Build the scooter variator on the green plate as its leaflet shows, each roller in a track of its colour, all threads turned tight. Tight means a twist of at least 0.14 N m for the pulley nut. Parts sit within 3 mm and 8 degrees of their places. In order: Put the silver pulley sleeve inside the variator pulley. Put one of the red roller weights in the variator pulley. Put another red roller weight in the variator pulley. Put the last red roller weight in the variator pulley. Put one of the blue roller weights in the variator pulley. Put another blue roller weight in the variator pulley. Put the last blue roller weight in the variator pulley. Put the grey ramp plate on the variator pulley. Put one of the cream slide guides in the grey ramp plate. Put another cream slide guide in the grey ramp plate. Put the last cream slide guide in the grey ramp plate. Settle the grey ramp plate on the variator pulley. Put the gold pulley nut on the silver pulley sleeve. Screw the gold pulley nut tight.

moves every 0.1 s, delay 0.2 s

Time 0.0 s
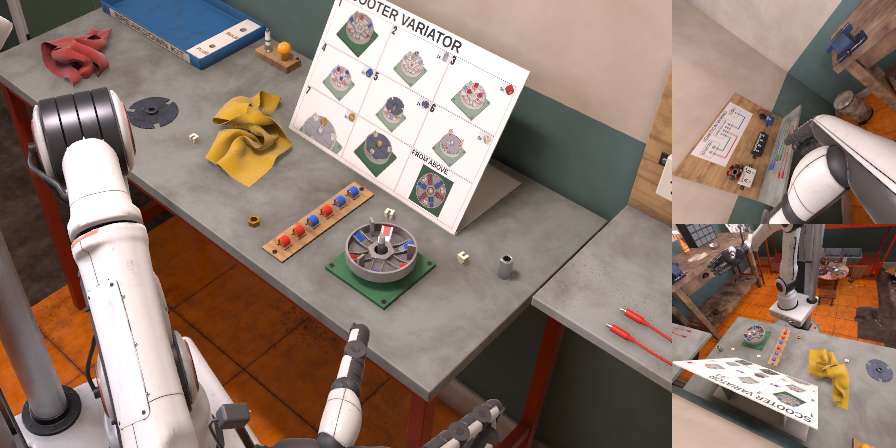C544 R522691390550502586584521450136t521485675i530648677m506649678r482650673l460647646e429650441

hold
R500497500
R500490500e500491500
R500484501e500482499
R500482501e500479499
R500487500e500485499
R501494500
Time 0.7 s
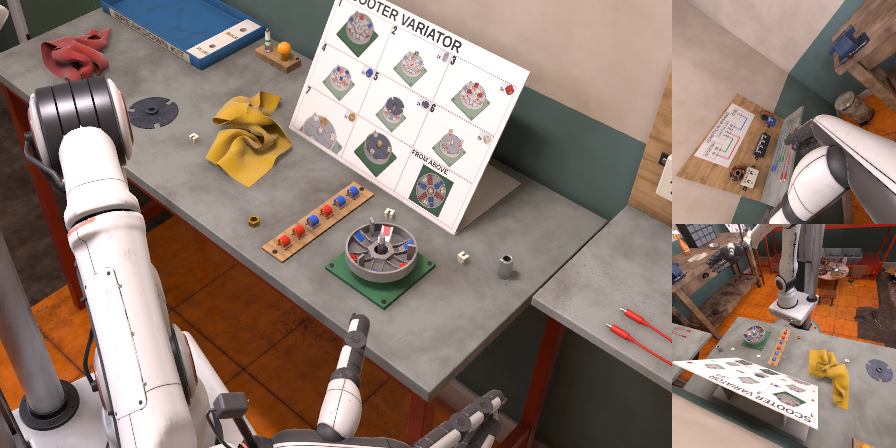C544 R522686390550502586584521451136t521485675i530648677m506649678r482650673l460647646e429646442

hold
hold
hold
hold
B500501500
B500509500
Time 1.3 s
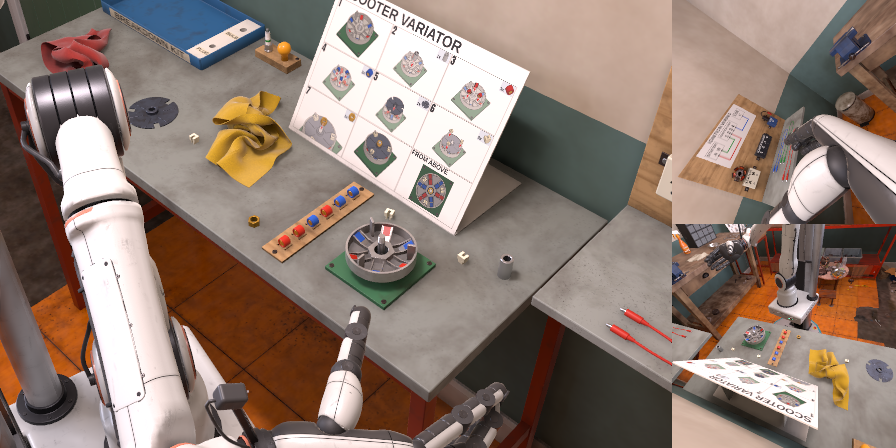C544 R522684390550503586584521450136t521485675i530648677m506649678r482650673l460647646e429643441

B500523500
B500537500
B500548500
B500555500
B500557500
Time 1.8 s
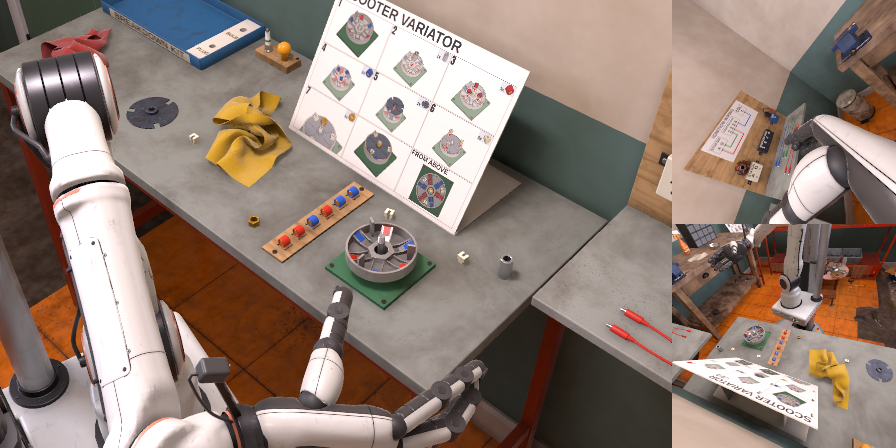C544 R516684400550502587585521451136t521485675i530649677m506649678r482650673l460647646e424643449

R500500500 B500556500
B500550500
B500540500
B500527500
B500512500
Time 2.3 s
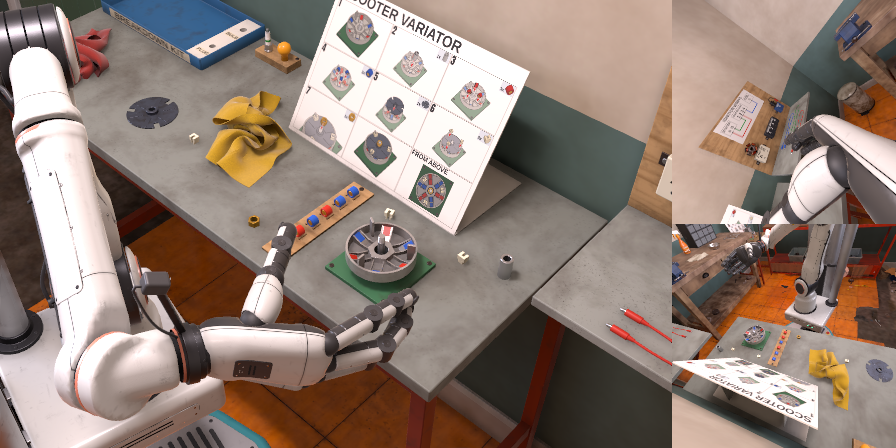C544 R500684425550503586584521450136t521484675i530649677m506649678r482650673l460647646e408643474

hold
hold
hold
hold
hold
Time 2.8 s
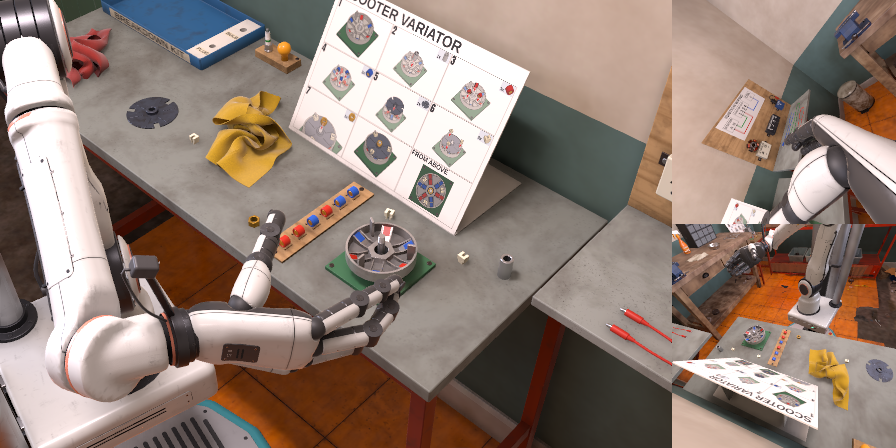C544 R497684428550502586584521450136t521484675i530649677m506649678r482650673l460647646e404643480

Ri499500500m500493500r500499500
Ri496500500m500459494r500474501l501492504
Ri494500500m501426466r501432485l504456509
Ri493500499m503430440r503414443l509417484
Rm503461440r503443429l509422443
Rm502488465r502480449l506461434
Rl501494462
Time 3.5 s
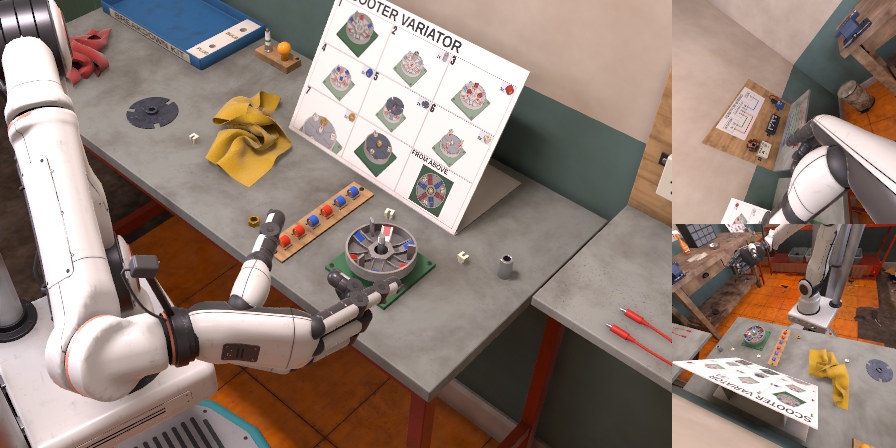C544 R497684428550502587584521451105t521484675i524647677m507574642r483576651l464594653e404643480

Rm500499496l499503489
R501500501500499501500t500502500i500499500r500501493l500501495
R508503507500494506500t500507501i500494500
R516505513500489511500t500512501i500491500
R521508517500486515500t500515501i500492499
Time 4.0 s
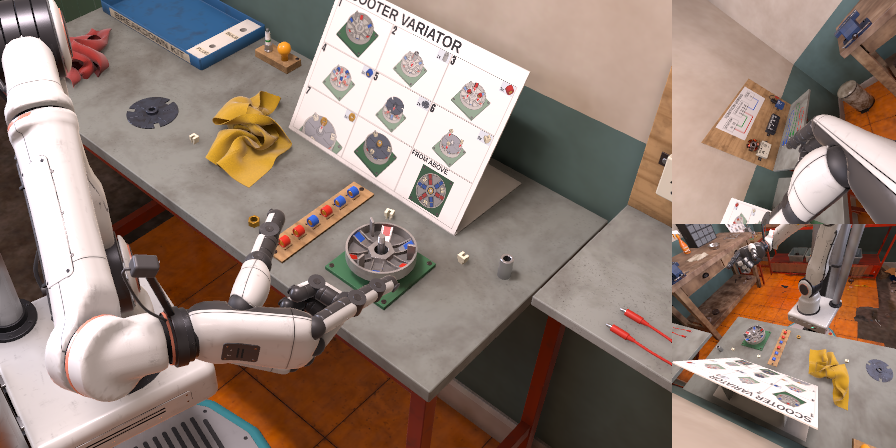C544 R497684428550503587584521451095t522485675i522642678m509562606r485556598l469555587e404643480

R522510519499485518500t500513500i500491499
R522511519497486518500t500512500i500489500
R522512519495486518500t500512500i500488500
R522514520494487519500t500512500i500488500
R523516520493489520500t500511500i500488495
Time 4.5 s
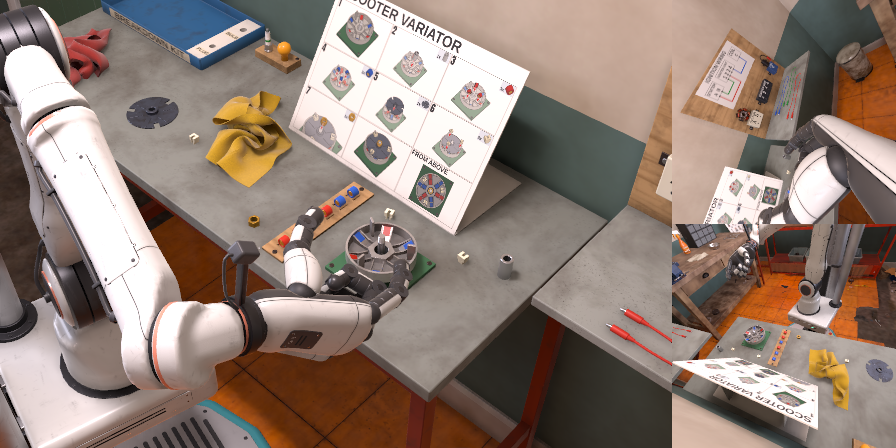C544 R506689438524514596585545472067t522505676i522626678m508562606r486557594l469555584e406641468

R523517521491490520500t500509496i500488487
R524518521489491519500t500509490i502488480
R525519522488493518500t501510483i502490485
R524520522487494517500t500506487i502490492
R525521523485495517500t500504490i501492498
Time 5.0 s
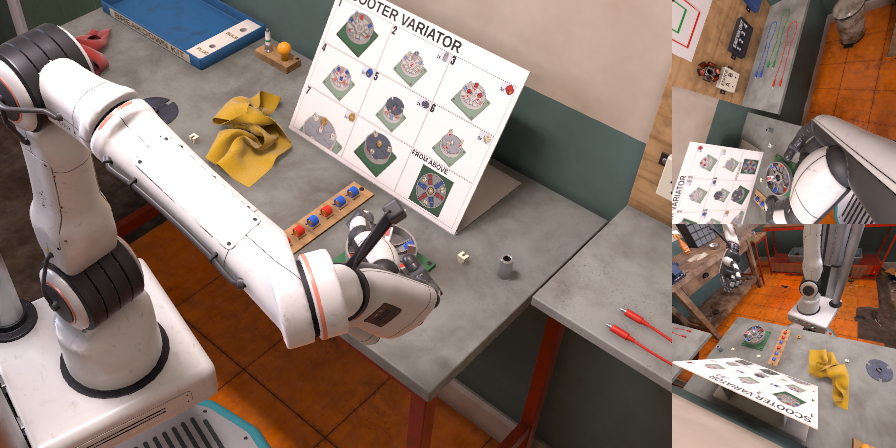C544 R517699449494531595568571481038t522523672i522603664m508562606r486557594l469555584e416640456

R527522523483497516500t501507494
R527523524481498514500t502511496
R526523525480499512500t500500502
R527523526479501510500t500504500i501491497m500500497r500500497l501501498
R525522525479503508500t500498499i500499500m500501500r501500500l501500500
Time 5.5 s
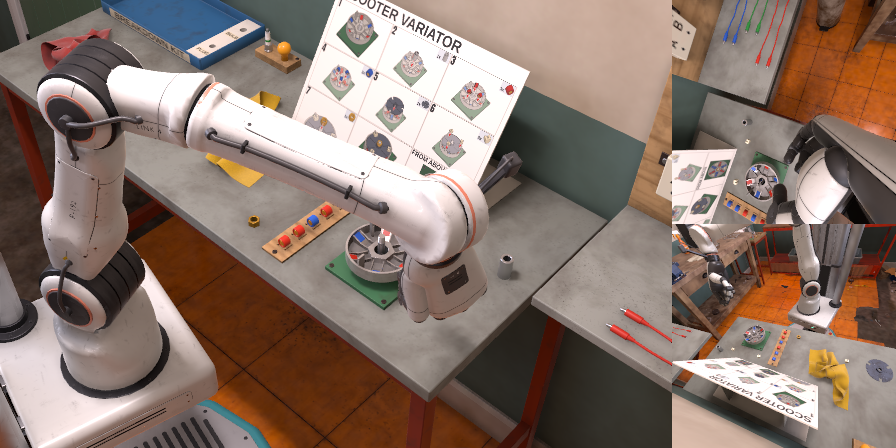C544 R531712460473552581544582463020t523536655i524593656m508561605r486557594l469555584e432643453

R516514517487503504500t501505498
R505505507495501501500r500500501
Rm500500501
hold
hold
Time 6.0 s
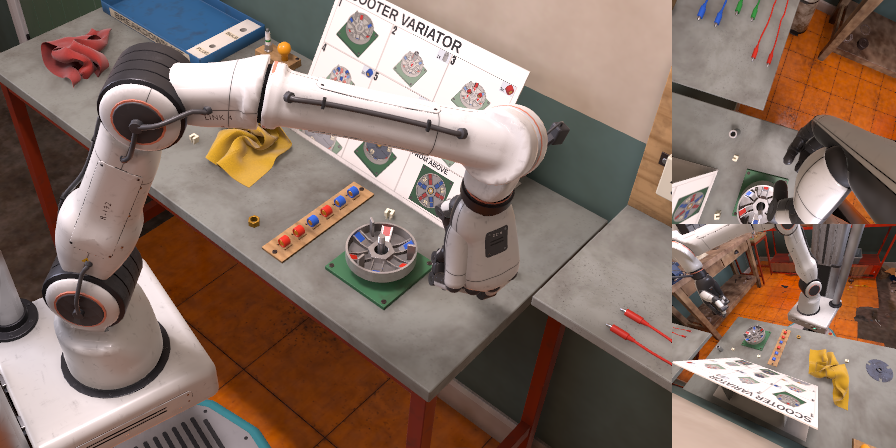C544 R541723469467569565533573440016t524540655i525592656m509562605r486557594l470555584e445647457

hold
hold
R498498499
hold
hold
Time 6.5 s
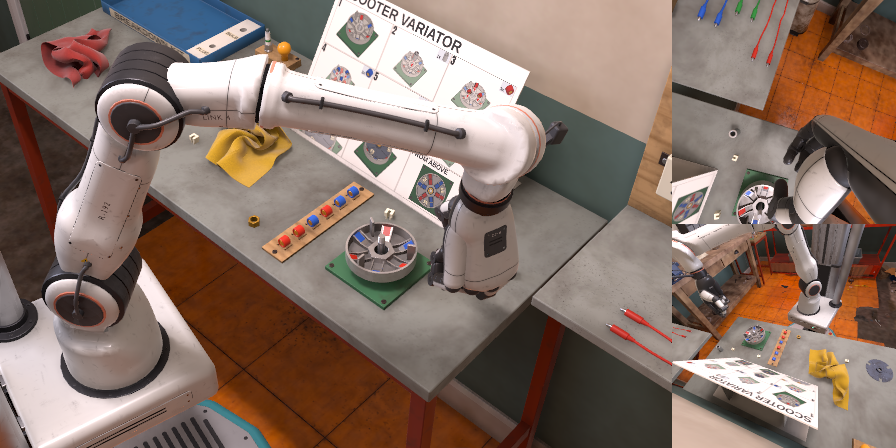C544 R541722469467568565533573440015t524541655i525592656m509562605r486557594l470555584e444647457

hold
R506505507494504497500
R513510515486508494500
R518515522479511492500
R523518525475513491500
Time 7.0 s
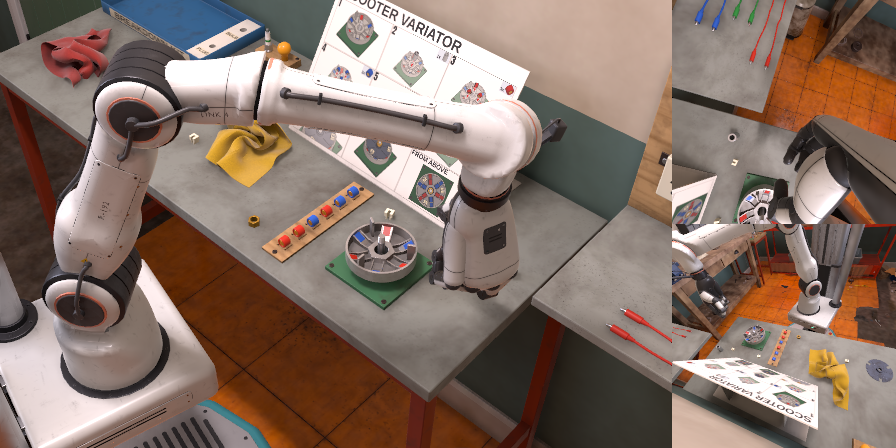C544 R543724470472573562532568435015t524541655i525592656m509562605r486557594l470555584e443646457

R525520528473514491500
R526522529472514492500
R525523527473513494500
R523524525474512495500
R518524520478510497500
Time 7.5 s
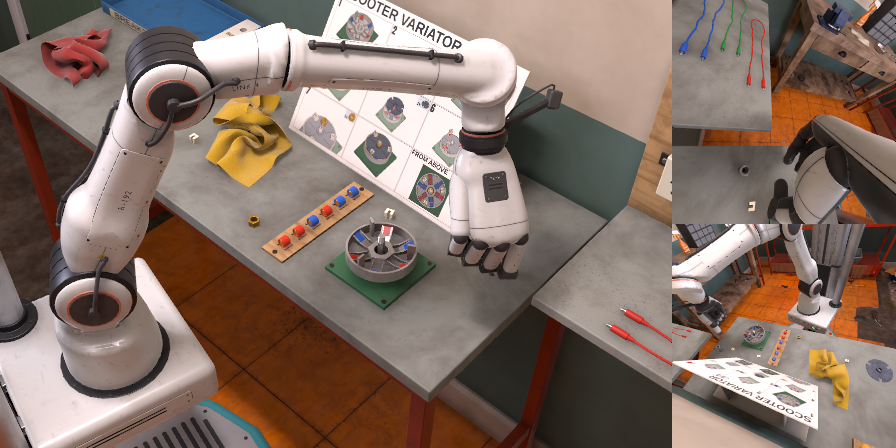C544 R557736482495596526519526405015t524541655i525592656m509562605r486557594l470555584e448649469

R510522513485507498500
R505514506492504499500
R501505502
hold
hold
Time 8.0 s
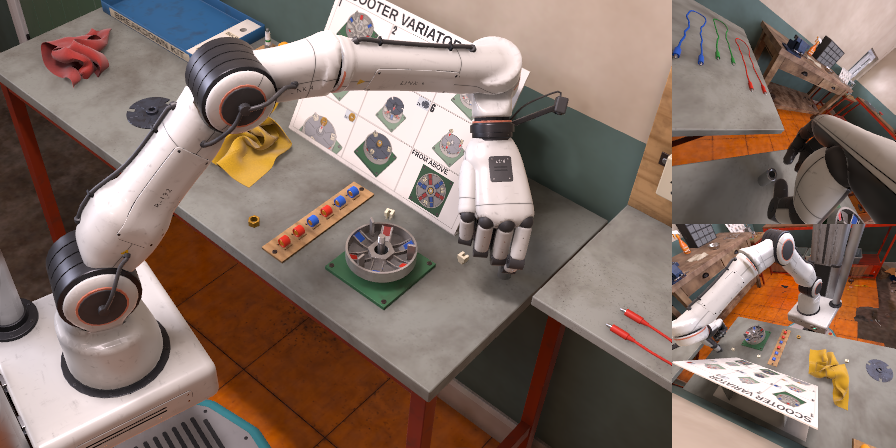C544 R564746488500600497505497400015t524541655i525592656m509562605r486557594l470555584e464662483

R505502502
R509505504500500499500
R506508503
R501508500
R499508499
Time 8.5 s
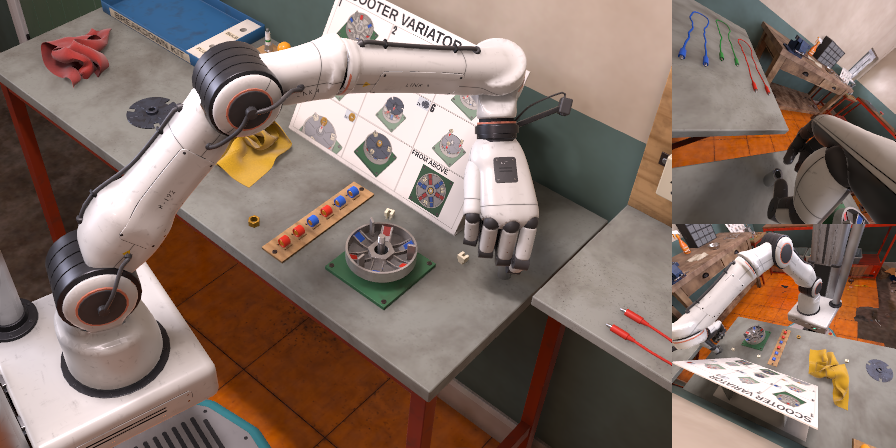C544 R567748489500600497505497400015t524541655i525592656m509562605r486557594l470555584e466664484

R499507500
R499504500
R499502499
R500501499
hold
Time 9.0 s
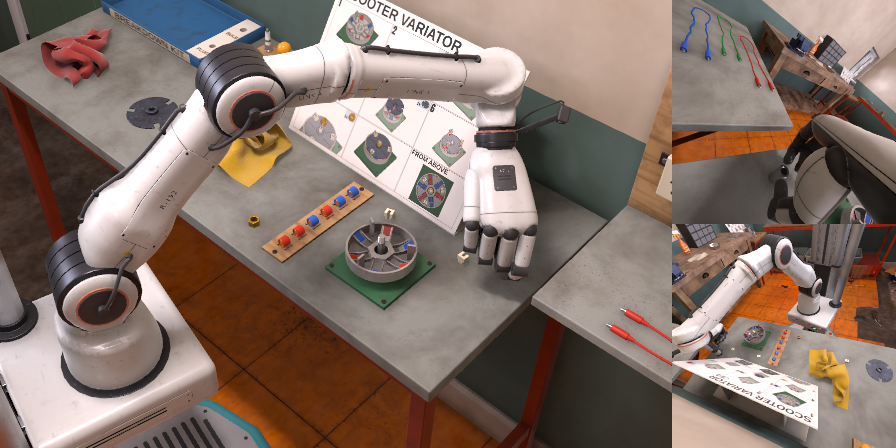C544 R567751489501600497505497400015t524541655i525592656m509562605r486557594l470555584e467665485

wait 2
Rt500504499i500495500
hold
Rt500504500i500495500
Ri501495500
Rt500502500i501495500
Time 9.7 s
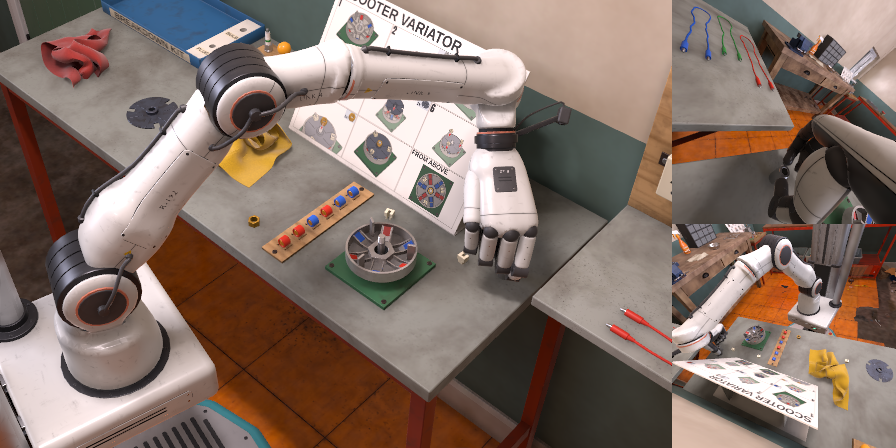C544 R567752489501600497505497400010t524544654i525589657m509562605r486557594l470555584e467665485

Rt500503500i501495500
Rt500500499i500498499
Rt501504498i501495497m500500497r500501497l500501498
Rt501508496i501492495m500500495r500500496l501500496
Rt501510496i501491495r500500496l501501496
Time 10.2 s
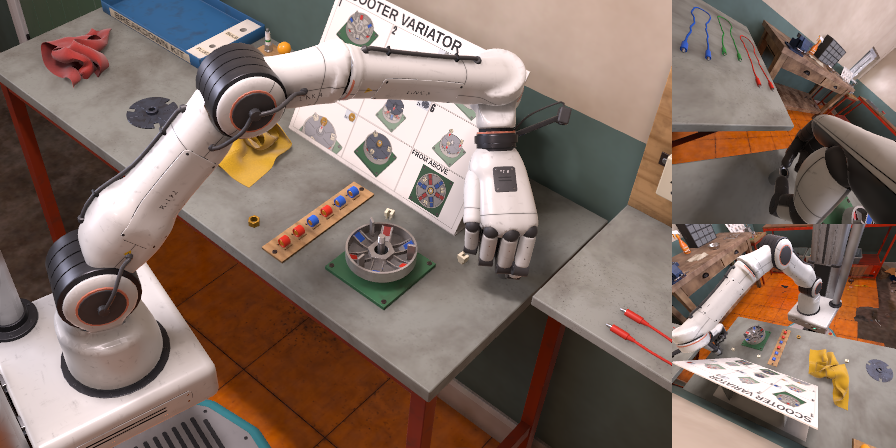C544 R567752489501600497505497400006t524546655i526585657m509562605r486557594l470555584e467665485

Rt501511496i501491496m500500495r500500496l501501496
Rm500500496r500500496l501501496
Rm500500496r500501496l500501497
Rt502510496m500500496r500501496l500501497
Rm500500496r500501496l500501497
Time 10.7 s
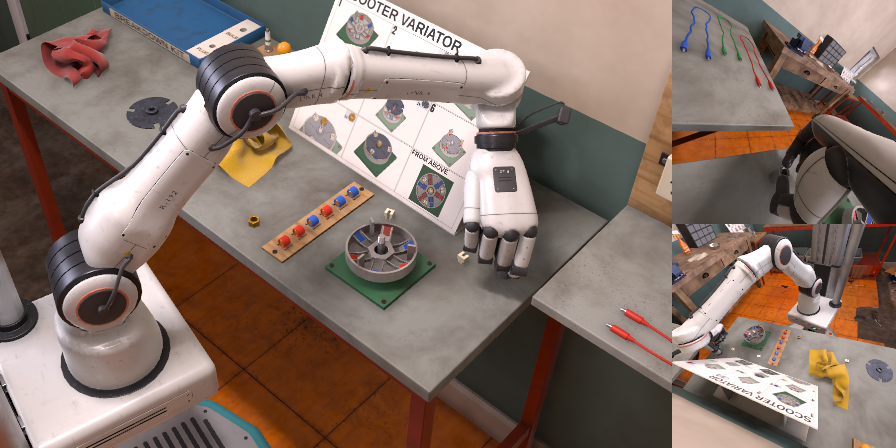C544 R567752489501600497505497400004t524547654i526583656m509562598r486557587l470557578e467665485

Rm500500496r499501496l500501497
Rm500501496r499501497l500501497
hold
Rm500502498r500502498l500501499
R497494500
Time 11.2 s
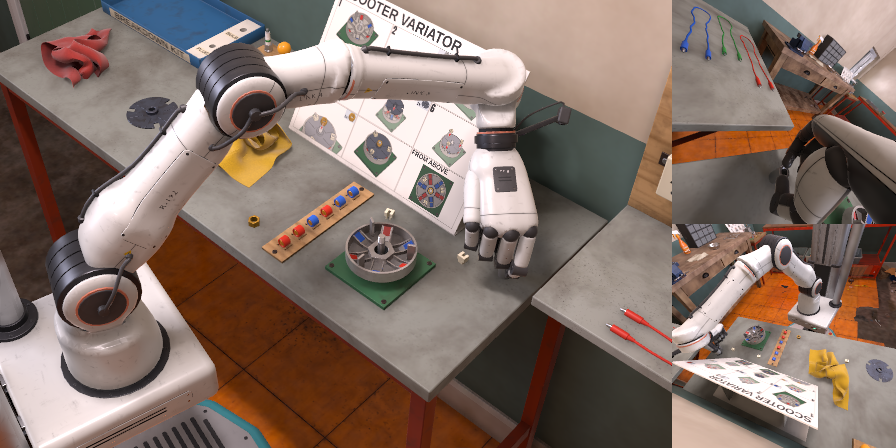C544 R567752489501600497505497400004t524547654i526583656m509562591r486558581l469559573e467665485

R493484500500501500500
R483477501500503500500
R471476502500505500500
R463477503500507500500
R460478503500507500500
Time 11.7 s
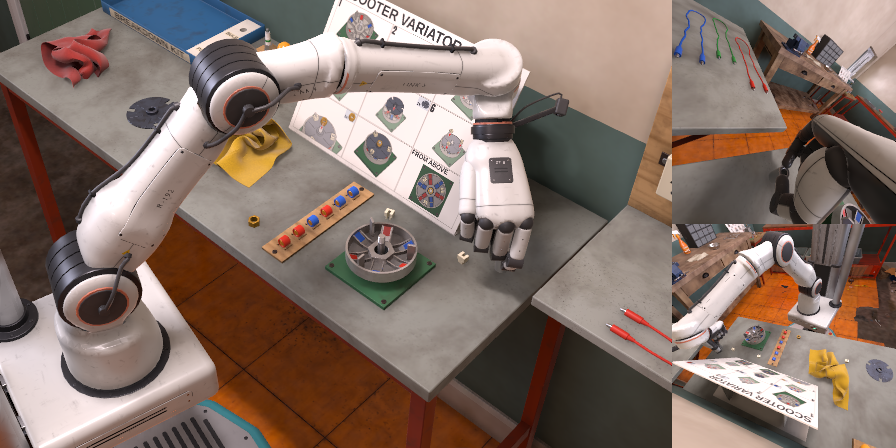C544 R564746489501600497503497400005t524547654i525583656m509564589r486560580l469560572e464662484

R458480503500507501500
R458481503500507501500
R459482502500507501500
R457483503500507502500
R457485503500507502500
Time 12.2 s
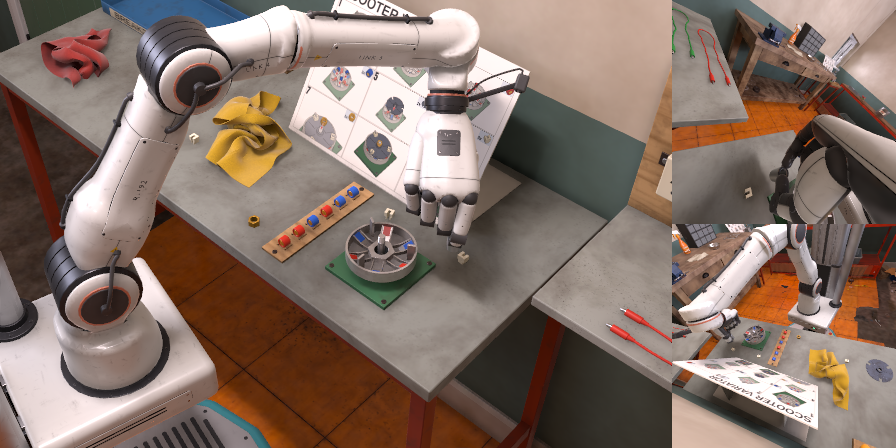C544 R543735491502600497491498400005t525547654i526583656m509564589r486560580l469560572e449651480

R458487503500507502500
R463492502500507501500
R472500501500505501500
R483504500499503502500
R493503500
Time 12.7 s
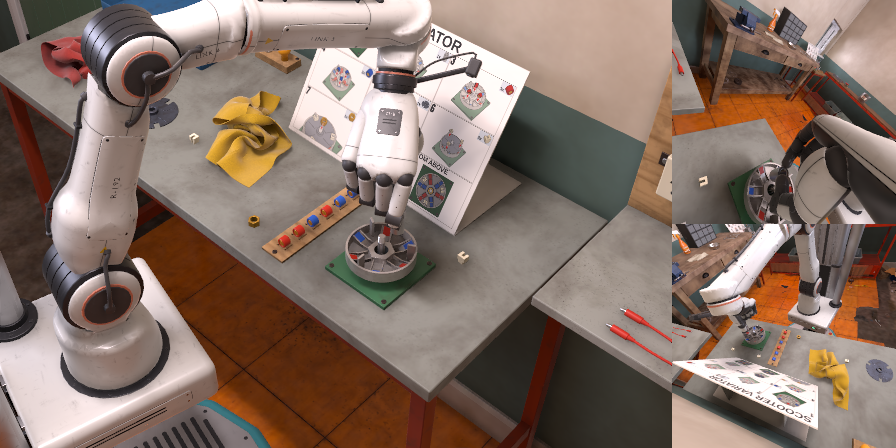C544 R521728493502600498479499402005t525547654i526583656m509564589r486560580l469560572e435645475

hold
hold
hold
hold
hold
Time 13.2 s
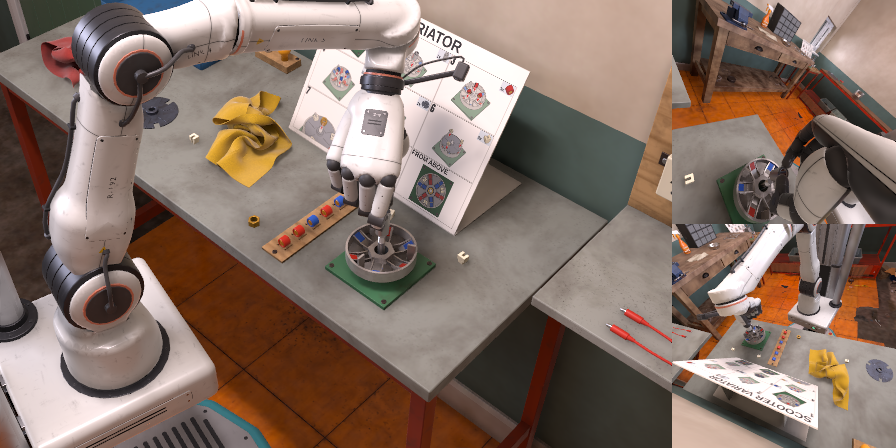C544 R517730493501600497476497403005t525547654i526583656m509564589r486560580l469560572e434644475

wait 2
R499502498508500498500
R498504497515500495500
R497504496515500495500
R498503497511500496500
R499501498506500498500
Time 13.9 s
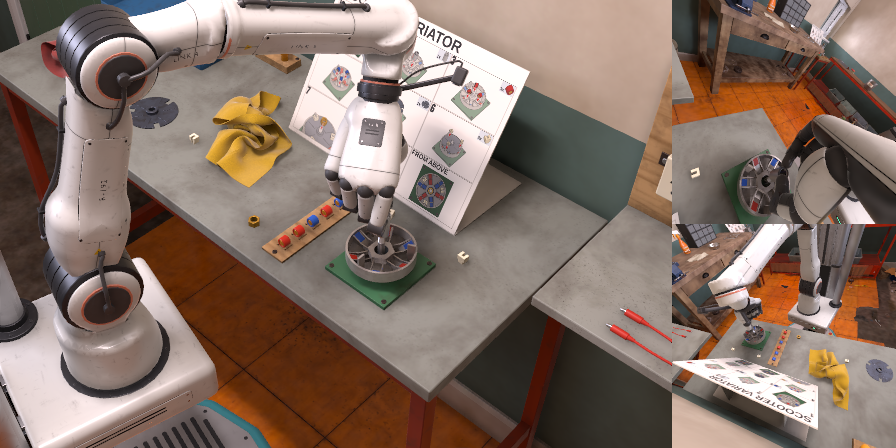C544 R516731494505599511477511403005t525547654i526583656m509564589r486560580l469560572e430643472

hold
hold
hold
R499500499499500499500
hold
R499500499499500499500
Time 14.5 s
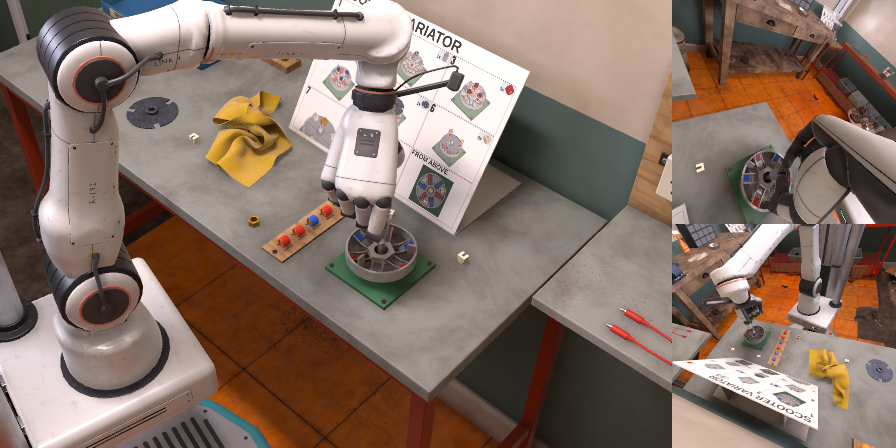C544 R516732494507598518477519405005t525547654i526583656m509564589r486560580l469560572e425642468

R499500499
R499501500
R500501500
R500501499
hold
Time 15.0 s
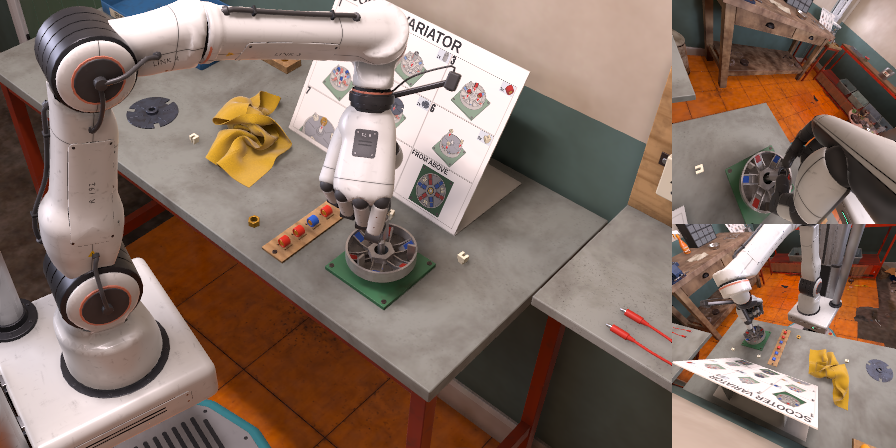C544 R516733493508598517478518404005t525547654i526583656m509564589r486560580l469560572e425642468

R499501500
hold
R499502499
R500503499
R500505499
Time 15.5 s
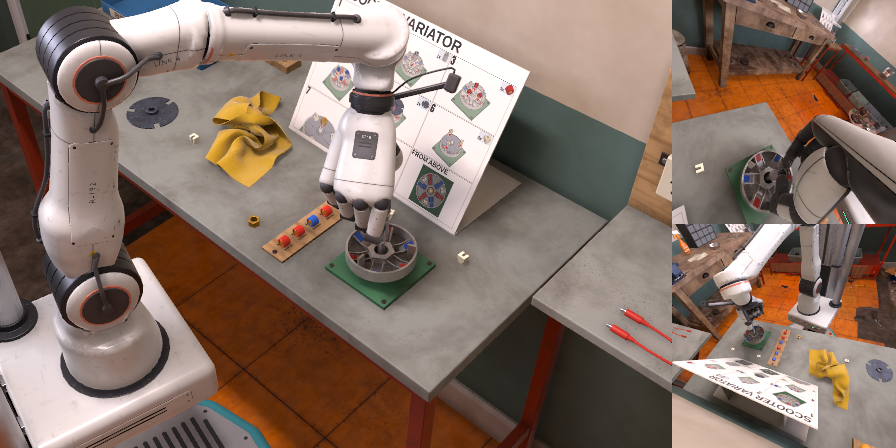C544 R516733494508598517478518404005t525547654i526583656m509564589r486560580l469560572e425642468

R499505499
R499505499
R500505500
R500505500
R499504499
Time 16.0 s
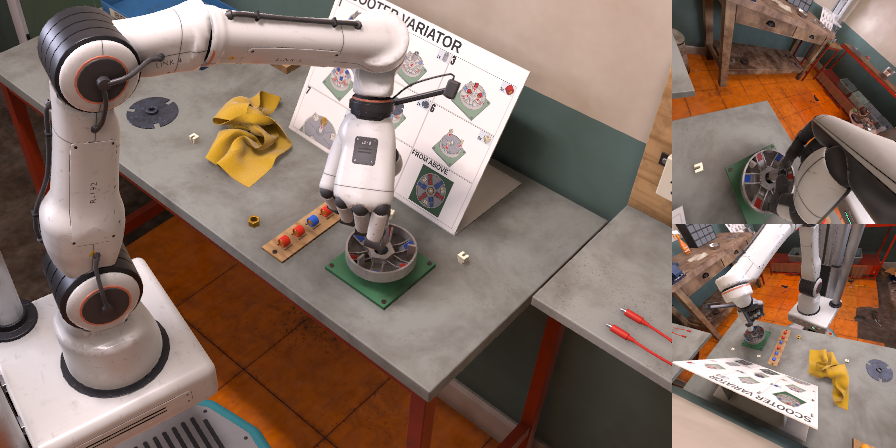C544 R516736493508598517478518404005t525547654i526583656m509564589r486560580l469560572e426642468

R499504499
R500505499
R500505499
R499504499
R499504500
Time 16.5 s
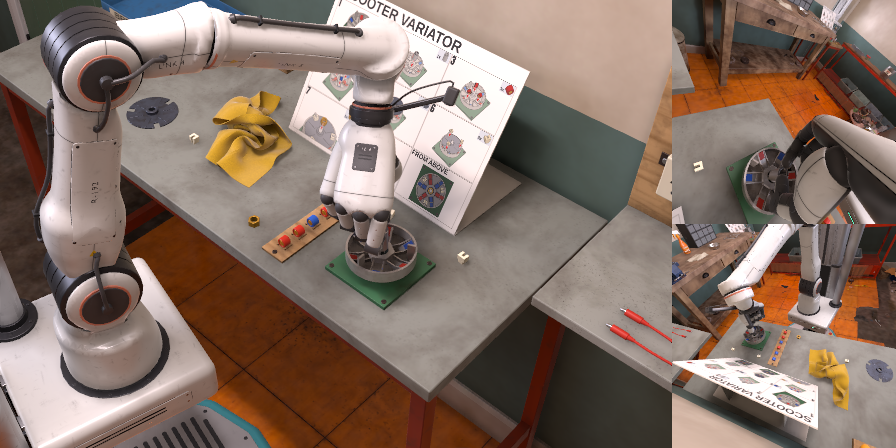C544 R516739493508598517477518404005t525547654i526583656m509564589r486560580l469560572e427642469

R499505500499500500500
R499505500498500500500
R500505500497500500500
R499505499497500501500
R499505499497500501500
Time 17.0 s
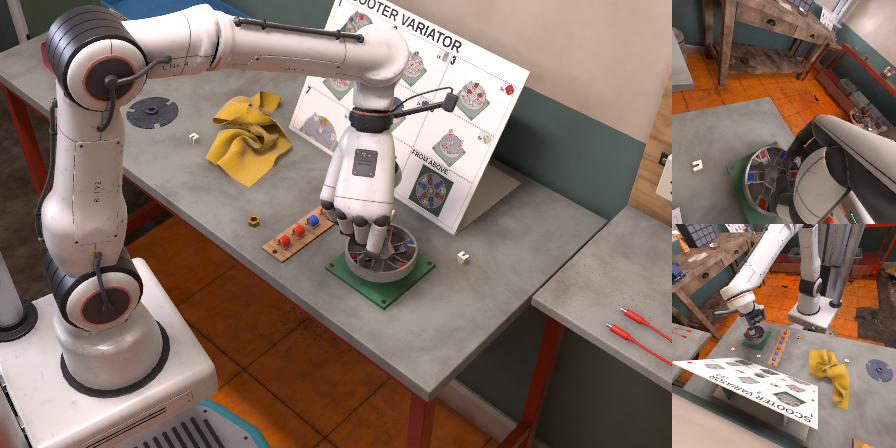C544 R516742494508599515478517404005t525547654i526583656m509564589r486560580l469560572e428642470

R500504500497500501500
R500505500497500500500
R500505499498500500500
R499504499499500500500
R499503499499500500500
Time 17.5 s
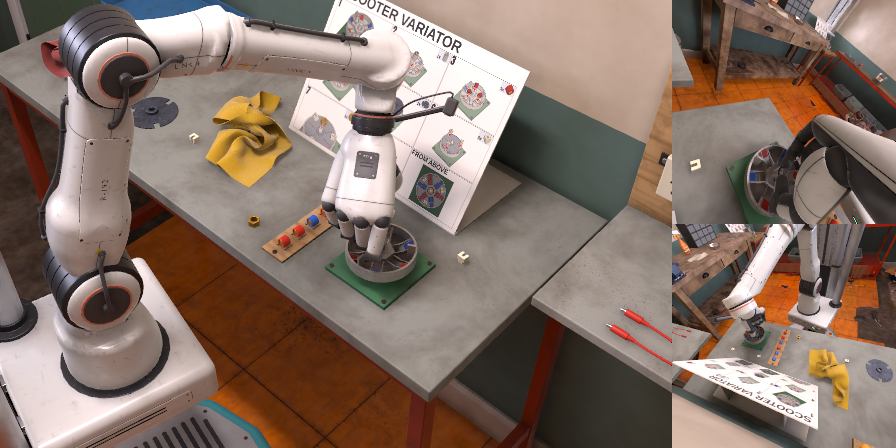C544 R516745493507599509477511403005t525547654i526583656m509564589r486560580l469560572e431643472

hold
hold
hold
Rt501505498i501496499
Rt500501500i500499500
Rt500499500i500501500
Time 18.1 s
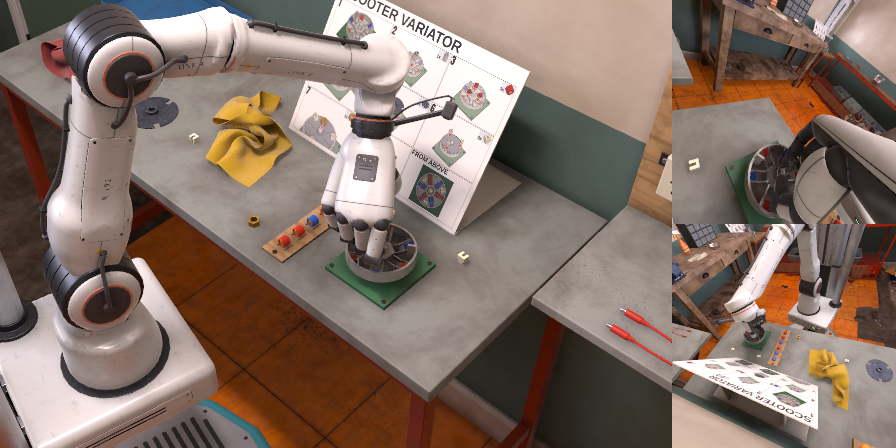C544 R516747493507599508477509403005t525547654i526582656m509564589r486560580l469560572e432644473

Rt500498500i500502500
Rt500497500i500503500
Rt500497500i499504500m500500501r500500501l500500501
Rt500497500i499506500m500499507r500497504l500500504
Rm500497510r500498508l501497507
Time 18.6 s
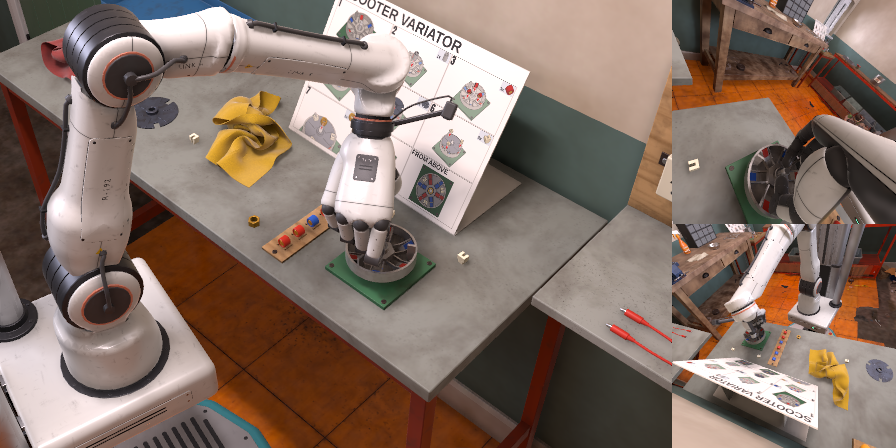C544 R516747493507599508477509403008t525545655i526584656m509564589r486560580l469560572e432644473

Rt500499500m500498511r500499506l501496508
Rm500500508r500499504
Rm500500503r500500503l500500502
Rm500500503r500500503l501500503
R500494500r500500503
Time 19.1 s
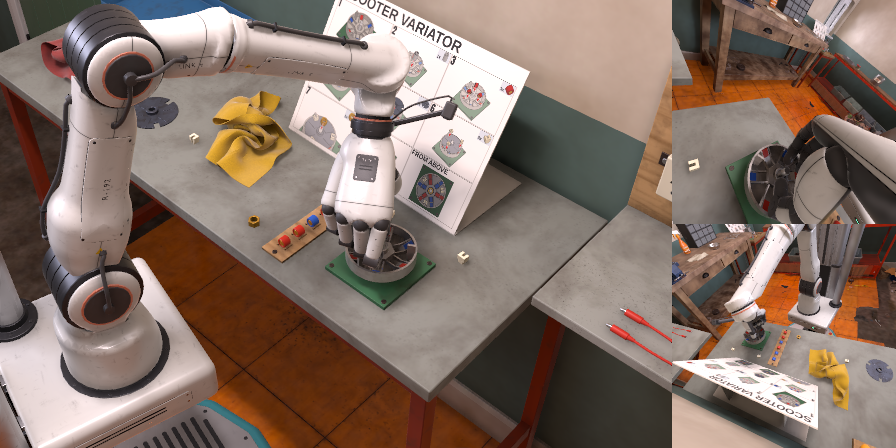C544 R516747493507599508477509403013t525542655i525590656m509562602r486558588l469556581e432644473

R500483500r500500503
R500474499r500500503l500500501
R499470499
R499476500
R500488500
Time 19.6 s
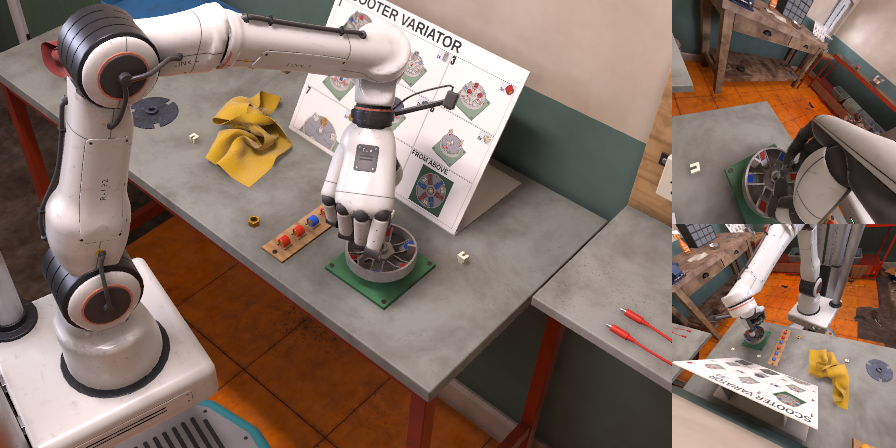C544 R516741493507599508477509403012t525542655i525590656m509561605r486557593l470556584e430643472

hold
hold
R499500499
Rt504505504i502497501m499496499r500497499l502498499
Rt504504504
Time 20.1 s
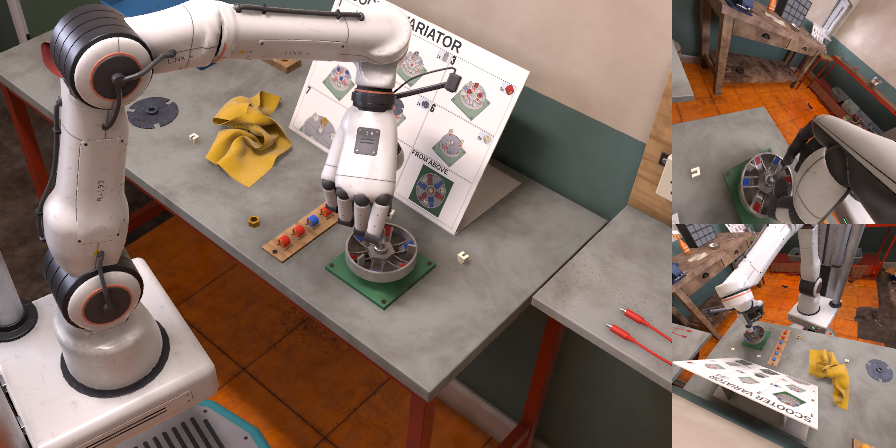C544 R516735493507599508477509403012t525542655i525590656m509561605r486557594l469556584e429643471

Rt504505503i502497501m499496499r500497499l501498499
Rt503507502i501497501m500496499r500497499l501498499
Rt503507502i501497501r500497499l501498500
Rt503507501i501497501m500497499r500497499
Rt503508501i501497501m500498500r500497500l501499501
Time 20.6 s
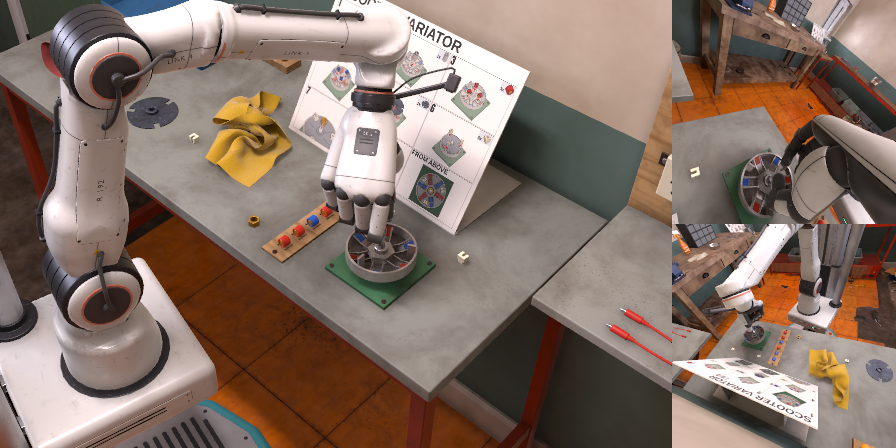C544 R516735493507599508477509403000t530550660i527586658m508555604r486553592l471553583e429643471

Rt503508501i501497501m500498501l501499501
Rt503507501i501496501r500498501l501499501
Rt502504502m500499502r500498501l501499501
Rt502501502i501496501m500499502r500498501l501499502
Rt501499502m500499502r500498501
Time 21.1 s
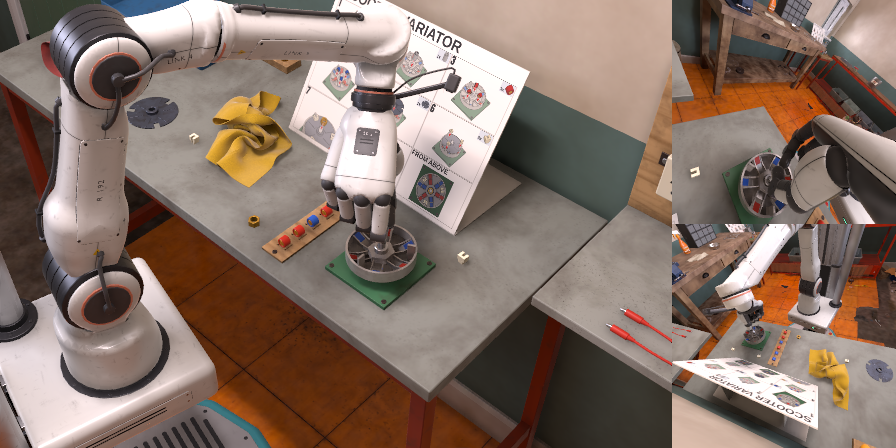C544 R516735493507599508477509403000t535561662i529581660m508552604r487549593l471551584e429643471

Rt501499502i501496500m500499502r500499501l501499502
R497496504500502502500t501499502i500496500m500499502
R492489512499505504500t501499502m500499502l502499502
R484490523499509506500t500499502i499496500m500499502
R476499534499512508500t500499502m500499502
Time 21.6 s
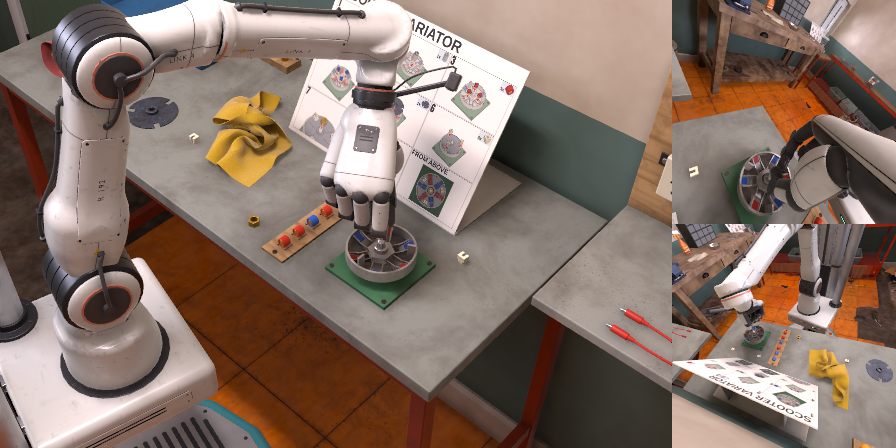C544 R515733495505600507475508404000t536560666i530577662m508550608r487547596l472549586e429643471

R471508541500514510500t500499502i500496500m500499502l501500501
R470513544500515511500m500499502
R470517542501515511500t500500501i500496500m500499501
R471520540502514511500t500500501
R476522532503513510500t500500501i500496500
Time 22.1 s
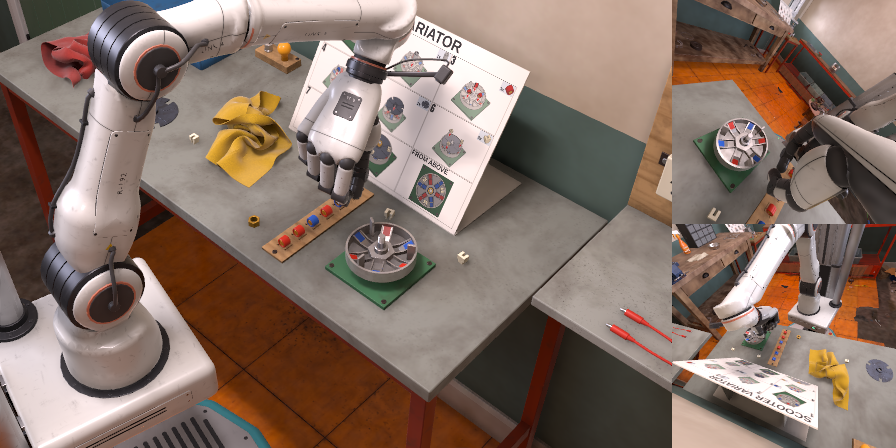C544 R501735515491599506452501412000t536557669i530574663m508549611r487547596l472548587e437647480

R484522522503510507500t500500501
R491516510503505504500t500500501i500496500
R496507503503502502500t499500501
R499500500502501501500t499500501i499496500
R500499499
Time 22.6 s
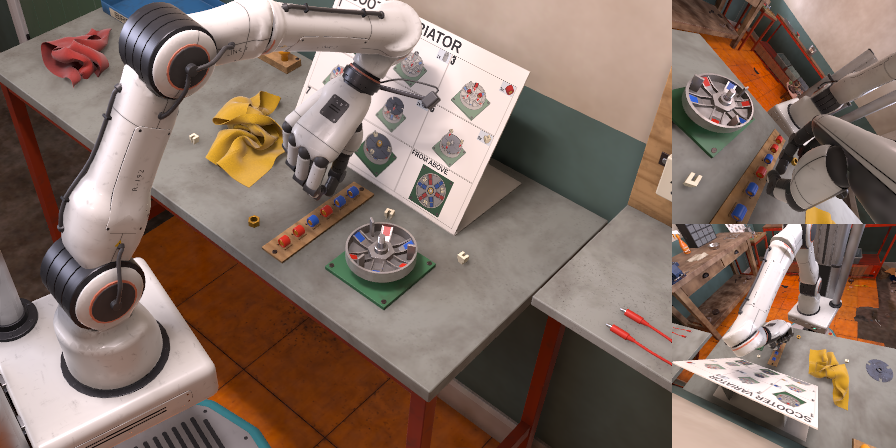C544 R491746528480597511438496422000t536554671i530571664m508548611r487547596l472548587e445652488

Rt499501500i500497500
Rt497491502i500499501
Rt495499502
Rt494500502i500500501
Rt496501502i500501501
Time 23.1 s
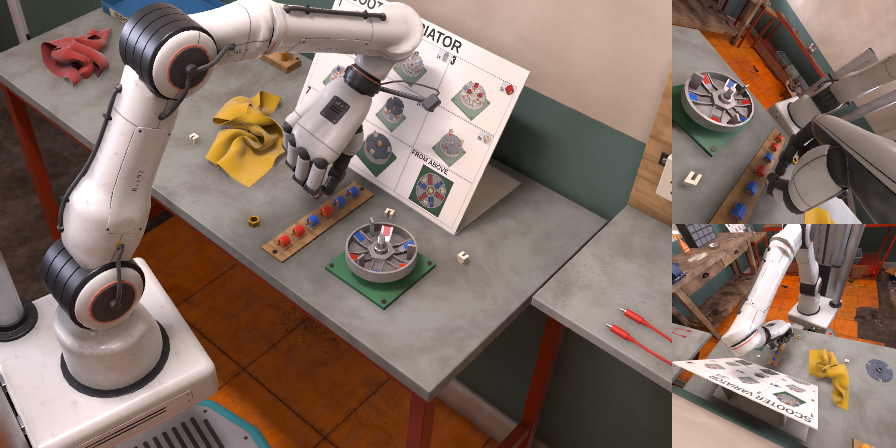C544 R491746528480597512437496422000t534549673i529569666m508548611r487547596l472548587e445652488

Rt498498503i500501502
Ri500501502
R499499499i500502502
Ri500503502
hold
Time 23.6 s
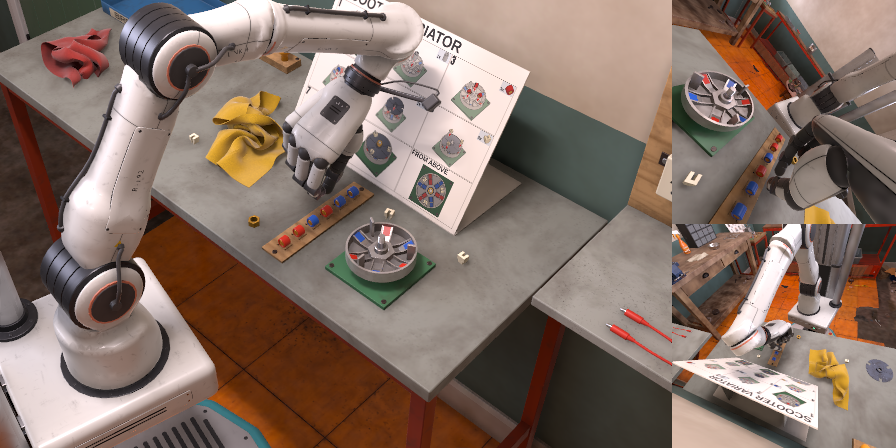C544 R491746528480597512437497422000t529548677i529570669m508548611r487547596l472548587e445652488

Ri500502502
Ri500502502
hold
Ri500502502
Ri500502502
Ri500503502
Ri501503502
Ri501503502
Ri500503502
Ri500503501
Ri500503501
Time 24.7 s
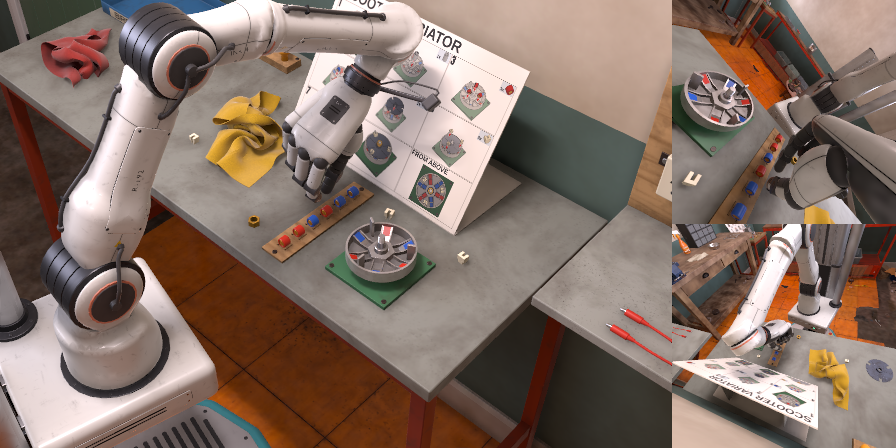C544 R491746528480597512437497422000t529548678i530580676m508548611r487547596l472548587e445652488

Ri500503501
hold
Ri500501501
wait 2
R506503492
R512506487
R510505490501501500500
hold
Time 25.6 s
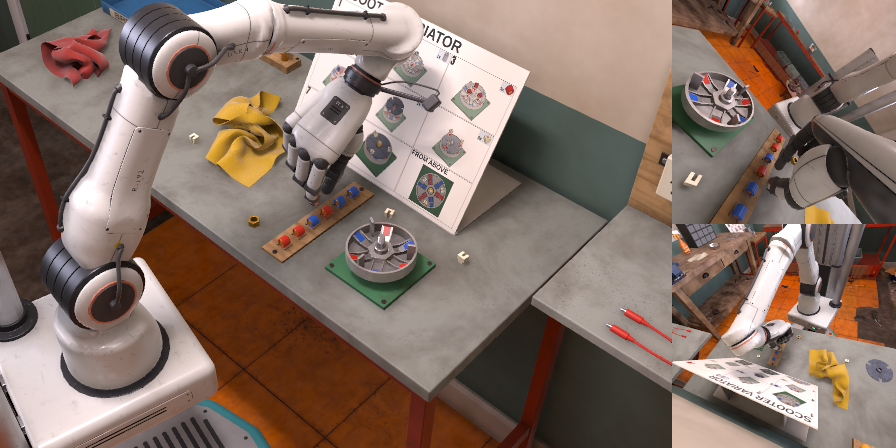C544 R492746527480597512437497422000t529548678i530584678m508548611r487547596l472548587e445652488

hold
hold
R499500499
R499501499
R499503499
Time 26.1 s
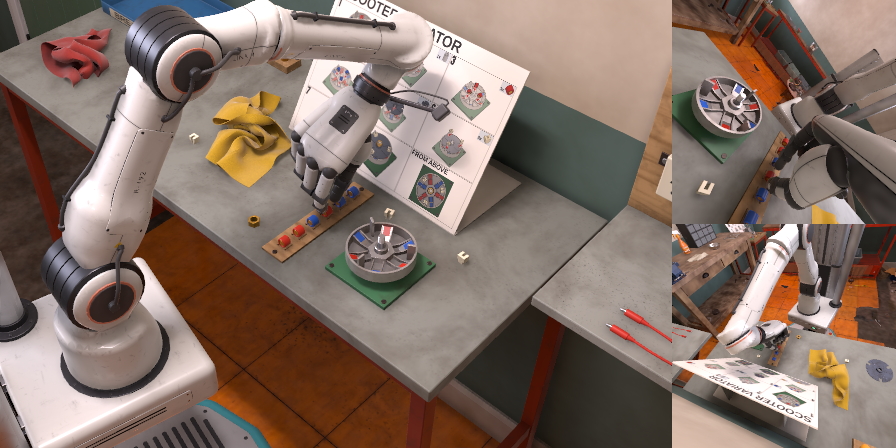C544 R495748525480597513437497423000t529548678i530584678m508548611r487547596l472548587e447652487

R500504499499500500500
R500504499
R499504499
R499504499t500499500
R500503499
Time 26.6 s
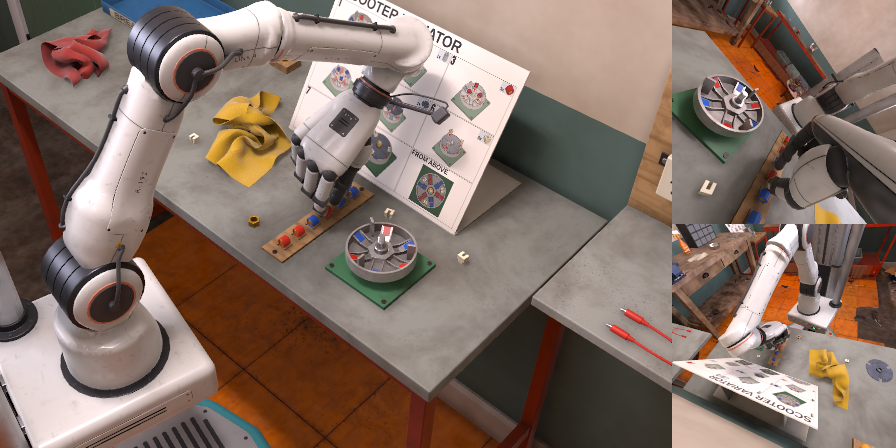C544 R495750525480597512437496423000t529548678i530584678m508548611r487547596l472548587e447653488

R500502499
R499501499
hold
hold
hold
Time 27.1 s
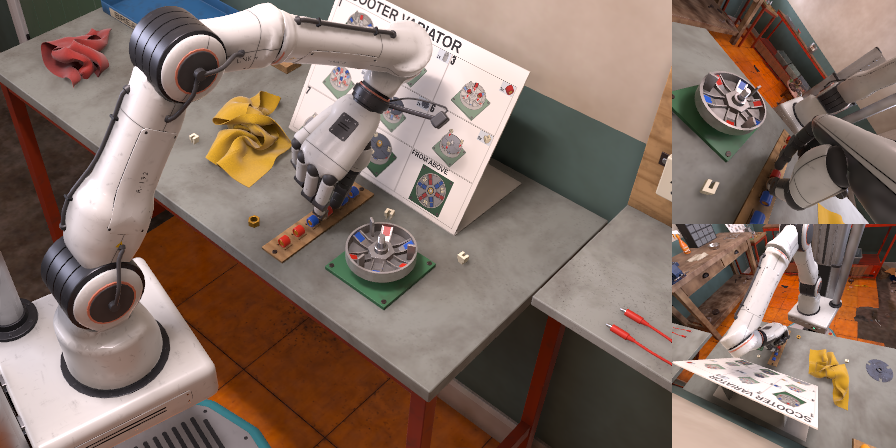C544 R495752525480597512437496423000t528547678i530584678m508548611r487547596l472548587e448653488

Rt500504499i500491498
hold
Ri500491498
Rt500506499i499491498
Rt500509499
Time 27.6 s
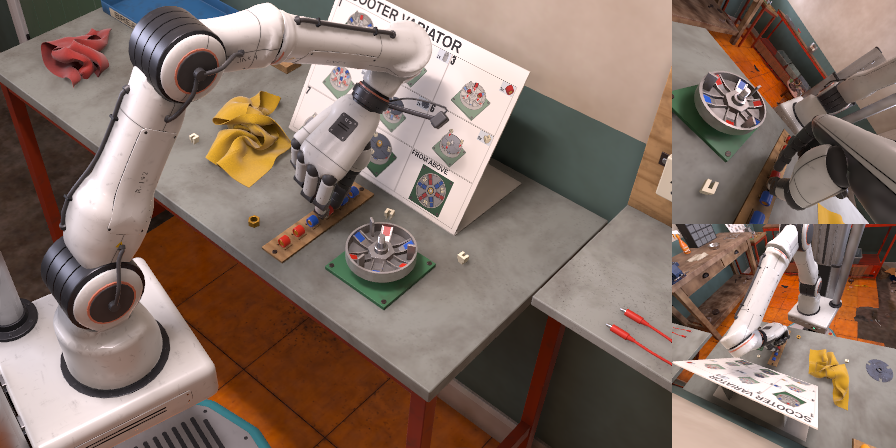C544 R495752525480597512437496423000t528548677i530580678m508548611r487547596l472548587e448653488

Rt500513498i499490498
Rt500516497i499488496
Rt500517495i499484494
Rt502519494i499485495
hold
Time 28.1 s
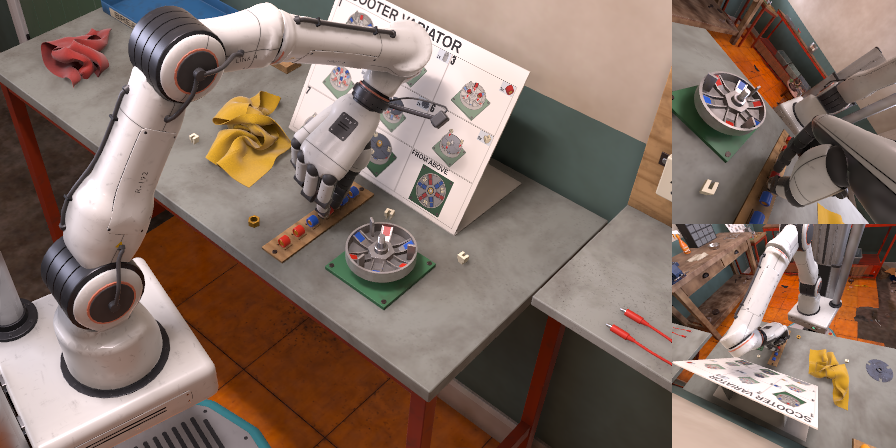C544 R495751525480597512437496423000t528549678i530579679m508548611r487547596l472548587e448653488

hold
R501491496500496500500
R504481492500491501500
R509475483500484501500
R514475473499478501500
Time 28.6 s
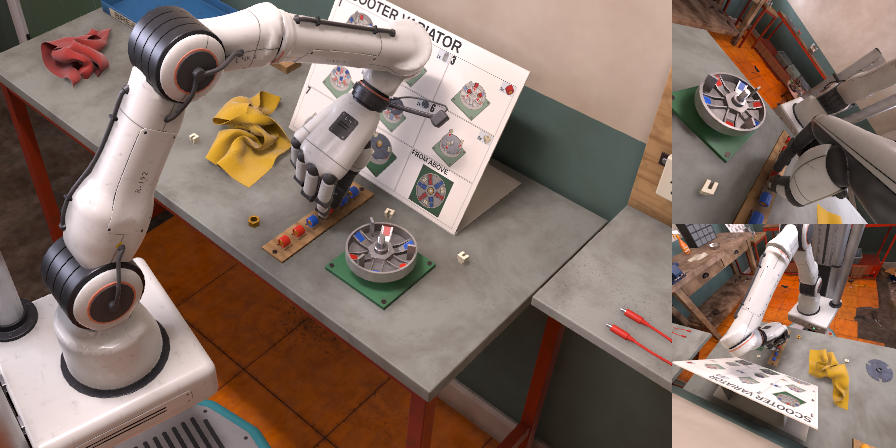C544 R495750524479597511438496421000t528551678i530580680m508548611r487547596l472548587e447653488

R516476467499474502500
R517479466498473502500
R517481465497473501500
R517483464497473501500
R517489463497474500500
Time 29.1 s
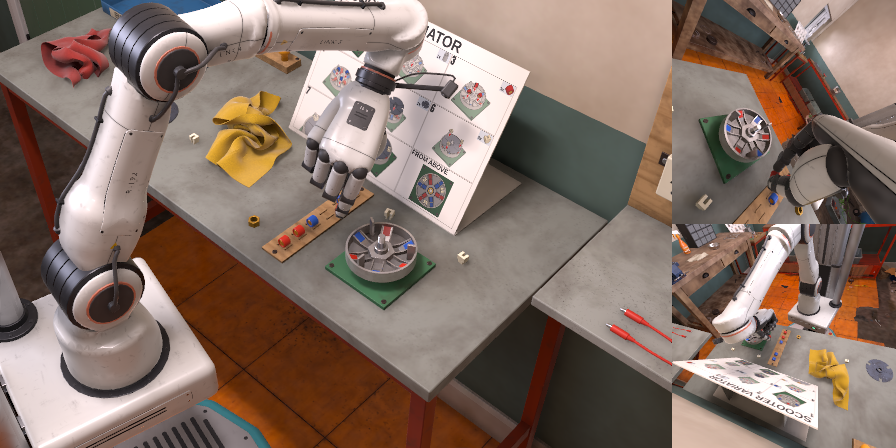C544 R502737510474597502474495404000t528551678i530580680m508548611r487547596l472548587e442649483

R517496464498475500500
R510508477498482500500
R504516490498490499500
R501513497
R500505499499498499500
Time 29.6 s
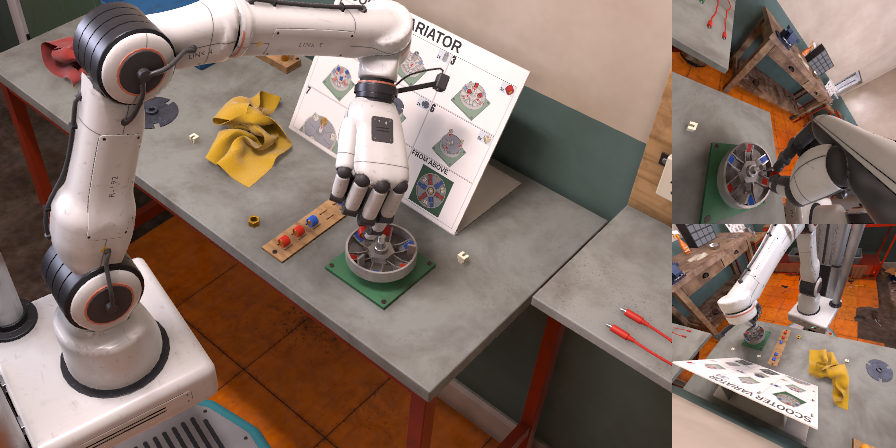C544 R510734492474596488518493402000t528551678i530580680m508548611r487547596l472548587e434645476

hold
hold
R498502500500497499500
R498505501500494499500
R498506500500495500500
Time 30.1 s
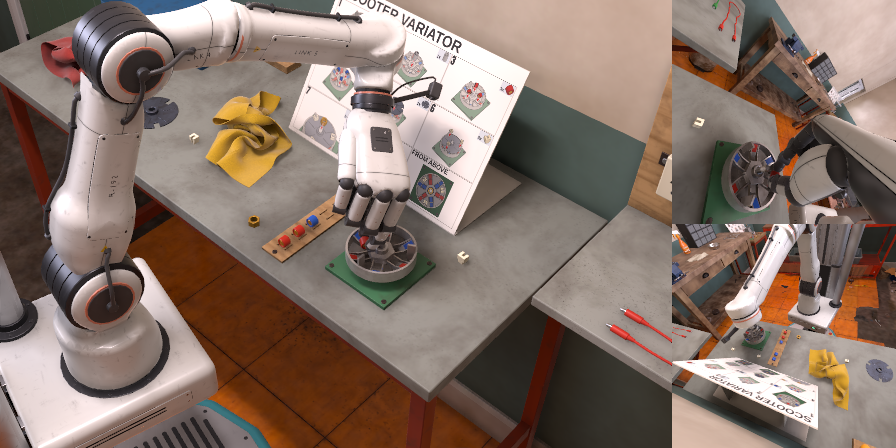C544 R511737492476596486522491403000t528551678i530580680m508548611r487547596l472548587e434645476

R499505499
R499505499
R499504499
R499502499
hold
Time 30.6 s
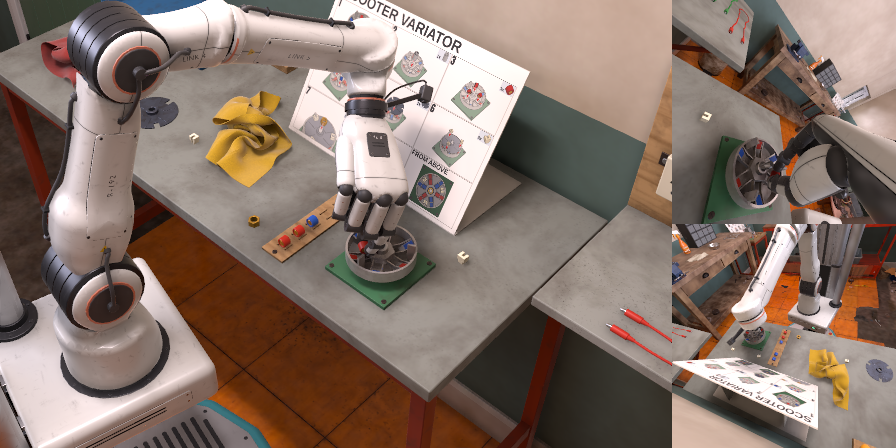C544 R510741492477596484528491405000t528551678i530580680m508548611r487547596l472548587e433644476

hold
hold
R500500500
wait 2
R500501499
hold
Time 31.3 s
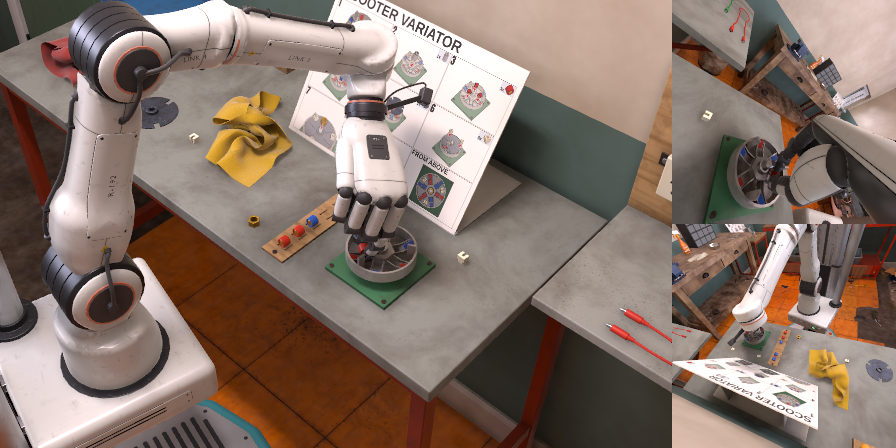C544 R510741492477596484528491404000t528551678i530580680m508548611r487547596l472548587e433644476

R499501499
hold
hold
R500501499
hold
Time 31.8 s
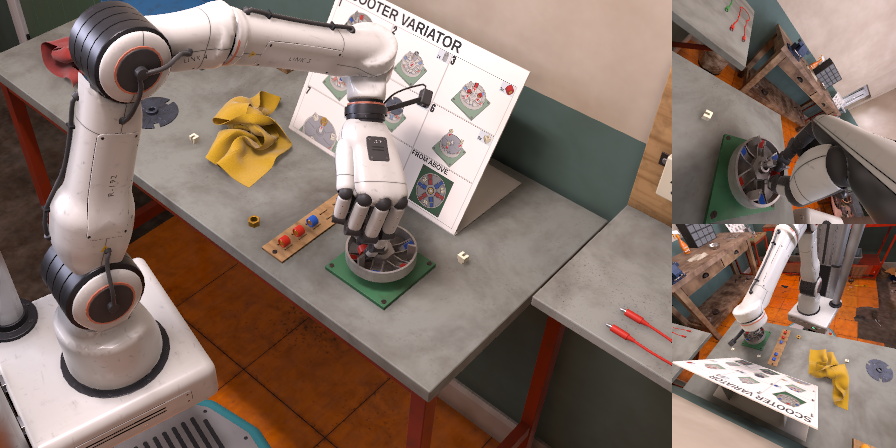C544 R510742492477596484528491404000t528551678i530580680m508548611r487547596l472548587e433644476

hold
R499501500
hold
hold
R500500500
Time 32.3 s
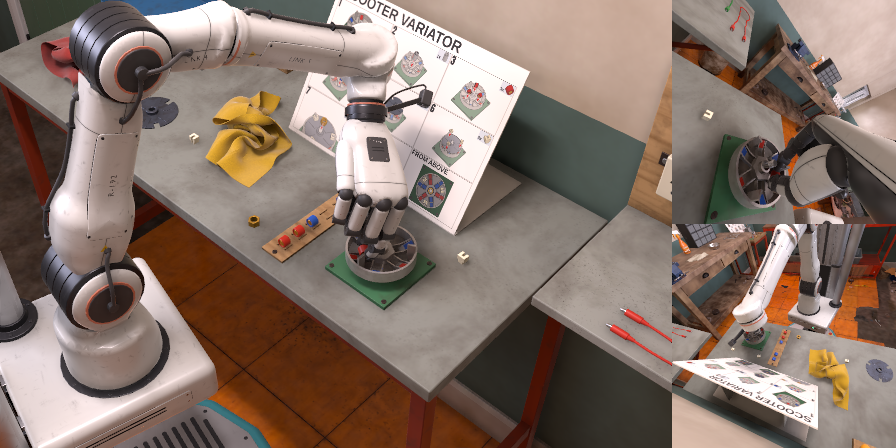C544 R510742492477596484528491404000t528551678i530581680m508548611r487547596l472548587e433645476

R501498500
R501498499
R501498499
hold
hold
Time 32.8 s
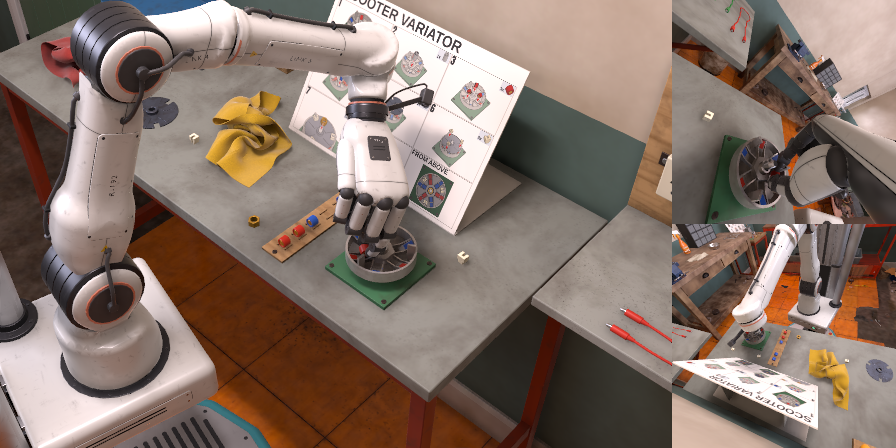C544 R511742492477596484528491404000t528551678i530581680m508548611r487547596l472548587e433645477

hold
hold
R499500499
R499501498
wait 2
R499500500
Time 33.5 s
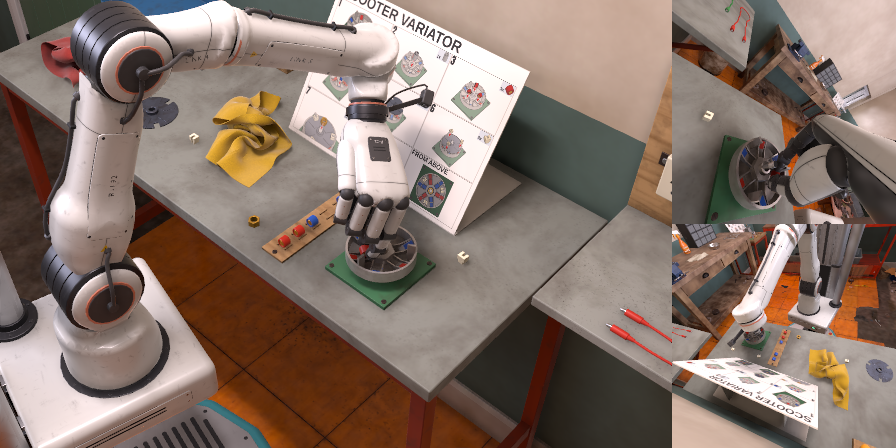C544 R511742492477596484528491404000t528551678i530581680m508548611r487547596l472548587e433645477

R499501500
hold
R499501499
hold
hold
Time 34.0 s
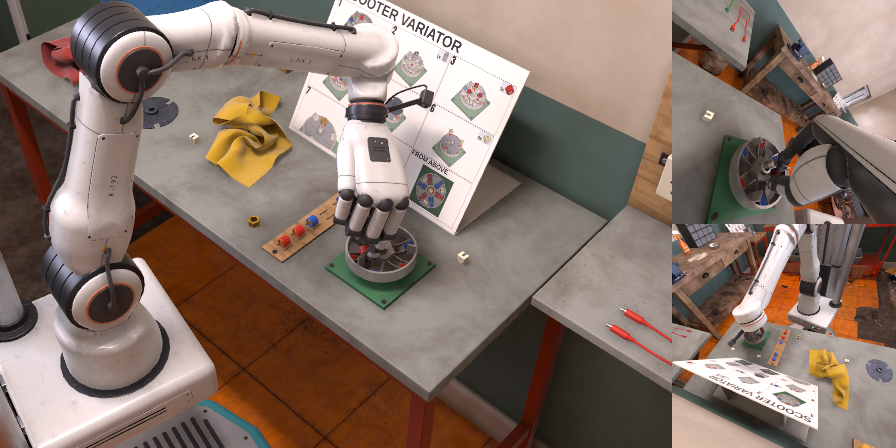C544 R511742492477596484528491404000t528552678i530581680m508548611r487547596l472548587e433645477

hold
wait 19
R499499499
R499498499
hold
hold
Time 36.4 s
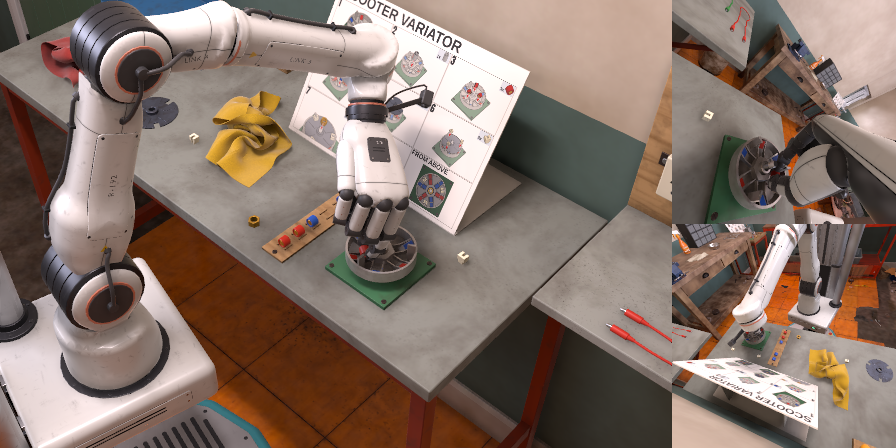C544 R510742492477596484528491404000t528551678i530581680m508548611r487547596l472548587e433645476

R500499500
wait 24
R499499500
hold
R499500500
R499501500
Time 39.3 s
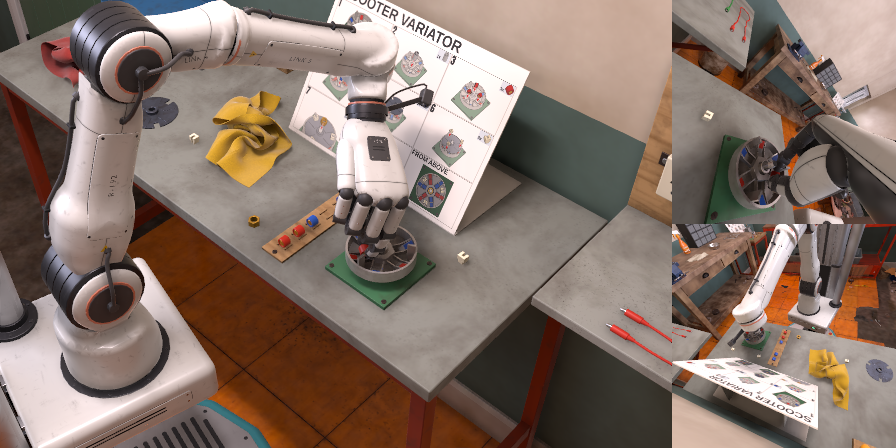C544 R510742492477596484528491404000t528551678i530581680m508548611r487547596l472548587e433645476

hold
hold
R499501499
hold
R500499499
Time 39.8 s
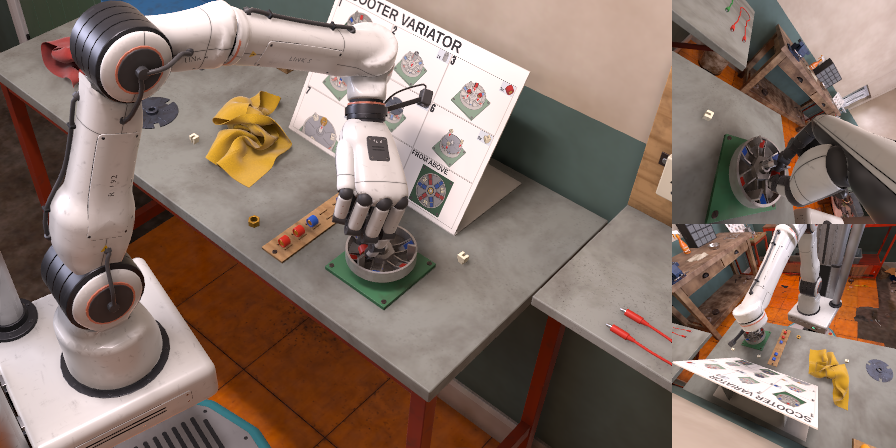C544 R510742492477596484528491404000t528552678i530581680m508548611r487547596l472548587e433645477

hold
R499500499
hold
hold
hold
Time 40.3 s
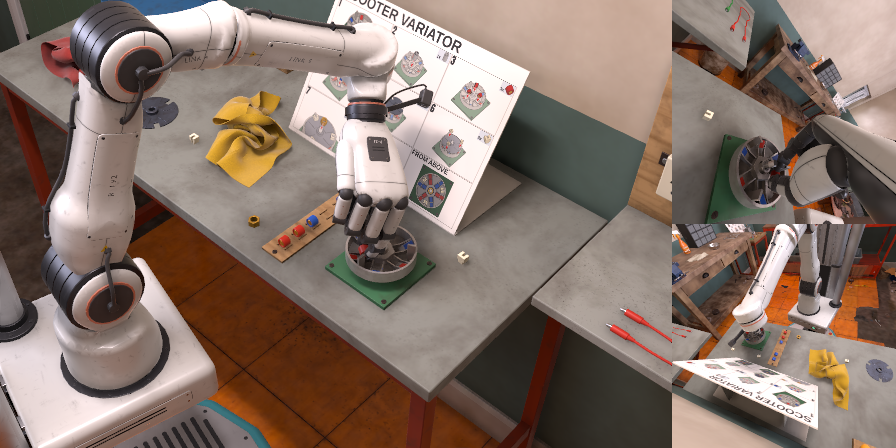C544 R510742492477596484528491404000t528552678i530581680m508548611r487547596l472548587e433645477

hold
hold
R500500499
hold
hold
R499500498
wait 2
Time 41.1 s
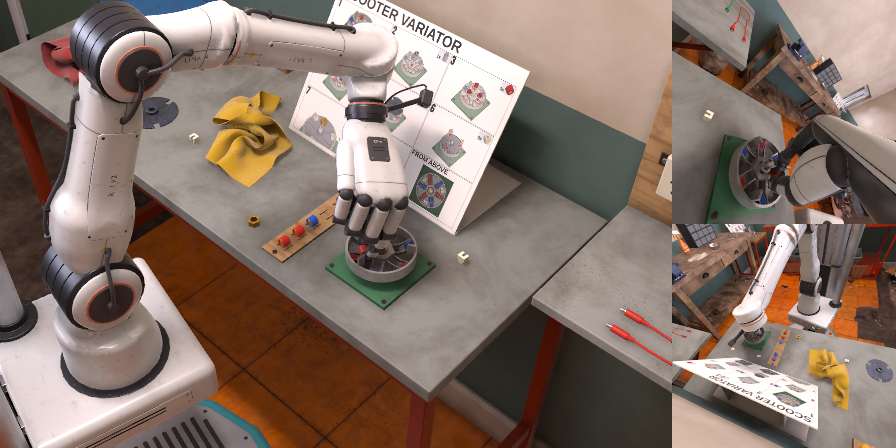C544 R510742492477596484528491404000t528552678i530581680m508548611r487547596l472548587e433645477

R500500499
hold
hold
hold
hold
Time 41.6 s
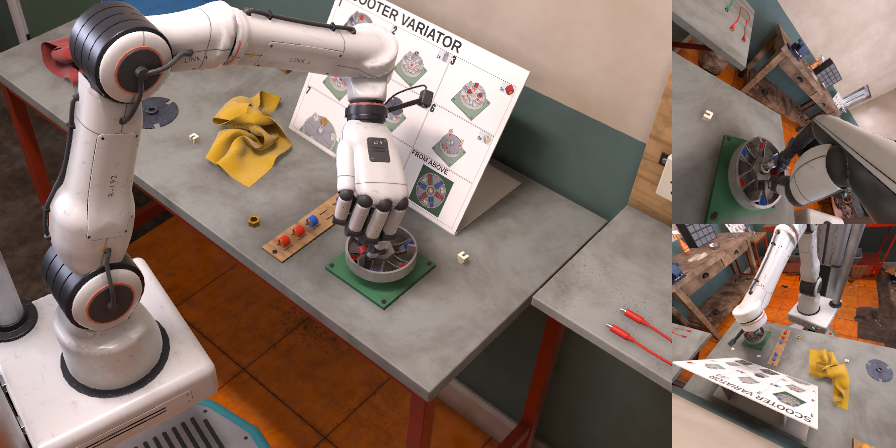C544 R510742492477596484528491404000t528552678i530581680m508548611r487547596l472548587e433645476

hold
hold
R500500498
hold
hold
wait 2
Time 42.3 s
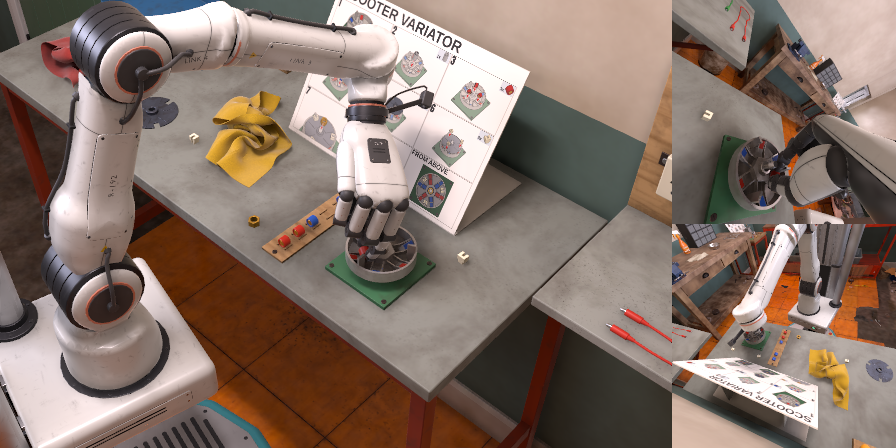C544 R510743491477596484528491404000t528551678i530581680m508548611r487547596l472548587e433645476

hold
hold
R500500499
hold
hold
R499501499
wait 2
R500501499
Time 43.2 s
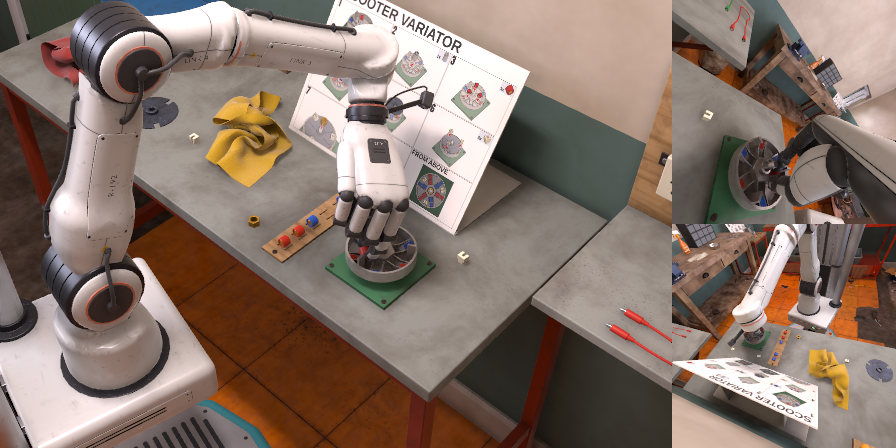C544 R511743491477596484528491404000t528551678i530581680m508548611r487547596l472548587e433645476

hold
hold
R500499499t501499499
hold
Rt503501498
R499500501t504506497
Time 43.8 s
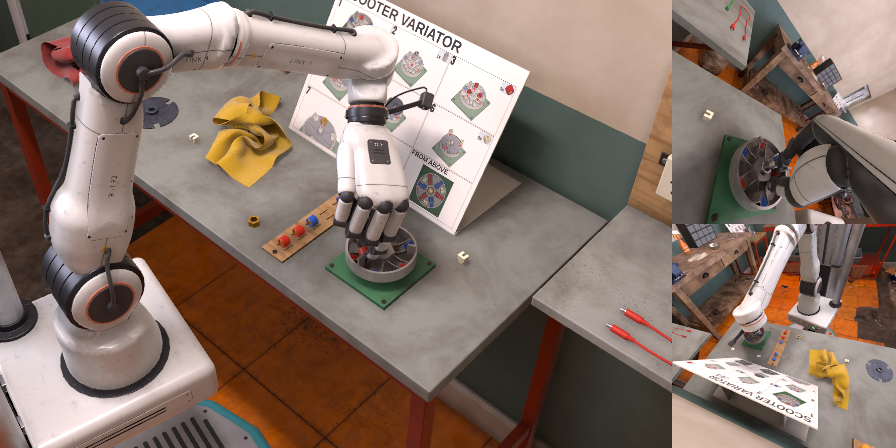C544 R511743491477596484528491404000t527548678i530578679m508548611r487547596l472548587e433645477

R499500501t505512496
Rt504517496
Rt505507497i500503500
Rt505505497i500505500
Rt504500498i500504500
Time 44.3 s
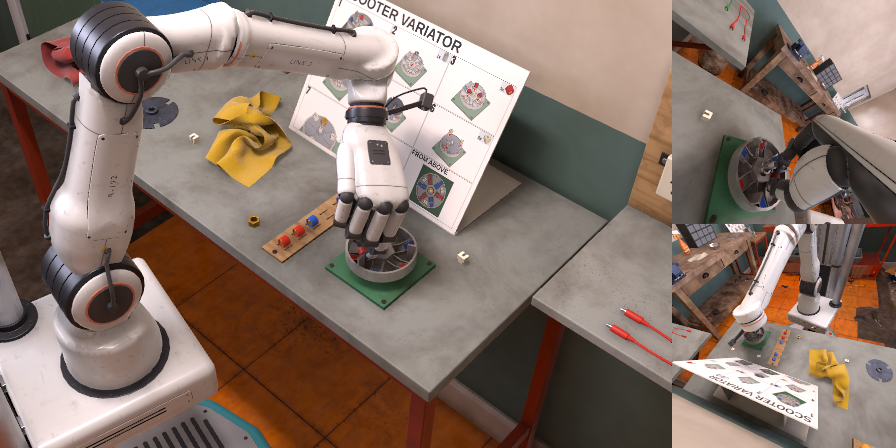C544 R511743491477596484528491405000t528547677i530577679m508548611r487547596l472548587e433645476

Rt502494501i499498499
Rt500488503i499493499
Rt500487504i500493499
Rt500488504
Rt499489503i501500500
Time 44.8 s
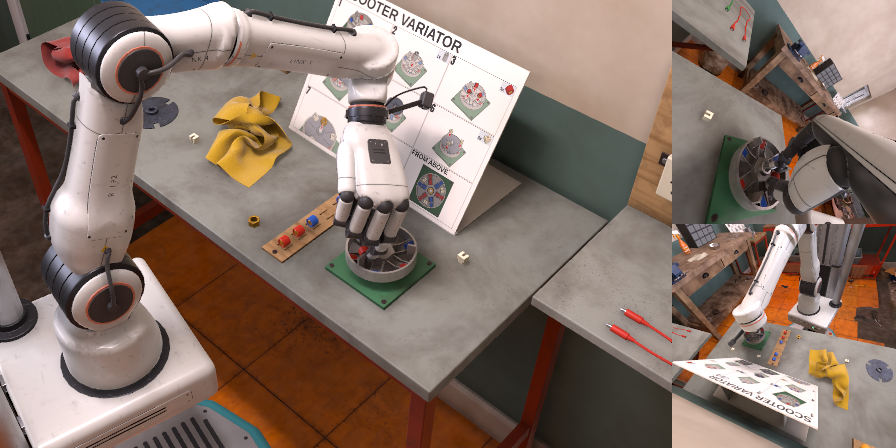C544 R511743491477596484528491404000t532545676i529578679m508548611r487547596l472548587e433645476

Rt499490503
Rt498492502i500502501
Rt498493501
Rt497495499
Rt497496498
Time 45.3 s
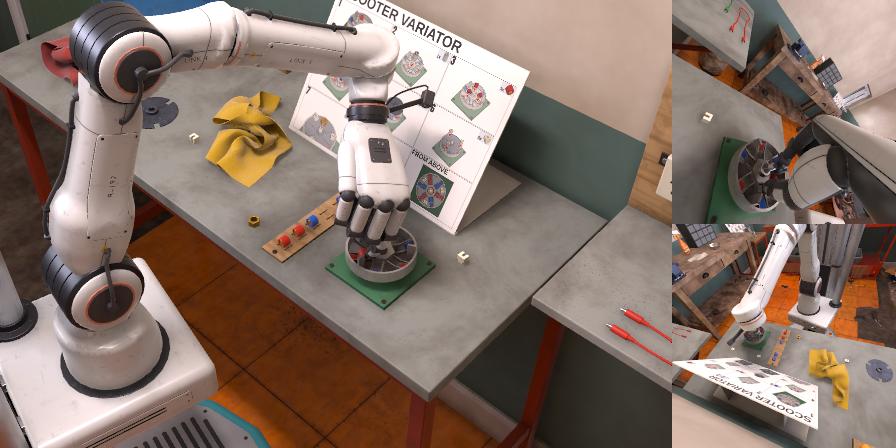C544 R511742491477596485528491404000t532542679i530578679m508548611r487547596l472548587e433644476

R498497500t497497498
R498485499t498499499
R492479504500506500500t499502500i500501499
R480484513501517500500t500504501i500503500
R471493521501525500500i500503500
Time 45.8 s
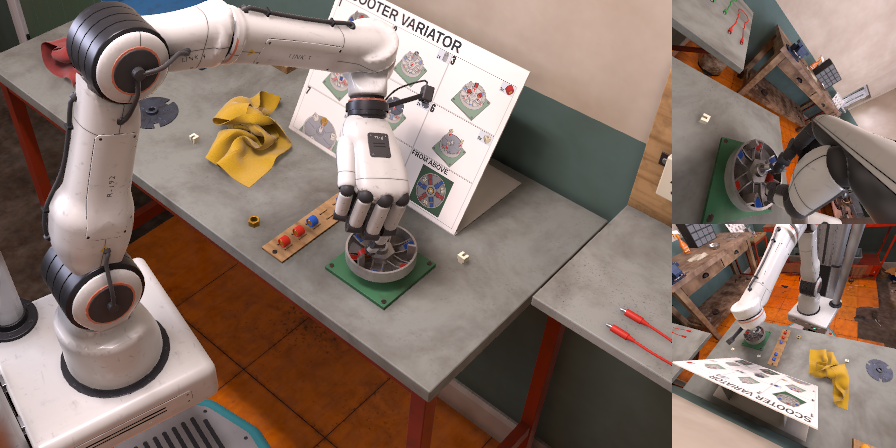C544 R510739491477596485527491404002t529540676i530578679m508548611r487547596l472548587e432644476

R466501525501529500500i500502500
R463506526502530500500
R462509525502530500500
R464511524502530500500
R464514523502530500500
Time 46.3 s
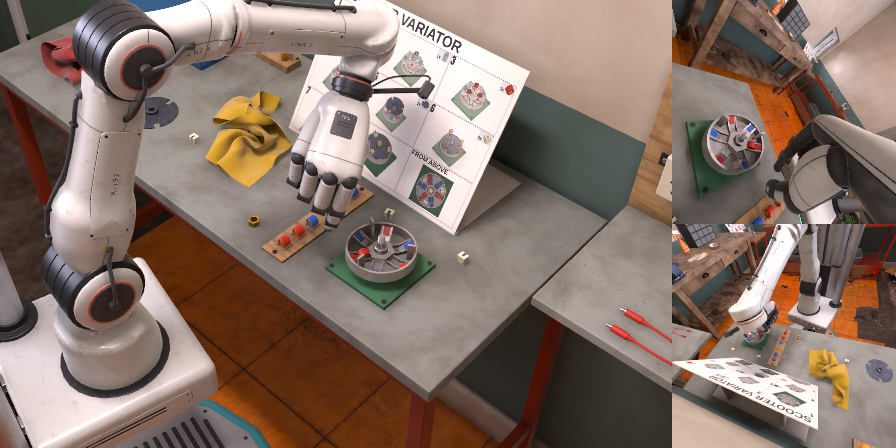C544 R493738504476597499479494402000t529544677i530581678m508548611r487547596l472548587e434645478

R470515519501525501500
R480516512501518501500
R489514506502511501500
R495507502502505501500
hold
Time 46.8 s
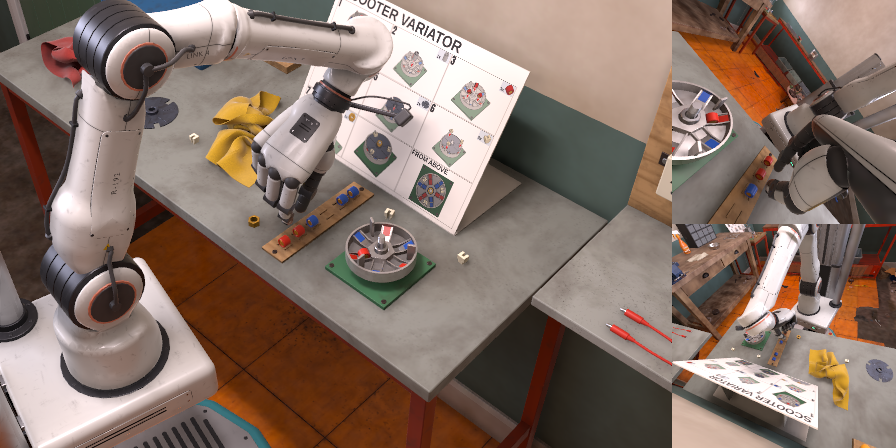C544 R479746515479597510439495421000t529544677i530581678m508548611r487547596l472548587e434645479

R500499499
hold
Rt500504500i500504500
hold
hold
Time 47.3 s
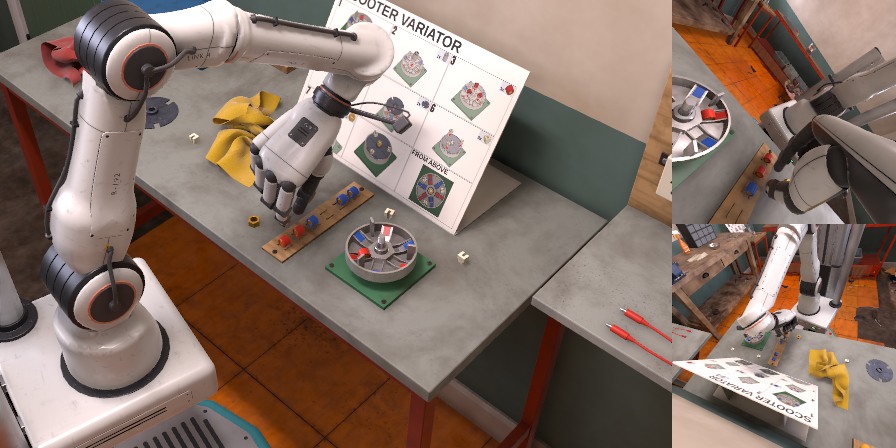C544 R478747515479597512437496422000t529544677i530581678m508548611r487547596l472548587e434645478

hold
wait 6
R508501494500501499500
R514503489
R511502491501501500500
hold
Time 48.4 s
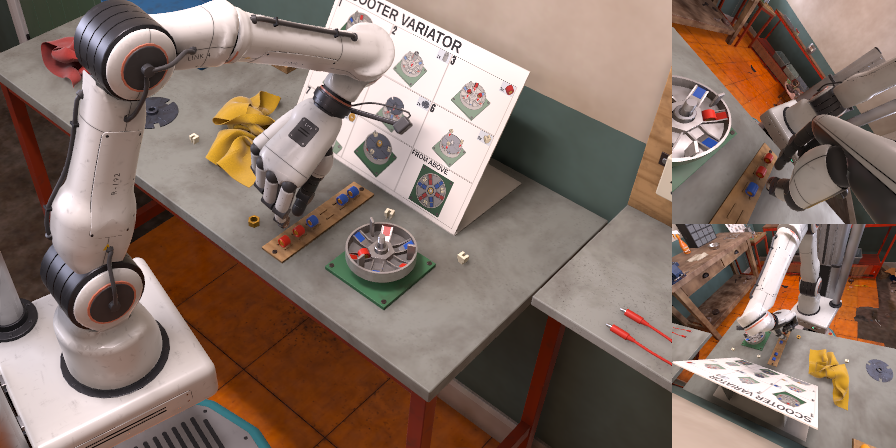C544 R480747515479597512437496422000t529548677i530585679m508548611r487547596l472548587e434645478

hold
hold
R500500499
R500502499
R500504500
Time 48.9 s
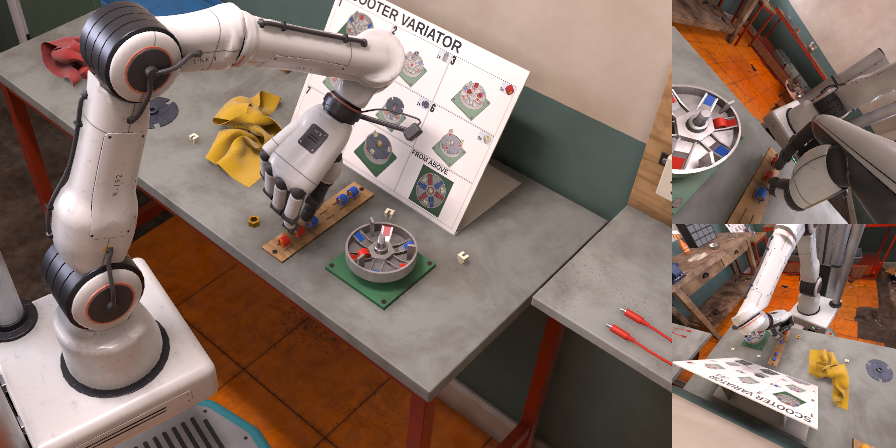C544 R483748513479597513436497423000t529548677i530585679m508548611r487547596l472548587e436646478

R499504500
R499504499
R500504499
R500504499
R500504499
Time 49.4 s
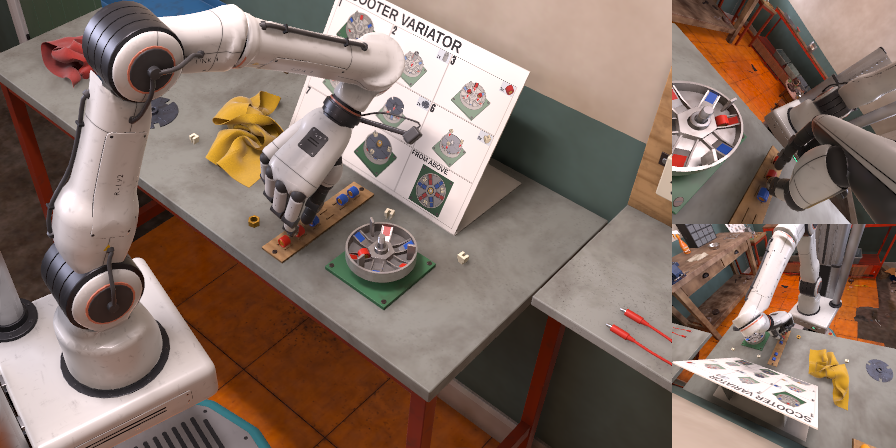C544 R483750513479597513436497423000t529548677i530585679m508548611r487547596l472548587e436646479

R499503499
hold
hold
hold
Rt500505500i500490498
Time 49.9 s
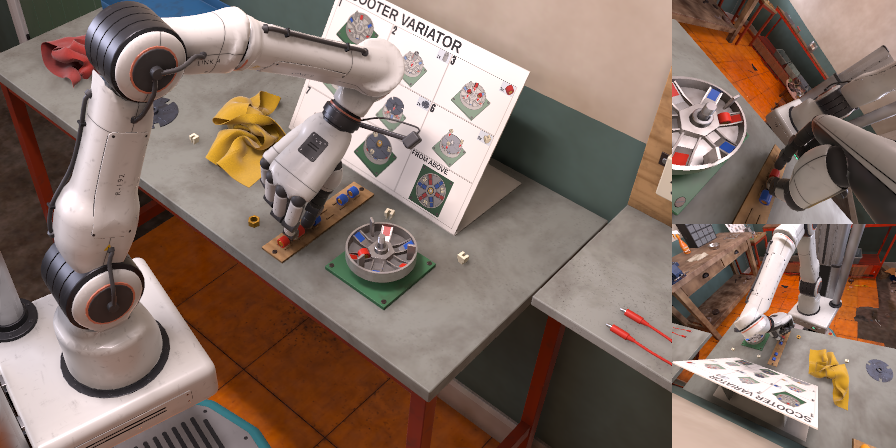C544 R483752513479597513436497423000t529548677i530585678m508548611r487547596l472548587e437646479

hold
Rt500505500i500490498
Rt500508499i499489497
Rt499512498i498487496
Rt500516496i498485494
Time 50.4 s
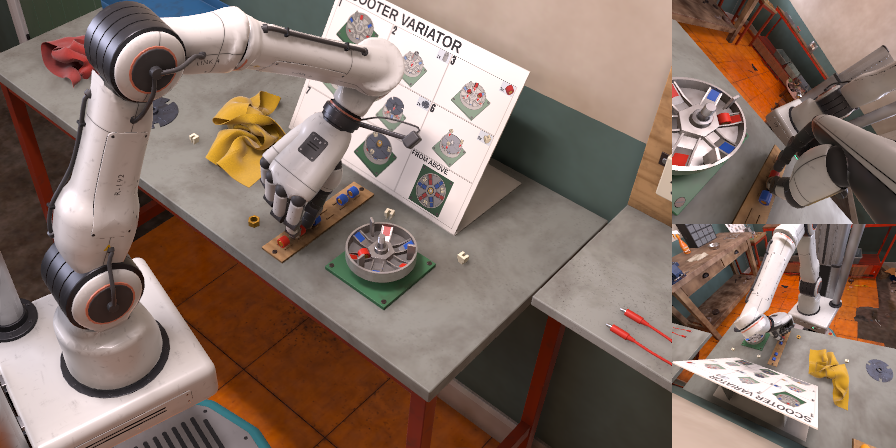C544 R483751513480597513436497423000t529548678i531579678m508548611r487547596l472548587e437646479

Rt500520494i498484494
Rt502522493
Rt503522492
hold
hold
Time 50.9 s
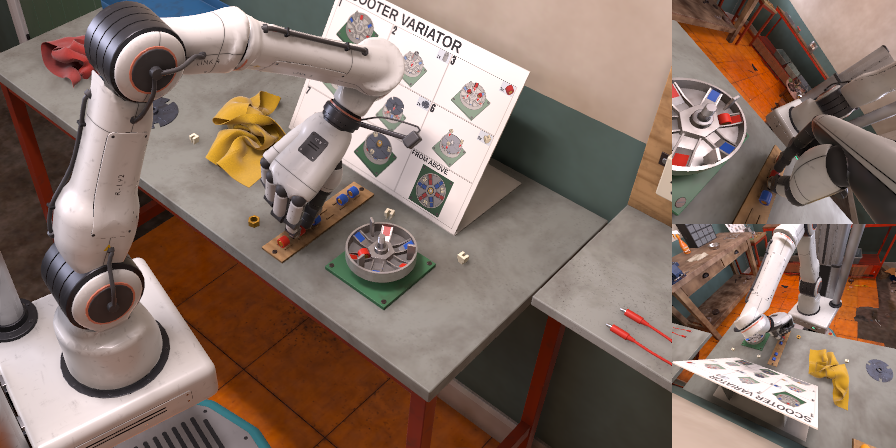C544 R483751513480597513436497423000t528551678i529580679m508548611r487547596l472548587e437646479

R504490498499505500500
R509479496499511500500
R520475492500520501500
R529475488501527502500
R535477486501530502500
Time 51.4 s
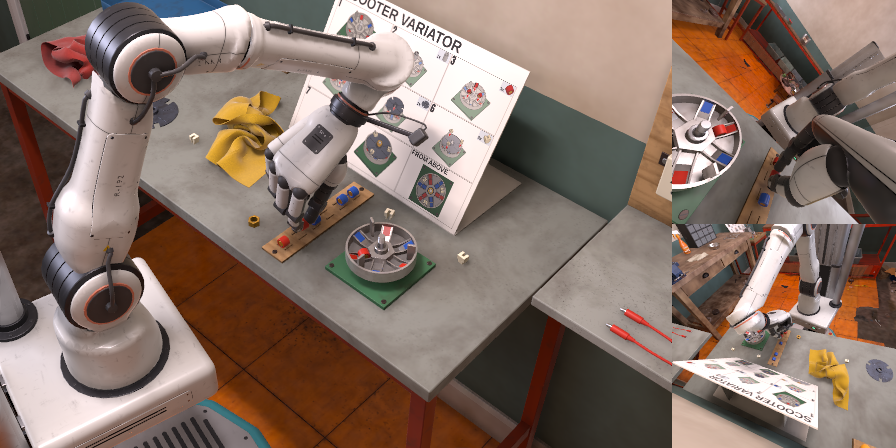C544 R485746512481597514428496431000t529551677i529580679m508548611r487547596l472548587e437646478

R537479486500531502500
R538482486500531502500
R539485484501531501500
R539490484502531500500
R536496486502529500500
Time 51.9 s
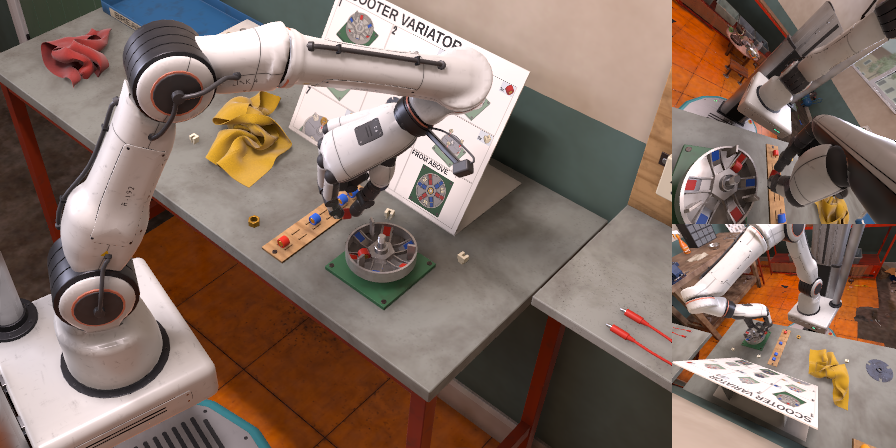C544 R505734505488596524402493481000t529551677i529580679m508548611r487547596l472548587e448649473

R524508490501521500500
R511516495501513499500
R503512498501506498500
hold
R499499499
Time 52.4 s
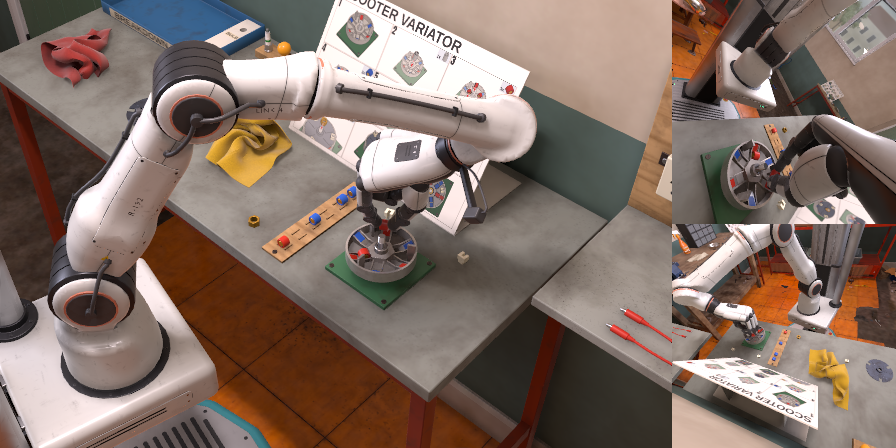C544 R519737501497596528402491519000t529551677i529580679m508548611r487547596l472548587e456653467

hold
hold
hold
R499502499500498501500
R499505498500497502500
R500506498
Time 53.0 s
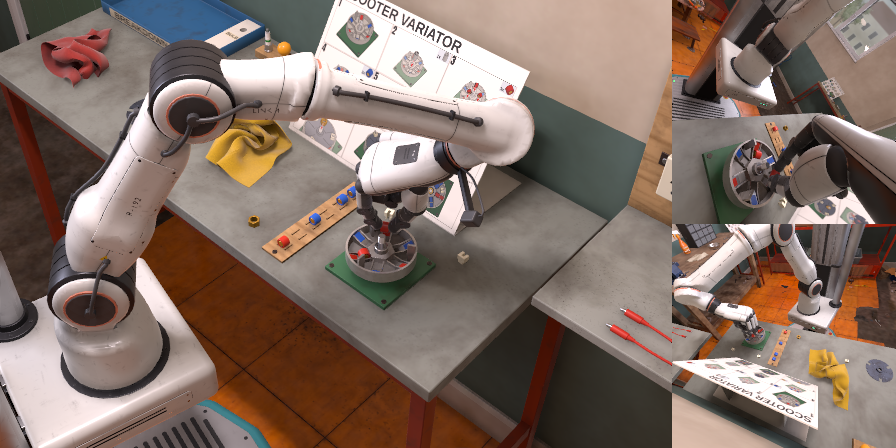C544 R519738500498596529402492520000t529551677i529580679m508548611r487547596l472548587e455652466

R500506499
R499505500
R499504500
R499502500
hold
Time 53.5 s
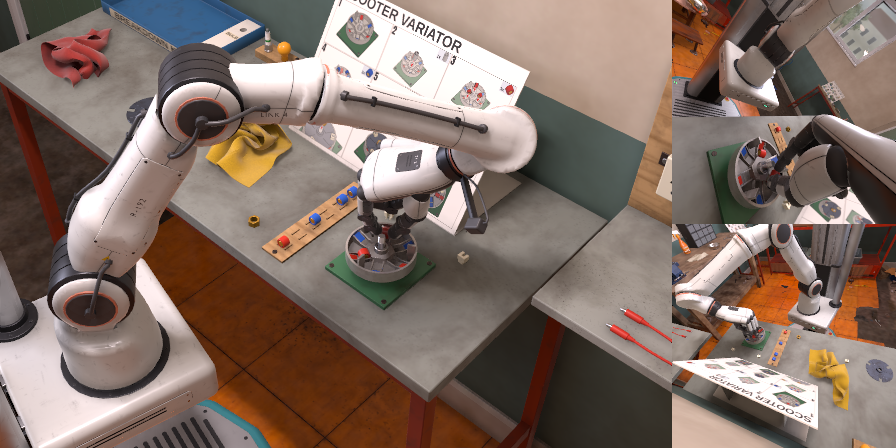C544 R519741500496596529402490517000t529551677i529580679m508548611r487547596l472548587e457654467

hold
R499499499
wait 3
R499500500501499500500
R499501500
hold
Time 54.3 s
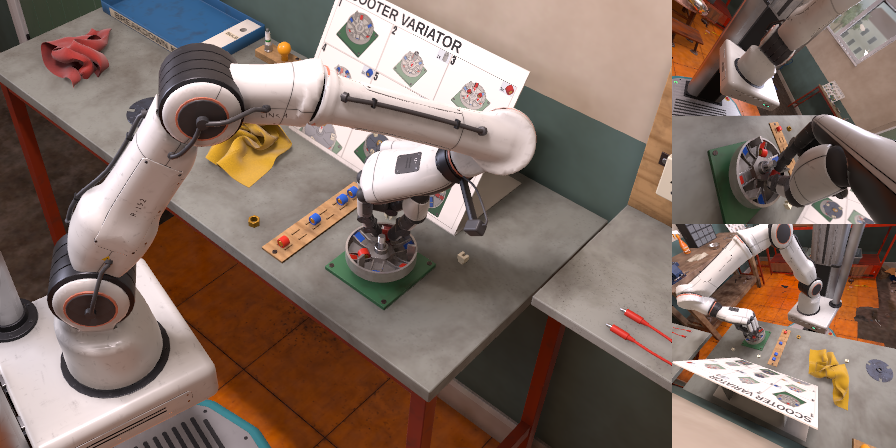C544 R519742500496596529402490517000t529551677i529581679m508548611r487547596l472548587e457654467

R499501499
hold
R499500500
R499501500
hold
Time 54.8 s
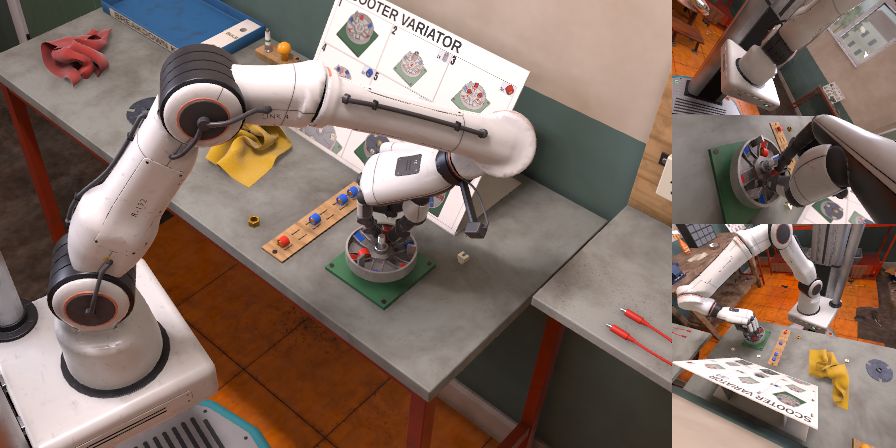C544 R519742500495595530402490516000t529551677i529581679m508548611r487547596l472548587e458654467

R499501500
R499499499
hold
hold
hold
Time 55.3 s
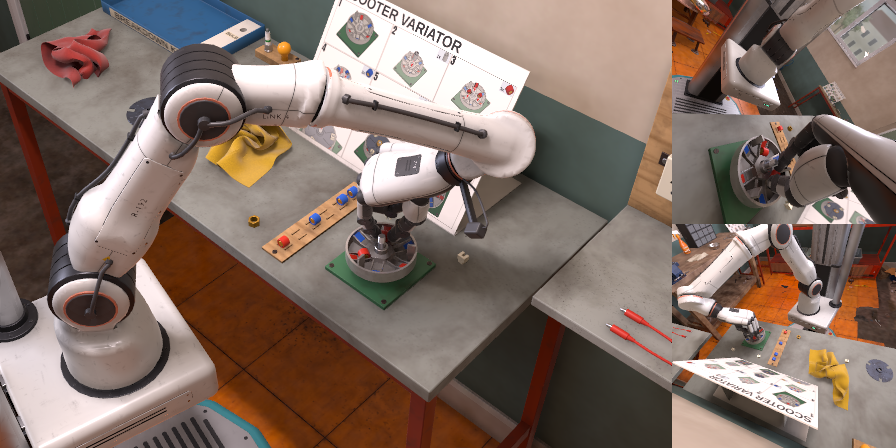C544 R519743500495595529402490516000t529551677i529581679m508548611r487547596l472548587e458654467

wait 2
R500499500
hold
R499499501
R499500501
hold
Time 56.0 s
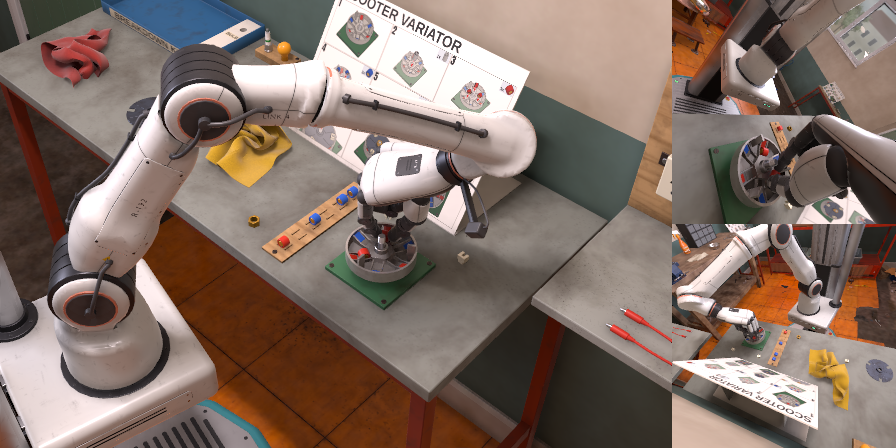C544 R519742500495595529402490516000t529551677i529581679m508548611r487547596l472548587e458654467

hold
R499500499
hold
hold
R499500500
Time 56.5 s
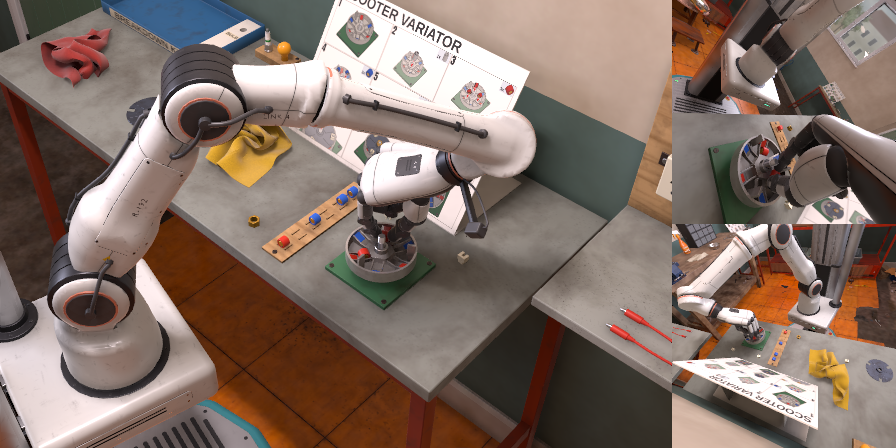C544 R519743500495595529402490516000t529551677i529581679m508548611r487547596l472548587e458654467

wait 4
R500500499
hold
R499500500
R499500500
hold
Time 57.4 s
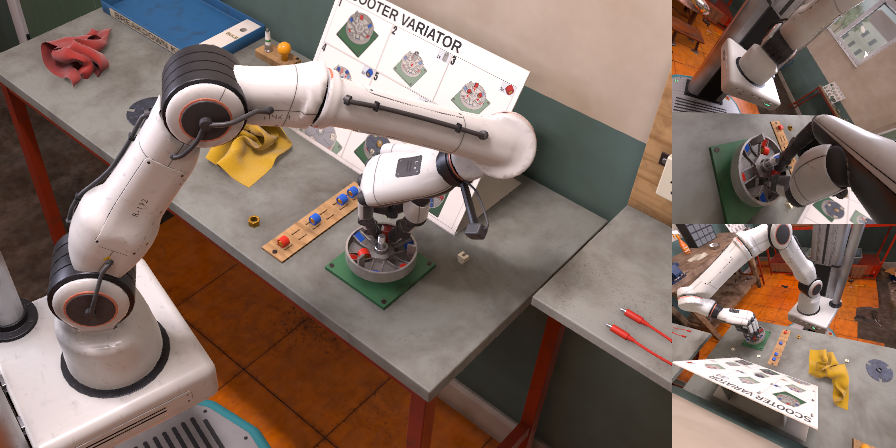C544 R519743501495595530402490516000t529551677i529581679m508548611r487547596l472548587e458654467

hold
Rt504492500i501506500
Rt507487499i503507500
Rt510485499i504507501
Rt511481500i502504500
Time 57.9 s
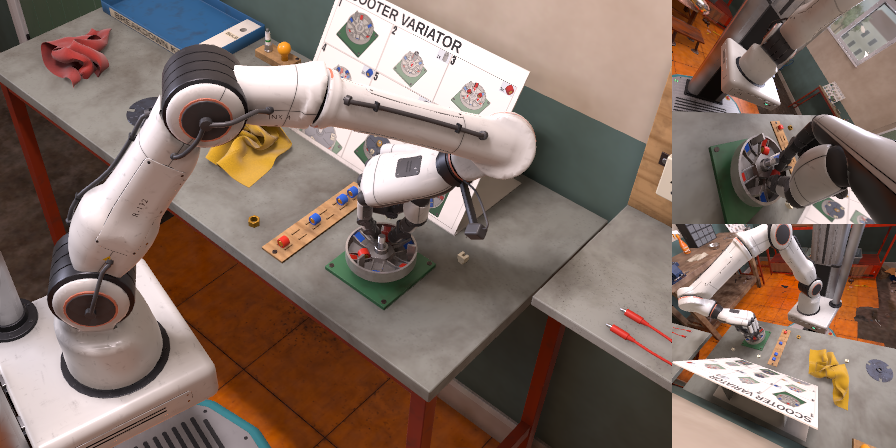C544 R519744501495595530402490516000t529550677i529583679m508548611r487547596l472548587e458654467

Rt512481502i499498499
Rt512485504
Rt510488504i498497499
Ri498496499
Rt508488502i498495499
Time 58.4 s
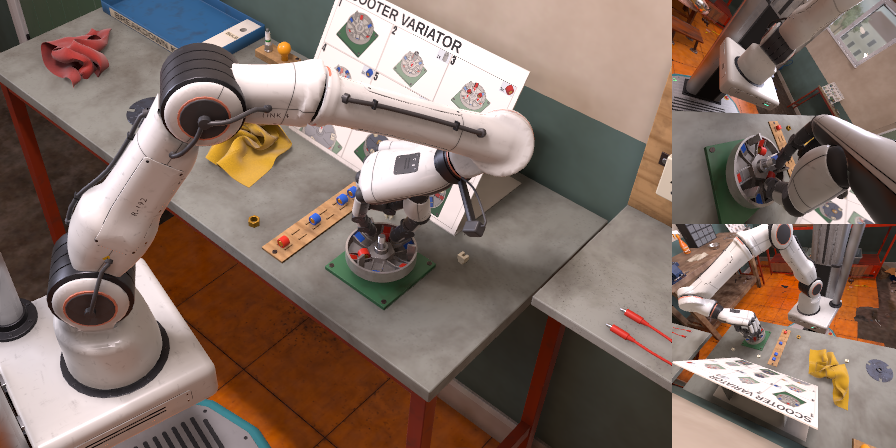C544 R518743502495595530402490516002t533544676i531586679m508548611r487547596l472548587e458654467

Rt507487502i499495499
Rt506487502
Rt505488502
R502501496t504488502i500497499
R502490496
R499478497499498500500t501489502i501503501
R482474502499487499500t498495501
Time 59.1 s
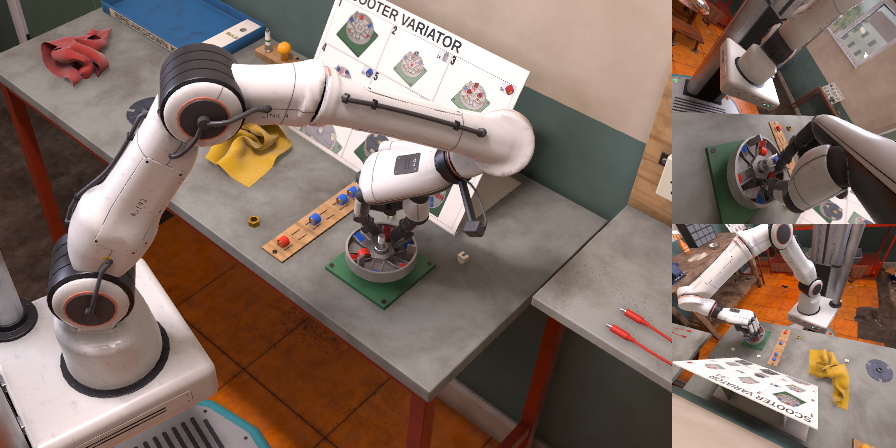C544 R519742501495595530402490516000t531544677i529581677m508548611r487547596l472548587e458654467

R473481505499481499500
R482491504499488500500i500501500
hold
hold
hold
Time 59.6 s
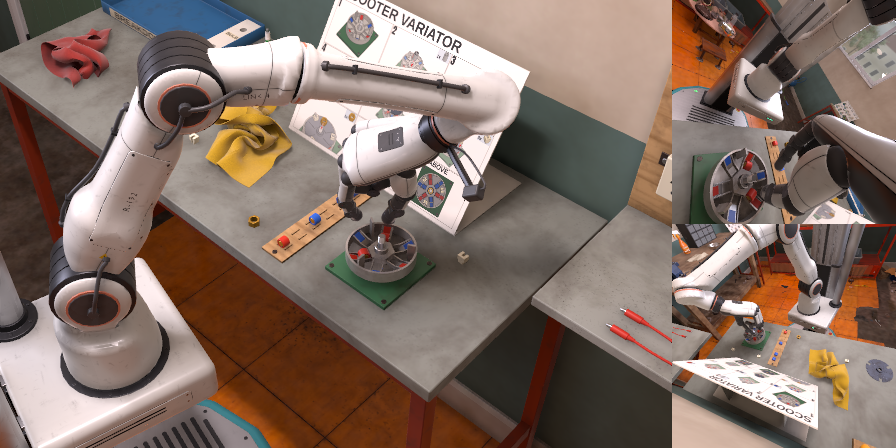C544 R512733502492596527400492498012t532533679i530584678m508548611r487547596l472548587e452651469

R495497500500497500500
R487496502500493499500
R470498505499483498500
R454501508499473498500
R447505509499468498500
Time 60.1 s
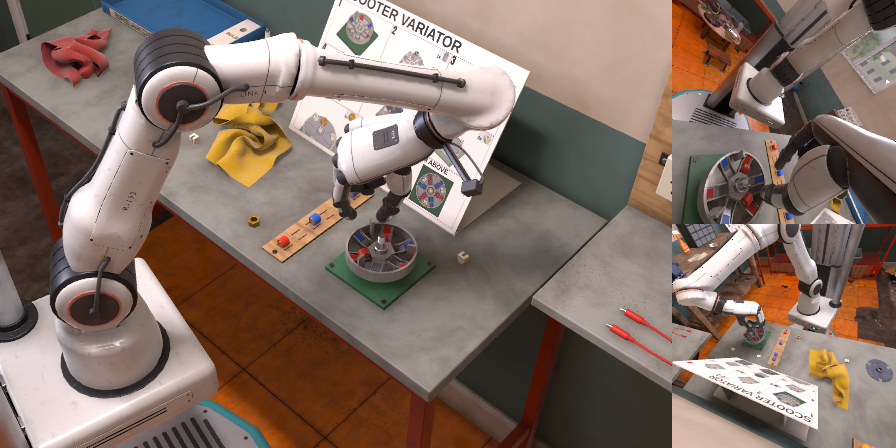C544 R508733502490596526401492489012t532533679i530584678m508548611r487547596l472548587e451650470

R446510509499467498500
R449515508499468499500
R454520507499470499500
R469522505499477500500
R482521503500484500500
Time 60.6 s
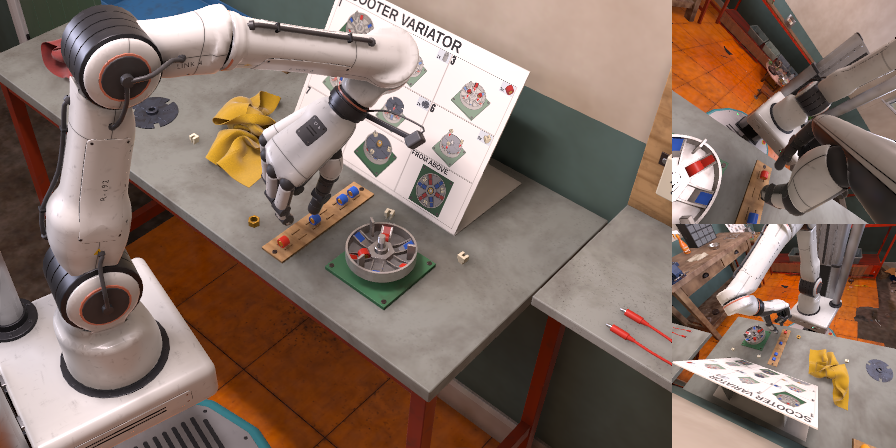C544 R480739507482597517423497436012t532533679i530584678m508548611r487547596l472548587e432643472

R493513500
R498504499
R500500499500500501500
hold
hold
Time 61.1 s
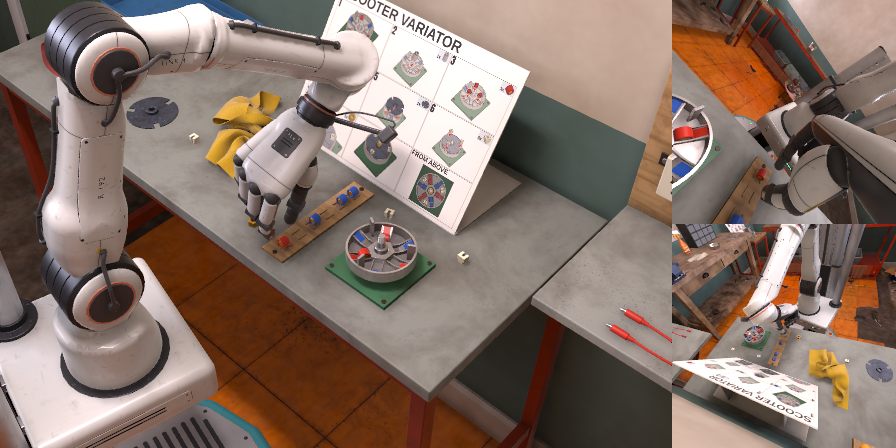C544 R473746508480597512437497422012t532533679i530584678m508548611r487547596l472548587e427643472

Rt497514498
hold
hold
hold
hold
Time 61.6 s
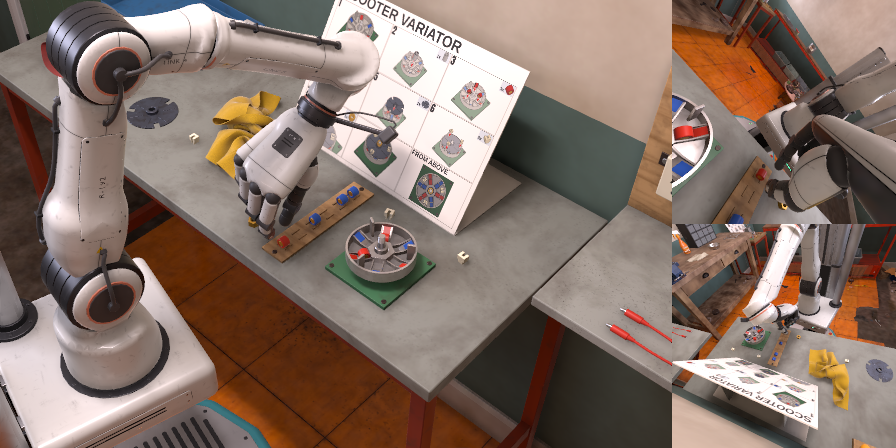C544 R473746508479597512437497422000t529546678i530584678m508548611r487547596l472548587e428643473

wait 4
R506503496501502500500
R512505492501503500500
R509504494
R503501498
hold
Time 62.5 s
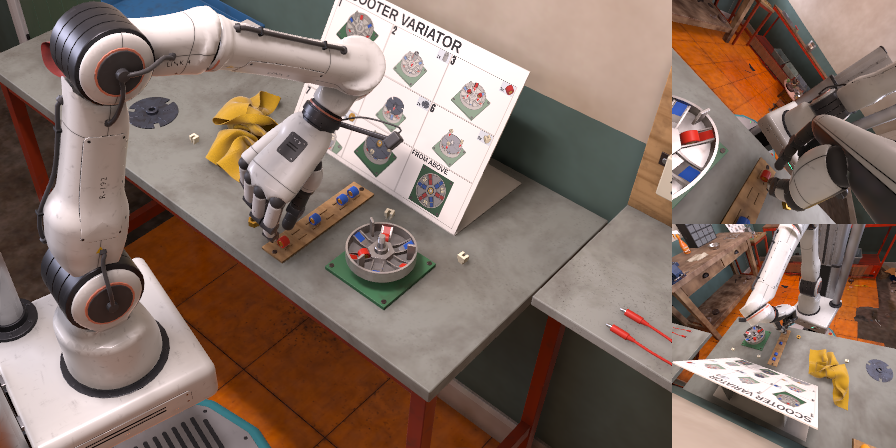C544 R476747506480597513436497424000t529547677i530584678m508548611r487547596l472548587e429643473

hold
hold
R500502499
R500504499
R500505499
R499504499
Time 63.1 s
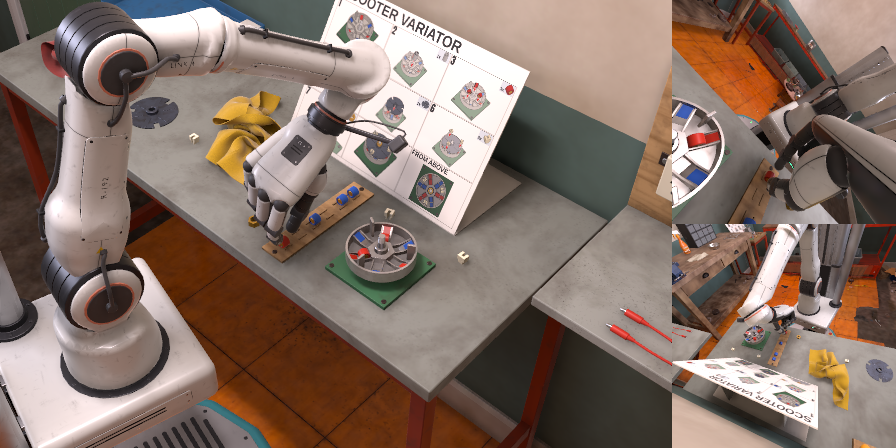C544 R477748506480597513435497424000t529547677i530584678m508548611r487547596l472548587e430643473

R499504499
R500504499500500499500
R500504499
R500503500
R500501500500500500500
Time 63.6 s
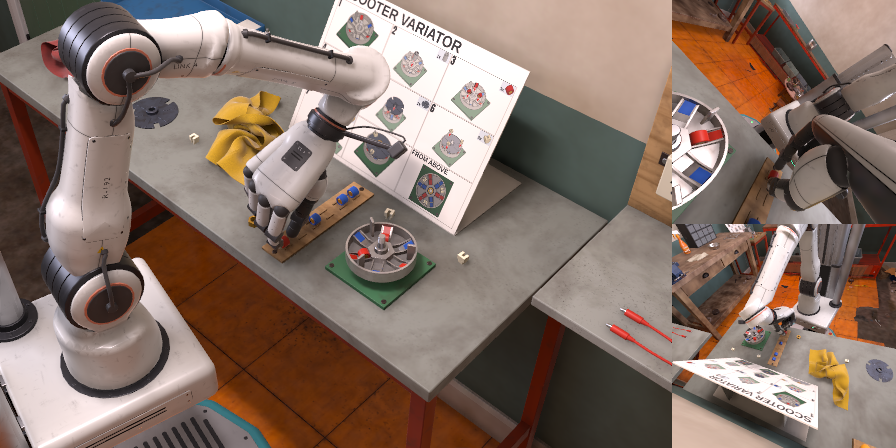C544 R477751506480597513435497424000t529547677i530584678m508548611r487547596l472548587e431643474

hold
hold
Rt500504500i500491499
hold
Ri500490498
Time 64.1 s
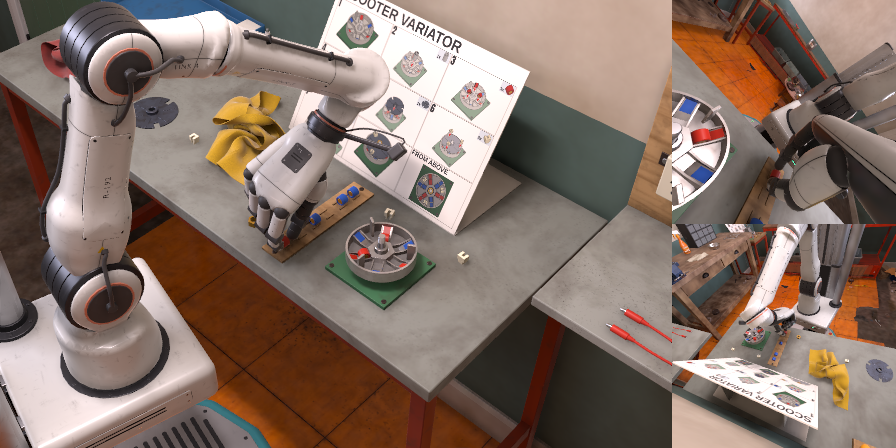C544 R477752506480597513435497424000t529547677i530584678m508548611r487547596l472548587e431644474

Rt499506499i499487496
Rt499509498i499485494
Rt499513497i499484494
Rt499517495i498485493
Rt500521493i498485493
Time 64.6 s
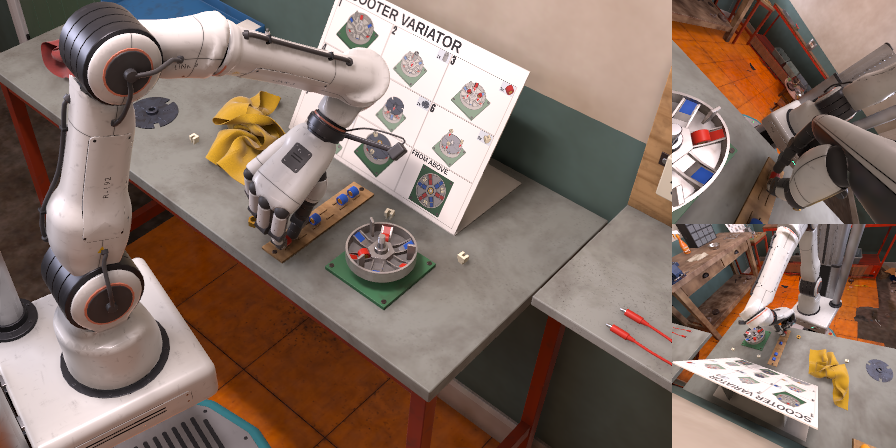C544 R477752506480597513435497424000t528546678i530576678m508548611r487547596l472548587e431644474

Rt503524491
hold
hold
hold
R502491499500493500500
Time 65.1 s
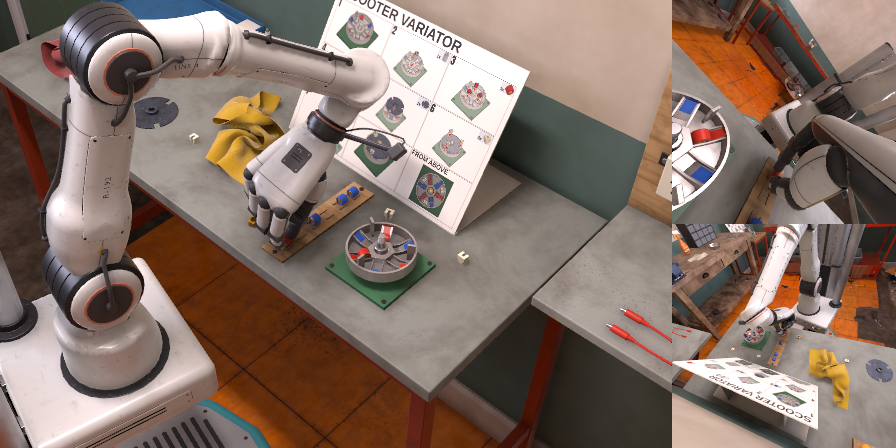C544 R477752506480597513435497424000t528550677i530579678m508548611r487547596l472548587e431644474

R506482498500485501500
R511480497499476501500
R515485495499470501500
R517487495499467500500
R518487495499466500500
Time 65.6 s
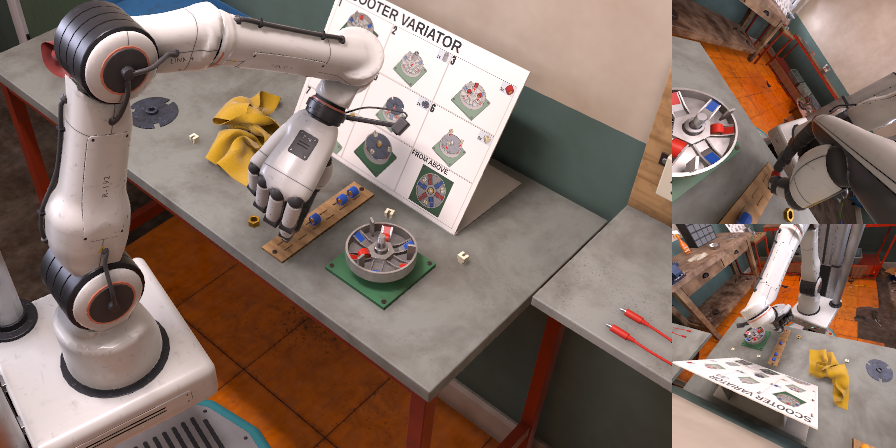C544 R480745505476597507458496409000t528550677i530579678m508548611r487547596l472548587e429643474

R518488495499467500500
R518488494499467500500
R518488494499466499500
R517489494498466499500
R517489494499467499500
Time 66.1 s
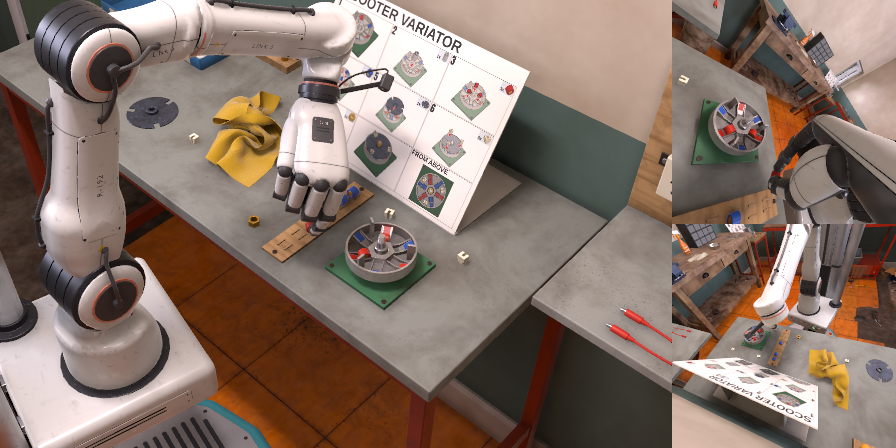C544 R490739501476597490520495402000t528550677i530579678m508548611r487547596l472548587e424642473

R518489494499467499500
R517490493499467499500
R517490493499466499500
R518490492500466498500
R518491492501466498500
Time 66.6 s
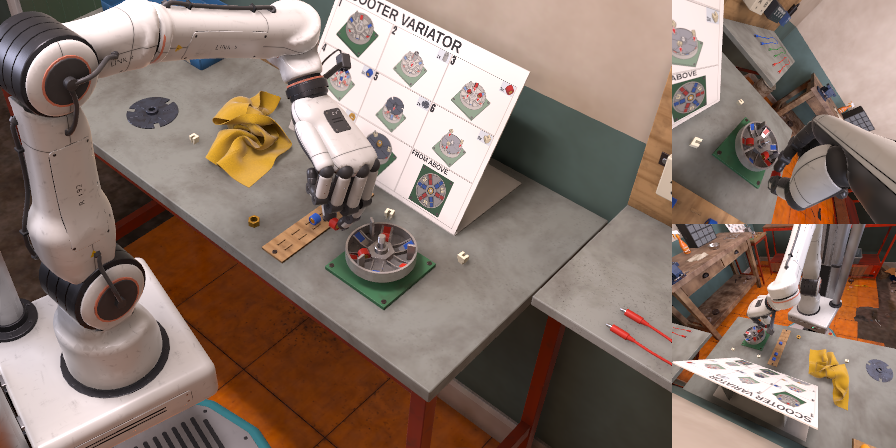C544 R500733497486596476574493433000t528550677i530579678m508548611r487547596l472548587e414640463

R517492492501466498500
R518493491500466498500
R518494491501466498500
R517496491501467498500
R515497492501472497500
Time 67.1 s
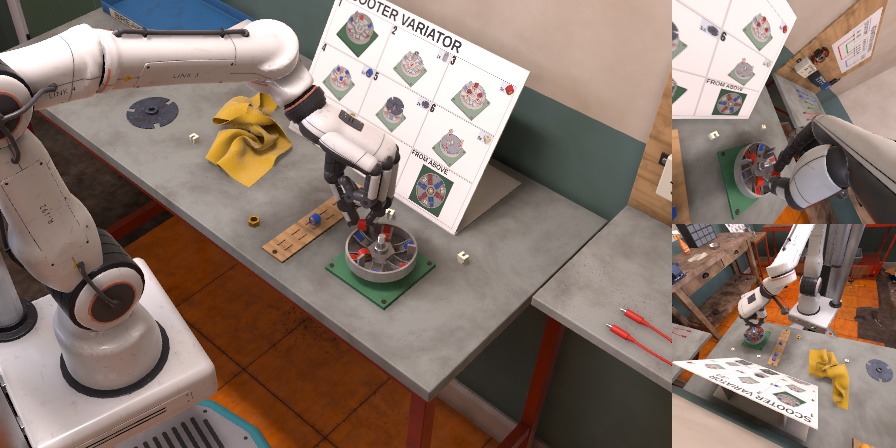C544 R511730493504596471599493490000t528550677i530579678m508548611r487547596l472548587e398642450

R513499493502477497500
R511500494502479498500
R510501494502482498500
R507503495502486498500
R505504496501488498500
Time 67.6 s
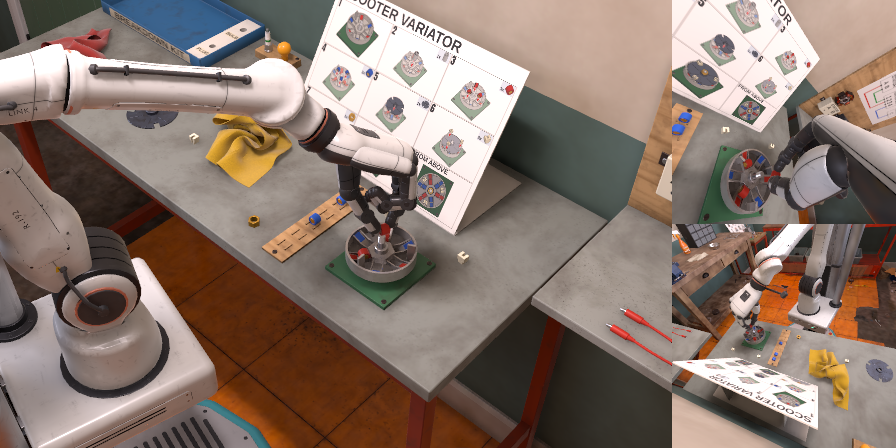C544 R519729490518596477593492537000t528550677i530579678m508548611r487547596l472548587e386644449

R505504496501488498500
R505505496501488499500
R505509497501488500500
R503515498501488500500
R501516498501490499500
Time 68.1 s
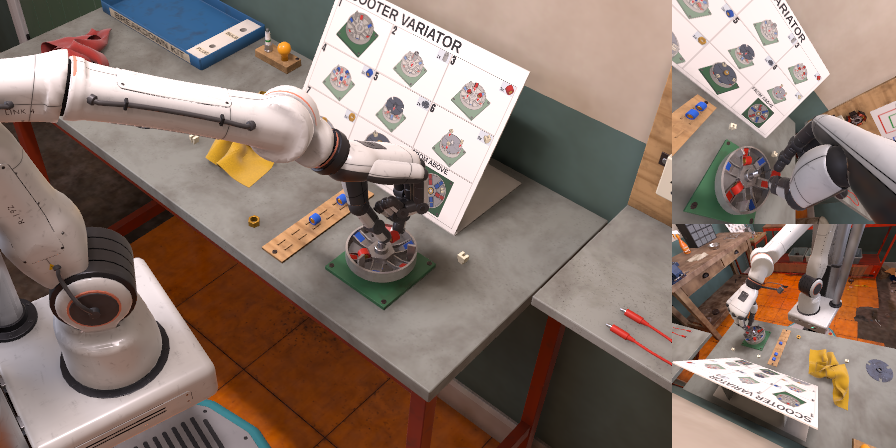C544 R522732489525595482581490558000t528550677i530579678m508548611r487547596l472548587e385644454

R500509499501495499500
R500502500
hold
hold
R500503499500498500500
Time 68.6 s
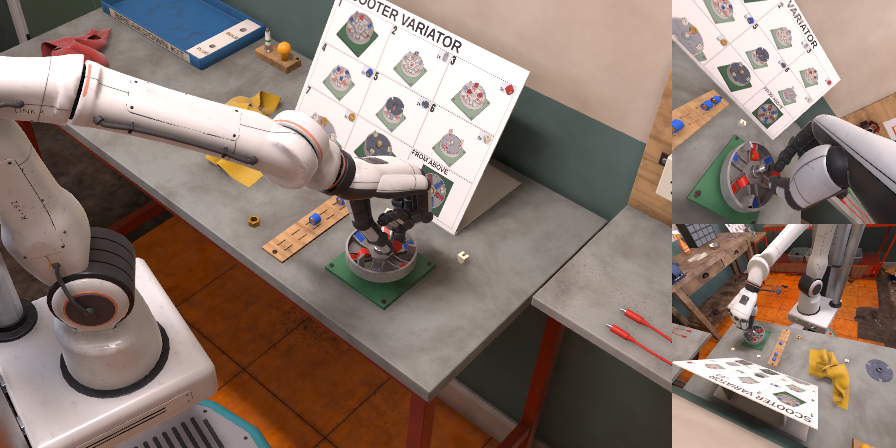C544 R523737488527595486574489567000t528550677i530579678m508548611r487547596l472548587e388643457

R500506499500497500500
R500507499500498500500
R500507500
R500506500
R500504500
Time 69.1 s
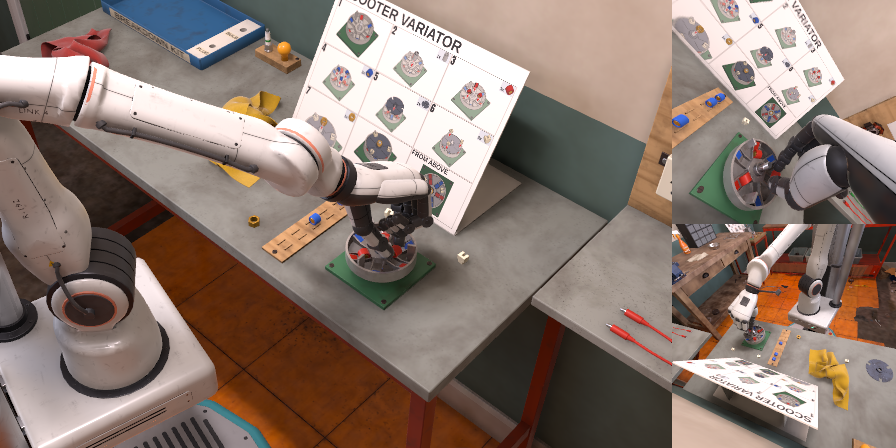C544 R523740488528595487572489569000t528550677i530579678m508548611r487547596l472548587e390643457

R500502500
hold
hold
hold
R499500499501499500500
R499500499503498498500
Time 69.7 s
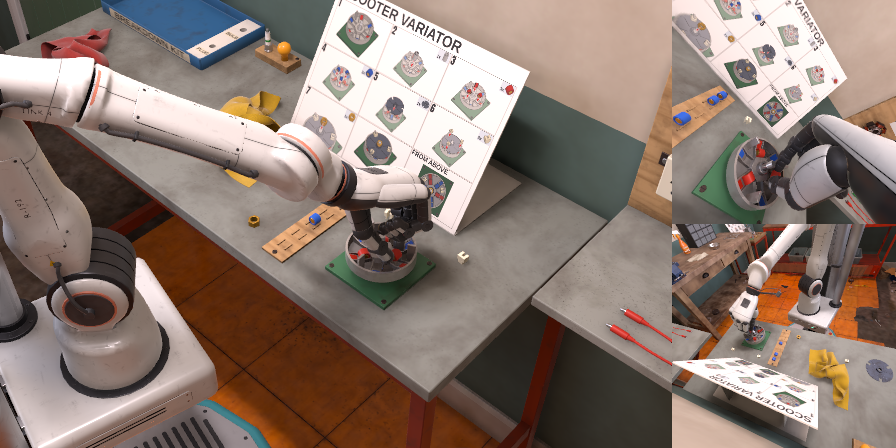C544 R523741488528595487572489569000t528550677i530579678m508548611r487547596l472548587e391642457

R499501500503498497500
hold
R500501500
R500501499
R500501499
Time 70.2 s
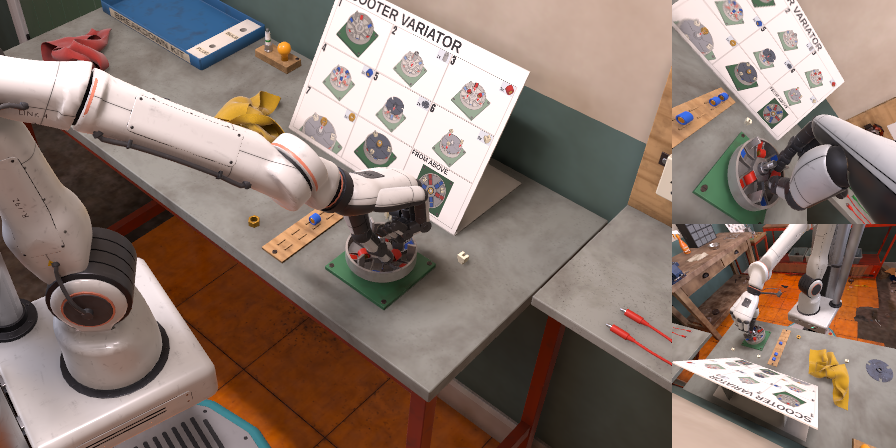C544 R522742488531595490570485570000t528550677i530579678m508548611r487547596l472548587e390643458

R500501500
R500501500
R500501500
hold
R500501500
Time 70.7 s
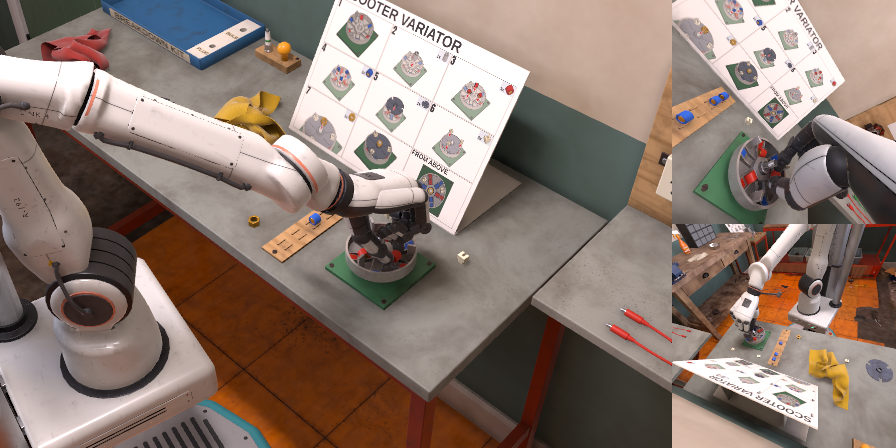C544 R523743488530595490570485570000t528550677i530579678m508548611r487547596l472548587e390643458

hold
hold
hold
Rt502495501i500507500
Rt503492501
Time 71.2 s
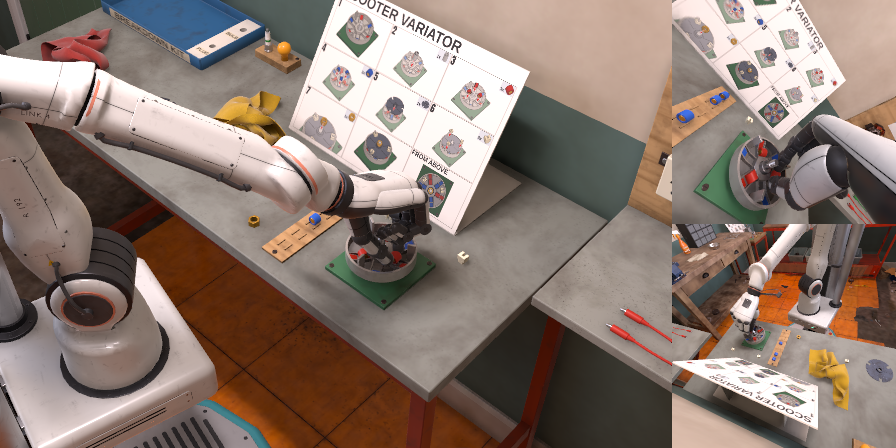C544 R523743488530595490570485570000t528550677i530579678m508548611r487547596l472548587e391642458

Rt503490501i499507500
Rt504489502i500503500
Rt503490502i500498500
Rt502493502i501495500
Rt501495502
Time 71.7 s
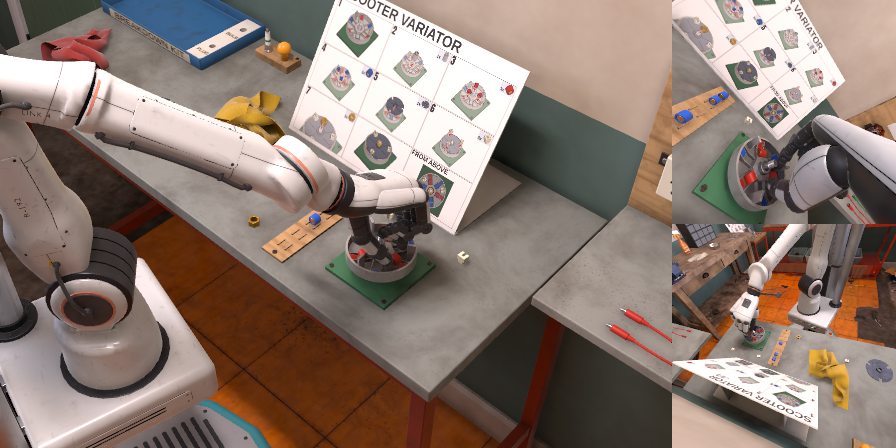C544 R523743488531595490570485570000t528547676i529587678m508548611r487547596l472548587e391642458

Rt501496502i500498500
Rt502497502
Rt502497501i500501500
Rt502497500
hold
R499499500t502497499
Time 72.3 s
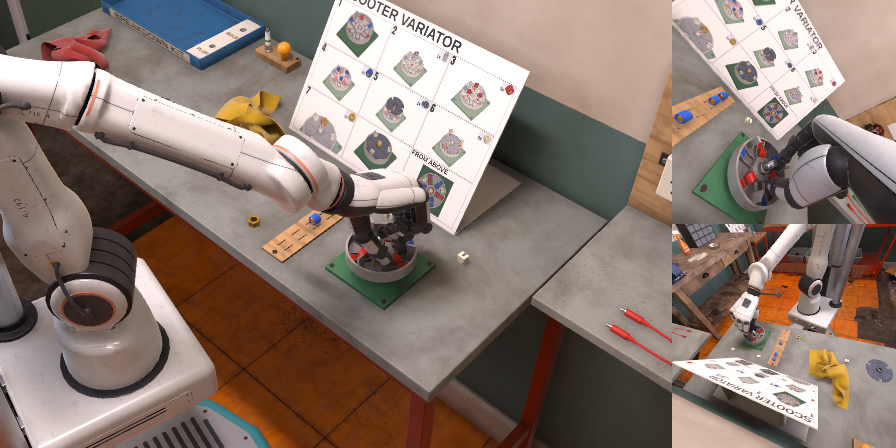C544 R523742488531595490570485570000t528548678i530582678m508548611r487547596l472548587e391642458

R499489500
R499479501500500501500
R501477505497500503500t500500501
R503483510493500505500t499502500
R505485512491500505500
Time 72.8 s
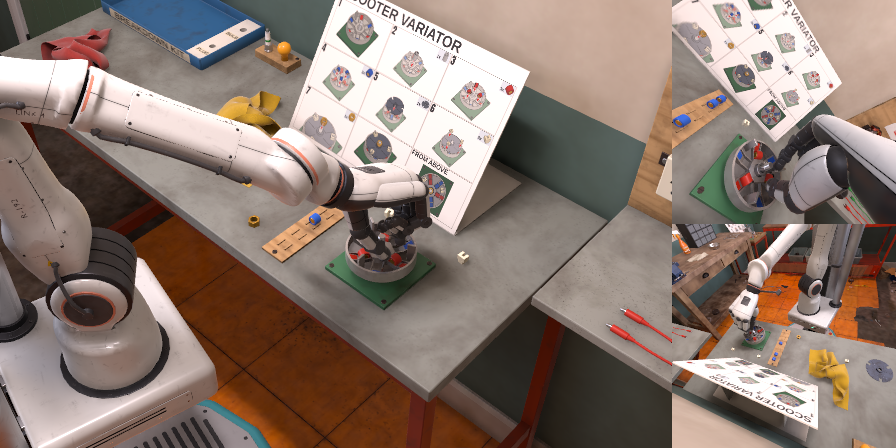C544 R522738489530595490570485570000t530545677i530583678m508548611r487547596l472548587e388643458

R504488513491500504500
R501495517491503502500i500499500
R498502521491505500500
R498503523491505499500
R496505528493504497500
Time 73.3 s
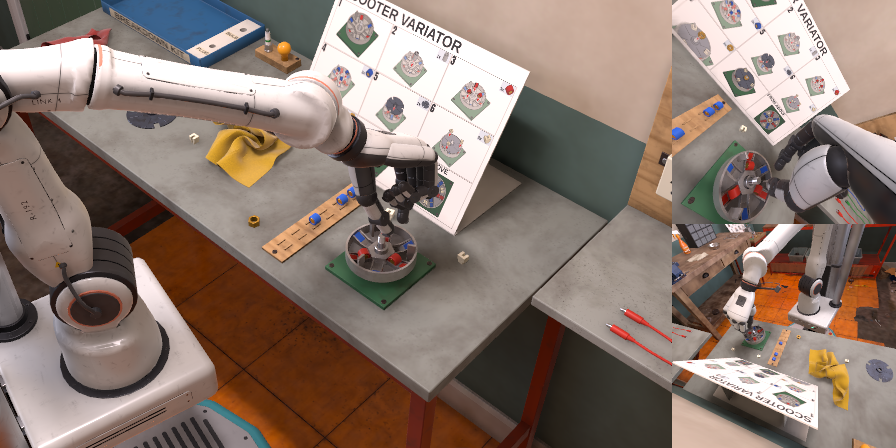C544 R523732495523594476572501570000t529547677i530583678m508548611r487547596l472548587e394642455

R492510535496502494500
R487513541498500492500
R483515545500498492500
R480515543503496493500
R477516540505495495500
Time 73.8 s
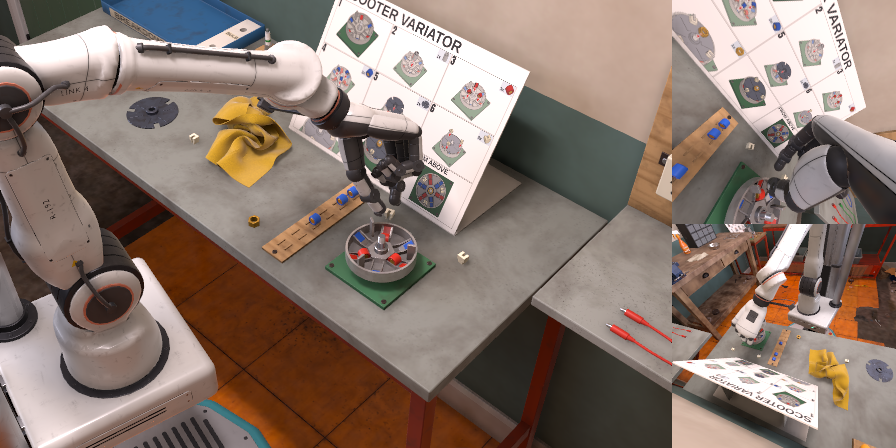C544 R520735512527589464576503565000t529547677i530582678m508548611r487547596l472548587e401641453

R478515534505494496500
R483515524504495498500
R489513513503497499500
R496507504
hold
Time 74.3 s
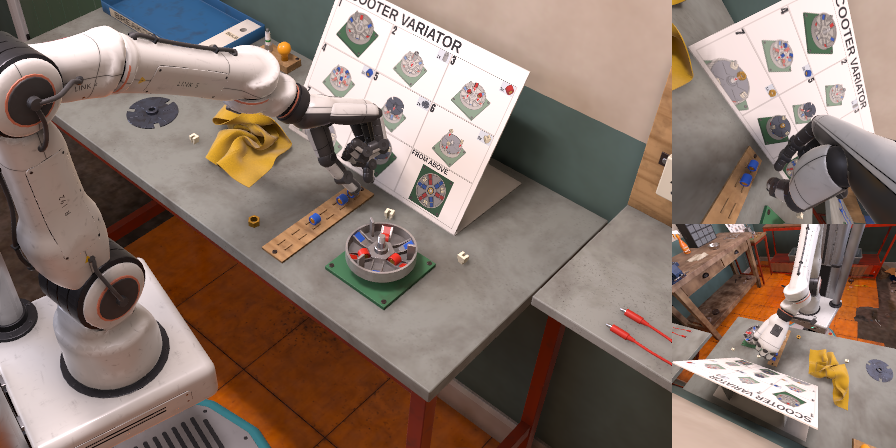C544 R510743532539588471570492571000t529547677i530582678m508548611r487547596l472548587e406640454

R500499499
hold
R499500502
R495503508
R493505511500501500500
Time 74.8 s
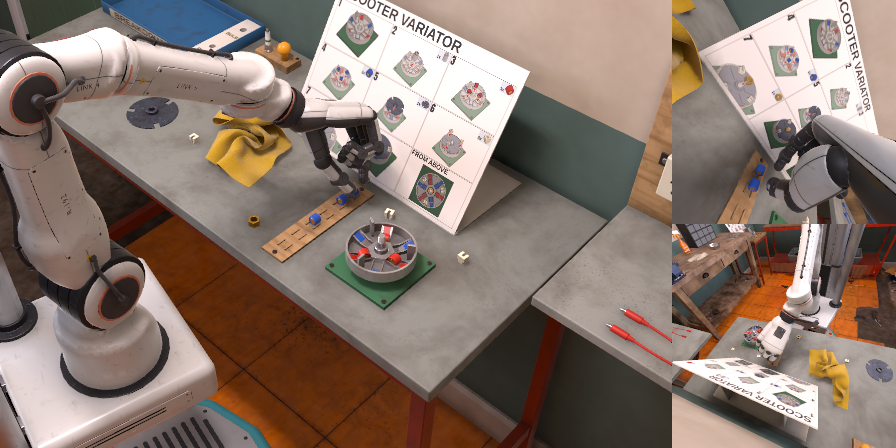C544 R509745534539588473570491571000t529547677i530582678m508548611r487547596l472548587e406640454

R496503507
hold
hold
hold
hold
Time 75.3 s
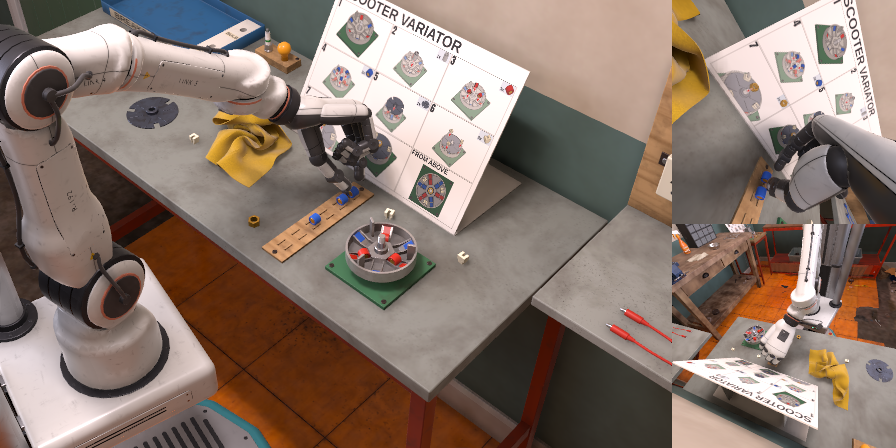C544 R507747537539588472570491570000t529547677i530582678m508548611r487547596l472548587e408640456

R500500499
R500502499
R500504499
R500505499
R500505499
R500505499
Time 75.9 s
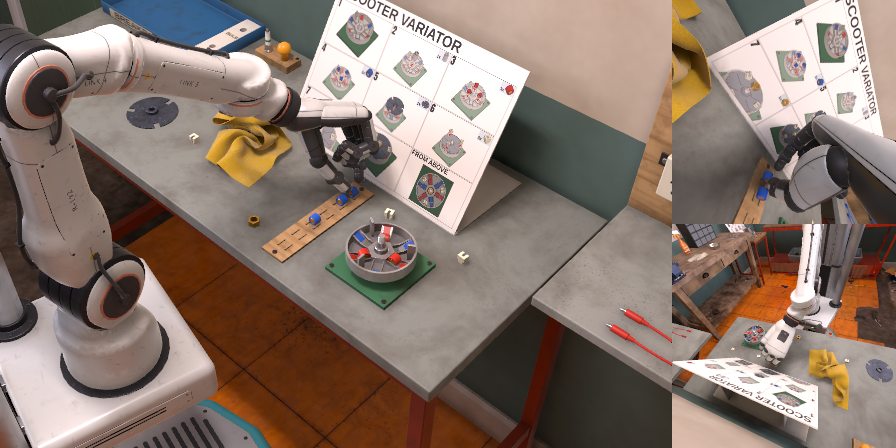C544 R507748537539588473570491571000t529547677i530582678m508548611r487547596l472548587e408640457

R500504499
R500503499
R500503500
hold
hold
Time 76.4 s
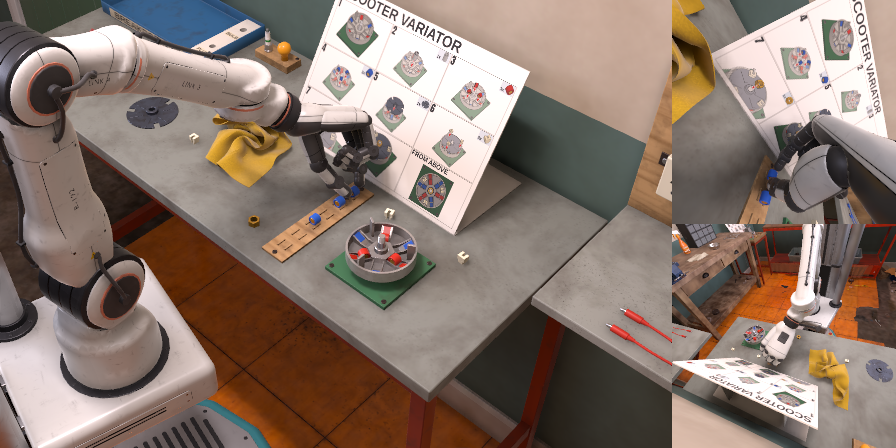C544 R507750537539588472570491571000t529547677i530582678m508548611r487547596l472548587e409640458

hold
hold
R500499499t500504500i499488496
hold
Rt500505500i499488496
Rt501511499i500488496
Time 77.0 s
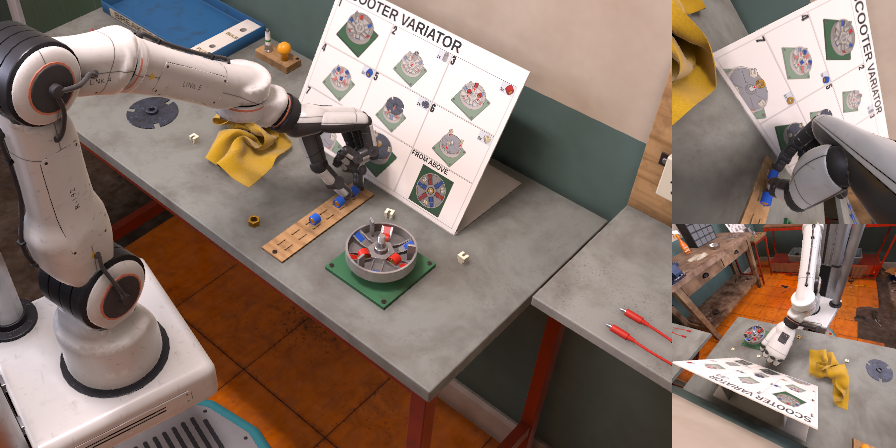C544 R507751537539588473570491571000t529547677i530578677m508548611r487547596l472548587e410640458

Rt501516498i500488496
Rt501521496i499487495
Rt501525493i498485493
R500501499t503526491
hold
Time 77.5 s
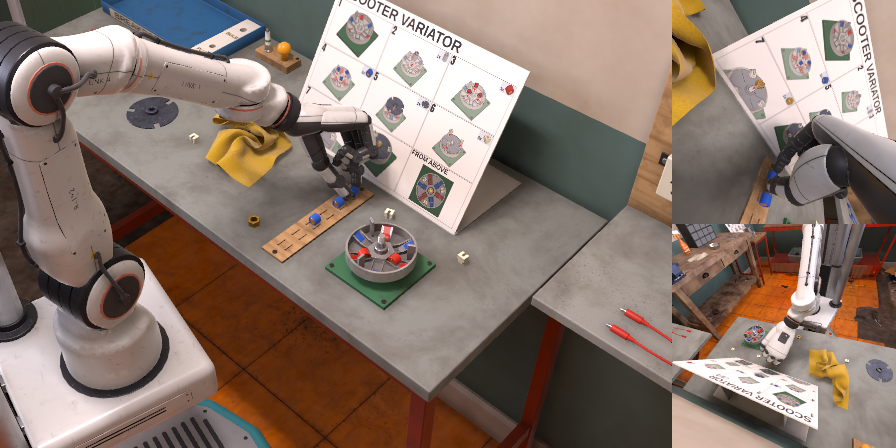C544 R507750537539588473570491570000t528547679i531577677m508548611r487547596l472548587e409640458

hold
hold
hold
Rt504489500i500505500
Rt508487498i500507500
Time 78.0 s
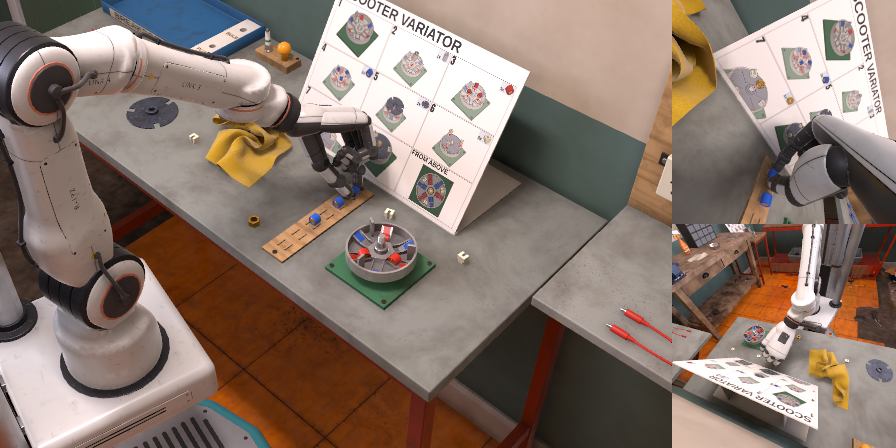C544 R507751537539588473570491571000t528551678i531580678m508548611r487547596l472548587e409640458

Rt511488498i500507500
Rt506486498
Rt503488500i500499500
Rt501491502i500497500
Rt500495502i500497500
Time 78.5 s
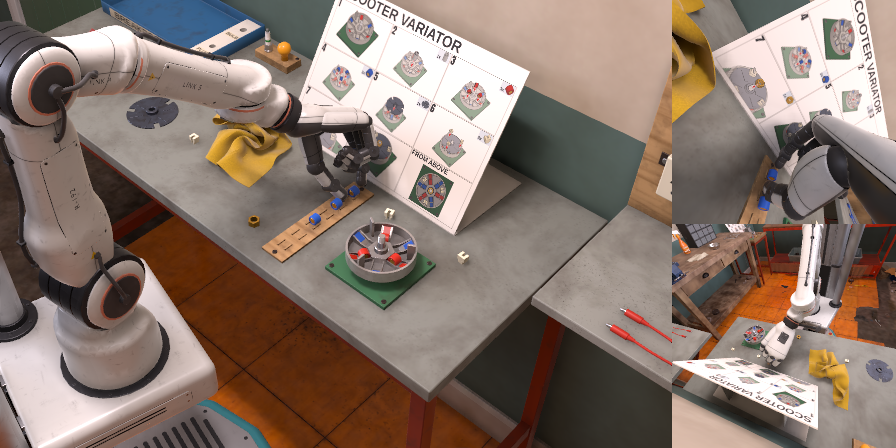C544 R507751537539588472570491571009t533537675i531587677m508548611r487547596l472548587e409640458

Rt499495502
Rt498494501
Rt497494501
Rt496494500
Rt497494500
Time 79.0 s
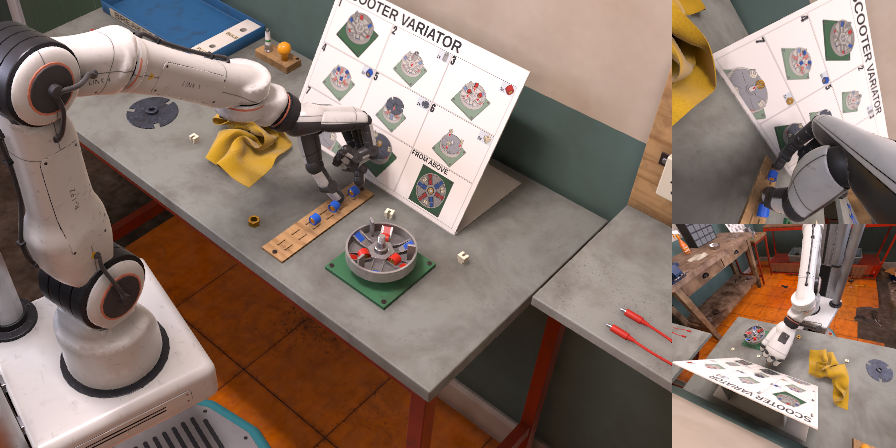C544 R507750537539588472570491571015t531530677i531583677m508548611r487547596l472548587e409640458

Rt498494500
Rt500495501
Rt501493501
R500498499t502493500
R500495498t503492500
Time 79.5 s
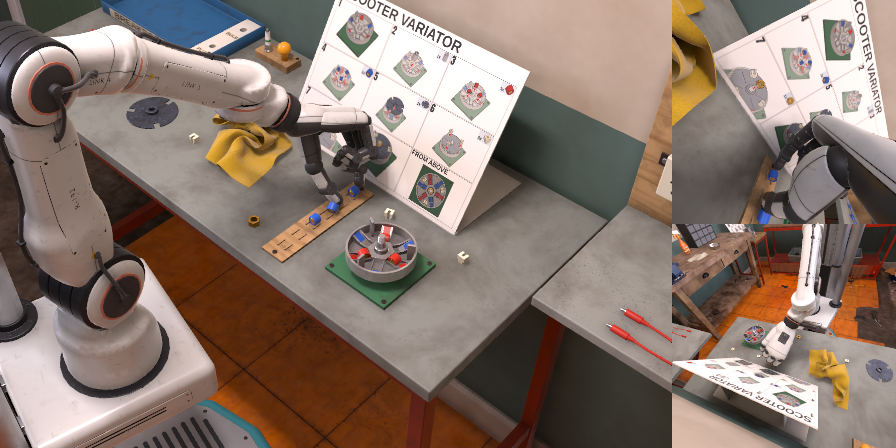C544 R507751538539588473570491571020t528524678i531583677m508548611r487547596l472548587e409640458

R500491498t503492500
R500488499t502492500
R503490495t499495500
R507492489t496498500
R507495489t495499500i499499500
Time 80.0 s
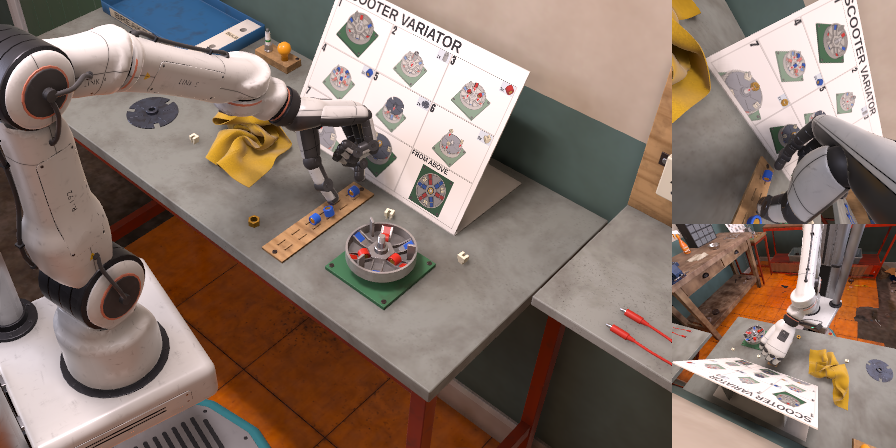C544 R507747537539588473570491571030t531515678i531583677m508548611r487547596l472548587e408640457

R503498494t496500500i499499501
hold
hold
Rt500497499i500501500
Rt505517499
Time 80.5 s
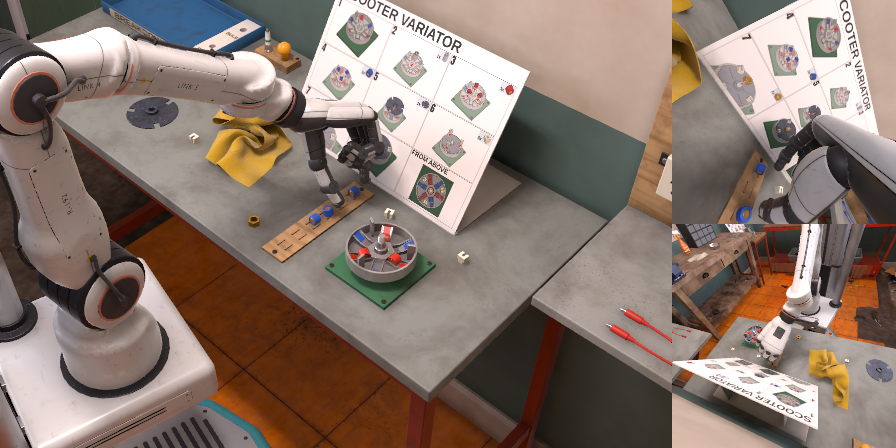C544 R509745534539588473570491570030t526514678i530583678m508548611r487547596l472548587e406640455

Rt504526500
Ri500501500
Rt502519500
hold
Rt501507499
hold
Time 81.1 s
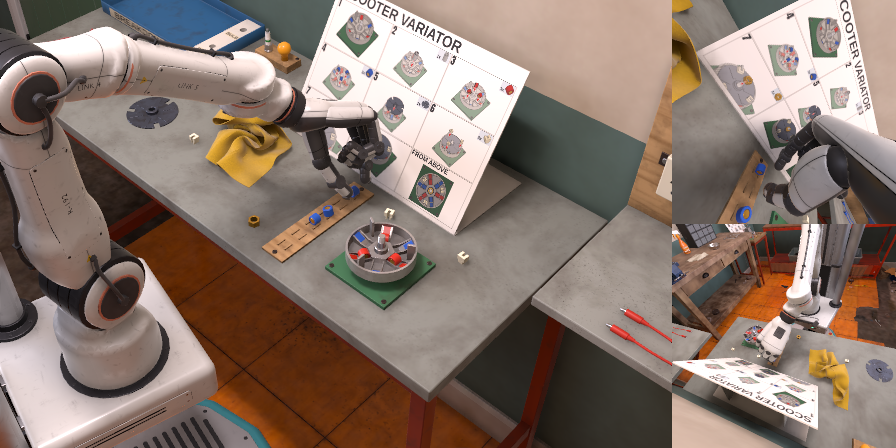C544 R509745534539588472570491570005t530540678i530584678m508548611r487547596l472548587e406640455

hold
hold
R496502506500499501500
R492504511500498501500
R494503508500498500500
hold
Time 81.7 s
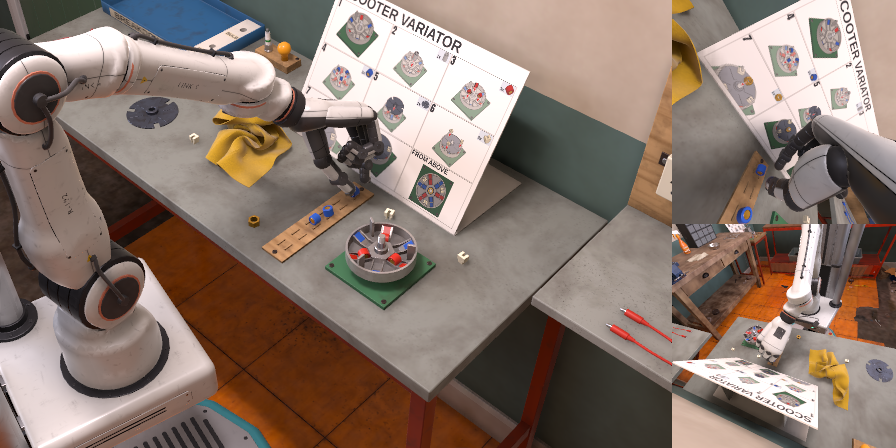C544 R508746535539588473570491571000t531547677i530584678m508548611r487547596l472548587e407640455

hold
hold
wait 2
R500502499
R500504499
R500505500
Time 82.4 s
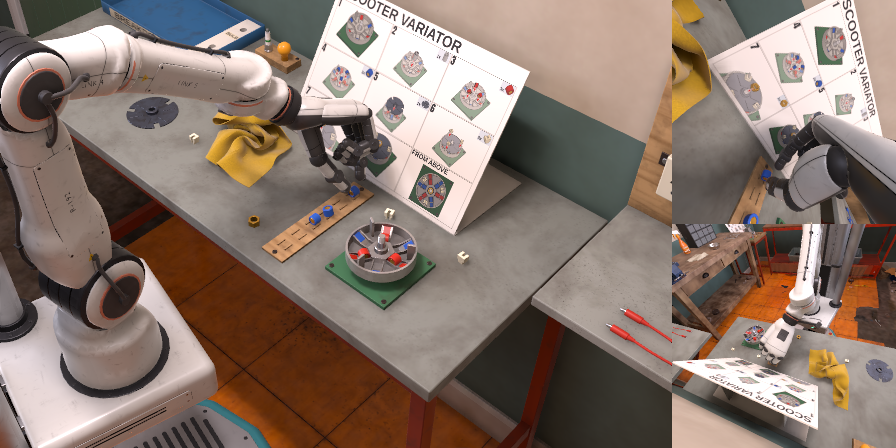C544 R507747537539588473569491572000t531547677i530584678m508548611r487547596l472548587e407640456

R500505500
R500505499
R500504499
R500503499
R500502499
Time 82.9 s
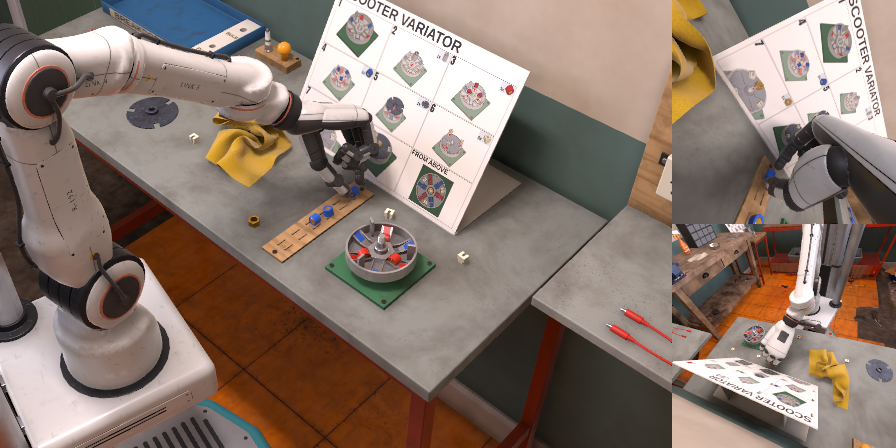C544 R507749537539588473569491572000t531547677i530584678m508548611r487547596l472548587e408640457

R500501499
hold
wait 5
R501500499
hold
hold
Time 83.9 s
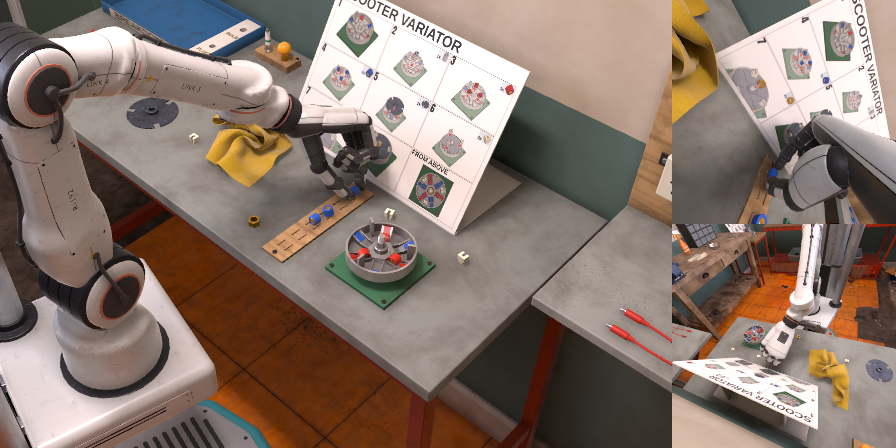C544 R507751537539588473569491572000t531547677i530584678m508548611r487547596l472548587e409640458

R500499500
Rt500504500i500491498
hold
Ri500491498
Rt499506500i499491499
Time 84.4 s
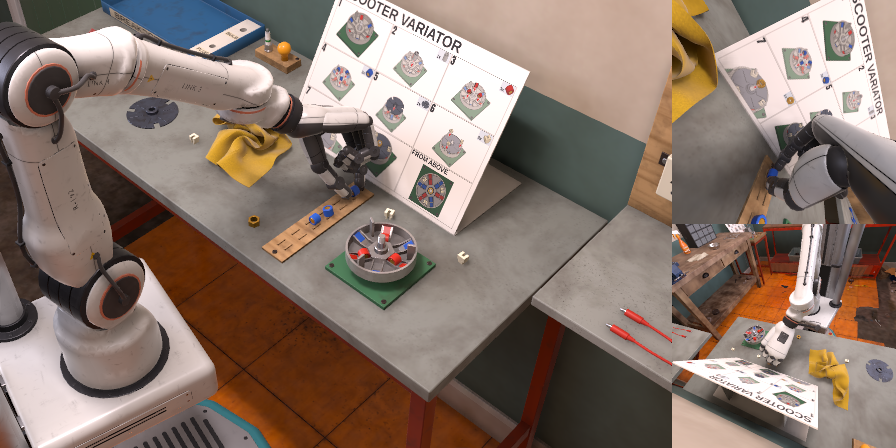C544 R507751537539588473569491572000t531548677i530580678m508548611r487547596l472548587e409640458

Rt499509499
Rt499512498i499489497
Rt500514496i499486495
Rt503515494i500487495
Ri499488496
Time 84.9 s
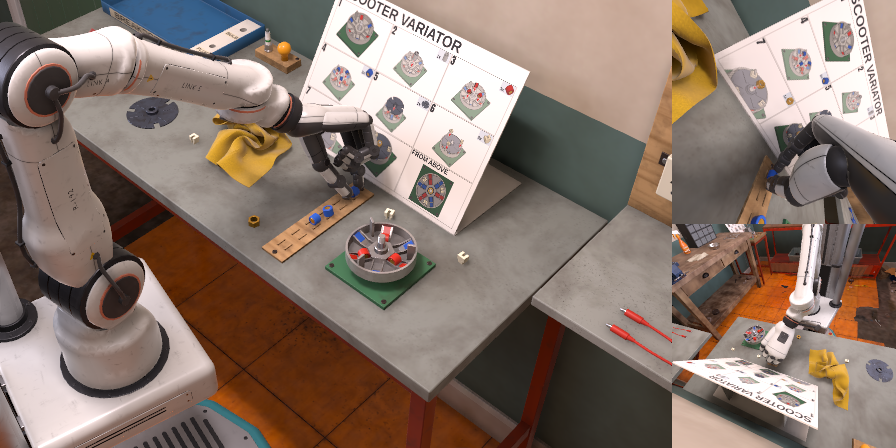C544 R507750537539588474569491572000t530549679i530579679m508548611r487547596l472548587e409640458

hold
hold
R501489495502500502500
R502478491504499505500
R503477488506499506500
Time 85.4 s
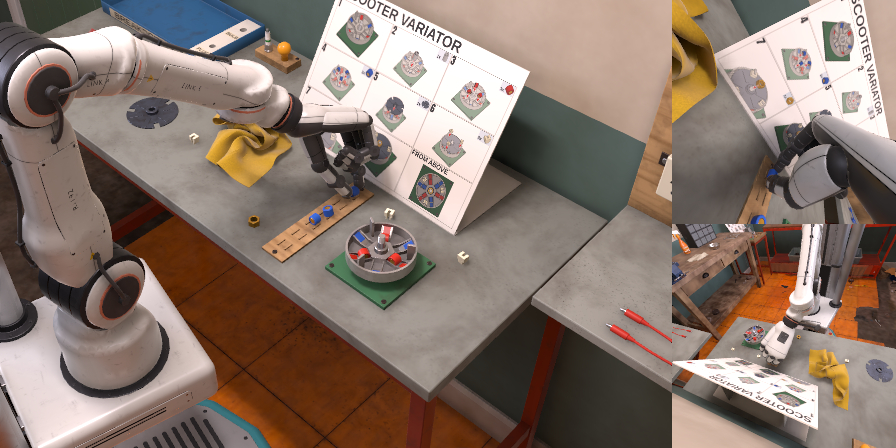C544 R507750537539588474569492572000t532550677i530580679m508548611r487547596l472548587e409640458

R504484486506499506500
R504488484506499506500
R504489484506499506500
R504489485505500506500
R505490484505500506500
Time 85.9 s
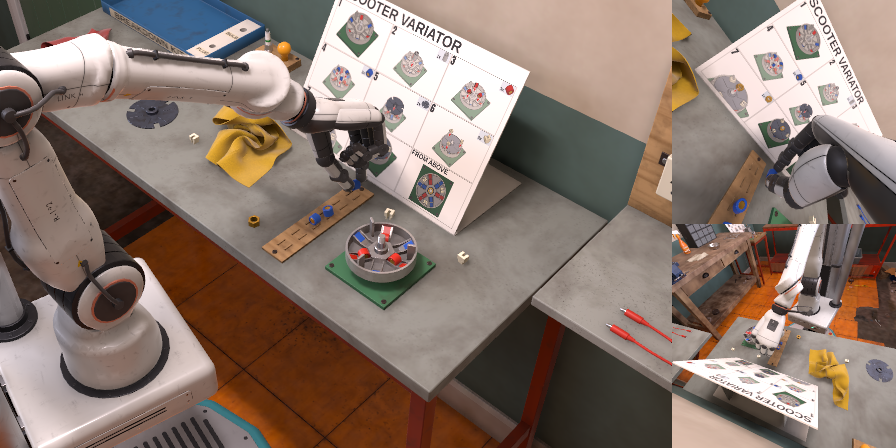C544 R508741530530594484568491573000t533550677i530580680m508548611r487547596l472548587e400641451

R505491483506499506500
R505492482506499506500
R504492482505499506500
R504493482505499506500
R505493480506499507500
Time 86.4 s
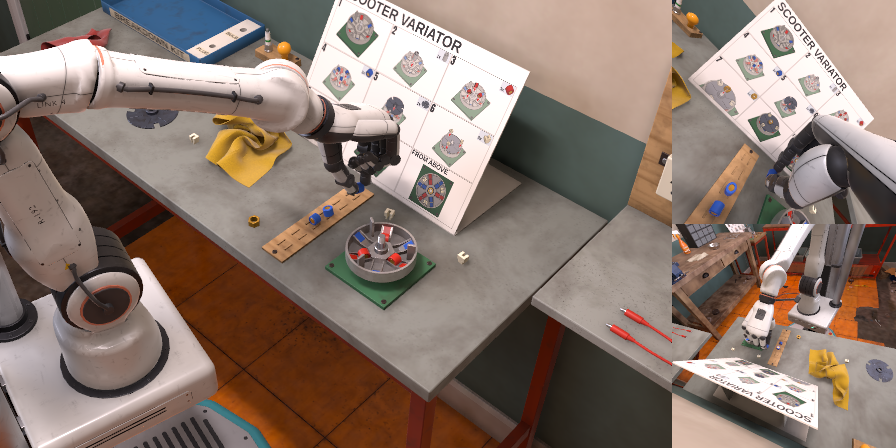C544 R510737522519598494568491573000t533551677i530580680m508548611r487547596l472548587e394642451

R507492472508499509500
R509492467510499511500
R511495462511498513500
R512500456513497514500
R510508461512498513500
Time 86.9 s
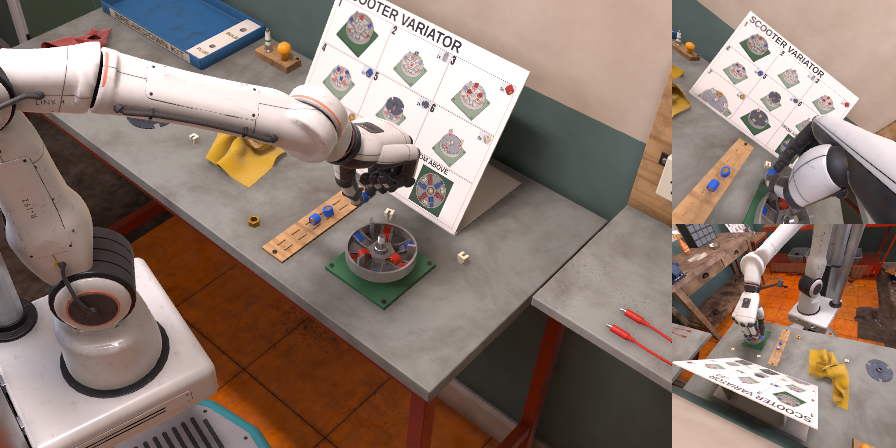C544 R513732509504599510567490573000t533551677i530580680m508548611r487547596l472548587e394642456

R506517475508499510500
R502520489503499507500
R500512497
hold
R499500500
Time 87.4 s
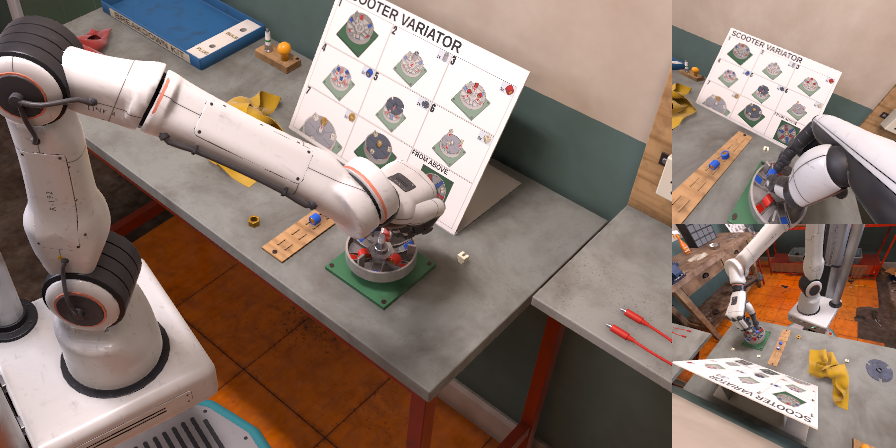C544 R516738495486596526567490574000t533551677i530580680m508548611r487547596l472548587e412640460

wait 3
R499500500
hold
R499500500
hold
hold
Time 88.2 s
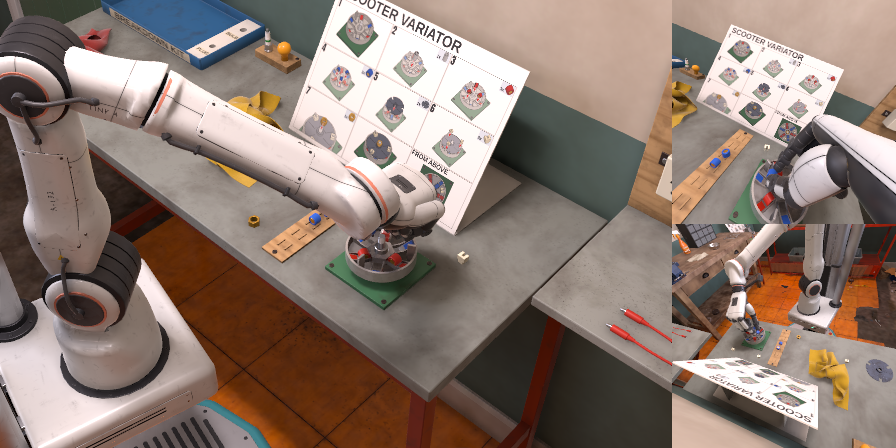C544 R515739495486596525567491574000t533551677i530580680m508548611r487547596l472548587e412640460

R499502500504496497500
R499505500507493494500
R500507500505495495500
R500507500
R499506501
R499505500
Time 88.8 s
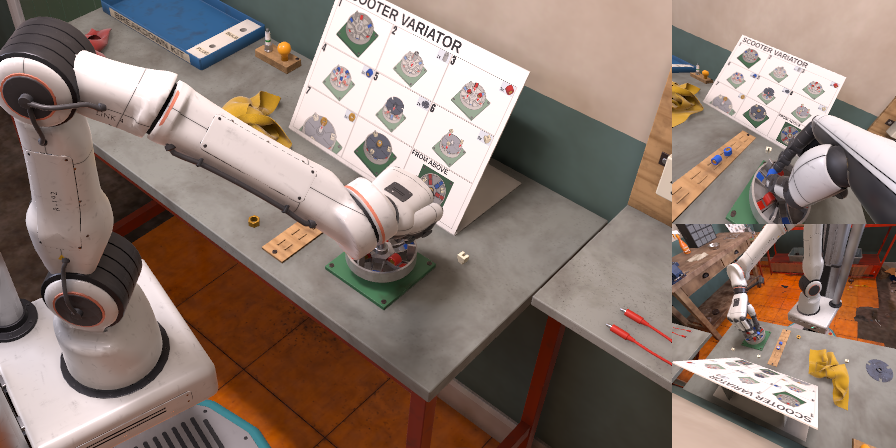C544 R516741496490595530561482577000t533551677i530580680m508548611r487547596l472548587e415640460

hold
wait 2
R500500500
R500501500
R500501499
R500501499
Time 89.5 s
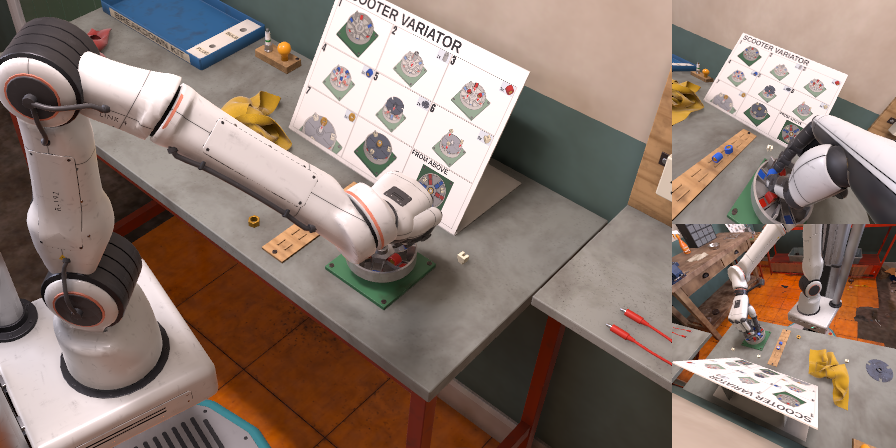C544 R515743496490595530561482577000t533551677i530580680m508548611r487547596l472548587e416640459

R500501500
R500501500
R499502500
hold
R500499500
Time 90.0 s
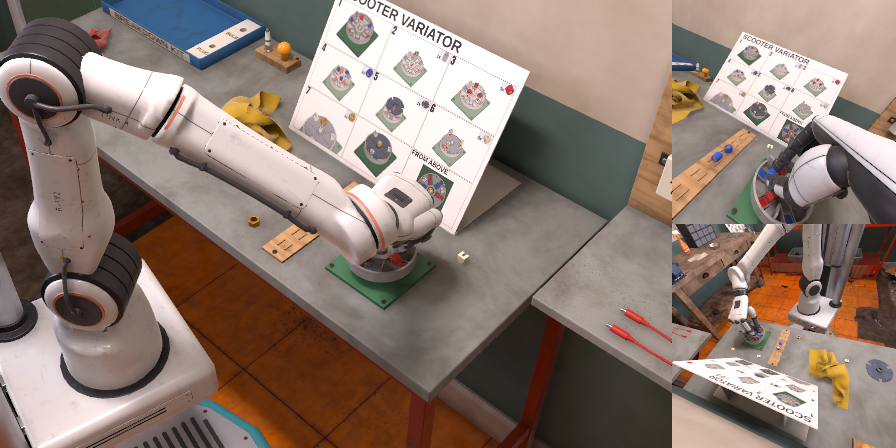C544 R516743496490595530561482577000t533551676i530580680m508548611r487547596l472548587e417640459

R500499499t495498502
Rt492498502
Rt491498502i499488496
Rt494497501i500498499
Rt498496501i500498499
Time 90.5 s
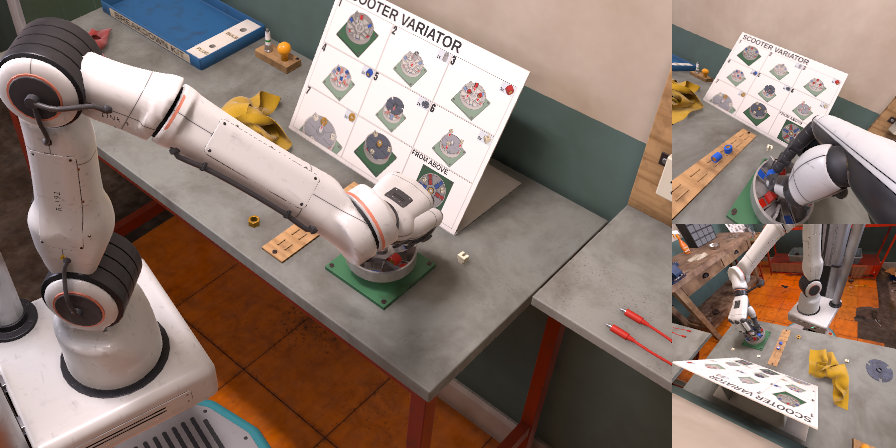C544 R516743496490595530561482577000t531551677i529572677m508548611r487547596l472548587e417640459

Rt501496500
Rt501495499
R498500500t502495499
R497500502t502495499i500497498
R496499503
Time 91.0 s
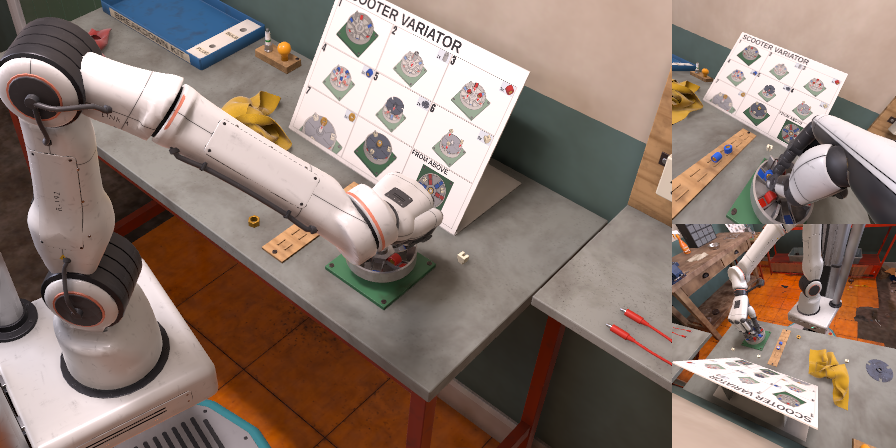C544 R516743496490595530561482577000t531551677i529571676m508548611r487547596l472548587e417640459

R496500503t502499501
R496499502t501502502
R496499502t498504501
R497499503t497503500
R497499503
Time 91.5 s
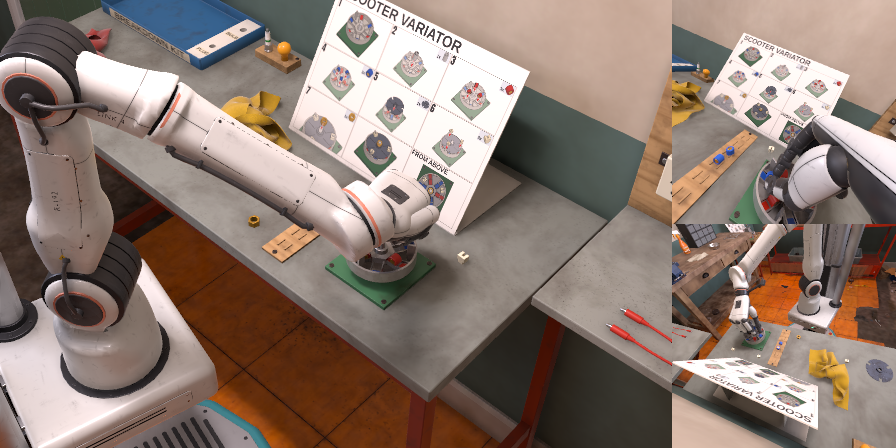C544 R515743497490595530561482577000t534547677i529570675m508548611r487547596l472548587e415640460

hold
Rt499501500
hold
hold
Rt500497500
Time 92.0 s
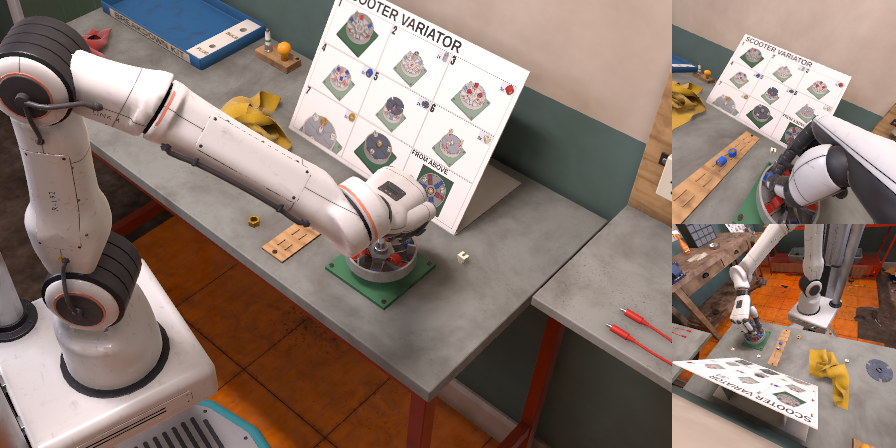C544 R513742498490595530561482577000t531550677i529570675m508548611r487547596l472548587e414640460

hold
hold
hold
hold
hold
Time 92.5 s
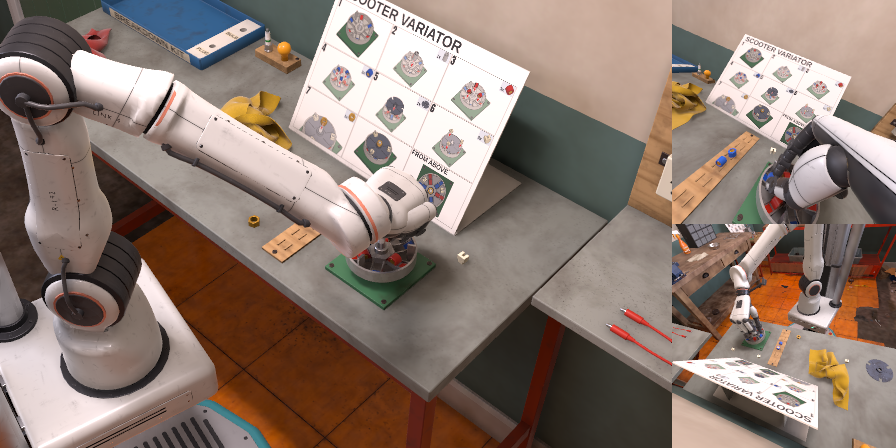C544 R514742498490595530561482577000t531547678i529569675m508548611r487547596l472548587e414640460

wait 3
R499500500501499499500
R499501500503498498500
R499502500504498497500
R498501500504497496500
R498501500504497496500
R498501500504497496500
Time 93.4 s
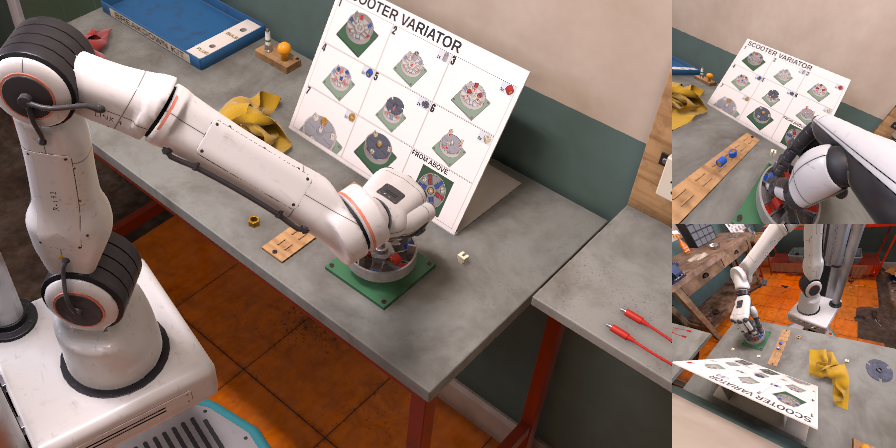C544 R514743499492594533559477578000t531547678i529569675m508548611r487547596l472548587e415640460

R498501500505497496500
R498501500505497497500t500501499
R498502500505497497500
R498502499504498497500
R498501499504498497500t500500499
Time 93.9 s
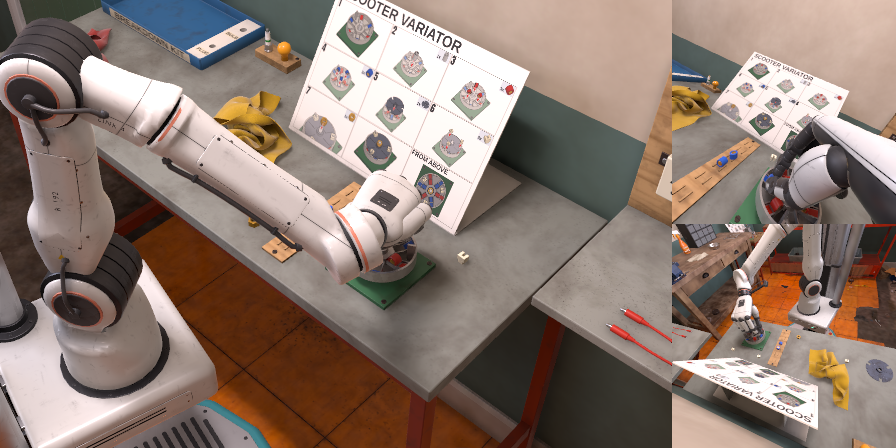C544 R513742499497591540552467579000t531547677i529569675m508548611r487547596l472548587e417640459

R497501500505498497500t502499500
R498502500504499497500t502498501
Rt502500501
Rt499501501
Rt496503500
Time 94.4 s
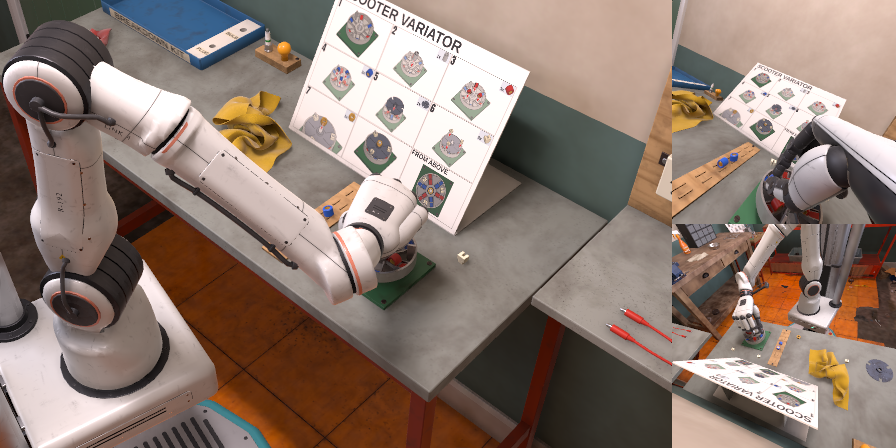C544 R513742499502588548547457577000t533546677i529569675m508548611r487547596l472548587e420641458

Rt497503500
R499501500500497500500t499501500
R500501500502494499500t502500500
R500501500502492498500t502498499
R499501501502491499500t502497499
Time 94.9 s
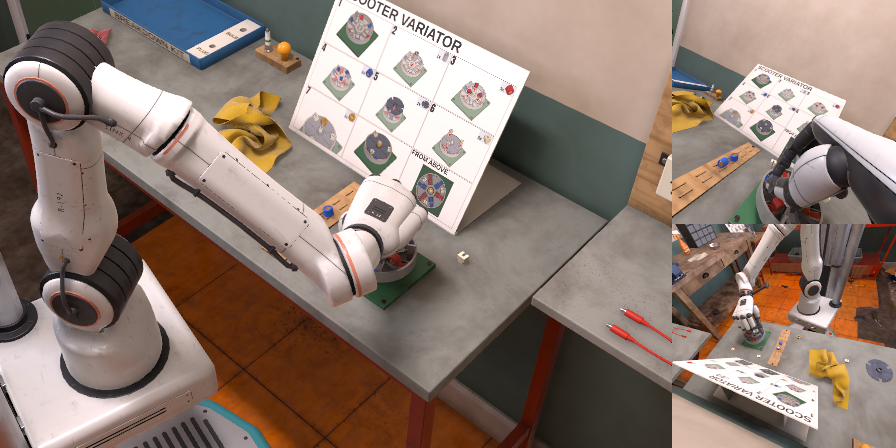C544 R512742499501588548546457578000t531547678i529569675m508548611r487547596l472548587e421641458

R499501501502491499500t498501499
R499501501503491499500
R499501501503491499500t498502500
R499501501501494500500
Rt499502501
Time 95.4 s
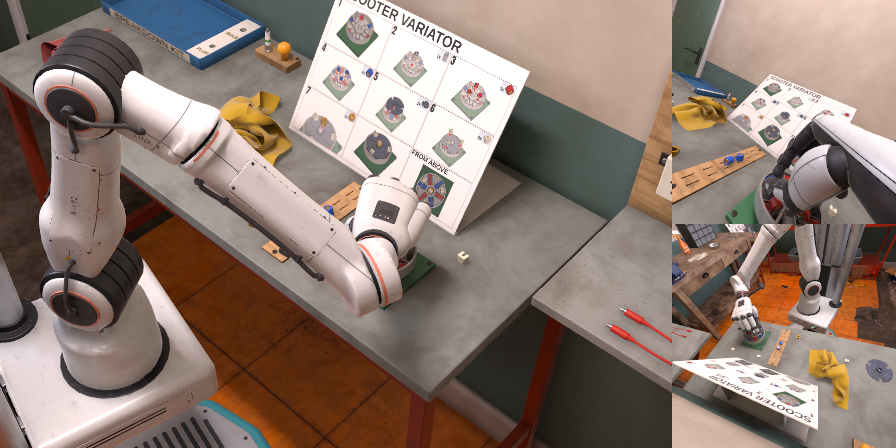C544 R512742499496586551532452582000t531546677i529569675m508548611r487547596l472548587e429642456

hold
R499499500t499503500
Rt500502499
R500500500t502500499
Rt502499499
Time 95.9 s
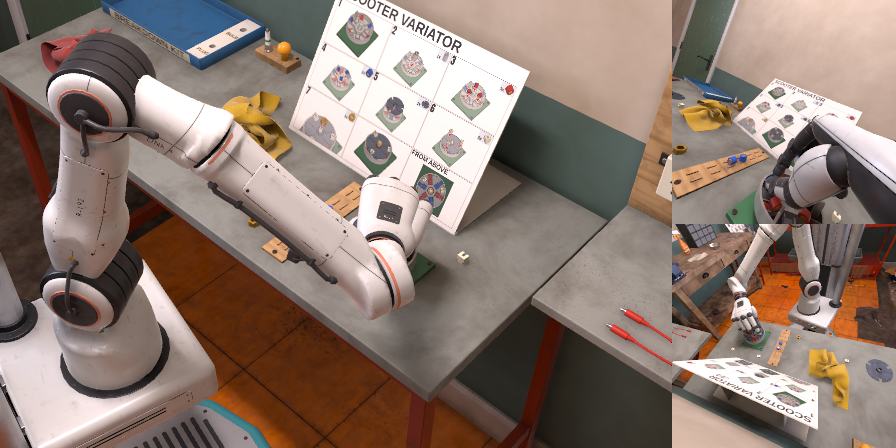C544 R512742499493585552528452583000t531547678i529570675m508548611r487547596l472548587e432643455

Rt499500500
Rt499500500
R499500500500499499500
R499501500501497499500t499500500
R499501501502494499500
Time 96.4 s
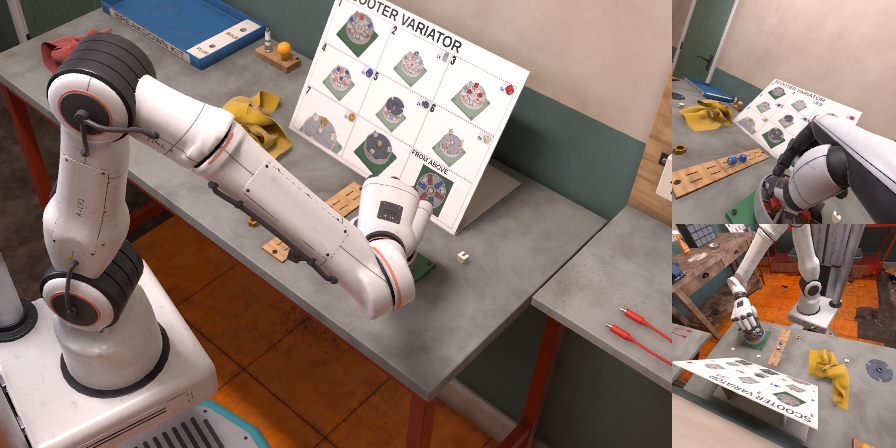C544 R512742499493585552528452583000t531547677i529569675m508548611r487547596l472548587e432643455

R499501502501491500500
R500500502501489500500t499501500
R500500502501489500500
R500501502500491500500t501501500
R499501502500495500500t502501500
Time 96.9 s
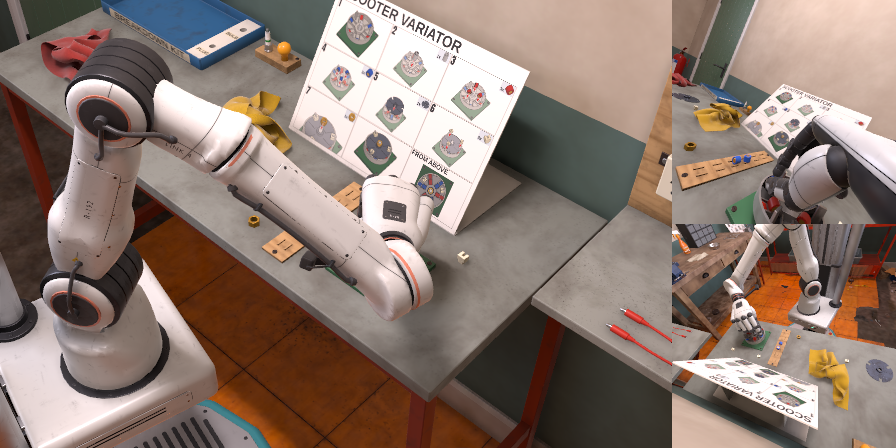C544 R511742500488585552516450585000t531546677i529569675m508548611r487547596l472548587e438645455

hold
Rt502501501
Rt502500501
Rt502499501i500507501
Rt501497500i499507501
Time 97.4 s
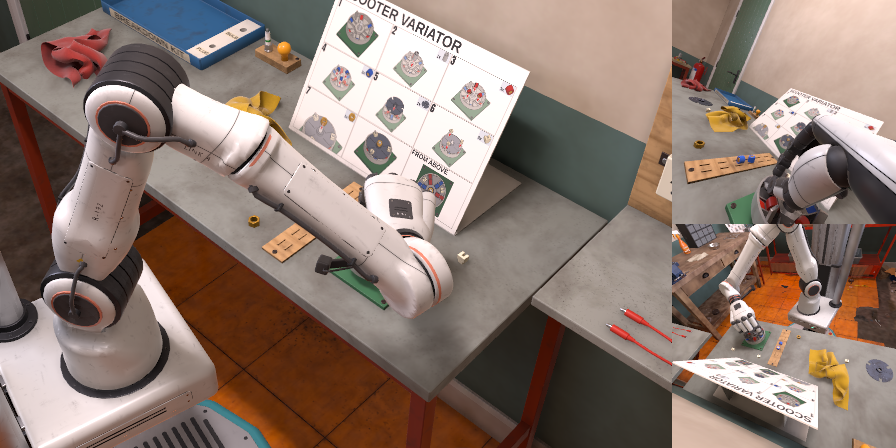C544 R511742500484584551509450586000t533547678i529569675m508548611r487547596l472548587e442646454

Rt497500499i499507501
R500499500t495502498i500508500
Ri501509501
Rt496503499
Rt495504499
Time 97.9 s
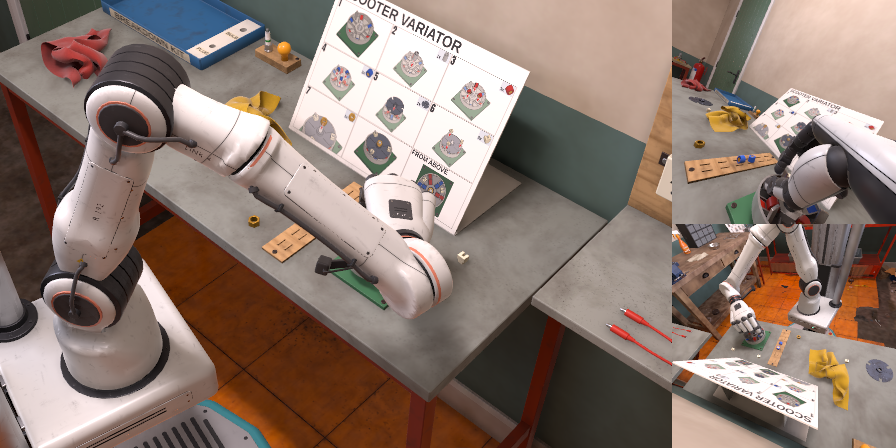C544 R511743501483584551509450586000t533546677i528578676m508548611r487547596l472548587e442646454

Rt496504499i500501501
Rt498505499
Rt501505499
Rt502506500
Rt502506500
Rt502505500
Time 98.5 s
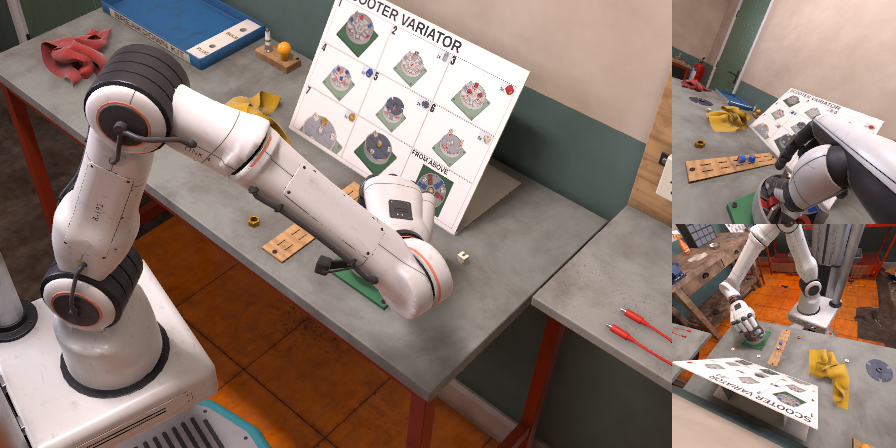C544 R511743500483584551509450586000t532547677i529585678m508548611r487547596l472548587e442646454

R499499501t501503499
R499497500t501501499
R499495499t500497498
R499493499t500494499
R499491499t496497500i500502500
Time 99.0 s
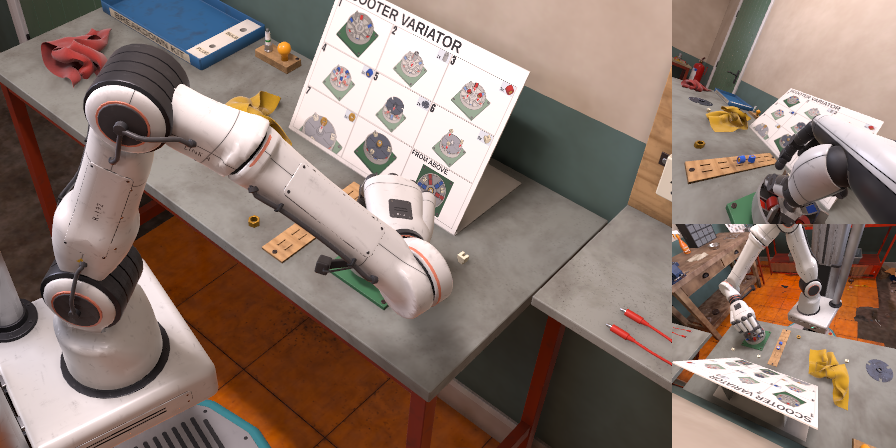C544 R511742500483584551509450586000t535550677i529585678m508548611r487547596l472548587e442646454

R500488500t496500501i501503500
R501486501i501503500
R501486503i500502501
R501489503
R500494502i500501500
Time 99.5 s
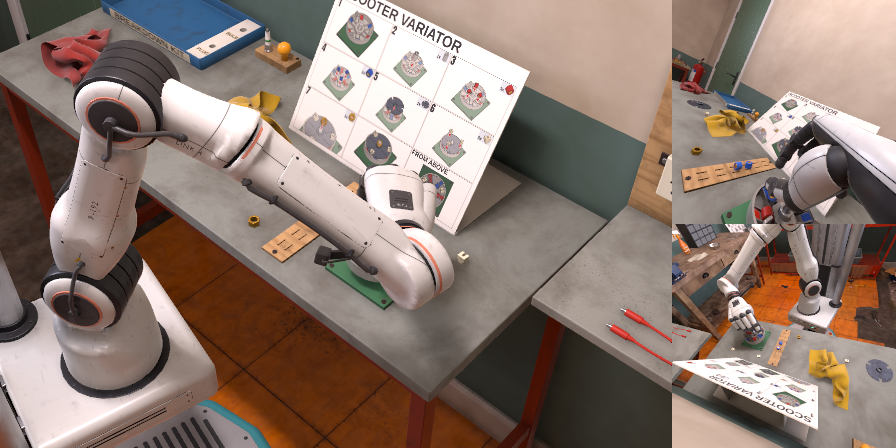C544 R511737500484584551509450586000t531547677i530588678m508548611r487547596l472548587e439645455

R500498500
hold
hold
R499501496497506500500
R499501492493512500500
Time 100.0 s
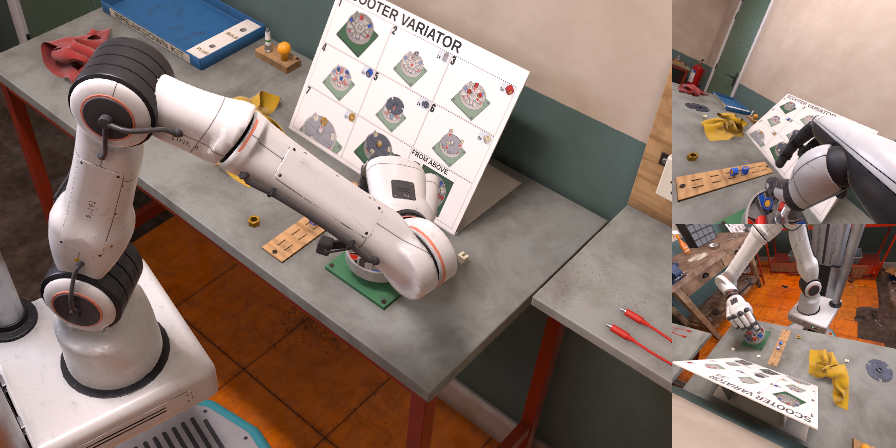C544 R512734501483584551509450586000t531547677i530589678m508548611r487547596l472548587e438644455

R498500490491515500500
R499500491490516499500
R499500491490516499500
R499500491490515499500
R499501491490515499500
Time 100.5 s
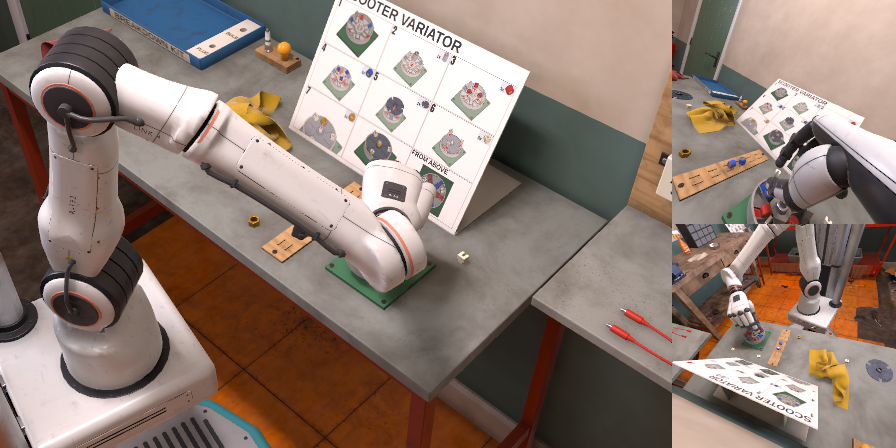C544 R512735497492590543527460588000t531547677i530590678m508548611r487547596l472548587e425641457

R499502492491515499500
R499505495490515498500
R499507498491514498500
R499505500494509499500
R499501500
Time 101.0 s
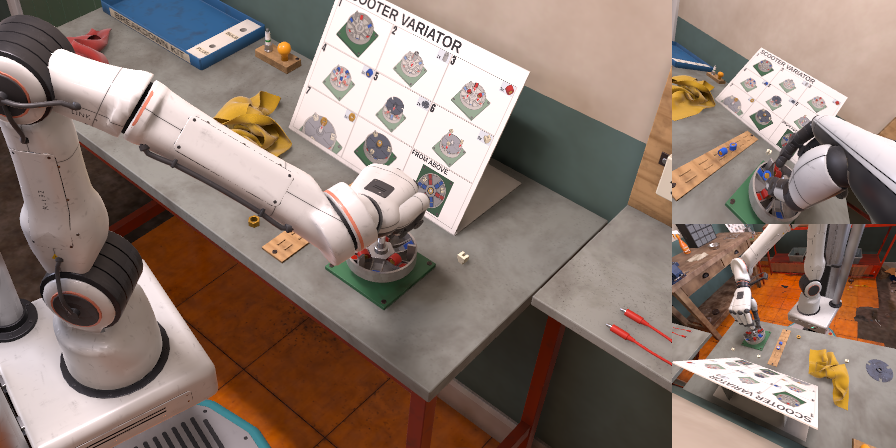C544 R513737492503596528552475582000t531547677i530590678m508548611r487547596l472548587e407640461

hold
hold
Rt500488500
Rt502475501
Rt502467501
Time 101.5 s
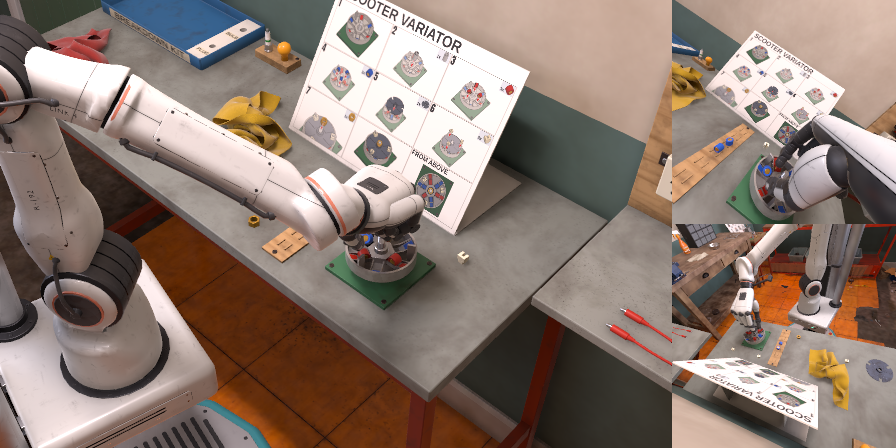C544 R512738492506597522558479579000t531547677i530590678m508548611r487547596l472548587e401641461

Rt501468499
Rt500479499
hold
hold
hold
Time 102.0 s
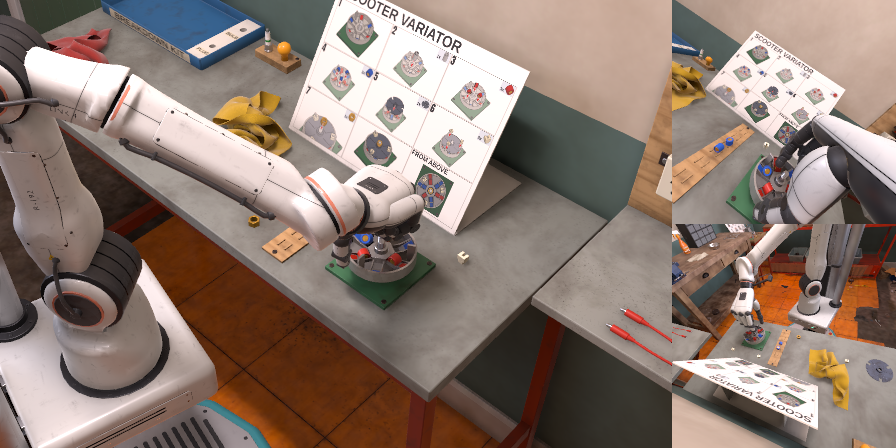C544 R512738492506597522558479579042t533506677i530590678m508548611r487547596l472548587e401641461

hold
R500501500
R500503500
R500505500
R500506500
R500506500
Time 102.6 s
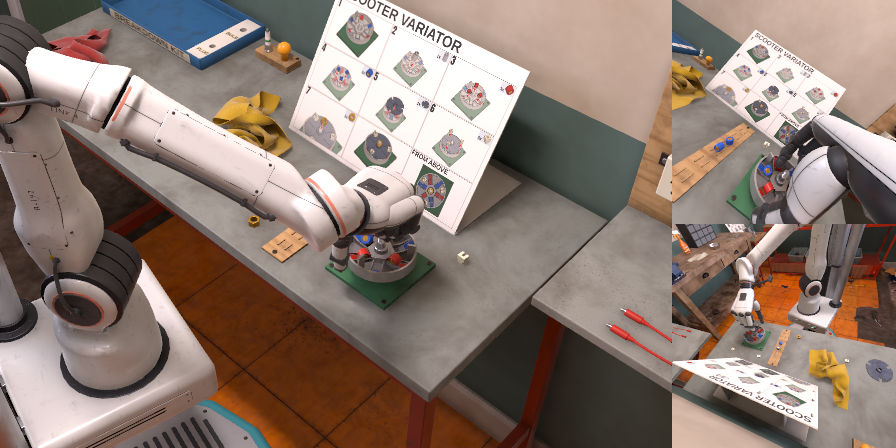C544 R513739492506597522558479579045t533502677i530590678m508548611r487547596l472548587e402641461

R500505500
R500504500
R500503500
R500502500
R500502500
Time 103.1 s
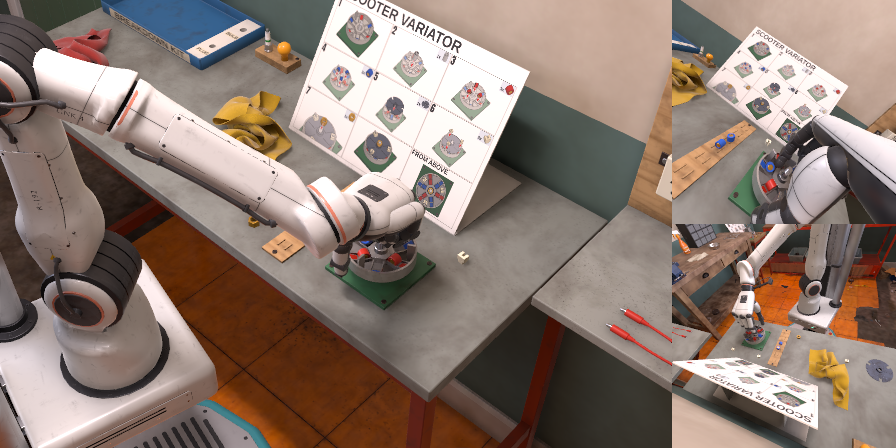C544 R513742492506597522558479579045t533502677i530590678m508548611r487547596l472548587e403640461

hold
R500501500
hold
hold
R500501499
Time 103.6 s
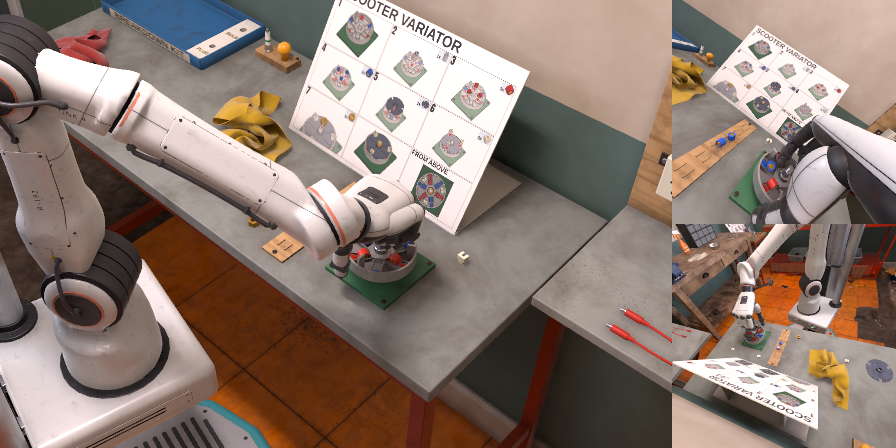C544 R513743492506597522558479579045t533502677i530590678m508548611r487547596l472548587e404640461

hold
hold
R499500500
hold
Ri499500501
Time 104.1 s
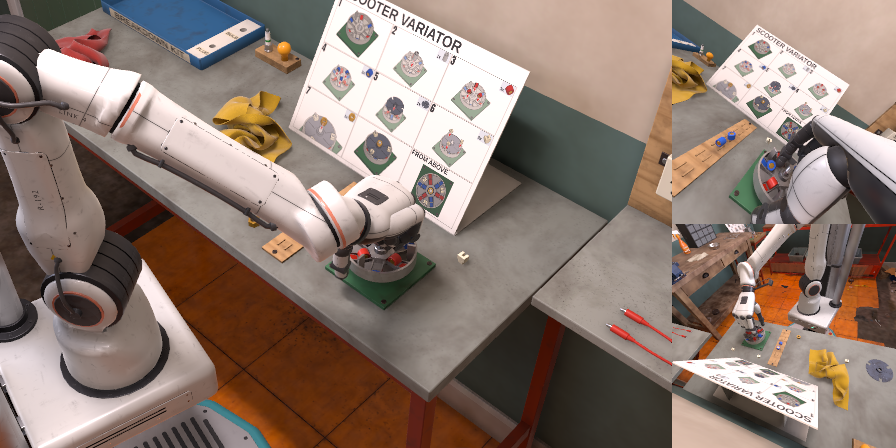C544 R513743492506597522558478579045t533502677i530590678m508548611r487547596l472548587e404640461

hold
Ri499499501
Ri500498500
Ri501498499
R499500500i502502499
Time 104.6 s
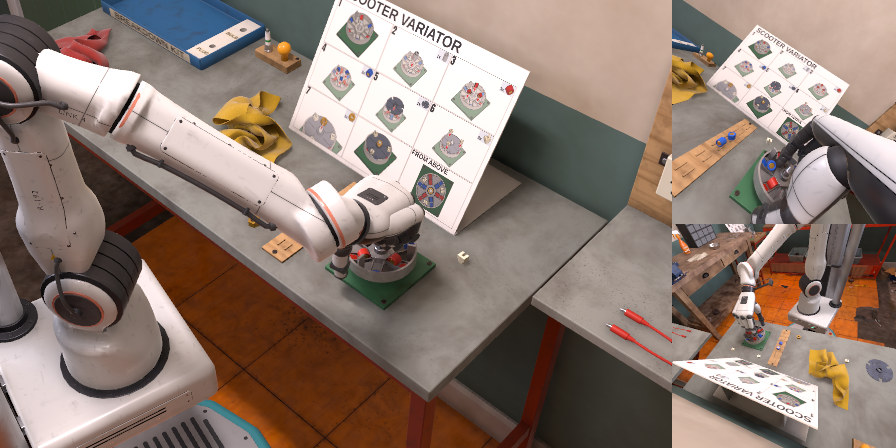C544 R513743492506597522558478579045t533502677i529590679m508548611r487547596l472548587e404640461

R498500500i503505500
R498500499i502504499
Ri501500499
R499499500i498495499
R499499500i497491499
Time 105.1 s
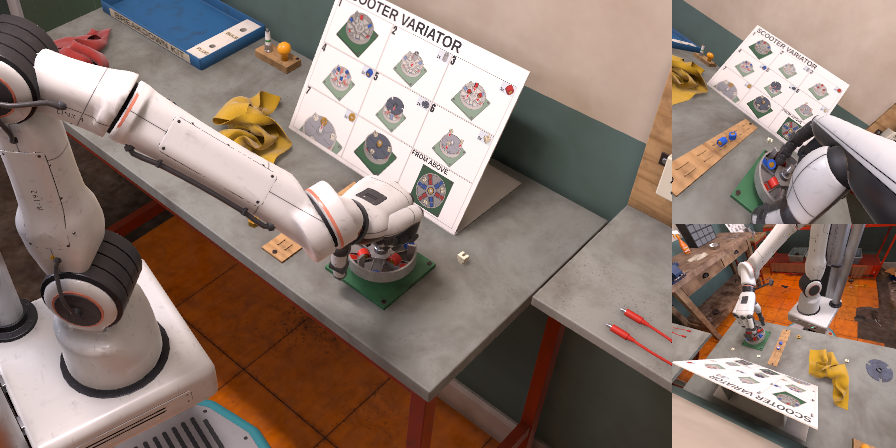C544 R512743492506597522558478579047t533502677i532594678m508548611r487547596l472548587e404640461

Ri496492500
R498500499i497492500
Ri499492499
R498500499i502494499
Ri504499499
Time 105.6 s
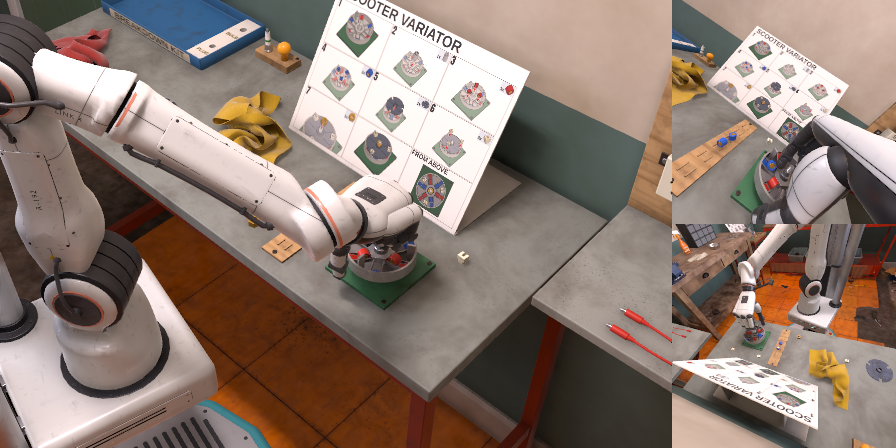C544 R512743492506597522558478578045t533502677i527589679m508548611r487547596l472548587e403640461

Ri502505500
Ri501506500
hold
hold
R500499501
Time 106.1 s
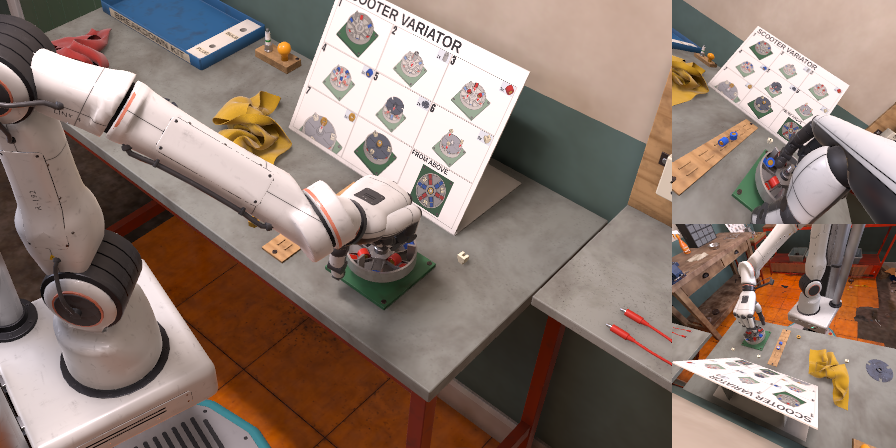C544 R512743491506597522558479579045t533502677i530588678m508548611r487547596l472548587e403640461

hold
R500499501
R500499501
R500499501
R500499501
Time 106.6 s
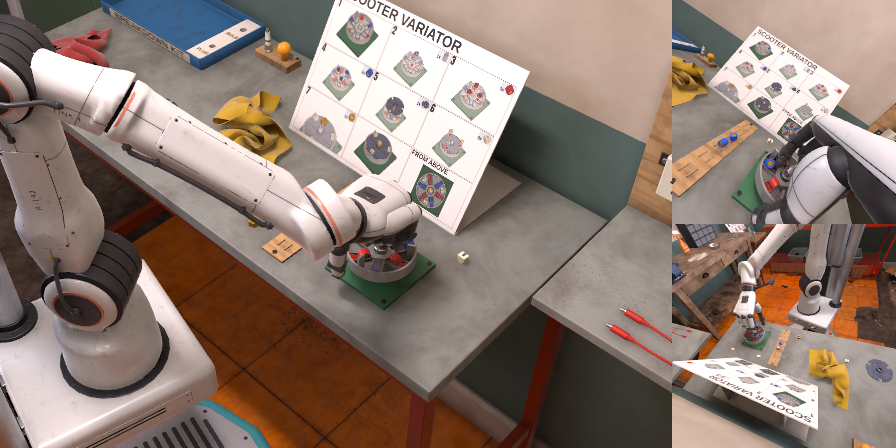C544 R512743492506597522558479579045t533502677i530589678m508548611r487547596l472548587e403640461

R499500501
R499500501
R500499501i499500501
R500499501
hold
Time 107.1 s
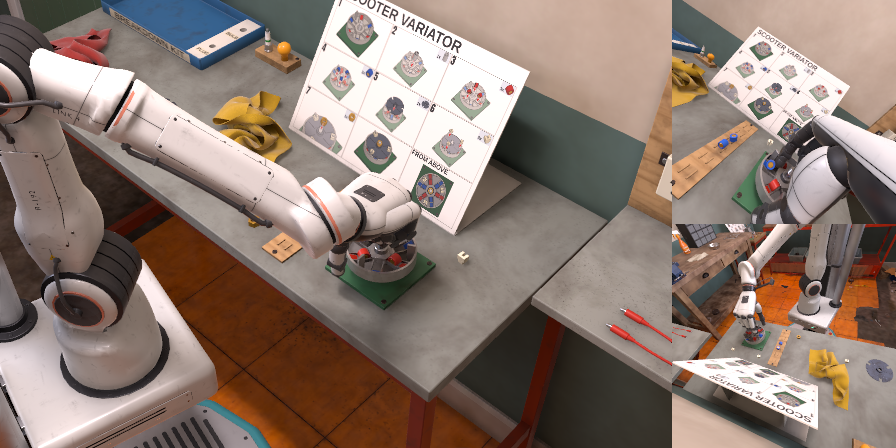C544 R511743493506597522558479579045t533502677i530590678m508548611r487547596l472548587e402641461

hold
hold
R499500500
hold
R499500500i501500499
R499501499
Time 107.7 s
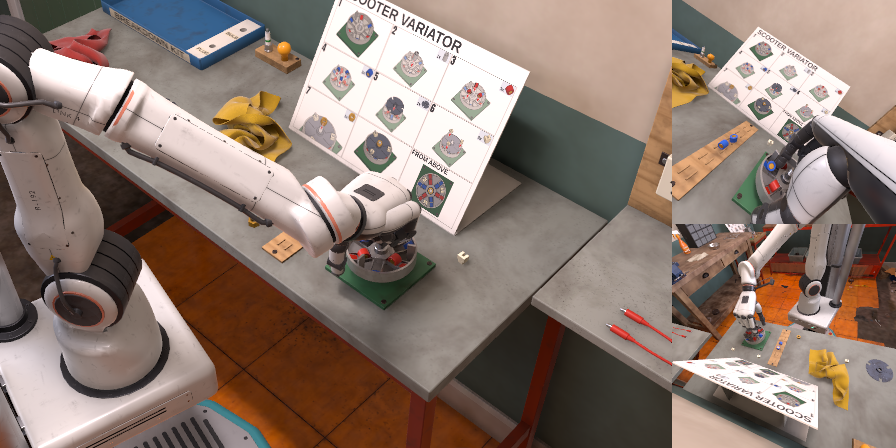C544 R511742493506597522558479579045t533502677i529589679m508548611r487547596l472548587e402641461

R498501499i501501499
hold
R498500500i500498499
Ri500496500
R498501500i499494500
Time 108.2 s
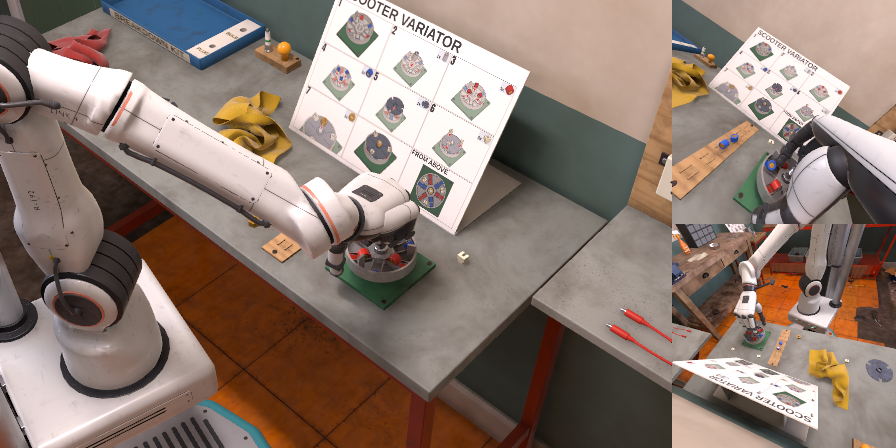C544 R511743493506597522558478579046t533502677i530592678m508548611r487547596l472548587e402641461

Ri499493500
Ri499492500
Ri499491499
R500500500500500500500i500491497
R500501500i501497498
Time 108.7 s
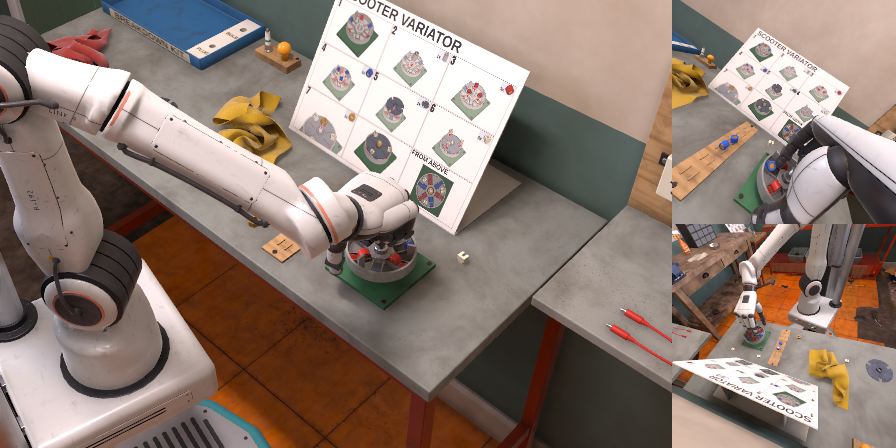C544 R511742493506597523558478578045t533502677i529590680m508548611r487547596l472548587e401641461

Ri502502499
Ri503505499
Ri502504499
Ri501502499
Ri498499500
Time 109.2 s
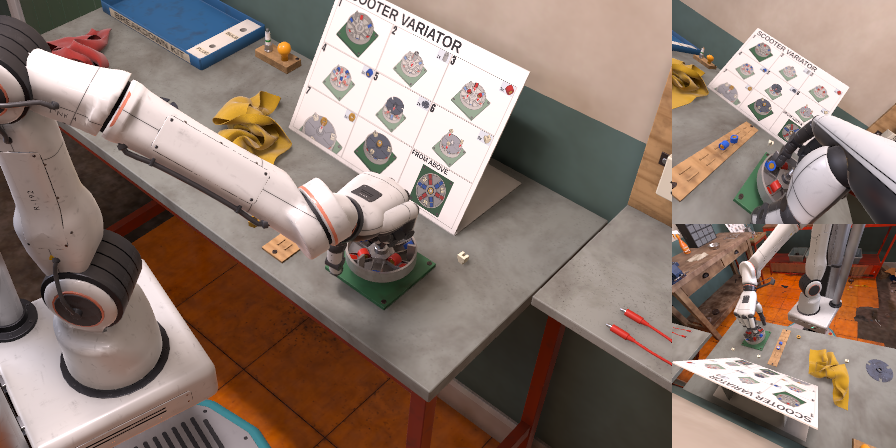C544 R511742493506597523558478578046t533502677i532592678m508548611r487547596l472548587e401641461

Ri498497501
R501500499
hold
R501500499i500496500
R501500498i499495499
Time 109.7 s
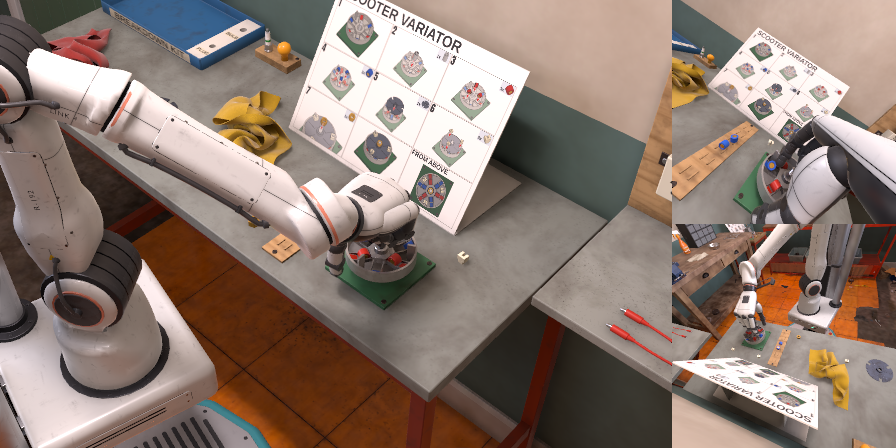C544 R511743493506597523558478578046t533502677i530591678m508548611r487547596l472548587e402641461

R501500498i499494499
R501501498i500495498
R501501498
R501501498i501499498
R501500499i501502500
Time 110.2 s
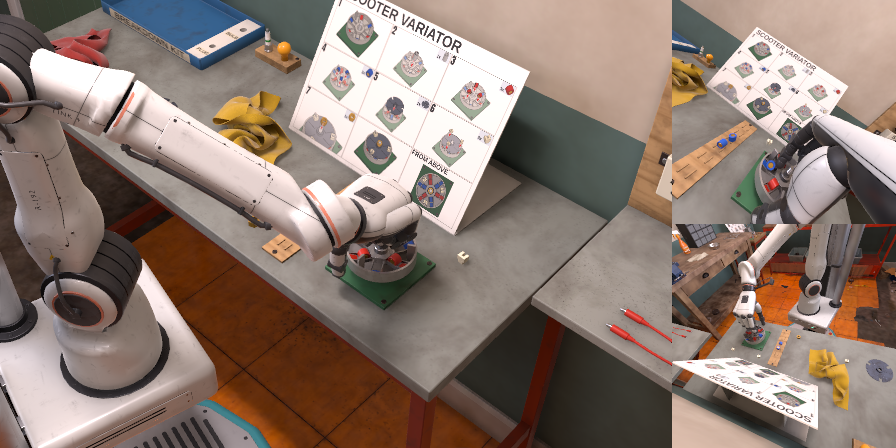C544 R512743492506597523558478578044t533502677i529588678m508548611r487547596l472548587e402640461

R501498499i500504501
R500495500
R500494500i500501501
R500494500
R500494500
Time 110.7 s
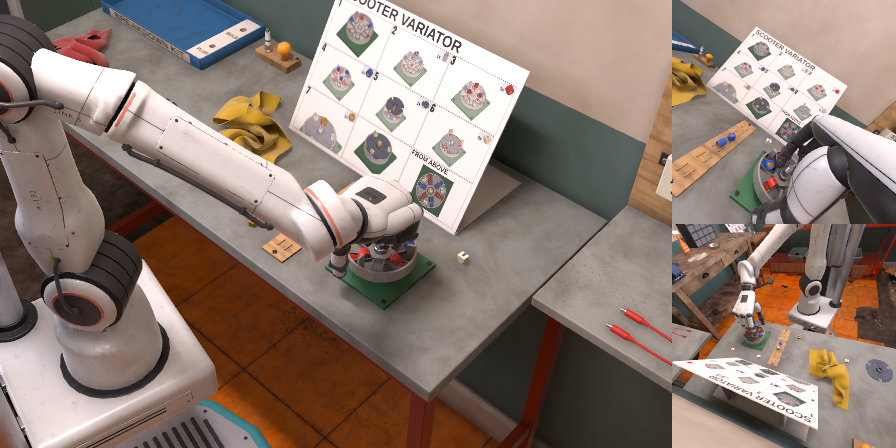C544 R512742491506597523558478578045t533502677i530589677m508548611r487547596l472548587e403640461

R499494501
R499494501
R499494501
R499495500
hold
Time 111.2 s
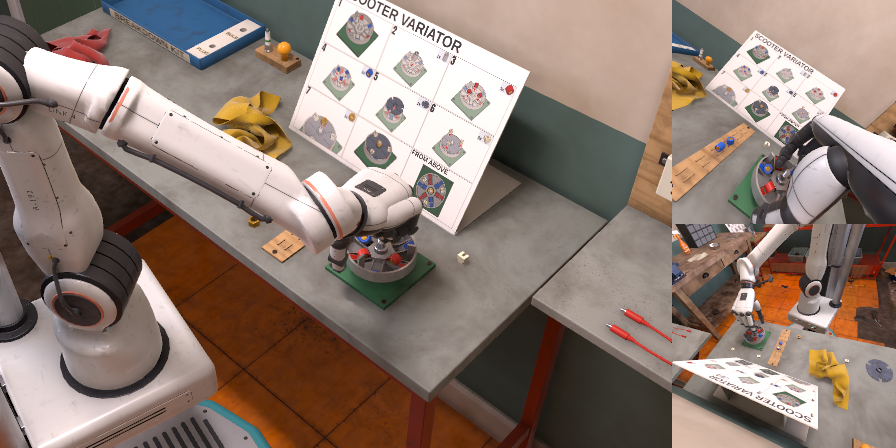C544 R512739492506597523558478578045t533502677i530589678m508548611r487547596l472548587e401641462

R500500500
hold
Ri500506500
Ri499509500
Ri499517503
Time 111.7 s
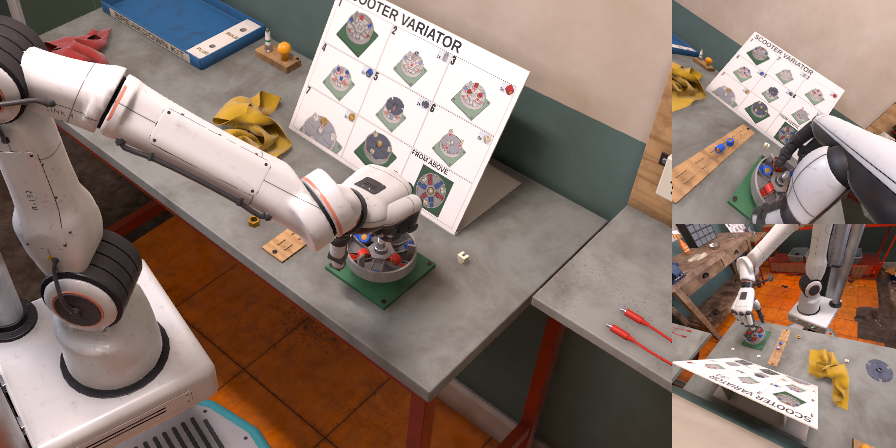C544 R512738492506597523558478578045t533502677i530589678m508548611r487547596l472548587e400641462

Ri499517502
Ri500517501
Ri500517500
Ri500517500
Ri500517499
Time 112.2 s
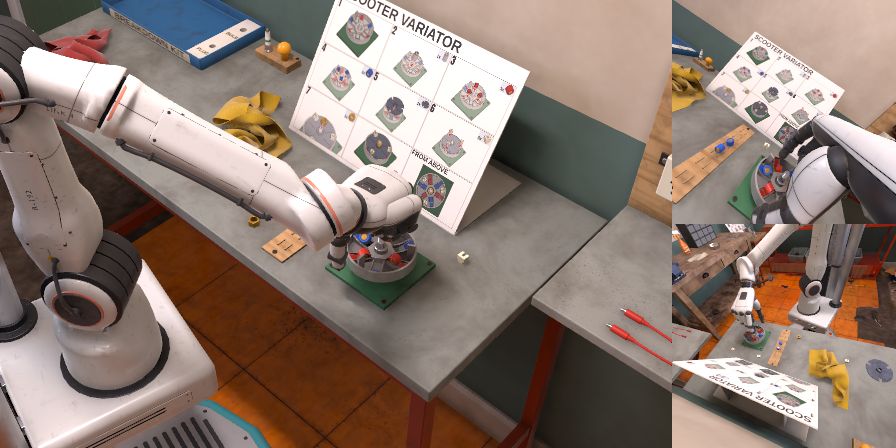C544 R512738492506597523558478578058t533502677i529615680m508548611r487547596l472548587e400641462

Ri501517498
Ri501514498
Ri501510498
Ri500509498
Ri500508498
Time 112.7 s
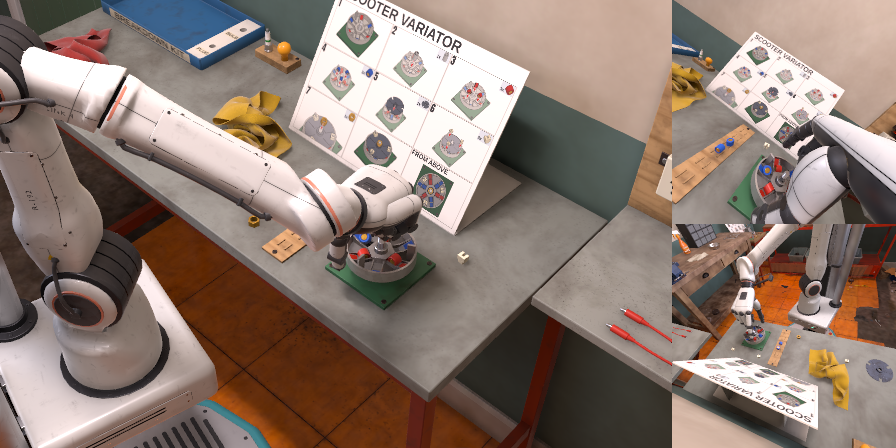C544 R512738492506597523558478578071t533502677i530642678m508548611r487547596l472548587e400641462

Ri500507498
R496501496499498500500i500506498
R491503490499496500500
R486506485500495500500
R485508484500495500500
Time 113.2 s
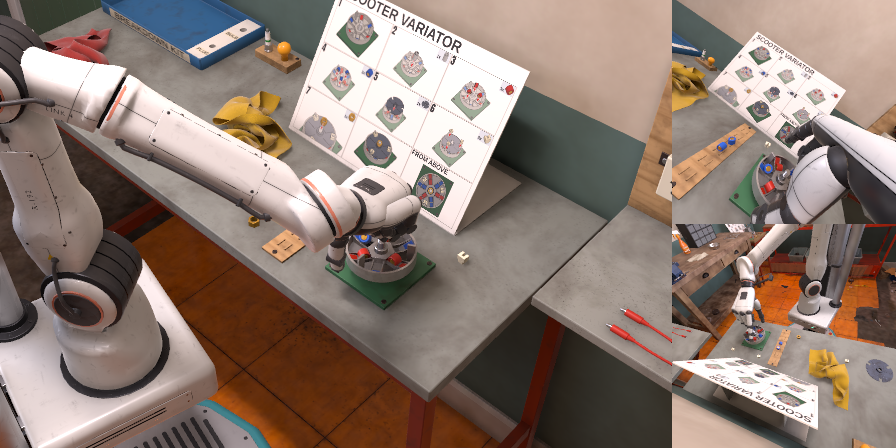C544 R511738491506597522557479580077t533502677i530654675m508548611r487547596l472548587e400641462

R487509486500495501500
R489509488500496501500
R493506492500497501500
hold
hold
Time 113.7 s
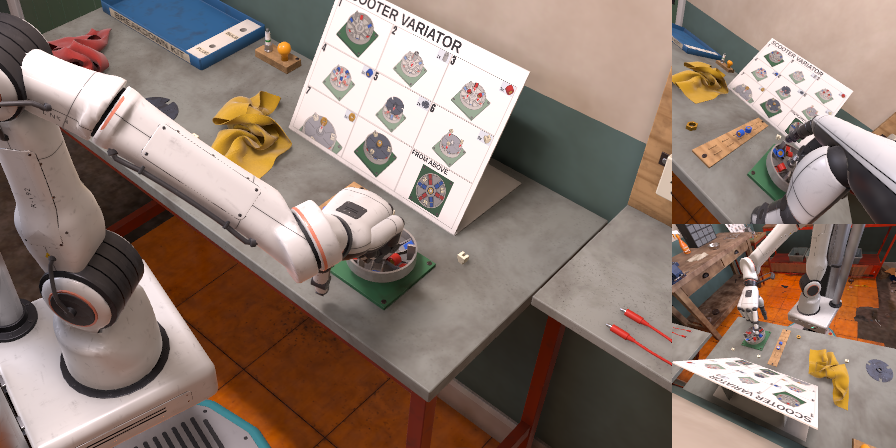C544 R504743483505597523550478584078t533503677i530655674m508548611r487547596l472548587e401641463

hold
hold
R499500499
R498502498
R498503497
R498504496
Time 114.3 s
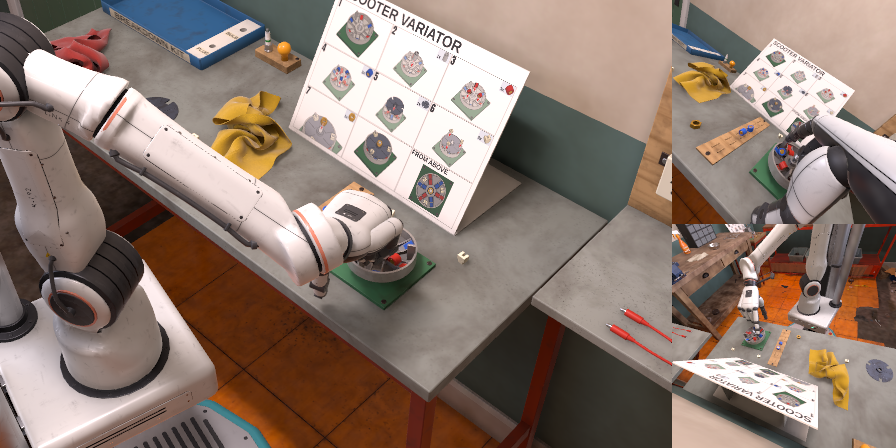C544 R503743483504597523549478584078t533503677i530655674m508548611r487547596l472548587e402641463

R498504497
R498505498
R499504499
R500503499
R500503500
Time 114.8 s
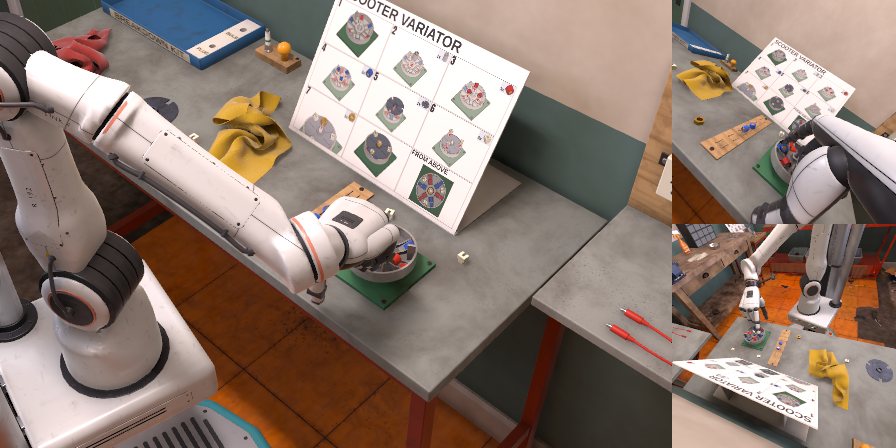C544 R502745481504597523549478584078t533503677i530655674m508548611r487547596l472548587e402641463

hold
R499501500
R500501500
R500501500
R500501500
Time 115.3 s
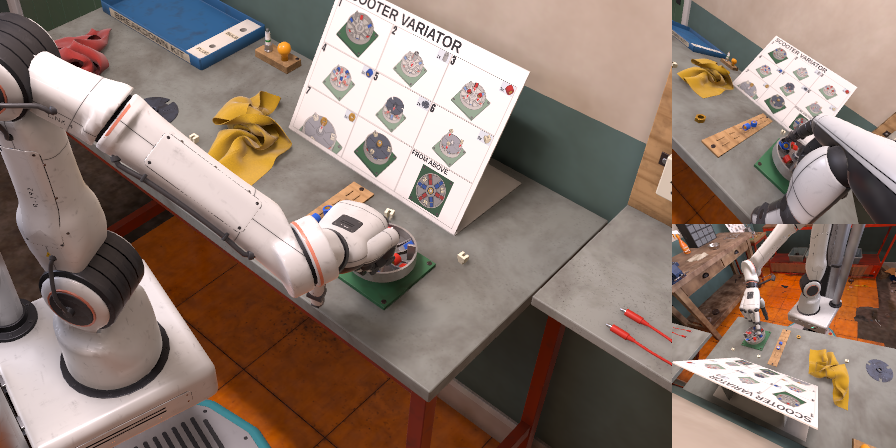C544 R502747481504597523549478584078t533503677i530655674m508548611r487547596l472548587e403640462

Ri500499501
R500501500i501497501
hold
Ri500497501
R500500499i500499500
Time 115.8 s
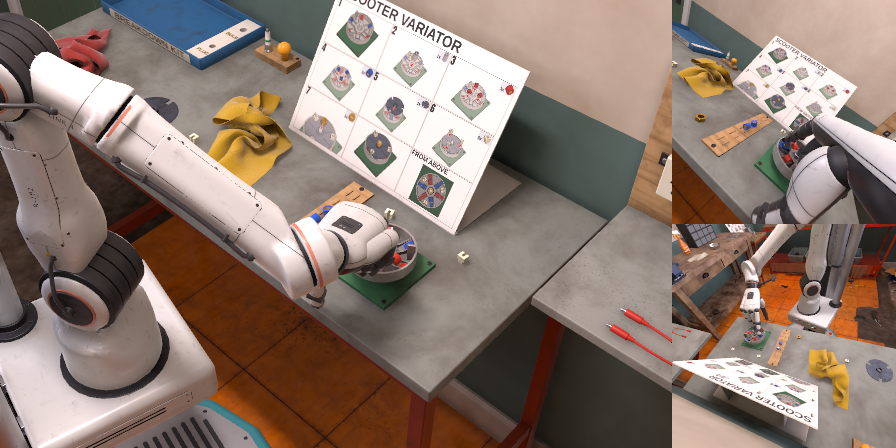C544 R502747481504597523549478584078t533503677i531655675m508548611r487547596l472548587e403640462

Ri499505498
Ri499507497
R499501500i499507497
Ri500503499
Ri501500500
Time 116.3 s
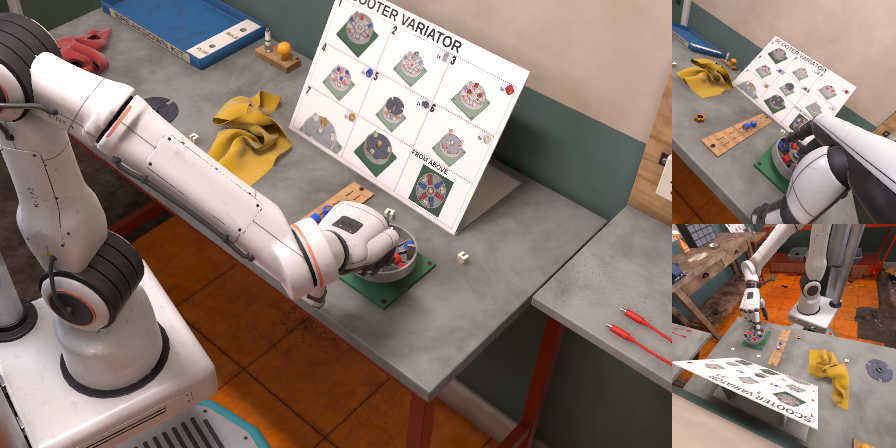C544 R502747481504597523549478584078t533502677i530656674m508548611r487547596l472548587e404640462

Ri502499501
R500500499i502497501
Ri501498501
Ri499500500
R500501498i498505498
Ri498505498
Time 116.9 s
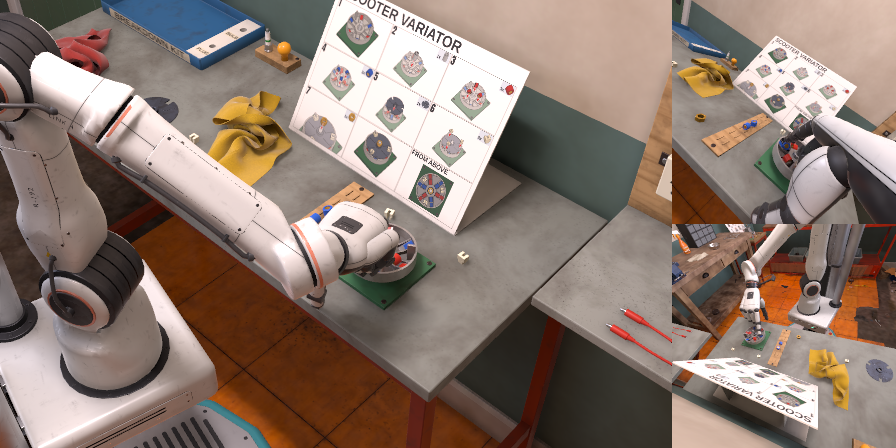C544 R502747481504597523549478584077t533503677i532653675m508548611r487547596l472548587e403640462

Ri498505498
R499499499i500499500
Ri501496502
R500500498
Ri502502500
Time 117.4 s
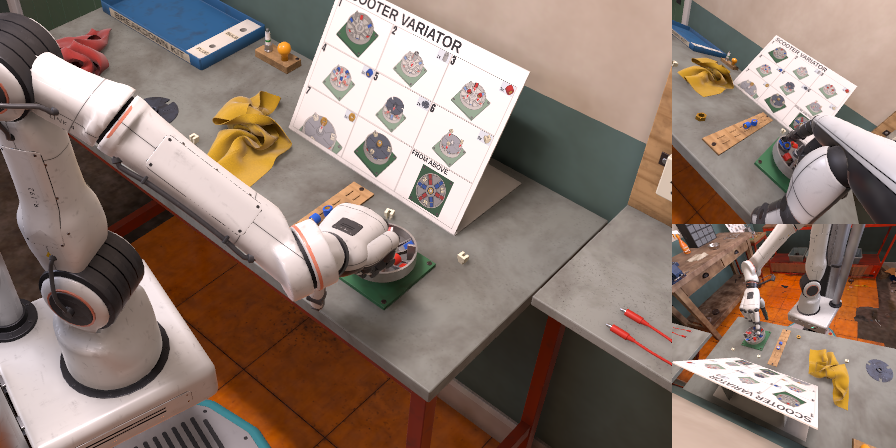C544 R502747480504597523549478584079t533502677i529657673m508548611r487547596l472548587e404640462

R500500498i502503499
Ri502501500
R500499499i500499501
R501499499i499498501
R501500498
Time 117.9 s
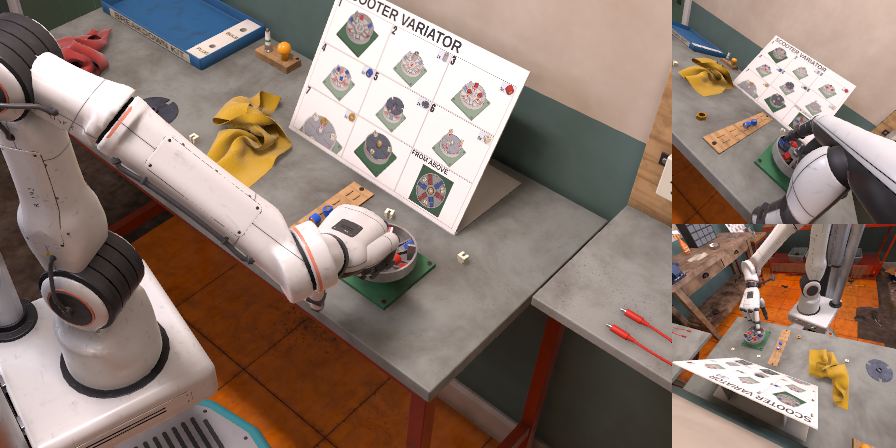C544 R502747480504597523549478584079t533502677i532658673m508548611r487547596l472548587e404640462

Ri499500500
R500500499
R500499499i499499501
R500499498
hold
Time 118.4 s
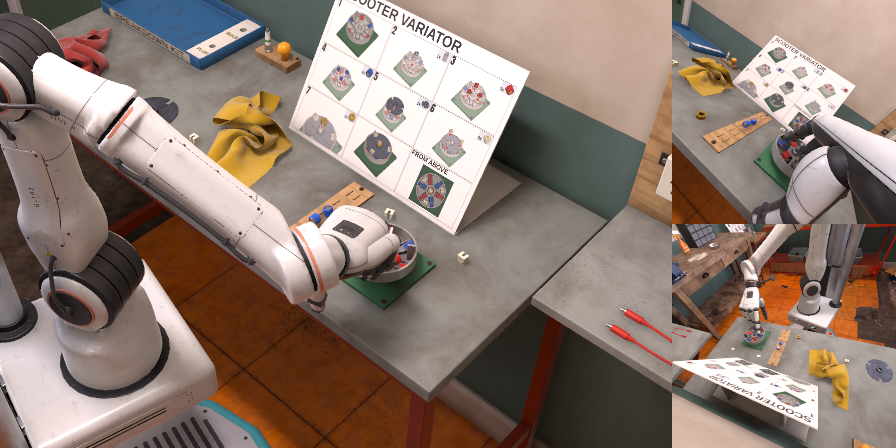C544 R502747479504597523549478584078t533503677i531656674m508548611r487547596l472548587e404640462

R500500499
R500500499i501502499
Ri501505498
Ri501507497
Ri500503499
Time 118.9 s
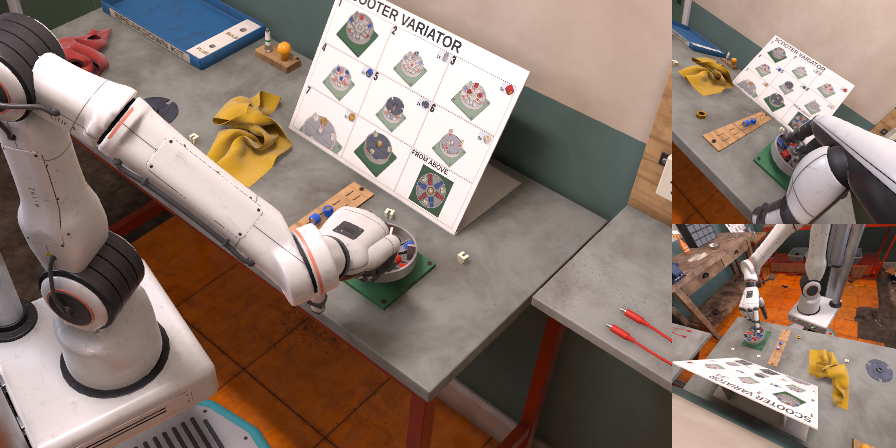C544 R502747478504597523549478584077t533502677i531653675m508548611r487547596l472548587e405640462

Ri500498501
R501498500i499497501
R502496499499499498500
R504495499497497496500
R507495498496495495500
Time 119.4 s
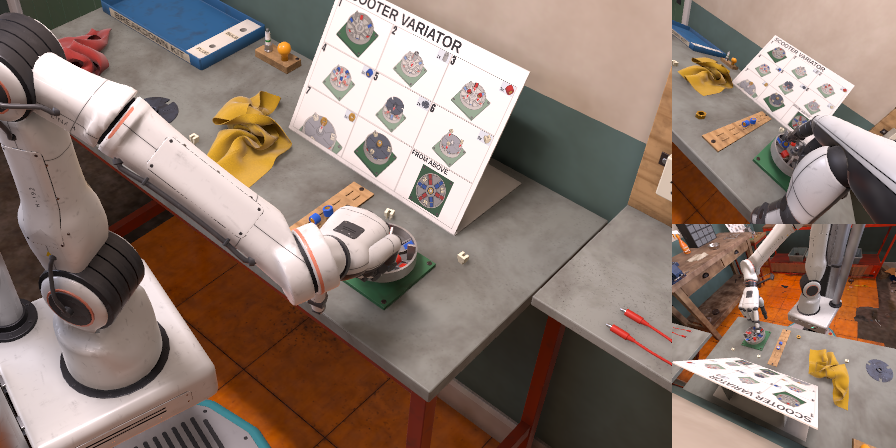C544 R503747478504597523549478584077t533503677i530654675m508548611r487547596l472548587e405640462

R510496497496494494500
R510497497496494494500
R508498498496495494500
R506500498497496495500
R504501499498498497500
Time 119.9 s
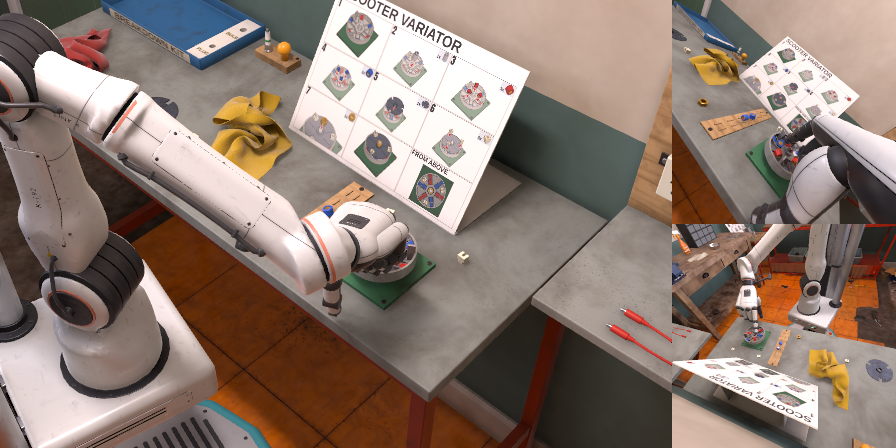C544 R508744477512598516538480590076t533502677i530651676m508548611r487547596l472548587e405640462

hold
R500500500
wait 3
R500501501
hold
R500501501
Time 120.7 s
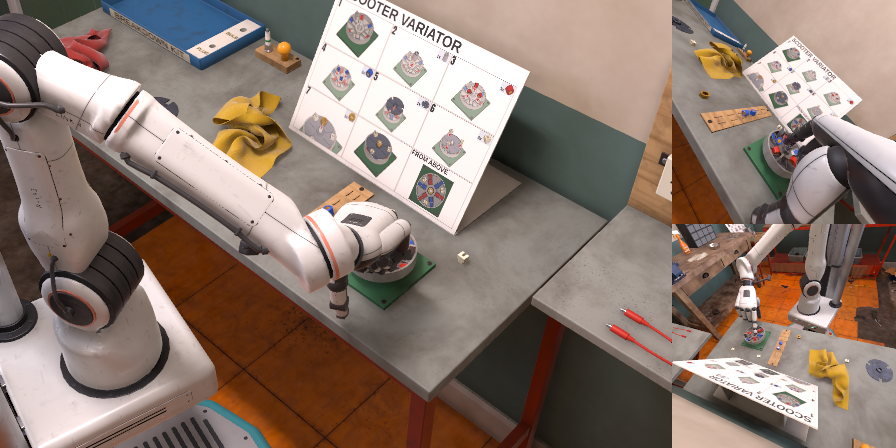C544 R509745476515598514535481592076t533502677i530651676m508548611r487547596l472548587e406640462

R500501501
R501502501
hold
R501501500
R500501500
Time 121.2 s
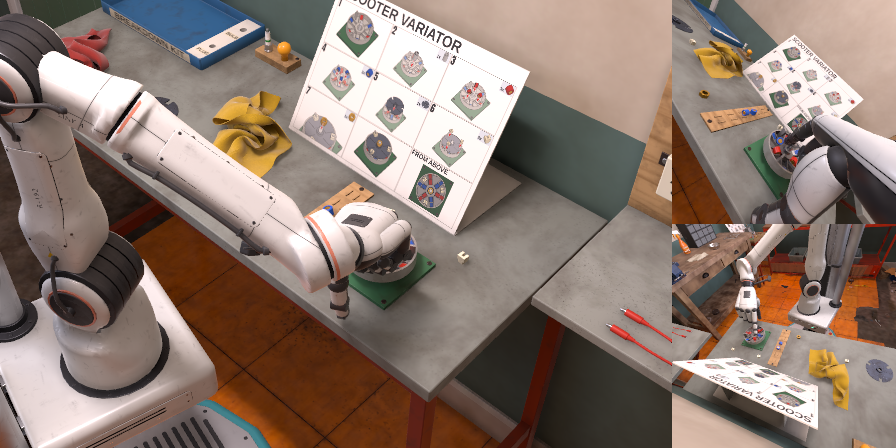C544 R510746477515598514535481592076t533502677i530651676m508548611r487547596l472548587e406640461

R499501500
R498500500
R498500499
R498500499
R498501499i501507497
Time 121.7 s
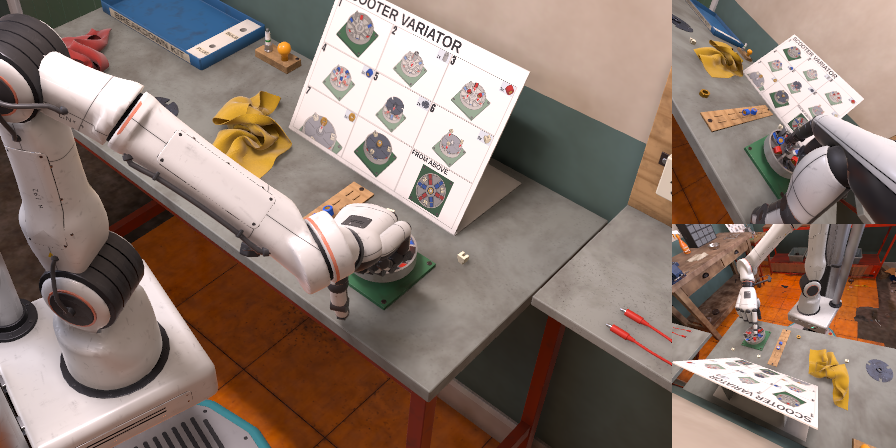C544 R509746477515598514535481592076t533502677i530651676m508548611r487547596l472548587e406640461

R498501499i502507497
R498501499i503507497
R498501499i503507497
R498501499i503507497
R498500499i501507497
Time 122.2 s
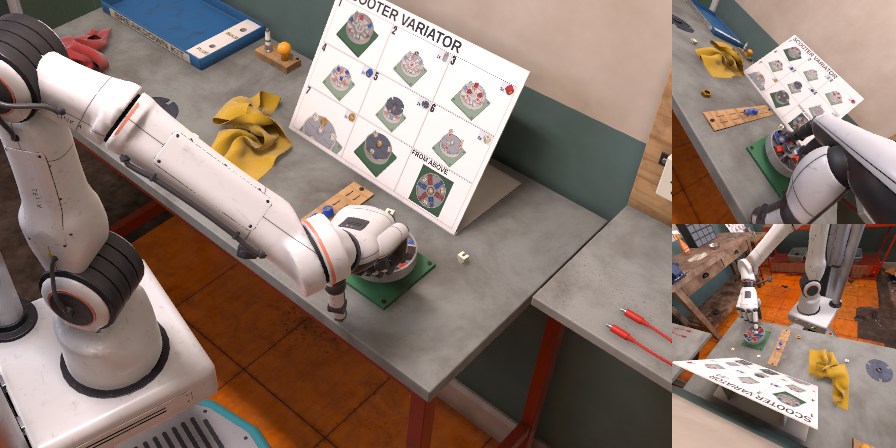C544 R508747476516598514535481592078t533502677i531656674m508548611r487547596l472548587e406640462

R498500499i499503498
R498501499i498496502
R498501499i498494503
Ri499493503
R498500500i500492503
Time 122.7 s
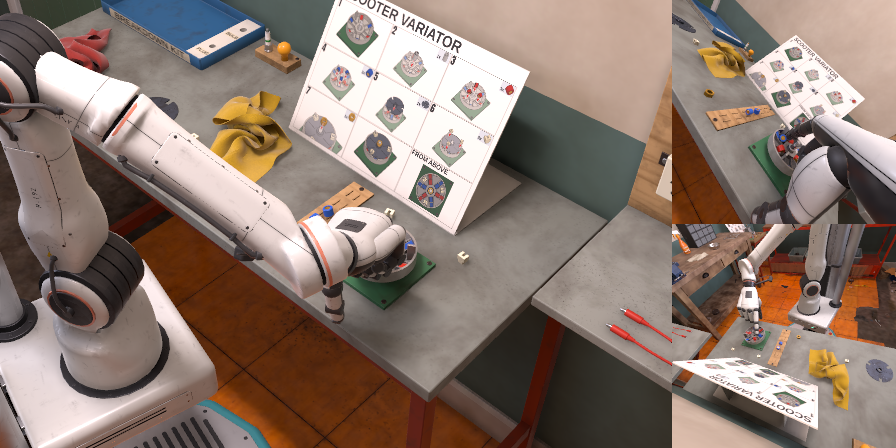C544 R507747476515598514535481592081t533503677i531661672m508548611r487547596l472548587e405640462

R498500501i500490504
R498500502i502495502
Ri504503499
Ri505507498
hold
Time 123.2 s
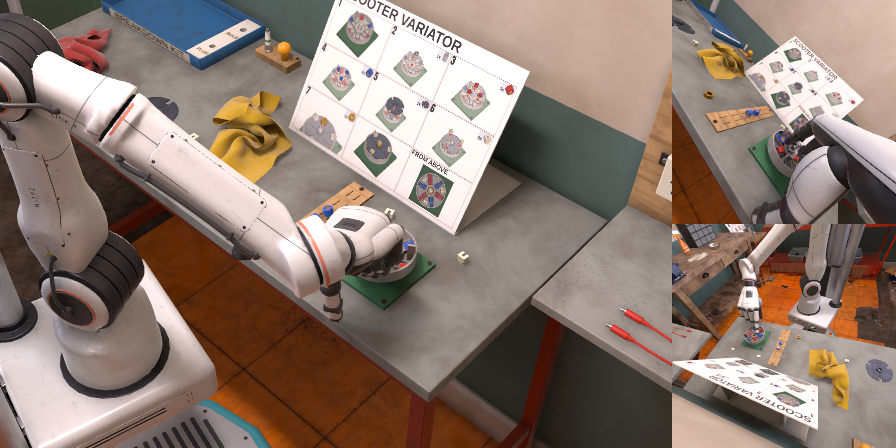C544 R507747476516598515536481591075t533502677i529650676m508548611r487547596l472548587e404640462

Ri503507497
Ri501507497
Ri498501500
Ri495494503
Ri494493503
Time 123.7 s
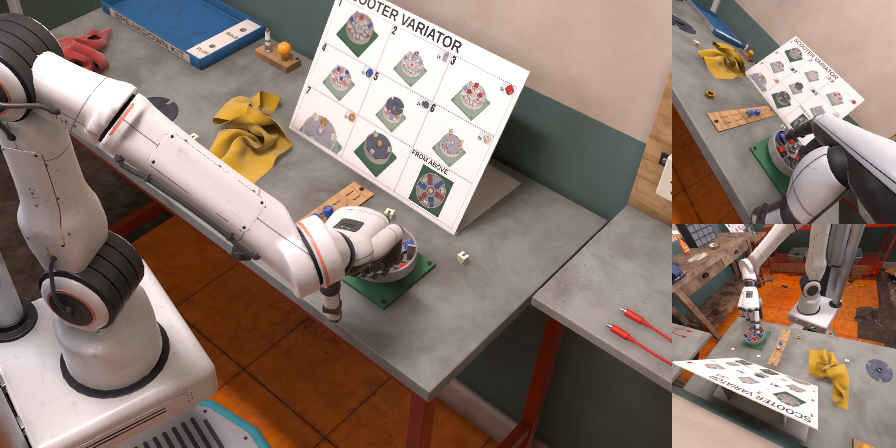C544 R507747476515598514535481592080t533503677i533660672m508548611r487547596l472548587e404640462

Ri495493503
Ri498494502
Ri502498501
Ri505504499
Ri508507498
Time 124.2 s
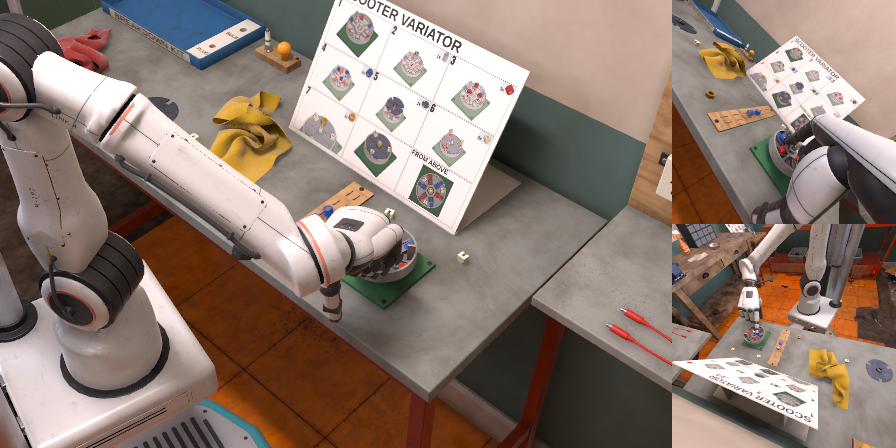C544 R507747476515598514535481592075t533502677i526649677m508548611r487547596l472548587e404640462

Ri508507498
Ri501504499
Ri496501500
Ri492499500
Ri495498501
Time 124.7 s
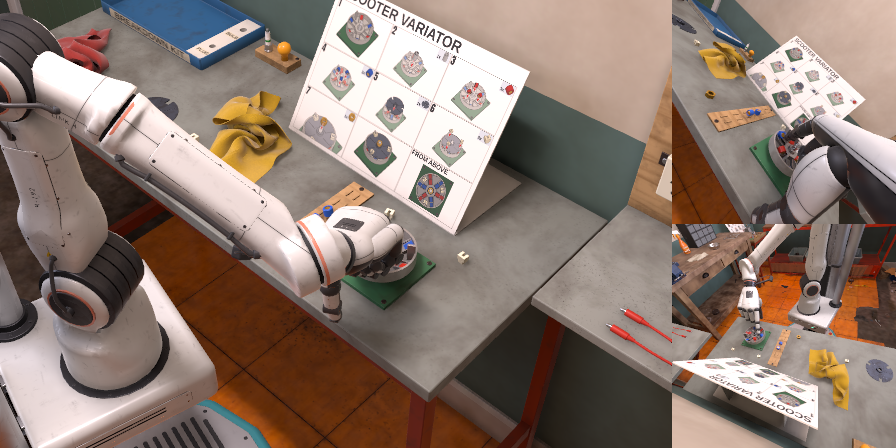C544 R507747476515598514535481592079t533502677i534656674m508548611r487547596l472548587e404640462

Ri500499501
R499499500i503500500
R500496500
R501493500
R501489500
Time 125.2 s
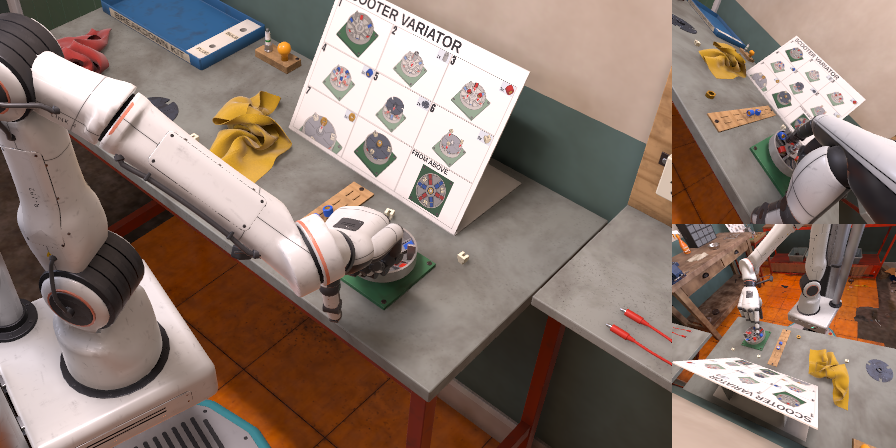C544 R506747476515598514535481592077t533503677i530653675m508548611r487547596l472548587e404640462

R501486501
R501484502
R501485502
R501490501
hold
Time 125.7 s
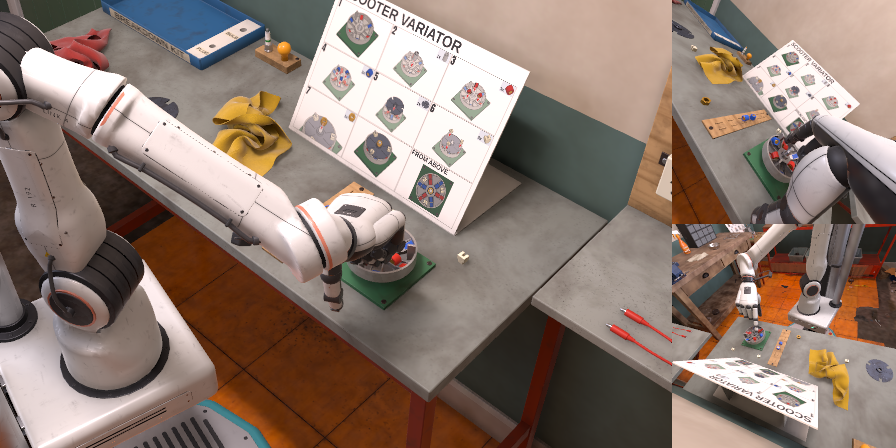C544 R507740477516598514535481592076t533502677i530651676m508548611r487547596l472548587e401641463

hold
hold
R501492502498498502500
R501486506495497504500
R502489512489496509500
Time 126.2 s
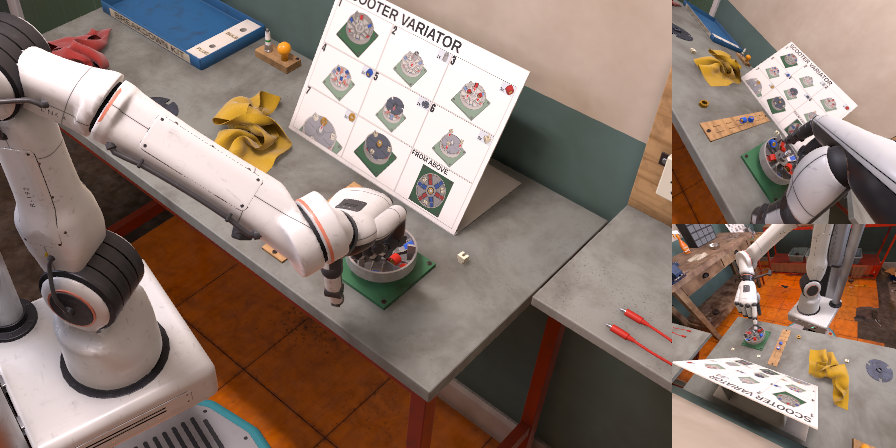C544 R507738477515598514535482592076t533502677i530651676m508548611r487547596l472548587e401641463

R503496517485496513500
R505499518482499513500
R504498516482502511500
R502498510489502506500
hold
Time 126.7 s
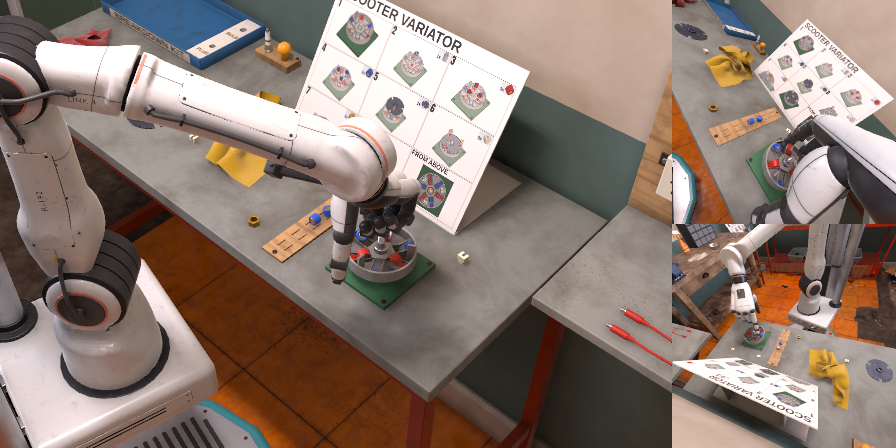C544 R508735483495599488532513594076t533502677i530651676m508548611r487547596l472548587e406640460

hold
hold
Rt497509500i500501500
R500499500t496530500i501498501
Rt496533501i502483505
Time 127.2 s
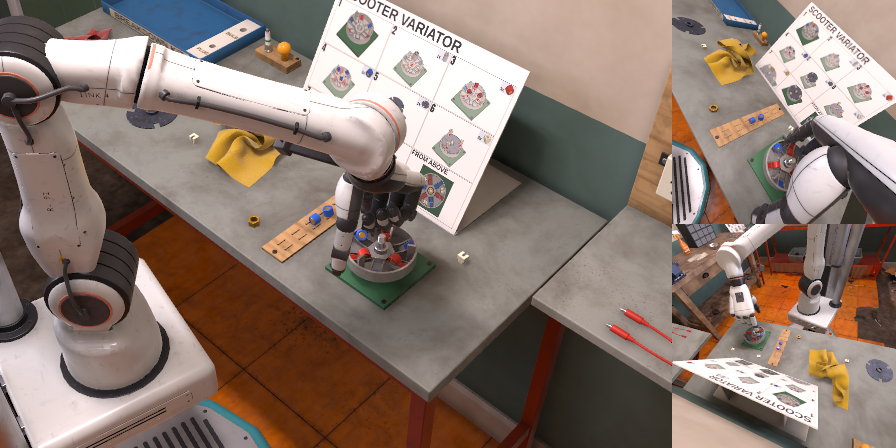C544 R508734484491598482533520592076t533503677i530651676m508548611r487547596l472548587e408640460

Rt498528500i502483505
Rt500516499i501483504
Ri500483503
Ri499483502
Rt500501500i499483501
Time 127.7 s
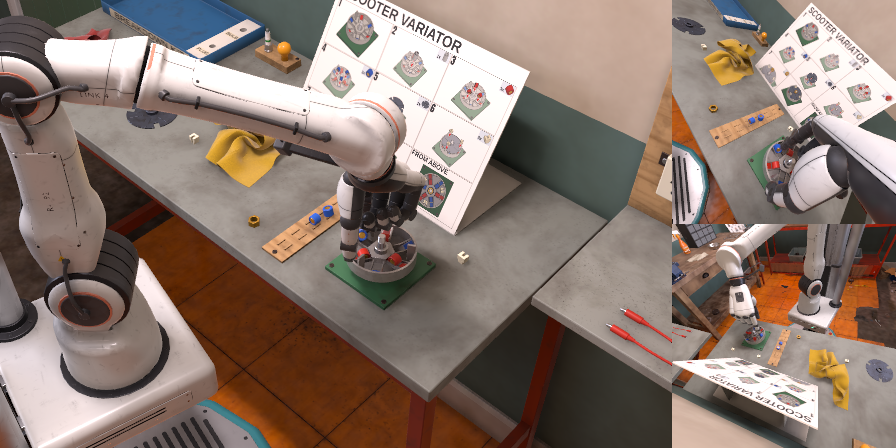C544 R508734484492598482533519593026t529542677i532631682m508548611r487547596l472548587e408640460

Ri499483500
Ri499483499
Ri499486499
Ri499490498
R500500501499501500500i500493498
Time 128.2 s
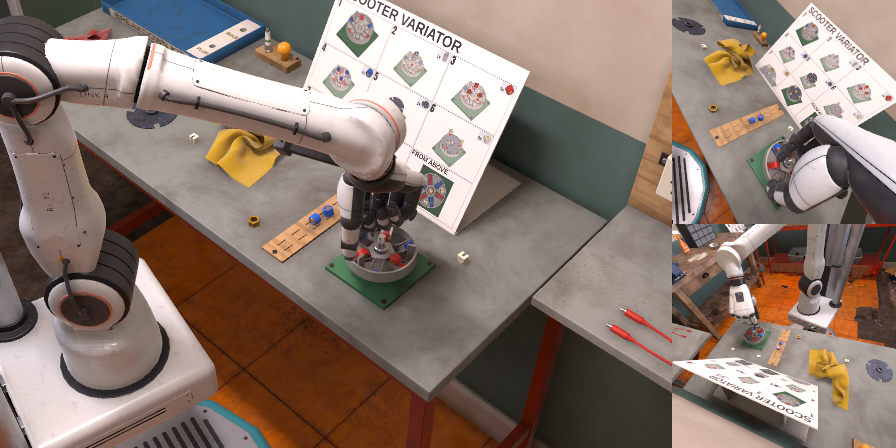C544 R508734484492598482533519593010t529544677i531602683m508548611r487547596l472548587e408640460

R500499506493505503500i500495498
R501498512486510505500i500494498
R502498515483515504500i500494498
R501498514485517501500
R500498513487518499500
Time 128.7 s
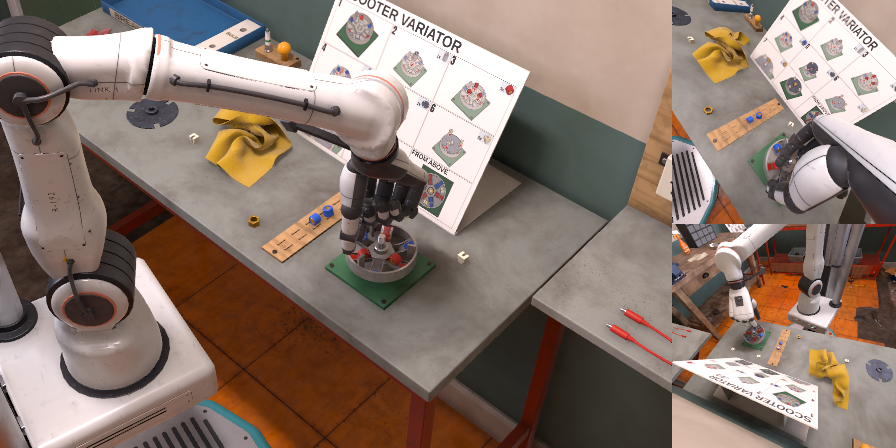C544 R508734487484594470541534585003t529544677i530589679m508548611r487547596l472548587e410640460

R500499511488520498500
R501499510490520496500
R501500510491520494500
R500500509493521492500
R500501508494521491500
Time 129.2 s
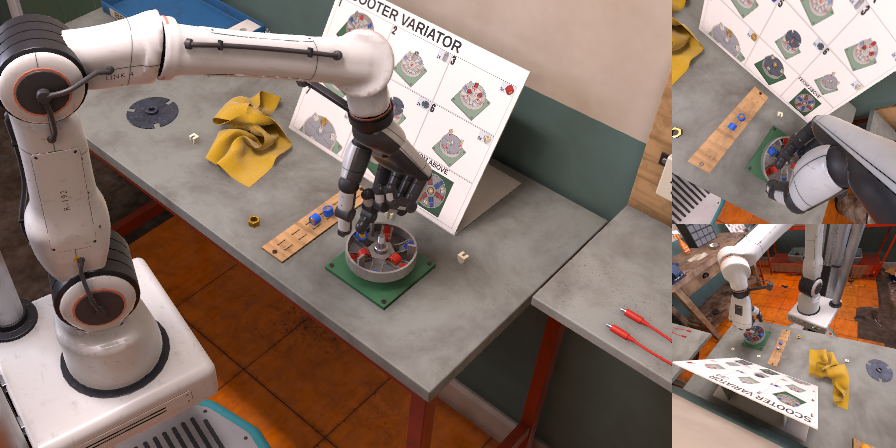C544 R508733493472586458569548554002t529544677i530587678m508548611r487547596l472548587e413640461

R501501507496520491500
R501502507497520490500
R501502505498520489500
R502502504498520488500
R503502504500520487500
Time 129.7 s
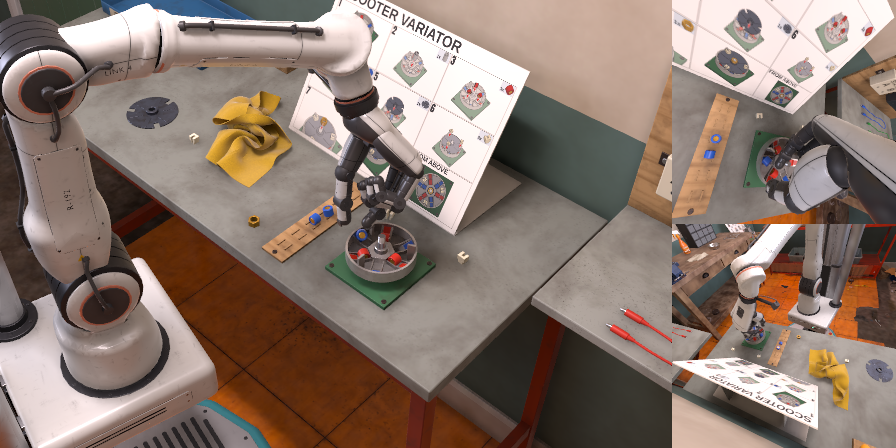C544 R509734497471588462591538518002t529544677i530587678m508548611r487547596l472548587e412640461

R502503504501518487500
R502504502501515489500
R502506501501512491500
hold
R500502500
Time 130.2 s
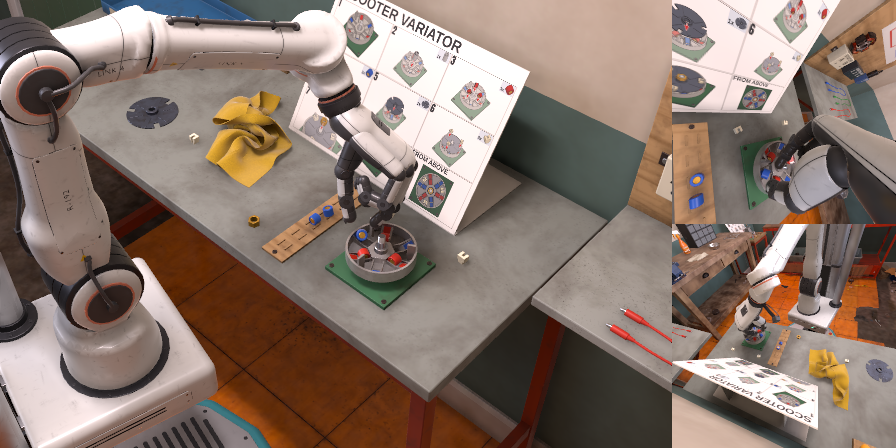C544 R511736500480594472598517486002t529544677i530586678m508548611r487547596l472548587e410640460

R500500500500500500500
hold
hold
hold
R499502499500497501500
R498505499500494501500
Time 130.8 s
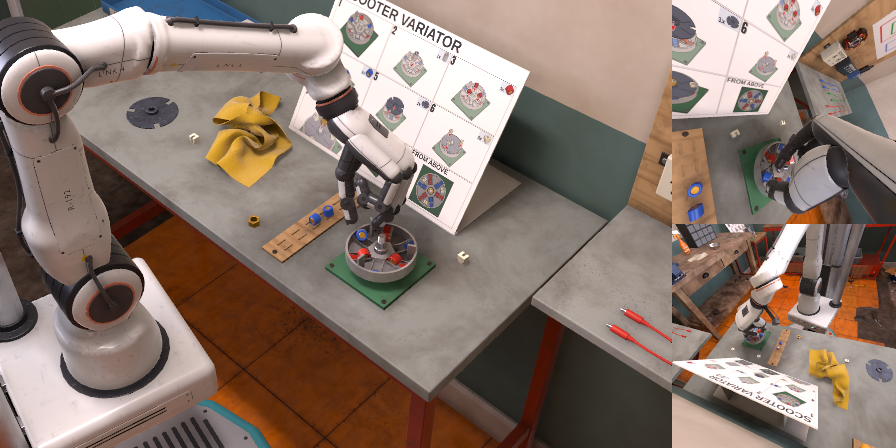C544 R511737500482595473598514483002t529544677i530586678m508548611r487547596l472548587e410640460

R498505498500496501500
R499505498
R499505498
R499504499
R499503499
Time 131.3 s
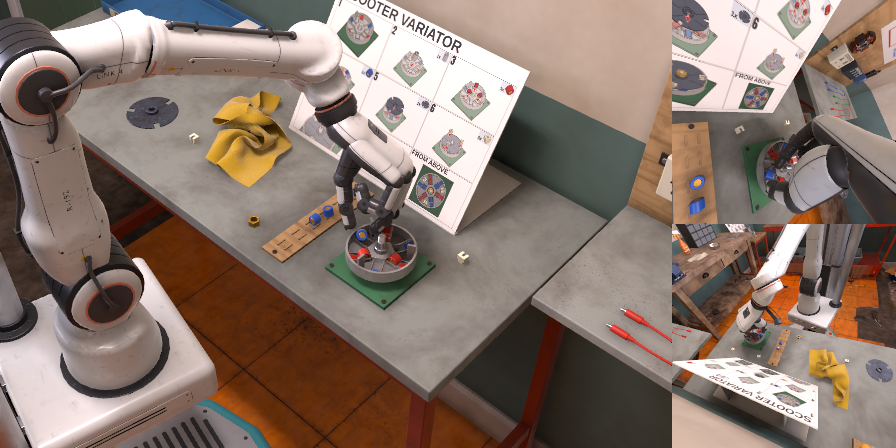C544 R511740500482594472598516488002t529544677i530586678m508548611r487547596l472548587e410640460

R500503499
R500502499
R500502499
hold
R499501499
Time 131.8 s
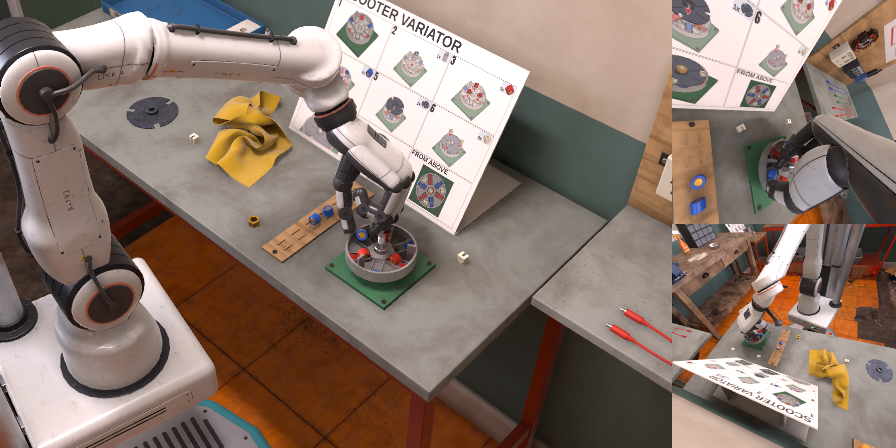C544 R510741499482594472598515488002t529544677i530586678m508548611r487547596l472548587e410640460

hold
hold
hold
Rt500509500i500493500
hold
hold
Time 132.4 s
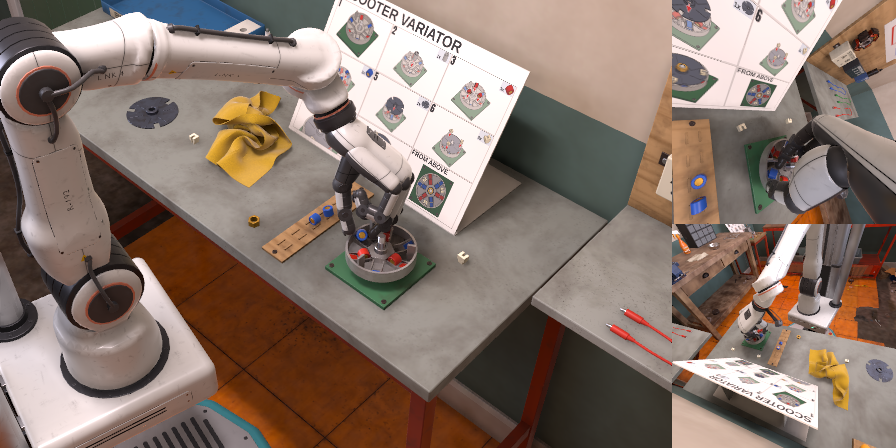C544 R510742499482594472598515488002t529544677i530586678m508548611r487547596l472548587e410640460

Rt500506499i499493498
Rt499509499i498489497
Rt499512498
Rt499515496
Rt501516495
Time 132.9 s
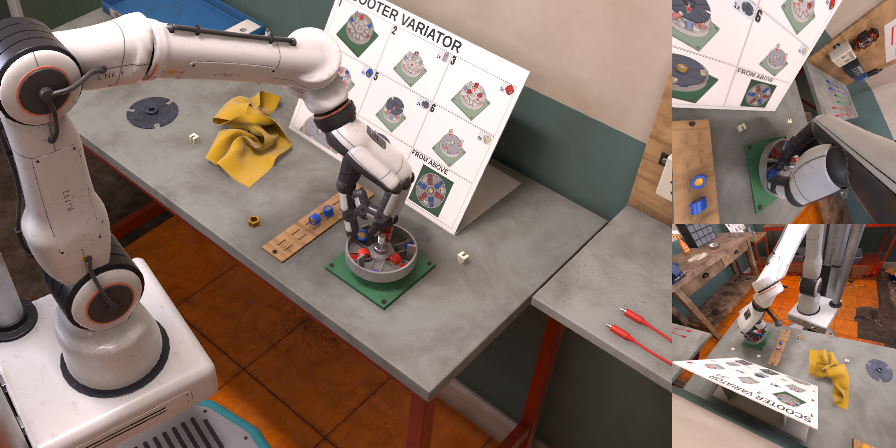C544 R510742499482594472598515488000t528550678i529582679m508548611r487547596l472548587e410640460

Rt502513495
hold
hold
hold
R499500500t503490503
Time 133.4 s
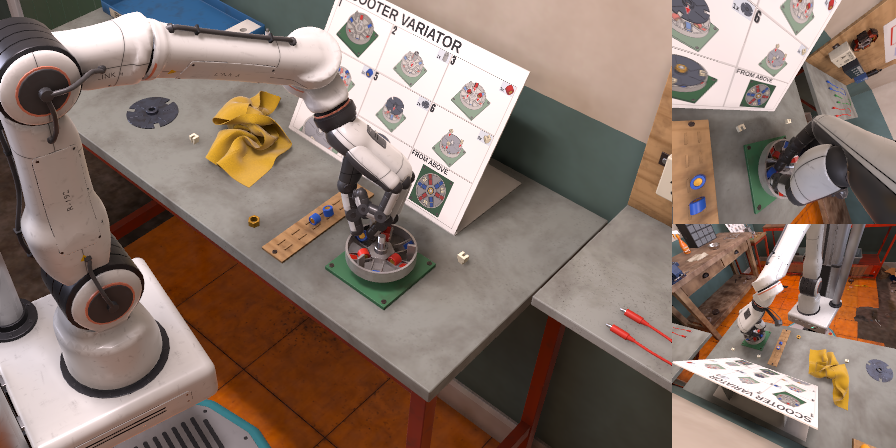C544 R510741499482594472598515488000t527558676i529580679m508548611r487547596l472548587e410640460

R499498500t504484505
R499496500t505480505
R499495500
R500492500t499504499
R500491499t497512497
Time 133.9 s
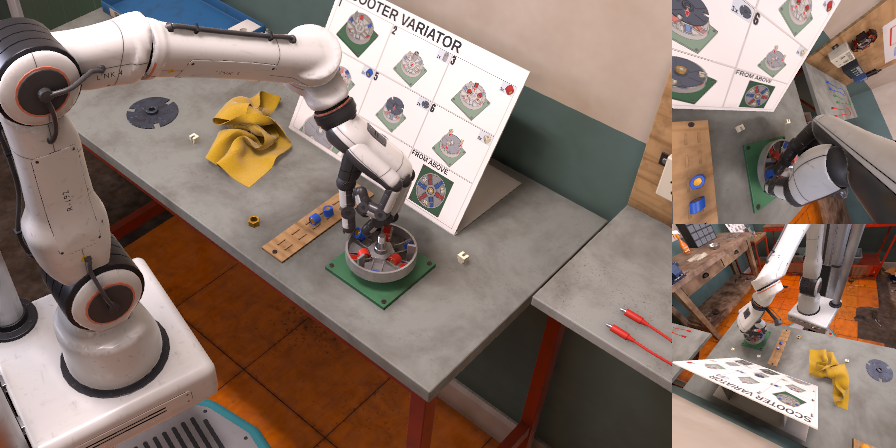C544 R510740499482594472598515488000t532541680i529574677m508548611r487547596l472548587e410640459

Rt497512497
hold
hold
R499499498503505500500
R498497497505509500500
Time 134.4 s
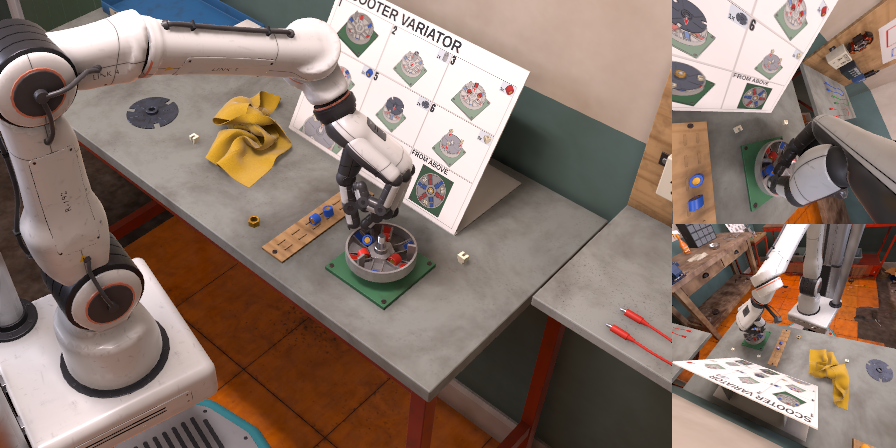C544 R510738499482594472598515488000t529552677i529572676m508548611r487547596l472548587e409640459

R498497497506510500500
R498498498506509500500
R497499497506509500500
R497499497505509500500
R497499497505509499500
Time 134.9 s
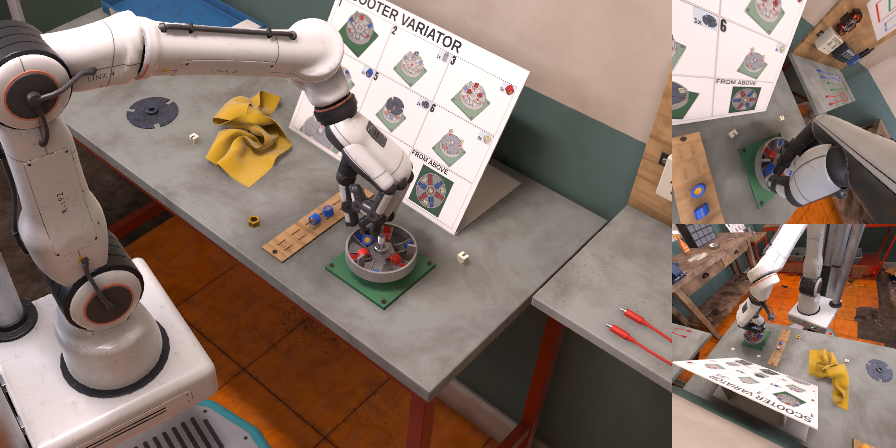C544 R509737499478596484595517475000t529552677i529572676m508548611r487547596l472548587e408640458

R497499497505509499500
R496499497506509499500
R496500497506509499500
R497500496505510499500
R496501497505510499500
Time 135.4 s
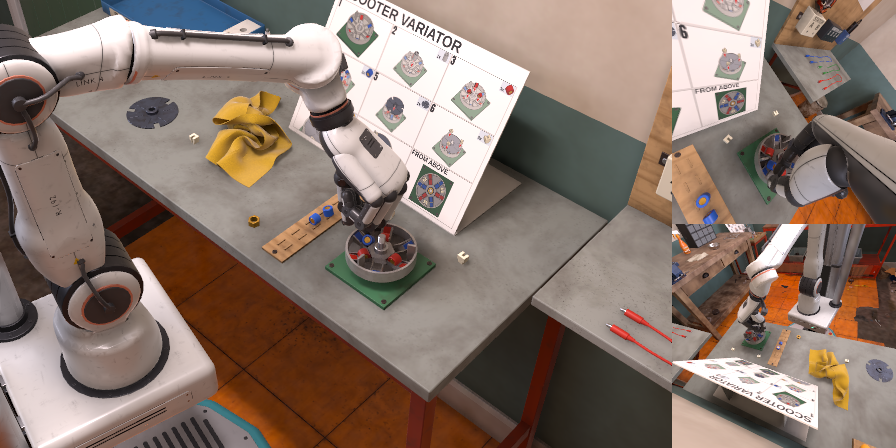C544 R507737498479598499590519460000t529552677i529572676m508548611r487547596l472548587e405640456

R496501497505509498500
R496500497506509498500
R496500497505509498500
R497501497504509498500
R497501498505508497500
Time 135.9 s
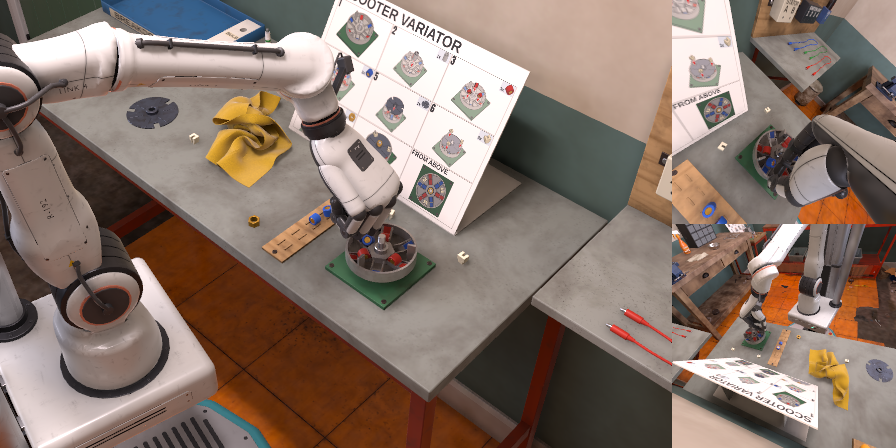C544 R506737497483598513582522447000t529552677i529572676m508548611r487547596l472548587e400641454

R496502498505508497500
R495502497505510497500
R495503497505510497500
R497501498503506498500
R499500499501502500500
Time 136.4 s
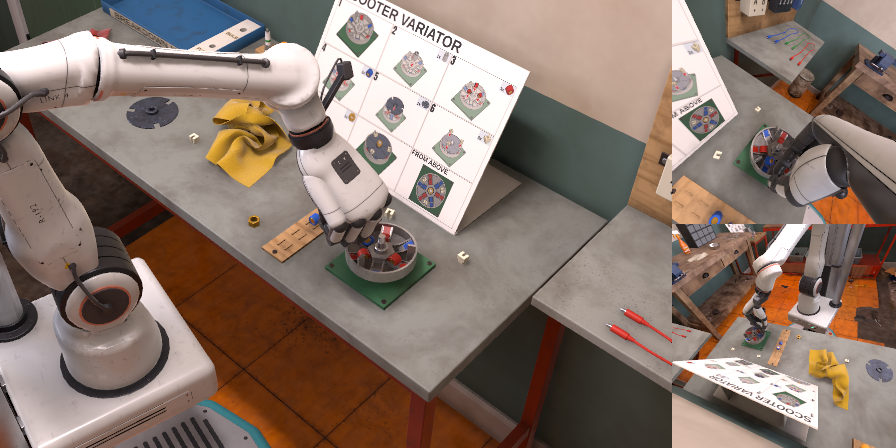C544 R504739497491597525573523435000t529552677i529572676m508548611r487547596l472548587e395642451

hold
hold
Rt500489500i501507501
Rt501484500
Rt501483500i501507501
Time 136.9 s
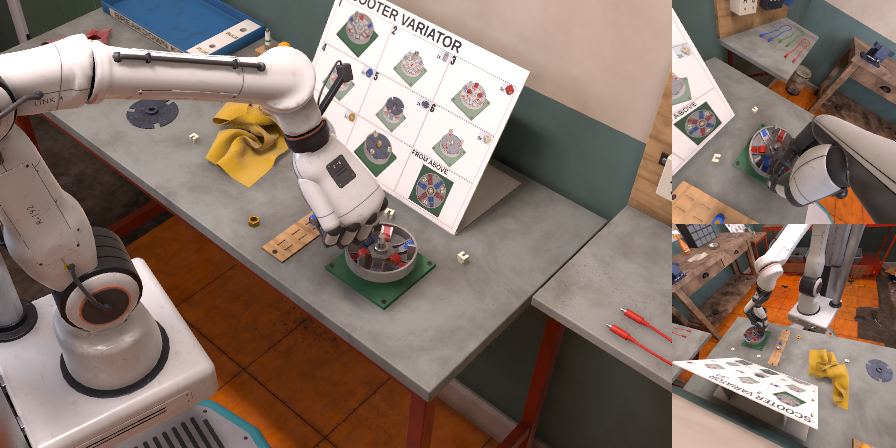C544 R503739497493596527571524433000t529551677i529572676m508548611r487547596l472548587e394642451

Rt500487500i501507501
Ri500505501
hold
hold
hold
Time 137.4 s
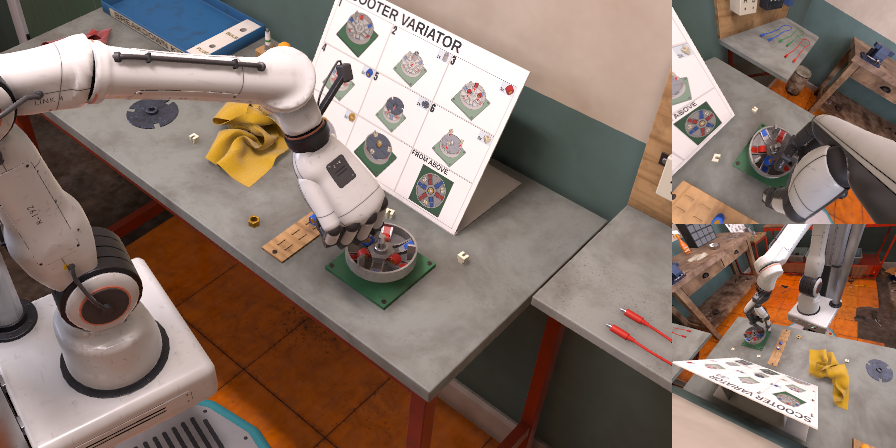C544 R503739497493596527571524433014t529530677i530584678m508548611r487547596l472548587e394642451

hold
R500501500498501498500
R500503500496502495500
R500504501494502493500
R501504501493502492500
R501505502493502492500
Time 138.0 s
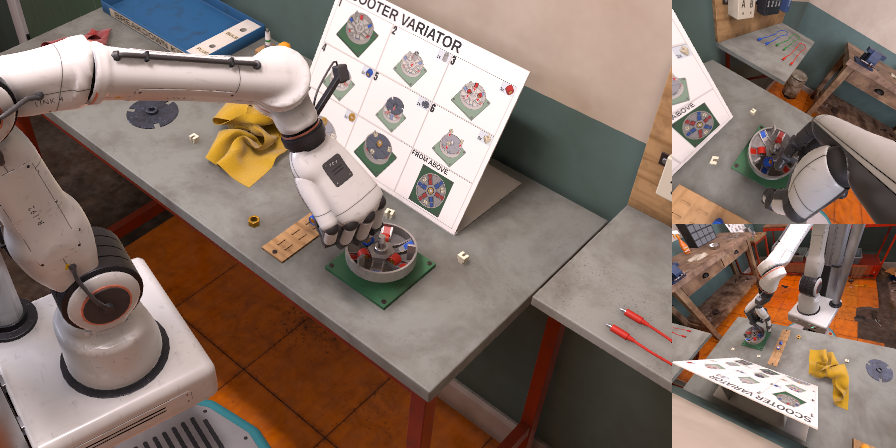C544 R504740497498597523570518431015t529530677i530584678m508548611r487547596l472548587e394642450

R501505501496501494500
R501505500
R502505500
R502505500500500500500
R502503500
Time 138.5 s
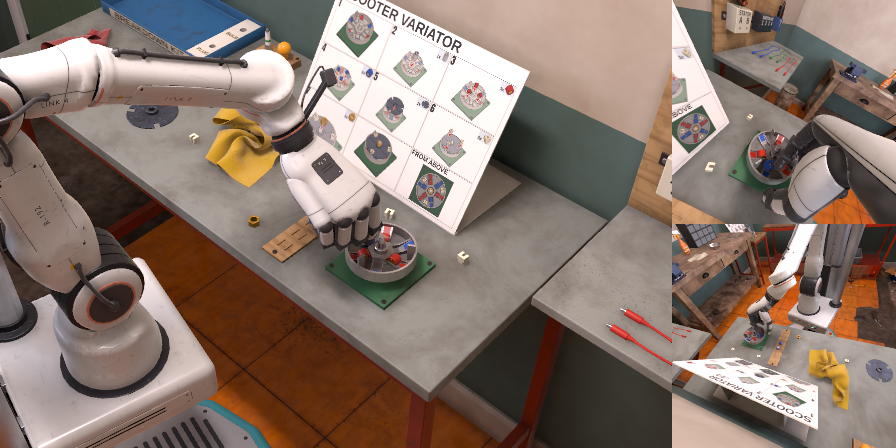C544 R505742497509598515570505429015t529530677i530584678m508548611r487547596l472548587e396642449

hold
Ri501502500
hold
Ri502503500
R500500501i502503500
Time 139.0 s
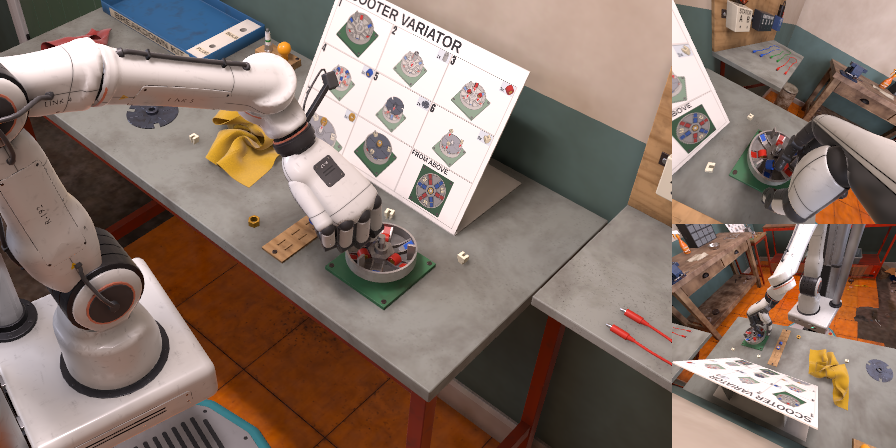C544 R506743497509598515570505429015t529530677i530584678m508548611r487547596l472548587e397642449

R499501503
R498501505i500502501
R498501506i499499501
R499502505i498494500
hold
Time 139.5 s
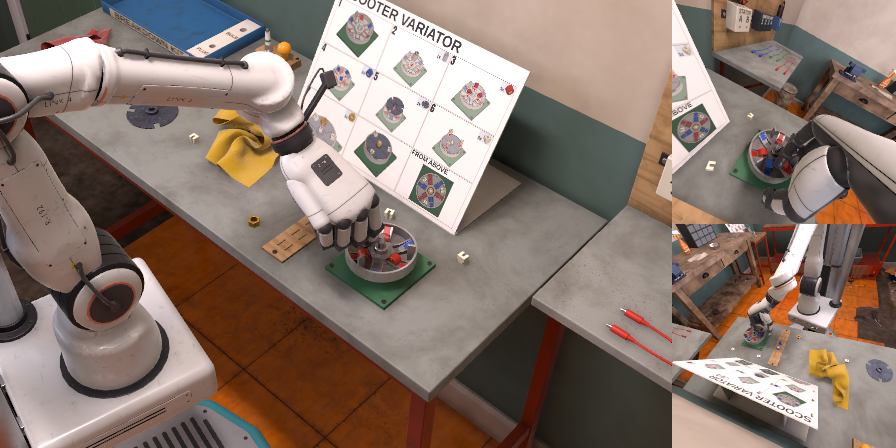C544 R505743498509598515569504428017t529530677i531588678m508548611r487547596l472548587e397642449

R500502502i499490499
Ri500493498
Ri502495498
Ri503505500
Ri504507500
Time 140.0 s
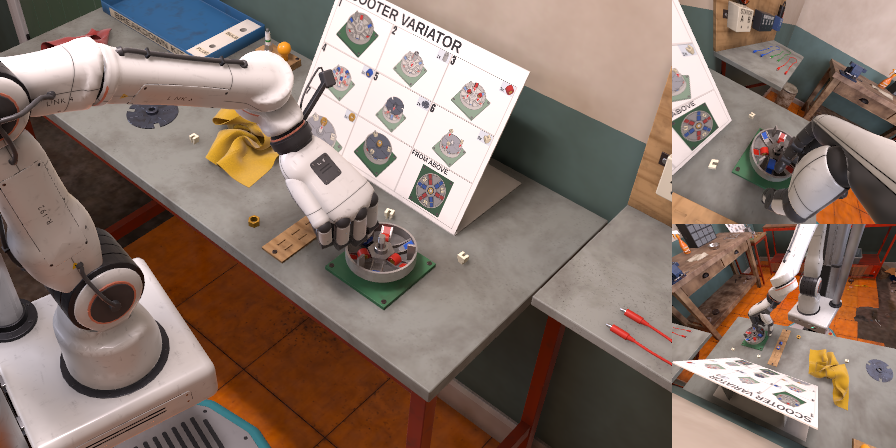C544 R504744498509598515570504428013t529529677i529578677m508548611r487547596l472548587e397642449

Ri503508501
R500499500i502511502
R500499499i500514504
R499499498i497510503
R498497498i496500501
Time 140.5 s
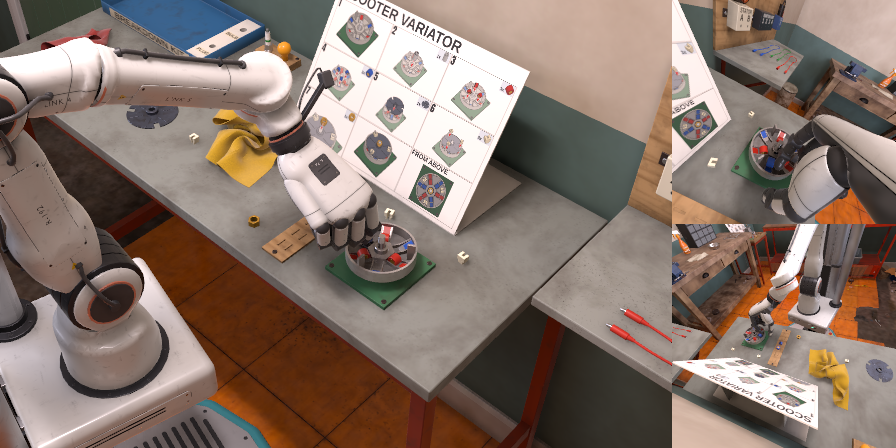C544 R504744498509598515570505428016t529530677i532586677m508548611r487547596l472548587e397642449

R497494498i496493500
R498490498i498492499
R499485500i499493499
R499486500
R500492500
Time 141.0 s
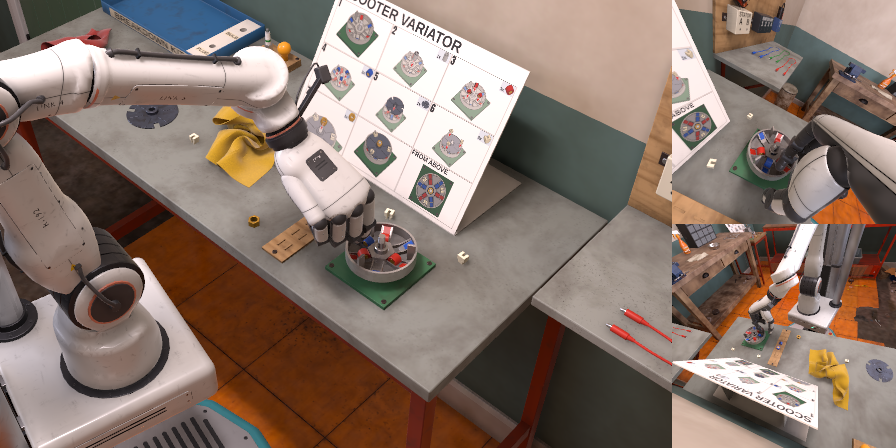C544 R503740497509598515570505429015t529529677i527584679m508548611r487547596l472548587e395643447

hold
hold
hold
R497496507499501497500t495495496i496522496m501514495r499510498l498507497
R493493516499502494500t494498488i496522481
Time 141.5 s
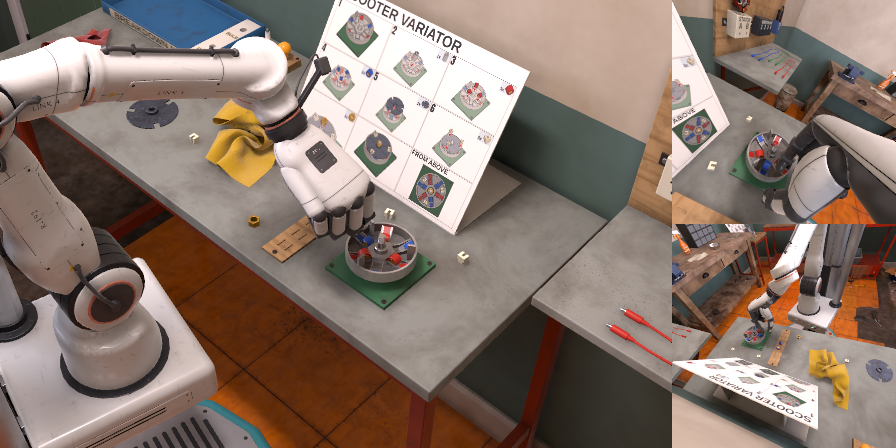C544 R503737498509598515570505429014t529530677i527582678m508548611r487547596l472548587e394643446

R488503528499504491500t495503479i497515479
R484517538498505488500t498504482i499501485
R483526544497506485500t499501491i501493496
R484529542498506485500t500505497i501491499
R488529530499504489500t501508499i501494500
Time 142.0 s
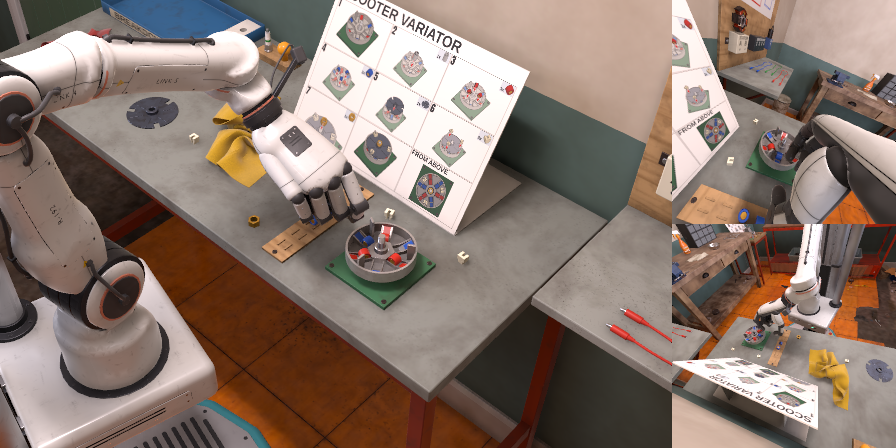C544 R498740511526596511564491424027t523532656i523599657m509562606r486557594l470555584e401642447

R492525517499502493500t501508499
R496515507500501497500
hold
Rt501501500
hold
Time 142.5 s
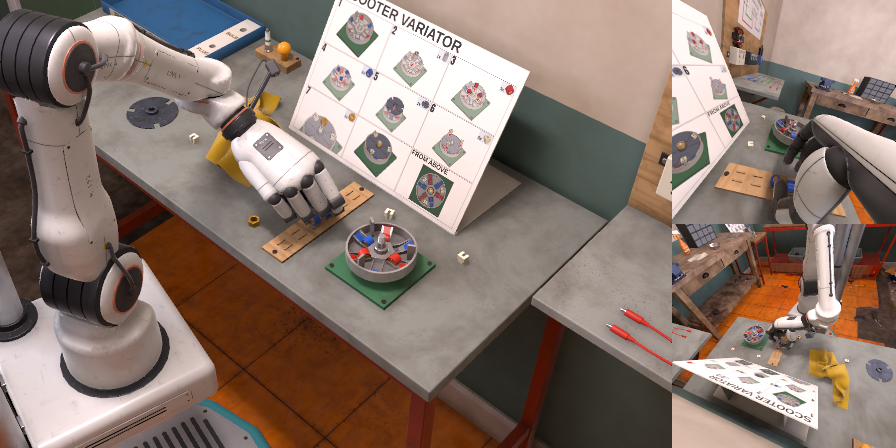C544 R494752523542591505557478420015t524540655i525592657m509562606r486557594l470555584e413640466

Rt500500499i500496498m500500499r500500499
R501501500t500499500i500499500r499500500
R502503501t500501500
R503504502500500501500i500502501m500500501
R503504502
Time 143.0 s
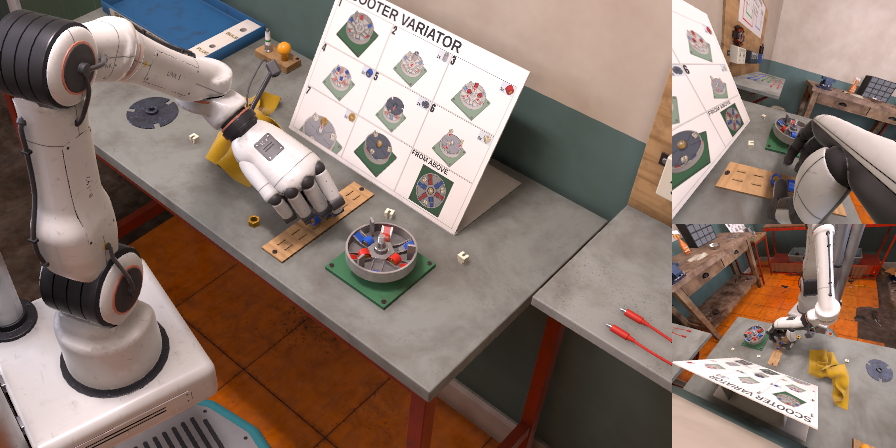C544 R494752523541591506557479420014t524541654i525590656m509562605r486557594l470555584e413640466

R502505501
R501505501
R500505500
R500505500
R500504499
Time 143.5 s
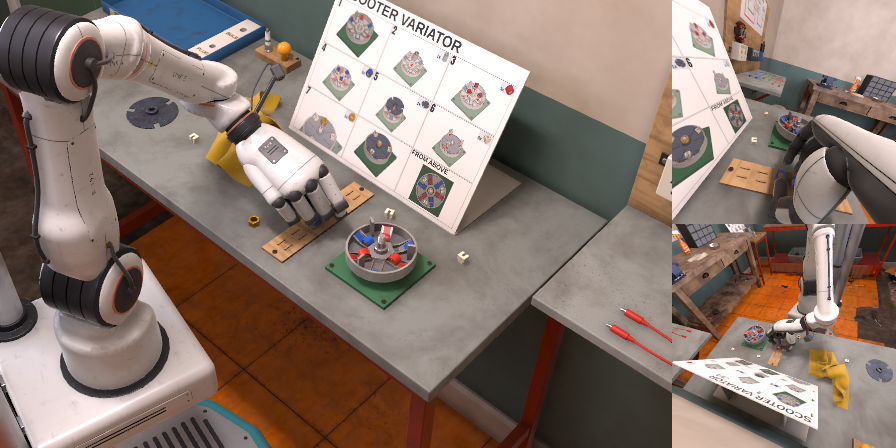C544 R495755524541591506557480420014t525542654i525592657m509562606r485557594l470555585e415641469

R500503499
R500502499
hold
hold
Rt500501500i500498499
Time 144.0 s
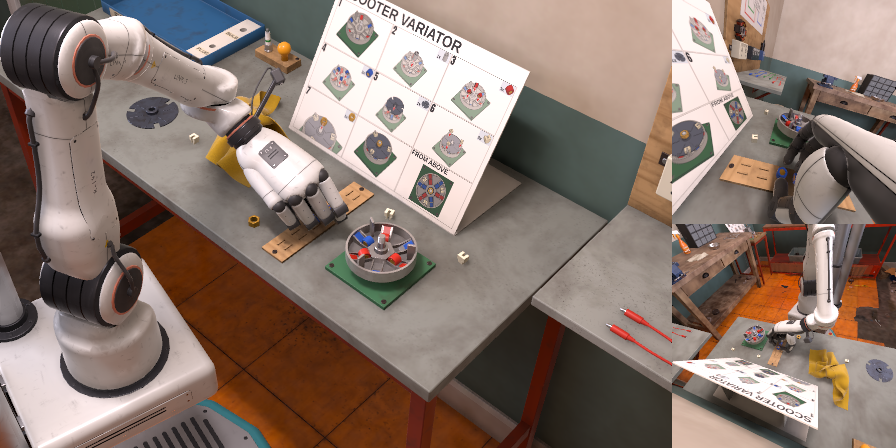C544 R495757524541591506557480420014t525542654i525592657m509562606r485557594l470555585e415641471

Rt500505500i500495500
Ri500495500
Ri501495500
Rt500502500i501495500
Rt500502500i501495500
Rt500503500i500495500
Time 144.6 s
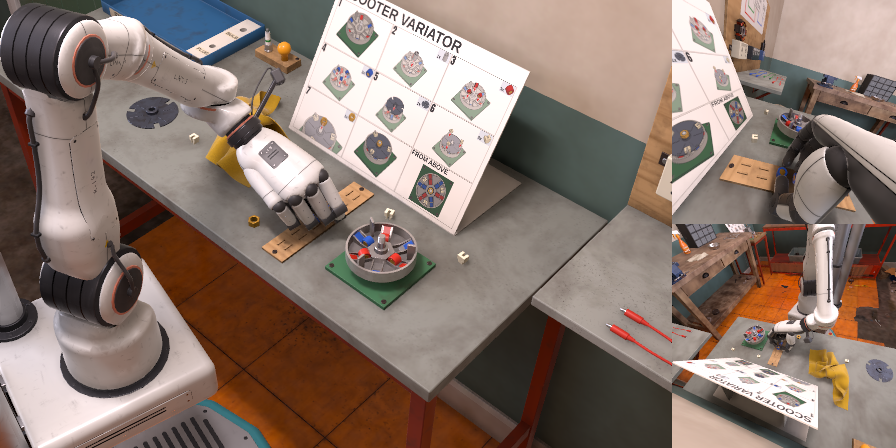C544 R495757524541591506557480420006t525547654i525586657m509562606r485557594l470555585e415641471

Rt500499500i500499500
Rt500501499i500498498m500500498r500501499l500500499
Rt501504498i501495497m500499495r500500496l501501497
Rt501507497i501494497l501501496
Rm500500495r500500496l501501496
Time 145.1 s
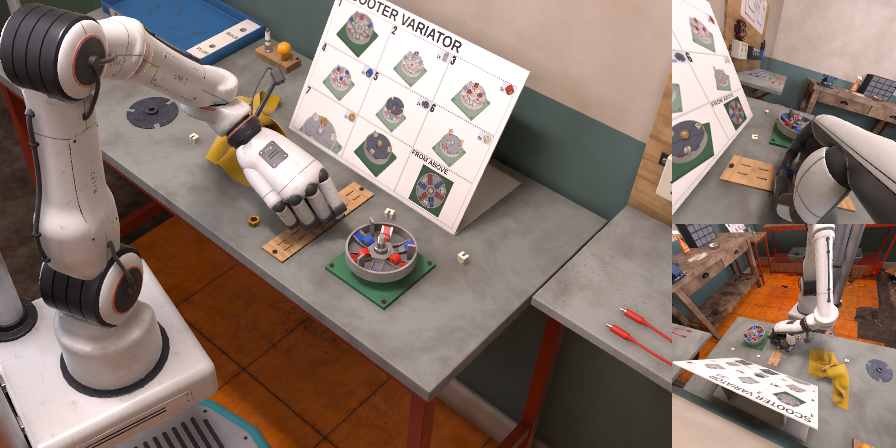C544 R495757524541591506557480420003t525548654i526582656m509562605r486557593l470555584e415641471

Rt500507497i501493497m500500495r500500496l501501496
Rt500507498m500500495r500501496
Rm500500496r500501496l500501497
Rm500500496r500501496l500501497
Rm500500496r500501496l500501497
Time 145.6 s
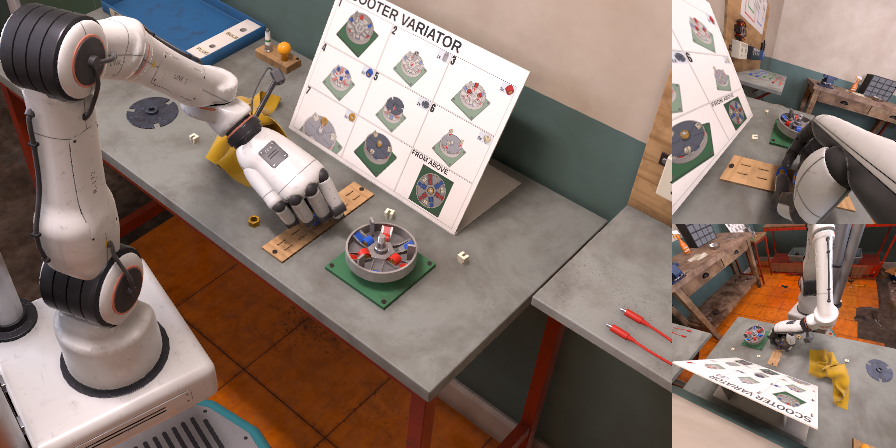C544 R495757524541591506557480420001t525549654i526581656m509561596r486557586l470557578e415641471

Rm500501496r500501496l500501497
hold
Rm500502498r500502498l500501498
hold
hold
R500495499500500501500m500501499r499502499
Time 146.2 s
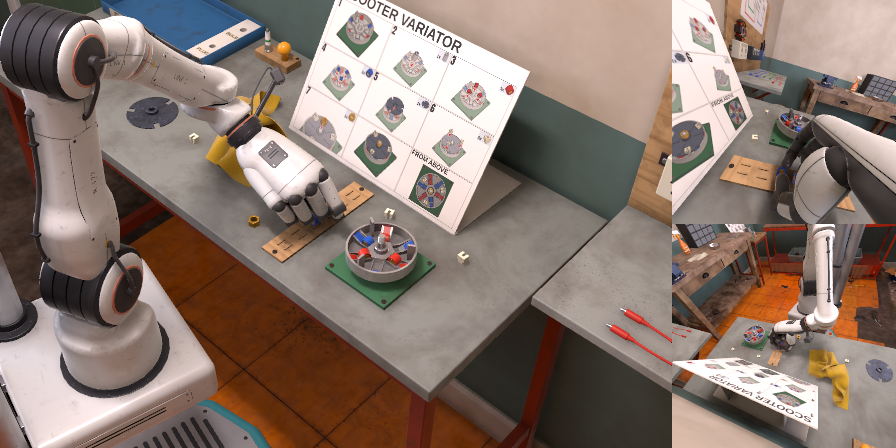C544 R495757524541591506557480420002t525549654i526581656m509563590r486559580l469559573e415641471

R500487500499500503500
R500484499496500506500
R499486497492500511500
R498490496491500514500
R496494495491500515500
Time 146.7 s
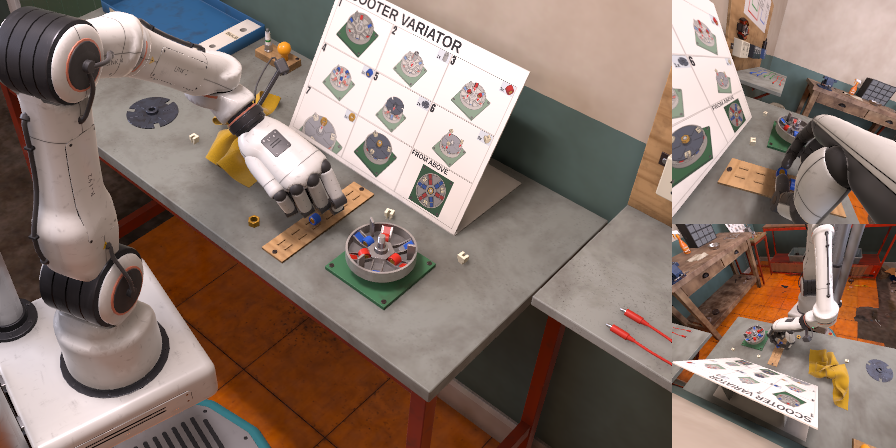C544 R495752523534594502559480421003t524549654i526581656m509564589r486561579l469560572e414641468

R494497493490501514500
R494498493490501514500
R495499493491500514500
R495500492491500514500
R494500492490500514500
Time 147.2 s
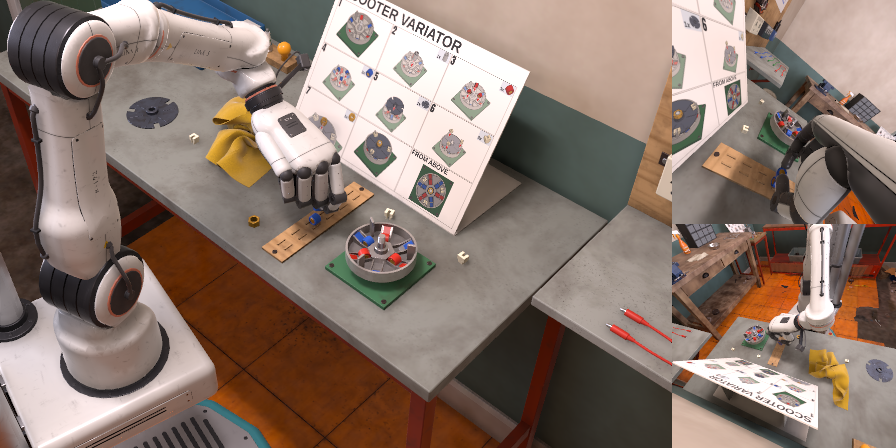C544 R491750520507599484563483424003t524549654i526581656m509564589r485561579l469560572e417641472

R494500493490500514500
R494501493490500514500
R495501492490501514500
R495501492490501515500
R494501493491500514500
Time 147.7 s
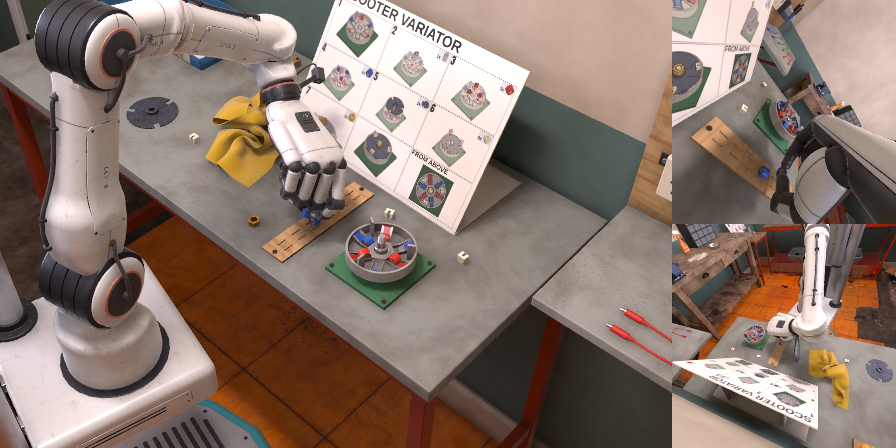C544 R486750515481592467567487427003t524549654i526581656m509564589r485561579l469560572e423643480

R494501492491500514500
R493501492490500514500
R494502492490500515500
R494502492490500515500
R494503492490500514500
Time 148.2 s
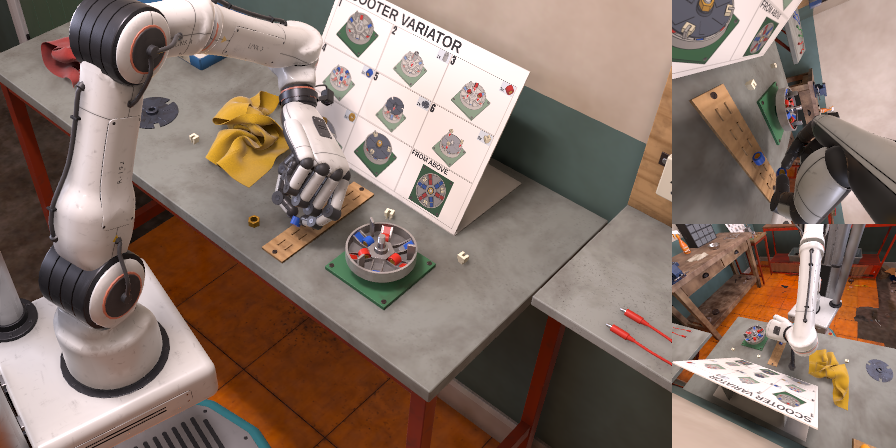C544 R481750510458576451570493429003t524549654i526581656m509564589r485561579l469560572e430647488

R493504492490500514500
R494507492492500511500
R495511494496500507500
R496510496498500503500
hold
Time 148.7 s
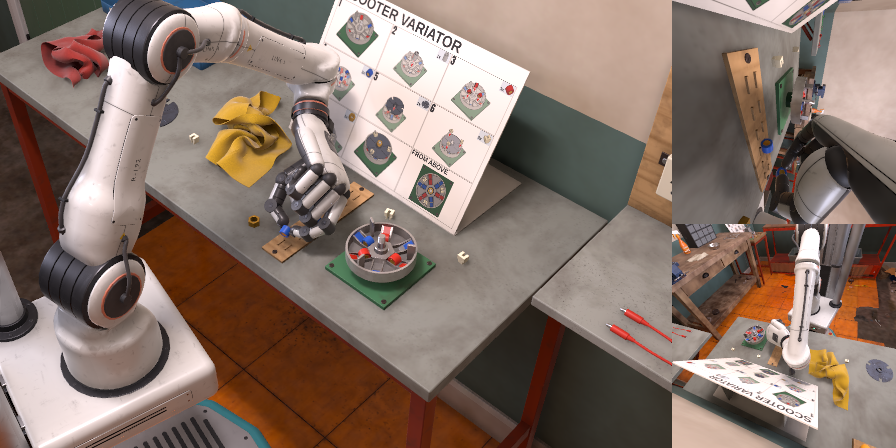C544 R477751506442555441571498429003t524549654i526581656m509564589r485561579l469560572e438653497

R500500499500500500500
hold
hold
R500501499
R500503499
R500504498
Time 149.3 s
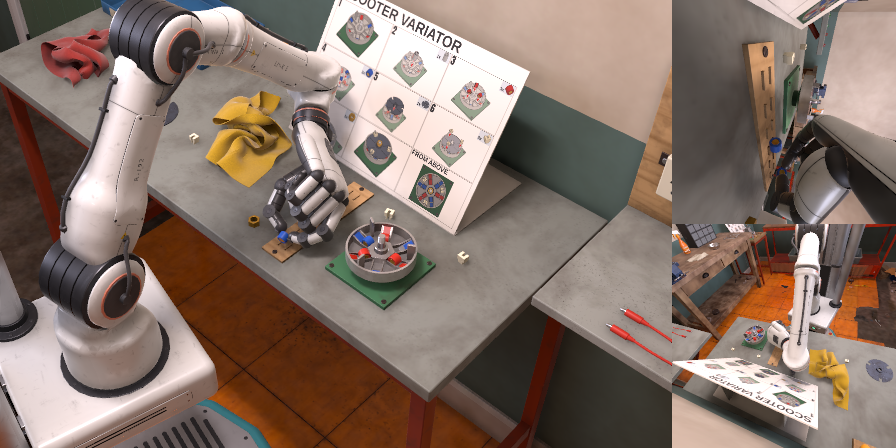C544 R477753505441553440571499429003t524549654i526581656m509564589r485561579l469560572e439654499

R500503498
R500502499
hold
R500501499
hold
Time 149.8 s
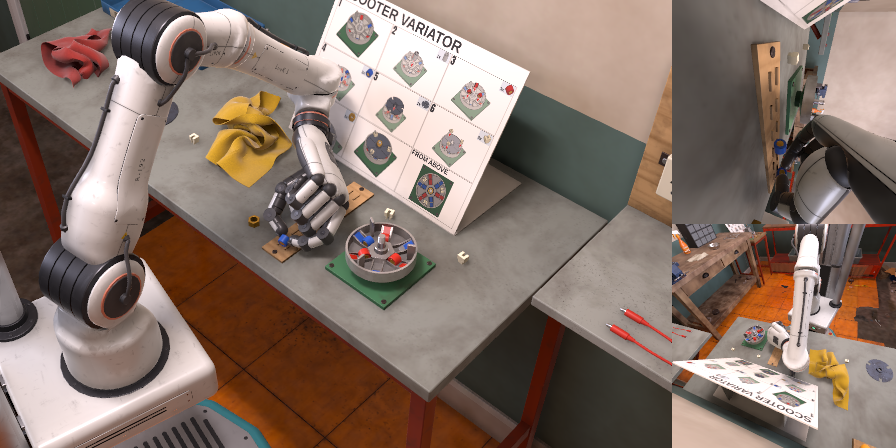C544 R477755505441553440571499429003t524549654i526581656m509564589r485561579l469560572e440655500

R500499499t502507496i501494497
hold
hold
hold
hold
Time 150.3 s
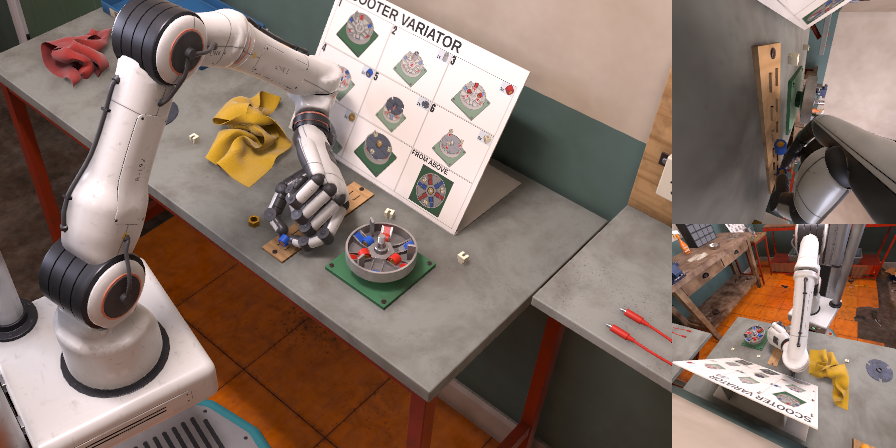C544 R477755505441554440571499429003t525549654i526581656m509564589r485561579l469560572e440655500

hold
Rt500505498i501495498
R499500499t500502499i500498499
Rt500499500i500501500
Rt500498500i500502500
Rt500498500
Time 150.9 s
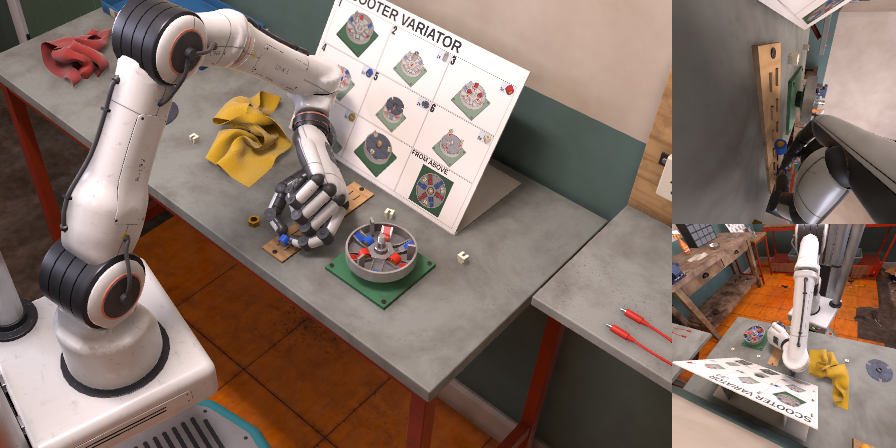C544 R477755505441554440571499429003t525549654i526581656m509564589r485561579l469560572e440655500

Rt500497500i499503500
Rt500494500i499507500m500499505r500498503l501498503
Ri499508500m500497510r500499505l501497504
Rm500497511r500496506l501497508
Rm499500508r500498508l500500505
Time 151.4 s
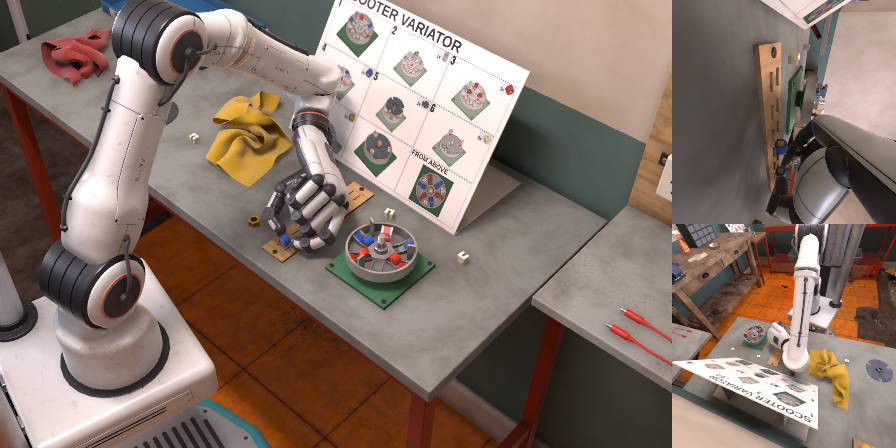C544 R477755505441554440571499429011t525543654i525588656m509563592r486560581l469558574e440655500

Rt500500501i500501500m499500506r500500505l501499503
Rr500501505l501500502
Rm500500503r500500503l501500502
Rr500500503l500500502
Rr500499502l500500502
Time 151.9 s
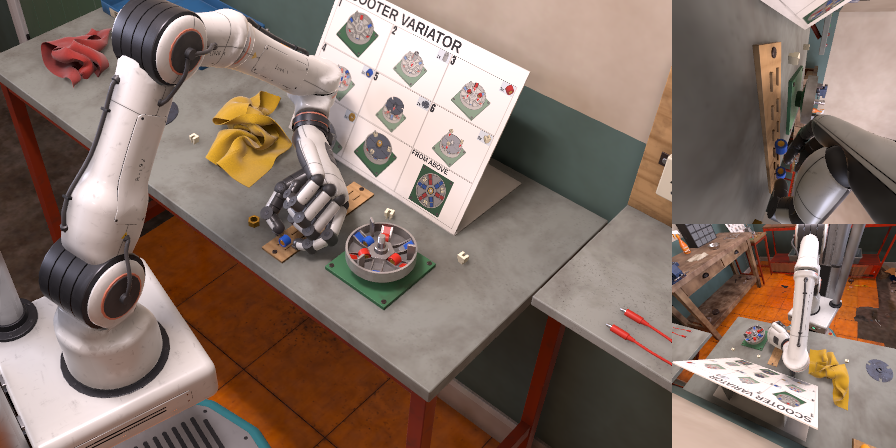C544 R477755505441554440571499429014t525541655i525592657m509561604r486558591l470556581e440655500

Rl500500502
Rl501500502
R500497499l501499501
R500494499501500499500
R499489498504500496500
R499484498507500494500
R498481497509500491500
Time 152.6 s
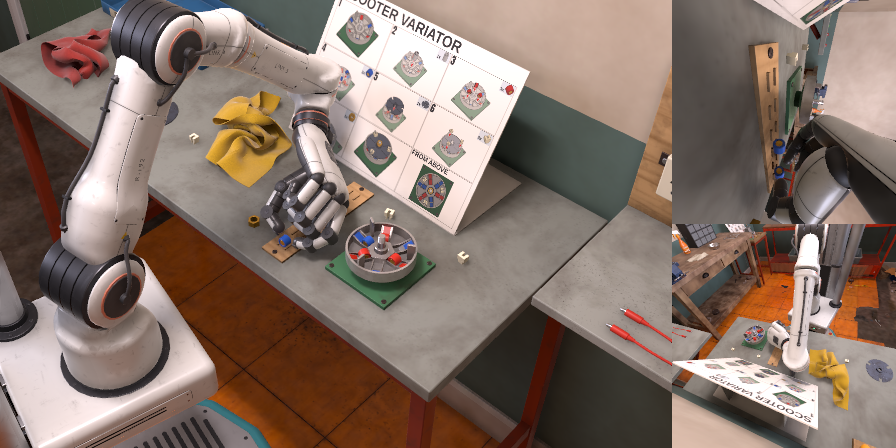C544 R477754505441554440571499429014t525541655i525592657m509562605r486557594l470555584e439654499

R498480497510500490500
R498487498507500494500
hold
hold
hold
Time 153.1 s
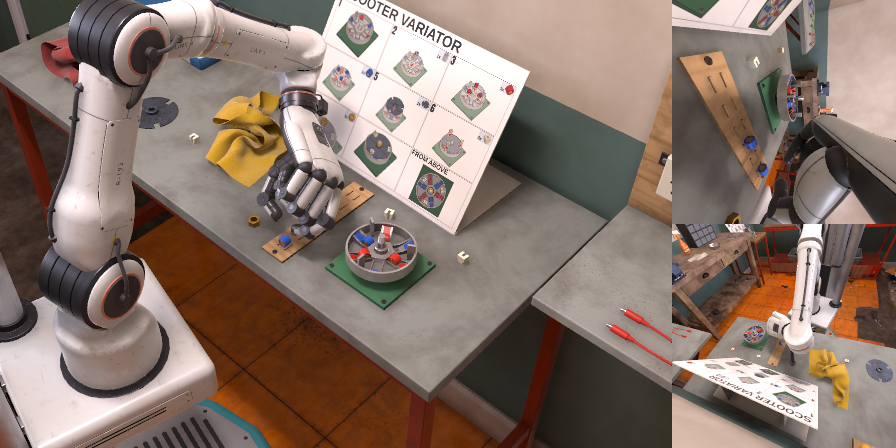C544 R476747505450570450571500429014t525541655i525592657m509562605r486557594l470555584e430646487

Rt503502503i501498501m499497499r500497499l501498499
Rt503503503
Rt503504503i501498501
Rt503505502i501497501m500497499r500497499l501498499
Rt503506501
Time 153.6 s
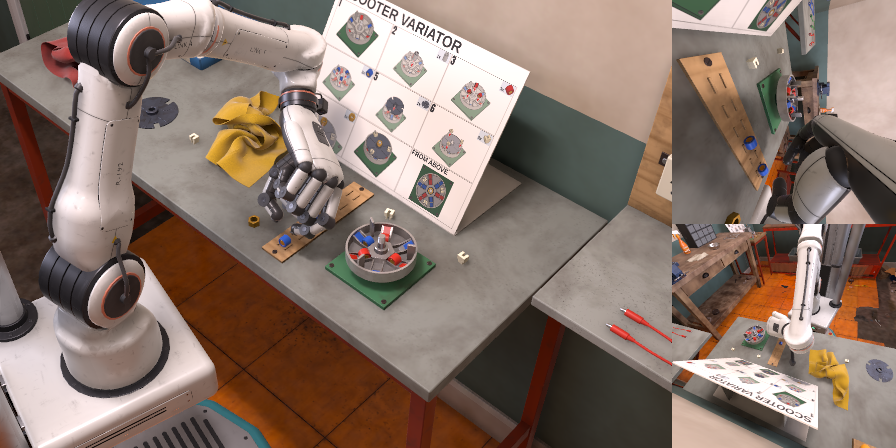C544 R477747505449570449570500429011t527543657i525591657m508559604r486554593l470554584e430646487

Rt503506501i501497501m500497499l501499500
Rt503506501i501497501m500497499r500498499l501499501
Rt503506501r500498500
Rt503506501i501497501m500498500r500498500
Rt503506501i501497501r500498501l501500501
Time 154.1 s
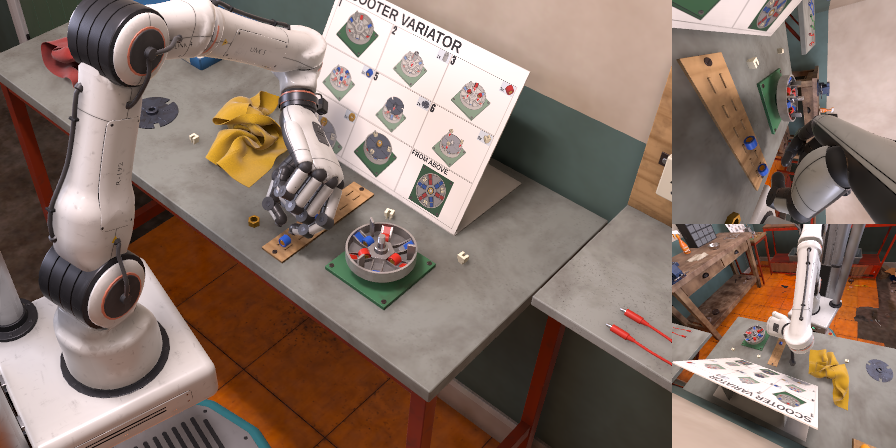C544 R477747505449570449570500429000t531551660i527587659m508555603r486551592l471551583e430646487

Rt502506501m500499501
Rt502505501i501497501m500499501r500499501
Rt502503501m500499501r500499501l501499501
Rt502501501i501497500m500499501r500499501
R500499499t501500502i501497501m500499501r500499501
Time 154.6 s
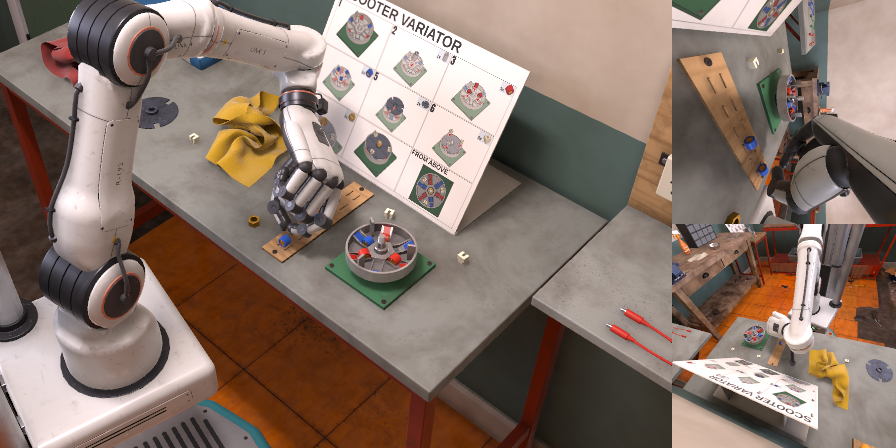C544 R477747505449570449570500429000t535561662i528583661m508553604r487548593l471551584e430646487

Rt501499502i501497500m500499502r500499501l501500501
Rt501499502i501497500
R500499499t500499502i500497500m500499502
Rt500499502l501499501
Rt500499502i500497500m500499501
R500499499502507497500i500497500m500499502
R500497498504520494500t500499501l501500501
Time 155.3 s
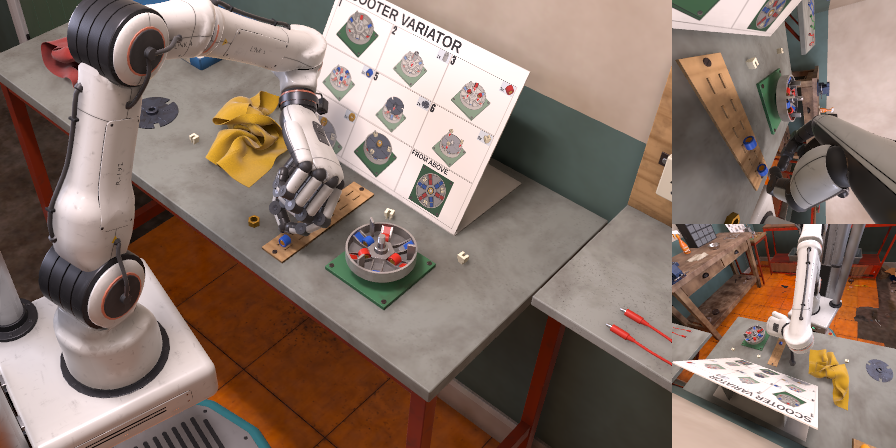C544 R477747505449570449570500429000t537559666i530577662m508550607r487547596l472549586e430646487

R500496498505528492500t500499501i500497500
R499496498504531490500t500499501m500499502
R498496499503531489500t500499501i500497500l501500501
R498496499502531489500t500500501
R497496499500530490500t500500501i499497500
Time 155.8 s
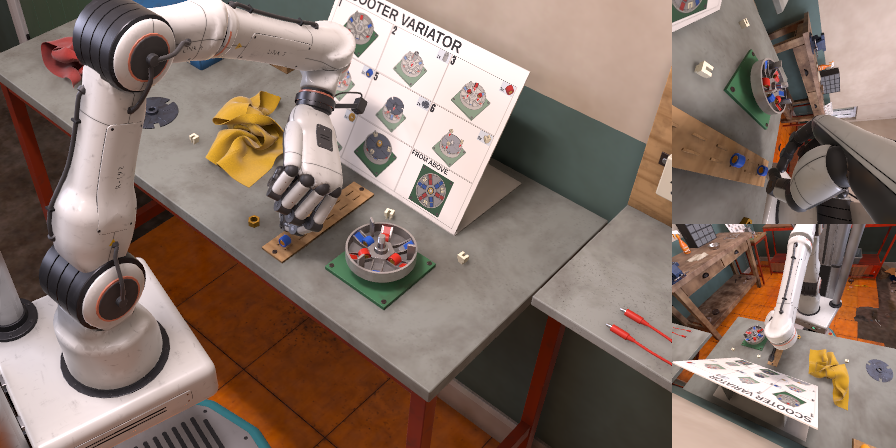C544 R476746506445580478534498406000t538557668i530574663m508549610r487547596l472549586e432646484

R496496499499531490500t500500501
R496497500498530490500t500500501i500497500
R496497501497530490500t500500501i500497500
R496497502495530491500
R495498502494530492500t499500501
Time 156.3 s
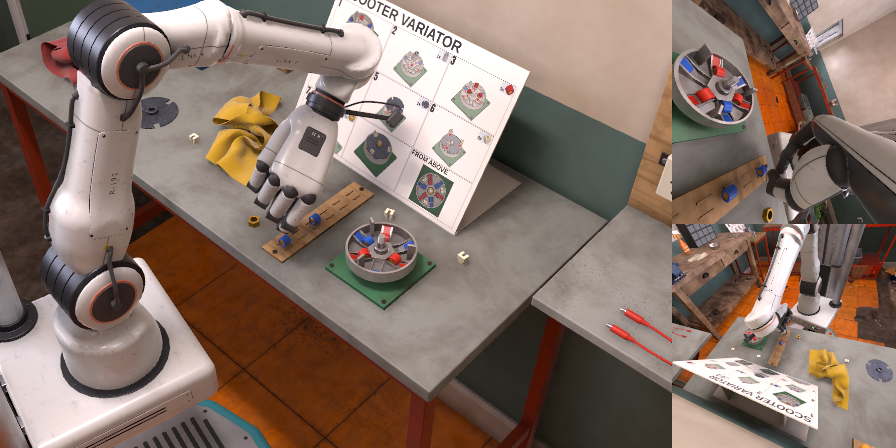C544 R475745508459591507475496403000t538555670i530572664m508548611r487547596l472549587e432645478

R496500502494528492500i500497500
R497503501495523494500t499500501
R497504501496516497500t498501500
R499502500499507499500t497501500i500498500
Rt496499501
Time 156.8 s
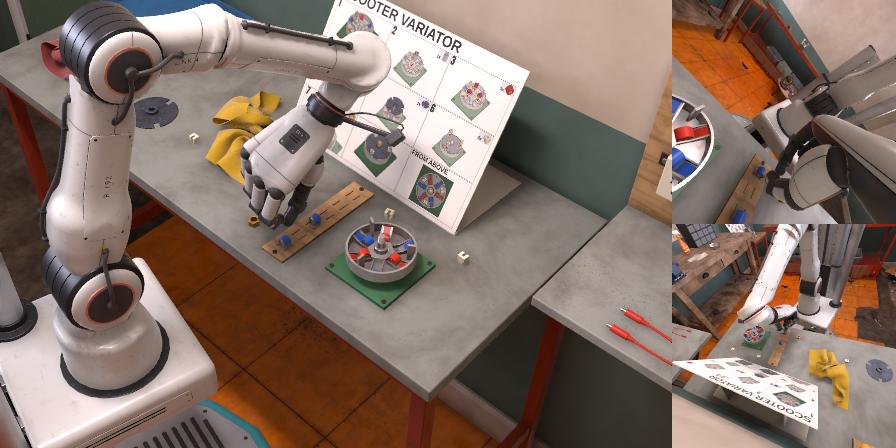C544 R474746510478597513431494428000t537554672i530570665m508548611r487547596l472549587e431644475

Rt495498502
Rt495499502i500499500
Rt495499502
Rt497499502i500500501
Rt498498501
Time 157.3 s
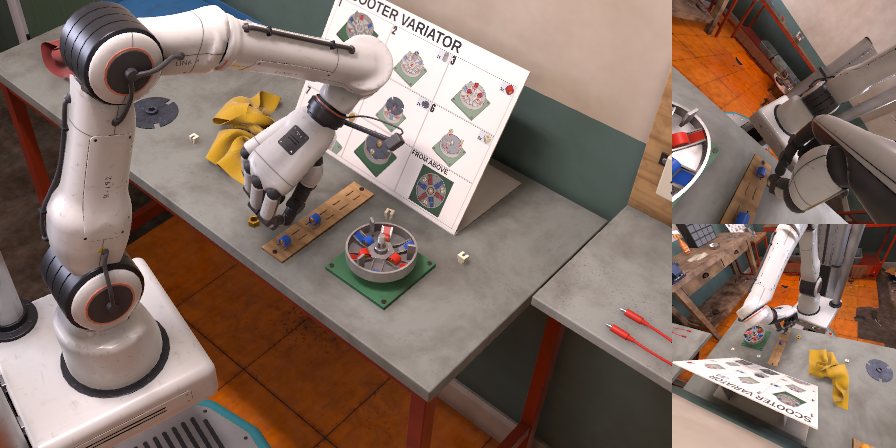C544 R474746510479597513428494430000t531551675i530569666m508548611r487547596l472549587e431644474

Rt499497501
Ri499501501
Ri500501501
Ri500501501
Ri500501501
Ri500501501
Ri500501501
Ri500501501
Ri500501501
Ri500501501
Ri500501501
Ri500501501
Ri500501501
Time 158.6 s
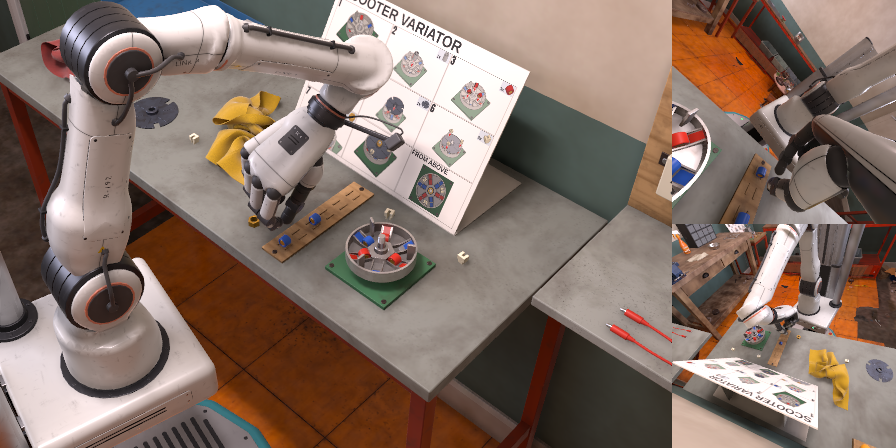C544 R474746510479597513429494430000t528548677i529573671m508548611r487547596l472549587e431644474

Ri500501501
Ri500501501
Ri500501501
Ri500501501
Ri500502501
Ri500502501
hold
Ri500501501
hold
Ri500501501
Ri500501501
Ri500501501
Ri500502501
Ri500502501
hold
Ri500501501
Ri500501501
Ri500502501
Ri500502501
Ri500502501
Ri500502501
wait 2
R505503493500498500500l502499502
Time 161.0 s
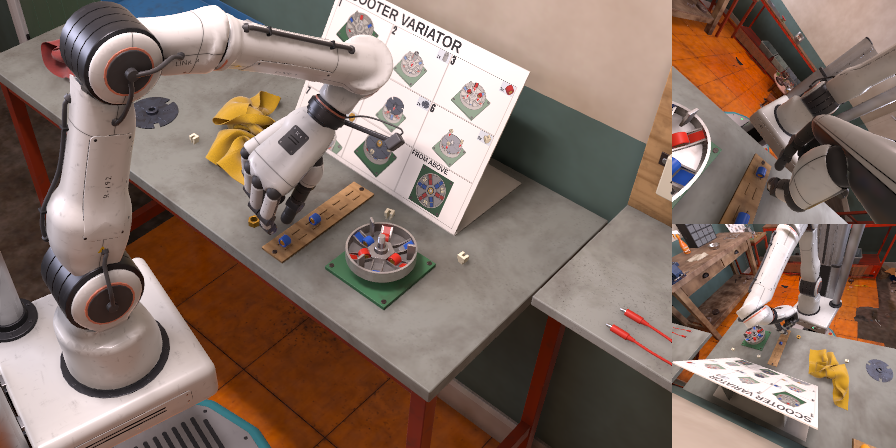C544 R474746510479597513429494430000t528548677i529584678m508548611r487547596l472549587e431644474

R510506488500497500500
R508504490
Rl501500501
hold
hold
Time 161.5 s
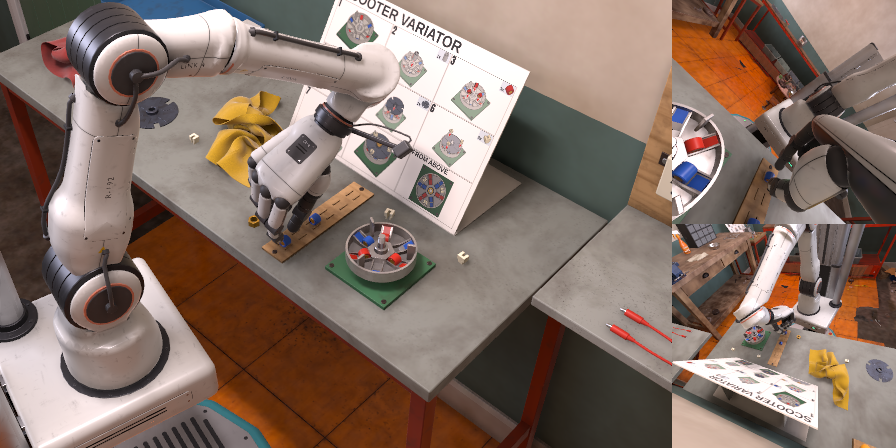C544 R477748507478597513430494428000t528547677i529584678m508548611r487547596l472548588e432644475

R500500500
R500502500
R499504500500500499500
R499505499
R499504499
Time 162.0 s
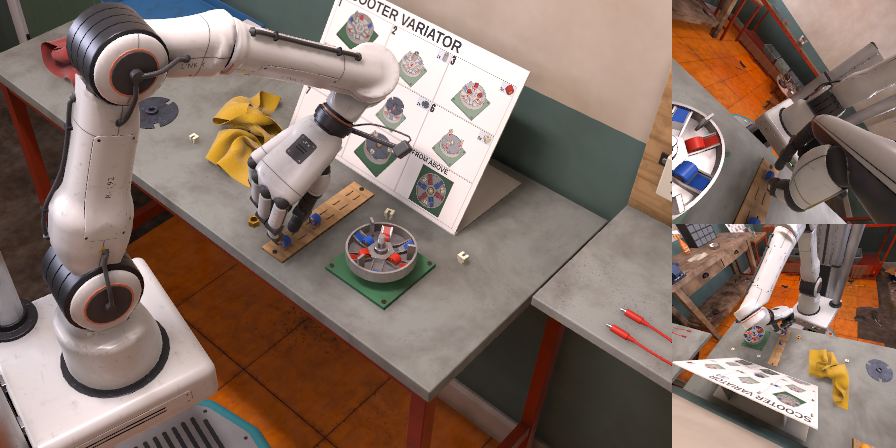C544 R477748507478597512430494429000t528547677i529584678m508548611r487547596l472548588e433644475

R500504499
R500504499
R500503499
R500502500
R500501500
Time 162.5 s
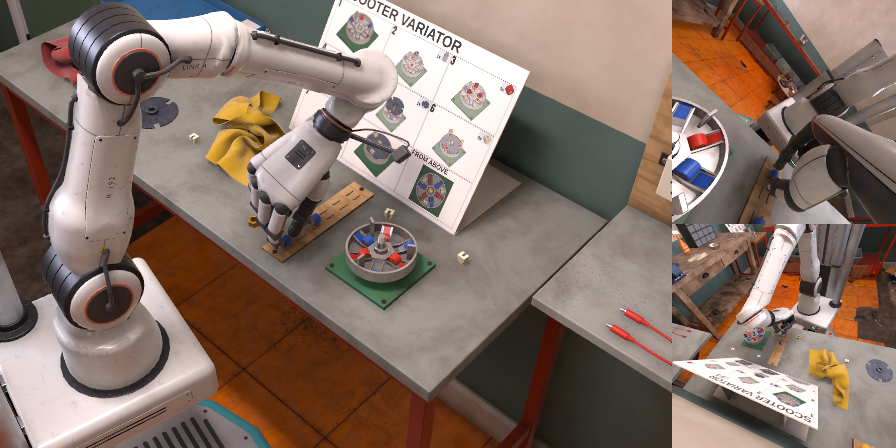C544 R477751507479597512430494428000t528547677i529584678m508548611r487547596l472548588e433644475

hold
R499500499
hold
Rt500504500i500491499
hold
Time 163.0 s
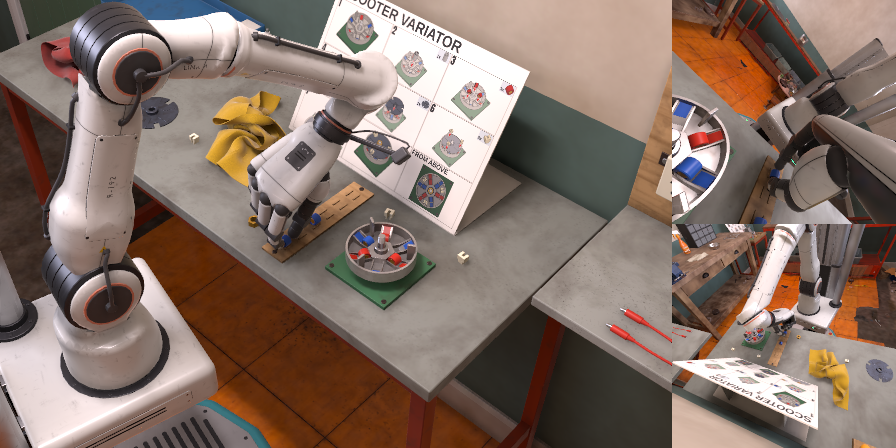C544 R477752507479597512430494428000t528547677i529584678m508548611r487547596l472548588e433644475

Ri500490498
Rt500506500i500487496
Rt500509499i500485495
Rt500513498i499484494
Rt501518495
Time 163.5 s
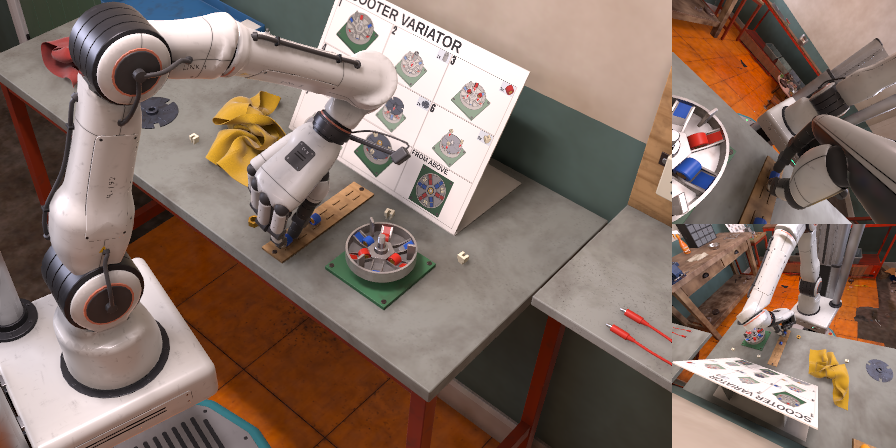C544 R477752507479597512430494428000t527546679i530577678m508548611r487547596l472548588e433644475

Rt501522492i497486494
Rt501521492
hold
hold
R503489499499496499500
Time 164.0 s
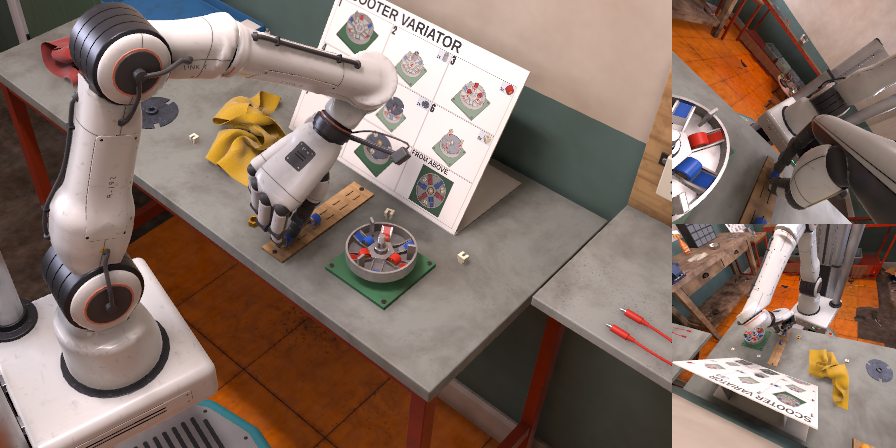C544 R477752507479597512430494428000t526549677i529578678m508548611r487547596l472548588e433644475

R509479498497492497500
R519474496495486493500
R528473494494480490500
R533475492494478489500
R535478491495478489500
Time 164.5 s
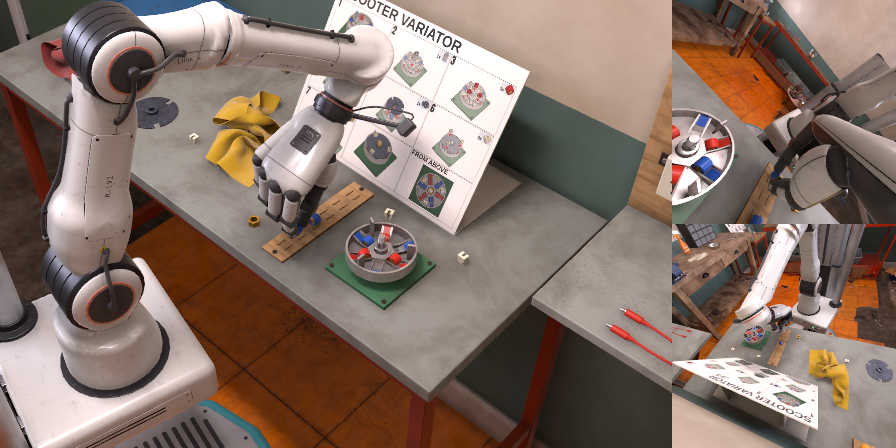C544 R483743505485599505442495418000t526549677i529578678m508548611r487547596l472548588e431644475

R537479490495477488500
R537481489496477487500
R539484488498477486500
R539489487499477486500
R537499487500478486500
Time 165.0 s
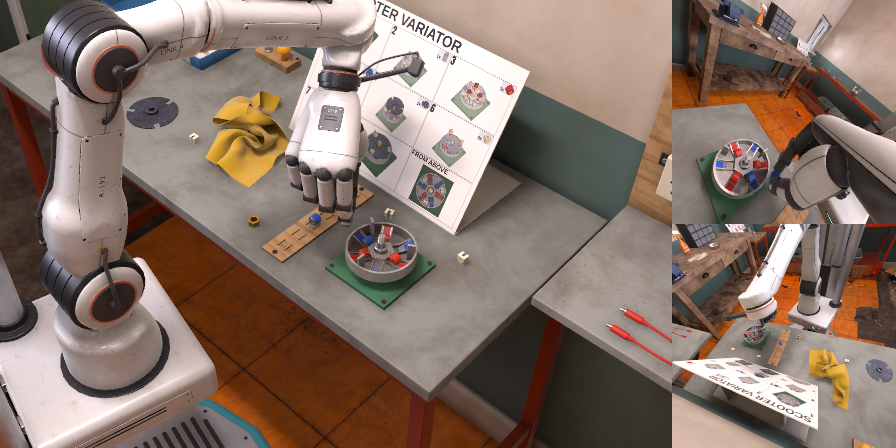C544 R504732499506600495480496402000t526549677i529578678m508548611r487547596l472548588e426643473

R532510488501479486500
R520518492501484490500
R507520497501491493500
R500513500501496496500
hold
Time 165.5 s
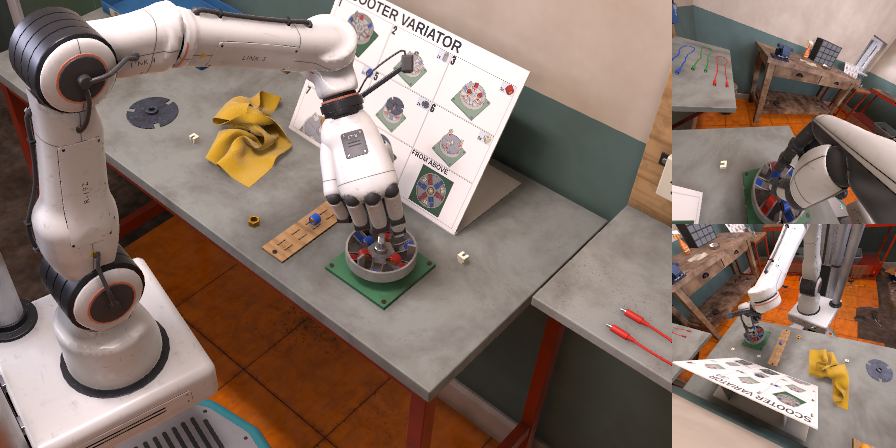C544 R521736494526597501514498401000t526549677i529578678m508548611r487547596l472548588e419641466

hold
hold
R501503499501505500500
R502506498502510500500
R502507499502507501500
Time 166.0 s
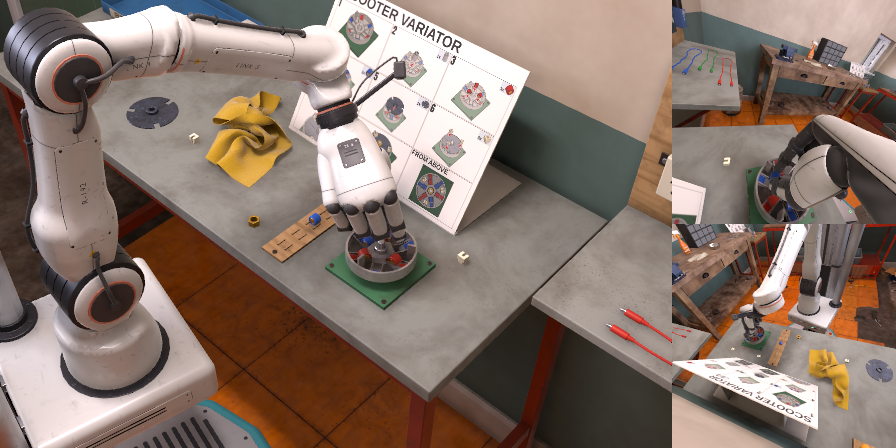C544 R521738495529596503516498401000t526549677i529578678m508548611r487547596l472548588e418641466

R501506500
R500504500
R500504499
hold
hold
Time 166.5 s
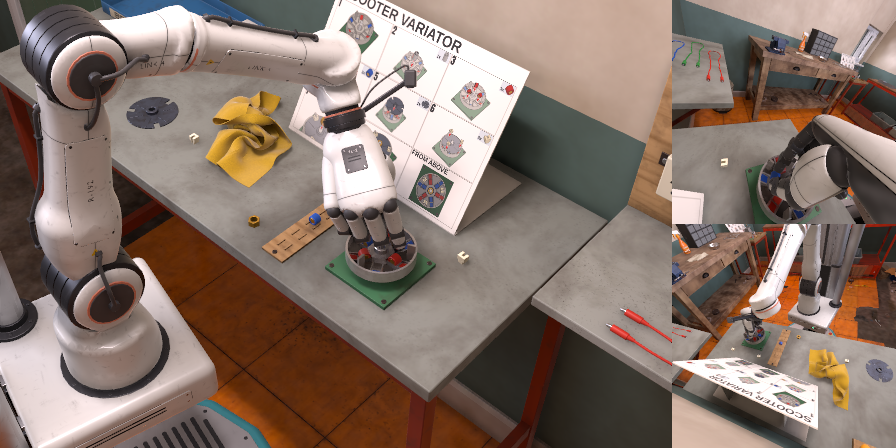C544 R522742495528596502507500400000t526549677i529578678m508548611r487547596l472548588e421641468

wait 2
R500500500
R500501500500500499500
R500501500
R500501499
R500501499
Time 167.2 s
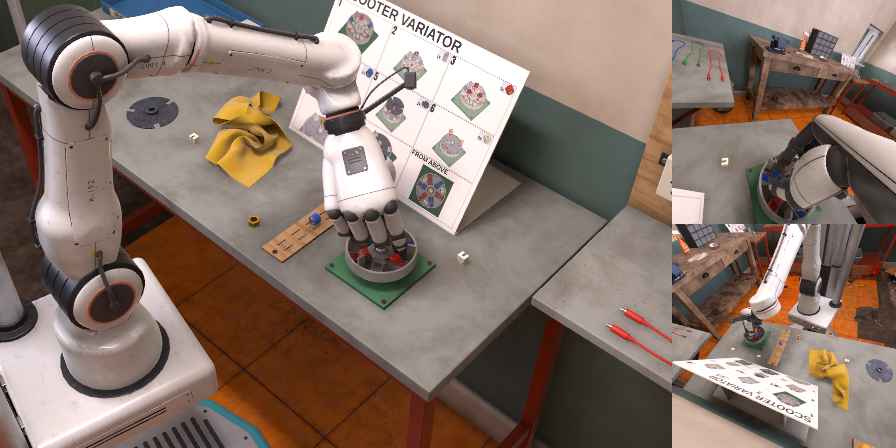C544 R522743495528596502507500400000t526549677i529578678m508548611r487547596l472548588e422641469

R500501500
R500501500
hold
R500500499
R500500499
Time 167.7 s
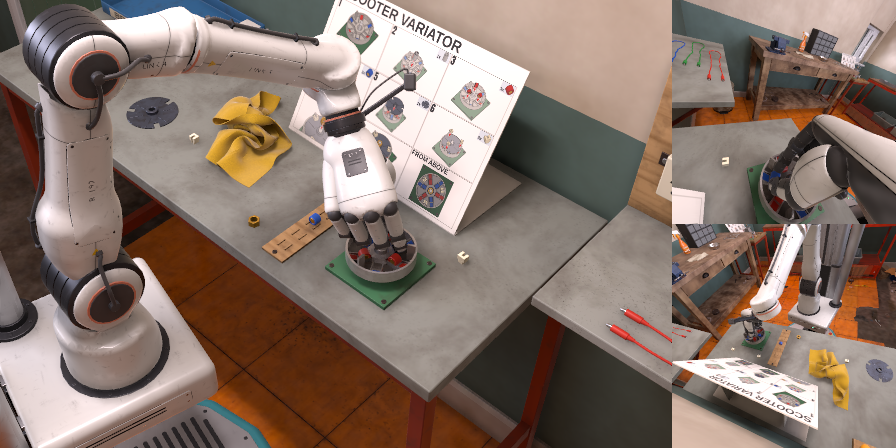C544 R522743495529596502507500400000t526549677i529578678m508548611r487547596l472548588e422641469

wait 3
R500500500
hold
R500501499
hold
hold
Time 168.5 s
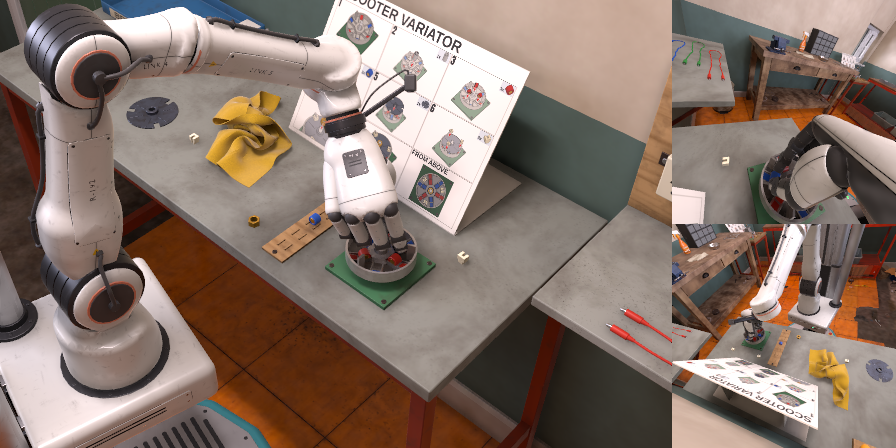C544 R522744495529596502507500400000t526549677i529578678m508548611r487547596l472548588e422641469

hold
Rt507493500i500507501
Rt510489500
Rt512487499i499507500
Rt503495500i499508500
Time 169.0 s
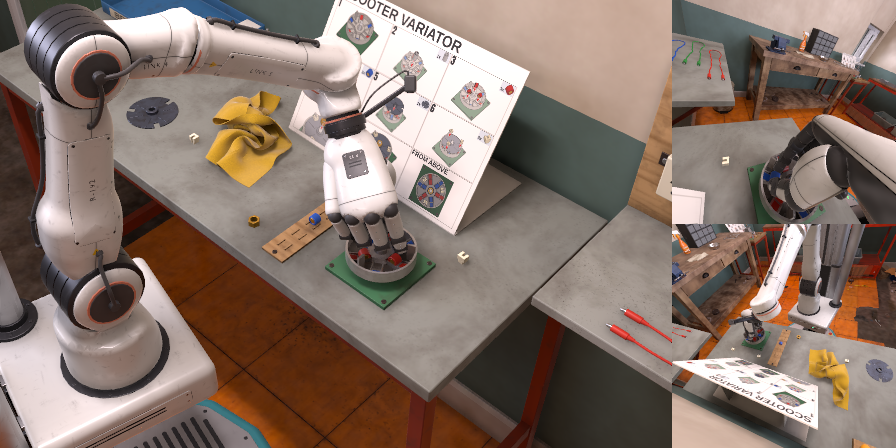C544 R522744495529596502507500400000t529546677i529580678m508548611r487547596l472548588e422641469

Rt499497501
Rt496500503i500508503
Rt493502503i501502502
Rt491505502i501496500
Rt497504500i501494500
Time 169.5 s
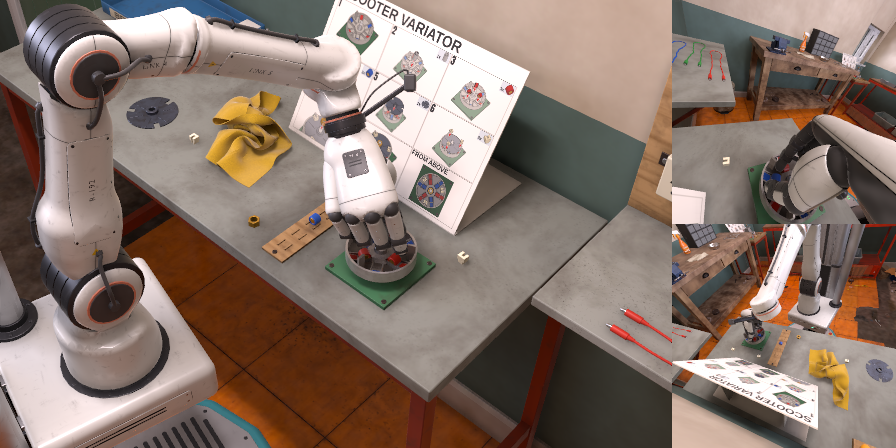C544 R523744495529596503508500400003t530542678i528583678m508548611r487547596l472548588e422641469

Rt503501499i501493500
Rt506499498i500496500
Rt505499498i499501500
R500497500i498507501
R499487500500501500500t500499500i498508501
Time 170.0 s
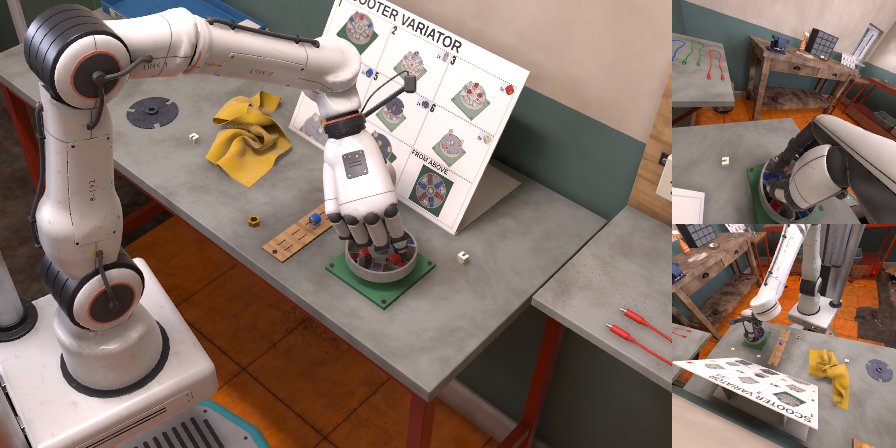C544 R522744495529596502507500400000t529545678i529577678m508548611r487547596l472548588e422641469

R498475501500503501500i499507500
R491469509499510506500i501501499
R482471517499518511500t499501500i502498499
R473484526500523515500
R465498532501526516500t499501500
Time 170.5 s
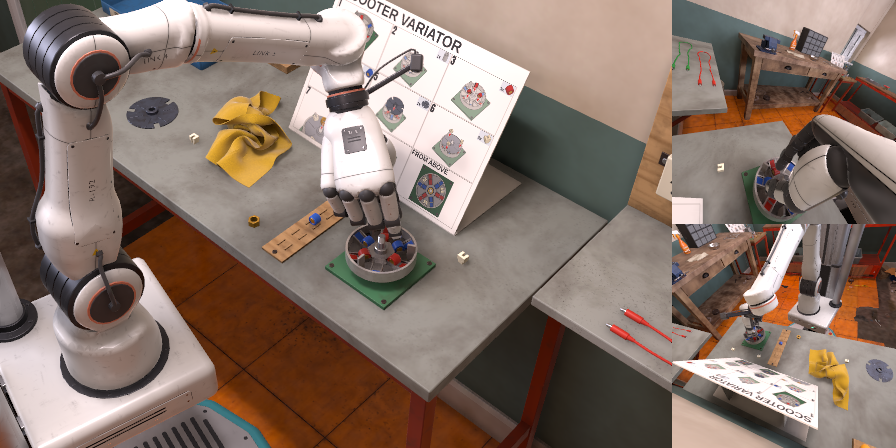C544 R519733497523597499497500400001t530544677i528585678m508548611r487547596l472548588e422641469

R461509534502527517500t499501500
R460516533504527517500
R461521530506527516500
R464523527507526515500
R471523520508521513500
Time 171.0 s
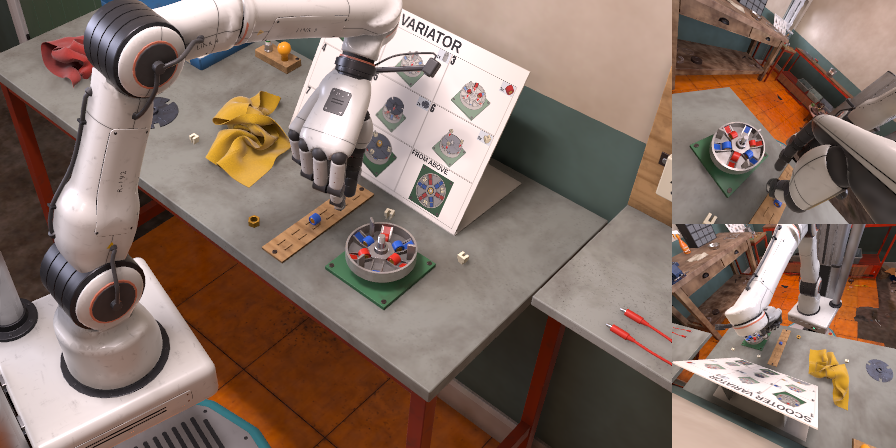C544 R498736514494600499451496413000t528546677i529583678m508548611r487547596l472548588e436647482

R482522512507515509500
R490515505505509505500
R496506502
hold
hold
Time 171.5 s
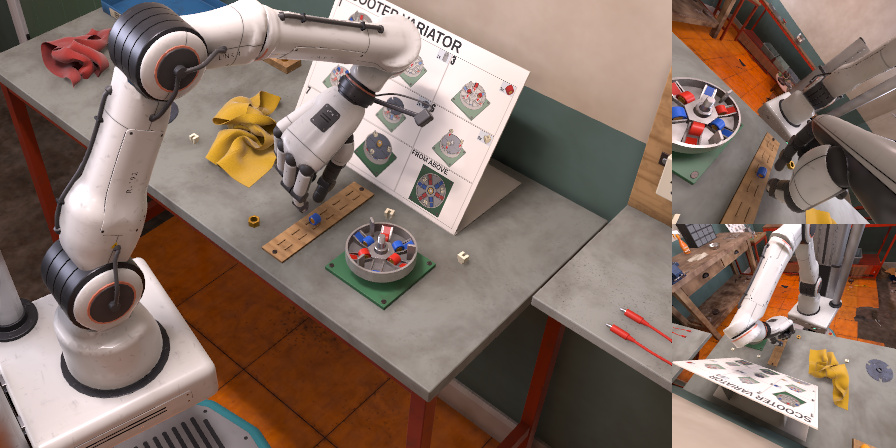C544 R487746523480597512429494430000t528546677i529583678m508548611r487547596l472548588e442650484

R504502492500501501500
R509504487
R507504489
hold
hold
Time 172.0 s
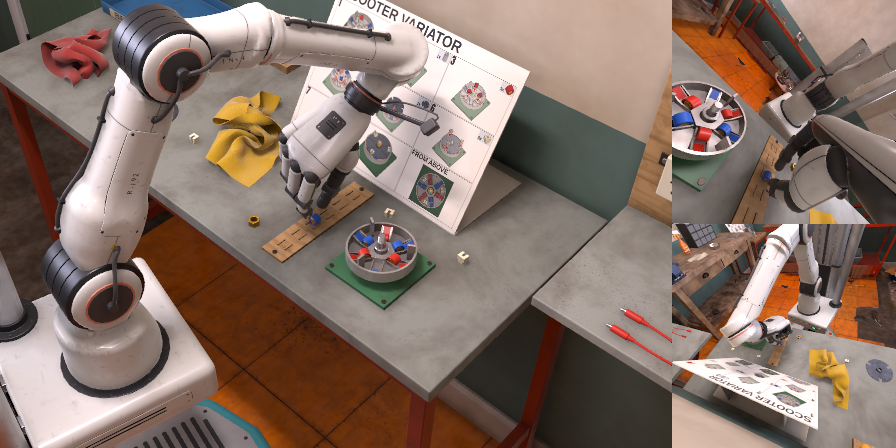C544 R489747520479597513428493431000t528546677i529583678m508548611r487547596l472548588e444650484

hold
hold
R500501500
R500503500
R499505500
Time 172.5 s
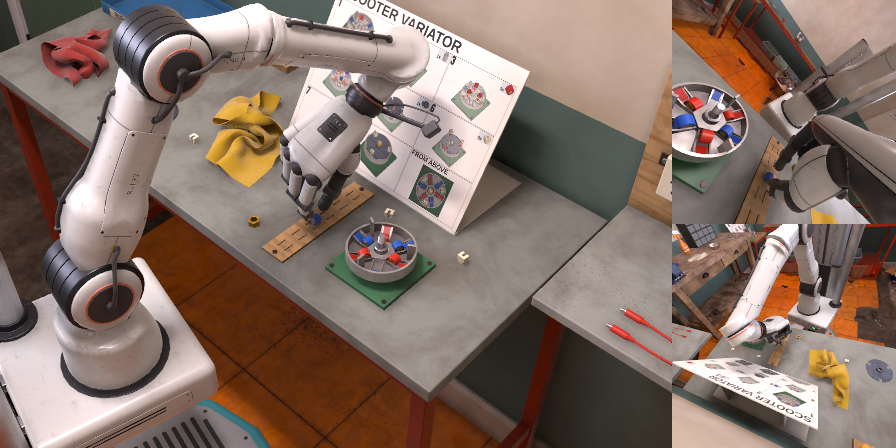C544 R489748520479597513428493431000t528546677i529583678m508548611r487547596l472548588e444650483

R499504499
R500504499501501499500
R500504499
R499503499500500500500
R499502499
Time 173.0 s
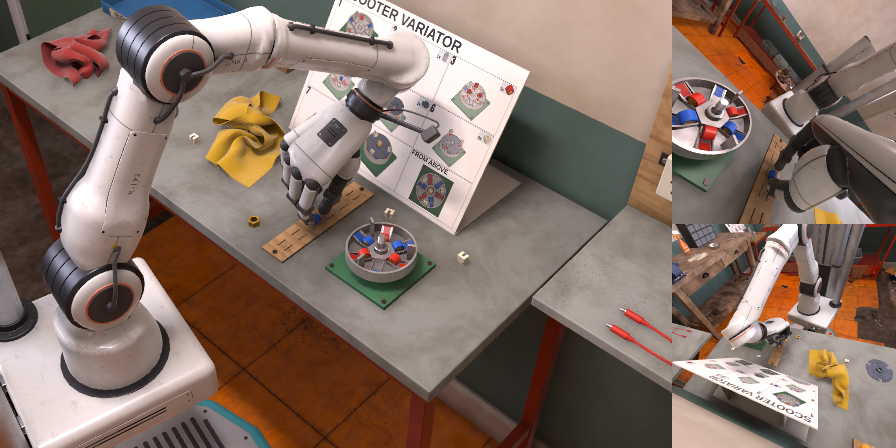C544 R489751520480597513427494431000t528546677i529583678m508548611r487547596l472548588e445650484

hold
hold
hold
Rt499506500i500488497
hold
Ri500489497
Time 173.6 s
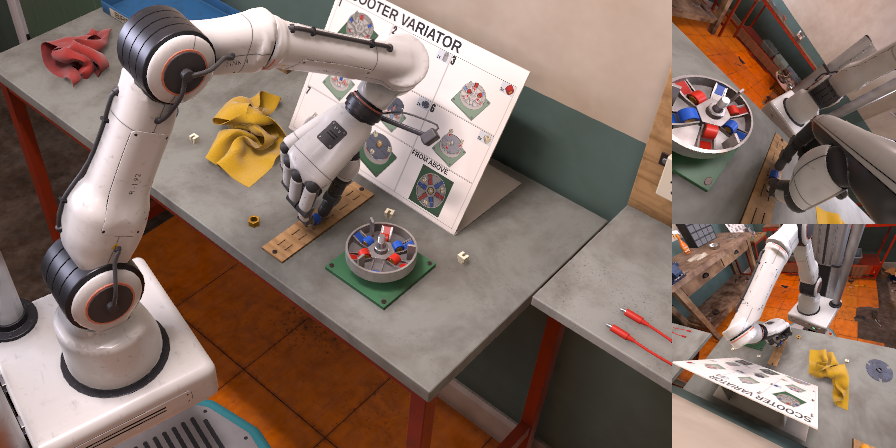C544 R489752520479597513428494431000t528546677i529583678m508548611r487547596l472548588e445651484

R500500499t500510498i499485494
Rt500515497i499485494
Rt501520495i499485493
Rt501524493i498485493
Rt502528490
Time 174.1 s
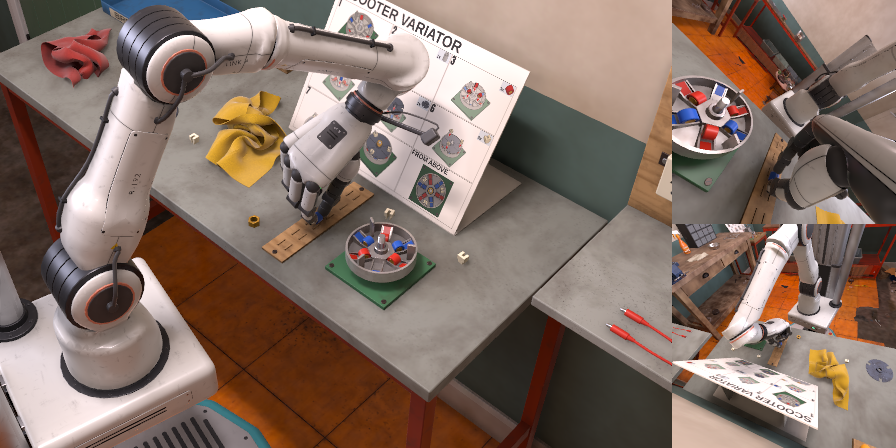C544 R489751520479597513428494431000t527546679i530575677m508548611r487547596l472548588e445650484

Rt503528489
hold
hold
R502487496499505498500
R506476491497511496500
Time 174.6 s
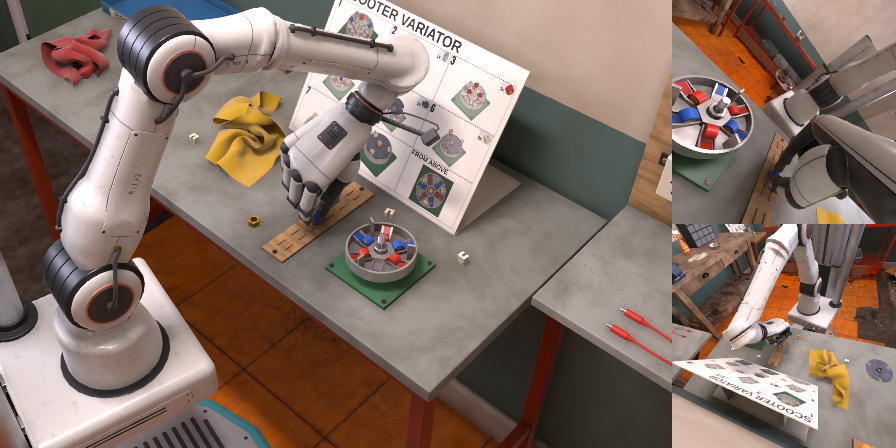C544 R489752520479597513428494431000t527551677i529580678m508548611r487547596l472548588e445651484

R513470482494520493500
R520471475490527491500
R524472471488530492500
R526475470487529493500
R528480469486529494500
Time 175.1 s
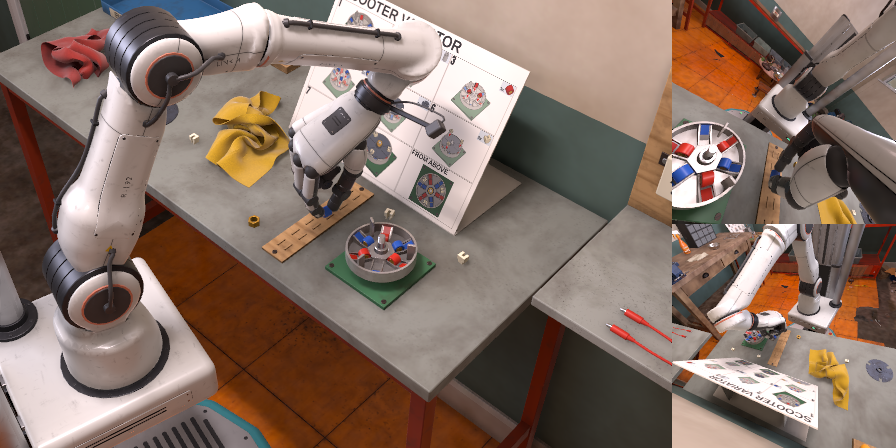C544 R495740513492599508411497455000t527551677i529580678m508548611r487547596l472548588e442648478

R530484468486530495500
R531495469485530497500
R529508471486528499500
R519520481489521500500
R507524492494512499500
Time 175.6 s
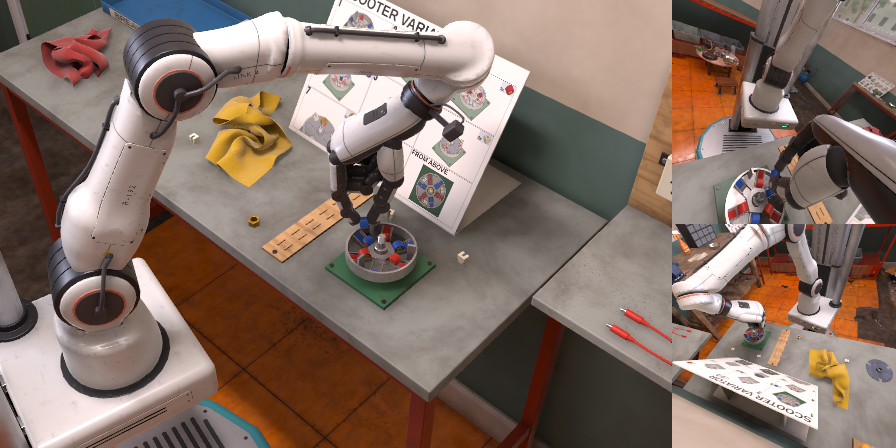C544 R511731495500599484401501510000t527551676i529580678m508548611r487547596l472548588e449650474

R501516499497505499500
R499505500499501499500
hold
hold
hold
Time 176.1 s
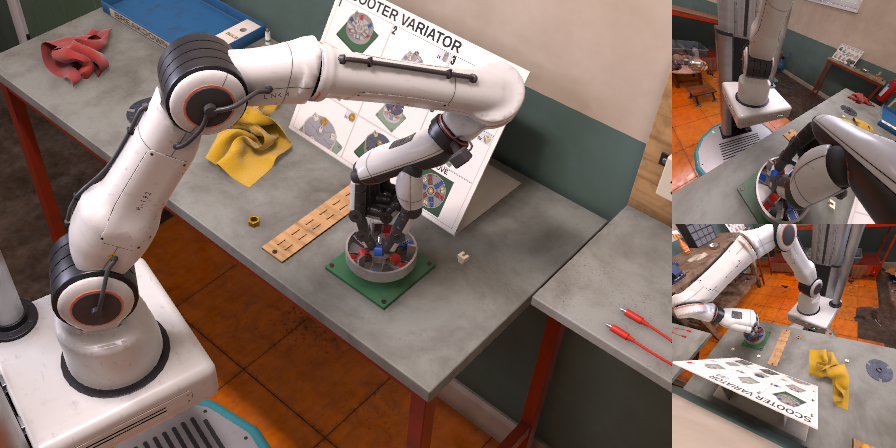C544 R516739490494596473405503532000t527551676i529580678m508548611r487547596l472548588e457654473

hold
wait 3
R499503499502500503500
R499506499503500506500
R500507498502500505500
R500506498
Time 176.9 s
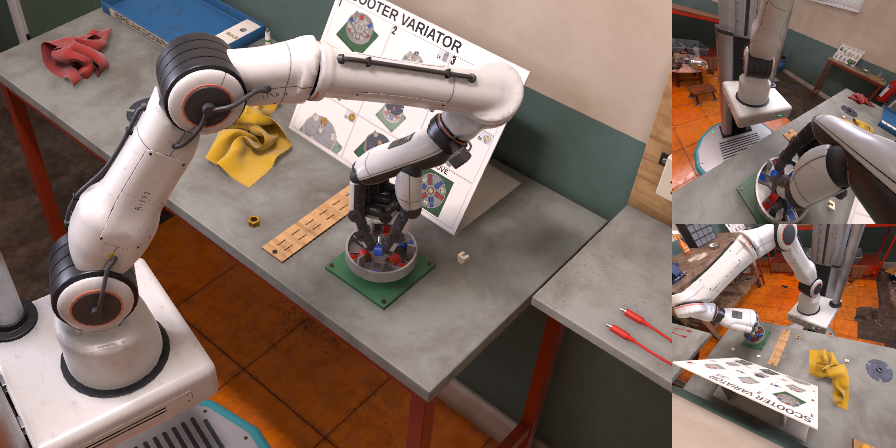C544 R516739490493596474405502532000t527551676i529580678m508548611r487547596l472548588e457654473

R499505498
R498503499
R499501499
hold
hold
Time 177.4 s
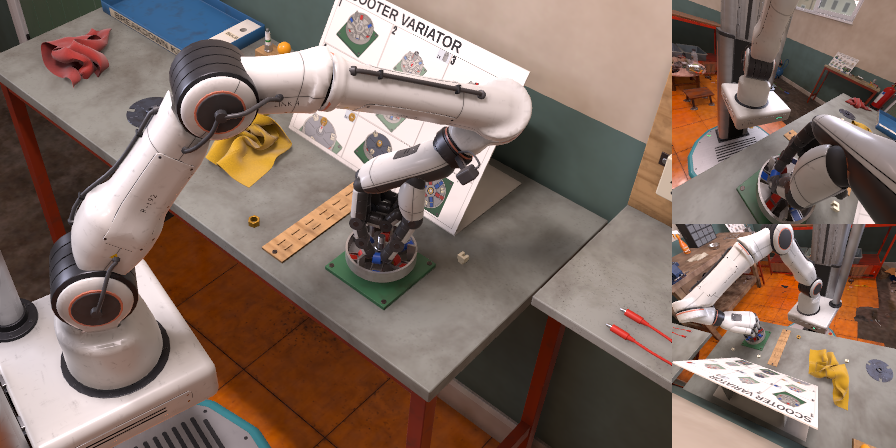C544 R516743489489596476405497532000t527551676i529580678m508548611r487547596l472548588e460656473

hold
R499500500499500500500
R499501500499500501500
R499501499
R499501498
R499501499
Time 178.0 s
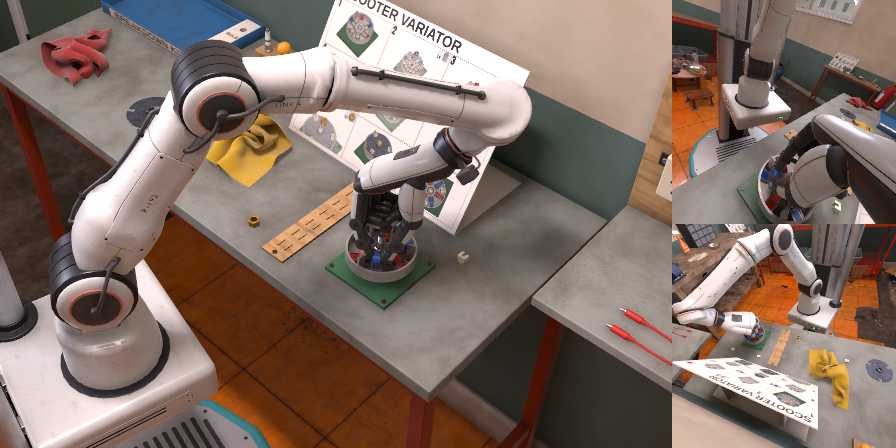C544 R516743489488596475405496532000t527551676i529580678m508548611r487547596l472548588e461657474

hold
R499501499
hold
R499500499
R499500499
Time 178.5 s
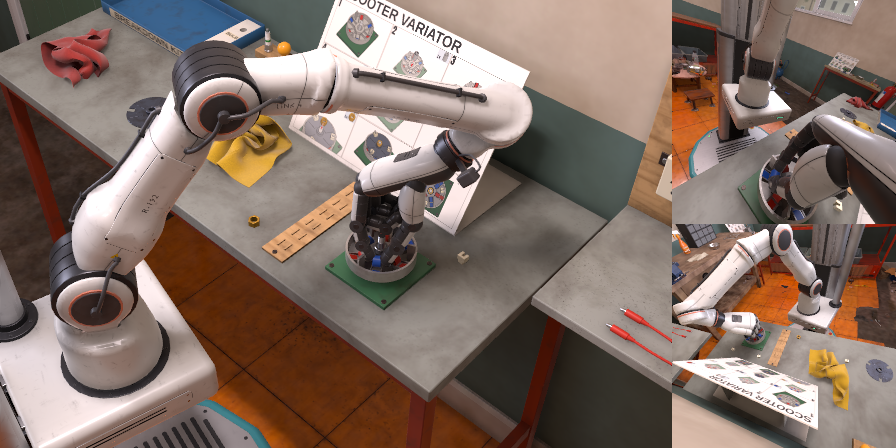C544 R516744489488596475405496532000t527551676i529580678m508548611r487547596l472548588e461657474

R499501499
hold
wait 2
Rt502496501i500506500
Rt503494501i500507500
Rt503493502i499507500
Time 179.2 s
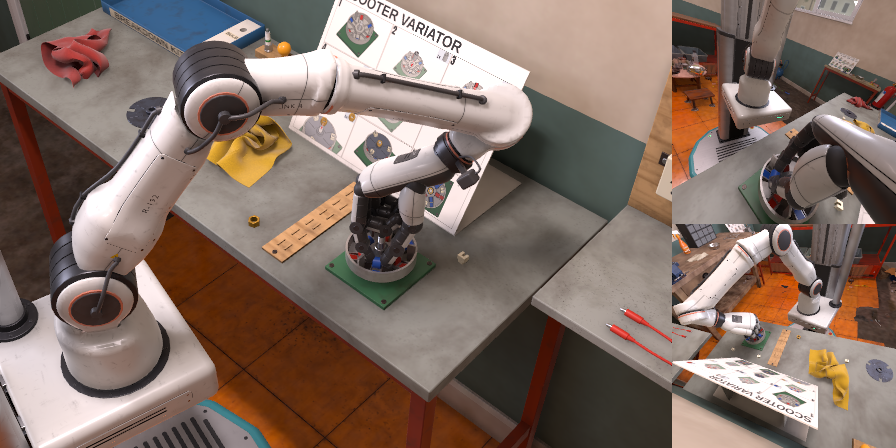C544 R516745489488596475405496532000t527551676i529580678m508548611r487547596l472548588e461657474

Rt501497501i499508501
Rt499502500i500507502
Rt498504499i501505502
Ri502501502
R498500500t499502499i502498501
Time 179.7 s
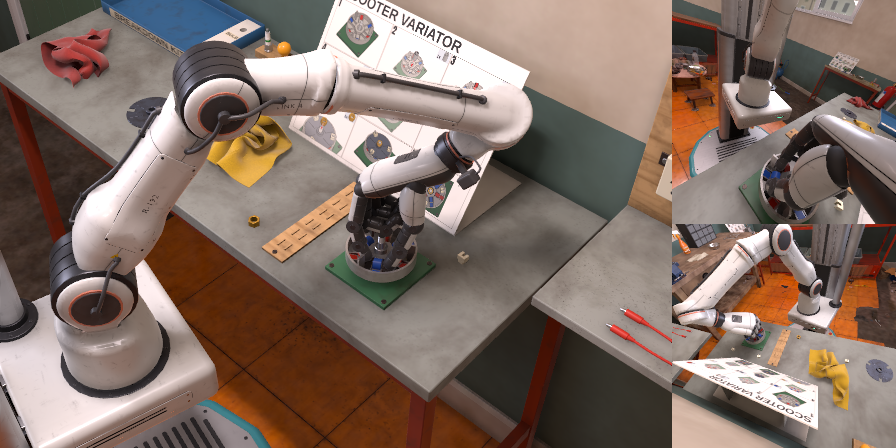C544 R516745488488596475405496532000t529546678i528585677m508548611r487547596l472548588e461657474

Ri502497501
Rt499502500i501498501
Ri499500500
Rt498502500i498503499
Ri497508500
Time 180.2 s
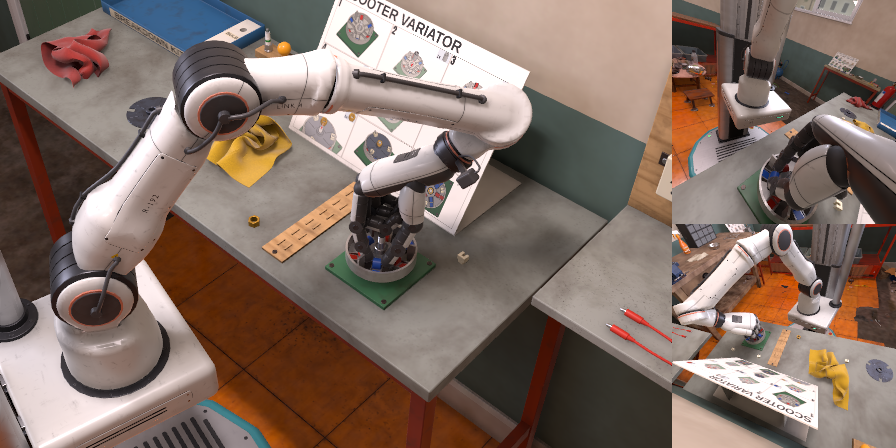C544 R516745489488596475405496532000t528549677i530582678m508548611r487547596l472548588e461657474

Rt499502499i497507500
Rt500499499i498507500
Rt502496499i499507500
Rt502494499i501508500
R498500501500500500500t501497501i502509502
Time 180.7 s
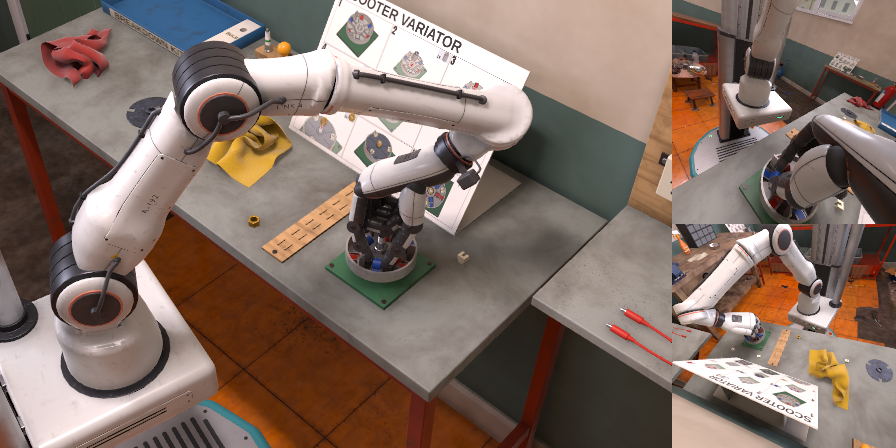C544 R516745488488596475405496532000t526550677i526585677m508548611r487547596l472548588e461657474

Rt500500501i504508503
Ri503502502
R498499500t499503500i502499501
Rt497504500i500498501
Rt496504500i498498501
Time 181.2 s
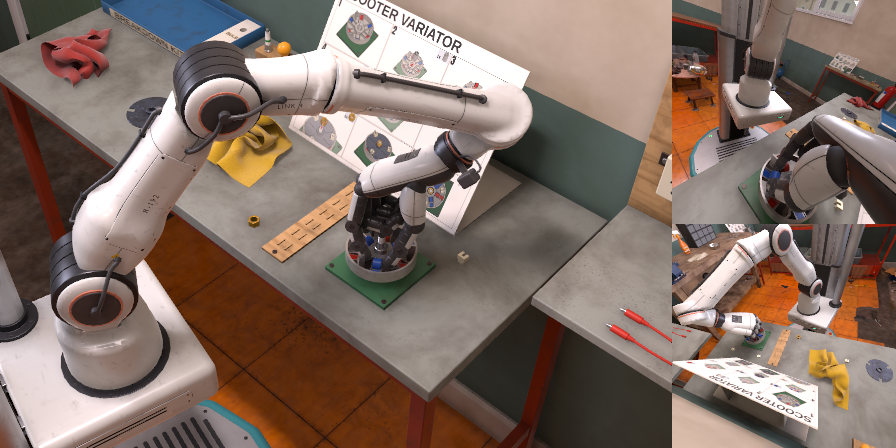C544 R516745489488596475405496532000t529546677i529586676m508548611r487547596l472548588e461657474

Ri497501501
Rt497500500i496503501
Rt499498500i497506501
Rt502496499i499508500
Rt502495500i501507500
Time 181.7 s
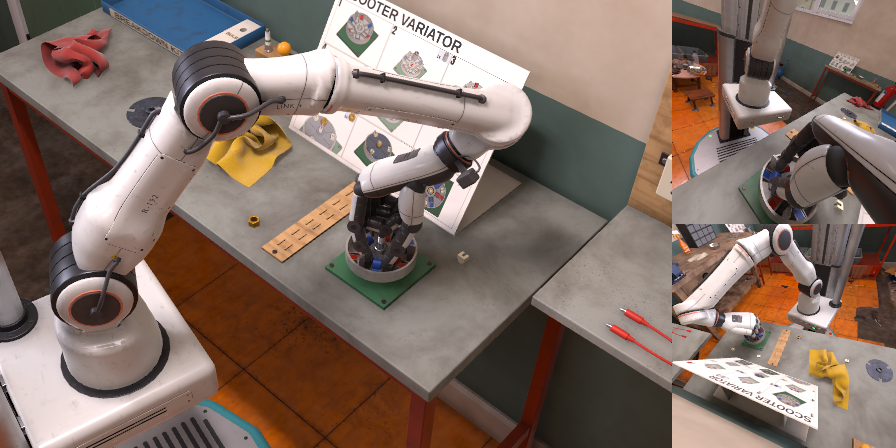C544 R516744488488596475405496532000t526550677i527584677m508548611r487547596l472548588e461657474

Rt503497500i504507500
Rt501500500i504508501
Rt500503500i504507502
Rt498504500i502504502
Rt497505500i500499501
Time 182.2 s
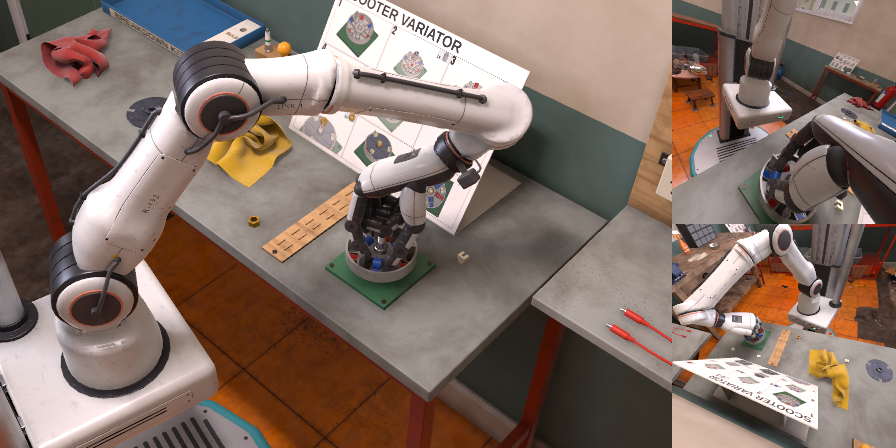C544 R516745489488596475405496531001t529546677i529587676m508548611r487547596l472548588e461657474

Rt496504501i498496501
R499496498t496501501i497495500
R499490499t499498500i497497500
R499486500t501496499i497501500
R499484500t503497499i501504501
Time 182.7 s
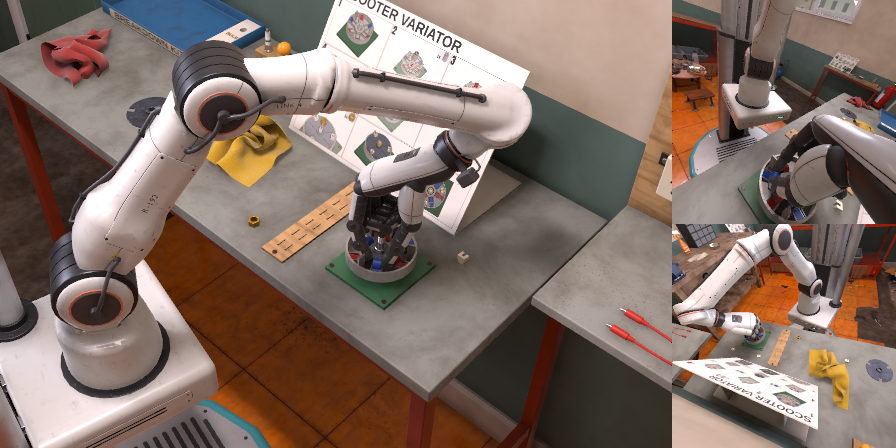C544 R516744489488596475405496532000t526550678i528583677m508548611r487547596l472548588e461657474

R499489500t502499500i503504501
hold
Ri502501500
Ri501500500
R499499500500499500500t498491500i498511500m501509497r499511498l498507497
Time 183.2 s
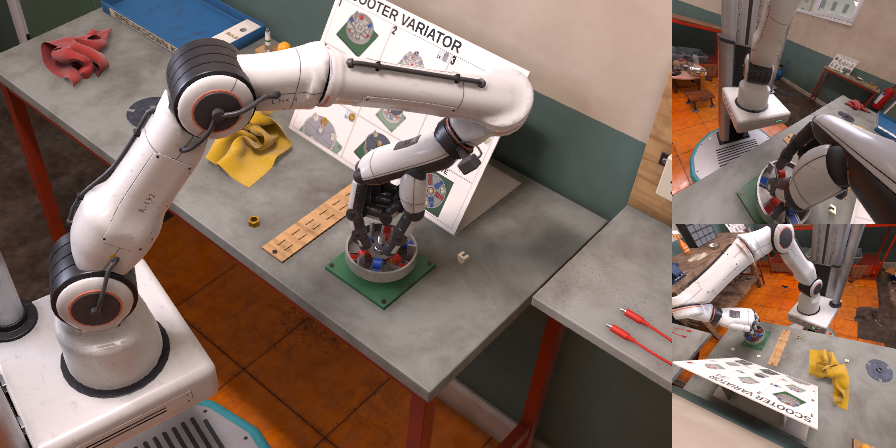C544 R516738489488596475405496532000t528547677i528586678m508548611r487547596l472548588e460656473

R493497506500490500500t496482494i492520487m501513495l498508497
R484495514501479500500t495486485i494513479
R478495520501471500500t497493479i497504482
R476496521501467500500i501494492
R476498521501467501500t501502492i501497498
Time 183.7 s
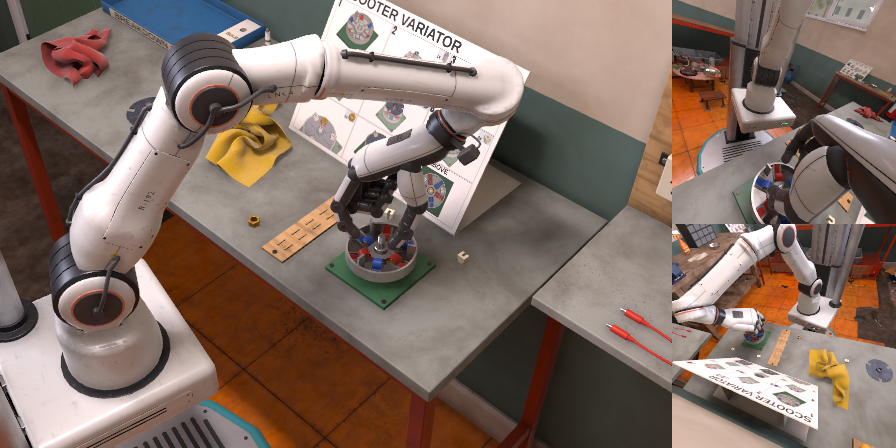C544 R513738492492596474401496517025t524534671i523601665m509560606r486557594l470555585e457655476

R476499521502468501500t501508498i501495500
R476500521502468501500t501508498i501497499m500500499r500500499l500500499
R476500521501467501500t500502500i500499500m500501500
R476500521501467502500t500501499i500497499
R477499521501468502500t500508497i501489496m500500497r500500497l500500497
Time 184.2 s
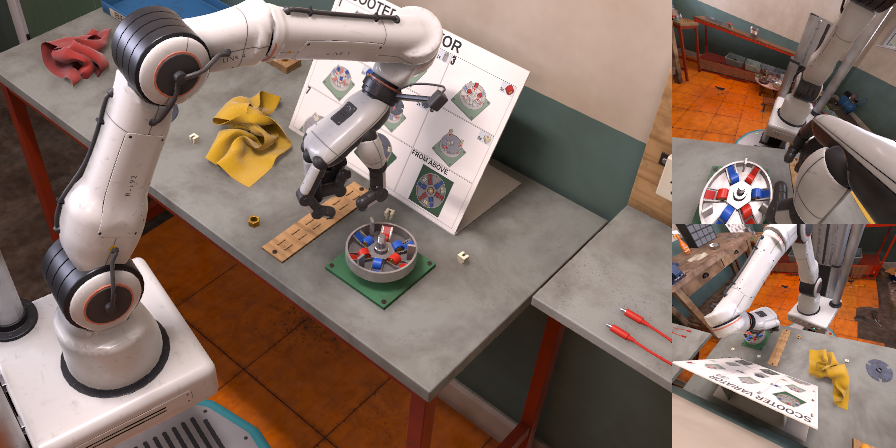C544 R502737504508597477410497456018t524539655i524595656m509561605r486557594l470556585e442649482

R477500520501468502500t500501500i500499500m499500500r500500501l501500500
R477500520501467502500m500500501r500500501
R478500519501468502500l500500502
R478500520501468502500l500500501
R478501519501469502500
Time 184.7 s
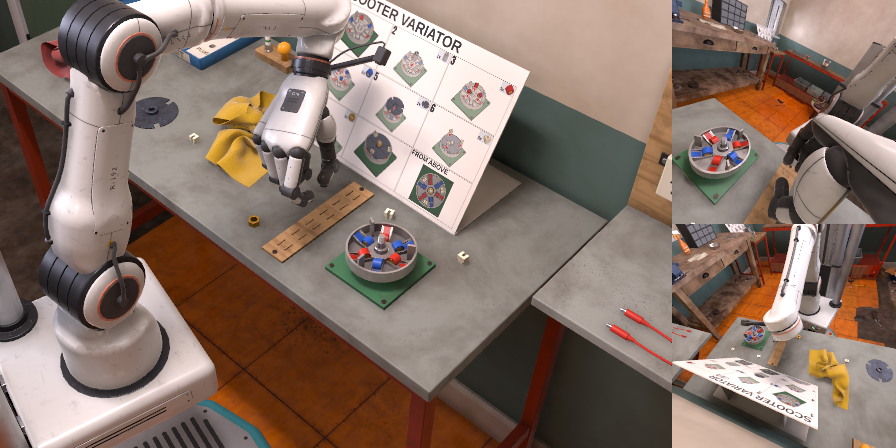C544 R490737516517598487454496411014t524542654i525592656m509562605r486557593l470556584e428644481

R479501519501468502500
R480500519501468502500
R479500520501468502500
R479501520500468502500
R479501520500467503500
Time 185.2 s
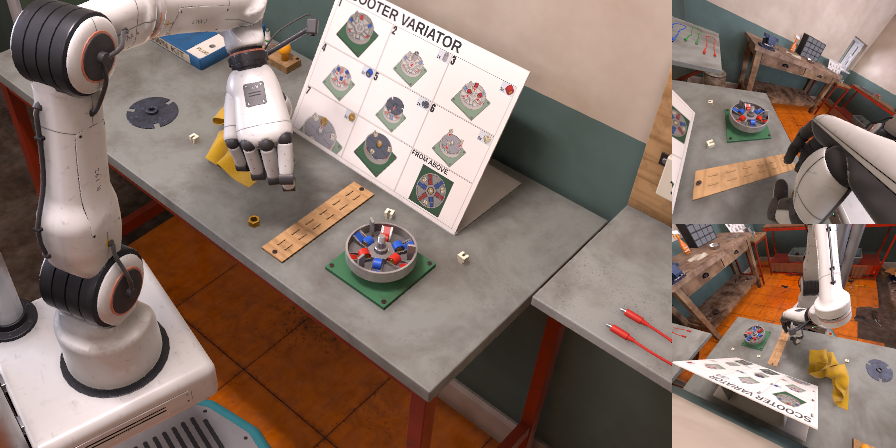C544 R478738528519598498515496401016t524540654i524593656m509562605r486557594l470556585e417641473

R480501520500468503500
R480501520500468502500
R480501520500468502500
R480501520500467502500
R480501521500467502500
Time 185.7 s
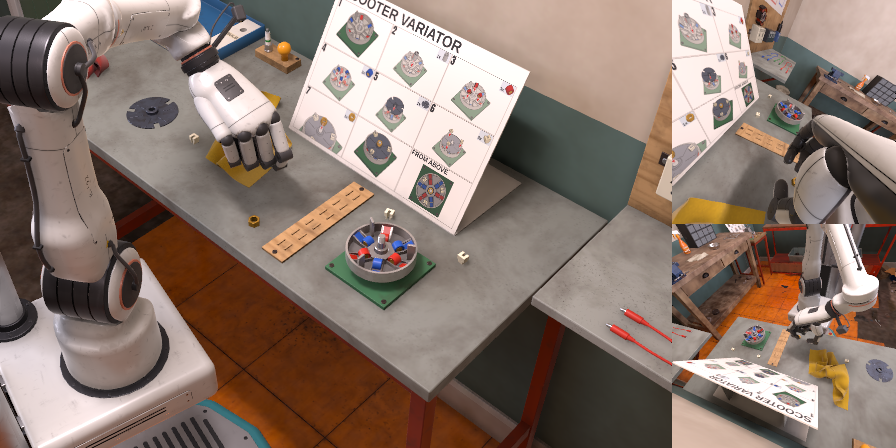C544 R466739540513599506570495429016t524540654i524593656m509562605r486557594l470556585e411640463

R480502521500467502500
R480502521500467502500
R481501521500468501500
R481501522500467501500
R481502521500468501500
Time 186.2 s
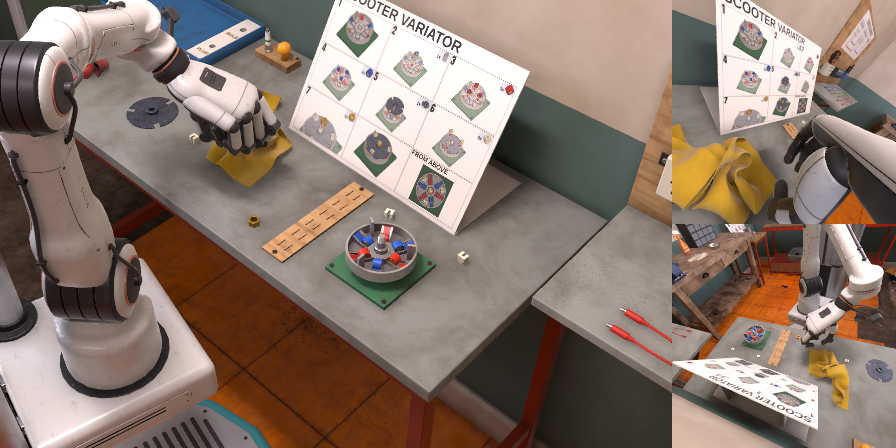C544 R454741552506599509599496484016t524540654i524593656m509562605r486557594l470556585e410641451

R481502521500468501500
R481501521501468501500
R481502521501468501500
R481502521501468501500
R481501521500469501500
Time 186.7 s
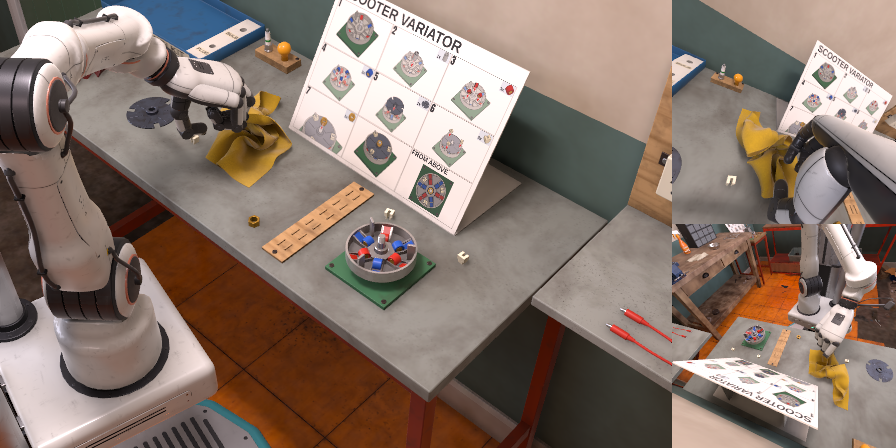C544 R443742565500600508589496545016t524540654i524593656m509562605r486557594l470556585e410641445

R482501520500470501500
R485501518501473501500
R488501515502478501500
R489501514502480501500
R489501514501481501500
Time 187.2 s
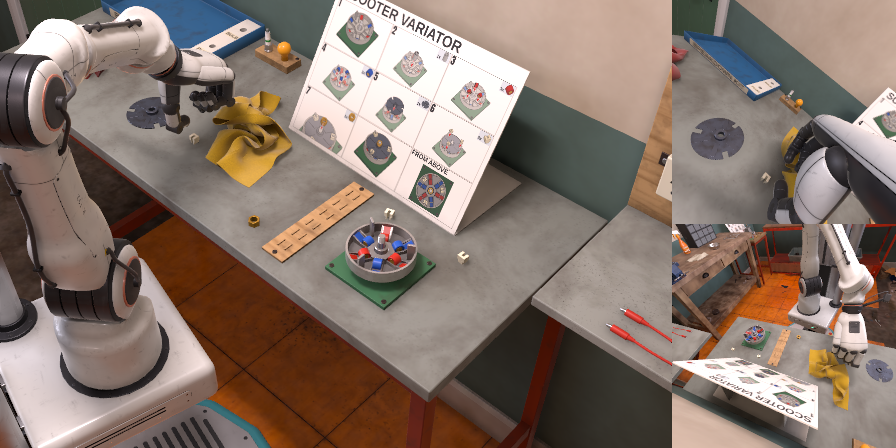C544 R432744576497600504550498587016t524540654i524593656m509562605r486557594l470556585e409641448

R490502514501481501500
R489502513501481501500
R489501513501481501500
R488501514501480501500
R488502514501479501500
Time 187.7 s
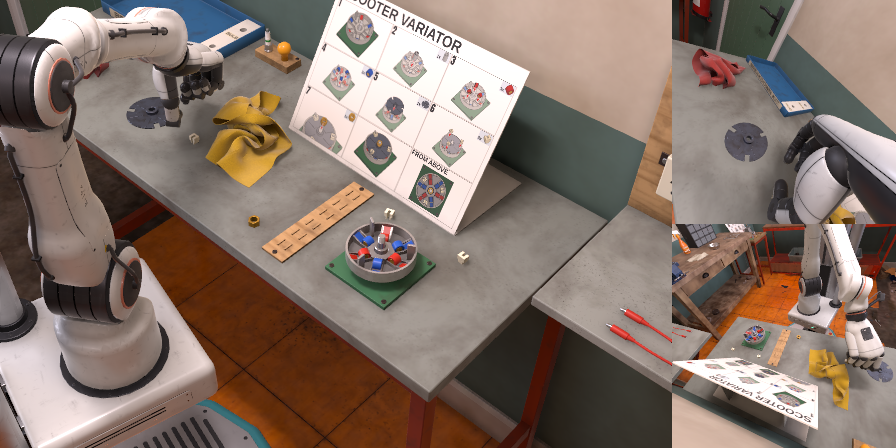C544 R425745583498600503514498599016t524540654i524593656m509562605r486557594l470556585e410640455

R488502515501479501500
R485503517501475501500
R482504519501472501500
R481506521501469501500
R481507521501468501500
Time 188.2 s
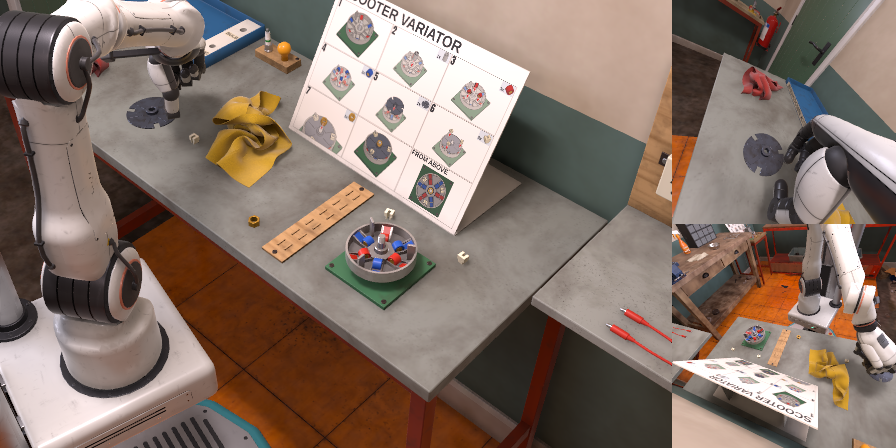C544 R418747591499600502472498596016t524540654i524593656m509562605r486557594l470556585e413641469

R484511518502472502500
R488514513501477502500
R494511507501486502500
hold
hold
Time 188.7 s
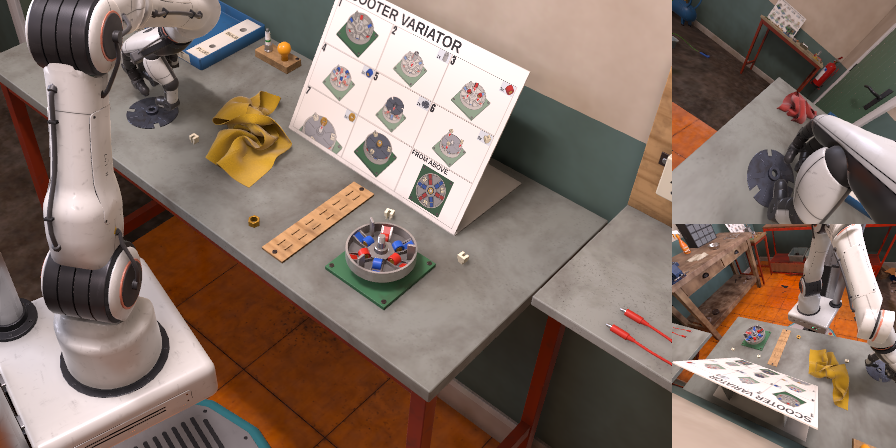C544 R408753601500600502426498567016t524540654i524593656m509562605r486557594l470556585e417646490

hold
hold
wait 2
R501499499
hold
hold
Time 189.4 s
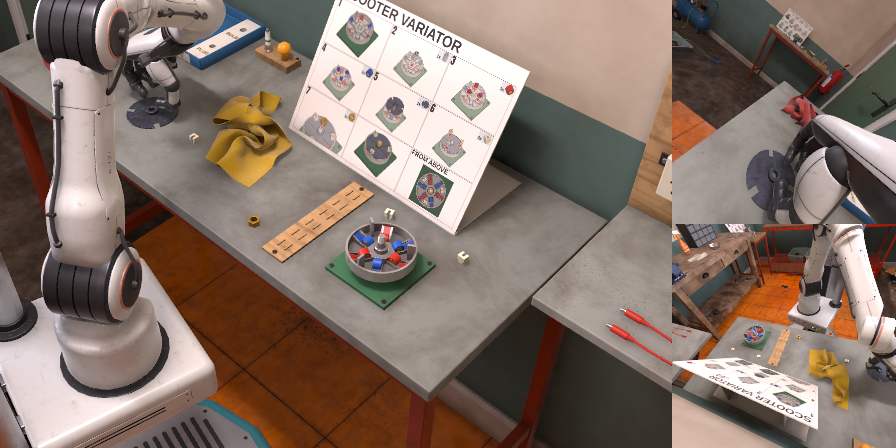C544 R408754602498600503423497564016t524540654i524593656m509562605r486557594l470556585e418646492

hold
R499501498
R498502497
R497503497
R498504498
R500505499
R501505499
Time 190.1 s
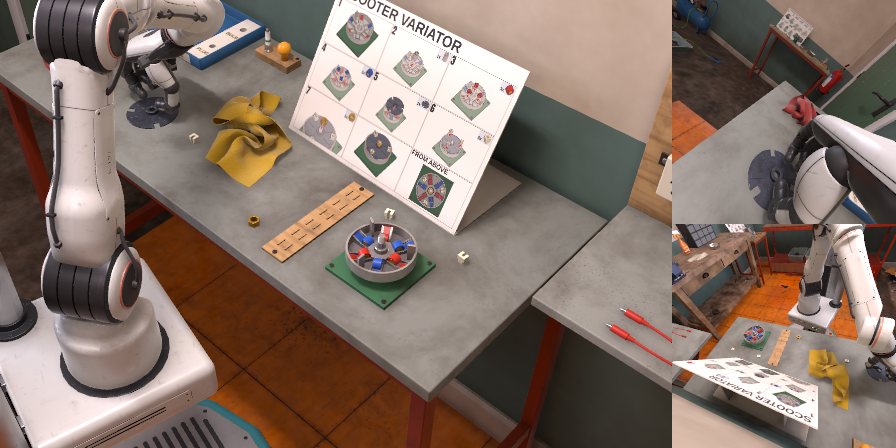C544 R407755602498600503423497564016t524540654i524593656m509562605r486557594l470556585e418646492

R501505499
R500504499
R500503499
R500502499
R500501499
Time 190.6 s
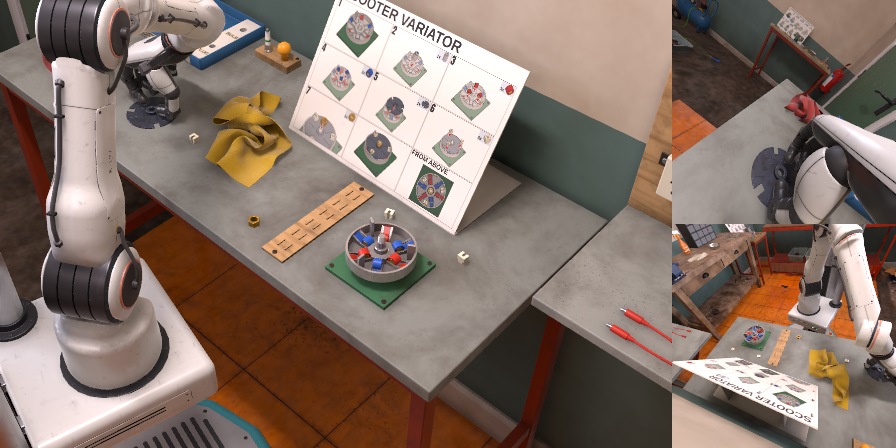C544 R407758602498600503423497564016t524540654i524593656m509562605r486557594l470556585e418647494

R500501499
hold
R500501499
R500501499
R500499499
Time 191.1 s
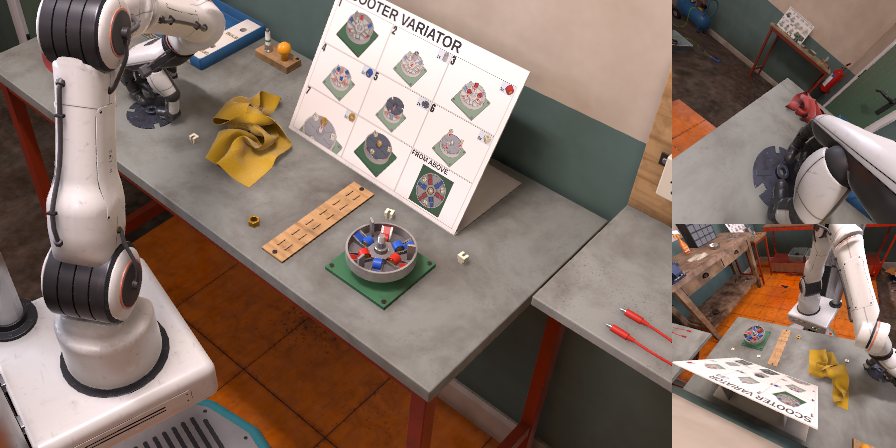C544 R407759602498600503424497564016t524540654i524593656m509562605r486557594l470556585e418647494

hold
Rt500500501
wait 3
Rt500501500i500499500
R500499499t500505500i500496501
hold
Ri500495500
Rt500502500i501494500
hold
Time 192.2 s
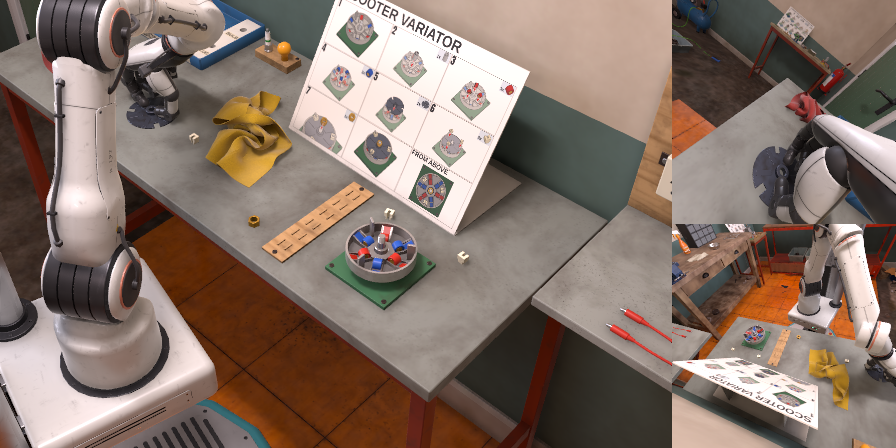C544 R407759602498600503423497564010t524545655i525590657m509562605r486557594l470556585e418647494

Rt500497500i500498500
Rt501503497i501495497m500500498r500500499l500500499
Rt501510495i502490494m500499495r500500496l501500496
Rt502515494i503486493
Rt501512495i502488494m500500495r500500496l501501496
Rt501514495i502486494m500500495r500500496l501501496
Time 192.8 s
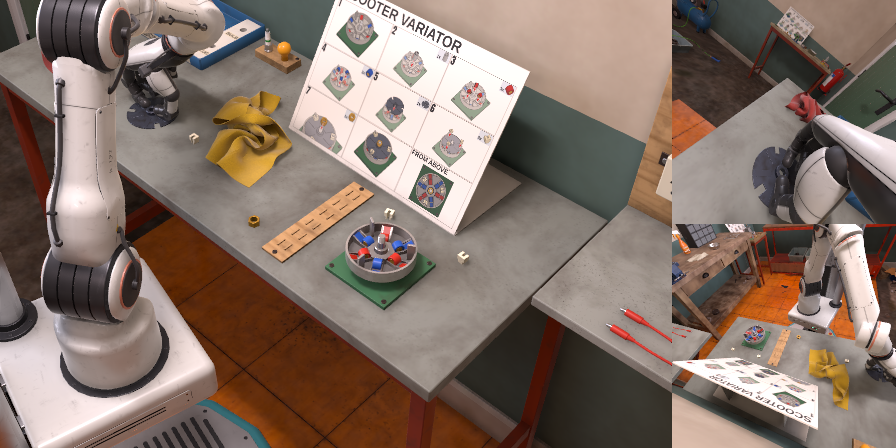C544 R407759602498600503423497564006t524546653i526584656m509561602r486557591l470556582e418647494

Ri502485493m500500496r499500496
Rm500500496r499501496l500501497
Rt502515494m500500496r500501496l500501497
hold
Rm500501496r500501496l500501497
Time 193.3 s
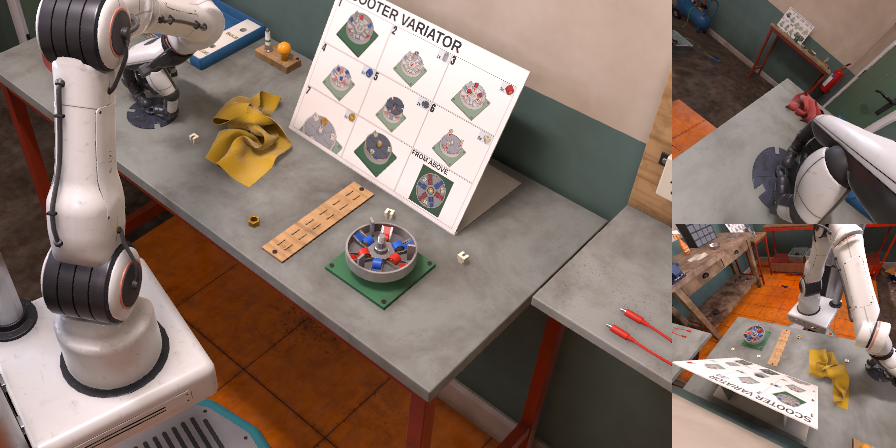C544 R407759602498600503423497564005t524546654i525584656m509561595r486557585l470557577e418647494

hold
R501498499
R502487497500501500500m500502499r499502499l500501499
R505474494500503500500
R515468485500507500500
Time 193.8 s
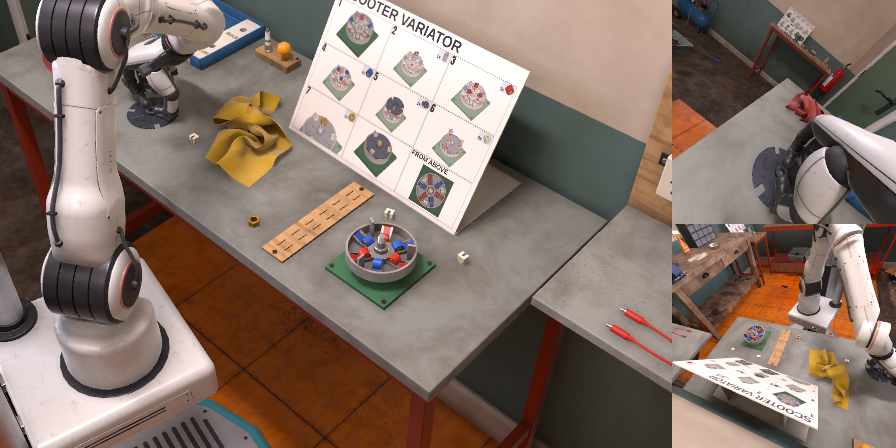C544 R407758601498600503423497564006t524547654i525584657m509562590r486558581l469559573e418647494

R525469476500509500500r500502499
R530474470500509500500
R532479468499510499500
R534484466499510499500
R535487466499509500500
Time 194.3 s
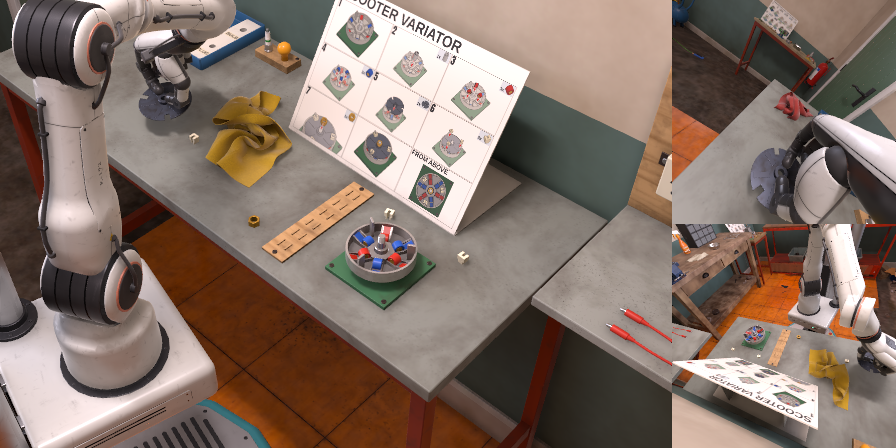C544 R418744590498600504434496575006t524546655i525584656m509564589r486561579l469560572e416642478

R536489465498510500500
R535491466498510499500
R536492465498509499500
R536492465498509499500
R537493464499510499500
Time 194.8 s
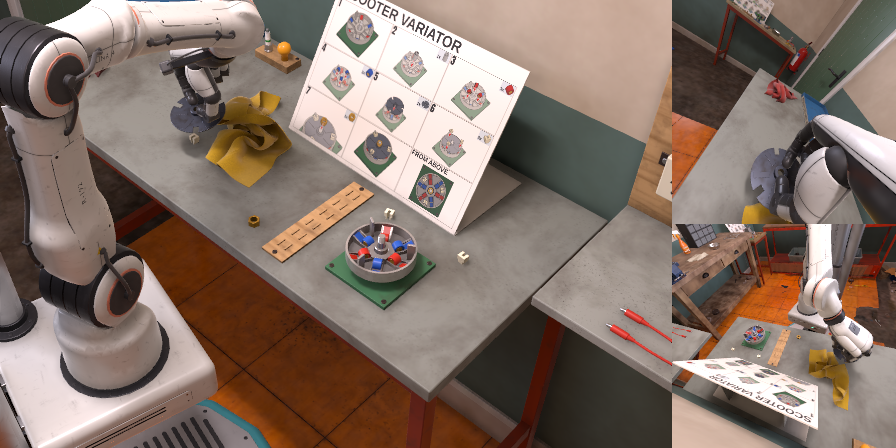C544 R437737572499600504449496586006t524546655i525584656m509564589r486561579l469560572e411640461

R536494464499510500500
R536495465498509500500
R537496465498509499500
R536497465498509499500
R536497465498510499500
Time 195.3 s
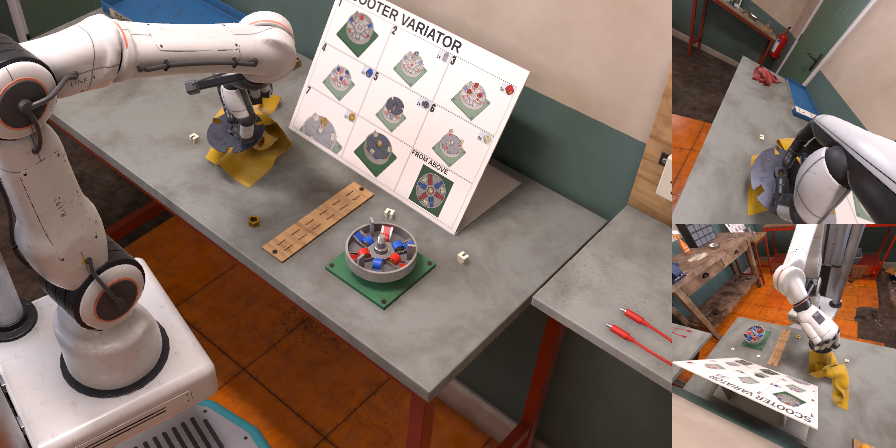C544 R457734553499600505465495594006t524546655i525584656m509564589r486561579l469560572e404641453

R537497464498510499500
R536497465498509500500
R536498466498510500500
R537499466498510499500
R537499465498510499500
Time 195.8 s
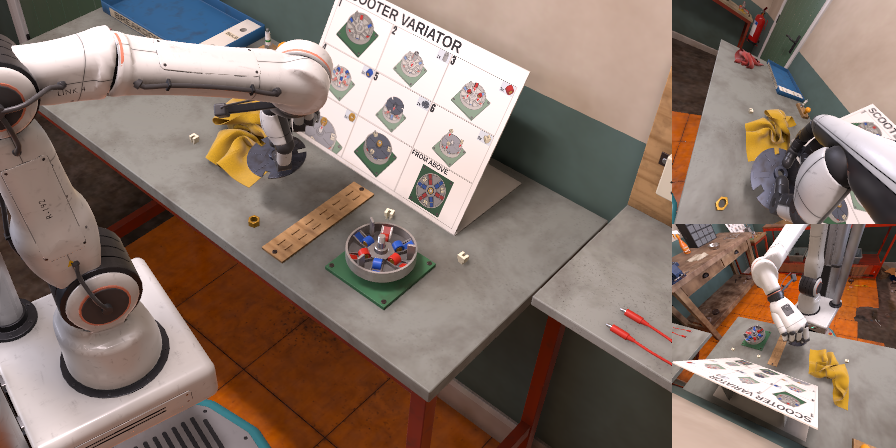C544 R477733534500600504483496599006t524546655i525584656m509564589r486561579l469560572e400641454

R537500464499510499500
R537500464499509499500
R537500464498509500500
R536501465498510500500
R537502465498510499500
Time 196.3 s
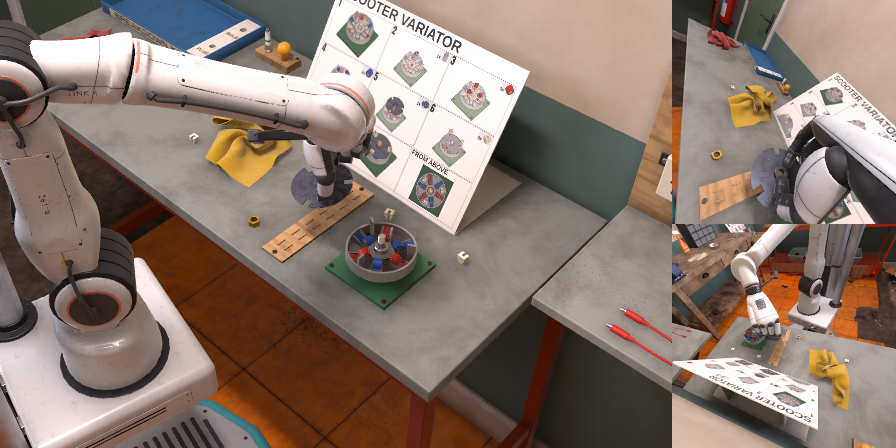C544 R496733515501600504502496600006t524546655i525584656m509564589r486561579l469560572e403640458

R537503465499510499500
R535505466499509499500
R528507473499508499500
R519509482499506499500
R510507490
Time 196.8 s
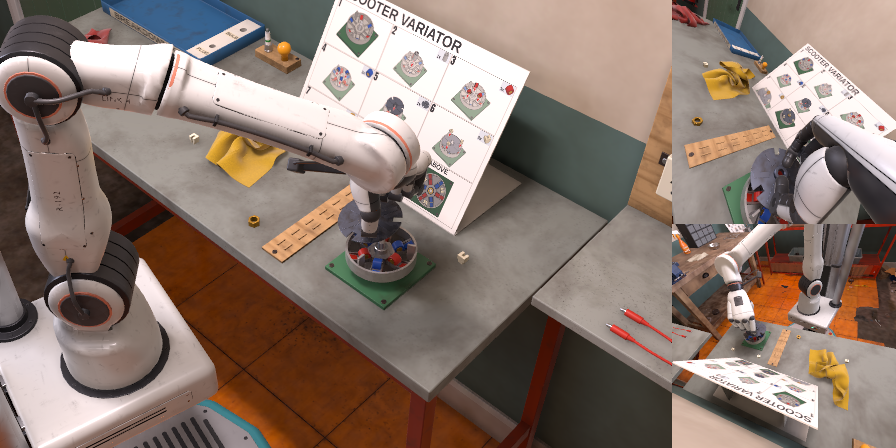C544 R515735497501600504520496598006t524546655i525584656m509564589r486561579l469560572e414640460

hold
hold
hold
hold
hold
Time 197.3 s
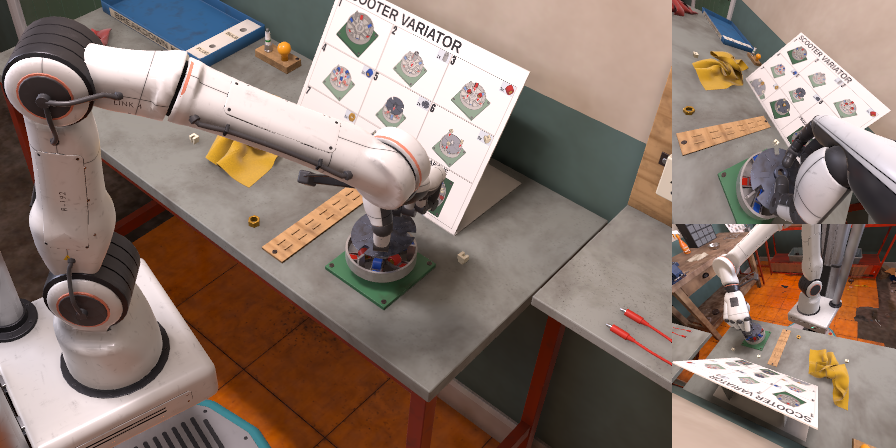C544 R519737493502600503524497597006t524546655i525584656m509564589r486561579l469560572e418640460

R499499500t502515492i502487493
R499499501
hold
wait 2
R500500500499500502500
R501501500498499506500
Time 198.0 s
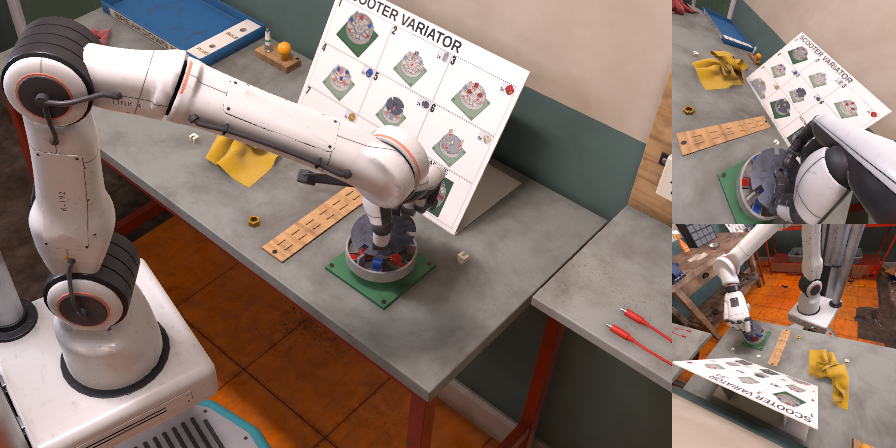C544 R519737493502600503524497597006t524546655i525584656m509564589r486561579l469560572e418640460

R501502501497499509500
R501502501497499510500
R501502501498499508500
R500502500
R499502500
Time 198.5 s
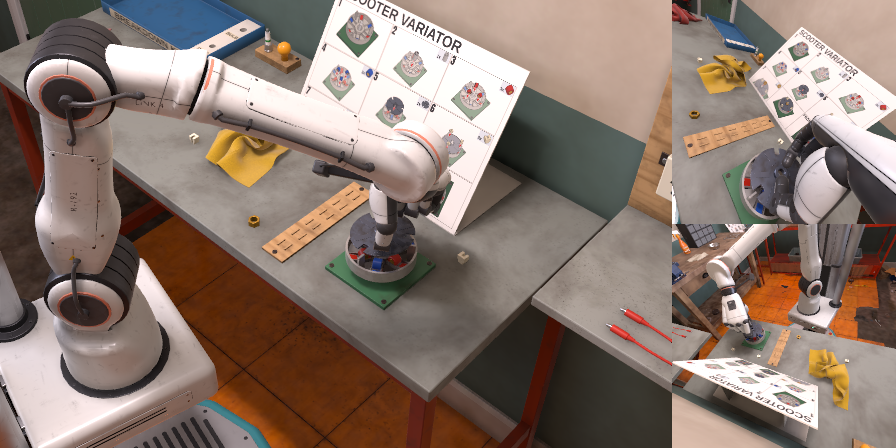C544 R519738493490600499522503597006t524546655i525584656m509564589r486561579l469560572e425641460

hold
R499500500
R499500500
R500501500
hold
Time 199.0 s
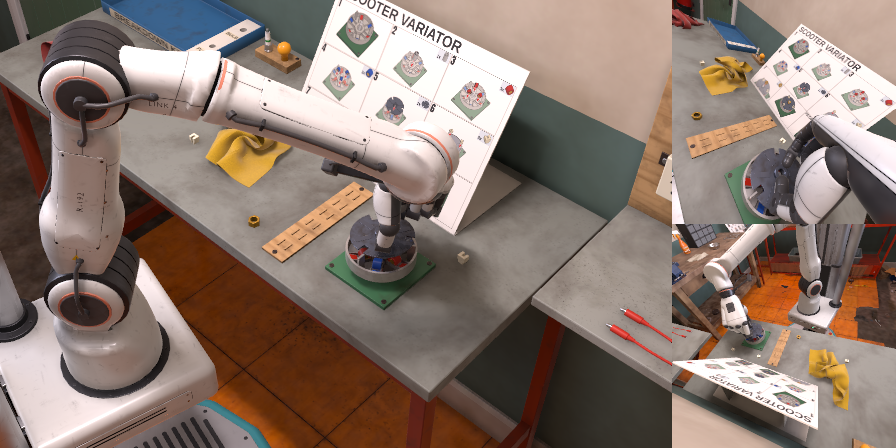C544 R519740494487599498522505598006t524546655i525584656m509564589r486561579l469560572e428642460

R499500500
R499500500
R500501500
R500502499
R500502499
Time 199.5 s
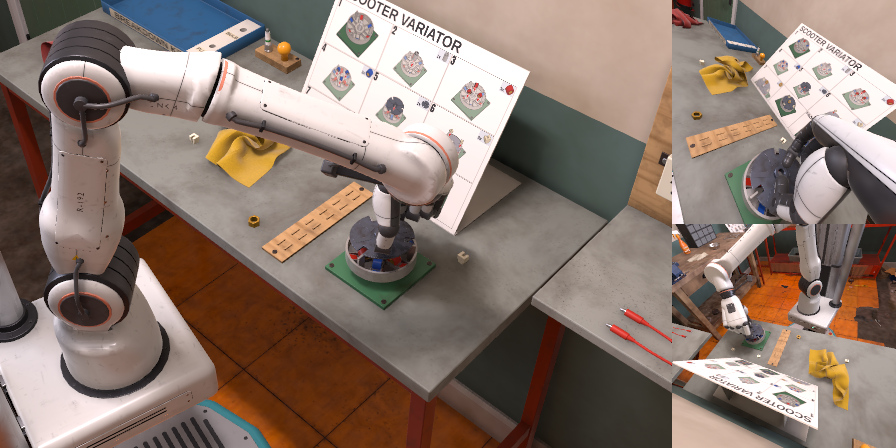C544 R519740494487599498522505598006t524546655i525584656m509564589r486561579l469560572e428642460

R500498500
hold
hold
hold
hold
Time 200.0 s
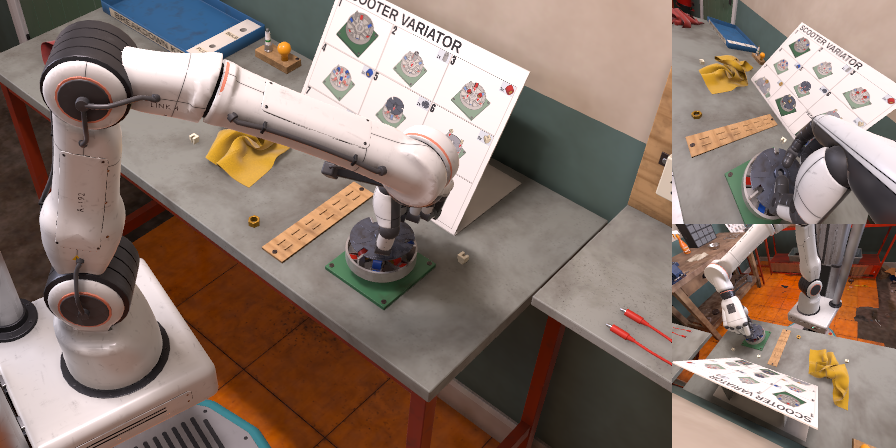C544 R519741494487599498522505598006t524546655i525584656m509564589r486561579l469560572e428642460

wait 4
R499500500
R499501500
hold
R500501499
hold
hold
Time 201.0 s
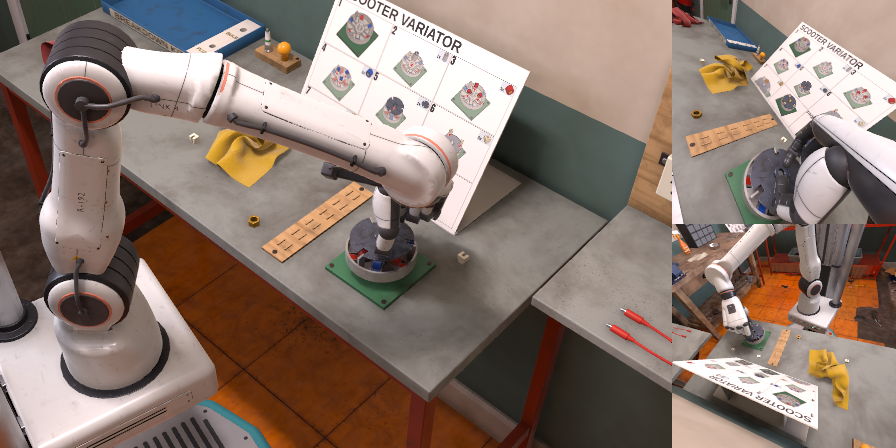C544 R519741494487599498522505598006t524546655i525584656m509564589r486561579l469560572e428642460

hold
hold
R499499500500500499500
R499500500
R499501500500499499500
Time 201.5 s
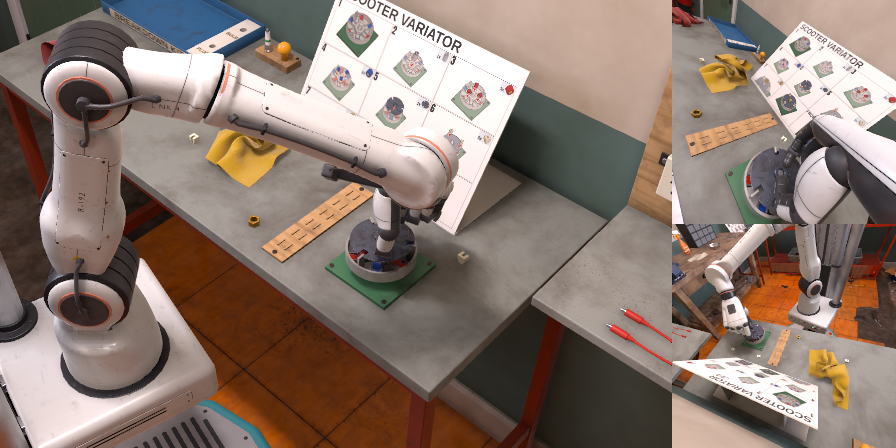C544 R519742494487599498522505598006t524546655i525584656m509564589r486561579l469560572e428642460

R499503500
R499504500
R499504500
R500503500
R500502500
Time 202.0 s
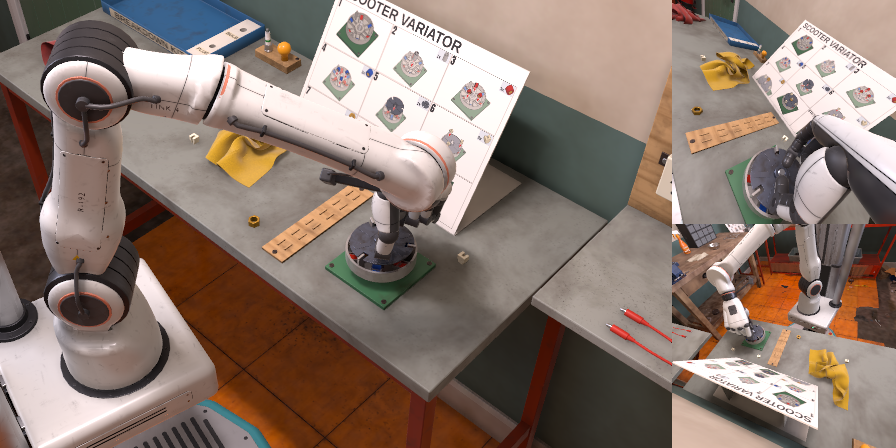C544 R519744494488599498521504598006t524546655i525584656m509564589r486561579l469560572e428642460

R499502500
R499501500
R500501500
hold
hold
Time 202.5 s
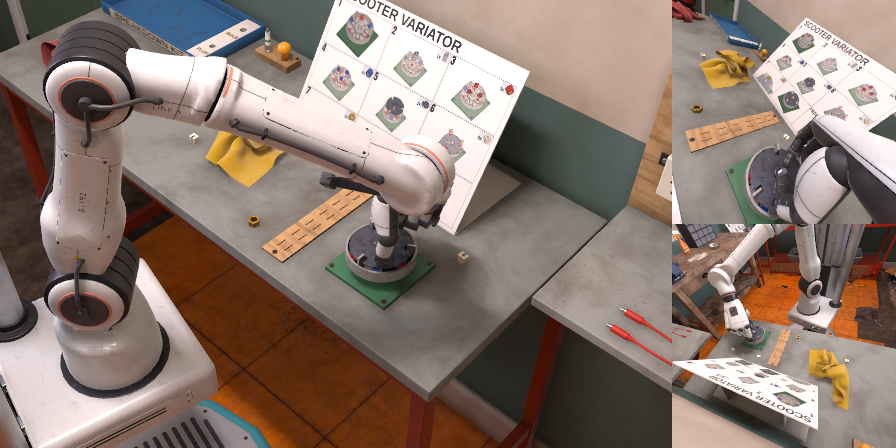C544 R519745494488599498521504598006t524546655i525584656m509564589r486561579l469560572e429642460

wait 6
Rt501509496i501493497
Rt500501500i500499500
Rt500499500i500501500
Rt500498500i500502500
Rt500497500i500503500
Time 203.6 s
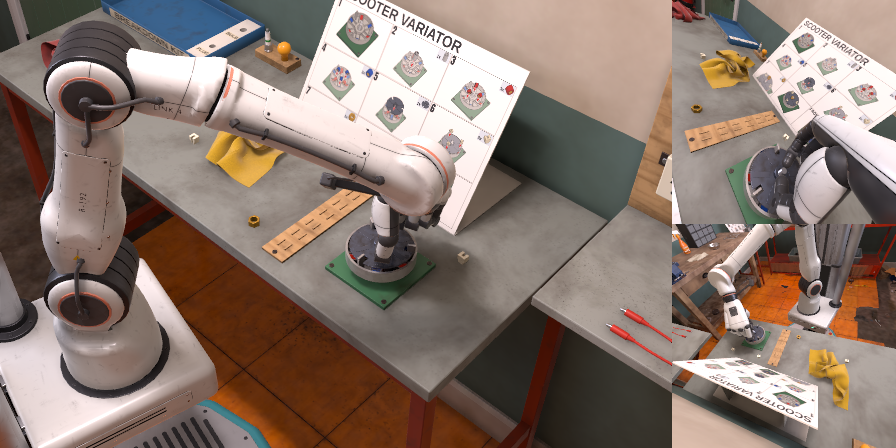C544 R519745494489599498521504598007t524546655i525584657m509564589r486561579l469560572e429642460

R499500499t500497500i499504500m500500501r500500501l500500501
Rt500496500i499507500m500499507r500500504l500500504
Rm500497510r500499506l501497507
Rm500498511r500497509l501498504
Rm500500508r500498505l501497506
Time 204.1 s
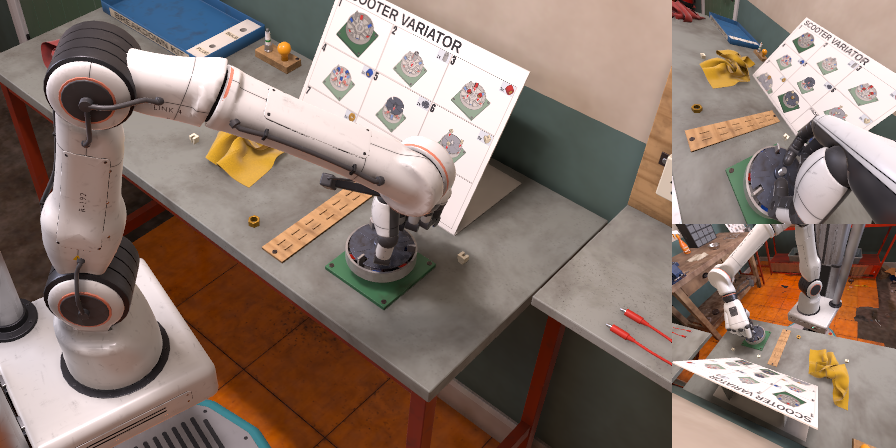C544 R519746494488599498521504598014t524542655i525591656m509563594r486561582l468559575e429642460

Rm500500505l501498505
Rr500500503
R499495500500502499500m500500502l501500503
R499486501500505499500r500500503
R499480503500512497500r500499502
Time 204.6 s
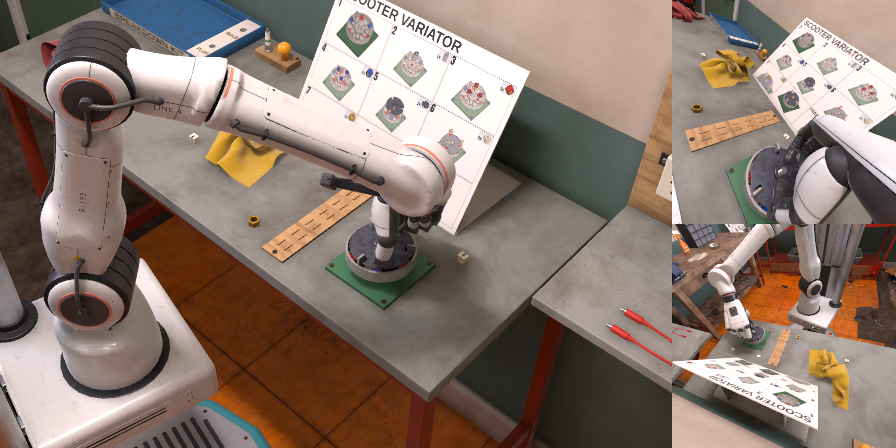C544 R519745494489599498521504598016t524540655i524593657m509561604r486558590l470555583e429642460

R500482509499521494500
R499488514498526493500r500499501
R499495516497527493500
R499500516497525494500
R499501515497521494500
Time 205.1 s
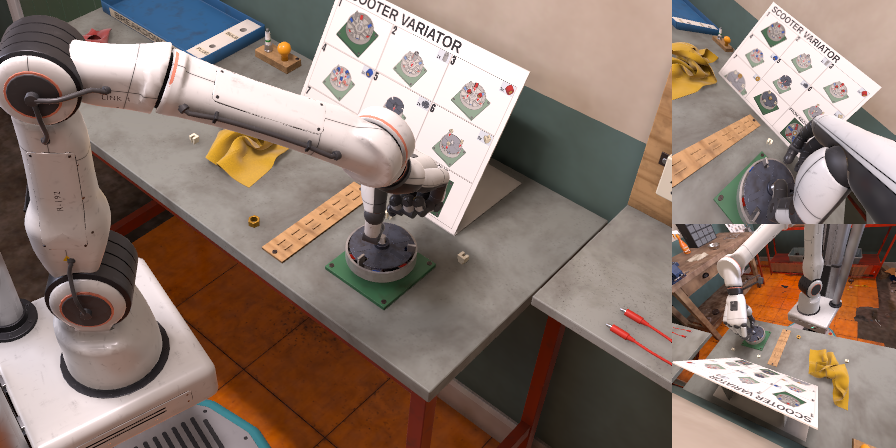C544 R519738498496600498552504585016t524540655i524593657m509562605r486557593l470555585e414640460

R499501512497518494500
R500502511497516495500
R500502511497515496500
R500503510497514497500
R500503510497513496500
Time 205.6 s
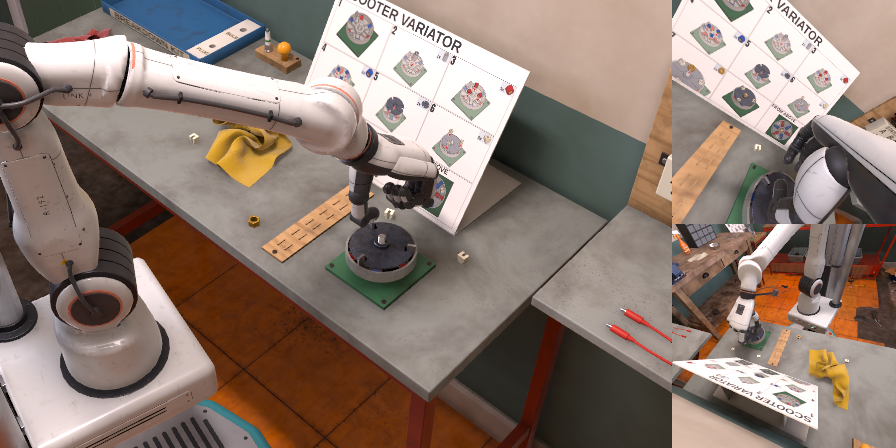C544 R519739505502600493580502560016t524540655i524593657m509562605r486557593l470555585e402641458

R500504510497513497500
R500504510497513497500
R501504510496514497500
R501505510496516498500
R501506511495517498500
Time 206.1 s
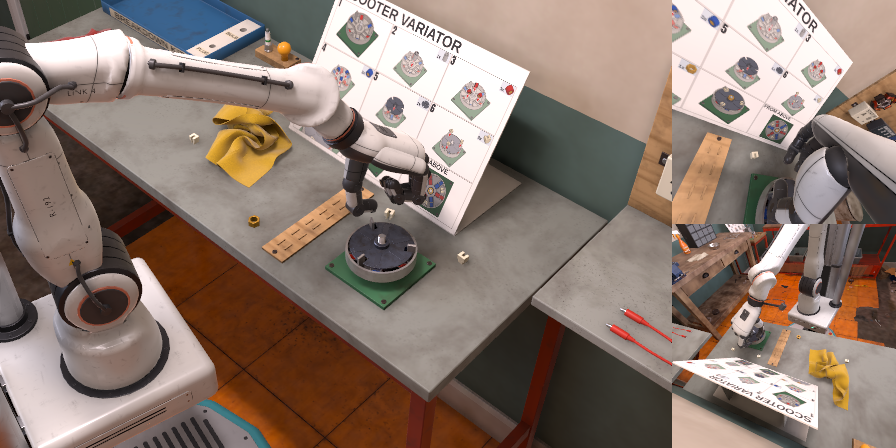C544 R520741510504599488593500537016t524540655i524593657m509562605r486557593l470555585e402641456

R501508512494519498500
R502510514493524498500
R503513516492528498500
R503515515491529499500
R502518512492528500500
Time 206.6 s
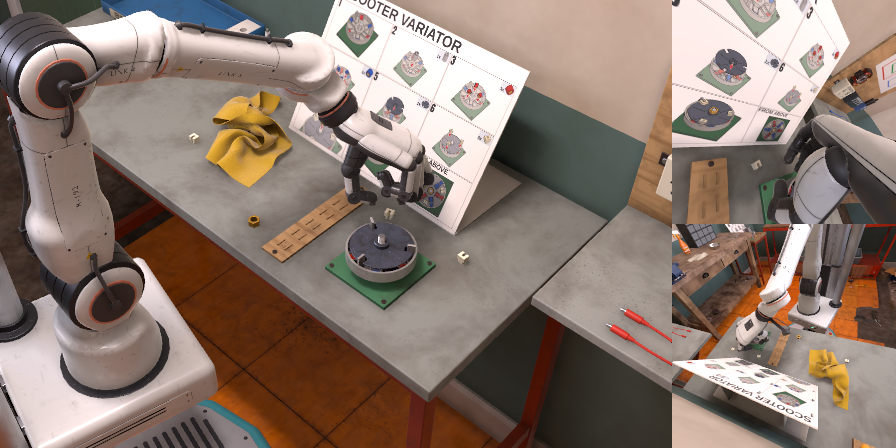C544 R521745516501597477600499498016t524540655i524593657m509562605r486557593l470555585e414640463

R502520507493523501500
R501516502495515502500
R500509500497507501500
hold
hold
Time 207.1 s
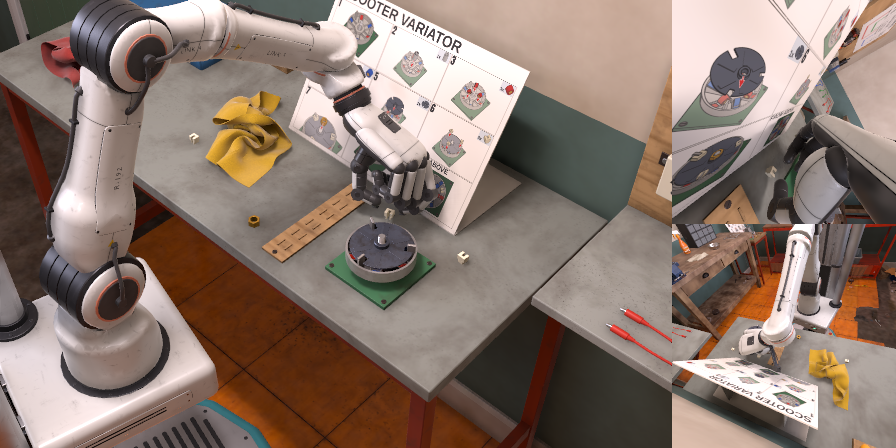C544 R522753521489594469591496459016t524540655i524593657m509562605r486557593l470555585e432646483

hold
hold
hold
R499499498
hold
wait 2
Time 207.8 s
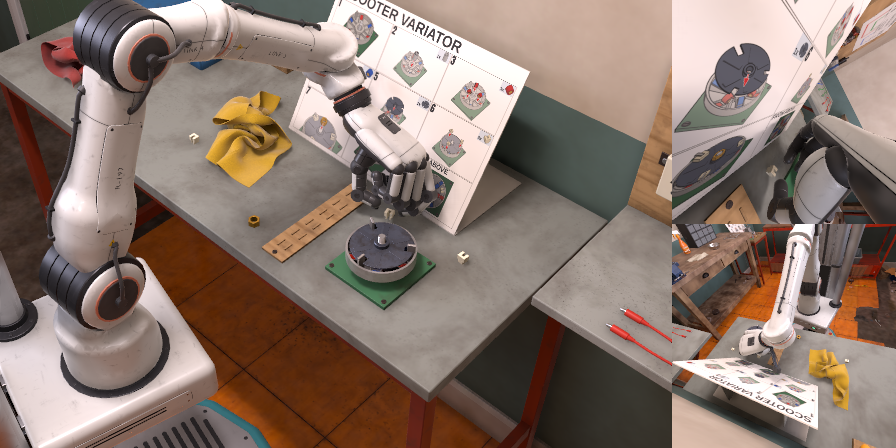C544 R521754521489594468591496459016t524540655i524593657m509562605r486557593l470555585e433646484

R500500500t500505500i500495500
R501501502t500503499i500497499m500500499l500500499
R501502503t500501500i500499500m499500500l500500499
R501502503i500498499l501500500
R501503503t500505498i501493498m500500497r500500498l500500498
R501503501t500502500i500498500m500500501r500500501l500500501
R500504500t501504499i501496499m500500499r500500499l500500499
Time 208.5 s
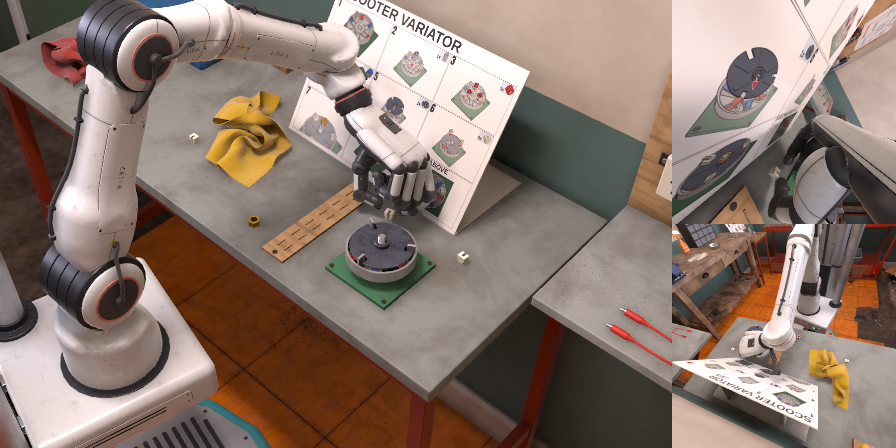C544 R522755522489594468591496458012t524543655i525590656m509562605r486557593l470555584e434647485

R499505499t500499501i500502501m500500502r500500501l500500501
R499505499
R500504499i499502501
R500503499
R500502499
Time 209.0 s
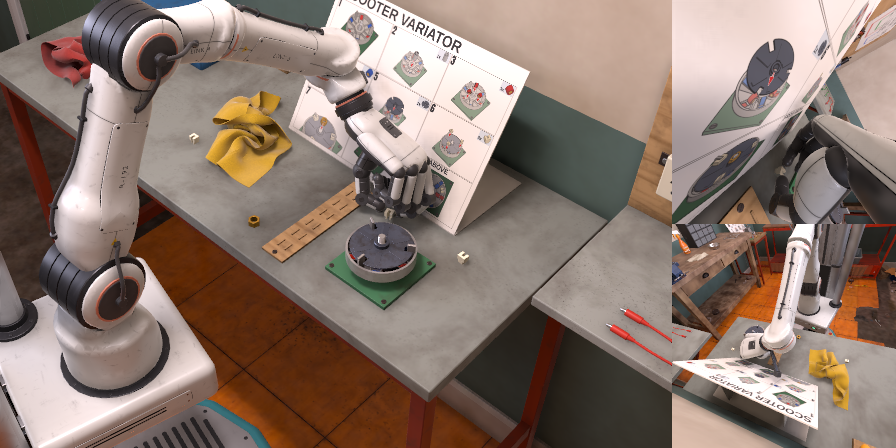C544 R522757522489594468591496458008t525546654i525587656m509561605r486557593l469555584e435647486

hold
hold
R499499499t500502500i500499500
Rt500506500i501495500
hold
Ri501495500
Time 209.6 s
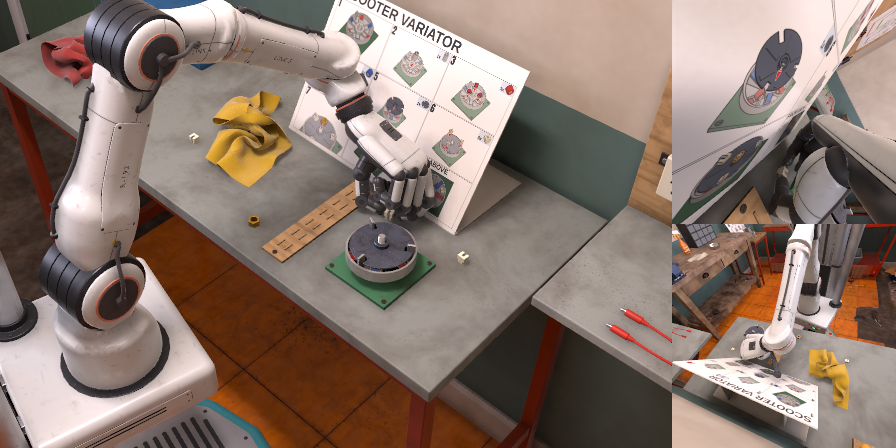C544 R522758522489594468591496458008t524545654i525588656m509561605r486557593l469555584e435648486

Rt500498500i500499500
Rt500501498i500497498m500501499r500500499l501500499
Rt501505497i501494497m500500496r500500496l501501496
Rt501508496i501493496m500500495
Rt501507497m500500495r500500496l501501496
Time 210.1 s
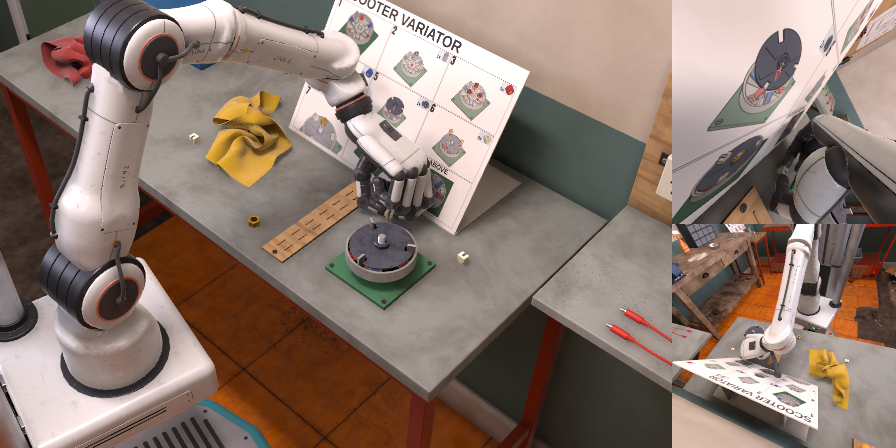C544 R522758522489594468591496459002t524549654i526583657m509561605r486557593l470555584e435648486

Rt501508497i501493497m500500495r500500496l501501497
Rm500500496r500500496l501501497
Rm500500496r499501496l500501497
Rm500500496r499501496l500501497
Rm500500496r500501496l500501497
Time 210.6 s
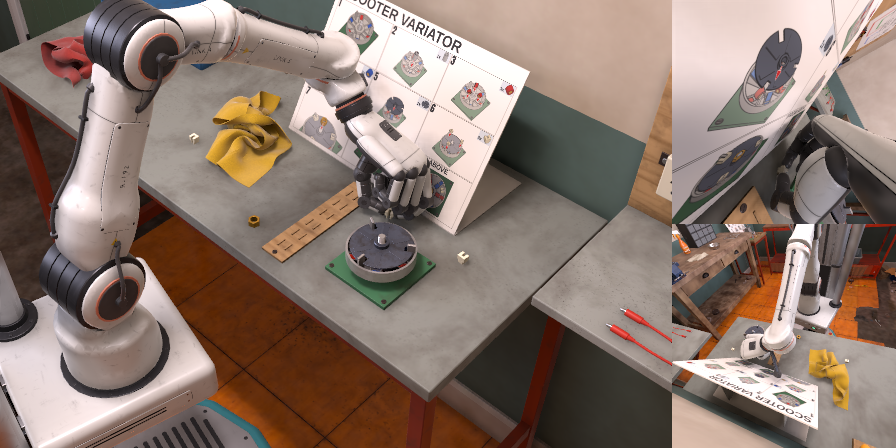C544 R522758522489594468591496458000t525551653i526582656m509562597r486557586l470557578e435648486

Rm500500496r500501496l500501497
hold
Rm500502498r499502498l500501498
hold
R499490497
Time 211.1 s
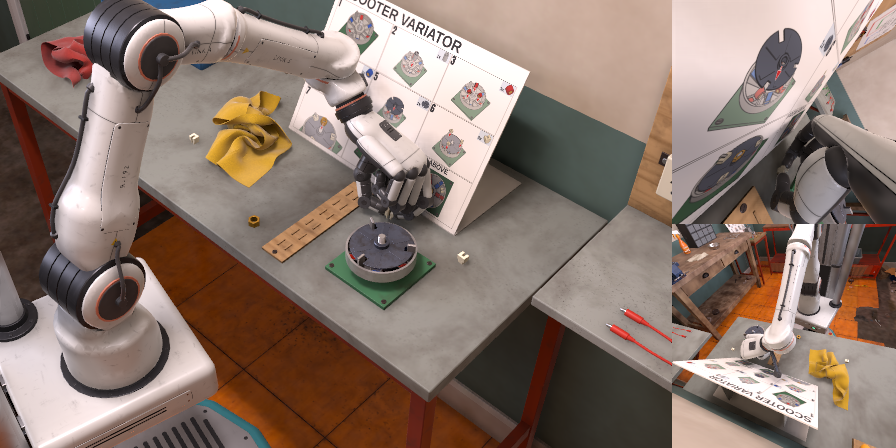C544 R522758522489594468591496458000t525551653i526582656m509562590r486559580l469559573e435648486

R498478494500502500500
R495468485500505500500
R492465474499507500500
R489467465499508500500
R487470461498509500500
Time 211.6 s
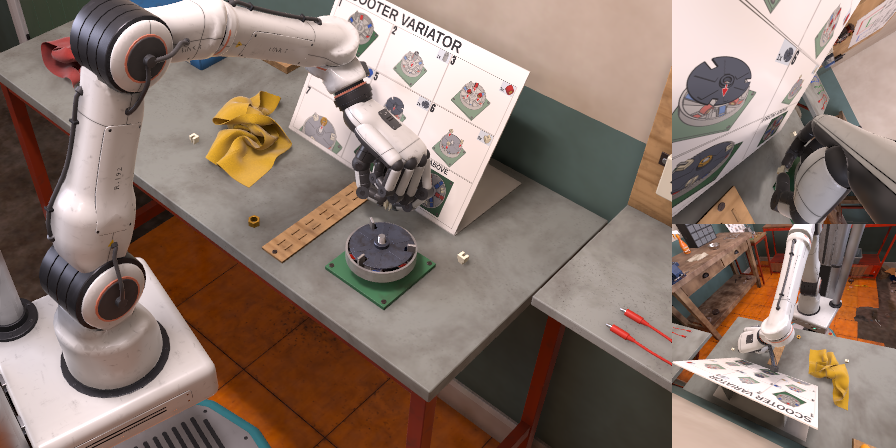C544 R520749518488594469589496454001t525551653i526582656m509564590r486560580l469560572e432646483

R486474459498509501500
R486478458498509501500
R485485454497509501500
R485496455497509500500
R489509465497508500500
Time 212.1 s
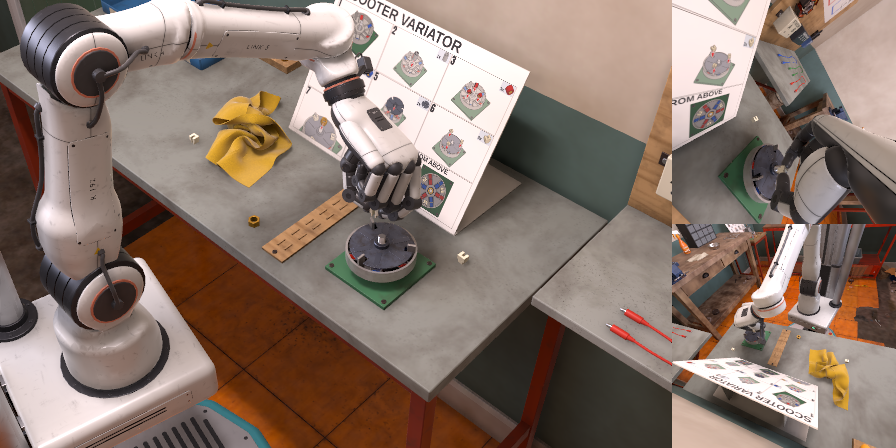C544 R513734497483594470580495441001t525551653i526582656m509564590r486560580l469560572e421641469

R494519481498505501500
R497518492498503501500
hold
hold
hold
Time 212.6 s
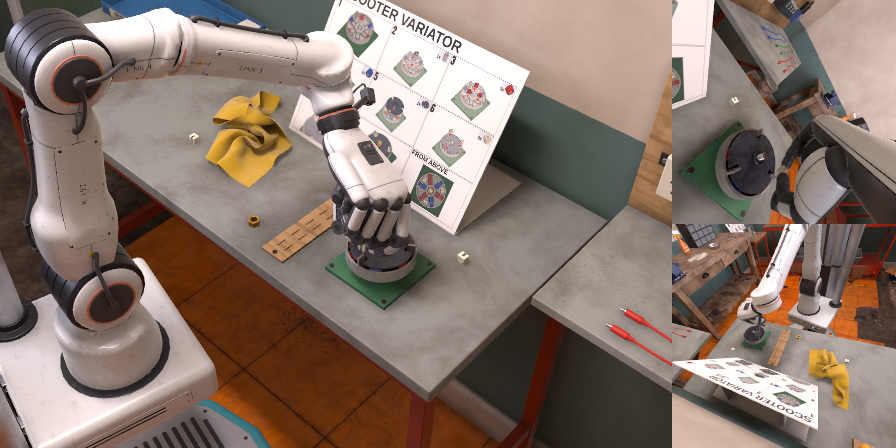C544 R509740484479593470574494433001t525551653i526582656m509564590r486560580l469560572e418641465

hold
R500501499500499499500
R499503499
R499503500500499499500
R500503500
hold
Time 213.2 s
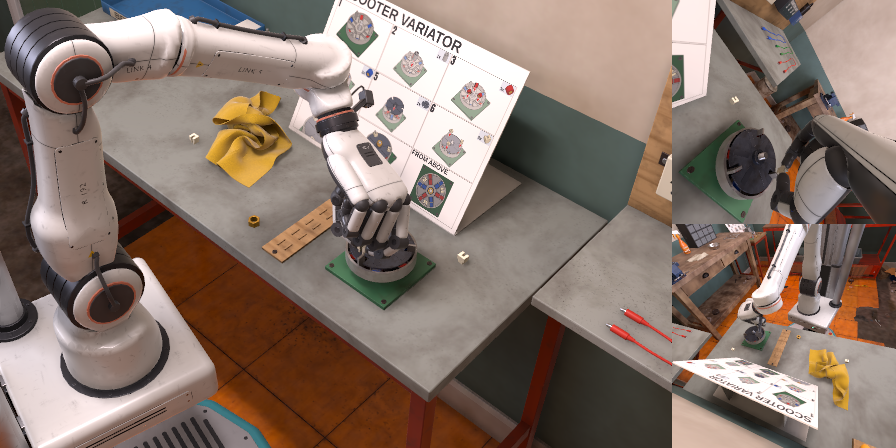C544 R508741484480593469574493433001t525551653i526582656m509564590r486560580l469560572e418641466

R500501499
R500501499
R499502499
hold
R500501500
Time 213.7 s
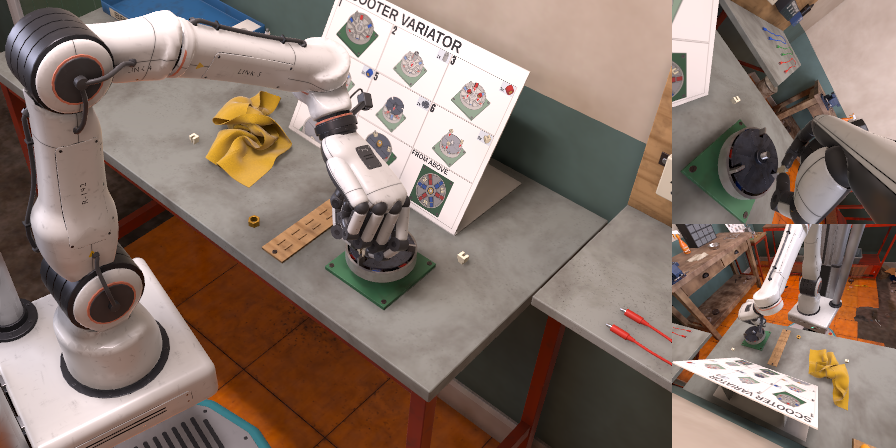C544 R509742484481593469575493434001t525551653i526582656m509564590r486560580l469560572e418641466

hold
R500501500
R499501499
R499502499
R499503499
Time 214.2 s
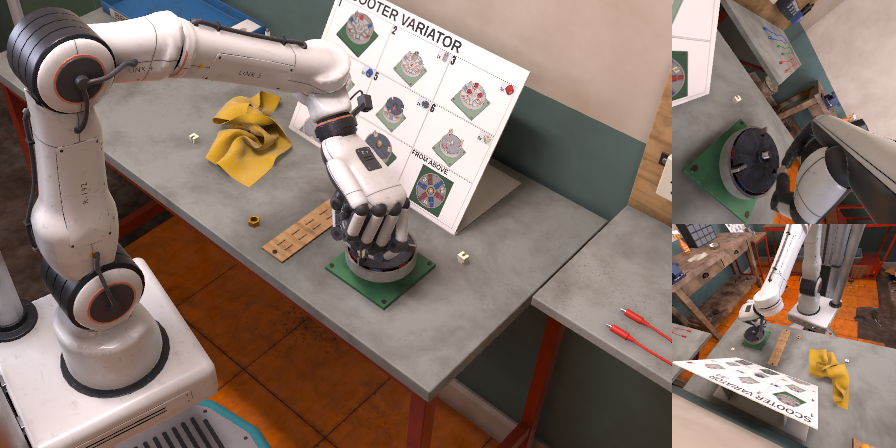C544 R509743484481593469575493434001t525551653i526582656m509564590r486560580l469560572e418641466

R499503499
R499503499
R499503499
R499503499
R499502499
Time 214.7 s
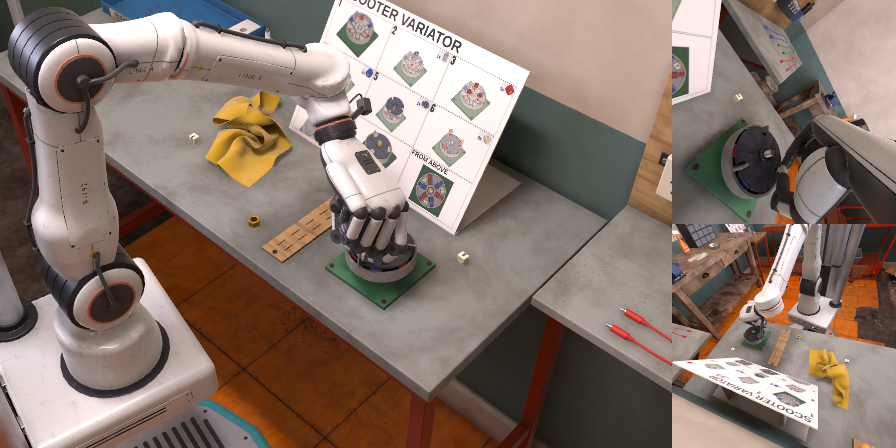C544 R508744484481593469575493434001t525551653i526582656m509564590r486560580l469560572e419641466

R499501499
hold
hold
hold
R499501499
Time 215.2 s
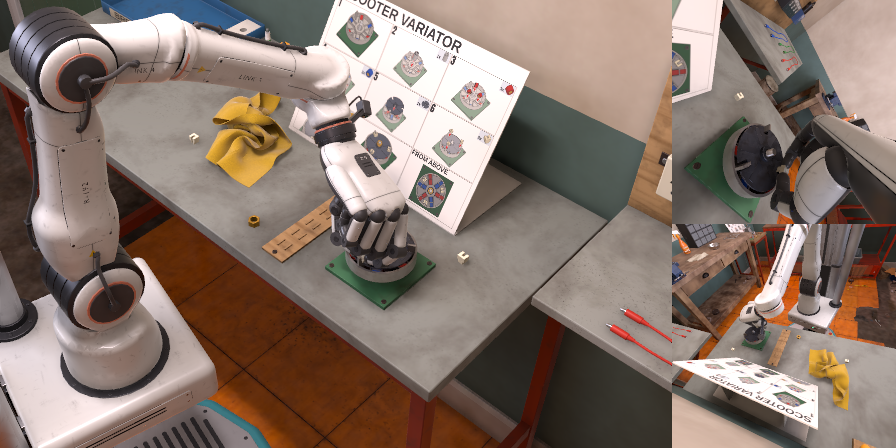C544 R508745484481593469575493434001t525551653i526582656m509564590r486560580l469560572e419641466

hold
hold
R499501499
hold
hold
R499501499
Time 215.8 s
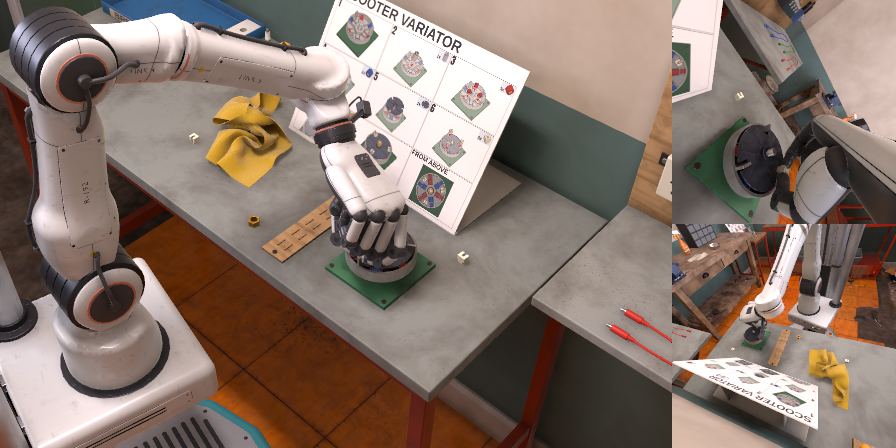C544 R508746484481593469575493434001t525551653i526582656m509564590r486560580l469560572e419641466

hold
hold
Rt500506498m500500499r500501499
Rt500503499i500497499r500501500
R499500499t500499500i500501500m500500501r500499500
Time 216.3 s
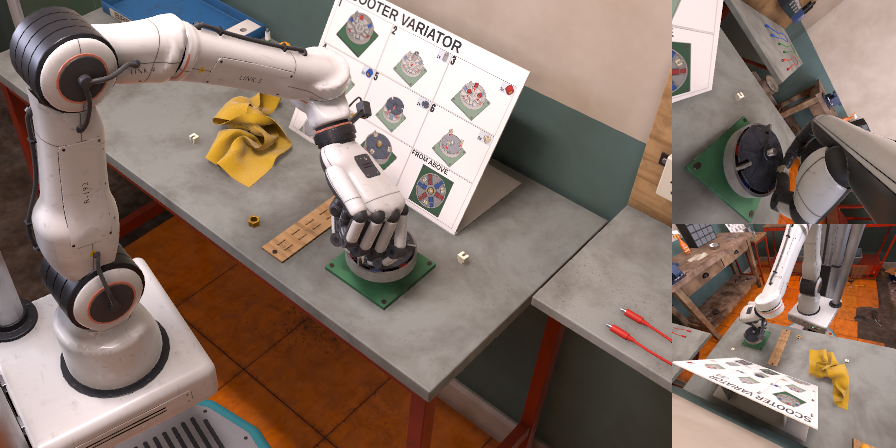C544 R508746484481593469575493434001t525551653i526582656m509564590r486560580l469560572e419641466

Rm500500501r500499500
Rt500498500i500501500
Rt500498500i500502500
Rt500497500i500503500
Rt500497500
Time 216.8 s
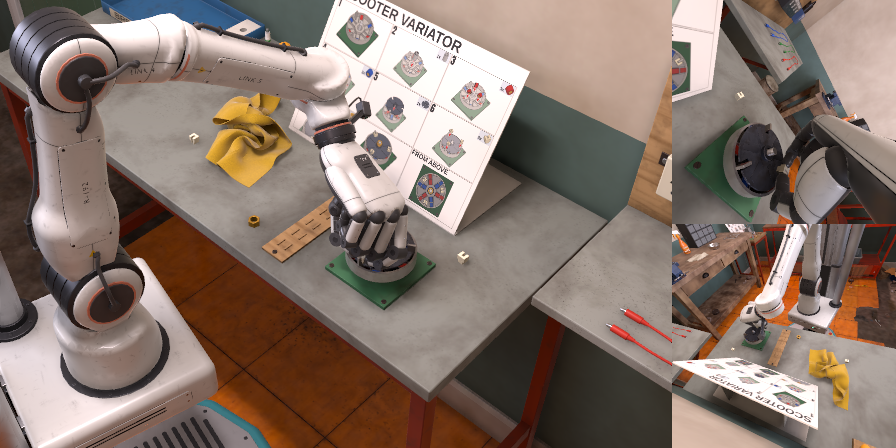C544 R508746484481593469575493434003t525549653i526584656m509564590r486559580l469560572e419641466

Rt500497500
hold
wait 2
R500499500t500501500l499500500
hold
hold
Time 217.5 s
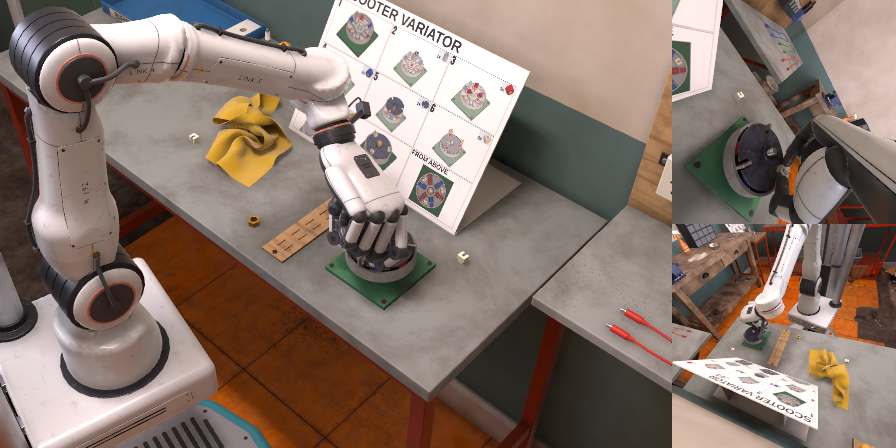C544 R508746484481593469575493434008t525546653i526586656m509564590r486559580l469560572e419641466

hold
R500487499501500499500l501500500
R503476500502501499500i499500500
R517473503505502497500t500500501m500499505r500500504l502498503
R533480507507503495500t500499501i500501500m500499508r500499505l501499505
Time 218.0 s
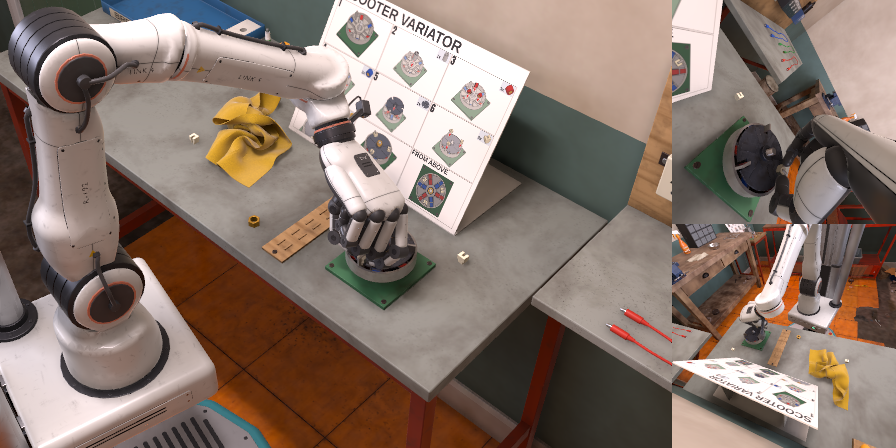C544 R508744484482593469575493434007t525547653i526586656m509564590r486559579l468560572e418641466

R542494509508504494500t500499501m500500508r500498510l501498505
R546507510508504493500i500501501m500500508l501496505
R547517511508504492500m500499507r500500505l501497505
R546521511509504491500r500500503l501498504
R543525510509503491500r500500503
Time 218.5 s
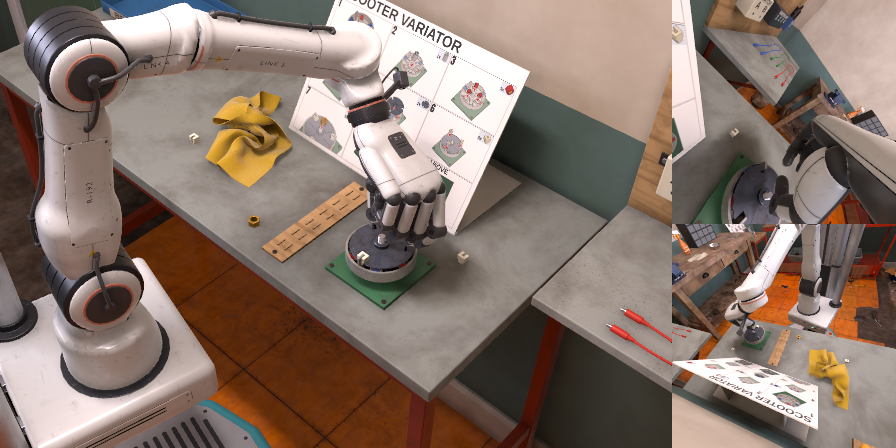C544 R526737488488598482570495429008t525546654i525588656m509563600r486557589l469556578e424641468

R537526508508503491500m499500502r500500503l501500502
R526525505506502493500
R515521503504501495500m500500501l500501502
R506513501503501496500
hold
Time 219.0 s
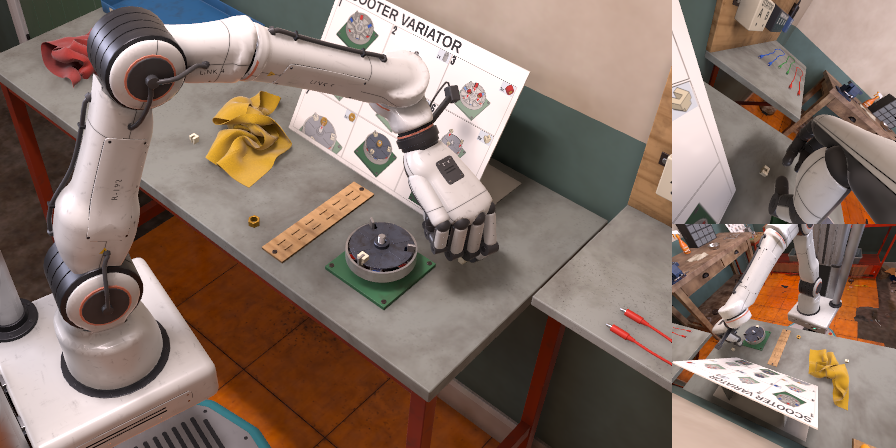C544 R548750494500600496565497424008t525545654i525588657m509561605r486557594l470554583e439646475

hold
hold
R499500500
R500501501
R502502503500501500500
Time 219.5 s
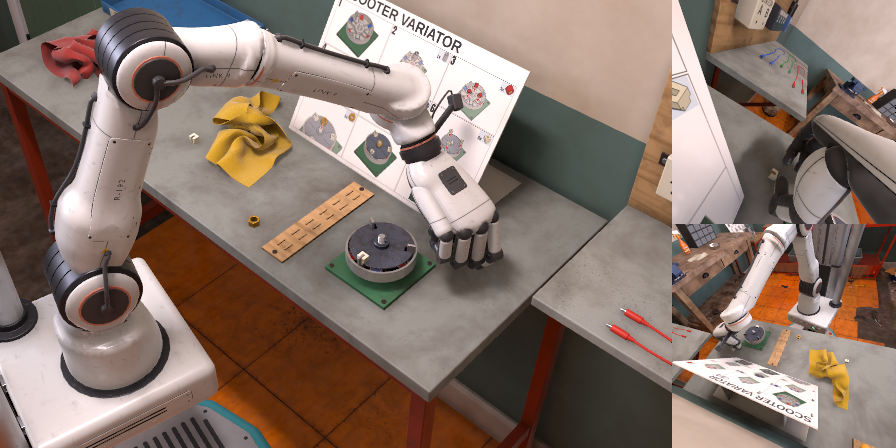C544 R550754495503600498564497423008t525545654i525588657m509561605r486557594l470555585e440646475

R503503503500502500500
R503503503
R501503501
R499504499
R499505499
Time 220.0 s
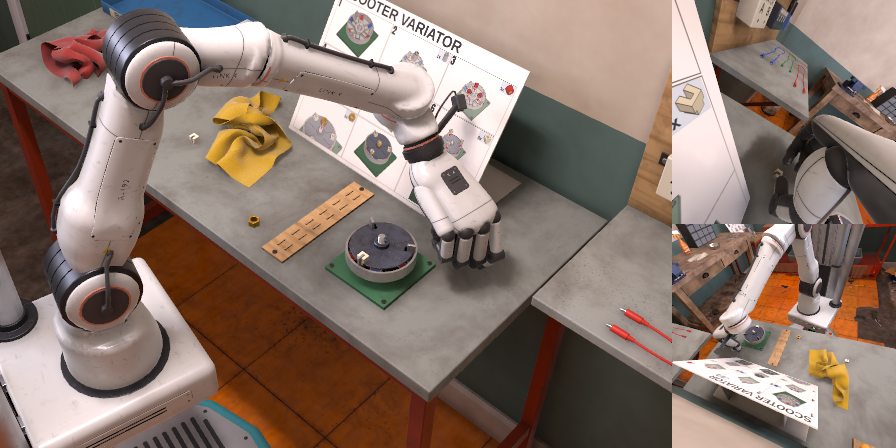C544 R551755496503600498563497422008t525545654i525588657m509561605r486557594l470555585e442648477

R499505499
R499505499
R499503499
R500502500
hold
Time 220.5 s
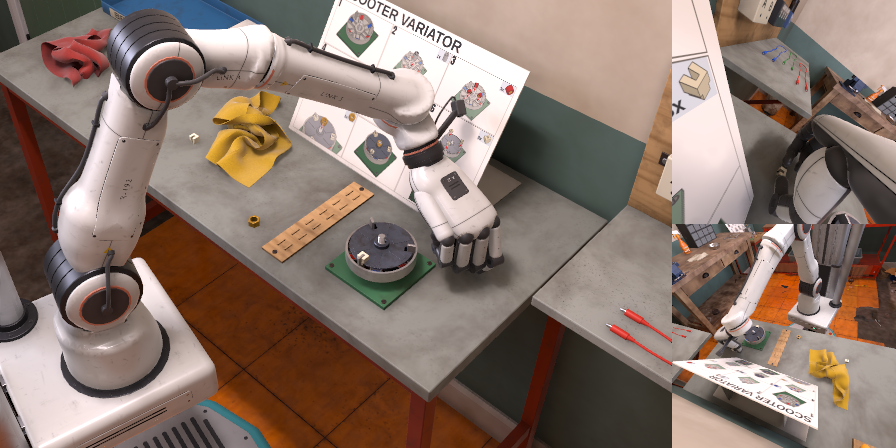C544 R551758496503600498563497422008t525545654i525588657m509561605r486557594l470555585e443648477

hold
R499499499
hold
Rt499505501i500495500
hold
Rt500504500i501494499
Rt501503500i501494500
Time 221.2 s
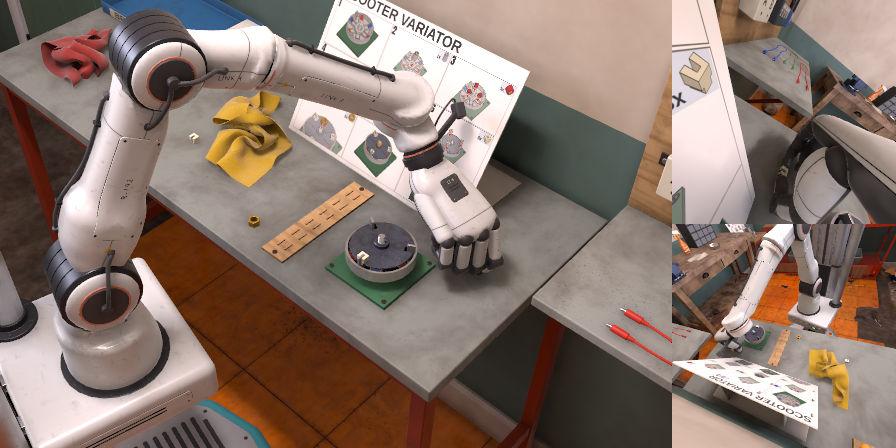C544 R551759496503600498563497422004t524548655i525586657m509561605r486557594l470555585e444648478

Rt500500499i500498499
Rt501503497i501496497m500500497r500500497l500501497
Rt501507495i501493495m500499495r500500496l501501496
Rt501508496r500500496
Ri501492497m500500495r500500496l501501496
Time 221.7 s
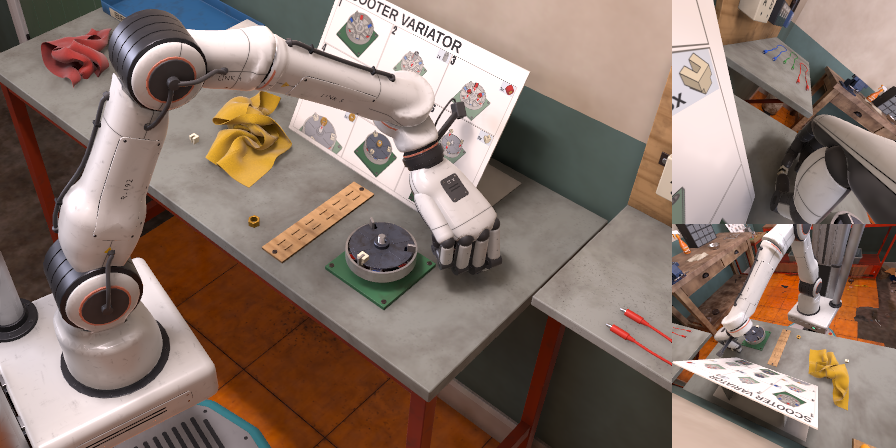C544 R551759496503600498563497422001t524550654i526582656m509562604r486557592l470556583e443648478

Rt501507498m500500495r500500496
Rm500500496r500500496l501501497
Rm500500496r500501496l500501497
Rm500500496r500501496l500501497
Rt501508497m500500496r499501496l500501497
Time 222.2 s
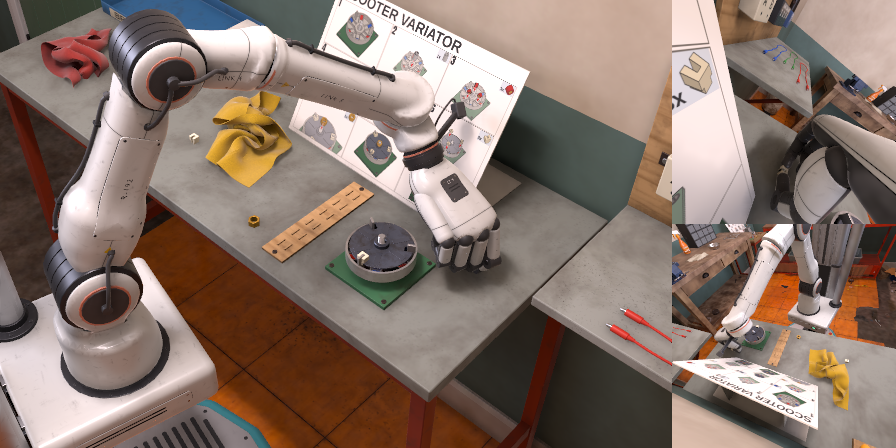C544 R551759496503600498563497422000t524550654i526581656m509561596r486557586l470557577e444648478

Rm500501497r499501496l500501497
hold
Rm500502498r500502498l500501499
R498494500500498500500
R496483500500493500500
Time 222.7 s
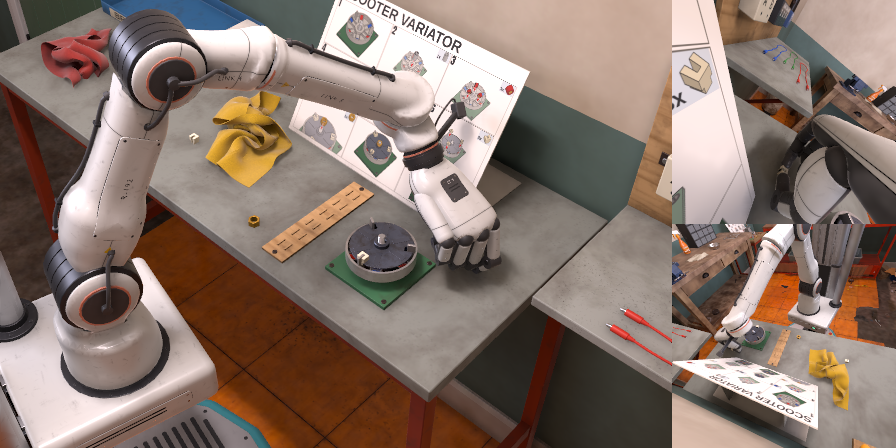C544 R551759496503600498563497422000t524550654i526581656m509562591r486559580l469559573e444648478

R489473501500485499500
R479469503500476499500
R469470505500470499500
R465474505501469499500
R462478505501468499500
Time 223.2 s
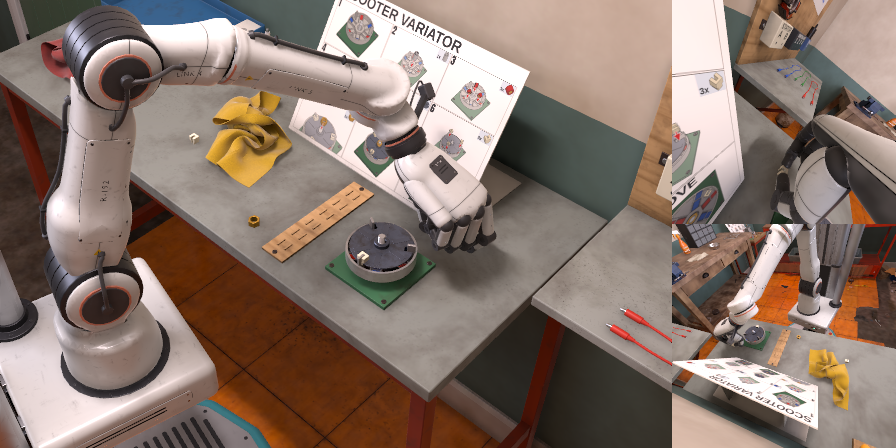C544 R545748498505600498582495442000t524550654i526581656m509563590r486560580l469560572e432643471

R461481506501468499500
R463485506502471500500
R468490505502475501500
R472494504502478501500
R476500504502480500500
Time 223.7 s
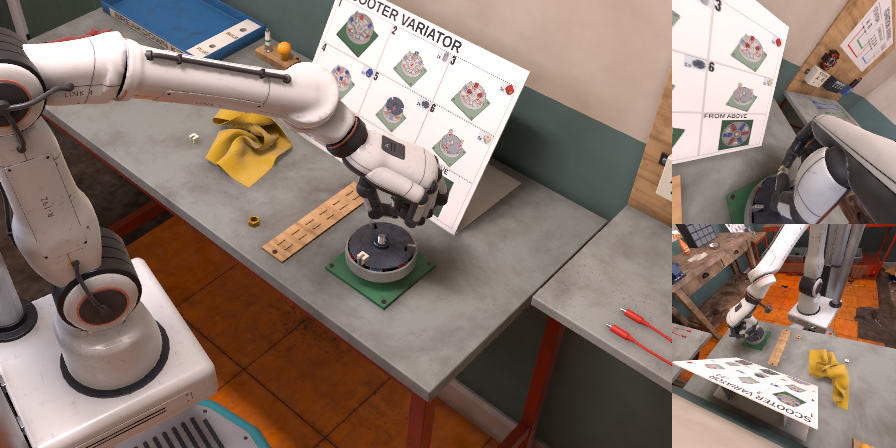C544 R525737501507600501600493497000t524550654i526581656m509563590r486560580l469560572e402641456

R481509503502482500500
R488513502501487501500
R495509501501494501500
hold
hold
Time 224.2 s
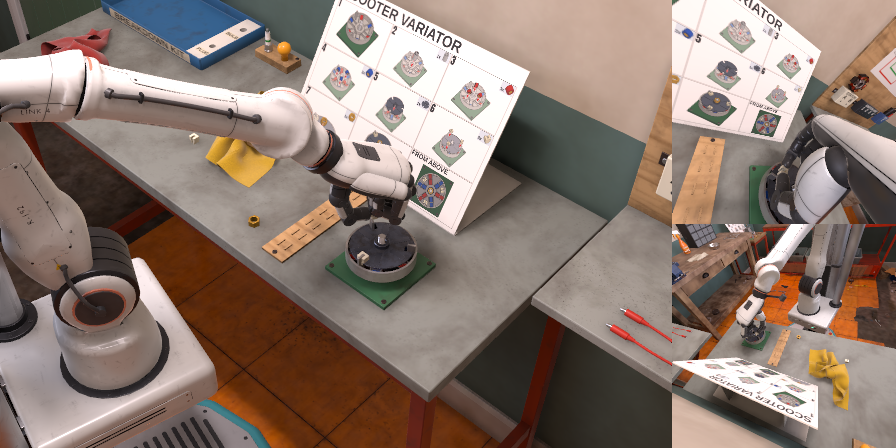C544 R515740503507600504596492528000t524550654i526581656m509563590r486560580l469560572e390643452

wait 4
R500500500
hold
hold
R500500500500501500500
R500502500500502498500
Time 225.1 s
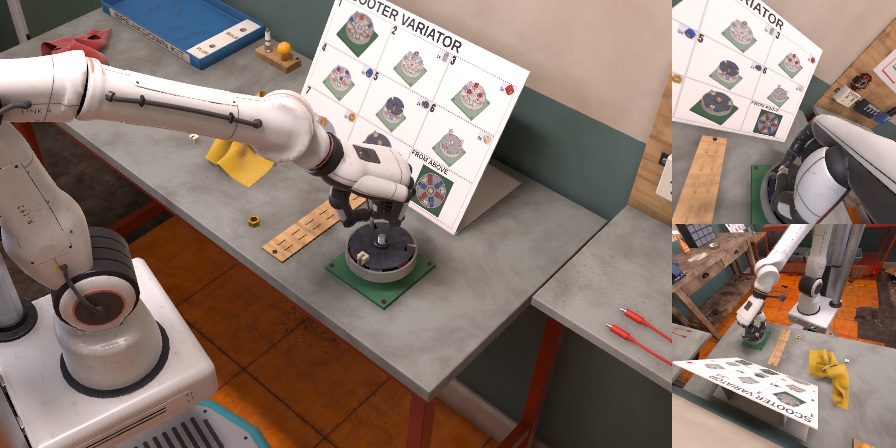C544 R515741503506600505596493528000t524550654i526581656m509563590r486560580l469560572e390643452

R500503500500503498500
R500502499
R500502499
hold
R500501500
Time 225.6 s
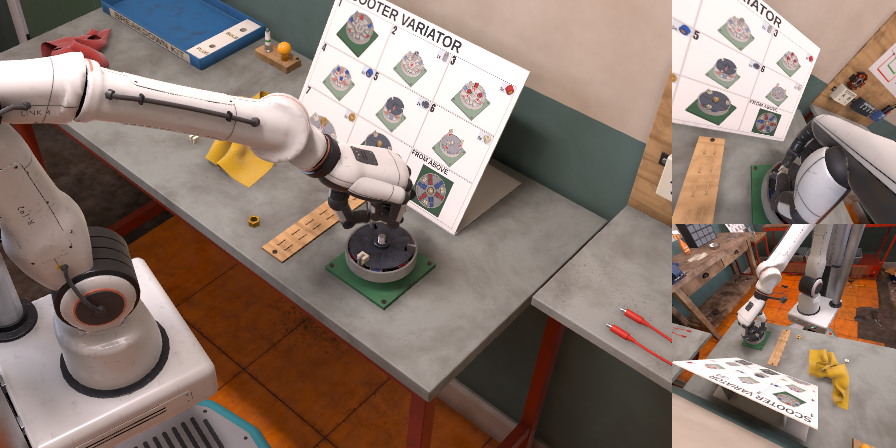C544 R515742503508600505596491525000t524550654i526581656m509563590r486560580l469560572e390643452

R500501500
hold
R500501500
R500502500
hold
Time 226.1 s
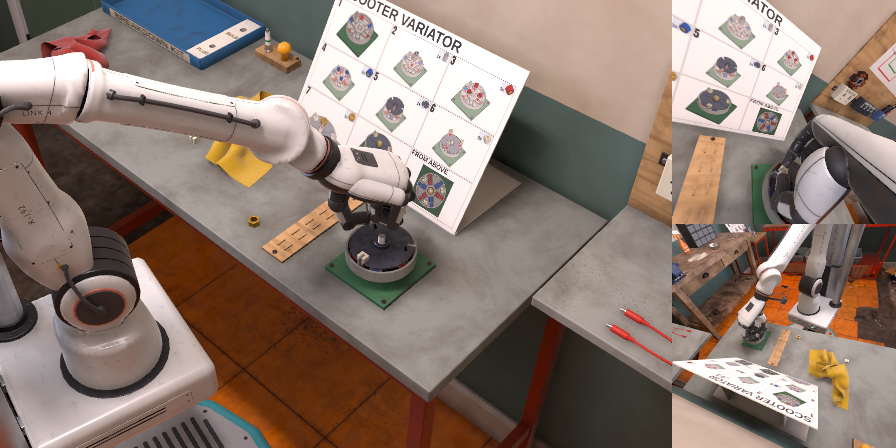C544 R515742503508600505596491525000t524550654i526581656m509563590r486560580l469560572e390643452

R500501499t501507498i502492496m500501499r499501499
R500502499
R499503500
R499503501
R500503501
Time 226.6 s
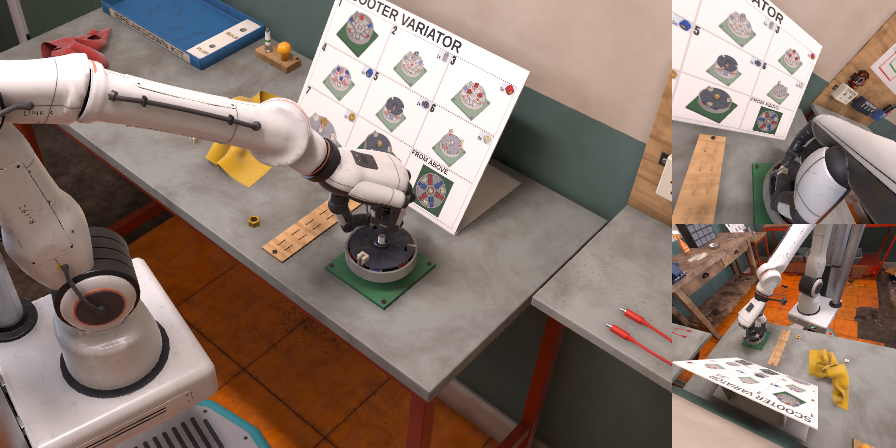C544 R515744503508600505596491525001t524550654i526581656m509564589r485561579l469560572e391643452

R500503501
R500502500
R500502500
R500502500
hold
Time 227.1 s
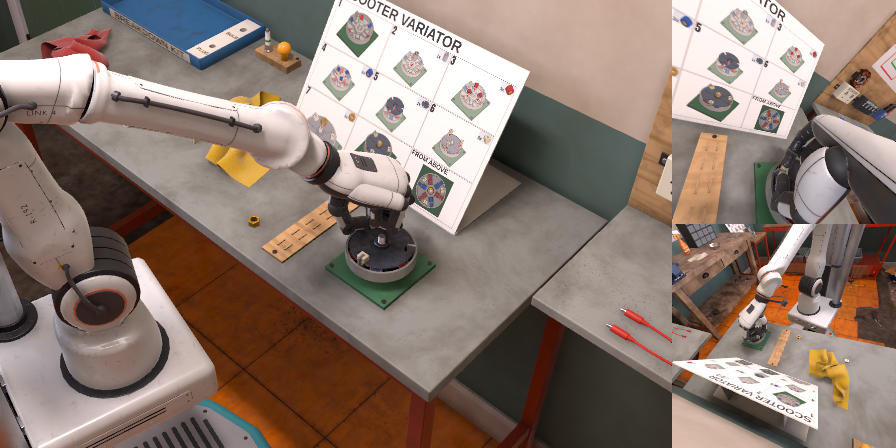C544 R515745503508600505596491525001t524550654i526581656m509564589r485561579l469560572e392643452

R500499500
hold
R500500500
hold
hold
hold
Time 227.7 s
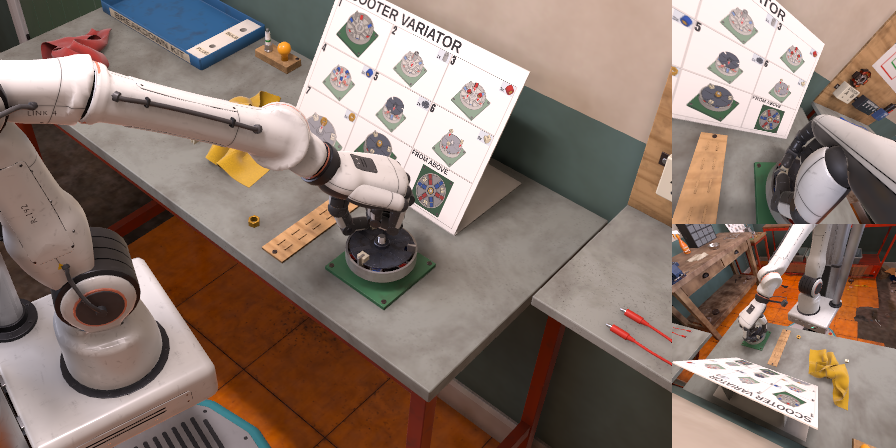C544 R515745503508600505596491525001t524550654i526581656m509564589r485561579l469560572e392643452

Rt501504498i500495497
Rt500501500i500499500
R499499500t500499500i500501500
Rt500499500i500501500
R500500500t500498500i500502500
Rt500497500i500502500
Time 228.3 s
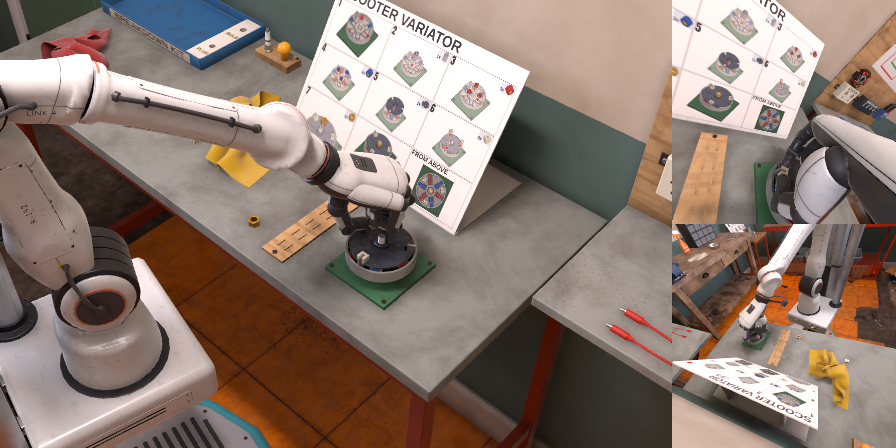C544 R515745503508600505596491525003t524549654i526583657m509564589r485561579l469560572e392643452

Rt500496500i500504500
Rt501498500m500499504r500499502l500499502
Rm500499508r501496505l501497507
Ri499501500m500499508r500498508l500498505
Rm499500509r500499505l501498507
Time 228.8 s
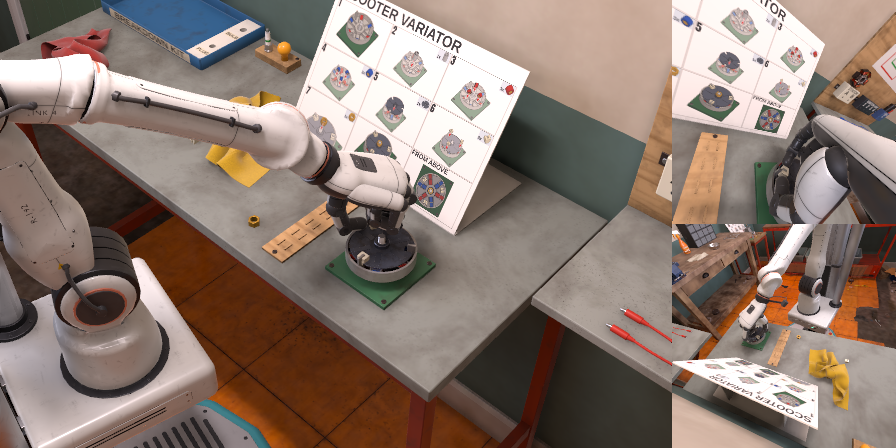C544 R515745504508600505596491525009t524545654i526587657m509563591r485560581l469559574e392643452

Rm499499508r500500503l501499506
R500499500m500498506r500500503l501498504
Rm500500503r500500503l501500502
Rm500500502r500500503l501500502
Rr500500503
Rr500500503
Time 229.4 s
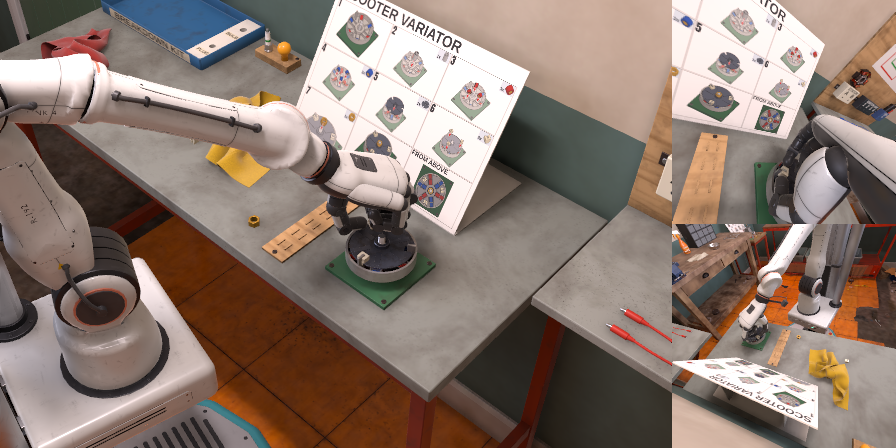C544 R515745504508600505596491525008t525545654i525588657m509561604r486558590l470556583e392643452

Rm500501501
hold
R499500499
R497500499
R496499498
R497499499
R498500499
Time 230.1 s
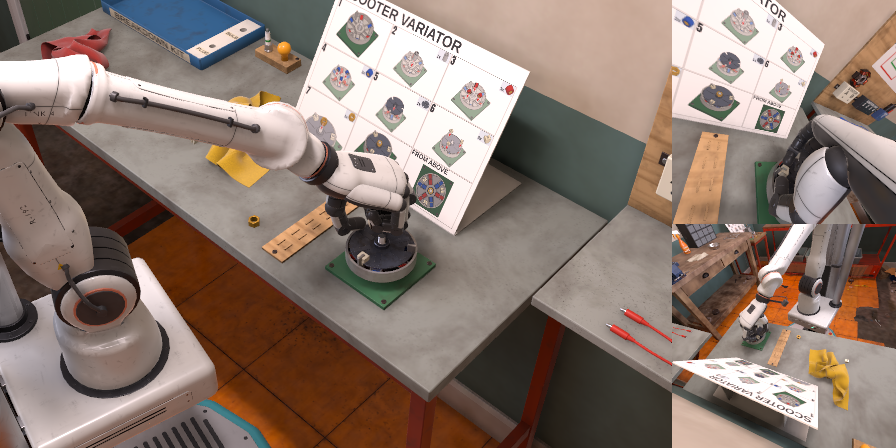C544 R514745503508600505596491525008t525545654i525588657m509562605r486558593l470556585e391643452

hold
R499500499
R498500499
hold
hold
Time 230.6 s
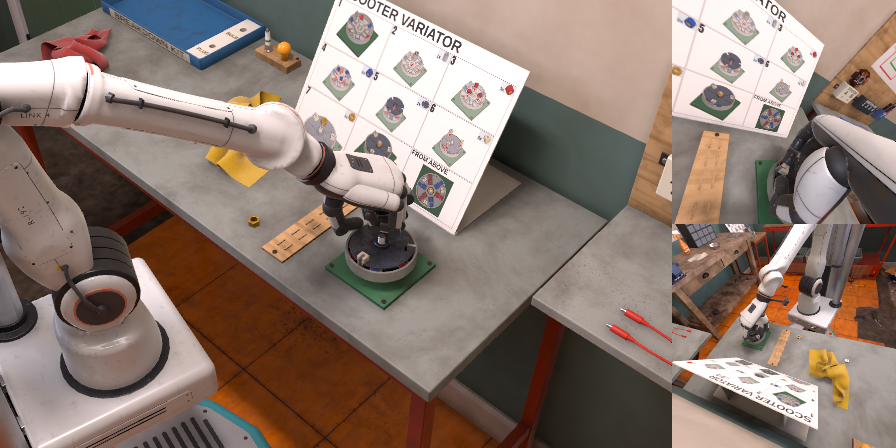C544 R513745503508600505596491525009t525545654i525589657m509562606r486558593l470556585e390643452

R500500500i500498499
R501500500
R502500500
R503500501i500498499
R503500501
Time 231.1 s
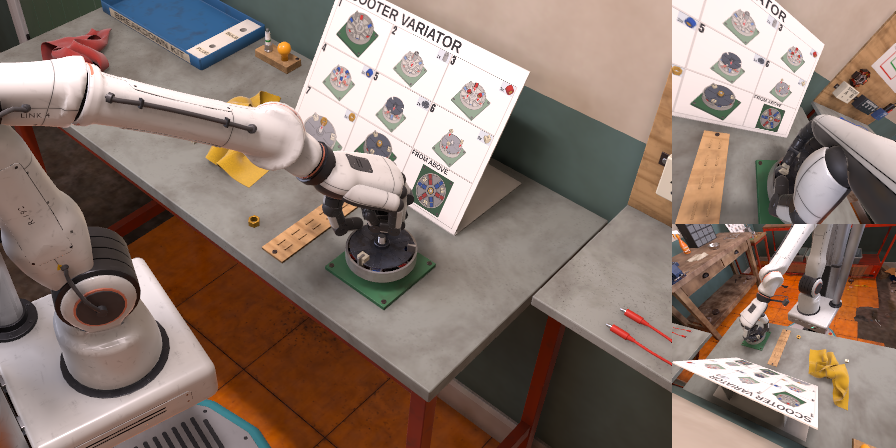C544 R513745503508600505596491525009t525545654i525589657m509562606r486558593l470556585e390643452

R503499500i500499500
R502499500i500500501
hold
hold
hold
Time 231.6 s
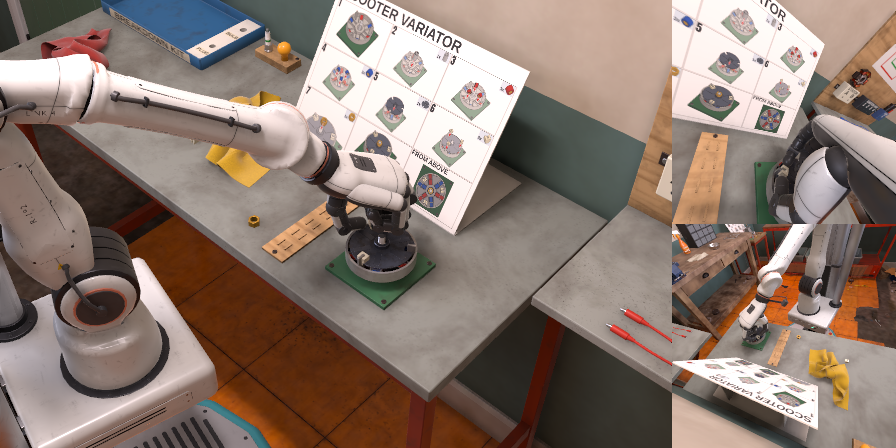C544 R514745504508600505596491525008t525546654i525588657m509562606r486558593l470556585e391643452

R502498500
R504498501i500500499
R504498501
R503499500
hold
R501500500
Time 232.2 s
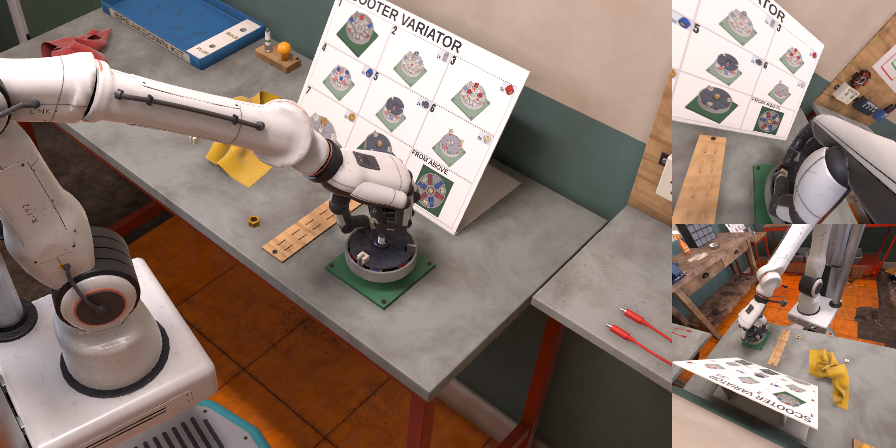C544 R516745504508600505596491525009t525545654i525588656m509562606r486558593l470556585e392642453

hold
R501500500
hold
R499500500
R498500499t500502500
R497500499t499502500
R497500499
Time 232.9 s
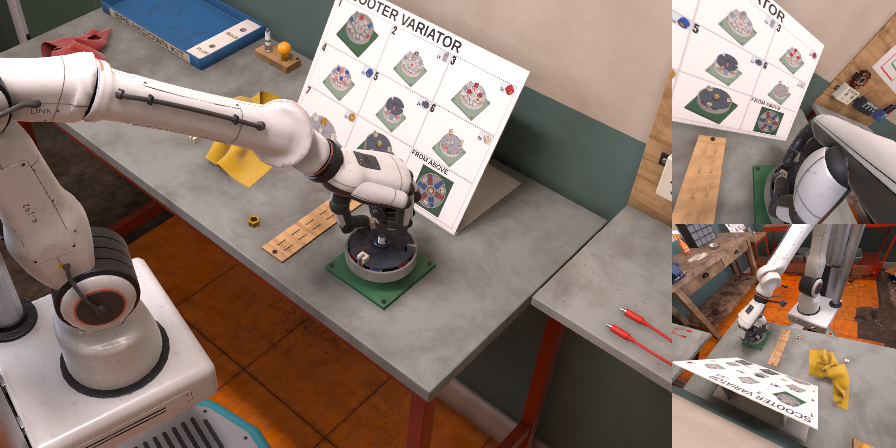C544 R516745504508600505596491525009t525545655i525588656m509562606r486558593l470556585e393642453

R498499499
R499499499t501499500
hold
hold
hold
R498488502500501500500
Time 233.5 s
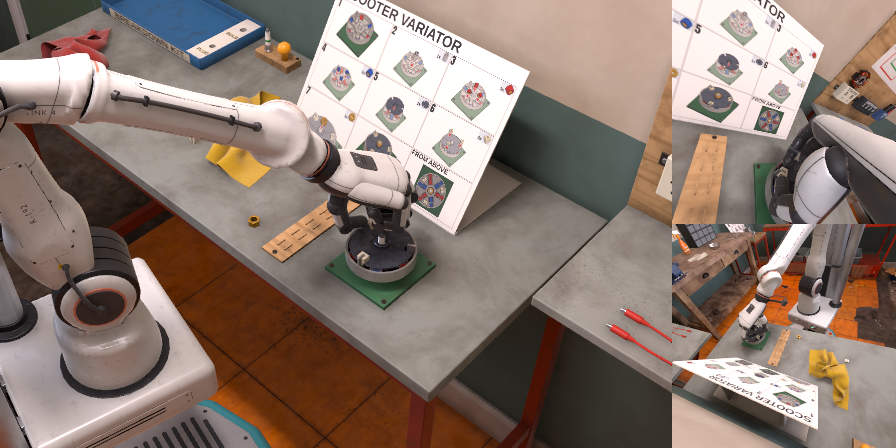C544 R515745504508600505596491525009t525545655i525588656m509562606r486558593l470556585e391643452

R494477505500502500500
R484479512500505500500
R476487519500508501500
R472492523499509501500
R468495527499510501500
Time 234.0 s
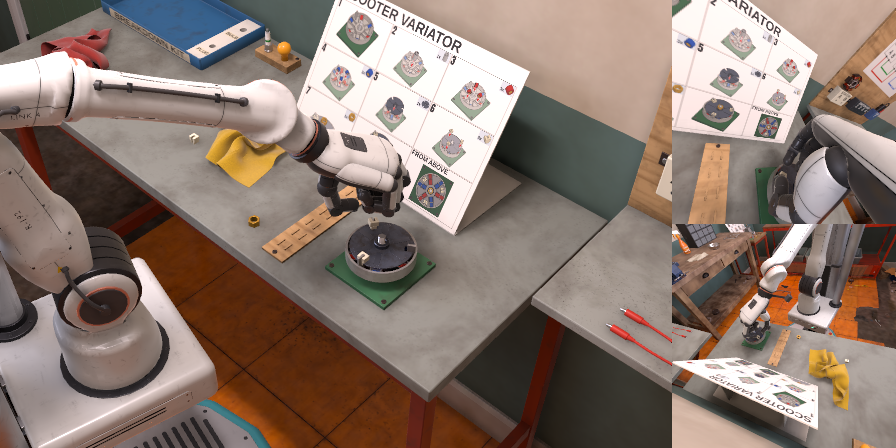C544 R510737507509600505598491519009t525545655i525588656m509562606r486558593l470556585e387644448

R464497531499512502500
R463499532499512502500
R461500533499512502500
R459501534500512502500
R458503535500513503500
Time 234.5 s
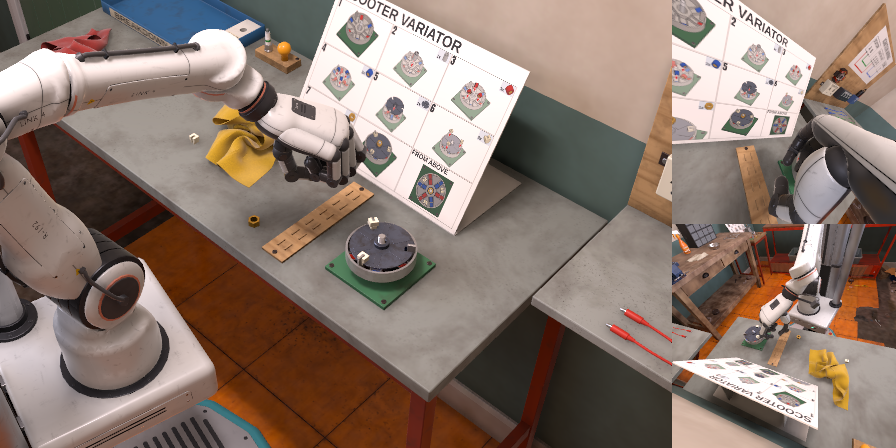C544 R492735523509600502600491498009t525545655i525588656m509562606r486558593l470556585e393645438

R457504536500513504500
R457505537499513504500
R456506536499513503500
R456508536500513503500
R457509536500514503500
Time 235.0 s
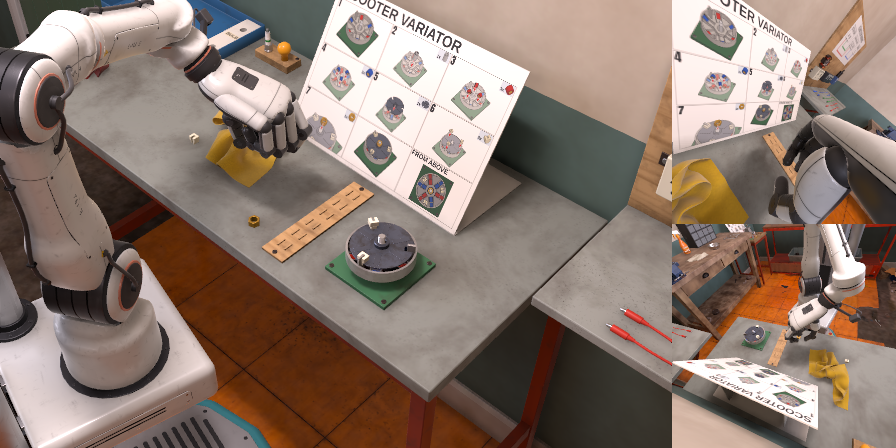C544 R468736542508600500596492472009t525545655i525588656m509562606r486558593l470556585e408641449

R457510535500514504500
R457511535500513504500
R457513535501513503500
R458517534501514503500
R460521532501514503500
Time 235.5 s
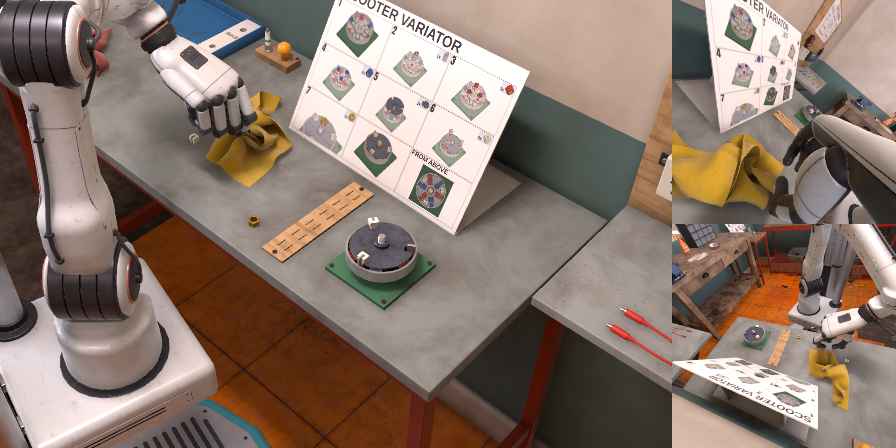C544 R445741562506600499585494448009t525545655i525588656m509562606r486558593l470556585e411642476

R469524525501511503500
R481526515501508502500
R492521506501505502500
R498510501
hold
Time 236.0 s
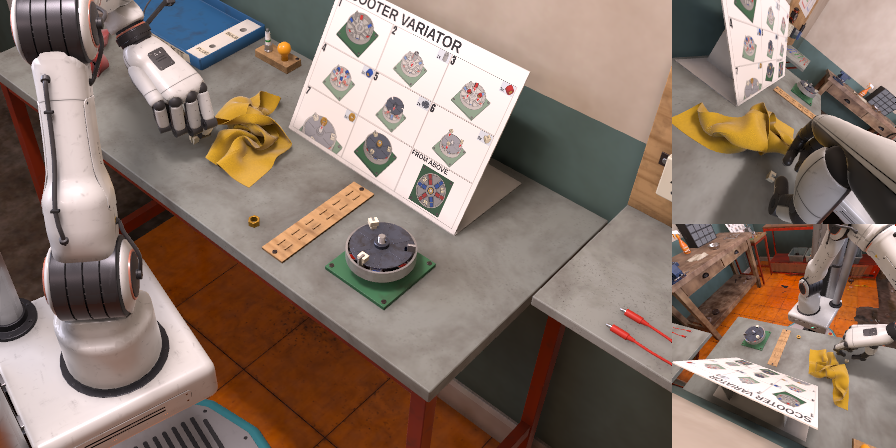C544 R429753575504600498573496431009t525545655i525588656m509562606r486558593l470556585e407650500

R500499499
hold
hold
hold
R502501500
R504502501500501500500
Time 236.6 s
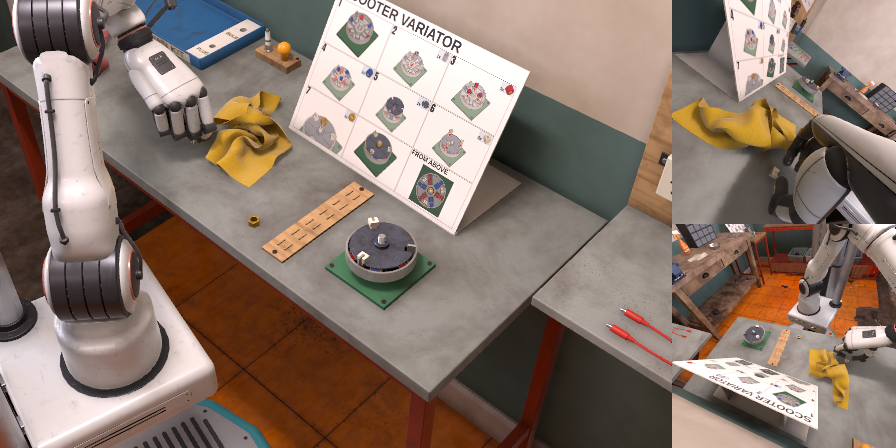C544 R428754575503600499572497431009t525545655i525588656m509562606r486558593l470556585e407650501

R504503502
R503503501500501500500
R502504500
R501505499
R500505499
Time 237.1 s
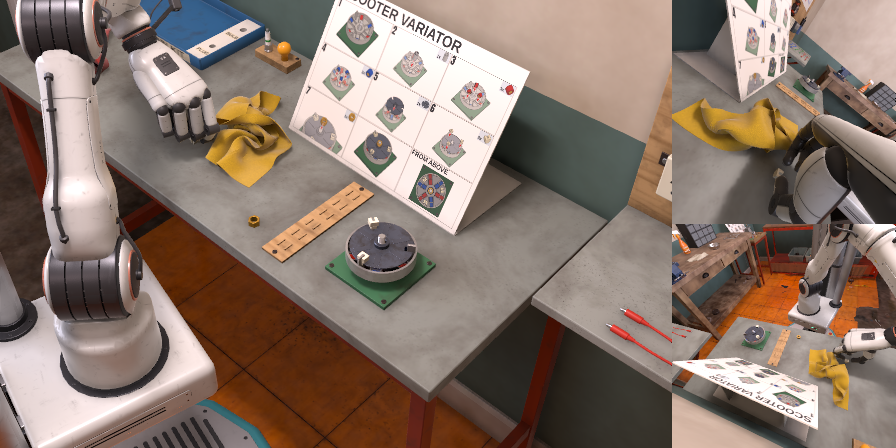C544 R430756576503600499571497430009t525545655i525588656m509562606r486558593l470556585e407651502

R500505499
R500504499
R500503499
R500502499
hold
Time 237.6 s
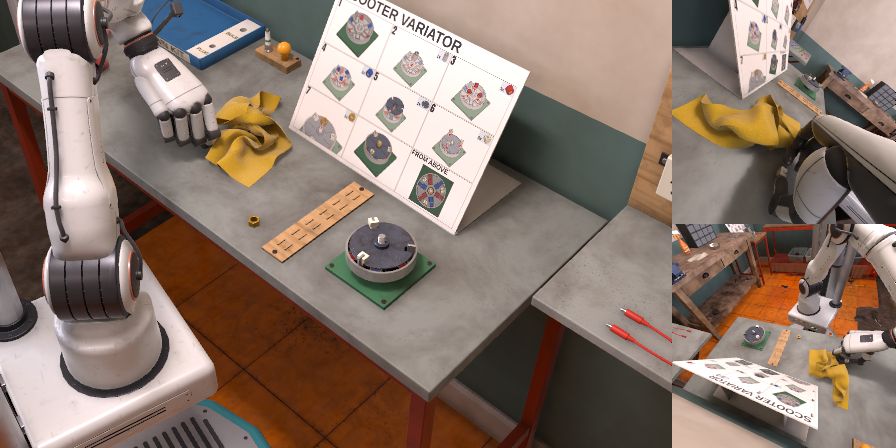C544 R430759576503600499571497430009t525545655i525588656m509562606r486558593l470556585e407652504

hold
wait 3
R501498499
hold
hold
hold
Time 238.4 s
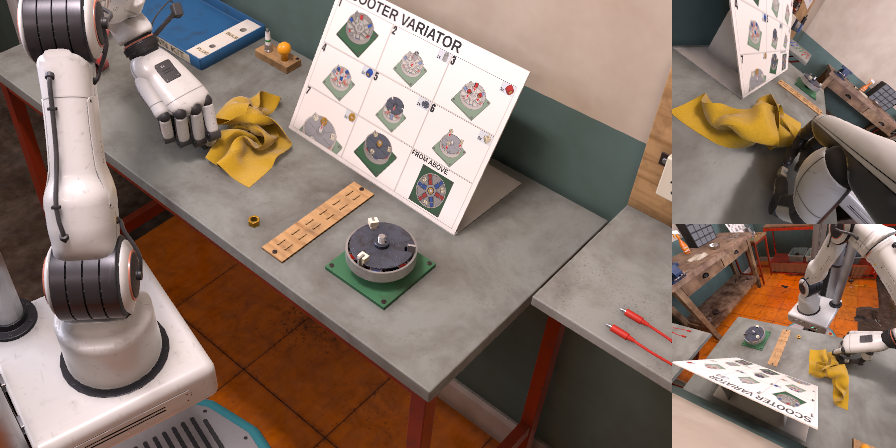C544 R430759576503600499571497430009t525545655i525588656m509562606r486558593l470556585e407652504

Rt499503500i500497500
Rt499505500i500495500
hold
Rt500503500i500495500
Rt501502500i501495500
Rt500499499i500499499
Rt501502498i501497498m500500497r500500498l500500497
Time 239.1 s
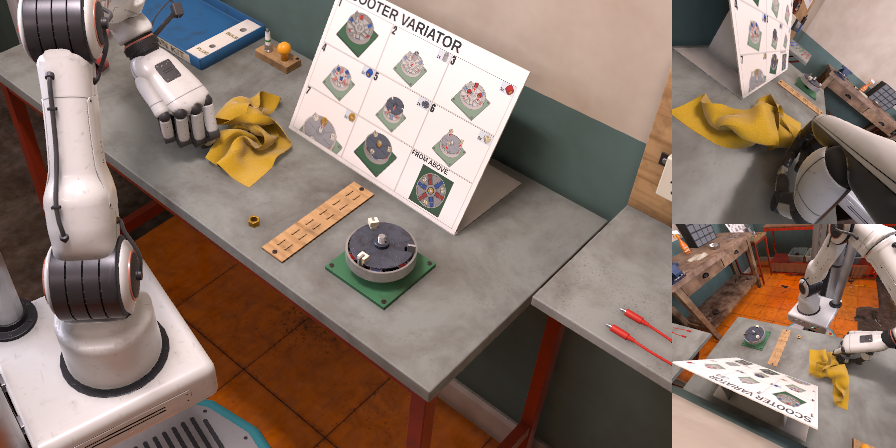C544 R430759576503600499571497430002t524550655i525584657m509562606r486558593l470556585e407652504

Rt501506496i501494496m500499495r500500496l501500496
Rt501507497i501493497r500500496
Rt501508497i501493497m500500495r500500496l501501496
Rm500500495r500500496
Ri501493497m500500496r500501496l501501497
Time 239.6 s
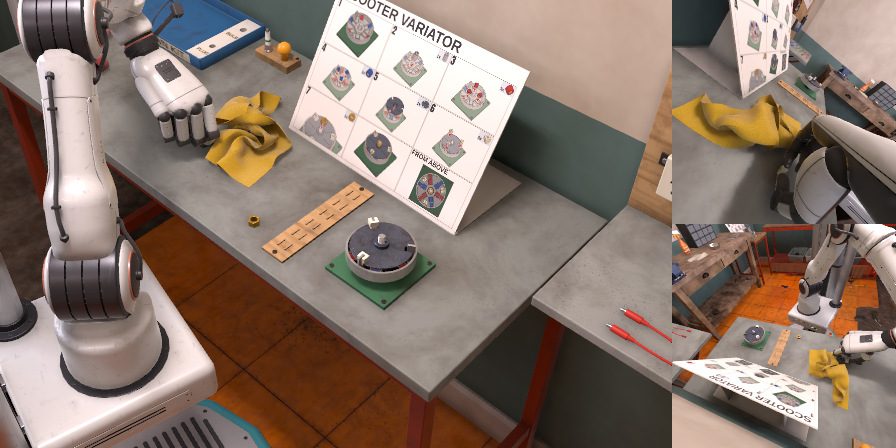C544 R430759576503600499571497430000t525550653i526582656m509561601r486557590l470556581e407652504

Rm500500496r500501496l500501497
Rm500500496r500501496l500501497
Rm500500496r499501496l500501497
Rm500501496r499501497l500501497
hold
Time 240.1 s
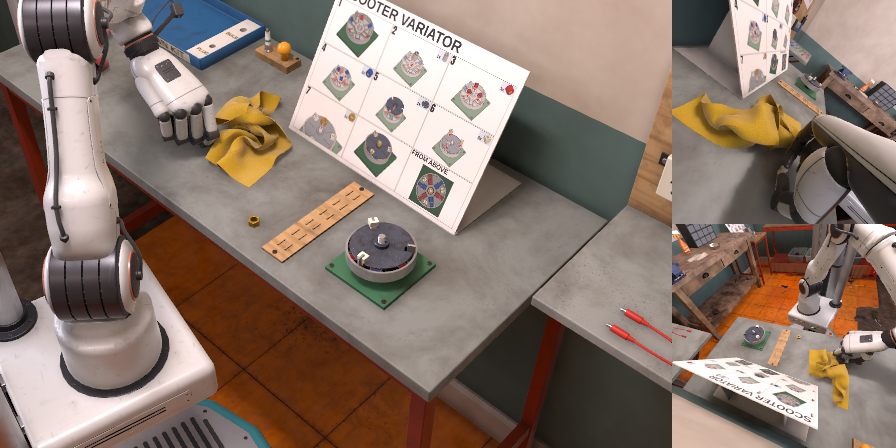C544 R430759576503600499571497430000t525551653i526582656m509562594r486558584l470558576e407652504

R500496498m500502498r500502498l500501498
R502485497500496500500
R506474494500491500500
R515469486500486500500
R524470478500481500500
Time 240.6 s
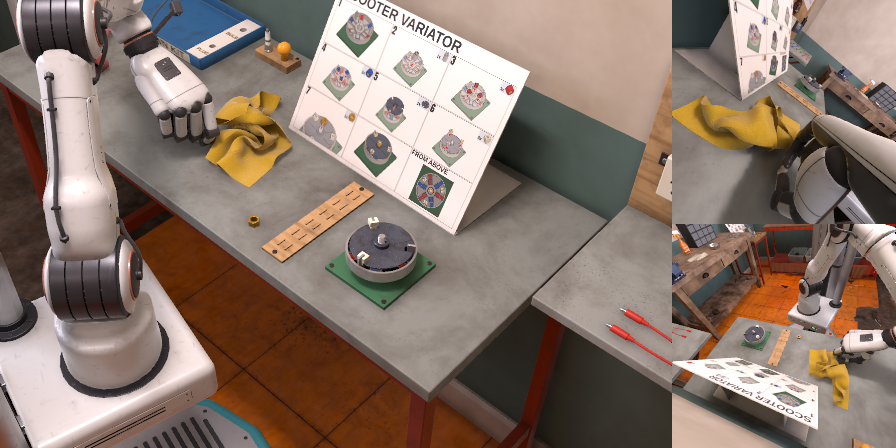C544 R430756576503600499573497432001t525551653i526582656m509564590r486560580l469559572e408651502

R531473473499479500500
R535478470499478500500
R535484469499479500500
R536487467499479499500
R536489467499479498500
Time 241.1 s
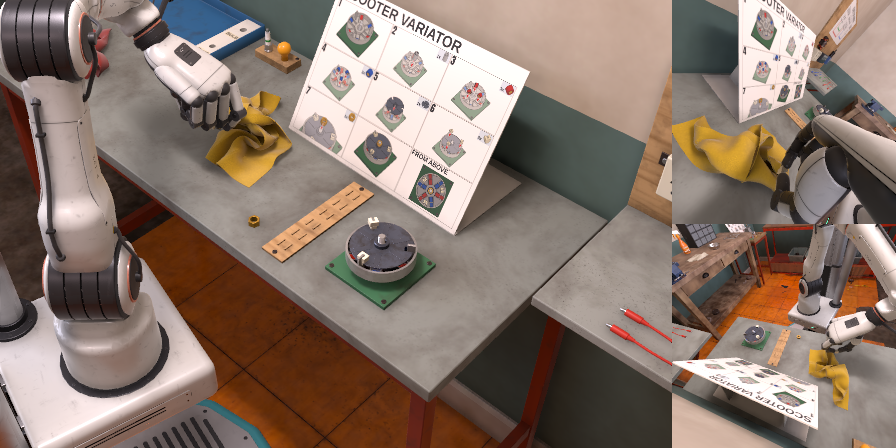C544 R443742565502600499592498461001t525551653i526582656m509564589r486560580l469559572e411642477

R538490466500479498500
R537491467500479498500
R537493467500479499500
R537494467500479498500
R536495468500480498500
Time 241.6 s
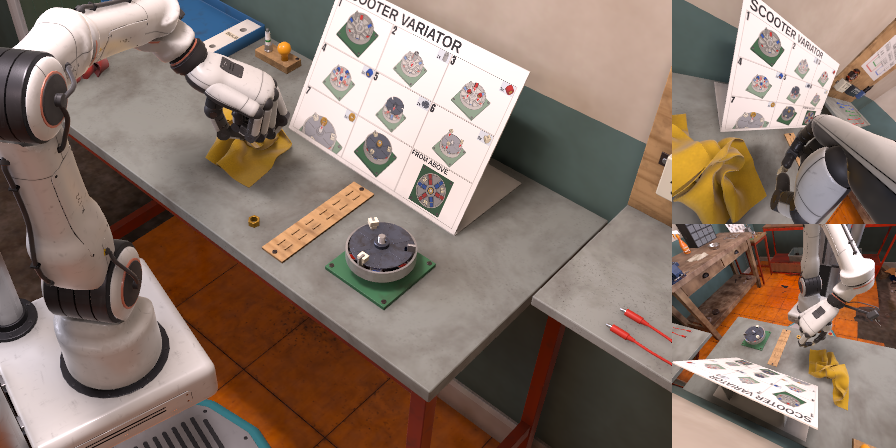C544 R463736547503600499600497501001t525551653i526582656m509564589r486560580l469559572e408641446

R532496471500482498500
R531497472500483498500
R528497475501485498500
R524498479501487499500
R522498481501489499500
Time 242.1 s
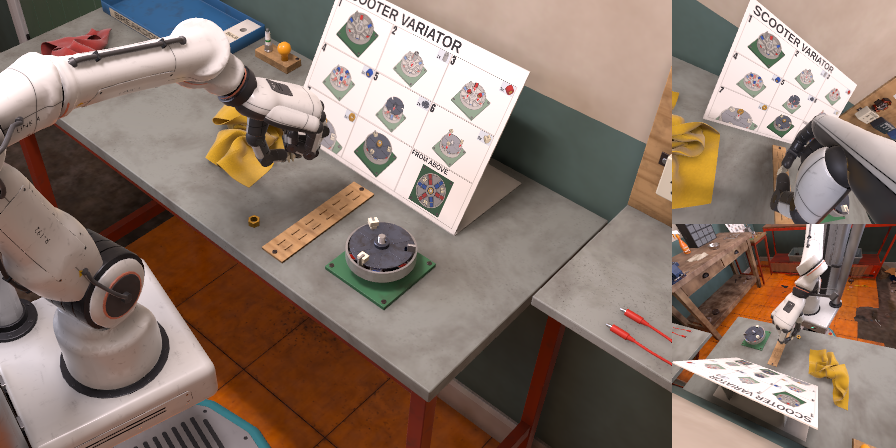C544 R482734531504600499593497538001t525551653i526582656m509564589r486560580l469559572e391646434

R521498482501490498500
R521498482500490498500
R521499482500489499500
R520500483500489499500
R520500483500490499500
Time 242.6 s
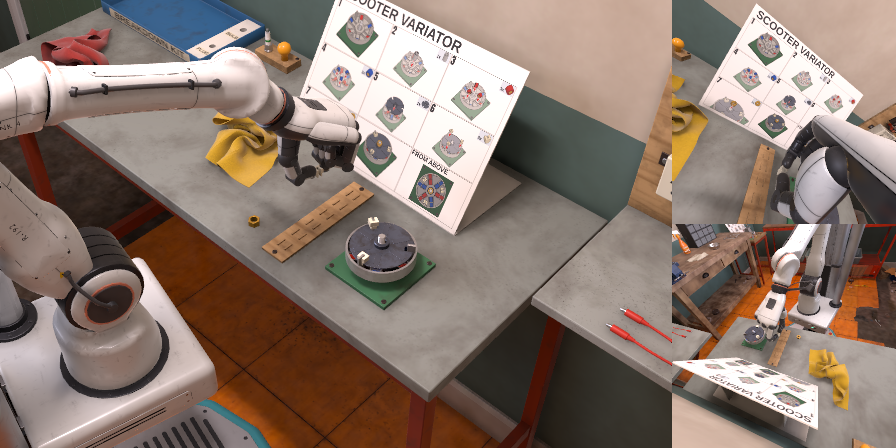C544 R493733521505600501582496557001t525551653i526582656m509564589r486560580l469559572e383647441

R521500482500489499500
R523501479500487499500
R524501479501487499500
R527501477501485499500
R531503473500483499500
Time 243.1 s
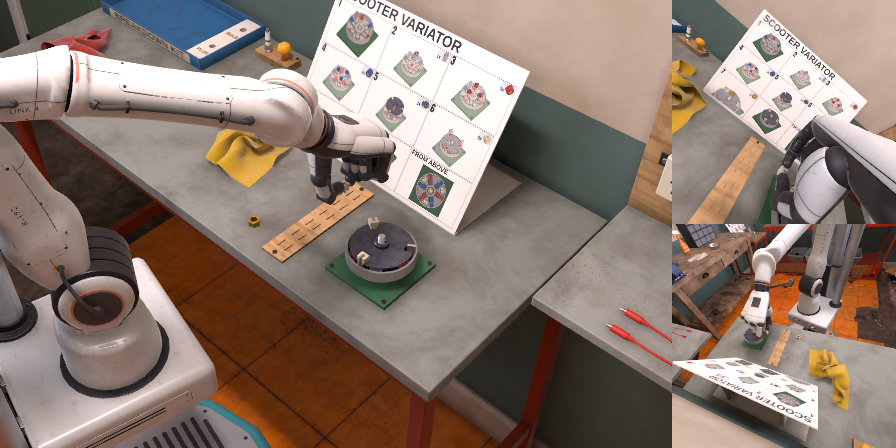C544 R505733511506600502567495574001t525551653i526582656m509564589r486560580l469559572e388643453

R534505470500481499500
R536508468500479500500
R532511471499481500500
R524516479499485500500
R514515487499490500500
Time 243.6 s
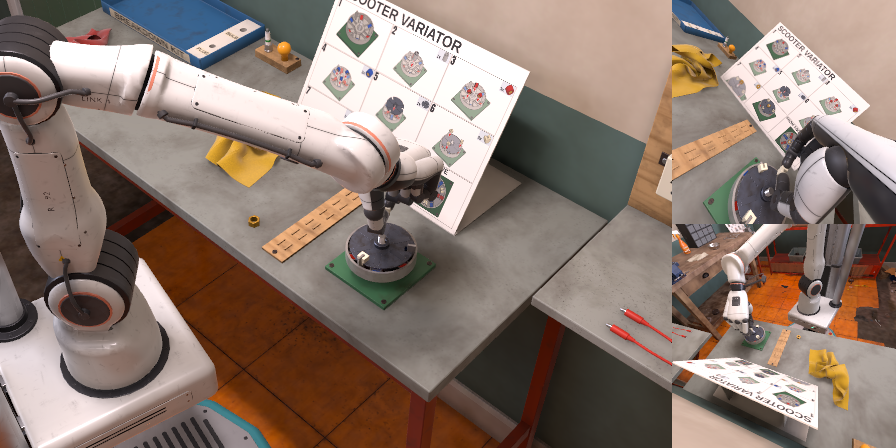C544 R522735497506600505539493592001t525551653i526582656m509564589r486560580l469559572e412640460

R506509494
R500502499500499499500
R499499500
hold
R499499500499501500500
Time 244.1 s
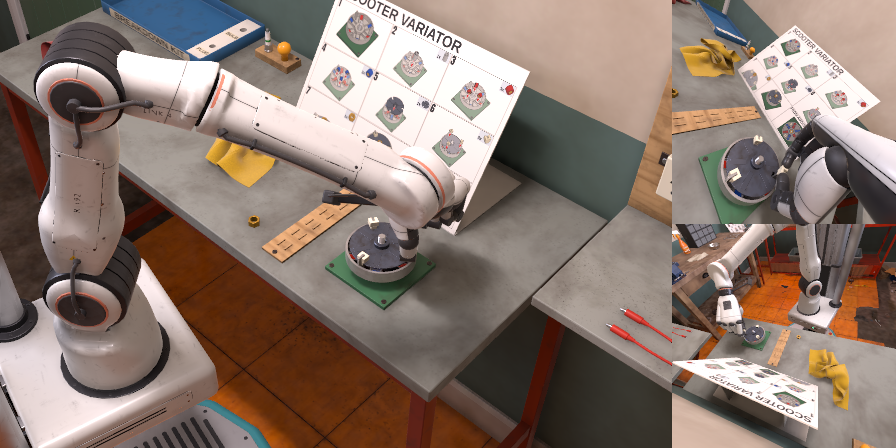C544 R529741490506600506523493597001t525551653i526582656m509564589r486560580l469559572e427642459

R499500501498502501500
R499501501497503501500
R499502501
R499502500
hold
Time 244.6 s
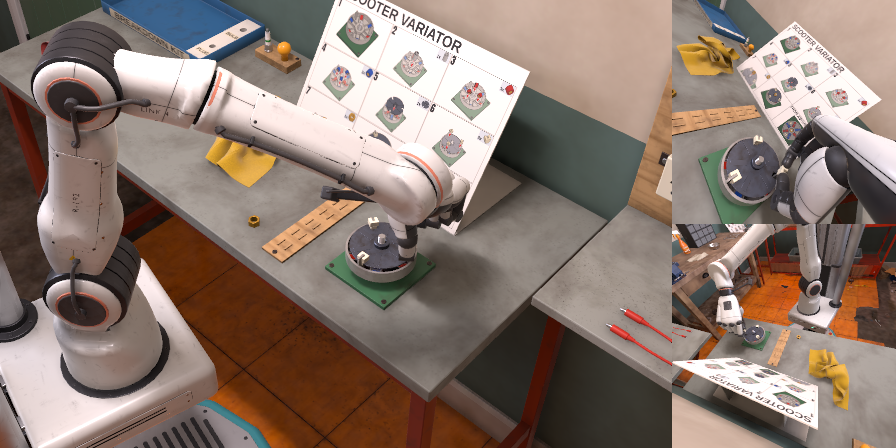C544 R529741490505600503526496596001t525551653i526582656m509564589r486560580l469559572e426641459

R499501499
R499501500
R499501500
R499501500
hold
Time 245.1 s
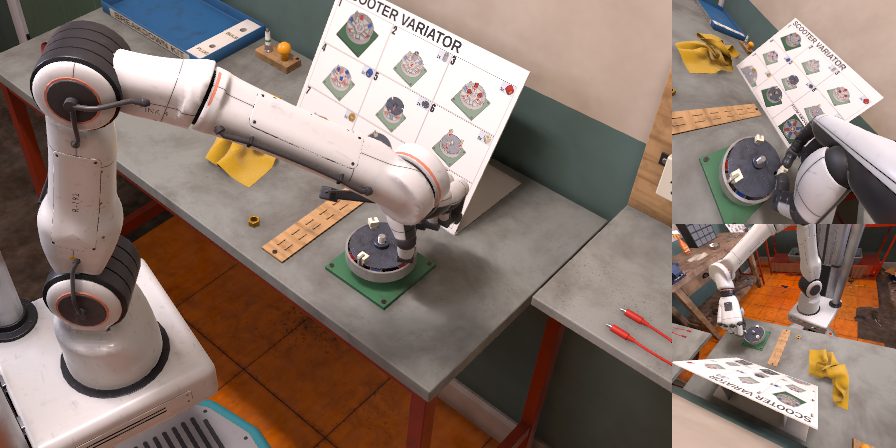C544 R529742490505600503526496596001t525551653i526582656m509564589r486560580l469559572e426641459

R500501500
R500501500
R499502500
R499503500
R500503499
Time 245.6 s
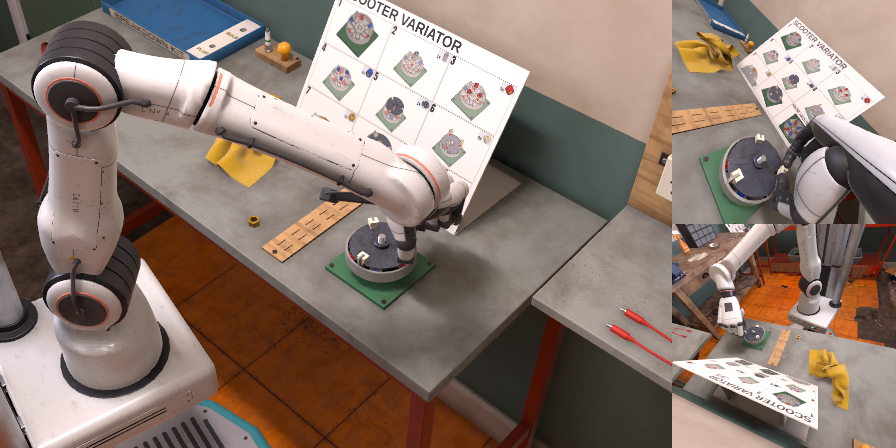C544 R529743490505600503526496596001t525551653i526582656m509564589r486560580l469559572e426641459

R501503499
R501503499
R500503499
R500502499t500507498i501492496r499501499
R500502499
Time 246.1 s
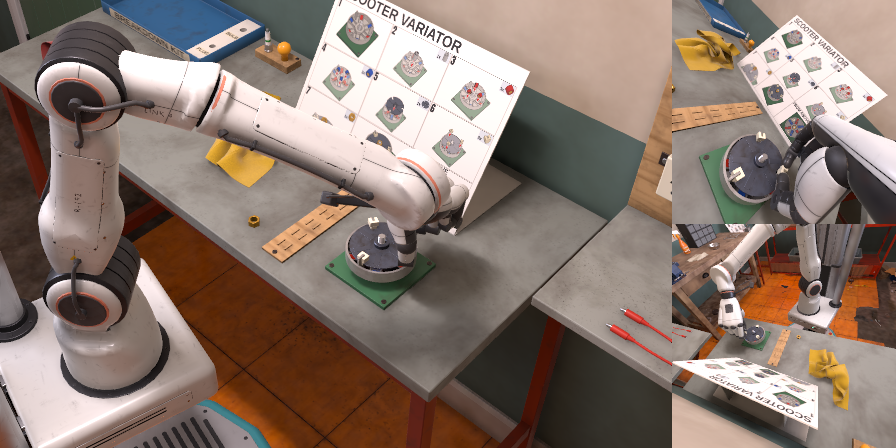C544 R529744490505600503526496596001t525551653i526582656m509564589r486560580l469559572e427642459

hold
hold
hold
hold
hold
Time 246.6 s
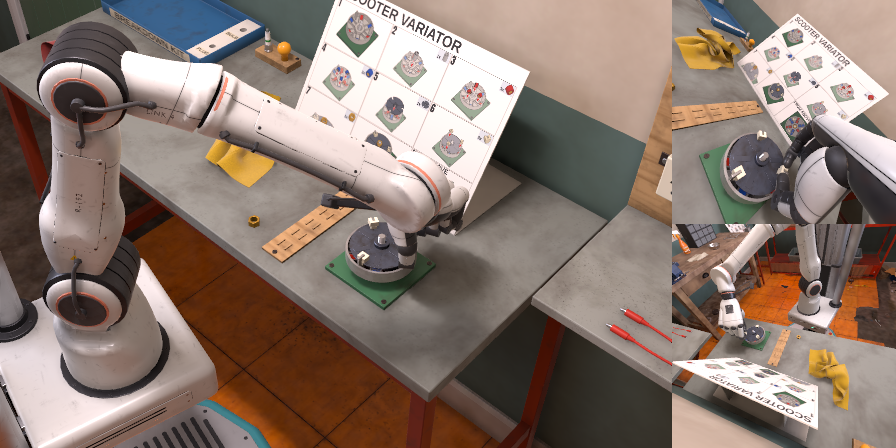C544 R529745490505600503526496596001t524551654i526582656m509564589r485561579l469559572e428642459

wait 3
Rt500503499i501496498
R500499499t500500499i500499500
Rt500499500i500501500
Rt500498500i500501500
Rt500498500i500502499
R499499500t500497500i500502500
R499499500t500495500i499507500m500499506r500498505l501498504
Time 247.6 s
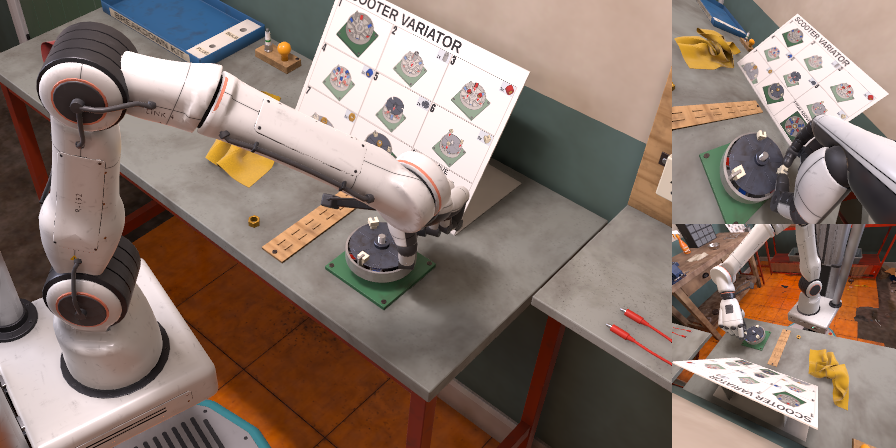C544 R529745490505600503526496596004t524549654i526584656m509564589r485561579l469559572e428642459

Rt500495501m500498510l500498504
Rm500498511r500498510l501497508
Ri500501500m500500508r500499507l500499505
Rm500500505r500500505l501500504
Rm500500503r500500503l501500502
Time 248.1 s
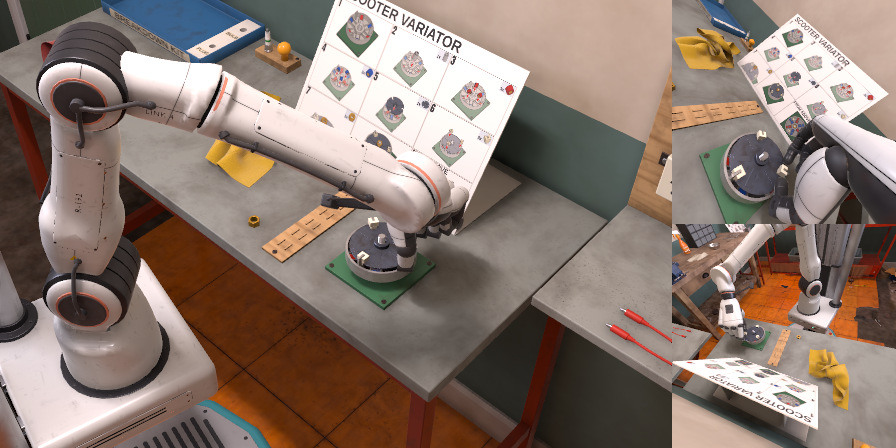C544 R529745490505600503526496596012t524543655i525591656m509561601r486558588l469556579e428642459

R499495500m500500502r500500503l501500502
R499486500l500500502
R492482502500499501500r500499502l500500502
R478487505500498502500
R473495507500498502500l501499501
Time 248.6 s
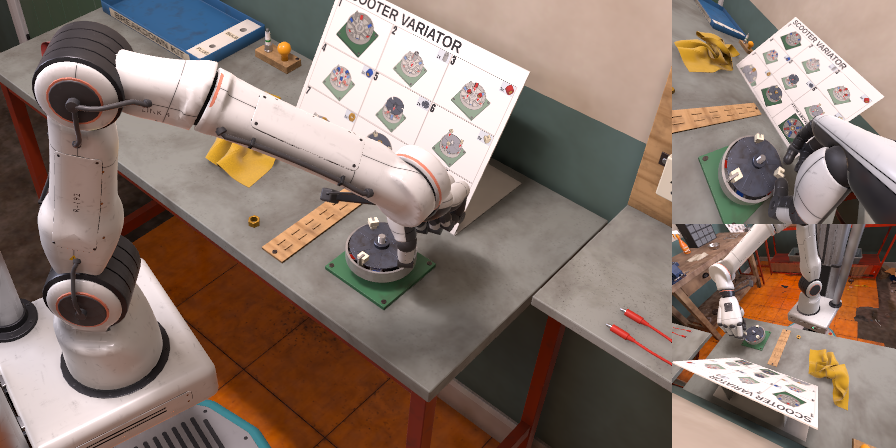C544 R529741490505600503526496596012t524543655i525591656m509562605r486558593l469556583e427642459

R478502506499498502500
R486505503
R494503501500499502500
hold
hold
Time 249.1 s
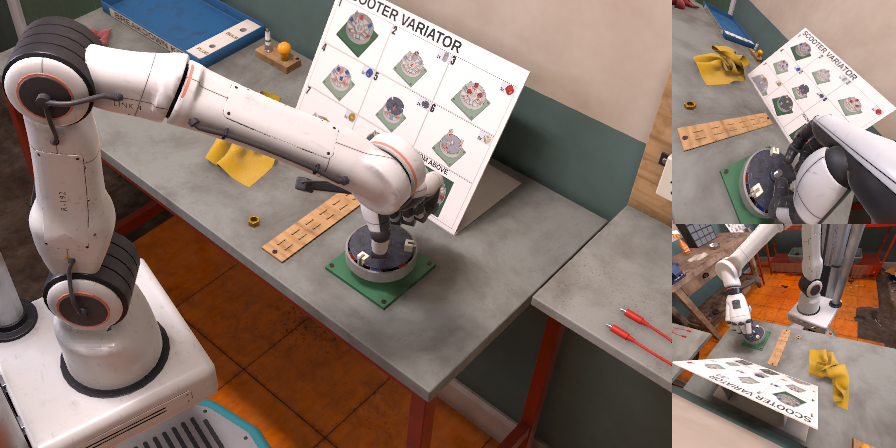C544 R518741493503600502523498597012t524543655i525591656m509562605r486557594l470555584e418640460

hold
hold
hold
R499500501
hold
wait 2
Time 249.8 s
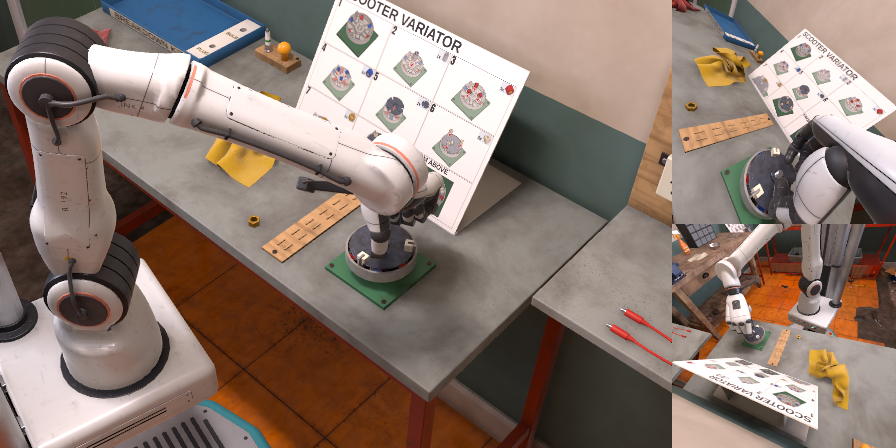C544 R518741493501600502523498597012t524543655i525591656m509562605r486557594l470555584e419640460

R500504499
R500508499
R500509500
R499506500
R499504500
R499503499
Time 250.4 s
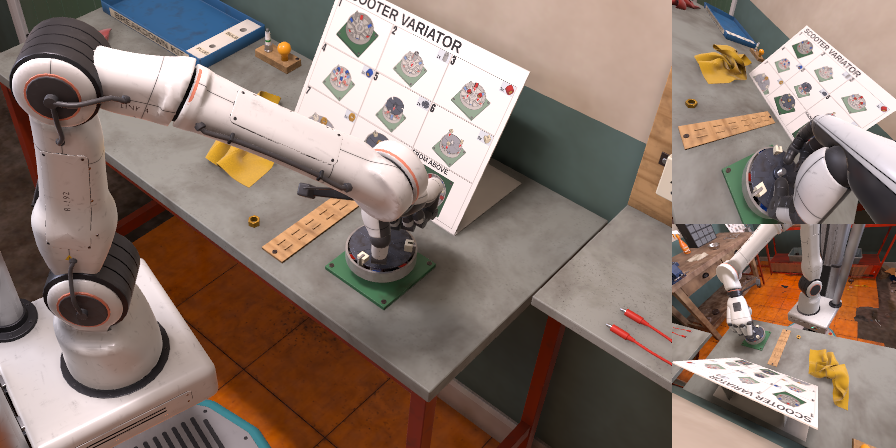C544 R518744493501600502523498597012t524543655i525591656m509562605r486557594l470555584e420641460

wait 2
R500499500
hold
Rt500503500i500498501
Rt500505500i500496501
Ri500495500
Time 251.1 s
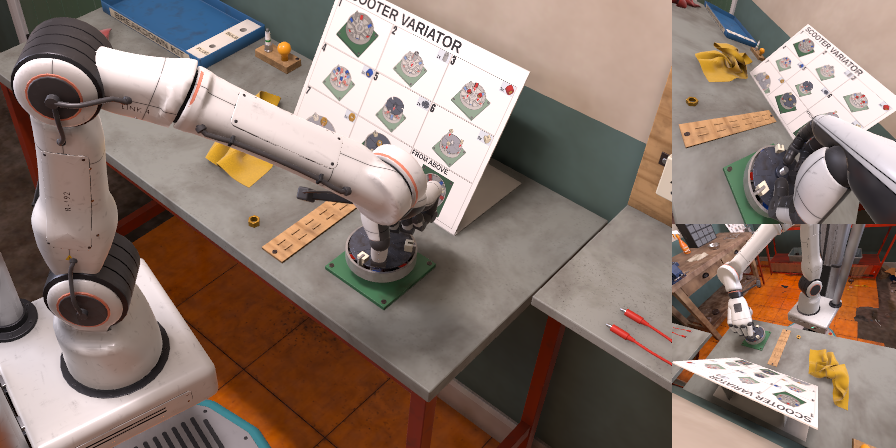C544 R518745493502600502523498597012t524543655i525591656m509562605r486557594l470555584e421641460

Rt500503500i500494500
Rt500502500i501494500
Rt500502500i500500499
Rt501501499i501497498r500500499
Rt501501498i501496498m500500497r500501497l500501497
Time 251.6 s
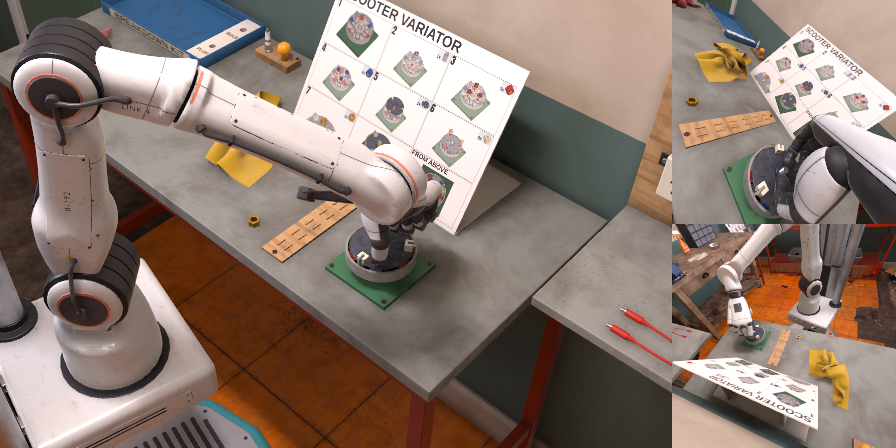C544 R518745493502600502523497597005t524548655i525586658m509562605r486557594l470555584e421641460

Rt501502498i501495498m500500496r500500496
Rt500504498i500495498m500500495r500500496l501501496
Rt500505498i500495498m500500495r500500496l501501497
Rt501506498i501494498m500500496r500500496l501501497
Rm500500496r500501496l500501497
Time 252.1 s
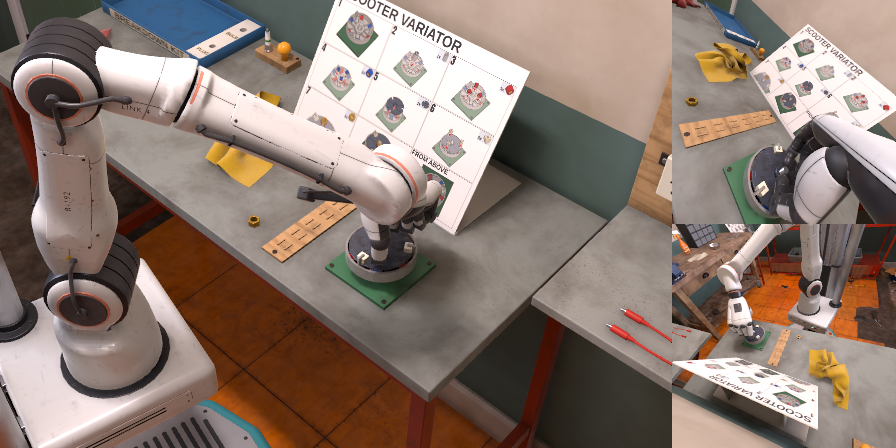C544 R518745493502600502523497597005t524547654i525585656m509562601r486557590l470556581e421641460

Rt501507497i501493497m500501496r500501496l500501497
hold
Rt501508496i501492496m500501497r500501497l500501498
R500500500500501500500t501508497i501492497m500501497r500501497l500501498
Rt501505498i501495498m500501496r500501497l500501497
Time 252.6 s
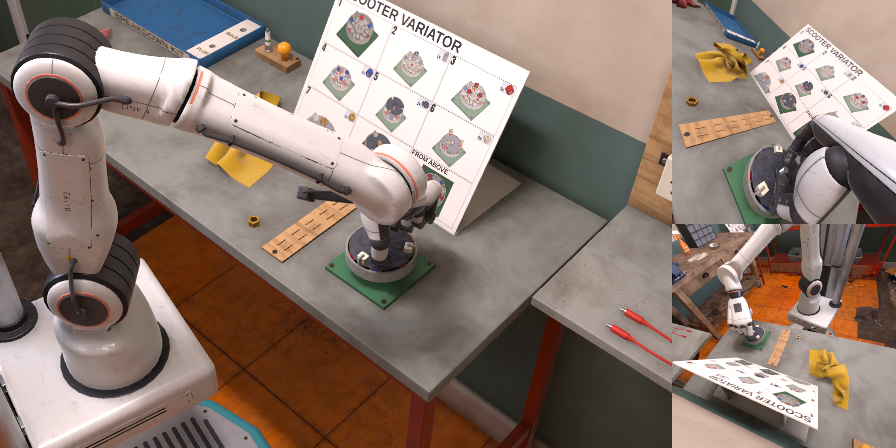C544 R518745493502600502523497597005t524547655i525585657m509563594r486558584l469558576e421641460

Rr499502498
Rt501506497i501494497r499502498
R499500500501499500500t501507497i501493497
R499500500501498500500
R500500499500498500500t501508497i501492497r500501499
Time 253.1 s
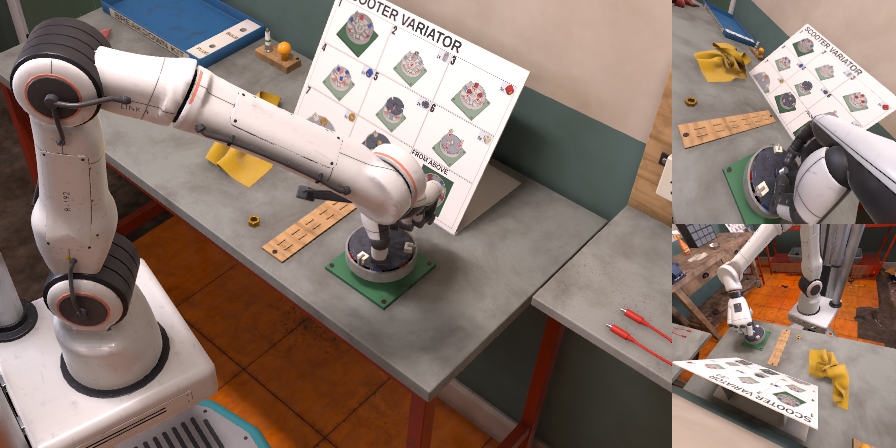C544 R518745493502600502524497597006t524547655i525585657m509564589r486560580l469559573e420641460

R500500500500498500500t501505498i501495498
R500500500500497500500t501504498i501496498
Rt500505498i501495498
R500500500500499500500
hold
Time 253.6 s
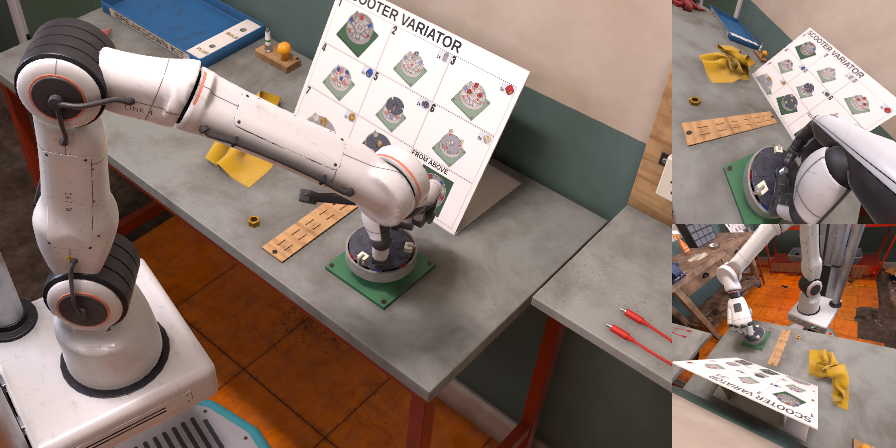C544 R518745493502600503520497598006t525547655i525585657m509564589r486561580l469559572e422641460

hold
Rt500503499i500497499
Rt500499500i500499500
Ri500501500
Rt500498500i500502500
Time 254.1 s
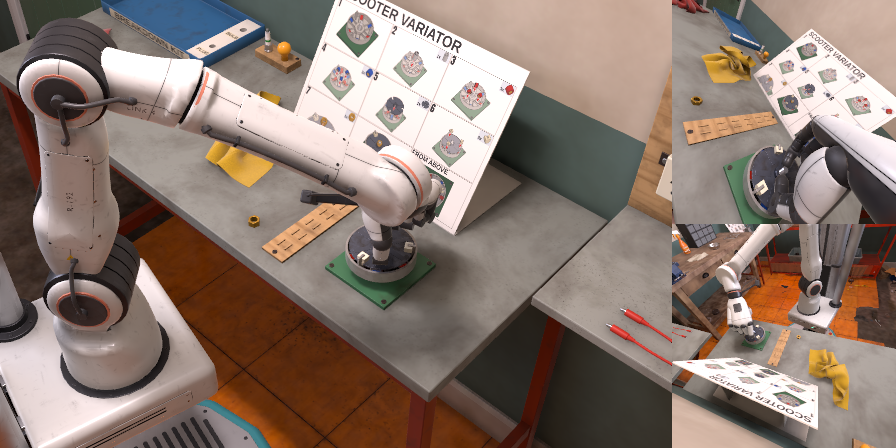C544 R518745493502600503519497598006t525547655i525585657m509564589r486561579l469559572e422641460

Rt500497500i500503500
Rt500496500i499505500m500499502r500499502l500499502
Rt500498500m500499508r500500505l500500504
Rm500497510r500498505l500499505
Rm499499510r500495506l501497508
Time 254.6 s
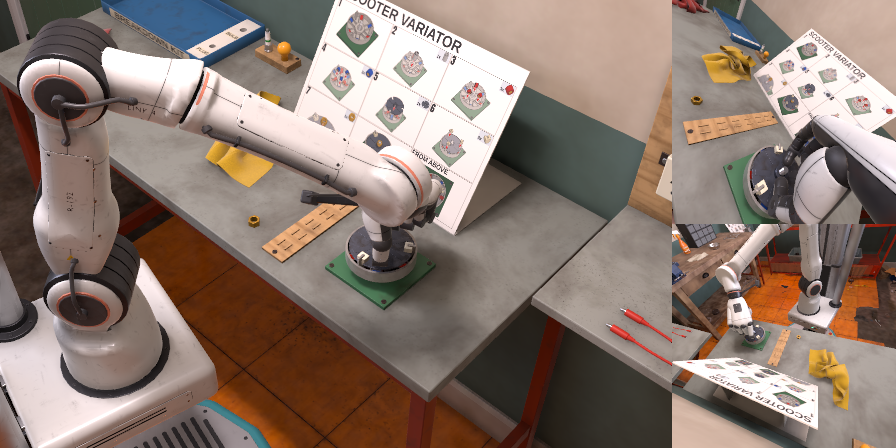C544 R519745493502600503519497598012t525543655i525589657m509563591r486560581l468559573e422641460

Rm499500507r500497506
Rm500500503r500500503l501499503
Rm500500503r500500503l501500502
R499493500500501500500r500500503l501500502
R498483500500504500500m500501502r500500503
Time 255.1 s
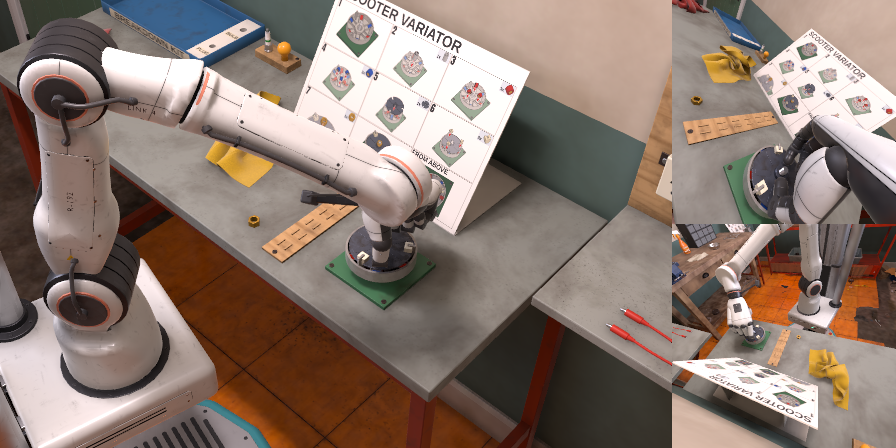C544 R519745493502600503519497598012t525543655i524591657m509561603r486557589l469556582e422641460

R494481502500512500500r500500503l501499501
R487488505500524500500r500500502
R483496507499530500500
R483499507499531500500
R484500507500529500500
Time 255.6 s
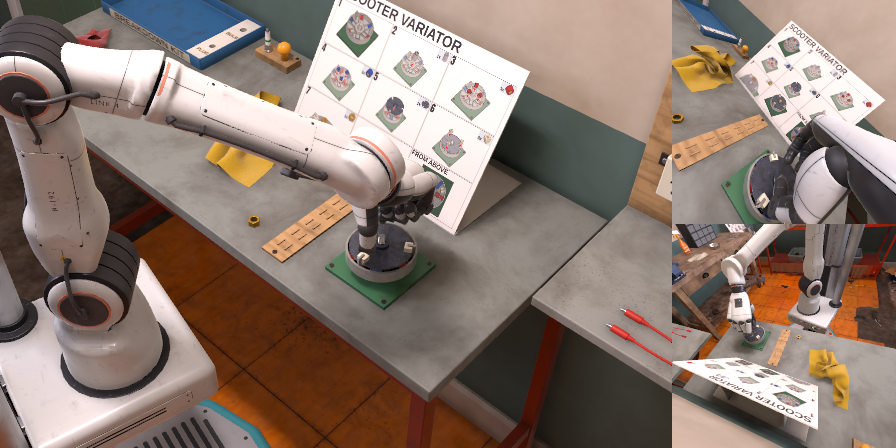C544 R515739495501600502543497590012t525543655i524591657m509562605r486557594l470555584e411640460

R486500505500524499500
R488501504500520499500
R490501504500519500500
R491501505499518500500
R491500504499516499500
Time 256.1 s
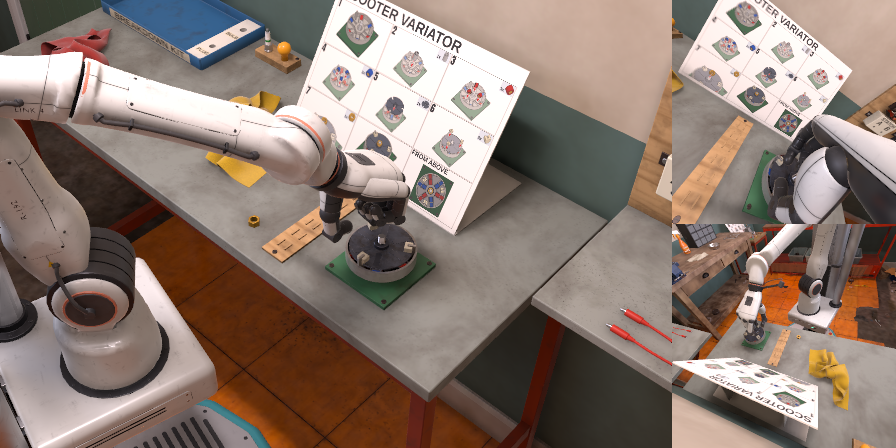C544 R508740498502600502580497560012t525543655i524591657m509562605r486557594l470555584e388643457

R492501504499515499500
R492501504500515500500
R492501504500515500500
R491501504499516500500
R492501504499516501500
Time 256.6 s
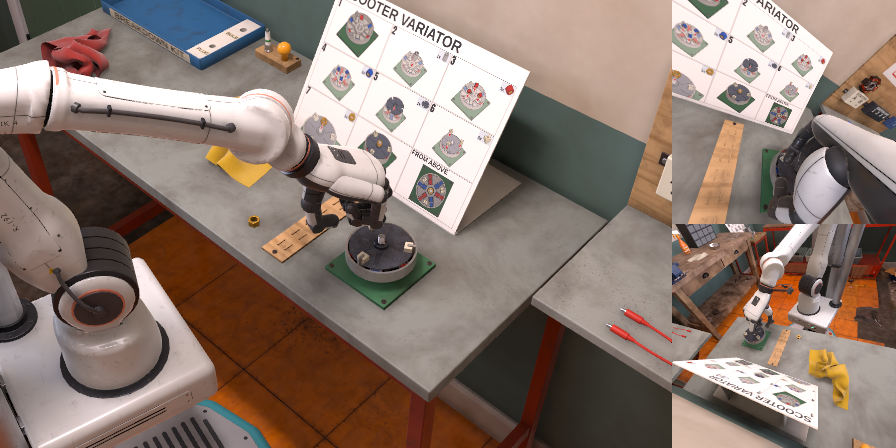C544 R503740500503600502594497533012t525543655i524591657m509562605r486557594l470555584e380646449

R493501503500516501500
R492502503500517500500
R489502505499521500500
R487503506499524501500
R486503506499528501500
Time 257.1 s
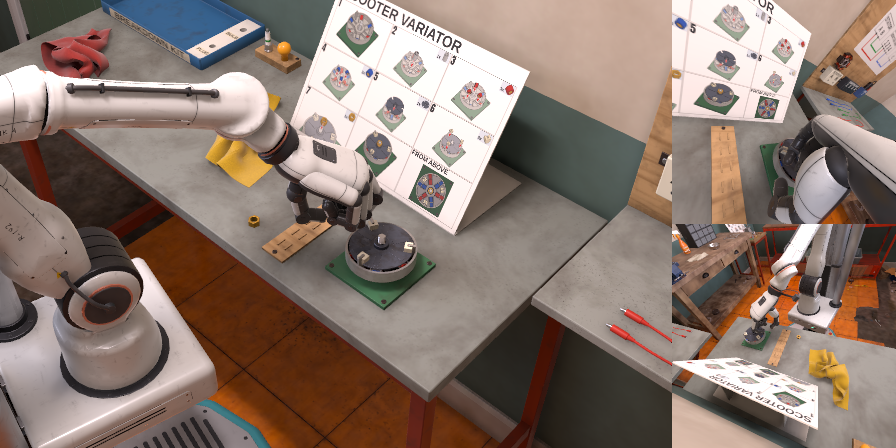C544 R498741502503600501600497502012t525543655i524591657m509562605r486557594l470555584e381647441

R485503507499531501500
R484504508499533501500
R483505508499534501500
R483505508499533502500
R482505508499534502500
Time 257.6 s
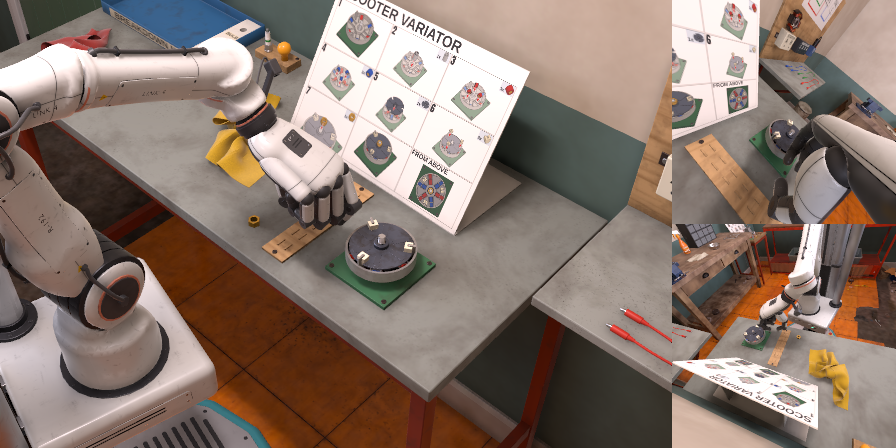C544 R490742506504600500585497448012t525543655i524591657m509562605r486557594l470555584e396643441

R475507510499527502500
R465510515500516503500
R457513518500508503500
R454516519
R460518516
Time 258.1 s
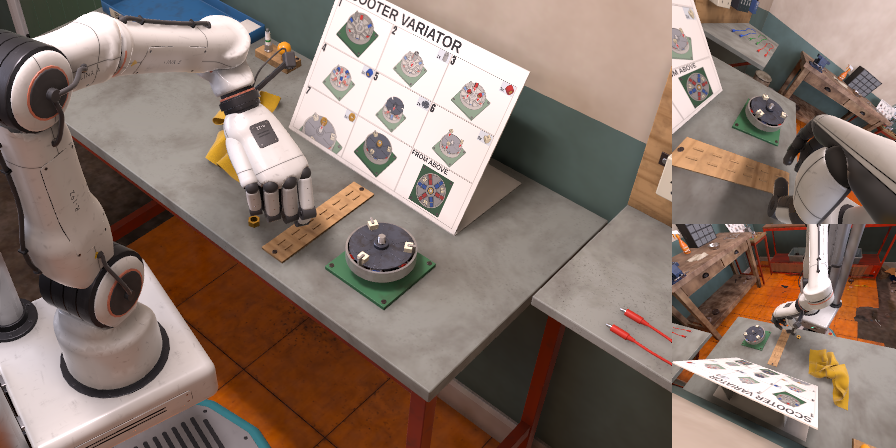C544 R476745513504600499552497415012t525543655i524591657m509562605r486557594l470555584e408640455

R471519511
R484515505
hold
hold
R499500499
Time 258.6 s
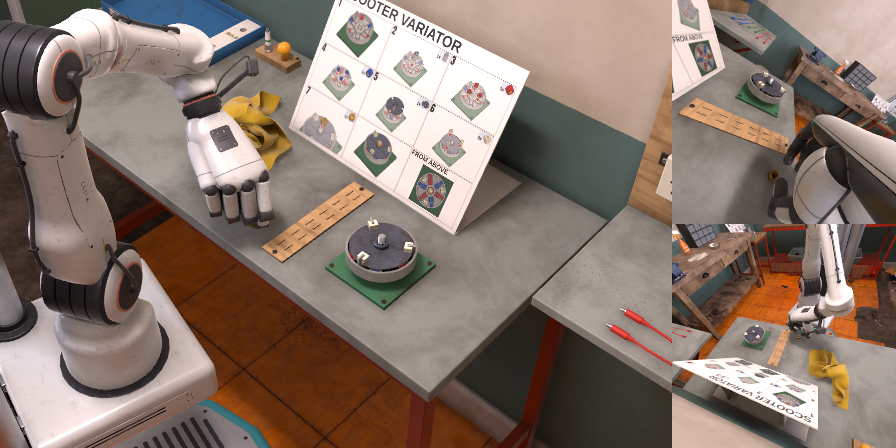C544 R461754519504600498552497414012t525543655i524591657m509562605r486557594l470555584e411640460

hold
R500500499500501500500
R501500500
R503503502500502500500
R505505502500503500500
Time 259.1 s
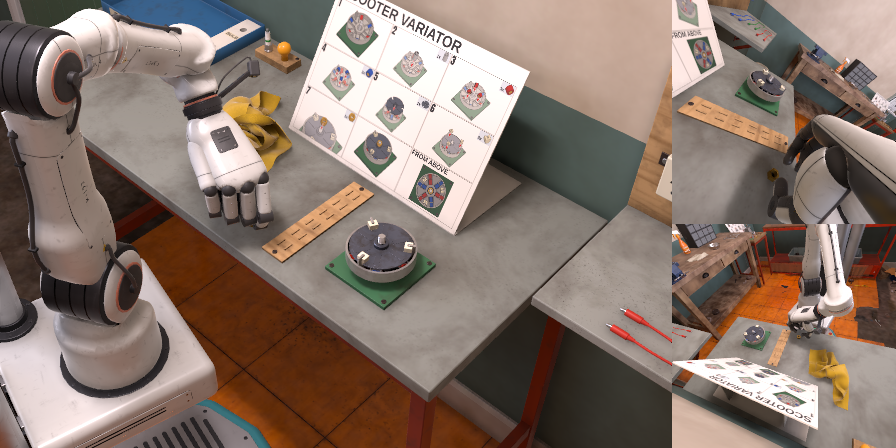C544 R461754519502600499551498414012t525543655i524591657m509562605r486557594l470555584e411640460

R505507501
R502508500500501500500
R500508499
R500506499
R500504499
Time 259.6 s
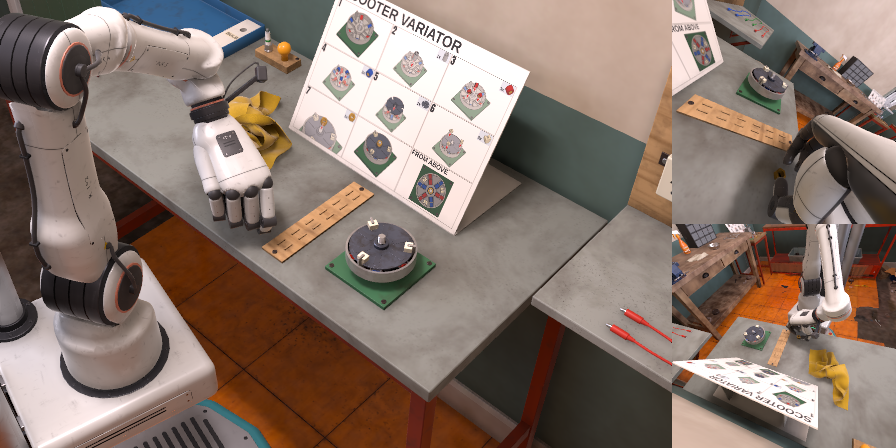C544 R463758520502600498548497412012t525543655i524591657m509562605r486557594l470555584e412640465

R500503500
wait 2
Ri500499499
Rt500505500i501494500
hold
Ri501495500
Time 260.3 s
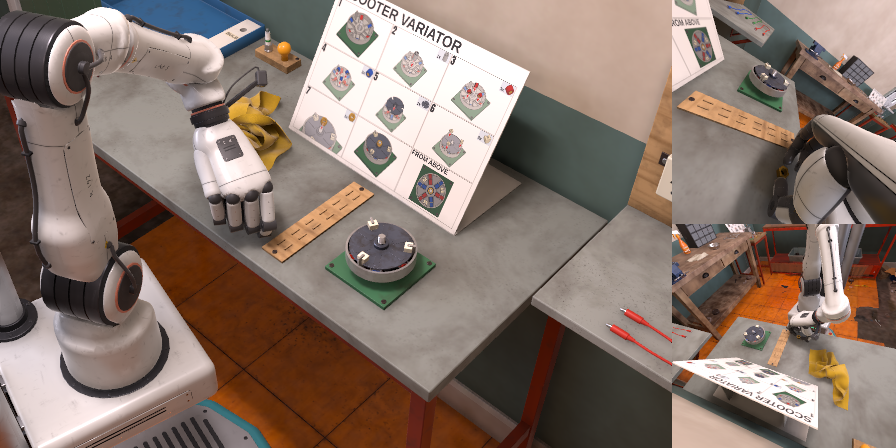C544 R463759520502600498548497412012t525543655i524591657m509562605r486557594l470555584e413640466

Rt499502500i500494500
Rt500498500i500499500
Rt501506496i502492495m500500498r500501498l500501498
Rt502516492i503484490m500499495r500500496l501500496
Rt503522489i504480488r500500496l501501496
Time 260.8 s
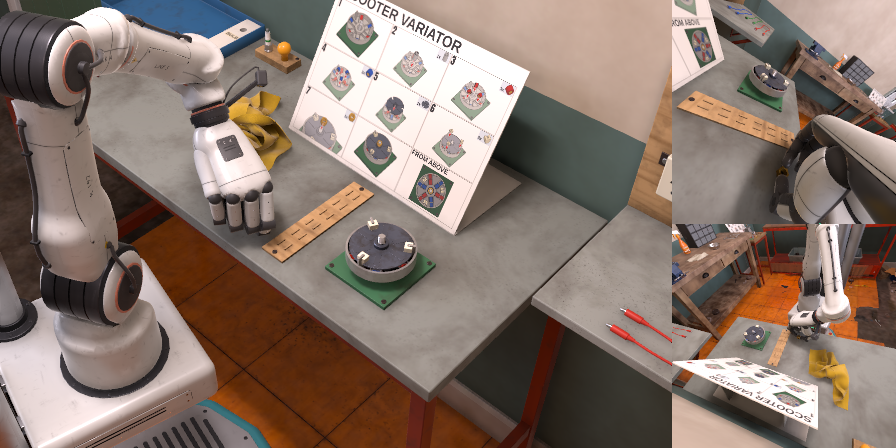C544 R463759520502600498548497412005t524547655i525584658m509562605r486557594l470555584e413640466

Rt502521490m500500495r500500496l501501496
Rt502523489i504479488m500500495r500500496l501501496
Rr500501496
Rm500500496r500501496l500501497
Ri501478487m500500496r500501496l500501497
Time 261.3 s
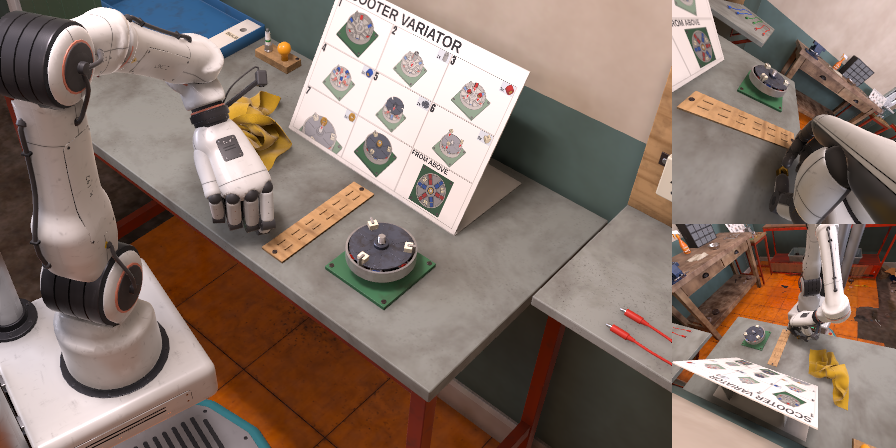C544 R463759520502600498548497412003t525548654i526583656m509561598r486557587l470557578e413640466

hold
Ri501478487m500501496r499501497l500501497
hold
Rt503521489m500502498r499502498
R502497499500499504500
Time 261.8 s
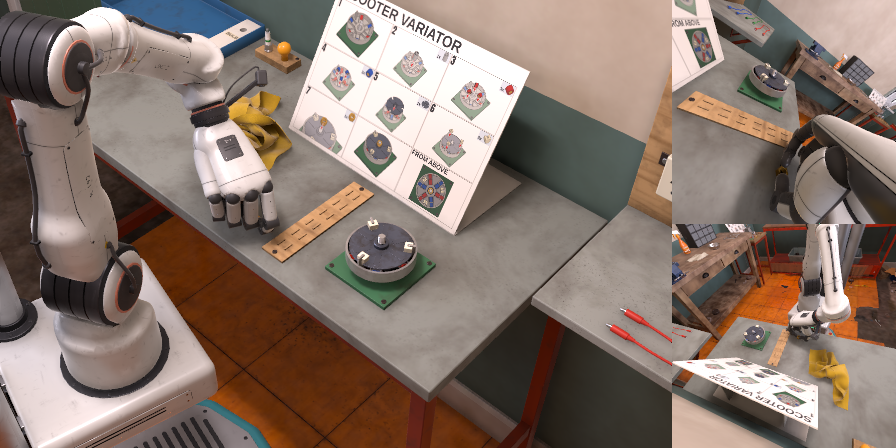C544 R463759520502600498548497412002t524549654i528583657m509562592r486558582l470558574e413640466

R504491500500496509500
R507488500500493514500t504522489m500501499r500502499l500501500
R510490500500491519500
R511492501501489522500
R511492501503488521500
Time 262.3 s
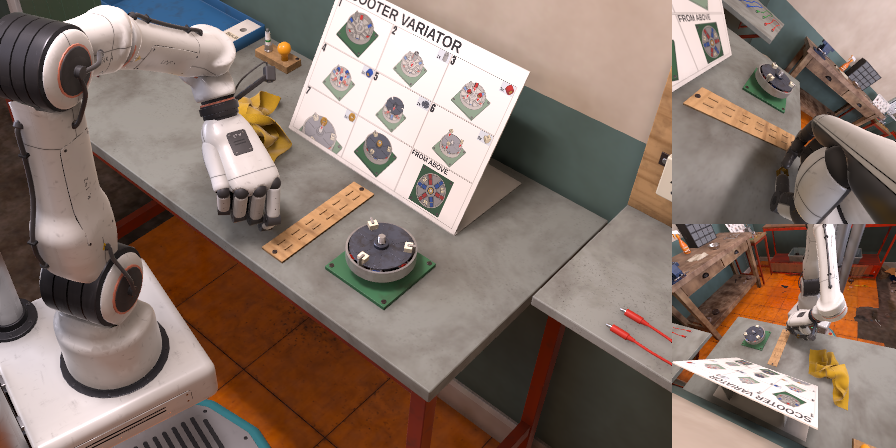C544 R463756520490599498553504415003t524549655i525583657m509564590r486560580l469559572e413640464

R511490499504487520500
R511489498506485519500
R511489497508484518500
R511489496509484517500
R511488495509484515500
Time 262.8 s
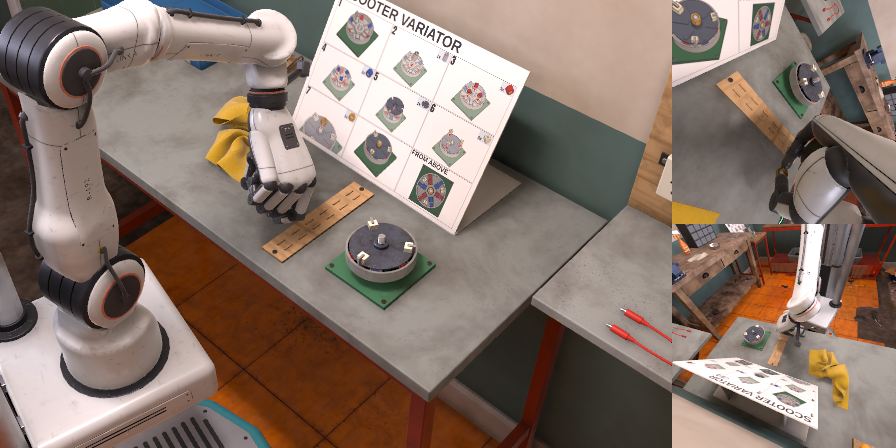C544 R468751520453588496565532431004t526548655i526582657m509564589r486561580l469560572e416641467

R511488495510483514500
R511488493511482513500
R511488492512482512500
R512488492513482510500
R512489491513482509500
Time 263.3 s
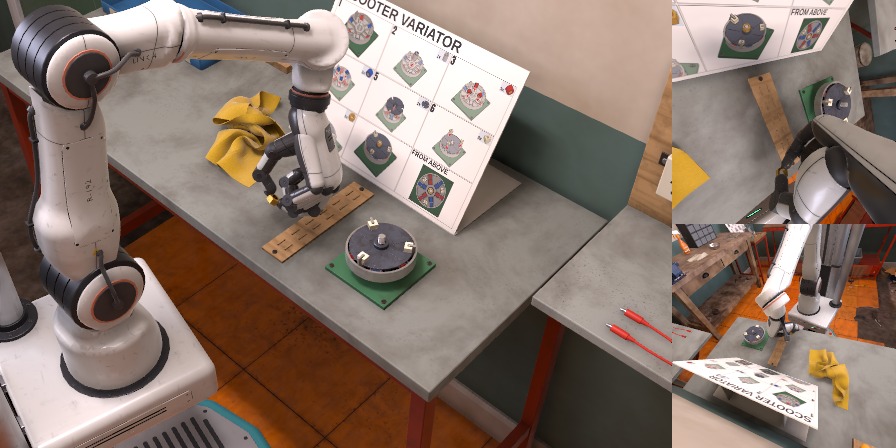C544 R472744517430571491569562462004t526548655i526582657m509564589r486561580l469560572e420641468

R512489490514481509500t502523487
R511490489514481508500
R512491489514481506500
R512492488515481505500
R512493488515481504500
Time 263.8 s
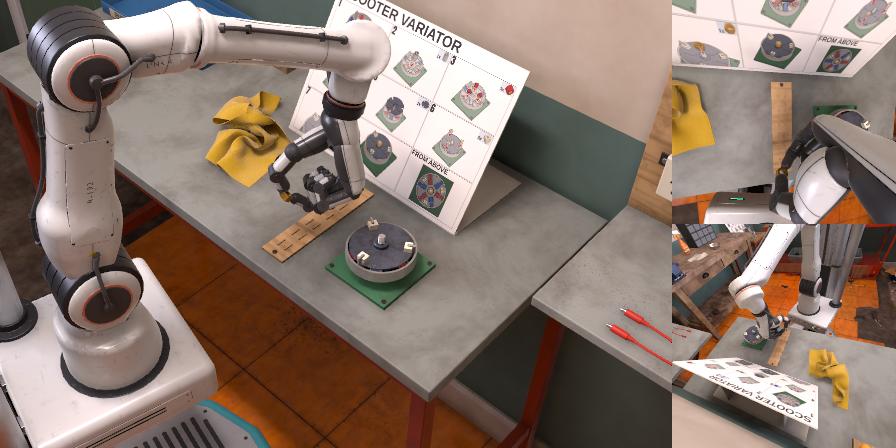C544 R479737512423561481562578504004t526548655i526582657m509564589r486561580l469560572e423641468

R513493488515480503500
R513494488515481502500
R513495487516481501500
R512497488516481500500
R513497488516481499500
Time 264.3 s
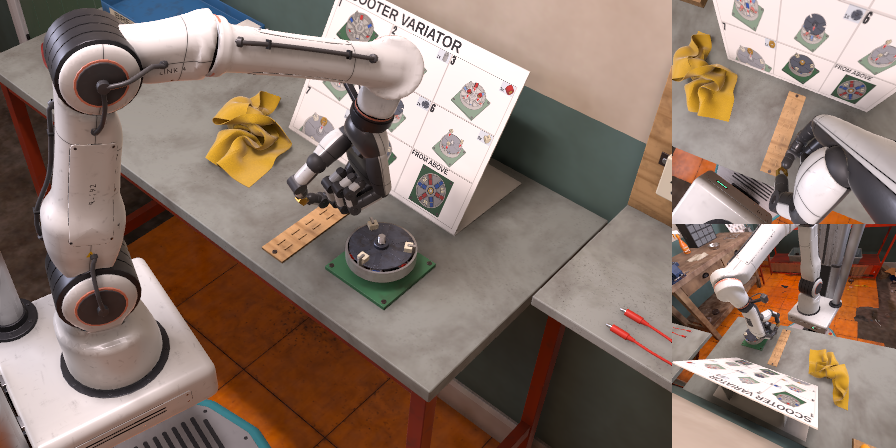C544 R486734505429563469546575547004t526548655i526582657m509564589r486561580l469560572e427642467

R514498488515481498500
R513499489515481497500
R514499490516481496500
R514500490516481495500
R514501490515482494500
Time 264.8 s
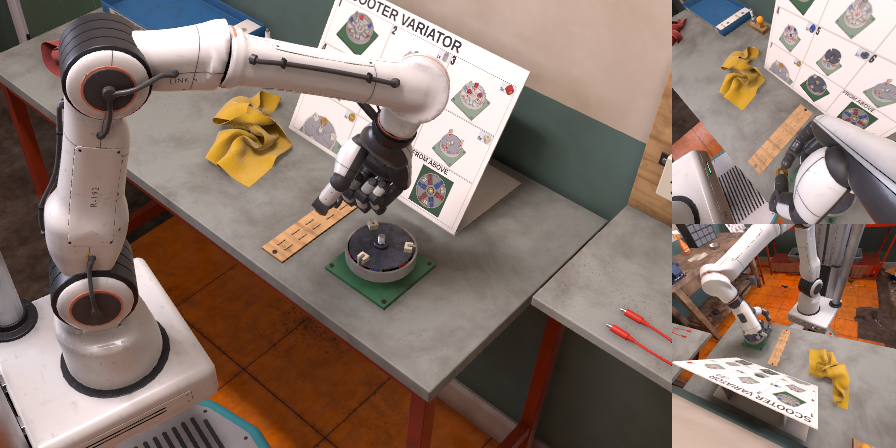C544 R494733499443575466524555580004t526548655i526582657m509564589r486561580l469560572e431643466

R514502491515482493500
R514501492515482493500
R515502493515482492500
R515502494515483491500
R515502495515483490500
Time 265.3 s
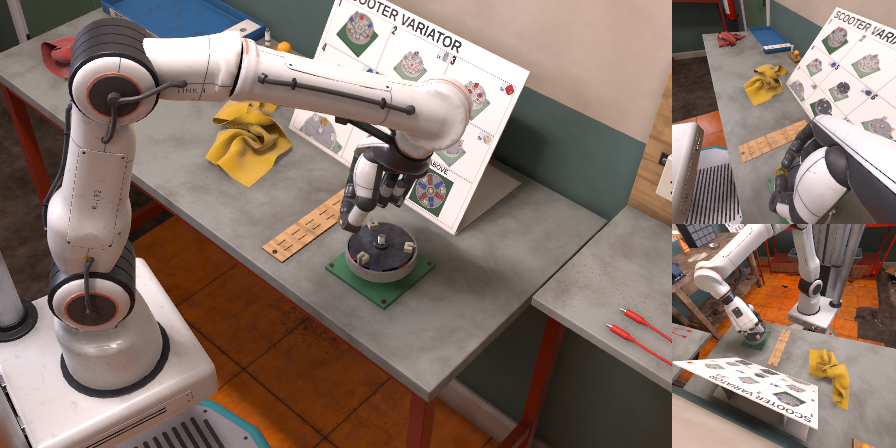C544 R504735494464589473497528596004t526548655i526582657m509564589r486561580l469560572e434643464

R515502496514483489500
R515502496514483489500
R514503497513485489500
R512505498511488490500
R508505499507492493500
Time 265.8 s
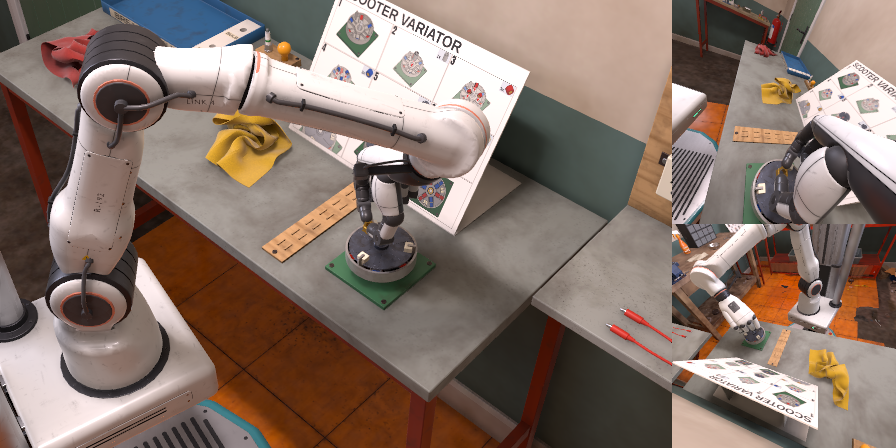C544 R514736493489599492467504594004t526548655i526582657m509564589r486561580l469560572e438644462

hold
R500500500
hold
hold
R499500501501500498500
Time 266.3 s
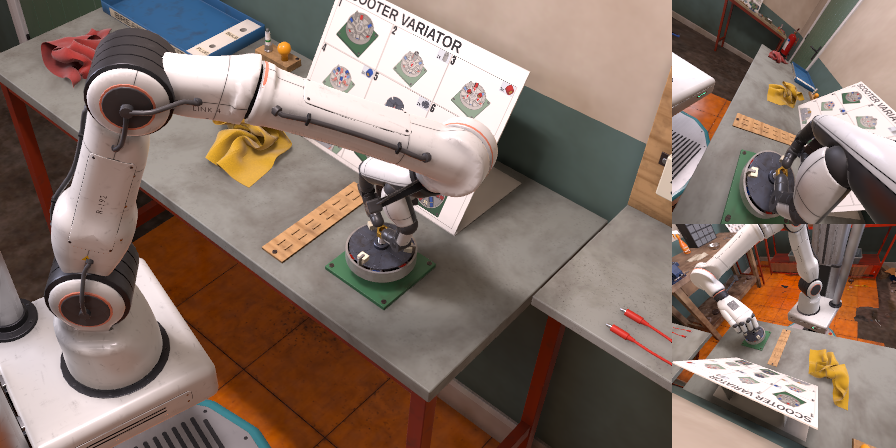C544 R518738493500600502456498590004t526548655i526582657m509564589r486561580l469560572e439645461

R498500502502501496500i504479488
R497501501502501496500
R498502500
R499502499500500499500
R500501500
R500500500
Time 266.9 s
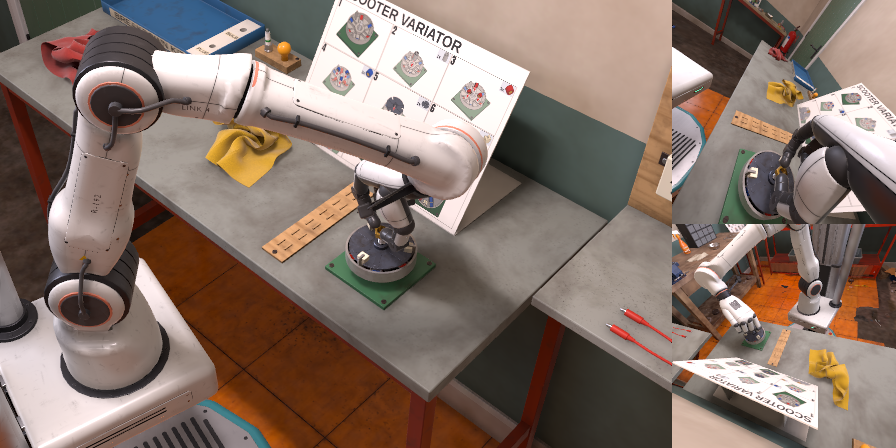C544 R518739494504600505457498590003t525549655i529582657m509564589r486561580l469560572e437644461

R499501500
hold
R499501500
hold
R500501499
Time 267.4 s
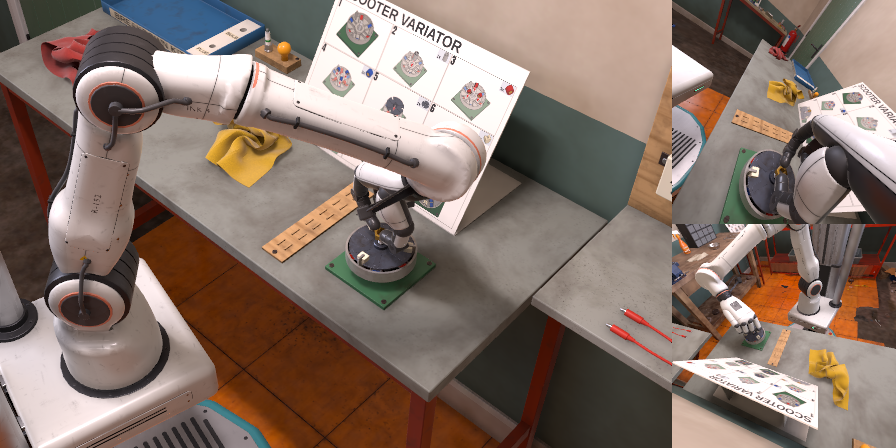C544 R518740494505600504457498590003t525549655i529582657m509564589r486561580l469560572e437644461

R499502499
R499499500
hold
hold
hold
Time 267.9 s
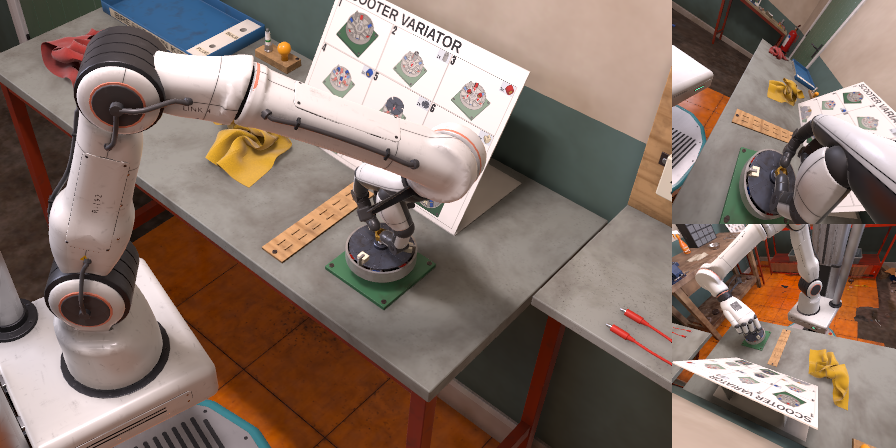C544 R518740494505600504457498590003t525549654i529582657m509564589r486561580l469560572e437644461

hold
hold
Rt504522488i501479487
R499499499500501499500
R499499500501502498500
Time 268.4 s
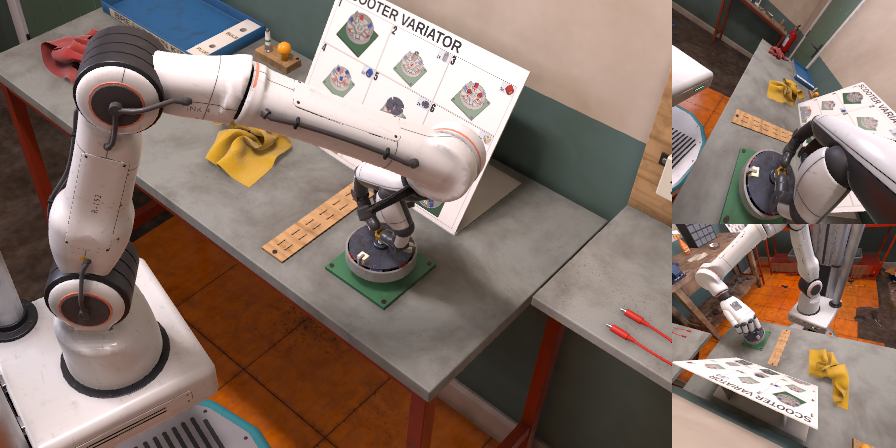C544 R518740494505600504457498590003t525549654i529582657m509564589r486561580l469560572e437644461

R499498500501502498500
R500499500
hold
R500500500
hold
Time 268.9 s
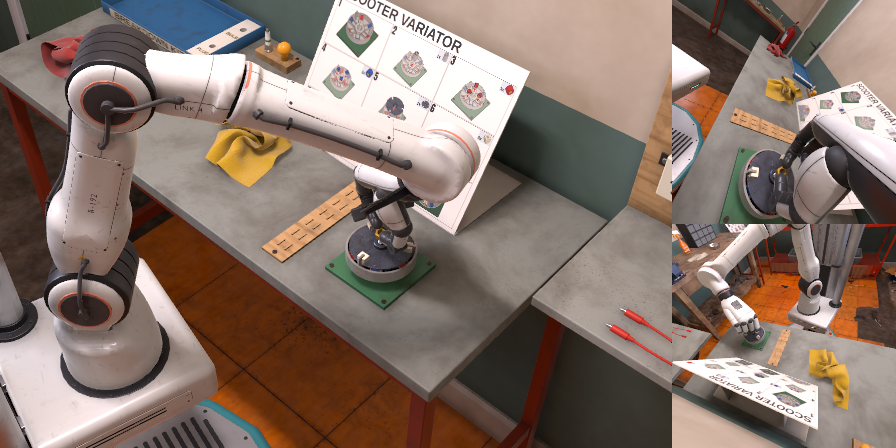C544 R518740494507600505459498591004t526548655i525582657m509564589r486561580l469560572e435643461

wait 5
R500499500
R500498500
hold
Rt502524486i504480488
hold
hold
R499501500
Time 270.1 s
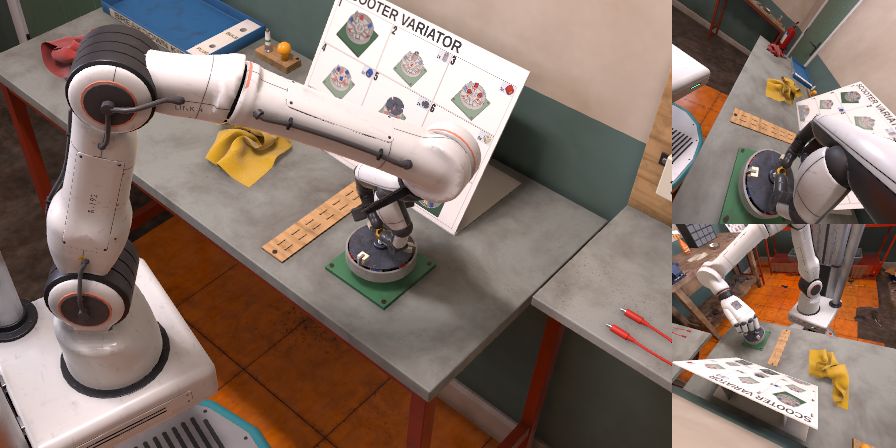C544 R518740494507600505459498591004t526548655i526582657m509564589r486561580l469560572e435643461

hold
R499501500
R500501500
R500502500
R499502500
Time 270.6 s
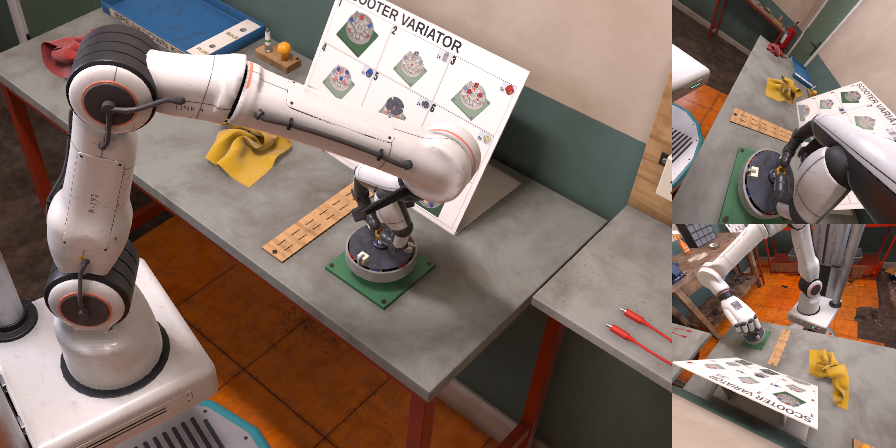C544 R518740494507600505459498591003t526549654i530582657m509564589r486561580l469560572e435643461

R499503499
R499502499t504522487i501479487
R499499500t505525487i501477487
hold
hold
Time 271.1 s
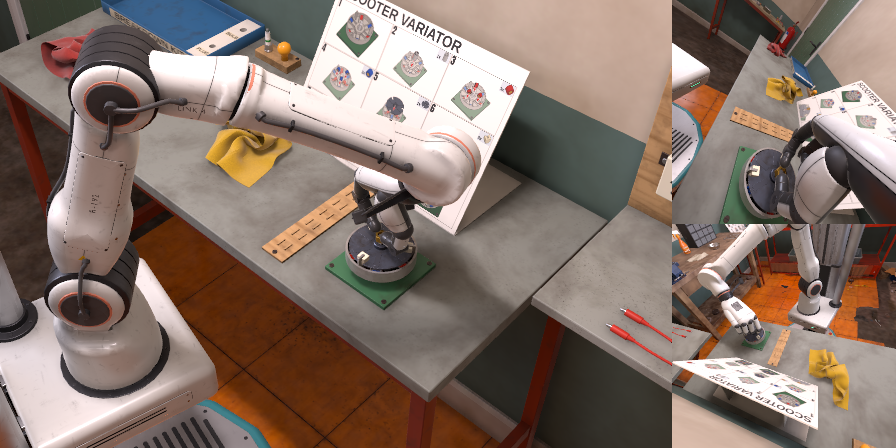C544 R518741494507600505459498591003t525549654i527582657m509564589r486561580l469560572e435644461

hold
hold
hold
hold
R499500500
R499500499
R499501499
R499502499
R499499500
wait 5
R499500499
hold
hold
hold
R499502499
R499503499
R499499500t503525486i505476485
hold
hold
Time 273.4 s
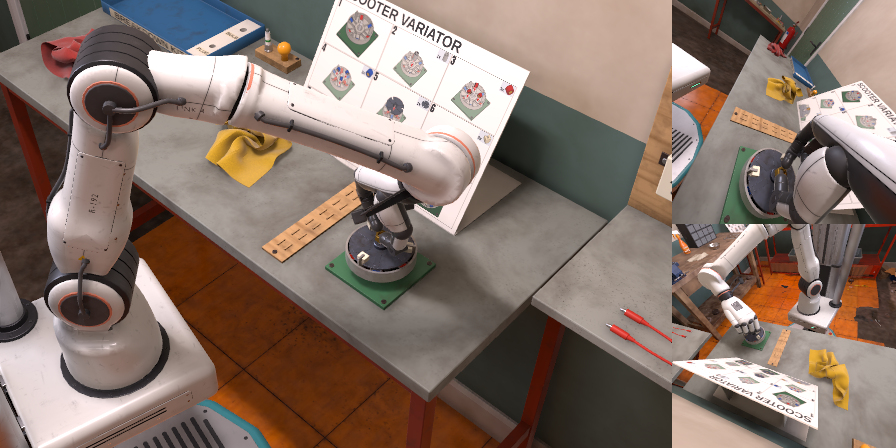C544 R518741494507600505459498591003t526549655i525582658m509564589r486561580l469560572e435643461

R499499499
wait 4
R500500500
hold
R499502500
R499499500
hold
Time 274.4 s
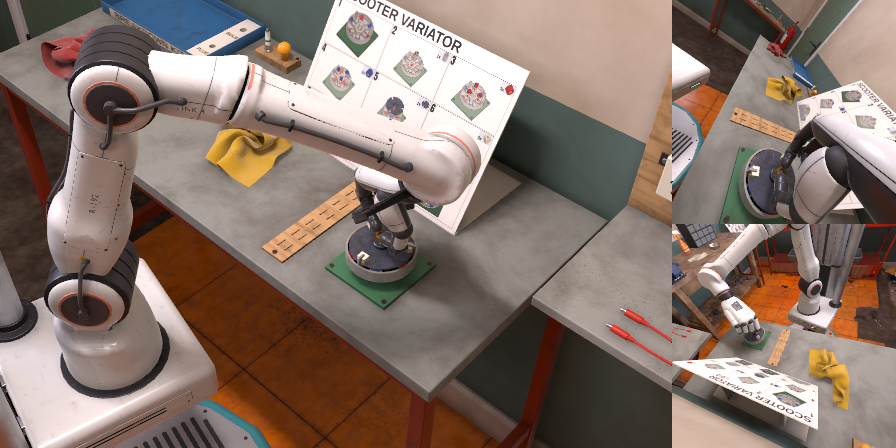C544 R518741494507600505459498591003t526549655i526582658m509564589r486561580l469560572e435644461

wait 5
R500499499
R500500499
R500501499
R499502499
R500499500
hold
hold
hold
hold
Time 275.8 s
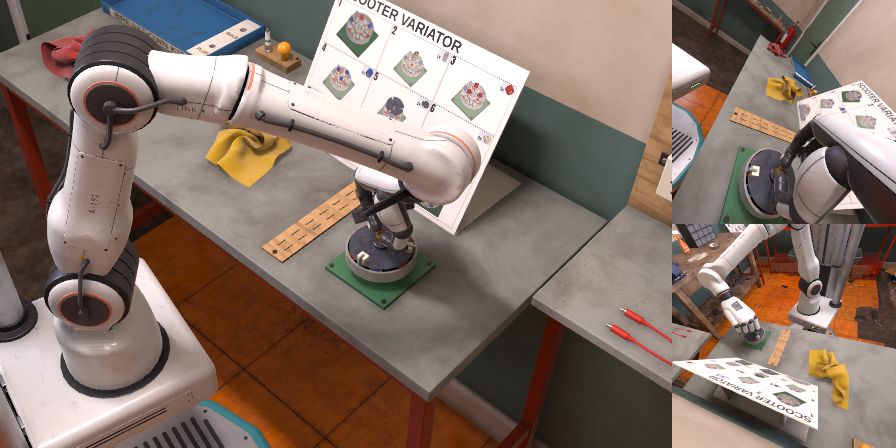C544 R518741494507600505459498591003t526549655i526582658m509564589r486561580l469560572e435644461

hold
hold
R499500499
hold
hold
R499501499
R499503499
R499499500
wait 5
R499500499500508500500
R500500499500518500500
R500500499500528500500
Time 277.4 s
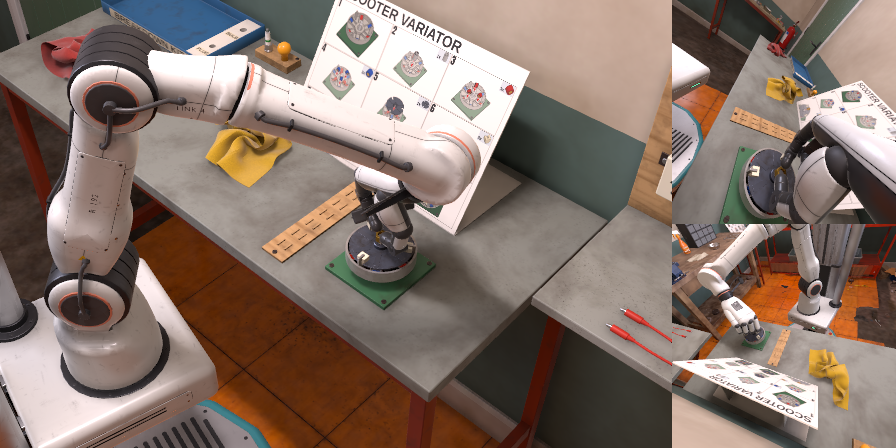C544 R518741494507600505459498591003t526549655i526582658m509564589r486561580l469560572e435644461

R500500498500535499500
R500500498500538499500
R500500498500539499500
R500500498500538498500
R499500499500537498500
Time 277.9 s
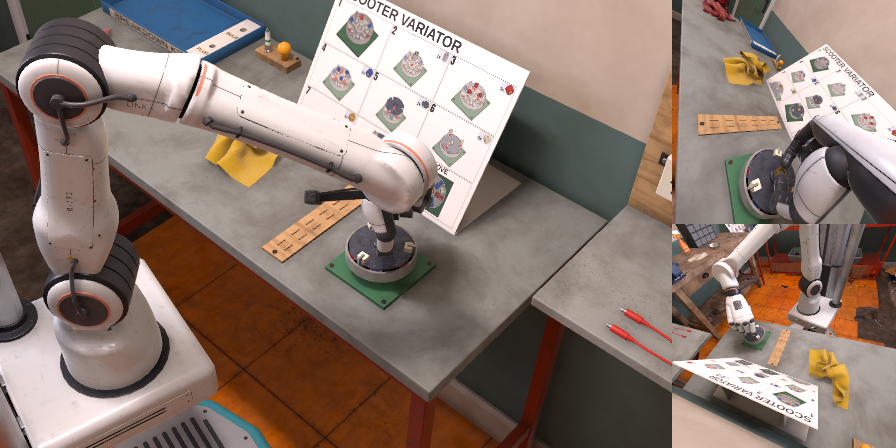C544 R518741493507600501510498599003t526549655i526582658m509564589r486561580l469560572e420641460

R499500499500531498500
R499500499500526499500
R499500499499524499500
R500500499499522499500
R500500499499519499500
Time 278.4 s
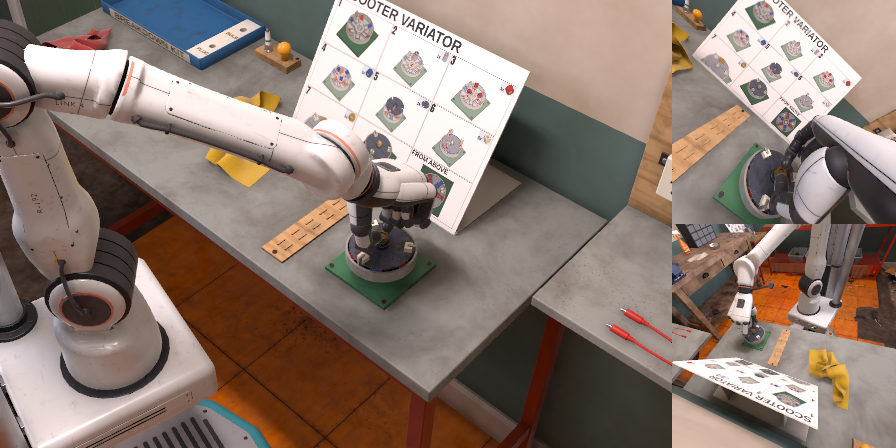C544 R518741493507600497567497574003t526549655i526582658m509564589r486561580l469560572e400641459

R500500499499517499500
R500500499499516499500
R500500499500516499500
R500500499500516499500
R500500499500516500500
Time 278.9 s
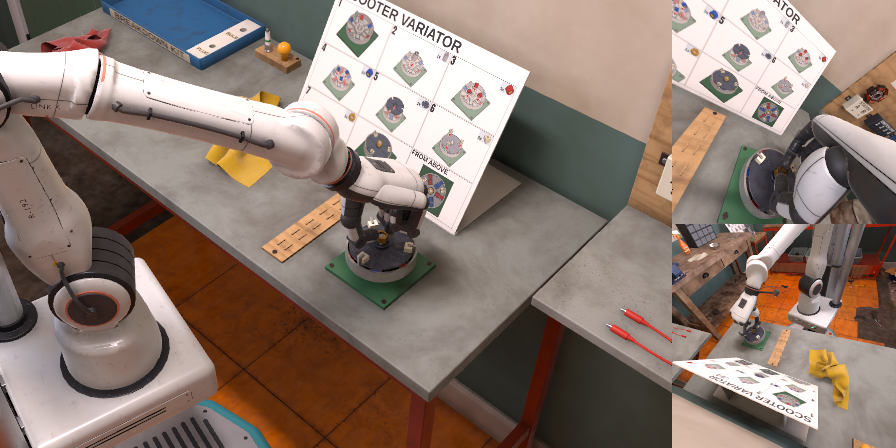C544 R518741493506600495590497544003t526549655i527582658m509564589r486561580l469560572e393642456

R500500499499516500500
R500500499499517500500
R500500499500517500500
R500500499500521500500
R500500499499524500500
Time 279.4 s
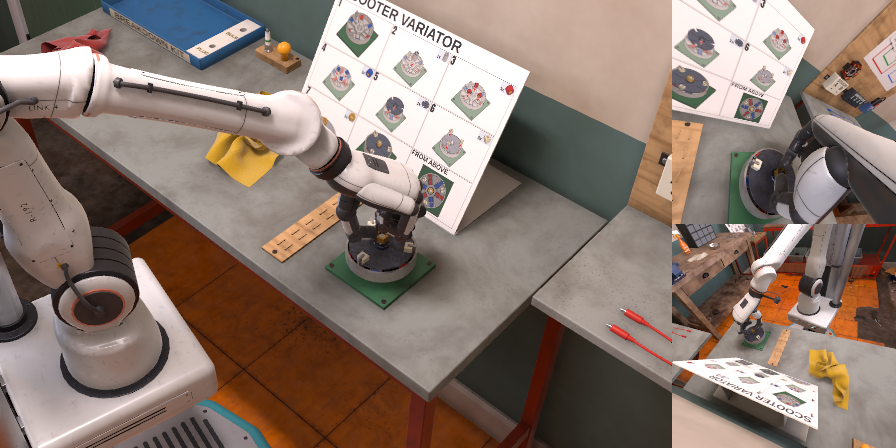C544 R518741492504600493599497515003t526549655i527582658m509564589r486561580l469560572e392642453

R500500499499527500500
R500500499499532500500
R500500499500536501500
R499500500500539501500
R499500500499539501500
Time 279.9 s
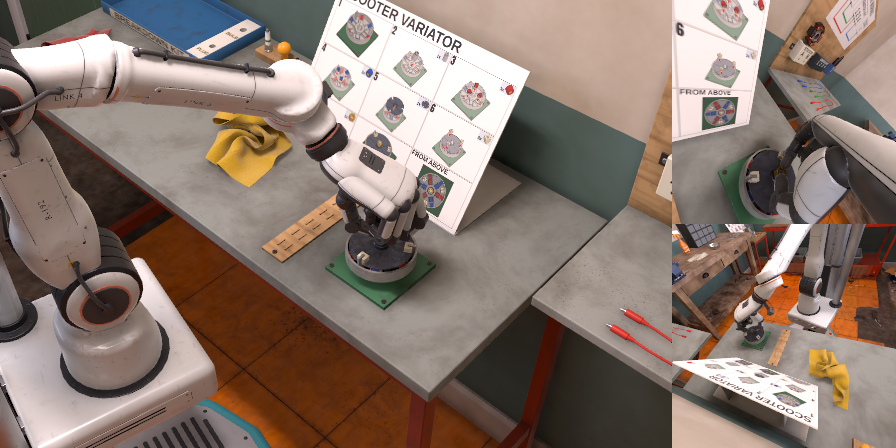C544 R517741492502600493594496467003t526548655i527582658m509564589r486561580l469560572e401641454

R500500500499539502500
R500500500500539502500
R500500500500539501500
R500500500500538501500
R500500500500538502500
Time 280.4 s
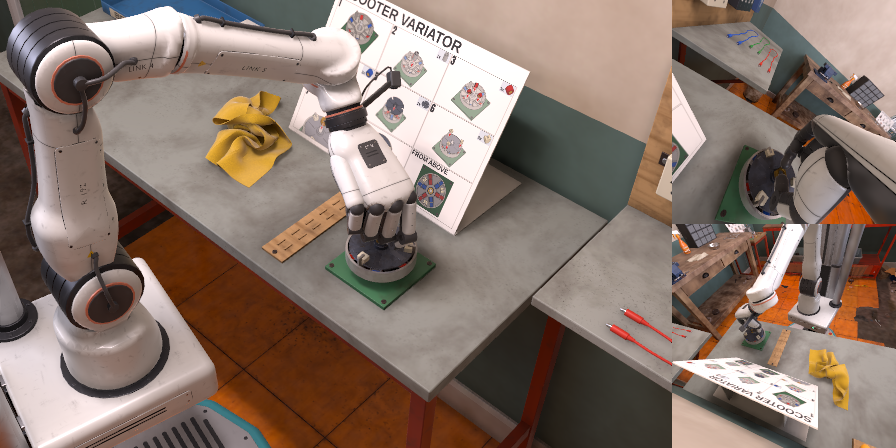C544 R517741493497600495547497412003t525548655i527582658m509564589r486561580l469560572e420641467

R500500500501539502500
R500500500501539502500
R500500500501540501500
R500500500501540501500
R500500500502539501500
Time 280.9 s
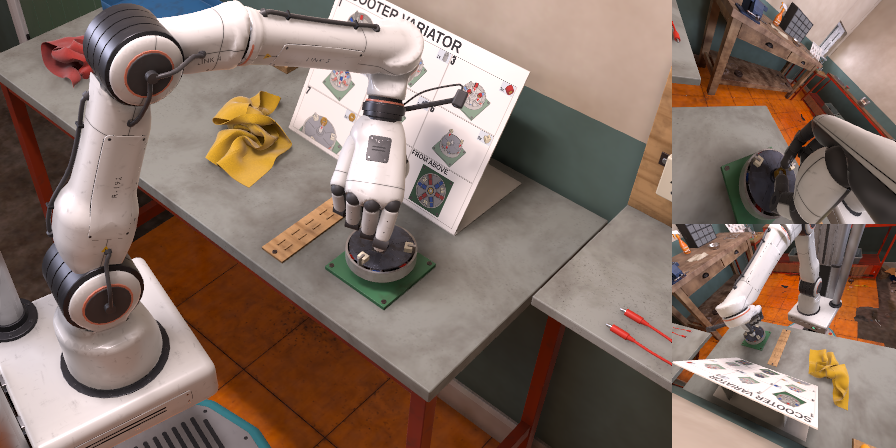C544 R516741493494600499476498403003t525548655i527582658m509564589r486561580l469560572e439646477

R501500500502539501500
R501500500502539501500
R501500499502539501500
R501500499502538500500
R501500499502539500500
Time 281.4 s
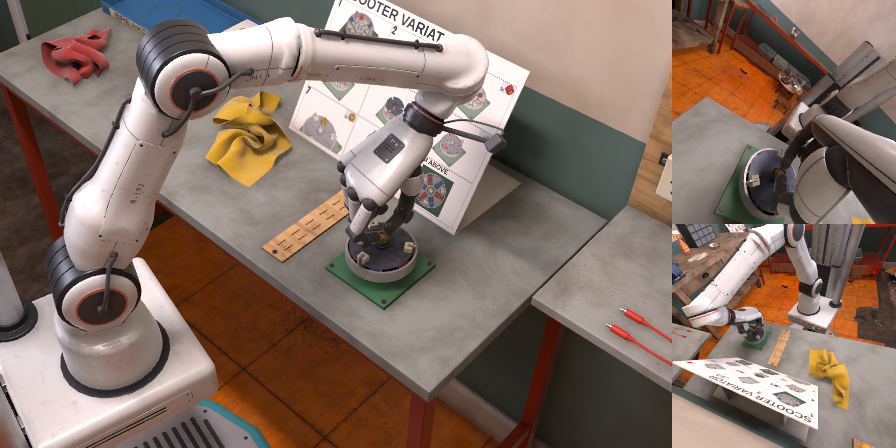C544 R516741494495600504416498446003t525549655i526582658m509564589r486561580l469560572e452652477

R501500499502537500500
R501500499502530500500
R500500499502522499500
R500500499502518499500
R500500499502514499500t505525487
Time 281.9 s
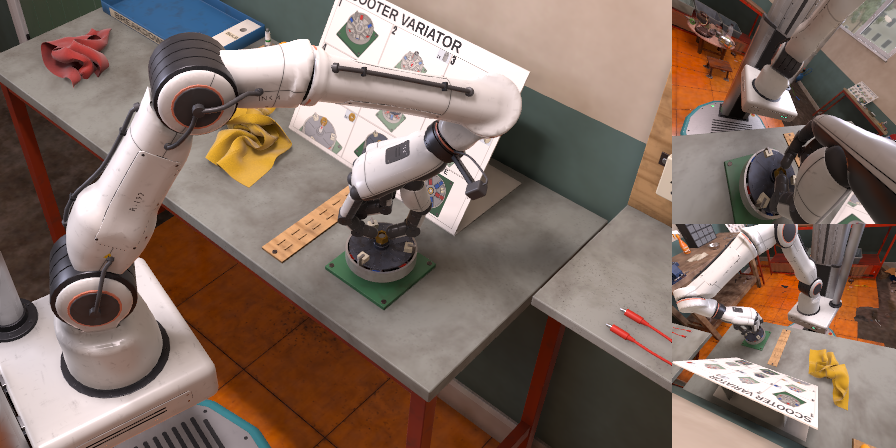C544 R517741495498600506401498510003t525549655i526582658m509564589r486561580l469560572e455652470

R500500499502508499500
hold
hold
Rt503518491i502483490
Rt501505498i501495498
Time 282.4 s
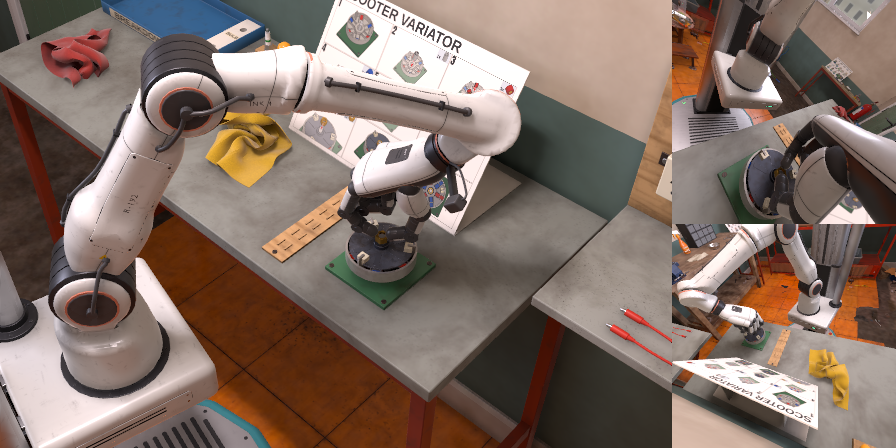C544 R517741495500600506405498531003t525548655i526582658m509564589r486561580l469560572e453651468

R500500499t500499500i501500500
Rt500498500i501502500
Rt500498500i500503500
Rt500497500i500503500
Rt500494500i499507500m500499503r500499502l500499502
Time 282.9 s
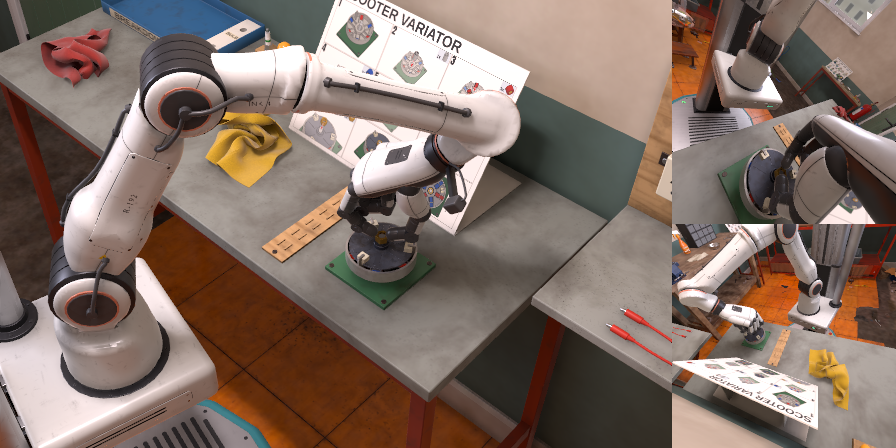C544 R517741494501600507405498530005t525548655i526583658m509564589r486561580l469560572e452651468

Rt500497499i499506499m500498509r500496505l501497504
Ri499503499m500497511r500496506l501497508
Rt499501500m500499510r500498508l500499505
Rt499501500m500500507l500500503
Rr500501505l501500502
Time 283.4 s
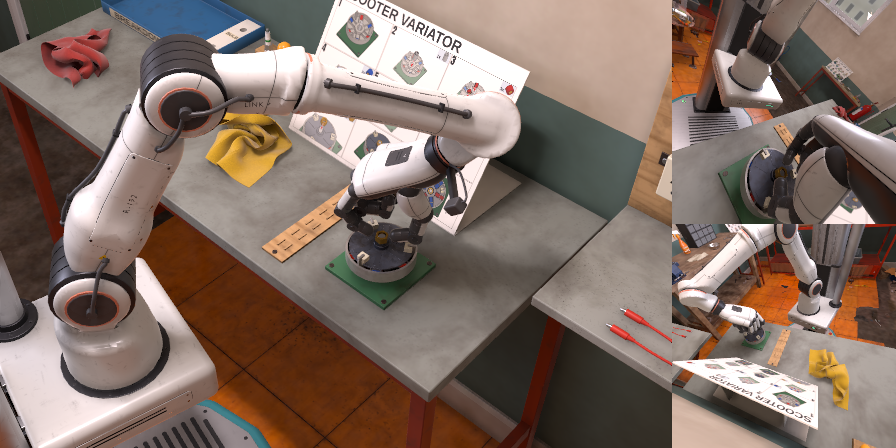C544 R517742494501600507405498530012t525543655i525590657m509562597r486557585l469557577e452651468

Rt500501500m500500502r500500503l501500502
Rm500500501r500500503l501500502
R499499500499497500500l500500502
R499501500496489501500
R499504500493478502500r500500501l500499502
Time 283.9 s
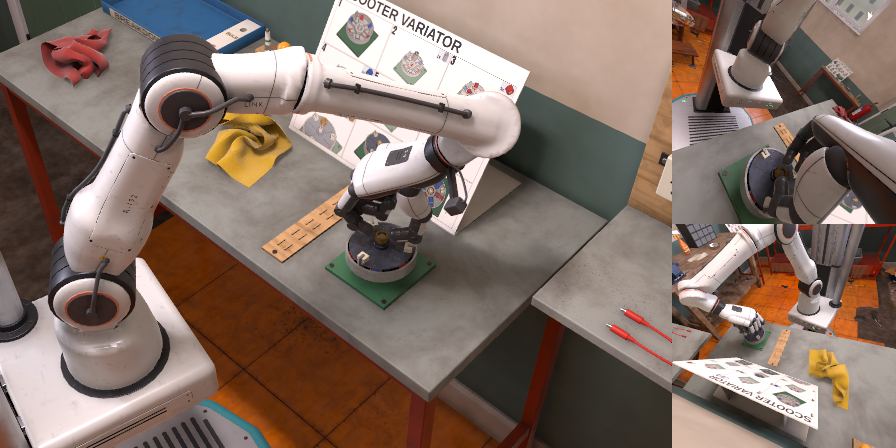C544 R517742494501600508405498530010t524544655i525590657m509562605r486557592l469557582e452651468

R499504501494464501500
R499501500497455500500l501499501
R498499500499451500500
R497499499499451500500
R498500499498450500500
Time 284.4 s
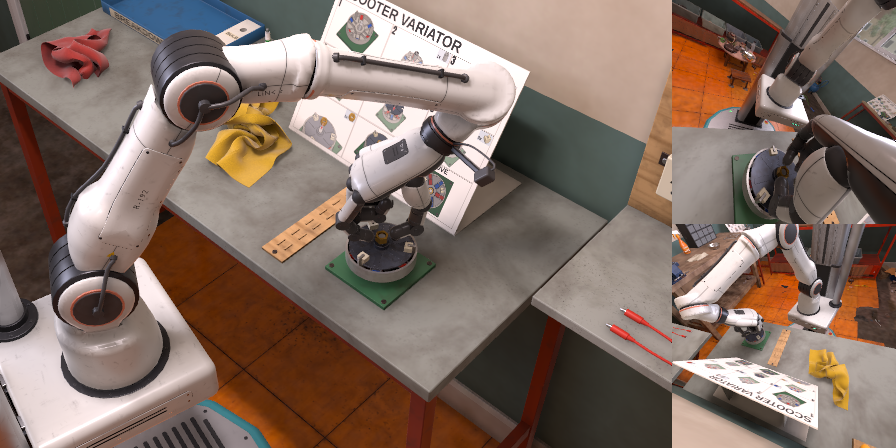C544 R517743494499600500402499480010t524544655i525590657m509562605r486557594l469555584e455653475

R499500499498450500500
R499499499499451500500
R498498498499451500500
R498498498499451499500
R499498498500450499500
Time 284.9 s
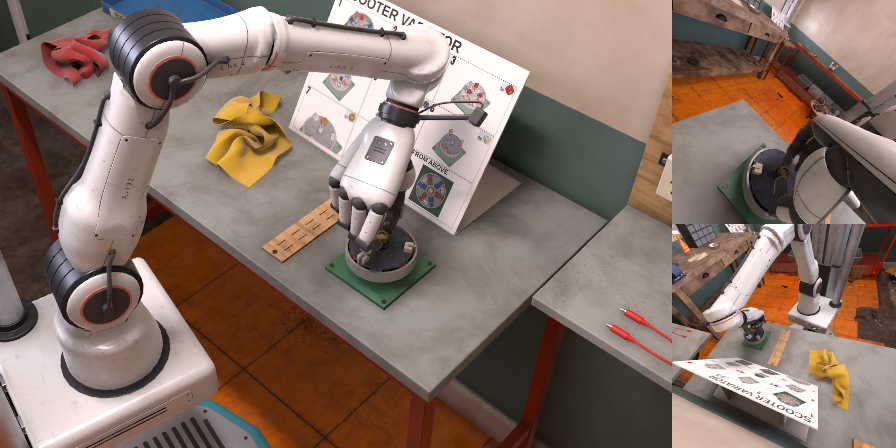C544 R517743494499600499458498409010t524544655i525590657m509562605r486557594l470555585e442648478

R500498498500450499500
R500498498500450499500
R500499498500450499500
R500499498501451499500
R500499499501452499500
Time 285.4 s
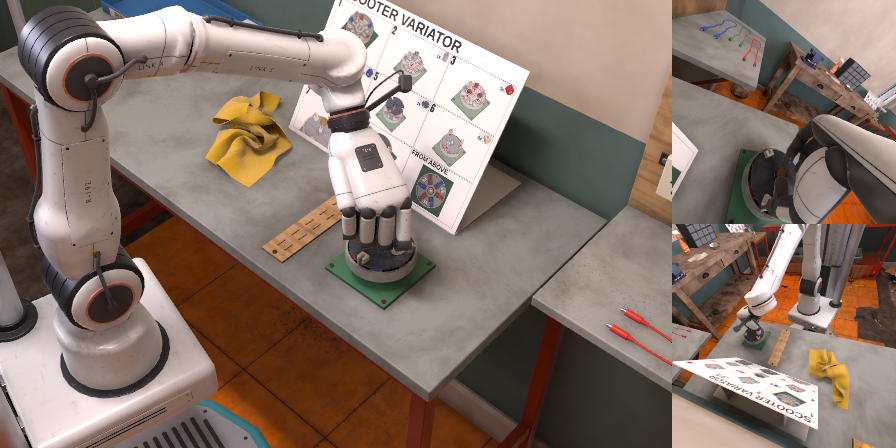C544 R517743493501600498547498412010t524544655i525590657m509562605r486557594l470555585e418641466

R500498499501455498500
R500498499501464498500
R500498499502476498500
R500499499502480499500
R500499499501481499500
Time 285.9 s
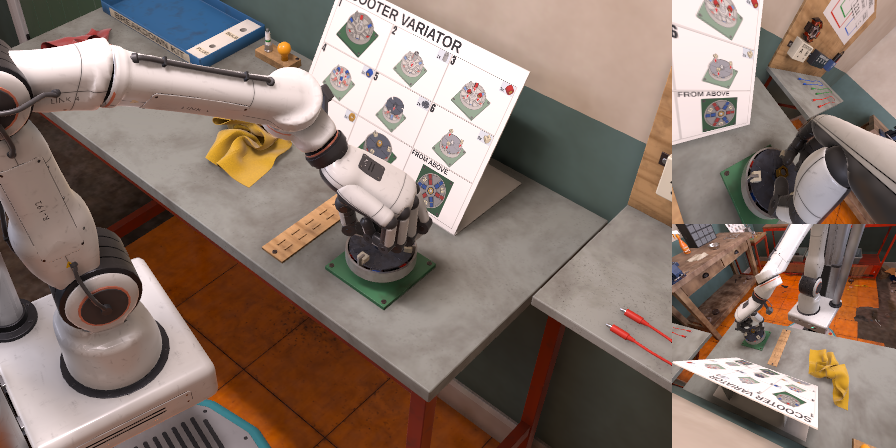C544 R517742492502600498597497477010t524544655i525590657m509562605r486557594l470555585e397641453

R500499500501482499500
R501499500501483499500
R501499499501483499500
R501499499501484500500
R501499499501485500500
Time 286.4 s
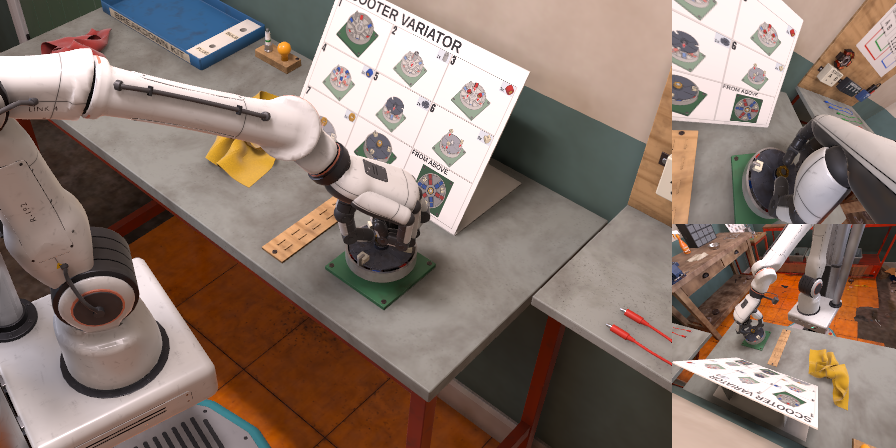C544 R517742493503600500599497512010t524544655i525590657m509562605r486557594l470555585e392642454

R501500500501484500500
R500500500501484500500
R501500500501483500500
R501499500501482500500
R501500500501480500500
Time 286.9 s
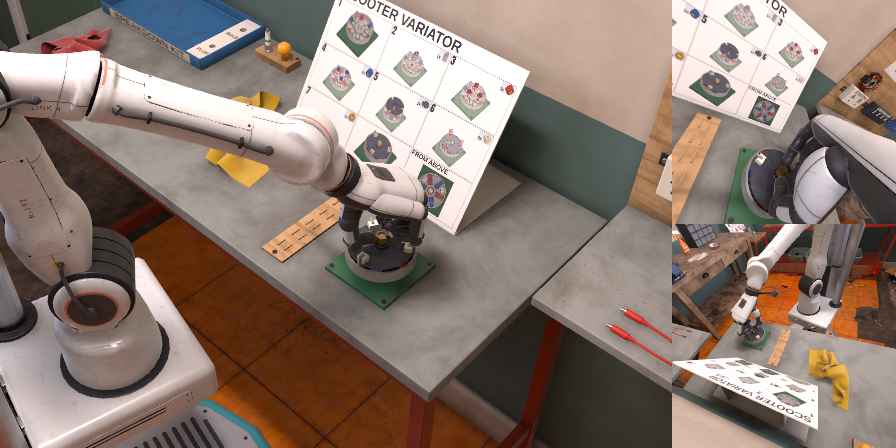C544 R518742493503600500591497542010t524544655i525590657m509562605r486557594l470555585e393642457

R500500500501480500500
R501500500501480500500
R501499500501475501500
R501500500501469501500
R501501500501465501500
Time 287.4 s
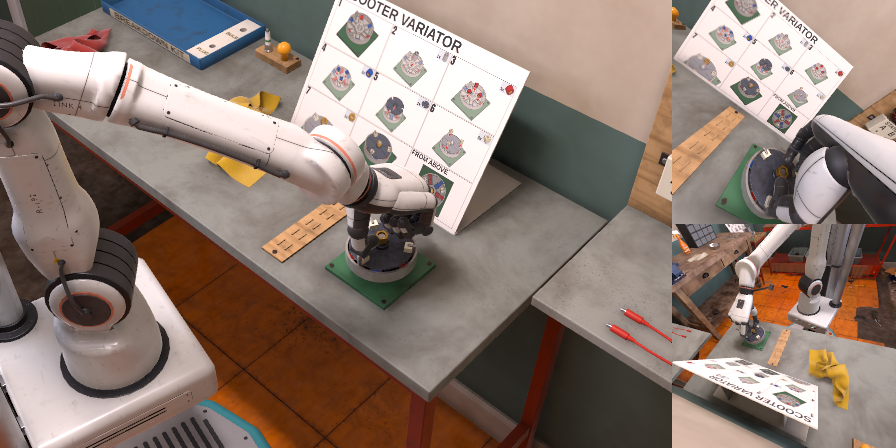C544 R518742493504600501569496572010t524544655i525590657m509562605r486557594l470555585e401641460

R500501501500459501500
R500500501500455502500
R500500501500461502500
R500501500500472502500
R499501500500485502500
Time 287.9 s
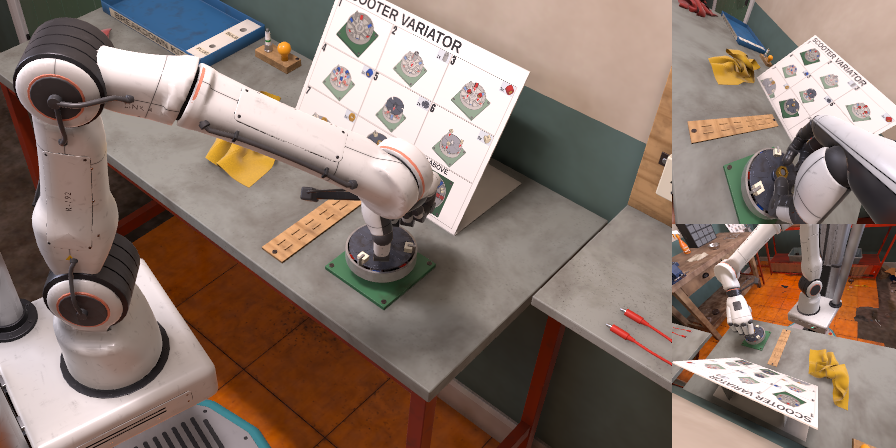C544 R518742493503600503505497600010t524544655i525590657m509562605r486557594l470555585e424641460

hold
hold
R499500499499500501500
hold
hold
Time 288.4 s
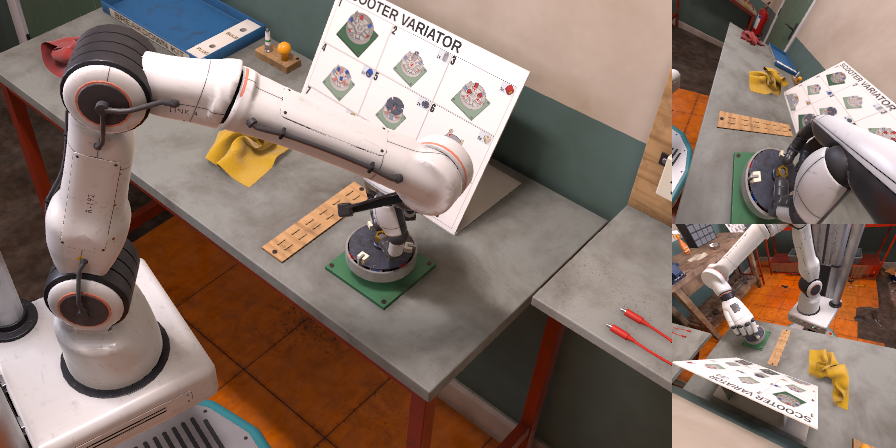C544 R518743494501600503479497598010t524544655i525590657m509562605r486557594l470555585e434643460

Rt500503500i500497500
R499499500t500505500i500494500
hold
Rt500503500i501494500
Rt500502498i501495497r500500499
Rt501511494i502488493m500500497r500500496l500501497
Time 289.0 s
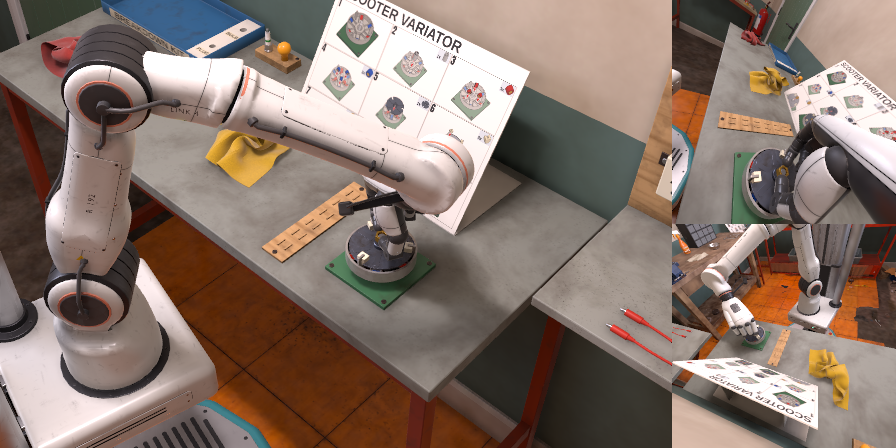C544 R518743494500600502479498598004t524548655i525585658m509562605r486557594l470555585e434643460

Rt503519490i504481488m500500495l501500496
Rt503521489i504479488r500500496l501501496
Rt503522489i504478488m500500495r500500496l501501496
Ri501478487m500500496r500500496
Rm500500496r500501496l500501497
Rm500500496r500501496l500501497
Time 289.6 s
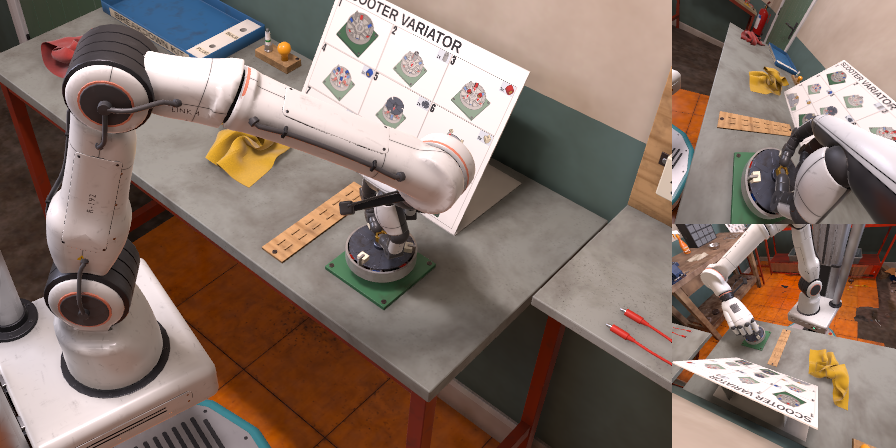C544 R518743494500600502479498598002t524550654i529583657m509562598r486557588l470557579e434643460

Rt505522488m500500496r500501496l500501497
Rm500500496r499501496l500501497
Rm500501497l500501497
Rm500501497r499502498l500501498
hold
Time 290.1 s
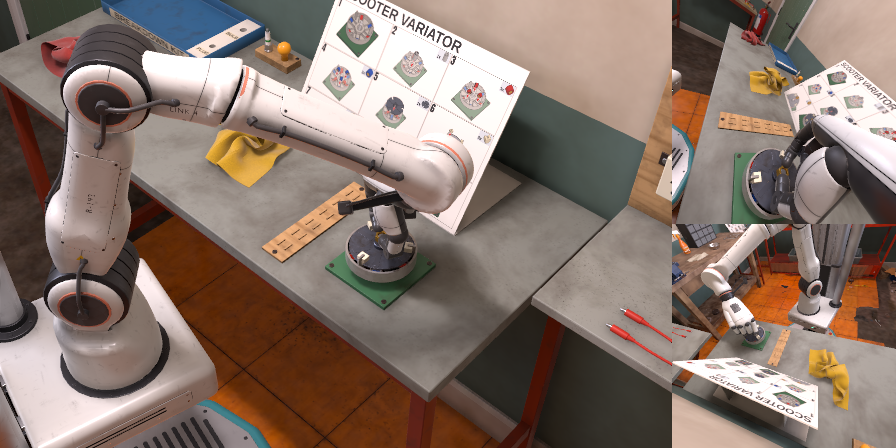C544 R518743494500600502479498598002t524549654i526583657m509562592r486558582l469558574e434643460

R500500500501501500500m500501499r500502499
R500499500501508500500
R500499499500517500500
R500499499500528500500
R499499499500535499500
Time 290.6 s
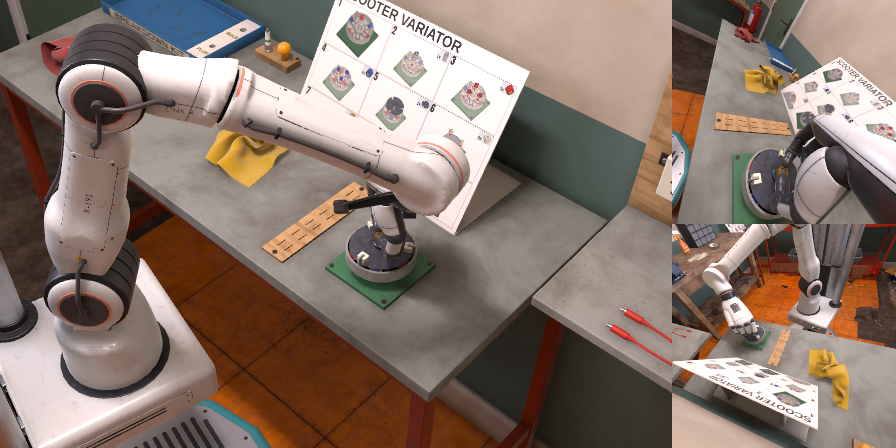C544 R518743494500600503488497599003t524549654i526583657m509563589r486560580l469559572e432643460

R499499498500538499500
R499499498500539499500
R499499499500536499500
R499499499500532498500
R499499499500529498500
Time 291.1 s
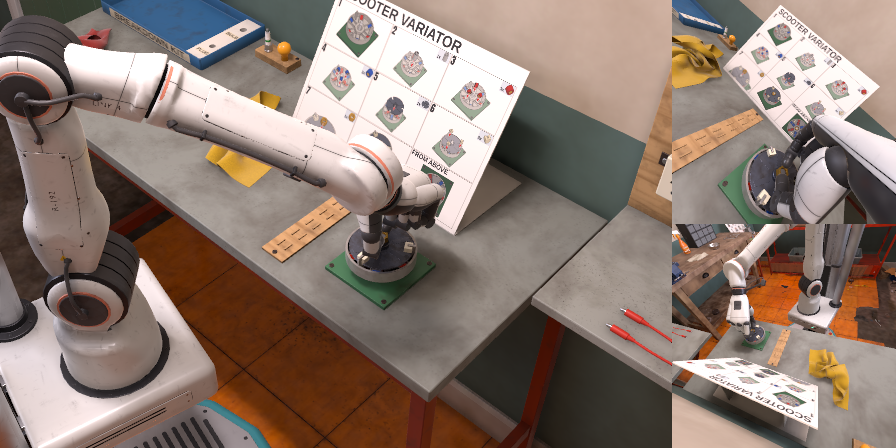C544 R518742493501600502552498586003t525549655i526583657m509564589r486560580l469559572e412640460

R499500499500524498500
R499500499499520499500
R499500499499519499500
R499500499500518499500
R499499500500517499500
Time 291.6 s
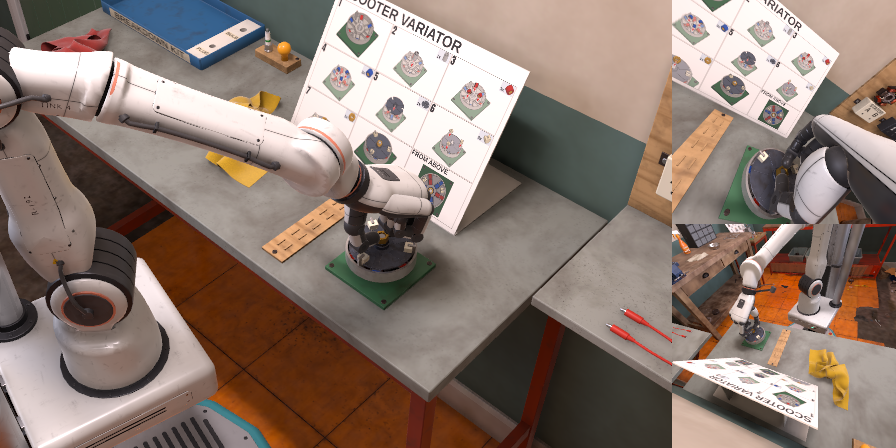C544 R518742493502600502585497552003t525549655i526583657m509564589r486560580l469559572e397641459

R500499500500516500500
R500500500500516500500
R499500499500515500500
R499500500500516500500
R499500500499517500500
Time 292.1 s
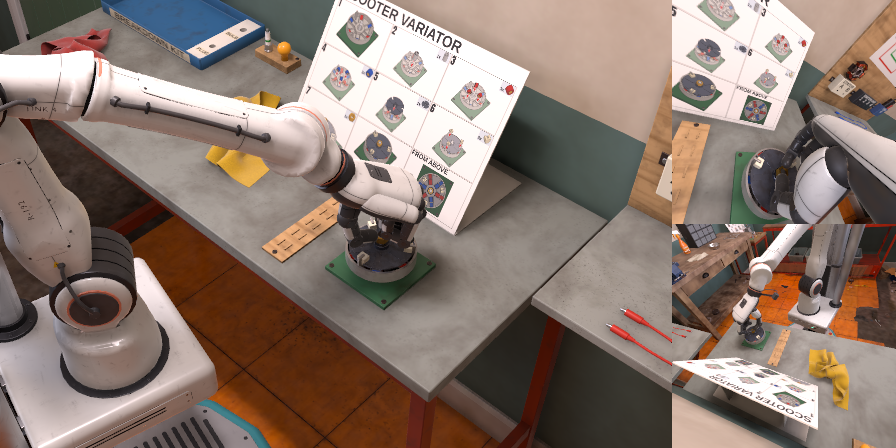C544 R518742493503600501597496522003t525549655i526583657m509564589r486560580l469559572e392642455

R499499500499518500500
R500499500500518500500
R500500500500519500500
R499500500499526500500
R499499500499532500500
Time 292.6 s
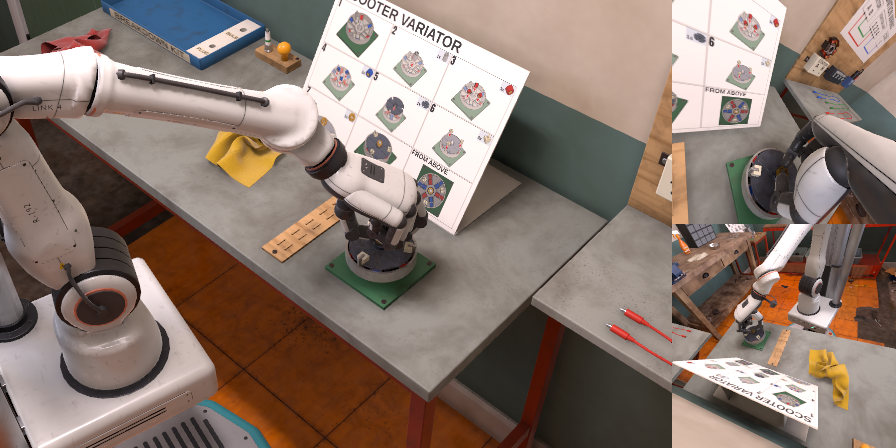C544 R517742493504600501599497489003t525549655i526583657m509564589r486560580l469559572e393642453

R499499500499536500500
R499499500500537501500
R500500500500538501500
R500500500500540501500
R499500500499540501500
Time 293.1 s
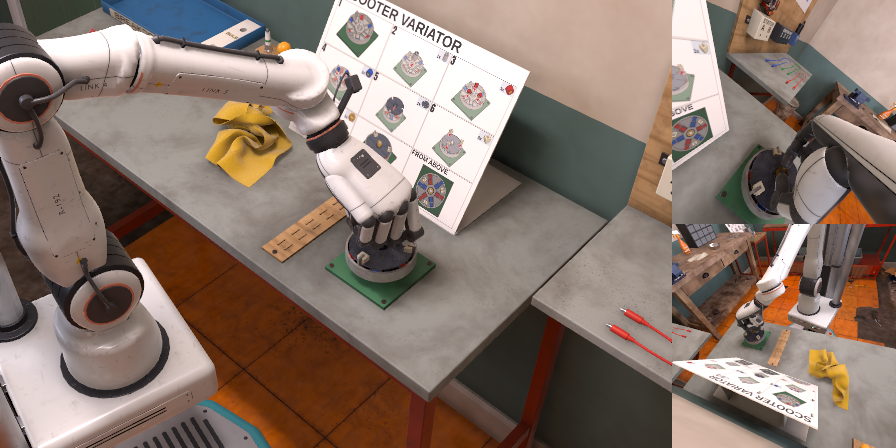C544 R517742493504600499574497433003t525549655i526583657m509564589r486560580l469559572e406640457

R499500500499539502500
R500500500500540502500
R500500500501539502500
R500500500500539502500t505524487i504479487r499501499
R500500501500540501500
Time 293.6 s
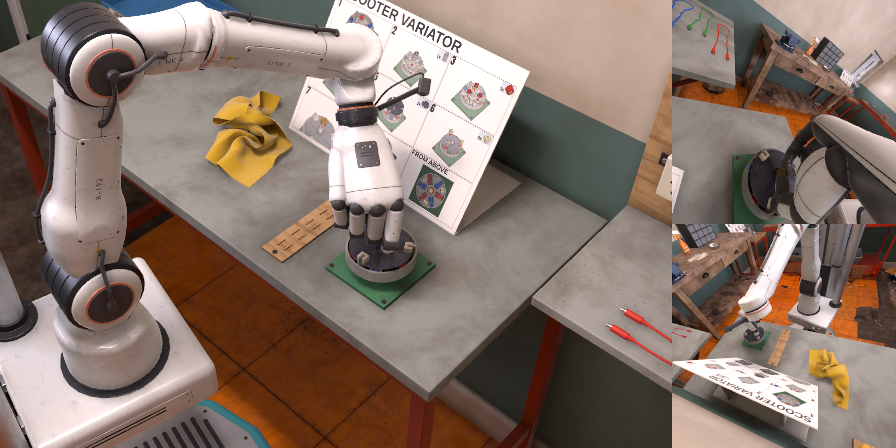C544 R516742493502600497509497400003t524549655i526583657m509564589r486560580l469559572e426642471

R500500500501539501500
R500500500501539501500
R500500500501539501500
R500500500501540501500
R500500500502540501500
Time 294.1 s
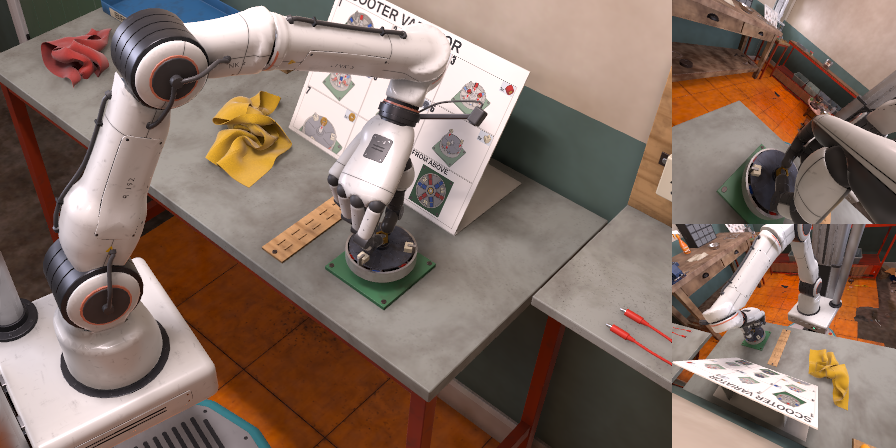C544 R516743494500600497439498420003t524549655i526583657m509564589r485561580l469559572e444649479

R501500500502540501500
R501500499502539501500
R501500499502539500500
R500500499502535500500
R500500499502529500500
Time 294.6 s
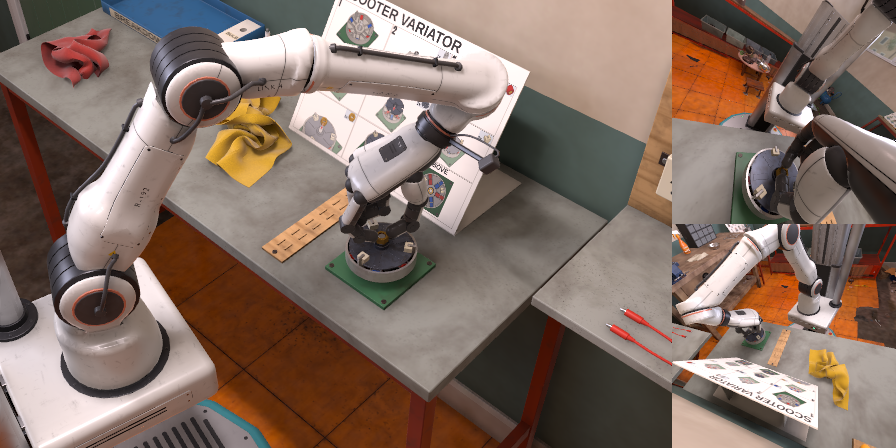C544 R517743494498600498402498482003t524549655i526583657m509564589r485561580l469559572e455653476

R500500499502524500500
R500500499502519500500
R500500499502511500500
R499500499502504500500
hold
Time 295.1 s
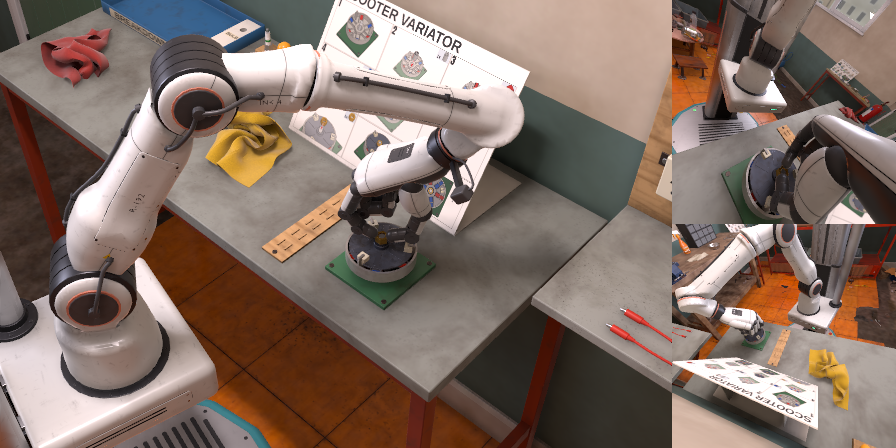C544 R517743494498600499404498529003t524549655i526583657m509564589r485561580l469559572e455653470

hold
R499499499500500500500
hold
hold
hold
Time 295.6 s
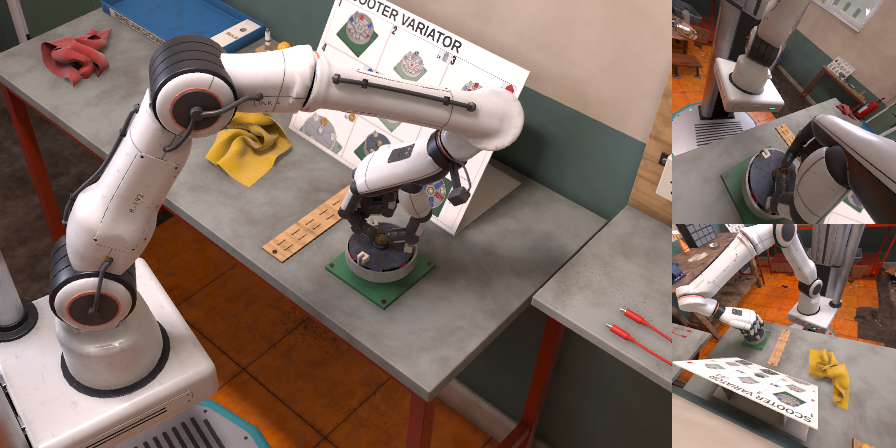C544 R517743494498600499405498530003t524549655i526583657m509564589r485561580l469559572e455652469

Rt504516492i503485492
R499499499502500500500t501504498i501496498
Rt500499500i500501500
R500500499t500498500i500502500
R500500500t500498500i499502500
Rt500497500i499502500r501500500l499500500
Rt500496500i499505500m500499504r501499502l499499502
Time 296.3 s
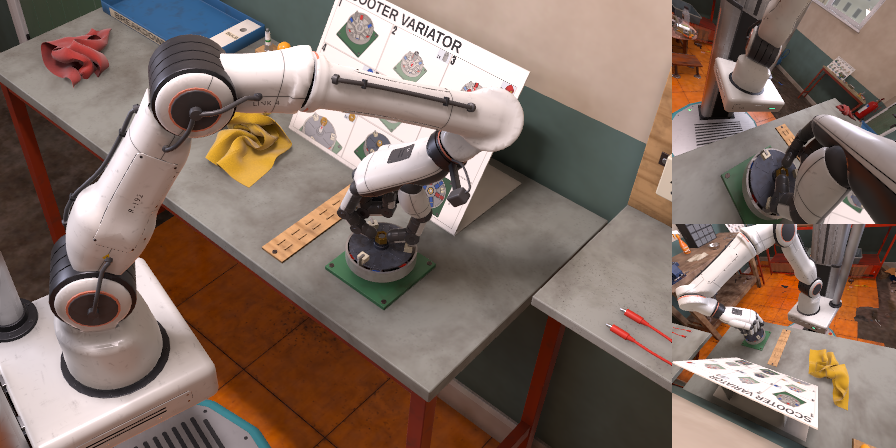C544 R517743494498600500405498530005t524548655i526585657m509564589r485561580l469559572e455652469

Rt500498500i500504499m500499508r501499505l501496504
Rt500499500m500499508r500498505l501499506
Rm499500509r499498509l502497505
Ri500499500m499500508l501499507
Rr500499507l501499506
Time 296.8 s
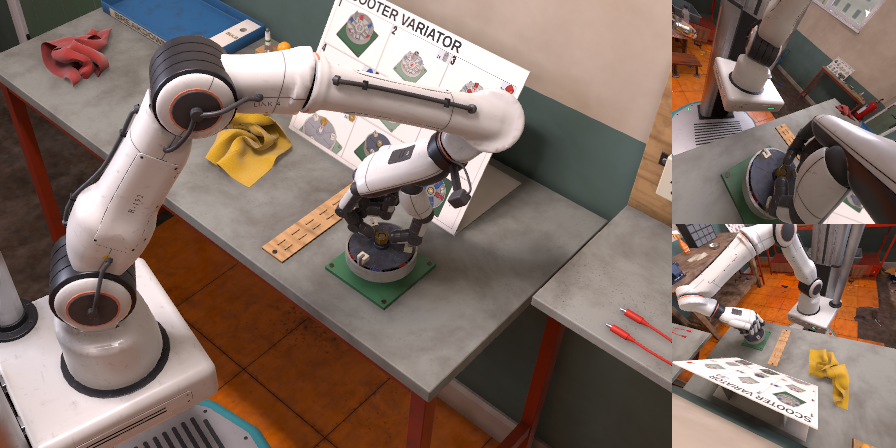C544 R517743494498600500405498530011t524544655i525590656m509562597r486559584l469556576e455652469

Rm500500503r500500503
Rr500499502
R499499500500497500500
R499499500500488500500m500500501
R498500499500476500500
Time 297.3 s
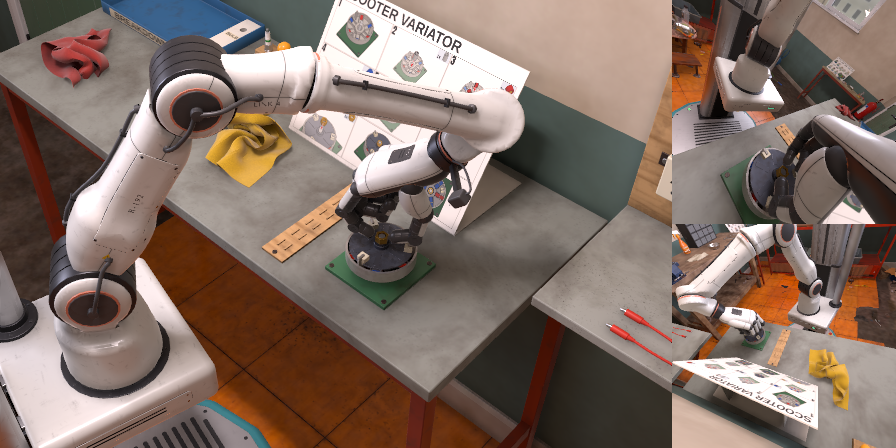C544 R517743494498600501405498530010t524544655i525589657m509562605r486557593l469555584e455652469

R498500499500463500500
R498500500500455500500
R498499500499451500500
R498499499499450500500
R498499499499450500500
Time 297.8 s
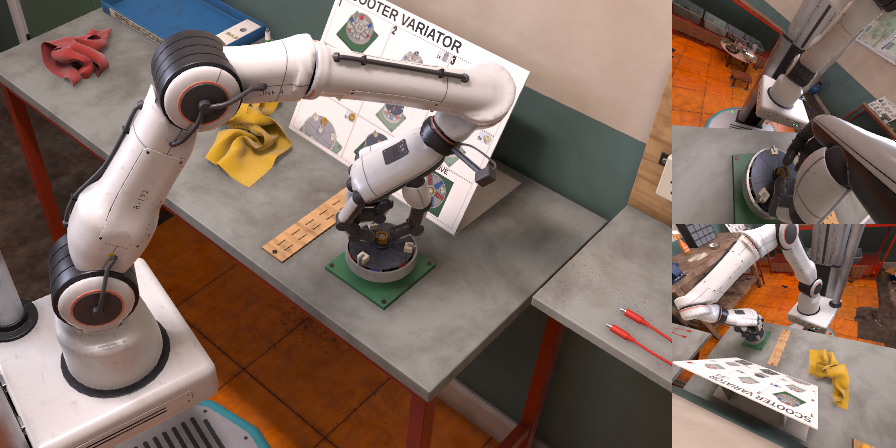C544 R517743494498600501402498479010t524544655i525589656m509562605r486557593l469555584e455653475

R498499499498451499500
R498498499498450499500
R499498498499451499500
R499499498500451499500
R499498498500450499500
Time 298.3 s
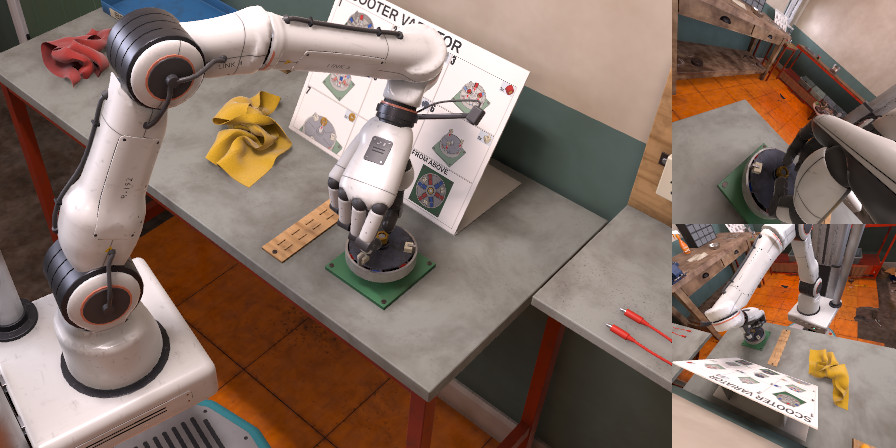C544 R516743494499600498460498408010t524544655i525589656m509562605r486557593l469555584e441647478

R499498498499450499500
R500498498500451499500
R500499498500450499500
R500498498501450499500
R500498499501454499500
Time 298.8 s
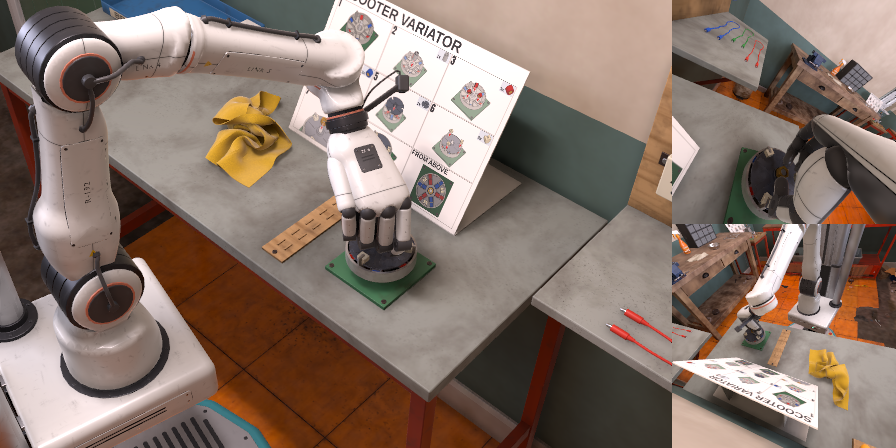C544 R517743493501600498549498413010t524544655i525589656m509562605r486557594l469555584e418641465

R500498499501457498500
R500499499501466498500
R500498499502476498500
R500499500502481499500
R501499499501481499500
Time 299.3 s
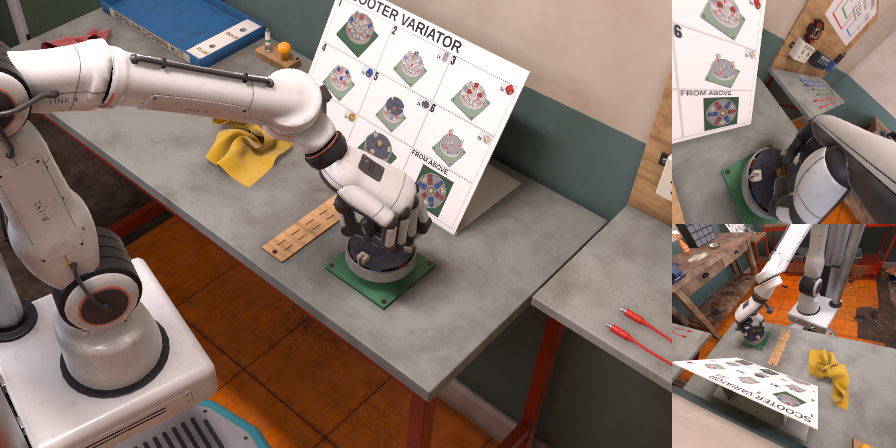C544 R517743493502600498598497478010t524544655i525589656m509562605r486557594l469555584e397642453

R501499499501481499500
R501498499501482499500
R501499499501484499500
R501499499501485500500
R501499500501485500500
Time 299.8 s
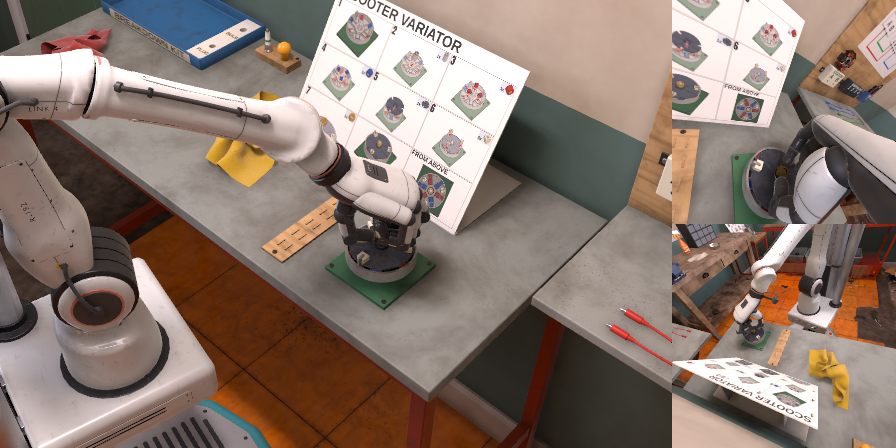C544 R517743493503600500599497514010t524544655i525589656m509562605r486557594l469555584e392642454

R501499500501484500500
R500500500501484500500
R500500500501483500500
R501500500501481500500
R501499500501480500500
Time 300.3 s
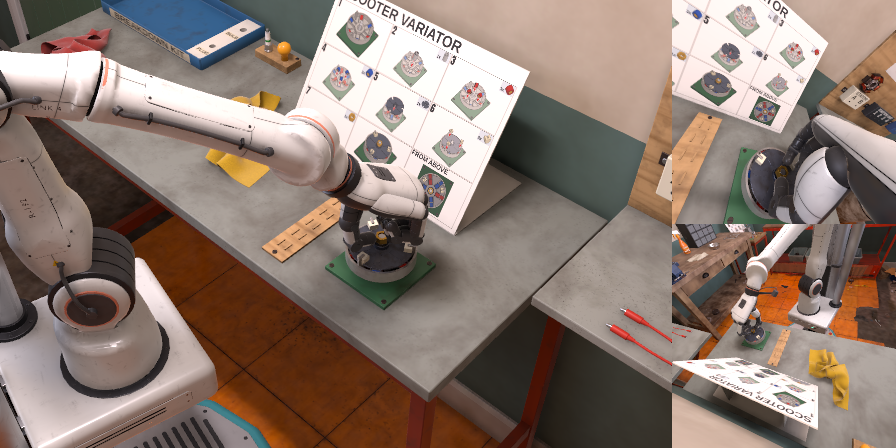C544 R518743493503600500590497543010t524544655i525589656m509562605r486557594l469555584e394642457

R501499500501480500500
R501499500501479500500
R501500500501474501500
R501500500501468501500
R501501500501463501500
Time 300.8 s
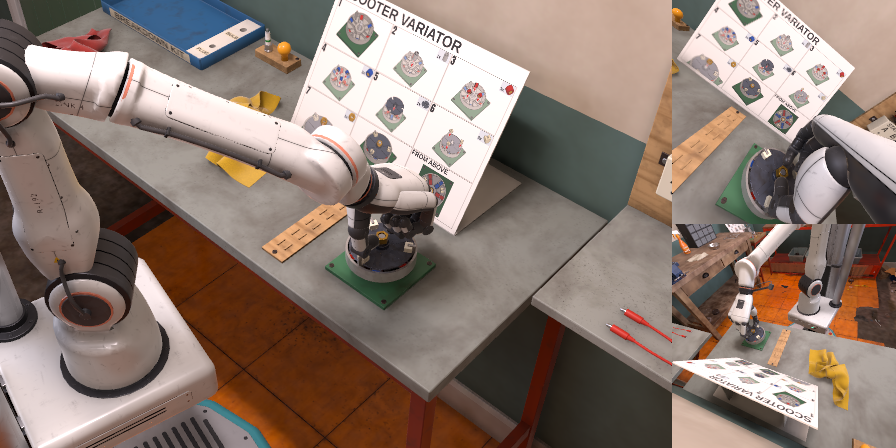C544 R518742493504600501568497574010t524544655i525589656m509562605r486557594l469555584e402641460

R500501501500457502500
R500500501500455502500
R500500501500464502500
R500501500500476502500
R500501500500488502500
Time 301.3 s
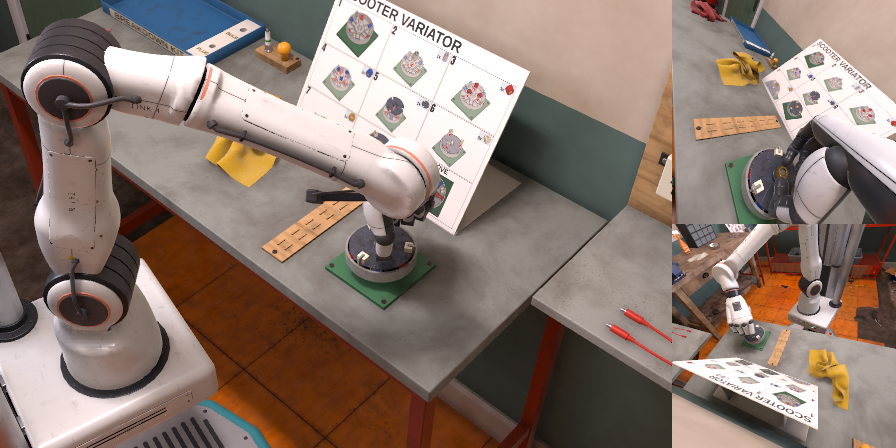C544 R518742494503600503501497600010t524544655i525589656m509562605r486557594l469555584e426641460

R499500499
hold
hold
hold
R500500500t500501500i500499500
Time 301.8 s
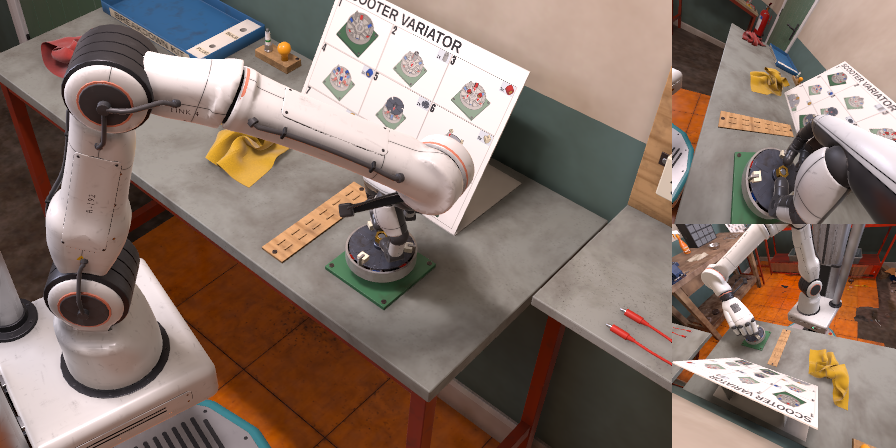C544 R518743494501600503478497598010t524544655i525589656m509562605r486557594l469555584e434643460

Rt500505500i500495500
hold
Rt500504500i500495500
Rt500498500i501495500
Rt501502498i501496498m500500499
Rt501512494i502488493m500500496r500501497l501501497
Rt503520490i504481488m500500495r500500496l501501496
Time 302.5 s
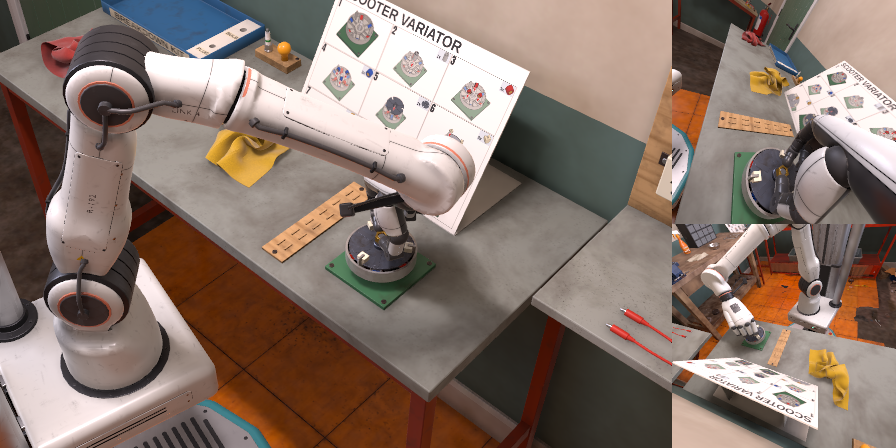C544 R518743494500600503479497598005t524547655i525584657m509562605r486557594l469555584e434643460

Rt502521490i504480488m500500495r500500496
Rt503522490i504478488m500500495r500500496l501501496
R498500499500501501500m500500496r500500496
R499499499500508500500m500500496r500501496l501501497
R500500499500517500500t504522489m500500496r500501496l500501497
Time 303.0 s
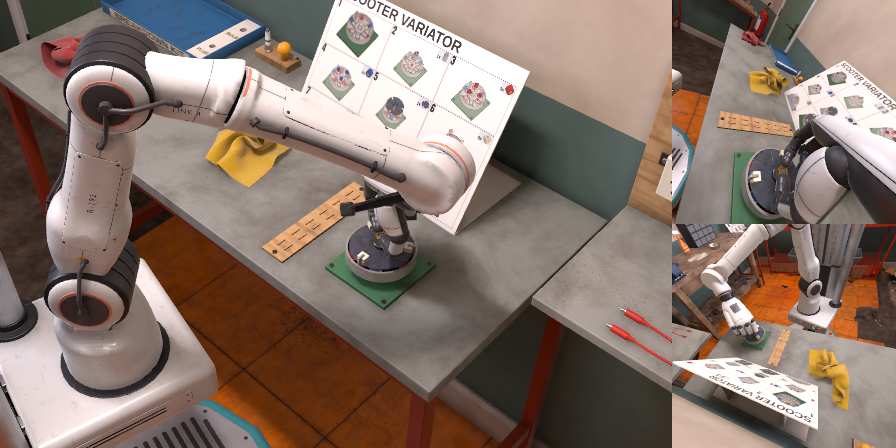C544 R518743494500600503479497598002t524549654i525584657m509562598r486557588l470557579e434643460

R500500499500527500500m500500496r500501496l500501497
R499500499500535499500m500501496r500501496l500501497
R499500499500539499500
R499500498500539499500m500502498r499502498l500501498
R499500499500536499500
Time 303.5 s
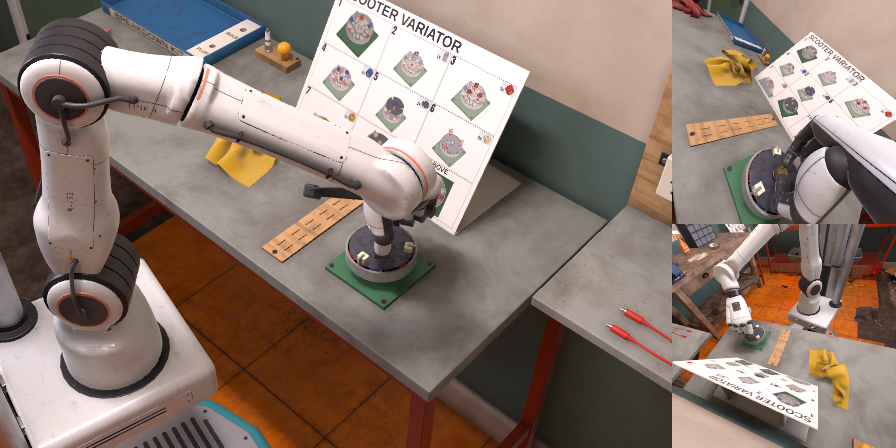C544 R518743493500600502524498597002t524549654i525583657m509562591r486558582l470559574e422641460

R499500499500532498500
R499500499500529498500m500500499r500502499
R499500499499524499500
R499500499499520499500
R499500500499519499500
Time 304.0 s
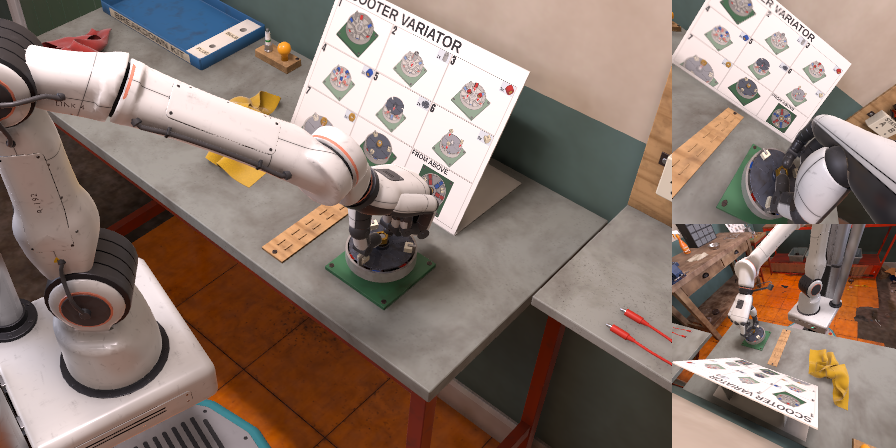C544 R518743493502600502576497565003t524549655i525583657m509564589r486561580l469560573e401641460

R499500500499518499500
R499500500500517499500
R499500500500516500500
R499500500500516500500
R499500500499516500500
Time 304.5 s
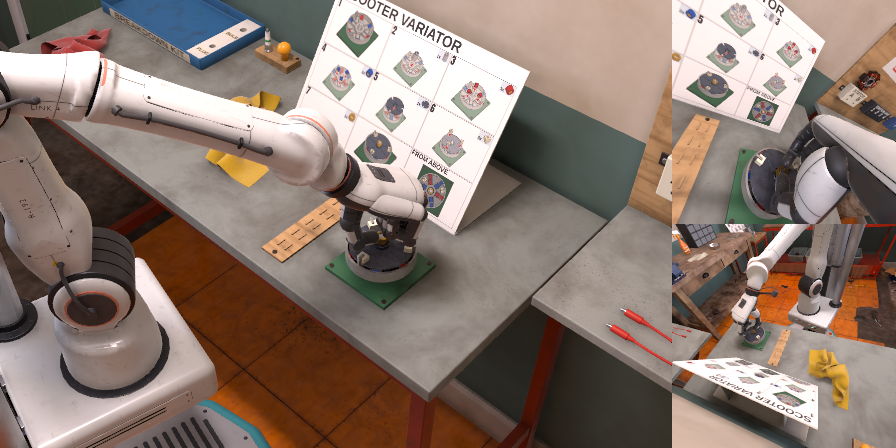C544 R518743493503600501594497534003t524549655i525583657m509564589r486561580l469560572e393642457

R499500500499516500500
R499500500500516500500
R499500500500517500500
R500500500499518500500
R500500500499520500500
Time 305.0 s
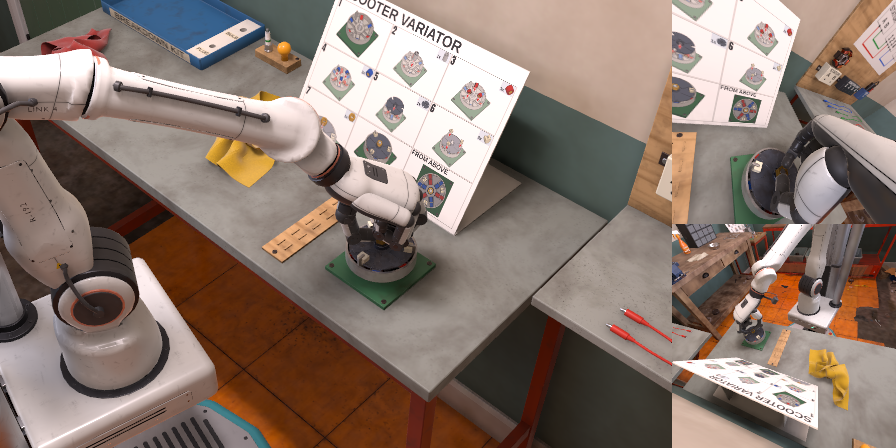C544 R517742492503600501600497504003t524549655i525583657m509564589r486561580l469559572e392642454

R499500500499526500500
R499500500499531500500
R500500500499534501500
R500500500499537501500
R500500501499538501500
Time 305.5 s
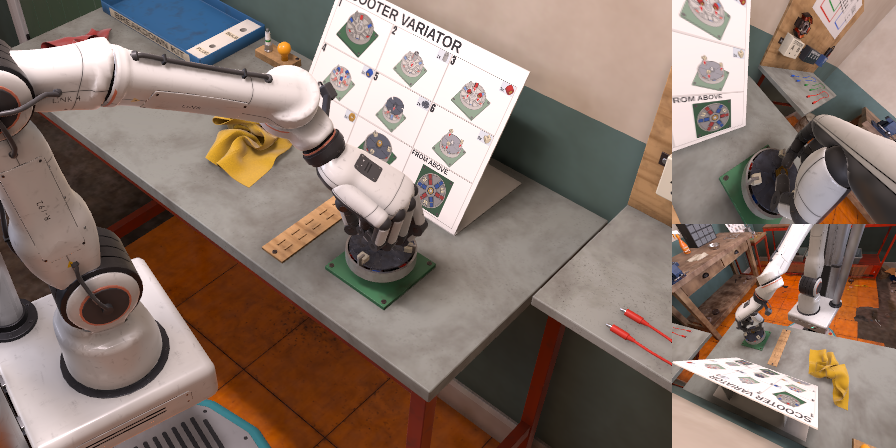C544 R517742493504600500591496458003t524549655i525583657m509564589r486561580l469560572e398641453

R500500501499540501500
R500500501499540501500
R500500501500540501500
R500500501500539501500
R500500501500539502500
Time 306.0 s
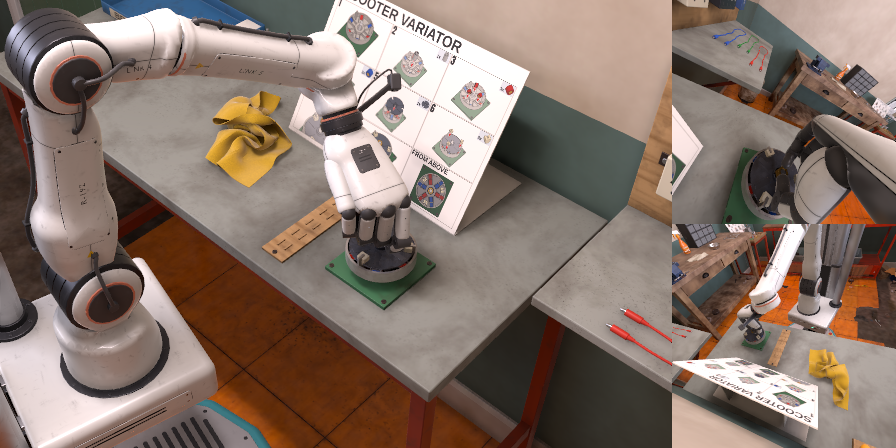C544 R517743493503600498539497408003t523549655i525583657m509564589r486561580l469560572e418641465

R500500501500538502500
R500501500500540502500
R501501500500540501500
R501501500501540501500
R501501500501539501500
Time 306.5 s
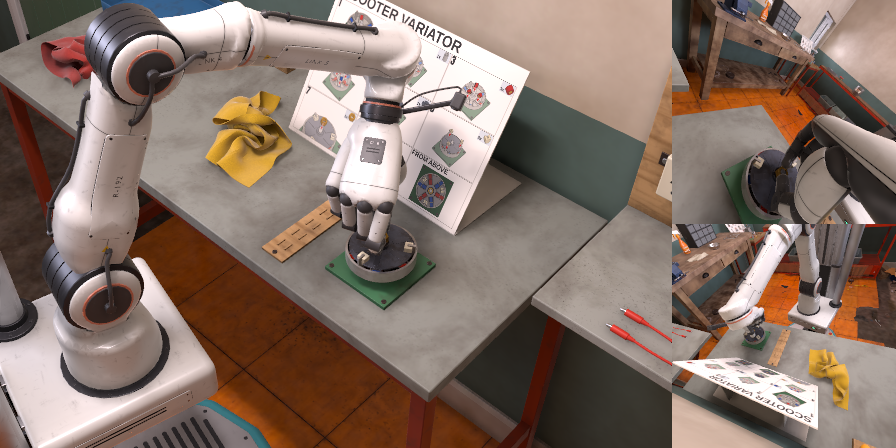C544 R516743494501600497467497406003t523549655i525583657m509564589r486561580l469560572e437646477

R501501500501539501500
R501501500501539501500
R501501500501539501500
R501501500501539500500
R501501499502539500500
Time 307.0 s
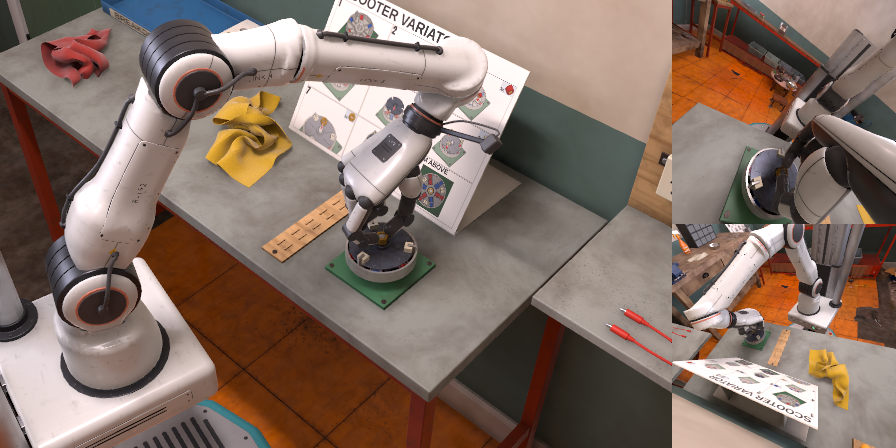C544 R517743494498600497412497453003t523549655i525583657m509564589r486561580l469559572e452652478

R501501499502535500500
R501501499502530500500
R501500499502524500500
R500500499502520500500
R500500499502513500500
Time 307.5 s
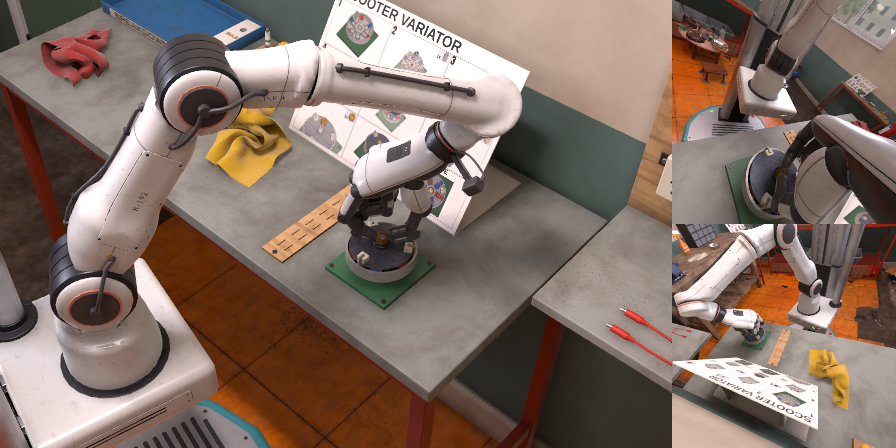C544 R517743494497600499401498515003t523549655i525583657m509564589r486561580l469559572e456653472

hold
hold
R500500499501500499500t504519490i504481489
Rt502508496i502492496
Rt500499500i500500501
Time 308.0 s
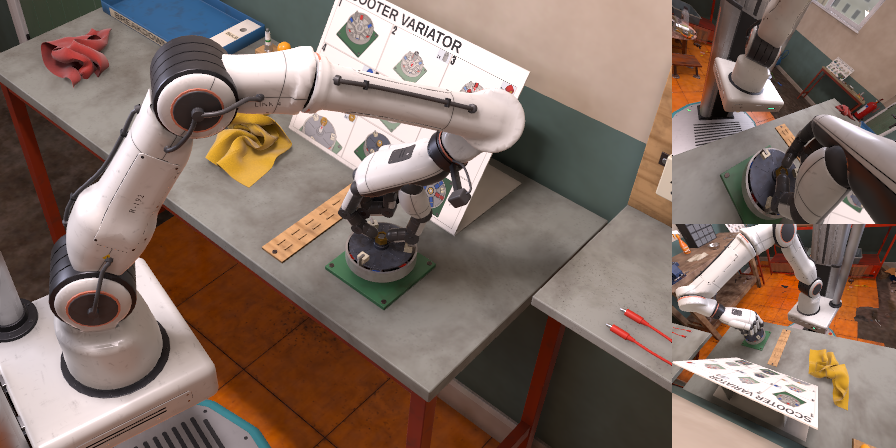C544 R517743494497600500405497530003t524549655i525583657m509564589r486561580l469560572e455653469

Ri499501500
Rt500498500i499502500
Rt500497500i500502499
Rt500495500i499504499m500500501r500500501l500500501
Rt500497500i499505499m500499507r500500504l500500504
Rt501499500i500503499m500497510r500497508l501497507
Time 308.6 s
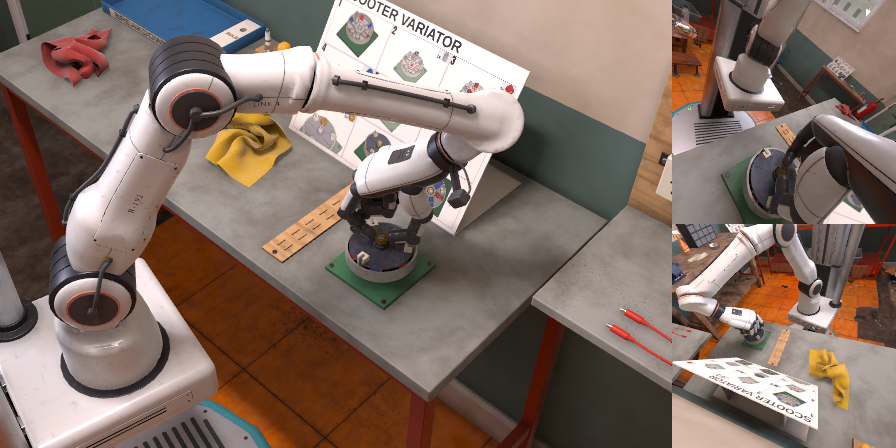C544 R518743494498600500405498530007t524547654i525586657m509564589r486561580l469559572e455652469

Rt501500500m500498511r500498505l500498504
Ri500499500m500500508r500496506l501497506
Rm500501506r500497505l501499505
Rl501498504
Rr500500503l501500502
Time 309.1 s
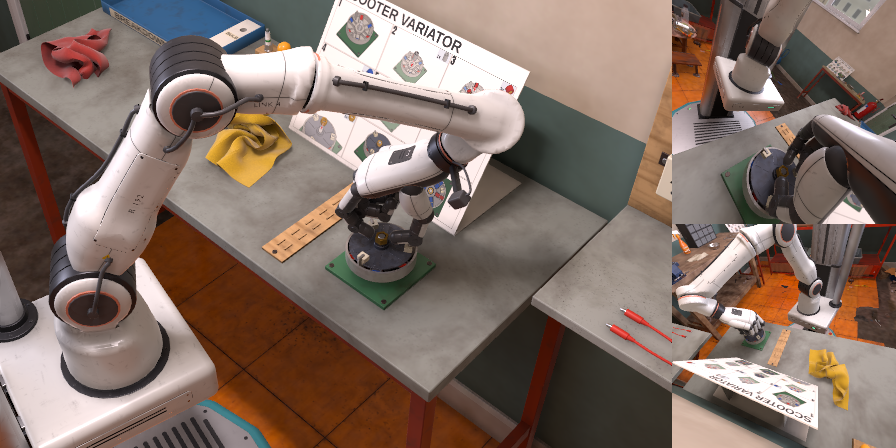C544 R518743494498600501405498530010t524544654i525590656m509561602r486558588l469557579e455652469

R499499500500499500500r500501502l500500502
R498499500500492500500
R498500500500481500500r500501501
R498500499500468500500l501500500
R498500500499457500500
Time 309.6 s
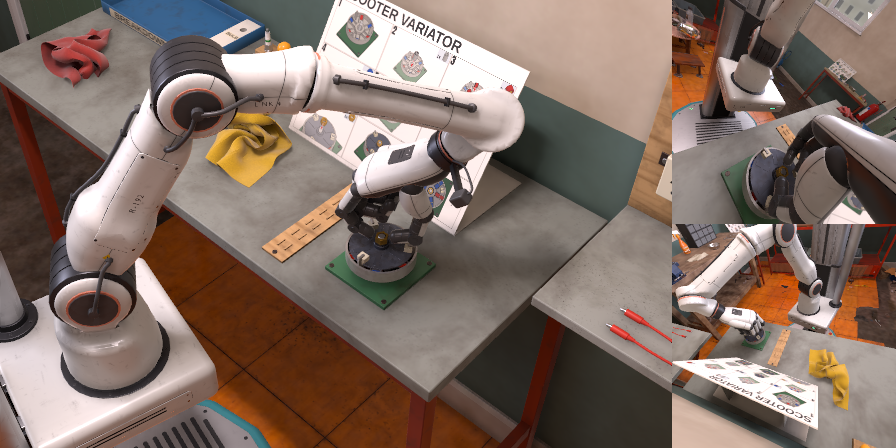C544 R517743494498600501403498526010t524544654i525590656m509562605r486557593l469555585e455653470

R498499500499452500500
R498499500499451500500
R498499499499450500500
R498499499498450500500
R499499498498450500500
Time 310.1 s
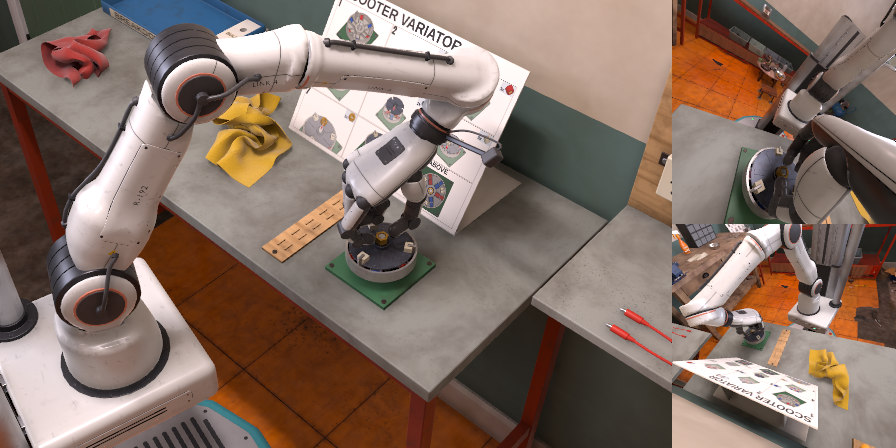C544 R517743494499600500413499451010t524544654i525590656m509562605r486557594l470556585e452652477

R499499498499450500500
R499498498499451499500
R499498498500451499500
R499498498500450499500
R500499498500451499500
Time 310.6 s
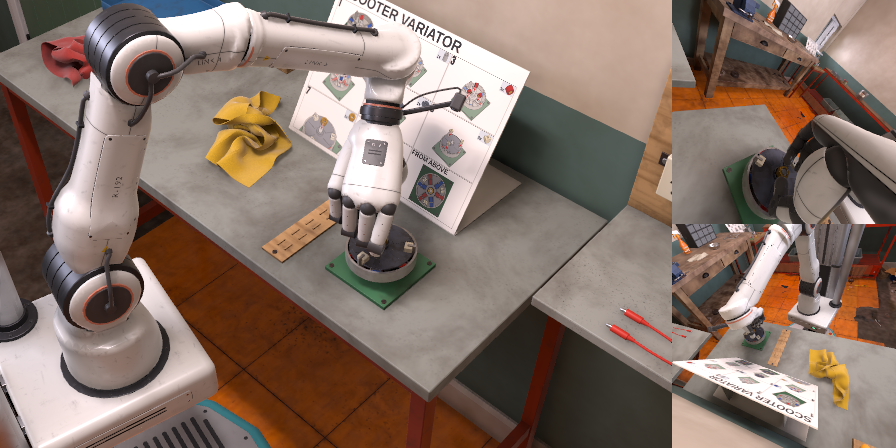C544 R517743493500600498488498401010t524544654i525590656m509562605r486557594l470556585e435645476

R500499498500450499500
R500498498501451499500
R500498499501453499500
R500498499501454498500
R500499499502461498500
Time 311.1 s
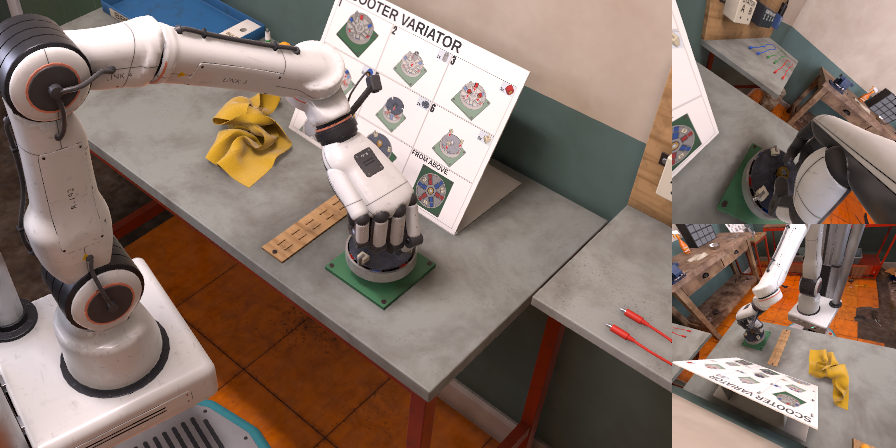C544 R517743493501600498573498432010t524544654i525590656m509562605r486557594l470556585e410640460

R500498499502473499500
R501498499501479499500
R501498499501480499500
R500499499501481499500
R500499499501482499500
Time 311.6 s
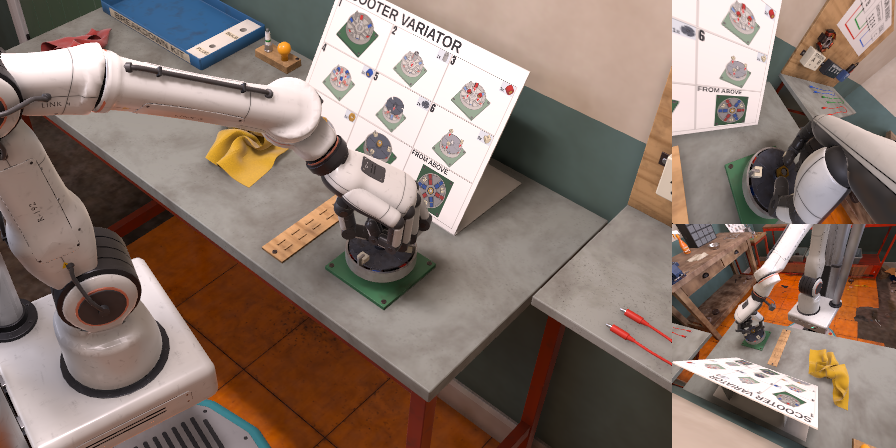C544 R517743493502600499599498490010t524544654i525590656m509562605r486557594l470556585e395642453

R501499499501483499500
R501499500502484499500
R501499500501485500500
R501500499501485500500
R501500499501485500500
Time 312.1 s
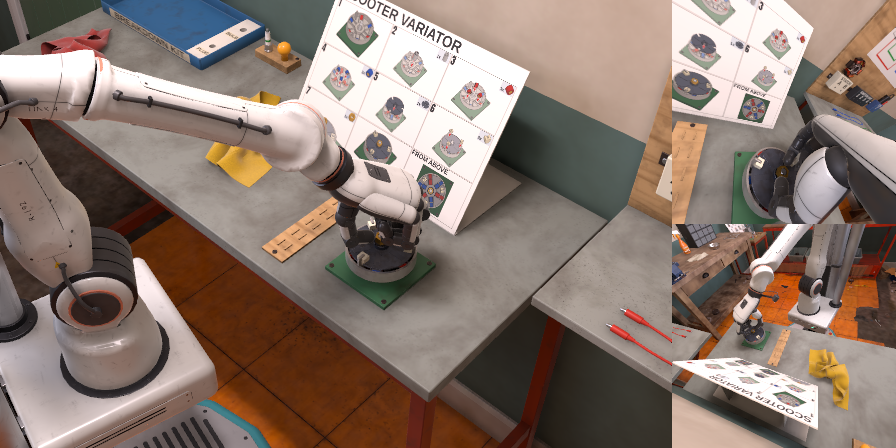C544 R518743493503600500597497524010t524544654i525590656m509562605r486557594l470556585e392642455

R501499500501484500500
R500499500501482500500
R501500500501480500500
R501500500501480500500
R501500500501480501500
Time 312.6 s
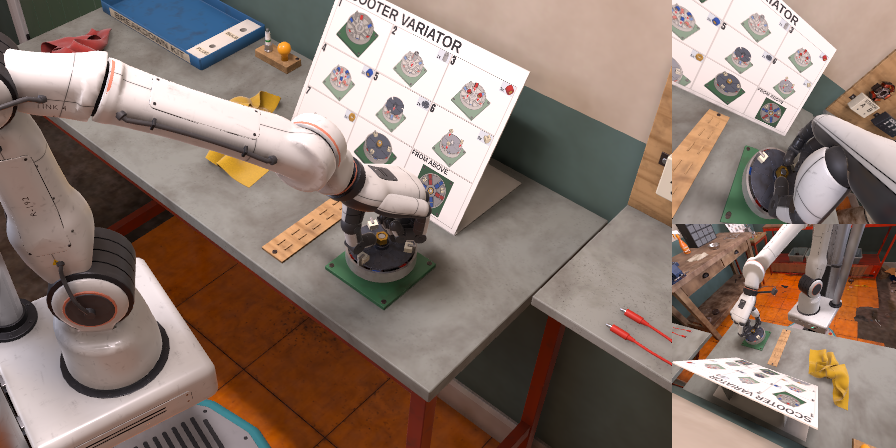C544 R518743493503600500585497553010t524544654i525590656m509562605r486557594l470556585e396641458

R501499500501476501500
R501500500501469501500
R500501500501465501500
R500501501501460501500
R500500501500455502500
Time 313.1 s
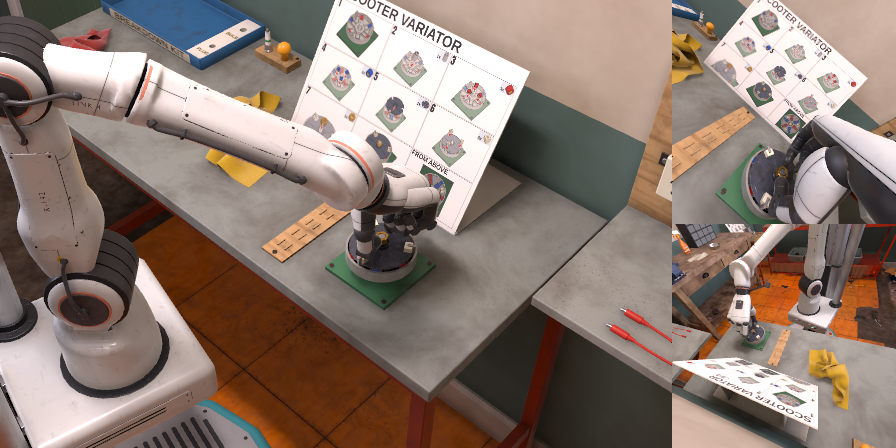C544 R518743493503600502553497585010t524544654i525590656m509562605r486557594l470556585e408640460

R501501500500460502500
R500501500500469502500
R499501500500483502500
R499500500500494502500
hold
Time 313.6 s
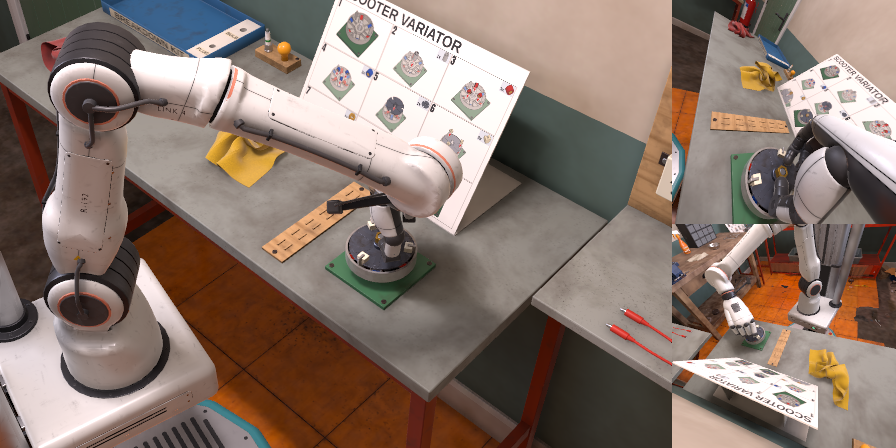C544 R518743494502600503484497599010t524544654i525590656m509562605r486557594l470556585e432643460

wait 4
R499499499
hold
hold
R499500500499500500500t500501500i500498500
Rt500505500i501495500
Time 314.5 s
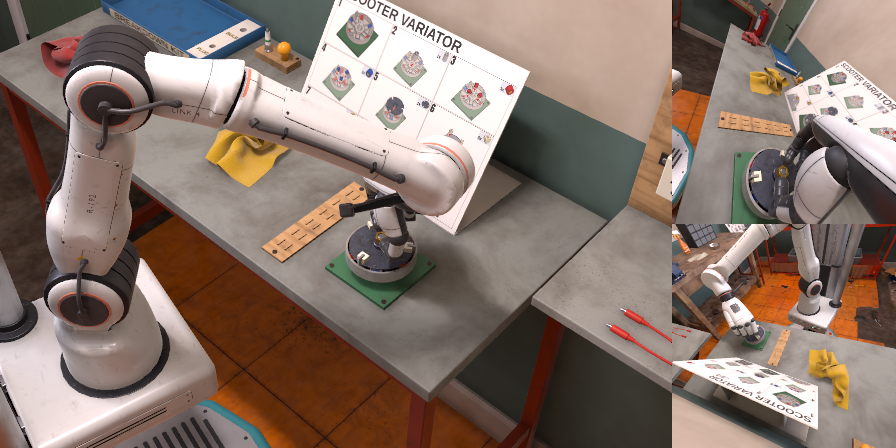C544 R518743494500600503479497598010t524544654i525590656m509562605r486557594l470556585e434643460

hold
Ri501495500
Rt500498500i500495500
Rt500502498i500496498l500500499
Rt502511494i502489493m500500497r500501496l500500497
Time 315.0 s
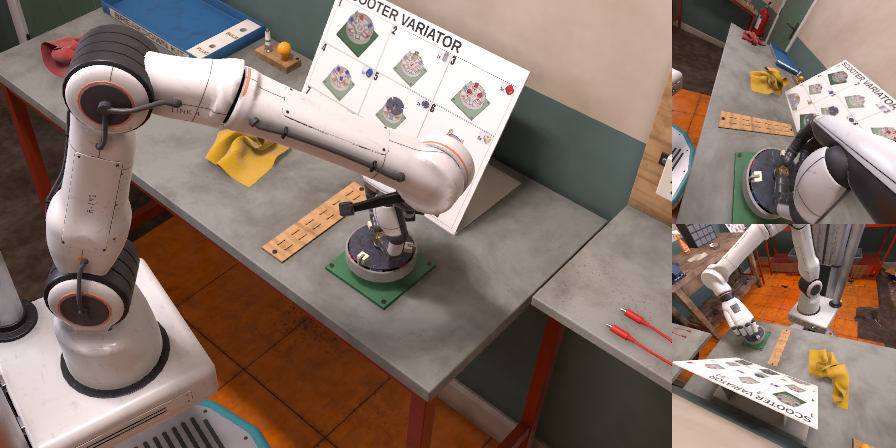C544 R518743494500600502479498598005t524547655i526584657m509562605r486557594l470556585e434643460

Rt503520491i504482489m500500495r500500496l501500496
Rt503521490i504480488r500500496l501501496
R499500499t503522490i504479488m500500495r500500496l501501496
R498500499500501500500i501478487m500500496r500500496l501501496
R499500499500508500500t503522489m500500496r499501496l500501497
R500501499500517500500m500500496r499501496l500501497
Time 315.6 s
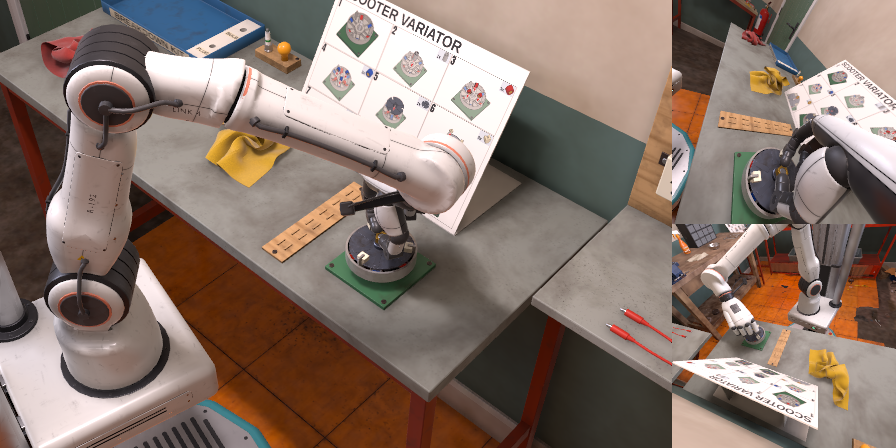C544 R518743494500600502479498598002t525549654i528583656m509562599r486557588l470556580e434643460

R498501499500527500500m500500496r500501496l500501497
R498501498500535499500m500500496r500501496l500501497
R498501498500539499500i499478487m500501496l500501497
R498501499500539499500r499502498l500501498
R498501499500537498500
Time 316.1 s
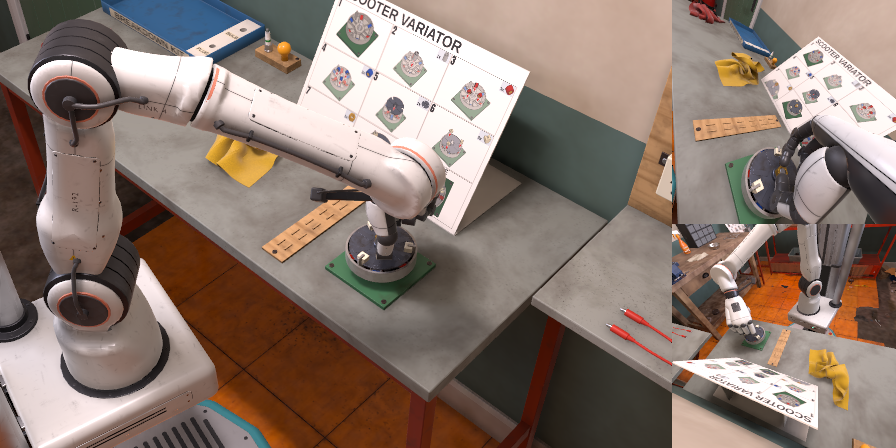C544 R519743493500600502517498599002t525550654i531583657m509562592r486558582l470558574e423641460

R499501499500534498500
R499500499499529498500
R499501499499523499500t505522489m500501499r500501499
R499501499499521499500
R499501499499520499500
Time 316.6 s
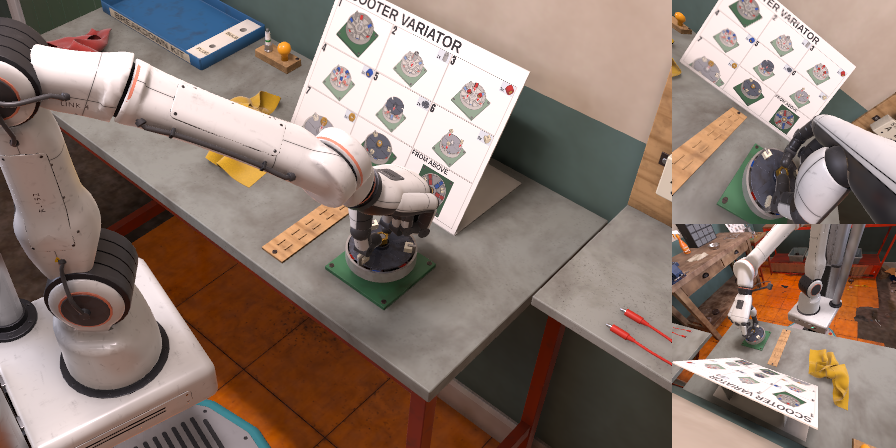C544 R518743493502600502573497568002t524549654i528583657m509563590r486560580l469559572e401641459

R499501499499518499500
R499501499500516499500
R499501499500516500500
R499501499499516500500
R499501500499515500500
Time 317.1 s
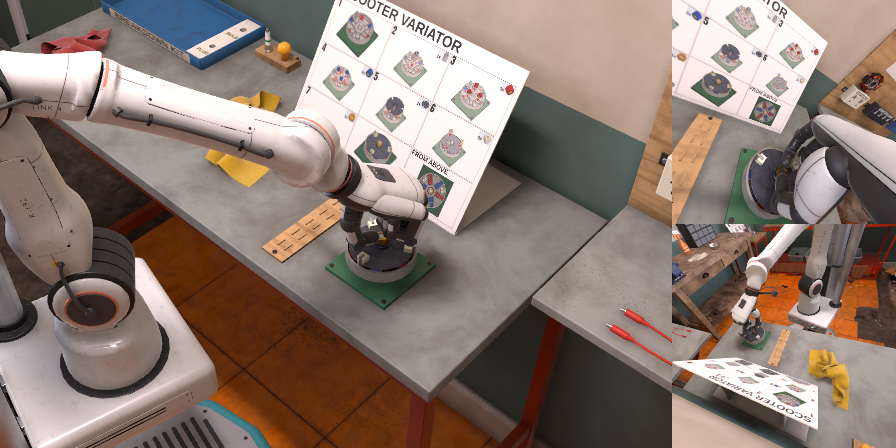C544 R518743493503600501593497537003t525549654i528583657m509564589r486561579l469559572e393642457

R499501500499516500500
R499501499499517500500
R499501499499517500500
R499501500499517500500
R499501500499519500500
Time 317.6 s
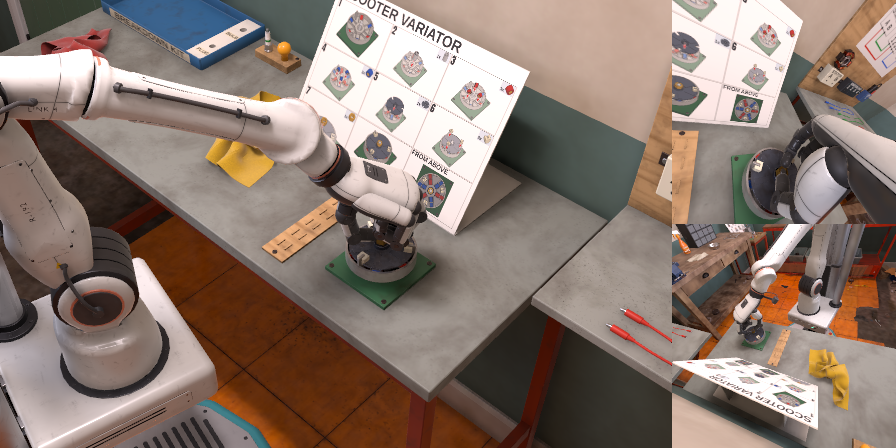C544 R517743493503600501600497507003t525549654i528583657m509564589r486561579l469559572e392642454

R499501500499526500500
R499501500499532500500
R499501500499536501500
R499501500499539501500
R499501500499540501500
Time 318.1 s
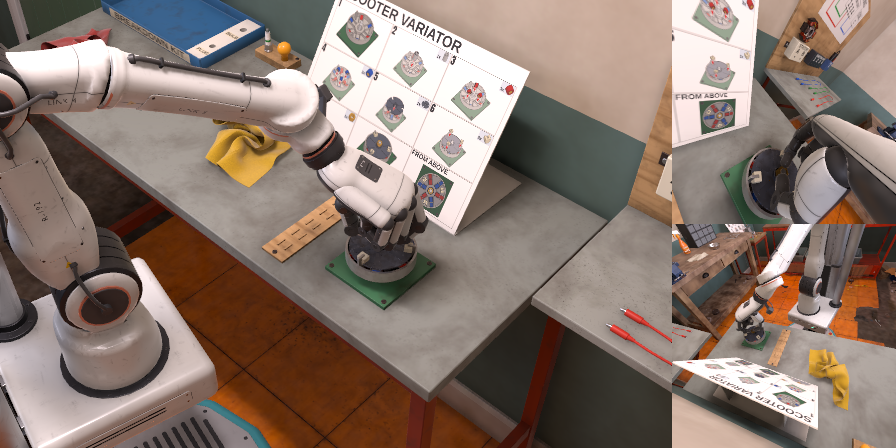C544 R517743493504600500593496463003t524549654i528583657m509564589r486561579l469559572e399641453

R499501500499539501500t505523488i502478486
R499501500499539502500
R499501500500539502500
R500501500500540501500
R500501500500540501500
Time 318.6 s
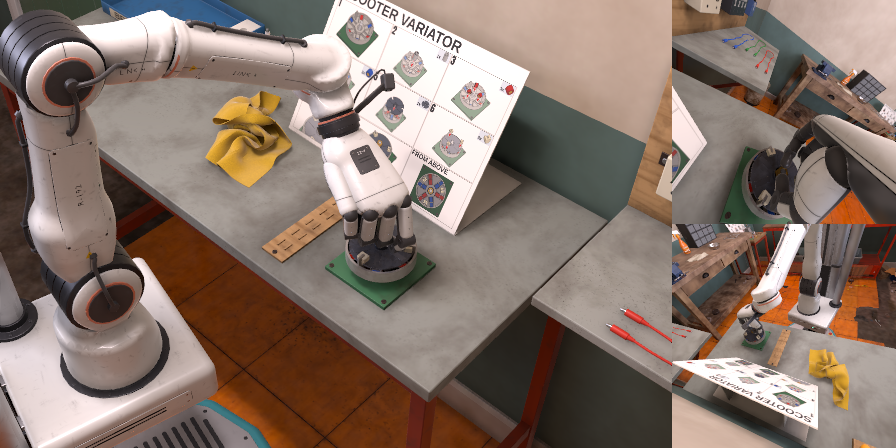C544 R517743493503600498545497411003t525549655i527583657m509564589r486561579l469559572e418641466

R500501500500540502500
R500501500500540502500
R500501500500539502500
R500501500501539501500
R500501500501539501500
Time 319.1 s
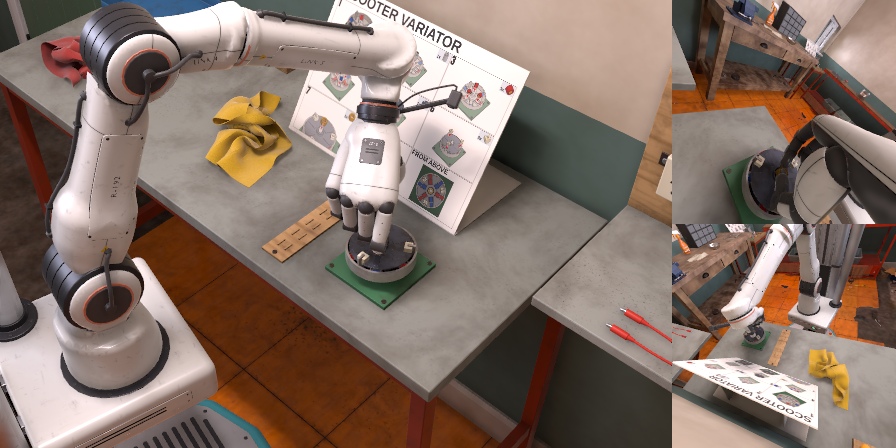C544 R516743494501600497472497404003t525549655i527583657m509564589r486561579l469559572e438646477

R500501500501539501500
R500501500501539501500
R500501500501540501500
R500501499501539500500
R500501499502539500500
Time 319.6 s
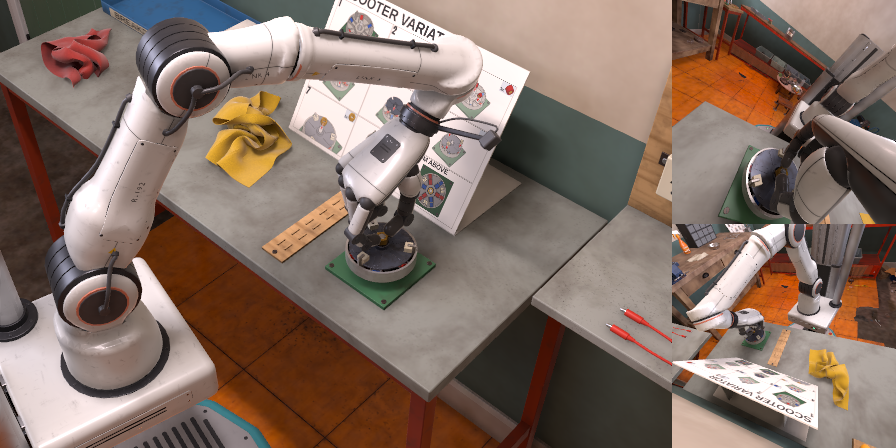C544 R517743494499600497414498448003t525549655i527583657m509564589r486561579l469559572e452652478

R500501499502534500500t506523488
R500501499502528500500
R500501499502523500500
R500501499502519500500
R499501499502512500500
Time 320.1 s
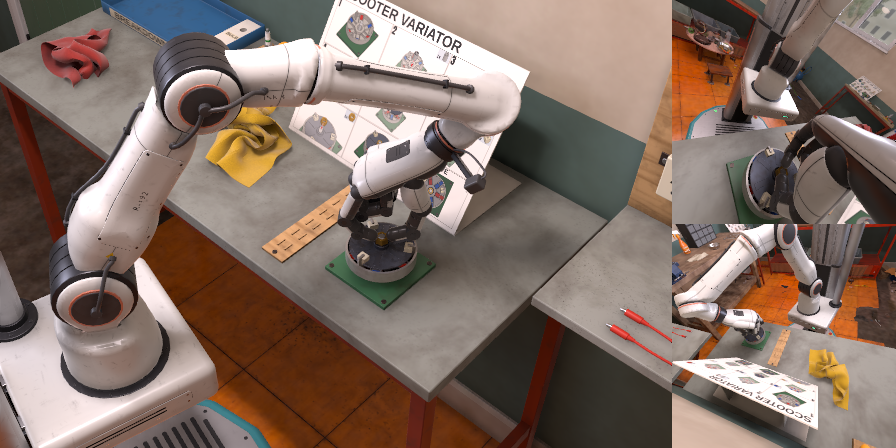C544 R517743494498600498401498512003t525549655i527583657m509564589r486561579l469559572e456653472

hold
R499501499
hold
R499499499500500500500
hold
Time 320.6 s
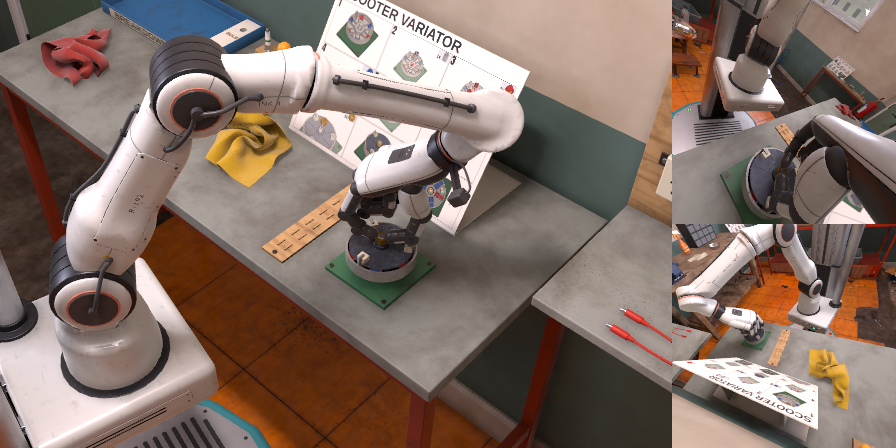C544 R517743494498600500405498530003t526549655i527583657m509564589r486561579l469559572e455652469

hold
hold
Rt505521490i503480488
R499500499t502510496i501490495
R499501499t499500500i502500500
Rt499499500i501501500
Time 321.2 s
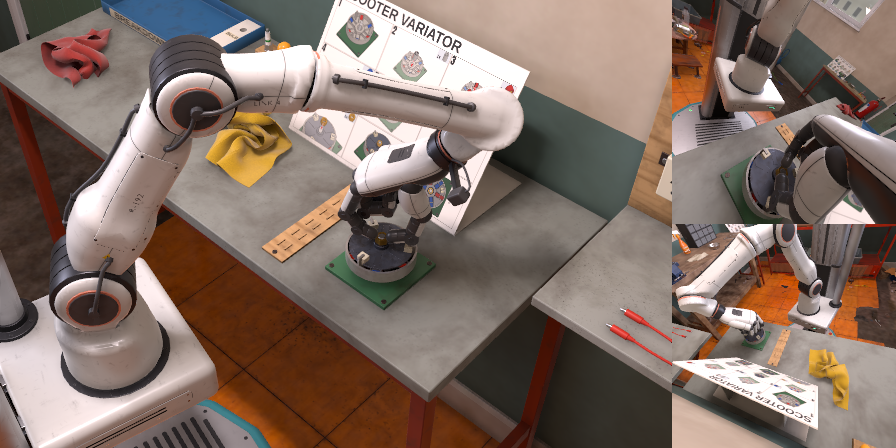C544 R517743494498600499405498530003t526549655i525583657m509564589r486561579l469559572e455652470

Rt500498500i501502500
Rt500497500i500502500
Rt500496500i500504500
R499500500501500500500t500496500i499505500m500498507r500500504l500498505
Rt499498500m500499508r501498505
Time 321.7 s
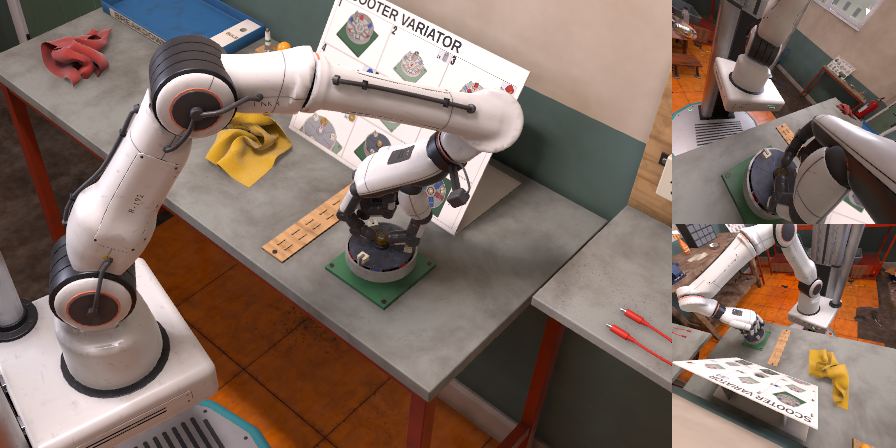C544 R517743494498600499405498530007t525547655i527585657m509564589r486561579l469559572e455652469

Rt499500500i498501500m500500508r501497510l500497508
Ri499499499m500500509r500499506l501500505
Rr499500505l501501504
Rm500500503r499500503l501500502
Rm500500503r500500503l500500502
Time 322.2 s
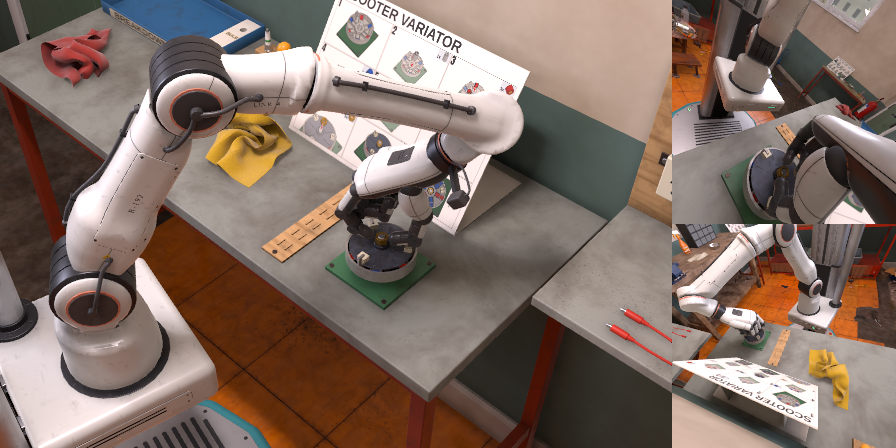C544 R517744494498600500405498530011t524544655i525590657m509563599r487558589l469556580e455652469

R499498500r500499502l500499502
R499499500500492500500r500499502
R499500500500482500500l501499501
R499501500500470500500
R498500500500458500500
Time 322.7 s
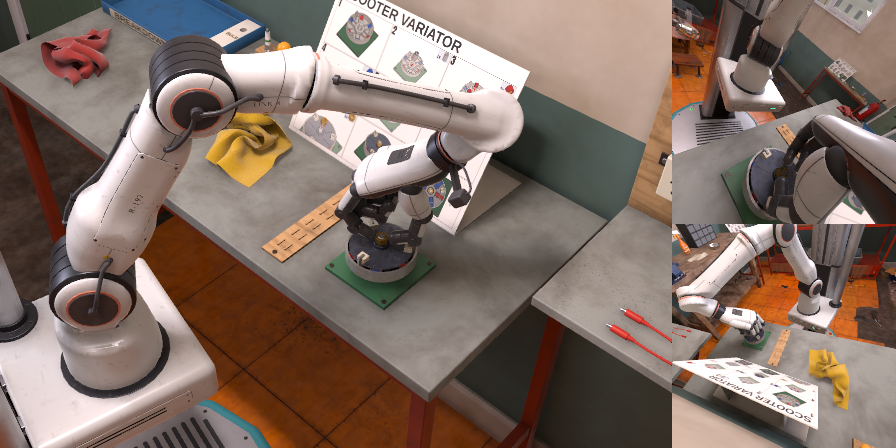C544 R517743494498600500403498526010t524544655i525589656m509562605r486557593l469556584e455653470

R497499500500451500500
R497499499499450500500
R498499499498451500500
R499499499498451500500
R498499499498451500500
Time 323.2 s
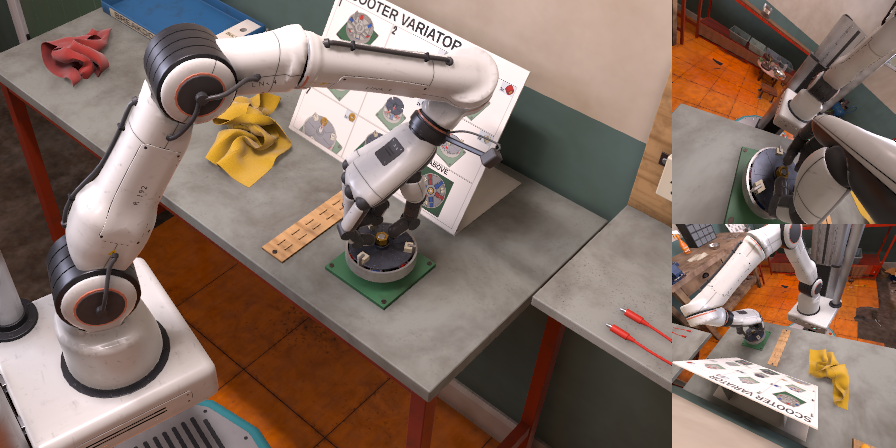C544 R517743494499600500413499451010t524544655i525589656m509562605r486557594l470556584e452652477

R498499498499450500500
R499499498499451500500
R499498498499451499500
R499498498500450499500
R499498498500450499500
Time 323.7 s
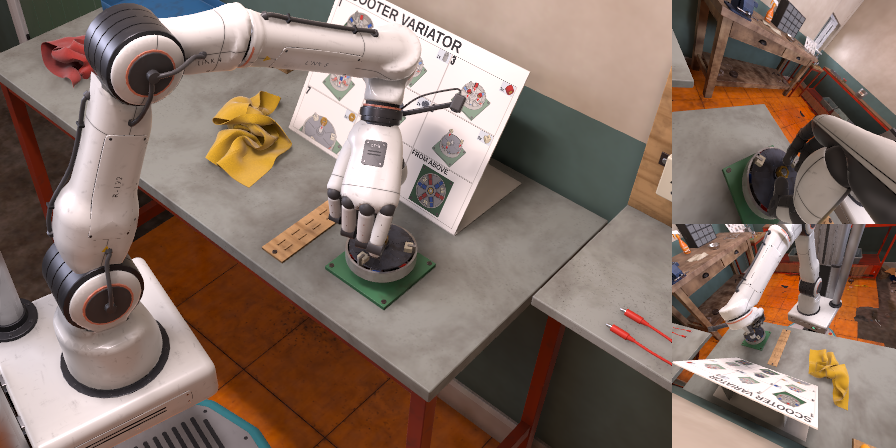C544 R516744493500600498486498401010t524544655i525589656m509562605r486557594l470556584e435645476

R500499498500450499500
R500499498501451499500
R500498498501453499500
R500498499501455499500
R500499499501461499500
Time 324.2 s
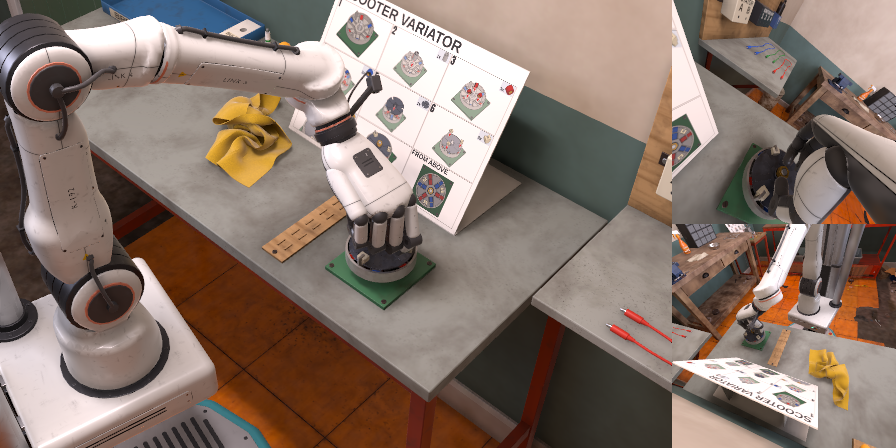C544 R517744493502600498572497431010t524544655i525589656m509562605r486557594l470556584e410640460

R500499499501471499500
R500498499501479498500
R501498499502481499500
R500499499502481499500
R501499499501482499500
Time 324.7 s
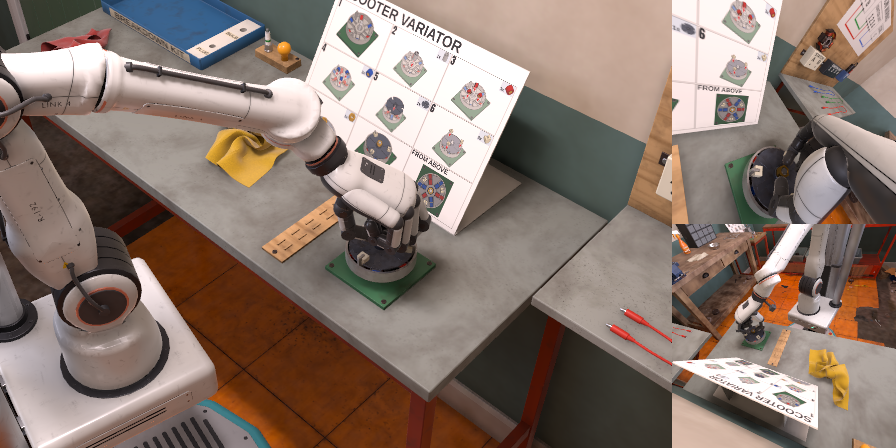C544 R517743493503600498599497489010t524544655i525589656m509562605r486557594l470556584e395642453

R501499499501483499500
R501499500501484500500
R501499500501485500500
R501500499501485500500
R501500499501485500500
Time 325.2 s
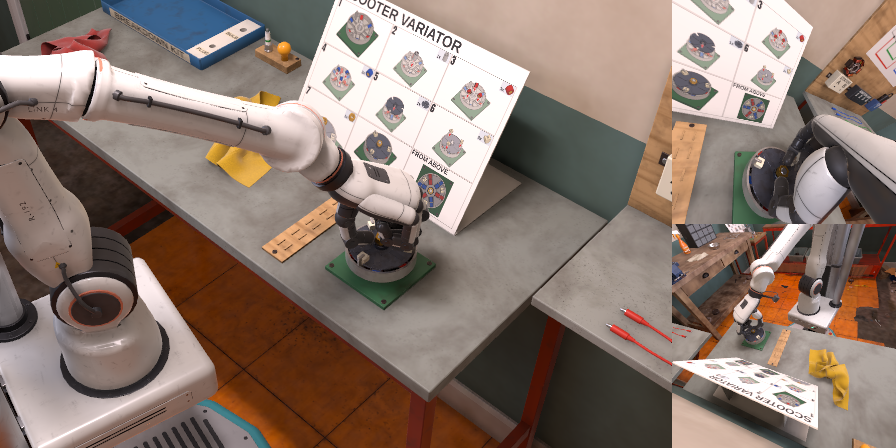C544 R517743493503600500597497523010t524544655i525589656m509562605r486557594l470556584e392642455

R500499500501485500500
R500499500501482500500
R501500500501481500500
R501500500501480500500
R501500500501480501500
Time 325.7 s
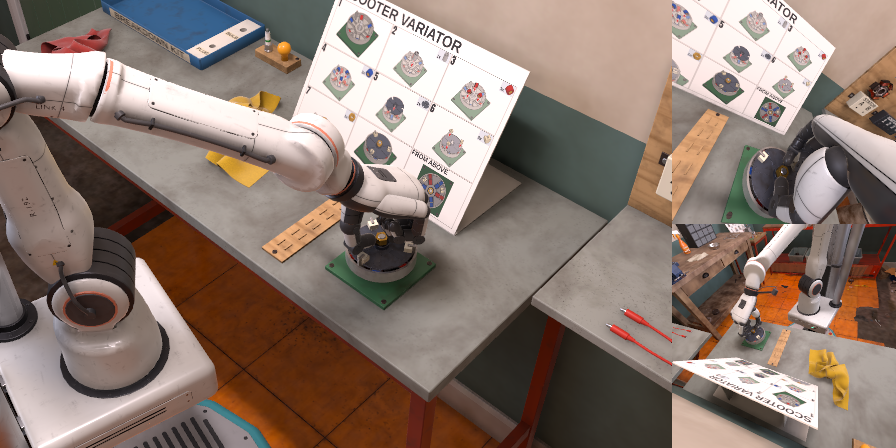C544 R518743493503600500586497551010t524544655i525589656m509562605r486557594l470556584e395641458

R501500500501479501500
R500500501501473501500
R500500501501466501500
R501500500500461501500
R501501500500455501500
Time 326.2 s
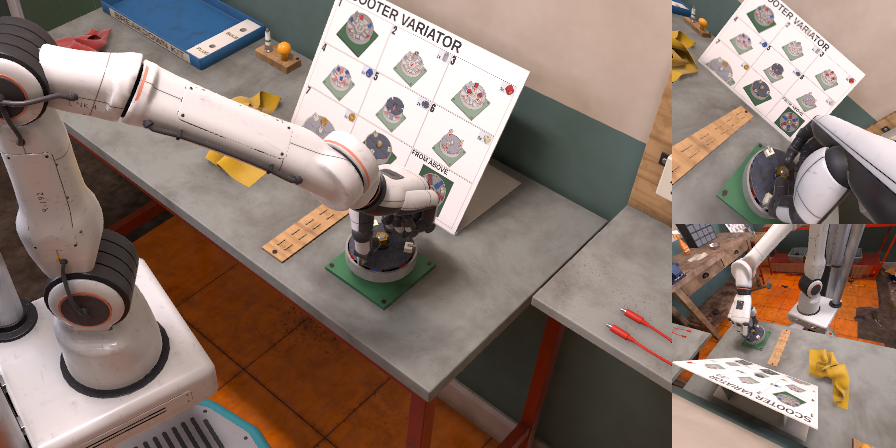C544 R518743493503600501557497582010t524544655i525589656m509562605r486557594l470556584e407640460

R500501501501458502500
R500501500500466503500
R500500500500479503500
R500500500500491502500
hold
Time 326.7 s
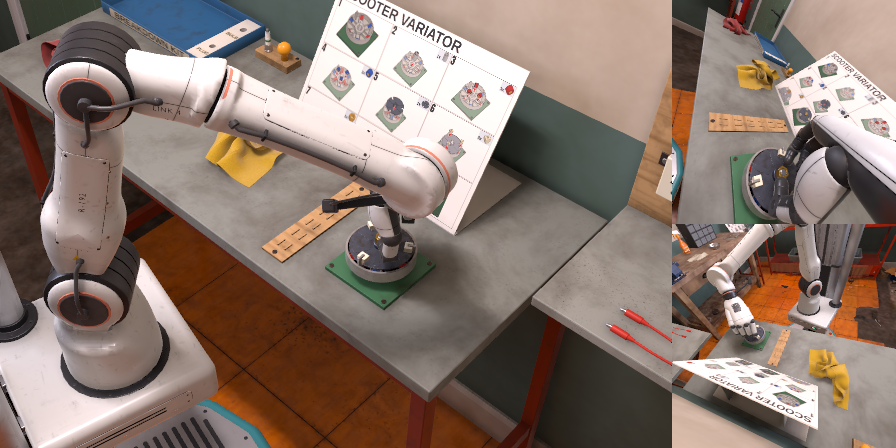C544 R518743494502600503486498599010t524544655i525589656m509562605r486557594l470556584e431642460

hold
hold
R499500499t500505500i500495500
hold
Ri500495500
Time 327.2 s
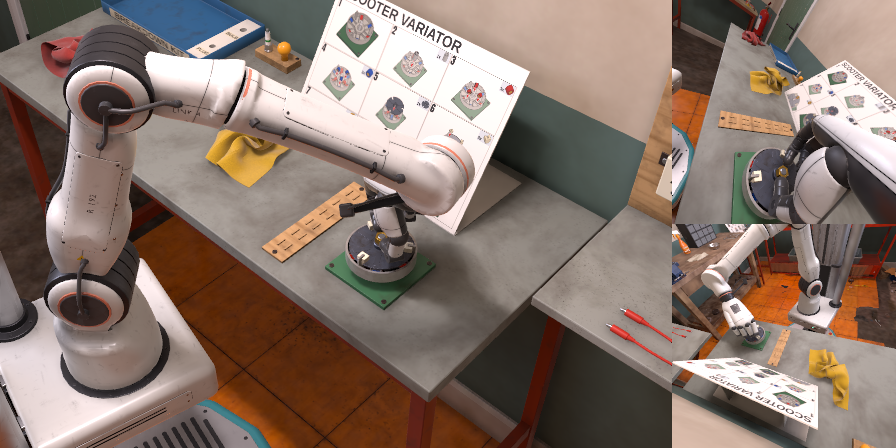C544 R518743494500600503479497598010t524544655i525589656m509562605r486557594l470556584e434643460

R499500500t500498500i500499500
Rt501506496i502492496m500500498r500500498l500500499
Rt502516492i503484491m500499495r500500496l501500496
Rt503522489i504479488r500500496
Rm500500495r500500496l501501496
Rt503522489i504479488m500500495r500500496l501501496
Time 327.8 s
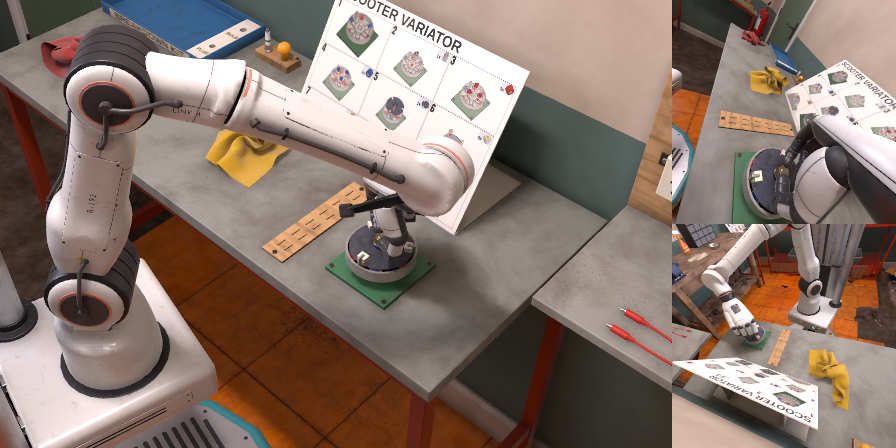C544 R518744494500600503479498598003t524549654i526583656m509561602r486557591l470556582e434643460

Rm500500496r500501496
R499499500500501500500m500500496r500501496l500501497
R499499500500508500500m500500496r500501496l500501497
R499499499500517500500m500500496r500501496l500501497
R499499499500527500500m500501496r499501497l500501497
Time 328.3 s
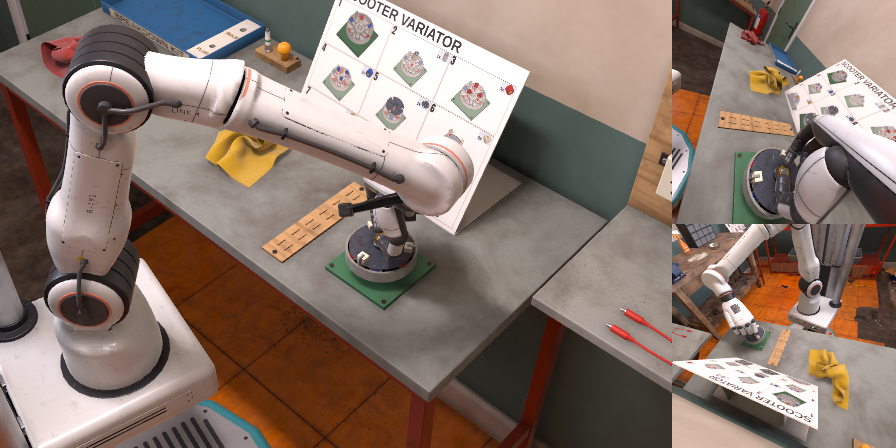C544 R518744494500600502481498598002t524549654i525583656m509561595r486558584l470557576e434643460

R499499498500535499500
R499499498500539499500t504522489m500502498r499502498l500501499
R499499498500540499500
R499499498500536498500
R499499499500532498500r500502499
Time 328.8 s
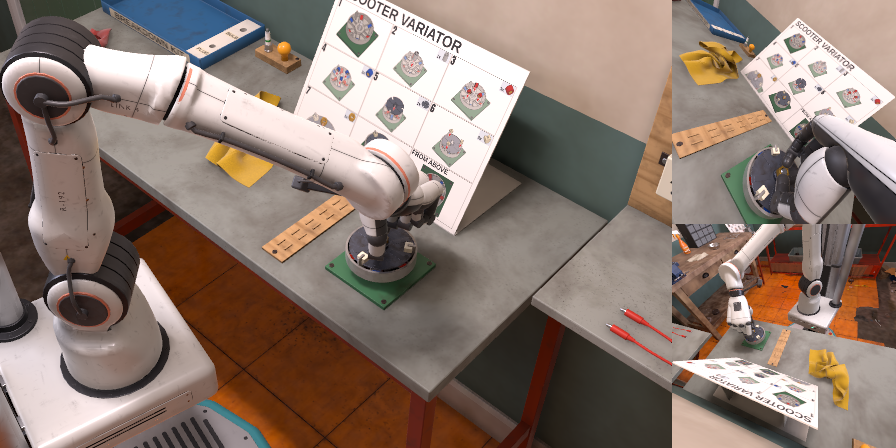C544 R518743493500600502539498592003t524549654i525584656m509563590r486559580l469559573e418640460

R499499499500529498500
R499499499499524499500
R499500499499521499500
R499500499499519499500
R499500499500518499500
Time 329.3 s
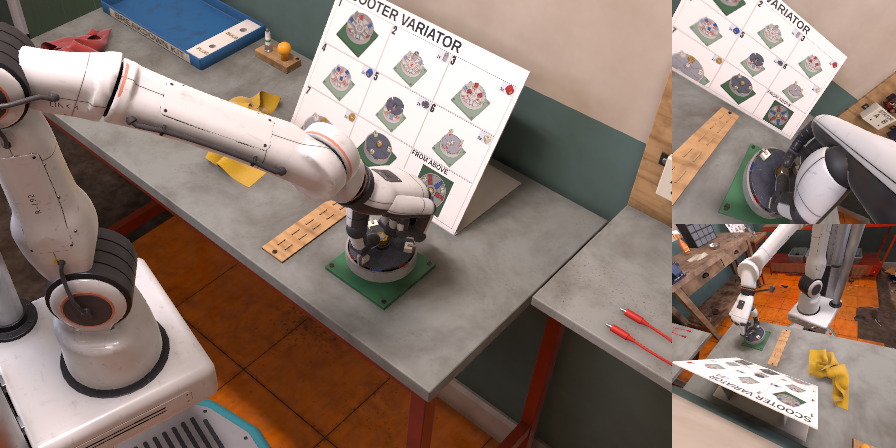C544 R518743493502600501581498558003t524549654i525584656m509564589r486561580l469559573e399641459

R499500499500517499500
R499500499499516499500
R499500499499515499500
R499500499500516500500
R499500500500516500500
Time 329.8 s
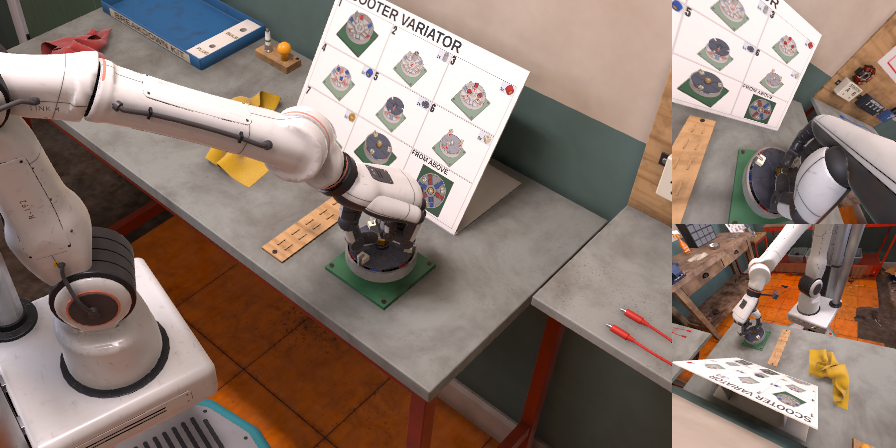C544 R518743493503600500596497528003t525549654i525584656m509564589r486561580l469559573e393642456

R499500500500517500500
R499500500500517500500
R499500499500517500500
R499500499499520500500
R499500500499526500500
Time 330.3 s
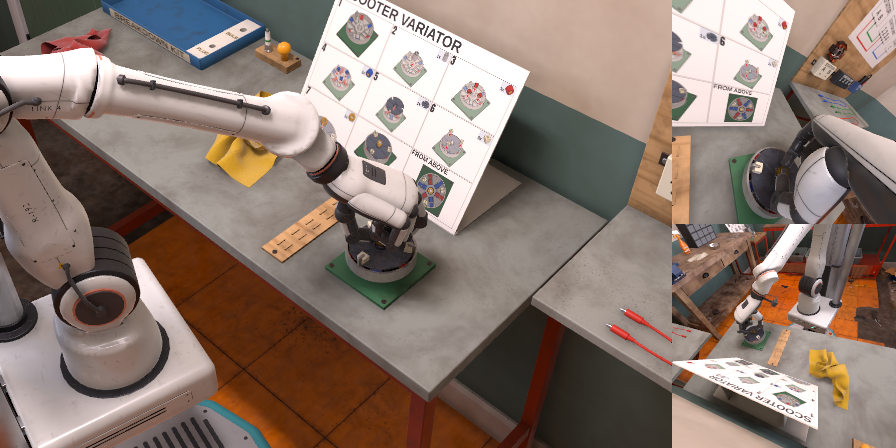C544 R517743493503600500600497497003t525549654i525584656m509564589r486561580l469559573e393642453

R499499500499532500500
R499499500499536500500
R499500500499538500500
R499500500500539500500
R499500500500539500500
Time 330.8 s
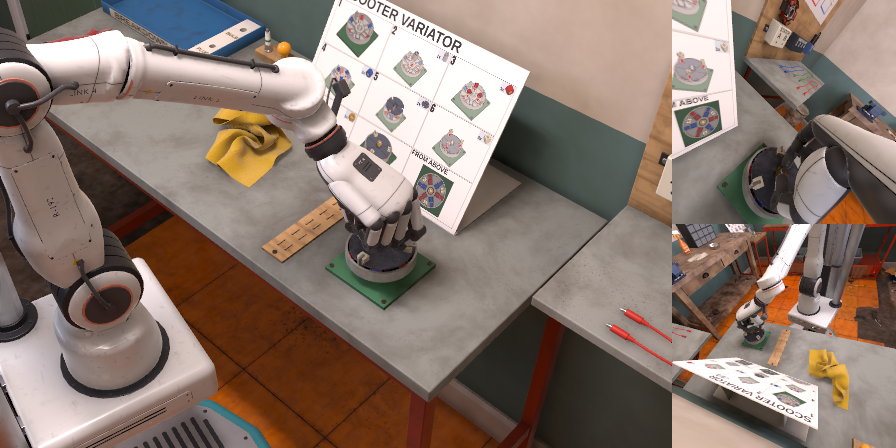C544 R517743493503600499583497444003t525549655i526583656m509564589r486561580l469559573e403641455

R499500500499539501500
R500500500499539502500
R500500500500538502500
R500500500501538501500
R500500500500539501500
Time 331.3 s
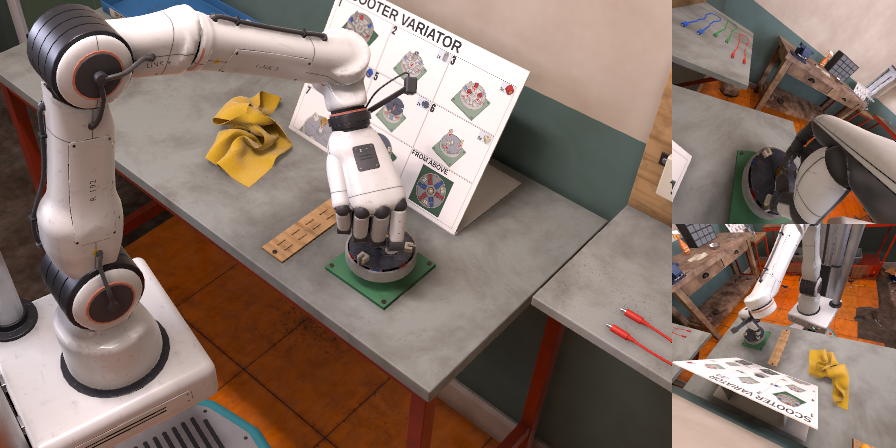C544 R516743493502600497522496403003t525549655i526583656m509564589r486561580l469559573e423641469

R500500500500538501500
R500500500501524501500
hold
hold
R500500499500514500500
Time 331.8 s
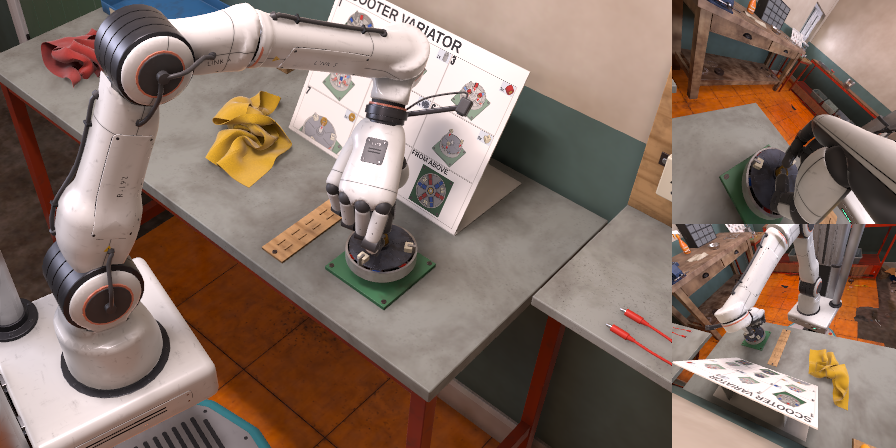C544 R516743494500600497465497406003t524549655i526583656m509564589r486561580l469559573e440647478

R500500499500528500500
R500500499501528501500
R500500499501521500500
R500500499500516500500
R499500499501514500500
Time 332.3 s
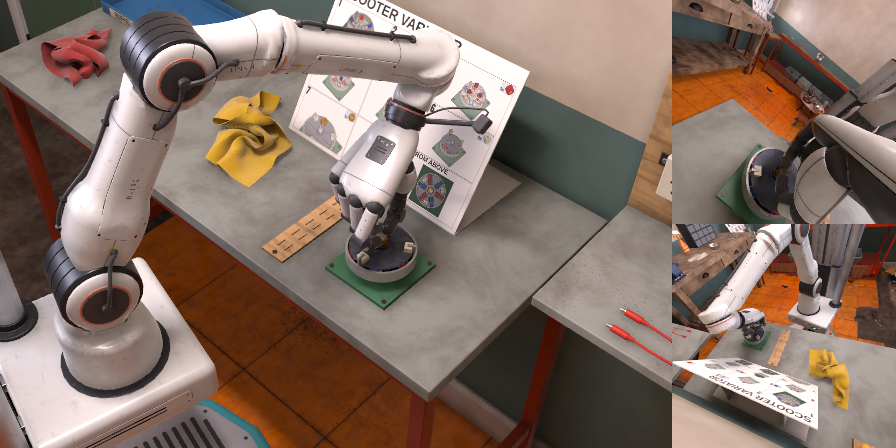C544 R516743494499600497436497423003t524549655i526583656m509564589r486561580l469559573e446650479

R499500499501514500500
R500500499501514500500
R500500499501514500500
R499500499501514500500
R499500499500513500500
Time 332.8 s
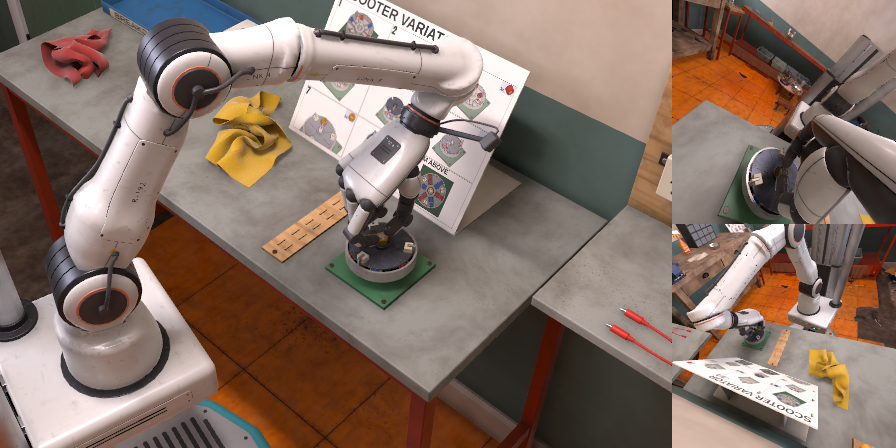C544 R517744494498600498417497444003t524549655i526583656m509564589r486561580l469559573e451652479

R499500499500514500500
R499500499501514500500
R499500499501514500500
R499500499501514500500
R499500499501514500500t505523488
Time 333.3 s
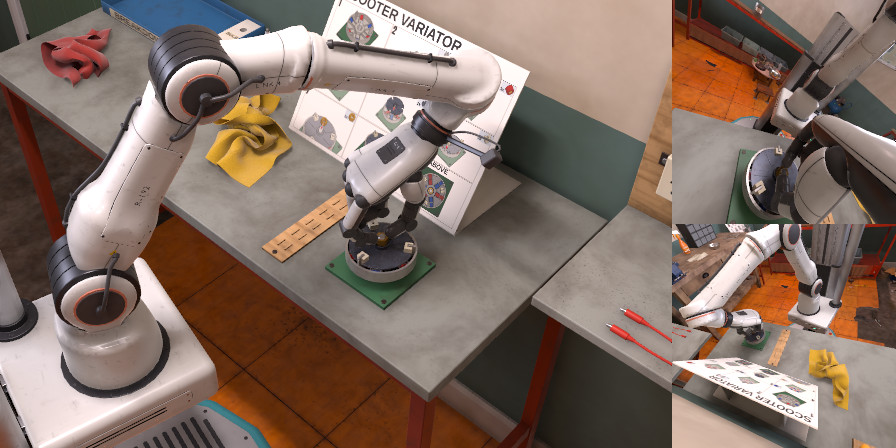C544 R517744494498600498406497466003t523549655i526583656m509564589r486561580l469559573e454653477

R499500499501514500500
R499500499501514500500
R499500499501514500500
R499500499501513500500
R499500499500510499500
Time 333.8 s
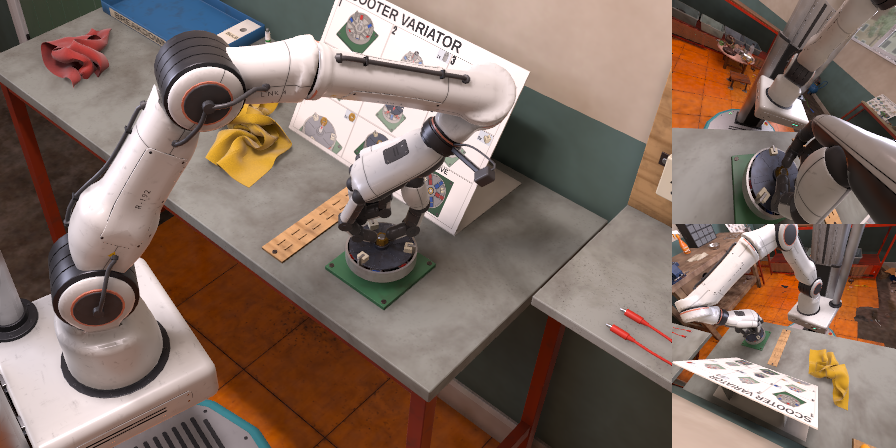C544 R517744494497600499400497492003t523549655i526583656m509564589r486561580l469559573e456654474

R499500499500507499500
R499500499501506500500
R499500499501505500500
R499500499501505499500
R499499500500500500500
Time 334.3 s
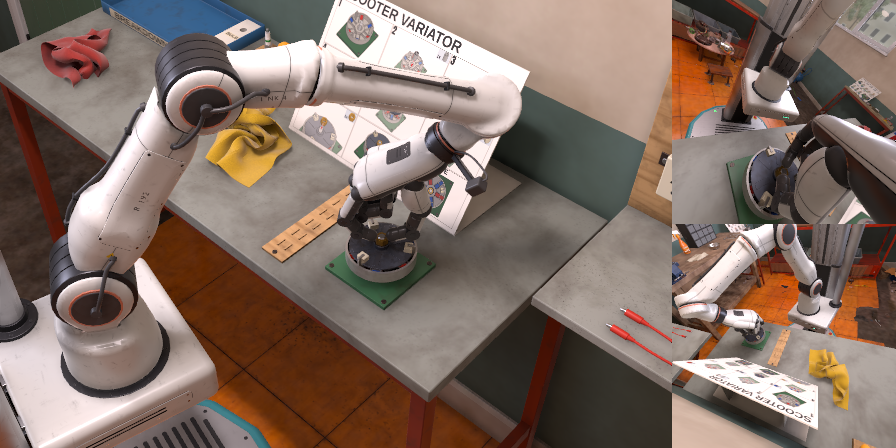C544 R517744494497600499400497508003t523549655i526583656m509564589r486561580l469559573e456654472

hold
hold
hold
hold
R499500499501506499500
R499500498501511498500t506523488
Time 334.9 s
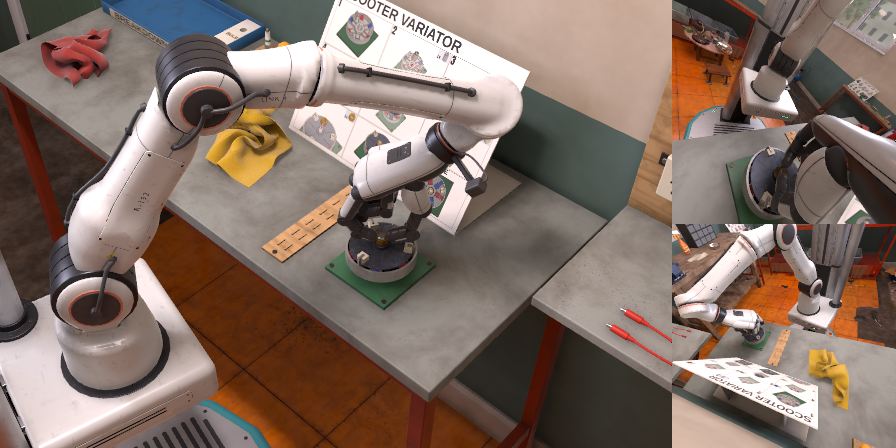C544 R517744494497600499400497508003t524549655i526583657m509564589r486561580l469559573e457654472

R499500498501509499500
R499500498501505500500
hold
R499500499
hold
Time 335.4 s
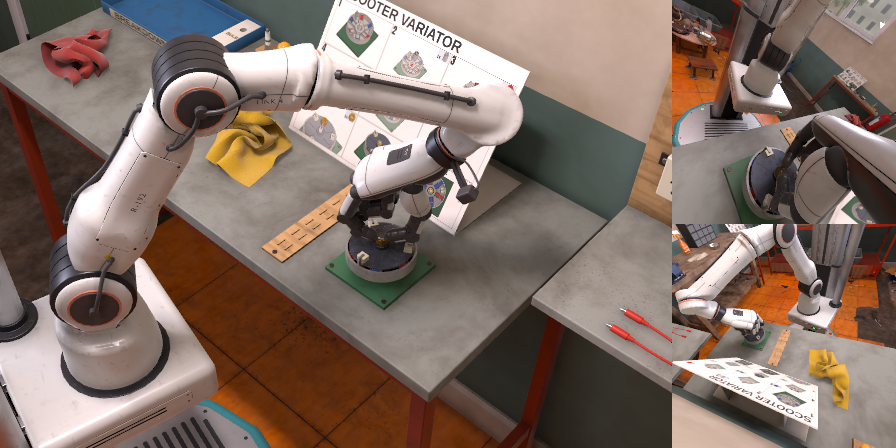C544 R517744494498600501402498519003t523549655i526583656m509564589r486561580l469559573e456653471

hold
Rt504512495i502489495
Rt499500500i500499500
Rt500499500i500501500
Rt500498500i500502500
Rt501498500i500503500
Rt501497500i500503500
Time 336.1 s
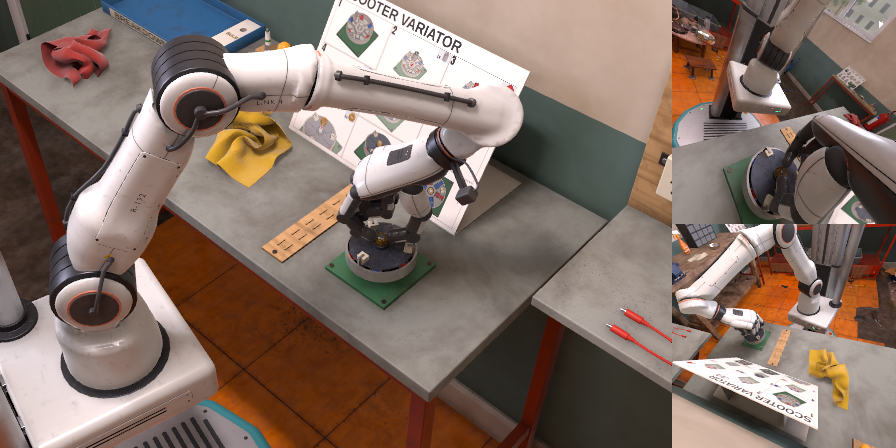C544 R517744494498600501402498520005t522548655i526584657m509564589r486561580l469559573e456653470

Rt501493500i499507500m500499506r500497504l501498503
Rm500498510r500496505l501496505
Rt501496500i499504500m500498511r500498509l501497508
Rt500499500m499500508r500499505l500500505
Rm499500505r500500503l501500503
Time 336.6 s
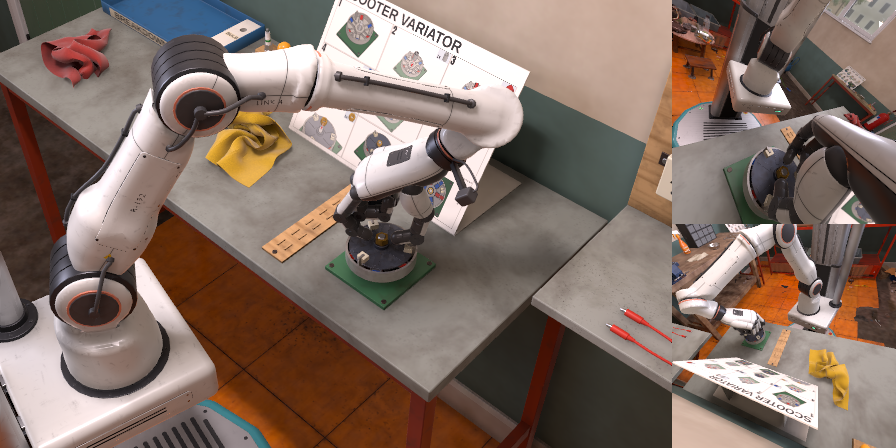C544 R517744494498600501402498520015t524541655i525592657m509562597r486558584l469556577e455653470

Rt500501500m500500503r500500503l500500502
Rm500500502r500500503l501499503
Rr500500503
R499498499r500500503l501500502
hold
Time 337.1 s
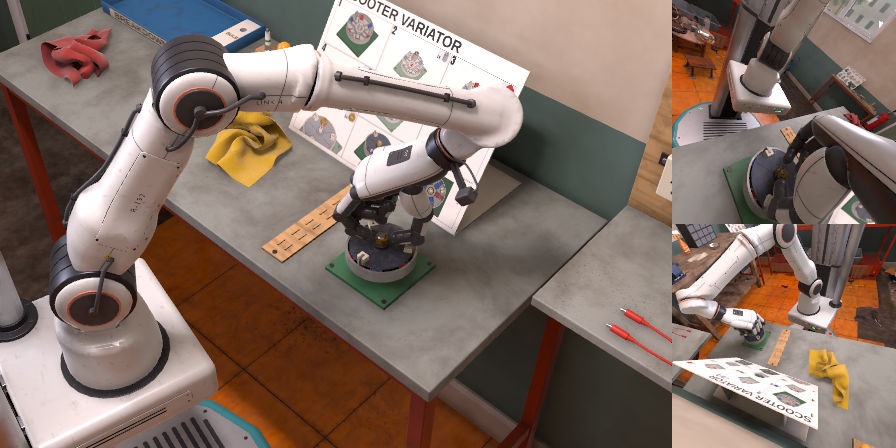C544 R517744494498600501402498520015t524541655i525593657m509561605r486557591l470555583e455653470

hold
Rm500500501
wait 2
R500489500t500497500i499502500
R499478500500500499500
R498473499502500493500t500498500
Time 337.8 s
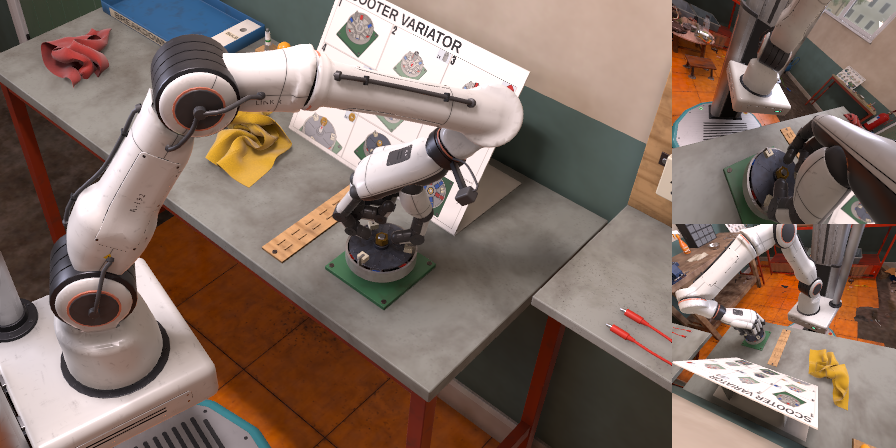C544 R517743494498600501402498520015t524541655i525593657m509561606r486557593l470555584e455653470

R496475498504500488500
R494474498504500486500
R492475498505500485500
R491476497505500484500
R489477495505500484500
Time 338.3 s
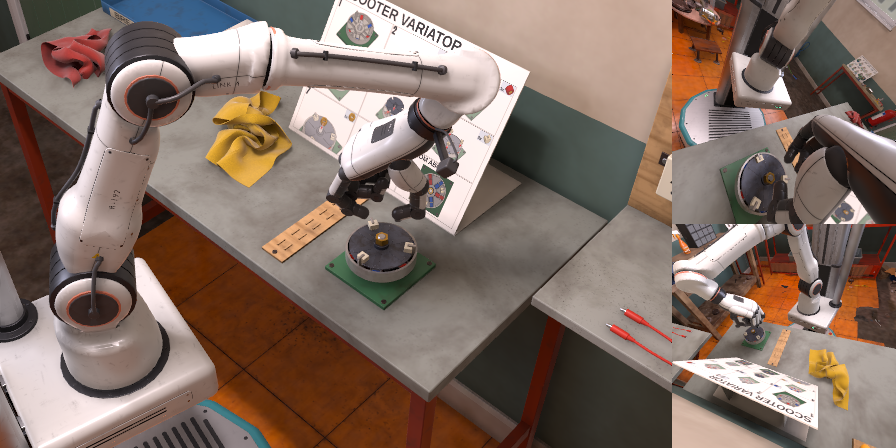C544 R517730494516599506403514520019t524538655i524595657m509561606r486557593l470555584e443646467

R487477495506500484500
R486478495506500484500
R486479495505500484500
R485480495505500485500
R485480495505500485500
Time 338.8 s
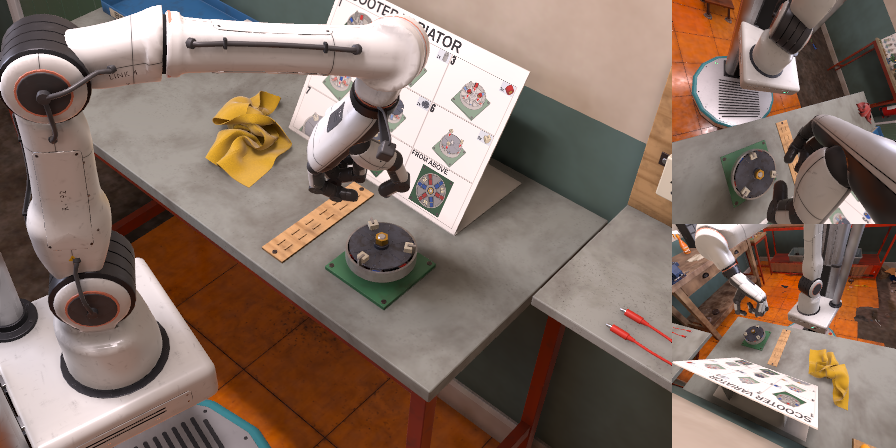C544 R512717492545588515412541523019t524538655i524595657m509561606r486557593l470555584e415640461

R486480495505500485500
R486481495505500485500
R488483496505500486500
R493490497503500492500
R498497499
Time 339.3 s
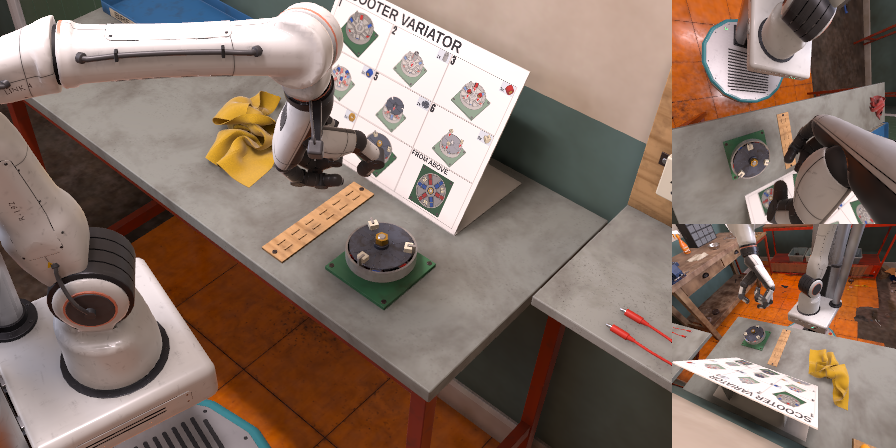C544 R505705490569569523428563529019t524538655i524595657m509561606r486557593l470555584e387644456

hold
hold
hold
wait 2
R501500500
hold
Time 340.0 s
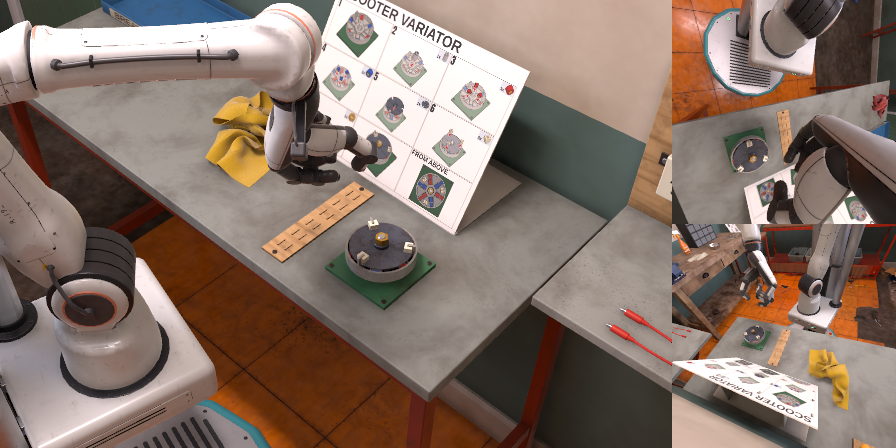C544 R504704490572565524430566530019t524538655i524595657m509561606r486557593l470555584e380646456

hold
hold
hold
hold
hold
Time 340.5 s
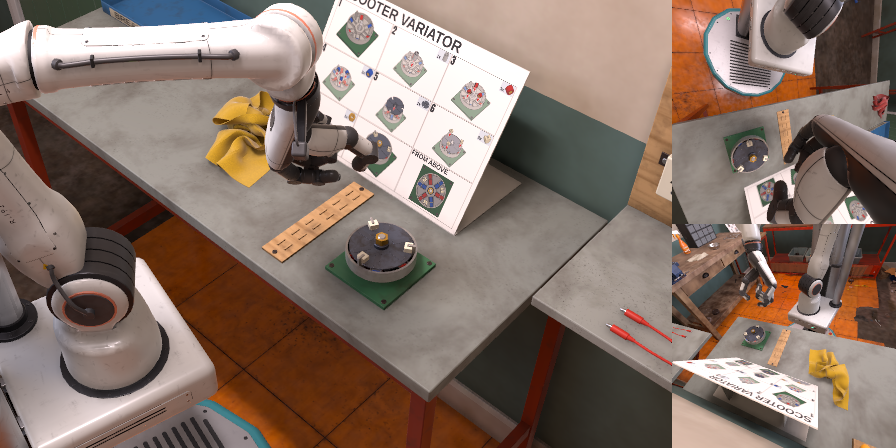C544 R505704490572565524430565530019t524538655i524595657m509561606r486557593l470555584e381645456

hold
hold
hold
hold
hold
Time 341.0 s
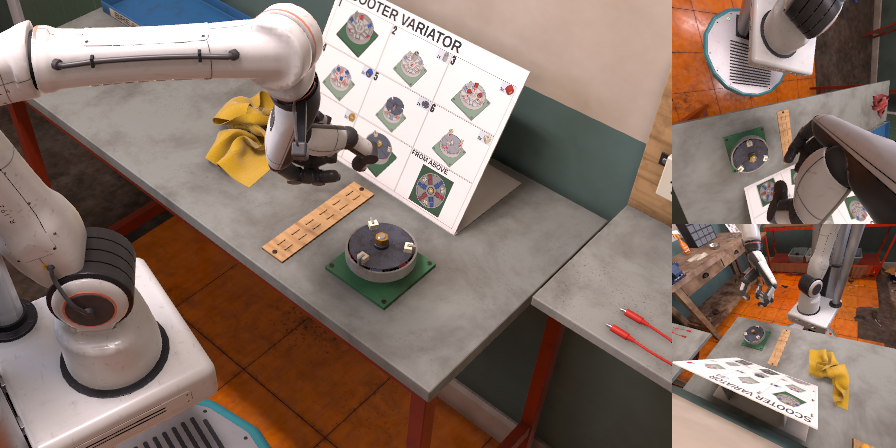C544 R505704490572565524430565530019t524538655i524595657m509561606r486557593l470555584e381645456

done
